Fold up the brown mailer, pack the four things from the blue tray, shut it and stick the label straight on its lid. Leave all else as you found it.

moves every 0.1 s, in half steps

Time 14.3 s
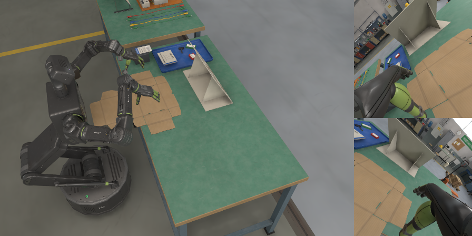C549 R452819562500600500595500531096t515488623i521606624m504606625r487607622l472604602e427798482 L425835652499600500405499469096t515512623i521394624m504394625r487393622l472396602e351821691

R498498498 L498498498
R498496498 L498494500
R498488500e500490500 L498488500e500490500
R498478500e500478500 L498478498e500480500
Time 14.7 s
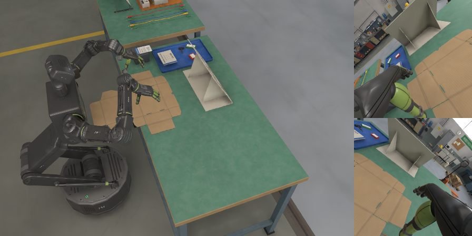C549 R452818562500600500595500531096t515488623i521606624m504606625r487607622l472604602e427797482 L425834652499600500405499469096t515512623i521394624m504394625r487393622l472396602e351820691

R498468500e500468500 L498468498e500468500
R498460498e500464500 L498460498e500462500
R498450498e500458502 L498450500e502458498
R498448500e500456502 L498448500e504458499
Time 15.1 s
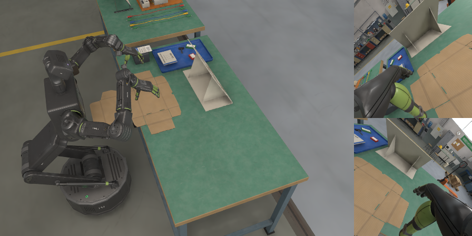C549 R452809562500600500595500531096t515488623i521606624m504606625r487607622l472604602e427789482 L425825652499600500405499469096t515512623i521394624m504394625r487393622l472396602e352812690

R498454500e500460502 L498454498e502458498
R498462498e500464500 L498462498e500464500
R498464498e500466498 L498464500e500466500
R498460498e502464500 L498460500e500462500
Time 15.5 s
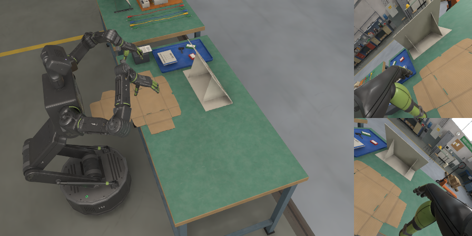C549 R452800562500600500595500531096t515488623i521606624m504606625r487607622l472604602e427781483 L425816652499600500405499469096t515512623i521394624m504394625r487393622l472396602e352804690

R498456500e502460500 L498456500e500458500
R498454500e500456500 L498454498e500456500
R498458500e500458500 L498458498e500458500
R498458498e500458500 L498456498e500460500
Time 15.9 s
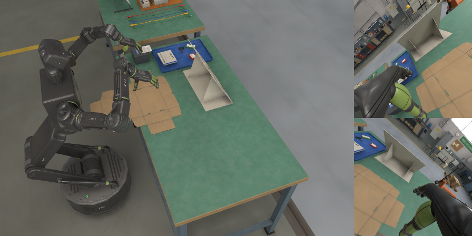C549 R452791562500600500595500531096t515488623i521606624m504606625r487607622l472604602e427772483 L425807652499600500405499469096t515512623i521394624m504394625r487393622l472396602e352795690

R498454498e500458500 L498454500e500458500
R498456498e500460500 L498456500e500460500
R498460500e500462500 L498460498e500460500
R498464500e500464500 L498462498e500464500
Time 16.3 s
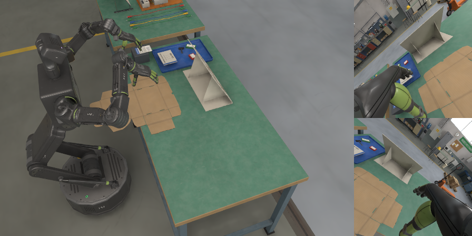C549 R453783562500600500595500531096t515488623i521606624m504606625r487607622l472604602e427763483 L425799652499600500405499469096t515512623i521394624m504394625r487393622l472396602e352786690

R496462498e500464500 L498462498e500466500
R496460498e500464500 L498460500e502464500
R498462498e502464500 L498462498e500464500
R498458498e502460500 L498456498e500460500
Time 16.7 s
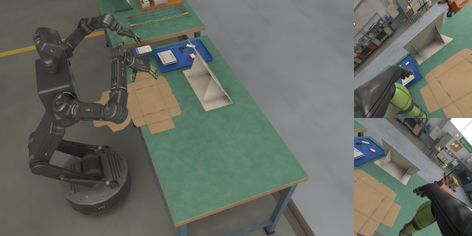C549 R452774562500600500595500531096t515488623i521606624m504606625r487607622l472604602e427755483 L425790652499600500405499469096t515512623i521394624m504394625r487393622l472396602e352778690

R498454500e500456500 L498454498e500456500
R498458500e500460500 L498458500e500460500
R498462498e500464500 L496462499e500464500
R498464498e502466500 L498462500e500464500
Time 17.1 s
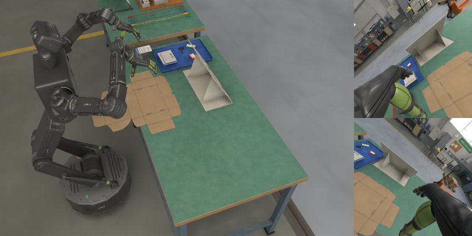C549 R453766562500600500595500531096t515488623i521606624m504606625r487607622l472604602e427746482 L425782652499600500405499469096t515512623i521394624m504394625r487393622l472396602e352769690

R496468498e502466498 L498470498e498466502
R496478499e500474498 L498478498e498474502
R498490500
hold
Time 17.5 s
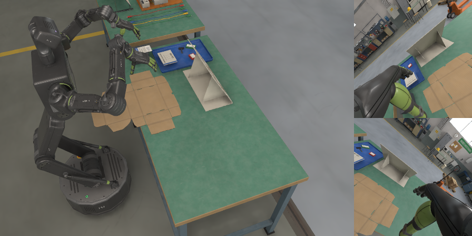C549 R453763562500600500595500531096t515488623i521606624m504606625r487607622l472604602e427741482 L425779652499600500405499469096t515512623i521394624m504394625r487393622l472396602e351764691

hold
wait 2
R498498498
B500498500
B500494500
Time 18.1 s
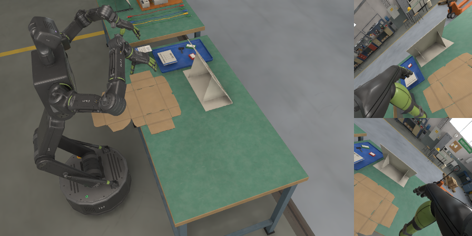C549 R453762562500600500595500531096t515488623i521606624m504606625r487607622l472604602e427741482 L425779652499600500405499469096t515512623i521394624m504394625r487393622l472396602e351764690

B500489500
B499483500
B499478500
B499473500
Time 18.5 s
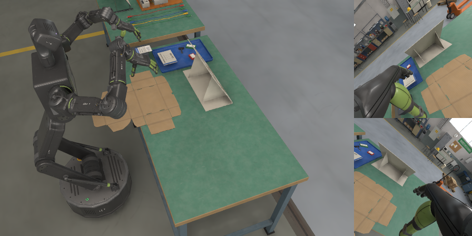C549 R454762557500600500595500531096t515488623i521606624m504606625r487607622l472604602e428741475 L426779647499600499405499469096t515512623i521394624m504394625r487393622l472396602e353764684

B499469500
B498464500
B498460500
B498455501
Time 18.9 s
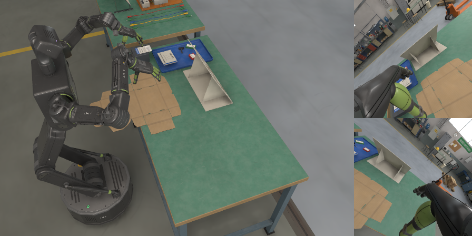C549 R458762541500600500595500531096t515488623i521606624m504606625r487607622l472604602e433741461 L431779631499600499405499469096t515512623i521394624m504394625r487393622l472396602e357764669

B498451501
B498447500
B498444500
B498441500
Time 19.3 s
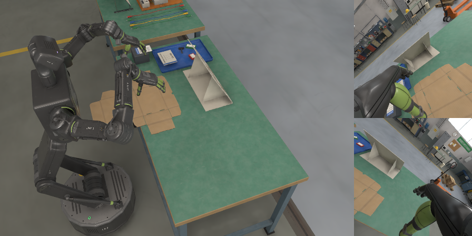C549 R465762520500600500595500531096t515488623i521606624m504606625r487607622l472604602e439741439 L437778610499600500405499468096t515512623i521394624m504394625r487393622l472396602e363764648

B498440500
B498437500
B498434501
B497433501
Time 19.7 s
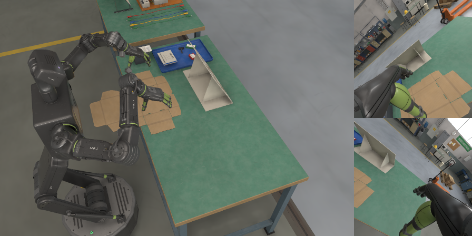C549 R472762494500600500595500531096t515488623i521606624m504606625r487607622l472604602e447741414 L444778584499600499405499468096t515512623i521394624m504394625r487393622l472396602e371764622

B497432500
B497431500
B497431500
B497431500
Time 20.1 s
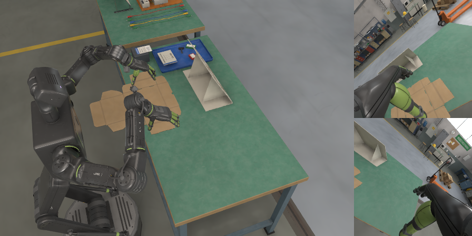C549 R481762465500600500595500531096t515488623i521606624m504606625r487607622l472604602e455741385 L453778555499600500405499468096t515512623i521394624m504394625r487393622l472396602e379764594

B498431500
B498431501
B498433501
B497435500
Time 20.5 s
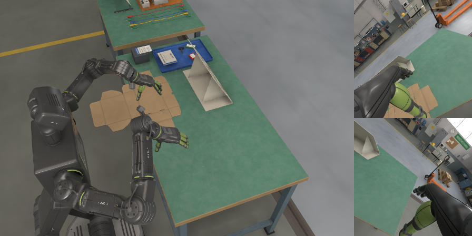C549 R489762437500600500595500532096t515488623i521606624m504606625r487607622l472604602e464741357 L461778527499600500405499468096t515512623i521394624m504394625r487393622l472396602e387764565

B497437500
B498440500
B498442500
B498444500
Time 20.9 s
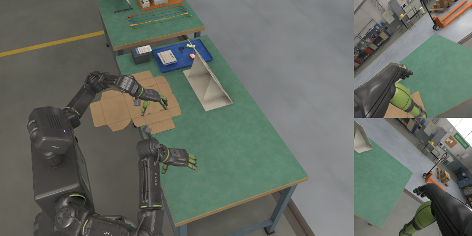C549 R497762411500600500595500532096t515488623i521606624m504606625r487607622l472604602e471741332 L468778501499600500405499468096t515512623i521394624m504394625r487393622l472396602e395764540

B498448501
B498451501
B498455500
B498459500
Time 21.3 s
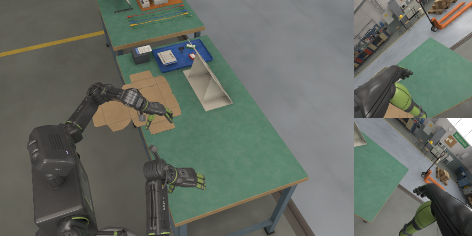C549 R503762391500600500595500532096t515488623i521606624m504606625r487607622l472604602e477741311 L475778481499600500405499468096t515512623i521394624m504394625r487393622l472396602e400764519

B499464500
B499469500
B499473500
B499478500
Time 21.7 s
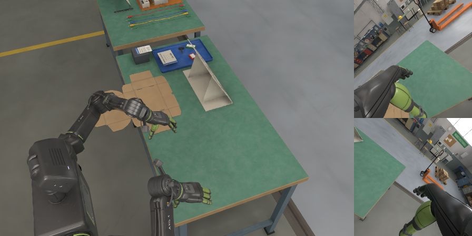C549 R507762377500600500595500532096t515488623i521606624m504606625r487607622l472604602e481741298 L479778467499600500405499468096t515512623i521394624m504394625r487393622l472396602e404764506

B499483500
B499489500
B500494500
hold
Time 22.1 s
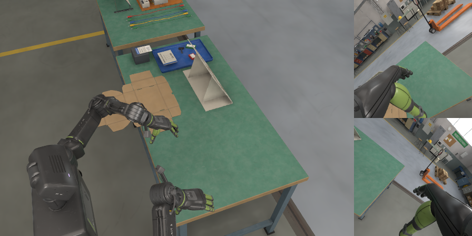C549 R508762372500600500595500532096t515488623i521606624m504606625r487607622l472604602e483741293 L480778462499600500405499468096t515512623i521394624m504394625r487393622l472396602e406764501

hold
hold
hold
hold
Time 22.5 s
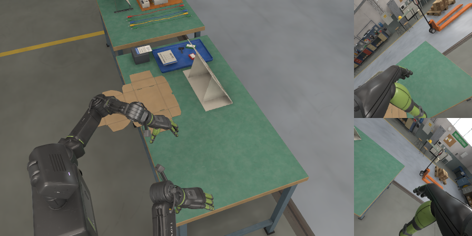C549 R508762373500600500595500532096t515488623i521606624m504606625r487607622l472604602e483741293 L480779463499600500405499468096t515512623i521394624m504394625r487393622l472396602e406764501

hold
B500498503
B500494509
B500488516
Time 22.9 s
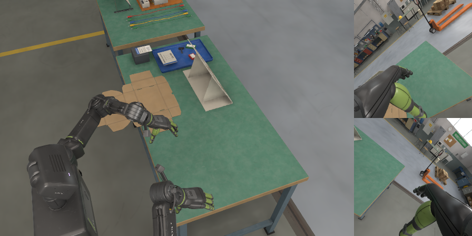C549 R508762374500600500595500533096t515488623i521606624m504606625r487607622l472604602e484741293 L479778463499600500406499467096t515512623i521394624m504394625r487393622l472396602e405764500

B500483523
B501478529
B501473536
B501468543
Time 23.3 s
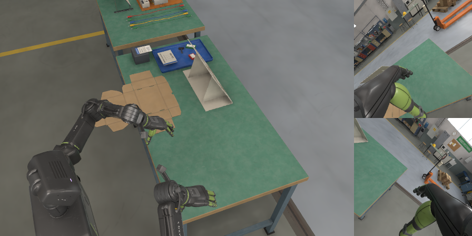C549 R511762375500600500592500539096t515488623i521606624m504606625r487607622l472604602e493741293 L475778462499600500408499461096t515512623i521394624m504394625r487393622l472396602e398764493

B501464548
B502460554
B502457559
B503453564
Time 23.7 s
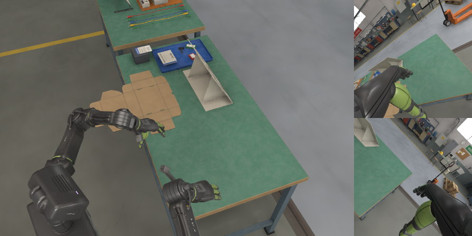C549 R515762379500600500584500555096t515488623i521606624m504606625r487607622l472604602e511741296 L465778459500600499416499445096t515512623i521394624m504394625r487393622l472396602e384764477

B503449568
B503446573
B504444576
B504442579
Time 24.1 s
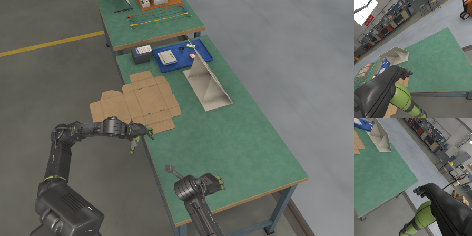C549 R520762386500600500570500571096t515488623i521606624m504606625r487607622l472604602e534741303 L454778453500600499430499428096t515512623i521394624m504394625r487393622l472396602e371764454

B504440580
B505438583
B505438585
B505437586
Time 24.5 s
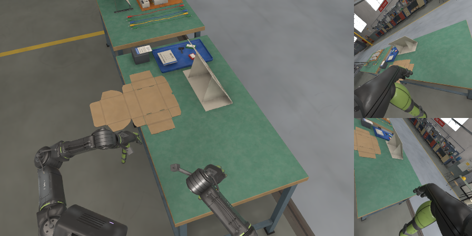C549 R524762395500600500551500586096t515488623i521606624m504606625r487607622l472604602e558741318 L443778444500600499450499413096t515512623i521394624m504394625r487393622l472396602e363764424

B505437586
B505438584
B504438584
B504439583
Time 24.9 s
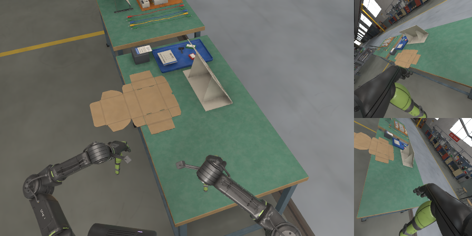C549 R526762403500600500530500595096t515488623i521606624m504606625r487607622l472604602e577741339 L436778433500600499470499405096t515512623i521394624m504394625r487393622l472396602e362764392

B504440581
B504443577
B504446574
B504448571
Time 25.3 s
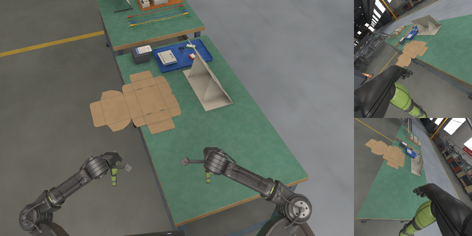C549 R525762414500600500504500600096t515488623i521606624m504606625r487607622l472604602e590741362 L431778419500600499496499400096t515512623i521394624m504394625r487393622l472396602e369764364

B503450567
B502454562
B502458557
B502462551
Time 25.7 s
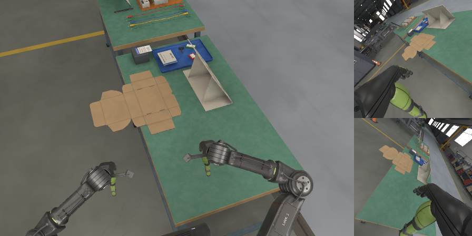C549 R523762421500600500485500599096t515488623i521606624m504606625r487607622l472604602e597741382 L429778408500600499515499401096t515512623i521394624m504394625r487393622l472396602e379764342

B501466546
B501471539
B501476533
B501481526
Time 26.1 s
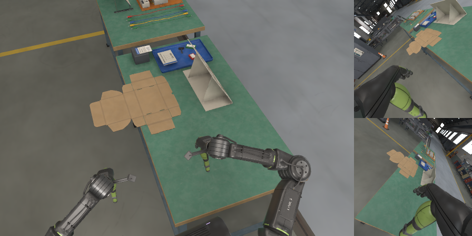C549 R521762425500600500473500596096t515488623i521606624m504606625r487607622l472604602e599741396 L429778401500600499527499404096t515512623i521394624m504394625r487393622l472396602e387764329

B500486520
B500491513
B500495506
B500497501
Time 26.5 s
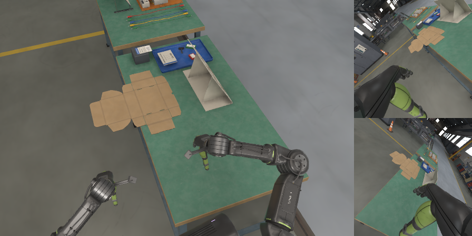C549 R520762427500600500469500595096t515488623i521606624m504606625r487607622l472604602e599741401 L429778399500600499531499405096t515512623i521394624m504394625r487393622l472396602e390764325

B500494499
B500488500
B500483500
B500477500
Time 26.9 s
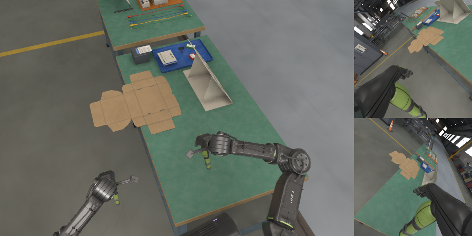C549 R523762428500600500469500595096t515488623i521606624m504606625r487607622l472604602e603741402 L432779400501600499531499405096t515512623i521394624m504394625r487393622l472396602e395764327

B500472500
B500467500
B500462500
B500458500
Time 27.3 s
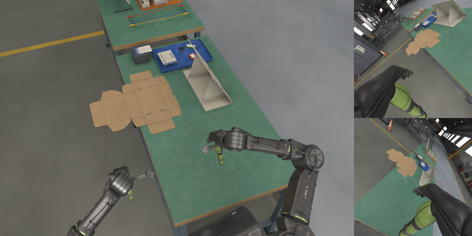C549 R536762432500600500469500595096t515488623i521606624m504606625r487607622l472604602e617741406 L446778405500600499531499405096t515512623i521394624m504394625r487393622l472396602e408764331

B500454500
B500450500
B500446500
B500443500
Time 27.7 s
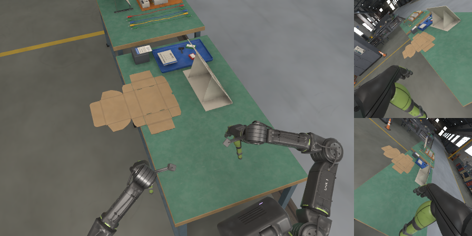C549 R556762439500600500469500595096t515488623i521606624m504606625r487607622l472604602e637741413 L466778411500600499531499405096t515512623i521394624m504394625r487393622l472396602e428764338

B500440500
B500438500
B500435500
B500435500
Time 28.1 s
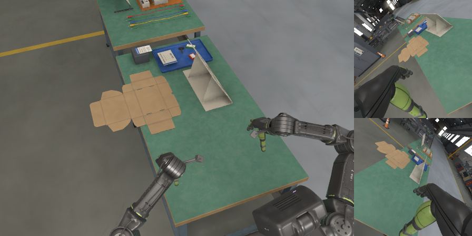C549 R582762447500600500469500595096t515488623i521606624m504606625r487607622l472604602e662741421 L492778420500600499531499405096t515512623i521394624m504394625r487393622l472396602e453764346

B500433500
B500431500
B500431500
B500431500
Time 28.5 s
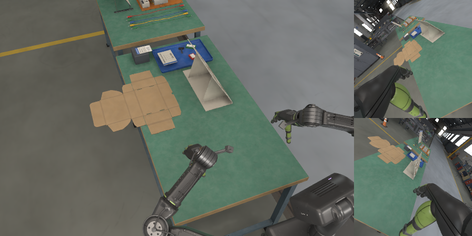C549 R610762457500600500469500595096t515488623i521606624m504606625r487607622l472604602e690741431 L520778429500600499531499405096t515512623i521394624m504394625r487393622l472396602e481764355

B500432500
B500433500
B500434500
B500436500
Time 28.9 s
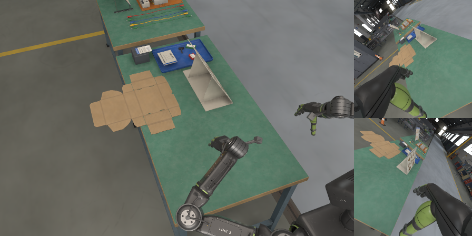C549 R638762466500600500469500595096t515488623i521606624m504606625r487607622l472604602e717741440 L547778438500600499531499405096t515512623i521394624m504394625r487393622l472396602e509764364

B500437500
B500440501
B500443501
B500446500
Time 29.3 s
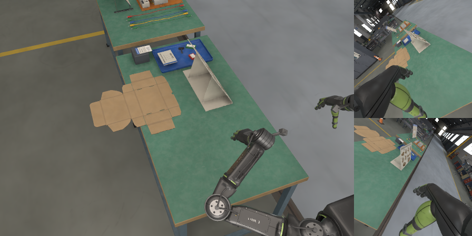C549 R662762474500600500469500595096t515488623i521606624m504606625r487607622l472604602e742741448 L572778446500600499532499405096t515512623i521394624m504394625r487393622l472396602e533764372

B500450500
B500455500
B500458500
B500463500
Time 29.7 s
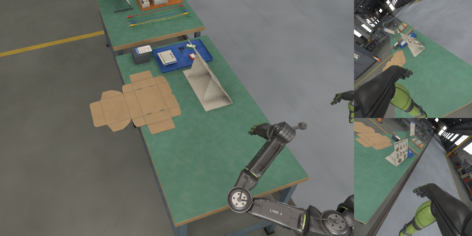C549 R682762481500600500469500595096t515488623i521606624m504606625r487607622l472604602e761741454 L591778453500600499532499405096t515512623i521394624m504394625r487393622l472396602e552764379

B500468500
B500473500
B500478500
B500483500
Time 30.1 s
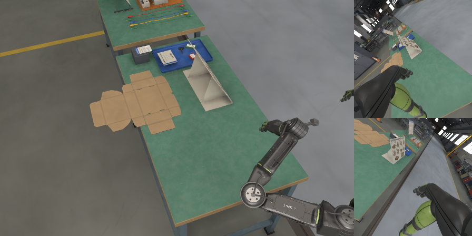C549 R693762484500600500469500595096t515488623i521606624m504606625r487607622l472604602e772741458 L603778457500600499532499405096t515512623i521394624m504394625r487393622l472396602e564764383

B500489500
B500494500
B500497501
B500495506
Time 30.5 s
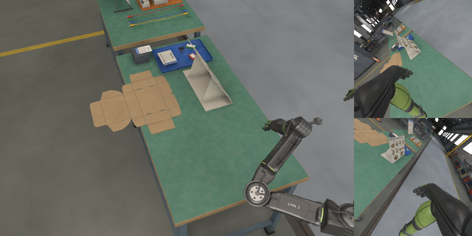C549 R696762485500600500469500595096t515488623i521606624m504606625r487607622l472604602e776741460 L606778457500600499532499405096t515512623i521394624m504394625r487393622l472396602e567764384

B500491513
B500485521
B501479527
B501474534
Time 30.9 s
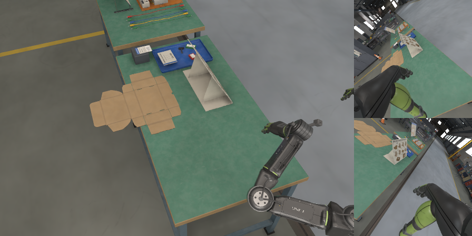C549 R694762487500600500463500593096t515488623i521606624m504606625r487607622l472604602e776741466 L605778454501600499537499407096t515512623i521394624m504394625r487393622l472396602e572764379

B501469540
B501465546
B502460552
B502457557
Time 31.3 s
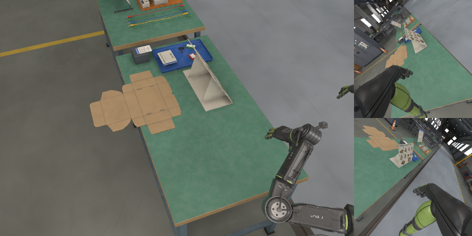C549 R691762491500600500451500587096t515488623i521606624m504606625r487607622l472604602e775741481 L608778446501600500549499413096t515512623i521394624m504394625r487393622l472396602e585764367

B503453562
B503449567
B504446572
B504444575
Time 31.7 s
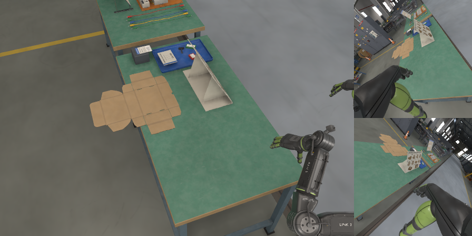C549 R686762496500600500435500576096t515488623i521606624m504606625r487607622l472604602e770741503 L613778436501600500565499424096t515512623i521394624m504394625r487393622l472396602e606764354

B504441578
B504439580
B505438582
B505437584
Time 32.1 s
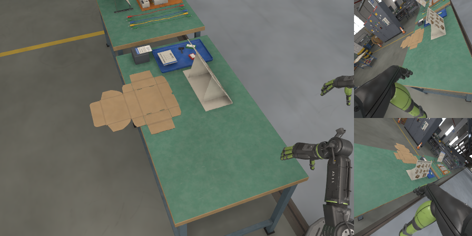C549 R678762501500600500419500558096t515488623i521606624m504606625r487607622l472604602e757741528 L622778425501600500582499442096t515512623i521394624m504394625r487393622l472396602e634764344

B505435585
B505434586
B505436585
B505437584
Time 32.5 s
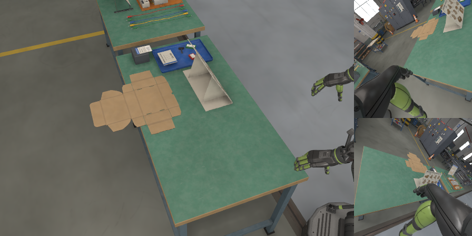C549 R669762505500600500407500536096t515488623i521606624m504606625r487607622l472604602e739741550 L634778417501600500594499465096t515512623i521394624m504394625r487393622l472396602e666764341

B505437583
B505439580
B504441578
B504444575
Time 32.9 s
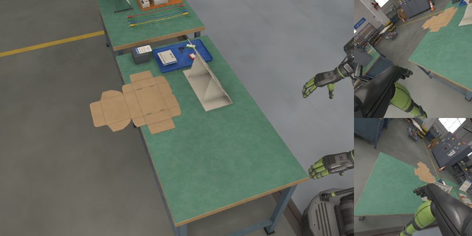C549 R660762505500600500401500515096t515488623i521606624m504606625r487607622l472604602e716741566 L645778412501600500599499486096t515512623i521394624m504394625r487393622l472396602e697764346

B504446572
B503449567
B502452564
B502456559
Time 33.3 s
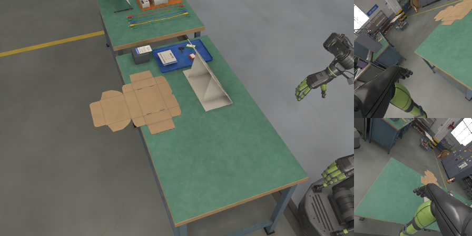C549 R651762504500600500400500491096t515488623i521606624m504606625r487607622l472604602e695741575 L658778409501600500600499509096t515512623i521394624m504394625r487393622l472396602e721764355

B502460552
B502464547
B502469541
B501474534
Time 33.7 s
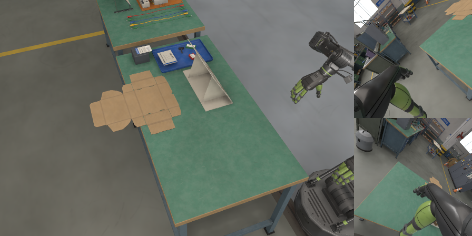C549 R646762502500600500403500477096t515488623i521606624m504606625r487607622l472604602e679741579 L666778410501600500597499523096t515512623i521394624m504394625r487393622l472396602e736764365

B500478528
B500484521
B500490514
B500495507
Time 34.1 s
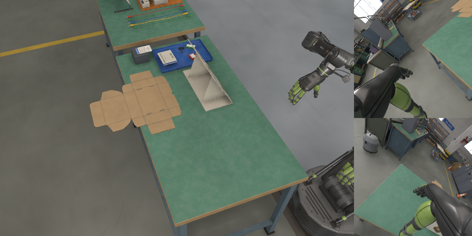C549 R644762501500600500404500471096t515488623i521606624m504606625r487607622l472604602e671741580 L670778410501600500595499530096t515512623i521394624m504394625r487393622l472396602e743764370

B501496502
B502494500
B504488500
B507481500
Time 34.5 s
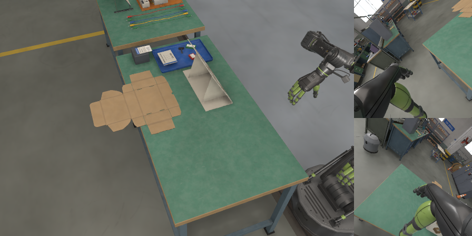C549 R643762501500600500405500470096t515488623i521606624m504606625r487607622l472604602e669741582 L670779410500600501595499530096t515512623i521394624m504394625r487393622l472396602e742764372

B510474500
B512469500
B514463500
L502498500 B516458500
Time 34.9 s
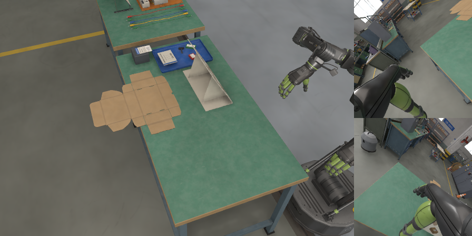C549 R633762513500600500405500470096t515488623i521606624m504606625r487607622l472604602e660741593 L660778423501600500595499530096t515512623i521394624m504394625r487393622l472396602e732764384

B517454501
B519449501
B520445500
B522441500
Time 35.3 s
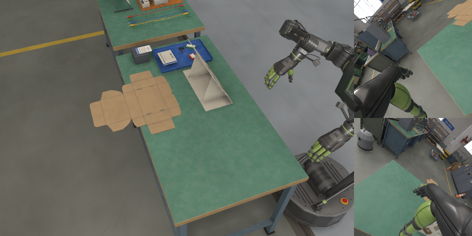C549 R619762531500600500405500470096t515488623i521606624m504606625r487607622l472604602e646741611 L646778440501600501595499530096t515512623i521394624m504394625r487393622l472396602e719764401

B523438500
B524435500
B525434500
B525433501
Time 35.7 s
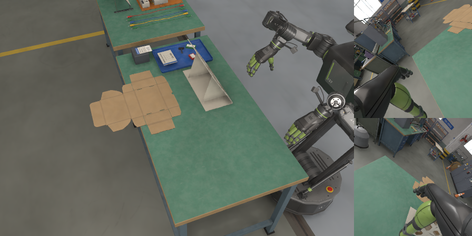C549 R601762554500600500405500470096t515488623i521606624m504606625r487607622l472604602e628741634 L628778464501600500595499530096t515512623i521394624m504394625r487393622l472396602e701764425

B525432501
B525431500
B525433500
B525434500
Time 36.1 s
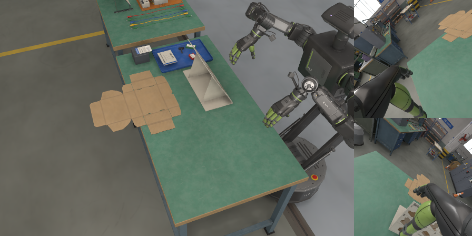C549 R582762579500600500405500470096t515488623i521606624m504606625r487607622l472604602e608741658 L609778488501600500595499531096t515512623i521394624m504394625r487393622l472396602e682764449

B524436501
B523438500
B521442500
B520445500
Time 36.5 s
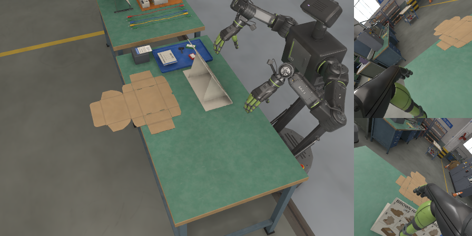C549 R566762599500600500405500470096t515488623i521606624m504606625r487607622l472604602e591741681 L592778509501600500595499531096t515512623i521394624m504394625r487393622l472396602e664764472

B519449501
B518453501
B516458500
B514463500
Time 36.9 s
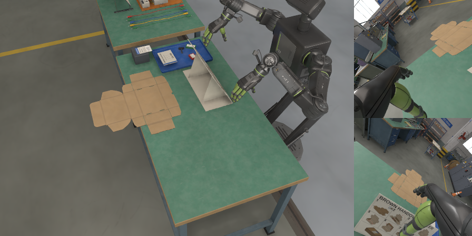C549 R550762619500600500405500470096t515488623i521606624m504606625r487607622l472604602e577741698 L577778528501600500595499531096t515512623i521394624m504394625r487393622l472396602e651764489

B512468500
B509475500
B507481500
B505487500
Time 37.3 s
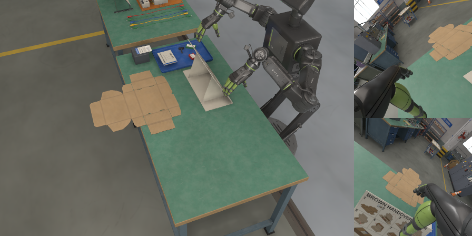C549 R542763629500600500405500470096t515488623i521606624m504606625r487607622l472604602e569741707 L569778538501600500595499531096t515512623i521394624m504394625r487393622l472396602e643764498

B502493500
hold
hold
hold
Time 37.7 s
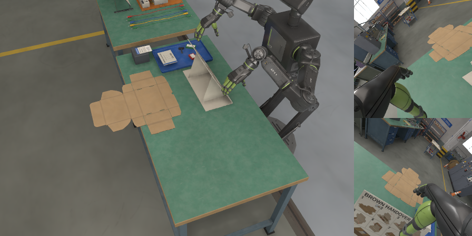C549 R542762630500600500405500470096t515488623i521606624m504606625r487607622l472604602e568741709 L569778539501600500595499531096t515512623i521394624m504394625r487393622l472396602e642764500

hold
hold
hold
hold
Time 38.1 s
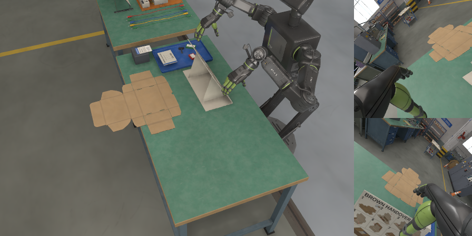C549 R542762629500600500405500470096t515488623i521606624m504606625r487607622l472604602e568741709 L569778539501600500595499531096t515512623i521394624m504394625r487393622l472396602e642764500

hold
R502502502t500501500i500499500m500499500r500499500l500499500
R489518509503500494500t500512501i500488501m500488500r500488500l500491505
R474540515504498486500t500512501i500485501l500492504
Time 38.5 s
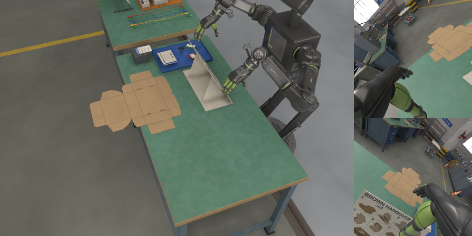C549 R541764630502600501405502470094t515492624i521601625m504602625r488602622l472601604e568742709 L569778539501600500595499531096t515512623i521394624m504394625r487393622l472396602e642764500

R459562521507498479500t500514501i500487500m500488500r500489500
R450578526507498477500t500513500i500488500m500488500r500488500l501489503
R450584528507498477500t500513500i500488500m500488500r500488500l500487502
R458586525507498479500t500512500i500488500m500488500r500488500l500488500
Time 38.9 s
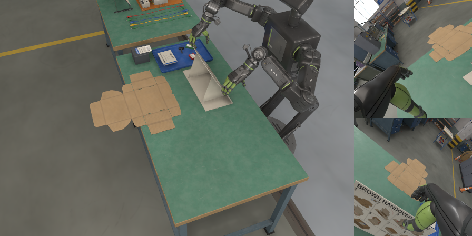C549 R531780635519598506407520468059t515510624i521582625m504585625r488585622l473585610e566751710 L569779539501600500595499531096t515512623i521394624m504394625r487393622l472396602e642764500

R477590519506498485500t500511500i500490500m500488500r500488500e496534503
R500594514503498492500t500508500i500495500m500495500r500495500
R519586512t500502500i500497500m500495500r500495500l500496500
R531576512t500499500m500499500
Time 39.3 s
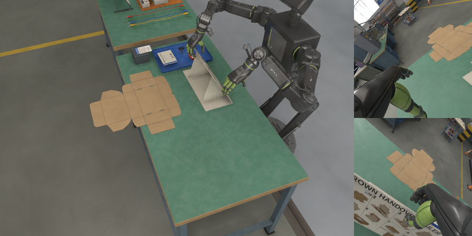C549 R530800638526596509410528468039t515520625i521573625m504575625r488576622l473577609e566759713 L569778539501600500595499531096t515512623i521394624m504394625r487393622l472396602e642764500

R531556512t500506498i500495499m500496499
R523538509t500501500i500499500m500499500
R512518504t501508499i500496500m500497500
R506506501t500498501i500502501m500500501
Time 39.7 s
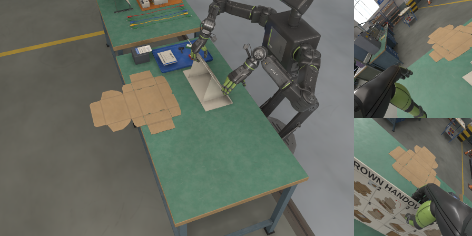C549 R534809640526596509409527468033t515523624i521570625m504572625r488573622l473575609e568763717 L569778539501600500595499531096t515512623i521394624m504394625r487393622l472396602e642764500

Ri500502500
Rt500503501i500496500m500495500r500495500l500495500
Rt500505500
Rt500502500i500499500m500498500r500494500l500495500
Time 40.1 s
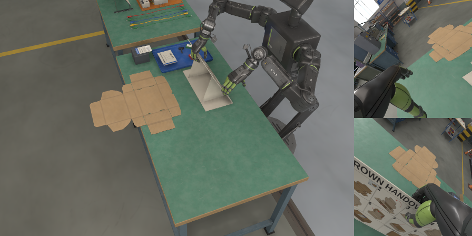C549 R534809640526596509409527468026t515526625i521567625m504568626r488569622l473571609e568763717 L569778539501600500595499531096t515512623i521394624m504394625r487393622l472396602e642764500

Rt500508498i500496499m500497499r500497500
Rt500501500i500499500m500499500
Rt500507498i500495499m500497499
Rt500498500i500501500m500499500
hold
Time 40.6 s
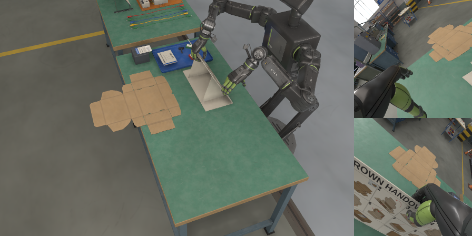C549 R534809640526596509409527468018t515531623i521564625m504565625r488566622l473568609e568763717 L569778539501600500595499531096t515512623i521394624m504394625r487393622l472396602e642764500

Rt500496501m500501500
hold
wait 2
Rt500505500i500496500m500496500r500495500l500495500
hold
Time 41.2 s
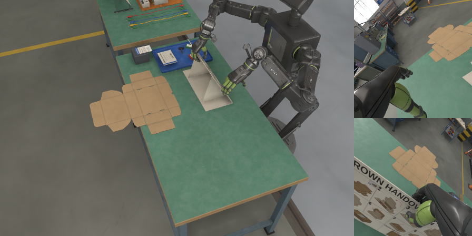C549 R534809640526596509409527468021t515529624i521565625m504565625r488565622l473567609e568763717 L569778539501600500595499531096t515512623i521394624m504394625r487393622l472396602e642764500

Ri500496500m500496500r500494500l500495500
Rt500504500i500496500m500496500r500494500l500495500
Ri500496500m500496500r500494500l500495500
Rt500504500i500496500m500496500r500494500l500495500
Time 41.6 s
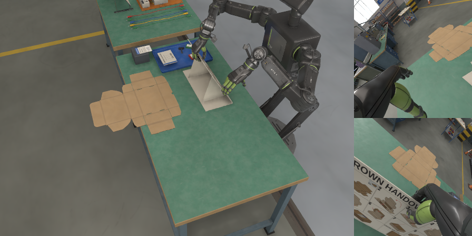C549 R534809640526596509409527468010t515534624i521559625m504559625r488558622l472560609e568763717 L569778539501600500595499531096t515512623i521394624m504394625r487393622l472396602e642764500

Rt500504500i500496500m500496500r500499499l500495500
Rt500504500i500496500m500496500l500495500
Rt500504500i500496500m500496500l500497500
Rt499500500i500495500m500495500l501501500
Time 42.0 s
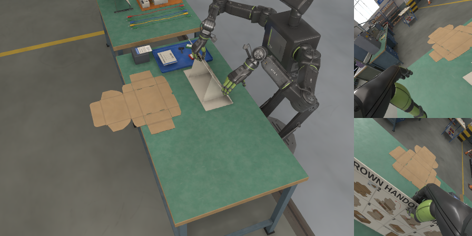C549 R534809640526596509409527468002t515538625i521555625m504554625r487556621l472556610e568763717 L569778539501600500595499531096t515512623i521394624m504394625r487393622l472396602e642764500

Rt500505499i500498500m500499500l501498500
Rt501515494i499494497m500498498r500499500
Rt503526489i499489495m500496497r500498499l500498499
Rt503527487i499487494m500494497r500497499l501497499
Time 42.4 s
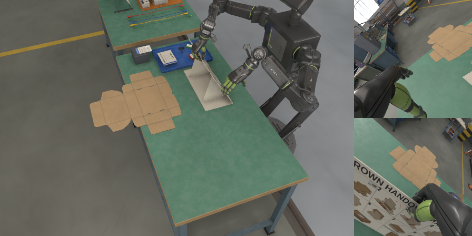C549 R535809640526596509409527468000t515540624i521553625m504554625r487555621l472556610e568763717 L569778539501600500595499531096t515512623i521394624m504394625r487393622l472396602e642764500

R502498500500498500500t503526488i499486494m501493497
R502498500500488500500
R502498500500476500500i499485493m501493496
R502498500500470502500
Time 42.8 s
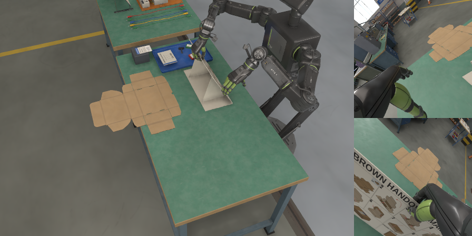C549 R535809640525596512413528459000t515541624i519554625m505553625r487554620l473554609e568763717 L569778539501600500595499531096t515512623i521394624m504394625r487393622l472396602e642764500

R502498500500472502500
R500498500500484500500
R500498500500494500500
Rt502523489i502483492m500494497
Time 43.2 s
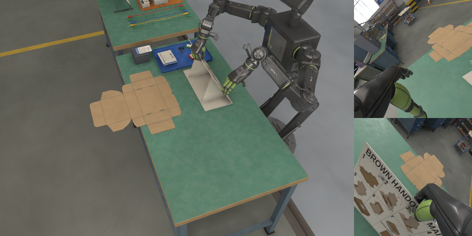C549 R534809640523596515419528448000t516542623i518555625m505553624r487553620l473553609e568764717 L569778539501600500595499531096t515512623i521394624m504394625r487393622l472396602e642764500

hold
hold
hold
R504496502
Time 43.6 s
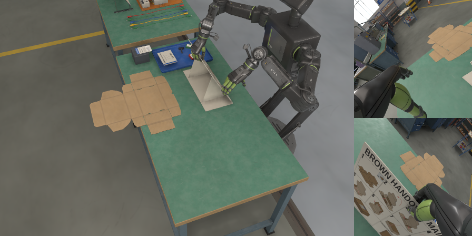C549 R534809640523596515419528448000t517542623i521555625m505553624r487553620l473553609e568764718 L569778539501600500595499531096t515512623i521394624m504394625r487393622l472396602e642764500

R506496503
hold
Rt499522489
R502496500
hold
B500501500
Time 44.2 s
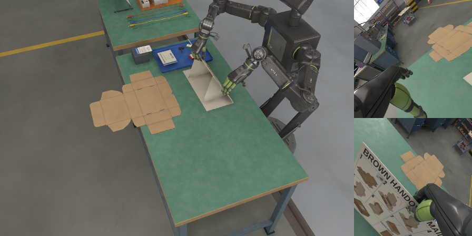C549 R535809640523596515419528448000t517542623i522555625m505553624r487553620l473553609e569764718 L569778539501600500595499531096t515512623i521394624m504394625r487393622l472396602e642764500

B499505500
B497511500
B495517500
B494523500
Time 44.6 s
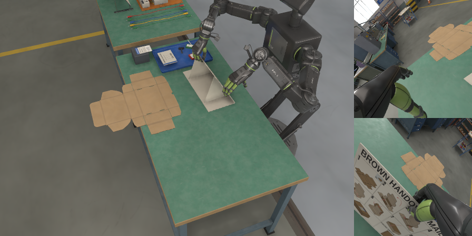C549 R537809637523596515419528448000t517542623i522555625m505553625r487553620l473553609e571764714 L571778536501600500595499531096t515512623i521394624m504394625r487393622l472396602e645764496

B493528500
B491533500
B489539499
B488544499
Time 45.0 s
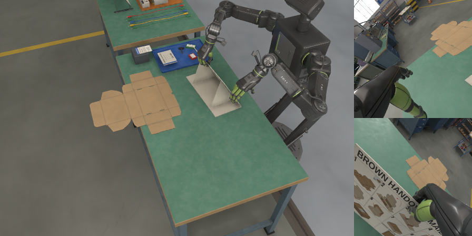C549 R545809625523596515419528448000t517542623i522555625m505553625r487553620l473553609e579764702 L578778524501600500595499531096t515512623i521394624m504394625r487393622l472396602e653764484

B488547500
Rt499522490m500493497l501499499 B487551500
B485555500
B484558499
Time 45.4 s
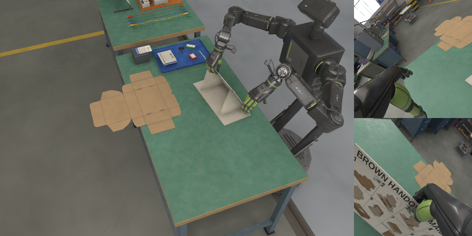C549 R557809606523596515419528448000t516542623i522554625m504553625r487553620l473553609e591764683 L591778505501600500595499531096t515512623i521394624m504394625r487393622l472396602e664764465

B484561499
B484563500
B483565500
B482567500
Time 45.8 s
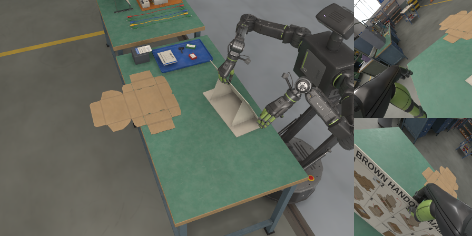C549 R572809582523596515419528448000t516542623i522554625m504553625r487553620l473553609e606764660 L606778481501600500595499530096t515512623i521394624m504394625r487393622l472396602e679764442

B482568499
B483567499
B483567499
B482566500
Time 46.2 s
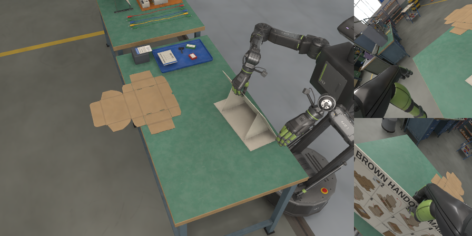C549 R587809560523596515419528449000t516542623i522554625m504553625r487553620l473553609e623764634 L620778459501600500595499530096t515512623i521394624m504394625r487393622l472396602e695764416

B482565500
B483565500
B484562499
B484559499
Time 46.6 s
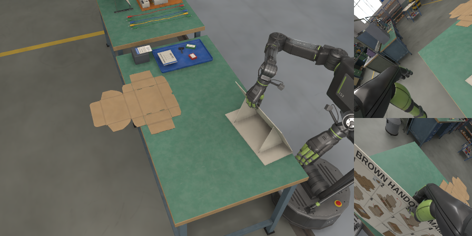C549 R604809532523596515419528449000t516542623i522554625m504553625r487553620l473553609e638764610 L637778431501600500595499530096t515512623i521394624m504394625r487393622l472396602e710764392

Rt498522490l501500500 B485555500
B486552500
B488548500
B489545499
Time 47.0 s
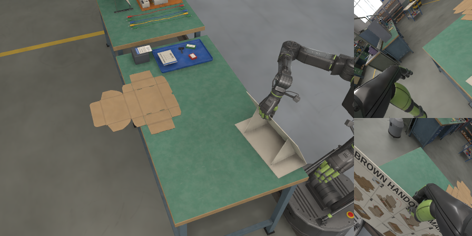C549 R617809513523596515419528449000t516541623i521554625m504553625r487554620l474554609e651764590 L650778412501600500595499530096t515512623i521394624m504394625r487393622l472396602e723764372

B490539499
B491534500
B492529500
B493524500
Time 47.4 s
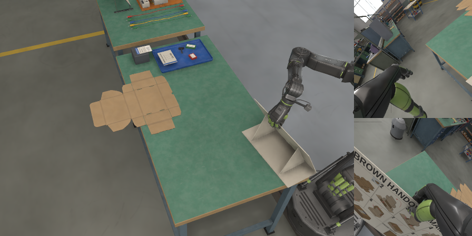C549 R624809500523596515419528449000t516541623i521554625m504553625r487554620l474554609e659764577 L657779399501600501595499530096t515512623i521394624m504394625r487393622l472396602e731764359

B495518500
B497512500
B498507500
Rr501499500l499499500
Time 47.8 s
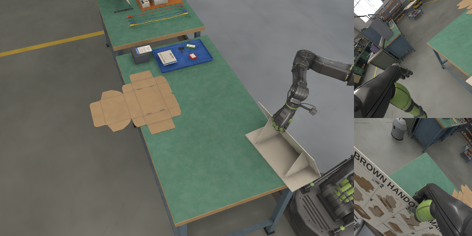C549 R628809494523596515419528449000t516541623i521554625m504553625r487554620l474554609e663764572 L661778393501600500595499530096t515512623i521394624m504394625r487393622l472396602e734764354

hold
hold
hold
Rr500498499l501498499
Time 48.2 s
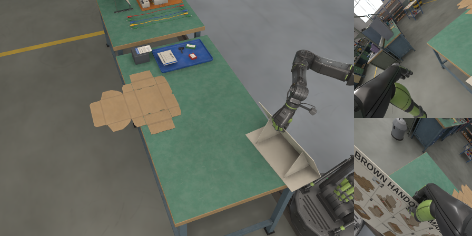C549 R628809495523596515419528449000t516541623i521554625m504553625r488553621l473554609e663764572 L661778394501600500595499530096t515512623i521394624m504394625r487393622l472396602e735764354

hold
hold
hold
R502498502500506500500
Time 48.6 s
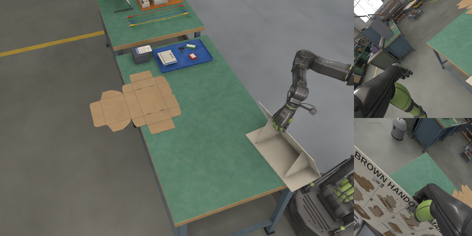C549 R628809495523596515419528449000t516541623i521554625m504553625r488553620l473553609e663764572 L661778393501600500595499530096t515512623i521394624m504394625r487393622l472396602e735764354

R502498502500512500500
R502498500500518500500
R502496500500520502500t499517494i499488495m500495498r500499500l501499500
R502496500500514502500t499506498i499496498m500498499l500499500
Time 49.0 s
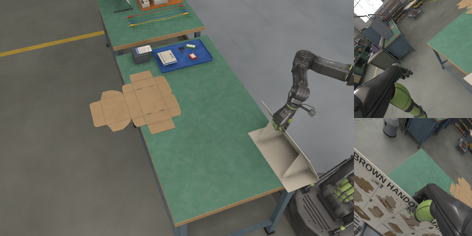C549 R628809495525596512413528458000t516541624i522554625m504553625r488553620l473554609e663764572 L661778393501600500595499530096t515512623i521394624m504394625r487393622l472396602e735764354

Rt500499500i500501500m500501500r500501500l500501500
Rt500497500i500503500m500503500r500503500l500502500
Rt500496500i500505500m500505500r500505500l500504500
Rt500485500i500515500m500515500r500511500l499515500
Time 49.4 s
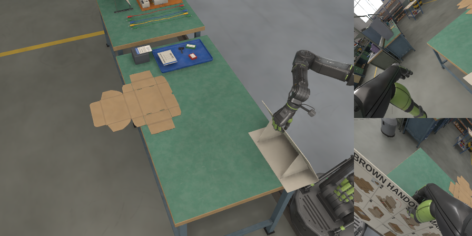C549 R628809495525596511412527461007t516536624i521559625m504558625r488558621l473558609e662764572 L661778393501600500595499530096t515512623i521394624m504394625r487393622l472396602e735764354

Rt500487500r500510501l500511500
Ri500508500r500510501l500511500
hold
hold
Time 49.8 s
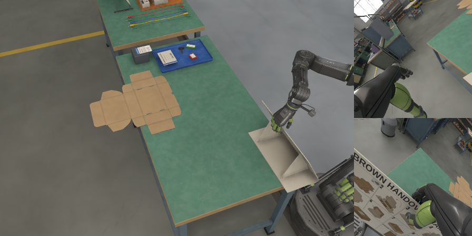C549 R628809494525596511412527461030t516525624i521570625m504570625r488569622l473571609e662764572 L661778393501600500595499530096t515512623i521394624m504394625r487393622l472396602e735764354

R500496500t499494500i500505500m500505500r500506500l500506500
R492478497t499493500i500506500m500507500r500507500l500507500
R481456493
R475434493
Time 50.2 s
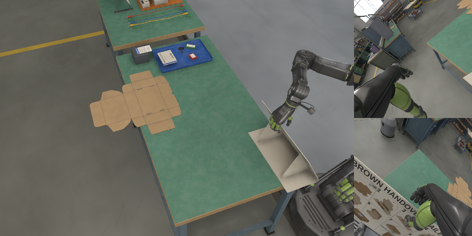C549 R625803494525596511412527460042t515518624i521576625m504576625r488576622l473578609e662762570 L661778393501600500595499530096t515512623i521394624m504394625r487393622l472396602e735764354

R475420493
R481412493
R489414494e493460475
R496444498e498470486
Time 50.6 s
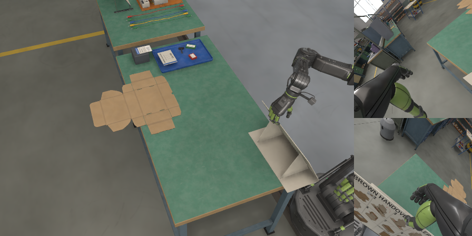C549 R622787492525596511412527460043t515518624i521576625m504577625r488576622l473578609e660755565 L661778393501600500595499530096t515512623i521394624m504394625r487393622l472396602e735764354

hold
hold
hold
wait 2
B501499500
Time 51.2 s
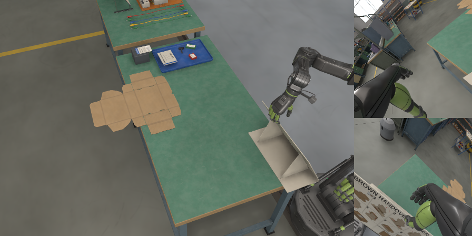C549 R621785492525596511412527460043t515518624i521576625m504577625r488576622l473578609e660753564 L661778393501600500595499530096t515512623i521394624m504394625r487393622l472396602e735764354

B502496500
R502498502 B504491500
B507486500
B509482500
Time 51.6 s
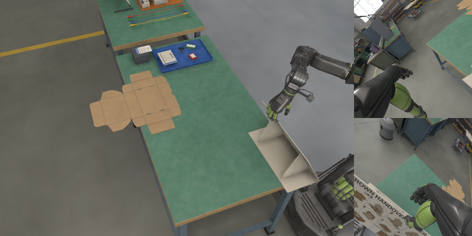C549 R618784495525596511412527460043t515518624i521576625m504577625r488576622l473578609e657753567 L658778396500600501595499530096t515512623i521394624m504394625r487393622l472396602e732764356

B511477500
B514472500
B516468500
B518464500
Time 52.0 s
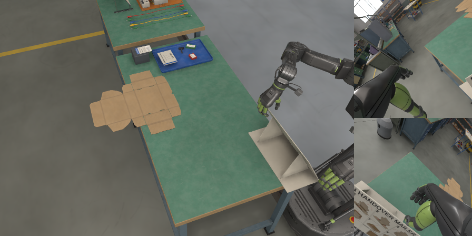C549 R608785505525596511412527460043t515518624i521576625m504577625r488576622l473578609e648753576 L649778407501600500595499530096t515512623i521394624m504394625r487393622l472396602e723764366

B520461500
B521457501
B523453501
B525449500
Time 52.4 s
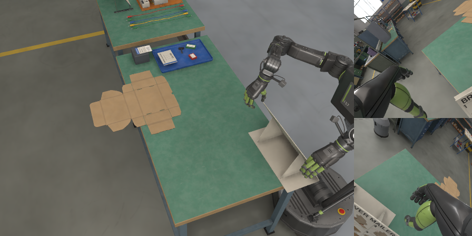C549 R594785520525596511412527460043t515518624i521576625m504577625r488576622l473578609e634753591 L634778422501600500595499530096t515512623i521394624m504394625r487393622l472396602e709764380

B527447500
B528444500
B529442500
B530439500
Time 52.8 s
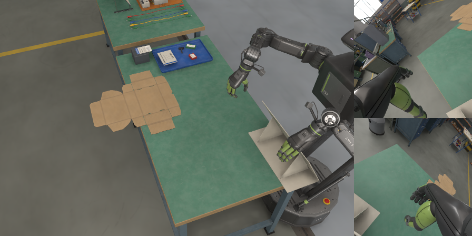C549 R575785540525596511412527460043t515518624i521576625m504577625r488576622l473578609e615753610 L615779441501600500595499530096t515512623i521394624m504394625r487393622l472396602e690764399

B532437501
B533435501
B532435500
B533433500
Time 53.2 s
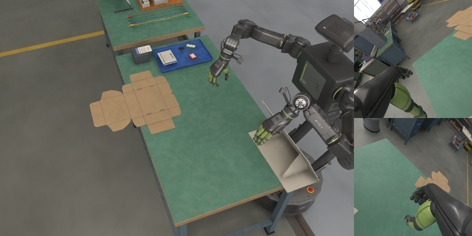C549 R553785563525596511413528460043t515518624i521576625m504577625r488576622l473578609e594753632 L593779464501600500595499530096t515512623i521394624m504394625r487393622l472396602e669764422

B534432500
B534432501
B533433500
B533433500
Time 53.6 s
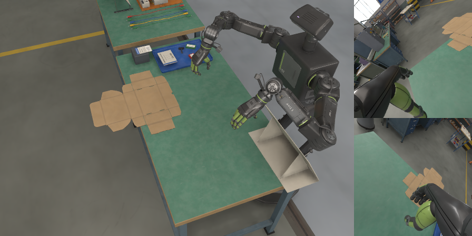C549 R530785586525596511413527460043t515518624i521576625m504577625r488576622l473578609e571753655 L570778487501600500595499530096t515512623i521394624m504394625r487393622l472396602e647764445

B533433500
B533435501
B533435501
B531437500
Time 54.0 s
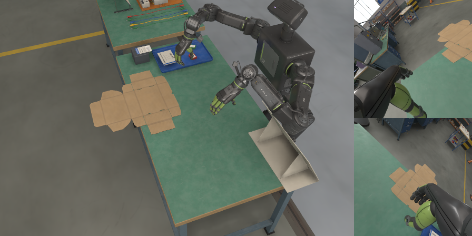C549 R508785608525596511413527460043t515518624i521576625m504577625r488576622l473578609e549753678 L549778510501600500595499530096t515512623i521394624m504394625r487393622l472396602e625764468

B530440500
B529442500
B528444501
B526447501
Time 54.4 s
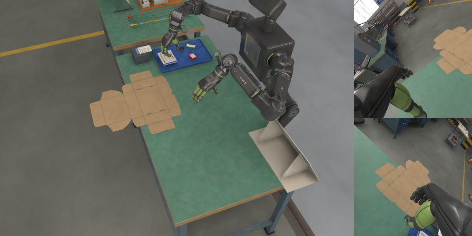C549 R491785626525596511413527460043t515518624i521576625m504577625r488576622l473578609e529753698 L532778527501600500595499531096t515512623i521394624m504394625r487393622l472396602e605764488

B524451500
B523454500
B521457500
B520460500
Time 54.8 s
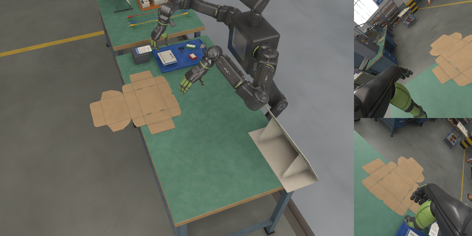C549 R474785644525596511413527460043t515518624i521576625m504577625r488576622l473578609e513753714 L514778545501600500595499531096t515512623i521394624m504394625r487393622l472396602e590764504

B518465500
B516469500
B513474500
B511478500
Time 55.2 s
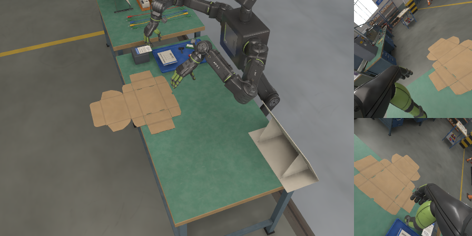C549 R463785654525596511413528460043t515518624i521576625m504577625r488576622l473578609e502753725 L504778556501600500595499531096t515512623i521394624m504394625r487393622l472396602e579764515

B508483500
B506487500
B504492500
hold
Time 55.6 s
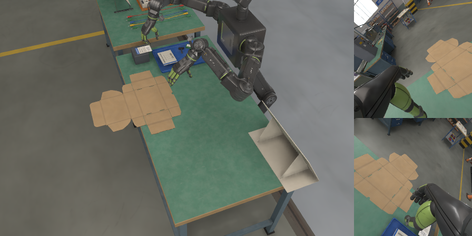C549 R460785658525596511413527460043t515518624i521576625m504577625r488576622l473578609e498753730 L500778560501600500595499531096t515512623i521394624m504394625r487393622l472396602e574764520

hold
hold
hold
hold
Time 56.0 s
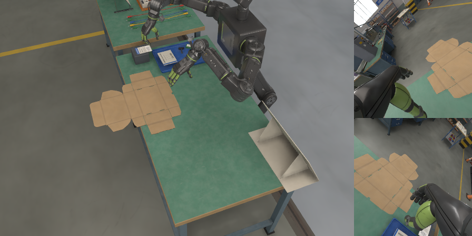C549 R460784657525596511413527460043t515518624i521576625m504577625r488576622l473578609e498753730 L501778559501600500595499531096t515512623i521394624m504394625r487393622l472396602e574764520

hold
Ri500501500
Rt512505501i500510500m500503501r500501500
Rt538524495i501529497m500515502r499511501l499504500
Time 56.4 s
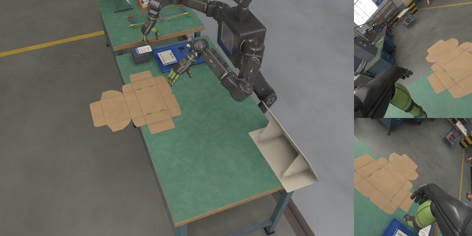C549 R460785657525596511413527460045t523521625i522583625m504579626r488577622l473578609e498753730 L501778559501600500595499531096t515512623i521394624m504394625r487393622l472396602e574764520

Rt551545480i504550485m500550496r497535498l495515497
Rt538561463i504550476m501566481r496552487l491527490
Rt503563455i503533478m501552475r496550477l490534481
Rt488541470l493527481
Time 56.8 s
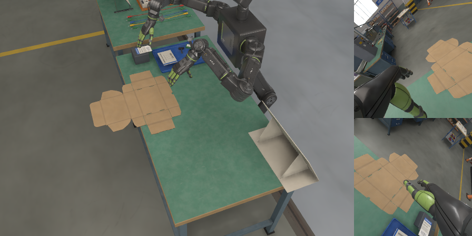C549 R460785657525596511413527460036t568593582i526639602m504648607r483636606l463613595e498753730 L501778559501600500595499531096t515512623i521394624m504394625r487393622l472396602e574764520

Rt487520485i501507493m500509491r499513488
Rt492506496m500503497r499505495l498506493
R502500500t495502500r500503497l499502497 L502500500t500496501i500504501m500505500r500505500l500503502
R491514491498500502500 L492518501496496501500t500489501i500512501m500512500r500512500l500509505
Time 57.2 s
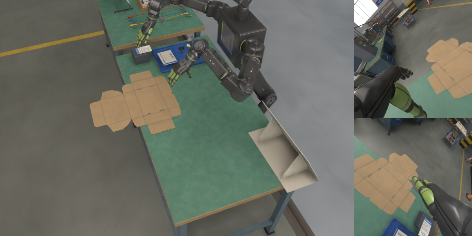C549 R460785657525596511413527460029t556604575i527644597m504653602r482645597l460622585e498753730 L500779559500600500595500531096t515509624i521398625m504397625r488397622l472398603e574764520

R477532479496502503500t496501500 L482540502489494505500t500489501i500514501m500512500r500512500
R462552469496502503500t500500499 L469564502483490506500t500488500i500511500m500512500r500512500l501509504
R453564462493502505500 L459580503479488507500t500488500i500511500m500512500r500512500l501510503
R451572459493502507500t502500500 L459588507477488507500t500488500i500511500m500512500r500512500l500511502
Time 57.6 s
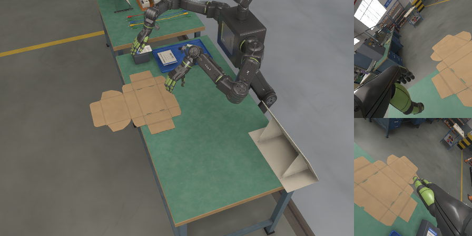C549 R452795651523597508412524460029t555604574i527644597m504653602r483645597l460623585e495758725 L494792559497599489593506537068t515495624i521413626m504412625r488412622l473409609e570769522

R453574462493502507500 L462588511477490509500t500493500i500506500m500507500r500507500l500506501
R458578464495502509500 L467588520476492513500t500490500i500503500m500502500r500505500l500505500
R462580465495500509500e490536466 L472586529476496517500t500498500i500503500m500503500r500503500l500503500e464542528
R466582465495498509500e492536467 L478586542477500521500t500497500i500504500m500504500r500503500l500504500e468546528
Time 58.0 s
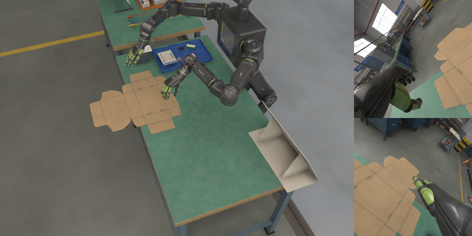C549 R441815641517598504410517460029t556604574i527644597m504653602r483645597l460623585e493766718 L485813562489595469589523539049t515485625i521421626m504420625r488421622l473419609e562778527

R468586468496498512500e494542465 L483584550479504523500t501488498i500508499m500505499e465552538
R472590468496498512500e496544465 L492578561481506524500t500499500i500501500m500502500
R476590469496496512500 L499568570485510526500
R484590472496494512500 L508556580488514529500
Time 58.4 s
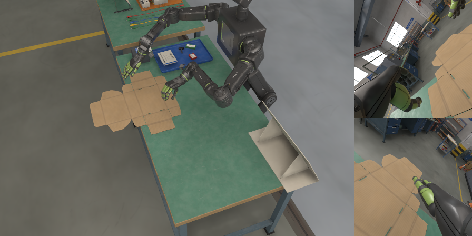C549 R435832635511599502410511457029t556604574i527644597m504653602r483645597l460623585e492775711 L483828574473587460585541532043t515482624i521424626m504423625r488422622l473420609e556790535

R487594472498492512500 L517550587492516529500
R489594476499494510500 L523540590494518528500e482548544
R487592478499494508500 L527532588498518528500e484542542
R482590484499496506500 L533524589502520529500e488542543
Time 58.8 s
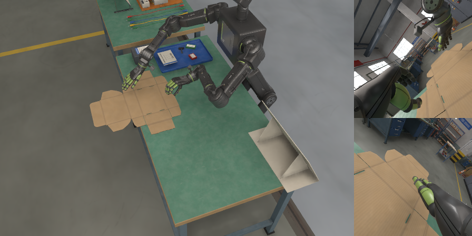C549 R431855629505600502412505452029t556604574i527644597m504653602r483645597l460623585e493786703 L487838595447576462577562518046t515484624i521423626m504423625r488422622l473420609e552801544

R479584489 L539516590505520527500
R483564494 L545506589507520525500e503548541
R486546496 L547502587509520525500e523564539
R494530497 L549502585509520525500e543578540
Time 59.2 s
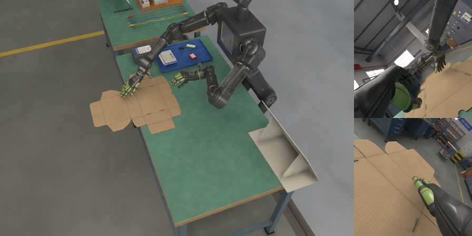C549 R427868628504600502412504452029t556604574i527644597m504653602r483645597l460623585e495794693 L494839613431567474567573511046t515484624i521423626m504423625r488422622l473420609e553812553

R502522500 L548506581509518523500e545572540
R504516501 L537520569509516521500
R502518502 L523536555508514517500
R502516500500500502500 L508542529
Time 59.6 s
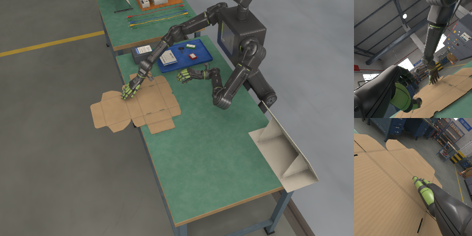C549 R427872628504600502412504452029t556604574i527644597m504653602r483645597l460623585e497796690 L502843628419557486556582509046t515484624i521423626m504423625r488422622l473420609e560824562

R504514501m500499501 L497538508501504504500
R504510501 L496522498
R504508499 L500506498500500500500
Rm500500501
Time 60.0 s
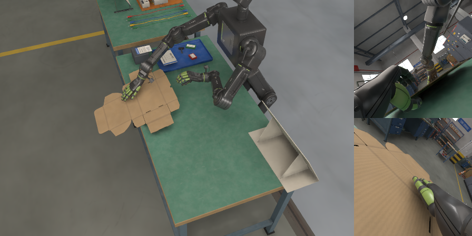C549 R427875628503600502412503452029t556604574i527644597m504653602r483645597l460623585e498798689 L501849629418555488555583508046t515484624i521423626m504423625r488422622l473420609e561826563

L502498500
hold
hold
Rm500500499
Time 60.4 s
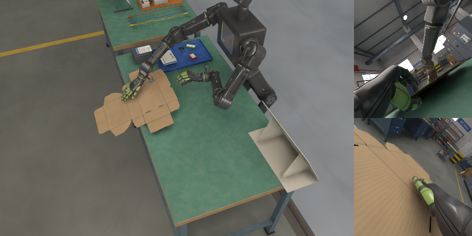C549 R427876628503600501412503452029t556604574i527644597m504654602r483645597l460623585e498798689 L501849629418556488555583508046t515484624i521423626m504423625r488422622l473420609e561826563

hold
Rm500499501 L502496498
hold
hold
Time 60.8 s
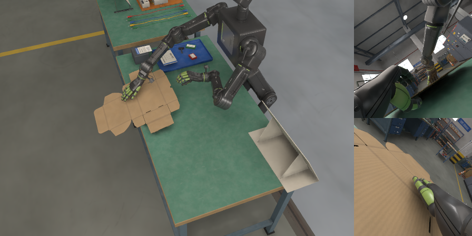C549 R427876628503600501412503452030t556604574i527644597m504654601r483645597l460623585e498798689 L501848629418556488555583508046t515484624i521423626m504423625r488422622l473420609e561826563

L502498500
Rm500499502
L502500500
Rm500499501 L492504497
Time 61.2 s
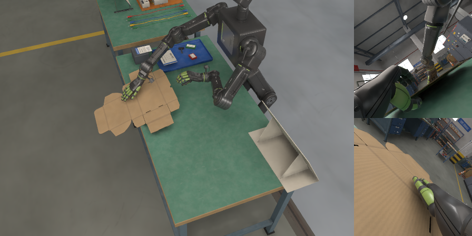C549 R427876628503600502412503452030t556604574i527644597m504654602r483645597l460623585e498798689 L501849629418556488555583508046t515484624i521423626m504423625r488422622l473420609e561826563

Rm500498502 L479510493t500497500i500503500m500503500r500503500l500503500
Rm500495505 L465514487t500492499i500505499m500502499e486488496
Rm500501499 L456514484t500497500i500504500m500503500r500503500e482484496
Rm500503496 L452512482500500502500t500496500i500505500m500505500r500505500l500504500
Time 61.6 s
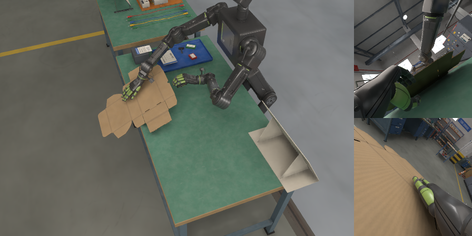C549 R427876628503600502412503452028t556604574i527644597m504650607r483645597l460623585e498798689 L492852626418556488555583508037t515479624i521427625m504426625r488425622l472423609e559824563

Rm500504494 L450510481499500504500t500497500i500504500r500505500
L452510484499500506500t500496500i500504500m500505500r500505500l500504500
Rm500503496 L450508483499500508500t500491498i500505499m500502499l500503500
Rm500503496 L452508484499500510500t502478494i500512497m500505498e483490508
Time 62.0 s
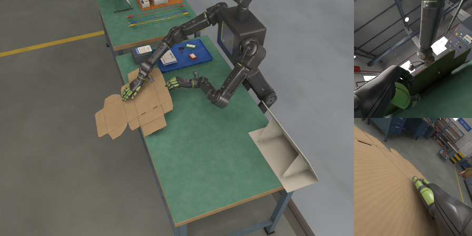C549 R427876628503600502412503452028t556604574i527644597m504650606r483645597l460623585e498798689 L481854622415551487551586508023t515471623i521434625m504432624r488431622l472428609e557823563

L454506484499500510500t503472490i500515495m500507497
L461504487t499508502i500495501m500499501
L473502490499500504500
L487500494
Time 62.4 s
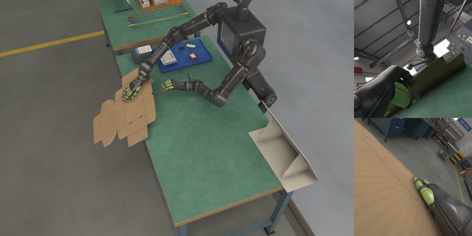C549 R427876628503600502412503452028t556604574i527644597m504650606r483645597l460623585e498798689 L473856620413547487547588507023t515471624i521433625m504432625r488431622l472429609e554821565

hold
hold
Lt500495500i500504500m500504500r500505500l500505500
hold
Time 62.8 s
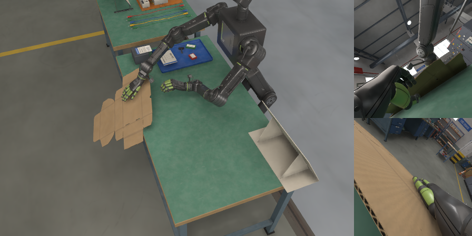C549 R427876628503600502412504452028t556604574i527644597m504650606r483645597l460623585e498798689 L473856620413547487547588507023t515472624i521434625m504434625r488434622l472431610e554821565

Lt500495500i500504500m500504500r500505500l500505500
Lt500497500i500504500m500504500r500505500l500506500
Lt500497500i500504500m500504500r500505500l500506500
Lt500497500i500504500m500504500r500505500l500506500
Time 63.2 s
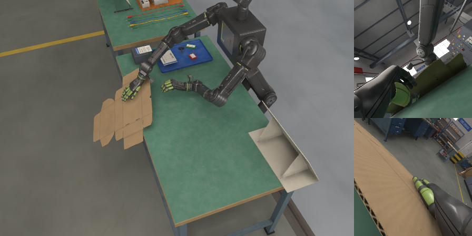C549 R427876628503600502412504452028t556604574i527644597m504650606r483645597l460623585e498798689 L473856620413547487547588507013t515467624i521439625m504439625r488440622l472439610e554821565

Lt500497500i500504500m500504500r500505500l500506500
Lt500497500i500504500m500504500r500505500l500506500
L502498500t500496500i500504500m500505500r500505500l501506500
Lt500496500i500505500m500505500r500505500
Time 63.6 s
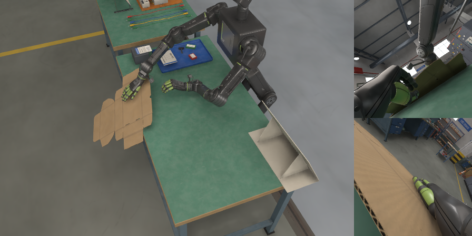C549 R427876628503600502412504452028t556604574i527644597m504650606r483645597l460623585e498798689 L473856620413547487547588507004t515463624i521444625m504444625r488447622l472446610e554821565

Rt500499500 Lt500496500i500505500m500505500
Lt500496500i500505500m500504500
Lt500496500m500503500
Lt501493498i500504498m500502499
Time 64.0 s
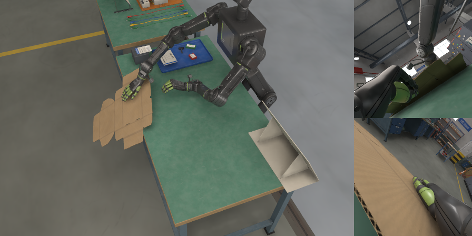C549 R427876628503600502412504452028t555603574i527644597m504650606r483645597l460623585e498798689 L473856620413547487547588507000t515460624i521448626m504449625r488449622l473448610e554821565

Lt502480492i499512495m500505497
Lt503474488i498515494m500507497
Lt502484493i499510496m500504498
Lt502492496i501508497m500502499l500499500
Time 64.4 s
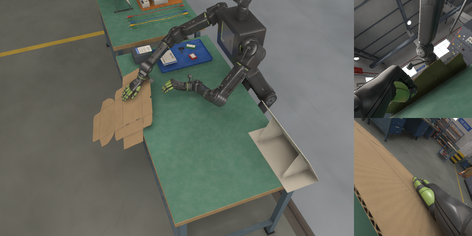C549 R427876628503600502412504452029t555603574i527644597m504650606r483645597l460623585e498798689 L473856620413547487547588507000t514455623i520448626m504451624r488449622l473447610e554821565

Rt499501500 L497494492500502500500t502501499i502502499m500495501r499493501l498494501
Rt500501500 L494490483502502500500t500518501i501488501m499483502r499485501l496483502
Rt499501500 L489484474506502499500t500531501i501474501m500474502r500476500l500475500
L486480470508502497500t500528501i501473501m501476500r501476499l501479499
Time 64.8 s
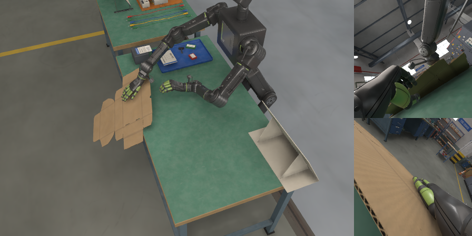C549 R427876628503600502412504452028t555604574i527644597m504650606r483645597l460623585e498798689 L471854616413548489548587509034t514478624i522430627m503429626r487429623l471426611e554820562

Rt499500500 L482480465509504495500i500482499m501485499
Rt501500500 L484482466507504495500l501493499e496474467
L484482466506502497500m500497500e496474469
L485484464506502497500t501500500i499500499m500499500l501498499
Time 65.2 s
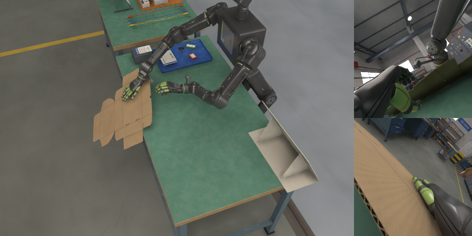C549 R427876628503600502412504452028t556604574i527644597m504650606r483645597l460623585e498798689 L467850609415552494551585513055t514489624i522418626m504419625r488418622l472416610e554815555

L483488463506502497500
R502496502t501499500 L482488465506504497500
L483488463506502497500
Rt500500501 L485490464506502497500
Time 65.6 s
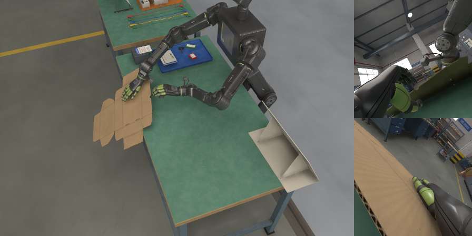C549 R427876628503600502412504452028t556604574i527644597m504650606r483645597l460623585e498798689 L464849602416554498553583516054t515488624i521419625m504419625r488418622l473416609e555811549

L486490470504502499500
L487492474504502499500
L492494483
L497496490
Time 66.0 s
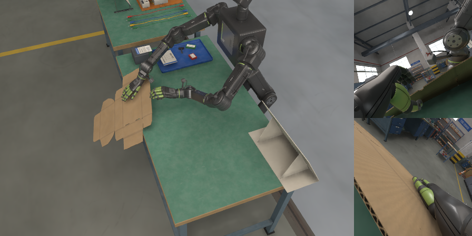C549 R427875628503600502412504452028t556604575i527644597m504650606r483645597l460623585e498798689 L461847596417555501554582518054t515488624i521419625m504419625r488418622l473416609e556809546

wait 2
Rt499501499
L502498500
L500498500
L492504501e489496509
L480510501t500498500r500501500l500501500
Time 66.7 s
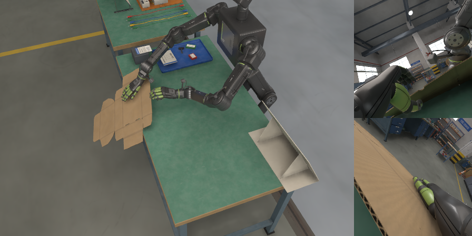C549 R427875628503600502412504452027t555604574i527644597m504650606r483645597l460623585e498798689 L460848596417555501554582518054t515488624i521419625m504419625r488418622l473416609e556808546

Rt501500500 L473514503t500499500i500501500m500501500
L475516503t500497500i500503500m500503500r500503500l500503500
L476516501t500493499i500504500l500502500
Rt499500501 L476514501t500497500m500504500r500503500l500504500
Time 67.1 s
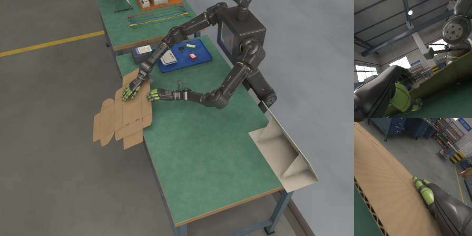C549 R427876628503600502412504452028t556604574i527644597m504650606r483645597l460623585e498798689 L454852596417555501554582518048t515484624i521421625m504421625r488420622l473419609e553810551

Rt501499501 L476514501t500491499i500505500m500503499r500503500
L476514501t500499501i500503501m500504500r500503500l500504500
Rt502499500 L478514501t500496500i500503500m500502500r500504500l500503500
Rt501500500 L480512501t501485497i500508498m500506499r500506500l500504500
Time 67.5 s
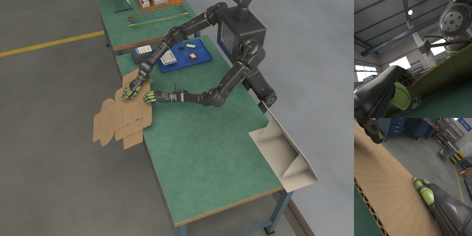C549 R427876628503600502412504452029t557603575i527644597m504650606r483645597l460623585e498798689 L448855596417555501554582518039t515480624i521425626m504425625r488424622l473423609e550811556

Rt499500500 L484512502t500498500i500503500m500501500l500503500
L486510500t500489498i500507499m500504499r500505500l500505500
Rt500500499 L490506501t499504502i500498501m500499501
Rt499501500 L494502501t501490498i500505499m500504500
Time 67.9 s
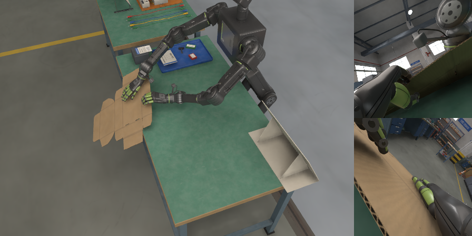C549 R427876628503600502412504452029t557603574i527644597m504650606r483645597l460623585e498798689 L444858596417555501554582518024t515470623i521432625m504429625r488431622l473429609e548812560

L498500502t500505502i500500501m500502501
Lt500496499i500503500m500502500
Rt498501500 Lt499507501i500499501m500501500
Rt500500499 Lt499498500i500504500m500505500r500505500l500505500
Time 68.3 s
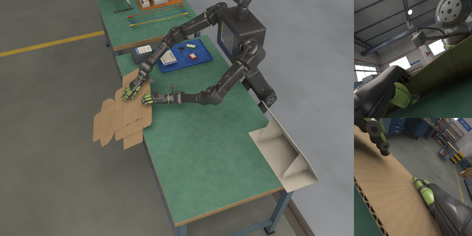C549 R427876628503600502412504452028t556604574i527644597m504650606r483645597l460623585e498798689 L444858596417555501554582518023t515471624i521433625m504432625r488431622l473430609e548812561

Rt501500500 Lt500499501
Rt500499500 Li500505500m500505500r500505500l500505500
Lt500497500i500504500m500505500r500505500l500505500
Rt499500500 Lt500496500i500505500m500505500r500505500l500505500
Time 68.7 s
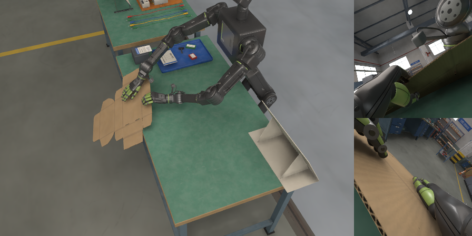C549 R427876628503600502412504452028t555604574i527644597m504650606r483645597l460623585e498798689 L444858596417555501554582518014t515467624i521439625m504439625r488439622l472437609e548812561

Rt501500500 Lt500496500i500505500m500505500r500505500l500505500
Rt500501500 Lt500496500i500505500m500505500r500505500l500505500
Lt500496500i500505500m500505500r500505500l500505500
Rt500501500 Lt500496500i500502500m500506500r500506500l500505500
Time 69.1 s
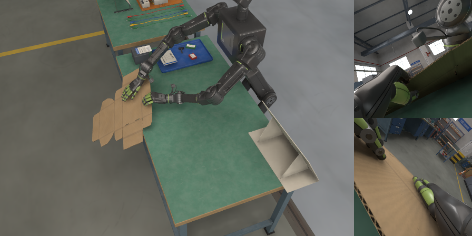C549 R427876628503600502412504452028t555604574i527644597m504650606r483645597l460623585e498798689 L444858596417555501554582518003t515462624i521445626m504445626r488445622l472443609e548812561

Lt500496500i500499500m500506500r500505500l500505500
Rt501499500 Lm500501500r500501499
Lt501487495i500508497m500503497r500503498l500504500
Rt499500500 Lt503474488i499516494m501507495r500505498
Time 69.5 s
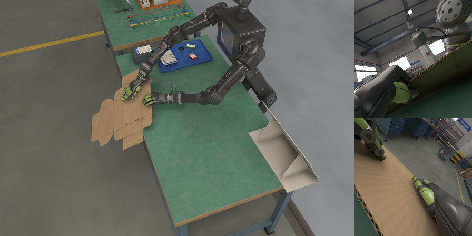C549 R427876628503600502412503452028t556603574i527644597m504650606r483645597l460623585e498798689 L444858596417555501554582518000t515460624i521447625m504446625r487446622l471448610e548812561

Rt499500500 Lt505465480i499520491m501511494r501506498l501503499
Li499517492l502503499
L502498500502500500500i500518492r501506497
hold
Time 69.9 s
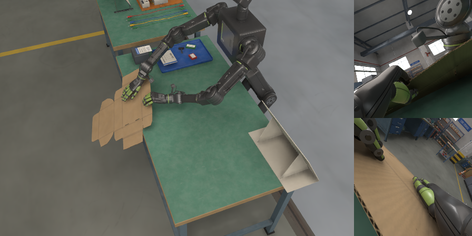C549 R427876628503600502412503452028t555604574i527644597m504650606r483645597l460623585e498798689 L444858596417555501554582517000t515459624i519448625m504447625r487447622l472448610e548812561

R504490501
R504474501
R501452504
R501434508
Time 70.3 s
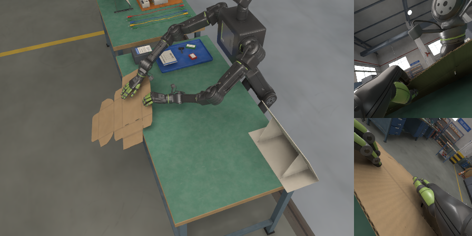C549 R427869628503600502412503452028t555604574i527644597m504650606r483645597l460623585e496796692 L443858596417555501554582517000t515460624i518448625m504447625r487447622l472448610e548812561

R506422517e482458544 L512496500501498496500
R518410529500498498500e484450562 L526496499502498488500e506486472
R526414534500492498500e489454567 L545494498501500480500
R529436526502478498500 L561494498500500472500
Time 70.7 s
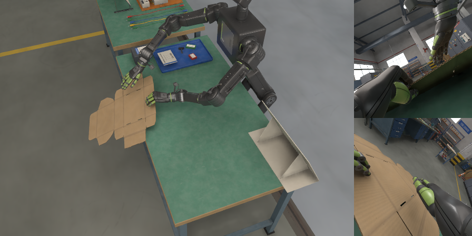C549 R430852634503600502414503449028t555604574i527644597m504651606r483645597l460623585e493786705 L450858596423564500563576517000t515460624i518448625m504447625r487447622l472449609e550809555

R524462515504466497500 L569494499498500469500
R519482507506464497500 L571498497500500470500
R514490502504464497500 L571500495500500472500e520476456
R514496502504464497500 L571502495499500474500t505465481r501505498l500501500e517474462
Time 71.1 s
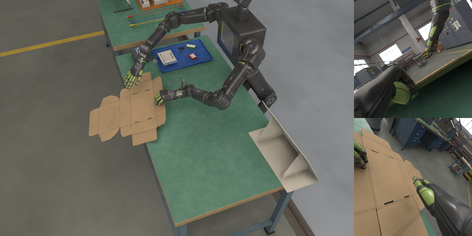C549 R433848635504600506429507430028t555604574i527644597m504651606r483645597l460623585e493784710 L464858595435576499575564515000t515460624i518448625m504447625r487447622l472450609e555805544

R514498502504462499500 L571504499499500474500e518478468
R514498502504462499500 L570502503501500476500e517484474
R514500500504464499500 L572502507501500478500e517488478
R514502500504464499500 L573504510501498480500e514492484
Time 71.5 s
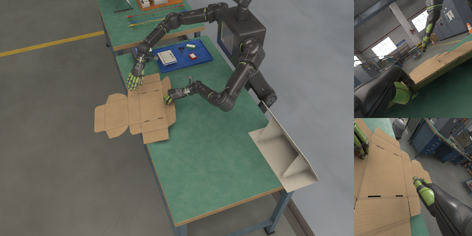C549 R436849636503599511454511412028t555604574i527644597m504651606r483645597l460623585e493784709 L481859596450586498585550514000t515460624i518448625m504447625r487447621l472450609e559801538

R514502500504464499500 L571502513500498482500e512494487
R514502500504464497500 L569504515500500482500e511498489
R514502500504464497500 L569504515500500482500i501518491r501504498l499501500e513500492
R514502500506462499500 L569502515500500484500e511502493
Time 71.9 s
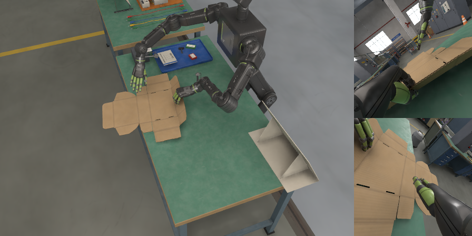C549 R439849636501599514480514403028t555604574i527644597m504651606r483645597l460623585e493785706 L496860599460592497591540514000t516461624i521448625m504447625r488448621l471451609e562801536

R514502502506462499500 L568500517500500484500e509502495
R512502502504464499500 L570502519500500484500i498515493m500509496r500503499l499500500e508506497
R512500500504464499500 L568504519502500484500e510508499
R514502500504464499500 L568504517500500484500t503465481i495513494l500500499e508510501
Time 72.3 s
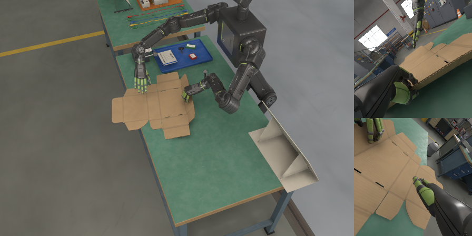C549 R441850636498598517507518402028t555604574i527644597m504651606r483645597l460623585e493786700 L511860603469595497594531514000t517461624i528450624m503447625r487448621l471450609e565803535

R512500502504470499500 L563502514500500486500i492511495l501501499e506510503
L555502513500500488500i493513494e506510503
L539502511501500490500i495516493l502501500e504506502
R502498500500500500500 L519500507i497517491
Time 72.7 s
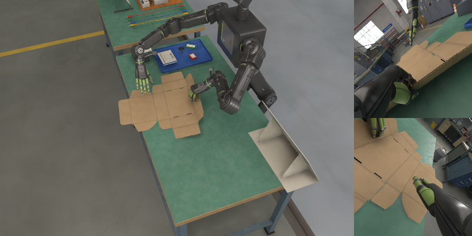C549 R442850636497598519517519403028t555604574i527644597m504651606r483645597l460623585e493786697 L522861605475597497596525514000t516460624i524447625m503447625r487448621l473451609e566805536

hold
hold
hold
B500503500
B501513500
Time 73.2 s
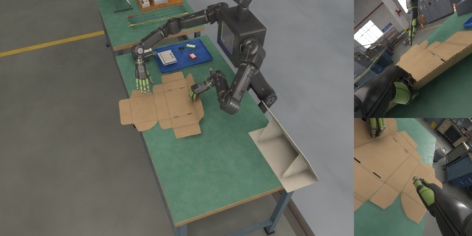C549 R442851636497598518517519403028t555604574i527644597m504651606r483645597l460623585e493786696 L522861605476597497596524514000t516460624i523448625m503447625r487448621l473452609e566805535

B501527500
B502540501
B502548501
B503550501
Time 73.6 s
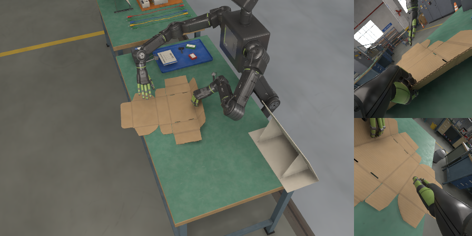C549 R446851620497598518518519403028t555604574i527644597m504651606r483645597l460623585e497786680 L526861590476597497596524513000t515460624i523448625m502447625r487448621l473451609e571805520

B503546501
B502537501
B501524500
B500510500
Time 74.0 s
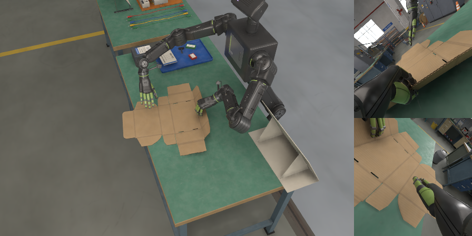C549 R450851603497598519518519404028t555604574i527644597m504651606r483645597l460623585e501786665 L530861573476597497596524514000t515460624i523448625m502447625r487448621l473451609e575805505

hold
Li496518492m502510495
L502498500500498498500
hold
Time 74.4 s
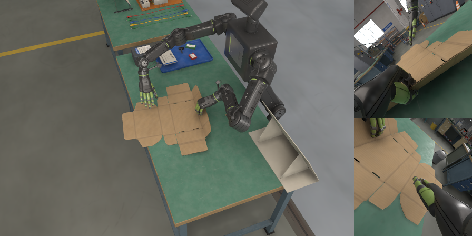C549 R450851605497598518518518403028t555604574i527644597m504651606r483645597l460623585e501786665 L530861575476597496596524514000t515460624i522448625m503447625r487448621l473451609e575805505

hold
hold
L502500500
hold
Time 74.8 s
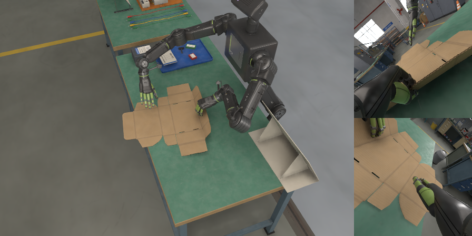C549 R450851604497598519518519403028t555604574i527644597m504651605r483645597l460623585e501786665 L530861574476597497596524514000t515460624i522448625m503447625r487448621l473451609e575805504

hold
R503504510 L499498508500498500500
R501512522500502500500 L496498514500494500500
R500518532 L493498519500490500500
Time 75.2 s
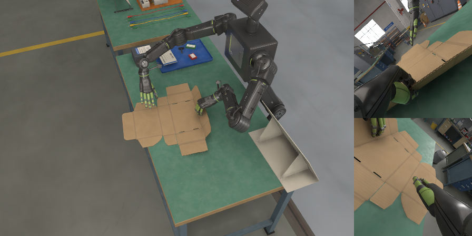C549 R450852606497598519517519403028t555604574i527644597m504651605r483645597l460623585e501787666 L530861575475597496596525516000t515460624i522448625m503447625r487448621l473451609e574807506

R497522538500502500500 L493498523500488498500
R499524540500502500500 L492498527500488498500t505465481i498519490l501501499
R499522538 L492498527500488498500
R499512524500502502500 L493498525500488498500
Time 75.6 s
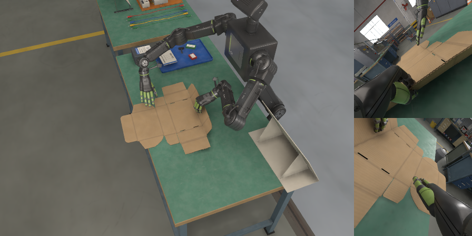C549 R449857614497598519516519403028t555604574i527644597m504651605r483645597l460623585e502789671 L528861580476597494594525524000t514460624i520448625m503447625r487448621l474452608e570812513

L493498523500488500500i500518491r501503499e478514533
L498500514
R504498499
Ll499500500
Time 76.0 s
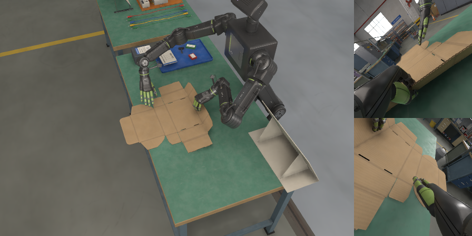C549 R449858615497598518515519403028t555604574i527644597m504651605r483645597l460623585e502790673 L526861583476597492592525528000t515460624i520448625m503447625r488448621l474452608e567814518

hold
Rm500500499 L502498500
hold
R504500499500504500500m500500499
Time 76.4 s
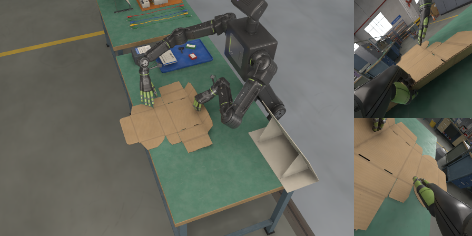C549 R449858615497598519515519403027t555604574i527644597m504648608r483645597l460623585e502790673 L526861583476597492592525528000t515460624i520448625m503447625r488448621l473452608e567814518

R511508495500510500500m500505494
R515518494500512500500
R515528494500514500500m500505494
R512530498500512500500
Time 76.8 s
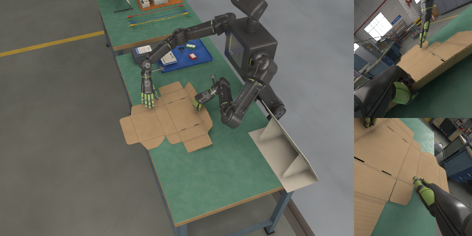C549 R452863614499598519506519402028t555604574i527644597m504651606r483645597l460623585e503792674 L526861583476597492592525528000t515460624i520448625m503447625r488448621l473452608e567814518

R506524499
R502520498 L502490498502504498500
R502522498 L504476499502512496500
R504518501 L500454498501518494500
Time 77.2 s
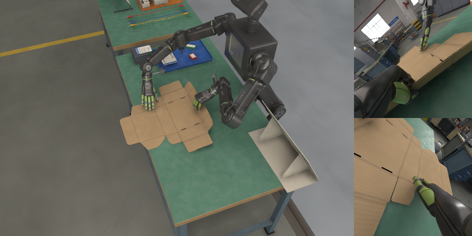C549 R452867614499598518504518402029t555604574i527644597m505652604r483645597l460623585e504795673 L527859583476597494594525525000t515460624i521447625m503447625r488449621l473452608e567812516

Rm499502497 L491430495501520492500i499520490r500501500e484448468
L477414489501514492500e478438469
R504508501 L461408487503508492500e477438477
Rm499496503 L448412483503502492500m501507496r500503498e476438481
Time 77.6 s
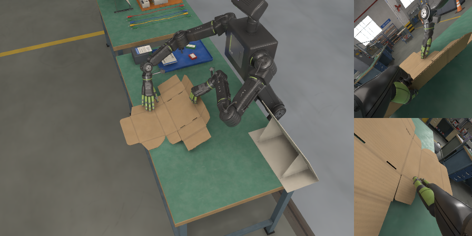C549 R452868614499599516504517401030t555604574i527644597m504654602r483645597l460623585e505796673 L521840581481598497597519515000t516460624i520447625m503449625r488450621l473452608e563801511

R504506501m499496503 L436420478502500488500
Rm501500498 L425428474502500484500
Rm502501497 L415440471502500482500
Rm504501496 L407450470502500482500
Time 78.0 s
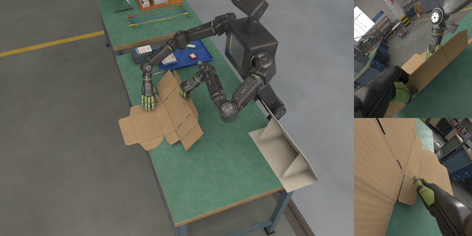C549 R451868614499599517503517401030t555604574i527644597m500654601r483645597l460623585e505796673 L506826576493600499599507515000t516459623i520447625m503449624r488451620l473452608e559788508

L401462469503500480500e477456505
Rm505500497 L397474467503498480500e472462516
Rm505497501 L399486467503498480500e468474526
Rm505499501 L401498467503498480500e465484536
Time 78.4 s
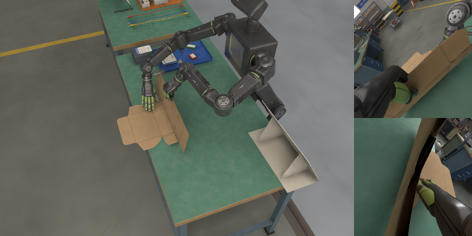C549 R452869614499598518504518402031t555604574i526644596m504655596r483645597l460623585e505796673 L484821569509600501598491515000t516459623i520447625m503448625r487450621l472450609e553780511

Ri501500500m504499502 L405508468502500482500t504467482l502502500e464492544
Rm503499503 L417516471502500486500e466490544
Ri500499500m502498504 L436518478501498490500e470496543
Rm502497505 L460514485499498494500e480498532
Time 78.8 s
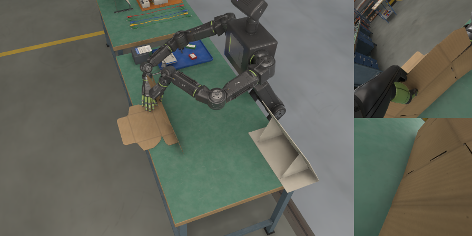C549 R452869614499598518504518402031t555604574i527643597m505656597r483645597l460623585e505796673 L468824564521598504597479514000t515459623i520447625m503448625r487449621l472449610e546778521

L483508492e490500517
Rm501496505 L512498502498498504500t503468483m501507497r501505498l503504498
Rm501496505 L539490511497498510500
Rm501496506 L566486521496498516500
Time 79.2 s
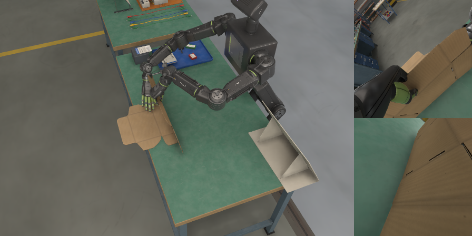C549 R452869614499598517504517402031t555604574i527643596m505656598r483645597l460623585e505796673 L472823565517598503597482515000t515459623i520446625m503448625r487449621l472450609e546778520

Rm501495506 L589484528495498520500
R503492510m501496505 L601490531497498520500
R497474526m501495506 L605500532497500520500
R495456552498504500500e497474552 L605512532495500522500e532520472
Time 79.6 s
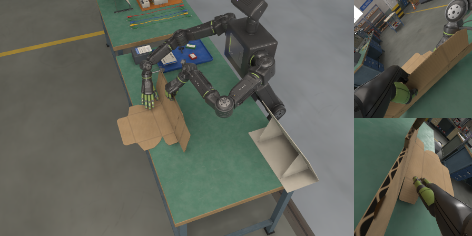C549 R451866617499598518504518402028t555604574i527643596m506652604r483645597l460623585e504795676 L492823571503600501599497515000t515459623i520446625m503448625r488450621l474452609e554782510

R500446575486512500500m499499501 L603522533495498522500e527528479
R508450594478518501500m498502498 L601536533497498522500i499522489l499500500e523538491
R513456599473520503500 L595550530497500520500e522548499
R517460599473522503500 L585562525498500518500e522554505
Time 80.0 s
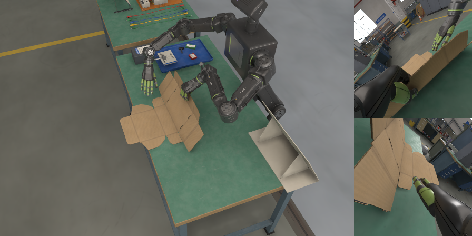C549 R453856636498600502491502400029t555604574i527643596m504653602r483645597l460623585e510791700 L511832578487599498598514515000t516459623i521446625m503448625r488451620l473452608e559789508

R518464597472524500500 L574574520498500514500
R513472574478518499500 L559584514499500508500
R506486533 L543594508
R501494504498502500500 L524594501503500492500e524538505
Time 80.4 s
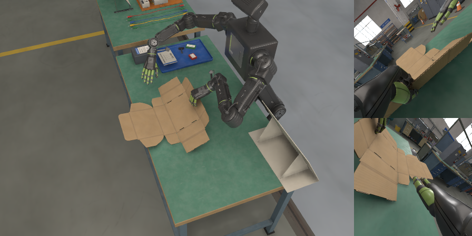C549 R455851649498599489481489402029t555604574i527643596m504653602r483645597l460623585e520789715 L522850581482598497597519515000t516460624i521447625m503449625r488452620l473452608e565802510

R501498496 L505582495505500478500e510514501
L495566495506500469500e500502502
L490548497506500469500e494496503
L492534497503500474500
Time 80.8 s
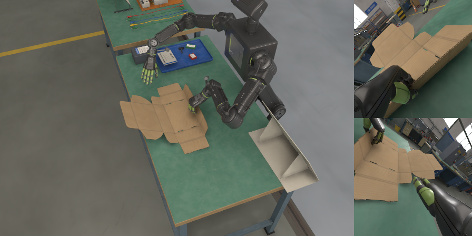C549 R454851648498599489481489402029t555604574i527643596m504653602r483645597l460623585e520789715 L522863580499600500599501515000t516460624i521447625m503448625r488452620l473452608e566804510

L494522497502500482500
L498514498502500488500
L500514498501500492500
Lt504465481i498519491m501508495r500501500l500499500
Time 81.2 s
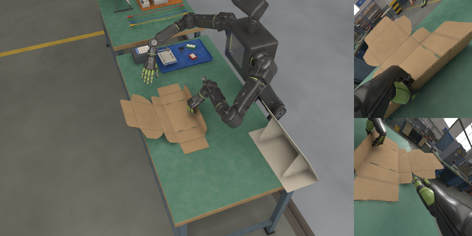C549 R455851648498599489481489402029t555604574i527643596m504653602r483645597l460623585e520789715 L521864580507600501599493515000t516460624i521447625m503449625r488452620l473452608e565803511

hold
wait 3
R498498498
hold
hold
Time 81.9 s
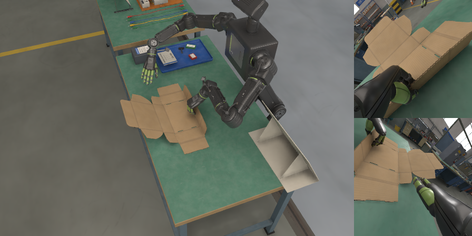C549 R454851648498599489481489402029t555604574i527643596m504653602r483645597l460623585e519790715 L521864580507600501598492516000t516460624i522447625m503449624r488452620l473451608e565803511

hold
R502522496500502500500
R505548495
R503570490502502500500
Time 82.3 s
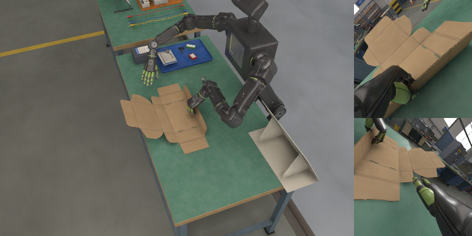C549 R455856648498599489480489403029t555604574i527643596m504653602r483645597l460623585e519792714 L521864580507600502598492516000t516460624i522447625m503449624r488452620l473451608e565803511

R502578482504502501500
R505572462502498500500e485532458
R505556442498492500500
R506534438496490501500
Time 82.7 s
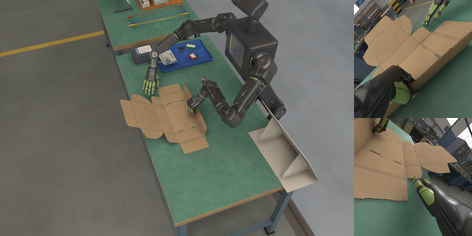C549 R455871640498599490482490402029t555604574i527643596m504653602r483645597l460623585e517799705 L521864580507600501598492516000t516460624i522447625m503449624r488452620l473451608e565803511

R511516449496490501500
R522486469500486502500
R536464485502482500500i504503498 Lr501502500
R548456490504484501500i506502499
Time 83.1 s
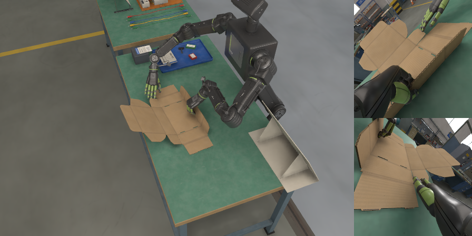C549 R459870633499599488490488401029t555604574i525644596m502652604r483645597l460623585e516800703 L520864580507600501598493516000t517460624i522447625m503450623r488453620l473451608e565803511

R554462489502488500500i504500501m503502498
R559472481500490500500
R558480473502490500500m504502498
R553484463505490505500i499498502m504501499
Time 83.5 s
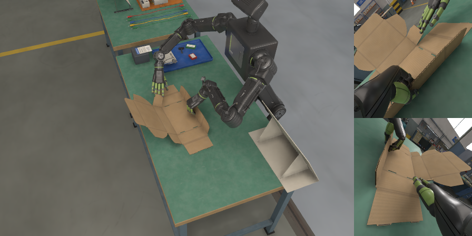C549 R470864630499599489497489401030t555604574i530645596m502653603r483645597l460623585e518797709 L520864580507600501598493516000t517460624i522447625m503450623r489454620l473451608e565803511

R544484453511490511500i498497503m504500499e487480494
R533488448518488516500i497498502m506503495
R519494444524488519500i497497503m507506492
R509502443528490520500m508508492
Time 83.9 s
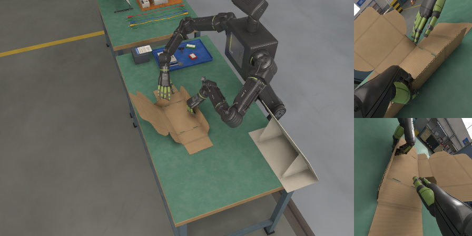C549 R477862620489599500504501400029t555604574i529644596m503652603r483645597l460623585e515793706 L520864580507600501598493516000t517460624i522447625m503450623r489454620l473451608e565803511

R501506446526496517500i497499501m506504495
R497510457521500513500i498501500m505503496
R496512471517500508500m503501498
R496506485509500505500m501500501
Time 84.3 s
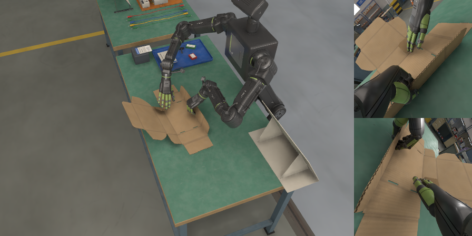C549 R475864612479597516504517402031t555604574i527644597m509656597r483645597l460623585e509793695 L520864580507600502598493516000t517460624i522447625m503450623r489454620l473451608e565803511

R500502500502500502500m500498503
R502500529494500497500i500500499
R507500555489500491500m499499502
R510502582481500488500i500500499m498499501
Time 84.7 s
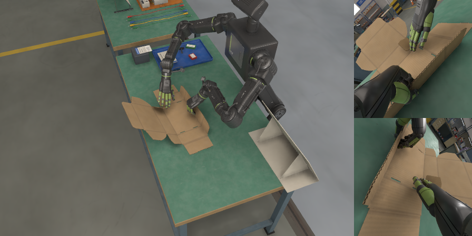C549 R476865617481597513505514401030t555604574i527643597m509655600r483645597l460623585e511793700 L520864580507600502598493516000t517460624i522447625m503450623r489454620l473451608e565803511

R509502600478500485500m496499502
R510502608478500483500
R510502608478498483500m497499501
R510504606478498483500i500500501m499500499
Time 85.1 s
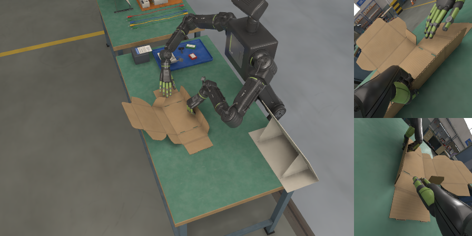C549 R479865638493600496506497400030t555604574i527643596m505654602r483645597l460623585e523792717 L520864580507600501598493516000t517460624i522447625m503450623r489454620l473451608e565803511

R509504598478500483500m499500499
R506502561485500488500m499500500
R504500519m500500501e503494506
hold
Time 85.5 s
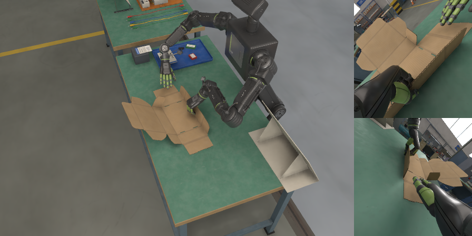C549 R480866652501599485506485401030t555604574i527643597m504654601r483645597l460623585e529791724 L520864580507600501598493516000t517460624i522447625m503450623r489454620l473451608e565803511

hold
R513504508498490500500m500501499
R528508518496480499500m500501498
R541514527492472497500
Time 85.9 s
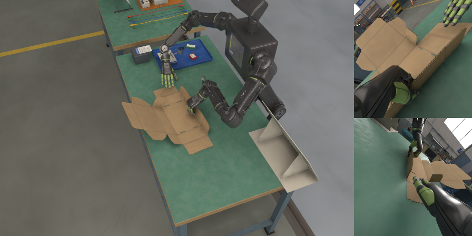C549 R483867654502599484513484402030t555604574i527643597m504654601r483645597l460623585e529791724 L520864580507600501598493516000t517460624i522447625m503450623r489454620l473451608e565803511

R548516530490466497500
R559520526488462496500m500501498
R567522511490464497500m500501498
R572522473494478497500m500502497
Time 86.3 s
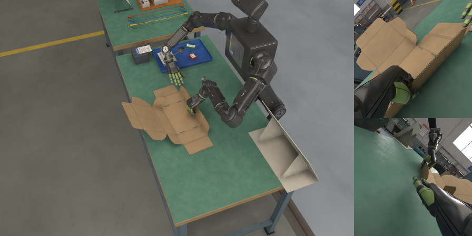C549 R495871658509597478537476410028t555604574i527643597m504651605r483645597l460623585e532794725 L520864580507600501598493516000t517460624i522447625m503450623r489454620l473451608e565803511

R574518441496490499500
R563512434498498500500m500503496e501508496
R541506445
R503498460
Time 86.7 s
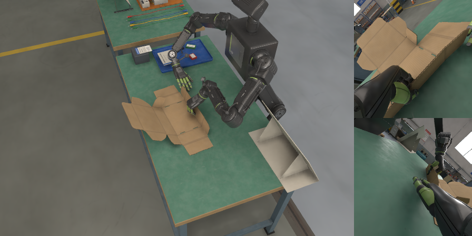C549 R506874649510597476540474412028t555604574i527643597m504651606r483645597l462619588e533795725 L520864579507600500598493517000t516460624i522447625m503450623r489454620l473451608e565803510

R470496470l497505495
R448492469l496507493 L505514511
R442490468l498507493
R444486463506492501500l500506494
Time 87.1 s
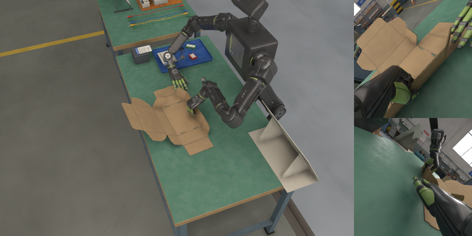C549 R497873643511596474539472412028t555604574i527643597m504651606r483645597l459622586e528799719 L520864579507600501598493516000t517460624i522447625m503450623r489454620l473451608e565803510

R449486457504492502500l500504495
R461488446502490502500r498500500l501500500e457506444
R471490440502488500500
R486492434502484500500r497500499
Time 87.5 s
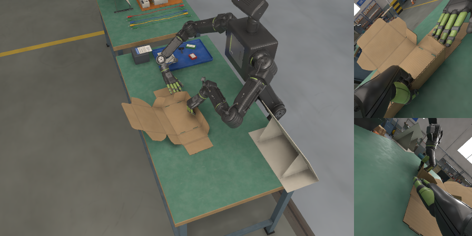C549 R490871634512596476545473415028t555604574i527643597m505651606r484644598l460623585e519801707 L520864579507600501598493516000t517460624i522447625m503450623r489454620l473451608e565803510

R501496434502480500500m499503496r499500499l500501499
R512498435500478500500
R520500442500478500500m499504495
R522502454500480502500i500501499l500501498
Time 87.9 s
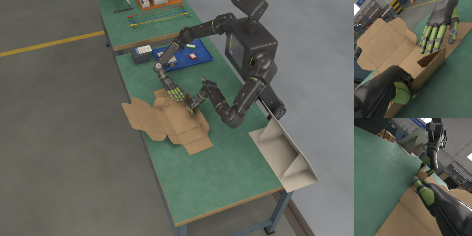C549 R490871619516596479559473424028t555604574i526643598m504650606r482644597l460624585e514804694 L520864579507600501598493516000t517460624i522447625m503450623r489454620l473451608e565803510

R518502468500486502500i501501498m500503496r501500500
R510502483500492500500i501500500
R502500500500498500500i502500499l500501499
R490502527500508500500
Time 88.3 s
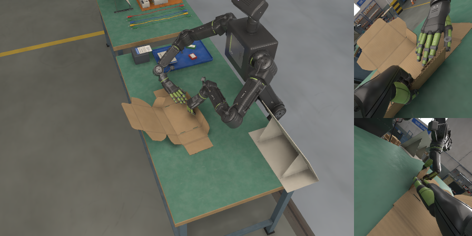C549 R492871614517596480564473428028t555604574i525643597m504650606r483644597l461622586e513805690 L520864579507600501598493516000t517460624i522447625m503450623r489454620l473451608e565803510

R479504556500518500500e510488544
R467504582500524500500i502500500l499501498
R461502600500530502500i502500500
R464500606500530500500i500500501
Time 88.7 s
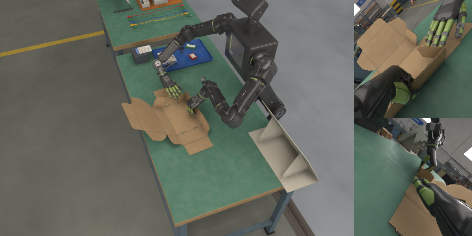C549 R486872630514597478550474418028t555604574i528644596m504650606r483644597l460622586e517803701 L520864579507600501598493516000t517460624i522447625m503450623r489454620l473451608e565803510

R468498609500528500500l500501499
R472494609502530500500e532474565
R478488606506530503500e534468565
R489480603510532503500i499500500l500502498e538462567
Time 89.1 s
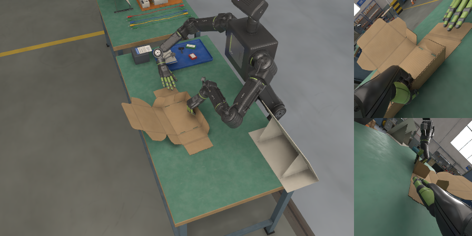C549 R480871650509597476534475409028t555604574i527644597m504650606r483644597l460623585e524798715 L520864579507600501598493516000t517460624i522447625m503450623r489454620l473451608e565803510

R494476592510534503500e542456566
R499484554506522503500
hold
hold
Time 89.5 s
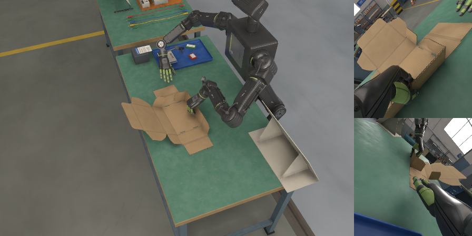C549 R479868666503598480516480403028t555604574i527644597m504650606r483644597l460624585e530792725 L520864580507600501598493516000t517460624i522447625m503450623r489454620l473451608e565803511

hold
R500498498
R502498502502500500500
R500504514502506500500
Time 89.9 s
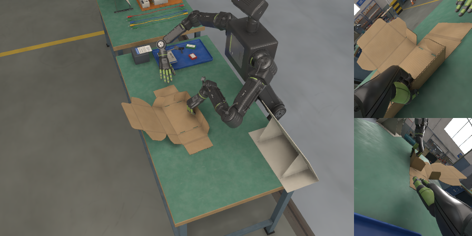C549 R479868666503598481516481403028t555604574i527644597m504650606r483644597l460624585e530792725 L520864580507600501598493516000t517460624i522447625m503450623r489454620l473451608e565803511

R499510526504512501500 L506510501500502498500
R499516538504518501500 L506500501498502504500
R499520538504518501500 L506488501492502513500
R501526520502512500500 L506472501489502523500
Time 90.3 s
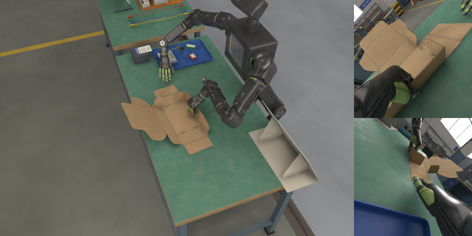C549 R478872673501599483505483402028t555604574i527644597m504650606r483644597l460624585e533791727 L520863580503600499599498516000t517460624i522446625m503450623r489454620l473451608e565804511

R504526501498506500500 L506458501488500529500
R505516493 L504452501486500530500
R503506490 L502454500486500528500e485496510
R501502476498492502500 L502472498492500517500r500502499
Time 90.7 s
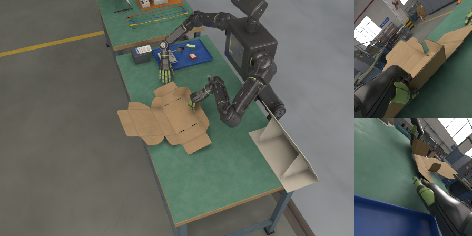C549 R478875673501598482502482402028t555604574i527644597m504650606r483644597l460624585e533793726 L520855580484598490597518515000t517460624i522446625m503450623r489453621l473451608e564804513

R503506458494484501500
R503506448490482499500
R503502448490482499500
R499484462494482499500 L502508500503500492500
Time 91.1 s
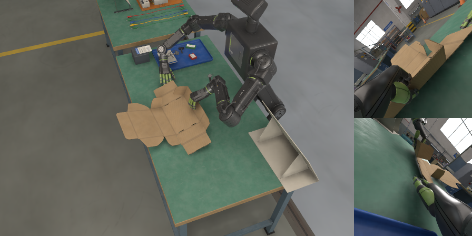C549 R478877663504597476514476404028t555604574i527644597m504650606r483644597l460624585e529799720 L520853579479597488596523515000t517460624i522446625m503450624r488453621l473451608e563804513

R495462477500484500500r500501499 L502520500508500485500
R500438482506490503500r500501500e489464511 L502534498511502475500
R509420477512496504500 L502542498512502469500
R516414468514498504500r500500501 L502544498512500469500
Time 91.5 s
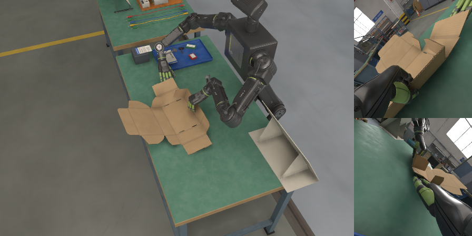C549 R478866658504598480523480405028t555604574i527644597m504650606r483645598l460624585e527792722 L520860580495600495599506515000t517460624i523446626m503450624r488454620l473451608e565804511

R519418460514500504500 L504542499512500471500
R522424452514500502500i500499500 L504526499509500481500
R525430447514500502500m500503496r499501498 L504512499505500491500e496494498
R528442441514500502500i500501498m500504495
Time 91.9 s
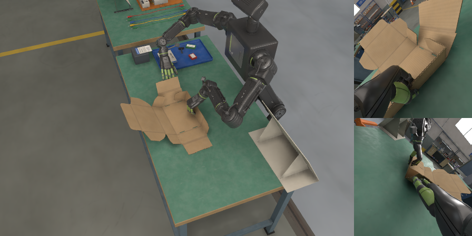C549 R483850649502600492523492403026t555604574i527642598m504649607r482645598l460624585e526785724 L520864580507600501598493516000t517460624i522446625m503450623r488454620l473451608e565803510

R528450439512500504500i500502498m501505494
R526460443510500503500m501505493r500501498e476486481
R520472456508500501500m501505493r500502497
R511484475m501505492
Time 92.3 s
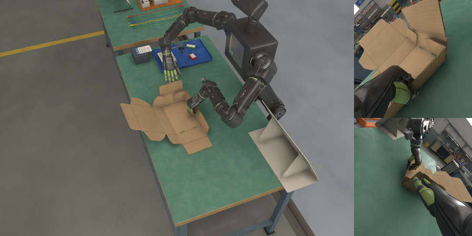C549 R487842638500600500523500403028t555604574i527644596m504650606r482643600l460624585e522782721 L520864580507600501598492516000t517460624i522446625m503450623r488454620l473451608e565803510

R505492495m501505492r500503497
R493486519m500505491
R484474542496500499500m500505491r500503497
R484468558492504499500m500505491r500502498
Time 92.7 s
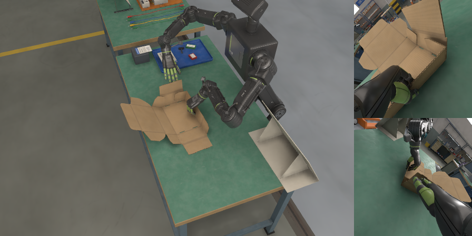C549 R486838642500600499523499403030t555604574i527644596m505654600r482646597l460624585e523781723 L520864580507600502599492516000t517460624i522446625m503450623r488454620l473451608e565803510

R494468564492510499500m500503495
R515472556492518499500m500501498
R533478541492520497500m500497505
R527488524496514498500m500497506r500499500
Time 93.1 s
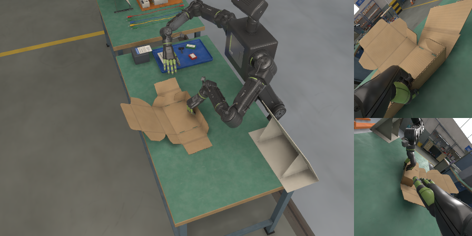C549 R488833653501600493512493401031t555604574i527644596m505656596r482646596l460624585e534776732 L520864580507600501598492516000t517460624i522446625m503450623r488454620l473451608e565803510

Rm500497506
Rr500499501
hold
R502498498
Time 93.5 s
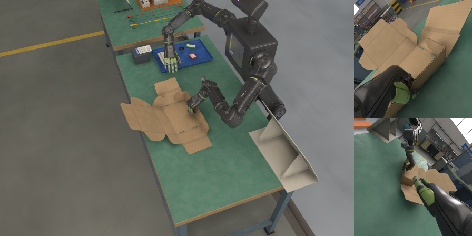C549 R489833654501600493510493401030t555604574i527644596m505654602r482645597l460624585e536775733 L520864580507600501598492516000t517460624i522446625m503450623r488454620l473451608e565803510

Rt511493505i499495506m500498503r500499501
Rt523468520i497486514m500489510r501494506l500499500
Rt514438538i496472523m499474518r503482515l503494507
Rt479417543i496471519m499462518r504477517l507489511
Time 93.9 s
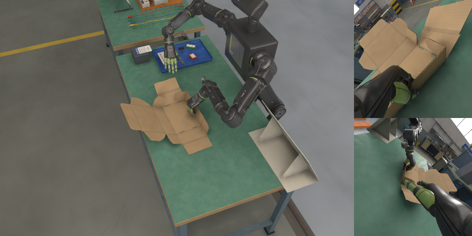C549 R490833654501600493510493401047t576572595i524628612m504640614r484637605l461620589e536775733 L520864580507600501598492516000t517460624i522446625m503450623r488454620l473451608e565803510

Rt441417528i497481511m500467511r504473515l509489510
Rt447447510i499489505r502481509l508489508
Rt469473498m500493501r501488505l504494505
Rt490490497
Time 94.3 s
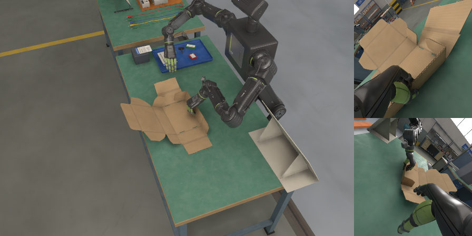C549 R490833654501600493510493401096t519492624i521607624m504607625r487609621l471604602e536775733 L520864580507600501598492516000t517460624i522446625m503450623r488454620l473451608e565803510

Rt496496499l501500500
hold
hold
hold
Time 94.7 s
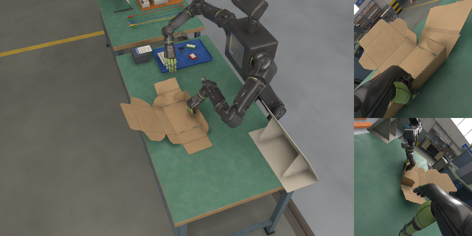C549 R490833654501600493510493401096t515488623i521606624m504607625r487607622l472604602e536775733 L520864580507600501598492516000t517460624i522446625m503450623r488454620l473451608e565803510

L510512501497500506500
L512512504496498516500
L516512504495496524500
L518512504494496529500
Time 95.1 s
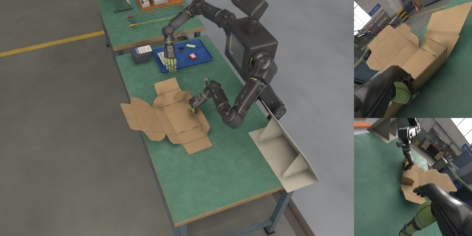C549 R490833654501600493510493401096t515488623i521606624m504607625r487607622l472604602e536775733 L521864580493600498598507518000t517460624i522446625m503450623r488454620l473451608e566806511

L518512504494496531500
L516510504494496533500
L516508504496496534500e516530516
L516508504496496532500t502473487i497515493m501506497r500502499e512526516
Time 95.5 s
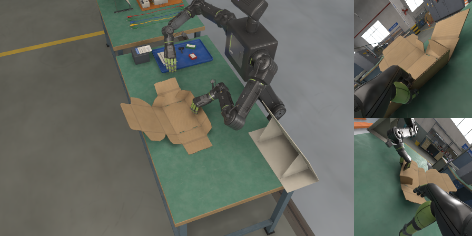C549 R489833654501600493510493401096t515488623i521606624m504607625r487607622l472604602e536775733 L523865581469595492593532519000t517460624i522446625m503449624r488453621l473451608e570812514

L512506504499496520500t500490497i499505498m500502499r500501500
L506504501501498508500t500501500i501499500m500499500r500499500l500499500
L504502499t501503500i502497500m500497500r500498500l500497500
Lt500504499i501495500m500495500r500495500l499495500
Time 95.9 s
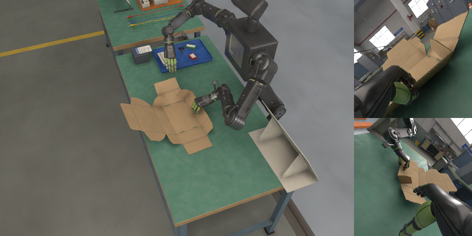C549 R489833654501600493510493401096t515488623i521606624m504607625r487607622l472604602e536775733 L523866581463593491590538520003t517463624i522444625m503447624r488450621l473449608e571815515

Lt499515500i500485500m500486501r500480500l499480501
Lt498516500i499485500m500484501r501483500
Lt498509500i499491500m501489501r500489500
Lt499502500i499498500r500495501l501495500
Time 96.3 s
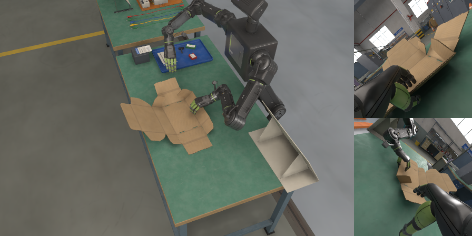C549 R489833654501600493510493401096t515488623i521606624m504607625r487607622l472604602e536775733 L523866581463593492590538520031t515476624i521430625m504431625r488432621l472430609e571815515

hold
L504496501t499505500i500496500m500495500r500493500l501493500
L514480504t499506500i500496500
L527460510t500506500i500495500m500494500r500494500l500494500
L539438511500502498500t500511500i500489500m500489500r500489500l500491500e494494501
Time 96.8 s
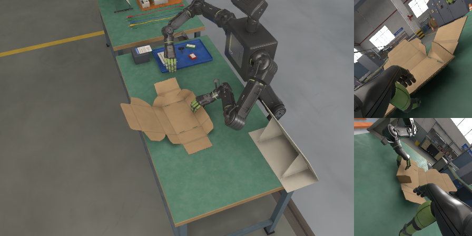C549 R489833654501600493510493401096t515488623i521606624m504607625r487607622l472604602e536775733 L526862582463593492590538520041t515482624i521426625m504426625r488425621l473423610e571815515

L543424508501502492500e488488496
L528426484502506482500l500495500e494464471
R502498496500502500500t500505501i500492501m500494500r500494500l500496502 L509436459504512472500t500503500i500497500m500496500r500496500l500496500e506438440
R509496481500510500500t500511501i500483501m500488500r500488500l500491505 L496446441504516470500t500511500i500489500m500489500r500489500l500491498e523416418
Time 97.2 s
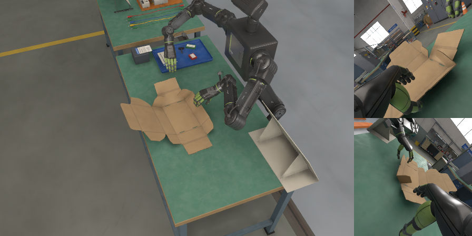C549 R489833654501600493509493401096t515489623i521603625m504605625r488605622l472603603e536775733 L532847579475597495595526516060t515491624i521416626m504416625r488415621l472414610e571807509

R517494464502518500500t500514501i500485501m500488500r500488500 L491452430504522472500e546402411
R525494449504526501500t500513500i500487500m500488500r500488500 L484460421503528478500t500507500l500494498e572396411
R530494437502532500500t500512500i500487500m500488500r500488500l501491503 L483466417502532486500t500505500i500496500m500496500r500496500l500495498e593400421
R533492434502534498500t500512500m500488500r500488500l501489502 L493474416501534492500t500512499i500489499m500488501r500491500l500492496
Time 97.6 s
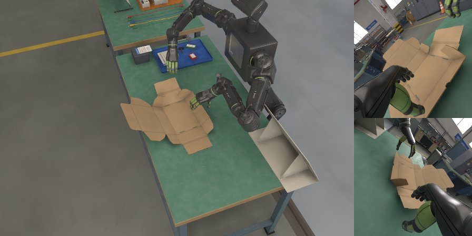C549 R494832644500600495491495401064t515506624i521583625m504588625r488588622l472593608e535775733 L529839564490600500599510497082t515502624i521405626m504405625r488405621l472405607e585786491

R533492434502534498500t500505500m500489500r500490500 L507478418501536496500l500492496
R533494434502534498500t500504500m500495500r500495500l500494500 L507484416500536498500i500494499r500493500l500493496
R533492434502536500500t500503500m500497500r500497500l500495500 L501486415500536498500m500498499r500495500
R531494435502534500500t500503500 L496492419500536500500
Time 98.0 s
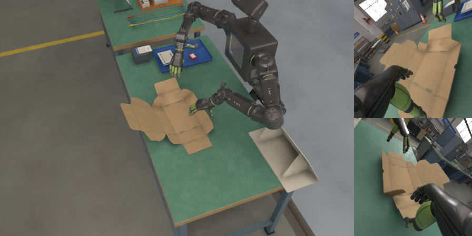C549 R500831630500600497466497406049t515514624i521578625m504579625r488579622l473582609e528778727 L530835546493600502595507471096t515512623i521395625m504394626r488394622l473398603e608773484

R530496437502534500500t500504500i500497500m500498500 L496496421502534502500l499498499
R530498441500532500500t500502500i500499500m500499500e453528441 L498500423502532502500
R532498444500530500500e454530438 L498502423503530504500
R533502444500530502500i500501500 L498504425503530504500
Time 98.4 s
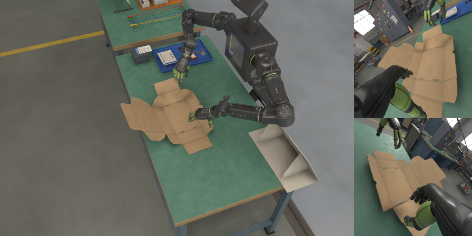C549 R506831617499600498445498417045t515517624i521576625m504577625r488578622l473580609e518785715 L528835529492599506586510450096t515512623i521396625m504394625r488393621l472396602e618769483

R540508441498530504500 L498504425503532504500
R546514437498530504500 L497502433503530504500
R555524435495528507500 L499500462501518504500
R565532434491528511500 L501498490500508502500
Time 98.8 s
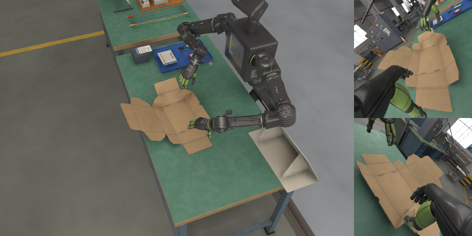C549 R514833605496600497430495429045t515517624i521577625m504577625r488578622l473580609e511798695 L527836515490599509575514436096t515512623i521396625m504394625r488393621l472396602e619769483

R570540439488526513500e511580386
R570540444488522513500
R560536453490516513500
R545526465493512509500
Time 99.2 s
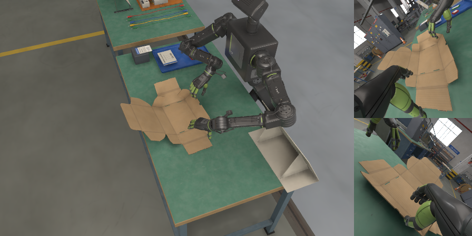C549 R529843590485598490419482445045t515517624i521577625m504577625r488578622l473580609e516814673 L528836515490599509574514434096t515512623i521396625m504394625r488393621l472396602e619769483

R522514483
R506504497498502502500 L499498504
hold
hold
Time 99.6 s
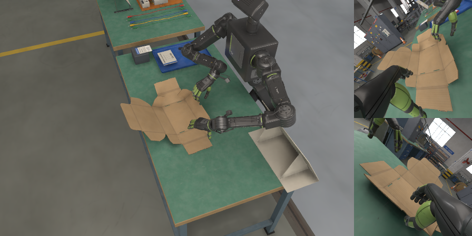C549 R532845588482598488417479448045t515517624i521577625m504577625r488578622l473580609e518818669 L527836515490599509574514434096t515512623i521396625m504394625r488393621l472396602e619769483

R502498502
hold
R502498502
L501498504
hold
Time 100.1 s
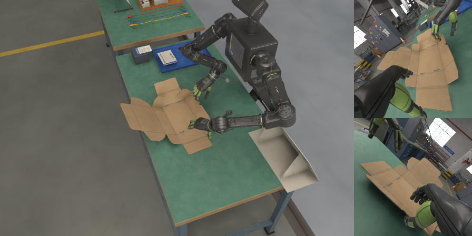C549 R532845588482598488418479447045t515517624i521577625m504577625r488578622l473580609e518818669 L527836515490599509574514434096t515512623i521396625m504394625r488393621l472396602e619769483

hold
L502496502
hold
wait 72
R503508504497500508500t500505500i500495500m500495500r500495500l500494500
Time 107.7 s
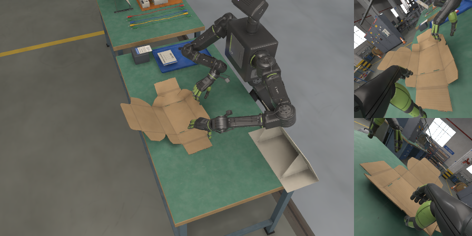C549 R532845588482598488418478448045t515517624i521577625m504577625r488578622l473580609e518818669 L527836515490599509574514434096t515512623i521396625m504394625r488393621l472396602e619769483

R503520504492500515500
R503532504485500520500t500505500i500495500m500495500r500495500l500494500e510512513
R501540504483500526500t500504500i500495500m500495500r500495500l500495500e512514514
R496548501482500528500t499500500i499500500m499500500r500496500e516516514
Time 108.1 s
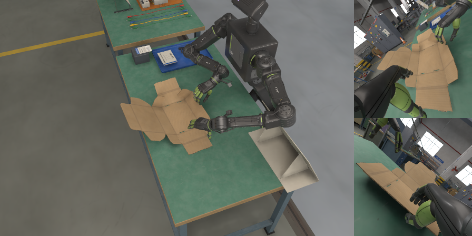C549 R531851588468593480422462450033t515522625i521570625m504571625r488572622l473572609e520820672 L527836515490599509574514434096t515512623i521396625m504394625r488393621l472396602e619770483

R488552496483500524500t500510498i500495499m500498499e517514512
R477554491490500515500t500502500i500499500m500498500e509506507
R467548488495500505500t501510498i500495499m501497499e502500502
R467538488t500498500i500501500m500501500e498498500
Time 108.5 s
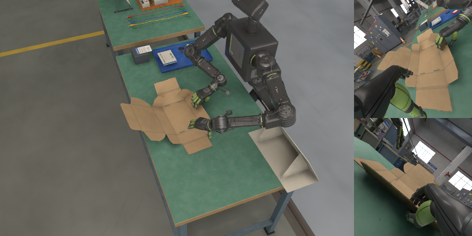C549 R525863585457586473427449454022t516530623i521566625m504568624r488569622l473571609e522822673 L527836515490599509574514434096t515512623i521396625m504394625r488393621l472396602e619769483

R475526493t500497501m500500501e496498499
R486512498i500502501m500500501
hold
Rt499494501
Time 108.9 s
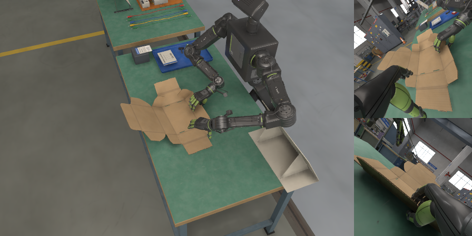C549 R523865584457586472427449454023t516530624i521569625m504568625r488569622l473571609e522821673 L528836515490599509574514434096t515512623i521396625m504394625r488393621l472396602e619770483

Rt499500501i500495500m500495500r500495500l500495500
Rt499501501i500494500
Rt499501501i500494500m500495500r500495500l500495500
Rt499501501i500494500m500495500r500495500l500495500
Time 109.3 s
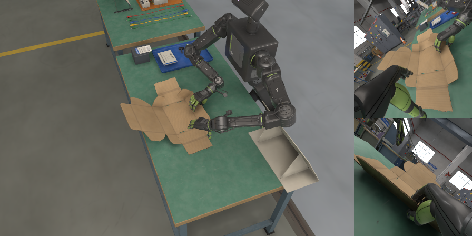C549 R522865584457586472427449454014t516533624i521562626m504563625r488564622l473565609e522821673 L527836515490599509574514434096t515512623i521396625m504394625r488393621l472396602e619770483

Rt499502501i500494500m500495500r500495500l500496500
Rt499502501i500494500m500495500r500495500l500496500
Rt499504500i500499500m500494500r500495500l500495500
Rt500505500m500494500r500494500
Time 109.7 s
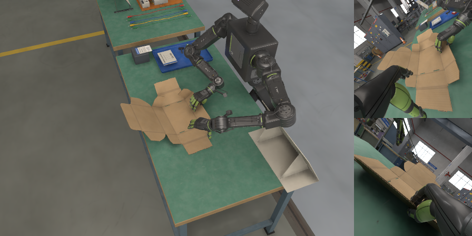C549 R522866584457586473427449454005t515537625i521558626m504557626r488558622l472560609e522821673 L527836515490599509574514434096t515512623i521396625m504394625r488393621l472396602e619770483

R502500502t500505500m500494500r500494500l500495500
Rt500501499i500497499m500498499r500494500l500494500
Rt501513495i499489497m500495497
Rt503526487i499483493m501491494r501496498
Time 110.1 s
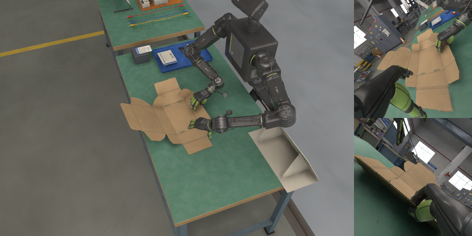C549 R522866584457586473427449454000t515541624i521556626m504555626r487551622l472553609e522821673 L527836515490599509574514434096t515512623i521396625m504394625r488393621l472396602e619770483

Rt505534481i499480491m501489494r501494497
R499498508505502493500
R492496513510502483500t504532482l500499500
R483496520515504476500i503481491
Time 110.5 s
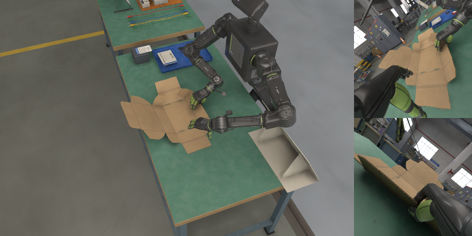C549 R521865585464590477423457452000t515542623i517555625m505554625r488550622l472552609e521820674 L528836515490599509574514434096t515512623i521396625m504394625r488393621l472396602e619770483

R479496523518506470500
R479496525518506468500e476470515
R481496526518504468500i496482492e474466513
R479498525520504468500
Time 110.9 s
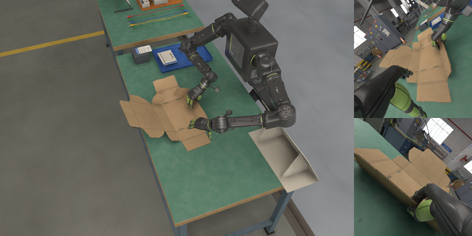C549 R518864590484598490415481451000t518542623i521555625m505554625r488551622l472551609e516814678 L527836515490599509574514434096t515512623i521396625m504394625r488393621l472396602e619770483

R479498525520504466500t499532482
R478498527519506466500
R481498526518506470500i501481491m500489495
R490504517512502481500
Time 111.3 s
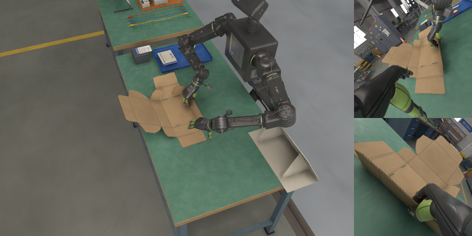C549 R514864595505600503412506453000t517542623i521555625m504554625r488550622l472551609e512808680 L527836515490599509574514434096t515512623i521396625m504394625r488393621l472396602e619770483

R497510508
hold
R503510506502502498500
hold
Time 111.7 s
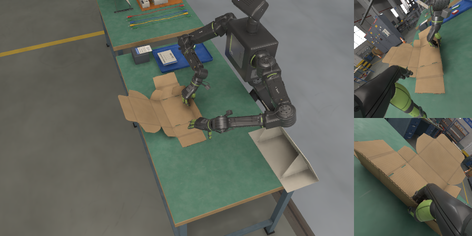C549 R514864595506600503412507453000t517542623i522555625m503553625r488550621l472551609e512808680 L528836515490599509574514434096t515512623i521396625m504394625r488393621l472396602e619770483

hold
Rt499532482i498482492m501491495
hold
hold
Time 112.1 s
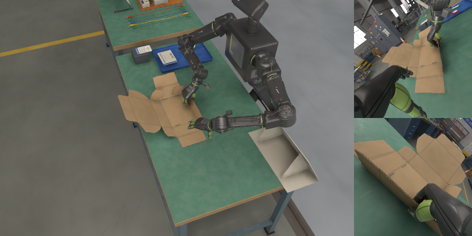C549 R514864595507600503412507453000t516542623i516555624m503554625r488550621l472551609e512808680 L528836515490599509574514434096t515512623i521396625m504394625r488393621l472396602e619770483

Rt499531483i503481492r501495497 Lt501500500i500498499
Lt517490503i500494497m500497500
Lt548461497i502483492m500488498r499493498l499498499
R501510506 Lt558432479i504467480m500467489r497480491l496494496
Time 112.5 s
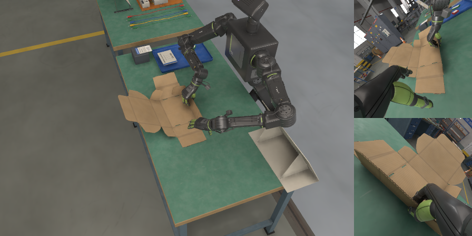C549 R514864595507600503412507453000t517542623i520555625m503553625r488550621l472551609e512808680 L527836515490599509574514434088t552488624i522386621m504384624r487388620l471394602e619770483

Lt535414459i505466474m501466485r496475486l492488490
Lt496424456m501471481r496474482l491486488
Lt480454473i502491490m500486489r498485488l493487487
Lt482480489m500493493r499491491
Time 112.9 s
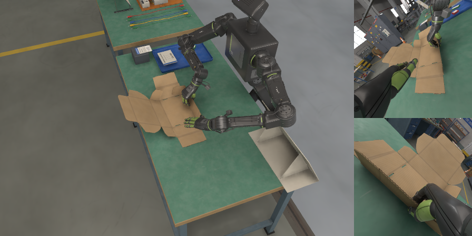C549 R514864595507600503412507453000t517542623i520555625m503553625r488550621l472551609e512808680 L527836515490599509574514434032t563401577i526360601m504349604r483359602l462379589e619770483

Rt497531483i500481491r501496498 Lt490493496m500497497r499496495
L498502502t494496498l499498497
R501512506 L487518490t497498499l499499499
R501514506 L473538478r500499500l499499498
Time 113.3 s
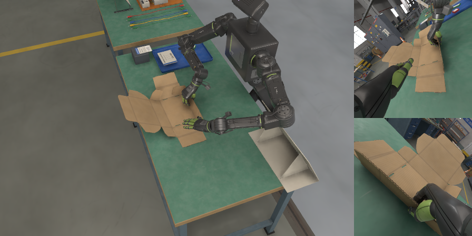C549 R514864595506600503412507453000t516542623i518555625m503553625r488550621l472551609e512808680 L526839513490599509574514434028t556396574i527360601m504346602r482355597l461378587e617770483

L458556468500502500500t501500500l500500499
L447570461t499500500e431528503
L436574463r500500499l500500499
L431572473496498499500t497499500r500499498l500500499
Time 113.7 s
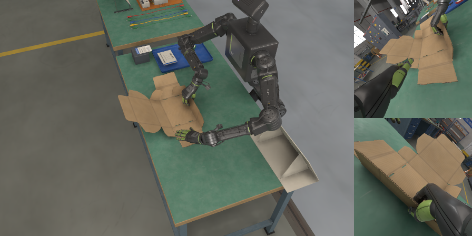C549 R514864595506600503412507453000t516542623i518555625m503553625r488550621l472551609e512808680 L516852506490599510574514434028t557397574i527360601m504346602r482355598l461381590e603776484

Rt496531483 L427572489494496497500t499499500r500500499
L425570502495496495500r500500501l499497496
L436568526496500498500t502501500
L454564546498504500500t501500500
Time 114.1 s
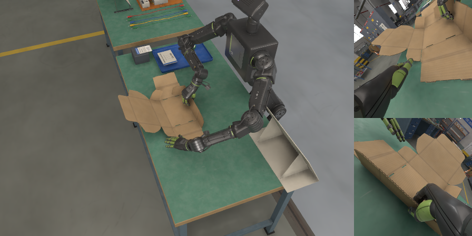C549 R514864595507600503412507453000t516542623i518555625m503553625r488550621l472551609e512808680 L499869507493599507575510434028t556396574i527360601m504346602r482354597l461381590e585787491

L467544554500508502500t500501500r500499499e454532530
L473518553501510504500t499500500l499496495e467518522
L493484539499514504500t497499500e492494503
L518464529498516500500t498499500e510476487
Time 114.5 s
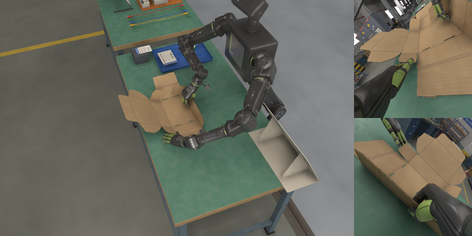C549 R514864595507600503412507453000t516542623i518555625m503553625r488550621l472551609e512808680 L496871517492599508568511428028t555396574i526360602m504346602r482353596l461379588e578791495

L533458528498514500500t498499500i501496495e523468479
L537464541500510500500t501500500i501496494
Rt495531483i501481491 L536474551500508498500i501496494
L529478556498508500500i502496493
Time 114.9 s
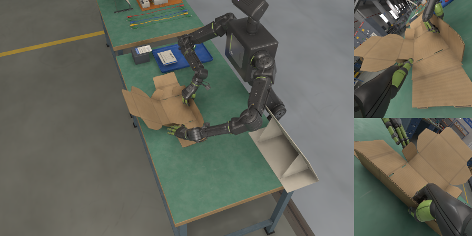C549 R514864595506600503412507453000t516541623i522555625m503553624r488550621l472551609e512808680 L503865525493599508563510423028t556396574i525359600m504346602r482353596l460379588e583785491

Ri500482492 L518482561492510501500t501501500i502495493l500501500
Ri497486494r500497499 L506486561484510502500i502495493
L492488560475510503500t499500500i500497496l500501500e452454512
Ri499483493 L481492554471510504500t499500500i500499498m502500499l499496495e432444524
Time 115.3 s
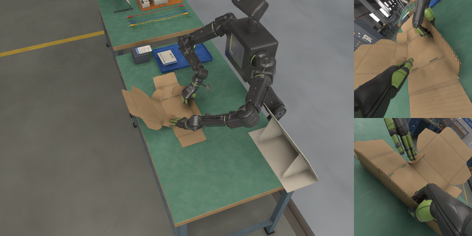C549 R514864595506600503412507453000t515541623i523555625m503553624r488550621l472551609e512808680 L503863537492600495557501418029t556396574i527357598m504347603r482353596l461382591e579778491

L472498547470506500500e418444538
Ri497485494r501496498 L471506541470502496500m501499498e419460546
L472510531476500497500m501499499e443488539
L477512521482500498500m500499499e460504531
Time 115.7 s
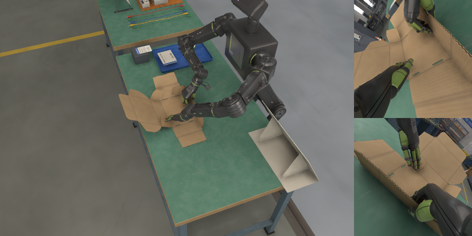C549 R514864595506600503412507453000t516541623i523555625m503553624r488549621l472551609e512808680 L497864544493597476556484418029t555396574i527359600m505347601r482353596l461380588e564770499

Rt504533482i496481491r500497499 L487506510490498501500m500500501
L500502500m499500500
L519498480506500501500
L539500461514502500500
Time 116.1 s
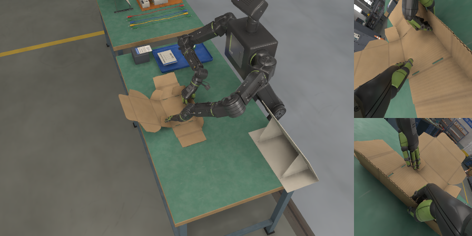C549 R514864595506600503412507453000t518541623i524555625m504552624r487549621l472551609e512808680 L498865543493597475556483419029t555396574i527359600m505346601r482353596l461380588e563770500

L558502441522502499500
L570502428528500500500
L575504423530500500500
Rt501533481i496482491r501496498 L575504421530500500500
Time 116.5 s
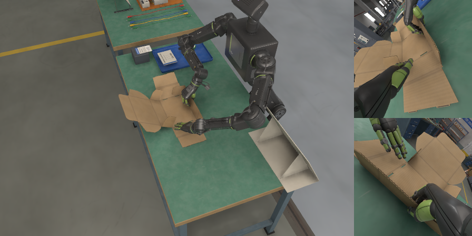C549 R514864595506600503412507453000t518541623i523555625m504552624r487549621l472551609e512808680 L514866527493600496556501417029t555396574i527359600m504346601r482353596l460379588e585777489

L573504423528502500500
L568502426526502499500
L542500455516500500500
L516500486506500501500
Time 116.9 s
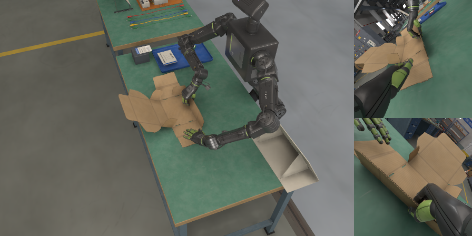C549 R514864595506600503412507453000t516541623i516554624m503553624r488549621l472551609e512808680 L525866515492599512555514418029t555396574i527359600m504346601r482353596l460379588e602783486

hold
Rt501533483i503481492
hold
hold
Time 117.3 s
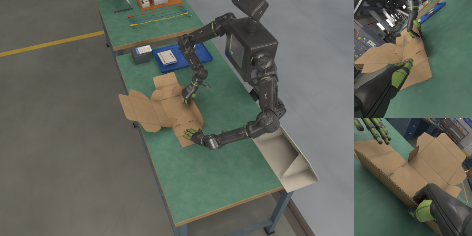C549 R514864595506600503412507453000t517541623i521555625m503553624r488549621l472551609e512808680 L525867515492599511555514418029t555396574i527359600m504346601r482353596l460379588e602783486

Rt500533482i499483492 L500498502
L498498502
Ri501482491
Ri503480491
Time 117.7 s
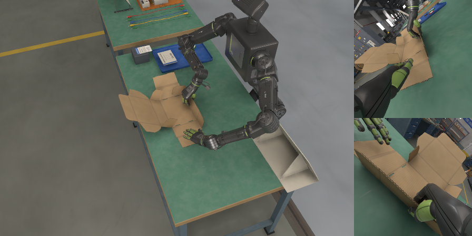C549 R514864595506600503412507453000t516541623i518554625m503553624r488549621l472551609e512808680 L525867515492599511555514418029t555396574i527359600m504346601r482353596l460379588e601783486

hold
Rt500532482i501482492
L513500506502504500500e504496499
L537506509504512502500e516500498
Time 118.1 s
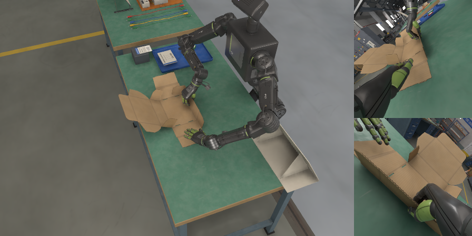C549 R514864595506600503412507453000t516541623i517554625m503553624r488549621l472551609e512808680 L526867516492599512554514417029t555396574i527359600m504346601r482353596l460379588e602783486

Rt499532482i502480490r501497498 L565514512508520503500e535500496
L587520515510526503500e541504497
Rt499532482i501481491 L593522528511528506500e540504499
Rt498532482i499484493r500498499 L585522541511526506500
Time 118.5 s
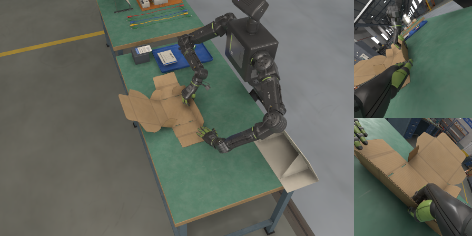C549 R514864595506600503412507453000t517541623i522554625m504553624r488549620l472551609e512808680 L544871521492597521536523409029t555396574i527359600m504346601r482353596l460379588e610783485

L562522563508520503500l500501500
L529518584504510501500
Ri500482492 L505514589502502500500
L496508576502498500500l499496495
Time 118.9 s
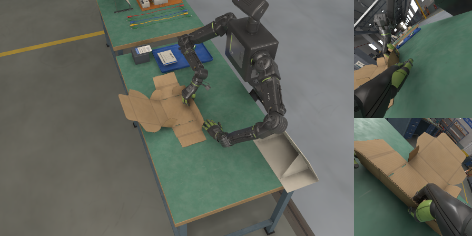C549 R513864596506600504412507453000t516542623i520555625m503553624r487550621l472551609e512808680 L550875537492597524530526408029t555396574i527358600m504346601r482353596l461383592e611786486

L484502542l499495494
Rt505533482i500481491 L466494510500500500500l498493491e469506502
L449490487l497492490e462500501
L440486478496506498500l498491489
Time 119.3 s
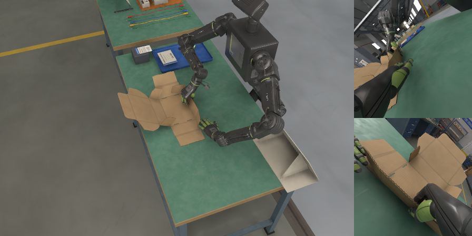C549 R513864597506600504412507454000t515542623i516555625m503554625r487550621l472551609e512808681 L543874537490596526532527409029t555396574i527358600m504346601r482353596l460381590e608787486

L438486480496508498500l499492490
L435486488496506499500r499501500l500497495
L433486503498508500500
L435486520498510500500r496499499l501500500
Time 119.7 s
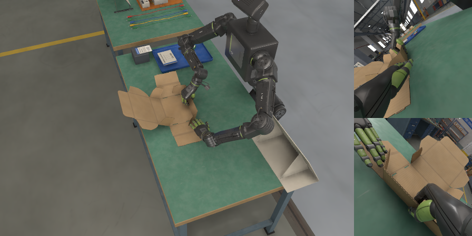C549 R513864596506600503412507453000t515542623i516555625m503553625r488549620l472551609e512808680 L531872535492596525527526408029t555396574i527358599m504346601r484355598l460378586e597790488

L441490535498514500500r496500500l500501500e433508520
L449494548500518500500m500500501e428508525
L459498555500520500500m498500500r500501501l500501500
L470500559498522500500r501500500l500497496
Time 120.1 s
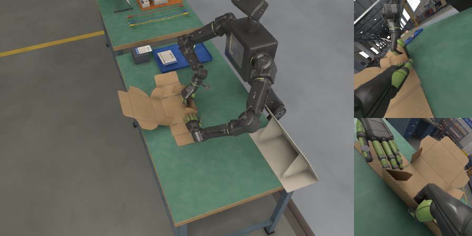C549 R513864596506600503412507453000t515542623i516555625m503553624r488549620l472551609e512808680 L520871544496596526515527405029t555396574i526358600m504347603r481355598l461381590e583792493

L481500554498522500500i500499498m499499499
L488502545498518500500i502498497m500499499r501500500l499496495
L494502528500510500500i502497496
L500500512500506500500
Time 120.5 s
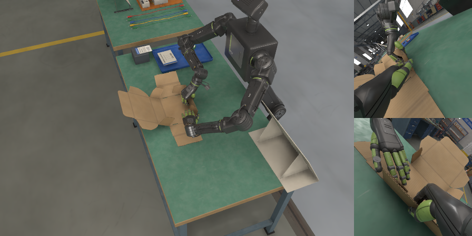C549 R513864596506600503412507453000t515542623i516555625m503554625r488549620l472551609e512808680 L516872553499596526504527404028t555396574i524359601m504346602r482355598l461380589e575794498

L509502491498498500500i504496494
L517502466498490500500i505496494
Rt504532482 L526504437500480500500i505497494e548490472
L533504416500474502500i504497494e563486466
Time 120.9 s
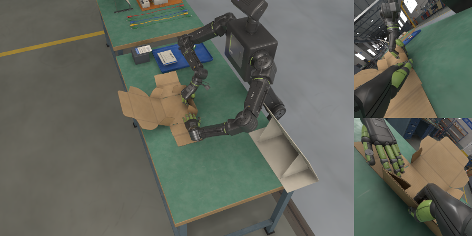C549 R513864596506600503412507453000t515542623i516555625m503554625r488549620l472551609e512808680 L520873544497597526514526404029t555396574i528358598m504346602r482355598l461380589e580793495

L541502404500472502500i503498494e573484465
L545500403500472500500i500499498e572484471
L550496410500474500500i498501500e572482475
L551494414498472500500e574476477
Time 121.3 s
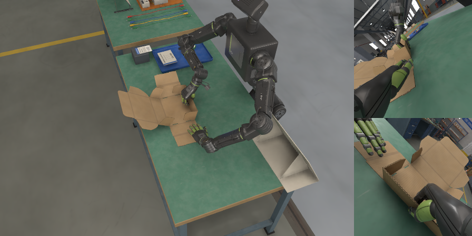C549 R513864596506600503412507453000t515542623i516555625m503553624r488549620l472551609e512808680 L528873525492597525531526408030t555396574i528356596m504346602r482355598l461380588e596789488

L554490426496470498500
L552486442494466497500i499500501
L548484456494466497500
L547482462495464495500
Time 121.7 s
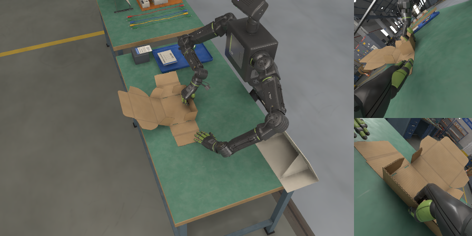C549 R513864596506600503412507453000t515542623i516555625m503554625r488549620l472551609e512808680 L540870510488598518555522419030t555396574i527356597m504346602r482355598l460379588e612783485

L536484474494472497500
L517492490
hold
L500498502
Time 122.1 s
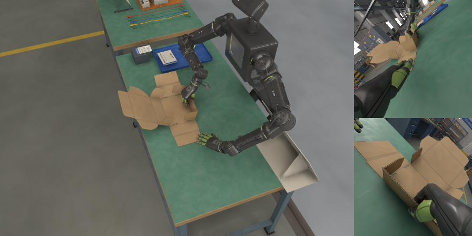C549 R513864596506600503412507453000t515542623i516555625m503554625r488549620l472551609e512808680 L544869508487598515562519424030t555396574i527357597m504346602r482355598l460379588e619779484

hold
R508506503500500500500 L501500496500496498500
R508494503497500508500e500498498 L500504488498488498500
R508480503496500518500t503532482i503480491r500499500 L500508482496480498500
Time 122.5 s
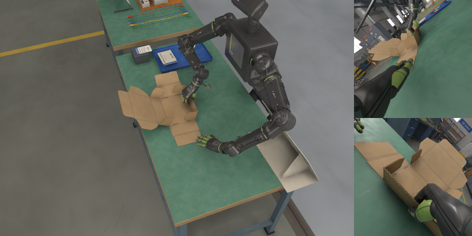C549 R514864596503600502412504453000t515542623i516555625m503553625r488549620l472551609e512808680 L544869506488598514565519427030t555396574i527357597m504346602r482355598l460379588e619779484

R504462502492500527500 L499512478496474498500
R502456500492500531500 L498520484498476498500
R502454502492498531500 L494528497500484500500
R502464502493500525500 L486526516501496504500
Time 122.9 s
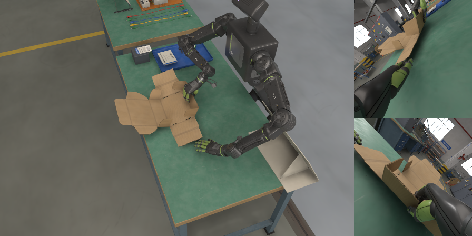C549 R513854596479598496414479453000t518542623i523555625m504552624r487549621l472551609e512809679 L542875503487599511577517438030t555396574i527357597m504346602r482355598l460379588e620780485

R502482502t499532482i497479490r501498499 L478516531503510506500e483534506
L473508537505516507500e481538508
R500498502 L475508541507518507500e479538509
R500504502501498496500 L476504529505520507500e477534509
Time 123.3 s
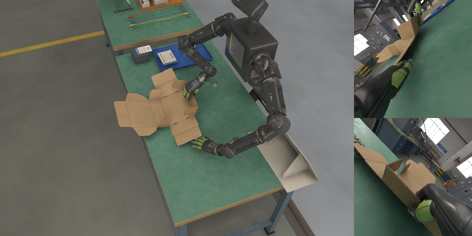C549 R513853595476597496414477454000t517543623i520556625m503552624r488549621l472551609e512809679 L537877511484597517568524431030t555396574i527357597m504346602r482355598l460379588e615787486

R500514502502500488500 L481496510502520502500e479526507
R502526502505500478500e496494501 L482490496500524502500m501500500
R502538502508500471500 L479486489500530500500
R500544502510500467500 L475474489500532500500
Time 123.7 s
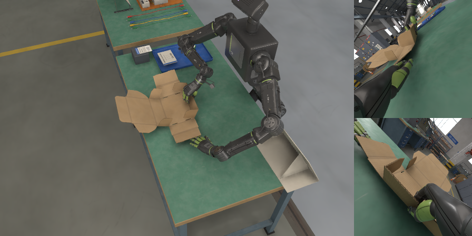C549 R514860595493600500412493453000t517542623i519556625m503553624r488549620l472551609e512808680 L532876509486597521553525419030t555396574i526357597m505347602r482355598l460379588e609792488

R502546502510500467500 L477458493496530498500l500501500
R501534504507500475500 L483442504492522497500
R503514504502500486500 L490428517491510495500
R505512505 L494424529489502493500m499499499l499496495
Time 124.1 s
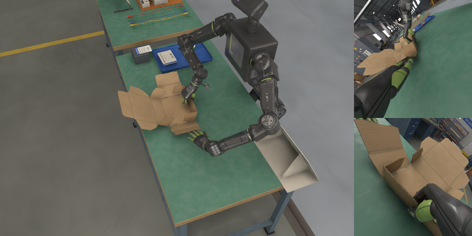C549 R513864595506600503412507453000t517542623i519556625m503553624r488548620l472551609e512808680 L529863511492598517543519411029t555396574i526357597m505348603r482355598l461382591e605788487

L491424539487500494500
L488430547487500494500
L487436553489500494500m500498497
L484442558489500494500
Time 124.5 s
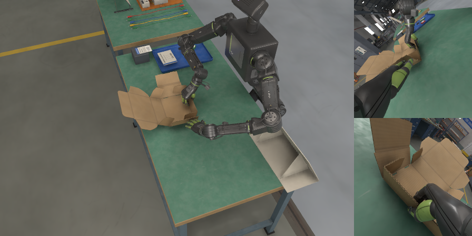C549 R513864595506600503412507453000t517542623i519556625m503553624r488548620l472551609e512808680 L526849520496600507543508410029t555396574i526357597m504348604r482355598l460380589e606781485

L484450562489500494500m500497496e474478499
Rt499531483r500499500 L484458558489500494500m500498497
L488470549491498495500m500498498
L492482533m500498498
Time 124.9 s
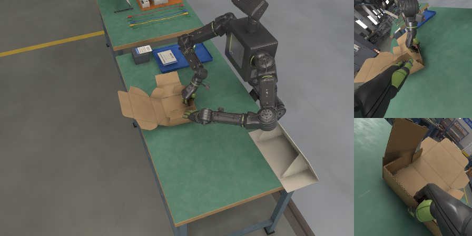C549 R513864595506600503412507453000t517542623i519556625m503553624r488548620l472551609e512808680 L523842531500600499544499410030t555396574i526357597m504347602r482355598l460380588e600778485

L498490516m500498498
L497482506504500502500m500499499
L494458503513498508500
R505510505 L479454509521494511500
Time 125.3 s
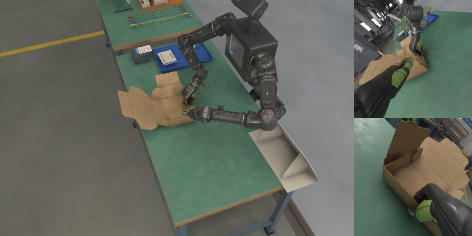C549 R513864595506600503412507453000t517542623i519556625m503553624r488548620l472551609e512808680 L522836532497600505545506411030t555396574i526357597m504346602r482355598l460380588e600777485

R505506505 L461474521525492511500
R508504501 L446502531524494513500
R513504494i500478489 L436520540524496513500m500500501
R518504484 L449522534517496510500m500501501
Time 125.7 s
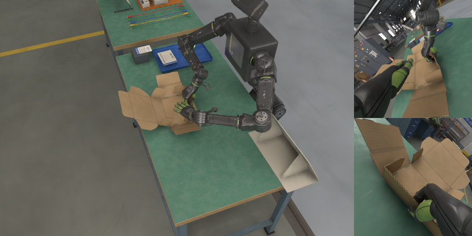C549 R515864594507600503412507453000t517542623i520556625m503553624r488548621l472551609e512808679 L509837540488597523547525416030t555396574i526357597m504345601r482355598l460379588e595782487

R521504479 L478510517
R524504473 L496500503502498502500
R524504471t498532483i499477489e501508462 Ll500498497
R524504471e499506462
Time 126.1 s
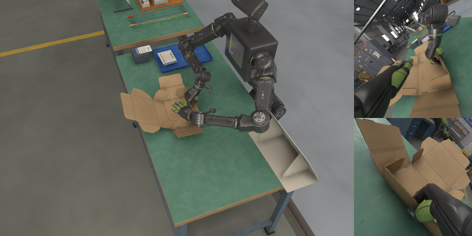C549 R518864588507600504412508453000t517542623i520556625m503552624r488548620l472551609e512810673 L508838541486596524548528417030t555396574i526357597m504347602r482355598l460379588e593785488

R524504471 L502498502e496496499
R521504475 Le496494499
R519504480
R514506488
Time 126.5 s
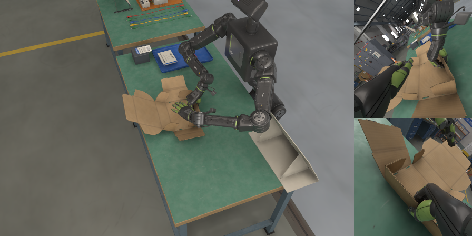C549 R522864583507600504412508453000t517542623i519556625m503552624r488548620l472551609e513811666 L508838541486596524548528417030t555396574i526357597m504347602r482355598l461380588e593784488

R509510493
R506512501
hold
R504512502
hold
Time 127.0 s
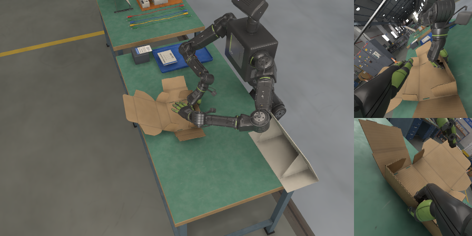C549 R522864583507600503412507453000t516542623i519556625m503552624r488548620l472551609e513812665 L508838541486596524548528417030t555396574i526357597m504347602r482355598l461380588e593784488

hold
R505506505502496498500
R507502507502494498500
R507500511500490498500
R508498515500488498500
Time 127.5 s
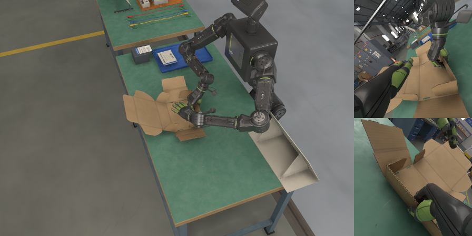C549 R522864583507600504413508451000t517542623i519556625m503553624r488548620l472551609e513811666 L508838540486596524548528417030t555396574i526357597m504347602r482355598l461379588e593784488

R506498517500488498500r500498499
R504500513500488498500
R503506508500492500500
R501510504
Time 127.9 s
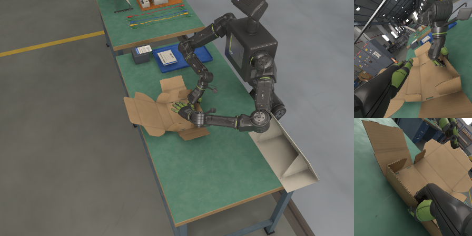C549 R523864585506600504418508444000t517542623i519556625m503552624r488547620l472551609e512810669 L508838541486596524548528417030t555396574i526357597m504347602r482355598l461379588e593784487

R501512504
hold
hold
R501510504 L484516502506500499500
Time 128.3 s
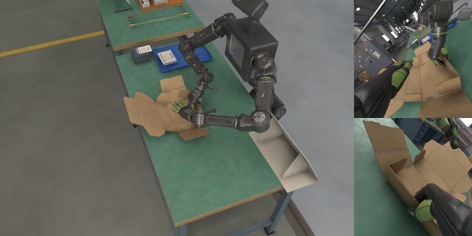C549 R523864585506600504418507443000t517542623i519556625m503552624r488547620l472551609e512810669 L508838541486596524548528417030t555396574i526357597m504347602r482355598l461379588e593784488

R501508504 L467534504515498496500
R501508504503506494500 L453550506523496495500
R501506504503514492500t497532482m501493497 L447560505525496493500
R499508504505520491500 L455566504521496495500
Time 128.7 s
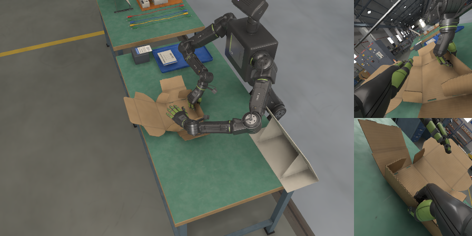C549 R523864585508600505415510448000t516542623i519556625m503552624r488547620l472551609e513811668 L499848542490592538551538423030t555396574i526357597m504347602r482355598l461379588e584794494

R501508504506524489500 L469562504512496498500
R501508504507528489500 L487550504506498499500e476528527
R501508504507526491500 L498536504
R503508504505516493500 L502526502
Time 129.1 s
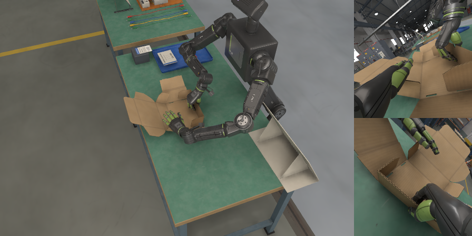C549 R523864585516599506408517464000t515541623i520554625m503553625r487550621l472551609e514813665 L495860542490589544553542426030t555396574i526357597m504347602r482355598l461379588e578801500

Ri500480490r501494497 L505520505
R505508507501504496500 L511510506
L517502508l500501500
L525498511498500502500
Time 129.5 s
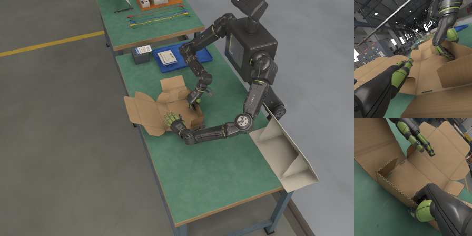C549 R523864585517598506408518466000t515541623i520554625m503553625r487551621l472551609e514813664 L497863543490589544553542426030t555396574i526357597m504347602r482355598l461380588e580803500

L530500514l500501500
L534504515l499496495
L532506516
L534510517500500502500l499495494
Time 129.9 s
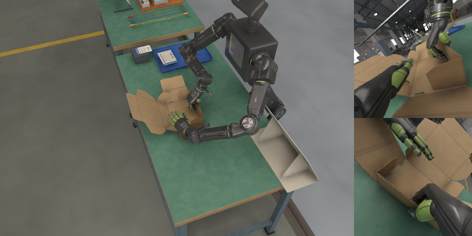C549 R523864585517598506408518466000t515541623i520554625m503553625r487551621l472551609e514813664 L503863545489590543552542426030t555396574i526357597m504347602r482355598l460379588e586803498

L534514515l500497496e521500491
L525514511l500499497
Ll500500499
Ll500503502
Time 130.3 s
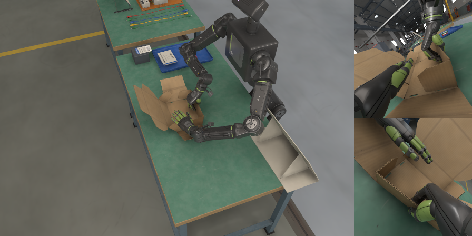C549 R523864585517598506408518466000t515541623i520554625m503553625r487551621l472551609e514813664 L507863547487589543551543426030t555396574i526357597m504347602r482355598l460376584e590803496

Ll500501499
Rr502493497 L508510503l500503502
L517512506l499500498
L527514512501502494500l500503501
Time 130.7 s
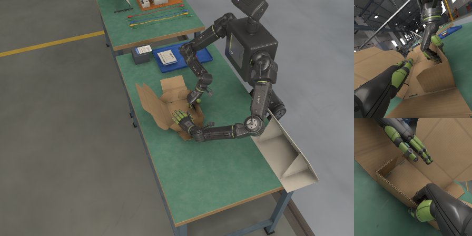C549 R523864585517598506408518466000t515541623i520554625m504553625r488551621l472551609e514813664 L508864548487589543551543425030t555396574i526357597m504347602r482355598l460376584e590802495

L536518515l499499496
L540518515
L542514518l499500498
L538510515l500500499
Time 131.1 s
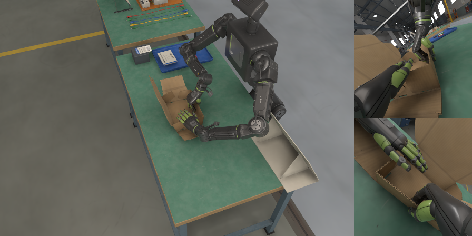C549 R523864585517598506408518466000t515541623i520554625m504553625r488551621l472551609e514813664 L515866550488590543551542425030t555396574i526357597m504347602r482355597l459376581e596803494

Ri500481491 L523506511
L509502505l500500501
Lt503501500
Ri501483491 L502500502l500501503
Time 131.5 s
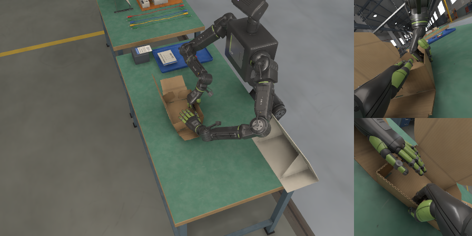C549 R523864585517598506408518466000t515541623i519554625m503553625r488551621l472551609e514813664 L518867551489590543551542425030t556397574i526357597m504347602r482355597l459375580e598803494

Lt500499500
Ll501502503
Ri502484493 Ll501502503
L502502502l500502503
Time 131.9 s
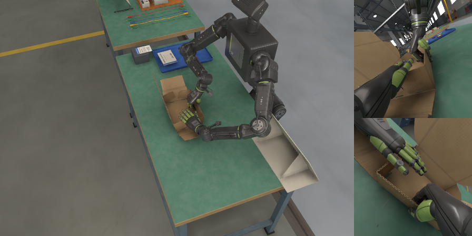C549 R523864585517598506408518466000t515541623i518554624m503554625r488551621l472551609e514813664 L518867551488590543551542425029t556396574i526357597m504347602r482355597l460376582e598803494

L507504505501500494500l500502503
L515508506503500490500l500502503
L521510509508500485500l499502504
L521512509511500481500
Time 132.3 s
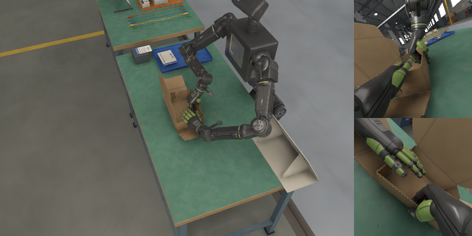C549 R523864585517598506408518466000t515541623i518554624m503554625r488551621l472551609e514813664 L522867553493588546553542426029t556396574i526357597m504347602r482355597l462375582e599803494

L513512506506498485500l498504505
L504512502504498488500l497504504
L500510500
Ll496504504
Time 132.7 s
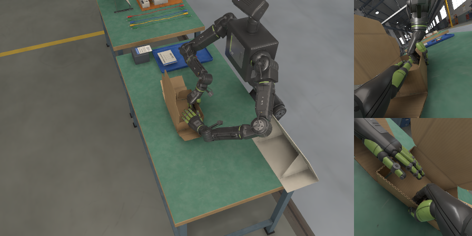C549 R523864585517598506408518466000t515541623i518554624m503554625r488551621l472551609e514813664 L523868554496588548554542427029t556396574i526357597m504347602r482355597l462376584e599803494

hold
Rt500534481i501482492m501490496r502492496 Ll495504504
Rt501535480 L494512497
Rt500527486i499486494m501492497r501494497 L490514497
Rt498510496i496495498m500498499r500498499 L490514497l495503503
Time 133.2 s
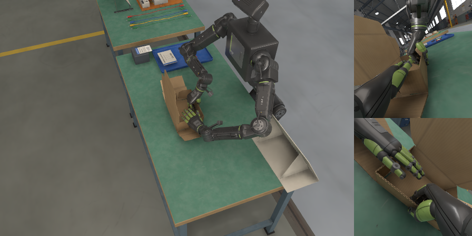C549 R523864585517598506407518466000t516541623i523554625m504554625r489551621l472551609e514813664 L522867554495588548553543427029t556396574i526357597m504347602r482355597l461377585e598804494

Rt499499500i497501500m500501500r499501500l500501500 L493514495
Rt499497500i499503500m500503500r499503500l500504500
Rt499496500i499505500m500505500r499505500l499506500 Lt499500501l494503503
Rt499488500i499512500m500511500r500514501l500516500
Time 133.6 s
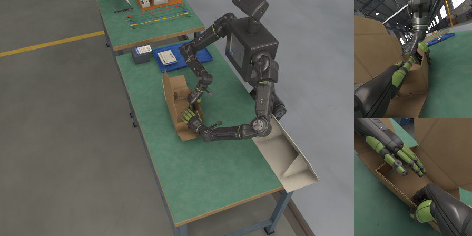C549 R524865586518598506408519467005t515538624i520559625m503557625r488554621l472555609e515814664 L522867553495588548554543427029t557396574i526357597m504347602r482355597l459377586e598804494

Ri500513500m500511500l500513500 Lt499501501l497504504
Ri501505500m500506500 Lt500501501l498505505
R498498500r500502500l501503500 Lt499500501l499505505
Rt501499501i501498501e496494498 Ll499504503
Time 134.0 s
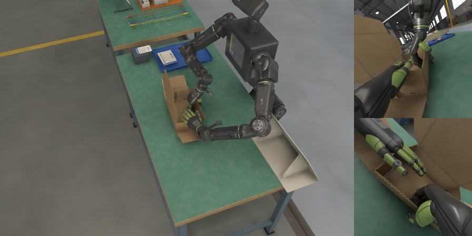C549 R524865586518598506408519467025t515527624i520568625m503567625r488567622l472568609e515814665 L522867553495588548554542427030t557397574i526357597m504347602r482355597l458380589e598804494

R498496500500498502500 Ll499501501
R500486502497494508500i501499500m501500500 Ll499500499
R501474506494490515500 Lt499500501l499499499
R501458510489484521500 Ll499499499
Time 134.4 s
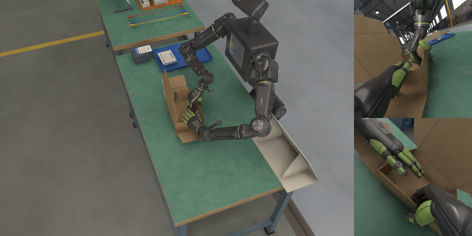C549 R523862586512599505408513463024t515527625i521566625m504567625r488566622l473569609e513812665 L522868553496588548555542427030t556396574i526357597m504347602r482355597l459379587e598804494

R498444512489478523500t500495500i500506500m500506501r500506500l500506500 Lt500501500l499499498
R495424522494472511500t500483500i500518500m500517501r500518500l500518500e470452532 Lt498500500
R487412535502468498500t500483500i500518500m500517500r500517500l500515500
R475414551507466491500r500512500 Ll499500500
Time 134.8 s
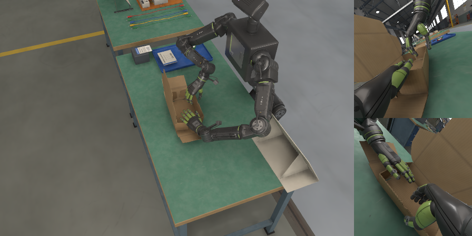C549 R522847590502600502416503445053t515513625i521582626m504581626r488582622l473584609e508803673 L521868553496588548555542428029t555396574i526357597m504347602r482355597l460377584e598804494

R465430566510466487500l500503500 Ll499499499
R458444577505464491500 Lt498500501
R455456583501462496500l500502500 Ll499500501
R456468587496464501500 Ll500502502
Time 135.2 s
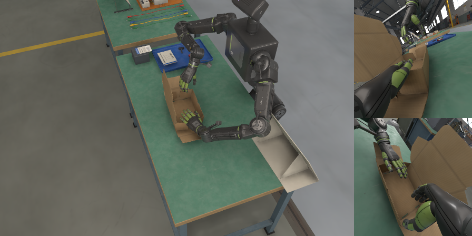C549 R514835606507599508434510425061t515509625i521585625m504585625r488586622l472587609e508789696 L521868553496588548555542428029t554396574i526357597m504347602r482355597l460375582e598804494

R459478585492464503500 Ll500503504
R461484584487464504500 Lt500500501l499504504
R461488582487464506500 Ll499503503
R461494582485466506500 Ll499503503
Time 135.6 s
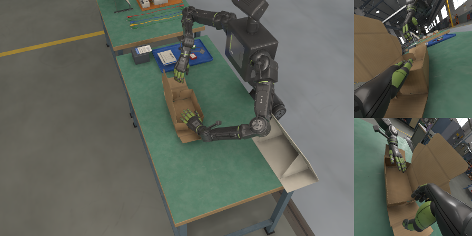C549 R505831624502600501457502410061t515509625i521585625m504585625r488586622l473588609e522779721 L521868553496588548555542428029t555396574i526357597m504347602r482355597l460378585e598804494

R462496578483466506500 Ll499503503
R465500570483468506500 Lt499500501l499503503
R467504566481470504500
R470510563479470503500 Lt500500501
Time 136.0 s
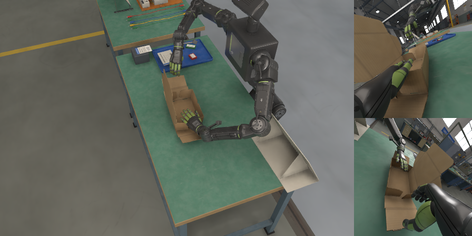C549 R498831639500599488479489403061t515509625i521585625m504585625r488586622l473588609e536773734 L521868553496588548555542428029t555396574i526357597m504347602r482355597l460380587e598804494

R470514559477470503500
R473518555478470501500 Ll500501502
R473520553476470501500 Lt499500501l500500501
R475526551476470501500 Lt500501501
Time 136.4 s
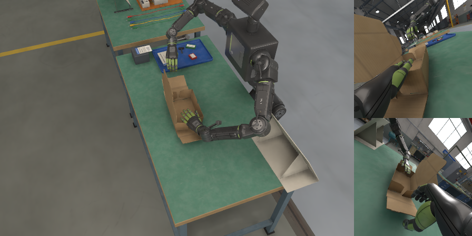C549 R492834651503596472501471404061t515509625i521585625m504585625r488586622l473588609e540774736 L521868553496588548555542428029t556396575i526357597m504347602r482355597l461379587e598804494

R473534549474470501500 Ll499499499
R472552543474472499500e463538471
R473570535474476499500e457554460 Lt500500501l498499499
R477586519478482499500e462578451 Lt499500501
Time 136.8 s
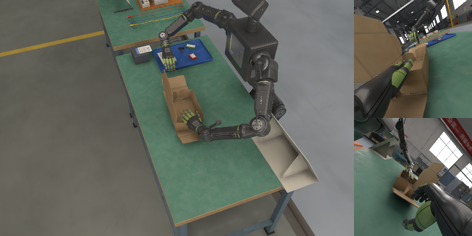C549 R486845661511588454519453414061t515509625i521585625m504585625r488586622l473588609e533782730 L521868553497588548555542428030t556397575i526357597m504347602r482355597l460376585e598804494

R484594502482488498500e471594442
R497574479490494497500e486576454 Ll499503503
R507542461496498498500e500552472
R512506457496498499500e507528489
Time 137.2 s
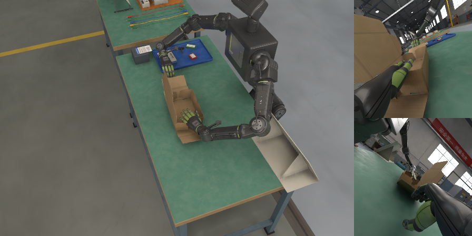C549 R485860657515583446523444421061t515509625i521585625m504585625r488586622l473588609e530798721 L521868553496588548555542428030t556396575i526357597m504347602r482355597l460378586e598804494

R511480461494500499500e510516499 Lt499499500l498500500
R511466461492500497500e514512504 Ll499500499
R514462457492500497500e514514504 Ll499500500
R514460453e509506505 Lt498500501
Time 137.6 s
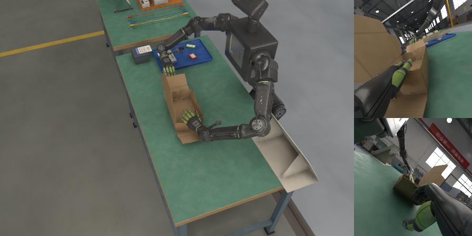C549 R488854649517579441522439424061t515509625i521585625m504585625r488586622l473588609e532801721 L521868553497588548555542428029t555396574i526357597m504347602r482355597l460377585e598804494

R514458451498500500500e505496507 Lt499500501
R515460449e499492504
R515464447m499501500e498494502 Ll500501500
R517466448e496496499 Lt500501501
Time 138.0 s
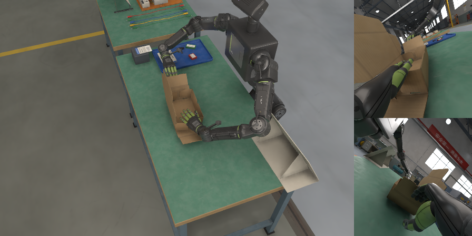C549 R491846638517579441522439424061t515509625i521585625m504585625r488586622l473588609e532800722 L521868553497588548555542428029t556396574i526357597m504347602r482355597l460377585e598804494

R517466448e494496497 Lt501501501l500501501
R517468446e491498493 Lt500501501l499500500
R517474444 Lt499500501
R511484461 Ll500501502
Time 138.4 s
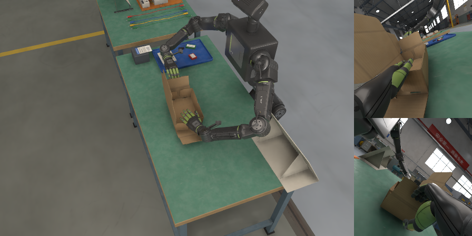C549 R494841628517579441522439424061t515509625i521585625m503585625r488586622l473588609e530800720 L521868553497588548556541428029t556396574i526357597m504347602r482355597l460377584e597804494

R504492484m501501501
Lt499500501
Lt500501501l500501501
Lt501501501
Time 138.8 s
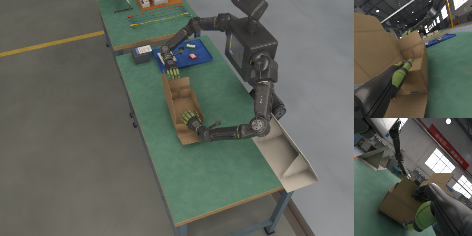C549 R494839624517579441522439424062t515509625i521585625m504585626r488586622l473588609e530801720 L521868553497588548556541428029t556396574i526357597m504347602r482355597l460378586e597804494

R504498501m500500499 Lt500500501
R511494491500504500500 Lt499500501
R523488479500508500500 Lt499500501
R525494465500508500500 Lt497499501
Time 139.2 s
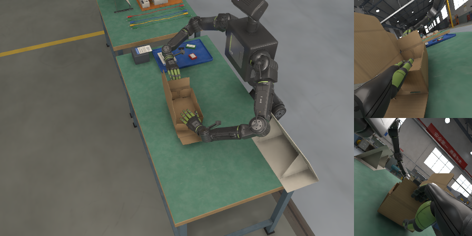C549 R496838622515579440520438424061t515509625i521585625m504584625r488586622l473588609e531800721 L521868553497588548556541428030t557396574i526357597m504347602r482355597l460378586e597804494

R522506454m500502500
R517520450502500502500m500501500 Ll500500499
R512530455504500502500 Lt501501501
R511540461512500504500e481508475 Lt501501501
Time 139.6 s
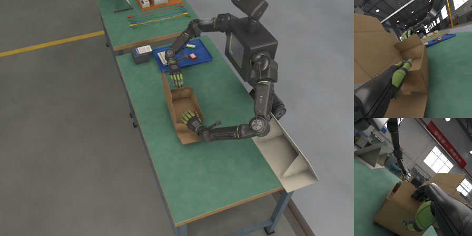C549 R500842613514580441519439423061t515509625i521584625m504586625r488586622l473588609e530804717 L521868553498588548556541428029t555396574i526357597m504347602r482355597l460378585e597804494

R510542467520500505500 Ll500499499
R505528478518500504500
R503512490m500500501 Ll500499499
Ll499500500
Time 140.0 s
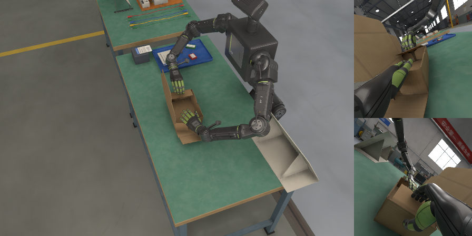C549 R501848609512585449520448417061t515509625i521585625m504585625r488586622l473588609e526804713 L521868553498588548556541428029t556396574i526357597m504347602r482355597l461376583e597804494

hold
hold
R505514491516500504500t500503500i500496500m500497500r500497500l500497500 Ll499501502
R507528481531500508500t500511500i500488500m500488500r500488500l500488500
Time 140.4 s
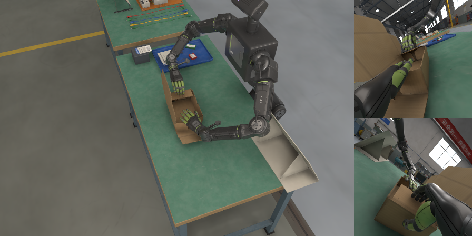C549 R501850608511588453520452415060t515509625i521584625m504585625r488586622l473587609e525803713 L521868553498588548556541428029t556396574i526357597m504347602r482355597l460376583e597804494

R507530481537500509500t500511500i500488500l500489500 Ll500502503
R504528488537500509500t500510500i500488500m500496500r500488499l500490500 Ll500501502
R503530494535500509500t500506499i500499500m500501500r500497499l500498500
R502530496533500508500i500502500 Ll500501501
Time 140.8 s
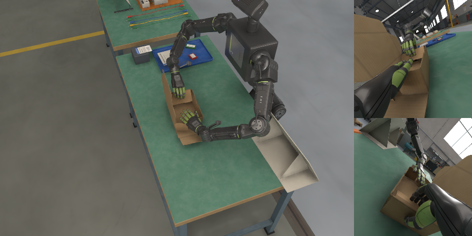C549 R501855607506597475522474406042t515516625i521572626m504576625r488572622l472574610e517798707 L521868553497588548555541428029t555396575i526357597m504347602r482355597l460376585e597804494

R502528498529500508500 Ll500501502
R502522500523500507500t501507499i499495499m500496499l500496500
R501518504518500504500l500496500e484490480 Lt501501500
R501516504512500504500i500494500 Ll499500499
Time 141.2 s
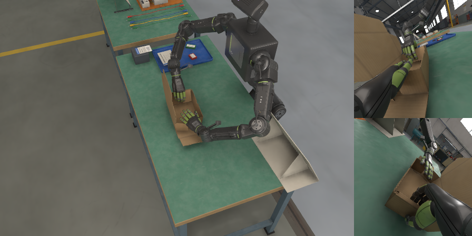C549 R501861607501600495523495403038t515520624i521573625m504574624r488574621l472572609e513795702 L521868553497588548555541428029t555396575i526357597m504347602r482355597l460378586e597804494

R499512506508500501500t500507499i500495499m500497500l500498500
R499510506506500501500t500507499i500495499m500497500
R501506506t500508499i500494499m500497500l500498500 Lt503501500
R501504506t500508499i500494500m500497500r500499500l500498500
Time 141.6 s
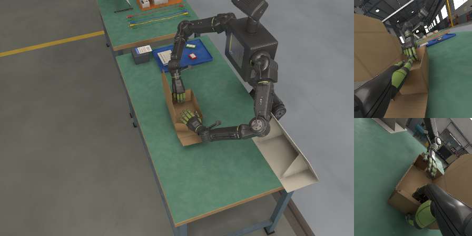C549 R501863608500600500523500403030t515525623i521569624m504571624r488574621l472570609e512795701 L521868553497588548556541428029t555396574i526357597m504347602r482355597l460377585e597804494

R501502506494498497500t500508499i500494500m500497500 Lt503501500l500501501
R501500506488498496500t501509499i500493499m500496500l500498500 Lt502501501
R501498508484500496500t501511498i500491498m500496500r500499500l500497500
R499498510482500496500t501512497i500490497m500495499l500497500 Lt500501501l500501501
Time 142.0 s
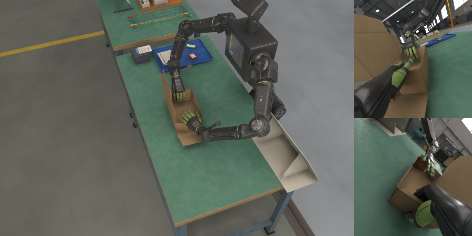C549 R501863609502600493523493403022t515529623i521566625m504567625r488572621l472567610e514796704 L521868553497588548556541428030t558397574i526357597m504347602r482355597l460378586e597804494

R499498510480500495500t501513497i500490498m500495499r500499500l500497500 Lt498500501
R499496508480500495500t501512497i499491498m500496499r500498500l500497500 Lt498500501
R499496508482500496500t501512497i499490498m500496499l500497500
R499496508482500496500t502512496i499489497m500495499l500497500 Lt499500501
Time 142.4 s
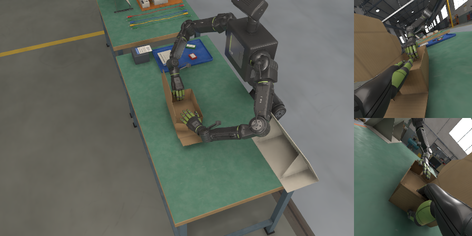C549 R500863611505598480523479405012t515535622i521562625m504563624r488570621l472563610e519799708 L521868553497588548556541428030t555396574i526357597m504347602r482355597l460379586e597804494

R499498506t502513496i500488496m500495499r500498500l501497499
R499500506496502499500t502514495i500487495m500494498l501496499 Lt499500501
Rt502515495i500486495m500493498r500498500 Lt500500501
Rt502516495i499485495r500498500l500497499
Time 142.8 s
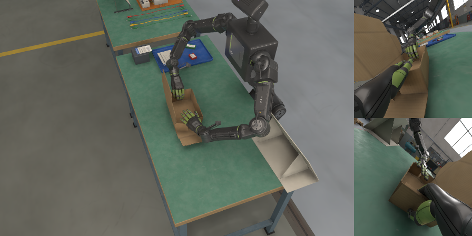C549 R500863611506597475523474406010t515536622i522561625m504562625r488568621l472563610e520800709 L521868553498588548556541428030t556396574i526357597m504347602r482355597l460379586e597804494

Rt502517494r500498500 Ll500500501
Rt502519493i499484494m501492497r500498500
Rt503520492i499482493m501491496r500498500 Lt500500501l500499499
Ll500499499
Rt503522491i499481493m500490496r500497499 Lt498500500l500499498
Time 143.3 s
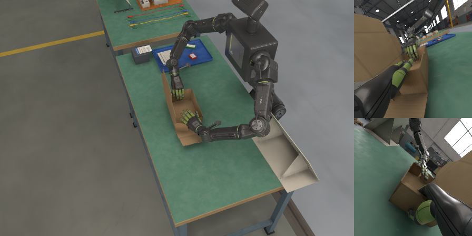C549 R500863611506597475523474406009t515537623i521561625m504561625r488565621l472563609e520800709 L521868553498588548556541428030t558397574i526357597m504347602r482355597l460377585e597804494

Lt496499501l500499499
Rt503524490i499481492r500498500 Lt498500501
Lt499500501
Rt503526488i497480491m501490495r500498500l501497499 Lt500500501l499500500
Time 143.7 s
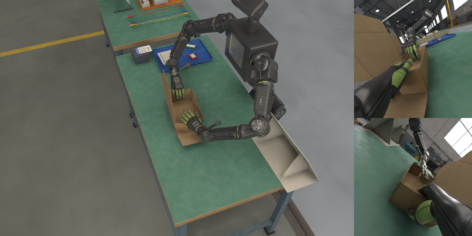C549 R500863611506597475522474406009t515537623i523560625m504561625r488563621l472563609e520800709 L521868553498588548556541428029t555396574i526357597m504347602r482355597l460376584e597804494

R500498502502500500500
R502502500512500504500t504527487i499479490m501489494r500497499
R502504498523502507500
R504506497529502508500t504529486i499478490m500488495l501498500e467470474 Lt499501501
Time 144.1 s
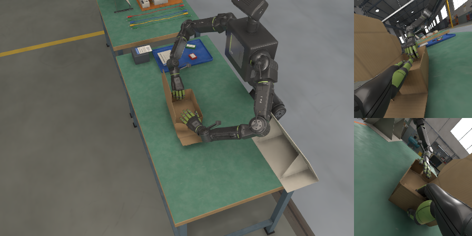C549 R500863611503599486523485404008t517536623i525559625m505560624r488561620l473561608e518798707 L521868553498588548556541428029t556396574i526357597m504347602r482355597l460375583e597804494

R506510497531500506500 Lt499500501
R506512499531500506500t502531485m500490496r500499500
R506514501531500506500
R504516502522500505500 Ll500501501
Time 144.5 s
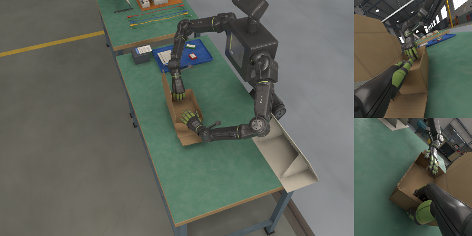C549 R500863610499600504522504403008t516535624i524557624m504558623r488560620l473561609e512793701 L521868553498588548556541428029t556396574i526357597m504347602r482355597l460375583e597804495

Rt503533484i496482492m501492497r500498500l500499500 Lt500501501
hold
Lt499500501l500502502
Rt502527488i497485494m500494498
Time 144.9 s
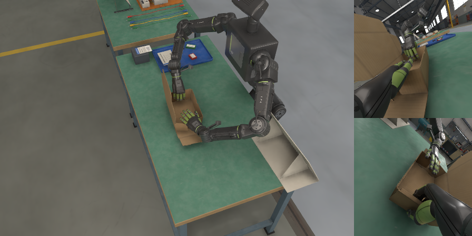C549 R500863610498600507522507403008t516535624i524557624m505558623r488559620l473560609e511793699 L521868553498588548556541428030t556396575i526357597m504347602r482355597l460377585e597804495

R503512508t501511496i498494498m500498499 Ll500502502
R503508508t500499500i500501500m500501500r500501500l500501500
Rt500497500i501503500m500503500r500504500l500504500 Lt500501501
Rt500496500i501504500m500505500r500505500l500506500
R501504506t500488500i500511500m500512501r500511501l500510500 Lt498500501
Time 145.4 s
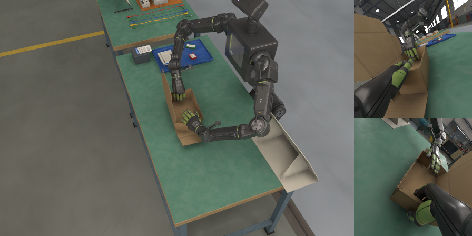C549 R500864611498600508522508403015t516531624i524561624m504562623r488562620l473564609e511793699 L521868553498588548556541428030t556396575i526357597m504347602r482355597l460378586e597804494

Rt500491500i499513501m500514502l499510500
R502498500t499494500i497510501m500507502 Lt498500500
Ri498502501m500500501 Lt499500500
Lt499500500l500500499
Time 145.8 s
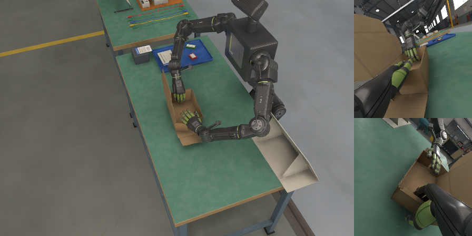C549 R501864611498600508522509403036t515522624i522574625m504573625r488572621l472573609e511793700 L521868553498588548556541428029t553396574i526357597m504347602r482355597l460378586e597804494

Ri499498500 Lt502501501
R500500500t500497501i499501500m499502500r500503500l500503500 Ll500499499
R502502496i499502500 Lt502501501l500498498
R503504492496500499500i500502500m500502500
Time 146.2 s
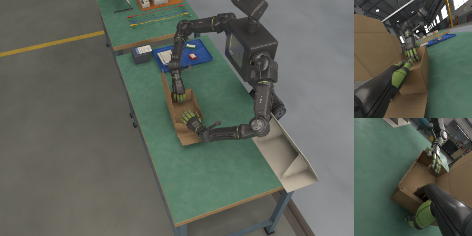C549 R501865611498600508522509403039t515519625i521574626m504574625r488574621l472576609e511793699 L521868553498588548556541428030t555396574i526357597m504347602r482355597l460377584e597804494

R503510490492500499500m500501500 Lt499500501l499499500
R503512490490500499500 L503508504l499499500
R503512492490500497500 L503506510l500502502
R502512496492500497500 L500504514l500501501
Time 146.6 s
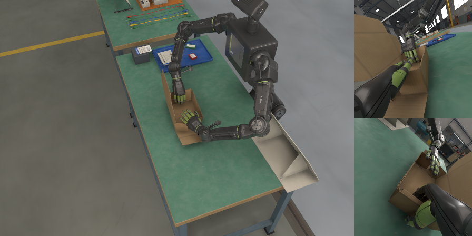C549 R501866608499600502523502403038t515519625i521571625m504574625r488575621l472576609e512795699 L521868554498588548556541428029t555396574i526357597m504347602r482355597l460376584e597804495

R502512498i500505501 L498502516t499500500e490498501
Ri500507501m500502501 L498490514l500500501
Ri500508501 L499468508
Ri500509502m500503502 L495444493496502503500t501500500l500501501
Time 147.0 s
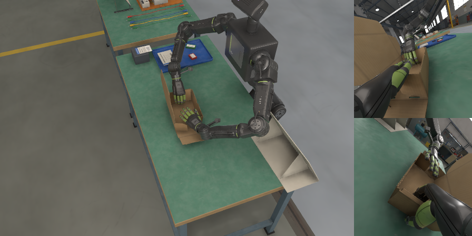C549 R501867608500600499523499403037t515519625i521570624m504572624r488575621l472576609e512796699 L521865556499588548556541428029t554396574i526357597m504347602r482355597l460377585e596802494

Ri500510502m500504502 L487428476489504509500
Ri500510502 L479424461482506514500t501500500
Ri500510502 L472432450478508517500
Ri500510501m500505501 L468444448478508517500e492458487
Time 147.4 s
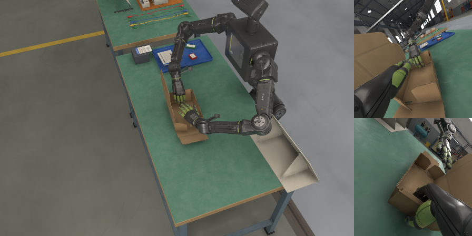C549 R501866608500600499523499403038t515519625i521572625m504573625r488575621l472576609e512796700 L516851548492592537549536421029t556396574i526357597m504347602r482355597l460377585e597793489

Ri500510501m500505501 L470454454480506514500
Ri500510501 L470466466485504510500
Ri500510501 L474482481
L491492493498502502500
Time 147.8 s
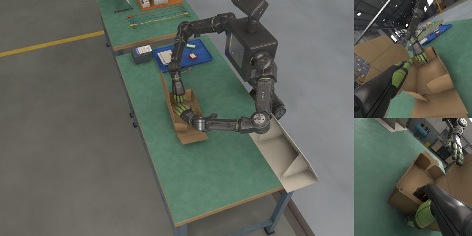C549 R501866607500600499523499403040t515519625i521574625m504575625r488575621l472576609e512796699 L510844540486595528544531416029t556396574i526357597m504347602r482355597l460377585e594788489

L524496499
L548494488498502500500
L556490455498506500500
L552486428498508500500
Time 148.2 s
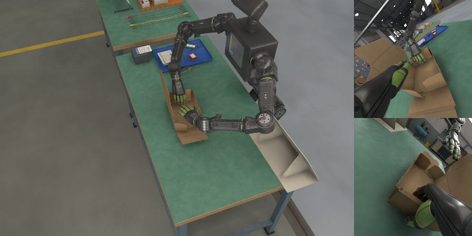C549 R501866607500600499523499403042t515519625i521576625m504576625r488576621l472576609e512796700 L517843536487595527542530414029t556396574i526357597m504347602r482355597l460377585e601786486

Rm499502502 L543486415496510498500
Ri500507501 L534486412497510496500e521476493
Rm499501501 L526484409496512498500
Ri500506501r500498501 L522482408494514497500
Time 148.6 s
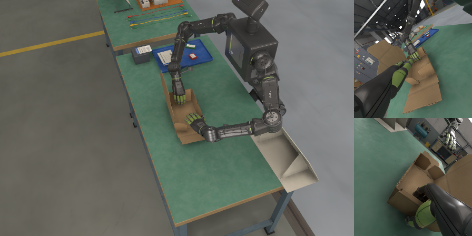C549 R501866607500600499523499403042t515518625i521576626m504575626r488576621l472576609e512796700 L525840517489596525535527411029t556396574i526357597m504347602r482355597l460377585e606781485

Rt500501499i500505501 L518482408494514497500
Rm500502501 L514486425496510498500
R503512504i500504500 L507492461498506498500
Rr499498499
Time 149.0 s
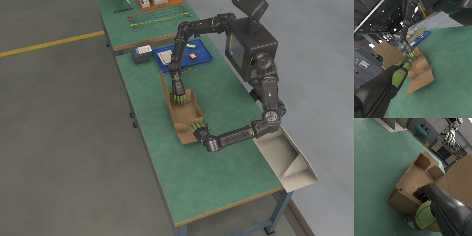C549 R501866607500600499523499403042t515518624i521576626m504574626r488575623l472576609e512796700 L528837501492597524529525408029t556396574i526357597m504347602r482355597l460377585e604781485

Rt500502500
Ri500503501r500498499
Lt502501500i500501501
Lt517517510i499508509m500505506r500502502
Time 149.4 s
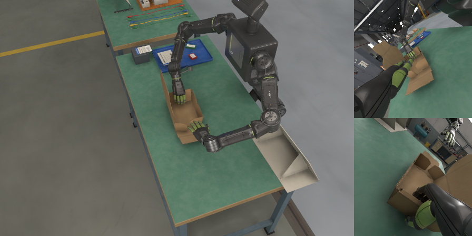C549 R501866607500600499523499403041t515519624i521576626m504574625r487575622l472576609e512796700 L528837501493597524529525407029t556396574i526357597m504347602r482355597l460377585e604781485

Ri500502500 Lt522545528i497521519m500516514r502510509l502502503
Rr500497499 Lt503572542i495528521m500532519r503516514l505505506
Lt460587539i496527516m500534516r504531519l508511512
Lt445568522i498518508m500528508r503525514l509513512
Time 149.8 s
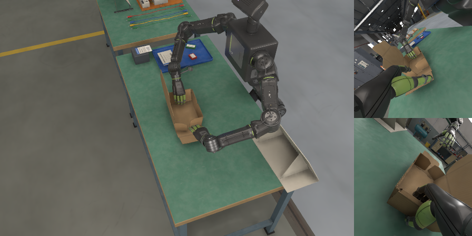C549 R501866607500600499523499403041t515519624i521576625m504574625r487575622l472576609e512796700 L528837501493597524529525407072t562469619i522386620m504379622r485375614l465383592e604781485

Rt501503500i500501500 Lt455539505i499508504r502518508l506509508
Rr501497499 Lt476519497l503504503
Lt491510497l502505503
Ri500500501m501502501 Lt497505498
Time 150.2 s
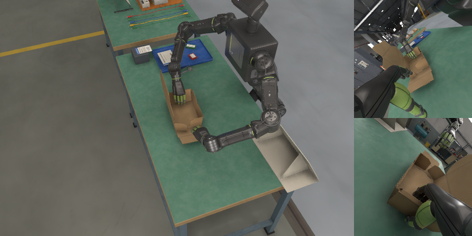C549 R501866607500600499523499403041t515519624i521576625m504574625r488575621l472576609e512796700 L528837501493597524529525407096t517509624i521394624m504393625r487392621l471394601e604781485

Rt500503500
hold
Ri500499500
hold
Rm500502500
Rr500497500
Rm499502500
Rt500504500i500498500
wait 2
Ri501497500m500500501
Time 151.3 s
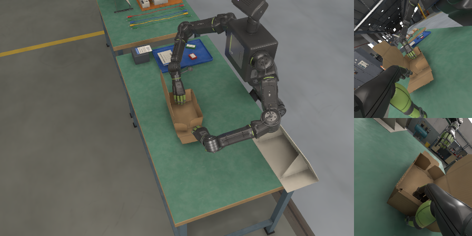C549 R501866607500600498523498403042t515519625i521575625m504576625r488575621l472576609e512796700 L528837501493597524529525407096t516512623i521394624m504393625r487393622l473399604e604781485

Rr500497499
Rt500504499
Rm500499500
Ri500496500
hold
hold
Rt500505500
Rr499497500
Rm500499501
Rt500506499m500498500r500497500
hold
Ri500496499
Ri500495499
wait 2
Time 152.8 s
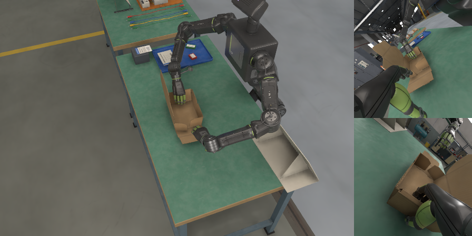C549 R501866607500600498523499403040t515519624i521574625m504574625r487574622l472576609e512796700 L528837501493597524529525407096t516512623i521394624m504393625r487393622l473398604e604781485

hold
Rt500506499
hold
Rr501498499
Rt501507499i500496500
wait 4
Ri500495500r500498500
Rt500507500m500499501
hold
hold
hold
Rm500499500
Rr499498499
hold
Rt501508499 Ll499498499
hold
hold
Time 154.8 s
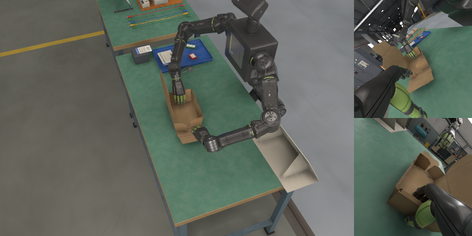C549 R501866607500600498523498403040t515519625i521574626m504574626r487575621l472576609e512796700 L528837501493597524529525407096t516512623i521394624m504393625r487393622l472396603e604781485

Rt501508498r501498500
hold
Rr501497500
hold
hold
hold
Rt500508499i499496499r500498499
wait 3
Rt501508499
Ri500496500m501499500
hold
Ri500497500
hold
Rr499498500
hold
Rm499500500
Rt501508500i501497500
Rr501498500
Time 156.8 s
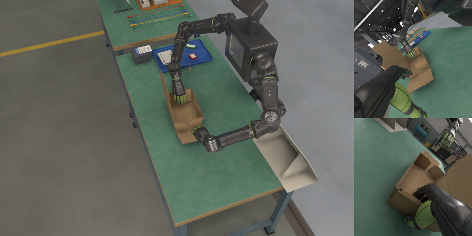C549 R501866607500600499523499403039t515519625i521574625m504574625r487575622l472576609e512796700 L528837501493597524529525407096t516512623i521394624m504393625r487393622l472396602e604781485

hold
Rm500501500
Ri500496500
Rt500507499
Rr500497499
hold
Rt500507498
hold
hold
Rt500507499i500496500
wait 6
Rr500497500
hold
Rt500507499
hold
hold
hold
hold
Ri501496500
Rr500498499
hold
hold
hold
Rt500507500
hold
hold
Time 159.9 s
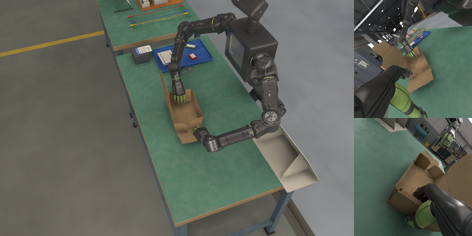C549 R501866607500600498522498403040t515520625i521574625m504575625r487575621l472576609e512796700 L528837501493597524529525407096t516512623i521394624m504393625r487393622l472396602e604781485

hold
Ri500496500
Rt500506499
hold
hold
Rr501497500
hold
Rt500506498
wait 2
Rr500498499
hold
Rr499498499
Ri500497499
Rt500507500i500497500
Rt500503500i500498500m500496500r500499500l500494500
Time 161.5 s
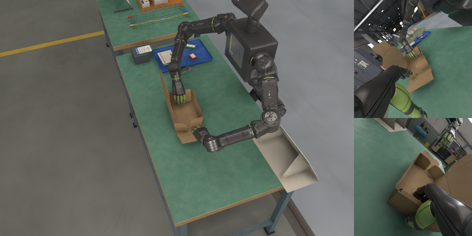C549 R501866607500600498522498403040t515519624i521574625m504575625r487575621l472576609e512796700 L528837501493597524529525407096t516512623i521394624m504393625r487393622l472396602e604781485

R505508509t500501500i500500501r501500500
R505504509t500500501i500501500m500495500l500494500
R505500511m500495500l500500501
R505496511t501514497i500493499m500498499r500499500l500499500
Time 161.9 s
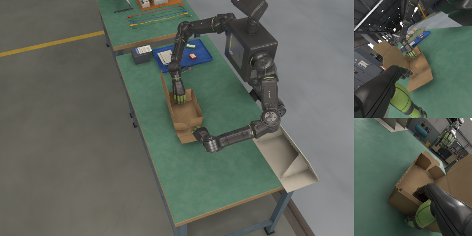C549 R501866608500600500523499403039t515518625i521575625m504570625r488575621l472572609e512796700 L528837501493597524529525407096t516512623i521394624m504393625r487393622l472396602e604781485

R503490510500500500500t502530491i500485497m501495498r500497500
R501486510496500499500t504540484i500479494m501491496r500494499l501497500
R499488508494500499500t503536486i499479494m500489496r500493499l501497500
R499492508492502499500t503535487i499477494m500486496r500492498l500497500
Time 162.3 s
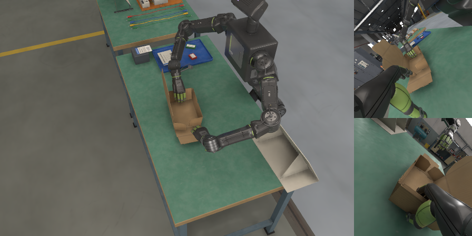C549 R501864610501600497523497403028t516528623i521572625m504571625r488573622l473569609e513795702 L528837501493597524529525407096t516512623i521394624m504393625r487393622l472396602e604781485

R499494510488500498500t503532488
R499494510482500498500i500478493m501486495r500494499l500498500
R498496512480500495500t502529488i500478493m501485495l500498500
R499496510480500495500
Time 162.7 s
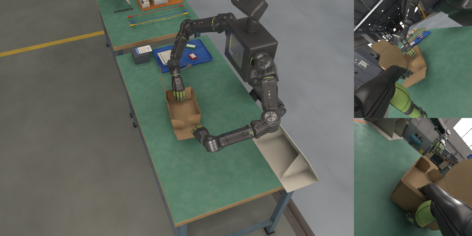C549 R501864611504599485522484404025t517529623i521570625m504570626r488569621l473567609e517797707 L528837501493597524529525407096t516512623i521394624m504393625r487393622l472396602e604781485

R499498510480500495500
R499498508482500496500t501530488m500486494r500495499
R501498506488500498500e509504507
hold
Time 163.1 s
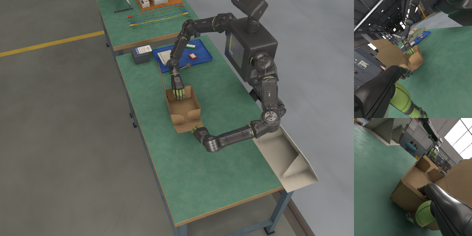C549 R501864612506597475522474406025t516529623i521570625m504569625r487568621l473567609e520799710 L528837501493597524529525407096t516512623i521394624m504393625r487393622l472396602e604781485

hold
hold
hold
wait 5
Rt500530488r501495499
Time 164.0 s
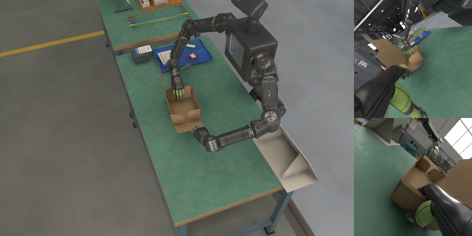C549 R501864612506597475522475406025t516529623i521570625m504569625r487568621l473567609e520799710 L528837501493597524529525407096t516512623i521394624m504393625r487393622l472396602e604781485

hold
hold
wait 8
Rt500529488m501486494
hold
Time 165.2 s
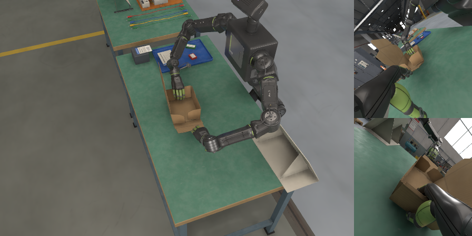C549 R501864612506597475522475406025t516529623i522570625m504569625r488568621l473567609e520799710 L528837501493597524529525407096t516512623i521394624m504393625r487393622l472396602e604781485

hold
hold
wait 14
Rt499528489
hold
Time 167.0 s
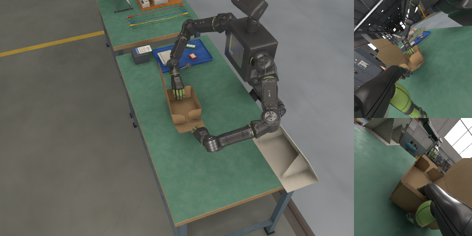C549 R501864612506597475522475406025t516529623i522569625m504569625r488568621l473567609e520799710 L528837501493597524529525407096t516512623i521394624m504393625r487393622l472396602e604781485

hold
hold
hold
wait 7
Rt501528489m500485493
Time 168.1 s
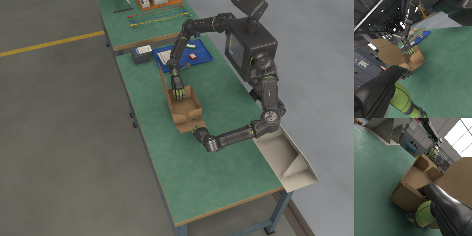C549 R501864612506597475522475406024t515529623i522569625m504569625r488568621l473567609e520799710 L528837501493597524529525407096t516512623i521394624m504393625r487393622l472396602e604781485

hold
hold
hold
hold
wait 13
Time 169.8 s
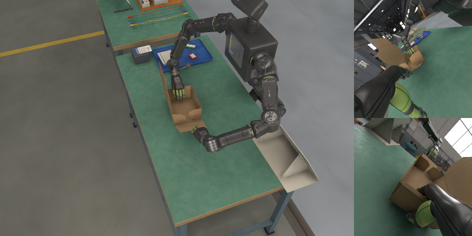C549 R501864612506597475522475406024t515529623i522569625m504568625r488568621l473567609e520799710 L528837501493597524529525407096t516512623i521394624m504393625r487393622l472396602e604781485

Rt502528489i498479492
hold
hold
hold
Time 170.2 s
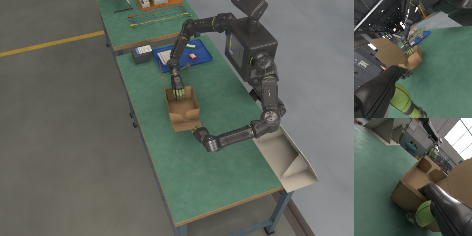C549 R501864612506597475522475406024t516529623i519568625m503567625r488566621l473567609e520799710 L528837501493597524529525407096t516512623i521394624m504393625r487393622l472396602e604781485

hold
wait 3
Rt500528490i501480493
hold
hold
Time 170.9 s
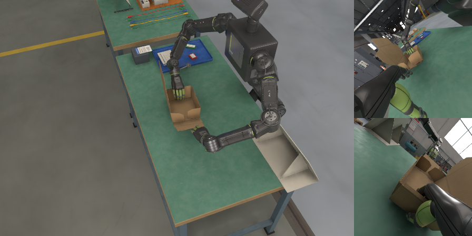C549 R501864612506597475522475406024t515528623i521568625m503567625r488566621l473567609e520799710 L528837501493597524529525407096t516512623i521394624m504393625r487393622l472396602e604781485

hold
Rt500530488
hold
hold
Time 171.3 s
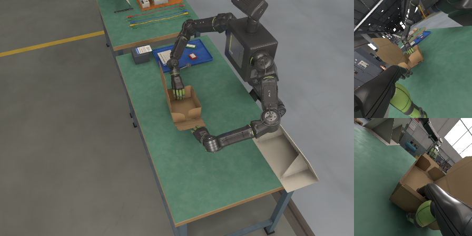C549 R501864612506597475522475406024t515528623i521568625m503567625r488567621l473567609e520799710 L528837501493597524529525407096t516512623i521394624m504393625r487393622l472396602e604781485

hold
hold
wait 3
R503498494512500504500 L496494518498500500500t499492501i500506501m500505500r500505500l500503502
R506500487524500505500 L492490533496500499500t499482501i500516501m500512500r500512500l501509505
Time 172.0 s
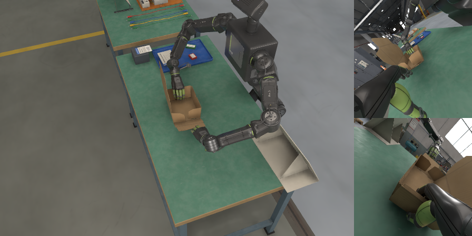C549 R501864611505598479522478405024t515528623i521568625m503567625r488566621l473567609e519798709 L528837503493597523529524407096t515510623i521396625m504395625r487394622l472397603e604781485

R506502485529500508500 L488488547496502499500t500483501i500515501m500512500r500512500
R506504489531500508500t501522492i500486495m501490495r500497500 L487486557496502499500t500486500i500512500m500512500r500512500l500509504
R503504492527500508500t500508498i500495499m500497499r500499500 L486484563496502499500t500486500i500512500m500512500r500512500l500508503
R503504494522500505500t500499500i500501500m500501500r500501500l500501500 L486484563496502499500t500493500i500504500m500505500r500505500l500503501
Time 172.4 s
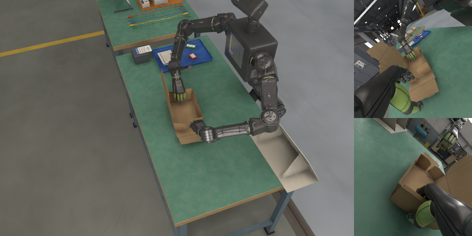C549 R501865609500600501523501403025t515527624i521567624m504567624r488567621l473567609e512794701 L525835513494598520528521406060t515489624i521416625m504412625r487411622l472409608e603780485

R502502498514500504500t500498500i500504500m500503500r500503500l500503500 L484484562496502499500t500495500i500505500m500505500r500505500l500506501
Rl500503500 L484484562494502499500t500497500i500505500m500505500r500505500l500506500e480494501
R502498502 L486486563494502499500l500506500
L486488563496502499500t500497500i500505500m500505500r500505500l500504500
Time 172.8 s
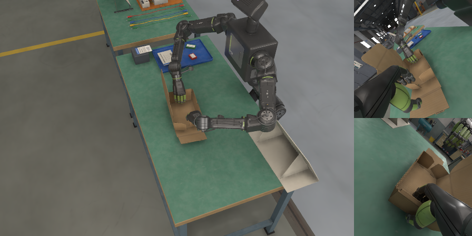C549 R501866609498600507522507403032t515524624i521571625m504571625r488570621l473569609e510793698 L521832526495599516526517405048t515483624i521422626m504418625r488418622l472416609e599780485

Rt500502499 L486490563496502499500t500497500i500505500m500505500r500505500l500505500
Rt500500501i500499501m500501501r500501500l500504500 L486492563494502499500t500497500i500505500m500505500r500505500l500505500
Rt501505500i500500501m500499500r499500500l499500500 L486496563494502499500t500497500i500505500m500505500r500505500l500505500
Rt501512498i500496499m500497499r500499500l500499500 L486500563494502499500t500497500i500505500m500505500r500505500l500505500
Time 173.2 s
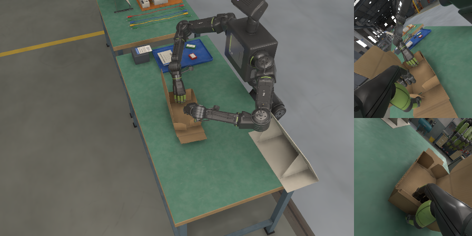C549 R501866609498600507522507403033t515523624i521572625m504572625r488571621l473572609e510793698 L518831539497599513525513404039t515480624i521428626m504424625r488424622l472423609e592781487

Rt501515497i500495499 L486504563494502499500t500497500i500506500m500505500r500505500l500505500e458500513
Rt501509498i500497499 L486508561494502499500t500497500i500506500m500505500r500505500l500505500
R502498500t500505499m500497500l500498500 L488514561492502499500t500497500i500506500m500505500r500505500l500505500
Rt500502500i500498500m500498500 L490518561492502499500t500497500i500506500m500505500r500505500l500505500
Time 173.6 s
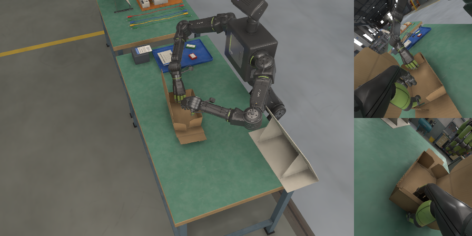C549 R501866609498600507522507403028t515528624i521571625m504571625r488570622l473570609e510793698 L515833551498600508524509403030t515477624i521435626m504430625r488430622l472428609e583782490

Rt500501500i500499500 L489520557492502499500t500501500i500506500m500505500r500505500l500505500
Rt500501500 L489524555494502499500i500506500m500505500r500505500l500505500
Rt500500499m501499500 L492530547494500499500i500506500m500505500r500505500l500505500
Ri499500500 L493532537494500499500i500506500m500505500r500505500l500505500
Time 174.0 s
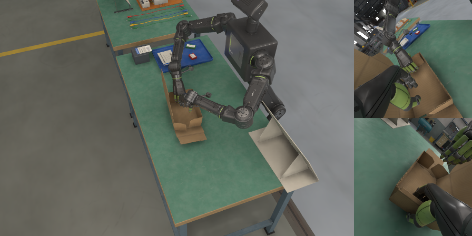C549 R501866609498600507523507403030t515526624i521571625m504571625r488570621l473568609e510793698 L512839564499600502523502403022t515477624i521443626m504437625r488437622l472436609e575784495

Rt499500500 L496528528496500499500i500507499m500505500r500505500l500505500e474506517
L500520518498500500500m500505500r500505500l501505500
Rt500501500i501500500 L501510508m500505500r500505500l501505500
Rt500501500 Lm500505500r500506500l500505500
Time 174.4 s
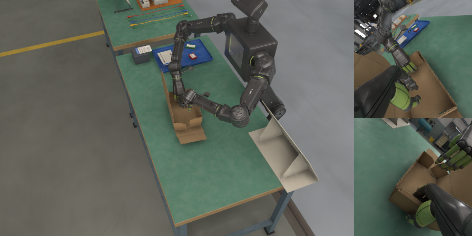C549 R501866609498600507523507403031t515525624i521572625m504571626r488570621l473568609e510793698 L511844568500600500523500403016t515477624i521450625m504444625r488443622l473442609e571786497

Lm500505500r500506500l500505500
Lt500494500m500501500
Lt501481496i500507497m500503498
Lt500492500i500500501m500502500
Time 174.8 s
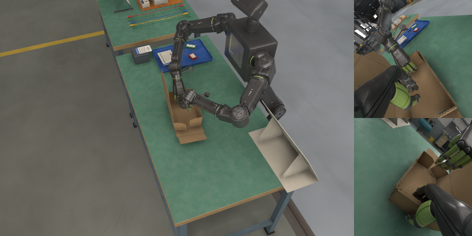C549 R501866609498600507522507403032t515524624i521572625m504571626r488570621l473568609e510793698 L511844568500600500523500403005t515470623i521452624m504448625r488449622l472447609e571786497

Rt500501500 Lt500496501
Lt500499502i500497501
L502498498t500495501
Lt500494500
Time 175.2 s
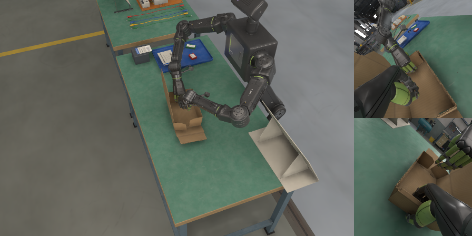C549 R501866609498600507522507403032t515524624i521572625m504571626r488570621l473568609e510793698 L511844567500600500523500403000t515465625i521453625m504449625r488449622l472447609e571786497

L502498500t500493500
Lt500496499i500498501m500501500
R502498500502502500500m500499500 L502510502t501494498i500499500m500501499
R504498502504502501500t500501500m500499500 L502532502498502500500
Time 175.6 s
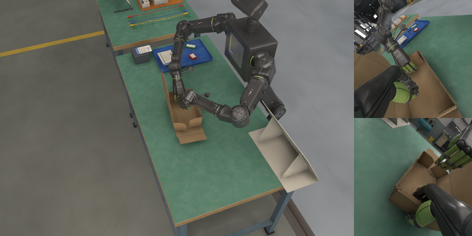C549 R501866609498600507522507403032t515524624i521572625m504571626r488570621l473568609e510793698 L511844567500600500523500403000t515462625i521451625m504450625r488449622l472447609e571786497

R506498503506502501500 L502558502498504500500t501494498i500501499
R506498503506504501500 L499576504500504500500
R504498502506504503500t500501500 L499580504500504500500
L500568502
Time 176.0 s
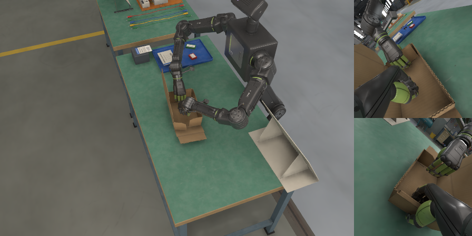C549 R502866610498599511519511403032t515524625i521572625m504571626r488570621l473568609e510793698 L511860568501600500520500402000t515461624i521452625m504450624r488449622l472447609e570794501

Ri500496501l500495500 L500548500
R504498502 L502530500t501495498
Ri500495500l500495500 L502516500
R501500504t501510498i499495499m500497499l500502500 Lt501489496i500503498m500502499
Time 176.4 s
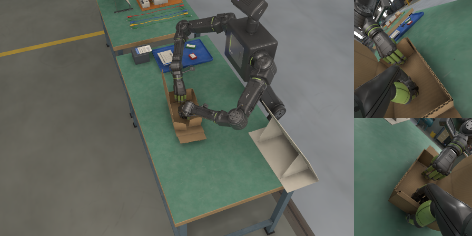C549 R502865610497599511519512403031t515524625i521570626m504571626r488570621l473563609e510792698 L510867568500600500520500402000t515461624i521452625m504450624r488449622l472447609e570797503

Rt503525492i499488496m500492497r500498499 Lt503475489i499510495m500506497
Rt504537485i499481493m500489496r500496499 Lt505463479i499517490m500509495
R502498498498500500500t505537483i499480493m500489496r500496499 Lt505463478m501508496
R502494496490500499500t504534484i500482494m500491497r500497500l500499500 Lt505469482i500515491m501506497
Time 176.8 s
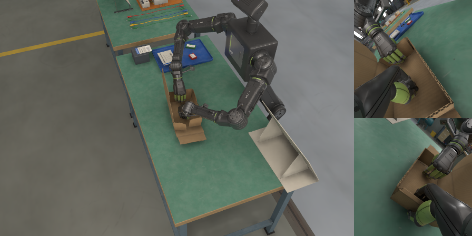C549 R502866611497599512519512403016t515534622i521564624m504565624r488567621l473566609e510792698 L511867568500600499519499402000t513457622i520453624m503453623r488449622l472447609e570797503

R502490496480500495500t504530486i500481494m500491497r500497500l500498500 Lt507467481i500516491m501508496
R502488498476500495500t504530486i500481493m500490497l500497500 Li500518491m500509495
R502488500474500497500r500497500
R500490502476500497500i498481492r500497499
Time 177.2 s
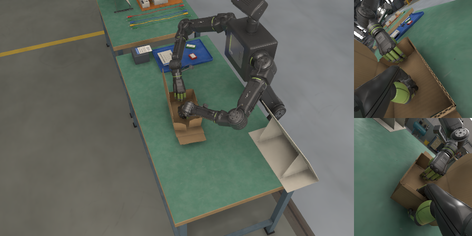C549 R502865612501600498519497402011t515537622i522563625m504564625r488564621l473563609e514794704 L510867568500600500520500402000t513456622i520451624m506451624r488449622l472447609e570797503

R500490502478500497500 Li499519490
R500490500478500497500t504528487i499480492m501489496r500496499l500498500e514506518 Lt506467481
R498490502480500497500i500480492 Lt505474486i499515493m498507496e498498500
R498490502484500498500r500496499l500497499 L506508501t503482491i500510496m498504498
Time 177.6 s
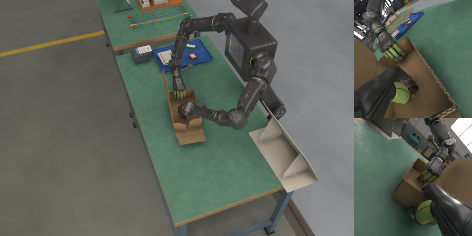C549 R502865612503599484520484403005t515541621i521560624m504561624r488561620l473563609e517796709 L510867568500600500520500402000t513456622i521451625m505451624r488449622l472447609e570797503

R496490501486502498500 L506508501500500500500t502490495i501505498m498501499
Lt501499499i501500500m499499501
Lt500503500i500497501m500498501
Lt500502500m500498501
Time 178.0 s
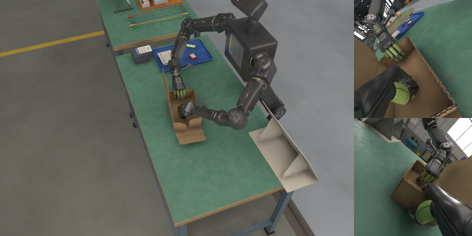C549 R502865613504598480520480404005t515540622i521560624m505560624r488561620l473562609e519797710 L510867568499600500520500402000t513457622i523451625m503451625r488449622l472447609e570797503

hold
hold
R504496497506506501500 Lm500499501
R511502495518508504500 Li500498501
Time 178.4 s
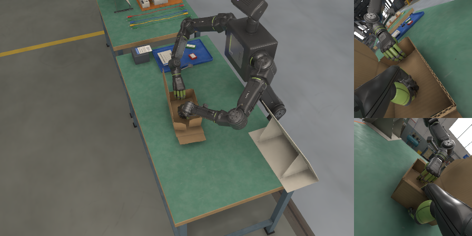C549 R502865613504599483520483403004t515540622i521559624m505560624r488560620l473562609e518796709 L510867568499600500520500402000t513459622i522451625m503451625r488449622l472447609e570797503

R511502493524506505500t503526487r501496499l500499500
R507502493528504506500
R505504493529502506500 Lt501499500m500499501
R505506495526500503500
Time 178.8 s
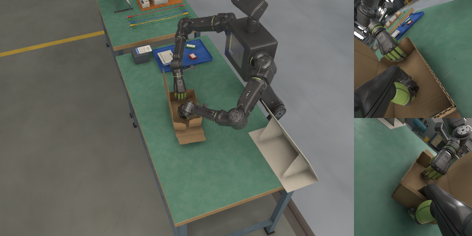C549 R503866613499600503517503402003t515540622i521558624m505559624r488559620l473561609e512792703 L510867568499600500520500402000t513460622i522452625m504451625r488449622l472447609e570797503

R504506497516500502500i499484494m500493497
R504506499508500501500
hold
Lm500500501
L504502499
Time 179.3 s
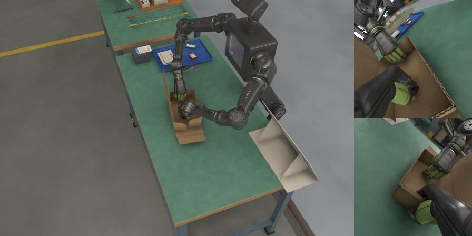C549 R503866612498599510517510402003t515539622i519558624m504558623r488558620l473561609e511791700 L510867568499600500520500402000t513460622i522452625m504451625r488449622l472447609e570797503

L504484499
L506462499m501500500
L502432498
Rm500495498 L502412498t501485494i499508496m501504497
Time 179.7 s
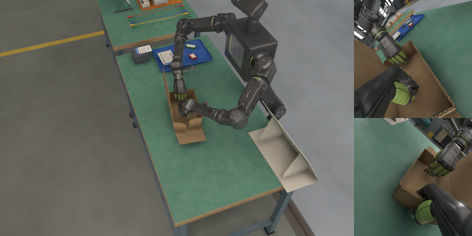C549 R503866612498599510517510402003t515539622i519558624m504558623r488558620l473561609e511791700 L511860568500600500520500402000t514460622i522449626m504451625r488449622l472447609e570793501

R500504500500498500500 L502406500t501491497i499505498m500502499e498454484
R494502499500494500500 L502412496t500497500i500501500m500501500e498454486
R488500496502490500500 L501440476496494498500t500502500i500498500m499498500r500498500l500498500
R484500496502490500500t503530485i500481492m500492497r500497499 L500468452494486497500t500507501i501493501m500494500r500494500l500494500
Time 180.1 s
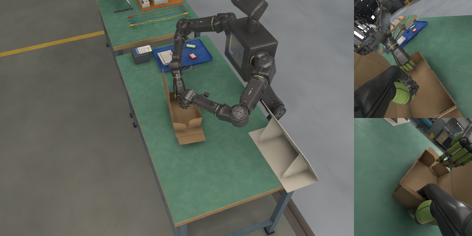C549 R501866612498600510521510403003t515540622i519558624m504559623r488558620l473561609e510791699 L511843566500600499521499402000t514458622i523449626m504450626r488449622l473447609e571785497

R486500496502488500500 L500480436492480497500t499510501i500492500m500491501r500492500
R486500496500488502500 L501480430492478497500t500508501i500489501m500493500r500493500l500493500
R486500496500488502500 L501480428490480497500t500504501i499491501l500496500
R486500498500490500500t505530485i504480491 L501480428490480497500t501501501i499496500
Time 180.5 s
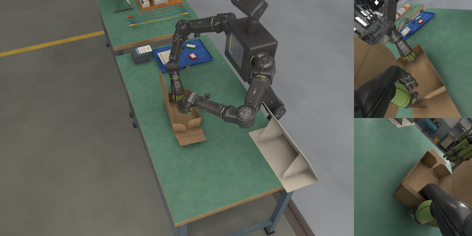C549 R498866611497599509530510405003t513540622i516558624m503558624r488557620l473561609e509791697 L510839551503600493535492407012t513467623i522440627m504441625r488440622l472439609e578780492

R490504499500494500500 L499480427490478497500t501499501i499500499
R498510500 L499480431490480497500
L499486460494488497500i500501499
L500494486
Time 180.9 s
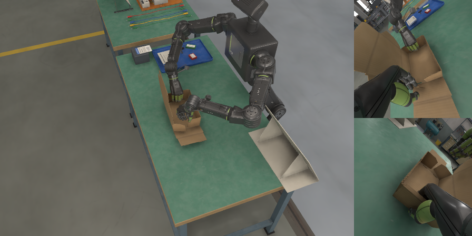C549 R497866610496600509532510406003t514539623i517558624m503557623r488557619l473561609e509792696 L510835537507599488547486413011t514467624i521440626m504441625r488440622l472438609e583777489

Lt501499500i500501500
hold
hold
hold
R504506502502498500500 L502502500e498494500
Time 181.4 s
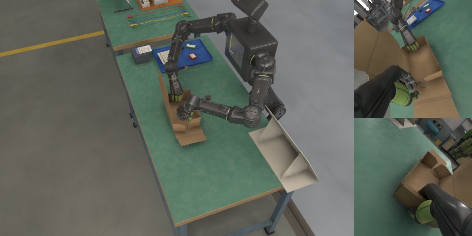C549 R497866610496600509532510406003t514539623i517558624m503557623r488557619l473561609e509792696 L510835537507599488547486413010t515466624i521441626m504441625r488440622l472438609e583777490

R503502504502494500500e495492495 L502508500
R505500505502492500500e497496496 L504510499
R505500505500492500500e498498498 L506512499
R507500505500492500500e500502498 L506512499
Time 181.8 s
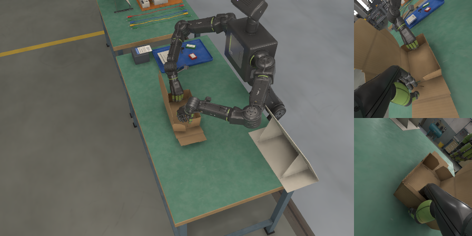C549 R497866611496600509537510408003t514540623i517558624m503557624r488556619l473561609e508791695 L511838537507599488547486413010t515466624i521441626m504441625r488440622l472438609e583777489

R507500507500494500500 L506512499
R505506505500496500500t502530485i503479491r500500501 L504508501
R504510502 L502502500
Rt502530484i504478490m501494498
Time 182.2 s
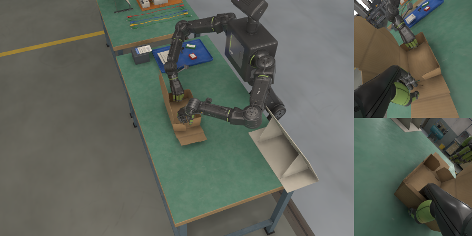C549 R497866611496600509539510409003t513540623i516558624m503557623r488556620l473561609e508791695 L511840536507599488547486413010t515466624i521441626m504441625r488440622l472438609e584778489

hold
Rt502530484r500498500
hold
hold
Ri502479491r500497499 Le498482498
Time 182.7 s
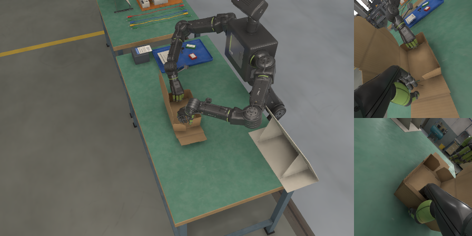C549 R497866611496600509539510409003t514539623i517558624m504557624r488555620l473561609e508791695 L511840536507599488547486413010t515466624i521441626m504441625r488440622l472438609e583778489

Le490464499
Ri499482493 Le490460499
R503510504502498500500t498532484i493491497 Le490460501
Le488460502
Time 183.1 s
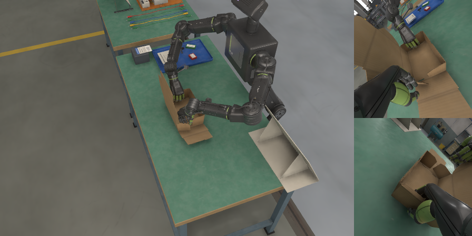C549 R497866611496600509539510408003t517538623i526557624m504556624r488555620l473561609e508791695 L511840536507599488547486413010t515466624i521441626m504441625r488440622l473438609e582770489

Rt499531484i496486494 Le486460502
R502510502i497483493r500496498e500504498 Le487460506
Le485458508
hold
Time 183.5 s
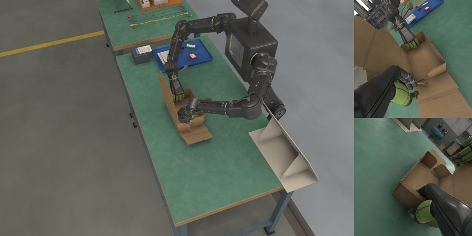C549 R497866611496600509540510409003t516539623i523558625m504557624r487556620l473561609e508791695 L511840537507599488547486413010t515466624i521441626m504441625r488440622l473438609e579761490

Le498486502
hold
hold
hold
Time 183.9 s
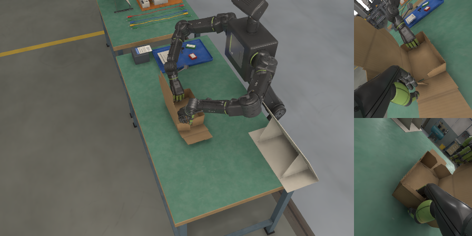C549 R497866611496600509540510409003t516539623i523558625m504557624r487556620l473561609e508791695 L511840537507599488548486413010t515466624i521441626m504441625r488440622l473438609e579759490

L502502500
Rt499530485r501495498 L504516501
L504534501
L506546501
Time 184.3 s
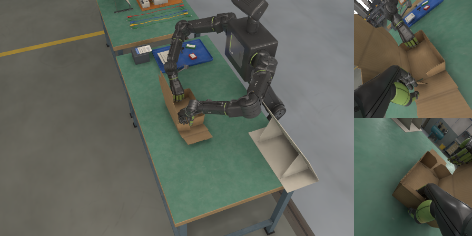C549 R497866611496600509540510409003t515539623i523558625m504557624r487556620l473561609e508791695 L512843537507599488548486413010t515466624i521441626m504441625r488440622l473438609e578761491

L506550501
L504542502
L501530504
L500518518e483502508
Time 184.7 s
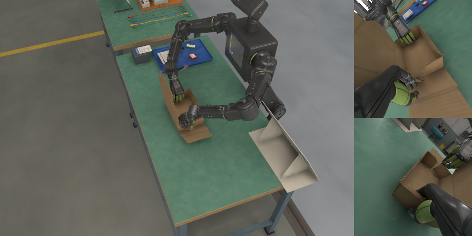C549 R497866611496600509540510409003t515539623i523558625m504557624r487555620l473561609e508791695 L512853537507599488548486413010t515466624i521441626m504441625r488440622l473438609e577766491

L500510534500496502500
L497502542503484504500
Ri497483492m501495498r501494497 L497502540507472507500e496498501
L496500534509466507500m500499500e502502496
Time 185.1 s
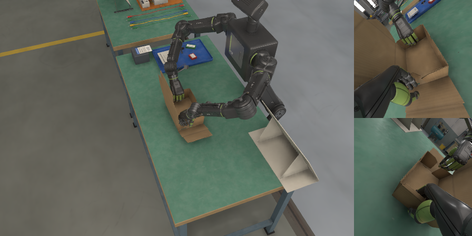C549 R497866611496600509540510409003t515539623i523558625m504557624r487555620l473561609e508791695 L511854545505599491557490419010t515466624i521441626m504441625r488440622l473438609e574765493

Re501506496 L496500528509464507500e509508495
Re501506496 L495500524511464509500e513518494
Re501506496 L495500524511464511500e519528492
L495500522510466513500
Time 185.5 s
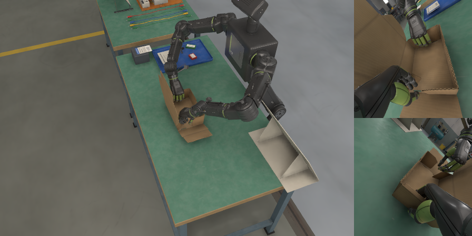C549 R497866611496600509540510409003t515539623i523558624m505557624r488555620l473561609e508791695 L510855550501600499575498434010t515466624i521441626m504441625r488440622l473438609e577769491

L493500521510466517500
L491502519512466520500
L489500519512468520500
L488500517510468519500
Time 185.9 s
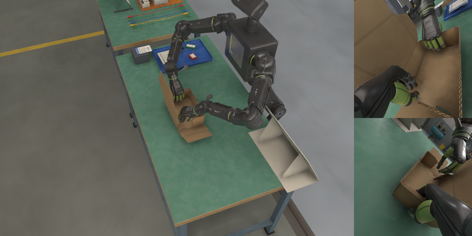C549 R497866611496600509540510409003t515539623i523558624m505557624r488555620l473561609e508791695 L508855555487599506589514457010t515466624i521441626m504441625r488440622l473438609e584783490

L486502516507468521500m500499501
L486502514507468523500
L486500516505468523500
L484500514505468523500
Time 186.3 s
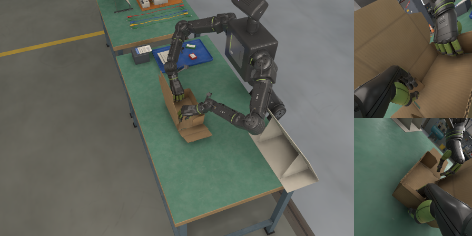C549 R497866611496600509540510409003t515539623i523558624m505557624r488555620l473561609e508791695 L504856558471596506593530480010t515466624i521441626m504440626r488440622l473438609e589798494

Rt498529485i497482492r501493497 L484502514503468523500e502558531
L484502512501468522500
L482502512501468522500
L481502510499470520500
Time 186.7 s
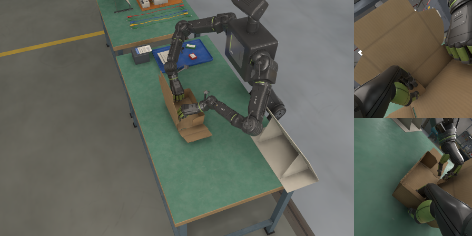C549 R497866611496600509540510409003t515539623i523558624m505557624r488555620l473561609e508791695 L500856560455589499589545503010t515466624i521441626m504441626r488440622l473438609e589810501

L481502508497472520500m500499500
L485502506498476518500
L489502505498482512500m500499500
L494500503499490506500
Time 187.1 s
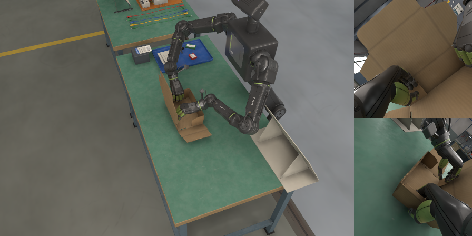C549 R497866611496600509540510409003t515539623i523558624m505557624r488555620l473561609e508791695 L497856561446584490582555516009t515466624i521441626m504441625r488440622l473438609e588819509

L498500500
L504496497499508496500
Rm500496499r501493496 L511494495500518488500m500498501
L515492494500524482500e504456456
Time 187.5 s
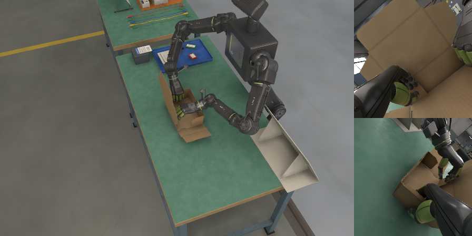C549 R497866611496600509540510409003t515539623i523558624m505557624r488555620l473561609e508791695 L497856561447584490583554515010t515466624i521441626m504441625r488440622l473438609e588817507

L519490492501528480500m500498500e504446452
L521488491501532480500e506440452
L519488490499532478500
L518490488497532477500
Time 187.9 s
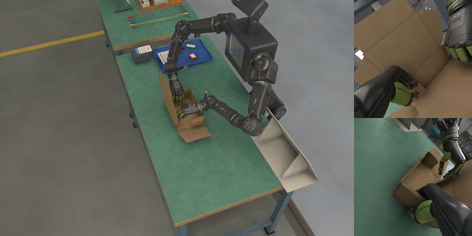C549 R497866611496600509540510409003t515539623i523558624m504557624r488555619l473561609e508791695 L501854559459591500591541497010t515466624i521441626m504439625r488440622l473438609e589805497

L516490488497532479500m500501500
L516492486495532479500
L514492486493532479500
L512492485493532479500
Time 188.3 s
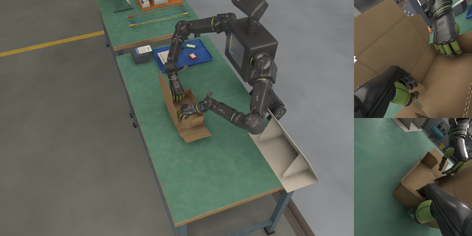C549 R497866611496600509540510409003t515539623i523558624m504557624r488555619l473561609e508791695 L505853556476597505592524470010t515466624i521441626m504440625r488440622l473438609e588792491

L512492485493530479500
L514492484491530479500
L514492484491532479500
L512490481490532481500e467424502
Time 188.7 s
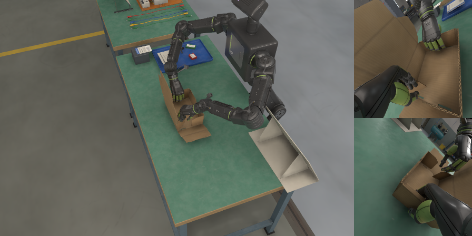C549 R497866611496600509540510409003t515539623i523558624m504557624r488555619l473561609e508791695 L508851553489599503587511451010t515466624i521441626m504440625r488440622l473438609e583777489

L512488481490532483500e469430506
L511484477490534485500e479446505
Rt499529486i497481491 L511482475492536485500e490470503
L512472473492536487500e498482500
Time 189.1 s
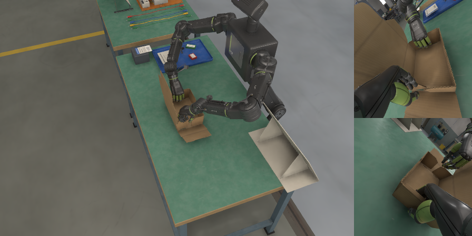C549 R497866611496600509540510409003t515539623i525558624m504557624r488555619l473561609e508791695 L511848547502600496570496429010t515466624i521441626m504440625r488440622l473438609e579766490

L516460472493536491500t500506500i500494500m500495500r500494500l500494500
L529450463502532498500t500510500i500490500m500490500r500490500l500491500
L540450455513528506500l500491500
L545460447523522511500
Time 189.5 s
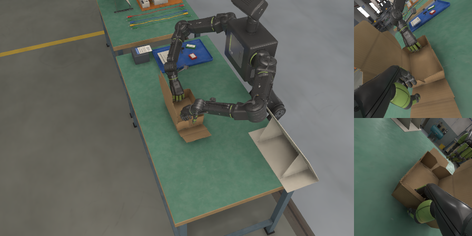C549 R497866611496600509539510409003t516538623i528557624m505557624r488554619l473561609e508791695 L515840540504600495554494416024t515473624i521434626m504433625r488432622l473431609e588765487

Rt497530485i492481491r501494497 L544478443527520512500m500499500l500498500
L542488443529518512500
L537490444530518514500
L537492444532518514500
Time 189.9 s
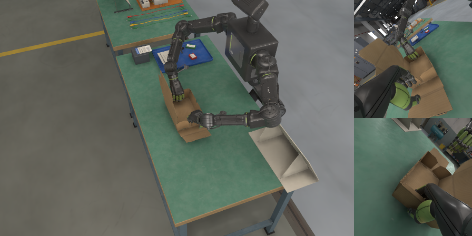C549 R497866611496600509539510409003t516538623i525557624m505557624r488554619l473561609e508791695 L525835527493598518539519410030t515475624i521431626m504431625r488430622l473428609e604770484

L535492448528518514500
L522494471517510508500
L507496491506504503500
Rt499530485i494479490
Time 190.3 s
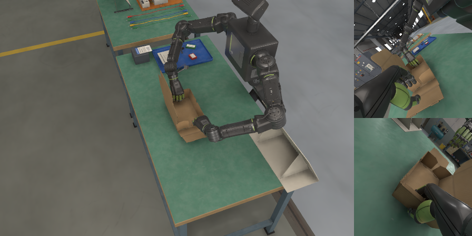C549 R497866611496599509540510409003t516538623i525557624m505557624r488554619l473561609e508791695 L529834520489594533530534411030t515476624i521431626m504431625r488430622l473428609e608773484

L499498504
hold
hold
hold
L499498504
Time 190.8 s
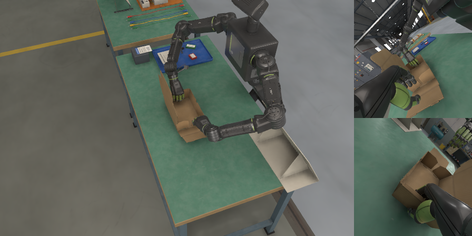C549 R497866611496600509540510409003t516538623i525557624m504557624r488554619l473561609e508791695 L529834520489594532530534411030t515476624i521431626m504431625r488430622l473428609e608773484

hold
hold
hold
L507506477508500503500t500512500i500488500m500489500r500489500l500489500
L515514445515500506500t500516500i500484500m500484500r500484500l500485500e500508500
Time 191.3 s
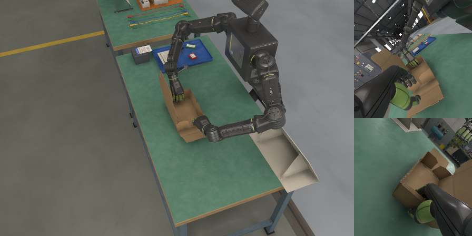C549 R497866611496600509540510409003t516538623i525557624m504557624r488554619l473561609e508791695 L529835519488593534530536412036t515478625i521428626m504428625r487427622l472425610e608773484

L523522418523502507500l500488500e492522503
L524532408525502507500e475544507
L520558422518502504500l500499500e470562516
L512580451e465570522
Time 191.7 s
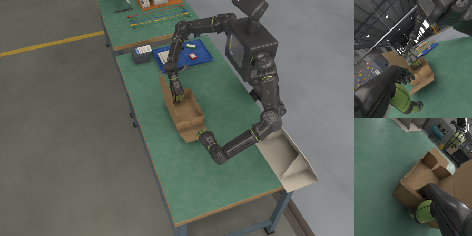C549 R497866611496599509540510409003t516538623i525557624m504557624r488554619l473561609e508791695 L534842501484586548527551418061t515491624i521415626m504415625r487414622l472413610e604781485

Ri495478489m500496498r501495497 L506592489494500497500e471568520
L496590518488500496500e483558520
L489564537488500496500e496542516
Ri498480490r500496498 L486532545496500499500e503528510
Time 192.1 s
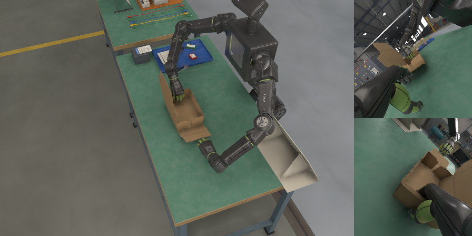C549 R498866611496600509540510409003t514539623i521557624m504557624r489554619l473561609e508791695 L534860502486589544527546416062t515492624i521415626m504415625r487414622l472413610e600794489

L487500541508500503500e505524509
L491482535519500507500e503526510
Ri496479489 L491468537523500507500e507526511
L488462545521500507500e511524509
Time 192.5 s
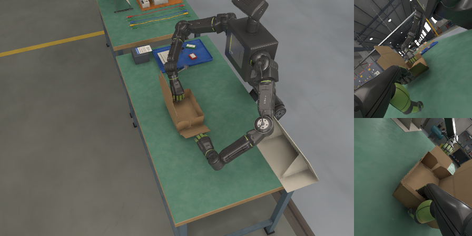C549 R497866611496600509540510409003t515539623i524557624m504557624r488554619l473561609e508791695 L531858509483584552526555420062t515492624i521415626m504415625r487414622l472413610e601799491

L485458551514500504500e517518506
L485456551e520504501
L483456552
L483458556
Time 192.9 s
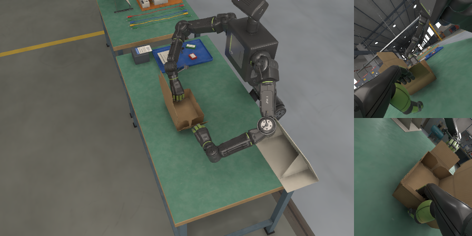C549 R497866611496600509540510409003t515538623i524557624m504557624r488554619l473561609e508791695 L527849521481579558524561425062t515492624i521415626m504415625r487414622l472413610e605800491

L483462556
L482462558
L482466560
L483472556
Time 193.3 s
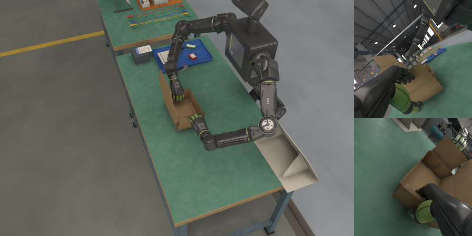C549 R497866611496600509539510409003t515538623i524557624m504557624r488554618l473561609e508791695 L523841533481579558525561425061t515492624i521415626m504415625r487414622l472413610e605799491

L489484537
L496492514
hold
Lm500498501
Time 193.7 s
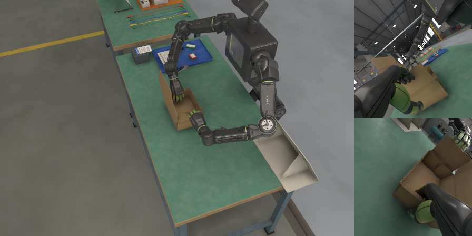C549 R497866611496600509540510409003t515538623i524557624m504557624r488554618l473561609e508791695 L522839538481579559524562425061t515492624i521415626m504415625r487414622l472413609e605800491

hold
hold
L495494520m500499500e496496498
L491492537e490498499
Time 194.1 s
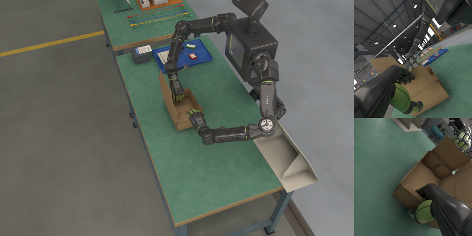C549 R497866611496600509539510409003t515538623i524557624m504557624r488554618l473561609e508791695 L521839540481579559524562425062t515492624i521415626m504414626r487414622l472413609e605799491

Rt501531485i496479490r501496498 L486498549m500499499
L483506554
L485520553498500500500
Ri498480491r500496498 L488532547494500499500m500501500
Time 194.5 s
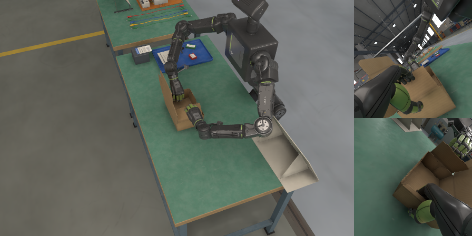C549 R498866611496600509540510409003t514539623i522557624m504557624r489555618l473561609e508791695 L518842550482579558525561425061t515492624i521416626m504414625r487414622l472413609e601802493

L489538541486500496500i499498500
Ri497478489 L489542535477500493500t500494500i500506500m500506500r500506500l500505500
Ri493477488 L492540529469500490500t500488500i500511500m500512500r500512500l500511500
Ri495478489 L495536524465500489500t500488500i500511500r500512500l500510499
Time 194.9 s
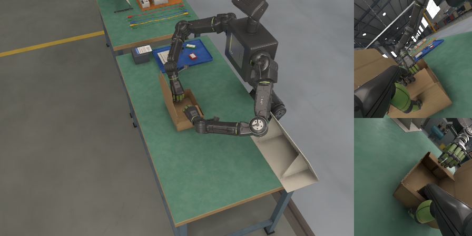C549 R498866611496600509540510409003t514539623i520557624m504557624r488555618l473561609e508791695 L516850556487589543527545415050t515487624i521423626m504421625r487423622l473421610e596803494

Rt502530485i500481491 L496532516463500489500t500501500i500511500m500512500r500511500l500510499e466474496
L496532514463500489500i500506500m500507500r500506500l500504500
Ri497479490 L499534510465500489500t501492499i500503499m500499500r500502500l500502500
Ri496478489 L499534504467500490500t501490499
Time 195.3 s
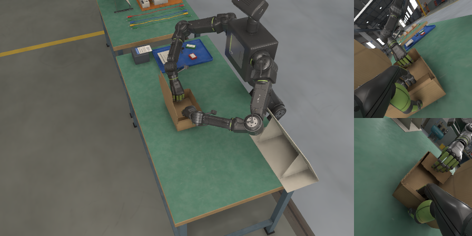C549 R498866611496600509540510409003t515539623i521558624m504557624r489555618l473561609e508791695 L516857557494598519530520407044t515487624i521430625m504426625r488430622l473427609e589799494

L500526502471500490500t501488499i500502500m500500499r500502500l500503500
Ri500481491 L502522500475498493500t500489499i500503500
L502520500479500493500t500489499i500504500m500503500l500503500
Ri498479490 L502518500483500494500t500489499i500505499m500503500r500502500l500503500
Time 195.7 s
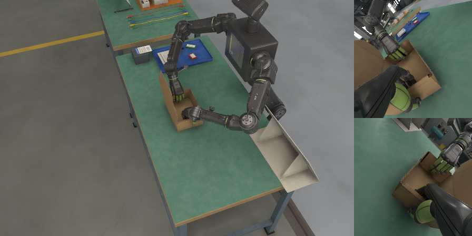C549 R497866611495600509539510409003t517538623i527557624m504557624r489554618l473561609e508791695 L516862556499600501531501405036t515481624i521431625m504428625r488432622l473431609e583797495

Ri493477488 L502516500485500494500t501489499i500506499m500504500r500502499
L504512501486500496500t501488499i500507499m500504500r500502499l500503500
Ri498480490r501497499 L504510499488500496500t501487498i500506499m500504500
L504510499490500497500t501485497i500506499m500504499l500503500
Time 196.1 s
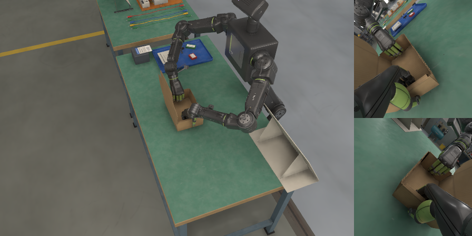C549 R497866611495600509540510409003t515539623i525557624m504557624r489555618l473561609e508791695 L516864555502600491531491405025t515475624i521437624m504433625r488434621l473434609e580796496

Ri497479490 L502508500494500497500t501485496i500506499m500504499l500503500
Ri494477488 Lt501485497i499507499m500504500r500501500l500503500
Ri496478489r500498499 Lt501485497m500503500
Ri499481491 L501502504t501483496i500507499m500503500l500502500
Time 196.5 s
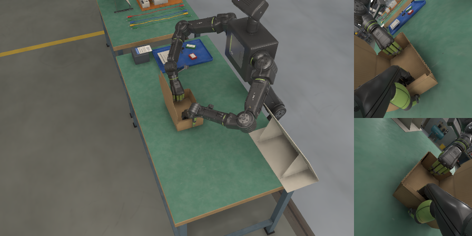C549 R498866611496599509540510409003t514539623i519558624m504557624r489555618l473561609e508791695 L517864554503599489531489406019t514473624i520441624m504437624r488435621l473437609e580796496

L502502502t502481495i500508498m500503499r500501500l500503500
Ri502483493m501495498 Lt502479494i500508497m500503499l500503500
Ri504485494 Lt502479494i499510497m500503500r500501500l500503500
Ri502483493 L501502504508502501500t502478493i499511497m500503500r500501500
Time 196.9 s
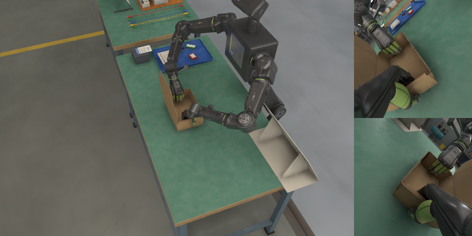C549 R497866611496599509540510409003t514539623i520558624m505557624r489555618l473561609e508791695 L516864554503599490531489406016t515472624i521441625m504440624r488436621l473441609e580796496

Ri500480491m500495498 L502500502516502504500t502477492i499511496m500503499r500502500
R502508502 L504498499521500507500t503475492i500511496
L504498497523500507500t503475491i500512495m500503498r500502500
L502498498523500507500t503476491i500513495m500504498r500502500e521506495
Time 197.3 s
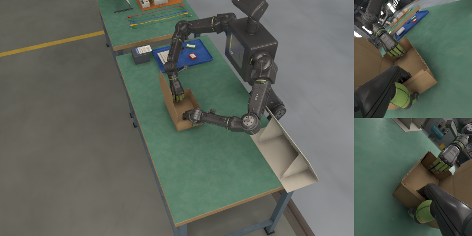C549 R497866611496599509540510409003t515539623i522558624m505557624r489555618l473561609e508791695 L517864553499600502531502405012t515468623i521442625m504441623r488438621l473442609e585797495

L504496501522500505500t503477492i499513495
L504496502520502505500t503476491i499515494m500506498r500502499l500502500
L502494500519502507500t503476491i499515494r500502499
L500494500517500506500t503476490i498516494m501506498l500503500
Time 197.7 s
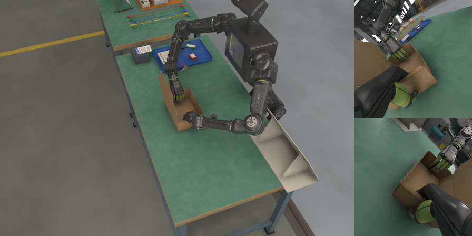C549 R497866611495599509540510409003t515539623i522557624m505557624r489555618l473561609e508791695 L517864552494598517530518406004t515464622i522445624m504444623r488441620l472442609e589799494

L500496500514500504500t502475489i498516493m501506498
L500496502t503474489i499518493m500507498r500501500l501503499
Lt503473488i499519492m500508497l502504499
Lt502471487
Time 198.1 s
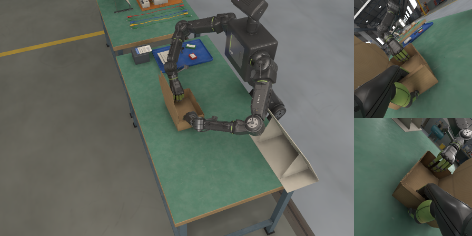C549 R497866611495599509540510409003t515539623i522557624m505557624r489555618l473561609e508791695 L517864552493598521530522407003t517464623i527446625m504445623r488442620l474444609e590800494

Lt501469486i492518491r500501500l500502499
Lt501468484i492519490l500503499
hold
Rt500523490i498485494m500496499r500498499 L499498504500498502500m501509495r500502500l502503499
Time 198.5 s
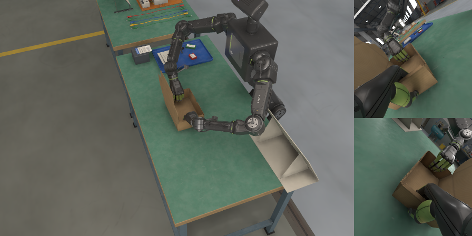C549 R497866611495599509540510409003t515539623i522557624m505557624r489555618l473561609e508791695 L517864552494598521530522407003t516464623i523446625m504445624r488443620l472443609e591800494

Rt500508497i499495498m500499499r500499500 L503502504490498499500
Rt500499500i501501500m500501500r500501500l500501500 L507508507479498493500
Rt500497500i501503500m500503500r500503500l500504500 L505510509473498490500
Rt500496500i501505500m500505500r500505500l500506500 L505512509471498488500i496521490r501502500l502502499
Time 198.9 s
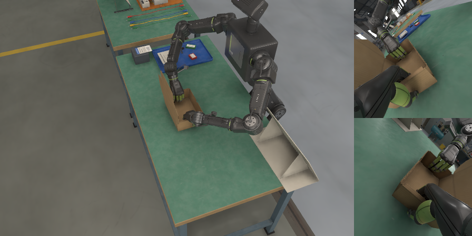C549 R497866611496599509540510409008t515535623i522558623m505559624r489558619l473563609e508791695 L517864553497600506532506405003t515464623i523446625m505445623r488444620l473444609e588797494

Rt500488500i500514501m500511500r500511502l500509500 L505514507469500488500
Rt500487501i500517502m499513501r499510502 L505514505473500490500t502476490i497515493m500506498r500501500
Rt500492501i499518502m499512502r499507502l500505501 L506514503483500494500t501491497i500505498m500502499r499500500l499500500
Ri499517502m499509502r499504501 Lt501500499i502499500m500498500r499498500l499498501
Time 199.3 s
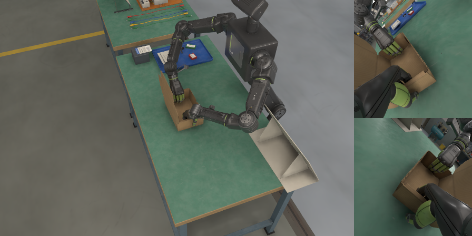C549 R497866611496600509540510409031t515523624i521569624m504570624r488568621l473572609e508791695 L518864553503599490532490406005t514466623i522447625m505446622r488445620l474445608e582795495

Ri499515502m499507502r499502501 Lt501502499i501496500m500496500r500496500l499496501
Ri500513502m499506502 Lt501503500i502495500m500494501r500494500l500494500
Ri500513502 L502502498t501511501i501484500m500487502r500490501l498487500
Ri500512502 Lt500509501i499484500m499489502r500490501l499488500
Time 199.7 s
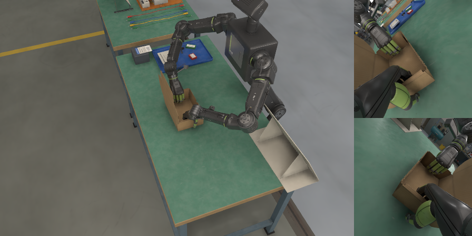C549 R497866611496600508540509409034t515523624i521573625m504572625r488570622l473573610e508791695 L518866553503599490532490406024t515474623i524434625m505435624r487435621l472434609e581795495

Rm500503502 Lt500505501i498491500r500493501l500491500
Ri500511502 Lr500496500
Li499502501m500499501l500498500
R504506501502502500500t500501500i500506501m500502501r500499500l499498500 L500494500t500499500i499499500
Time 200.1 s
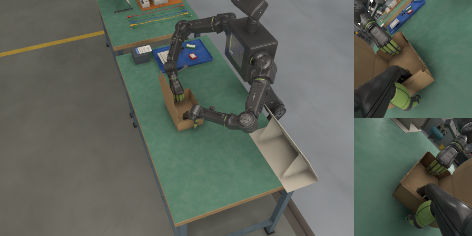C549 R497865611496600508540509409034t515523624i521573626m504573626r488570622l473572610e508791695 L518866553503599490532490406031t515476624i521430625m504431625r487430621l473428609e581795495

R504486501496506498500t500507499i500499500m500498500r500498500l499497500 L498474498506500503500i499501500
R502462500490510497500t501515496i500493498m500495498 L498448498513500506500t500497501i500504500m500503500r500503500l500503500
R500430500488512496500t502526491i500483496m501491497r500496499 L498428498513500506500t500491499i500505500m500503499e516472482
R502416500488510496500t504534485i500480494m501488496r500494498l500499500 L500420500512500504500t500498500i500503500m500502500
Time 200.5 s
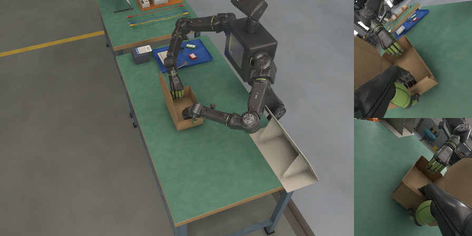C549 R497856611499600502534502406009t516541620i521564623m504566624r487567621l472570610e509789700 L517855553500600498532498405024t515472624i521433625m504433625r487432621l472431609e584792493

R502426502492506497500t503525488i500483495 L502430500t501489497i500506499m500504499
R502446502t503518491i499485495m500493498l500496500 L502448500t499500500i500505500m500505500r500504500l500505500
R500470502t503519491i499484495m500492498r500497500l500496500 L502472500t500501500m500505500
R500492500t503520490m500491497l500496500 L502492500i500503500m500504500r500504500l500505500
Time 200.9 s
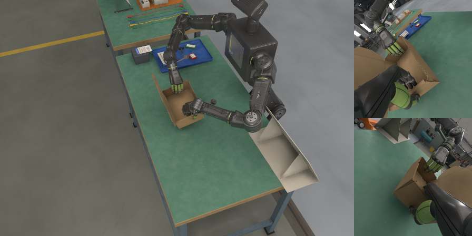C549 R497846611500600500532500405003t516544620i520562623m504563624r487564621l472566610e510785703 L517846552500600500532500405020t515474624i521438625m504438625r487436621l472435609e586788491

R502510502t503522490i500483494m500491497l500497500e497496496 L502510500i500504500m500505500r500504500l500505500
R502518502t503523489i500482493m500490496r501496499l500497500e499502496 L502520498t500499500i500504500m500505500r500504500l500505500
R502518502i499481493l500497500 L502522500i500504500m500505500r500504500l500505500
R502518502t503523488m501489496l501496499 L502518500i500505500m500505500r500504500l500505500
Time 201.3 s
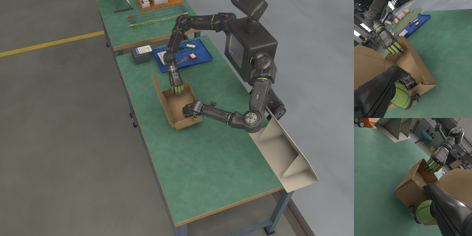C549 R497850612500600500532500405003t516544621i521562624m504562624r488562621l472563610e510785703 L517850552500600500532500405014t515474624i521443625m504445625r487441621l472442609e586789491

R502518502 L502516500i500504500m500505500r500504500l500505500
R502516500t502524488i500480492 L502516500i500505500m500504500r500504500l501505500
L502510500t500494499i500501499m500501499r500508500l501505500
Rt502525487i499479491m500489495l499500500 Lt501482495i499507497m500503498
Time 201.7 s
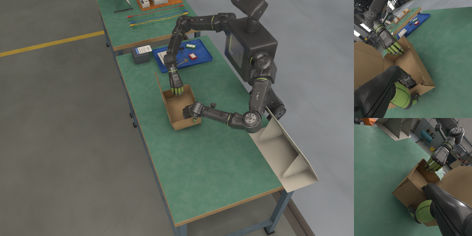C549 R497853612500600500532500405003t517544621i523562625m505561624r488561620l473561609e510787702 L517852552500600500532500405008t515471624i521448625m504447625r487447622l472448609e586791492

R502498502 Lt503469489i499513494m500507496r501506498
Lt505462482i499517491m500510494r501507497l501502499
R502500502 L502500500l501503499
R500510502496498503500l501499500 L505504505496496503500t505462481i499518491m501512494
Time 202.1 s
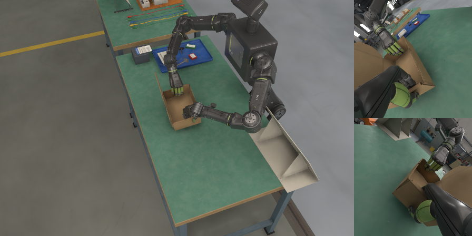C549 R497854612500600499532499405003t517543621i522562625m505561624r488561620l472561609e510787702 L518853552500600500532500405004t515468624i520450624m503448624r487448622l472449609e586791492

R499522504491496509500 L509508507489494507500r502508497
R499532506485494510500 L513510512485490510500m503511495
R497536508482492512500t501524487m500488494 L514512514482488512500l501502499
R497534506485492510500 L514512514485490510500
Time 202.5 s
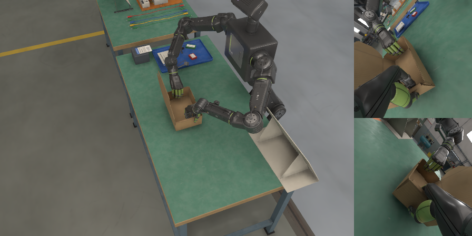C549 R496860612493599490537493407002t517543621i522562625m504561624r488561620l473561609e513792705 L519855554493599490536493407004t515468624i520450624m505449625r487448622l472449609e587790491

R498526504489494509500 L511508509489492509500
R500516502493496505500 L507504505493494507500
R502508502496498503500 L506502503
R502506502t501524488 L504504501
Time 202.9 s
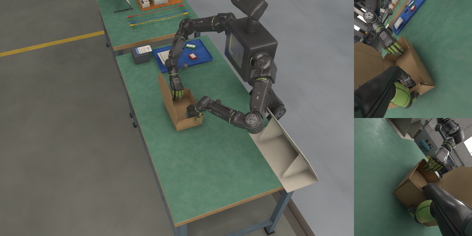C549 R495864612489598483541489409002t516543621i522562625m504561624r488561620l473561609e515795706 L521857555489598484540489409004t515468624i520450624m505449625r487448622l472449609e588791491

R502508502 L502506500
L502506500
L502506498
hold
Rt500523489m501487494
Lt503470488i500513494m500508496r501506497
L502502498t501489497i500504498m500503499r500502499l500501500
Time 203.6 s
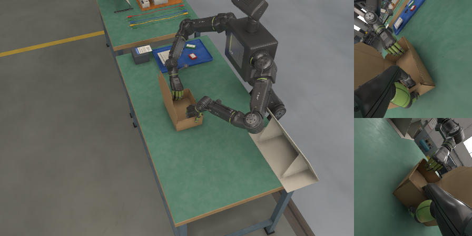C549 R495865612489598483540489409003t516543622i522562625m505561624r488561620l473561609e516795706 L521857556489598484540489409004t515469624i520450624m506449625r487448622l472449609e587791492

R502502500502502498500 L502500498t500501500i500499500m500499500r500499500l500499500
R502502498507506493500 L499496496505502495500t500503500i500497500m500497500r500497500l499498500
R502502496514510486500 L495492493509504491500t500500499i500499500m500499500r500499500l500499500e492486497
R503504494518512484500 L491484491515508490500t500501500i500499500m500498500r500498500l500498500
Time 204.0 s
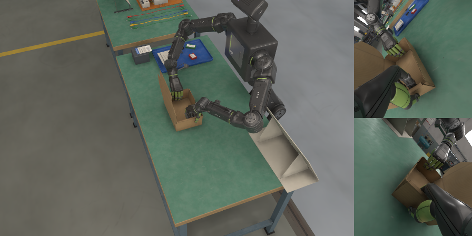C549 R496865612495599490535492407003t516543622i522561624m505560624r488561620l473561609e514795704 L520856555493599488537492408011t515472624i520446625m506445626r487445623l472447609e587790491

R503506494518510484500e478488469 L489478491520510488500t500506500i499492500m500490500r500488501l500491500
R503508494519508492500i498481492m500487493 L483466490518510488500t500509500i500484500m500486499r500485499l500487500
R504508499522504501500 L479456491513508492500i501484499m499487498r501487498l500487500
R504510499522500505500 L483456494t500499500i501489499m499491499r500495499l500492500
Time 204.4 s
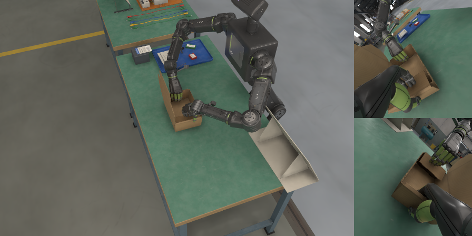C549 R496865611498600502531502405003t515542622i519560624m505560623r488561620l473561609e510791699 L517850553499600499531499405033t515480624i520432625m505432625r487431622l472434609e584788492

R502512498520500505500i501483493m500488495l500499500 L489466494502500498500t500495500i501499500m498497500r500499500l500495500
R502512500514500504500 L494480497t501488499m499501501r500504500l501500500
Rt502526487r500499500l500499500 Li500504500m500503500r500501500l500499500
L500498502t501492499i500503500l500499500
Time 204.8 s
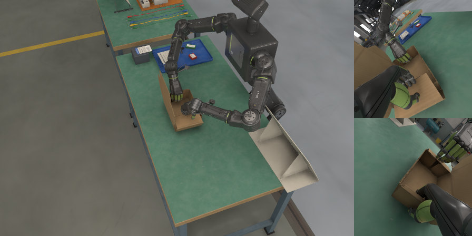C549 R496865611495599510531511406003t515541623i521559624m504559622r488560620l473560609e508790695 L515845552500600500531500405023t516469623i521432624m504430625r487432622l473430609e583787492

Lt500494499i500503500m500503500r500499500
Lt500494499i500503500m500503500
R501512504m501490495r500498500l500499500 Lt499508502i500498501m500500501
Lt499510502
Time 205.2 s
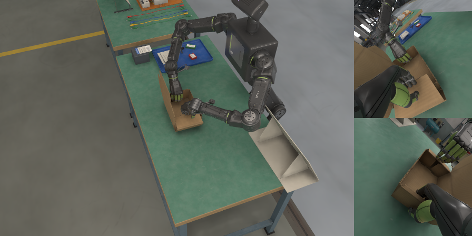C549 R496865611495599510531511406003t516541623i521559624m505559622r488559620l473559609e508790695 L515845553500600500531500405021t515469624i521433625m504432625r487431622l473429609e583787492

R501512504502500498500 L500496502t499500501i500502501m500504500r500505500l500505500
R501512504503500494500 L497476506502492500500t500496500m500505500
R501512504503500492500m500490496r500497499 L496456514504482502500t500495500i500505500m500505500r500505500l500505500
R501512504506500489500 L499454524505472505500t500496500i500506500m500505500r500505500l500506500
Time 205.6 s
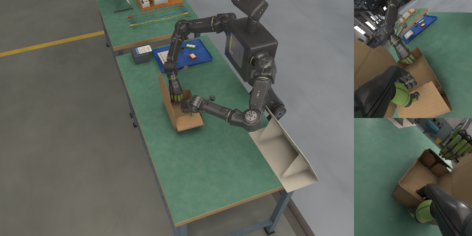C549 R496865611499599511531511406003t516541623i521559624m505559622r488559620l473559609e508790695 L515840554498600502540502408015t515467624i521437626m504437625r487437622l473435609e584786491

R499512504506500487500 L504464535507468505500t500496500i500506500m500505500r500505500l500505500
R499512504506500485500 L507472543507466505500t500496500i500506500m500505500r500505500l500506500
R499512504506502487500 L506480545505464505500t500496500i500506500m500505500r500505500l500506500
R501512504505502491500 L508484549505464505500t500496500i500506500m500505500r500505500l500506500
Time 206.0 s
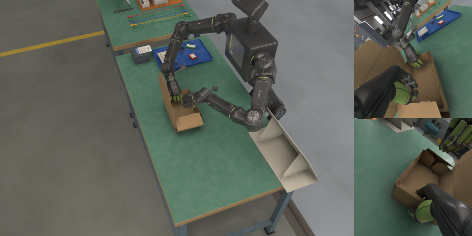C549 R496865610508599514532511406003t516541623i521559624m505558622r488558620l473559609e507791692 L515834563494600505562508422003t515462624i521445626m504444625r487443622l473443610e586784490

L509486552507464507500t500496500i500506500m500505500r500505500l500505500
L509488552507464507500t500496500m500505500r500505500e489516509
L508490549505464507500t500495498i500505498m500502499
L506492549505464507500t502482493i499511496m500505498
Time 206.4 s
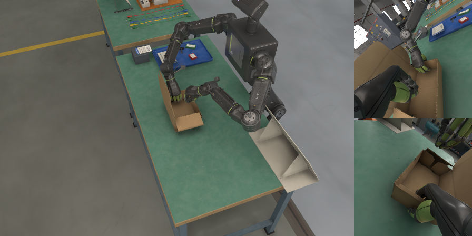C549 R496865610509599514532511406003t516541623i521559624m505558622r488558620l473559609e507791691 L517832574488599507579514440000t515458624i521449626m504449625r487449622l473447610e584788492

L502494551505464507500t503477490i499513494m500506497
L501496555505464509500t502488496i499508497m500503499
L499498554505464509500t501498500i499503499m501500500
L497502554503464508500t501499500m501500500
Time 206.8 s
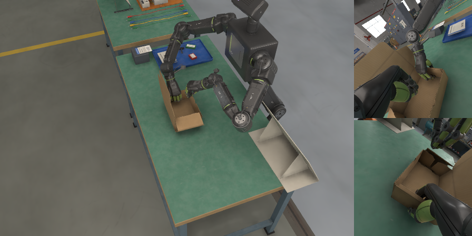C549 R496865610509599514532511406003t516541623i521559624m505558622r488558620l473559609e507791691 L517832585480598507591521464000t514457624i521448626m504450625r487449622l473447610e576800500

L497506554503464510500t501499499i500503499
L497508558503464510500e449558582
L495508558501464510500e450552590
L493510556501464510500t500497499e457548595
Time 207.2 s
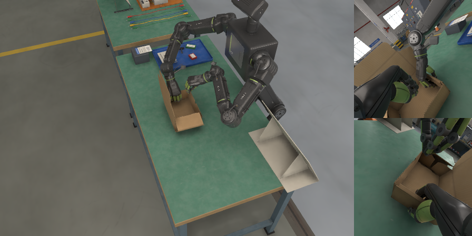C549 R496865610509599514532511406003t516541623i521559624m505558622r488558620l473559609e507791691 L515834597472596502595528489000t515458624i522449626m505450625r487449622l473447610e566812518

Rt500527486i499485494m500491497r500497499 L493512556501466510500
L491516555501466508500
L489520553501466508500
L486526545501468508500
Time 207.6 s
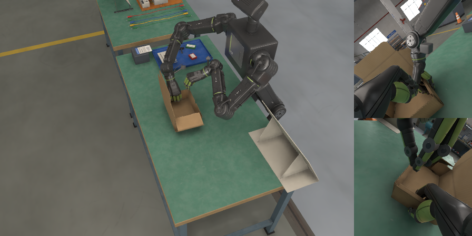C549 R496865611509599514532510406003t516541623i521559624m505559622r488558620l473559609e507791691 L512838608466594495593534514000t515458624i522449626m505450625r487449622l473447610e560821539

L482530532499474508500
L483528522499482506500
L488520513499488504500
Rr501496498 L495508505
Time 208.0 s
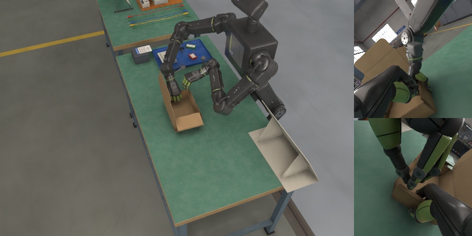C549 R496865611509599514532510406003t516541623i521559624m505559622r488558620l473559609e507791691 L509843612464593490589538526000t515458624i522449626m505450625r487449622l473447610e560824549

L500502500e494494501
L502500498500500500500i499503499e494494497
L500498498
L500500498
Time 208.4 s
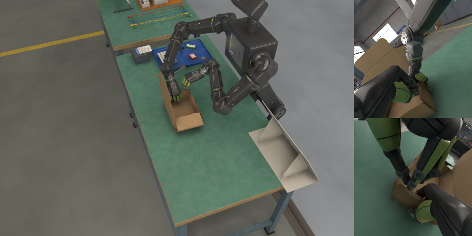C549 R496865611509599514532510406003t516541623i521559624m505559622r488558619l473559609e507791691 L509844612464593490589538526000t514458624i521449626m505450625r487449622l473447610e559823550

L499504496
L499510492
L499514492
L501516494
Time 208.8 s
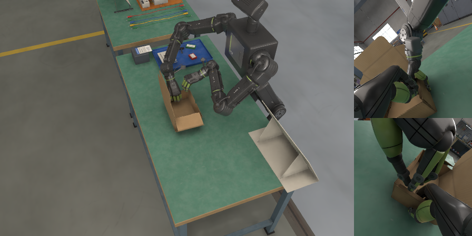C549 R496865611509599514532510406003t516541623i521559624m505559622r488558619l473559609e507791691 L508846611464593490589538526000t514458624i521449626m505450625r487449622l473447610e560824548

L502516498
L502514500
L502510500t501497499
L500512500t503485494i499509496m500504498
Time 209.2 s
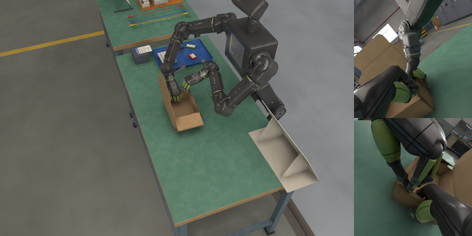C549 R496865611509599514532511406003t516541623i521559624m505559622r488558619l473559609e507791691 L509848611464593490589538526000t514457623i521448626m504449625r487449622l473447610e561825548

L500516500t505472487i498518492m500508496
L500518498t507464479i497523488m500510494
L502520498
Lt506472483i498521489m502509495
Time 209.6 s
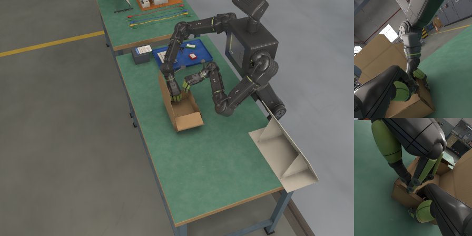C549 R496865611509599514532511406003t515541623i521559624m505559622r488558619l473559609e507791691 L508848611462592490588539526000t513449621i522449626m502450624r487449622l473447610e561825548

Rm500492498 Lt506477487i497519491m503507496
hold
Lt506474484i497521489m502509495
Li497521489
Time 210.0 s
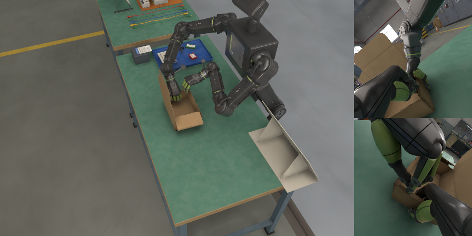C549 R496865611509599514532511406003t515541623i521559624m505559622r488558619l473559609e507791691 L509848611462592490588539526000t514449621i522448626m504450625r487449622l473447610e561825548

Lt506473483i496522489
Rt500521491i499488496m500494498r500497499 Lt505475484i497520490m500509495
R501506504t500507498i500496499m500498500r500499500 Lt503483489i498516493m499506497
R501502504t500499500i500501500m500501500r500501500l500501500 Lt501491494i499511496m499504499
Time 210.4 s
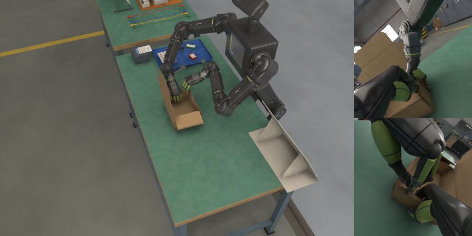C549 R496865611509599514532511406005t515539623i521560625m504559623r488559620l473559609e507791691 L508848611462592490588539526000t515448620i525449626m504450625r487449622l473447610e561825548

R501502504502500498500t500497500i500503500m500503500r500503500l500504500 Lt500500499i498506499m499501500
Rt500496500i500505500m500505500r500505500l500506500 L502516498t499509502i497501500m500499501
Rt500487500i500510500m500511501r500508501l500511500 L502506498i498500500
Rt500488501i500511500m500512502r500509501 L502494498
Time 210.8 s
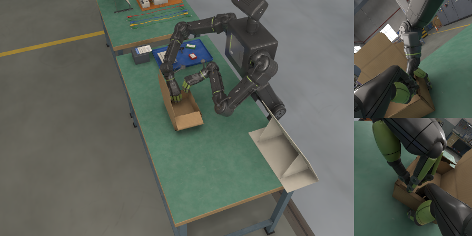C549 R496866611510598515532511406023t515530623i521569625m504569623r488566620l473568609e507791691 L509848611463592490589538526000t514452620i523449626m503451625r487449622l473447610e561825548

Ri500506501m500508502r499505501l499506500 L500482498t499505501i500501500
Ri500499501m500501502 L502470498
R504498499i500496500 L507470491500508498500i500501500e490486483
Rt500499500i500497500m499500502r500499501 L510478483501518494500e493482459
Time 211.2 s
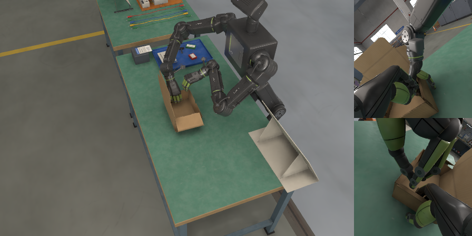C549 R496865611510598515532511406031t515525624i521571626m504571625r487570621l472572609e507791691 L509844611464593490590537524000t514453620i523449626m503451625r487449622l473447610e560824547

Ri500498500 L512480473499526492500t498505501
Ri500498500 L514478468499532492500i500499500
Rm500501501 L515476466501536490500
L512478467501536490500
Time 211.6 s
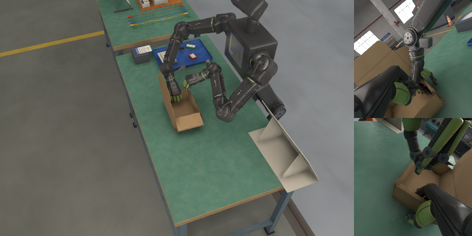C549 R496865611509598515532511406030t515525624i521570626m504570625r487569622l472572609e507791691 L512839604470595499595530500000t514454619i523450626m504451624r487449622l473447610e561819533

L510480467499534490500
Ri500498499m500502501 L506484467497534490500t498504501i501498501e513456427
L502490468497534492500e515452429
L500494468497534492500t498505501i501498501
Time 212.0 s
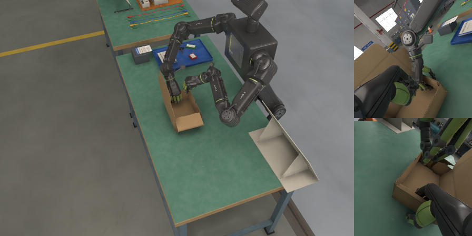C549 R496865611509598515532511406029t515525624i521569625m504569625r487569622l472572609e507791691 L513837597477597504594523475000t514454619i524448626m504451625r487449622l473447610e564810517

L500496466497534490500
Ri500499500m499503501 L498498466497534490500t498503501
L496500465495534491500t500488495i499507497m500503498
L494500465495534491500t502474487i497514494m500508496
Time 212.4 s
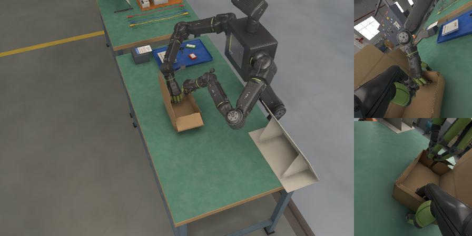C549 R496865611509598515532511406030t515525624i521569625m504569625r487569622l472572609e507791691 L512837590486599506586515451000t512454619i524454624m503449625r487449622l473447610e569800506

L496500467495534491500t503472484i497515492m501509495
L496502469497532492500t502483491i498504498m502507497
Ri500499500m500504501 L497502475497526492500t500495498i500499500m502505498
L496500481499520494500t500505502i503496502m502503499
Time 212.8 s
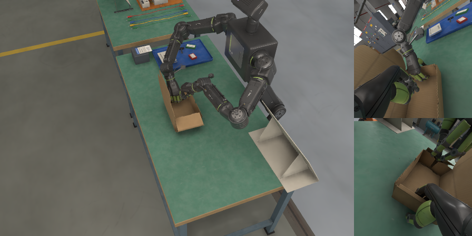C549 R496865611509598515532511406030t515525624i521569625m504570625r487569622l472572609e507791691 L511837584493600506574509433000t513447617i522456623m502448626r487449622l473447610e571791500

L499498490t498512505i502492503m501501500
Rm500504501 Lm501501499
Ri500498500 Lt497510504m501501499
Lt497510503
Li502494502
hold
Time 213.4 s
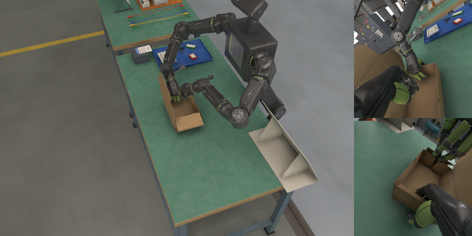C549 R496865611509598515532511406030t515525624i521569625m504570625r487569622l472572609e507791691 L511837583494600506572509432000t513450618i523454624m503447626r487449622l473447610e571790499

hold
Li503493503
Rm500504502
L502498498
Lt499496498i499503499m501503498
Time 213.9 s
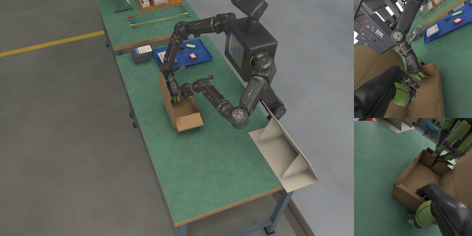C549 R496865611509598515532511406030t515525624i521569625m504570625r487569622l472572609e507791691 L511837583494600506572509432000t511458620i525448626m503449626r487449622l473447610e571790499

L502498500t501481491i498511495m501507496
R502500498t500504500i500499500m500496500r500494499l500495500 L503498506500496502500t502475486i495515492m501509495
R502500496m500495500 L504498515499488504500t501485492i498505497m501507496
R502500496t500504500m500495500r500494500l500495500 L505498523501478506500t500495498i501498501m501506498e490520515
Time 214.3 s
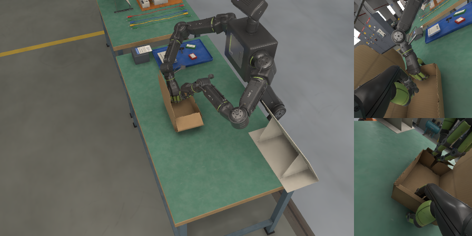C549 R496865611509598515532511406025t515527624i521568625m504567625r487566622l472568609e507791691 L511837584492600506575510434000t510452618i520458622m503446626r487449622l473447610e571791499

R504498499t500504500m500501500r500501500l500495500 L506498531503468508500t500504501i503493503m501505498
Rm500502500r500502500l500495500 L508498535505464511500t499507502i501492503m500504498
R502498500t500503500l500495500 L505496537505464511500i500495502m500503499
Rt500503500l500495500 L505496537505464511500t499504502
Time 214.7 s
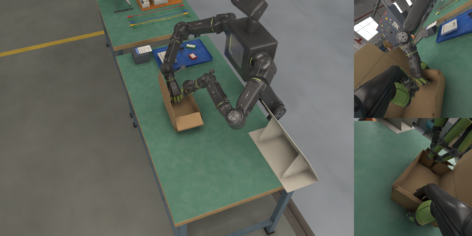C549 R496865610509598515532511406021t515531624i521568625m504567625r487566622l472562609e507791691 L512837591484599506588517455000t510456619i522453625m503448626r487449622l473447610e568800506

Rt500504500 L505498537505462511500
Rt499500500i500499500l500503500 L506500535503462510500t499501501
Rt500504499i500497500m500499500r500499500 L506500535503464510500i499501500
Rt501508497i500495499m500498499 L505500537503464510500
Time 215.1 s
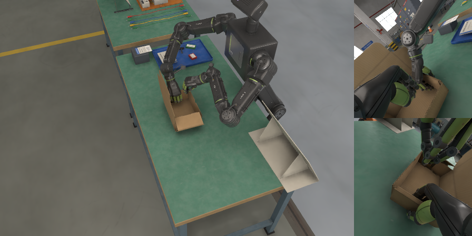C549 R496865610509598515532511406020t515532624i521567626m504567625r487566622l472563609e507791691 L512837598476597503595525481000t510458620i523450626m503449626r487449622l473447610e564811519

Rt501509497m500497499 L503502537503464510500e476536576
Ri500495498m500496499r500498500l500499500 L499508536503464510500i499500500e478532578
Rt500505499 L493514535500464512500e484532581
L490522533499466510500e488528579
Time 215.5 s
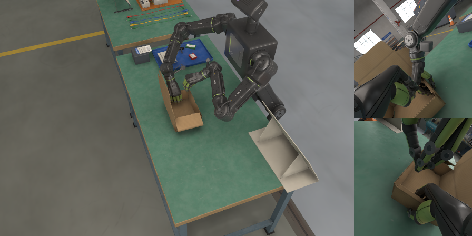C549 R496865610510598515532511406011t516537623i521564624m504564624r487564622l472563609e507791691 L511839606468595497594532508000t510458620i521451625m503449626r487449622l473447610e559819536

Rr500498500 L486524528499470508500
L487520523499476508500i500501500
L492514515499484506500t499500500
Ri500497500r500498499 L497508508499492504500
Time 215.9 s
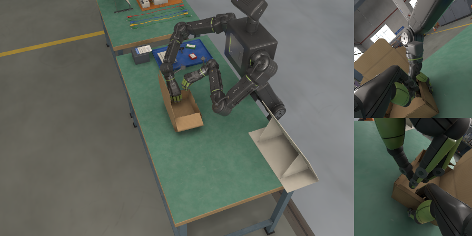C549 R496865611510598515532511406010t516538623i521563624m504564624r487563622l472562609e507791691 L508843611464593490590537524000t510458620i521451625m503449626r487449622l473447610e559823548

hold
Rt500504499 L502498500500498500500t499500501
Rl500499500 L502498498
Ri499497499m500499500
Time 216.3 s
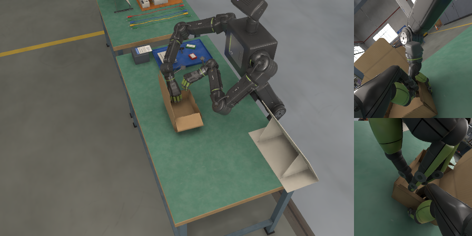C549 R496865610510598515532511406009t516539623i521563625m504563624r487562621l472562609e507791691 L508844612464593489589538526000t510457621i521451625m503448626r487449622l473447610e559823549

Rt500504499 Lt499500500m501502499
hold
R502496496
Rm500499500l500499500
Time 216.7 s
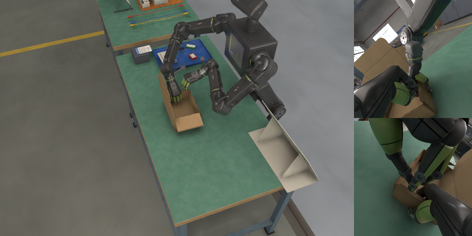C549 R496865610510598515532511406008t515539623i520562624m504563624r487561621l472562609e506791691 L508844612464593489589538526000t510457621i521451625m504448626r487449622l473447610e559823549

Rt500503499i500497499
hold
L502498498
L502498496
L501504492
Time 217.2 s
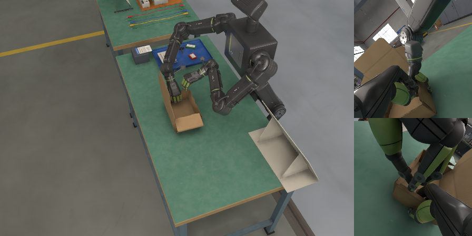C549 R496865610510598515532511406007t515540623i521562624m504562624r487561621l472561609e506791690 L508844611464593489589538526000t510457621i521451625m504448626r487449622l473447610e559823549

L499512490
L501516492
L502514496
Rm500499499 L502512500
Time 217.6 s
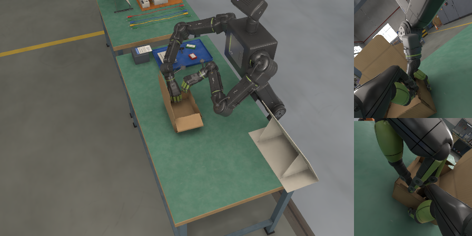C549 R496865610510598515532511406007t515540623i521562624m504562624r487561621l472561609e506791690 L507848610464593489589538526000t510457621i521451625m504448626r487449622l473447610e560824547

L502510500
L502510498m500502499
Rt500503499m500499500 L504512499
L502516498
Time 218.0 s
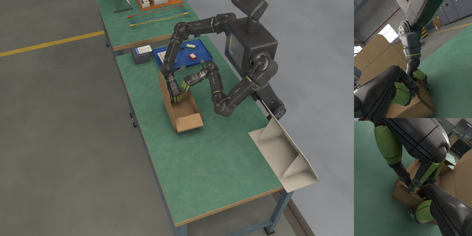C549 R496865610509598515532511406007t515539623i520562624m504562624r487561621l472561609e506791690 L508848610463592489588539526000t510457621i521451625m504448626r487449622l473447610e561824547

L502520498
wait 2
Ri500498500
hold
Rt500502500
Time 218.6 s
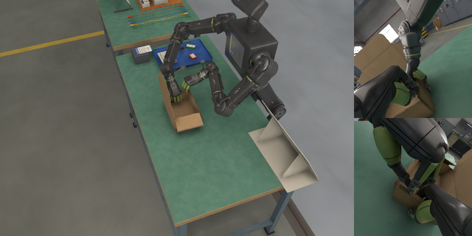C549 R496865610510598515532511406007t515539623i521561625m504561624r487561621l472561609e506791690 L508848610462592490588539526000t510457621i521451625m504448626r487449622l473447610e561825547

Rt500501500i500499500
R502498500t500499500i500501500m500501500r500501500l500501500
Rt500497500i500504500m500504500r500504500l500504500
Rt500495500i500506500m500506500r500506500l500506500
Rt500487500i500510500m500508500r500509500l500510500
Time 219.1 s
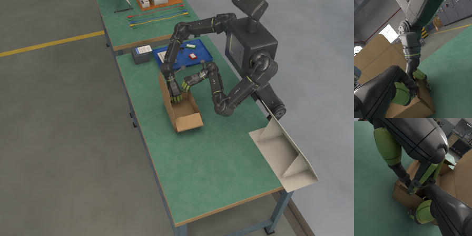C549 R496865610509598515532511406014t514536623i521565625m504565624r487565621l473565609e506791690 L508848610462592490588539526000t510457621i521451625m504448626r487449622l473447610e561825547

Rt501488501i500505501m500505501r500507501l500509500
Rt501491501m500503501
hold
Rt500498500i501500500l500501500
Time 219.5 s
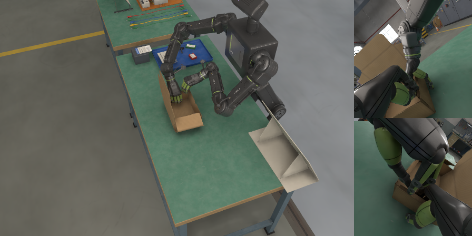C549 R496865610509598515532511406032t515523624i521570626m504571625r487571622l473573609e506791690 L508848610462592490588539526000t510457621i521451625m504448626r487449622l473447610e561825547

Rm500501500
Ri500501500 L501508496e497494496
L502496496
L500482498
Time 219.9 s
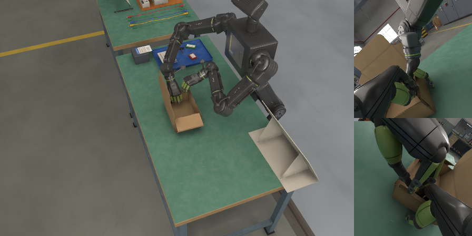C549 R496865610510598515532511406034t515523624i521572626m504572625r487571622l473574609e506791690 L507848610464593489589538526000t510457621i521451625m504448626r487449622l473447610e560824547

L502472496500502498500
L509470491500510498500
L512478483501518496500
L514480474501526492500
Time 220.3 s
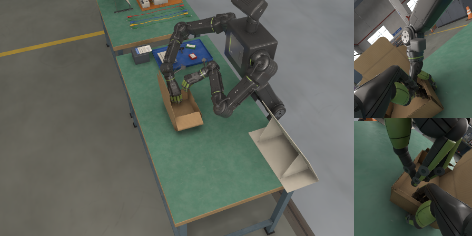C549 R496865610510598515532511406034t515523624i521572626m504572625r487571622l473574609e506791690 L508843609465593492591536520000t510457621i521451625m504448626r487449622l473447610e560822543

Rm500500501 L514478468501532490500
L516476468499534490500e506468422
L514478468499534492500e508462422
L512482467499536490500
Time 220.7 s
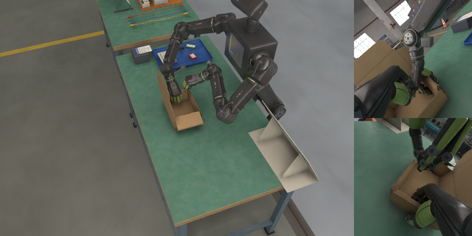C549 R496865610510598515532511406033t515523624i521572626m504571626r487571622l473574609e506791691 L512838601471596501596528493000t510457621i521451625m504448626r487449622l473447610e561816527

L508486467499536490500
L504488466497534490500
L500492466497534492500
L498496466497534492500
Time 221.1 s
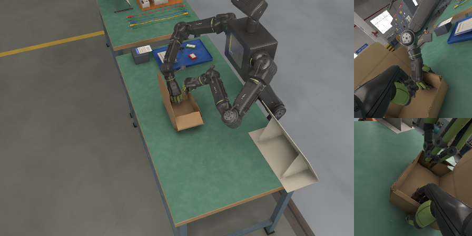C549 R496865610509598515532511406033t515523624i521572626m504571626r487571622l473574609e507791691 L512837594479598505592521468000t510457621i521451625m504448626r487449622l473447610e566807513

L498498466497536490500
L496500465495536489500
Rm500500499 L494500465495534491500e513444459
L494502467495532491500e508446467
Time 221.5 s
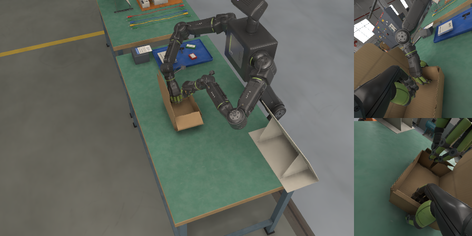C549 R496865610510598515532511406033t515523624i521572626m504571625r487571622l473574609e507791691 L512837587488599506582514445000t510457621i521451625m504448626r487449622l473447610e570796502

L496500469497532492500
L497500475497528492500
Rm500500501 L498500482497520496500
L499498490498510498500
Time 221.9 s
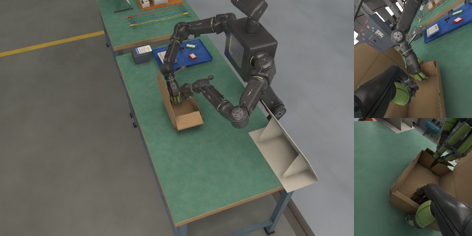C549 R496865610510598515532511406034t515523624i521572626m504571625r487571622l473574609e507791691 L511837582493600506572509431000t510457621i521451625m504448626r487449622l473447610e571788498

hold
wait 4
R502500502 L502498502
Ri500499499 L501498504
hold
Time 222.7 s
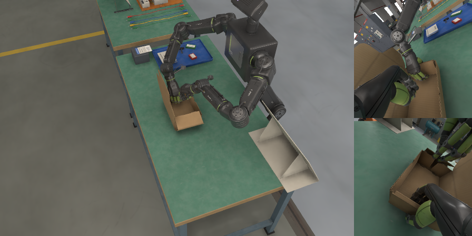C549 R496865610509598515532511406034t515523624i521572625m504571625r487571622l473574609e507791691 L511837582494600506571509431000t510457621i521451625m504448626r487449622l473447610e571787498

hold
hold
R497500506494502497500t500504500i500501500r500495500l500495500
R495502509488506496500
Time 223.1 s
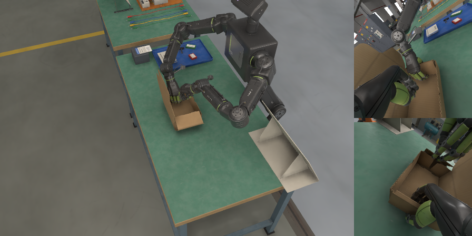C549 R496865610511599512531508405032t515524624i521572625m504571625r487570622l473571609e507792691 L511837582494600506571509431000t510457621i521451625m504448626r487449622l473447610e571787498

R494500511t500504500i500502501r500499500l500495500
R497500510496502499500i500499500m500499499r500498499l500499500
R499500506t501509498i500495499m500497499r500497499
R499498504t501515496i500492499m500495499
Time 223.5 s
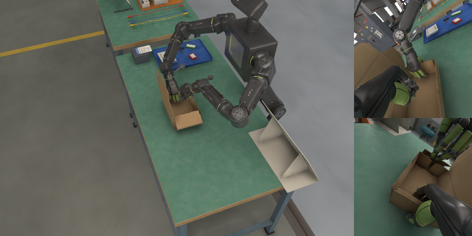C549 R495866612512599509530505405026t515528624i521569625m504570625r487569622l473569609e508793694 L511837582494600506571509431000t510457621i521451625m504448626r487449622l473447610e571787498

R499498504i500494499
R501498504t501513496i500493499m500494499r501497499l500498500
R501498504i500493499m500494499r501496499l500497500
Rt501510497m500494499
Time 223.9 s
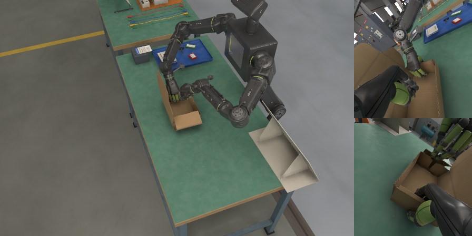C549 R495866613512599509530505405017t516533623i521566625m504566624r488566621l473567609e509793695 L511837582494600506571509431000t510457621i521451625m504448626r487449622l473447610e571787498

Ri500494498l500498500
Rt501511497l500498500
Rm500496499
hold
Ri499494499m500495499
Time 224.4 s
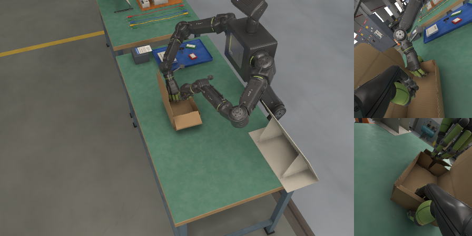C549 R495866613512599509530505405016t516534623i521565624m504565624r488565621l473564609e509793695 L511837582494600506571509431000t510457621i521451625m504448626r487449622l473447610e571787498

hold
hold
Rt501511497l500499500
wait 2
R502496500t500512496i500493498m500495498l499499500
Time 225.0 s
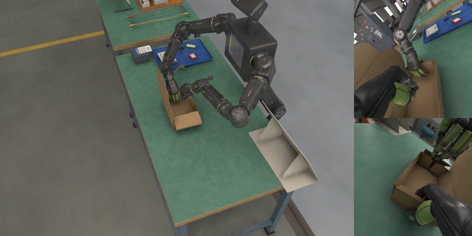C549 R495866613512599509530505405015t515534623i520564625m504565625r488565621l473563609e509793695 L511837582494600506571509431000t510457621i521451625m504448626r487449622l473447610e571787498

hold
hold
hold
R500498500500502500500t502520492i500488496m501492497r500498500
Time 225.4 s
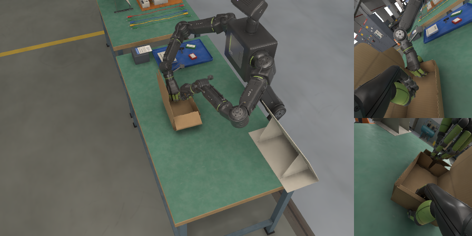C549 R495865613512599509530505405013t515535623i521564624m504564624r488565621l472563609e509793695 L511837582494600506571509431000t510457621i521451625m504448626r487449622l473447610e571787498

R498500502500504500500t504531485i500482493m501489496r500497499
R498500504492504497500t504531485m501489496r500497499
R499498504486502496500t503524488i499483493m500490497r500497500l500498500
R501498504482502496500t503524488i498482493m500489497r500498500
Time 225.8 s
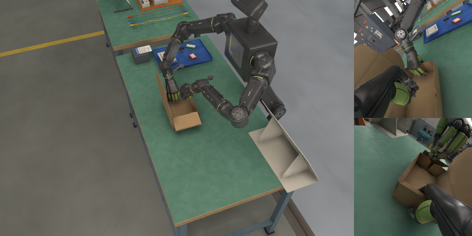C549 R494865613514599502528498404003t516542621i521560624m504561624r488562621l472562609e510794697 L511837582494600506571509431000t510457621i521451625m504448626r487449622l473447610e571787498

R501498504482504496500t503525487m500489496r500497499l500498500
R499498504486504496500t503526487i499481492m501488495r500496499l501498500
R500498502490502497500
hold
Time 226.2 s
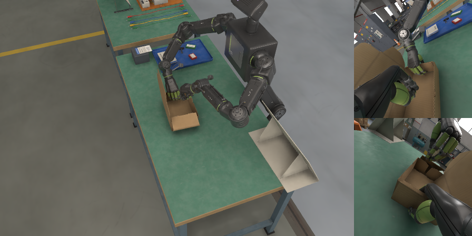C549 R494866613516598492526488404003t515541622i521559624m505559624r488560620l473560610e513797700 L511837582494600506571509431000t510457621i521451625m504448626r487449622l473447610e571787498

Rt504528485i500481492l500497499
hold
hold
R502498496506506503500t502524489i497484494m500491497l499499500e491488493
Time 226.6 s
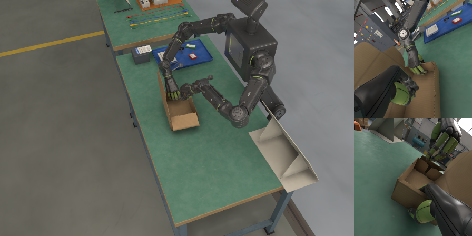C549 R494866613516598493525489404003t516541622i524559624m505559624r488559620l473559609e513797700 L511837582494600506571509431000t510457621i521451625m504448626r487449622l473447610e571787498

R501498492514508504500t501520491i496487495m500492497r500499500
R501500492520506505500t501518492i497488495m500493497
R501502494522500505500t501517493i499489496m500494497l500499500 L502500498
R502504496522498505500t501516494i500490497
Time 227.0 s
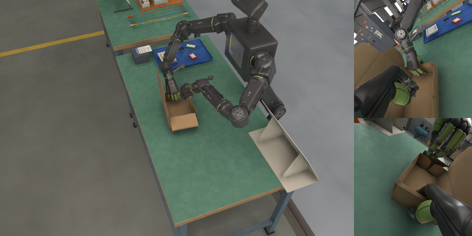C549 R494865612513599506523503403004t515539623i521558624m505558624r488559620l472558609e509793697 L511837582494600506571509431000t510457621i521451625m504448626r487449622l473447610e571787498

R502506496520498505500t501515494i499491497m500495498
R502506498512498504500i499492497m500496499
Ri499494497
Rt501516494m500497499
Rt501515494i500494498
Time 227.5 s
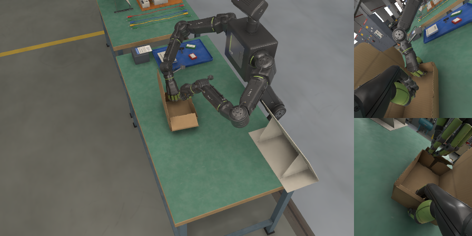C549 R494866612511599513523510403004t515538623i521558623m505558624r488558620l472558609e507791693 L511837582494600506571509431000t510457621i521451625m504448626r487449622l473447610e571787498

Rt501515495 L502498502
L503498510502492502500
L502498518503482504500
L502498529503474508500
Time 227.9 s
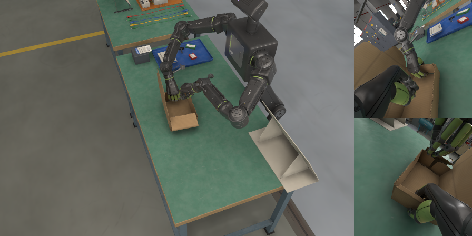C549 R494866612511599513523510403004t515538623i521558624m505558624r488558620l472558609e507791693 L511837585491599507577511437000t510457621i521451625m504448626r487449622l473447610e570789499

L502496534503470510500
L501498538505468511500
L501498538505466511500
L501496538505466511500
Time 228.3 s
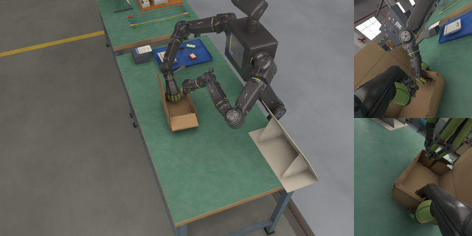C549 R494866612511599513523510403004t515538623i521558624m505558624r488558620l472558609e507791693 L511837592483598506588518455000t510457621i521451625m504448626r487449622l473447610e567800506

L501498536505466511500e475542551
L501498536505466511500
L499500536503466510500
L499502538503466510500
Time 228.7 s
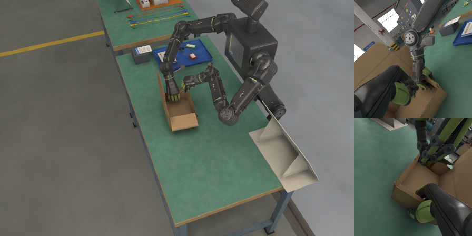C549 R494865612511599513523510403004t515538623i521558624m505558624r488558620l472558609e507791693 L510837601474596503595527482000t510457621i521451625m504448626r487449622l473447610e562809519

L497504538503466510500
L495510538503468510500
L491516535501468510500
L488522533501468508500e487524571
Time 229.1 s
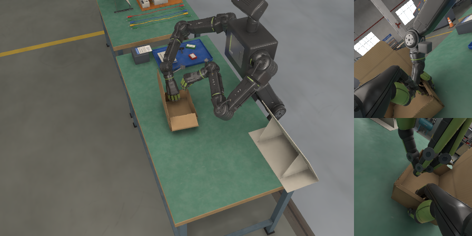C549 R494865612511599513523510403004t515538623i521558624m505558624r488559620l472558609e507791693 L508840608467594498594534506000t510457621i521451625m504448626r487449622l473447610e559818535

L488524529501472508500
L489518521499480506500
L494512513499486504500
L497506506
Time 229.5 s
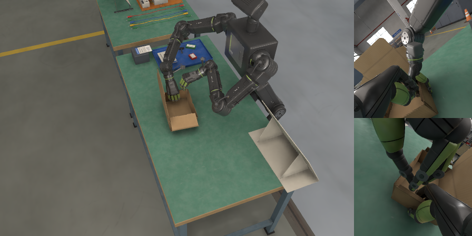C549 R494865612511599513523510403004t515538623i521558624m505558624r488559620l472558609e507791693 L505844612464593493591537518000t510457621i521451625m504448626r487449622l473447610e557821546

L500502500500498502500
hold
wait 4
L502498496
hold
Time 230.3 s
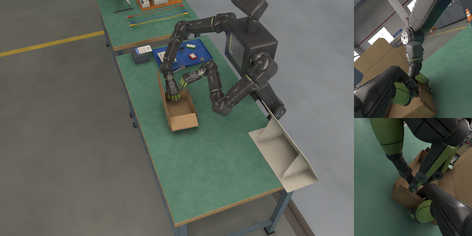C549 R494865612511599513523510403004t515538623i521558624m505558624r488559620l472558609e507791693 L505844612463593492591538519000t510457621i521451625m504448626r487449622l473447610e558821546

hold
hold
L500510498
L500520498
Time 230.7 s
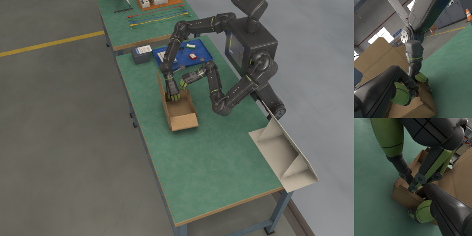C549 R494865612511599513523510403004t515538623i521558624m505558624r488559620l472558609e507791693 L505846612463593492591538519000t510457621i521451625m504448626r487449622l473447610e558821546

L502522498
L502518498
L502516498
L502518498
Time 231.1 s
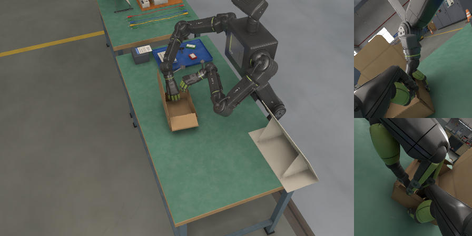C549 R494865612511599513523510403004t515539623i521558624m505558624r488559620l472558609e507791693 L505848613462592493590539519000t510457621i521451625m504448626r487449622l473447610e559823546

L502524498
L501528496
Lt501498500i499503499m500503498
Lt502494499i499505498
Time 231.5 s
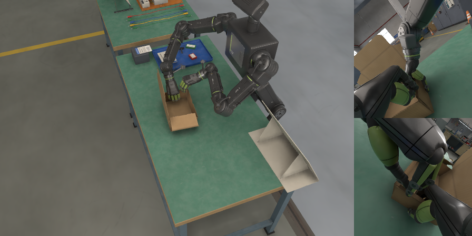C549 R494865612511599513523510403004t515539623i521558624m505558624r488559620l472558609e507791693 L505849613461592493590540519000t509456621i521450626m503448626r487449622l473447610e560823546

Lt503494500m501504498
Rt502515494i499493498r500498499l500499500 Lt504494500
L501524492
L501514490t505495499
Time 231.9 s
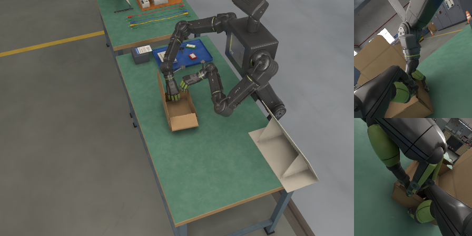C549 R494865612511599513523510403004t515539623i521558624m505558624r488558620l472557609e507791693 L505849613461592493590540519000t510454622i522449626m504446627r487449622l473447610e560823546

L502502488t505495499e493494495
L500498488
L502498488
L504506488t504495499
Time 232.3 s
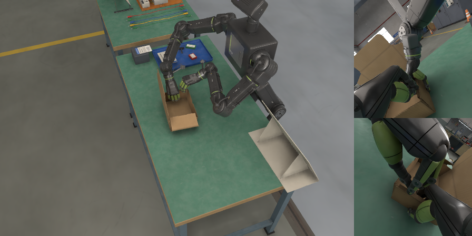C549 R494866612511599513523510403004t516539623i521558624m505558624r488558620l472557609e507791693 L505848612463592493591538519000t511454622i521450625m504446627r487449622l473447610e559822545

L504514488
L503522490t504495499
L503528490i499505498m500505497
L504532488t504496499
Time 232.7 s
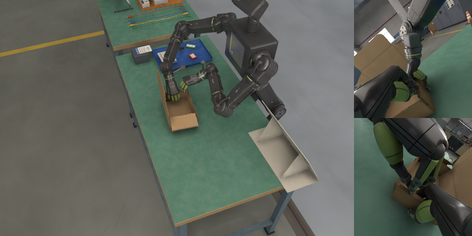C549 R494866612511599513523510403004t515539623i521558624m505559624r488558620l472557609e507791693 L506848612461592494590540519000t512453622i521449626m504446627r487449622l473447610e560823544

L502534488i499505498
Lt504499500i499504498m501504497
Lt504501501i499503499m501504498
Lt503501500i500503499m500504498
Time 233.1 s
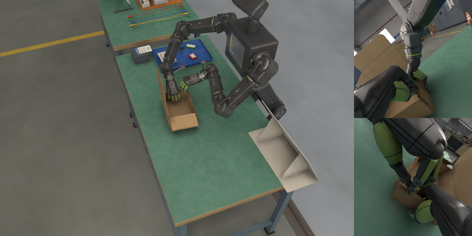C549 R494866612511599513523510403004t515539623i521559624m505559624r488558620l472557609e507791693 L506849612460591494590540519000t512454623i521448626m504446627r487449622l473447610e560823544

hold
Rt502518493i500490496m500494498l500499500
Rt504529486i499483493m500491497r501496499
Rt504531484
Ri499483493m500490496
Rt505532484r500496498l501499499
Rt505531484 Lt502500500
Rl501498499
Rl500499500
hold
Rt503524489i500487495m500493497r500497499
Rt501509497i500495498m500497499r500499500
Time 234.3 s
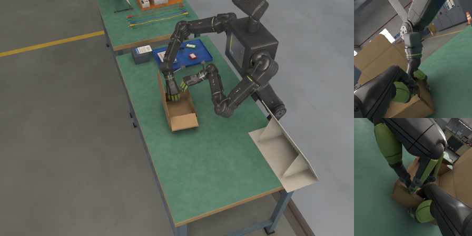C549 R494866612511599513524510403003t515539623i520558624m504558625r488558620l472556609e507791693 L506849612460591494589540519000t512455622i522449626m503447626r487449622l473447610e560823544

Rt500499500i500501500m500501500r500501500l500501500
Rt500497500i500503500m500503500r500503500l500502500
Rt500496500i500505500m500505500r500505500l500502500
Rt500490500i500509500m500508500r500508501l500510500
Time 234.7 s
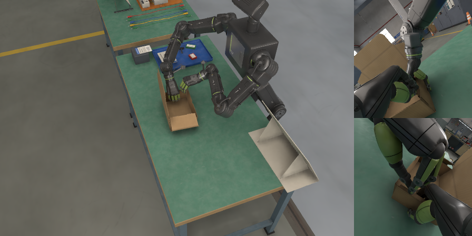C549 R494866612511599513523510403010t515536623i520561624m504560624r487561620l472558609e507791693 L506849612460591494590540519000t512455622i522449626m503447626r487449622l473447610e560823544

Rt500491501i501506501m500510502r500505501l499510500
Rt500494501i501502501m500509502r500503501l500508500
Rm500508503
Rm500508502r500502501
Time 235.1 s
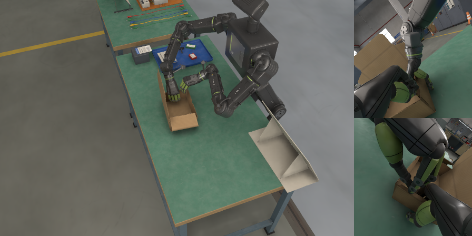C549 R494866612511599513523510403024t515527624i521566625m504566624r488566621l472569609e507791693 L506849612460591494589540519000t512455622i522449626m503447626r487449622l473447610e560823544

Rm500508503r500503501
hold
R500504498
Rm500507503
L499522494
Rm500507503 L499510496
Rm500508504 L498494498
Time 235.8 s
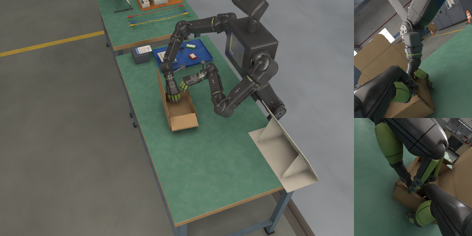C549 R494866612511599513523510403024t515527624i521566625m504566624r488567622l472569609e507791693 L506849612461592493590539519000t512455622i522449626m503447626r487449622l473447610e560823544

L501480496499502496500
L508466487501512494500e489480474
Rm499509504 L515460476499522492500
L518460468499530492500
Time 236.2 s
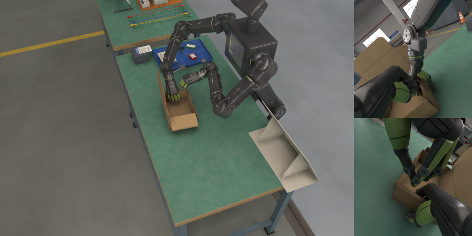C549 R493865612511599513523510403024t515527624i521566625m505566625r488568622l472569609e507791693 L507843609465594495593535511000t512455622i522449626m503447626r487449622l473447610e558820539

L514464468499534490500
Rm499510504 L508474467499536490500
Rr500499500 L504484466497536490500
Rm499511504 L501492464495536489500e516452425
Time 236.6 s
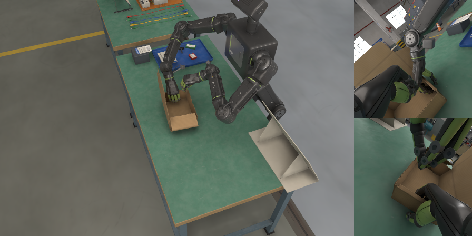C549 R494865612511599513523510403024t515527624i521566625m504566625r488568622l472569609e507791693 L509838603471596502595529489000t512455622i522450626m503447626r487449622l473447610e561812524

L497494463495536489500e515448429
L495496463497536492500e518448436
Rm498511503 L496498465497536492500
Rm498512503 L494498465495536489500t502500500
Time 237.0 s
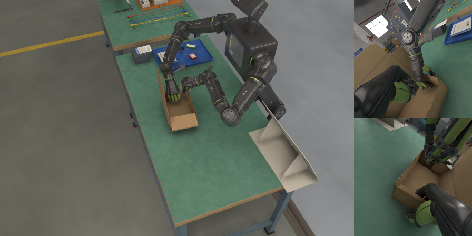C549 R494865612511599513523510403024t515527624i521566625m504566625r488567622l472569609e507791694 L508837596479598505590522463000t512455622i522450626m503447626r487449622l473447610e564801510

L494500465495536489500
L494500465497536490500i500501499
L494500465497536490500
Rm500511504 L494500467495536491500i500501500
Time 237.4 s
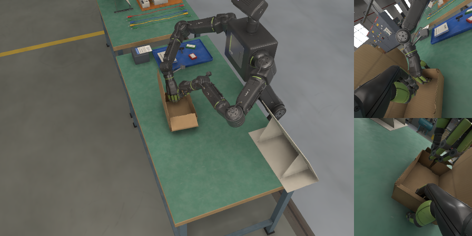C549 R493865612511599513523510403025t515527624i521566625m503567625r488567622l472569609e507791694 L507837588489599507577513437000t512455622i522449625m503447626r487449622l473447610e567790502

L494498469495532491500
L496498481499520494500
L501498494
hold
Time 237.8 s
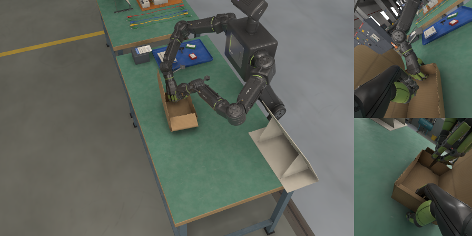C549 R493865612511599512523510403025t515527624i521566625m504567625r488567622l472569609e507791694 L506837584494600507566509426000t512456622i522449626m503447626r487449622l473447610e567785500

hold
Rt500506500i500496500m500501503r500494500l500495500 L504496488502504502500m501502499r500499500
R504506499m500497501 L503492474506510503500t502511503i501490502m500491501r499489502l497490502
Rt500505500i500495500m500495500r500494499l500495500 L503488462509512505500t501532504i501468503m499471502r499472503l497475502e531484476
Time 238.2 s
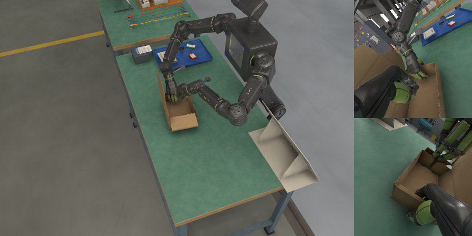C549 R493865612511599512523509403018t515531625i521563625m504565626r488562622l472565609e507791693 L506836581493599509564511424000t513458623i522447626m504445626r487446622l472444610e569784498

Rt500505500i500495500m500494500r500494499l500495500 L504484454511514507500t501544501i500461501m500460500r499463501l499464498
R503506504t500505500i500495500r500495500l500495500 L504484452511516507500t501535498i499467497m501471498r501473499l502469495
Rt500505500i500495500m500496500r500496500l500495500 L504484454511518506500t501519498i498483497m501484497
Rt500500499i500495500m500496501r500495500l500495500 L504484454511518507500r501491498l502492497
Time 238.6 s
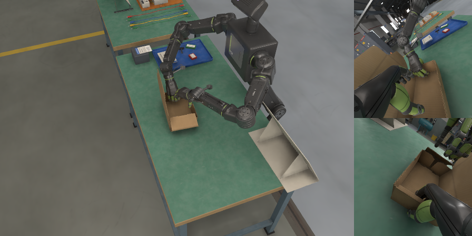C549 R494866611511599513523510403008t515535625i521558626m504559625r488557622l472559609e507791693 L507833571490598518554521418080t514501624i522405626m504406626r487410623l471405607e578782492

Ri500500499m500496501r500501500l500495500 L504486454513516508500t501501500i499498499
Ri500501500m500496501r500501500l500496500 L506490456513516506500
Rt501509498i500496499m500501500r500499500 L506490456513516508500
Rt502520494i499490497m500499499r500498499 L504492456513516508500
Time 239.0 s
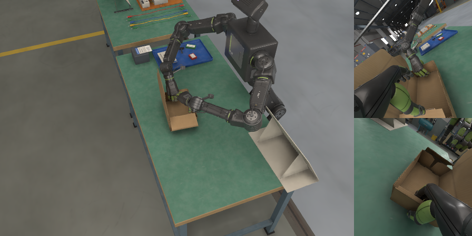C549 R494866611511599513523510403007t515533624i521556625m504555625r487556622l472553609e507791693 L507831562487595529543532415084t515502624i521404625m504404625r487404622l473403606e586785490

Rt503529488i499485494m500497497r500496498 L504496456513516506500
Rt504529487i499485494m500494497 L503500460515514506500
Rt504528488l501498499 L505504460517512506500
Rt503527488r501497499 L505508460517512506500e508516503
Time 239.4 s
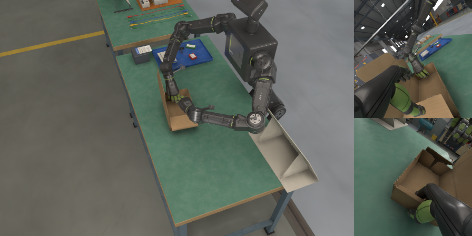C549 R494866612511599513523510403004t515536624i522555625m504556624r487555621l472553609e507791693 L508831553486590541532544416084t515502624i521403625m504404625r487404622l473403606e590790490

L505512462517510506500
Rl500499500 L505516464517510506500
L506518467517510506500
L506520467517510506500
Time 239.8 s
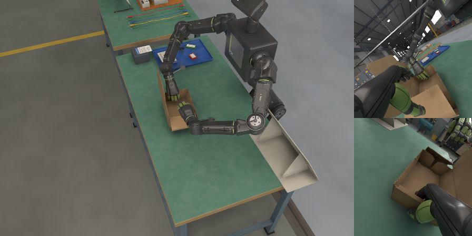C549 R493866612511599513523510403004t515536624i522555625m504555624r488555621l472553609e507791693 L508834545485583554523556420084t515502624i521403625m504404625r487404622l473403606e590794492

L504522468520508505500
L504526470520508505500e483540526
L504528472518508504500e478546531
L502540484516506504500e475548537
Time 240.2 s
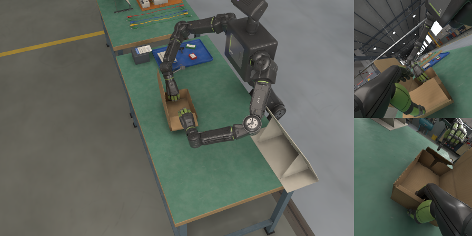C549 R493866612511599513523510403004t515536624i522555625m504555624r488555621l472553609e507791693 L509838539485575565517566427084t515502624i521403625m504404625r487404622l473403606e587802497

L500548498516504504500e473546541
L500546514512502504500e477542539
L497538526506500501500
L496526528502500500500
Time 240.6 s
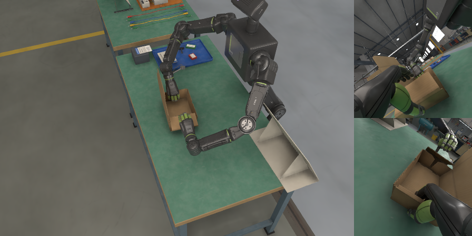C549 R493866612511599513523510403004t515536624i522555625m504555624r488555621l472553609e507791693 L509848540485567573513574435084t515502624i521403625m504404625r487404622l473403606e583811504

L497516524
L497508526498500500500
L496500530494500499500
L497494526492500499500
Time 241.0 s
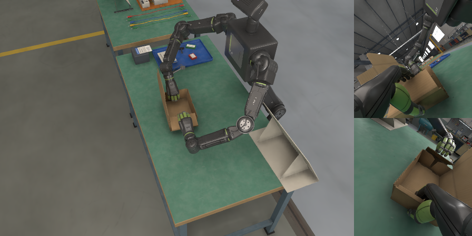C549 R493866612511599513523510403004t515536624i522555625m504555624r488555621l472553609e507791693 L508851546485568572514573433084t515502624i521403625m504404625r487404622l473403606e583813506

L497490522492500499500t500498500i500502500r500501500l500501500
L497490520490500499500t500499500i500501500m500501500
L497490522486500498500i500501500r500504500l500503501
L497494524484500496500t500493501i500504501m500502500r500506500l499502501
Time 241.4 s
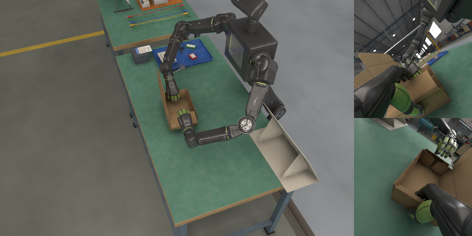C549 R494866612511599513523510403004t515536624i522555625m504555624r488555621l472553609e507791693 L507850549486573567514569429083t515502624i521405625m504404625r487405622l473407608e584812504

L497496524482500496500t500485501i500508501m500503500
L497500524480500497500t500477500i500511501m500506500
L497502524478500497500t501479499i500510500
L497502524478500495500i500506500
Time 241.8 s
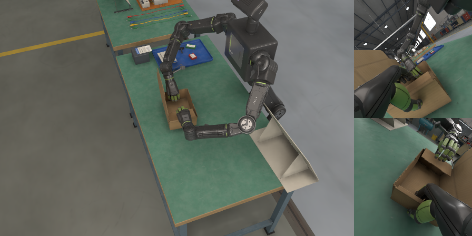C549 R494866612511599513523510403004t515536624i522555625m504555624r488555621l472553609e507791693 L506851554489583555516556419055t515483625i521416626m504410625r488410622l472408608e583809503

L497502522478500495500t500513499i500495499m500502500r500501500l500501500e489480491
Ri498485493m501496498r500498499l501499499 L500502516486500498500t499516499
Lt499514499l500501500
Lt499508499
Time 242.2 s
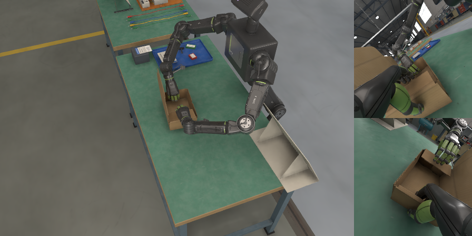C549 R494866612511599513523510403004t515536624i520555625m504555624r488555621l473553609e507791693 L505852557491589545517546413072t515498624i521412625m504412625r488411622l472409608e582806501

Lt500503500
Lt500499500
Lt500497500
L501498504t500496500
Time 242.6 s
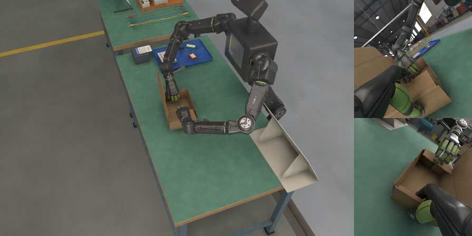C549 R494866612511599513523510403004t515536624i520555625m505555624r487555621l473553609e507791693 L505852556491588546518547413074t515501624i521411625m504412625r488411622l473410608e582807501

Lt500495501
L501498504t500495501
Lt500494501
Rm500496499l500499500 Lt501494500
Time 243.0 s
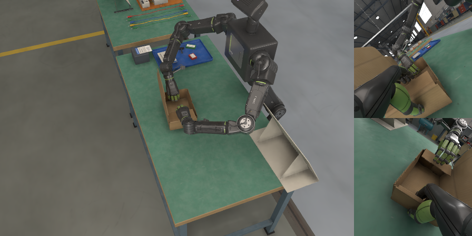C549 R494866612511599513524510403004t515536624i520555625m505555624r487555621l473553609e507791693 L505852557491588546517547413071t514498624i521411625m504412625r488411622l473410608e582807501

Lt501494500
hold
Lt501496500
hold
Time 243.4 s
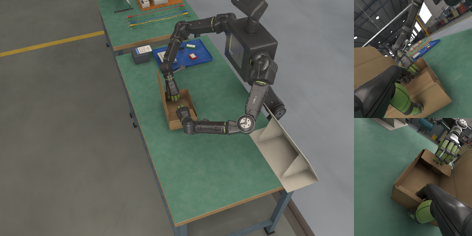C549 R494866612511599513524510403004t514536624i520555625m504555624r487555621l472553609e507791693 L505852557491588546517547413069t515495624i521411625m504412625r488411622l473410608e582807501

L499500504496500499500t500498500i500512500m500512500r500511500l500515501
L499504508486498496500t500499500
L500512512476498495500i500512500m500512500r500512500l500512500
L501520510469500494500t500498500i500508500m500508500r500509500l500502500
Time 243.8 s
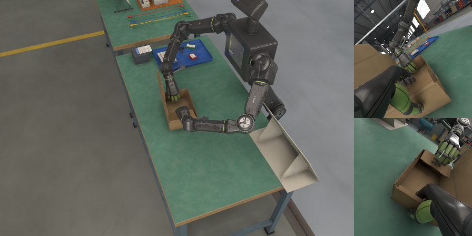C549 R494866612511599513524510403004t514536624i520555625m504555624r487555621l472553609e507791693 L505853558492591540519540411058t515495624i521422625m504422625r488421622l473423609e581805501

L501526506465500493500t501490501i500501500m500500499r500504500
L501528504465500493500m500496500
L500524500471500494500t500489500i500502500m500500499r500503500l500504500
L500522500474500495500i500505499m500503500
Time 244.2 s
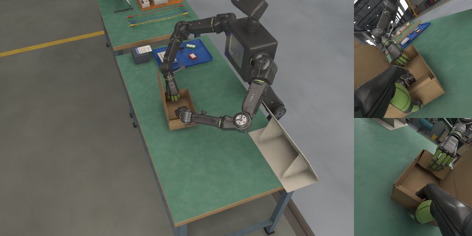C549 R494866612511599513524510403004t514536624i520555625m504555624r487555621l472553609e507791693 L505859557497599513520514403049t515488625i521426625m504424625r488427622l473425610e576801501

L502520500478500497500t500492499i500507499m500505500r500504500l500504500
L502518500480500497500t500490499i500507499m500505500r500504500l500504500
L502514498482500496500t500489499m500504500r500504500e481486506
L502512498484500496500t500488498i500505499m500504499r500504500l500504500
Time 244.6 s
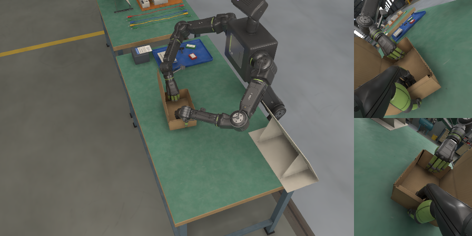C549 R494866612511599513524510403004t514536624i520555625m504555624r487555621l472553609e507791693 L505863556500600500520500402037t515483624i521433624m504430625r488432622l473430610e573799502

L502510498486500498500t501487498i500505499m500504499r500504500l500504500
L502508498490500499500t501488498i500506499m500505499l500504500
L502504498494500499500t501488498i500506499r500502500
Lt501487498i500506499m500504500r500503500l500502500
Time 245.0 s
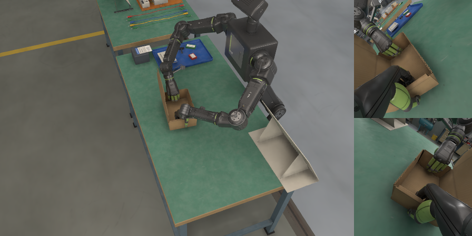C549 R494866612511599513524510403004t514536624i520555625m504555624r487555621l472553609e507791693 L506865555502599490521490403023t515476623i521439623m504436624r488437622l473435610e571798503

L502500500t501486497i500505499m500504500l500502500
L502500502500500500500t501485497i500505499m500504500r500503500l500503500
Lt501484496i499506498m500504499r500503500l500503500
Lt501483496i499507499m500504500r500503500l500503500
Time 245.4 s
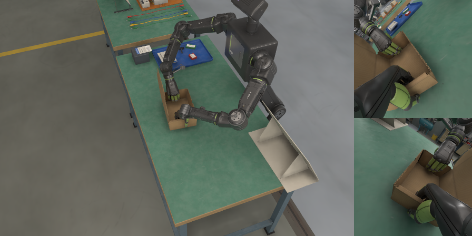C549 R494866612511599513524510403004t514536624i520555625m504555624r487555621l472553609e507791693 L506865554502599489521489403016t515472623i521442623m504440624r488440622l473438610e571798503

L501498506506502501500t501482495i500507498m500503499r500503500l500503500
L501498504514502502500t501481494i500507498m500503499r500503500l500503500
Rt503527489r500499500 L504496502520500505500t502479493i500507498m500504499r500503500l500503500
L504494502524500505500t502479493l500503500
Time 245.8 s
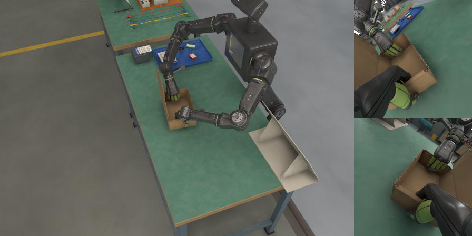C549 R493866612511598513523511403004t514536624i520554625m504555624r487555621l472553609e507791693 L506865553501600496521496402006t515468622i521448622m504445622r488444622l473442610e573799502

L502494502524500505500t502478493i499507498m500504500r500503499l500503500
L502494500522500505500t503477492i499509497m500504500l500503500
L502496500522502505500t503476491i499512496m500506499r500503500l500503500
L502496498522502505500t503474490i500514494m501508497r501505498l500503500
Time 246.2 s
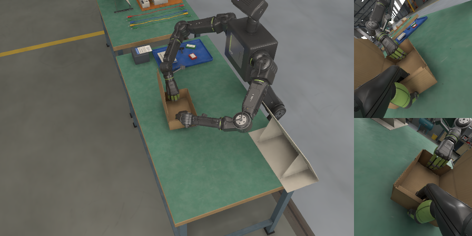C549 R493866612511598513523511403004t514535624i520554625m504555624r487555621l472553609e507791693 L506864553497599511520512403004t515466623i520447624m504447624r487446622l472445610e577802501

L502496498518500504500t503472489i500515493m501508496l501503499
L502496496514498502500t503471488m501508496r501505498l501504499
L502498496510500501500t502470487r500504498
L502498498t502468485i492514493m500508495
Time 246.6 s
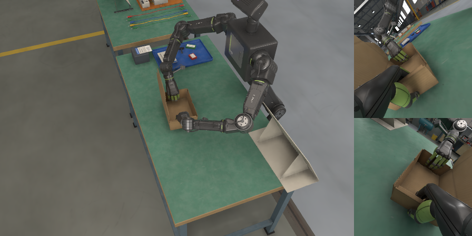C549 R494866612511599513523510403004t514536624i520554625m504555624r487555621l472553609e507791693 L506864553496598521520522404004t517467623i528449624m505448624r488448622l473446610e579804501

Lt502467485i492515492
hold
Lt504467484i500518491m500510494r501505498l502504498
hold
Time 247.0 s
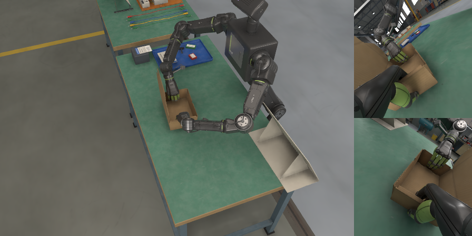C549 R493866612511599513523510403004t514536624i520554625m504555624r487555621l472553609e507791693 L507864553496598521519522404003t515466623i520448624m504448624r487447622l472446610e579804501

Lt504465483m501511494l502505498
L498500502496498498500t503468485i498517492m502510494l501504499
Rm500497499r500498499l499498500 L496506501485496488500t502470487i498515493
L496510503478498483500t502472488m501509495r501504498
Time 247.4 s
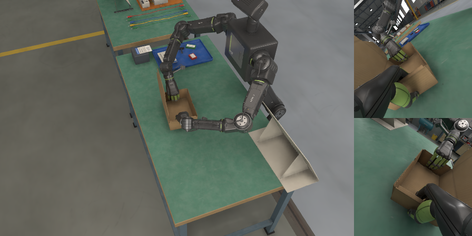C549 R494866612511599513523510403004t514536624i520554625m504555624r487555621l472553609e507791693 L506864553498598519519519404003t516466623i522448624m504448624r488447622l473446610e577803502

L496512503472500480500t501473489i497513494
Rt501514495i500492497m500498499r500499500l500499500 L498514502470500480500r500503499e454478516
Rt501500500i500499500m501500500r501500500l501500500 L498514502472500482500t500473489m500508496r500502499
Rt500498500i500502500m500502500r500502500l500503500 L498514500479500487500i498511495l499501500
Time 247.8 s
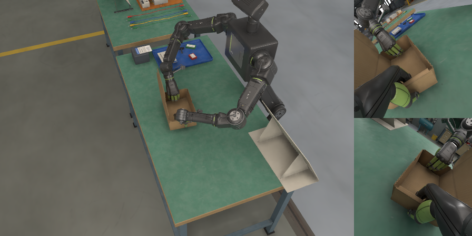C549 R494866612511599513524510403005t514535624i520555625m504555624r487555621l471553610e507791693 L506865553513599497520495402003t516467624i521449624m504449623r488448621l474449609e568798505

Rt500496500i500504500m500504500r500505500l500506500 L499512496489500493500
Rt500491500i500511500m500510501r500512500l500512500 L501512496t501473489r500501500l499499500
Rt501490500i501515500m500513501r500513500l500512500 Lm501507497
R502496500498500502500t501494500i501515500m500516502r500511500l501511500 Lt500474490i500510496l499500500
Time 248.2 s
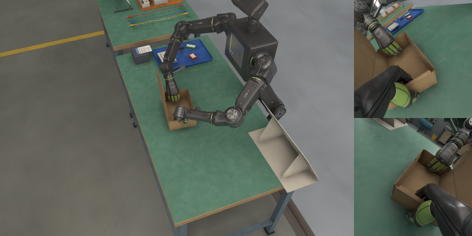C549 R494866612511599513523510403022t514526625i520565625m504562624r487565621l471564610e507791693 L506865553515599493519490402004t516468624i520449624m504449622r488448621l473449609e566798506

R504484501493500505500i502511500m499514502r500509501l501508500 Ll500501500
R504466502487502510500i501502500m499511501r500503501
R502444502482504516500i500497500m500502500
R502428502484502514500t500507500i500490501m500489500r500499500l500495500e510468544
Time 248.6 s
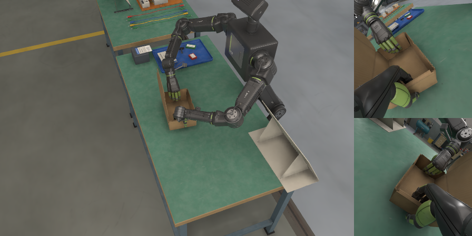C549 R494859612503600504521503402035t515524624i521572625m504577625r487573622l472572610e509789700 L505865553515599493519490402004t516468624i521449624m505449622r488448621l473449609e566798506

R506418503491500507500t500506500i500490500l500490500e504458533
R512422500496500501500t500505500i500502500m500488500l500494500
R519436496t500504500m500494500l500495500
R517458496t500499500i500506500m500495500
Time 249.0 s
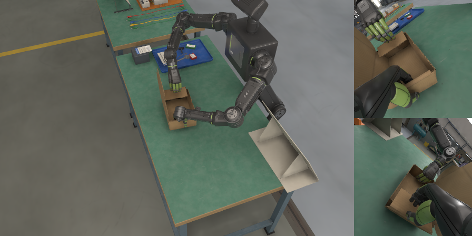C549 R496844612500600500521500402021t515530625i521570625m504562626r487572622l472564610e510781705 L505865553515599493519490402004t516468624i521449624m505449622r488448621l473449609e566798506

R508480497t501507498i500491499m500499499r500498500
Rt501508497i500489499 Li499509496
Rt500503500i500492500m500499500r500489500
Rr500489500
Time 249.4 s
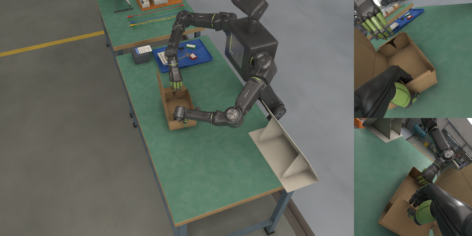C549 R497841612500600500521500402009t516537623i521562625m504561625r487568622l472562610e510780705 L505865553515599493519490402004t516468624i521449624m505449622r488448621l473449609e566798506

Rt500497501i500501500m501500500
Rt501511497i499494498m500496499
Rt500500501i500498500m500499500
R500500500t500506498i500497499m500498499
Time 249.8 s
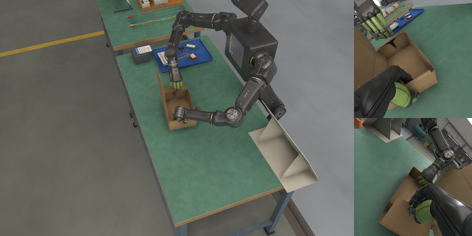C549 R497841612500600500521500402003t516540623i521558624m504558625r487560622l472562610e510780705 L505865553515599493519490402004t515468624i521449624m505449622r488448621l473449609e566798506

Rt499495501i500501501m500501500
Ri500501501m500501501
Lt499473489i499508496l501500500
R502498498500502500500t500502501i500496500m500496500r500494500l500494500
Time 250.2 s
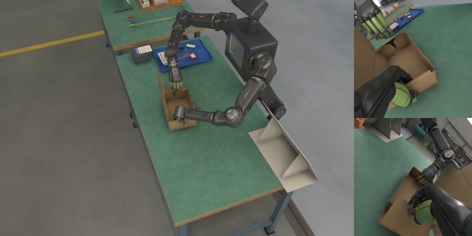C549 R497842612500600500521500402008t515536624i521559625m504559625r487560622l472562610e510780705 L505865553515599493519490402004t515468624i521449624m505449622r488448621l473449609e566798506

R505494491498510500500i500495500m500495500
R508492483496518501500t500504500i500495500m500495500r500494500l500493499
R513488476496526501500t500505500i500495500m500495500r500496500
R516486472494534501500i500495500
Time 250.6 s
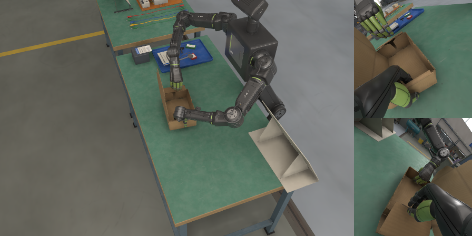C549 R498840608500600498509498400000t515540624i521554626m504553625r487553622l472554609e510780705 L506865553515599493519490402004t515468624i520449624m505449622r488448621l474449609e566798506

R518486468492536501500t500502499i500498499m500499499
R520486468492536499500t501512495i499492497m500496498
R521488464492536501500t503522491i499488495m500494498 Li500507497m500508496l499500500
R521490462492536501500t502514495i499492497m500496499
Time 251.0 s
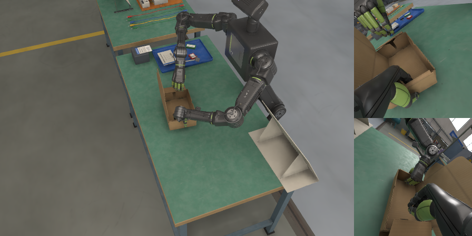C549 R501838602498600493486493401000t515543623i521552625m504550624r487551622l472553609e510782704 L506865553515599493519490402004t515468624i520449624m505449622r488448621l474449609e566798506

R521492460492536503500t501503499i500496499m500499500
R522494458493536505500t501501500i500497499m501500500e491536459
R524494457493536505500t501501499
R524496455491536505500
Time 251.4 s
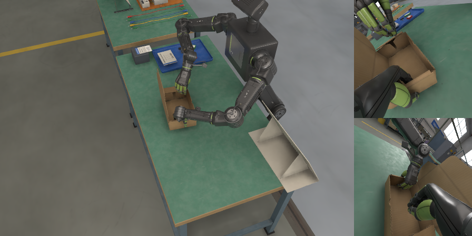C549 R506836592492599488457486411000t515542624i521552626m504550625r487551622l472553609e508790696 L505865553515599493519490402004t515468624i520449624m505449622r488448621l473449609e566798506

R522498454491536505500
R522498454493536505500t500503499
R524498453493536507500
R525500451493536507500
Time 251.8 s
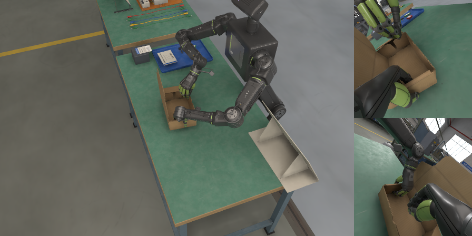C549 R511836582485598485436479426000t515542624i521551626m504550625r487551622l472553609e508801680 L505865553515599493519490402004t515468624i520449624m505449622r488448621l473449609e566798506

R524502453493536507500e510538407
R522502452495536507500
R520504452495536507500
R520506452493534507500
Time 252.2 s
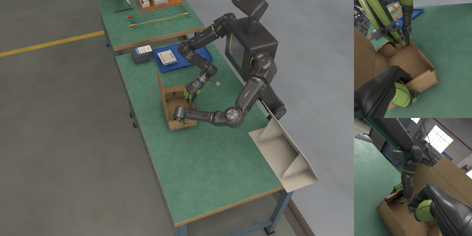C549 R515837572476596486420472447000t515542624i521552626m504550625r487551622l472553609e512809660 L505865553515599493519490402004t515467624i520449624m505449622r488448621l473449609e566798506

R518512454495534507500
R512516455495536507500 Lt498474490i500507498
R507522459495532509500
R503526464497528508500e536510440
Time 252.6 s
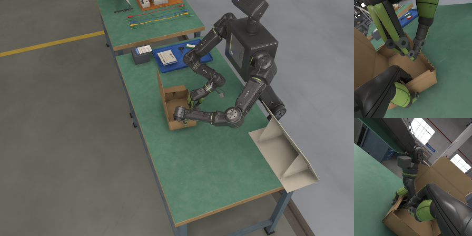C549 R517840562468594489411466470000t515542624i521552626m504550625r487551622l472553609e521815643 L505865553515599493519490402004t515467624i521448625m505449622r487448621l473449609e566798506

R500522472497522506500
R498516482498514504500
R499508492499506504500
R500500498500502502500
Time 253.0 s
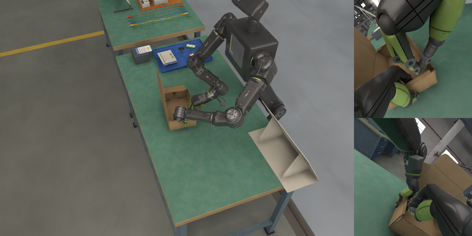C549 R517844558463593492409462481000t515542624i521552626m504550625r487551622l472553609e525816636 L505865553515599493519490402004t515467624i521448625m505449622r487448621l473449609e566797506

hold
hold
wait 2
R499498504 Lt498474489m500509495l501501499
R499498506
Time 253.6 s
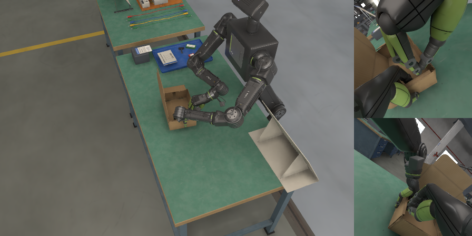C549 R517844558463593492409462481000t515542624i521552626m504550625r487551622l472553609e525816635 L505865553515599493519490402004t515467624i521448625m506449622r487448621l473449609e566797506

hold
hold
hold
R500508502
R500518502
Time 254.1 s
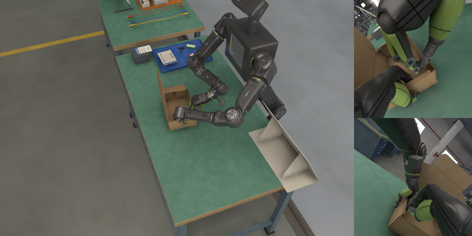C549 R517844558463593492409462481000t515542624i521552626m504550625r487551622l472553609e525816636 L505865553515599493519490402004t515467624i521448625m506449622r487448621l473449609e566797506

R500520502
R502516502 Li499507497m499510495r501502499
R501514504
R501520506e509514507
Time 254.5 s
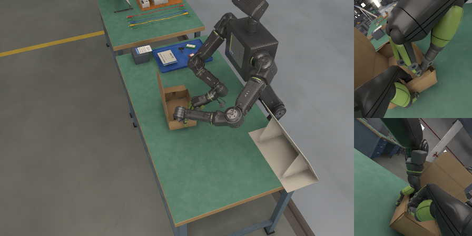C549 R517847558462592492410461482000t515542624i521552626m504550625r487551622l472553609e526818637 L505865553515599493519490402004t515467624i521448625m508449622r488448621l473449609e566797506

R499524508e513520510 Lm497512493r500501500
R499528508t501504500i499496499e515520512
R497532508
R495534509
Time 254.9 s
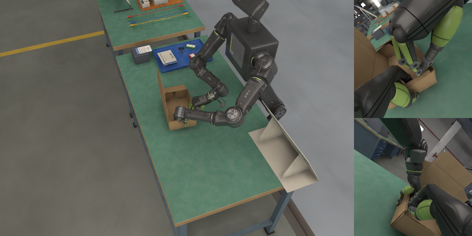C549 R517848558461592490410460482000t515543624i521553626m504550625r487551622l472553609e528820638 L506865553515599493519490402004t515467623i520448625m506448622r488447622l473449609e566798506

Lm499511494r500503499l501500500
Rt500502499
hold
Lm497513493r501504499
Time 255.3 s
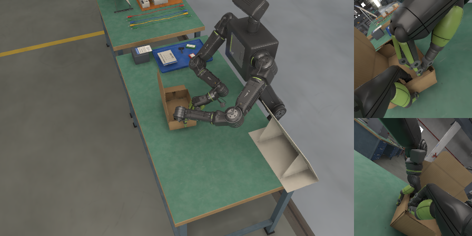C549 R517848558461591489410460482000t515543624i521554627m504550625r487551622l472553609e528820638 L506865553515599493520490402004t515467623i521448625m508448623r487447622l474448609e566798506

Rt500503499
Lm499511494
Lt500474490m502508496
Lm501510495l499500500
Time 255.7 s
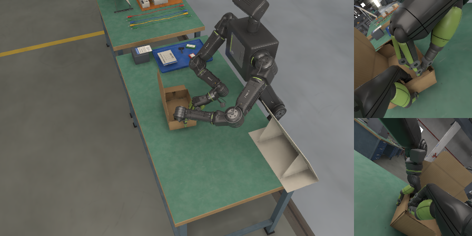C549 R517848558461591489410460482000t515543624i521554627m504550625r487551622l472553609e528820638 L506865553515599493519490402004t514467623i520448625m507448623r488448622l474448609e566798506

Lm498512493
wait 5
Lt501474490r500504498l500501500
hold
hold
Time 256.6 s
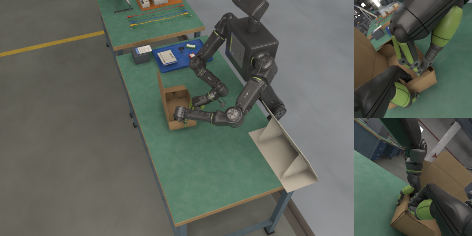C549 R517848559461591489410460482000t515543624i521554627m504550625r487551622l472553609e528820638 L506865553515599493519490402004t515467624i521448625m508448623r488448622l473449609e566798506

hold
hold
hold
hold
hold
hold
Lr501505498l501501500
hold
hold
hold
hold
hold
hold
hold
Lt502474490m497511494l501501499
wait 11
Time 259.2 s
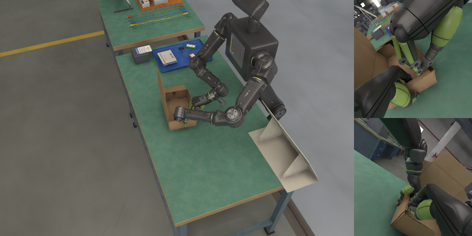C549 R517848558461591489410460482000t515543624i521554627m504550625r487551622l472553609e528820638 L506865553515599493519490402004t515467624i521448625m508448623r488448622l474449609e566798506

hold
hold
hold
hold
hold
hold
hold
Lt503474489i500508496l501500500
hold
hold
hold
hold
Li499508497r501506497l499500500
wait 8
Lr500505497l501501499
hold
hold
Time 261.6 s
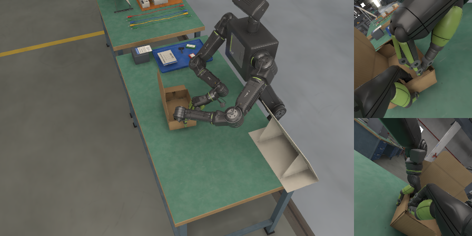C549 R517848559461591489410460482000t515543624i521554627m504550625r487551622l472553609e528820638 L506865553515599493519490402004t516467623i521448625m508448623r488448621l474448608e566798506

R493536509 Ll500499500
R493540509
hold
Lt503475490m497511494l499499500
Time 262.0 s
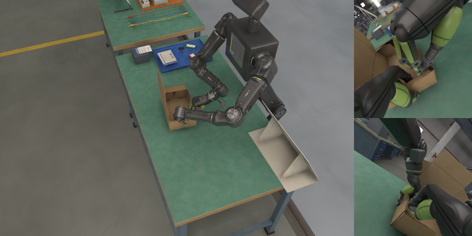C549 R517848559461591488410459482000t515543624i521554627m504550625r487551622l472553609e528821639 L506865553515599493519490402004t516467623i521447625m508448623r488448621l474448608e566798506

R496500499500500500500 L498500500500500500500
Rt500501500i500497499m500501500r500501500l500501500 Lm498509495
Rt500498500i500501499m500503500r500503500l500503500 L496502499t503475490m500507496
Rt501496500i500504500m500504500l500503500
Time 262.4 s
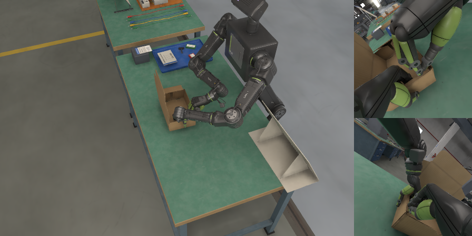C549 R517848558460591488411459482000t514543624i521553626m504552625r487552622l472554609e528821639 L505865552515599493519490402004t516466623i521447625m504448623r488449621l473447608e566797506

Ri500502499r500502500
R503494504t501496501
R503472510500498498500t501496501
R502456518502492496500t501485501i500510500m500510500r500511500l499510501
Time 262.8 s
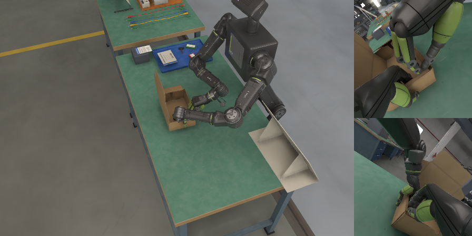C549 R517846559461591488410460482001t515539624i521555625m504555625r487554622l472556609e527820639 L505865552515599493519490402004t516466623i521447625m504448623r488449621l473447608e566797506

R498454530505480493500t500477500i500521500m500519500r500518500l499519501
R495462540507470491500t500469500i500528501m500531500r500530500l499525501e454476557 Lt501475490i499510496r501503499
R490470543507466491500t500470500i500531500m500531500r500532500l501528497e453474569
R487478541507464493500m500521500e456474573
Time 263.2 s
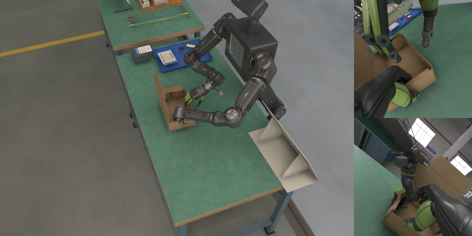C549 R516838566469594486414466463064t515507625i521586626m504586626r487586623l471585610e519816650 L505865552515599493519490402004t516466623i522447625m504448623r488448621l473447608e566797506

R485484538507462493500l502509497 L504502502
R483486538505462495500l501503499
R481486538502464496500 L504506502
R479490540502464496500l499502499 L504510502
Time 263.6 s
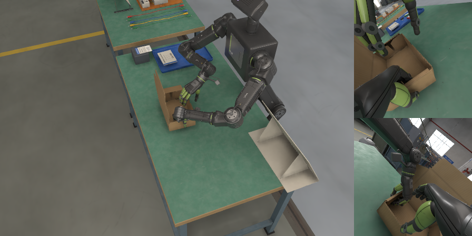C549 R513835573477596482426471439083t515497625i521596625m504596626r487596622l473596607e512810667 L505865552515599493519490402004t516466623i522447625m504448623r488448621l473447608e566798506

R479492538502464496500l499502499
R477492537502464496500
R475492539501462496500l501500500e489446583
R475492541500462498500l500499500e493442582
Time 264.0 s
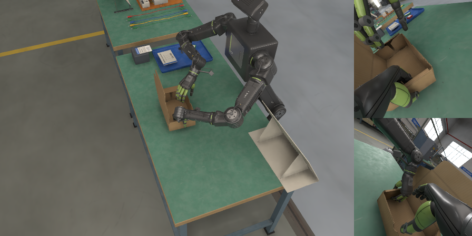C549 R508834581485597479446474420084t515497625i521596625m504596626r487596622l472597606e509800685 L505865553515599493519490402004t516466623i522447625m504448623r488449621l473447608e566798506

R476492543500464498500l500500501 Lt500476490m501508496
R476490545498464498500
R473490551494464497500
R473490553492466499500 Lm500509495
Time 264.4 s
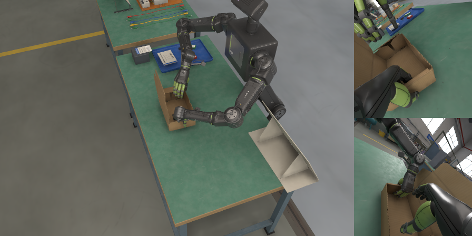C549 R503832591492596475469474409084t515497625i521596625m504596626r487596622l473596607e510788701 L505865553515599493519490402004t516466623i522447625m505448623r488449621l473447608e566798506

R477490550492470501500e513436556
R480490548490474501500e511432542
R480492546490478501500e513446536
R478494544490482501500e520476535
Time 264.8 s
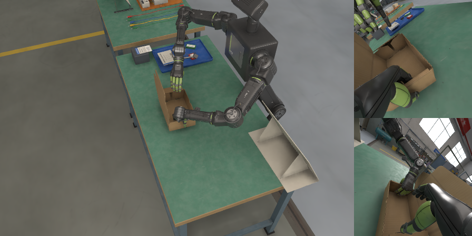C549 R498830601497594467488467406084t515497625i521596625m504596626r487596622l473596607e513775712 L505865553515599493519490402004t516466623i522447625m504448623r488449621l473447608e566797506

R483498540490482501500e524512529
R485500538490482501500e530538530
R484504546484480500500e540558531
R480512558478478499500e545566528
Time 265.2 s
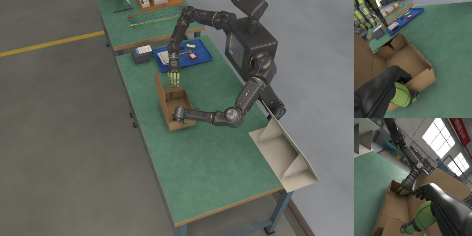C549 R494830610502591459501459409084t515497625i521596625m504596626r487596622l473596607e520782719 L505865553515599493519490402004t516467623i522447625m504448623r488449621l473447608e566798506

R480522562472478498500
R480530560468480496500
R481540554466482496500e529566494
R484546546466484496500e525576479
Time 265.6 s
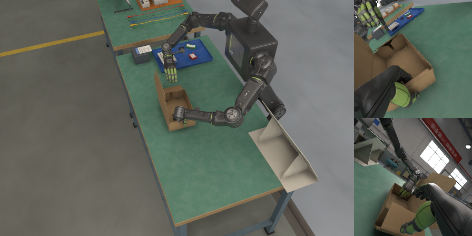C549 R490836622511579440512439422084t515497625i521596625m504596626r487596622l473596607e528795721 L505865553515599492519490402004t516467623i521447625m504448623r488449621l473447608e566798506

R492560527470488496500e521584464
R502572500478494497500e518586452
R509560477488498496500e514570453
R510538469496498498500e509548461
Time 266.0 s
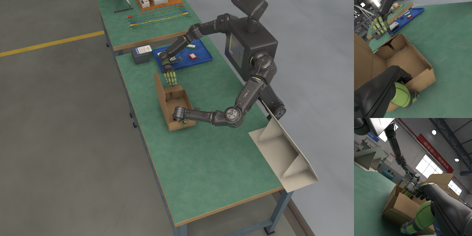C549 R490849624517567428514426434084t515497625i521596625m504596626r487596622l473596607e533811713 L505865553515599492519490402004t516467623i521447625m504448623r488449621l473447608e566798506

R508518467e506532472
R508506467504500502500e502518482
R508498473508500503500
R507492481508500503500t500501500i500499500r500499500 Lt499476490i499509496m500509494r500502499
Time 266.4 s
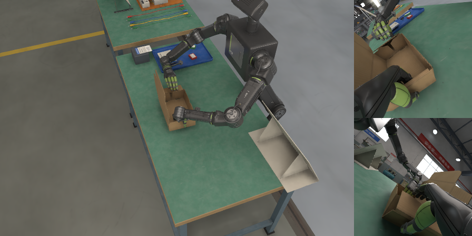C549 R491851617517569429515427433084t515497625i521596625m504596626r487596622l473596607e533816709 L505865553515599493519490402004t516467623i521447625m504448623r488449621l473447608e566798506

R506492483510500501500t500503501i500497501
R507494481512500502500t500511501i500494501m500498500r500494500l500497501
R505496478516500504500t500519501i500490501m500495500 Lm502507496
R505498478518500504500t501525500i500488501m500493500
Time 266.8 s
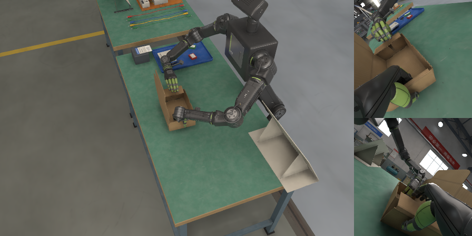C549 R492851614515575436516434426070t516506626i521589626m504593626r487591622l473591609e531814709 L505865553515599492519490402004t515467623i521448625m503449622r488449621l473447608e566798506

R507498479518500504500t500517499i500493500m500496499
R507500477519500507500t500513499i500495500m500498500 Lm501509496
R507502477521500507500t499485499i500506499m500499500r500498500l499501500
R507504479522500505500t499481498i500507499
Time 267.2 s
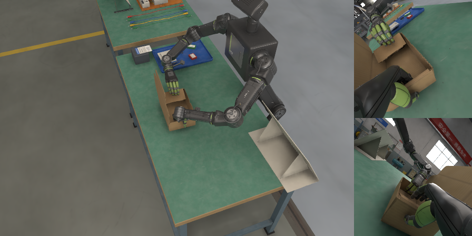C549 R493852609512585448519447417055t516516626i521583626m504589626r487590622l473589609e527810709 L505865553515599492519490402004t515467623i521448625m503449623r488449621l473447608e566798506

R504502484516500504500t498483497
Rt499491498
R502500498
R502500500t499500500
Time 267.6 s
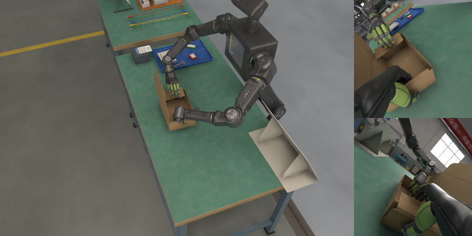C549 R493852608511588455519453414076t515497623i521588626m504589625r487589622l473590609e525808708 L505865553515599493519490402004t515467623i521448625m503449623r488449621l473447608e566798506

Rt500503501
Rt500505501 Lt498475491i499508497m502509495r500501500
Rt500506501
R504500497t500506500 Lm501510494
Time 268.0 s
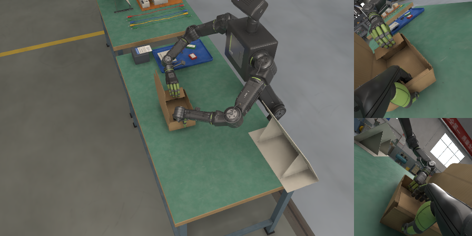C549 R493852608511588454519453414073t515500624i521588626m504589625r487589622l473590609e525808708 L505865553515599492519490402004t515467624i521447625m506449623r488449621l473447608e566798506

Rt500506500 Lm499511493r500502499
hold
Rt501505500
hold
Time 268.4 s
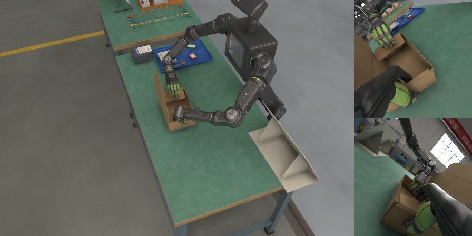C549 R493853608511588454519453414069t514504624i521588626m504589625r487589622l473590609e525809708 L504865553515599493520490402004t515467624i521448625m508449622r488449621l473447608e566798506

Rt501504501
Rt501504501
R498500498504498501500i500493500m500492500r500492500l500492500
R490502497512494502500t501502500i500489500m500488500r500489500l500489500
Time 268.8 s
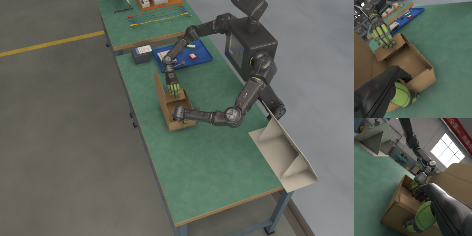C549 R493853607511589455520454413066t515505624i521587626m504586626r487586622l473587610e525808707 L505865553515599493520490402004t515467624i521448625m508449622r488449621l473447608e566798506

R486508496520492505500t500501500i500489500m500488500r500489500l500489500
R493518495529494508500t499500500i500488500m500488500r500488500l500489500
R499526496533498510500t499504500i500499499m500500499r500495500l500496500e468474480
R502528496533500510500t500512500i500499499m500501499 Lt499474490m497512493
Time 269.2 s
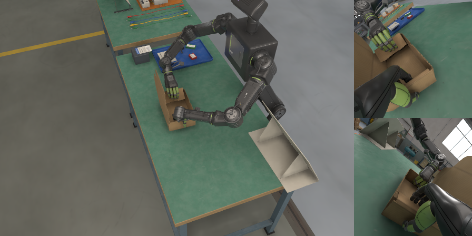C549 R491857607508596474525472407052t515506624i521573625m504574625r487572622l473573609e519804703 L505865553515599493520490402004t515467624i521448625m508449622r488449621l473447608e566798506

R502528500531500510500t500508500i500502500m500503500
R502522500527500508500t500508500i500497500m500497500r500498499l500497500
R502518502523500507500t500506500i500495500m500495500l500495500
R502516502521500507500t500505500i500494500m500495500l500495500
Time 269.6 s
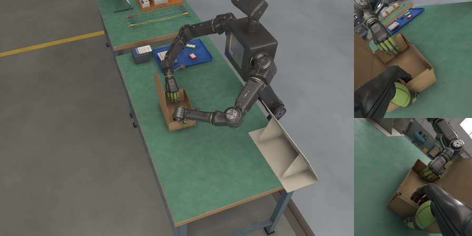C549 R491862608502600494526494404041t515517624i521573625m504573625r487572621l473572609e514801698 L504865553515599493520490402004t515467624i521448625m508449622r488449621l473447608e566798506

R501514504520500505500t500505499i500494500m500495500l500496500
R499512504516500504500t500505499i500495500m500495500l500496500
R499512504514500504500t500506499i500495499m500495499l500496500
R499508504512500504500t500506499i500495499m500496499l500496500
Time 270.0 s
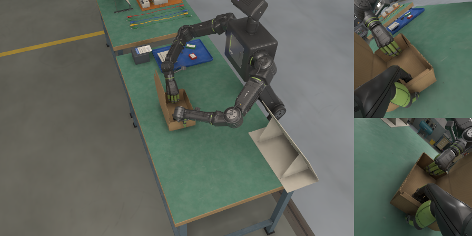C549 R491865609500600505526505404030t515522624i521567625m505568625r487571621l473567609e512800695 L505865553515599493520490402004t515467624i521448625m508449622r488449621l473447608e566798506

R499504504510500503500t500506499i500495499m500496499l500496500
R501502504t501506499i500495499
R501500504t501506499i500495499m500497500l500498500
Rt500507499i500495499m500497500r500499500l500498500
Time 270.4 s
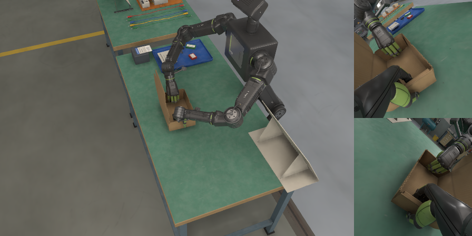C549 R491866610498599511526511404020t515528623i521563624m505564624r487571621l473563609e512800694 L505865553515599493520490402004t515467624i521448625m508449622r488449621l473447608e566798506

Rt500508499i499494499m500497500
Rt501509498i499494499m500496500l500498500
Rt501510498i500494499m500496500r500499500l500497500
Rt501512497i500494499m500496499l500497500 Lt500474490m497511494
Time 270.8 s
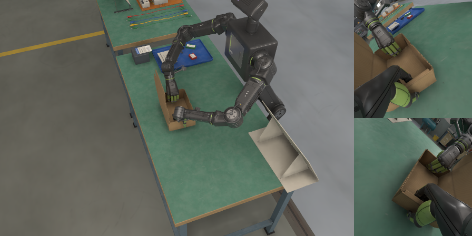C549 R490866611498599511526511404011t515531623i521557624m505559624r487570621l473560609e512800695 L504865553515599493519490402004t515467624i521448625m508449622r488449621l473447608e566798506

R502498498494500499500t501513496i500494498m500496499r500499500l500497500
R502496498486500496500t501514495i500494498m500496499r500499500l500497500
R502494500480500495500t502515495i500494498r500498500
R502492502476500495500t502516495m500497500l500498500
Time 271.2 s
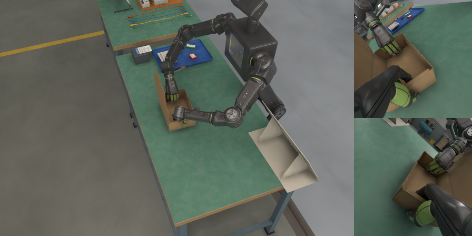C549 R490866611500600503526503403005t515534622i521554623m505555623r487568621l473556609e514801697 L504865553515599493519490402004t516468624i521448625m508449623r488449621l473447608e566798506

R502492502477500493500t502517495i499493498m500496499r500498500
R500494502481500493500t502518494i499491497m500495498r500498500l500498500
R499496504482500496500t502519493i499489496m500493497l500498499
R499496504484500496500t502520492i500488496m500492497r500498500l500497499
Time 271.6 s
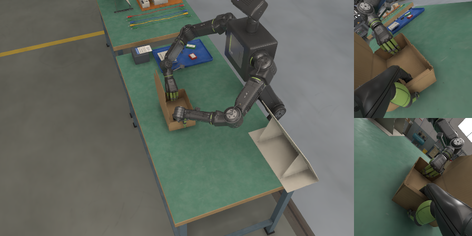C549 R490865612504599490526489404004t515535623i521554624m504555624r487566621l473556610e517803701 L504865553515599493520490402004t516467624i521448625m508449623r488449621l473447608e566798506

R499496506486500496500t502521492r500498500l501497499
R499496506488502496500t503522491i499486495m501491496r500498500
R497498506t503523490i498486494r500497500l501496499
Rt502524490m500491495
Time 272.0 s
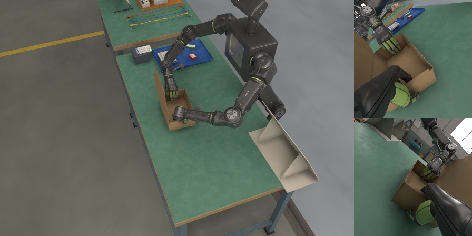C549 R490865612506598481526480405003t516536623i521554625m505554625r487563621l473557610e519805703 L504865553514599493519490402004t516467624i521448625m508449623r488449621l473447608e566798506

Rt502525489i499485493m500490495r500497499
Rt503526489r500497499
Rt503527488i498484493
Rt503528487i497484492m500489494
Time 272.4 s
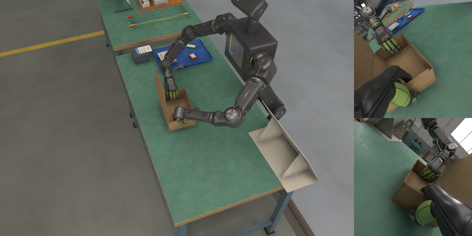C549 R490865612506598482526481405003t516536623i522554625m505554625r487560620l473557610e519805702 L504865553514599493519490402004t516467624i521448625m508449623r488449621l473447608e566798506

hold
R496498501504502499500t503529487i498483492r500499500
R490502499517502496500t502526488i496484493e479484479
R490504499525502493500t501525489i493485493m501490494
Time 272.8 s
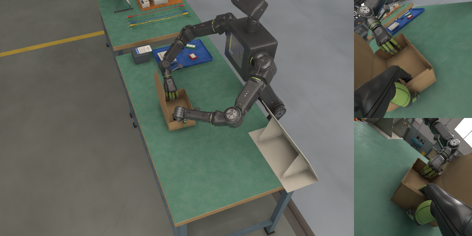C549 R489866612508599489526487404003t518535623i527553625m503554625r487559620l474555609e517804700 L504865553514599493519490402004t516467624i521448625m508448623r488449621l473447608e566798506

R492504499531500494500 Lt500477491m497511494
R496506498535498496500t500524490i495486493l500497499 Lt500489497i500504499m498505497r500501500
R494508497533498498500m502490495 Lt500501500i500499500m500499500r500499500
R496508499522500499500t501523490i498487494l500499500 Lt500503500i500498500m501498500r500497500l500497500
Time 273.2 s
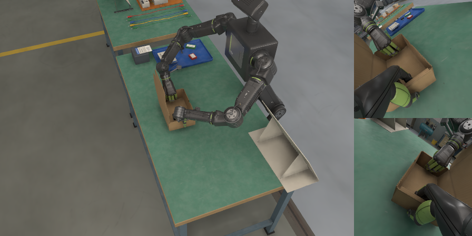C549 R488866611511599511527508404003t516535623i523553625m504553623r487559620l474554609e511800692 L504865553514599493519490402007t516468624i522446625m508447623r488448621l473447608e566798506

R496508503512502500500 Lt500505500i500496500m501496501r500495500l500495500
Rm501491496l499500500 L504498499t500509500i500486500m501489501r500490500l499489501
R499506506i499488495 L504486502t499504500i500485499m499487501r500486500
L501478504m498491501r500490500l500491500
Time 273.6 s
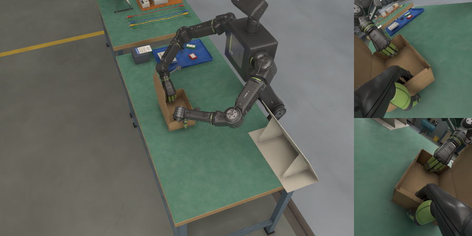C549 R488866611511598513527510404004t516535623i520553625m504554623r487559620l473554609e510799690 L505865553515599493519490402027t515475624i522432625m508434624r488436621l473436609e566798506

Rt501523490 L499476506i499497500m496497501r500494500l500494500
L499482504i499501501
Li499502501
Lm499500500l500499500
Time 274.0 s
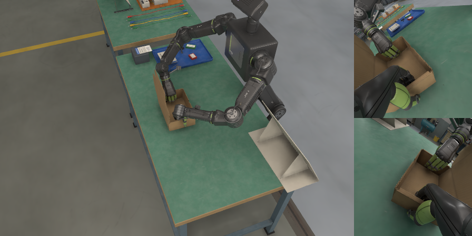C549 R488866611511598513527510404004t516534623i520553625m504554623r487559620l473554609e510799690 L505862553515599493519490402027t515474624i521432625m504433625r488432621l473430609e566796506

Li500501500
L502498502
L502488502501496504500
L502472500506492513500t500499500i500502500m500502500r500501500l500502500
L504450499508488519500t500496500m500501500r500502500
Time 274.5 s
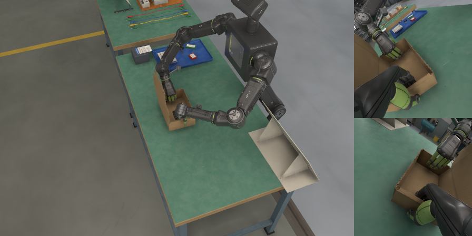C549 R488866611511598513527510404004t516534623i520553625m504554623r487559620l473554609e510799690 L505858554509599496524494403025t515474624i521434625m504434625r488433621l473431609e568796503

L506428501509482523500t500500501m500501500
Rt500523491l499500500 L504424515508474517500t500497500i500505500m500505500r500504500l500505500e539472465
L502434531507468509500t500496500r500504500e521474479
L500450546507466505500t500495500i500505500m500505500r500504500l500505500e509484489
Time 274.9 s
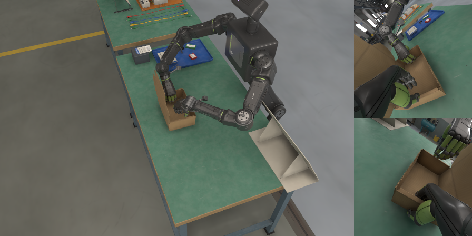C549 R488866611511598513527510404004t516534623i520553625m504554623r487559620l473554609e510799690 L505843558498600502543502410016t515470624i521438625m504438625r488437621l473436609e576791496

L501468553507464505500t500496500i500505500m500505500r500504500l500505500
L501476555507462505500t500496500i500505500m500505500r500504500l500505500
L501478557507462507500t500496500i500506500m500505500r500504500l500505500
L501482557507464507500t500496500i500506500m500505500r500504500l500505500
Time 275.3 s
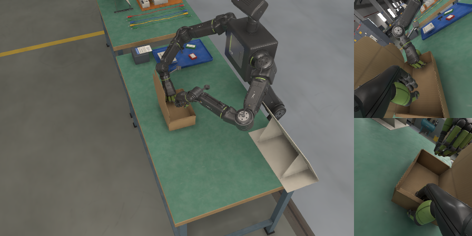C549 R488866611511598513527510404004t516534623i520553625m504554624r487559620l473554609e510799690 L505839569493600505565509425005t515465624i521445626m504445625r488442621l473442609e577790496

L501486557509464507500t500495500i500506500m500505500r500504500l500505500
L501488555507462507500t500495500m500504500r500504500l500504500
L501490555505462509500t500495500r500504500
L501492553505462509500t500498499i500502499r500504500
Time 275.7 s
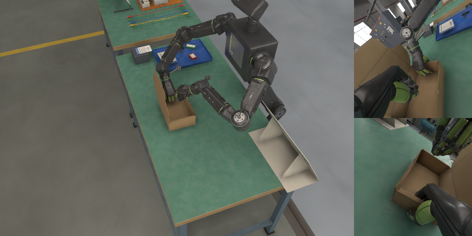C549 R488866611511598513527510404004t516534623i520553625m504554624r487559620l473554609e510799690 L504837581486599507582516446000t515460625i521449626m504449626r488447621l473447609e574797500

L502494551505462509500t501489496i500507497m500503498
L500496550505462511500t502481492i499511495m500505497
L502498551503462510500t501490497i499506498m500502499
Rt499523491 L502500551503462508500t501498499i499503499m500500501
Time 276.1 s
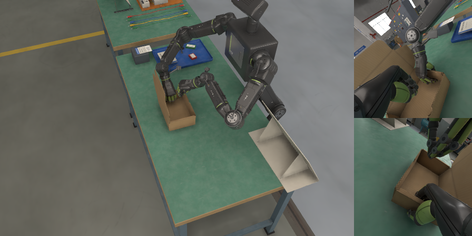C549 R488866611511598513527510404004t516534623i520553625m504554624r487559620l473554609e510799690 L504836590478597506592522467000t514457623i521449626m504451624r488449621l473447609e569809511

L502500551503462508500i500503499
L500502550503462508500t501498499i500503499m500501500e467540580
L498504550501462510500
L494510548501462510500
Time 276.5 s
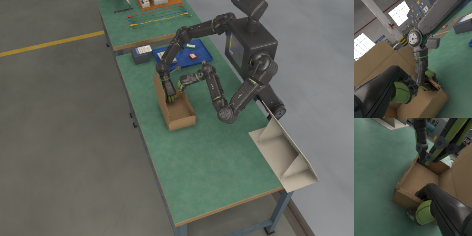C549 R488866611511598513527510404004t515534623i520553625m504554624r487559620l473554609e510799690 L504837601471596501596529495000t515459624i521449626m504451625r488449621l473447609e563818528

L492516545501464510500
L489522541499466510500
L485526536499470508500
L486524528499476506500
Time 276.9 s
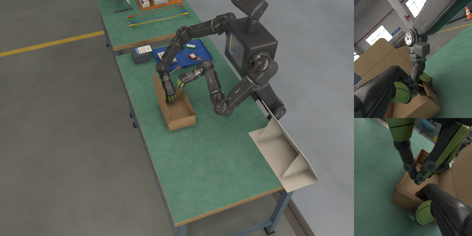C549 R488866611511598513527510404004t515535623i520553625m504554624r487559620l473554609e510799690 L500842610466594492591535521000t515459624i521449626m504451625r488449621l473447609e560824546

L489518519499482506500
L497510510499490504500
hold
hold
hold
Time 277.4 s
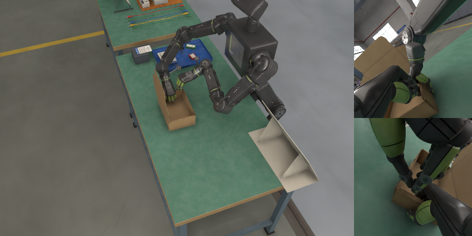C549 R488866611511598513527510404004t515534623i520553625m504554624r487559620l473554609e510799690 L499844612464593489589537526000t515459624i521449626m504451625r488449621l473447609e560825552

hold
L500498498
L501496496
hold
hold
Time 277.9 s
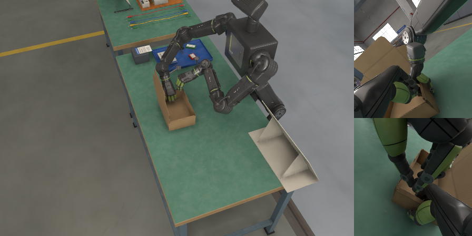C549 R488866611511598513527510404004t515534623i520553625m504554624r487559620l473554609e510799690 L499844612464593489589537526000t515459624i521449626m504451625r488449621l473447609e560825552

L502508502e498498500
L500518502
L500520500
L502516498
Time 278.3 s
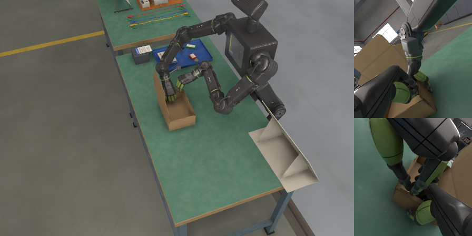C549 R488866611511598513527510404004t515535623i520553625m504554624r487559620l473554609e510799690 L499847612464593489589537526000t515459624i521449626m504451625r488449621l473447609e561825552

L502514496
L502512496
L505516495
L503520492
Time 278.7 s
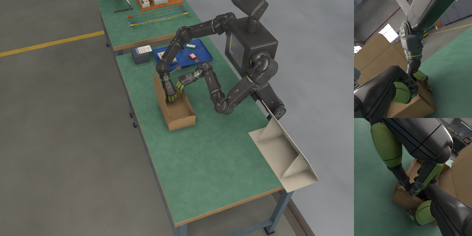C549 R488866611511598513527510404004t515535623i520553625m504554624r487559620l472554609e510799690 L499848612463592490588539526000t515459624i521448626m504451625r488449621l473447609e562826551

Rt499523491m501490495 L503524492
L503526490
L503528490
L503530490
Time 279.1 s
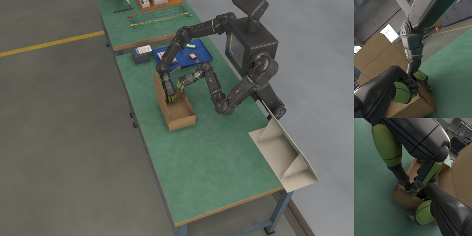C549 R488866612511599513527510404004t515535623i520554625m506554624r487559620l472555609e510799690 L499849612461592491588540526000t515458624i521448626m504451625r488449621l473447609e562826551

hold
Li499504498
hold
hold
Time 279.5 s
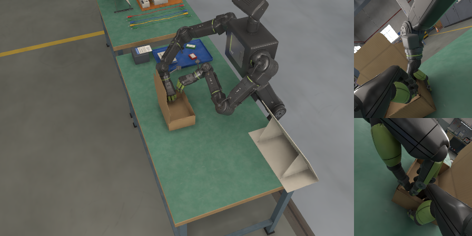C549 R488866612511599513527510404004t515535623i520554625m506554624r487559620l472555609e510799690 L499849612461592491588540526000t515458623i521447626m504451625r488449621l473447609e562826550

L501532490
L502536488
hold
L502534488
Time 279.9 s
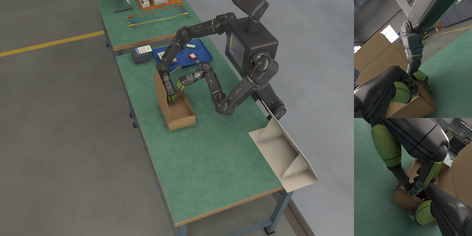C549 R488866612511599513527510404004t515535623i520554625m506554624r487559620l472555609e510799690 L499849612461591491588540526000t515458623i521447626m504451625r488449621l473447609e563827550

L501522492
L499510496e493494505
L498496498e489492507
L500484498e489492507
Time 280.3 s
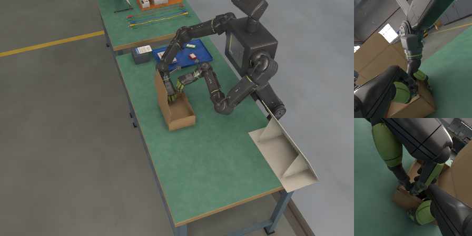C549 R488866612511598513527510404004t515535623i520554625m506554624r487559620l472555609e510799690 L499848612464593489589538526000t515458623i521448625m504451625r488449621l473447609e561826551

L502476500i500504499
L504476501
L502486498
hold
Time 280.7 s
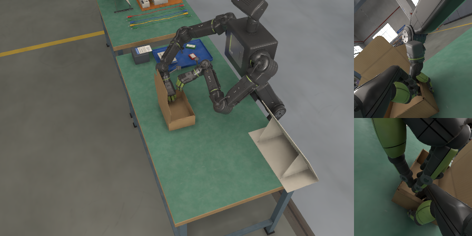C549 R488866612511598513527510404004t515535623i520554625m506554624r487559620l472555609e510799690 L499845612464593489589537526000t515458623i521449626m504451625r488449621l473447609e560825551

hold
Rt499522491m499489494l501499500 L502498500
hold
hold
Rt501528487i499484492m501487493r500499500 L508488487500508498500
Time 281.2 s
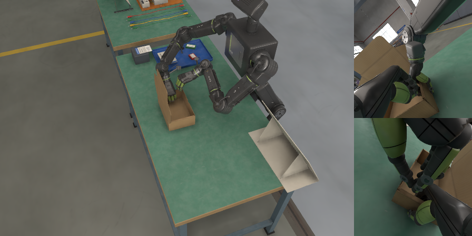C549 R488866612511598513527510404004t514535623i520554625m504554624r487559620l473555609e510799690 L499845612464593489589537526000t515458623i521449626m504451625r488449621l473447609e560825552

Rt502530486i499483492 L513476476501518494500
Rt502532485i501481491m501485492r501499500 L517470464501528492500t501500500i500500499m500497500r500497500l499497500
Rt501524490i502484493m500489495r500499500 L520468456499534490500t500505501i500494500m500491501r500493500l500494500
Rt499509498i497494498m500496499r499500500 L516474452499538490500t500509501i500488501m500489500r500491500l500493500e512468407
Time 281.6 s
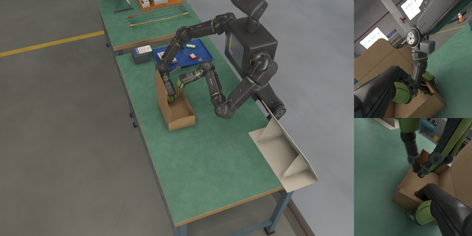C549 R488866612511598513527510404003t515535623i524553625m504553624r488557620l473554609e510799690 L502839605468595496594532509000t515460624i521447625m504447625r488446621l472444609e561822538

Rt499499500i494501500m501501500r499502500l500501500 L510482453499538490500i500492500r500492500l500494500e516462407
Rt499497500i494503500m500504500r500504500l500503500 L504488452499538492500m500496500l500494500e522460410
Rt499496499i497505499m501506500r500506500l500506500 L504492452497538492500
Rt500491500i499515500m500512501r500509501l499513500 L502496450497536492500l500498500
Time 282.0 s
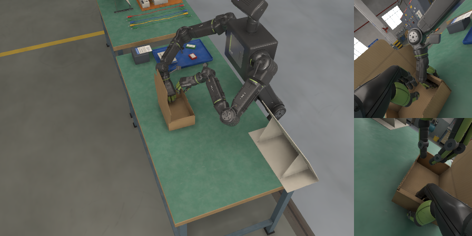C549 R488866612511598514527510404008t514532624i518555625m505555623r487560620l473556609e510799690 L503837597473596502595527485013t515467624i521439625m504439625r488438621l473437609e566813519

Rt501493500i500517500m499515502r500509502l499509500 L500498450497536492500t500505500i500495500m500495500r500495500l500495500
Rt501497501i501516501m499516503r500510502l500508500 L500498450497538490500t500507500i500493500m500493500r500493500l500493500
R504500501t500499501i503513501m499514503r500511502l500506500 L500500450497538490500t500506500
R504478501498498502500i504509501m499513503r500510502 L500500450497536492500
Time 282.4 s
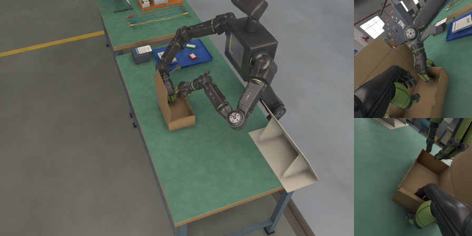C549 R488866612511598513526510404031t515525624i519573624m504568623r488569621l473570609e510799691 L504836585482598506587519455026t515473625i521433625m504433625r488432621l473430609e571803505

R504450501493498505500t500493500i504512500m499517502r501515501l500509500 L502502450497536492500
R501422504484502512500t500481500i501514500m500519500r500517500l500518500 L502504450495538491500
R501410510480508518500t500471500i499521500m500522499r500522499l499522497 L504504450495538491500
R500414518484520512500t501472499i499521500m501521500r500520500l500519494e514462560 L504506450495538493500
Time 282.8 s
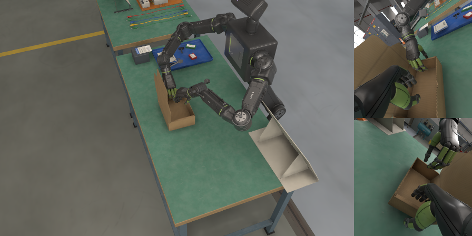C549 R487852612503600503524503403071t514506625i522592625m504593625r488591622l472590609e512794700 L504838574490599507573512433027t515474624i521432625m504432626r488431621l473429609e576792497

R499428524493532505500t501482498r500512500l500514494 L502508450493538493500
R496448534500538502500r500507500 L501512448493538493500
R491466539500538500500i500501500r500504500 L502514450493538493500
R488476547500538498500l499504498 L502514450493538495500
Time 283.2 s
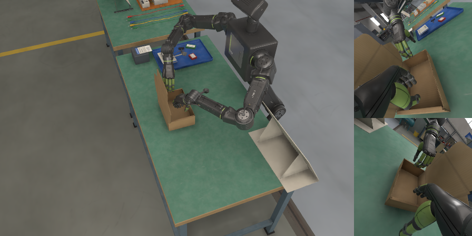C549 R486841618500600501502501400096t515489623i521605624m504606626r488605622l473601604e516787711 L504840564496600505555506417027t515474624i521432625m504432626r488431621l473429609e577788495

R487482551500538498500 L502520452493536495500t500499500i500501500m500501500r500501500l500501500
R485484551500538500500 L503546460495532495500
R482486548500540500500 L502570470496526498500t500495500i500505500m500505500r500504500l500505500
R474490543500540500500 L502582482496514499500t500495500r500504500
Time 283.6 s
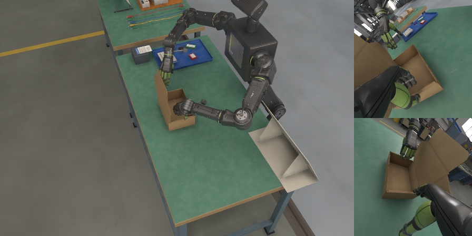C549 R482837630501600500470500405096t515488623i521606624m504607626r488607622l472604602e522783720 L504850554500600501531501405024t515473625i521434625m504434626r488433621l473431609e575791497

R467494538502538500500 L501580494t500496499i500501499m500501499r500504500l500504500e492530517
R458496531502538500500 L502562498t501486496i499506498m500504498
R450498526500538500500 L502540500t500496499i499502500m500502500r500506500l500506500
R445500521500538502500 L500520500t501488496i499507499m500505499
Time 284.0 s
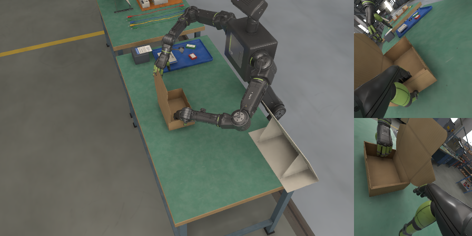C549 R475836636501600500446501416096t515488623i521606624m504607626r488607622l472604602e524782723 L504863553500600500529500404010t515463623i521439624m504438624r488437621l473435609e574797500

R439504518502540502500 L502508500t503479491i500512496m501506498
R435506516502540500500e480504479 Lt504471485i500516493m501508496r500504498
R434504514500538500500 Lt503474487r501505498
R432504511500538502500 Lt503474487i499516494m500508497l500501500
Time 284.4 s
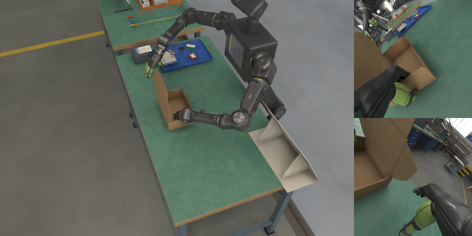C549 R459838641501600500422501438096t515488623i521606624m504607626r488607622l472604602e521783719 L504865553500600499529500404004t516460622i521441624m504441624r488441621l473440609e574797500

R432506511502538502500
R432506511502538502500
R436504512502536502500 L502500498500500500500t503473486l500501500
R461502507500524500500
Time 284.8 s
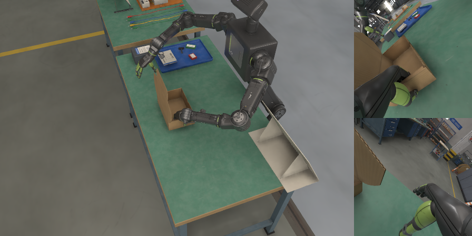C549 R446839643501600500409501459096t515488623i521606624m504607626r488607622l472604602e516786712 L504865553500600500529500404004t516460622i521442624m504441624r488441621l473441609e574797500

hold
L502500500500500500500i499516493l500503499
hold
hold
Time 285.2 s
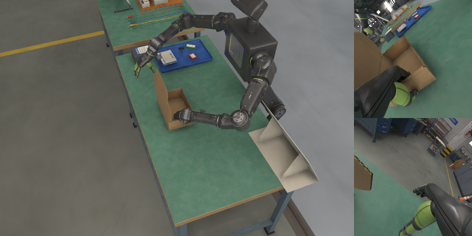C549 R442839644501600500406501466096t515488623i521606624m504607626r488607622l472604602e515786711 L504865553500600500529500404004t516460622i522442624m504441624r488441621l473442609e574797500

hold
Rt500499499i500502499 Ll501501500
Rt500493497i500508496m500504497r500502499
Rt497485492i500516491m500512492r500509495l499504497
Rt497481489i500521486m500518488r500513492l499509494
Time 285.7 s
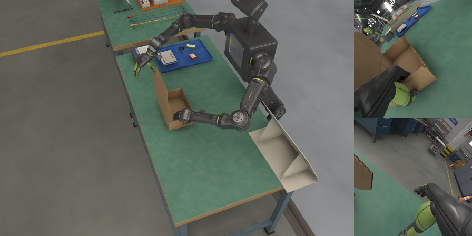C549 R442839644501600500406501465096t515480620i521611622m504612622r488610620l472605602e515786711 L504865553500600500529500404004t516460622i522442624m504441624r488441621l473441609e574797500

Rt498484488i500519485m500517487r500520485l498516486
Rt502491492m500511491r500514489l498517484
Rt502495495m500506495r500509492
Rt502498497
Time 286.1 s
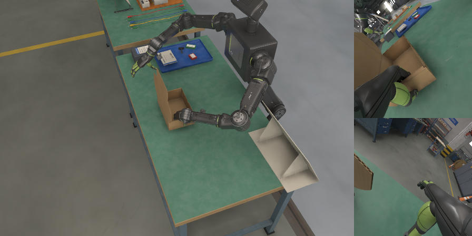C549 R442839644501600500406501465096t515464608i521629608m504629609r488629606l470622588e515786711 L504865553500600500529500404004t516460622i522442624m504441624r488441621l473442609e574797500

Rr500502498l499504496
Rt500500499 Le496492499
Le490480497
Le489474494
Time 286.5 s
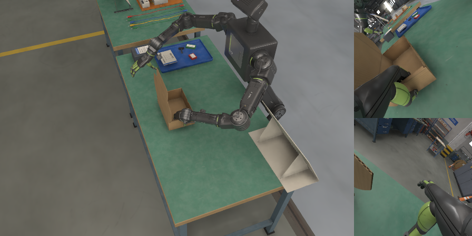C549 R442839644501600500406501465096t515464606i521630607m504630608r488631604l469625583e515786711 L504865553500600500529500404004t516460622i522442624m504441624r488441621l473442609e573795500

R502498500 Le489470494
Li498516493l502502499
hold
hold
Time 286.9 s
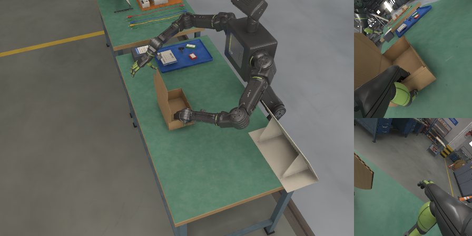C549 R442839644501600500406501465096t515464606i521630607m504630608r488631604l469625583e515786711 L504865553500600500529500404004t516460622i521442624m504441624r488441621l474442609e572791499

L502500498t503474487l500500499
B496496500
B490490500
Ll500499500 B481481500
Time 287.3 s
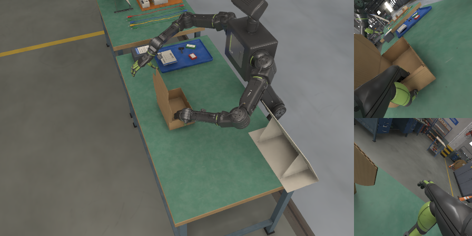C549 R444840646501600501406501465096t515464606i521630607m504630608r488631604l469625583e516786713 L505865555500600500529500404003t516460622i521442624m504442624r488442621l474442608e573791501

R505496509500500502500 B474474500
B466467501
Ll499499501 B461461501
B457457501
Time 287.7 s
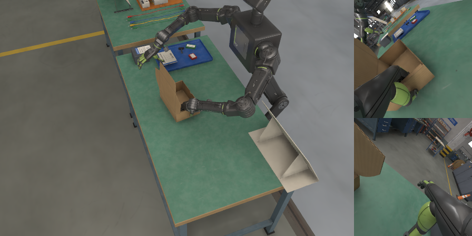C549 R454839666500600500406501465096t515464606i521630607m504630608r488631604l469625583e525786730 L516865575500600500529500404003t517460622i521441624m504442624r488444620l473440609e582791518

B455455500
Li499518493r500501500l500501500 B454454500
B453452501
B455455501
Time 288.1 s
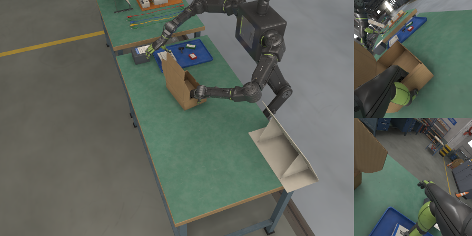C549 R466839691500600500406501465096t515464606i521630607m504630608r488631604l469625583e537786755 L529865600500600500530500404003t517459622i519440625m504442624r488444620l473441609e595791544

R502498500 Lt501473487i501521492m501509497r500502499l500501500 B458458500
B462462500
B468469501
Li499521490m500508496l500501500 B475475501
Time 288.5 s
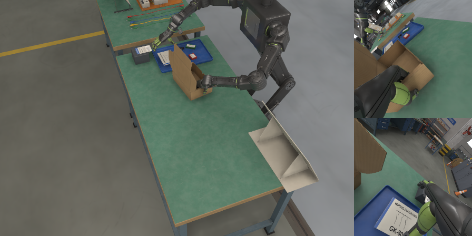C549 R476839711500600500406500465096t515464606i521630607m504630608r488631604l469625583e548786775 L539864620500600500530500405003t517460623i521441625m505443625r488445620l473442609e605792564

B483482500
B491491500
Lt502472485i504520491l500501500
hold
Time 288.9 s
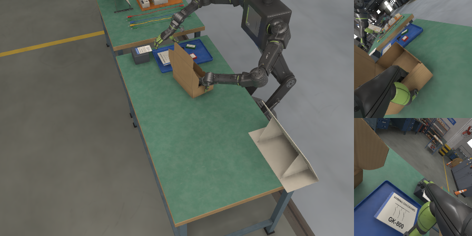C549 R478839715500600500406500465096t515464606i521630607m504630608r488631604l469625583e550786781 L541864624500600500530500405003t516460622i519440625m504443624r488445620l473443609e609792571

hold
Lt498471485i495519491m500507497l500502500
hold
hold
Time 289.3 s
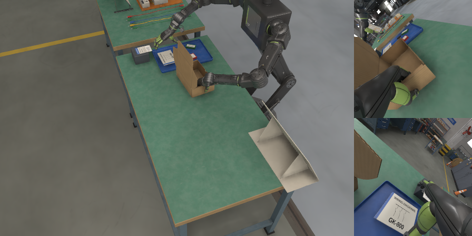C549 R478839714500600500406500465096t515464606i521630607m504630608r488631604l469625583e551786782 L541864623500600500530500405003t518460623i523441625m504443624r488444620l472445609e609791570

hold
hold
hold
R502520502t500507508i500488510m500488510r500488510l503491511 L500498498500502500500t497476488i497517493m501507497
R499544504t500512510 L498498498t496479490i497516493m501506497
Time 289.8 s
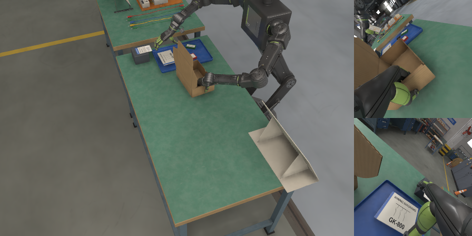C549 R478843715501600501406501465096t515468611i521624613m504624614r488625610l471620589e551787782 L541864623500600500529500404003t517460623i522441625m504443625r488444620l472445609e608791570

R499568504i500493505m500494504r500493506l502492508 L496498498500504500500t496481492i498515495m500505498
R499580504t500503502i500498501m500499500r500497502 L496498498500506500500t496482493i499514495
R499578504500500502500t500501500i500496502m500499500r500498501 L494498497500506500500t496483493i499513495m500505498r500501500
R500566502t500498498i500498501m500497502 L494500497500506500500t496484493
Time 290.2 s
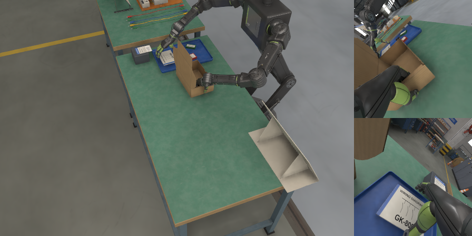C549 R478859715500600500406500465096t515475615i521617617m504619617r488619614l473612596e552794779 L539864623500600500525500403004t517461623i522441625m504442625r488444620l472445609e607792571

R502548500t500500499i500499501m500498502 L494500497500506502500m501504498
R504532501t500501501m500501500 L497498496500506500500t495485493i499512495
R502514500t500507504i500496502m500498501 L499498496500504500500t495485494r500502499
Rt500501501i500500499m500499500
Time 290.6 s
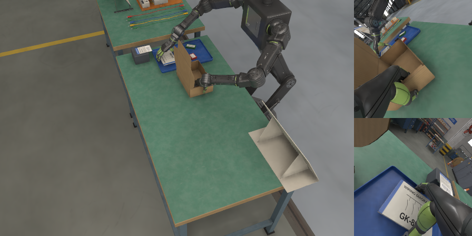C549 R477866716500600500406500465096t515478617i521615618m504618618r488618614l473612596e552797777 L538864622500600500522500402004t516461623i521441625m505442625r488444620l472445609e606792572

Ri500501499
Rt500501501i500496503m500495504r500495504l499492506
Rt500511506i500491506m500489507r500489507l499489508
Rt500511506i500489506m500489506r500488506
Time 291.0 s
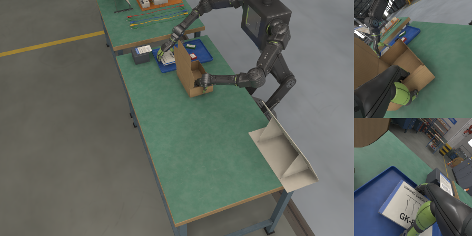C549 R478865716500600500406500465096t515480619i521612621m504612622r488613618l472605602e552797777 L538864622500600500522500402004t516461623i521441625m505442625r488444620l472445609e606792572

Rt500509504i500489505m500488503r500487503
Rt500507502i500502499m500495501r500490501
Ri500498500m500501500r500498501l500501500
Rt499515503i500494502m500501500r500502500 Lt496485494i499511496m500503499
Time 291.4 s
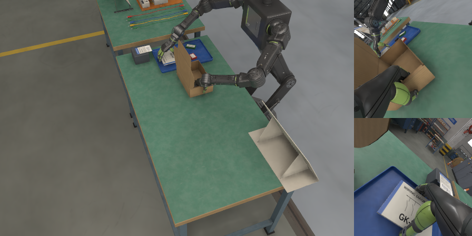C549 R478865716500600500406500465096t516487622i521608623m504605625r487605621l472602604e552797777 L538864622500600500522500402004t516461623i521441625m505442625r488444620l472445609e606792572

Rt499521503i500489503m500497500r500498501
R502496500t499518503r500495501
R502478500t499523505i499481506m500488501r500493502l500496502
R506454499
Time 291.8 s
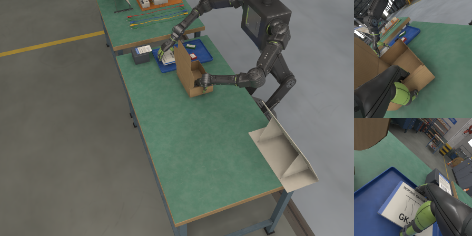C549 R478863716500600500406500465096t515487623i521608624m504603625r487604622l472598606e552796778 L538864622500600500522500402004t515461623i521441625m504442625r488444620l472445609e606792572

R522428499m500490501r501495501e501466524
R545416498t500529506i500484504m500494500r501499500l500501500
R571424499t501513501i500495501m500498500r500499500l500502499
R591438498t501507500m500498500l500502499
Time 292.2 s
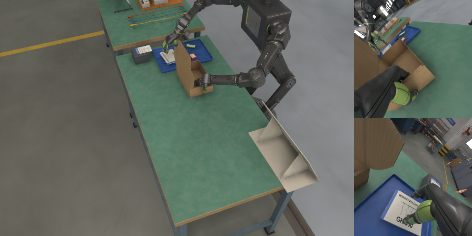C549 R489847715499600500406499465060t515515628i520587629m504594626r488600622l472598606e555789785 L538864622500600500522500402004t515461623i521441625m504442625r488444620l472445609e606792572

R581458496t500482497i501512497m500504500r500498499
R545480496r500499499
Rt500483497m500504499 L502500500
hold
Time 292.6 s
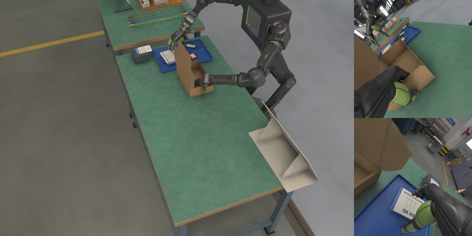C549 R496843715499600500406500465085t515496625i521595627m504598625r488599621l472599605e558787790 L538864622500600500522500402004t515461623i521441625m504442625r488444620l472445609e606792572

Ri500505498
Rt501500500i500507498 L502498500
Rt500510501i500504499m500497500
Rt500518502i500498500m500495500
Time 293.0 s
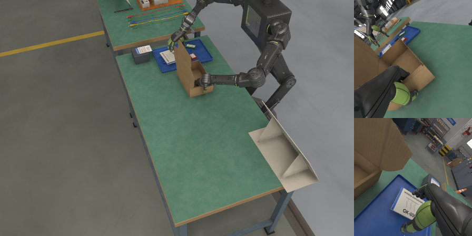C549 R496843715500600500406500465084t515498625i521597627m504598625r488599621l472599605e558787790 L538864622500600500522500402004t515461623i521441625m504442625r488444620l472445609e606792572

Rt500522501i500494501m500494500
Ri500495501
Rt500482498i500510497m500506500r500501500l500501499
R498500502t500467495i500523492m500519497r500513497l500509495
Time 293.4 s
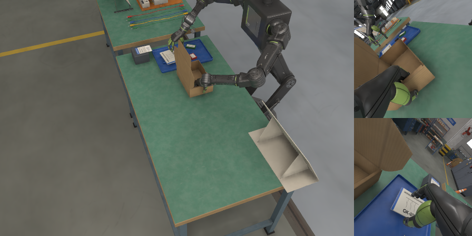C549 R496843715500600500406500465075t515505626i521594628m504597625r488600621l472599605e558787790 L538864622500600500522500402004t515461623i521441625m504442625r488444620l472445609e606792572

R490506501t500465491i500527489m500521494r500515495l500515490
R482512502500498500500t497477491i500520491m500516494r500513495
R478516501500496500500i500513493m500510495r500510495
R475516503500496500500i501509494l499504497
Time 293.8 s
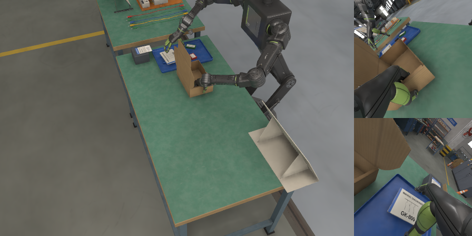C549 R492846715500600500407500463096t513476617i520615620m504618618r488618615l473612597e557788788 L538864622500600500522500402004t515461623i521441625m504442625r488444620l472445609e606792572

R473516503500496500500t502498498i501508494l499504497
R473518503500496502500i501506495l499504497
R476518501500496502500i500505496
R480522501500496500500i500504496
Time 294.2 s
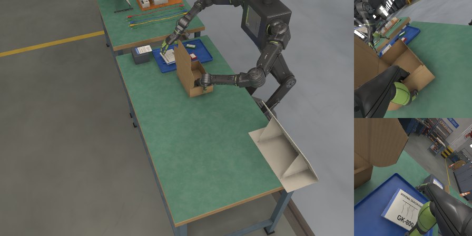C549 R486851716500600500408500460096t515475615i521618618m504619617r488620614l472615594e555790786 L538864622500600500522500402004t515461623i521441625m504442625r488444620l472445609e606792572

R482524502
R490528501i500504497
R498528500
R500522500i500503497
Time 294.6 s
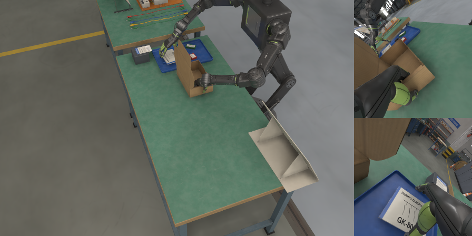C549 R484857716500600500409500459096t515475615i521618618m504619617r488620614l472615594e555793783 L538864622500600500522500402004t515461623i521441625m504442625r488444620l472445609e606792572

R502516500i500503497
R502522500i501503497
R502532500i501504496
R502530498i500504496
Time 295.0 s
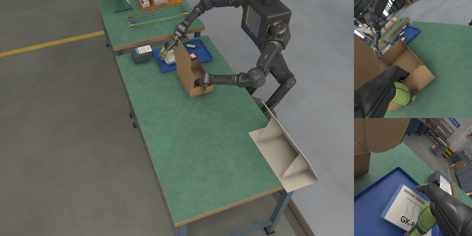C549 R484863716500600500409500460096t515475615i521618618m504619617r488620614l472615594e555795782 L538864622500600500522500402004t515461623i521441625m504442625r488444620l472445609e606792572

R502522500i500504496
R502510500i500503497
R502502500i500503497
R502498498i500503497
Ri500504497
Ri501504497
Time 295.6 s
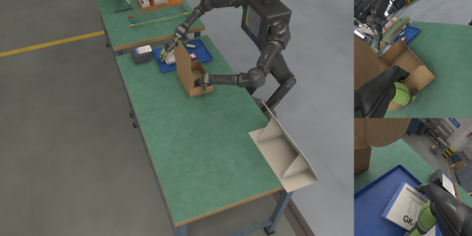C549 R484866716500600500409500460096t515475615i521618618m504619617r488620614l472615594e555797781 L538864622500600500522500402004t515461623i521441625m504442625r488444620l472445609e606792572

Ri501504497
hold
R502494500i500503497
Ri500503497
R502496500i500503497
Ri500504496
Ri500504496 Lt497486494r501503499
Rt500503502i500500499m500497502r500497502l500498501
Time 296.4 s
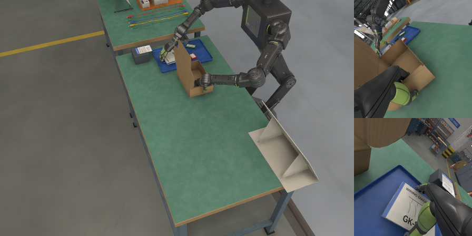C549 R484865716500600500409500460096t515475615i521618618m504619617r488620614l472615594e555797781 L538864622500600500522500402004t515461623i521441625m504442625r488444620l472445609e606792572

R502502498i500500499
R502504498t500505503i500484507m500492505r500492505l500493505
Rt500511506i500488505m500488506r500487506l499490507
Rt500510506i500494503m500488505r500487505l499492505
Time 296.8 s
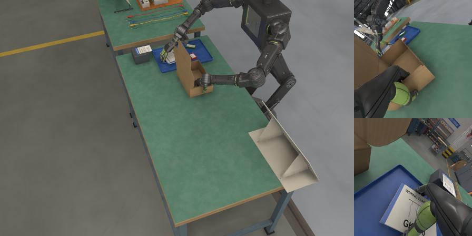C549 R483866716500600500409500460096t514479619i521606624m504608624r488608620l472603603e555797781 L538864622500600500522500402004t515461623i521441625m504442625r488444620l472445609e606792572

Rt501499499m500489502r500489502
Rt501500499i500497501m500501500r500495501l500498501
R502500498t500516504i500490503m500501500
Rt500528507i500486504m500499501
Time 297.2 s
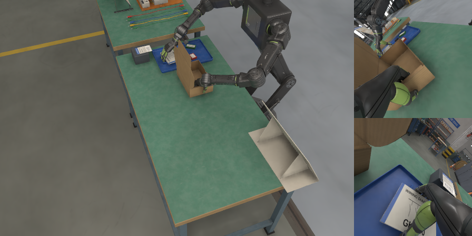C549 R484866716500600500409500460096t515482619i521605625m504604625r488601622l472601604e555797781 L538864622500600500522500402004t515461623i521441625m504442625r488444620l472445609e606792572

R504500499500498500500t501533506i500484504m500493501
R502496500i500481504m500495501r500496501l500502499
R502486500500500500500t502528505i499479505r500495501
R504466501t501527504r500494501l500501500
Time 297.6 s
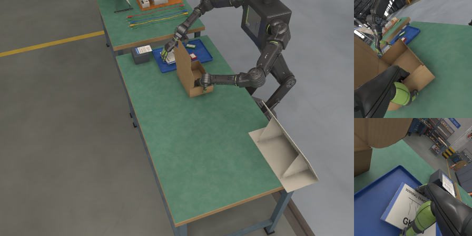C549 R484865716500600500409500459096t515487622i521606624m504600626r488603622l472603603e555797781 L538864622500600500522500402004t515461623i521441625m504442625r488444620l472445609e606792572

R510434499i499479505l500499500e498470518
R527416497e503462527
R551420497t499527504r500494501l500498501e512464534
R569434495i500479505l499501500
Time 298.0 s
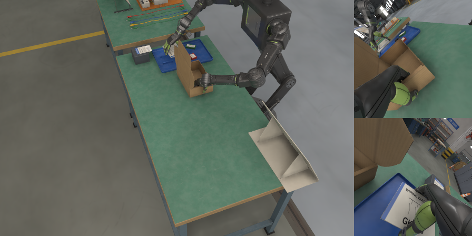C549 R491849715499600500409499459096t516486622i521607624m504600626r487602622l473600605e556790787 L538864622500600500522500402004t515461623i521441625m504442625r488444620l472445609e606792572

R579444494
R583450484500502498500t498527504i500478505r501494501
R579460464
R570468444500502500500
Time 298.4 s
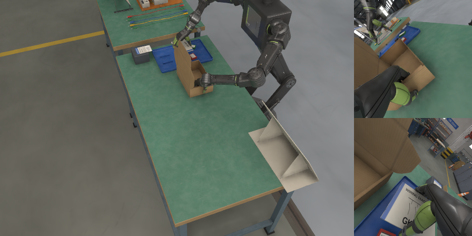C549 R508839710499600500408499460096t516486622i521607624m504600626r488602622l472602604e559787792 L538864622500600500522500402004t515461623i521441625m504442625r488444620l472445609e606792572

R560476425500504500500t497526504
R549484416
R542492411500504498500e455530424
R536496410e456528416
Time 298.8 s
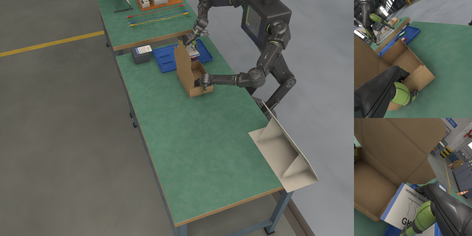C549 R517837694500600500407500463096t515486622i521606624m504600626r488602622l472602604e552792780 L538864622500600500522500402004t515461623i521441625m504442625r488444620l472445609e606792572

R532496407500502500500e461528410
R532500407500504500500t502522501i500490499m500492500r499499500e466528403
R530502407t502488499i500507497m500494500r499498499l500498501e473524398
R523502432500502500500t501483498i500513497m500499499r499500499l501496502
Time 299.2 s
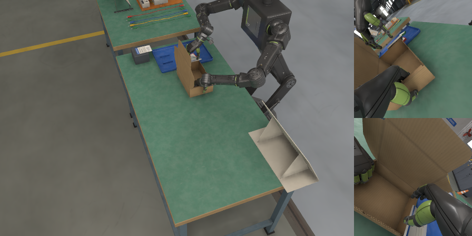C549 R524837672500600500406500465066t515509627i521588627m504593626r487595622l472600604e545798760 L538864622500600500522500402004t515461623i521441625m504442625r488444620l472445609e606792572

R510498471t500481497i500513498m500504499r500502499l501497501
hold
R501498504m500502500
R502498502
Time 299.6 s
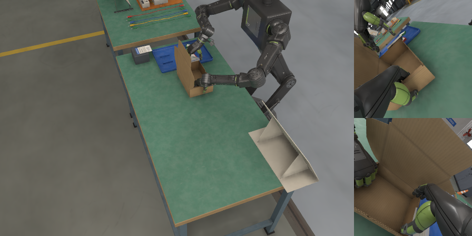C549 R524837670500600500406500466085t515496624i521597625m504597625r487597621l473598605e544799756 L538864622500600500522500402004t515461623i521441625m504442625r488444620l472445609e606792572

Rt500499500i500502500
Rt500497500i500505500m500503500r500502500
Rt500494500i500507500m500506501r500505500l499502499
Rt501493499i500506499m500507500r500507500l499504498 Lt498486495
Rm500506500r500507500l500506497
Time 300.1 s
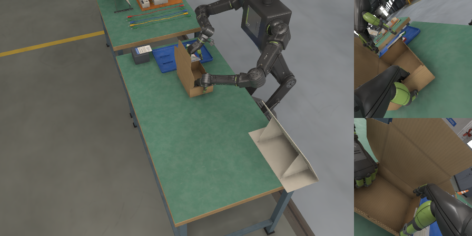C549 R524837670500600500406500466096t515490624i521604625m504603626r487602621l472600604e544799756 L538864622500600500522500402004t515461623i521441625m504442625r488444620l472445609e606792572

hold
Rt500499500l500502499
hold
R502498502t500508501i500496501m500495500r500495500l500497502
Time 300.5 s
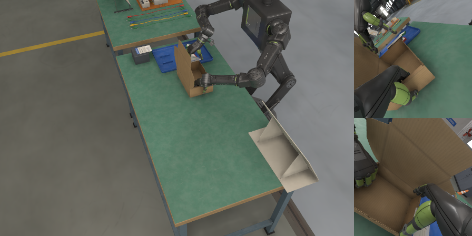C549 R524837670500600500406500466096t515488623i521605624m504606626r487607621l472604602e544799756 L538864622500600500522500402004t515461623i521441625m504442625r488444620l472445609e606792572

R510496513501502506500t500512502i500488501m500488500r500487500l500492505
R519494525500502514500t500514501i500486501m500489500r500488500
R529494538499502522500i500489500m500489500r500488500l500492504
R534494547498502528500i500490500m500488500r500488500l500493503
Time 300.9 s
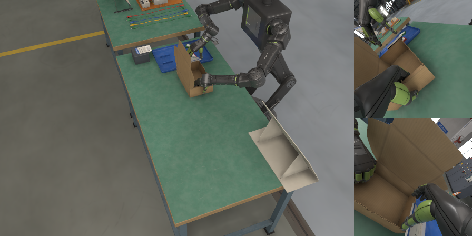C549 R528836676488599500406488467071t515504627i521589626m504591626r487590621l472594607e545800759 L538864622500600500522500402004t515461623i521441625m504442625r488444620l472445609e606792572

R536496551496504530500i500489500m500488500r500488500l500492502
R532500547492504527500t500503498i500490500m500488500r500488500l500490501
R529504542487502524500t500509500i500489500m500488500r500488500l500487500
R525508538481500522500t500511500i500495500m500495500r500495500l500488500e533506557
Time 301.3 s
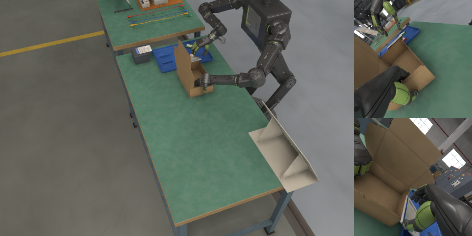C549 R533837686468594493410467471050t515510625i521575626m504575626r487574622l472579609e551803770 L538864622500600500522500402004t515461623i521441625m504442625r488444620l472445609e606792572

R524510535479500521500t500511500i500494500m500494500r500496500l500495500
R522512531477500519500t500510500l500497500
R520512529476500517500t500504499i500494499m500496499
R518512529474500517500t500502500i500499500m500499500
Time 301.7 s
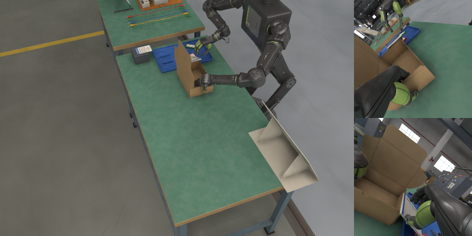C549 R537839692455586477416450478035t515520624i521569625m504571625r487572621l472575609e560804781 L538864622500600500522500402004t515461623i521441625m504442625r488444620l472445609e606792572

R516514528474500517500t500506499i500497499m500498499l500499500
R517516526476498517500t501515497i500494498m500496499
R515516524476500517500t500501500i500502500m500501500
R515518524474500517500
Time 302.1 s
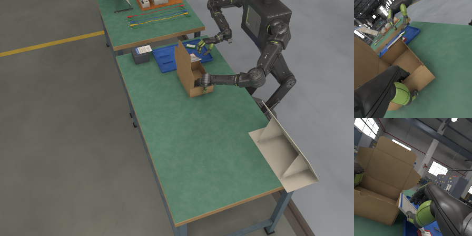C549 R540842697445574462423437489027t516527623i521568625m504570625r487572621l473574609e569805790 L538864622500600500522500402004t515461623i521441625m504442625r488444620l472445609e606792572

R513520524474500517500
R511524522476502515500e517510506
R508528517476504515500e511520493
R504534513476506517500
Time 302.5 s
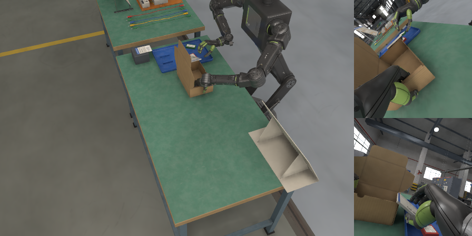C549 R541848701436559450431427503033t515523624i521571625m504571625r487572621l473574609e573807792 L538864622500600500522500402004t515461623i521441625m504442625r488444620l472445609e606792572

R503534508478506515500
R501532506480506512500
R499524506485506508500
R499514504489504507500
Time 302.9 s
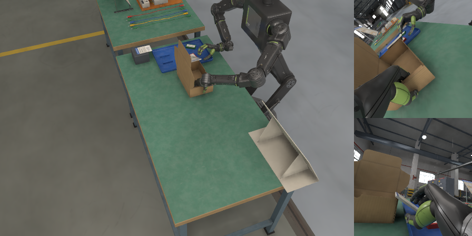C549 R541853702430546446438423515033t515523624i521571625m504571625r487572621l473574609e576814788 L538864622500600500522500402004t515461623i521441625m504442625r488444620l472445609e606792572

R502506502
R502502500
Lt499485494i500510497m499503499
hold
hold
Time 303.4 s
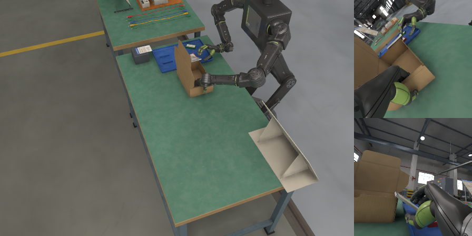C549 R541854702429545446439423516033t515523624i521571625m504571625r487572621l473574609e576815787 L538864622500600500522500402004t516461623i521441625m503442625r488444620l472445609e606792572

hold
hold
R500500502
hold
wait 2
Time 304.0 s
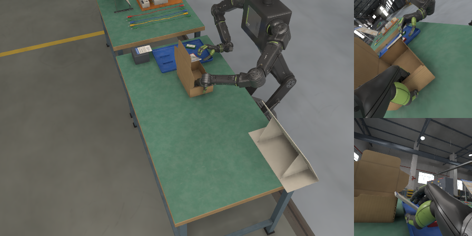C549 R541854702429545446439423516033t515523624i521571625m504571625r487572621l473574609e576815787 L538864622500600500522500402004t516461623i521441625m503442625r488444620l472445609e606792572

R492500497
R481500491
R469502488
R463504487
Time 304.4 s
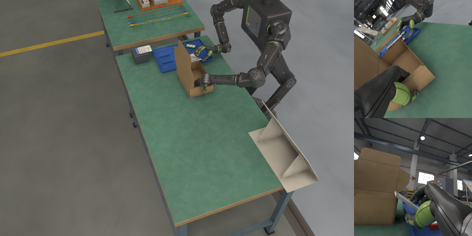C549 R537855701429545446439423516033t515523624i521571625m504571625r487572621l473574609e575815786 L538864622500600500522500402004t516461623i521441625m503442625r488444620l472445609e606792572

R466502485
R468500486e482498486
R473500488
R481500491
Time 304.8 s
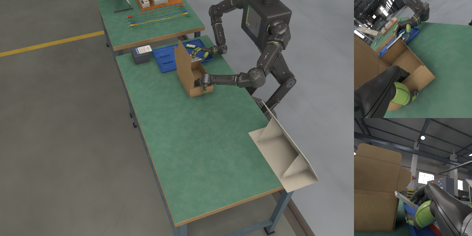C549 R529856697429545446439423516033t515523624i521571625m504571625r487572621l473574609e572815784 L538864622500600500522500402004t516461623i521441625m503442625r488444620l472445609e606792572

hold
R498498500
hold
Rt500504500i500496500m500495500r500495500l500495500
hold
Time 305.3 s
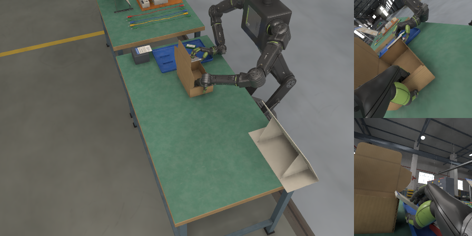C549 R528856697429545446439423516029t515524624i521569625m504569625r487569622l473571609e571815783 L538864622500600500522500402004t516461623i521441625m503442625r488444620l472445609e606792572

Rt500504500i500495500m500495500r500495500l500495500
Rt500503500i500501500m500501500r500495500l500495500
Rt500503500i500501500m500501500r500495500l500495500 Lt497485494i499511496m501502499
Rt500503500r500495500l500495500
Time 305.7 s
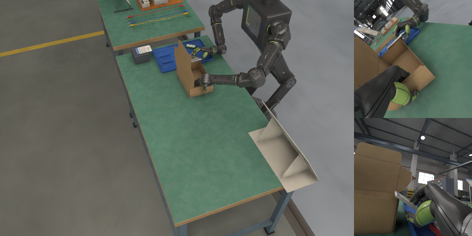C549 R528856697429545446439423516026t515528624i521569625m504569625r487565622l473565609e571815783 L538864622500600500522500402004t516461623i521441625m503442625r488444620l472445609e606792572

Rt500504500r500500499l500495500
Rr500500499l500495500
Rt499503500l500495500
Rt499503500r501500500l500495500
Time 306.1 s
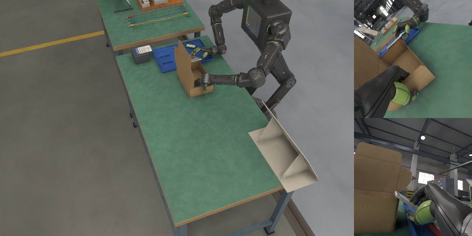C549 R528856697429545446439423516021t515532624i521569625m504569625r487565621l473558609e571815783 L538864622500600500522500402004t515461623i520441625m504442625r488444620l472445609e606792572

Rt500503500l500495500
Rt500504500l500495500
Rl500500499
Rt500503500r499500500l500501500
Rt500503500
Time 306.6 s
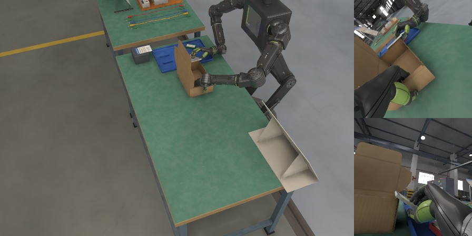C549 R528856697429545446439423516016t515537624i521569625m504569625r488566621l472557609e571815783 L538864622500600500522500402004t515461623i520441625m504442625r488444620l472445609e606792572

Rt500503500
Rt500503500
Rt501506498i500495499m500497499r500499500l500508500
Rt502519492i500488497m500493498r501497499
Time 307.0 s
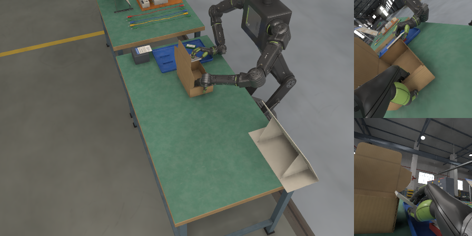C549 R528856697429545446439422516012t516541624i521569625m504569625r487566622l472561610e571815783 L538864622500600500522500402004t515461623i520441625m504442625r488444620l472445609e606792572

Rt504529484i500481494m500489496r501495499
R502494498t503527485i499479493m500488496r501494498
R504486499t503524487r500494498
R504464499502498498500i499479493m501489496
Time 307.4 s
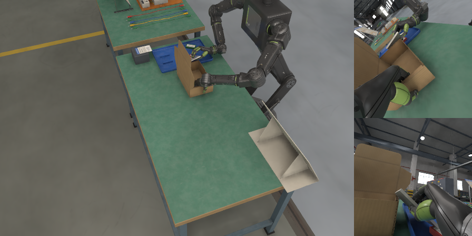C549 R528853697429544446439422516004t517547621i520567625m503565625r488561620l472565610e571815784 L538864622500600500522500402004t515461623i520441625m504442625r488444620l472445609e606792572

R500434498506500497500t502523487i500478492l500499499
R497420496515500494500r500498500l500498499
R493422491525500491500e479456520
R492430483532498488500t500519490i500477492l500499500e473460509
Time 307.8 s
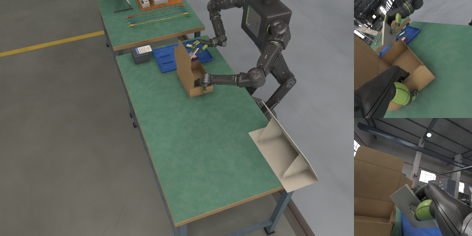C549 R527838696432556453435425506001t517550620i520567625m504564624r488560620l472563609e569807788 L538864622500600500522500402004t515461623i520441625m504442625r488444620l472445609e606792572

R493440475534498486500r500497499e469470494
R495448461532496486500
R495454447532496486500 L502498500
R495462433530496484500
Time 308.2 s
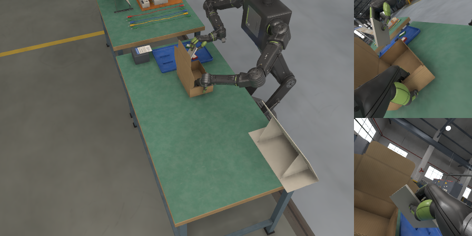C549 R525829687440573467426434487001t517549620i519567625m504564624r487560620l472563609e561803783 L538864622500600500522500402004t515461623i520441625m504442625r488444620l472445609e606792572

R496470423529496482500e437502407
R497478417527496481500
R497488415522496483500t499519490m500492496r501497499
R497496413516498486500
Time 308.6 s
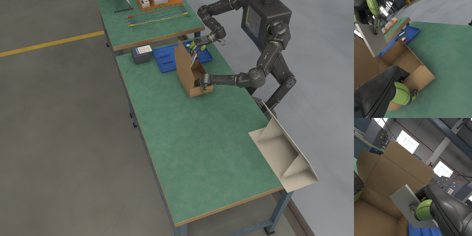C549 R525826672451585479419447475001t517549620i519567625m504564624r487560620l472563609e549804762 L538864622500600500522500402004t515461623i520441625m504442625r488444620l472445609e606792572

R499504415512500487500e475506398
R498516421510500487500e484502409
R495528429507498489500
R495536449505500493500t499518491i501477491
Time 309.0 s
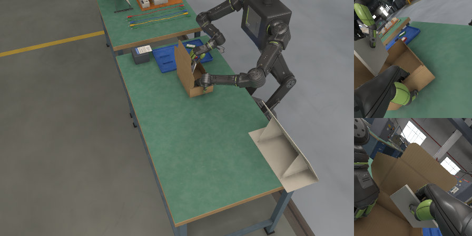C549 R524830654460590486414457471001t516549621i519567625m504563624r488560620l472563609e546806743 L538864622500600500522500402004t515461623i520441625m504442625r488444620l472445609e606792572

R495538473502500496500
R497530492
R498514500
hold
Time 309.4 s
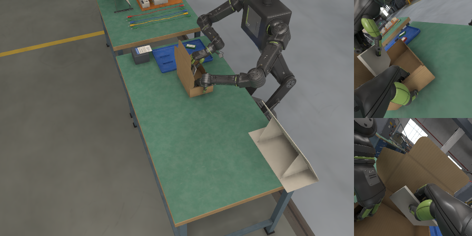C549 R523837650461591487414459470001t516548621i521566625m504563624r488560621l472563609e547808739 L538864622500600500522500402004t515461623i520441625m504442625r488444620l472445609e606792572

hold
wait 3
R503496504t498519490i499479492m501493497r500496499
hold
hold
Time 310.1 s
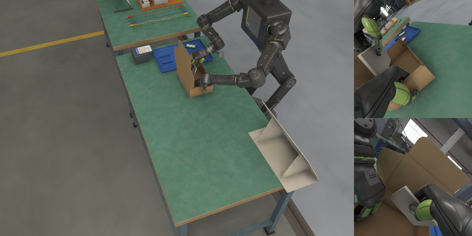C549 R523837650461591487414459470002t516548621i520566625m504563624r488560621l472563609e547809740 L538864622500600500522500402004t515461623i520441625m504442625r488444620l472445609e606792572

Rr500497499
hold
R500500502
R500508500505496505500
R500520498511492509500t498518490i500479491r501498499
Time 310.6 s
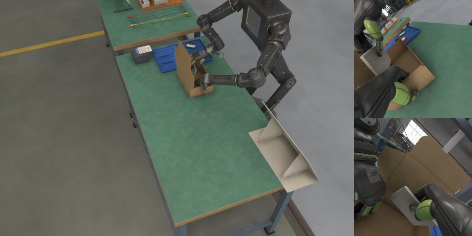C549 R523838650460591489415458467002t516548621i520565625m504563624r487560621l472563609e547809740 L538864622500600500522500402004t515461623i520441625m504442625r488444620l472445609e606792572

R499532496516488516500
R498542498520486519500e499498494
R498548498513488524500t498518491r500495498e505506495
R498548500503492527500e513518496
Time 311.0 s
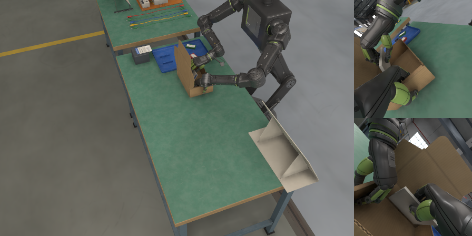C549 R521848649447584494426450456002t515547621i520565625m504563624r488560621l472563609e548809738 L538864622500600500522500402004t515461623i520441625m504442625r488444620l472445609e606792572

R502546502497496526500
R504540502493500523500
R506528503491500519500
R506518503494500515500t499514494i500485495m500496499r501498499
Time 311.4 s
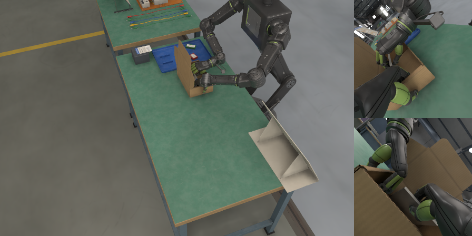C549 R521855649434574490435437458002t515546621i520564624m505563624r487560621l472563609e552815738 L538864622500600500522500402004t515461623i520441625m504442625r488444620l472445609e606792572

Rt499505498i500495498m500499499r500499500
R502502502t500499500i500501500m500501500r500501500l500501500
Rt500497500i500503500m500503500r500503500l500504500
Rt500496500i500504500m500505500r500505500l500505500 Lt498486494r500504498
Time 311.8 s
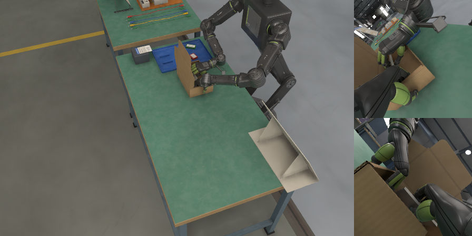C549 R521856649432573490436435458006t515544622i520567625m504564624r487561621l473564609e553816737 L538864622500600500522500402004t515461623i520441625m504442625r488444620l472445609e606792572

Rm500504500l500504500
Ri500501500m500499500
Ri500496500m500496500
R500496502498500498500t499490500i500499500m500501500r500504500l500504500
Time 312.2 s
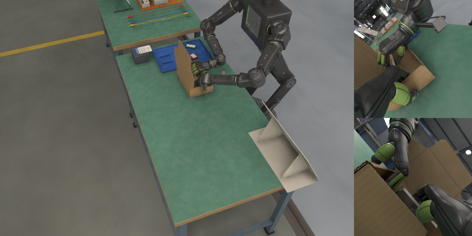C549 R521856649432573490436435458011t515540622i520567625m504565624r487565621l473568609e553816737 L538864622500600500522500402005t515461623i520441625m504442625r488445620l472445609e606792572

R500492498498502486500t499483502i501501501m500503501r500505500
R502488496495504473500t500481501i501504500m500505501r500505500l500504500
R504494501496506471500t500484501i501503500m500504501r500503500l500503500
R505506505497504475500t500488500i500504500m500504500r500503500l500503500e496494503
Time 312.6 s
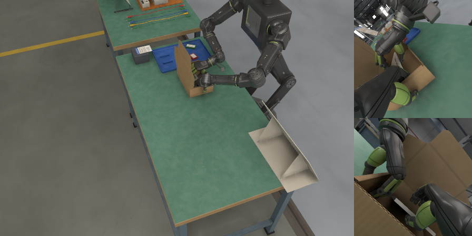C549 R522856649446584490425447462038t515518624i521571625m504571625r487571621l473573609e552815738 L538864622500600500522500402005t515461623i520441625m504442625r488445620l472445609e606792572

R505512505497504479500t500492500m500503500
R505512505499504480500t501494500i500504500m500504500r500504500l500504500
R507518507499506474500t501497500
R509522509498508467500t500498500i500504500m500504500r500504500l500504500
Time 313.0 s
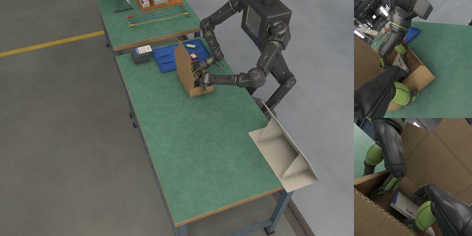C549 R524860650462592490415461465049t515510624i521575625m504575625r487575621l473578609e552815739 L538864622500600500522500402005t515461623i520441625m504442625r488445620l472445609e606792572

R509526509500508468500t500500501
R507526507502506470500i500503500m500503500r500503500l500503500
R507520505503504476500t500503500e495494495
R509518507507502481500t500503500
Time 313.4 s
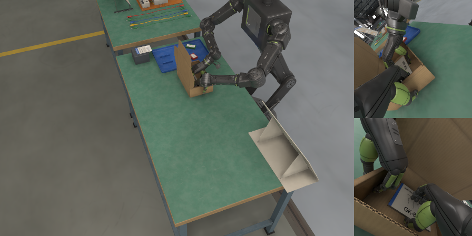C549 R526865651481598493407479469048t514515624i521578625m504578625r487579621l473581609e552815739 L538864622500600500522500402005t515461623i520441625m504442625r488445620l472445609e606792572

R513516508506500487500t501501500
R513508508505500491500
R509484505
R504452502t500487501i500505500m500505500r500505500l500505500
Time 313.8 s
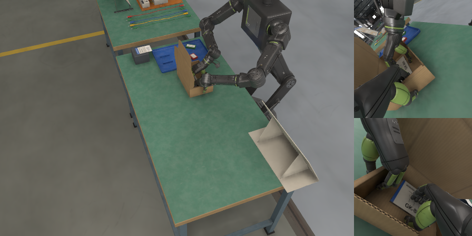C549 R528863652487599496406487468048t515515624i521579625m504579625r487579621l473581609e551814739 L538864622500600500522500402005t515461623i520442625m504442625r488445620l472445609e606792572

R494416501i500506500m500506500r500506500
R489400507t500495500l500504500e471458504
R485408534500494500500e471454535
R485430567500488498500t500501500e481458572
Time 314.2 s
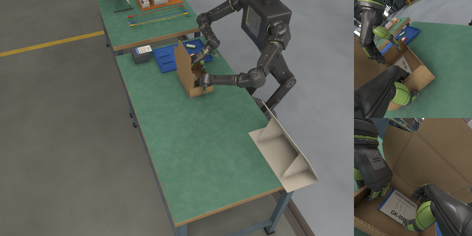C549 R525844656487599495407486466061t515509624i521584625m504585625r487585621l473587609e546807742 L538864622500600500522500402004t515461623i520442625m504442625r488445620l472445609e606792572

R490458595502480498500e494462608
R494480608504472497500e510460628
R498492611502468496500e525456634
R498496611502468496500e537448634
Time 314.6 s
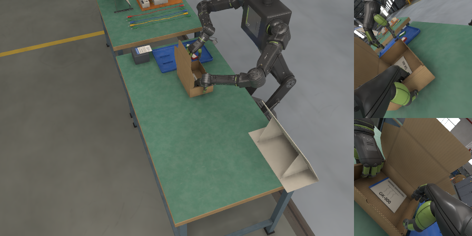C549 R524840679490599495416489447060t515509624i521584625m504585625r487585621l473587609e548798768 L538864622500600500522500402005t515462623i520442625m504442625r488445620l472445609e606792572

R500498611504468497500e548440625
R500498609504466497500
R500500609503466494500
R498502609503468494500
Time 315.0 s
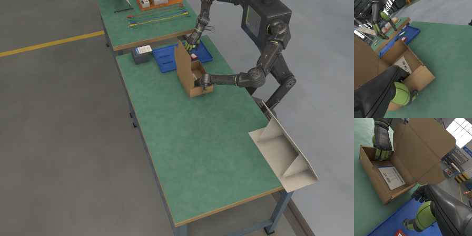C549 R524841702494600496432493427060t515509624i521584625m504585625r487585621l473587609e560785793 L538864622500600500522500402005t515462623i520442625m504442625r488445620l472445609e606792572

R496504610504468497500
R496506608504468497500
R496508610502468496500
R494508608502468496500
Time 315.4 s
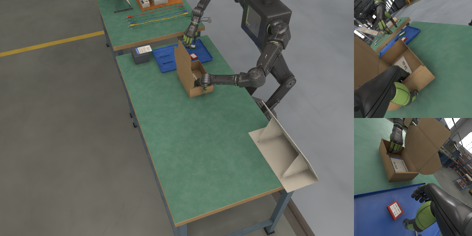C549 R523842726497600498451497413060t515509624i521584625m504585625r487585621l473587609e575773807 L538864622500600500522500402005t515462623i520442625m504442625r488445620l472445609e606792573

R496510608504470497500
R497512604504470497500
R499510589502474498500
R499506566502478498500
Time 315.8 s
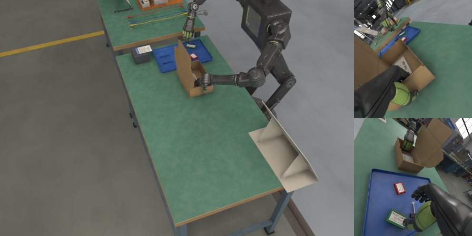C549 R522845747500600499469499405060t515509624i521584625m504585625r487585621l473587609e583768811 L538864622500600500522500402005t515462623i520442625m504442625r488445620l472445609e606792573

R501502536
R501498510500496500500
hold
hold
R504498499
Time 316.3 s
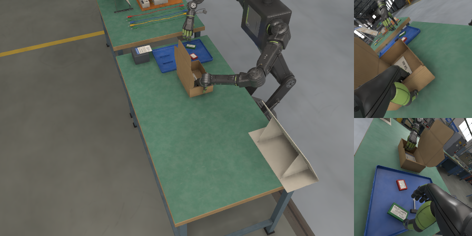C549 R522845750500600499472499404060t515509624i521584625m504585625r487585621l473587609e584767811 L538864622500600500522500402005t515462623i520442625m504442625r488445620l472445609e606792573

hold
R504508501
R504526502
R504546502
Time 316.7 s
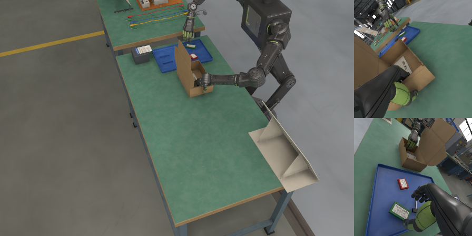C549 R522848750500600499472499404060t515509624i521584625m504585625r487585621l473587609e583768811 L538864622500600500522500402005t515461623i520442625m504442625r488445620l472445609e606792573

R504562502
R504566501
R504560501
R504548501
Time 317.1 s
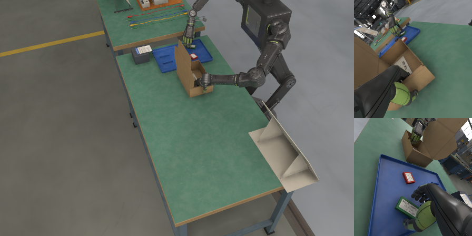C549 R522863751500600499472499404060t515509624i521584625m504585625r487585621l473587609e579773809 L538864622500600500522500402005t515462623i520442625m504442625r488445620l472445609e606792573

R504532501502500500500
R502518500
R502506498
Rt500506500i500493501m500494501r500494500l500493500
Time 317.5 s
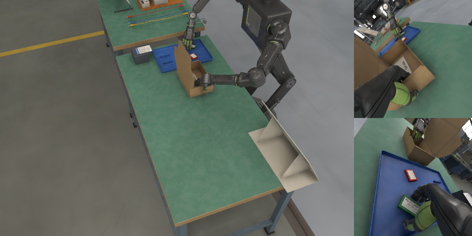C549 R522866751500600500472500404060t515509624i521584625m504584625r487584621l473586609e578775808 L538864622500600500522500402005t515461623i520442625m504442625r488445620l472445609e606792573

Rt500512500i500487501m500488501r500488500l500487500
Rt500512500r500488500l500488500
Rt500511500i500487500m500488500r500488500l500488500
Rt500510500i500485499m500489500r500489500l500495500
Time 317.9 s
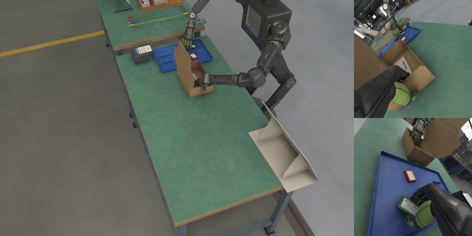C549 R522866750500600499472499404037t515519625i521573626m504571626r487570622l473570609e578775808 L538864622500600500522500402005t515461623i520442625m504442625r488445620l472445609e606792573

Rt500500499i500496499m500499500r500498500l500497500
Rt500509498i500498499m500499499r501499500
Rt500519496i500495498m500497498r501498499
R506504503t501524494i500491498m500495498
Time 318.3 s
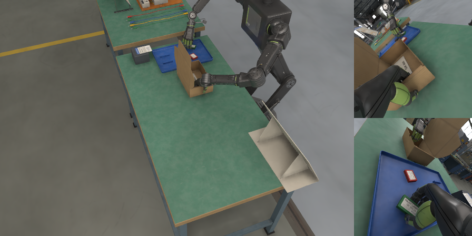C549 R522866751500600499472499404035t516521624i521572625m504571625r488569622l473569609e578775808 L538864622500600500522500402005t515462623i520442625m504442625r488445620l472445609e606792573

R506486503i500490498m500494498
R504464499t500523494i500487497m500491498l500497500 Lt498486495i500511495r501502499
R501434480500504500500t500522494
R499418460500508500500
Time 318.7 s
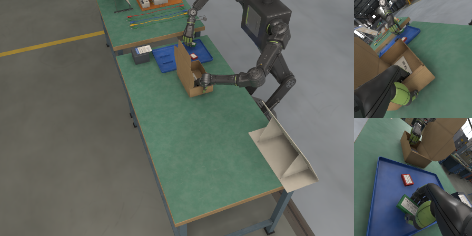C549 R522857748500600500470500404034t516522624i521571625m504570626r488569622l473566609e580772809 L538864622500600500522500402005t515462623i521442625m504442625r489444620l472445609e606792573

R501422434500514500500
R499440415500520500500
R498452403498522500500
R497460401498522500500e457514476
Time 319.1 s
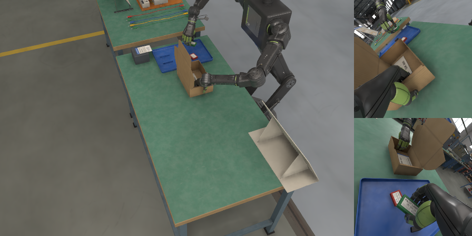C549 R522845731500600500457500410034t516522624i521571625m504570626r488569622l473566609e577772808 L538864622500600500522500402005t515461623i521442625m504442625r489444620l472445609e606792573

R499466399500524500500
R499472395500526500500
R499480395500528500500t499522494
R499486397500528500500
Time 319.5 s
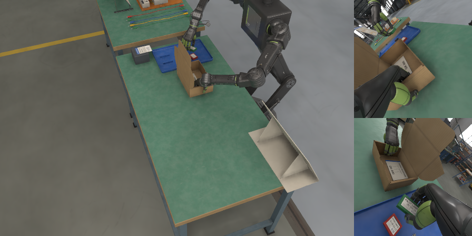C549 R521840708500600500441500419034t516522624i521571625m504570626r488569622l473566609e565777799 L538864622500600500522500402005t515462623i521442625m504442625r489444620l472445609e606792572

R499492395500530500500
R499496395500530500500
R499498395500530502500
R499500395500528502500e443536396
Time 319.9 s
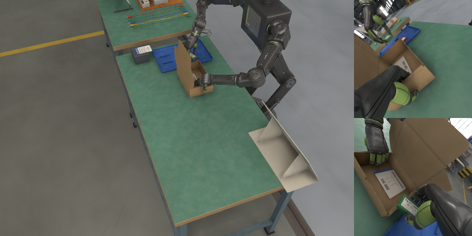C549 R520840686500600500425500434034t516522624i521571625m504570626r488569622l473566609e550786781 L538864622500600500522500402005t515461623i521442625m504442625r489444620l472445609e606792572

R499508395500524500500e452534391
R501514399500520500500e464534390
R503524418500512502500e477528410
R502528442500504502500e490522438
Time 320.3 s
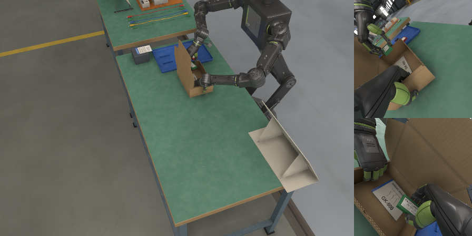C549 R519844666500600500417500444034t516522624i521571625m504570626r488569622l473566609e542793759 L538864622500600500522500402004t515461623i521442625m504442625r489444620l472445609e606792572

R502518470
hold
hold
hold
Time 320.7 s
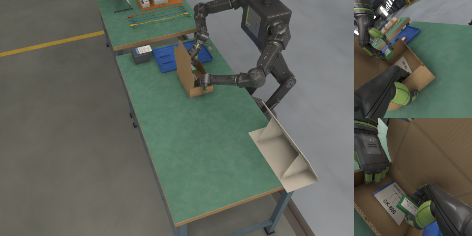C549 R519846664500600500417500444034t516522624i521571625m504570626r488569622l473566609e542795755 L538864622500600500522500402005t515461623i521442625m504442625r489444620l472445609e606792572

R500530500
R498562498500502500500t498522494m501491497r500496499
R500574498
R500564498
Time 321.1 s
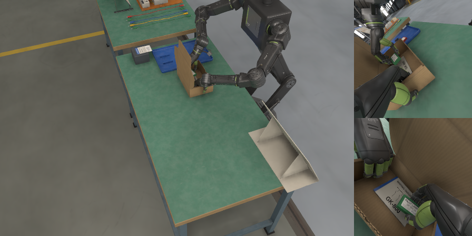C549 R519858663500600500417501445034t515521624i521571625m505570626r487569622l473566609e544800754 L538864622500600500522500402005t515461623i521442625m504442625r489444620l472445609e606792572

R502548500
R502532500t499517496i499491498m500494498r500497499
R502516500t500506499i500497499m500498499r500499500
Rt500499500i500501500m500501500r500501500l500501500
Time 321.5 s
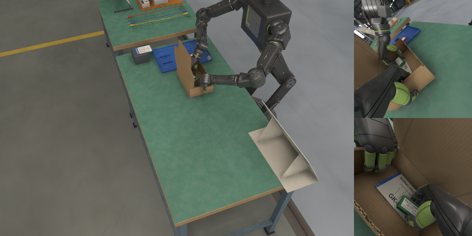C549 R519864663500600500417500445035t515520624i521571625m504570625r487569622l473566609e546804753 L538864622500600500522500402005t515461623i521442625m504442625r489444620l472445609e606792572

Rt500498500i500504500m500504500r500504500l500504500
Rt500496500i500505500m500506500r500506500l500506500
Rt500495500i500507500m500508500r500508500l500513500
Rt500497500i500507500m500507500
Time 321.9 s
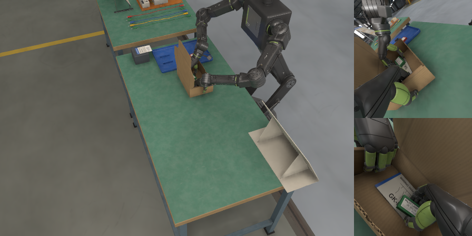C549 R519864663500600500417500445047t515515624i521577625m504577625r487577622l473577609e546804753 L538864622500600500522500402005t515461623i521442625m504442625r489444620l472445609e606792572

Rm500506500r500503500
R502494502t500501500i500503500
R500474502m499502500e492484503
R500448500t500494500i500506500m499506500r500507500l499507500e486472502
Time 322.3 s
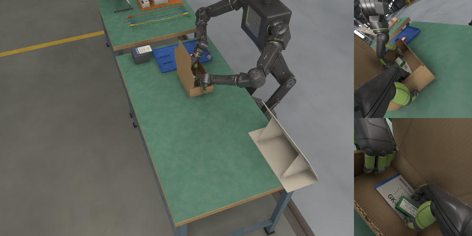C549 R519862663500600500417500445050t515515624i521581625m504581625r487579622l473580609e545803753 L538864622500600500522500402005t515461623i521442625m504442625r489444620l472445609e606792572

R499424504t500492500m500505500r500508500l500506500e483464508 Lt499486494i499511496r500502499
R500412514e484458516
R499418540i500501500l500502500
R500436564t500499500
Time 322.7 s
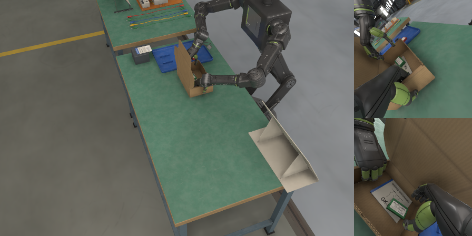C549 R518846667500600500417500445063t515508624i521586625m504586625r487586622l473587609e543794758 L538864622500600500522500402004t515461623i520441625m504442625r489444620l472445609e606792572

R507462584
R512480592500502500500
R516492597
R516496597
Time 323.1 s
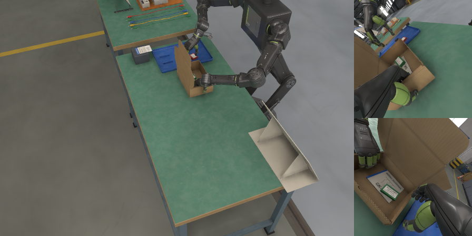C549 R521840688499600500416499445063t515507624i521586625m504586625r487586622l473588609e548790776 L538864622500600500522500402005t515461623i520441625m504442625r489444620l472445609e606792572

R517500599500500498500
R518500597e556462584
R518506595e560460578
R516512591500502500500e564466569
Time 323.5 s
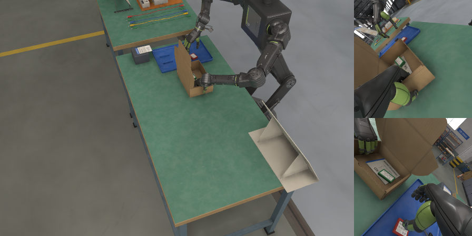C549 R524841709500600500416500445063t515507624i521586625m504586625r487586622l473588609e561782795 L538864622500600500522500402005t515461623i520441625m504442625r489444620l472445609e606792572

R512520576e556474554
R509524558e540482533
R506516531e520488517
hold
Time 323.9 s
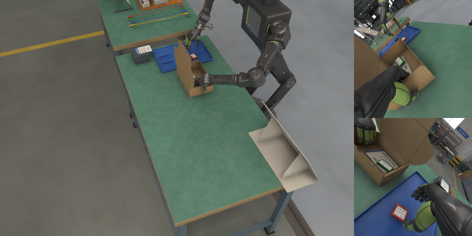C549 R526846719500600500416500446063t515507624i521586625m504586625r487586622l473588609e570778803 L538864622500600500522500402005t515461623i520441625m504442625r489444620l472445609e606792572

hold
hold
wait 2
R502498498
R502498496
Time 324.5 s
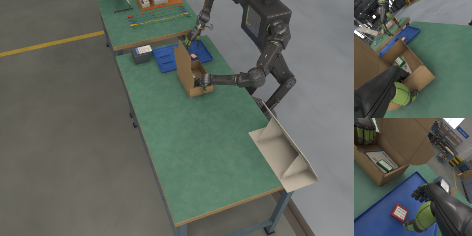C549 R526845719500600500416500446063t515507624i521586625m504586625r487586622l473588609e570778803 L538864622500600500522500402005t515461623i520441625m504442625r489444620l472445609e606792573

hold
hold
hold
R502516500
R502536500500502500500
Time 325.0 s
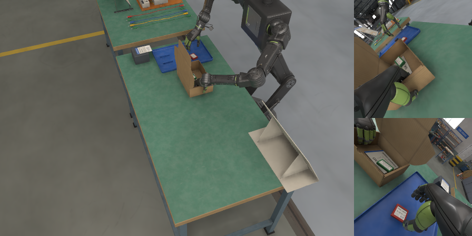C549 R526847719500600500416500446063t515507624i521586625m504586625r487586622l473588609e570778803 L538864622500600500522500402004t515461623i520441625m504442625r489444620l472445609e606792573

R502556500500504500500
R504564501
R504564501500502500500
R502554500
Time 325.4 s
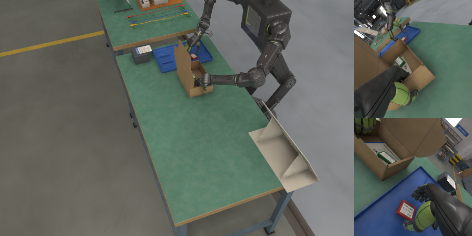C549 R526860719500600500415500448063t515507624i521586625m504586625r487586622l473588609e569784801 L538864622500600500522500402005t515461623i520441625m504442625r489444620l472445609e606792572

R502540500
R504526501
R504512499
hold
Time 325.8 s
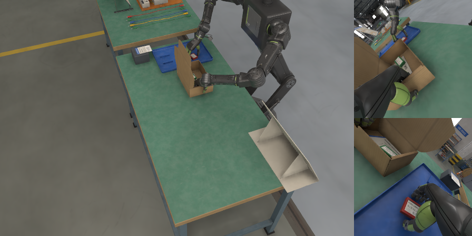C549 R525866719500600500415500448063t515507624i521586625m504586625r487586622l473588609e568787799 L538864622500600500522500402004t515461623i520441625m504442625r489444620l472445609e606792572

hold
Rt500507500i500493500m500494501r500494500l500494500
Rt500513500i500487500m500488501r500488500l500488500
Ri500488500r500488500l500489500
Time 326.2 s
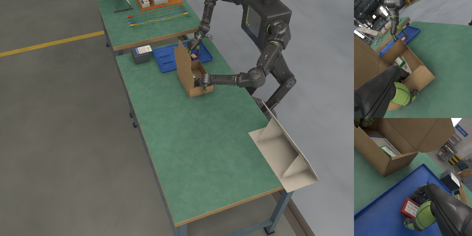C549 R525866719499600500415499448048t514514624i521577625m504579625r487578622l473578609e568787799 L538864622500600500522500402004t515461623i520441625m504442625r489444620l472445609e606792573

Rt500511500i500488500m500488500r500488500l500490500
Rt501510500i500489500m500488500r500489500l500490500
Rt501503500i500499500m500501500r500499500l500497500
Rt501513498i500497499m500502499r501498499
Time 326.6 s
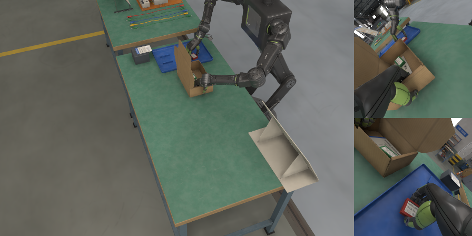C549 R525866719500600500415499448040t515515625i521571626m504571626r487570622l473569609e568787799 L538864622500600500522500402004t515461623i520441625m504442625r489444620l472445609e606792573

Rt502522495i500493497m500500498
R502502502t502524494i499490497m500495498
R502484502t501524494i499486497m500492498l500498500
R502458500r500496499l500497500
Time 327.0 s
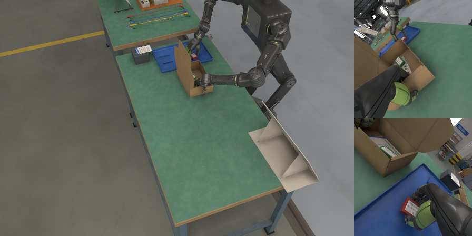C549 R526864719500600500415500448038t516519624i521573625m504573625r487572622l473570610e568787799 L538864622500600500522500402004t515461623i520441625m504442625r489444620l472445609e606792573

R501424494t500522495i500485497
R502404482m501493499
R503402460
R504418436500498500500e456498464
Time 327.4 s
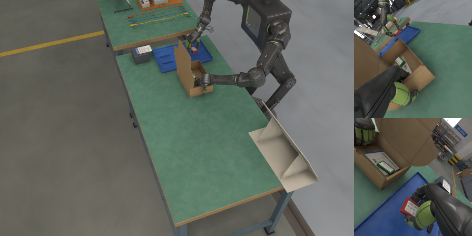C549 R526845713500600500415500448038t515519624i521572625m504572625r487572622l473568610e567782800 L538864622500600500522500402005t515461623i520441625m504442625r489444620l472445609e606792572

R503446412e436516437
R505470398500498500500e430532420
R506486390500498500500e430538404
R508490388
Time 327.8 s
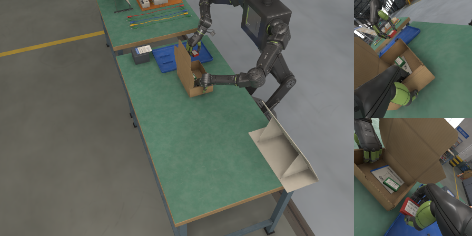C549 R526840691500600500415500447038t515519624i521572625m504572625r487572622l473568610e553787785 L538864622500600500522500402004t515461623i520441625m504442625r489444620l472445609e606792572

R508494390500498500500
R508496390500498502500
R506500392500498502500e464520388
R508502390e470514387
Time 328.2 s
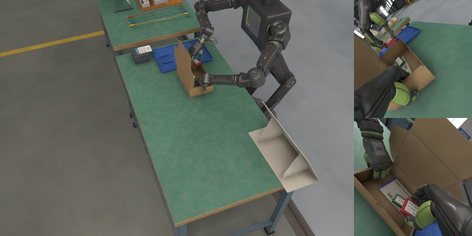C549 R527840670500600500416500446038t515519624i521572625m504572625r487572622l473568610e543793761 L538864622500600500522500402004t515461623i520441625m504442625r489444620l472445609e606792572

R506506394500498502500t499523494
R505514398
R503522416
R502528440
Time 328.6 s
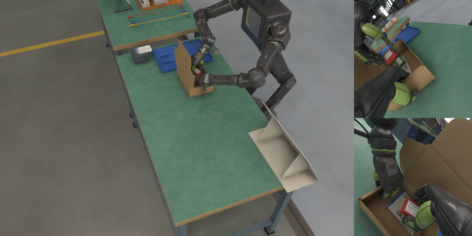C549 R528844647500600500416500445038t514518624i521572625m504572625r487572622l473568610e541797739 L538864622500600500522500402004t515461623i520441625m504442625r489444620l472445609e606792572

R502518470
hold
hold
R501498504
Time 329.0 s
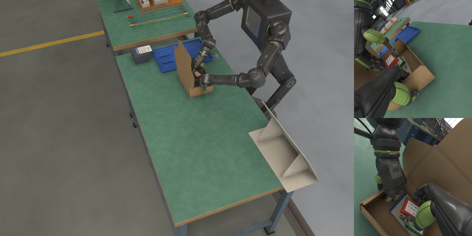C549 R528845644500600500416500445038t514518624i521572625m504572625r487572622l473568610e541798735 L538864622500600500522500402004t515461623i520441625m504442625r489444620l472445609e606792572

hold
hold
R499500504
hold
R499498504
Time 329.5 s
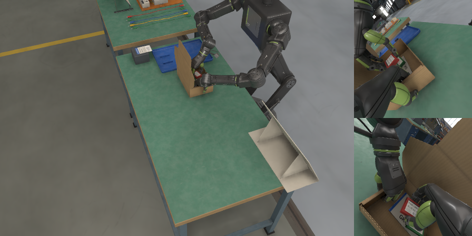C549 R528846645500600500416500445038t514518624i521572625m504572625r487572622l473568610e542799736 L538864622500600500522500402004t515461623i520441625m504442625r489444620l472445609e606792572

hold
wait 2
R502530502
R500562502e512522500
R500574502
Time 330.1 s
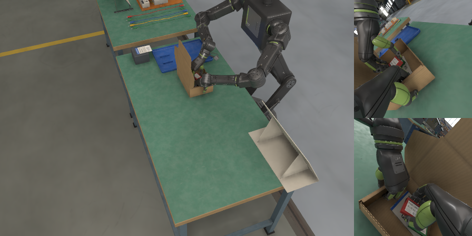C549 R528853645500600500416500445038t514518624i521572625m504572625r487572622l473568610e543801736 L538864622500600500522500402004t515461623i520441625m504442625r489444620l472445609e606792572

R498562500500498500500
R502550502
R502530502t500518497i500490498m500495499r501497499
R502514502t500506499i500497499m500498499r500499500
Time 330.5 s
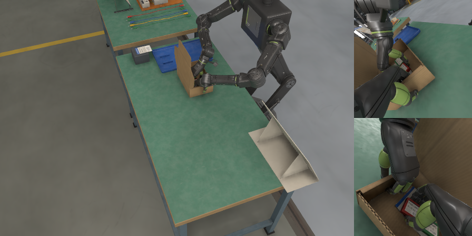C549 R527863645500600500417500444038t514518624i521572625m504572625r487572622l473568610e546806735 L538864622500600500522500402004t515461623i520441625m504442625r489444620l472445609e606792572

Rt500499500i500501500m500501500r500501500l500501500
Rt500497500i500504500m500503500r500503500l500504500
Rt500496500i500505500m500505500r500505500l500506500
Rt500496500i500507500m500507500r500507500l500512500
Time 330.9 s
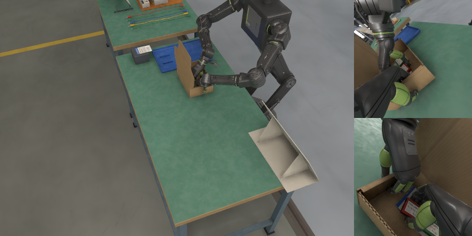C549 R527864645500600500417500444044t514515624i521574625m504574625r487574622l473571610e546806735 L538864622500600500522500402005t515461623i520442625m504442625r489444620l472445609e606792572

Rt501499500i500507500m500507500
Rm500506500
R500494502t500502500i499503500
R500470502t500501500
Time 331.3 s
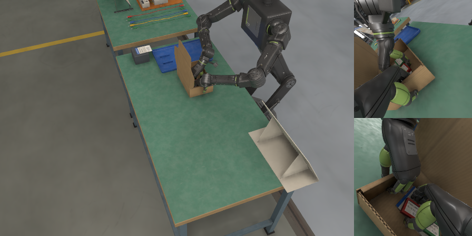C549 R527864645500600500417500444053t515513624i521581625m504581625r487580622l473581610e546806735 L538864622500600500522500402005t515461623i520442625m504442625r489444620l472445609e606792572

R500442502t500494500i500506500m500506500r500507500l500507500 Lt498486496i501511497m500503499
R499416510t500492500r500508500l500508499e477460509
R495402524500502500500t500494500m500503500e473450521
R487418553500506500500e480456546 Lt499485494m500504499l500501500
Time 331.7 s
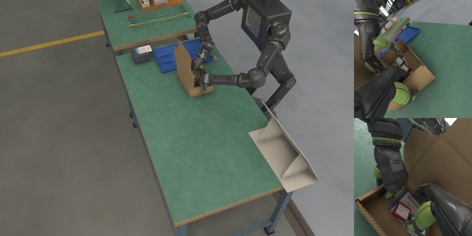C549 R527851646500600500417500444064t515508624i521587625m504587625r487587622l473588609e542799738 L538864622500600500522500402005t515461624i522442626m504442625r489444620l472445609e606792572

R481446582500510500500
R477470602500514498500
R478486608500516498500l499504499
R478494610500518500500
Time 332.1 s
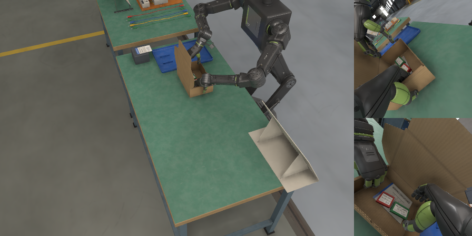C549 R522840666500600500412500453065t515507624i521587625m504587625r487588622l474587610e542794756 L538864622500600500522500402004t516462624i522442626m504443625r489444620l472446609e606792572

R478498610500518500500e524482594
R476498610500518500500e529476590
R478500610500518498500
R478502610500520498500
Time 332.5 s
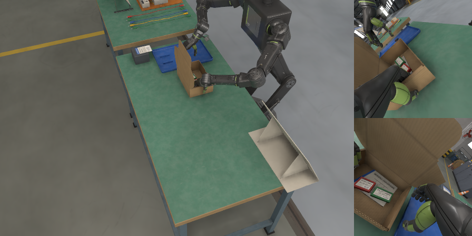C549 R517840690500600499406500465066t515506624i521587625m504587625r487588622l473590609e549790776 L538864622500600500522500402004t516462624i522442626m504443625r489444620l472446609e606792572

R478502608502520500500
R478504608502518500500 Lr499501500
R476506606500518500500
R476510606500518500500
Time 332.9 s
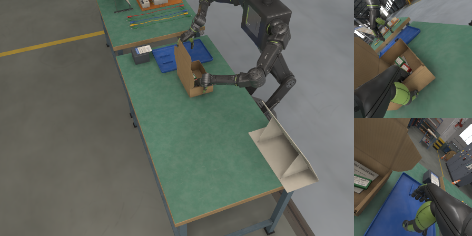C549 R511842713500600500402500479066t515506624i521587625m504587625r487588622l473590609e559785792 L538864622500600500522500402004t516462624i522442626m504443625r488444620l472446609e606792572

R478514608500518500500
R478514608500516500500 Lr501502499
R478514604500516500500
R480512590500514500500
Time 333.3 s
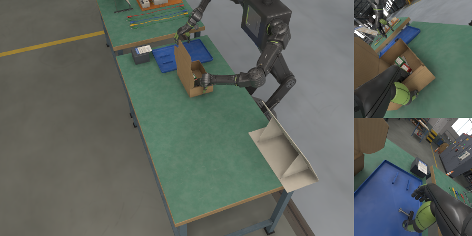C549 R506845736500600499400500491066t515506624i521587625m504587625r487588622l473590609e570779803 L538864622500600500522500402004t516462624i522442626m504443625r488444620l472446609e606792572

R485510567500510500500
R493504537502506500500
hold
hold
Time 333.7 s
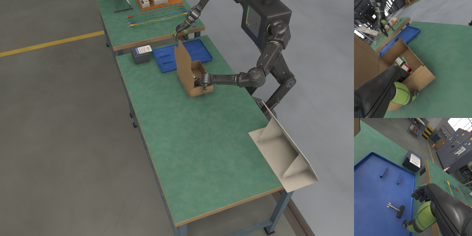C549 R504847746500600500400500496066t515506624i521587625m504587625r487588622l473590609e574776806 L538864622500600500522500402004t516462624i522442626m504443625r488444620l472446609e606792572

hold
hold
hold
R503496494
hold
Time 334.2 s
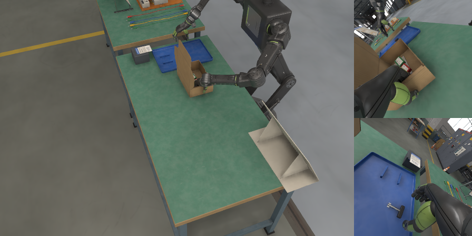C549 R504847745500600500400500496066t515506624i521587625m504587625r487588622l473590609e574776806 L538864622500600500522500402004t516462624i522442626m504443625r488444620l472446609e606792572

hold
hold
R500516498500498500500t500503500i500498500r500498500l500498500
R500536498500494500500t500509500i500495500m500498500e493508495
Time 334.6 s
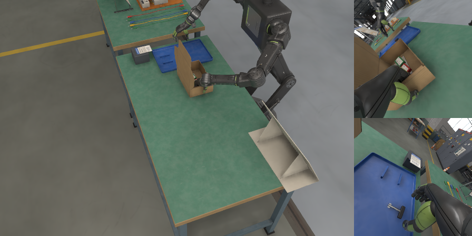C549 R504847745500600500400500496066t515506624i521587625m504587625r487588622l473590609e573777805 L538864622500600500522500402004t516462624i522442626m504443625r488444620l472446609e606792572

R500556498500492500500t500504500i500497500m500499500e489516491
R496562498500492502500t500498500i500500501m500499500e487520488
R500564498500494500500t500496500i500502500m500499500
R502554498i500501500
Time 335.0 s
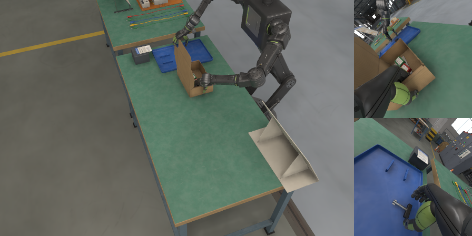C549 R503861745500600500400500490061t515509624i521585626m504586625r487586622l473588609e571781803 L538864622500600500522500402004t516462624i522442626m504443625r488444620l472446609e606792572

R504540499
R502526500 Li499511495r500501500
R502512500
Rt500506500i500494500m500495501r500494500l499493500
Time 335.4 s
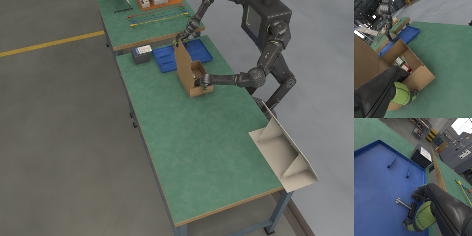C549 R503866744499600500400499490060t515508624i521584625m504584625r487586622l473588609e570783802 L538864622500600500522500402004t516462624i522442625m504443625r488444620l472446609e606792573

R504512501t500513500i500488500m500488500r500488500l499487500
Ri500488500r500488500l500488500
Rt501512500i500488500m500488500r500488500l500489500
Rt501511500i500495500m500496500r500494500l500494500
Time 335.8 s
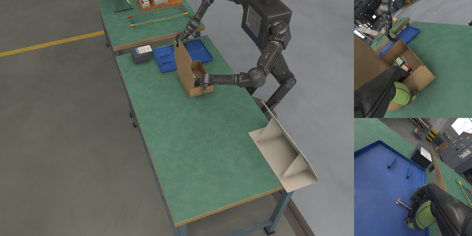C549 R503866744500600499401499490045t514514625i521576626m504573625r487574622l472575609e570783801 L538864622500600500522500402004t516461623i522442625m504443625r488444620l472446609e606792573

Rt501499500i500494500m500501500r500495500
Ri500493500m500501500l500499500
hold
Rt501507499i500497499m500498500
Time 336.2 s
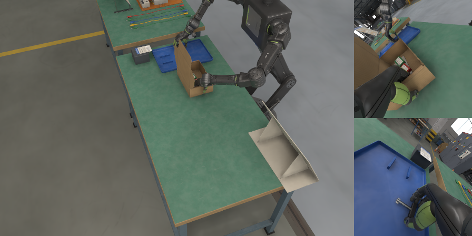C549 R502866744499600499401499490043t514514625i521572626m504573625r487567622l472570609e570783801 L538864622500600500522500402004t516461623i522442625m504443625r488444620l472446609e606792573

Rt501516498i500493498m500496499
Rt502523496i500489497m500494498
Rt502523496m500494498r500499500l500499500
R504508502t502520496i500495499m500491498r500498500l500498500
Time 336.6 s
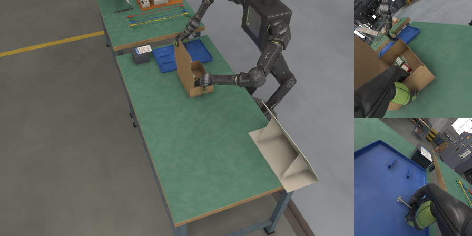C549 R503866744500600500401500490032t515520624i521562623m504574625r487567622l472569609e570783801 L538864622500600500522500402004t516461623i522442625m504443625r488444621l472446609e606792573

R501492504m501490498l500497500
R502470500500500500500i500498500m501491499
R504438484500498502500t499516497i500497500m501486497r500499500l500498500
R511416465500496502500i500496499m501484496r500498500
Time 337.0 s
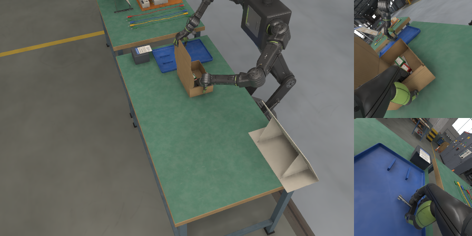C549 R503860743500600500401500489030t517523624i521561624m504576626r487565622l472566609e570781803 L538864622500600500522500402004t516462624i522442625m504443625r488444621l472446609e606792572

R516420440500492500500
R518438420500490500500t498517496i500496499l500499500
R520450408500488500500
R522458406500488500500e455514460
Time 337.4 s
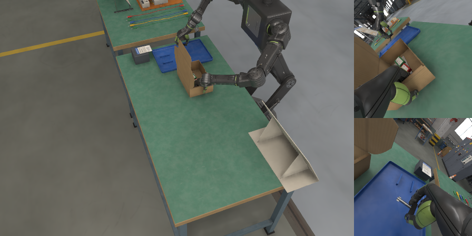C549 R507846728500600500402500483029t516522624i521558623m504575626r487563622l473565609e566781799 L538864622500600500522500402004t516462623i522442625m504443625r488444621l472446609e606792572

R525464402500486500500
R525470402500486500500t499518496i500501500
R525478400500486500500
R527486401500486500500
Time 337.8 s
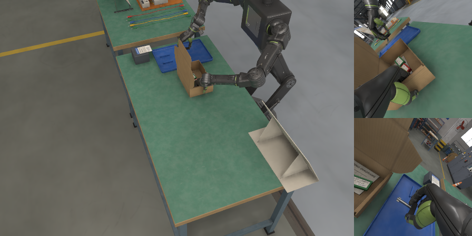C549 R511840707500600500404500473029t516523624i521558623m504575627r487563622l473565609e556786788 L538864622500600500522500402004t516462623i522442625m504443625r488444621l472446609e606792572

R529492399500484500500e453522425
R529496401500484500500e456516422
R529498399500486500500
R527500401500486500500
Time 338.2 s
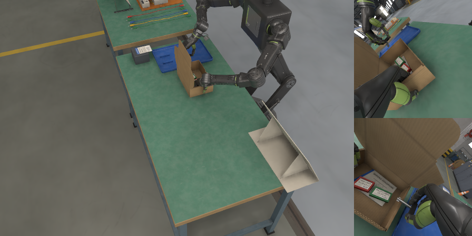C549 R517839685500600500407500462029t516523624i521559623m504575627r487563622l473565609e546790772 L538864622500600500522500402004t516462623i522442625m504443625r488444621l472446609e606792572

R525508400500486500500t498517496i500499500m500484495
R521516404500490502500
R514524421500494502500
R505526442e495516443
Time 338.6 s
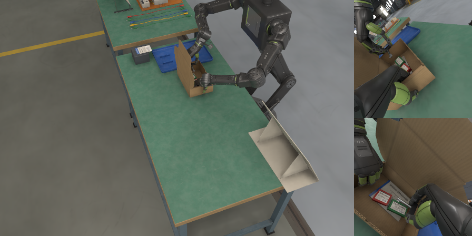C549 R521843665500600500411500455028t515523624i521558623m503575627r487563622l473565609e542796753 L538864622500600500522500402004t516461623i522442625m504443625r488444621l472446609e606792572

R502518470e498508469
R501504492498500500500e499502492
L502498502
Lm501504498r500502499
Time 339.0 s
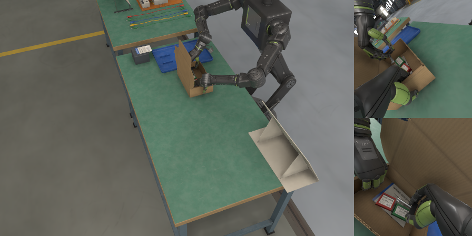C549 R521846661500600500411500455028t515523624i521558623m503575627r487563622l473565609e542797750 L538864622500600500522500402004t516462623i522442625m504443625r488444621l472446609e606792572

hold
hold
R502498502
R501498504
Rt497517496m502483495
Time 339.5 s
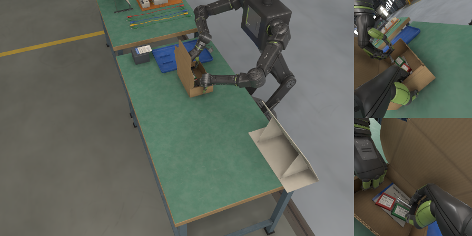C549 R521846661500600500411500455028t515523624i521558623m503575627r487563622l473565609e542797750 L538864622500600500522500402004t516462623i522442625m504443625r488444620l472446609e606792572

hold
hold
R499526504500498500500
R499554506500496500500t499516496m500484494
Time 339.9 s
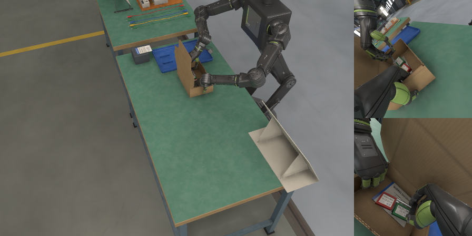C549 R521847661500600500411500454029t513523624i521558623m505575627r487563622l473565609e542798750 L538864622500600500522500402004t516462623i522442625m504443625r488444620l472446609e606792572

R501564506500496500500
R501554504500496502500
R501542504500496500500
R499526504500496500500t500513497m500488496e502504500
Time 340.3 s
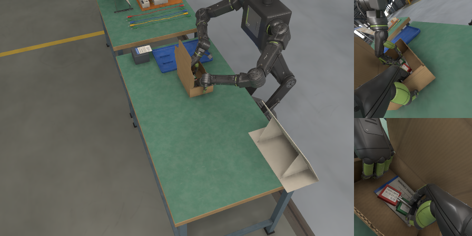C549 R520860662500600500413500451030t513522624i521559623m504574626r487563622l473565609e545803751 L538864622500600500522500402004t516462623i522442625m504443625r488444620l472446609e606792572

R502514502t500505499m500496499
Rt501500500i500500499m500502501r500501500l500501500
Rt500498500i500502500m500504501r500504500l500504500
R502502502t500496500i500504500m500506500r500506500l500506500
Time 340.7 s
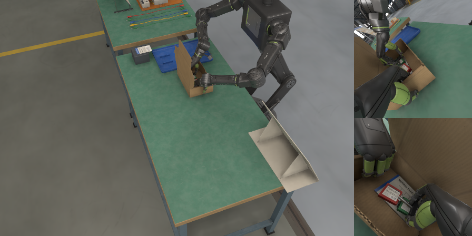C549 R520861662500600500413500451034t513519624i521560623m504577626r487566622l473568609e545803751 L538864622500600500522500402004t516462623i522442625m504443625r488444620l472446609e606792572

Rt501491500i500520502m500510499r500517500l500516500
Rt501493500i500526502m500504499l500515500
Rt501497500i500527502m500500499
Rm500497500
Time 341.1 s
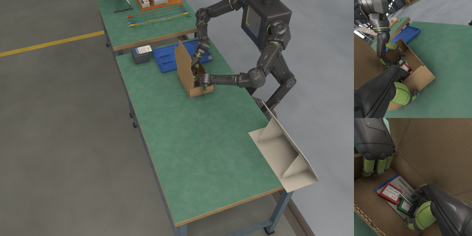C549 R520862662500600500413500451057t514512624i521587625m504582625r487581622l473583609e545803751 L538864622500600500522500402004t516462624i522442625m504443625r488444620l472446609e606792572

Ri500499500
R502492500i500493500
R502470500
R501442504i500497500 Lt499484493i498511496
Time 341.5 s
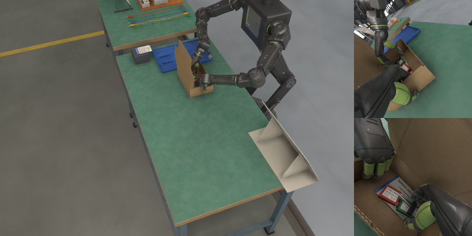C549 R520858662500600500413500451054t515512624i521582625m504581625r487582622l473584609e545802751 L538864622500600500522500402004t516462623i521442625m504443625r488444620l472446609e606792572

R504418517
R504408533498502500500t500494500i500505500m500506500r500506500l500506500e486452532
R495418558491504495500t500487500i500513500m500513500r500513500l500512498e499456566
R482434580481508491500e518464597
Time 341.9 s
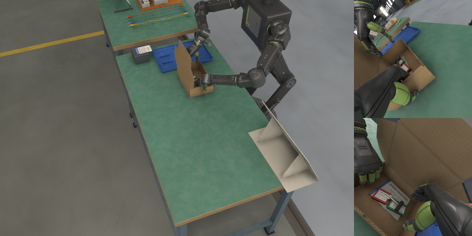C549 R520840671502600495412499453072t514504625i521591625m504590626r487591622l473593608e543794760 L538864622500600500522500402004t515461623i520442625m504443625r488444620l472446609e606792572

R468452593474512486500
R462464592470512486500
R458470589468512486500
R456474587468514486500
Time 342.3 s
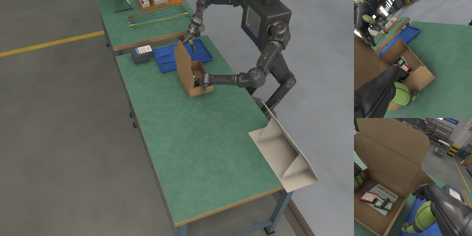C549 R512833689510595472408498461079t515499624i521594625m504594625r487594622l473594607e552788783 L538864622500600500522500402004t515462623i520442625m504443625r488444620l472446609e606792572

R456474587468514484500
R461476580472514486500
R475482551481510491500
R492492517
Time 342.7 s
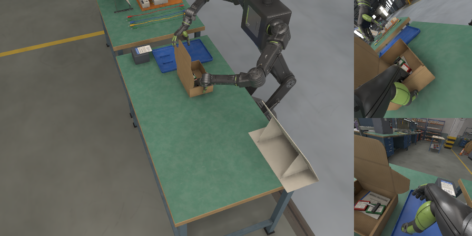C549 R505829702515588455405500469079t515499624i521594625m504594625r487594622l473594607e562782796 L538864622500600500522500402004t515462623i520442625m504443625r488444620l472446609e606792572

hold
hold
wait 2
R504498499
hold
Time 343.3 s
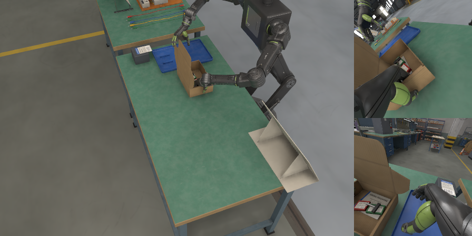C549 R505829702515588455405500469079t515499624i521594625m504594625r487594622l473594607e562782796 L538864622500600500522500402004t515462623i520442625m504443625r488444620l472446609e606792572

R504498499
hold
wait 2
B505502500
B514504500
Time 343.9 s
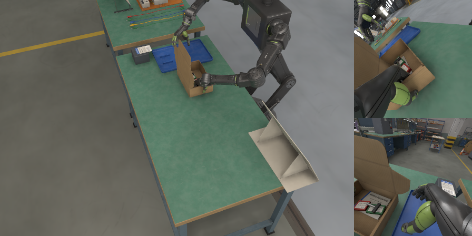C549 R505828702515588455405500469079t515499624i521594625m504594625r487594622l473594607e562782796 L537864622500600500522500402004t515462623i520442625m504443625r488444620l472446609e605792572

B525507500
Lt499484494i501510497m500505498 B534510500
B542513500
B548515501
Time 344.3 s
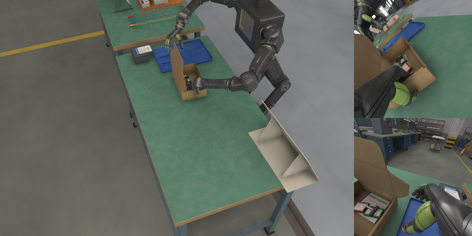C549 R491829692515588455405500469079t515499624i521594625m504594625r487594622l473594607e550782787 L524864612500600500522500402005t515462623i521443625m504443625r488443620l472444609e593792564

B551516501
B552516501
B552516500
B550515500
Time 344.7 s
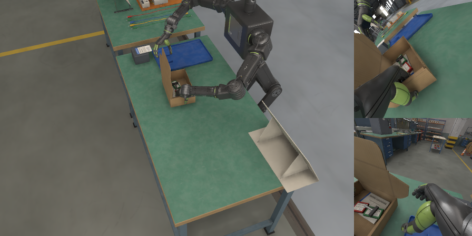C549 R472829678515588455405500469079t515499624i521594625m504594625r487594622l473594607e531782774 L505864598500600500522500402005t515463623i521443625m504443625r488443620l472444609e575792550

B544514500
B537512501
B529509500
B519506500
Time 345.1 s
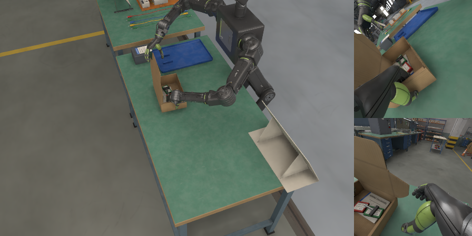C549 R459829668515588455405500469079t515499624i521594625m504594625r487594622l473594607e517782764 L492864589500600500522500402004t515463623i521443625m504443625r488443620l472444609e561792540

B509503500
Lt501482494i499508497m500504498
hold
hold
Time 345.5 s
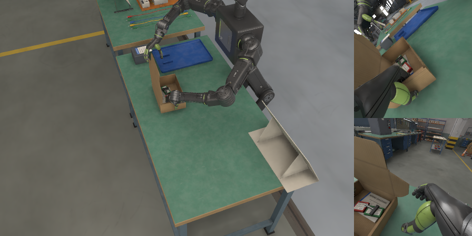C549 R458829668515588455405500469079t515499624i521594625m504594625r487594622l473594607e515782763 L492864588500600500522500402004t515462624i521442625m504443625r488443621l472445609e559792538

hold
hold
hold
hold
hold
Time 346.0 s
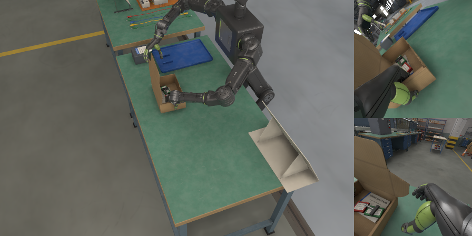C549 R458829668515588455405500468079t515499624i521594625m504594625r487594622l473594607e515782762 L491864588500600500522500402004t515462624i521442625m504443625r488443621l472445609e559792539

R495500505492502497500 L502500500t501479490i500511495m500506497l501501499
R486502512483502494500 L502504500t503469485i499517493m501508496r501504498
R477502521475504493500 L502508500t503468483i499517492r501505498l501502499
R473502525469504492500 L502512500t503468483i499518492m501509496r500504498l500501500
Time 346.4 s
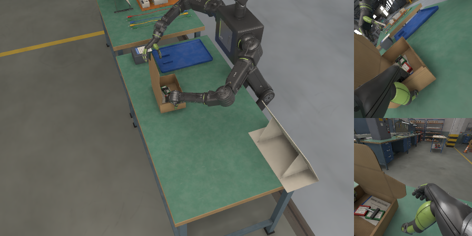C549 R455829670518582446405500470079t515499624i521594625m504594625r487594622l473594607e517782764 L491864588500600500522500402003t515461623i520443625m504443625r489444620l473444609e559792539

R465504522467506492500 L502516500
R456504512467506492500 L502520500498500498500m500510496
R443502489469506490500 L502520500493500493500l500502499
R430500467471504490500 L500518502484500486500t505467483i501518492r500501500
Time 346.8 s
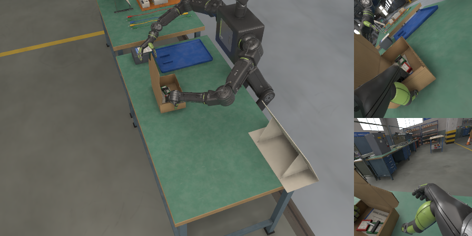C549 R446829671520565427404500473079t515499624i521594625m504594625r487594622l473594607e516787762 L491865588501600498522498402003t515461623i519443625m504444625r488444620l472445609e558792540

R426498450475502493500 L498516502477502479500
R433496445480500495500 L500516502471502476500
R446494451486500498500 L504514502467502474500
R462494463492502499500 L504512502469502476500
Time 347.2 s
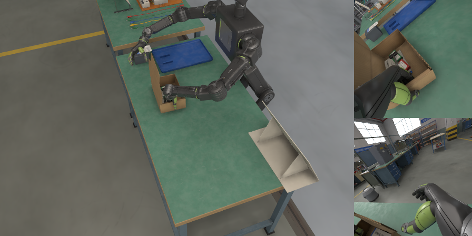C549 R431828660523552418404500473079t515499624i521594625m504594625r487594622l473594607e508798747 L490865589516596479518476405004t518463624i525444624m504445624r488445620l473446608e548788546

R482494480496502499500 L506510499480502483500
hold
hold
hold
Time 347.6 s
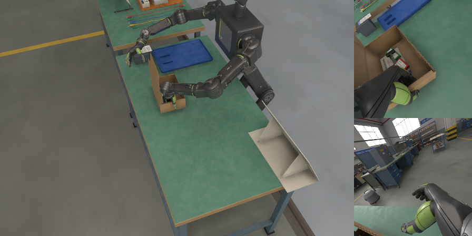C549 R429828658522550416403500474079t515499624i521594625m504594625r487594622l473594607e506799744 L490865589521594473516470406004t519463624i525443625m504444624r488444620l473446608e544787549

R506502483496500499500 L508512497
R513506465492500497500e494510483 L508514497
R516508458490500497500e494512481 L508518497
R515506464492500499500 L508522497
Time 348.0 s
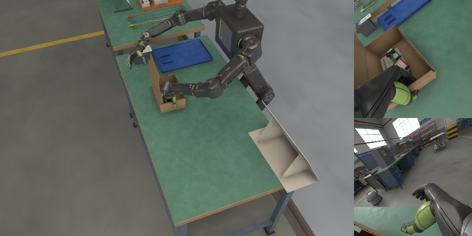C549 R430829653523547415404500474079t515499624i521594625m504594625r487594622l473594607e506800742 L490865589521594474516470406004t519463624i525444624m504444624r488445620l473446608e545788549

R522506485
R531504506498500500500
R540502517
R544502516
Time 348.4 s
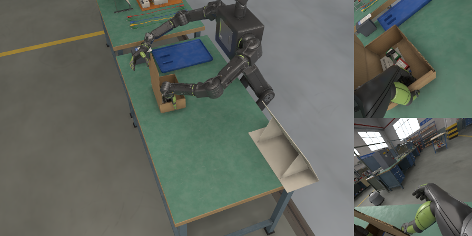C549 R437830652523544413403499474078t515500624i521594625m504594625r487594622l473594607e509801745 L490865589521594474517470406004t519463624i525444624m504444624r488445620l473446608e544788550

R549504508
R552506503t500496500
R553506495
R548506488t500492499
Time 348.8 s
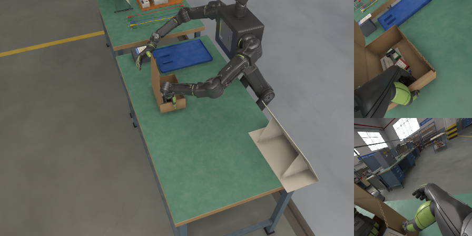C549 R447831653523544413403499474075t515504625i521594625m504594625r487594622l473594607e514800753 L490865589521594474517470406004t519463624i525444624m504444624r488445620l473446608e544788550

R530502488
R511498493t500493499
hold
hold
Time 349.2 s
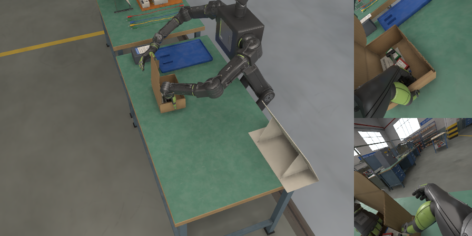C549 R451832652523544413404500474080t514498624i521594625m504594625r487594622l473594607e515799754 L490865589521594474517470406004t519463624i525444624m504444624r488445620l473446608e544788550

R508494487
R515488476t501497499
R519486466t502498499
R519486464t502499500i500499500r500499500
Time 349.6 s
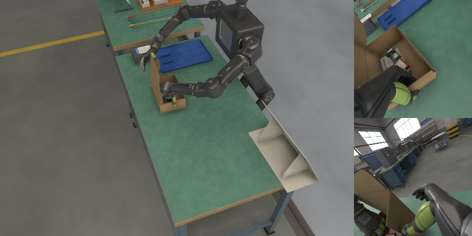C549 R453830648524544413404500474083t513496624i521594625m504594625r487594622l473594607e513797753 L490865589521594474517470406004t519463624i525444624m504444624r488445620l473446608e544788550

R514488472496500499500t502503501
R509490479494502497500t502507501i500496501m500497500r500497500l499498501
R507494481492502497500t502513501i500494501m500498500
R503492476492500499500t502525501i500488501m500494500
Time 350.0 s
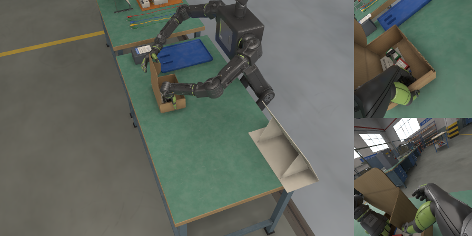C549 R455828643524541412403500474074t514502624i521590626m504592625r487592622l472592608e511796752 L490865589521594474517470406004t519463624i525444624m504444624r488445620l473446608e544788550

R504498472492500497500t503537496i500481499m500490499
R501500474492500497500t503529496m500490499r500494500l500495501
R502502482494502497500t500488499i500505499m500498500
R505500491496502499500i500508500m500499500r500492500l500494500
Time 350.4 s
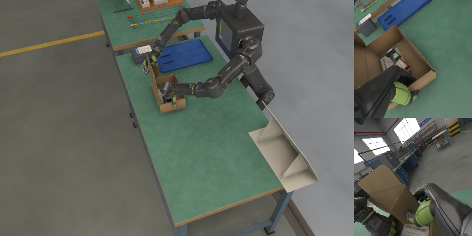C549 R456828638524535410403500474036t515528623i521576625m504582625r487587622l472588609e511800749 L490865589521594474517470406004t519463624i525444624m504444624r488445620l473446608e544788550

R507498495t500477501m500499501
R506500497t501494500i500498500m500496500r500495500l500495500
R506500499500500500500t501511500i500495500m500499500r500494500l500495500
R506500497t501515500i500495500
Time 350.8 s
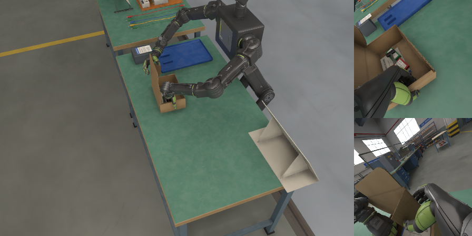C549 R457828638524534409403500474054t514510624i521579625m504580625r487580622l472581609e511800749 L490865589521594474517470406004t519463624i525444624m504444624r488445620l473446608e544788550

R506500497t501514499i500496500l500498500
R504500497t500508499m500499500r500497500l500497500
R504498497t500506500i500497500m500497500r500496500l500496500
R507498495498502500500i500496500r500498500
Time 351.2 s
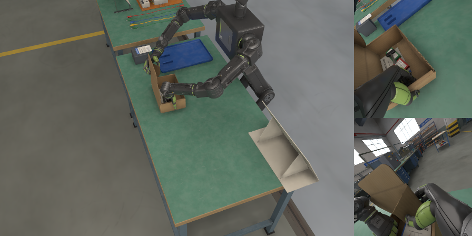C549 R458828637524534409403500474042t515521624i521576625m504580625r487576622l472577609e510799749 L490865589521594474517470406004t519463624i525444624m504444624r488445620l473446608e544788550

R509498489498506500500t501505500i500496500m500497500l500497500
R507498491498510500500t502507499i500495500m500496500r500498499l500497500 L510522497
R503496494498510500500t502508498i500495499r500497499l500499500
R501500496498510498500t503509499i500494499m500496500l501498500
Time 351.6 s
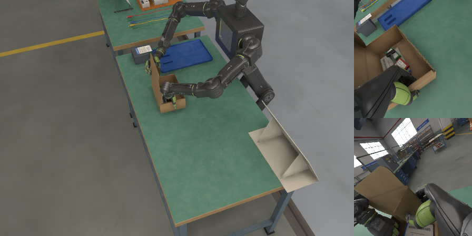C549 R459828636519533407402499480034t514525624i521572625m504575625r487575621l472575609e504787748 L490865589521594474517470406004t519463624i525444624m504444624r488445620l473446608e544788550

R503500492498510498500t502509498i500495499m500497499
R501500490500512500500t502508498i500494499m500497499r500498500l500497500
R500500488500510500500t501508498i500493499m500497499r500497500e482478482
R498500486498510500500t501508499m500497500r500499500l500497500
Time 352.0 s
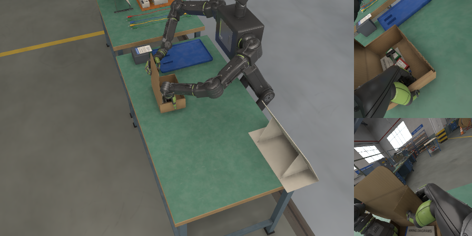C549 R459828634512532406401500488024t516530623i521568625m504571624r487573621l472574609e501782746 L490865589521594474517470406004t519463624i525444624m504444624r488445620l473446608e544788550

R498500488498510500500t501508498i500495499m500497500r500498500l500496500
R497500490498510500500t501509498i500494499m500497500l500496500
R497500492498510500500t500508498i500494499m500496500l501496500
R499500492500510500500t500509498i500494499r500498500l501496500
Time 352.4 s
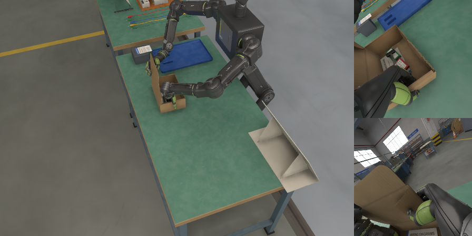C549 R458828632506530405400499494014t517536622i521563624m504568624r487571621l472571609e499782743 L490865589521594474517470406004t519463624i525444624m504444624r488445620l473446608e544788550

R501500496500510500500t500509498i499494499m500497500l501496500
R502500498498510500500t500509497i499494498m500496499r500498500l500496500
Rt500509497i500493498m500496499r500498500l500496499
R502502498t500510496i500492498m500496499r500498500l500495499
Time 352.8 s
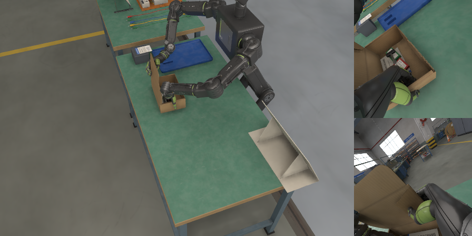C549 R457828632499529404400499501006t516540621i521560624m504563624r487568621l473569609e498782742 L490865589521594474517470406004t519463624i525444624m504444624r488445620l473446608e544788550

Rt501512496i500492498r500498500
Rt501513495i499491497m500496499r500498500
Rt501515495i499490497r500497500l500495500
Rt501516494m500495499
Rt501517493i500488496m501495498r500497499l500494499
Rt501519492i500487495m501493498r501496499l501493499
Rt502520491i500486495
Rt502521490
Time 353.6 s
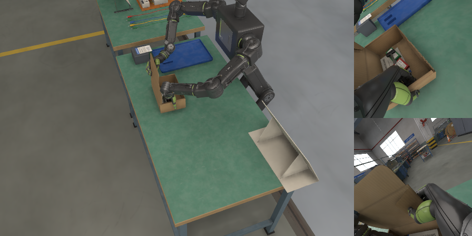C549 R457828632499529404400499501004t516540622i521558625m504561624r488564621l473568609e498782742 L490865589521594474517470406004t519463624i525444624m504444624r488445620l473446608e544788550

Rt502523490i499486495m500493497r500497499
Rt502524489i499485494m500492497
Rt502525488i499484493
hold
Rt502526487m500491496r500496499l500493499
L508518497
L510508497
L510504497t500479492i497510496m501505498
Lt500498500i500501500m500501500
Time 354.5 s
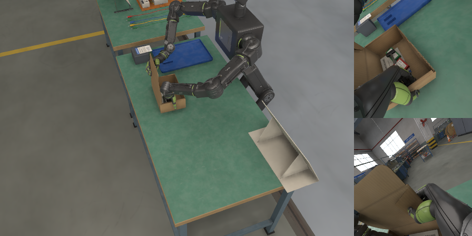C549 R457828632499529404400499501003t516540622i522558624m504560624r487563621l473567609e499782742 L490865589521594473516470406005t519463624i525443624m504443624r488444620l473446608e545788549

L508504499t500502500i501499500m500499500r500498500l500498500
Lt500504500i501497500m500496500r500496500l500496500
R506500499 Lt499509500i500491500m500491500r500490501l499486501
Lt498512500i500486500m500488500r500489501
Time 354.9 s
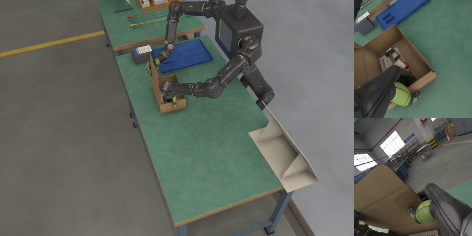C549 R457828632499529404400499501003t516540622i522558625m504560624r488563621l473566609e499782742 L491865589522593472515468407016t518469624i525438625m504439624r488439620l472440609e544788550

Rr500496499l501494499 Lt497512499i498489500r500491501l500490501
Lt496508499i497496500m500496501r500495501l501493500
Lt498501500i497501501m500497502r499496501
Lt499497501i498501501m500497502r499496501
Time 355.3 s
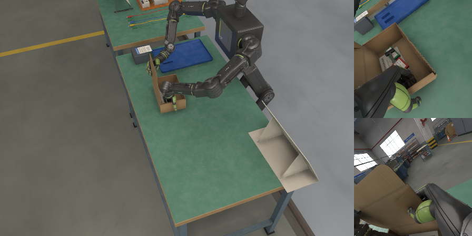C549 R457828632499529404400499501003t516540622i522558625m504560624r487562621l473565609e499782742 L491865589523593471515467407035t515481624i522429625m504432624r488432621l473428609e544787550

L504498499504500502500m500496501r499496501
L504494497511498507500i499500500m500496501r500496501e514496482
L505484495518498514500m500496501
L507470495523498521500m500499501r500499500
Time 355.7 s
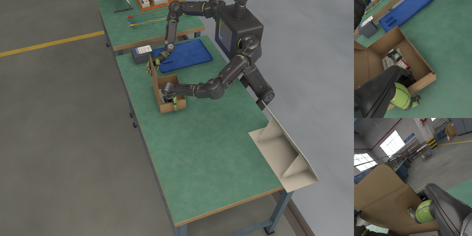C549 R457828632499529404400499501003t517540622i522558625m504560624r487562621l473564609e499782742 L491864588518596478518475405034t515477625i521429626m504428626r487428622l473427609e547787546

L509452495527498524500t500510500i500490500m500491500r500491499l500489500
Rt501526488i498483493m501491495l500495499 L511430493529498522500t500511500i500488500m500490499r500490499l500491500
L516412488526496519500r500492500l500493500
L521406480517492512500l500496500
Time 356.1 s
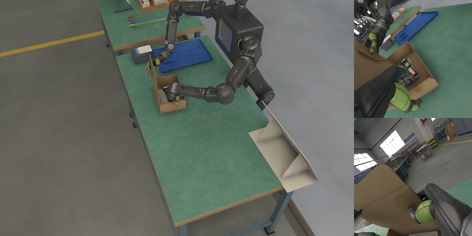C549 R458828632499529404400499501003t517540623i523557625m505559624r487562621l473564609e499782742 L492853588503600495521495402052t515486625i521419626m504419625r487419621l473418609e560785535

L522416473511484506500e551464462
L518444468510474503500
Rt500526487r501497499l501495499 L514468468512466504500t500510500i500491500m500491500r500491500l500491498
L512480467512464504500t500513500i500488500m500488500r500488500l499489497
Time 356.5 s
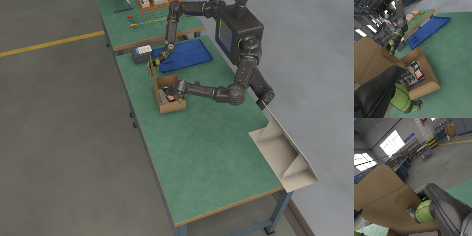C549 R458828632499529404400499501003t517540623i523557625m505559624r487561621l473563609e499782742 L495838583498600504536505407056t515489625i521417626m504417625r487417622l473414609e572779528

L508484469514464502500
L506486471515466496500l500498499
L502486472517468492500
L499486474519468490500
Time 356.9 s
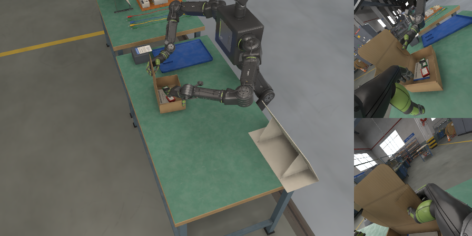C549 R458828632499529404400499501003t517540623i523557625m505559624r488561621l473563609e499782742 L497834576497599515561514422080t515501625i521406626m504406625r487405622l472405607e581779525

L497486473520468488500l500501501
L497488475520470486500
L497488475520472486500l500499500
Rt499526488l502496499 L497488475522474485500
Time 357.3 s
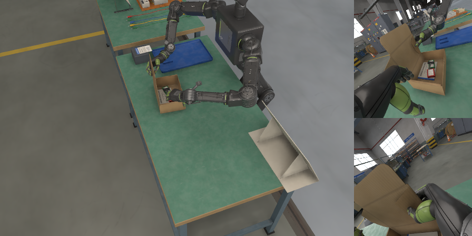C549 R458828632499529404400499501003t517540623i523557625m505559624r488561621l473562609e499782742 L496832570501596529578518440080t515501625i521406626m504406625r487405622l472405607e585779524

L497488477522474485500e502494498
L495490477520474484500
L495488475522474485500
L497490477522474485500
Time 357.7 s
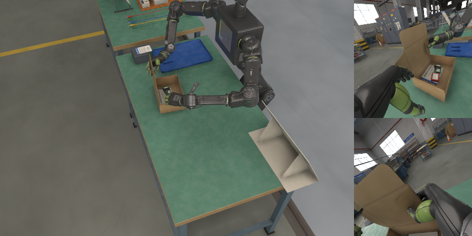C549 R458828632499529404400499501003t517540623i523557625m505559624r488561621l474562609e499782742 L495829566504589546590516460080t515501625i521406626m504406625r487405622l473404607e586778523

L495490477522474485500
L495490479522474485500
L493490479522474485500
L491488479524476485500
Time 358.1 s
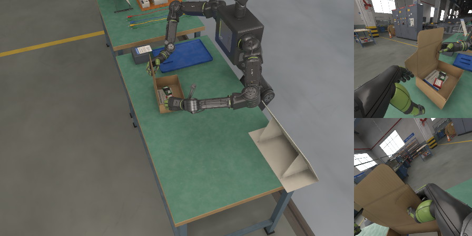C549 R458828632499529404400499501003t517540623i523557625m505559624r488561621l474562609e499782742 L494828562504581559597511478080t515501625i521406626m504406625r487405622l473404607e588779523

L487490476526476485500
Rt498525488i496482492l501497499 L485492478526476487500
L478492481525476491500
L468492482529476494500
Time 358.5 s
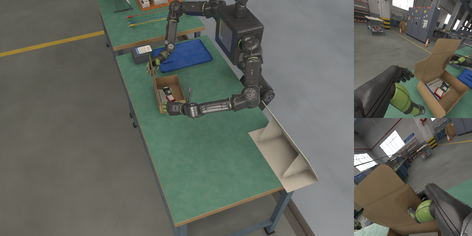C549 R458828631499529404400499501003t516540623i520558625m505559624r488561621l474562609e498782742 L490825557500568574600503497080t515501625i521406626m504406625r487405622l473404607e587780523

Rt500525488i501484493 L460494483531478498500
L452496484530480500500e473546519
L459498489526484501500
L480500495514490500500
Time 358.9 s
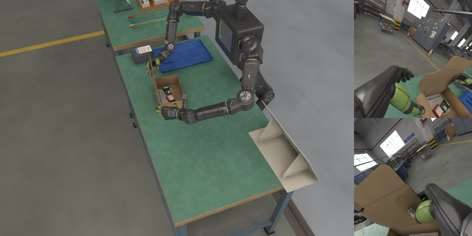C549 R457827631499529404400499501003t515540623i518558625m505559623r488561621l473562608e498782742 L479824553487548587599500514080t515501625i521406626m504406625r487405622l473404607e582788526

hold
hold
Rl500497499
hold
hold
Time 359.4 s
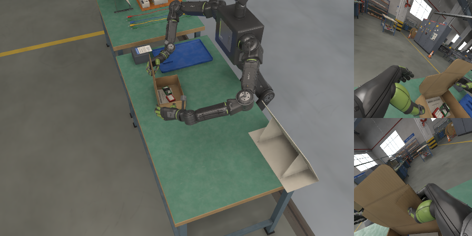C549 R458827631499529404400499501003t515540623i518558625m505559623r488561621l473562608e498782742 L479824553486547587599500516080t515501625i521406626m504406625r487405622l473404607e582788527

L501496504
hold
hold
hold
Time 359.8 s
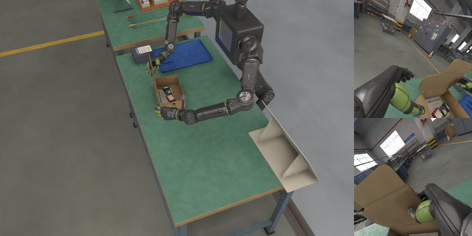C549 R458827631499529404400499501003t515540623i518558625m505559623r488561621l473562608e499782742 L479824553486547587599500516080t515501625i521406626m504406625r487405622l473404607e582788527

L473498505e472520515
L444498509502498502500e444524525
L419500516502498500500
L405498518502496500500
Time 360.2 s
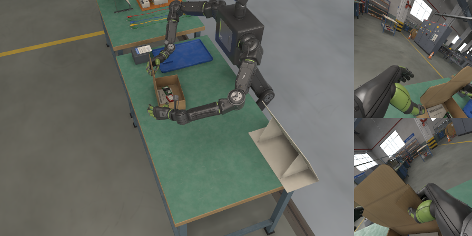C549 R457827631499529404400499501003t515540623i518558625m505559623r488561621l473562608e498782742 L465824555485546588599500517080t515501625i521406626m504406625r487405622l473404607e572791531

L407498534
L423498549
L451496554
L478496548500496500500
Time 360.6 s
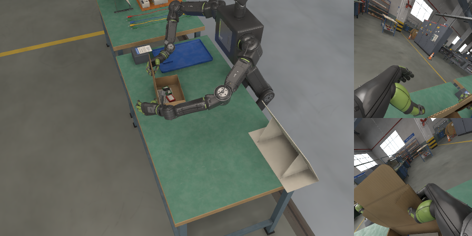C549 R457827631499529404400499501003t516540623i518558625m505559623r488561621l473562608e498782742 L451824565484545588598500518080t515501625i521406626m504406625r487405622l473404607e556792541

L505498527510498503500
L523502507520500505500
L533504496526500505500
L536502499526500505500e530542502
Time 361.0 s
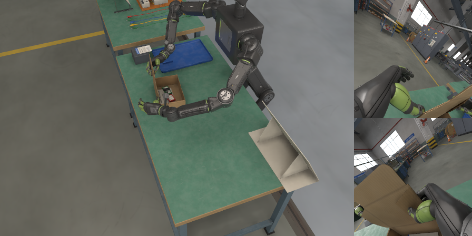C549 R458827631499529404400499501003t515540623i518558625m505559623r488561621l473562608e499782742 L455824566482532593598500519080t515501625i521406626m504406625r487405622l473404607e560797541

L538502503518500502500e536540501
L539500507510500501500
L539498513t500503499
L536498519
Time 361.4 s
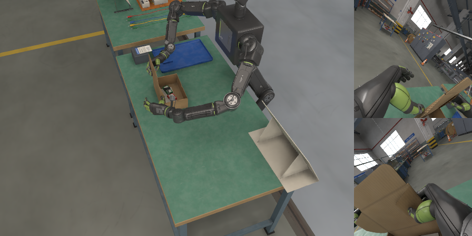C549 R458827631499529404400499500003t515540623i518558625m505559623r488561621l473563608e499782742 L463824568482526595598500519077t515498625i521406626m504406625r487405622l473404607e568803539

L531498524t500504499
L527498526
L518498518t501505499
hold
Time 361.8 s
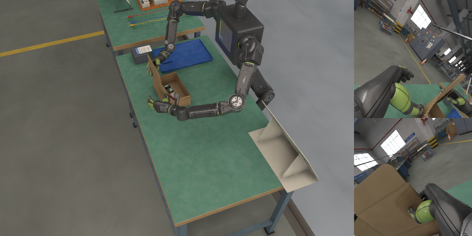C549 R458827631500528404400499500004t515540623i518558625m505559624r488561621l473565609e499782742 L467824572482526595598500519077t514498624i521406626m504406625r487405622l473404607e574804536

hold
Lt502506500
Lt502507500
Ri502482492m500490495r500497499l500495499 L504498502500498500500
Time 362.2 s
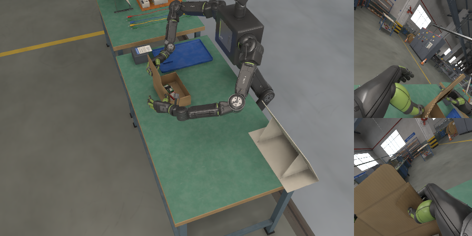C549 R458827631500528404400499499004t515540623i518558625m505559624r488561621l473565609e499782742 L467824572482526595598500519079t514499625i521406626m504406625r487405622l473404607e574804536

R498504502502508498500t500527487 L510498497500490500500
R500504502502510498500 L519498490500480500500t502506499
R500502502502512500500i497486494 L526498485500476500500
R500504500502516500500 L526498485500476500500
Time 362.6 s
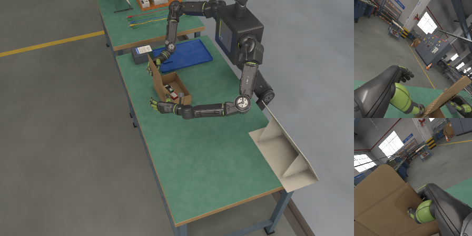C549 R458828631497528404400500503004t516539623i523557625m505559624r488561621l473566609e498782742 L471824569469526591595500533078t516499625i521406626m504406625r487405622l473404607e582804534

R500504500502518500500 L523498495500484500500t501508498
R500506502502516500500 L519498509
Rt501529486 L520500517t500508499
R498506502504510499500 L519498523t500508499
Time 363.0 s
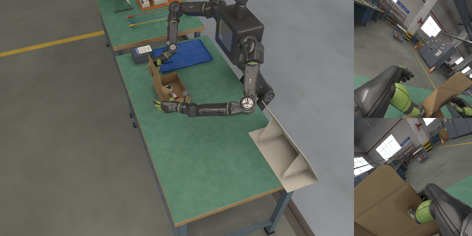C549 R458827631492528404400499508004t515539623i522557624m505559624r488561621l473566609e498782741 L474824570464526590593500537080t516501624i521406626m504406625r487405622l473404607e588803532

R498506502 L517498526
L515500528t500506499e507494495
L511498528t500504499e502494496
Rt501528487i498485493m500490494r500496498l499493499 L509496527t500501500e500496498
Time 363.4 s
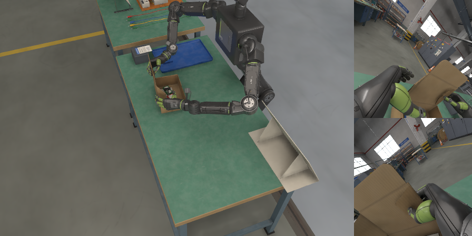C549 R458828631490528405401500510003t516540623i522558625m505559624r488561621l473564609e498782740 L477824576464526590593500537086t516507623i521406626m504406625r487405622l473404607e590802531

L504498517t500496501e500498500
Lt499494501e498500500
Rt501527487i498484493l500495499 L502498500
hold
hold
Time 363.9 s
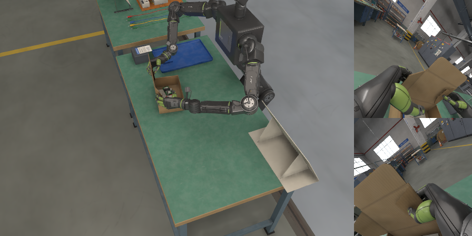C549 R457827631489529405401499511003t516540623i521558624m504559623r488560620l472562609e497782740 L477824578464526590593500537081t515501624i521406626m504406625r487405622l473404607e590802530

hold
L501498478
L498498455500502500500
Ri499483493l501495499 L484498437500506500500
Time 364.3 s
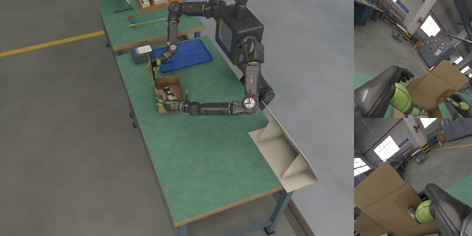C549 R457827631489529405401499511003t516540623i521558624m504559623r488560620l472562609e497782740 L477824571465526590593500536081t515501624i521406626m504406625r487405622l473404607e591803531

L467498431500514500500
L449498441500520500500
L441498460500522500500
L434498481500522500500
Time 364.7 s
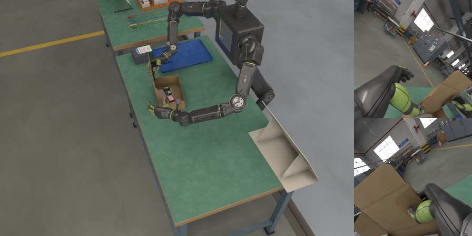C549 R457827631489529405401499512003t516540623i520558625m504559623r488560620l472562609e497782740 L468824561477525594597500524081t515501624i521406626m504406625r487405622l473404607e575804536

L429498503498518500500
L440498525498510500500
L467496538e459490523
L495498536e502500498
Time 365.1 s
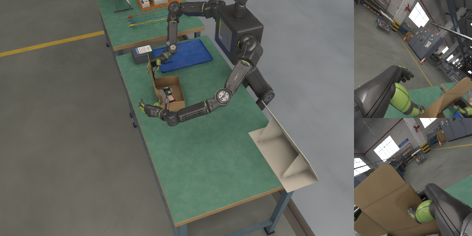C549 R457827631489529405401499511003t516540623i520558625m504559623r488560620l472562609e497782740 L456824566486526596599500515081t515501624i521406626m504406625r487405622l473404607e557801545

L517498522
L527500512
L529498510
L530498516
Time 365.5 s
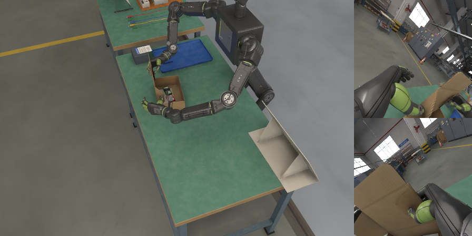C549 R457827631489529405401499511003t516540623i520558625m504559623r488560620l472562609e498782740 L461824569485526595599500516079t515500624i521406626m504406625r487405622l473404607e564803541

L528498518
L526498519
L523500523
L521498527t501503500
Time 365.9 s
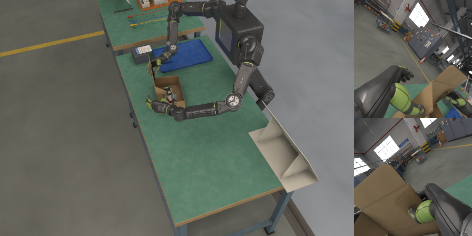C549 R457827631489529405401499511003t516540623i520558625m504559623r488560620l472562609e498782740 L466824573485526595599500516078t515499625i521406626m504406625r487405622l473404607e570804538

L516498528
L512498532
L508498533
L505498527t501502499
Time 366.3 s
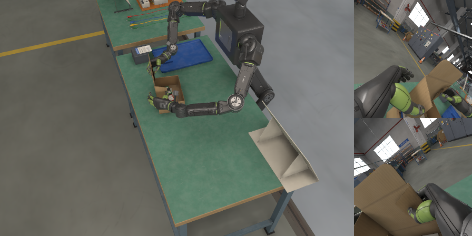C549 R457827631489529405401499511003t516540623i520558625m504559623r488560620l472562609e498782740 L468824579485526596599500515080t515501625i521406626m504406625r487405622l473404607e573805537

L502498514
hold
L502498502
hold
R504506502500500498500 L500498502t500500501
R502506502500494498500 L491498505
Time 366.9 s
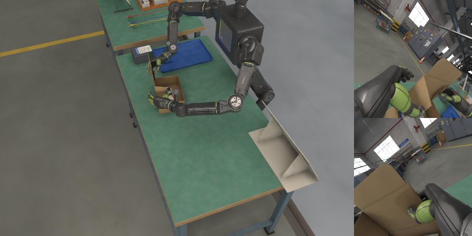C549 R457827631489528405401499511003t516540623i520558625m504559623r488560620l472562609e498782740 L468824580485526596599500515081t515502624i521406626m504406625r487405622l473404607e574806538

R502506502502488498500 L487496508t500499501i500501500m500501500r500501500l500501500
R500504500502484498500m501490494r500499500l501495499 L486496516t500497500
R502504500500486498500 L489498523t500498500i500499499r500505500l500504502
R504504501500492498500 L492498531t501491501i500502500m500502500
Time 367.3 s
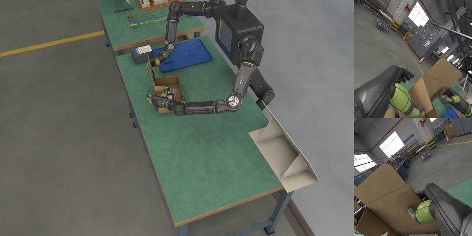C549 R457828631499529404400499501003t516540623i520558625m505558623r488559620l473559608e499782742 L465824583485526596599500515083t515504624i521406625m504406625r487407622l473409608e571806539

Rt500528486i500481492m500489494r500498500l501496499 L496498530t501489501i500504500m500503500r500505500l499501501e494498501
R504504501 L501498520t501488501i500505501m500504500l500501500
L505498507t501489501i500505500m500504500r500503500l500503501
Ri498483493r500497499 L507498505t501489500i500506500m500505500r500503500l500502500
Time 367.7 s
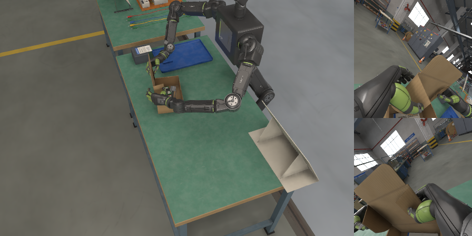C549 R457828632500529404400499500003t516540623i522557625m504558622r488558621l473558608e499782742 L465824587485526596599500515068t514494625i521411626m504411625r487412622l473413610e570806539

L505498505t501490500i500506500m500505500r500504500l499501499
L505498505t501489499i500506500m500505500r500505500l499502499
L506498503t501494500m500505500r500506500l499503499
L508498503i500504500m500505500r500507500l499506499
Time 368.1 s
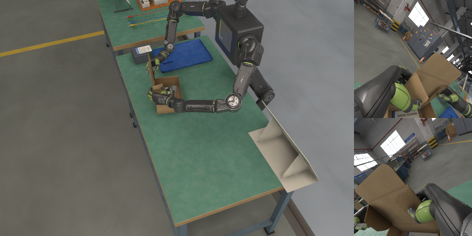C549 R457828632500529404400499500003t516540623i522557625m504557622r487558620l473558608e499782742 L465824588485526595599500515052t514485625i521419626m504417625r487418622l473418610e571806539

L505498505t501496500i500504500m500505500r500507500l500506499
L505498507t501495499i500505499m500505500r500506500l500505500
L505498509t501495499i500504499m500505500r500505500l500504500
Rt500529485m501491495 L503498510t501494499i500505500m500504500r500502499l500503500
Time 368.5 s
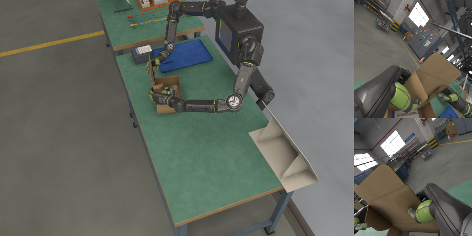C549 R457828632500528404400499500003t516539623i522557625m504557622r487558620l473558608e499782742 L466824588485526595599500516045t514483624i521423625m504423625r487424622l473424609e572806538

L502498512t501493499i500505500m500504500r500502499l500503500
L500498514t501492499i500506499m500504499l500503500
L498498514t501491499i500506499m500505499l500501500
L498498514t501491499i500507499m500505499
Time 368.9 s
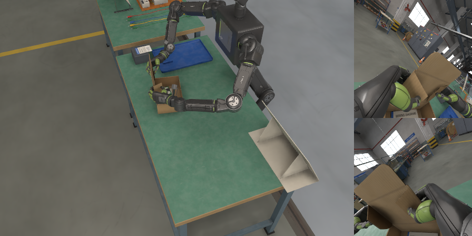C549 R457828632500529404400499500003t516539623i522557625m505557622r487558620l473558608e499782742 L466824590485526595599500516036t515477624i521426625m504427625r487426621l473427609e571806539

L496498514t501491498i500507499m500505499
R502504498502500498500 L494498513t501491498i500508499m500506499r500501500
L494498513t501491498i500508499
L494498511t501491499i500508499m500505500
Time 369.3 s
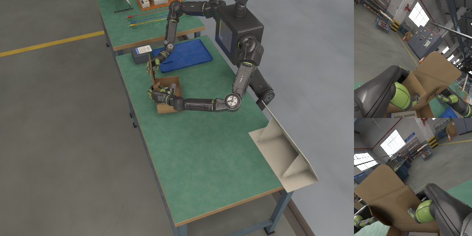C549 R457828632500529404400499500003t516539623i522557625m505557622r487558620l473558608e499782742 L464824592485526595599500516024t515471622i521431624m504431624r487427621l473427609e570806540

Rt500530485r501497499l501497499 L493498507t501491498i500508498m500505499r500501500
L495498505t501491498i500509498m500506499l500501500
L498498504t501490497i500508498m501505499r500502500
L502498500t500491498i500508499m501505500
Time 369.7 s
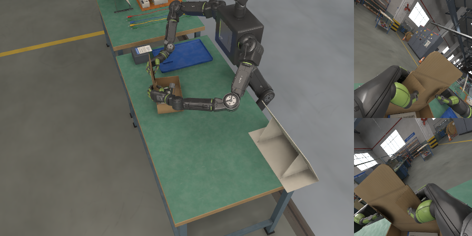C549 R457828632500529404400499500003t516539623i522557625m505557622r488558620l473558608e499782742 L463824593485526595599500516012t515464621i521437623m504437623r487428621l473427609e568806541

Lt500491497i499508498m500505499r500502500
Lt500492498i499509498m500506499r500502500l500501500
Lt500491497i499510497m500507498
Lt501491497i500511497r500502500
Lt501489496i500511497m500507498r500502500l500501500
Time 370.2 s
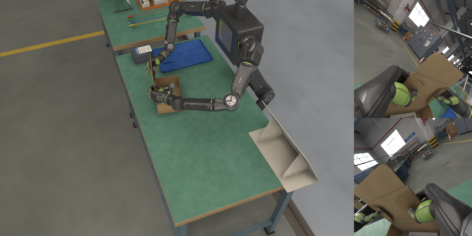C549 R457828632500529404400499499003t516539623i522556624m505557622r488558620l473558608e499782742 L463824593485526595599500516004t515460621i521440624m504440624r487432621l473428609e568806541

Rm499491496l502498499 Lt501488495i500512496m500507497r500502500
Lt501486495i500513496m500508497r500502500l500501500
Lt501485494r500502500l500501500
Rm501492496r500496498l500499500 Lt502483493i499514495m501509496r500503500
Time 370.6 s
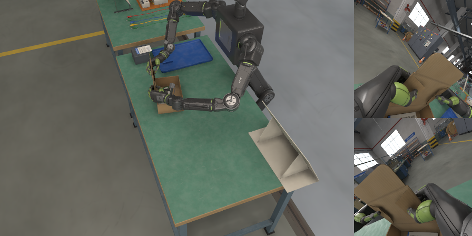C549 R458828632500529404400499499003t516539623i522556624m503557623r488558620l474558608e499782742 L463824592485526595599500516004t515460621i522441624m504441624r487434621l473429609e568806541

Lt502482492i499515494m501510496l500502500
Lt502481492i499516494r500503499
Lt502479491r500503499
Lt502478490i498517493m501511495l500502500
Lt502477489i498518492
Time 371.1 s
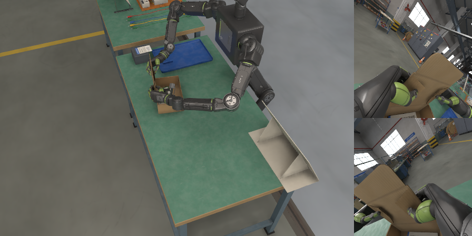C549 R457828632500529404400499500003t516539623i522557625m504557623r488558620l473559608e499782742 L463824592485526595599500516003t515459622i521441625m504441624r487438620l473432609e568806541

Lt502476488i499519492m500512494r500501500l500502500
R496504498500498500500 L503498504500498500500
R492504497500494500500 L504500502500494500500t503474487i500520491m500513494r501502500l500502499
R487502494500490498500 L504500502500490500500
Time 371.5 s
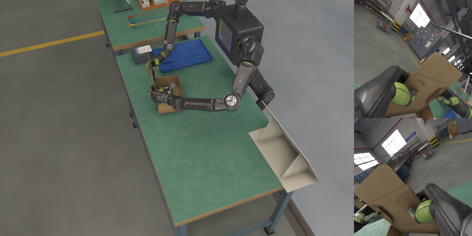C549 R457828631502528404400499497003t516539623i522557625m504557623r488557620l473558608e499783742 L463824592482525595598500518003t515459622i520441625m503442624r488440620l473434609e569806540

R481502491502488498500 L504500502500488500500
R479500487500486500500 L506502503500486500500
R481500489500484500500e503524492 L506502503500486500500i500521491r500502500
R485498490500484500500e501520490 L505502505500486500500
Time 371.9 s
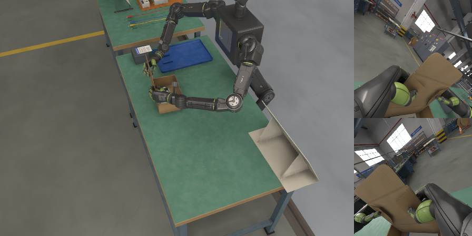C549 R453828630511528405401500488003t516539623i522557625m504557623r488557620l473558608e500786742 L462824592474525593596500527003t514459622i519441624m503442624r488440620l473435608e572806538

R485498490500486500500e498516486 L505504505500488500500
R489500491502490500500t500519492i499490496m500495498r501498499e492500485 L505504505500492498500m502513494r500502500
R499496494508496501500t500503499i500498500m500499500r500499500l500499500e478456483 L503506504500496498500
R501494504514504502500t500498500i500502500m500502500r500502500l500502500e474430485
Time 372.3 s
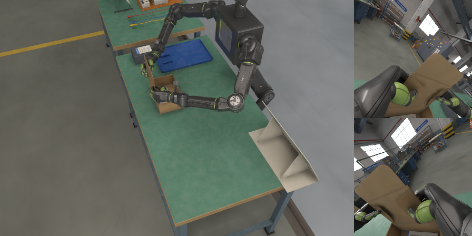C549 R451828629519530407402500480004t516538623i522557625m504558623r488558620l473558608e498784740 L462824591466525591594500535003t514460622i517442624m503442625r488442621l473435608e574804536

R503494508516506502500t500496500i500504500m500504500r500504500l500503500 Lt503473487m502513493r500503499
R504496513516504504500t500491500i500508500m500508500r500508500l500508500
R506496517514504504500t499478500i500519500m500517501r500518501l500515501 L503504504
R503496521514504502500t499478499i499515500m500516501l499517500
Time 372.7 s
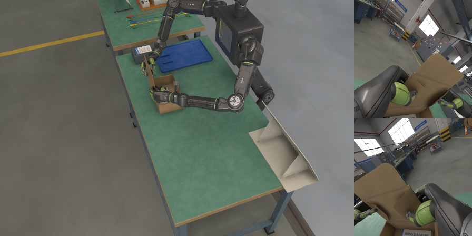C549 R451827632515541410401500483027t516526624i522568625m504568624r488568621l473568609e495772739 L462824591466525591594500535003t514460622i517442624m504442625r488442621l473435608e574804537

R501496522514504502500t499481499i499509500m500509501l500512500
R499496522514504502500l500505500
R495496524514504502500t500500501m500500501
R493496525514504502500t500507501
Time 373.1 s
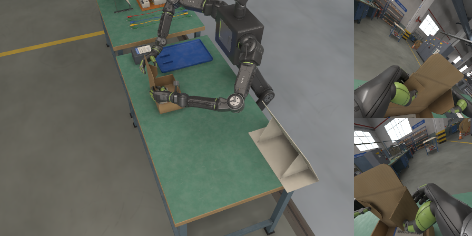C549 R451827637512550414401500486054t515508623i521577625m504577625r488578621l473580609e495763738 L462824591466525591594500535003t514460622i517443624m504443624r488442621l473435608e574804537

R488496529514504504500t500508501
R488494529512502504500
R487492524512496502500 Lt502473487i503521491r500504498
R485488524516492502500
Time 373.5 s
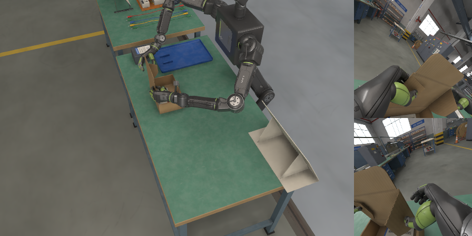C549 R448827642510558419401500487046t515516624i521577625m504577625r488578621l473580609e495756739 L463824591466525591594500535003t514460622i517443624m504443624r488442620l473435608e574804537

R482486530520490503500
R484484528518492502500
R492490517512496502500
hold
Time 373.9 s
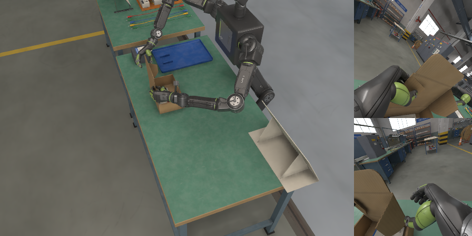C549 R445825648514567427402500482046t515516624i521577625m504577625r488578621l473580609e497750739 L462824591466525591594500535003t513461622i517443624m504443624r487443620l473435608e574804537

hold
hold
hold
R498494504505490495500t500496500i500504500m500504500r500504500l500504500 L511506507496504503500
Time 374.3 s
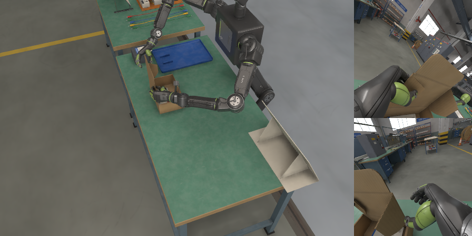C549 R445825648515568428402501481046t515516624i521577625m504577625r488578621l473580609e496750739 L463824592466525591594501535003t513461622i517443624m504443624r487443620l473435608e574804537

R493488505511480489500t500488500i500512500m500512500r500512500l500510500 L519506509493506507500
R491484511516474488500 L527508510490508513500
R490482513518472486500m500507500r500507500e499538508 L533510510488510517500
R492482513520470486500l500502499e491532491 L537514511486506516500
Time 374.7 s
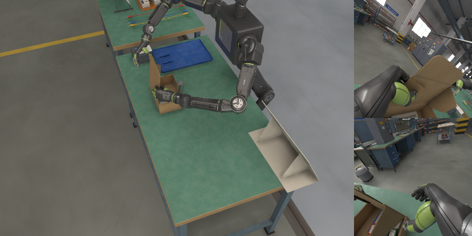C549 R443823650532572439407511465068t515505624i521588625m504588625r488589621l473590609e497756741 L467824593469528591595511529003t513461623i517444624m504443624r487442620l473435608e578809538

R492482513522470487500 L537516511486504516500
R497480508522472487500 L535520511486502518500
R499476506522472489500 L535522511488502519500
R505476505523472491500l499504499 L535526511488502519500
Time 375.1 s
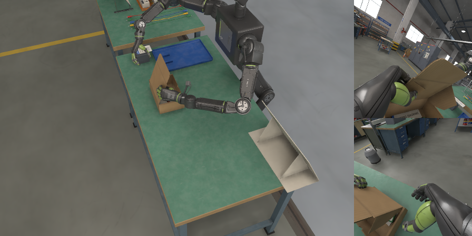C549 R443818653552577462420529448070t515504624i521589625m504589625r488590621l473588610e493757735 L475826595466532588592530525003t512462623i517445624m505443624r487441621l473435608e585816541

R511476506527474495500 L533528510488502517500
R518474504530476500500 L533530510486502516500
R524474501532478504500 L531532508486502516500i503517492r501506497
R533474498531480508500 L528532506488502517500
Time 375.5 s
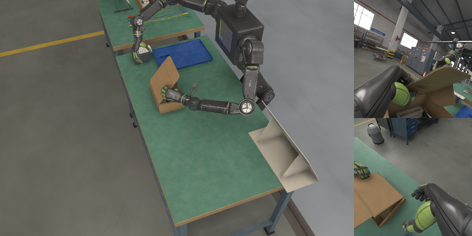C549 R447813655555583489429540443070t515504624i521589625m504589625r488590621l472592608e492751726 L481831597463535586587544519003t512463623i522447624m505443624r488439621l473435608e592824547

R539472495531480512500e507446477 L526534505488502519500t505470485i501512494e526532536
R548476488528484516500e510444483 L526534505488502519500t505470485i497505498e523530539
R557480479525486521500e511454489 L524536505490502517500e519532543
R567486468520490529500e513454492 L520538505494502517500t507469485i498506497e514532548
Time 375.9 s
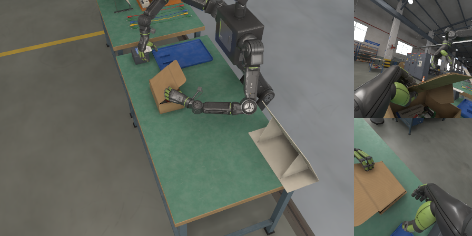C549 R457809653543589513429542443070t515504624i521589625m504589625r488590621l472592608e494740723 L486836599459536584580559514004t511463623i521447624m505441625r488438621l473435608e597831556

R572490457514492534500e513458490 L518542504496502518500t507470485i499508496r500508496
R577496451508494535500e512462483 L516544504496502518500
R577504448504496535500 L514544502496502518500
R577512448497500536500e507470465 L510540501498502514500t510468485i499505498r500507497
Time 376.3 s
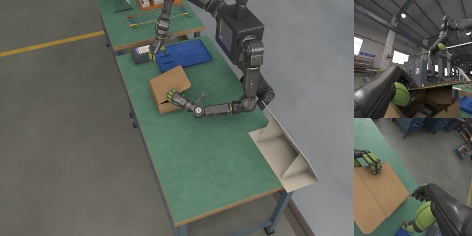C549 R470809644520596519423528443070t515504624i521589625m504589625r488590621l472592608e497730719 L488842600455532584570571511004t510464623i521448622m505441624r488436620l473434608e598837566

R575518447489502535500e499490462 L506536501499502508500
R571526447484504532500e492502455 L504526501
R567532450480506530500 L500516500501502496500t512467484r500507497l498502500
R563534452476506527500
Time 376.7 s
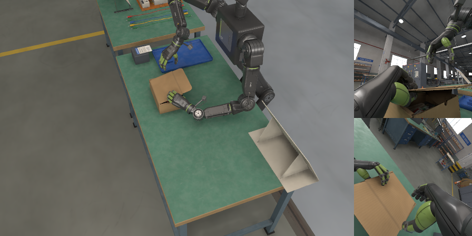C549 R485815632496600509418502443070t515504624i521589625m504589625r488590621l472592608e495730709 L489845600454529584565576509005t510465624i521449622m505441624r488435620l474433608e597839570

R559536453472504527500
R559538453472504527500 L500510500501500492500
R556538455473504525500 Lt513467483i500503499r499506498l496502500
R549532462475504521500e485584431
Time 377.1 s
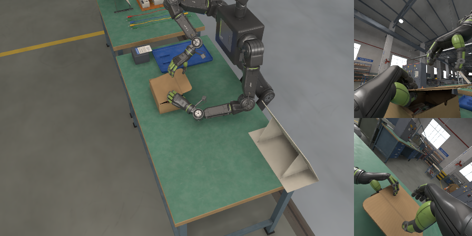C549 R498824620474596488419472449070t515504624i521589625m504589625r488590621l472592608e491741692 L489845600454529584565576509005t510465624i521449623m505441624r488435620l473432609e597839570

R538524471480504516500e488584452 Lt514466483l497503500
R520512484489502509500e495552473
Re499516492
R500500502
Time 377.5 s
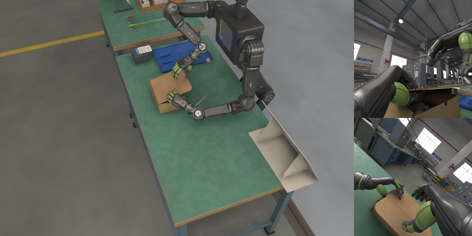C549 R501826617469593481420464452070t515504624i521589625m504589625r488590621l472592608e490753686 L489845600454529584565576509005t510464624i521448623m505441624r488435620l474432609e597839570

Lt515467483i500503499r500507497l496503500
hold
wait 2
R498500504 Lt515466483i500502500l496504500
hold
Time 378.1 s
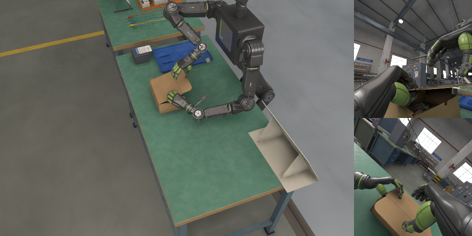C549 R501826617469593482420464452070t515504624i521589625m504589625r488590621l472592608e490753686 L489845600454529584565576509005t511464624i521448623m505441624r488435620l473432609e597839570

hold
hold
R502506502500500502500e498516500 Lt516466482
R502516502e496532501
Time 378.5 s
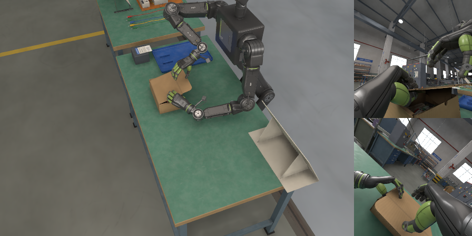C549 R501827617468593482420463452070t515504624i521589625m504589625r488590621l472592608e490754686 L489845600454529584565576509005t511464624i522448624m506441624r488435620l473433609e597839570

R502526502498500502500e493548507
R504532502498500502500e495556505
R505534505498500504500e497564508 Le502500496
R505534505495500507500e499570510 Lt517465481i499501499l495505500
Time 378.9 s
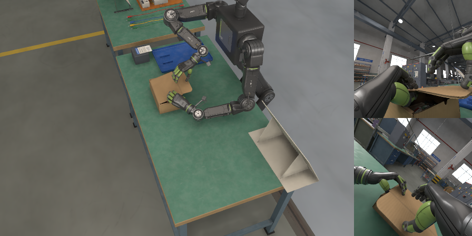C549 R502834618466592480421461453070t515504624i521589625m504589625r488590621l472592608e489766688 L489845600454530584565576508005t511465624i521449623m506441624r488435619l474432609e597839570

R503536504492500513500e503574506
R501540504489500519500e508576503
R499540504485500524500e512578502
R496540503482500528500e516578504
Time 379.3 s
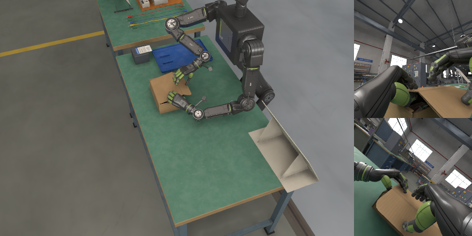C549 R502841618454584473427446457068t514505624i521589625m504589625r488590621l472592608e490781689 L489846600454530584565576508006t511466624i521449623m506441624r488435619l474432609e597839570

R492534501484500528500e517572508
R488528500487500524500t501499500e517560512
R492518501490500515500
R496508501t501498500
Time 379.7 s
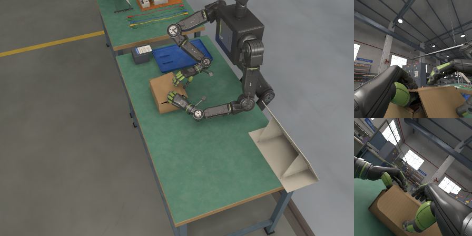C549 R500845618443575466435434462069t515505624i521589625m504589625r488590621l472592608e493793690 L489845600454530583565576508006t511465624i521449623m506441624r488435619l473432609e597839570

hold
Lt518463481m499514494r500506498l494505500
R498498502t501499500 L500504500
R494486499e498502514 L498498500504498486500
R488474498500498502500t501499500e497502526 L496490499504498482500t518463480m500514494l494506499
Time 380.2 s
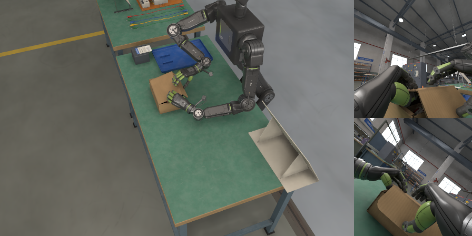C549 R499843617443575466435434462070t515503624i521589625m504589625r488590621l472592608e493793691 L489844600454531583566574509006t511465624i521448623m505440625r488435619l473433609e597839570

R484472498e497500526 L496488499505498480500
R482474496498500504500e495498522 L496488499505498480500
R480476495t500502500e498498516 L496488498504498482500
R480476495e498496514 L496488498504498482500
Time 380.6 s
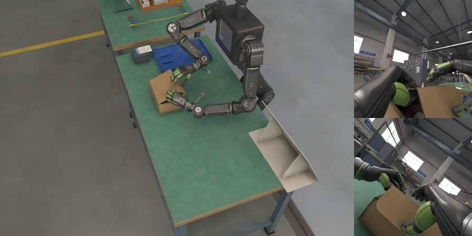C549 R496838617443574466436433462073t516501624i521589625m504589625r488590621l472592608e492793696 L488841599456533583572568510005t512464624i521447623m505440625r488436619l472434609e598837565

R480476495t500504501 L494488497504496482500
R480476495t500505501 L496488498504496482500
R481480493 L496492498504498484500i500504499m500515493r500506498l496506500
R479482493t500506500 L498494500504498486500
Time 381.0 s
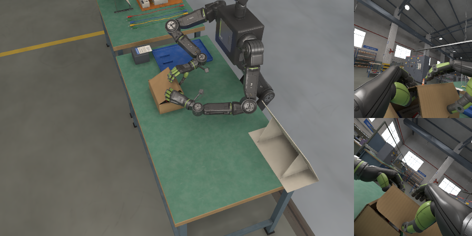C549 R492834616443574466436433462072t515502624i521589625m504589625r488590621l472592608e491790698 L486838599458535583577563513005t513463623i521446624m505440625r488436619l471435609e598834561

R479486493 L500496500502498488500
R478490495498500504500t500506500 L500500500502498488500t516466481i499506497m500515492l497507499
R480494495t500507500 L502502500
R484498496
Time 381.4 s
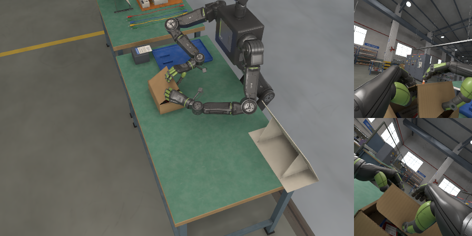C549 R488833615442574465437432462071t514503624i521589625m504589625r488590621l472592608e491789700 L485836598458537583579560513005t515463623i521445624m505440625r488437619l472437610e598833558

R490498497t501507501 L506508503503500494500t514467482l497507499
hold
hold
Ll498507499
Rt502507500 L504508502
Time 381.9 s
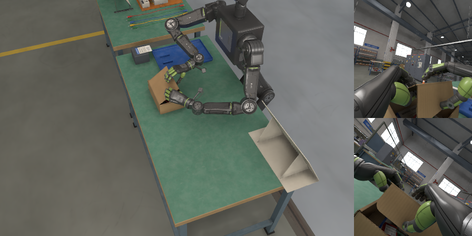C549 R488833614442574465437432462070t514504625i521589625m504589625r488590621l472592608e491789700 L485836598458537583578561513005t515463623i521445624m505440625r488437619l472437610e598833558

R494494499500498502500
R492494499500494502500 Ll499508498
R490494499498492502500
R490494501498492502500e494482511 L506510503
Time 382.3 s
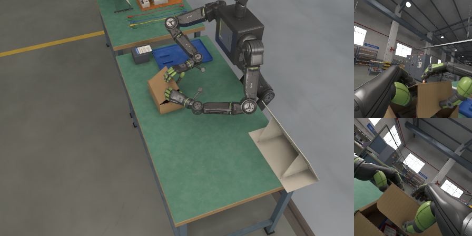C549 R486833614443573463439432460070t515503624i521589625m504589625r488590621l472592608e490787702 L485836598458537583578561513005t515463623i521445624m505440625r488438619l472438609e598833558

R492500501 L510516503500500498500
R496508499 L512522504499500504500
R500514498 L513524506499500504500
R502514498t500509501 L513526506499500504500
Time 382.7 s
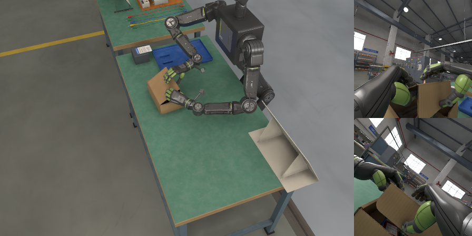C549 R487836615444573462439432459071t516503624i521589625m504589625r488590621l472592608e490787702 L486838599455536582574566512005t515463624i521445624m505440625r488438618l472438609e599835562

R502514500t499509501 L511526506499500506500t513467482m500515493r500503499l500507498
R504514501 L511528506499500506500
R504514501t500509500 L511528506499500504500
R504512501t500509500 L510528503500500502500l499506499
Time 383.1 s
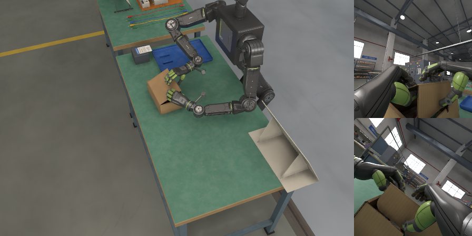C549 R488840615443573462439432459069t515505625i521589625m504589625r488590621l472592608e491791702 L488841599452534581567573510005t515463624i521445624m505440625r488438618l473438609e599838567

R504506501t500508500 L508522503500500498500
Re499496496
Rt500506500
hold
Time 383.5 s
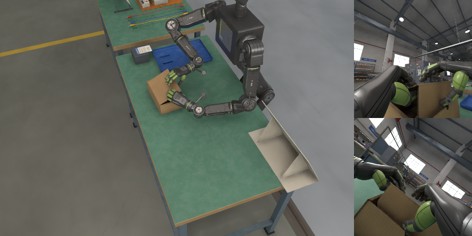C549 R488840615443573462439432459068t515506625i521589625m504589625r488590621l472592608e491791701 L488841599451534580566575509005t515463624i521445624m505440625r488437619l473438609e599838569

R498494500500500500500t500505500
R502484502500498500500
R507472505500496498500 Lt512468482m500516492
R515470508505504491500t499504500
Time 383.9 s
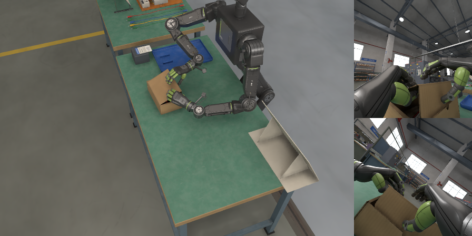C549 R490837616445575462439433458067t516506625i521589625m504589625r488590621l472592608e491790703 L488841599451534580566575509005t515463623i521445624m505440625r488437619l473438609e599838569

R521474511508512483500t499504500
R525484511513518479500t499500500e498496482 L506514503503502492500
R525494511515520478500t500496500e501502474
R523500511513522476500t500495500e503508476
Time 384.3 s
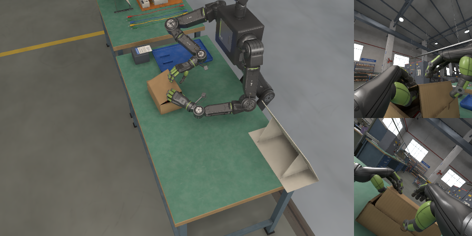C549 R495836619454586476424448462067t515507625i521589625m504589625r488590621l472592608e491789700 L488842599451534580566575509005t515463623i521445624m505440625r488437619l474438609e599838569

R523506513513520476500
R518510514511512481500
R513512512508504485500
R507508507
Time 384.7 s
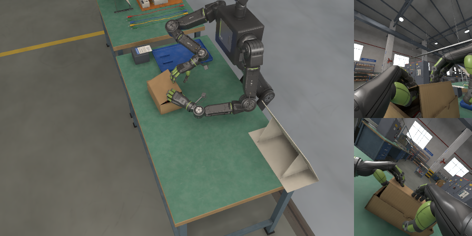C549 R498838621465592485415462465070t514505625i521589625m504589625r488590621l472592608e491791698 L488842599451534580566575509005t515463624i521446624m505440625r488437619l474437609e599838569

L504512502
Lt511467482i500506498r500503500l499506499
hold
L502510500t509475489i500504499m499512495r500502500l500504499
L494506499t503491497i499502499m499504498r500501499l500502500
Ri499499501 L484502496t500501500i499499500m500499500r500499500l499499500
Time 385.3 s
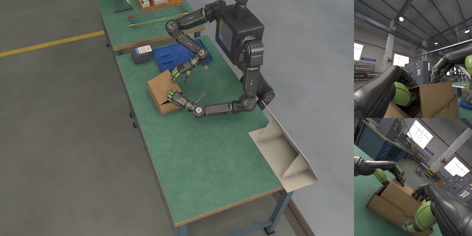C549 R498838621465592485415462464070t514505625i521590625m504590625r488590621l472592608e492791698 L488842599451534581566574509006t515464624i521446624m505440625r488437619l475437609e599838569

R500500502500500498500 L484502496t500503500i500496500m501497500r500497500l499497500
Rm500498500 L490502497t500504499i500494500m501494500r500495500l500498500
Ri500498500 L499502496t500517499i500482501m500484500r500481502l499489500
Ri500498500 L505500495t500522499i500480501m499484500r500483503l496479499
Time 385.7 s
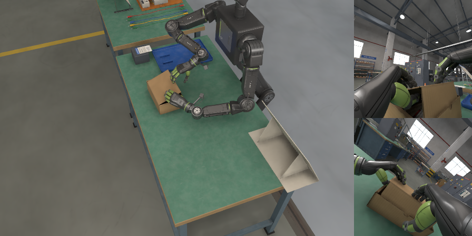C549 R498838621465593486414463464070t514504625i521590626m504590625r488590621l472592608e491791698 L485843598453534581568572509018t515471624i521440624m506435625r488432619l475434609e596838568

L507500491t501520499i500485501r500487502l497485499
L507500489t501513499r500498500l499494500
L506500485t501506500i500497501r500503500l500501500
L509504481t499503500
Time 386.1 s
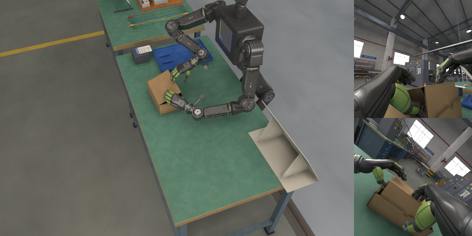C549 R498838621465593485414462464070t514504625i521590626m504589625r488590621l472592608e491791698 L486843596453534581568572510055t517491623i521422625m505421625r488417621l472417609e597838567

Ri500498499m500499499 L509502475t497501501i500499500l500501500e504492484
L510500473t496500501m499499501
L508498471t496499500
Rm500501501 L508496471t496498500
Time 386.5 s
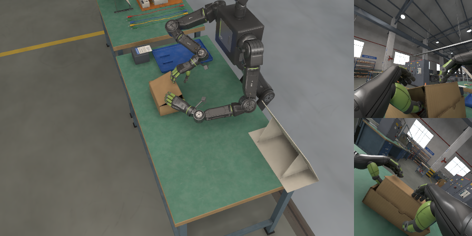C549 R498839621465593486414463464069t514504625i521588625m504588625r488590621l472592608e492791698 L488843590453534581569572510055t516491625i521421625m504420626r488420622l473418609e598836564

L510492467t497498500
L511488463t497497500
L508486457494500497500t498497500
Ri500500501 L500478454488500496500t500497500
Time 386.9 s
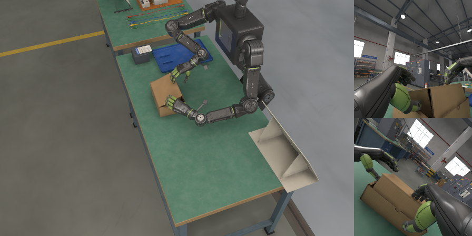C549 R498839621466593486414463464069t514504625i521588625m504589626r488590621l472592608e492791698 L489841582453536581569572509052t513488624i521421625m504420626r488420622l473418609e599834560

L488466454486500496500t502498500
Ri500500501 L475454458485500494500e477462447
L466446463483500492500e469456444
L464444469485500494500e466458453
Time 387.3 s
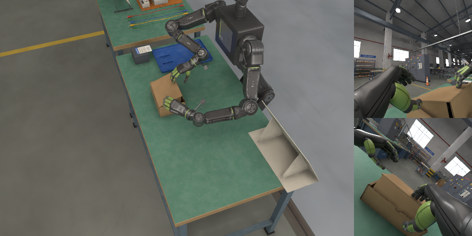C549 R498839621465593486414463464069t514504625i521589626m504589626r488590621l472592608e492791698 L485833572455546576572569501051t515486624i521421625m504420626r488420622l473418609e595826550

Ri500501500 L478464483
R502498502 L493486495
hold
hold
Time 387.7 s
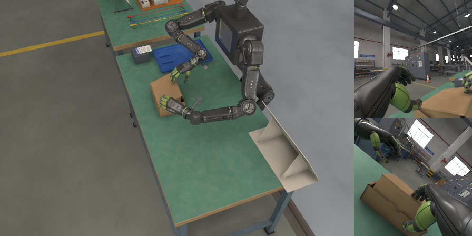C549 R498839621465593486414463464070t514504625i521590626m504589626r488590621l472592608e492791698 L482829569455550574573568499051t515486624i521421625m504420626r488420622l473418609e592823547

R508510499500514500500
R515522496500524500500
R517530496500518500500
R514532502e510518483 L502498502
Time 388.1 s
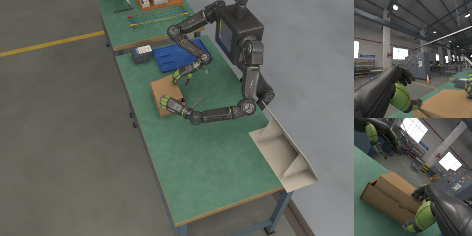C549 R501843621464593490411463475071t514504625i521590626m504590626r488590621l472592608e494797693 L482829569455549574573568499051t515486624i521421625m504420626r488420622l473418609e592823547

R509532505i500498500
R507532505i500498499
R505530505m500498499
R505526505
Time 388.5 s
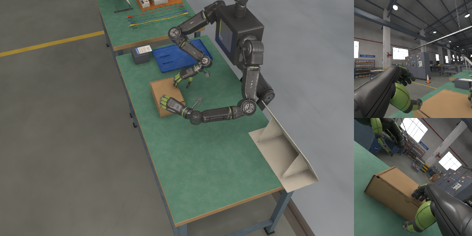C549 R502850621464593490411462475070t514504625i521588625m504590625r488590621l472592608e496800692 L482829569455549574573568499051t515486624i521421625m504420626r488420622l473418609e592823547

R504518502
R502514502i500501500m500498500
hold
R502502502t500505500i500492501m500493501r500494500l500495501
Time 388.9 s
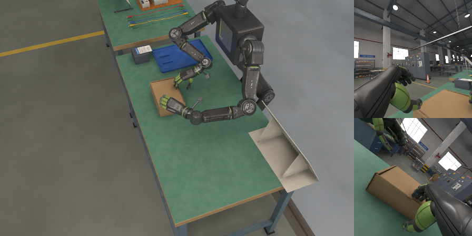C549 R502852621463592490411462475070t515505625i521589625m504591624r488589621l472591609e497802692 L482829569455549574573568499051t515486624i521421625m504420626r488420622l473418609e592823547

R500490502t500511500i500486501m500487501r500488500l500488501
R499472504t500511500i500487500r500488500l500488500
R494452513t500510500i500489500m500488500r500488500l500490499e485472510
R487438523t500509500i500494500m500490500r500495500l500496500e479460520
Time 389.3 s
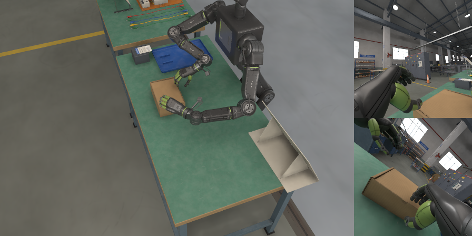C549 R501845623464593490411462475042t515517625i521574626m504575625r488574621l472576609e495799693 L481829569455549574573568499051t515486624i521421625m504420626r488420622l473418609e592823547

R482436532t500508500i500495500m500495500r500495500l500495500e480460532
R480444534t500503500m500496500r500496500e481462536
R487466523m500499500r500497500e489476525
R495486509t501506498i500495499m500497499
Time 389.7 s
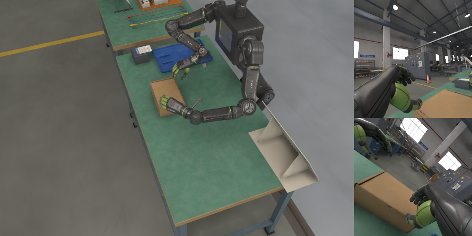C549 R498836628464593490411463475032t515523625i521570626m504570625r488570621l472572609e492792699 L482829569455550574573568499051t515486624i521421625m504420626r488420622l473418609e592823547

Rt500501500i500499500m500499500
R502498500t500501500
R501498504500500502500
R491496525499500504500
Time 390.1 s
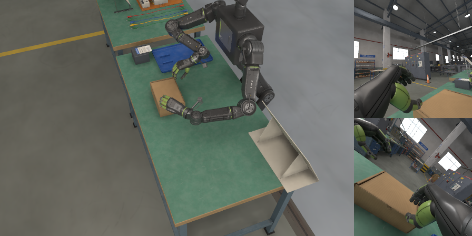C549 R497836628463592490411462475029t515525624i521569626m504569625r488570621l473572609e492792700 L482829569455549574573568499051t515486624i521421625m504420626r488420622l473418609e592823547

R475494549497500508500
R462492574494500513500e495478584
R456490587494498515500e499466601
R454490593496498516500e508462610
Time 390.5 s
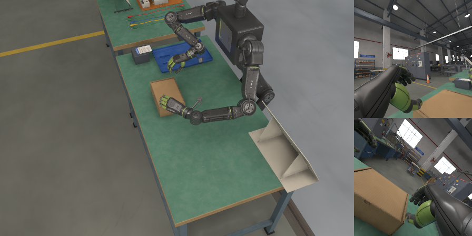C549 R489834644455588486415453475029t515525624i521569626m504569625r488570621l472572609e491787716 L481829570455550574573568499051t515486624i521421625m504420626r488420622l473418609e592823547

R454490593496500516500e522468614
R455490595494500517500e533468617
R458492593494498517500
R459496596494498515500e567480624
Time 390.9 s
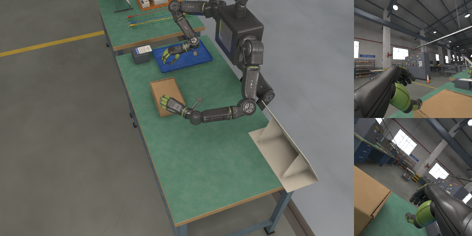C549 R478832663444581483422442476029t515525624i521569626m504569625r488570621l472572609e498780741 L482829569455549574573568499051t515486624i521421625m504420626r488420622l473418609e592824547

R463498596494500515500e583492622
R467500601494500517500e593490611
R471502599496498518500
R475504602496498518500
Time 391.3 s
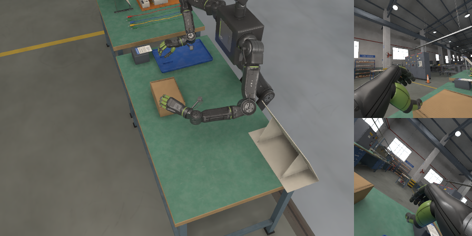C549 R471832685435573480430432478029t515525624i521569626m504569625r488570621l472572609e517777765 L482829570455550574573568499051t515486624i521421625m504420626r488420622l473418609e592823547

R479506600494500517500
R481508602494500517500
R481508602494498517500
R481508602494498517500
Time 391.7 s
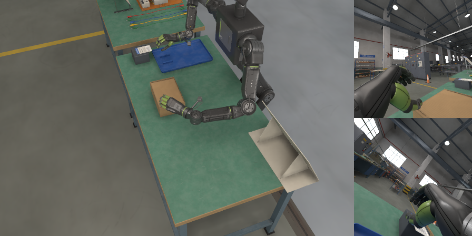C549 R466834707426563476440422481029t515525624i521569626m504569625r488570621l472572609e533772776 L481829570455550574573568499051t515486624i521421625m504420626r488420622l473418609e592823547

R481508600494500515500
R483508599494500515500
R484508595496500516500
R488508579496500514500
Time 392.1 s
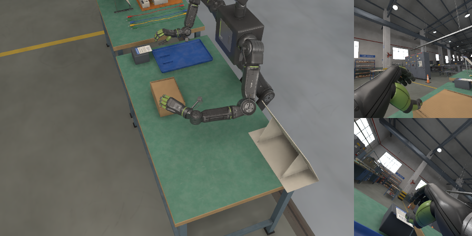C549 R462836728420553473449415483029t515525624i521569626m504569625r488570621l472572609e539770778 L481829570455550574573568499051t515486624i521421625m504420626r488420622l473418609e592823547

R491504557496500512500
R496500530
hold
R502496500
hold
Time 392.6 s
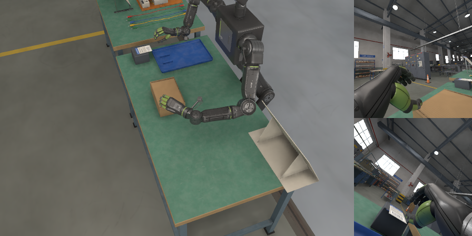C549 R461836733418550472453413484029t515525624i521569626m504569625r488570621l472572609e538770778 L481829570455550574573568499051t515486624i521421625m504420626r488420622l473418609e592823547

R500500498
R496520498
R490544499
R474562495
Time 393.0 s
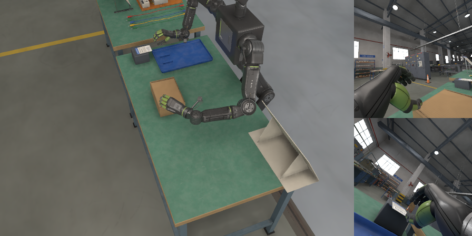C549 R459841733418550472453413484029t515525624i521569626m504569625r488570621l472572609e534773776 L482829570455550574573568498051t515486624i521421625m504420626r488420622l473418609e592823547

R461566489e450556465
R452544484
R450520483
R458500484
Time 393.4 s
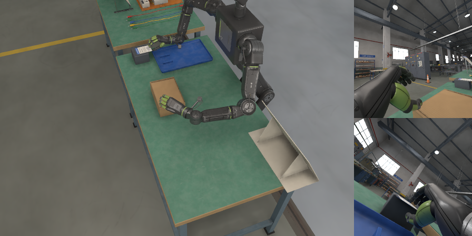C549 R448852730418550472453413484029t515525624i521569626m504569625r488570621l472572609e525783770 L481829570455550574573568498051t515486624i521421625m504420626r488420622l473418609e592823547

R471496488
R487496494
hold
hold
Rt500504500i500494500m500495500r500495500l500495500
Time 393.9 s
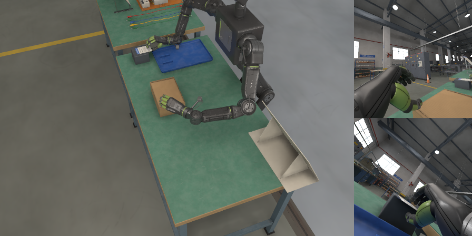C549 R445851729418550473453413484029t515525624i521569626m504569625r488570621l472572609e523784768 L481829570455550574573568498051t515486624i521421625m504420626r488420622l473418609e592823547

hold
Rt500504500i500494500m500495500r500495500l500495500
Rt500504500i500494500m500495500r500495500l500495500
Rt500504500i500494500m500495500r500495500l500495500
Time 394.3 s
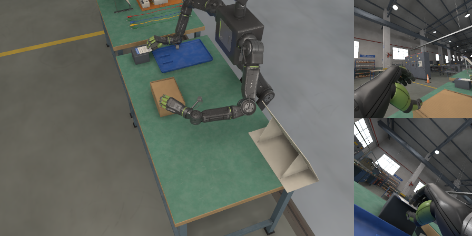C549 R445851729418550473453413484015t515530624i521560626m504562625r488562621l472565609e523784768 L481829570455550574573568498051t515486624i521421625m504420626r488420622l473418609e592823547

Rt500504500i500494500m500495500r500495500l500495500
Rt500504500i500499499m500495500r500495500l500495500
Rt500504500m500495500r500495500l500495500
Rt500504500m500499499r500495500l500495500
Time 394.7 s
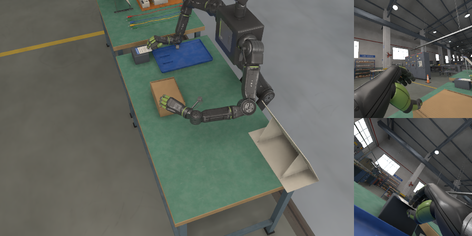C549 R445851729418550473453413484008t515535624i521558625m504558626r488556622l472558609e523784768 L482829570455550574573568499051t515486624i521421625m504420626r488420622l473418609e592823547

Rt500504500m500500499r500495500l500495500
Rt500504500i500501500r500498500l500495500
Rt500504500r500500499
Rt500505500r500500499
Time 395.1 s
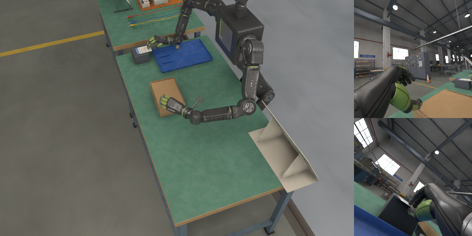C549 R445851729418550473453413484004t515540625i521559625m504559625r487556622l472553609e523784768 L481829570455550574573568499051t515486624i521421625m504420626r488420622l473418609e592823547

Rt500503499i500499500m500499500r500499499l500503500
Rt500506497i500496499m501497499
R506496501t500507497
R510494503t501508497i500495498m500495498l500499500
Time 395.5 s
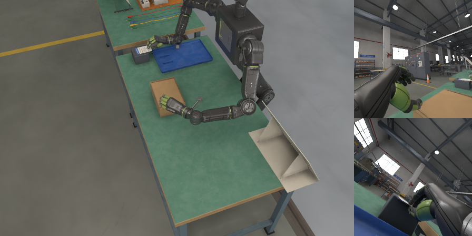C549 R445851729418550473453413484001t515543623i521558625m504559625r487556622l472556609e524783768 L481829570455550574573568499051t515486624i521421625m504420626r488420622l473418609e592823547

R518492504t501508497i500494498m500494498r501497499
R523490507
R531484508t501509497
R533474510t501510496i499494498
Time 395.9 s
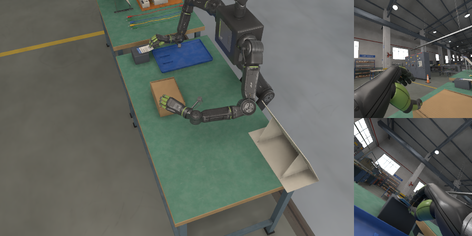C549 R449849730418550473453413484000t516544623i521557624m504556625r488554621l472554609e526781771 L481829570455550574573568498051t515486624i521421625m504420626r488420622l473418609e592823547

R527462508t501511496i499493498r500499500
R520450505t501511496
R514434504i500492497m500496498
R512418504r500499500
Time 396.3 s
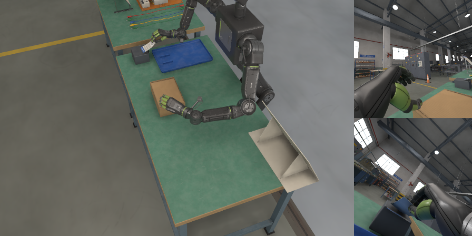C549 R454837732418550473452413484000t515545623i521556625m504555625r488553621l472554609e534774776 L481829570455550574573568499051t515486624i521421625m504420626r488420622l473418609e592823547

R510410501
R508416499
R504446499
R502480498
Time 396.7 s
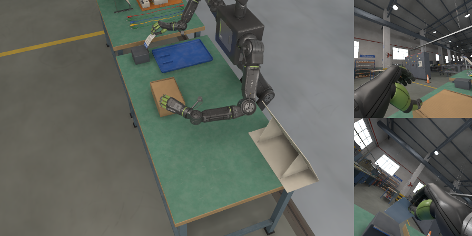C549 R455823732418550473452414484000t515545623i521556625m504555625r488553621l472554609e544765780 L482829570455550574573568499051t515486624i521421625m504420626r488420622l473418609e592823547

hold
hold
hold
hold
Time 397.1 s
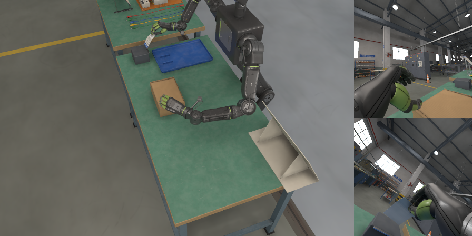C549 R454823732418550473453413484000t515545623i521556625m504555625r488553621l472554609e544765780 L481829570455550574573568498051t515486624i521421625m504420626r488420622l473418609e592823547

hold
R506496499
hold
hold
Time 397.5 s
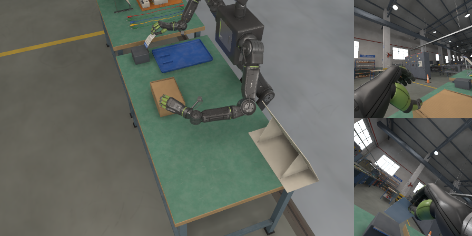C549 R455823732418550473453413484000t515545623i521556625m504555625r488553621l472554609e545765780 L481829570455550574573568498051t515486624i521421625m504420626r488420622l473418609e592823547

R502498498
hold
R504498486 L502496500496502499500t500489500i500511500m500511500r500511500l500511500
R505498462 L499490504492506499500t500488500i500512500m500513500r500512500l500513500
R506500434 L497488506486510498500t500493500i500507500m500508500r500507500l500506500
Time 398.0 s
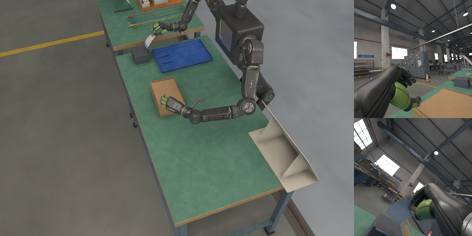C549 R455823730418550473453413484000t515545623i521556625m504555625r488553621l472554609e543766780 L481829570456551574573568496039t515480625i521427626m504427626r488426622l472425609e591822546

R508500410 L497492508480512497500t501495499i500502499m500502499r500504500l500504500
R507500398500502500500 L495496509476514495500t500498500i500503500m500502500l500502500
R508500394 L494498511474516495500t500497499m500503499
R510500394 L495498509474518497500t501491498i500506499m500504499
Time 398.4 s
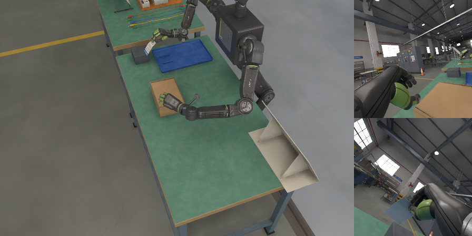C549 R456824708418550474452413485000t515545623i521556625m504555625r488553621l472554609e534772776 L480828572466565568574563477025t515473624i521433625m504433625r488433622l473431609e586817542

R512500393e431540457 L496498512474518497500t500498500i500501500m500501500
R512500395e426538448 L496498512474516497500t500494499i500503499m500502500
R512500395500500502500 L494500511472516496500t499504501i500498500m500499500
R517502397t502510496i499492497m500495498r500499500 L494500511472516496500m500499500
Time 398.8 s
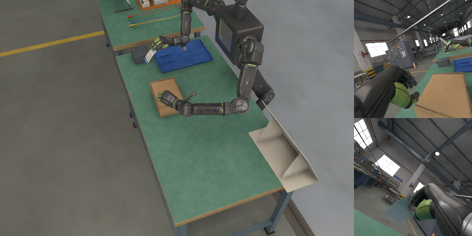C549 R458825685417550474452413485000t515545623i521556625m504555625r488553621l472554609e519781765 L479829574476578558571554456017t515468623i521436625m504435625r488433622l473431609e580812539

R522500396500502500500 L496498514474516497500i500497501
R526498396 L496498514474516495500
R529500397e449550413 L496500516474518495500
R533500399e454546407 L494500515474518497500
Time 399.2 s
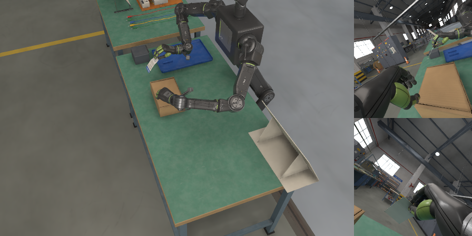C549 R463826663417550475452414486000t516545623i521556624m504555625r488552621l472554609e507793749 L478830577486589544566542438024t515472624i521433625m504434625r488433622l473431609e572807539

R537498400500500502500e462546404 L494500513474516497500
R539498402e472548402 L496500514474516497500
R540498406e483546401 L496500516474516497500
R545498405e491544396 L496500516474516497500
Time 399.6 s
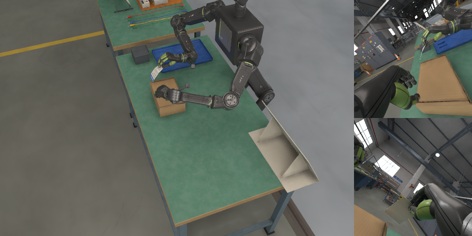C549 R470826642417550475452413486000t516545623i521556624m503555625r488552621l472554609e500803728 L477831579493596528558527423024t515472624i521433625m504434625r488433622l473431609e565802540

R545496405500502500500e499542395 L496500516474516497500
R544498407e517550403 L496502516474516497500
R544498411e531558415 L496502516474516495500
R538498422e536552428 L496500514476514497500
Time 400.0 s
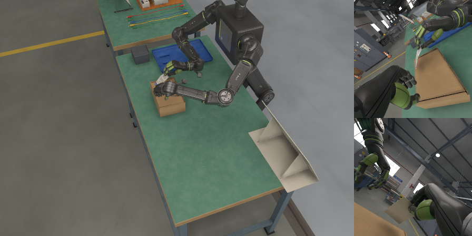C549 R479826621417550476452414486000t516545623i521556624m504555625r488552621l472554609e503814707 L476832581498600510549509413024t515472624i521433625m504434625r488433622l473431609e558798542

R530498439 L498498514482512498500
R521496460500500502500 L499498510488508498500
R510498483 L499498506494504499500
hold
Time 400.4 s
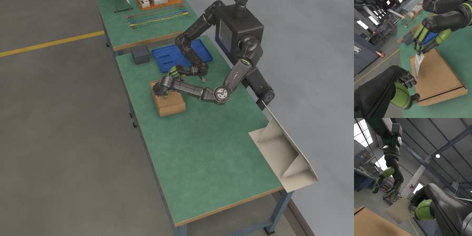C549 R484826611416550477452413486000t516545623i521556624m504555625r488552621l472554609e508819697 L475832582500600500543500410024t515472624i521433625m504434625r488433622l473431609e554796544

hold
hold
hold
hold
R499498504
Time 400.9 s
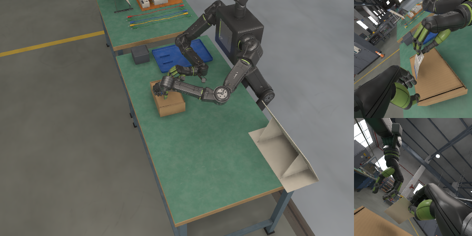C549 R484826612417550477452413486000t516545623i521556624m504555625r488552621l472554609e507818698 L475832582500600500543500410024t515472624i521433625m504434625r488433622l473431609e554796544

R499498506
hold
hold
hold
R501508504 L501500508
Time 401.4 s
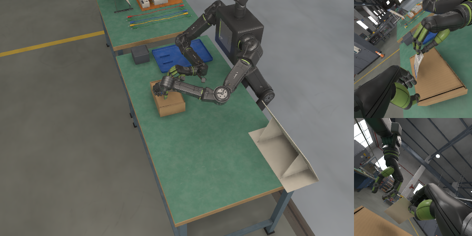C549 R484826612417550476452413486000t516545623i521556624m504555625r488552621l472554609e507818698 L475832582500600500543500410024t515472624i521433625m504434625r488433622l473431609e554796544

R499518504t501509497i499491497r500499500 L498502516
R501526506 L497504524
R503532506 L495506526
R507536505t502511496m501495498l500499500 L494506528
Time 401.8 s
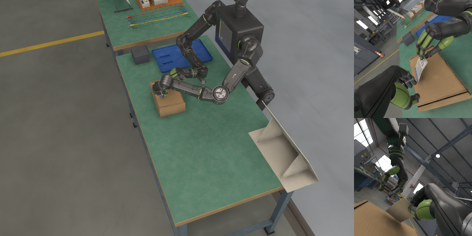C549 R484833613416550477452413486000t515544623i520556625m504555625r488551621l472554609e509820699 L474834587500600500543500410024t515472624i521433625m504434625r488433622l473431609e553796545

R509534505e510508499 L494506528
R511532506e508508499 L497506526
R512530504e510510499 L497506526
R512524504e510510499 L497506522
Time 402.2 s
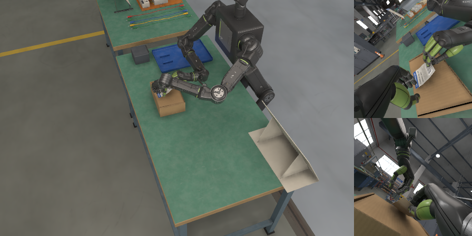C549 R486840613416550477452413486000t515544623i520556625m504554625r488551621l472553609e512823699 L473836592500600500543500410024t515472624i521433625m504434625r488433622l473431609e551798548

R510512503 L498502516
R508506503
R504502502
hold
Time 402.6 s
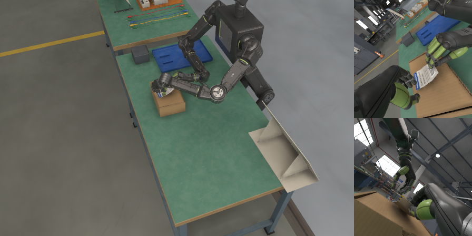C549 R487841614416550477452413486000t515544623i520556625m504554625r488551621l472553609e513824699 L472836593500600500543500410024t515472624i521433625m504434625r488433622l473431609e550798549

hold
R502498500504502501500
R500498500508502501500e508508499
R500500500510504503500e514512498
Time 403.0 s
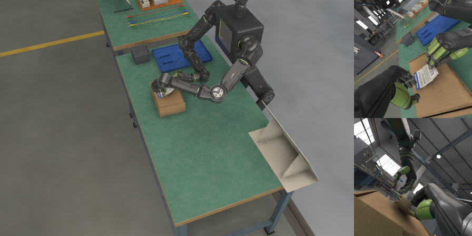C549 R486842613416550480452414483000t515544623i520556625m504554625r488551621l472553609e513824699 L472836593500600500543500410024t515472624i521433625m504434625r488433622l473431609e550798549

R502502502512506504500
R502500500508504503500
hold
R502498502
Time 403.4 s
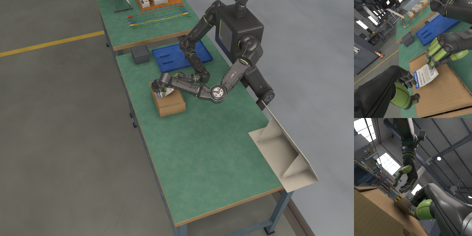C549 R486842613415550484453414480000t515544623i520556625m504554625r488551621l472553609e515825698 L472836593500600500543500410024t515472624i521433625m504434625r488433622l473431609e550798549

L501498504
L501500508
L498506528
L496516550e483506520
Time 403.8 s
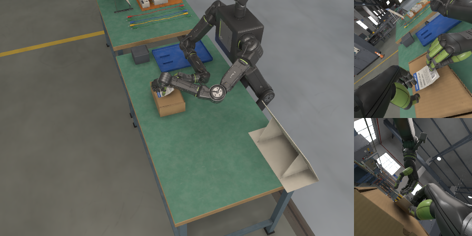C549 R487842613415550484453414480000t515544623i520556625m504554625r488551621l472553609e515825698 L472838597500600500543500410024t515472624i521433625m504434625r488433622l473431609e550798550

L492526565e480510528
L492532565
L496534544500498500500
L499532520
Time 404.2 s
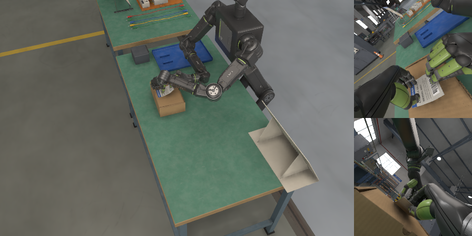C549 R486842614415550484453414481000t515544623i520556625m504554625r488551621l472553609e515826698 L470845608500600500544500410024t515472624i521433625m504434625r488433622l473431609e546801555

L501528504
Rt501508497i500493497m500496498 L504522501
Rt500503499i500498499m500499499 L504512501
Rt500499500i500501500m500501500r500501500l500501500
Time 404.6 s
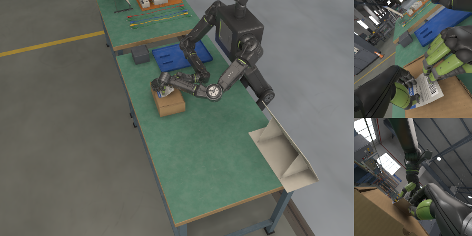C549 R487842614415550484453414480000t515544624i520556625m504555625r488551621l472553609e515826698 L470848608499600501544501410024t515473624i521434625m504434625r488433622l473431609e547803556

Rt500497500i500504500m500503500r500504500l500504500
Rt500495500i500505500m500505500r500506500l500506500 Lm500499501
Rt499484500i500511500m500510500r500509500l500513500 Lt500500501
Rt499482500i500507501r500509500l500510500
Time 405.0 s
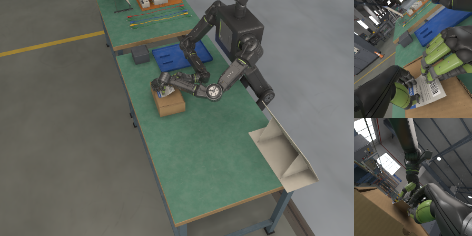C549 R487842614415550484453414481015t516533624i520565625m504563625r488559621l472564609e515826698 L470848608500600501544501410024t515473624i521434625m504434625r488433622l473431609e547803556

Rt499483500r500509501l500508500
Rt498490500 Lm501499500
Ri501500500 Lt500501500
Rt498498500 Lm500498501
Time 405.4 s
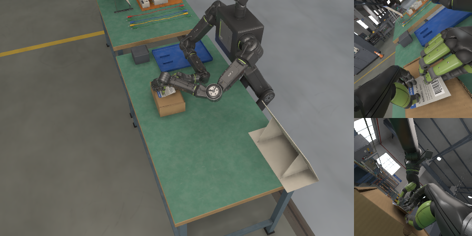C549 R486842614415550484454414481030t516521624i521566625m504566625r488566622l472569609e515826698 L470848608500600500544500410023t516472625i521433625m505434625r488433622l473431609e547803557

Rt498500500r499501500
Rt498502500
Rt498503500
Rt499504500
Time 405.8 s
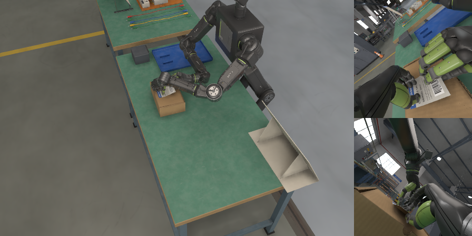C549 R487842614415550484454414481029t515522624i521566625m504566625r487567622l472569609e515826698 L470848608500600500544500410024t515472624i521434625m504434625r488433622l473431609e547803557

Rt499504500
Rt499504500
hold
Rt500502500 Li500501500
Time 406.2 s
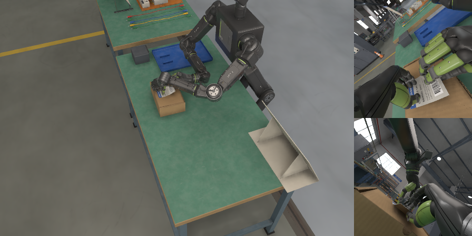C549 R487842614415550484453414481023t514527624i521566625m504566625r487567622l472569609e515826698 L470848608500600500544501410023t515472624i521434625m504434625r488433622l473431609e547803557

Lt499502500
Lm500497501
hold
hold
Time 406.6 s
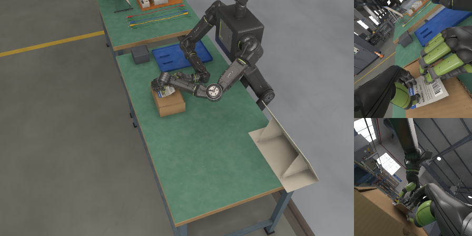C549 R487842614415550484453414481023t514528624i521566625m504566625r487567622l472569609e515826698 L470848608499600501544501410024t515473624i521434625m504434625r488433622l473431609e547803557

R506498503e508506503
R512498504e515512506
R521498507t500499501e523518509 Lm499497501
R529496510t501499500e529522512
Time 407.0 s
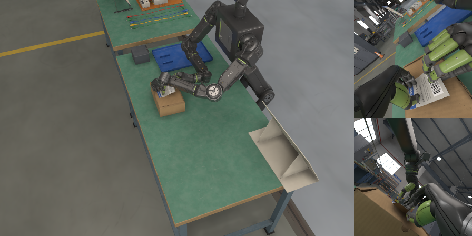C549 R490842615415550484453414480024t514527625i521566625m504566625r487567622l472569609e518828699 L470848608499600501544501410024t515473624i521434625m504434625r488433622l473431609e547803557

R530490516503500494500e530522520 Li500499500
R525482523504500486500e521516527 Lt499501501m500497501
R513474540507496479500
R498464558510488473500
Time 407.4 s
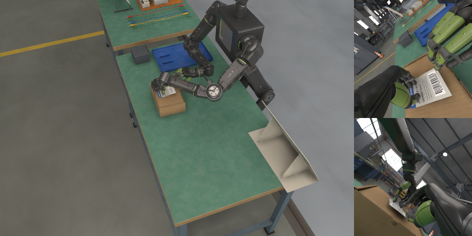C549 R494839619420558485446419477024t515527624i521566625m504566625r487567622l472569609e521831706 L470848608499600501544501410024t515472624i521433625m504433625r488433622l473431609e547803557

R487458571512482471500
R478454578512478471500e458444604 Lt498502500
R477458572509480475500e461436598 Lt498502500
R480464558507484481500
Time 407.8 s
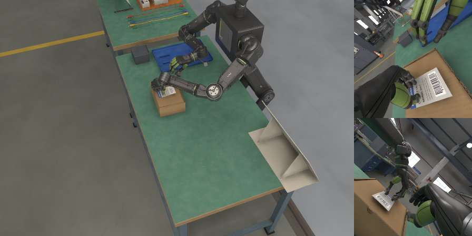C549 R491831635437575480435434462024t515527624i521566625m504566625r487567622l472569609e514820727 L470848608500600500544500410024t515473625i521433625m504433625r488433622l473431609e547803557

R489476537506490489500 Lt498502500m500498501
hold
R500496502500498498500 Li500501500
Lt498501500
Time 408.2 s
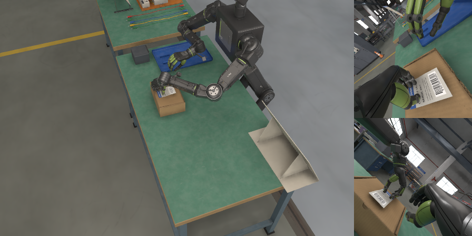C549 R489828639442579478433439458024t515527624i521566625m504566625r487567622l472569609e512815734 L470848608500600500544500410025t515473624i521434625m504433625r488433622l473431609e547803557

hold
hold
R502500498
L502506498
L504492499500502500500i500499500
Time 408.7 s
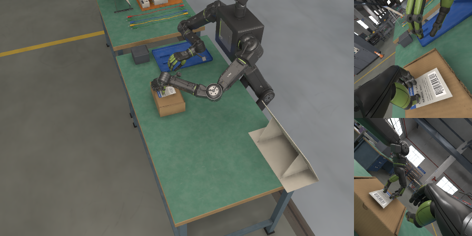C549 R489828639442579478433439458024t515527624i521566625m504566625r487567622l472569609e512815734 L470848608500600500544500410025t515473624i521434625m504433625r488433622l473431609e547803557

L508476501i500499500m501498501
L520468505t500499500i500499500m501500501
L533474508t501499500i500501500m500502500
L541494511i500501500
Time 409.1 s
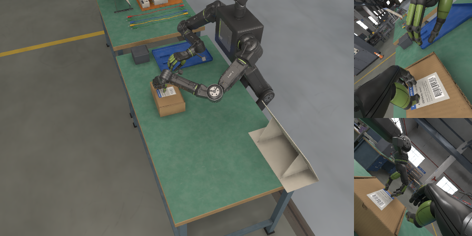C549 R489828639442579478433439458024t515527624i521566625m504566625r487567622l472569609e512815734 L474843609500600500543500410025t514473624i521433625m504432626r488433622l473431609e548802554

L537514509m500501499
L524528505t501500500
L508528501
L502518502
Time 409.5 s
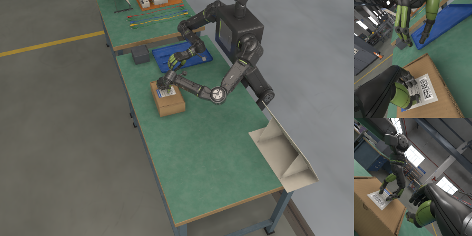C549 R489828639442579478433439458024t515527624i521566625m504566625r487567622l472569609e512815734 L479848610500600500544500410024t515473624i521434625m504434625r488433622l473431609e552805552

L500502502
L502488500t500499500m499500500
L506474501
L520468505
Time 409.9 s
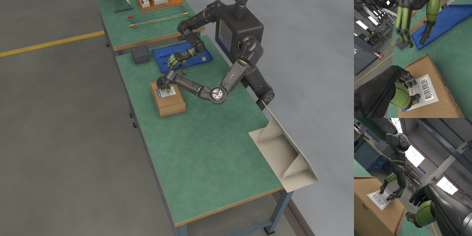C549 R489828639442579478433439458024t515527624i521566625m504566625r487567622l472569609e512815734 L479847610500600500543500410024t515473624i521434625m504434625r488433622l473431609e552805552

L535476509
L543496512
L539514511
L523526507
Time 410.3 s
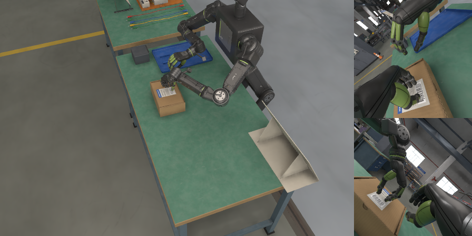C549 R489828639442579478433439458024t515527624i521566625m504566625r487567622l472569609e512815734 L486844613499600500543501410024t515473624i521434625m504434625r488433622l473431609e556806549

L508530501
L502518500
L502498502t500507500i500492500m500493500r500493500l500493500
L502474500t500509500m500491500r500492500l500492500e491482493
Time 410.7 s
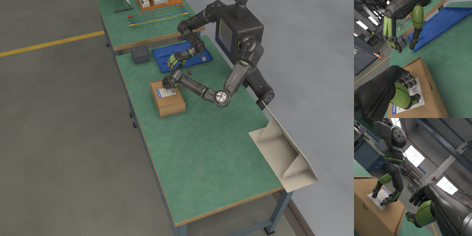C549 R489828639442579478433439458024t515527624i521566625m504566625r487567622l472569609e512815734 L487848613500600500543500410027t515474624i521432625m503432625r488431622l473429609e557807549

L501442496500498500500e487470488
L499416480500488500500t500503500
L496404465500476500500i500499500
L496410451500468500500t500499500
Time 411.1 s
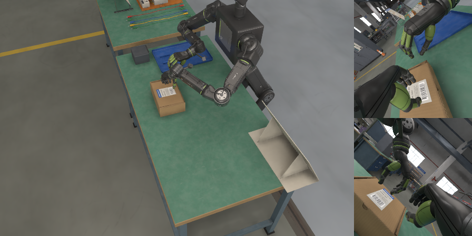C549 R489828639442579478433439458024t515527624i521566625m504566625r487567622l472569609e512815734 L486833609500600500551500414041t515482624i521426625m503425625r488425622l473423609e556800545

L499418445500464500500t500501500i500498500m501499500r500498500l500498500
L499426447500462500500
L498430451500462500500m500499500
R502498502 L500436456500462500500
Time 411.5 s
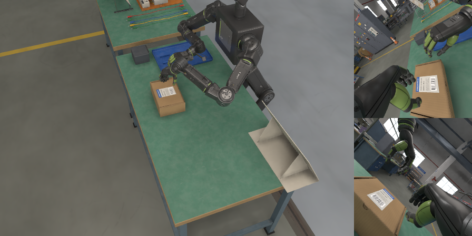C549 R489828639442579478433439458024t515527624i521566625m504566625r487567622l472569609e512815734 L486817598500600500573500431043t515482624i521424625m504424625r488423622l473421609e559793539

L501438460500462500500
L505442464500462500500
L504444466500462500500
L504448470500464500500
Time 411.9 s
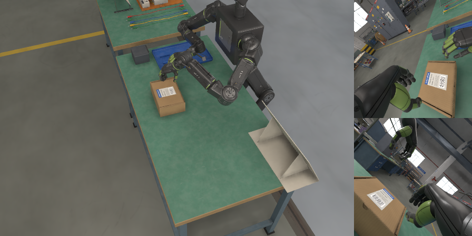C549 R489828639442579478433439458024t515527624i521566625m504566625r487567622l472569609e512815734 L486804589500600501589501455043t515482624i521424625m504424625r488423622l473421609e561787535

L504448472500462500500
L506448472500462500500
L506448472498462500500
L506446472498462500500
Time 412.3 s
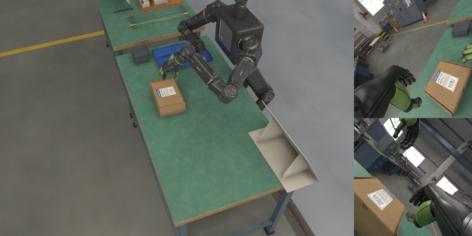C549 R489828639442579478433439458024t515527624i521566625m504566625r487567622l472569609e512815734 L486795584499600501598501478043t515482624i521424625m504424625r488423622l473421609e561781534

L505452476500466500500
L504470486500480500500
hold
hold
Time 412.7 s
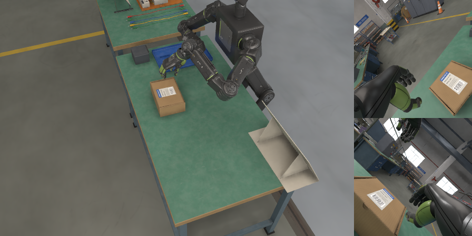C549 R489828639442579478433439458024t515527624i521566625m504566625r487567622l472569609e512815734 L487787579499600500600501498043t515482624i521424625m504424625r488423622l473421609e559777534

hold
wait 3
L502500500
hold
hold
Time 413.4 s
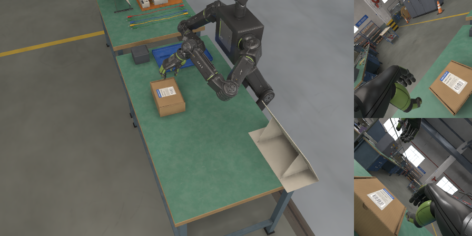C549 R489828639442579478433439458024t515527624i521566625m504566625r487567622l472569609e512815734 L487787579500600500600500498043t515482624i521424625m504424625r488423622l473421609e559777534

R499496504
R492482517
R481466534t500497500i500503500m500503500r500503500l500503500
R462454547501500496500
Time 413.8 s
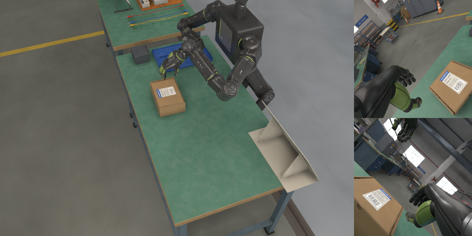C549 R487825643442579478433439458025t515526624i521567625m504567625r487568622l472569609e512812738 L487787579500600500600500498043t515482624i521424625m504424625r488423622l473421609e560777534

R442448555501498490500e487418571
R435448564504494484500
R440452571505492478500 L502498502
R448454574505494476500
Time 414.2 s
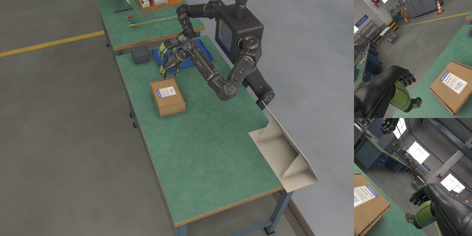C549 R475815656452585479428448453030t515524624i521569625m504569625r487570622l472571609e512792755 L487787579500600500600500498043t515482624i521424625m504424625r488423622l473421609e560777534

R451458570505494474500
R454464559503494478500
R462470543502494482500
R479482525
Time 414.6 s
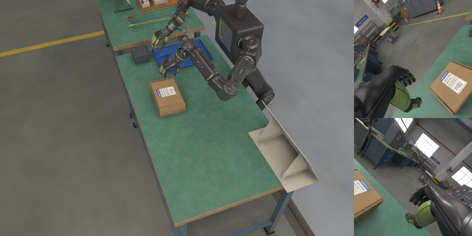C549 R465807669467592479423461449030t515524624i521569625m504569625r487570622l472571609e518778766 L487787579500600500600500498043t515482624i521424625m504424625r488423622l473421609e560777534

hold
hold
hold
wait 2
R504498499
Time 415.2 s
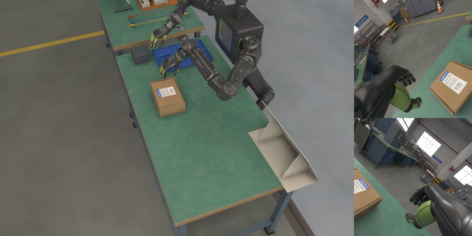C549 R464807670468593479423462448030t515524624i521569625m504569625r487570622l472571609e519777767 L487787579500600500600500498043t515482624i521424625m504424625r488423622l473421609e559777534

R504498497
hold
hold
hold
B499501500
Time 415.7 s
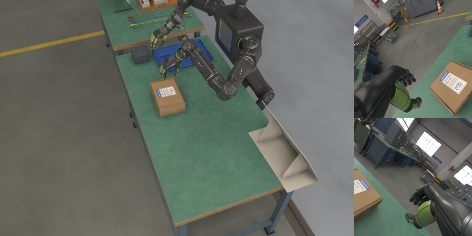C549 R465807669468593479423462448030t515524624i521569625m504569625r487570622l472571609e519777766 L487787579500600500600500498043t515482624i521424625m504424625r488423622l473421609e559777534

B495505500
B490510500
R506496497500500500500 B485516500
B480521500
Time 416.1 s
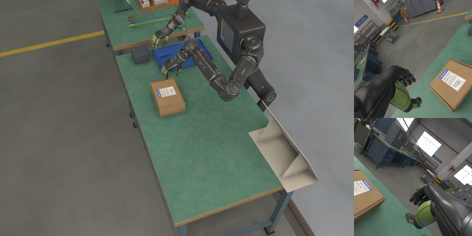C549 R467807668469593479423463448030t515524624i521569625m504569625r487570622l472571609e523777764 L490788578500600500600500498043t515482624i521424625m504424625r488423622l473421609e565777531

B474527500
B470531500
B466535499
B463539499
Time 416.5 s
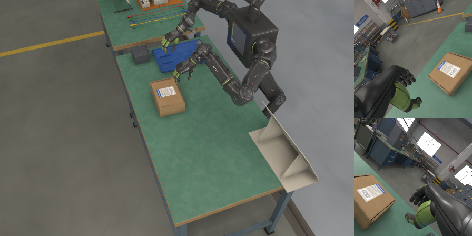C549 R483807660469593479423462448030t515524624i521569625m504569625r487570622l472571609e540777756 L505787570500600500600500498043t515482624i521424625m504424625r488423622l473421609e581777523

B460542500
B457545500
B454548500
B452551499
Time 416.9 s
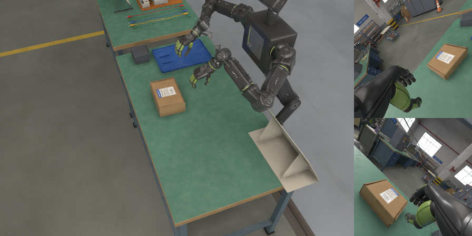C549 R508807647469593479423463449030t515524624i521569625m504569625r487570622l472571609e563777743 L531787557500600500600500498043t515482624i521424625m504424625r488423622l473421609e604777510

B451552499
B450552500
B449552500
B450551500
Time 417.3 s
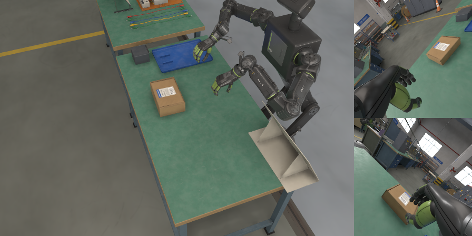C549 R537807632469593479423463449030t515524624i521569625m504569625r487570622l472571609e591777729 L559787542500600500600500497043t515482624i521424625m504424625r488423622l473421609e631777496

B452551500
B453550500
B455547499
B457544499
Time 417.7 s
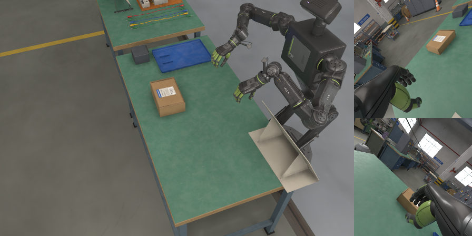C549 R563807618469593480423463449030t515524624i521569625m504569625r487570622l472571609e617777715 L585787528500600500600500497043t515482624i521424625m504424625r488423622l473421609e657777482

R502498502 B460542500
B464538500
B468533500
B472529499
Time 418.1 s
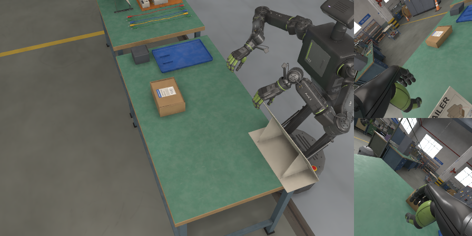C549 R582807608468593480423462449030t515524624i521569625m504569625r487570622l472571609e637777704 L603787518499600500600501497043t515482624i521424625m504424625r488423622l473421609e677777472

B476525499
B481520500
B486514500
B492509500
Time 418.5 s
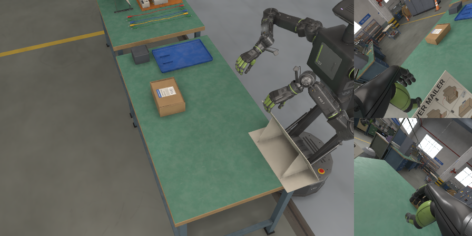C549 R594807602468593480423462449030t515524624i521569625m504569625r487570622l472571609e649777699 L616787512499600500600501497043t515482624i521424625m504424625r488423622l473421609e688777466

hold
hold
hold
hold
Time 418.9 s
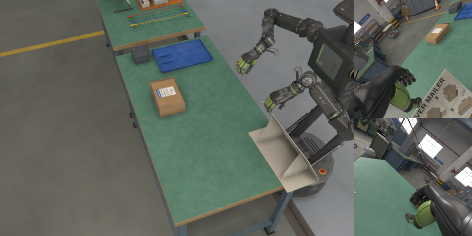C549 R595807601469593479423463449030t515524624i521569625m504569625r487570622l472571609e649777698 L616788511500600500600500497043t515482624i521424625m504424625r488423622l473421609e689777465

hold
hold
hold
hold
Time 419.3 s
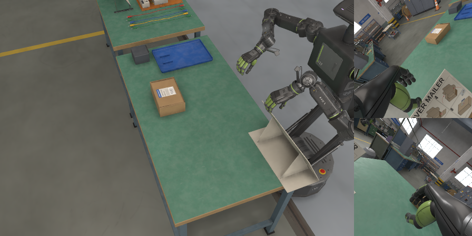C549 R595807602469593479423462449030t515524624i521569625m504569625r487570622l472571609e650777698 L617787511500600500600500497043t515482624i521424625m504424625r488423622l473421609e689777465

hold
hold
L506498483501492494500
L509500463502484488500
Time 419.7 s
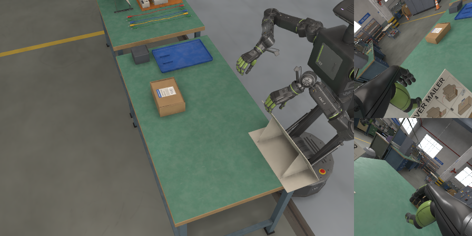C549 R595807602469593479423463449030t515524624i521569625m504569625r487570622l472571609e650777698 L617787510501600500600499499043t515482624i521424625m504424625r488423622l473421609e689777465

L511500445502478482500
L512502435505472478500
L513504431505470478500
L515510431503470478500t500496500i500504500m500504500r500504500l500504500
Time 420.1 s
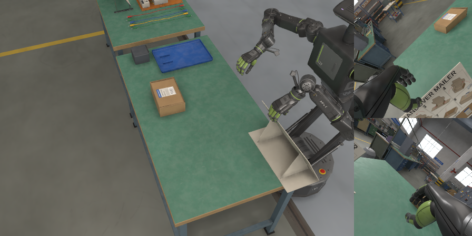C549 R595807601469593479423462449030t515524624i521569625m504569625r487570622l472571609e650777698 L619788499514599504598486516043t515482624i521424625m504424625r488423622l473421609e691775464

L517534444501476480500t500492499m500502500
L519560460502482484500t500497500m500503500
L526576483501490492500t501491498i500505499m500503499
L532578502t500502500i500499500m500501500
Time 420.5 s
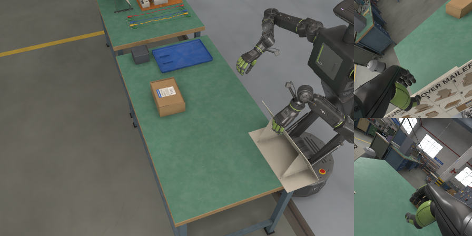C549 R595807601469593479423463449030t515524624i521569625m504569625r487570622l472571609e650777698 L624800489526596509591472531032t515476624i521429625m504428625r488427622l473425609e696779462

L531562510i500499500
L525544509
L513522506
hold
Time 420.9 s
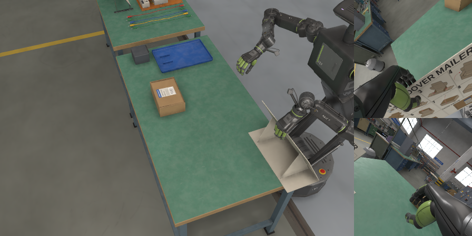C549 R595807601469593479423463449030t515524624i521569625m504569625r487570622l472571609e650777698 L629810490526596509591473531035t515478624i521428625m504428625r488427622l473425609e702783460

L502498500
Lt500496500i500504500m500505500r500505500l500505500
hold
Li500504500m500505500r500505500l500505500
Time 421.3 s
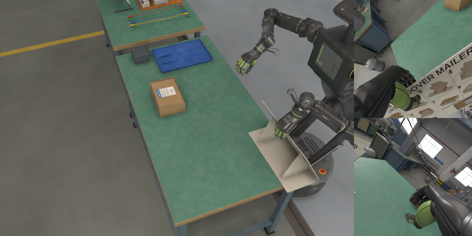C549 R595807601469593479423463449030t515524624i521569625m504569625r487570622l472571609e650777698 L629810490526596509591473531029t515476624i521431625m504432625r488431622l473429609e702783460

Lt500497500i500504500m500505500r500505500l500505500
Li500504500m500505500r500505500l500505500
Lt500497500i500504500m500505500r500505500l500505500
Lt500497500i500504500m500505500r500506500l500505500
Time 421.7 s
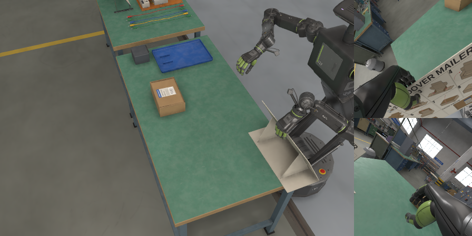C549 R595807601469593479423463449030t515524624i521569625m504569625r487570622l472571609e650777698 L629810490526596509591473531021t515473624i521436625m504438625r488437622l473435609e702783460

Lt500497500i500504500m500505500r500506500l500505500
Lt500496500i500505500m500505500r500506500l500505500
Lt500496500i500505500m500505500r500506500l500505500
Lt500496500i500505500m500505500r500506500l500505500
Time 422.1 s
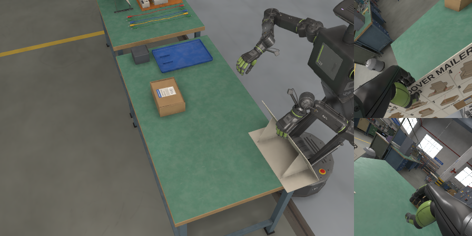C549 R595807601469593479423463449030t515524624i521569625m504569625r487570622l472571609e650777698 L629810490526596509591473531011t515468624i521442625m504444625r488445622l473441609e702783460

Lt500496500i500505500m500505500l500505500
Lt500496500i500505500m500504500l500504500
Lt500496500i500505500
Lt500491497i500504498m500502499r500504500l500504500
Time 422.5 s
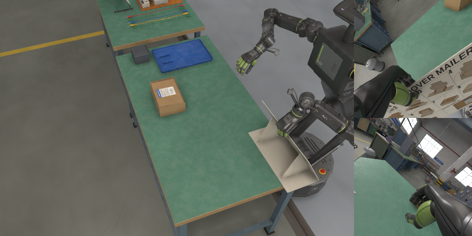C549 R595807601469593479423463449030t515524624i521569625m504569625r487570622l472571609e650777698 L629810490526596509591473531003t515465624i521447626m504449625r488448622l473446609e702783460

Lt502481493i499508496m501504497l500501499
L502498500500502500500t503474488i499511494m501506496r501505498l501502499
L502498500500510500500r501506497l501503499
L502498500500522500500t502476489i499513494m500508496l501501500
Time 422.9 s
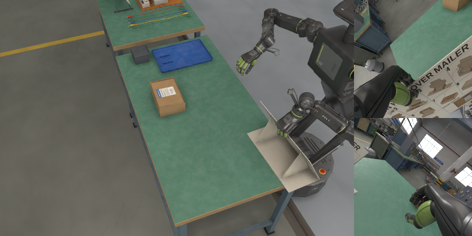C549 R595807601469593479423463449030t515524624i521569625m504569625r487570622l472571609e650777698 L629810490526596508592473528000t516462623i521449624m505449625r488450622l472448609e702783460

L502498502500528500500l501501500
L502498502500526500500t502477490l500501500
L502498500500516500500t501477490m501506497
hold
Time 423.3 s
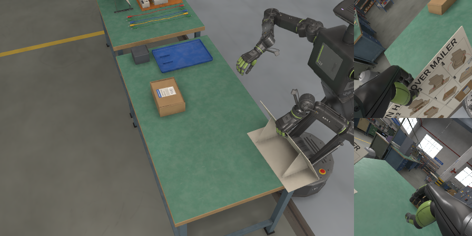C549 R595807601469593479423463449030t515524624i521569625m504569625r487570622l472571609e650777698 L629810490527596504595472512000t518462623i523448625m504451624r488453621l473449609e702783460

hold
hold
Lt499476490i496515493r500501499l500501500
hold
hold
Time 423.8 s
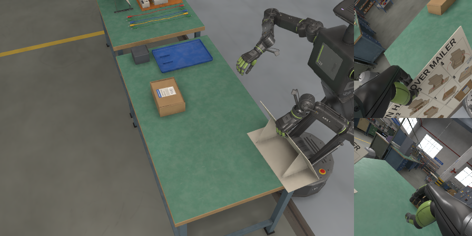C549 R595807601469593479423463449030t515524624i521569625m504569625r487570622l472571609e650777698 L629810490527596504595472511000t517461623i518448625m504450625r488453621l473450609e702783460

L502498498
hold
Lt499478490i503516493m500507497l500501500
hold
hold
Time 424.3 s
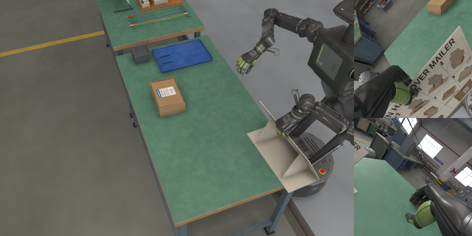C549 R595807601469593479423463449030t515524624i521569625m504569625r487570622l472571609e650777698 L629810490527596504595472511000t516461623i517448625m503451625r488453621l473451609e703783460

B501497500
B503491500
B504484500
Lt498478490i503517492m502507496l500501500 B506477500
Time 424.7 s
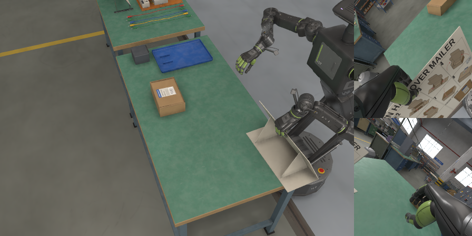C549 R594806603468593480423463449030t515524624i521569625m504569625r487570622l472571609e647777701 L627810492527596504595473511000t516461623i517448625m503451625r488453621l473451609e701783463

L499498510498502500500 B508470500
B510465500
B512460499
B513455499
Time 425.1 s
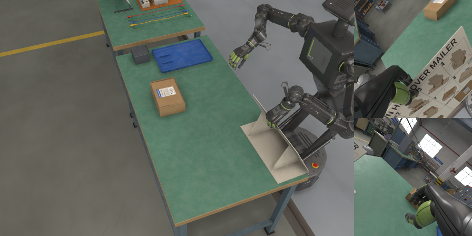C549 R585807617469593480423463449030t515524624i521569625m504569625r487570622l472571609e639777714 L618810506527596503596472510000t516461623i519448625m505450625r487452621l473452609e692783475

B514449500
B515445500
B517442500
B518439499
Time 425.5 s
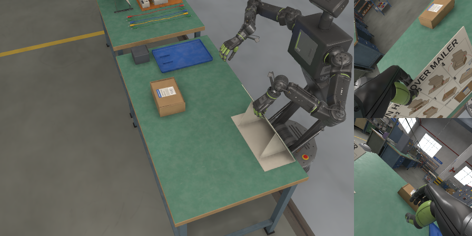C549 R571807637468593480423462449030t515524624i521569625m504569625r487570622l472571609e626777734 L605810525527596503596472510000t516461623i519448625m505450625r487452621l473452609e678783495

Lt497478490i501516493 B518436500
B518434500
Lt497478490i502517492 B519433500
B519434499
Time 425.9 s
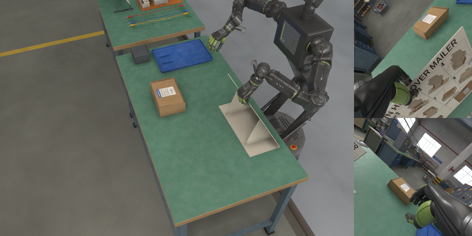C549 R555807661469593480423463449030t515524624i521569625m504569625r487570622l472571609e610777758 L588810550528596503596472510000t516461623i517448625m505450625r487452621l472452609e662783519

B519434499
Lt497478490i500515493 B518434500
B518436500
Li501516492 B517439500
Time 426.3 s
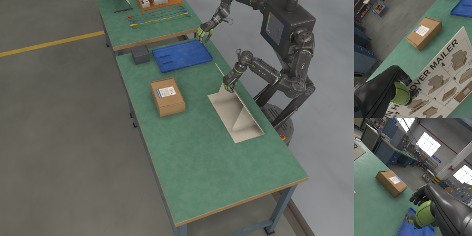C549 R538807686469593479423463449030t515524624i521569625m504569625r487570622l472571609e593777782 L572810574528596503596472510000t515461623i517449625m505450625r487452621l472452609e646783544

Lt497478490i503518491 B517442499
Li501516492 B516445500
Li499513494r501502499 B514450500
Li500515493 B512455500
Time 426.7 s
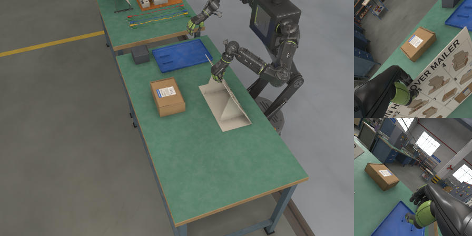C549 R524807707469593479422463449030t515524624i521569625m504569625r487570622l472571609e580777803 L558810595528596503595472510000t516461623i520449625m505450625r488452621l472452609e632783564

B511460499
Lt496478490i497511495r500501499 B510465500
Lt496477490i496508496 B508470500
Li496510496l501502499 B506477500
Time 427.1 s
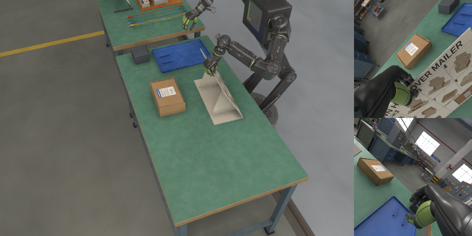C549 R517807719469593479422462449030t515524624i521569625m504569625r487570622l472571609e571777816 L550810607528596503596472510000t515462623i522449625m505450625r488451621l472451609e623783578

Li498513494l502502499 B505484500
B503491500
hold
hold
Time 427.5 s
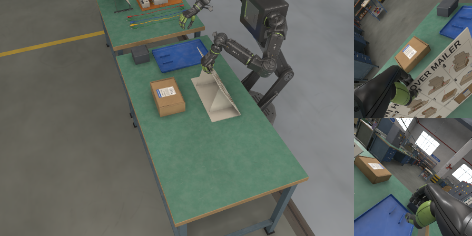C549 R513807724469593479422463449030t515524624i521569625m504569625r487570622l472571609e568777820 L546810613528596503596472510000t515462623i521448625m505450625r488451621l472451609e620783582

hold
hold
Lt498478491l503502499
hold
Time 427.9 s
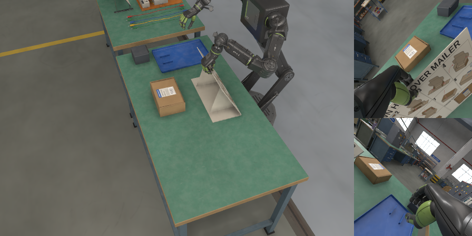C549 R513807724468593480422463449030t515524624i521569625m504569625r487570622l472571609e568777820 L546810612528596503596472510000t515462623i521448625m505450625r488451621l472451609e620783582

hold
hold
L496498512
L491498525500498500500
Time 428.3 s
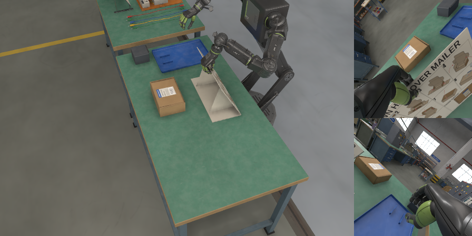C549 R513807724469593480422463449030t515524624i521569625m504569625r487570622l472571609e568777820 L546810613528596503596472510000t515462624i521448625m505450625r488451621l473451609e619783582

L485498538
L480498546
L479498552500496500500t499478490r500501500
L479498550
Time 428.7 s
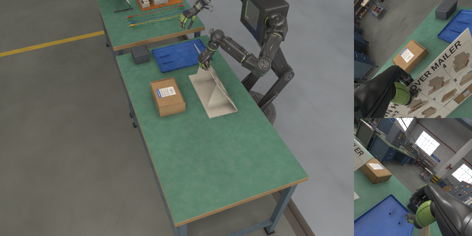C549 R513807724469593480422463449030t515524624i521569625m504569625r487570622l472571609e568777820 L542810622528596504595472512000t515462624i521448625m505450625r487451621l473451609e612784586

L482498546498496502500
L485498540
L488498531
L491498521
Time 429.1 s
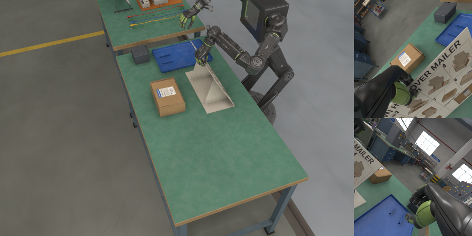C549 R513807724469593480422463449030t515524624i521569625m504569625r487570622l472571609e568777820 L538810631528596504595472513000t515461623i521448625m505450625r487451622l473451609e605785590

hold
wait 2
Lt500479491r501502499l501502499
L502498498500498500500
hold
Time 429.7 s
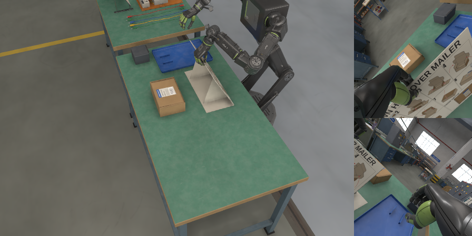C549 R513807724469593480422463449030t515524624i521569625m504569625r487570622l472571609e568777820 L537810632528596504595472513000t515462623i521448625m505450625r488451621l473451609e604785591

hold
Lt500489496i499507497m500504498r500501500l501501499
Lt500499500i500501500m500501500r499500500l500501500
Lt500502500i500498500m500498500r500498500l499498500
Lt500504500i500496500m500496500r500495500l500497500
L504498499t500510500i500486501m500487501r500489500l501487500
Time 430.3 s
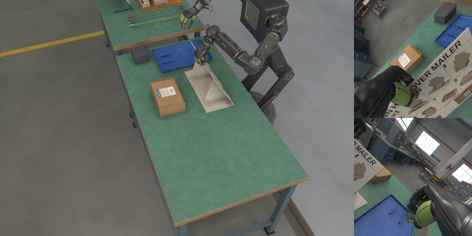C549 R513807724469593480422463449030t515524624i521569625m504569625r487570622l472571609e568777820 L537810632528596504595472514005t515466624i521445625m505447625r488447621l472448609e604785591

Lt500515500i500484500m500484500r500485500l500481501
Lt500509501i500489500m500487500r500489500l500487500
Lt500503500m499493499r500490500l500490500
Lm499497500
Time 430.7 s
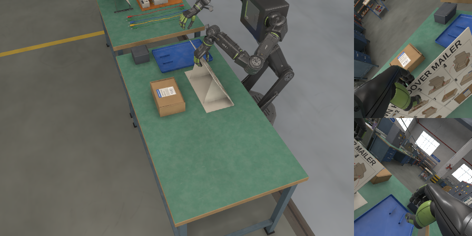C549 R513807724469593480422463449030t515524624i521569625m504569625r487570622l472571609e568777820 L537810632528596504595472514030t515476624i521431626m504431625r488432621l473430610e604785591

Lr500497500
hold
hold
L496486498t500512501i500488500m500488500r500488500l500488500
L485464494t500515501i500485500m500485500r500487500l500486500
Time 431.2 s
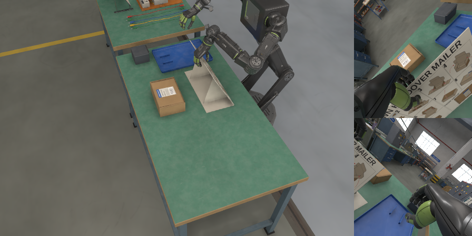C549 R513807724469593480422463449030t515524624i521569625m504569625r487570622l472571609e568777820 L537809632528596504595472514036t515479624i521428626m504427626r488427622l473425610e603785591

L484440482499500506500t500512500r500488500
L494422465496500514500l500495499
L510416451493500521500
L526416441490500527500
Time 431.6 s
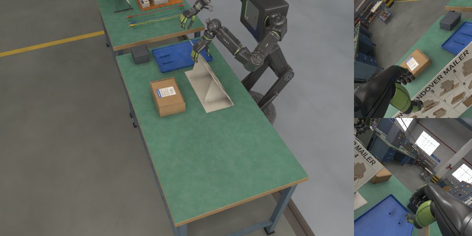C549 R513807724469593480422463449030t515524624i521569625m504569625r487570622l472571609e568777820 L534795625519598501597481515059t515490624i521416626m504416625r487416622l473413609e604778589

L532426442490500527500
L531442450493500523500
L520462466496500516500
L508482487497500508500
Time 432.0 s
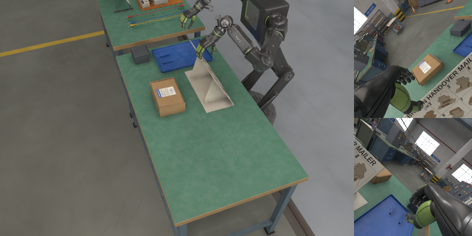C549 R513807724468593480422462449030t515524624i521569625m504569625r487570622l472571609e568777820 L539782614502600496599499515059t515490624i521416626m504416625r487415622l473413609e614775583

hold
hold
hold
hold
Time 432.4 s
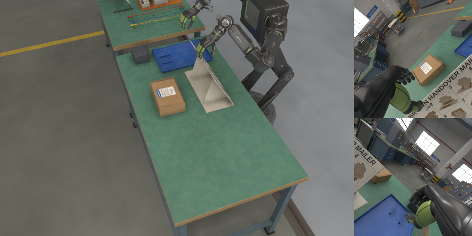C549 R513807724469593480422463449030t515524624i521569625m504569625r487570622l472571609e568777820 L539782614501600495599500515059t515490624i521416626m504416625r487415622l473413609e614775583

hold
L504498501
hold
hold
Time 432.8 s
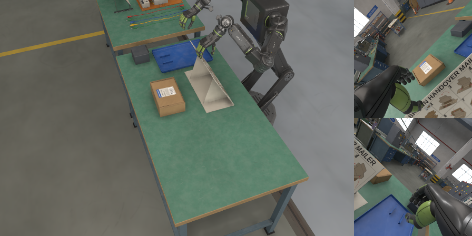C549 R513807724469593480422463449030t515524624i521569625m504569625r487570622l472571609e568777820 L539782614501600495599500515059t515490624i521416626m504416625r487415622l473413609e614775583

hold
hold
hold
hold
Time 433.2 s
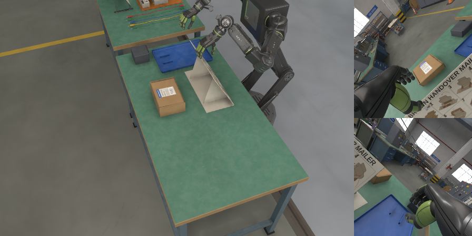C549 R513807724469593480422463449030t515524624i521569625m504569625r487570622l472571609e568777820 L539782615501600495599500515059t515490624i521416626m504416625r487415622l473413609e614775583

done
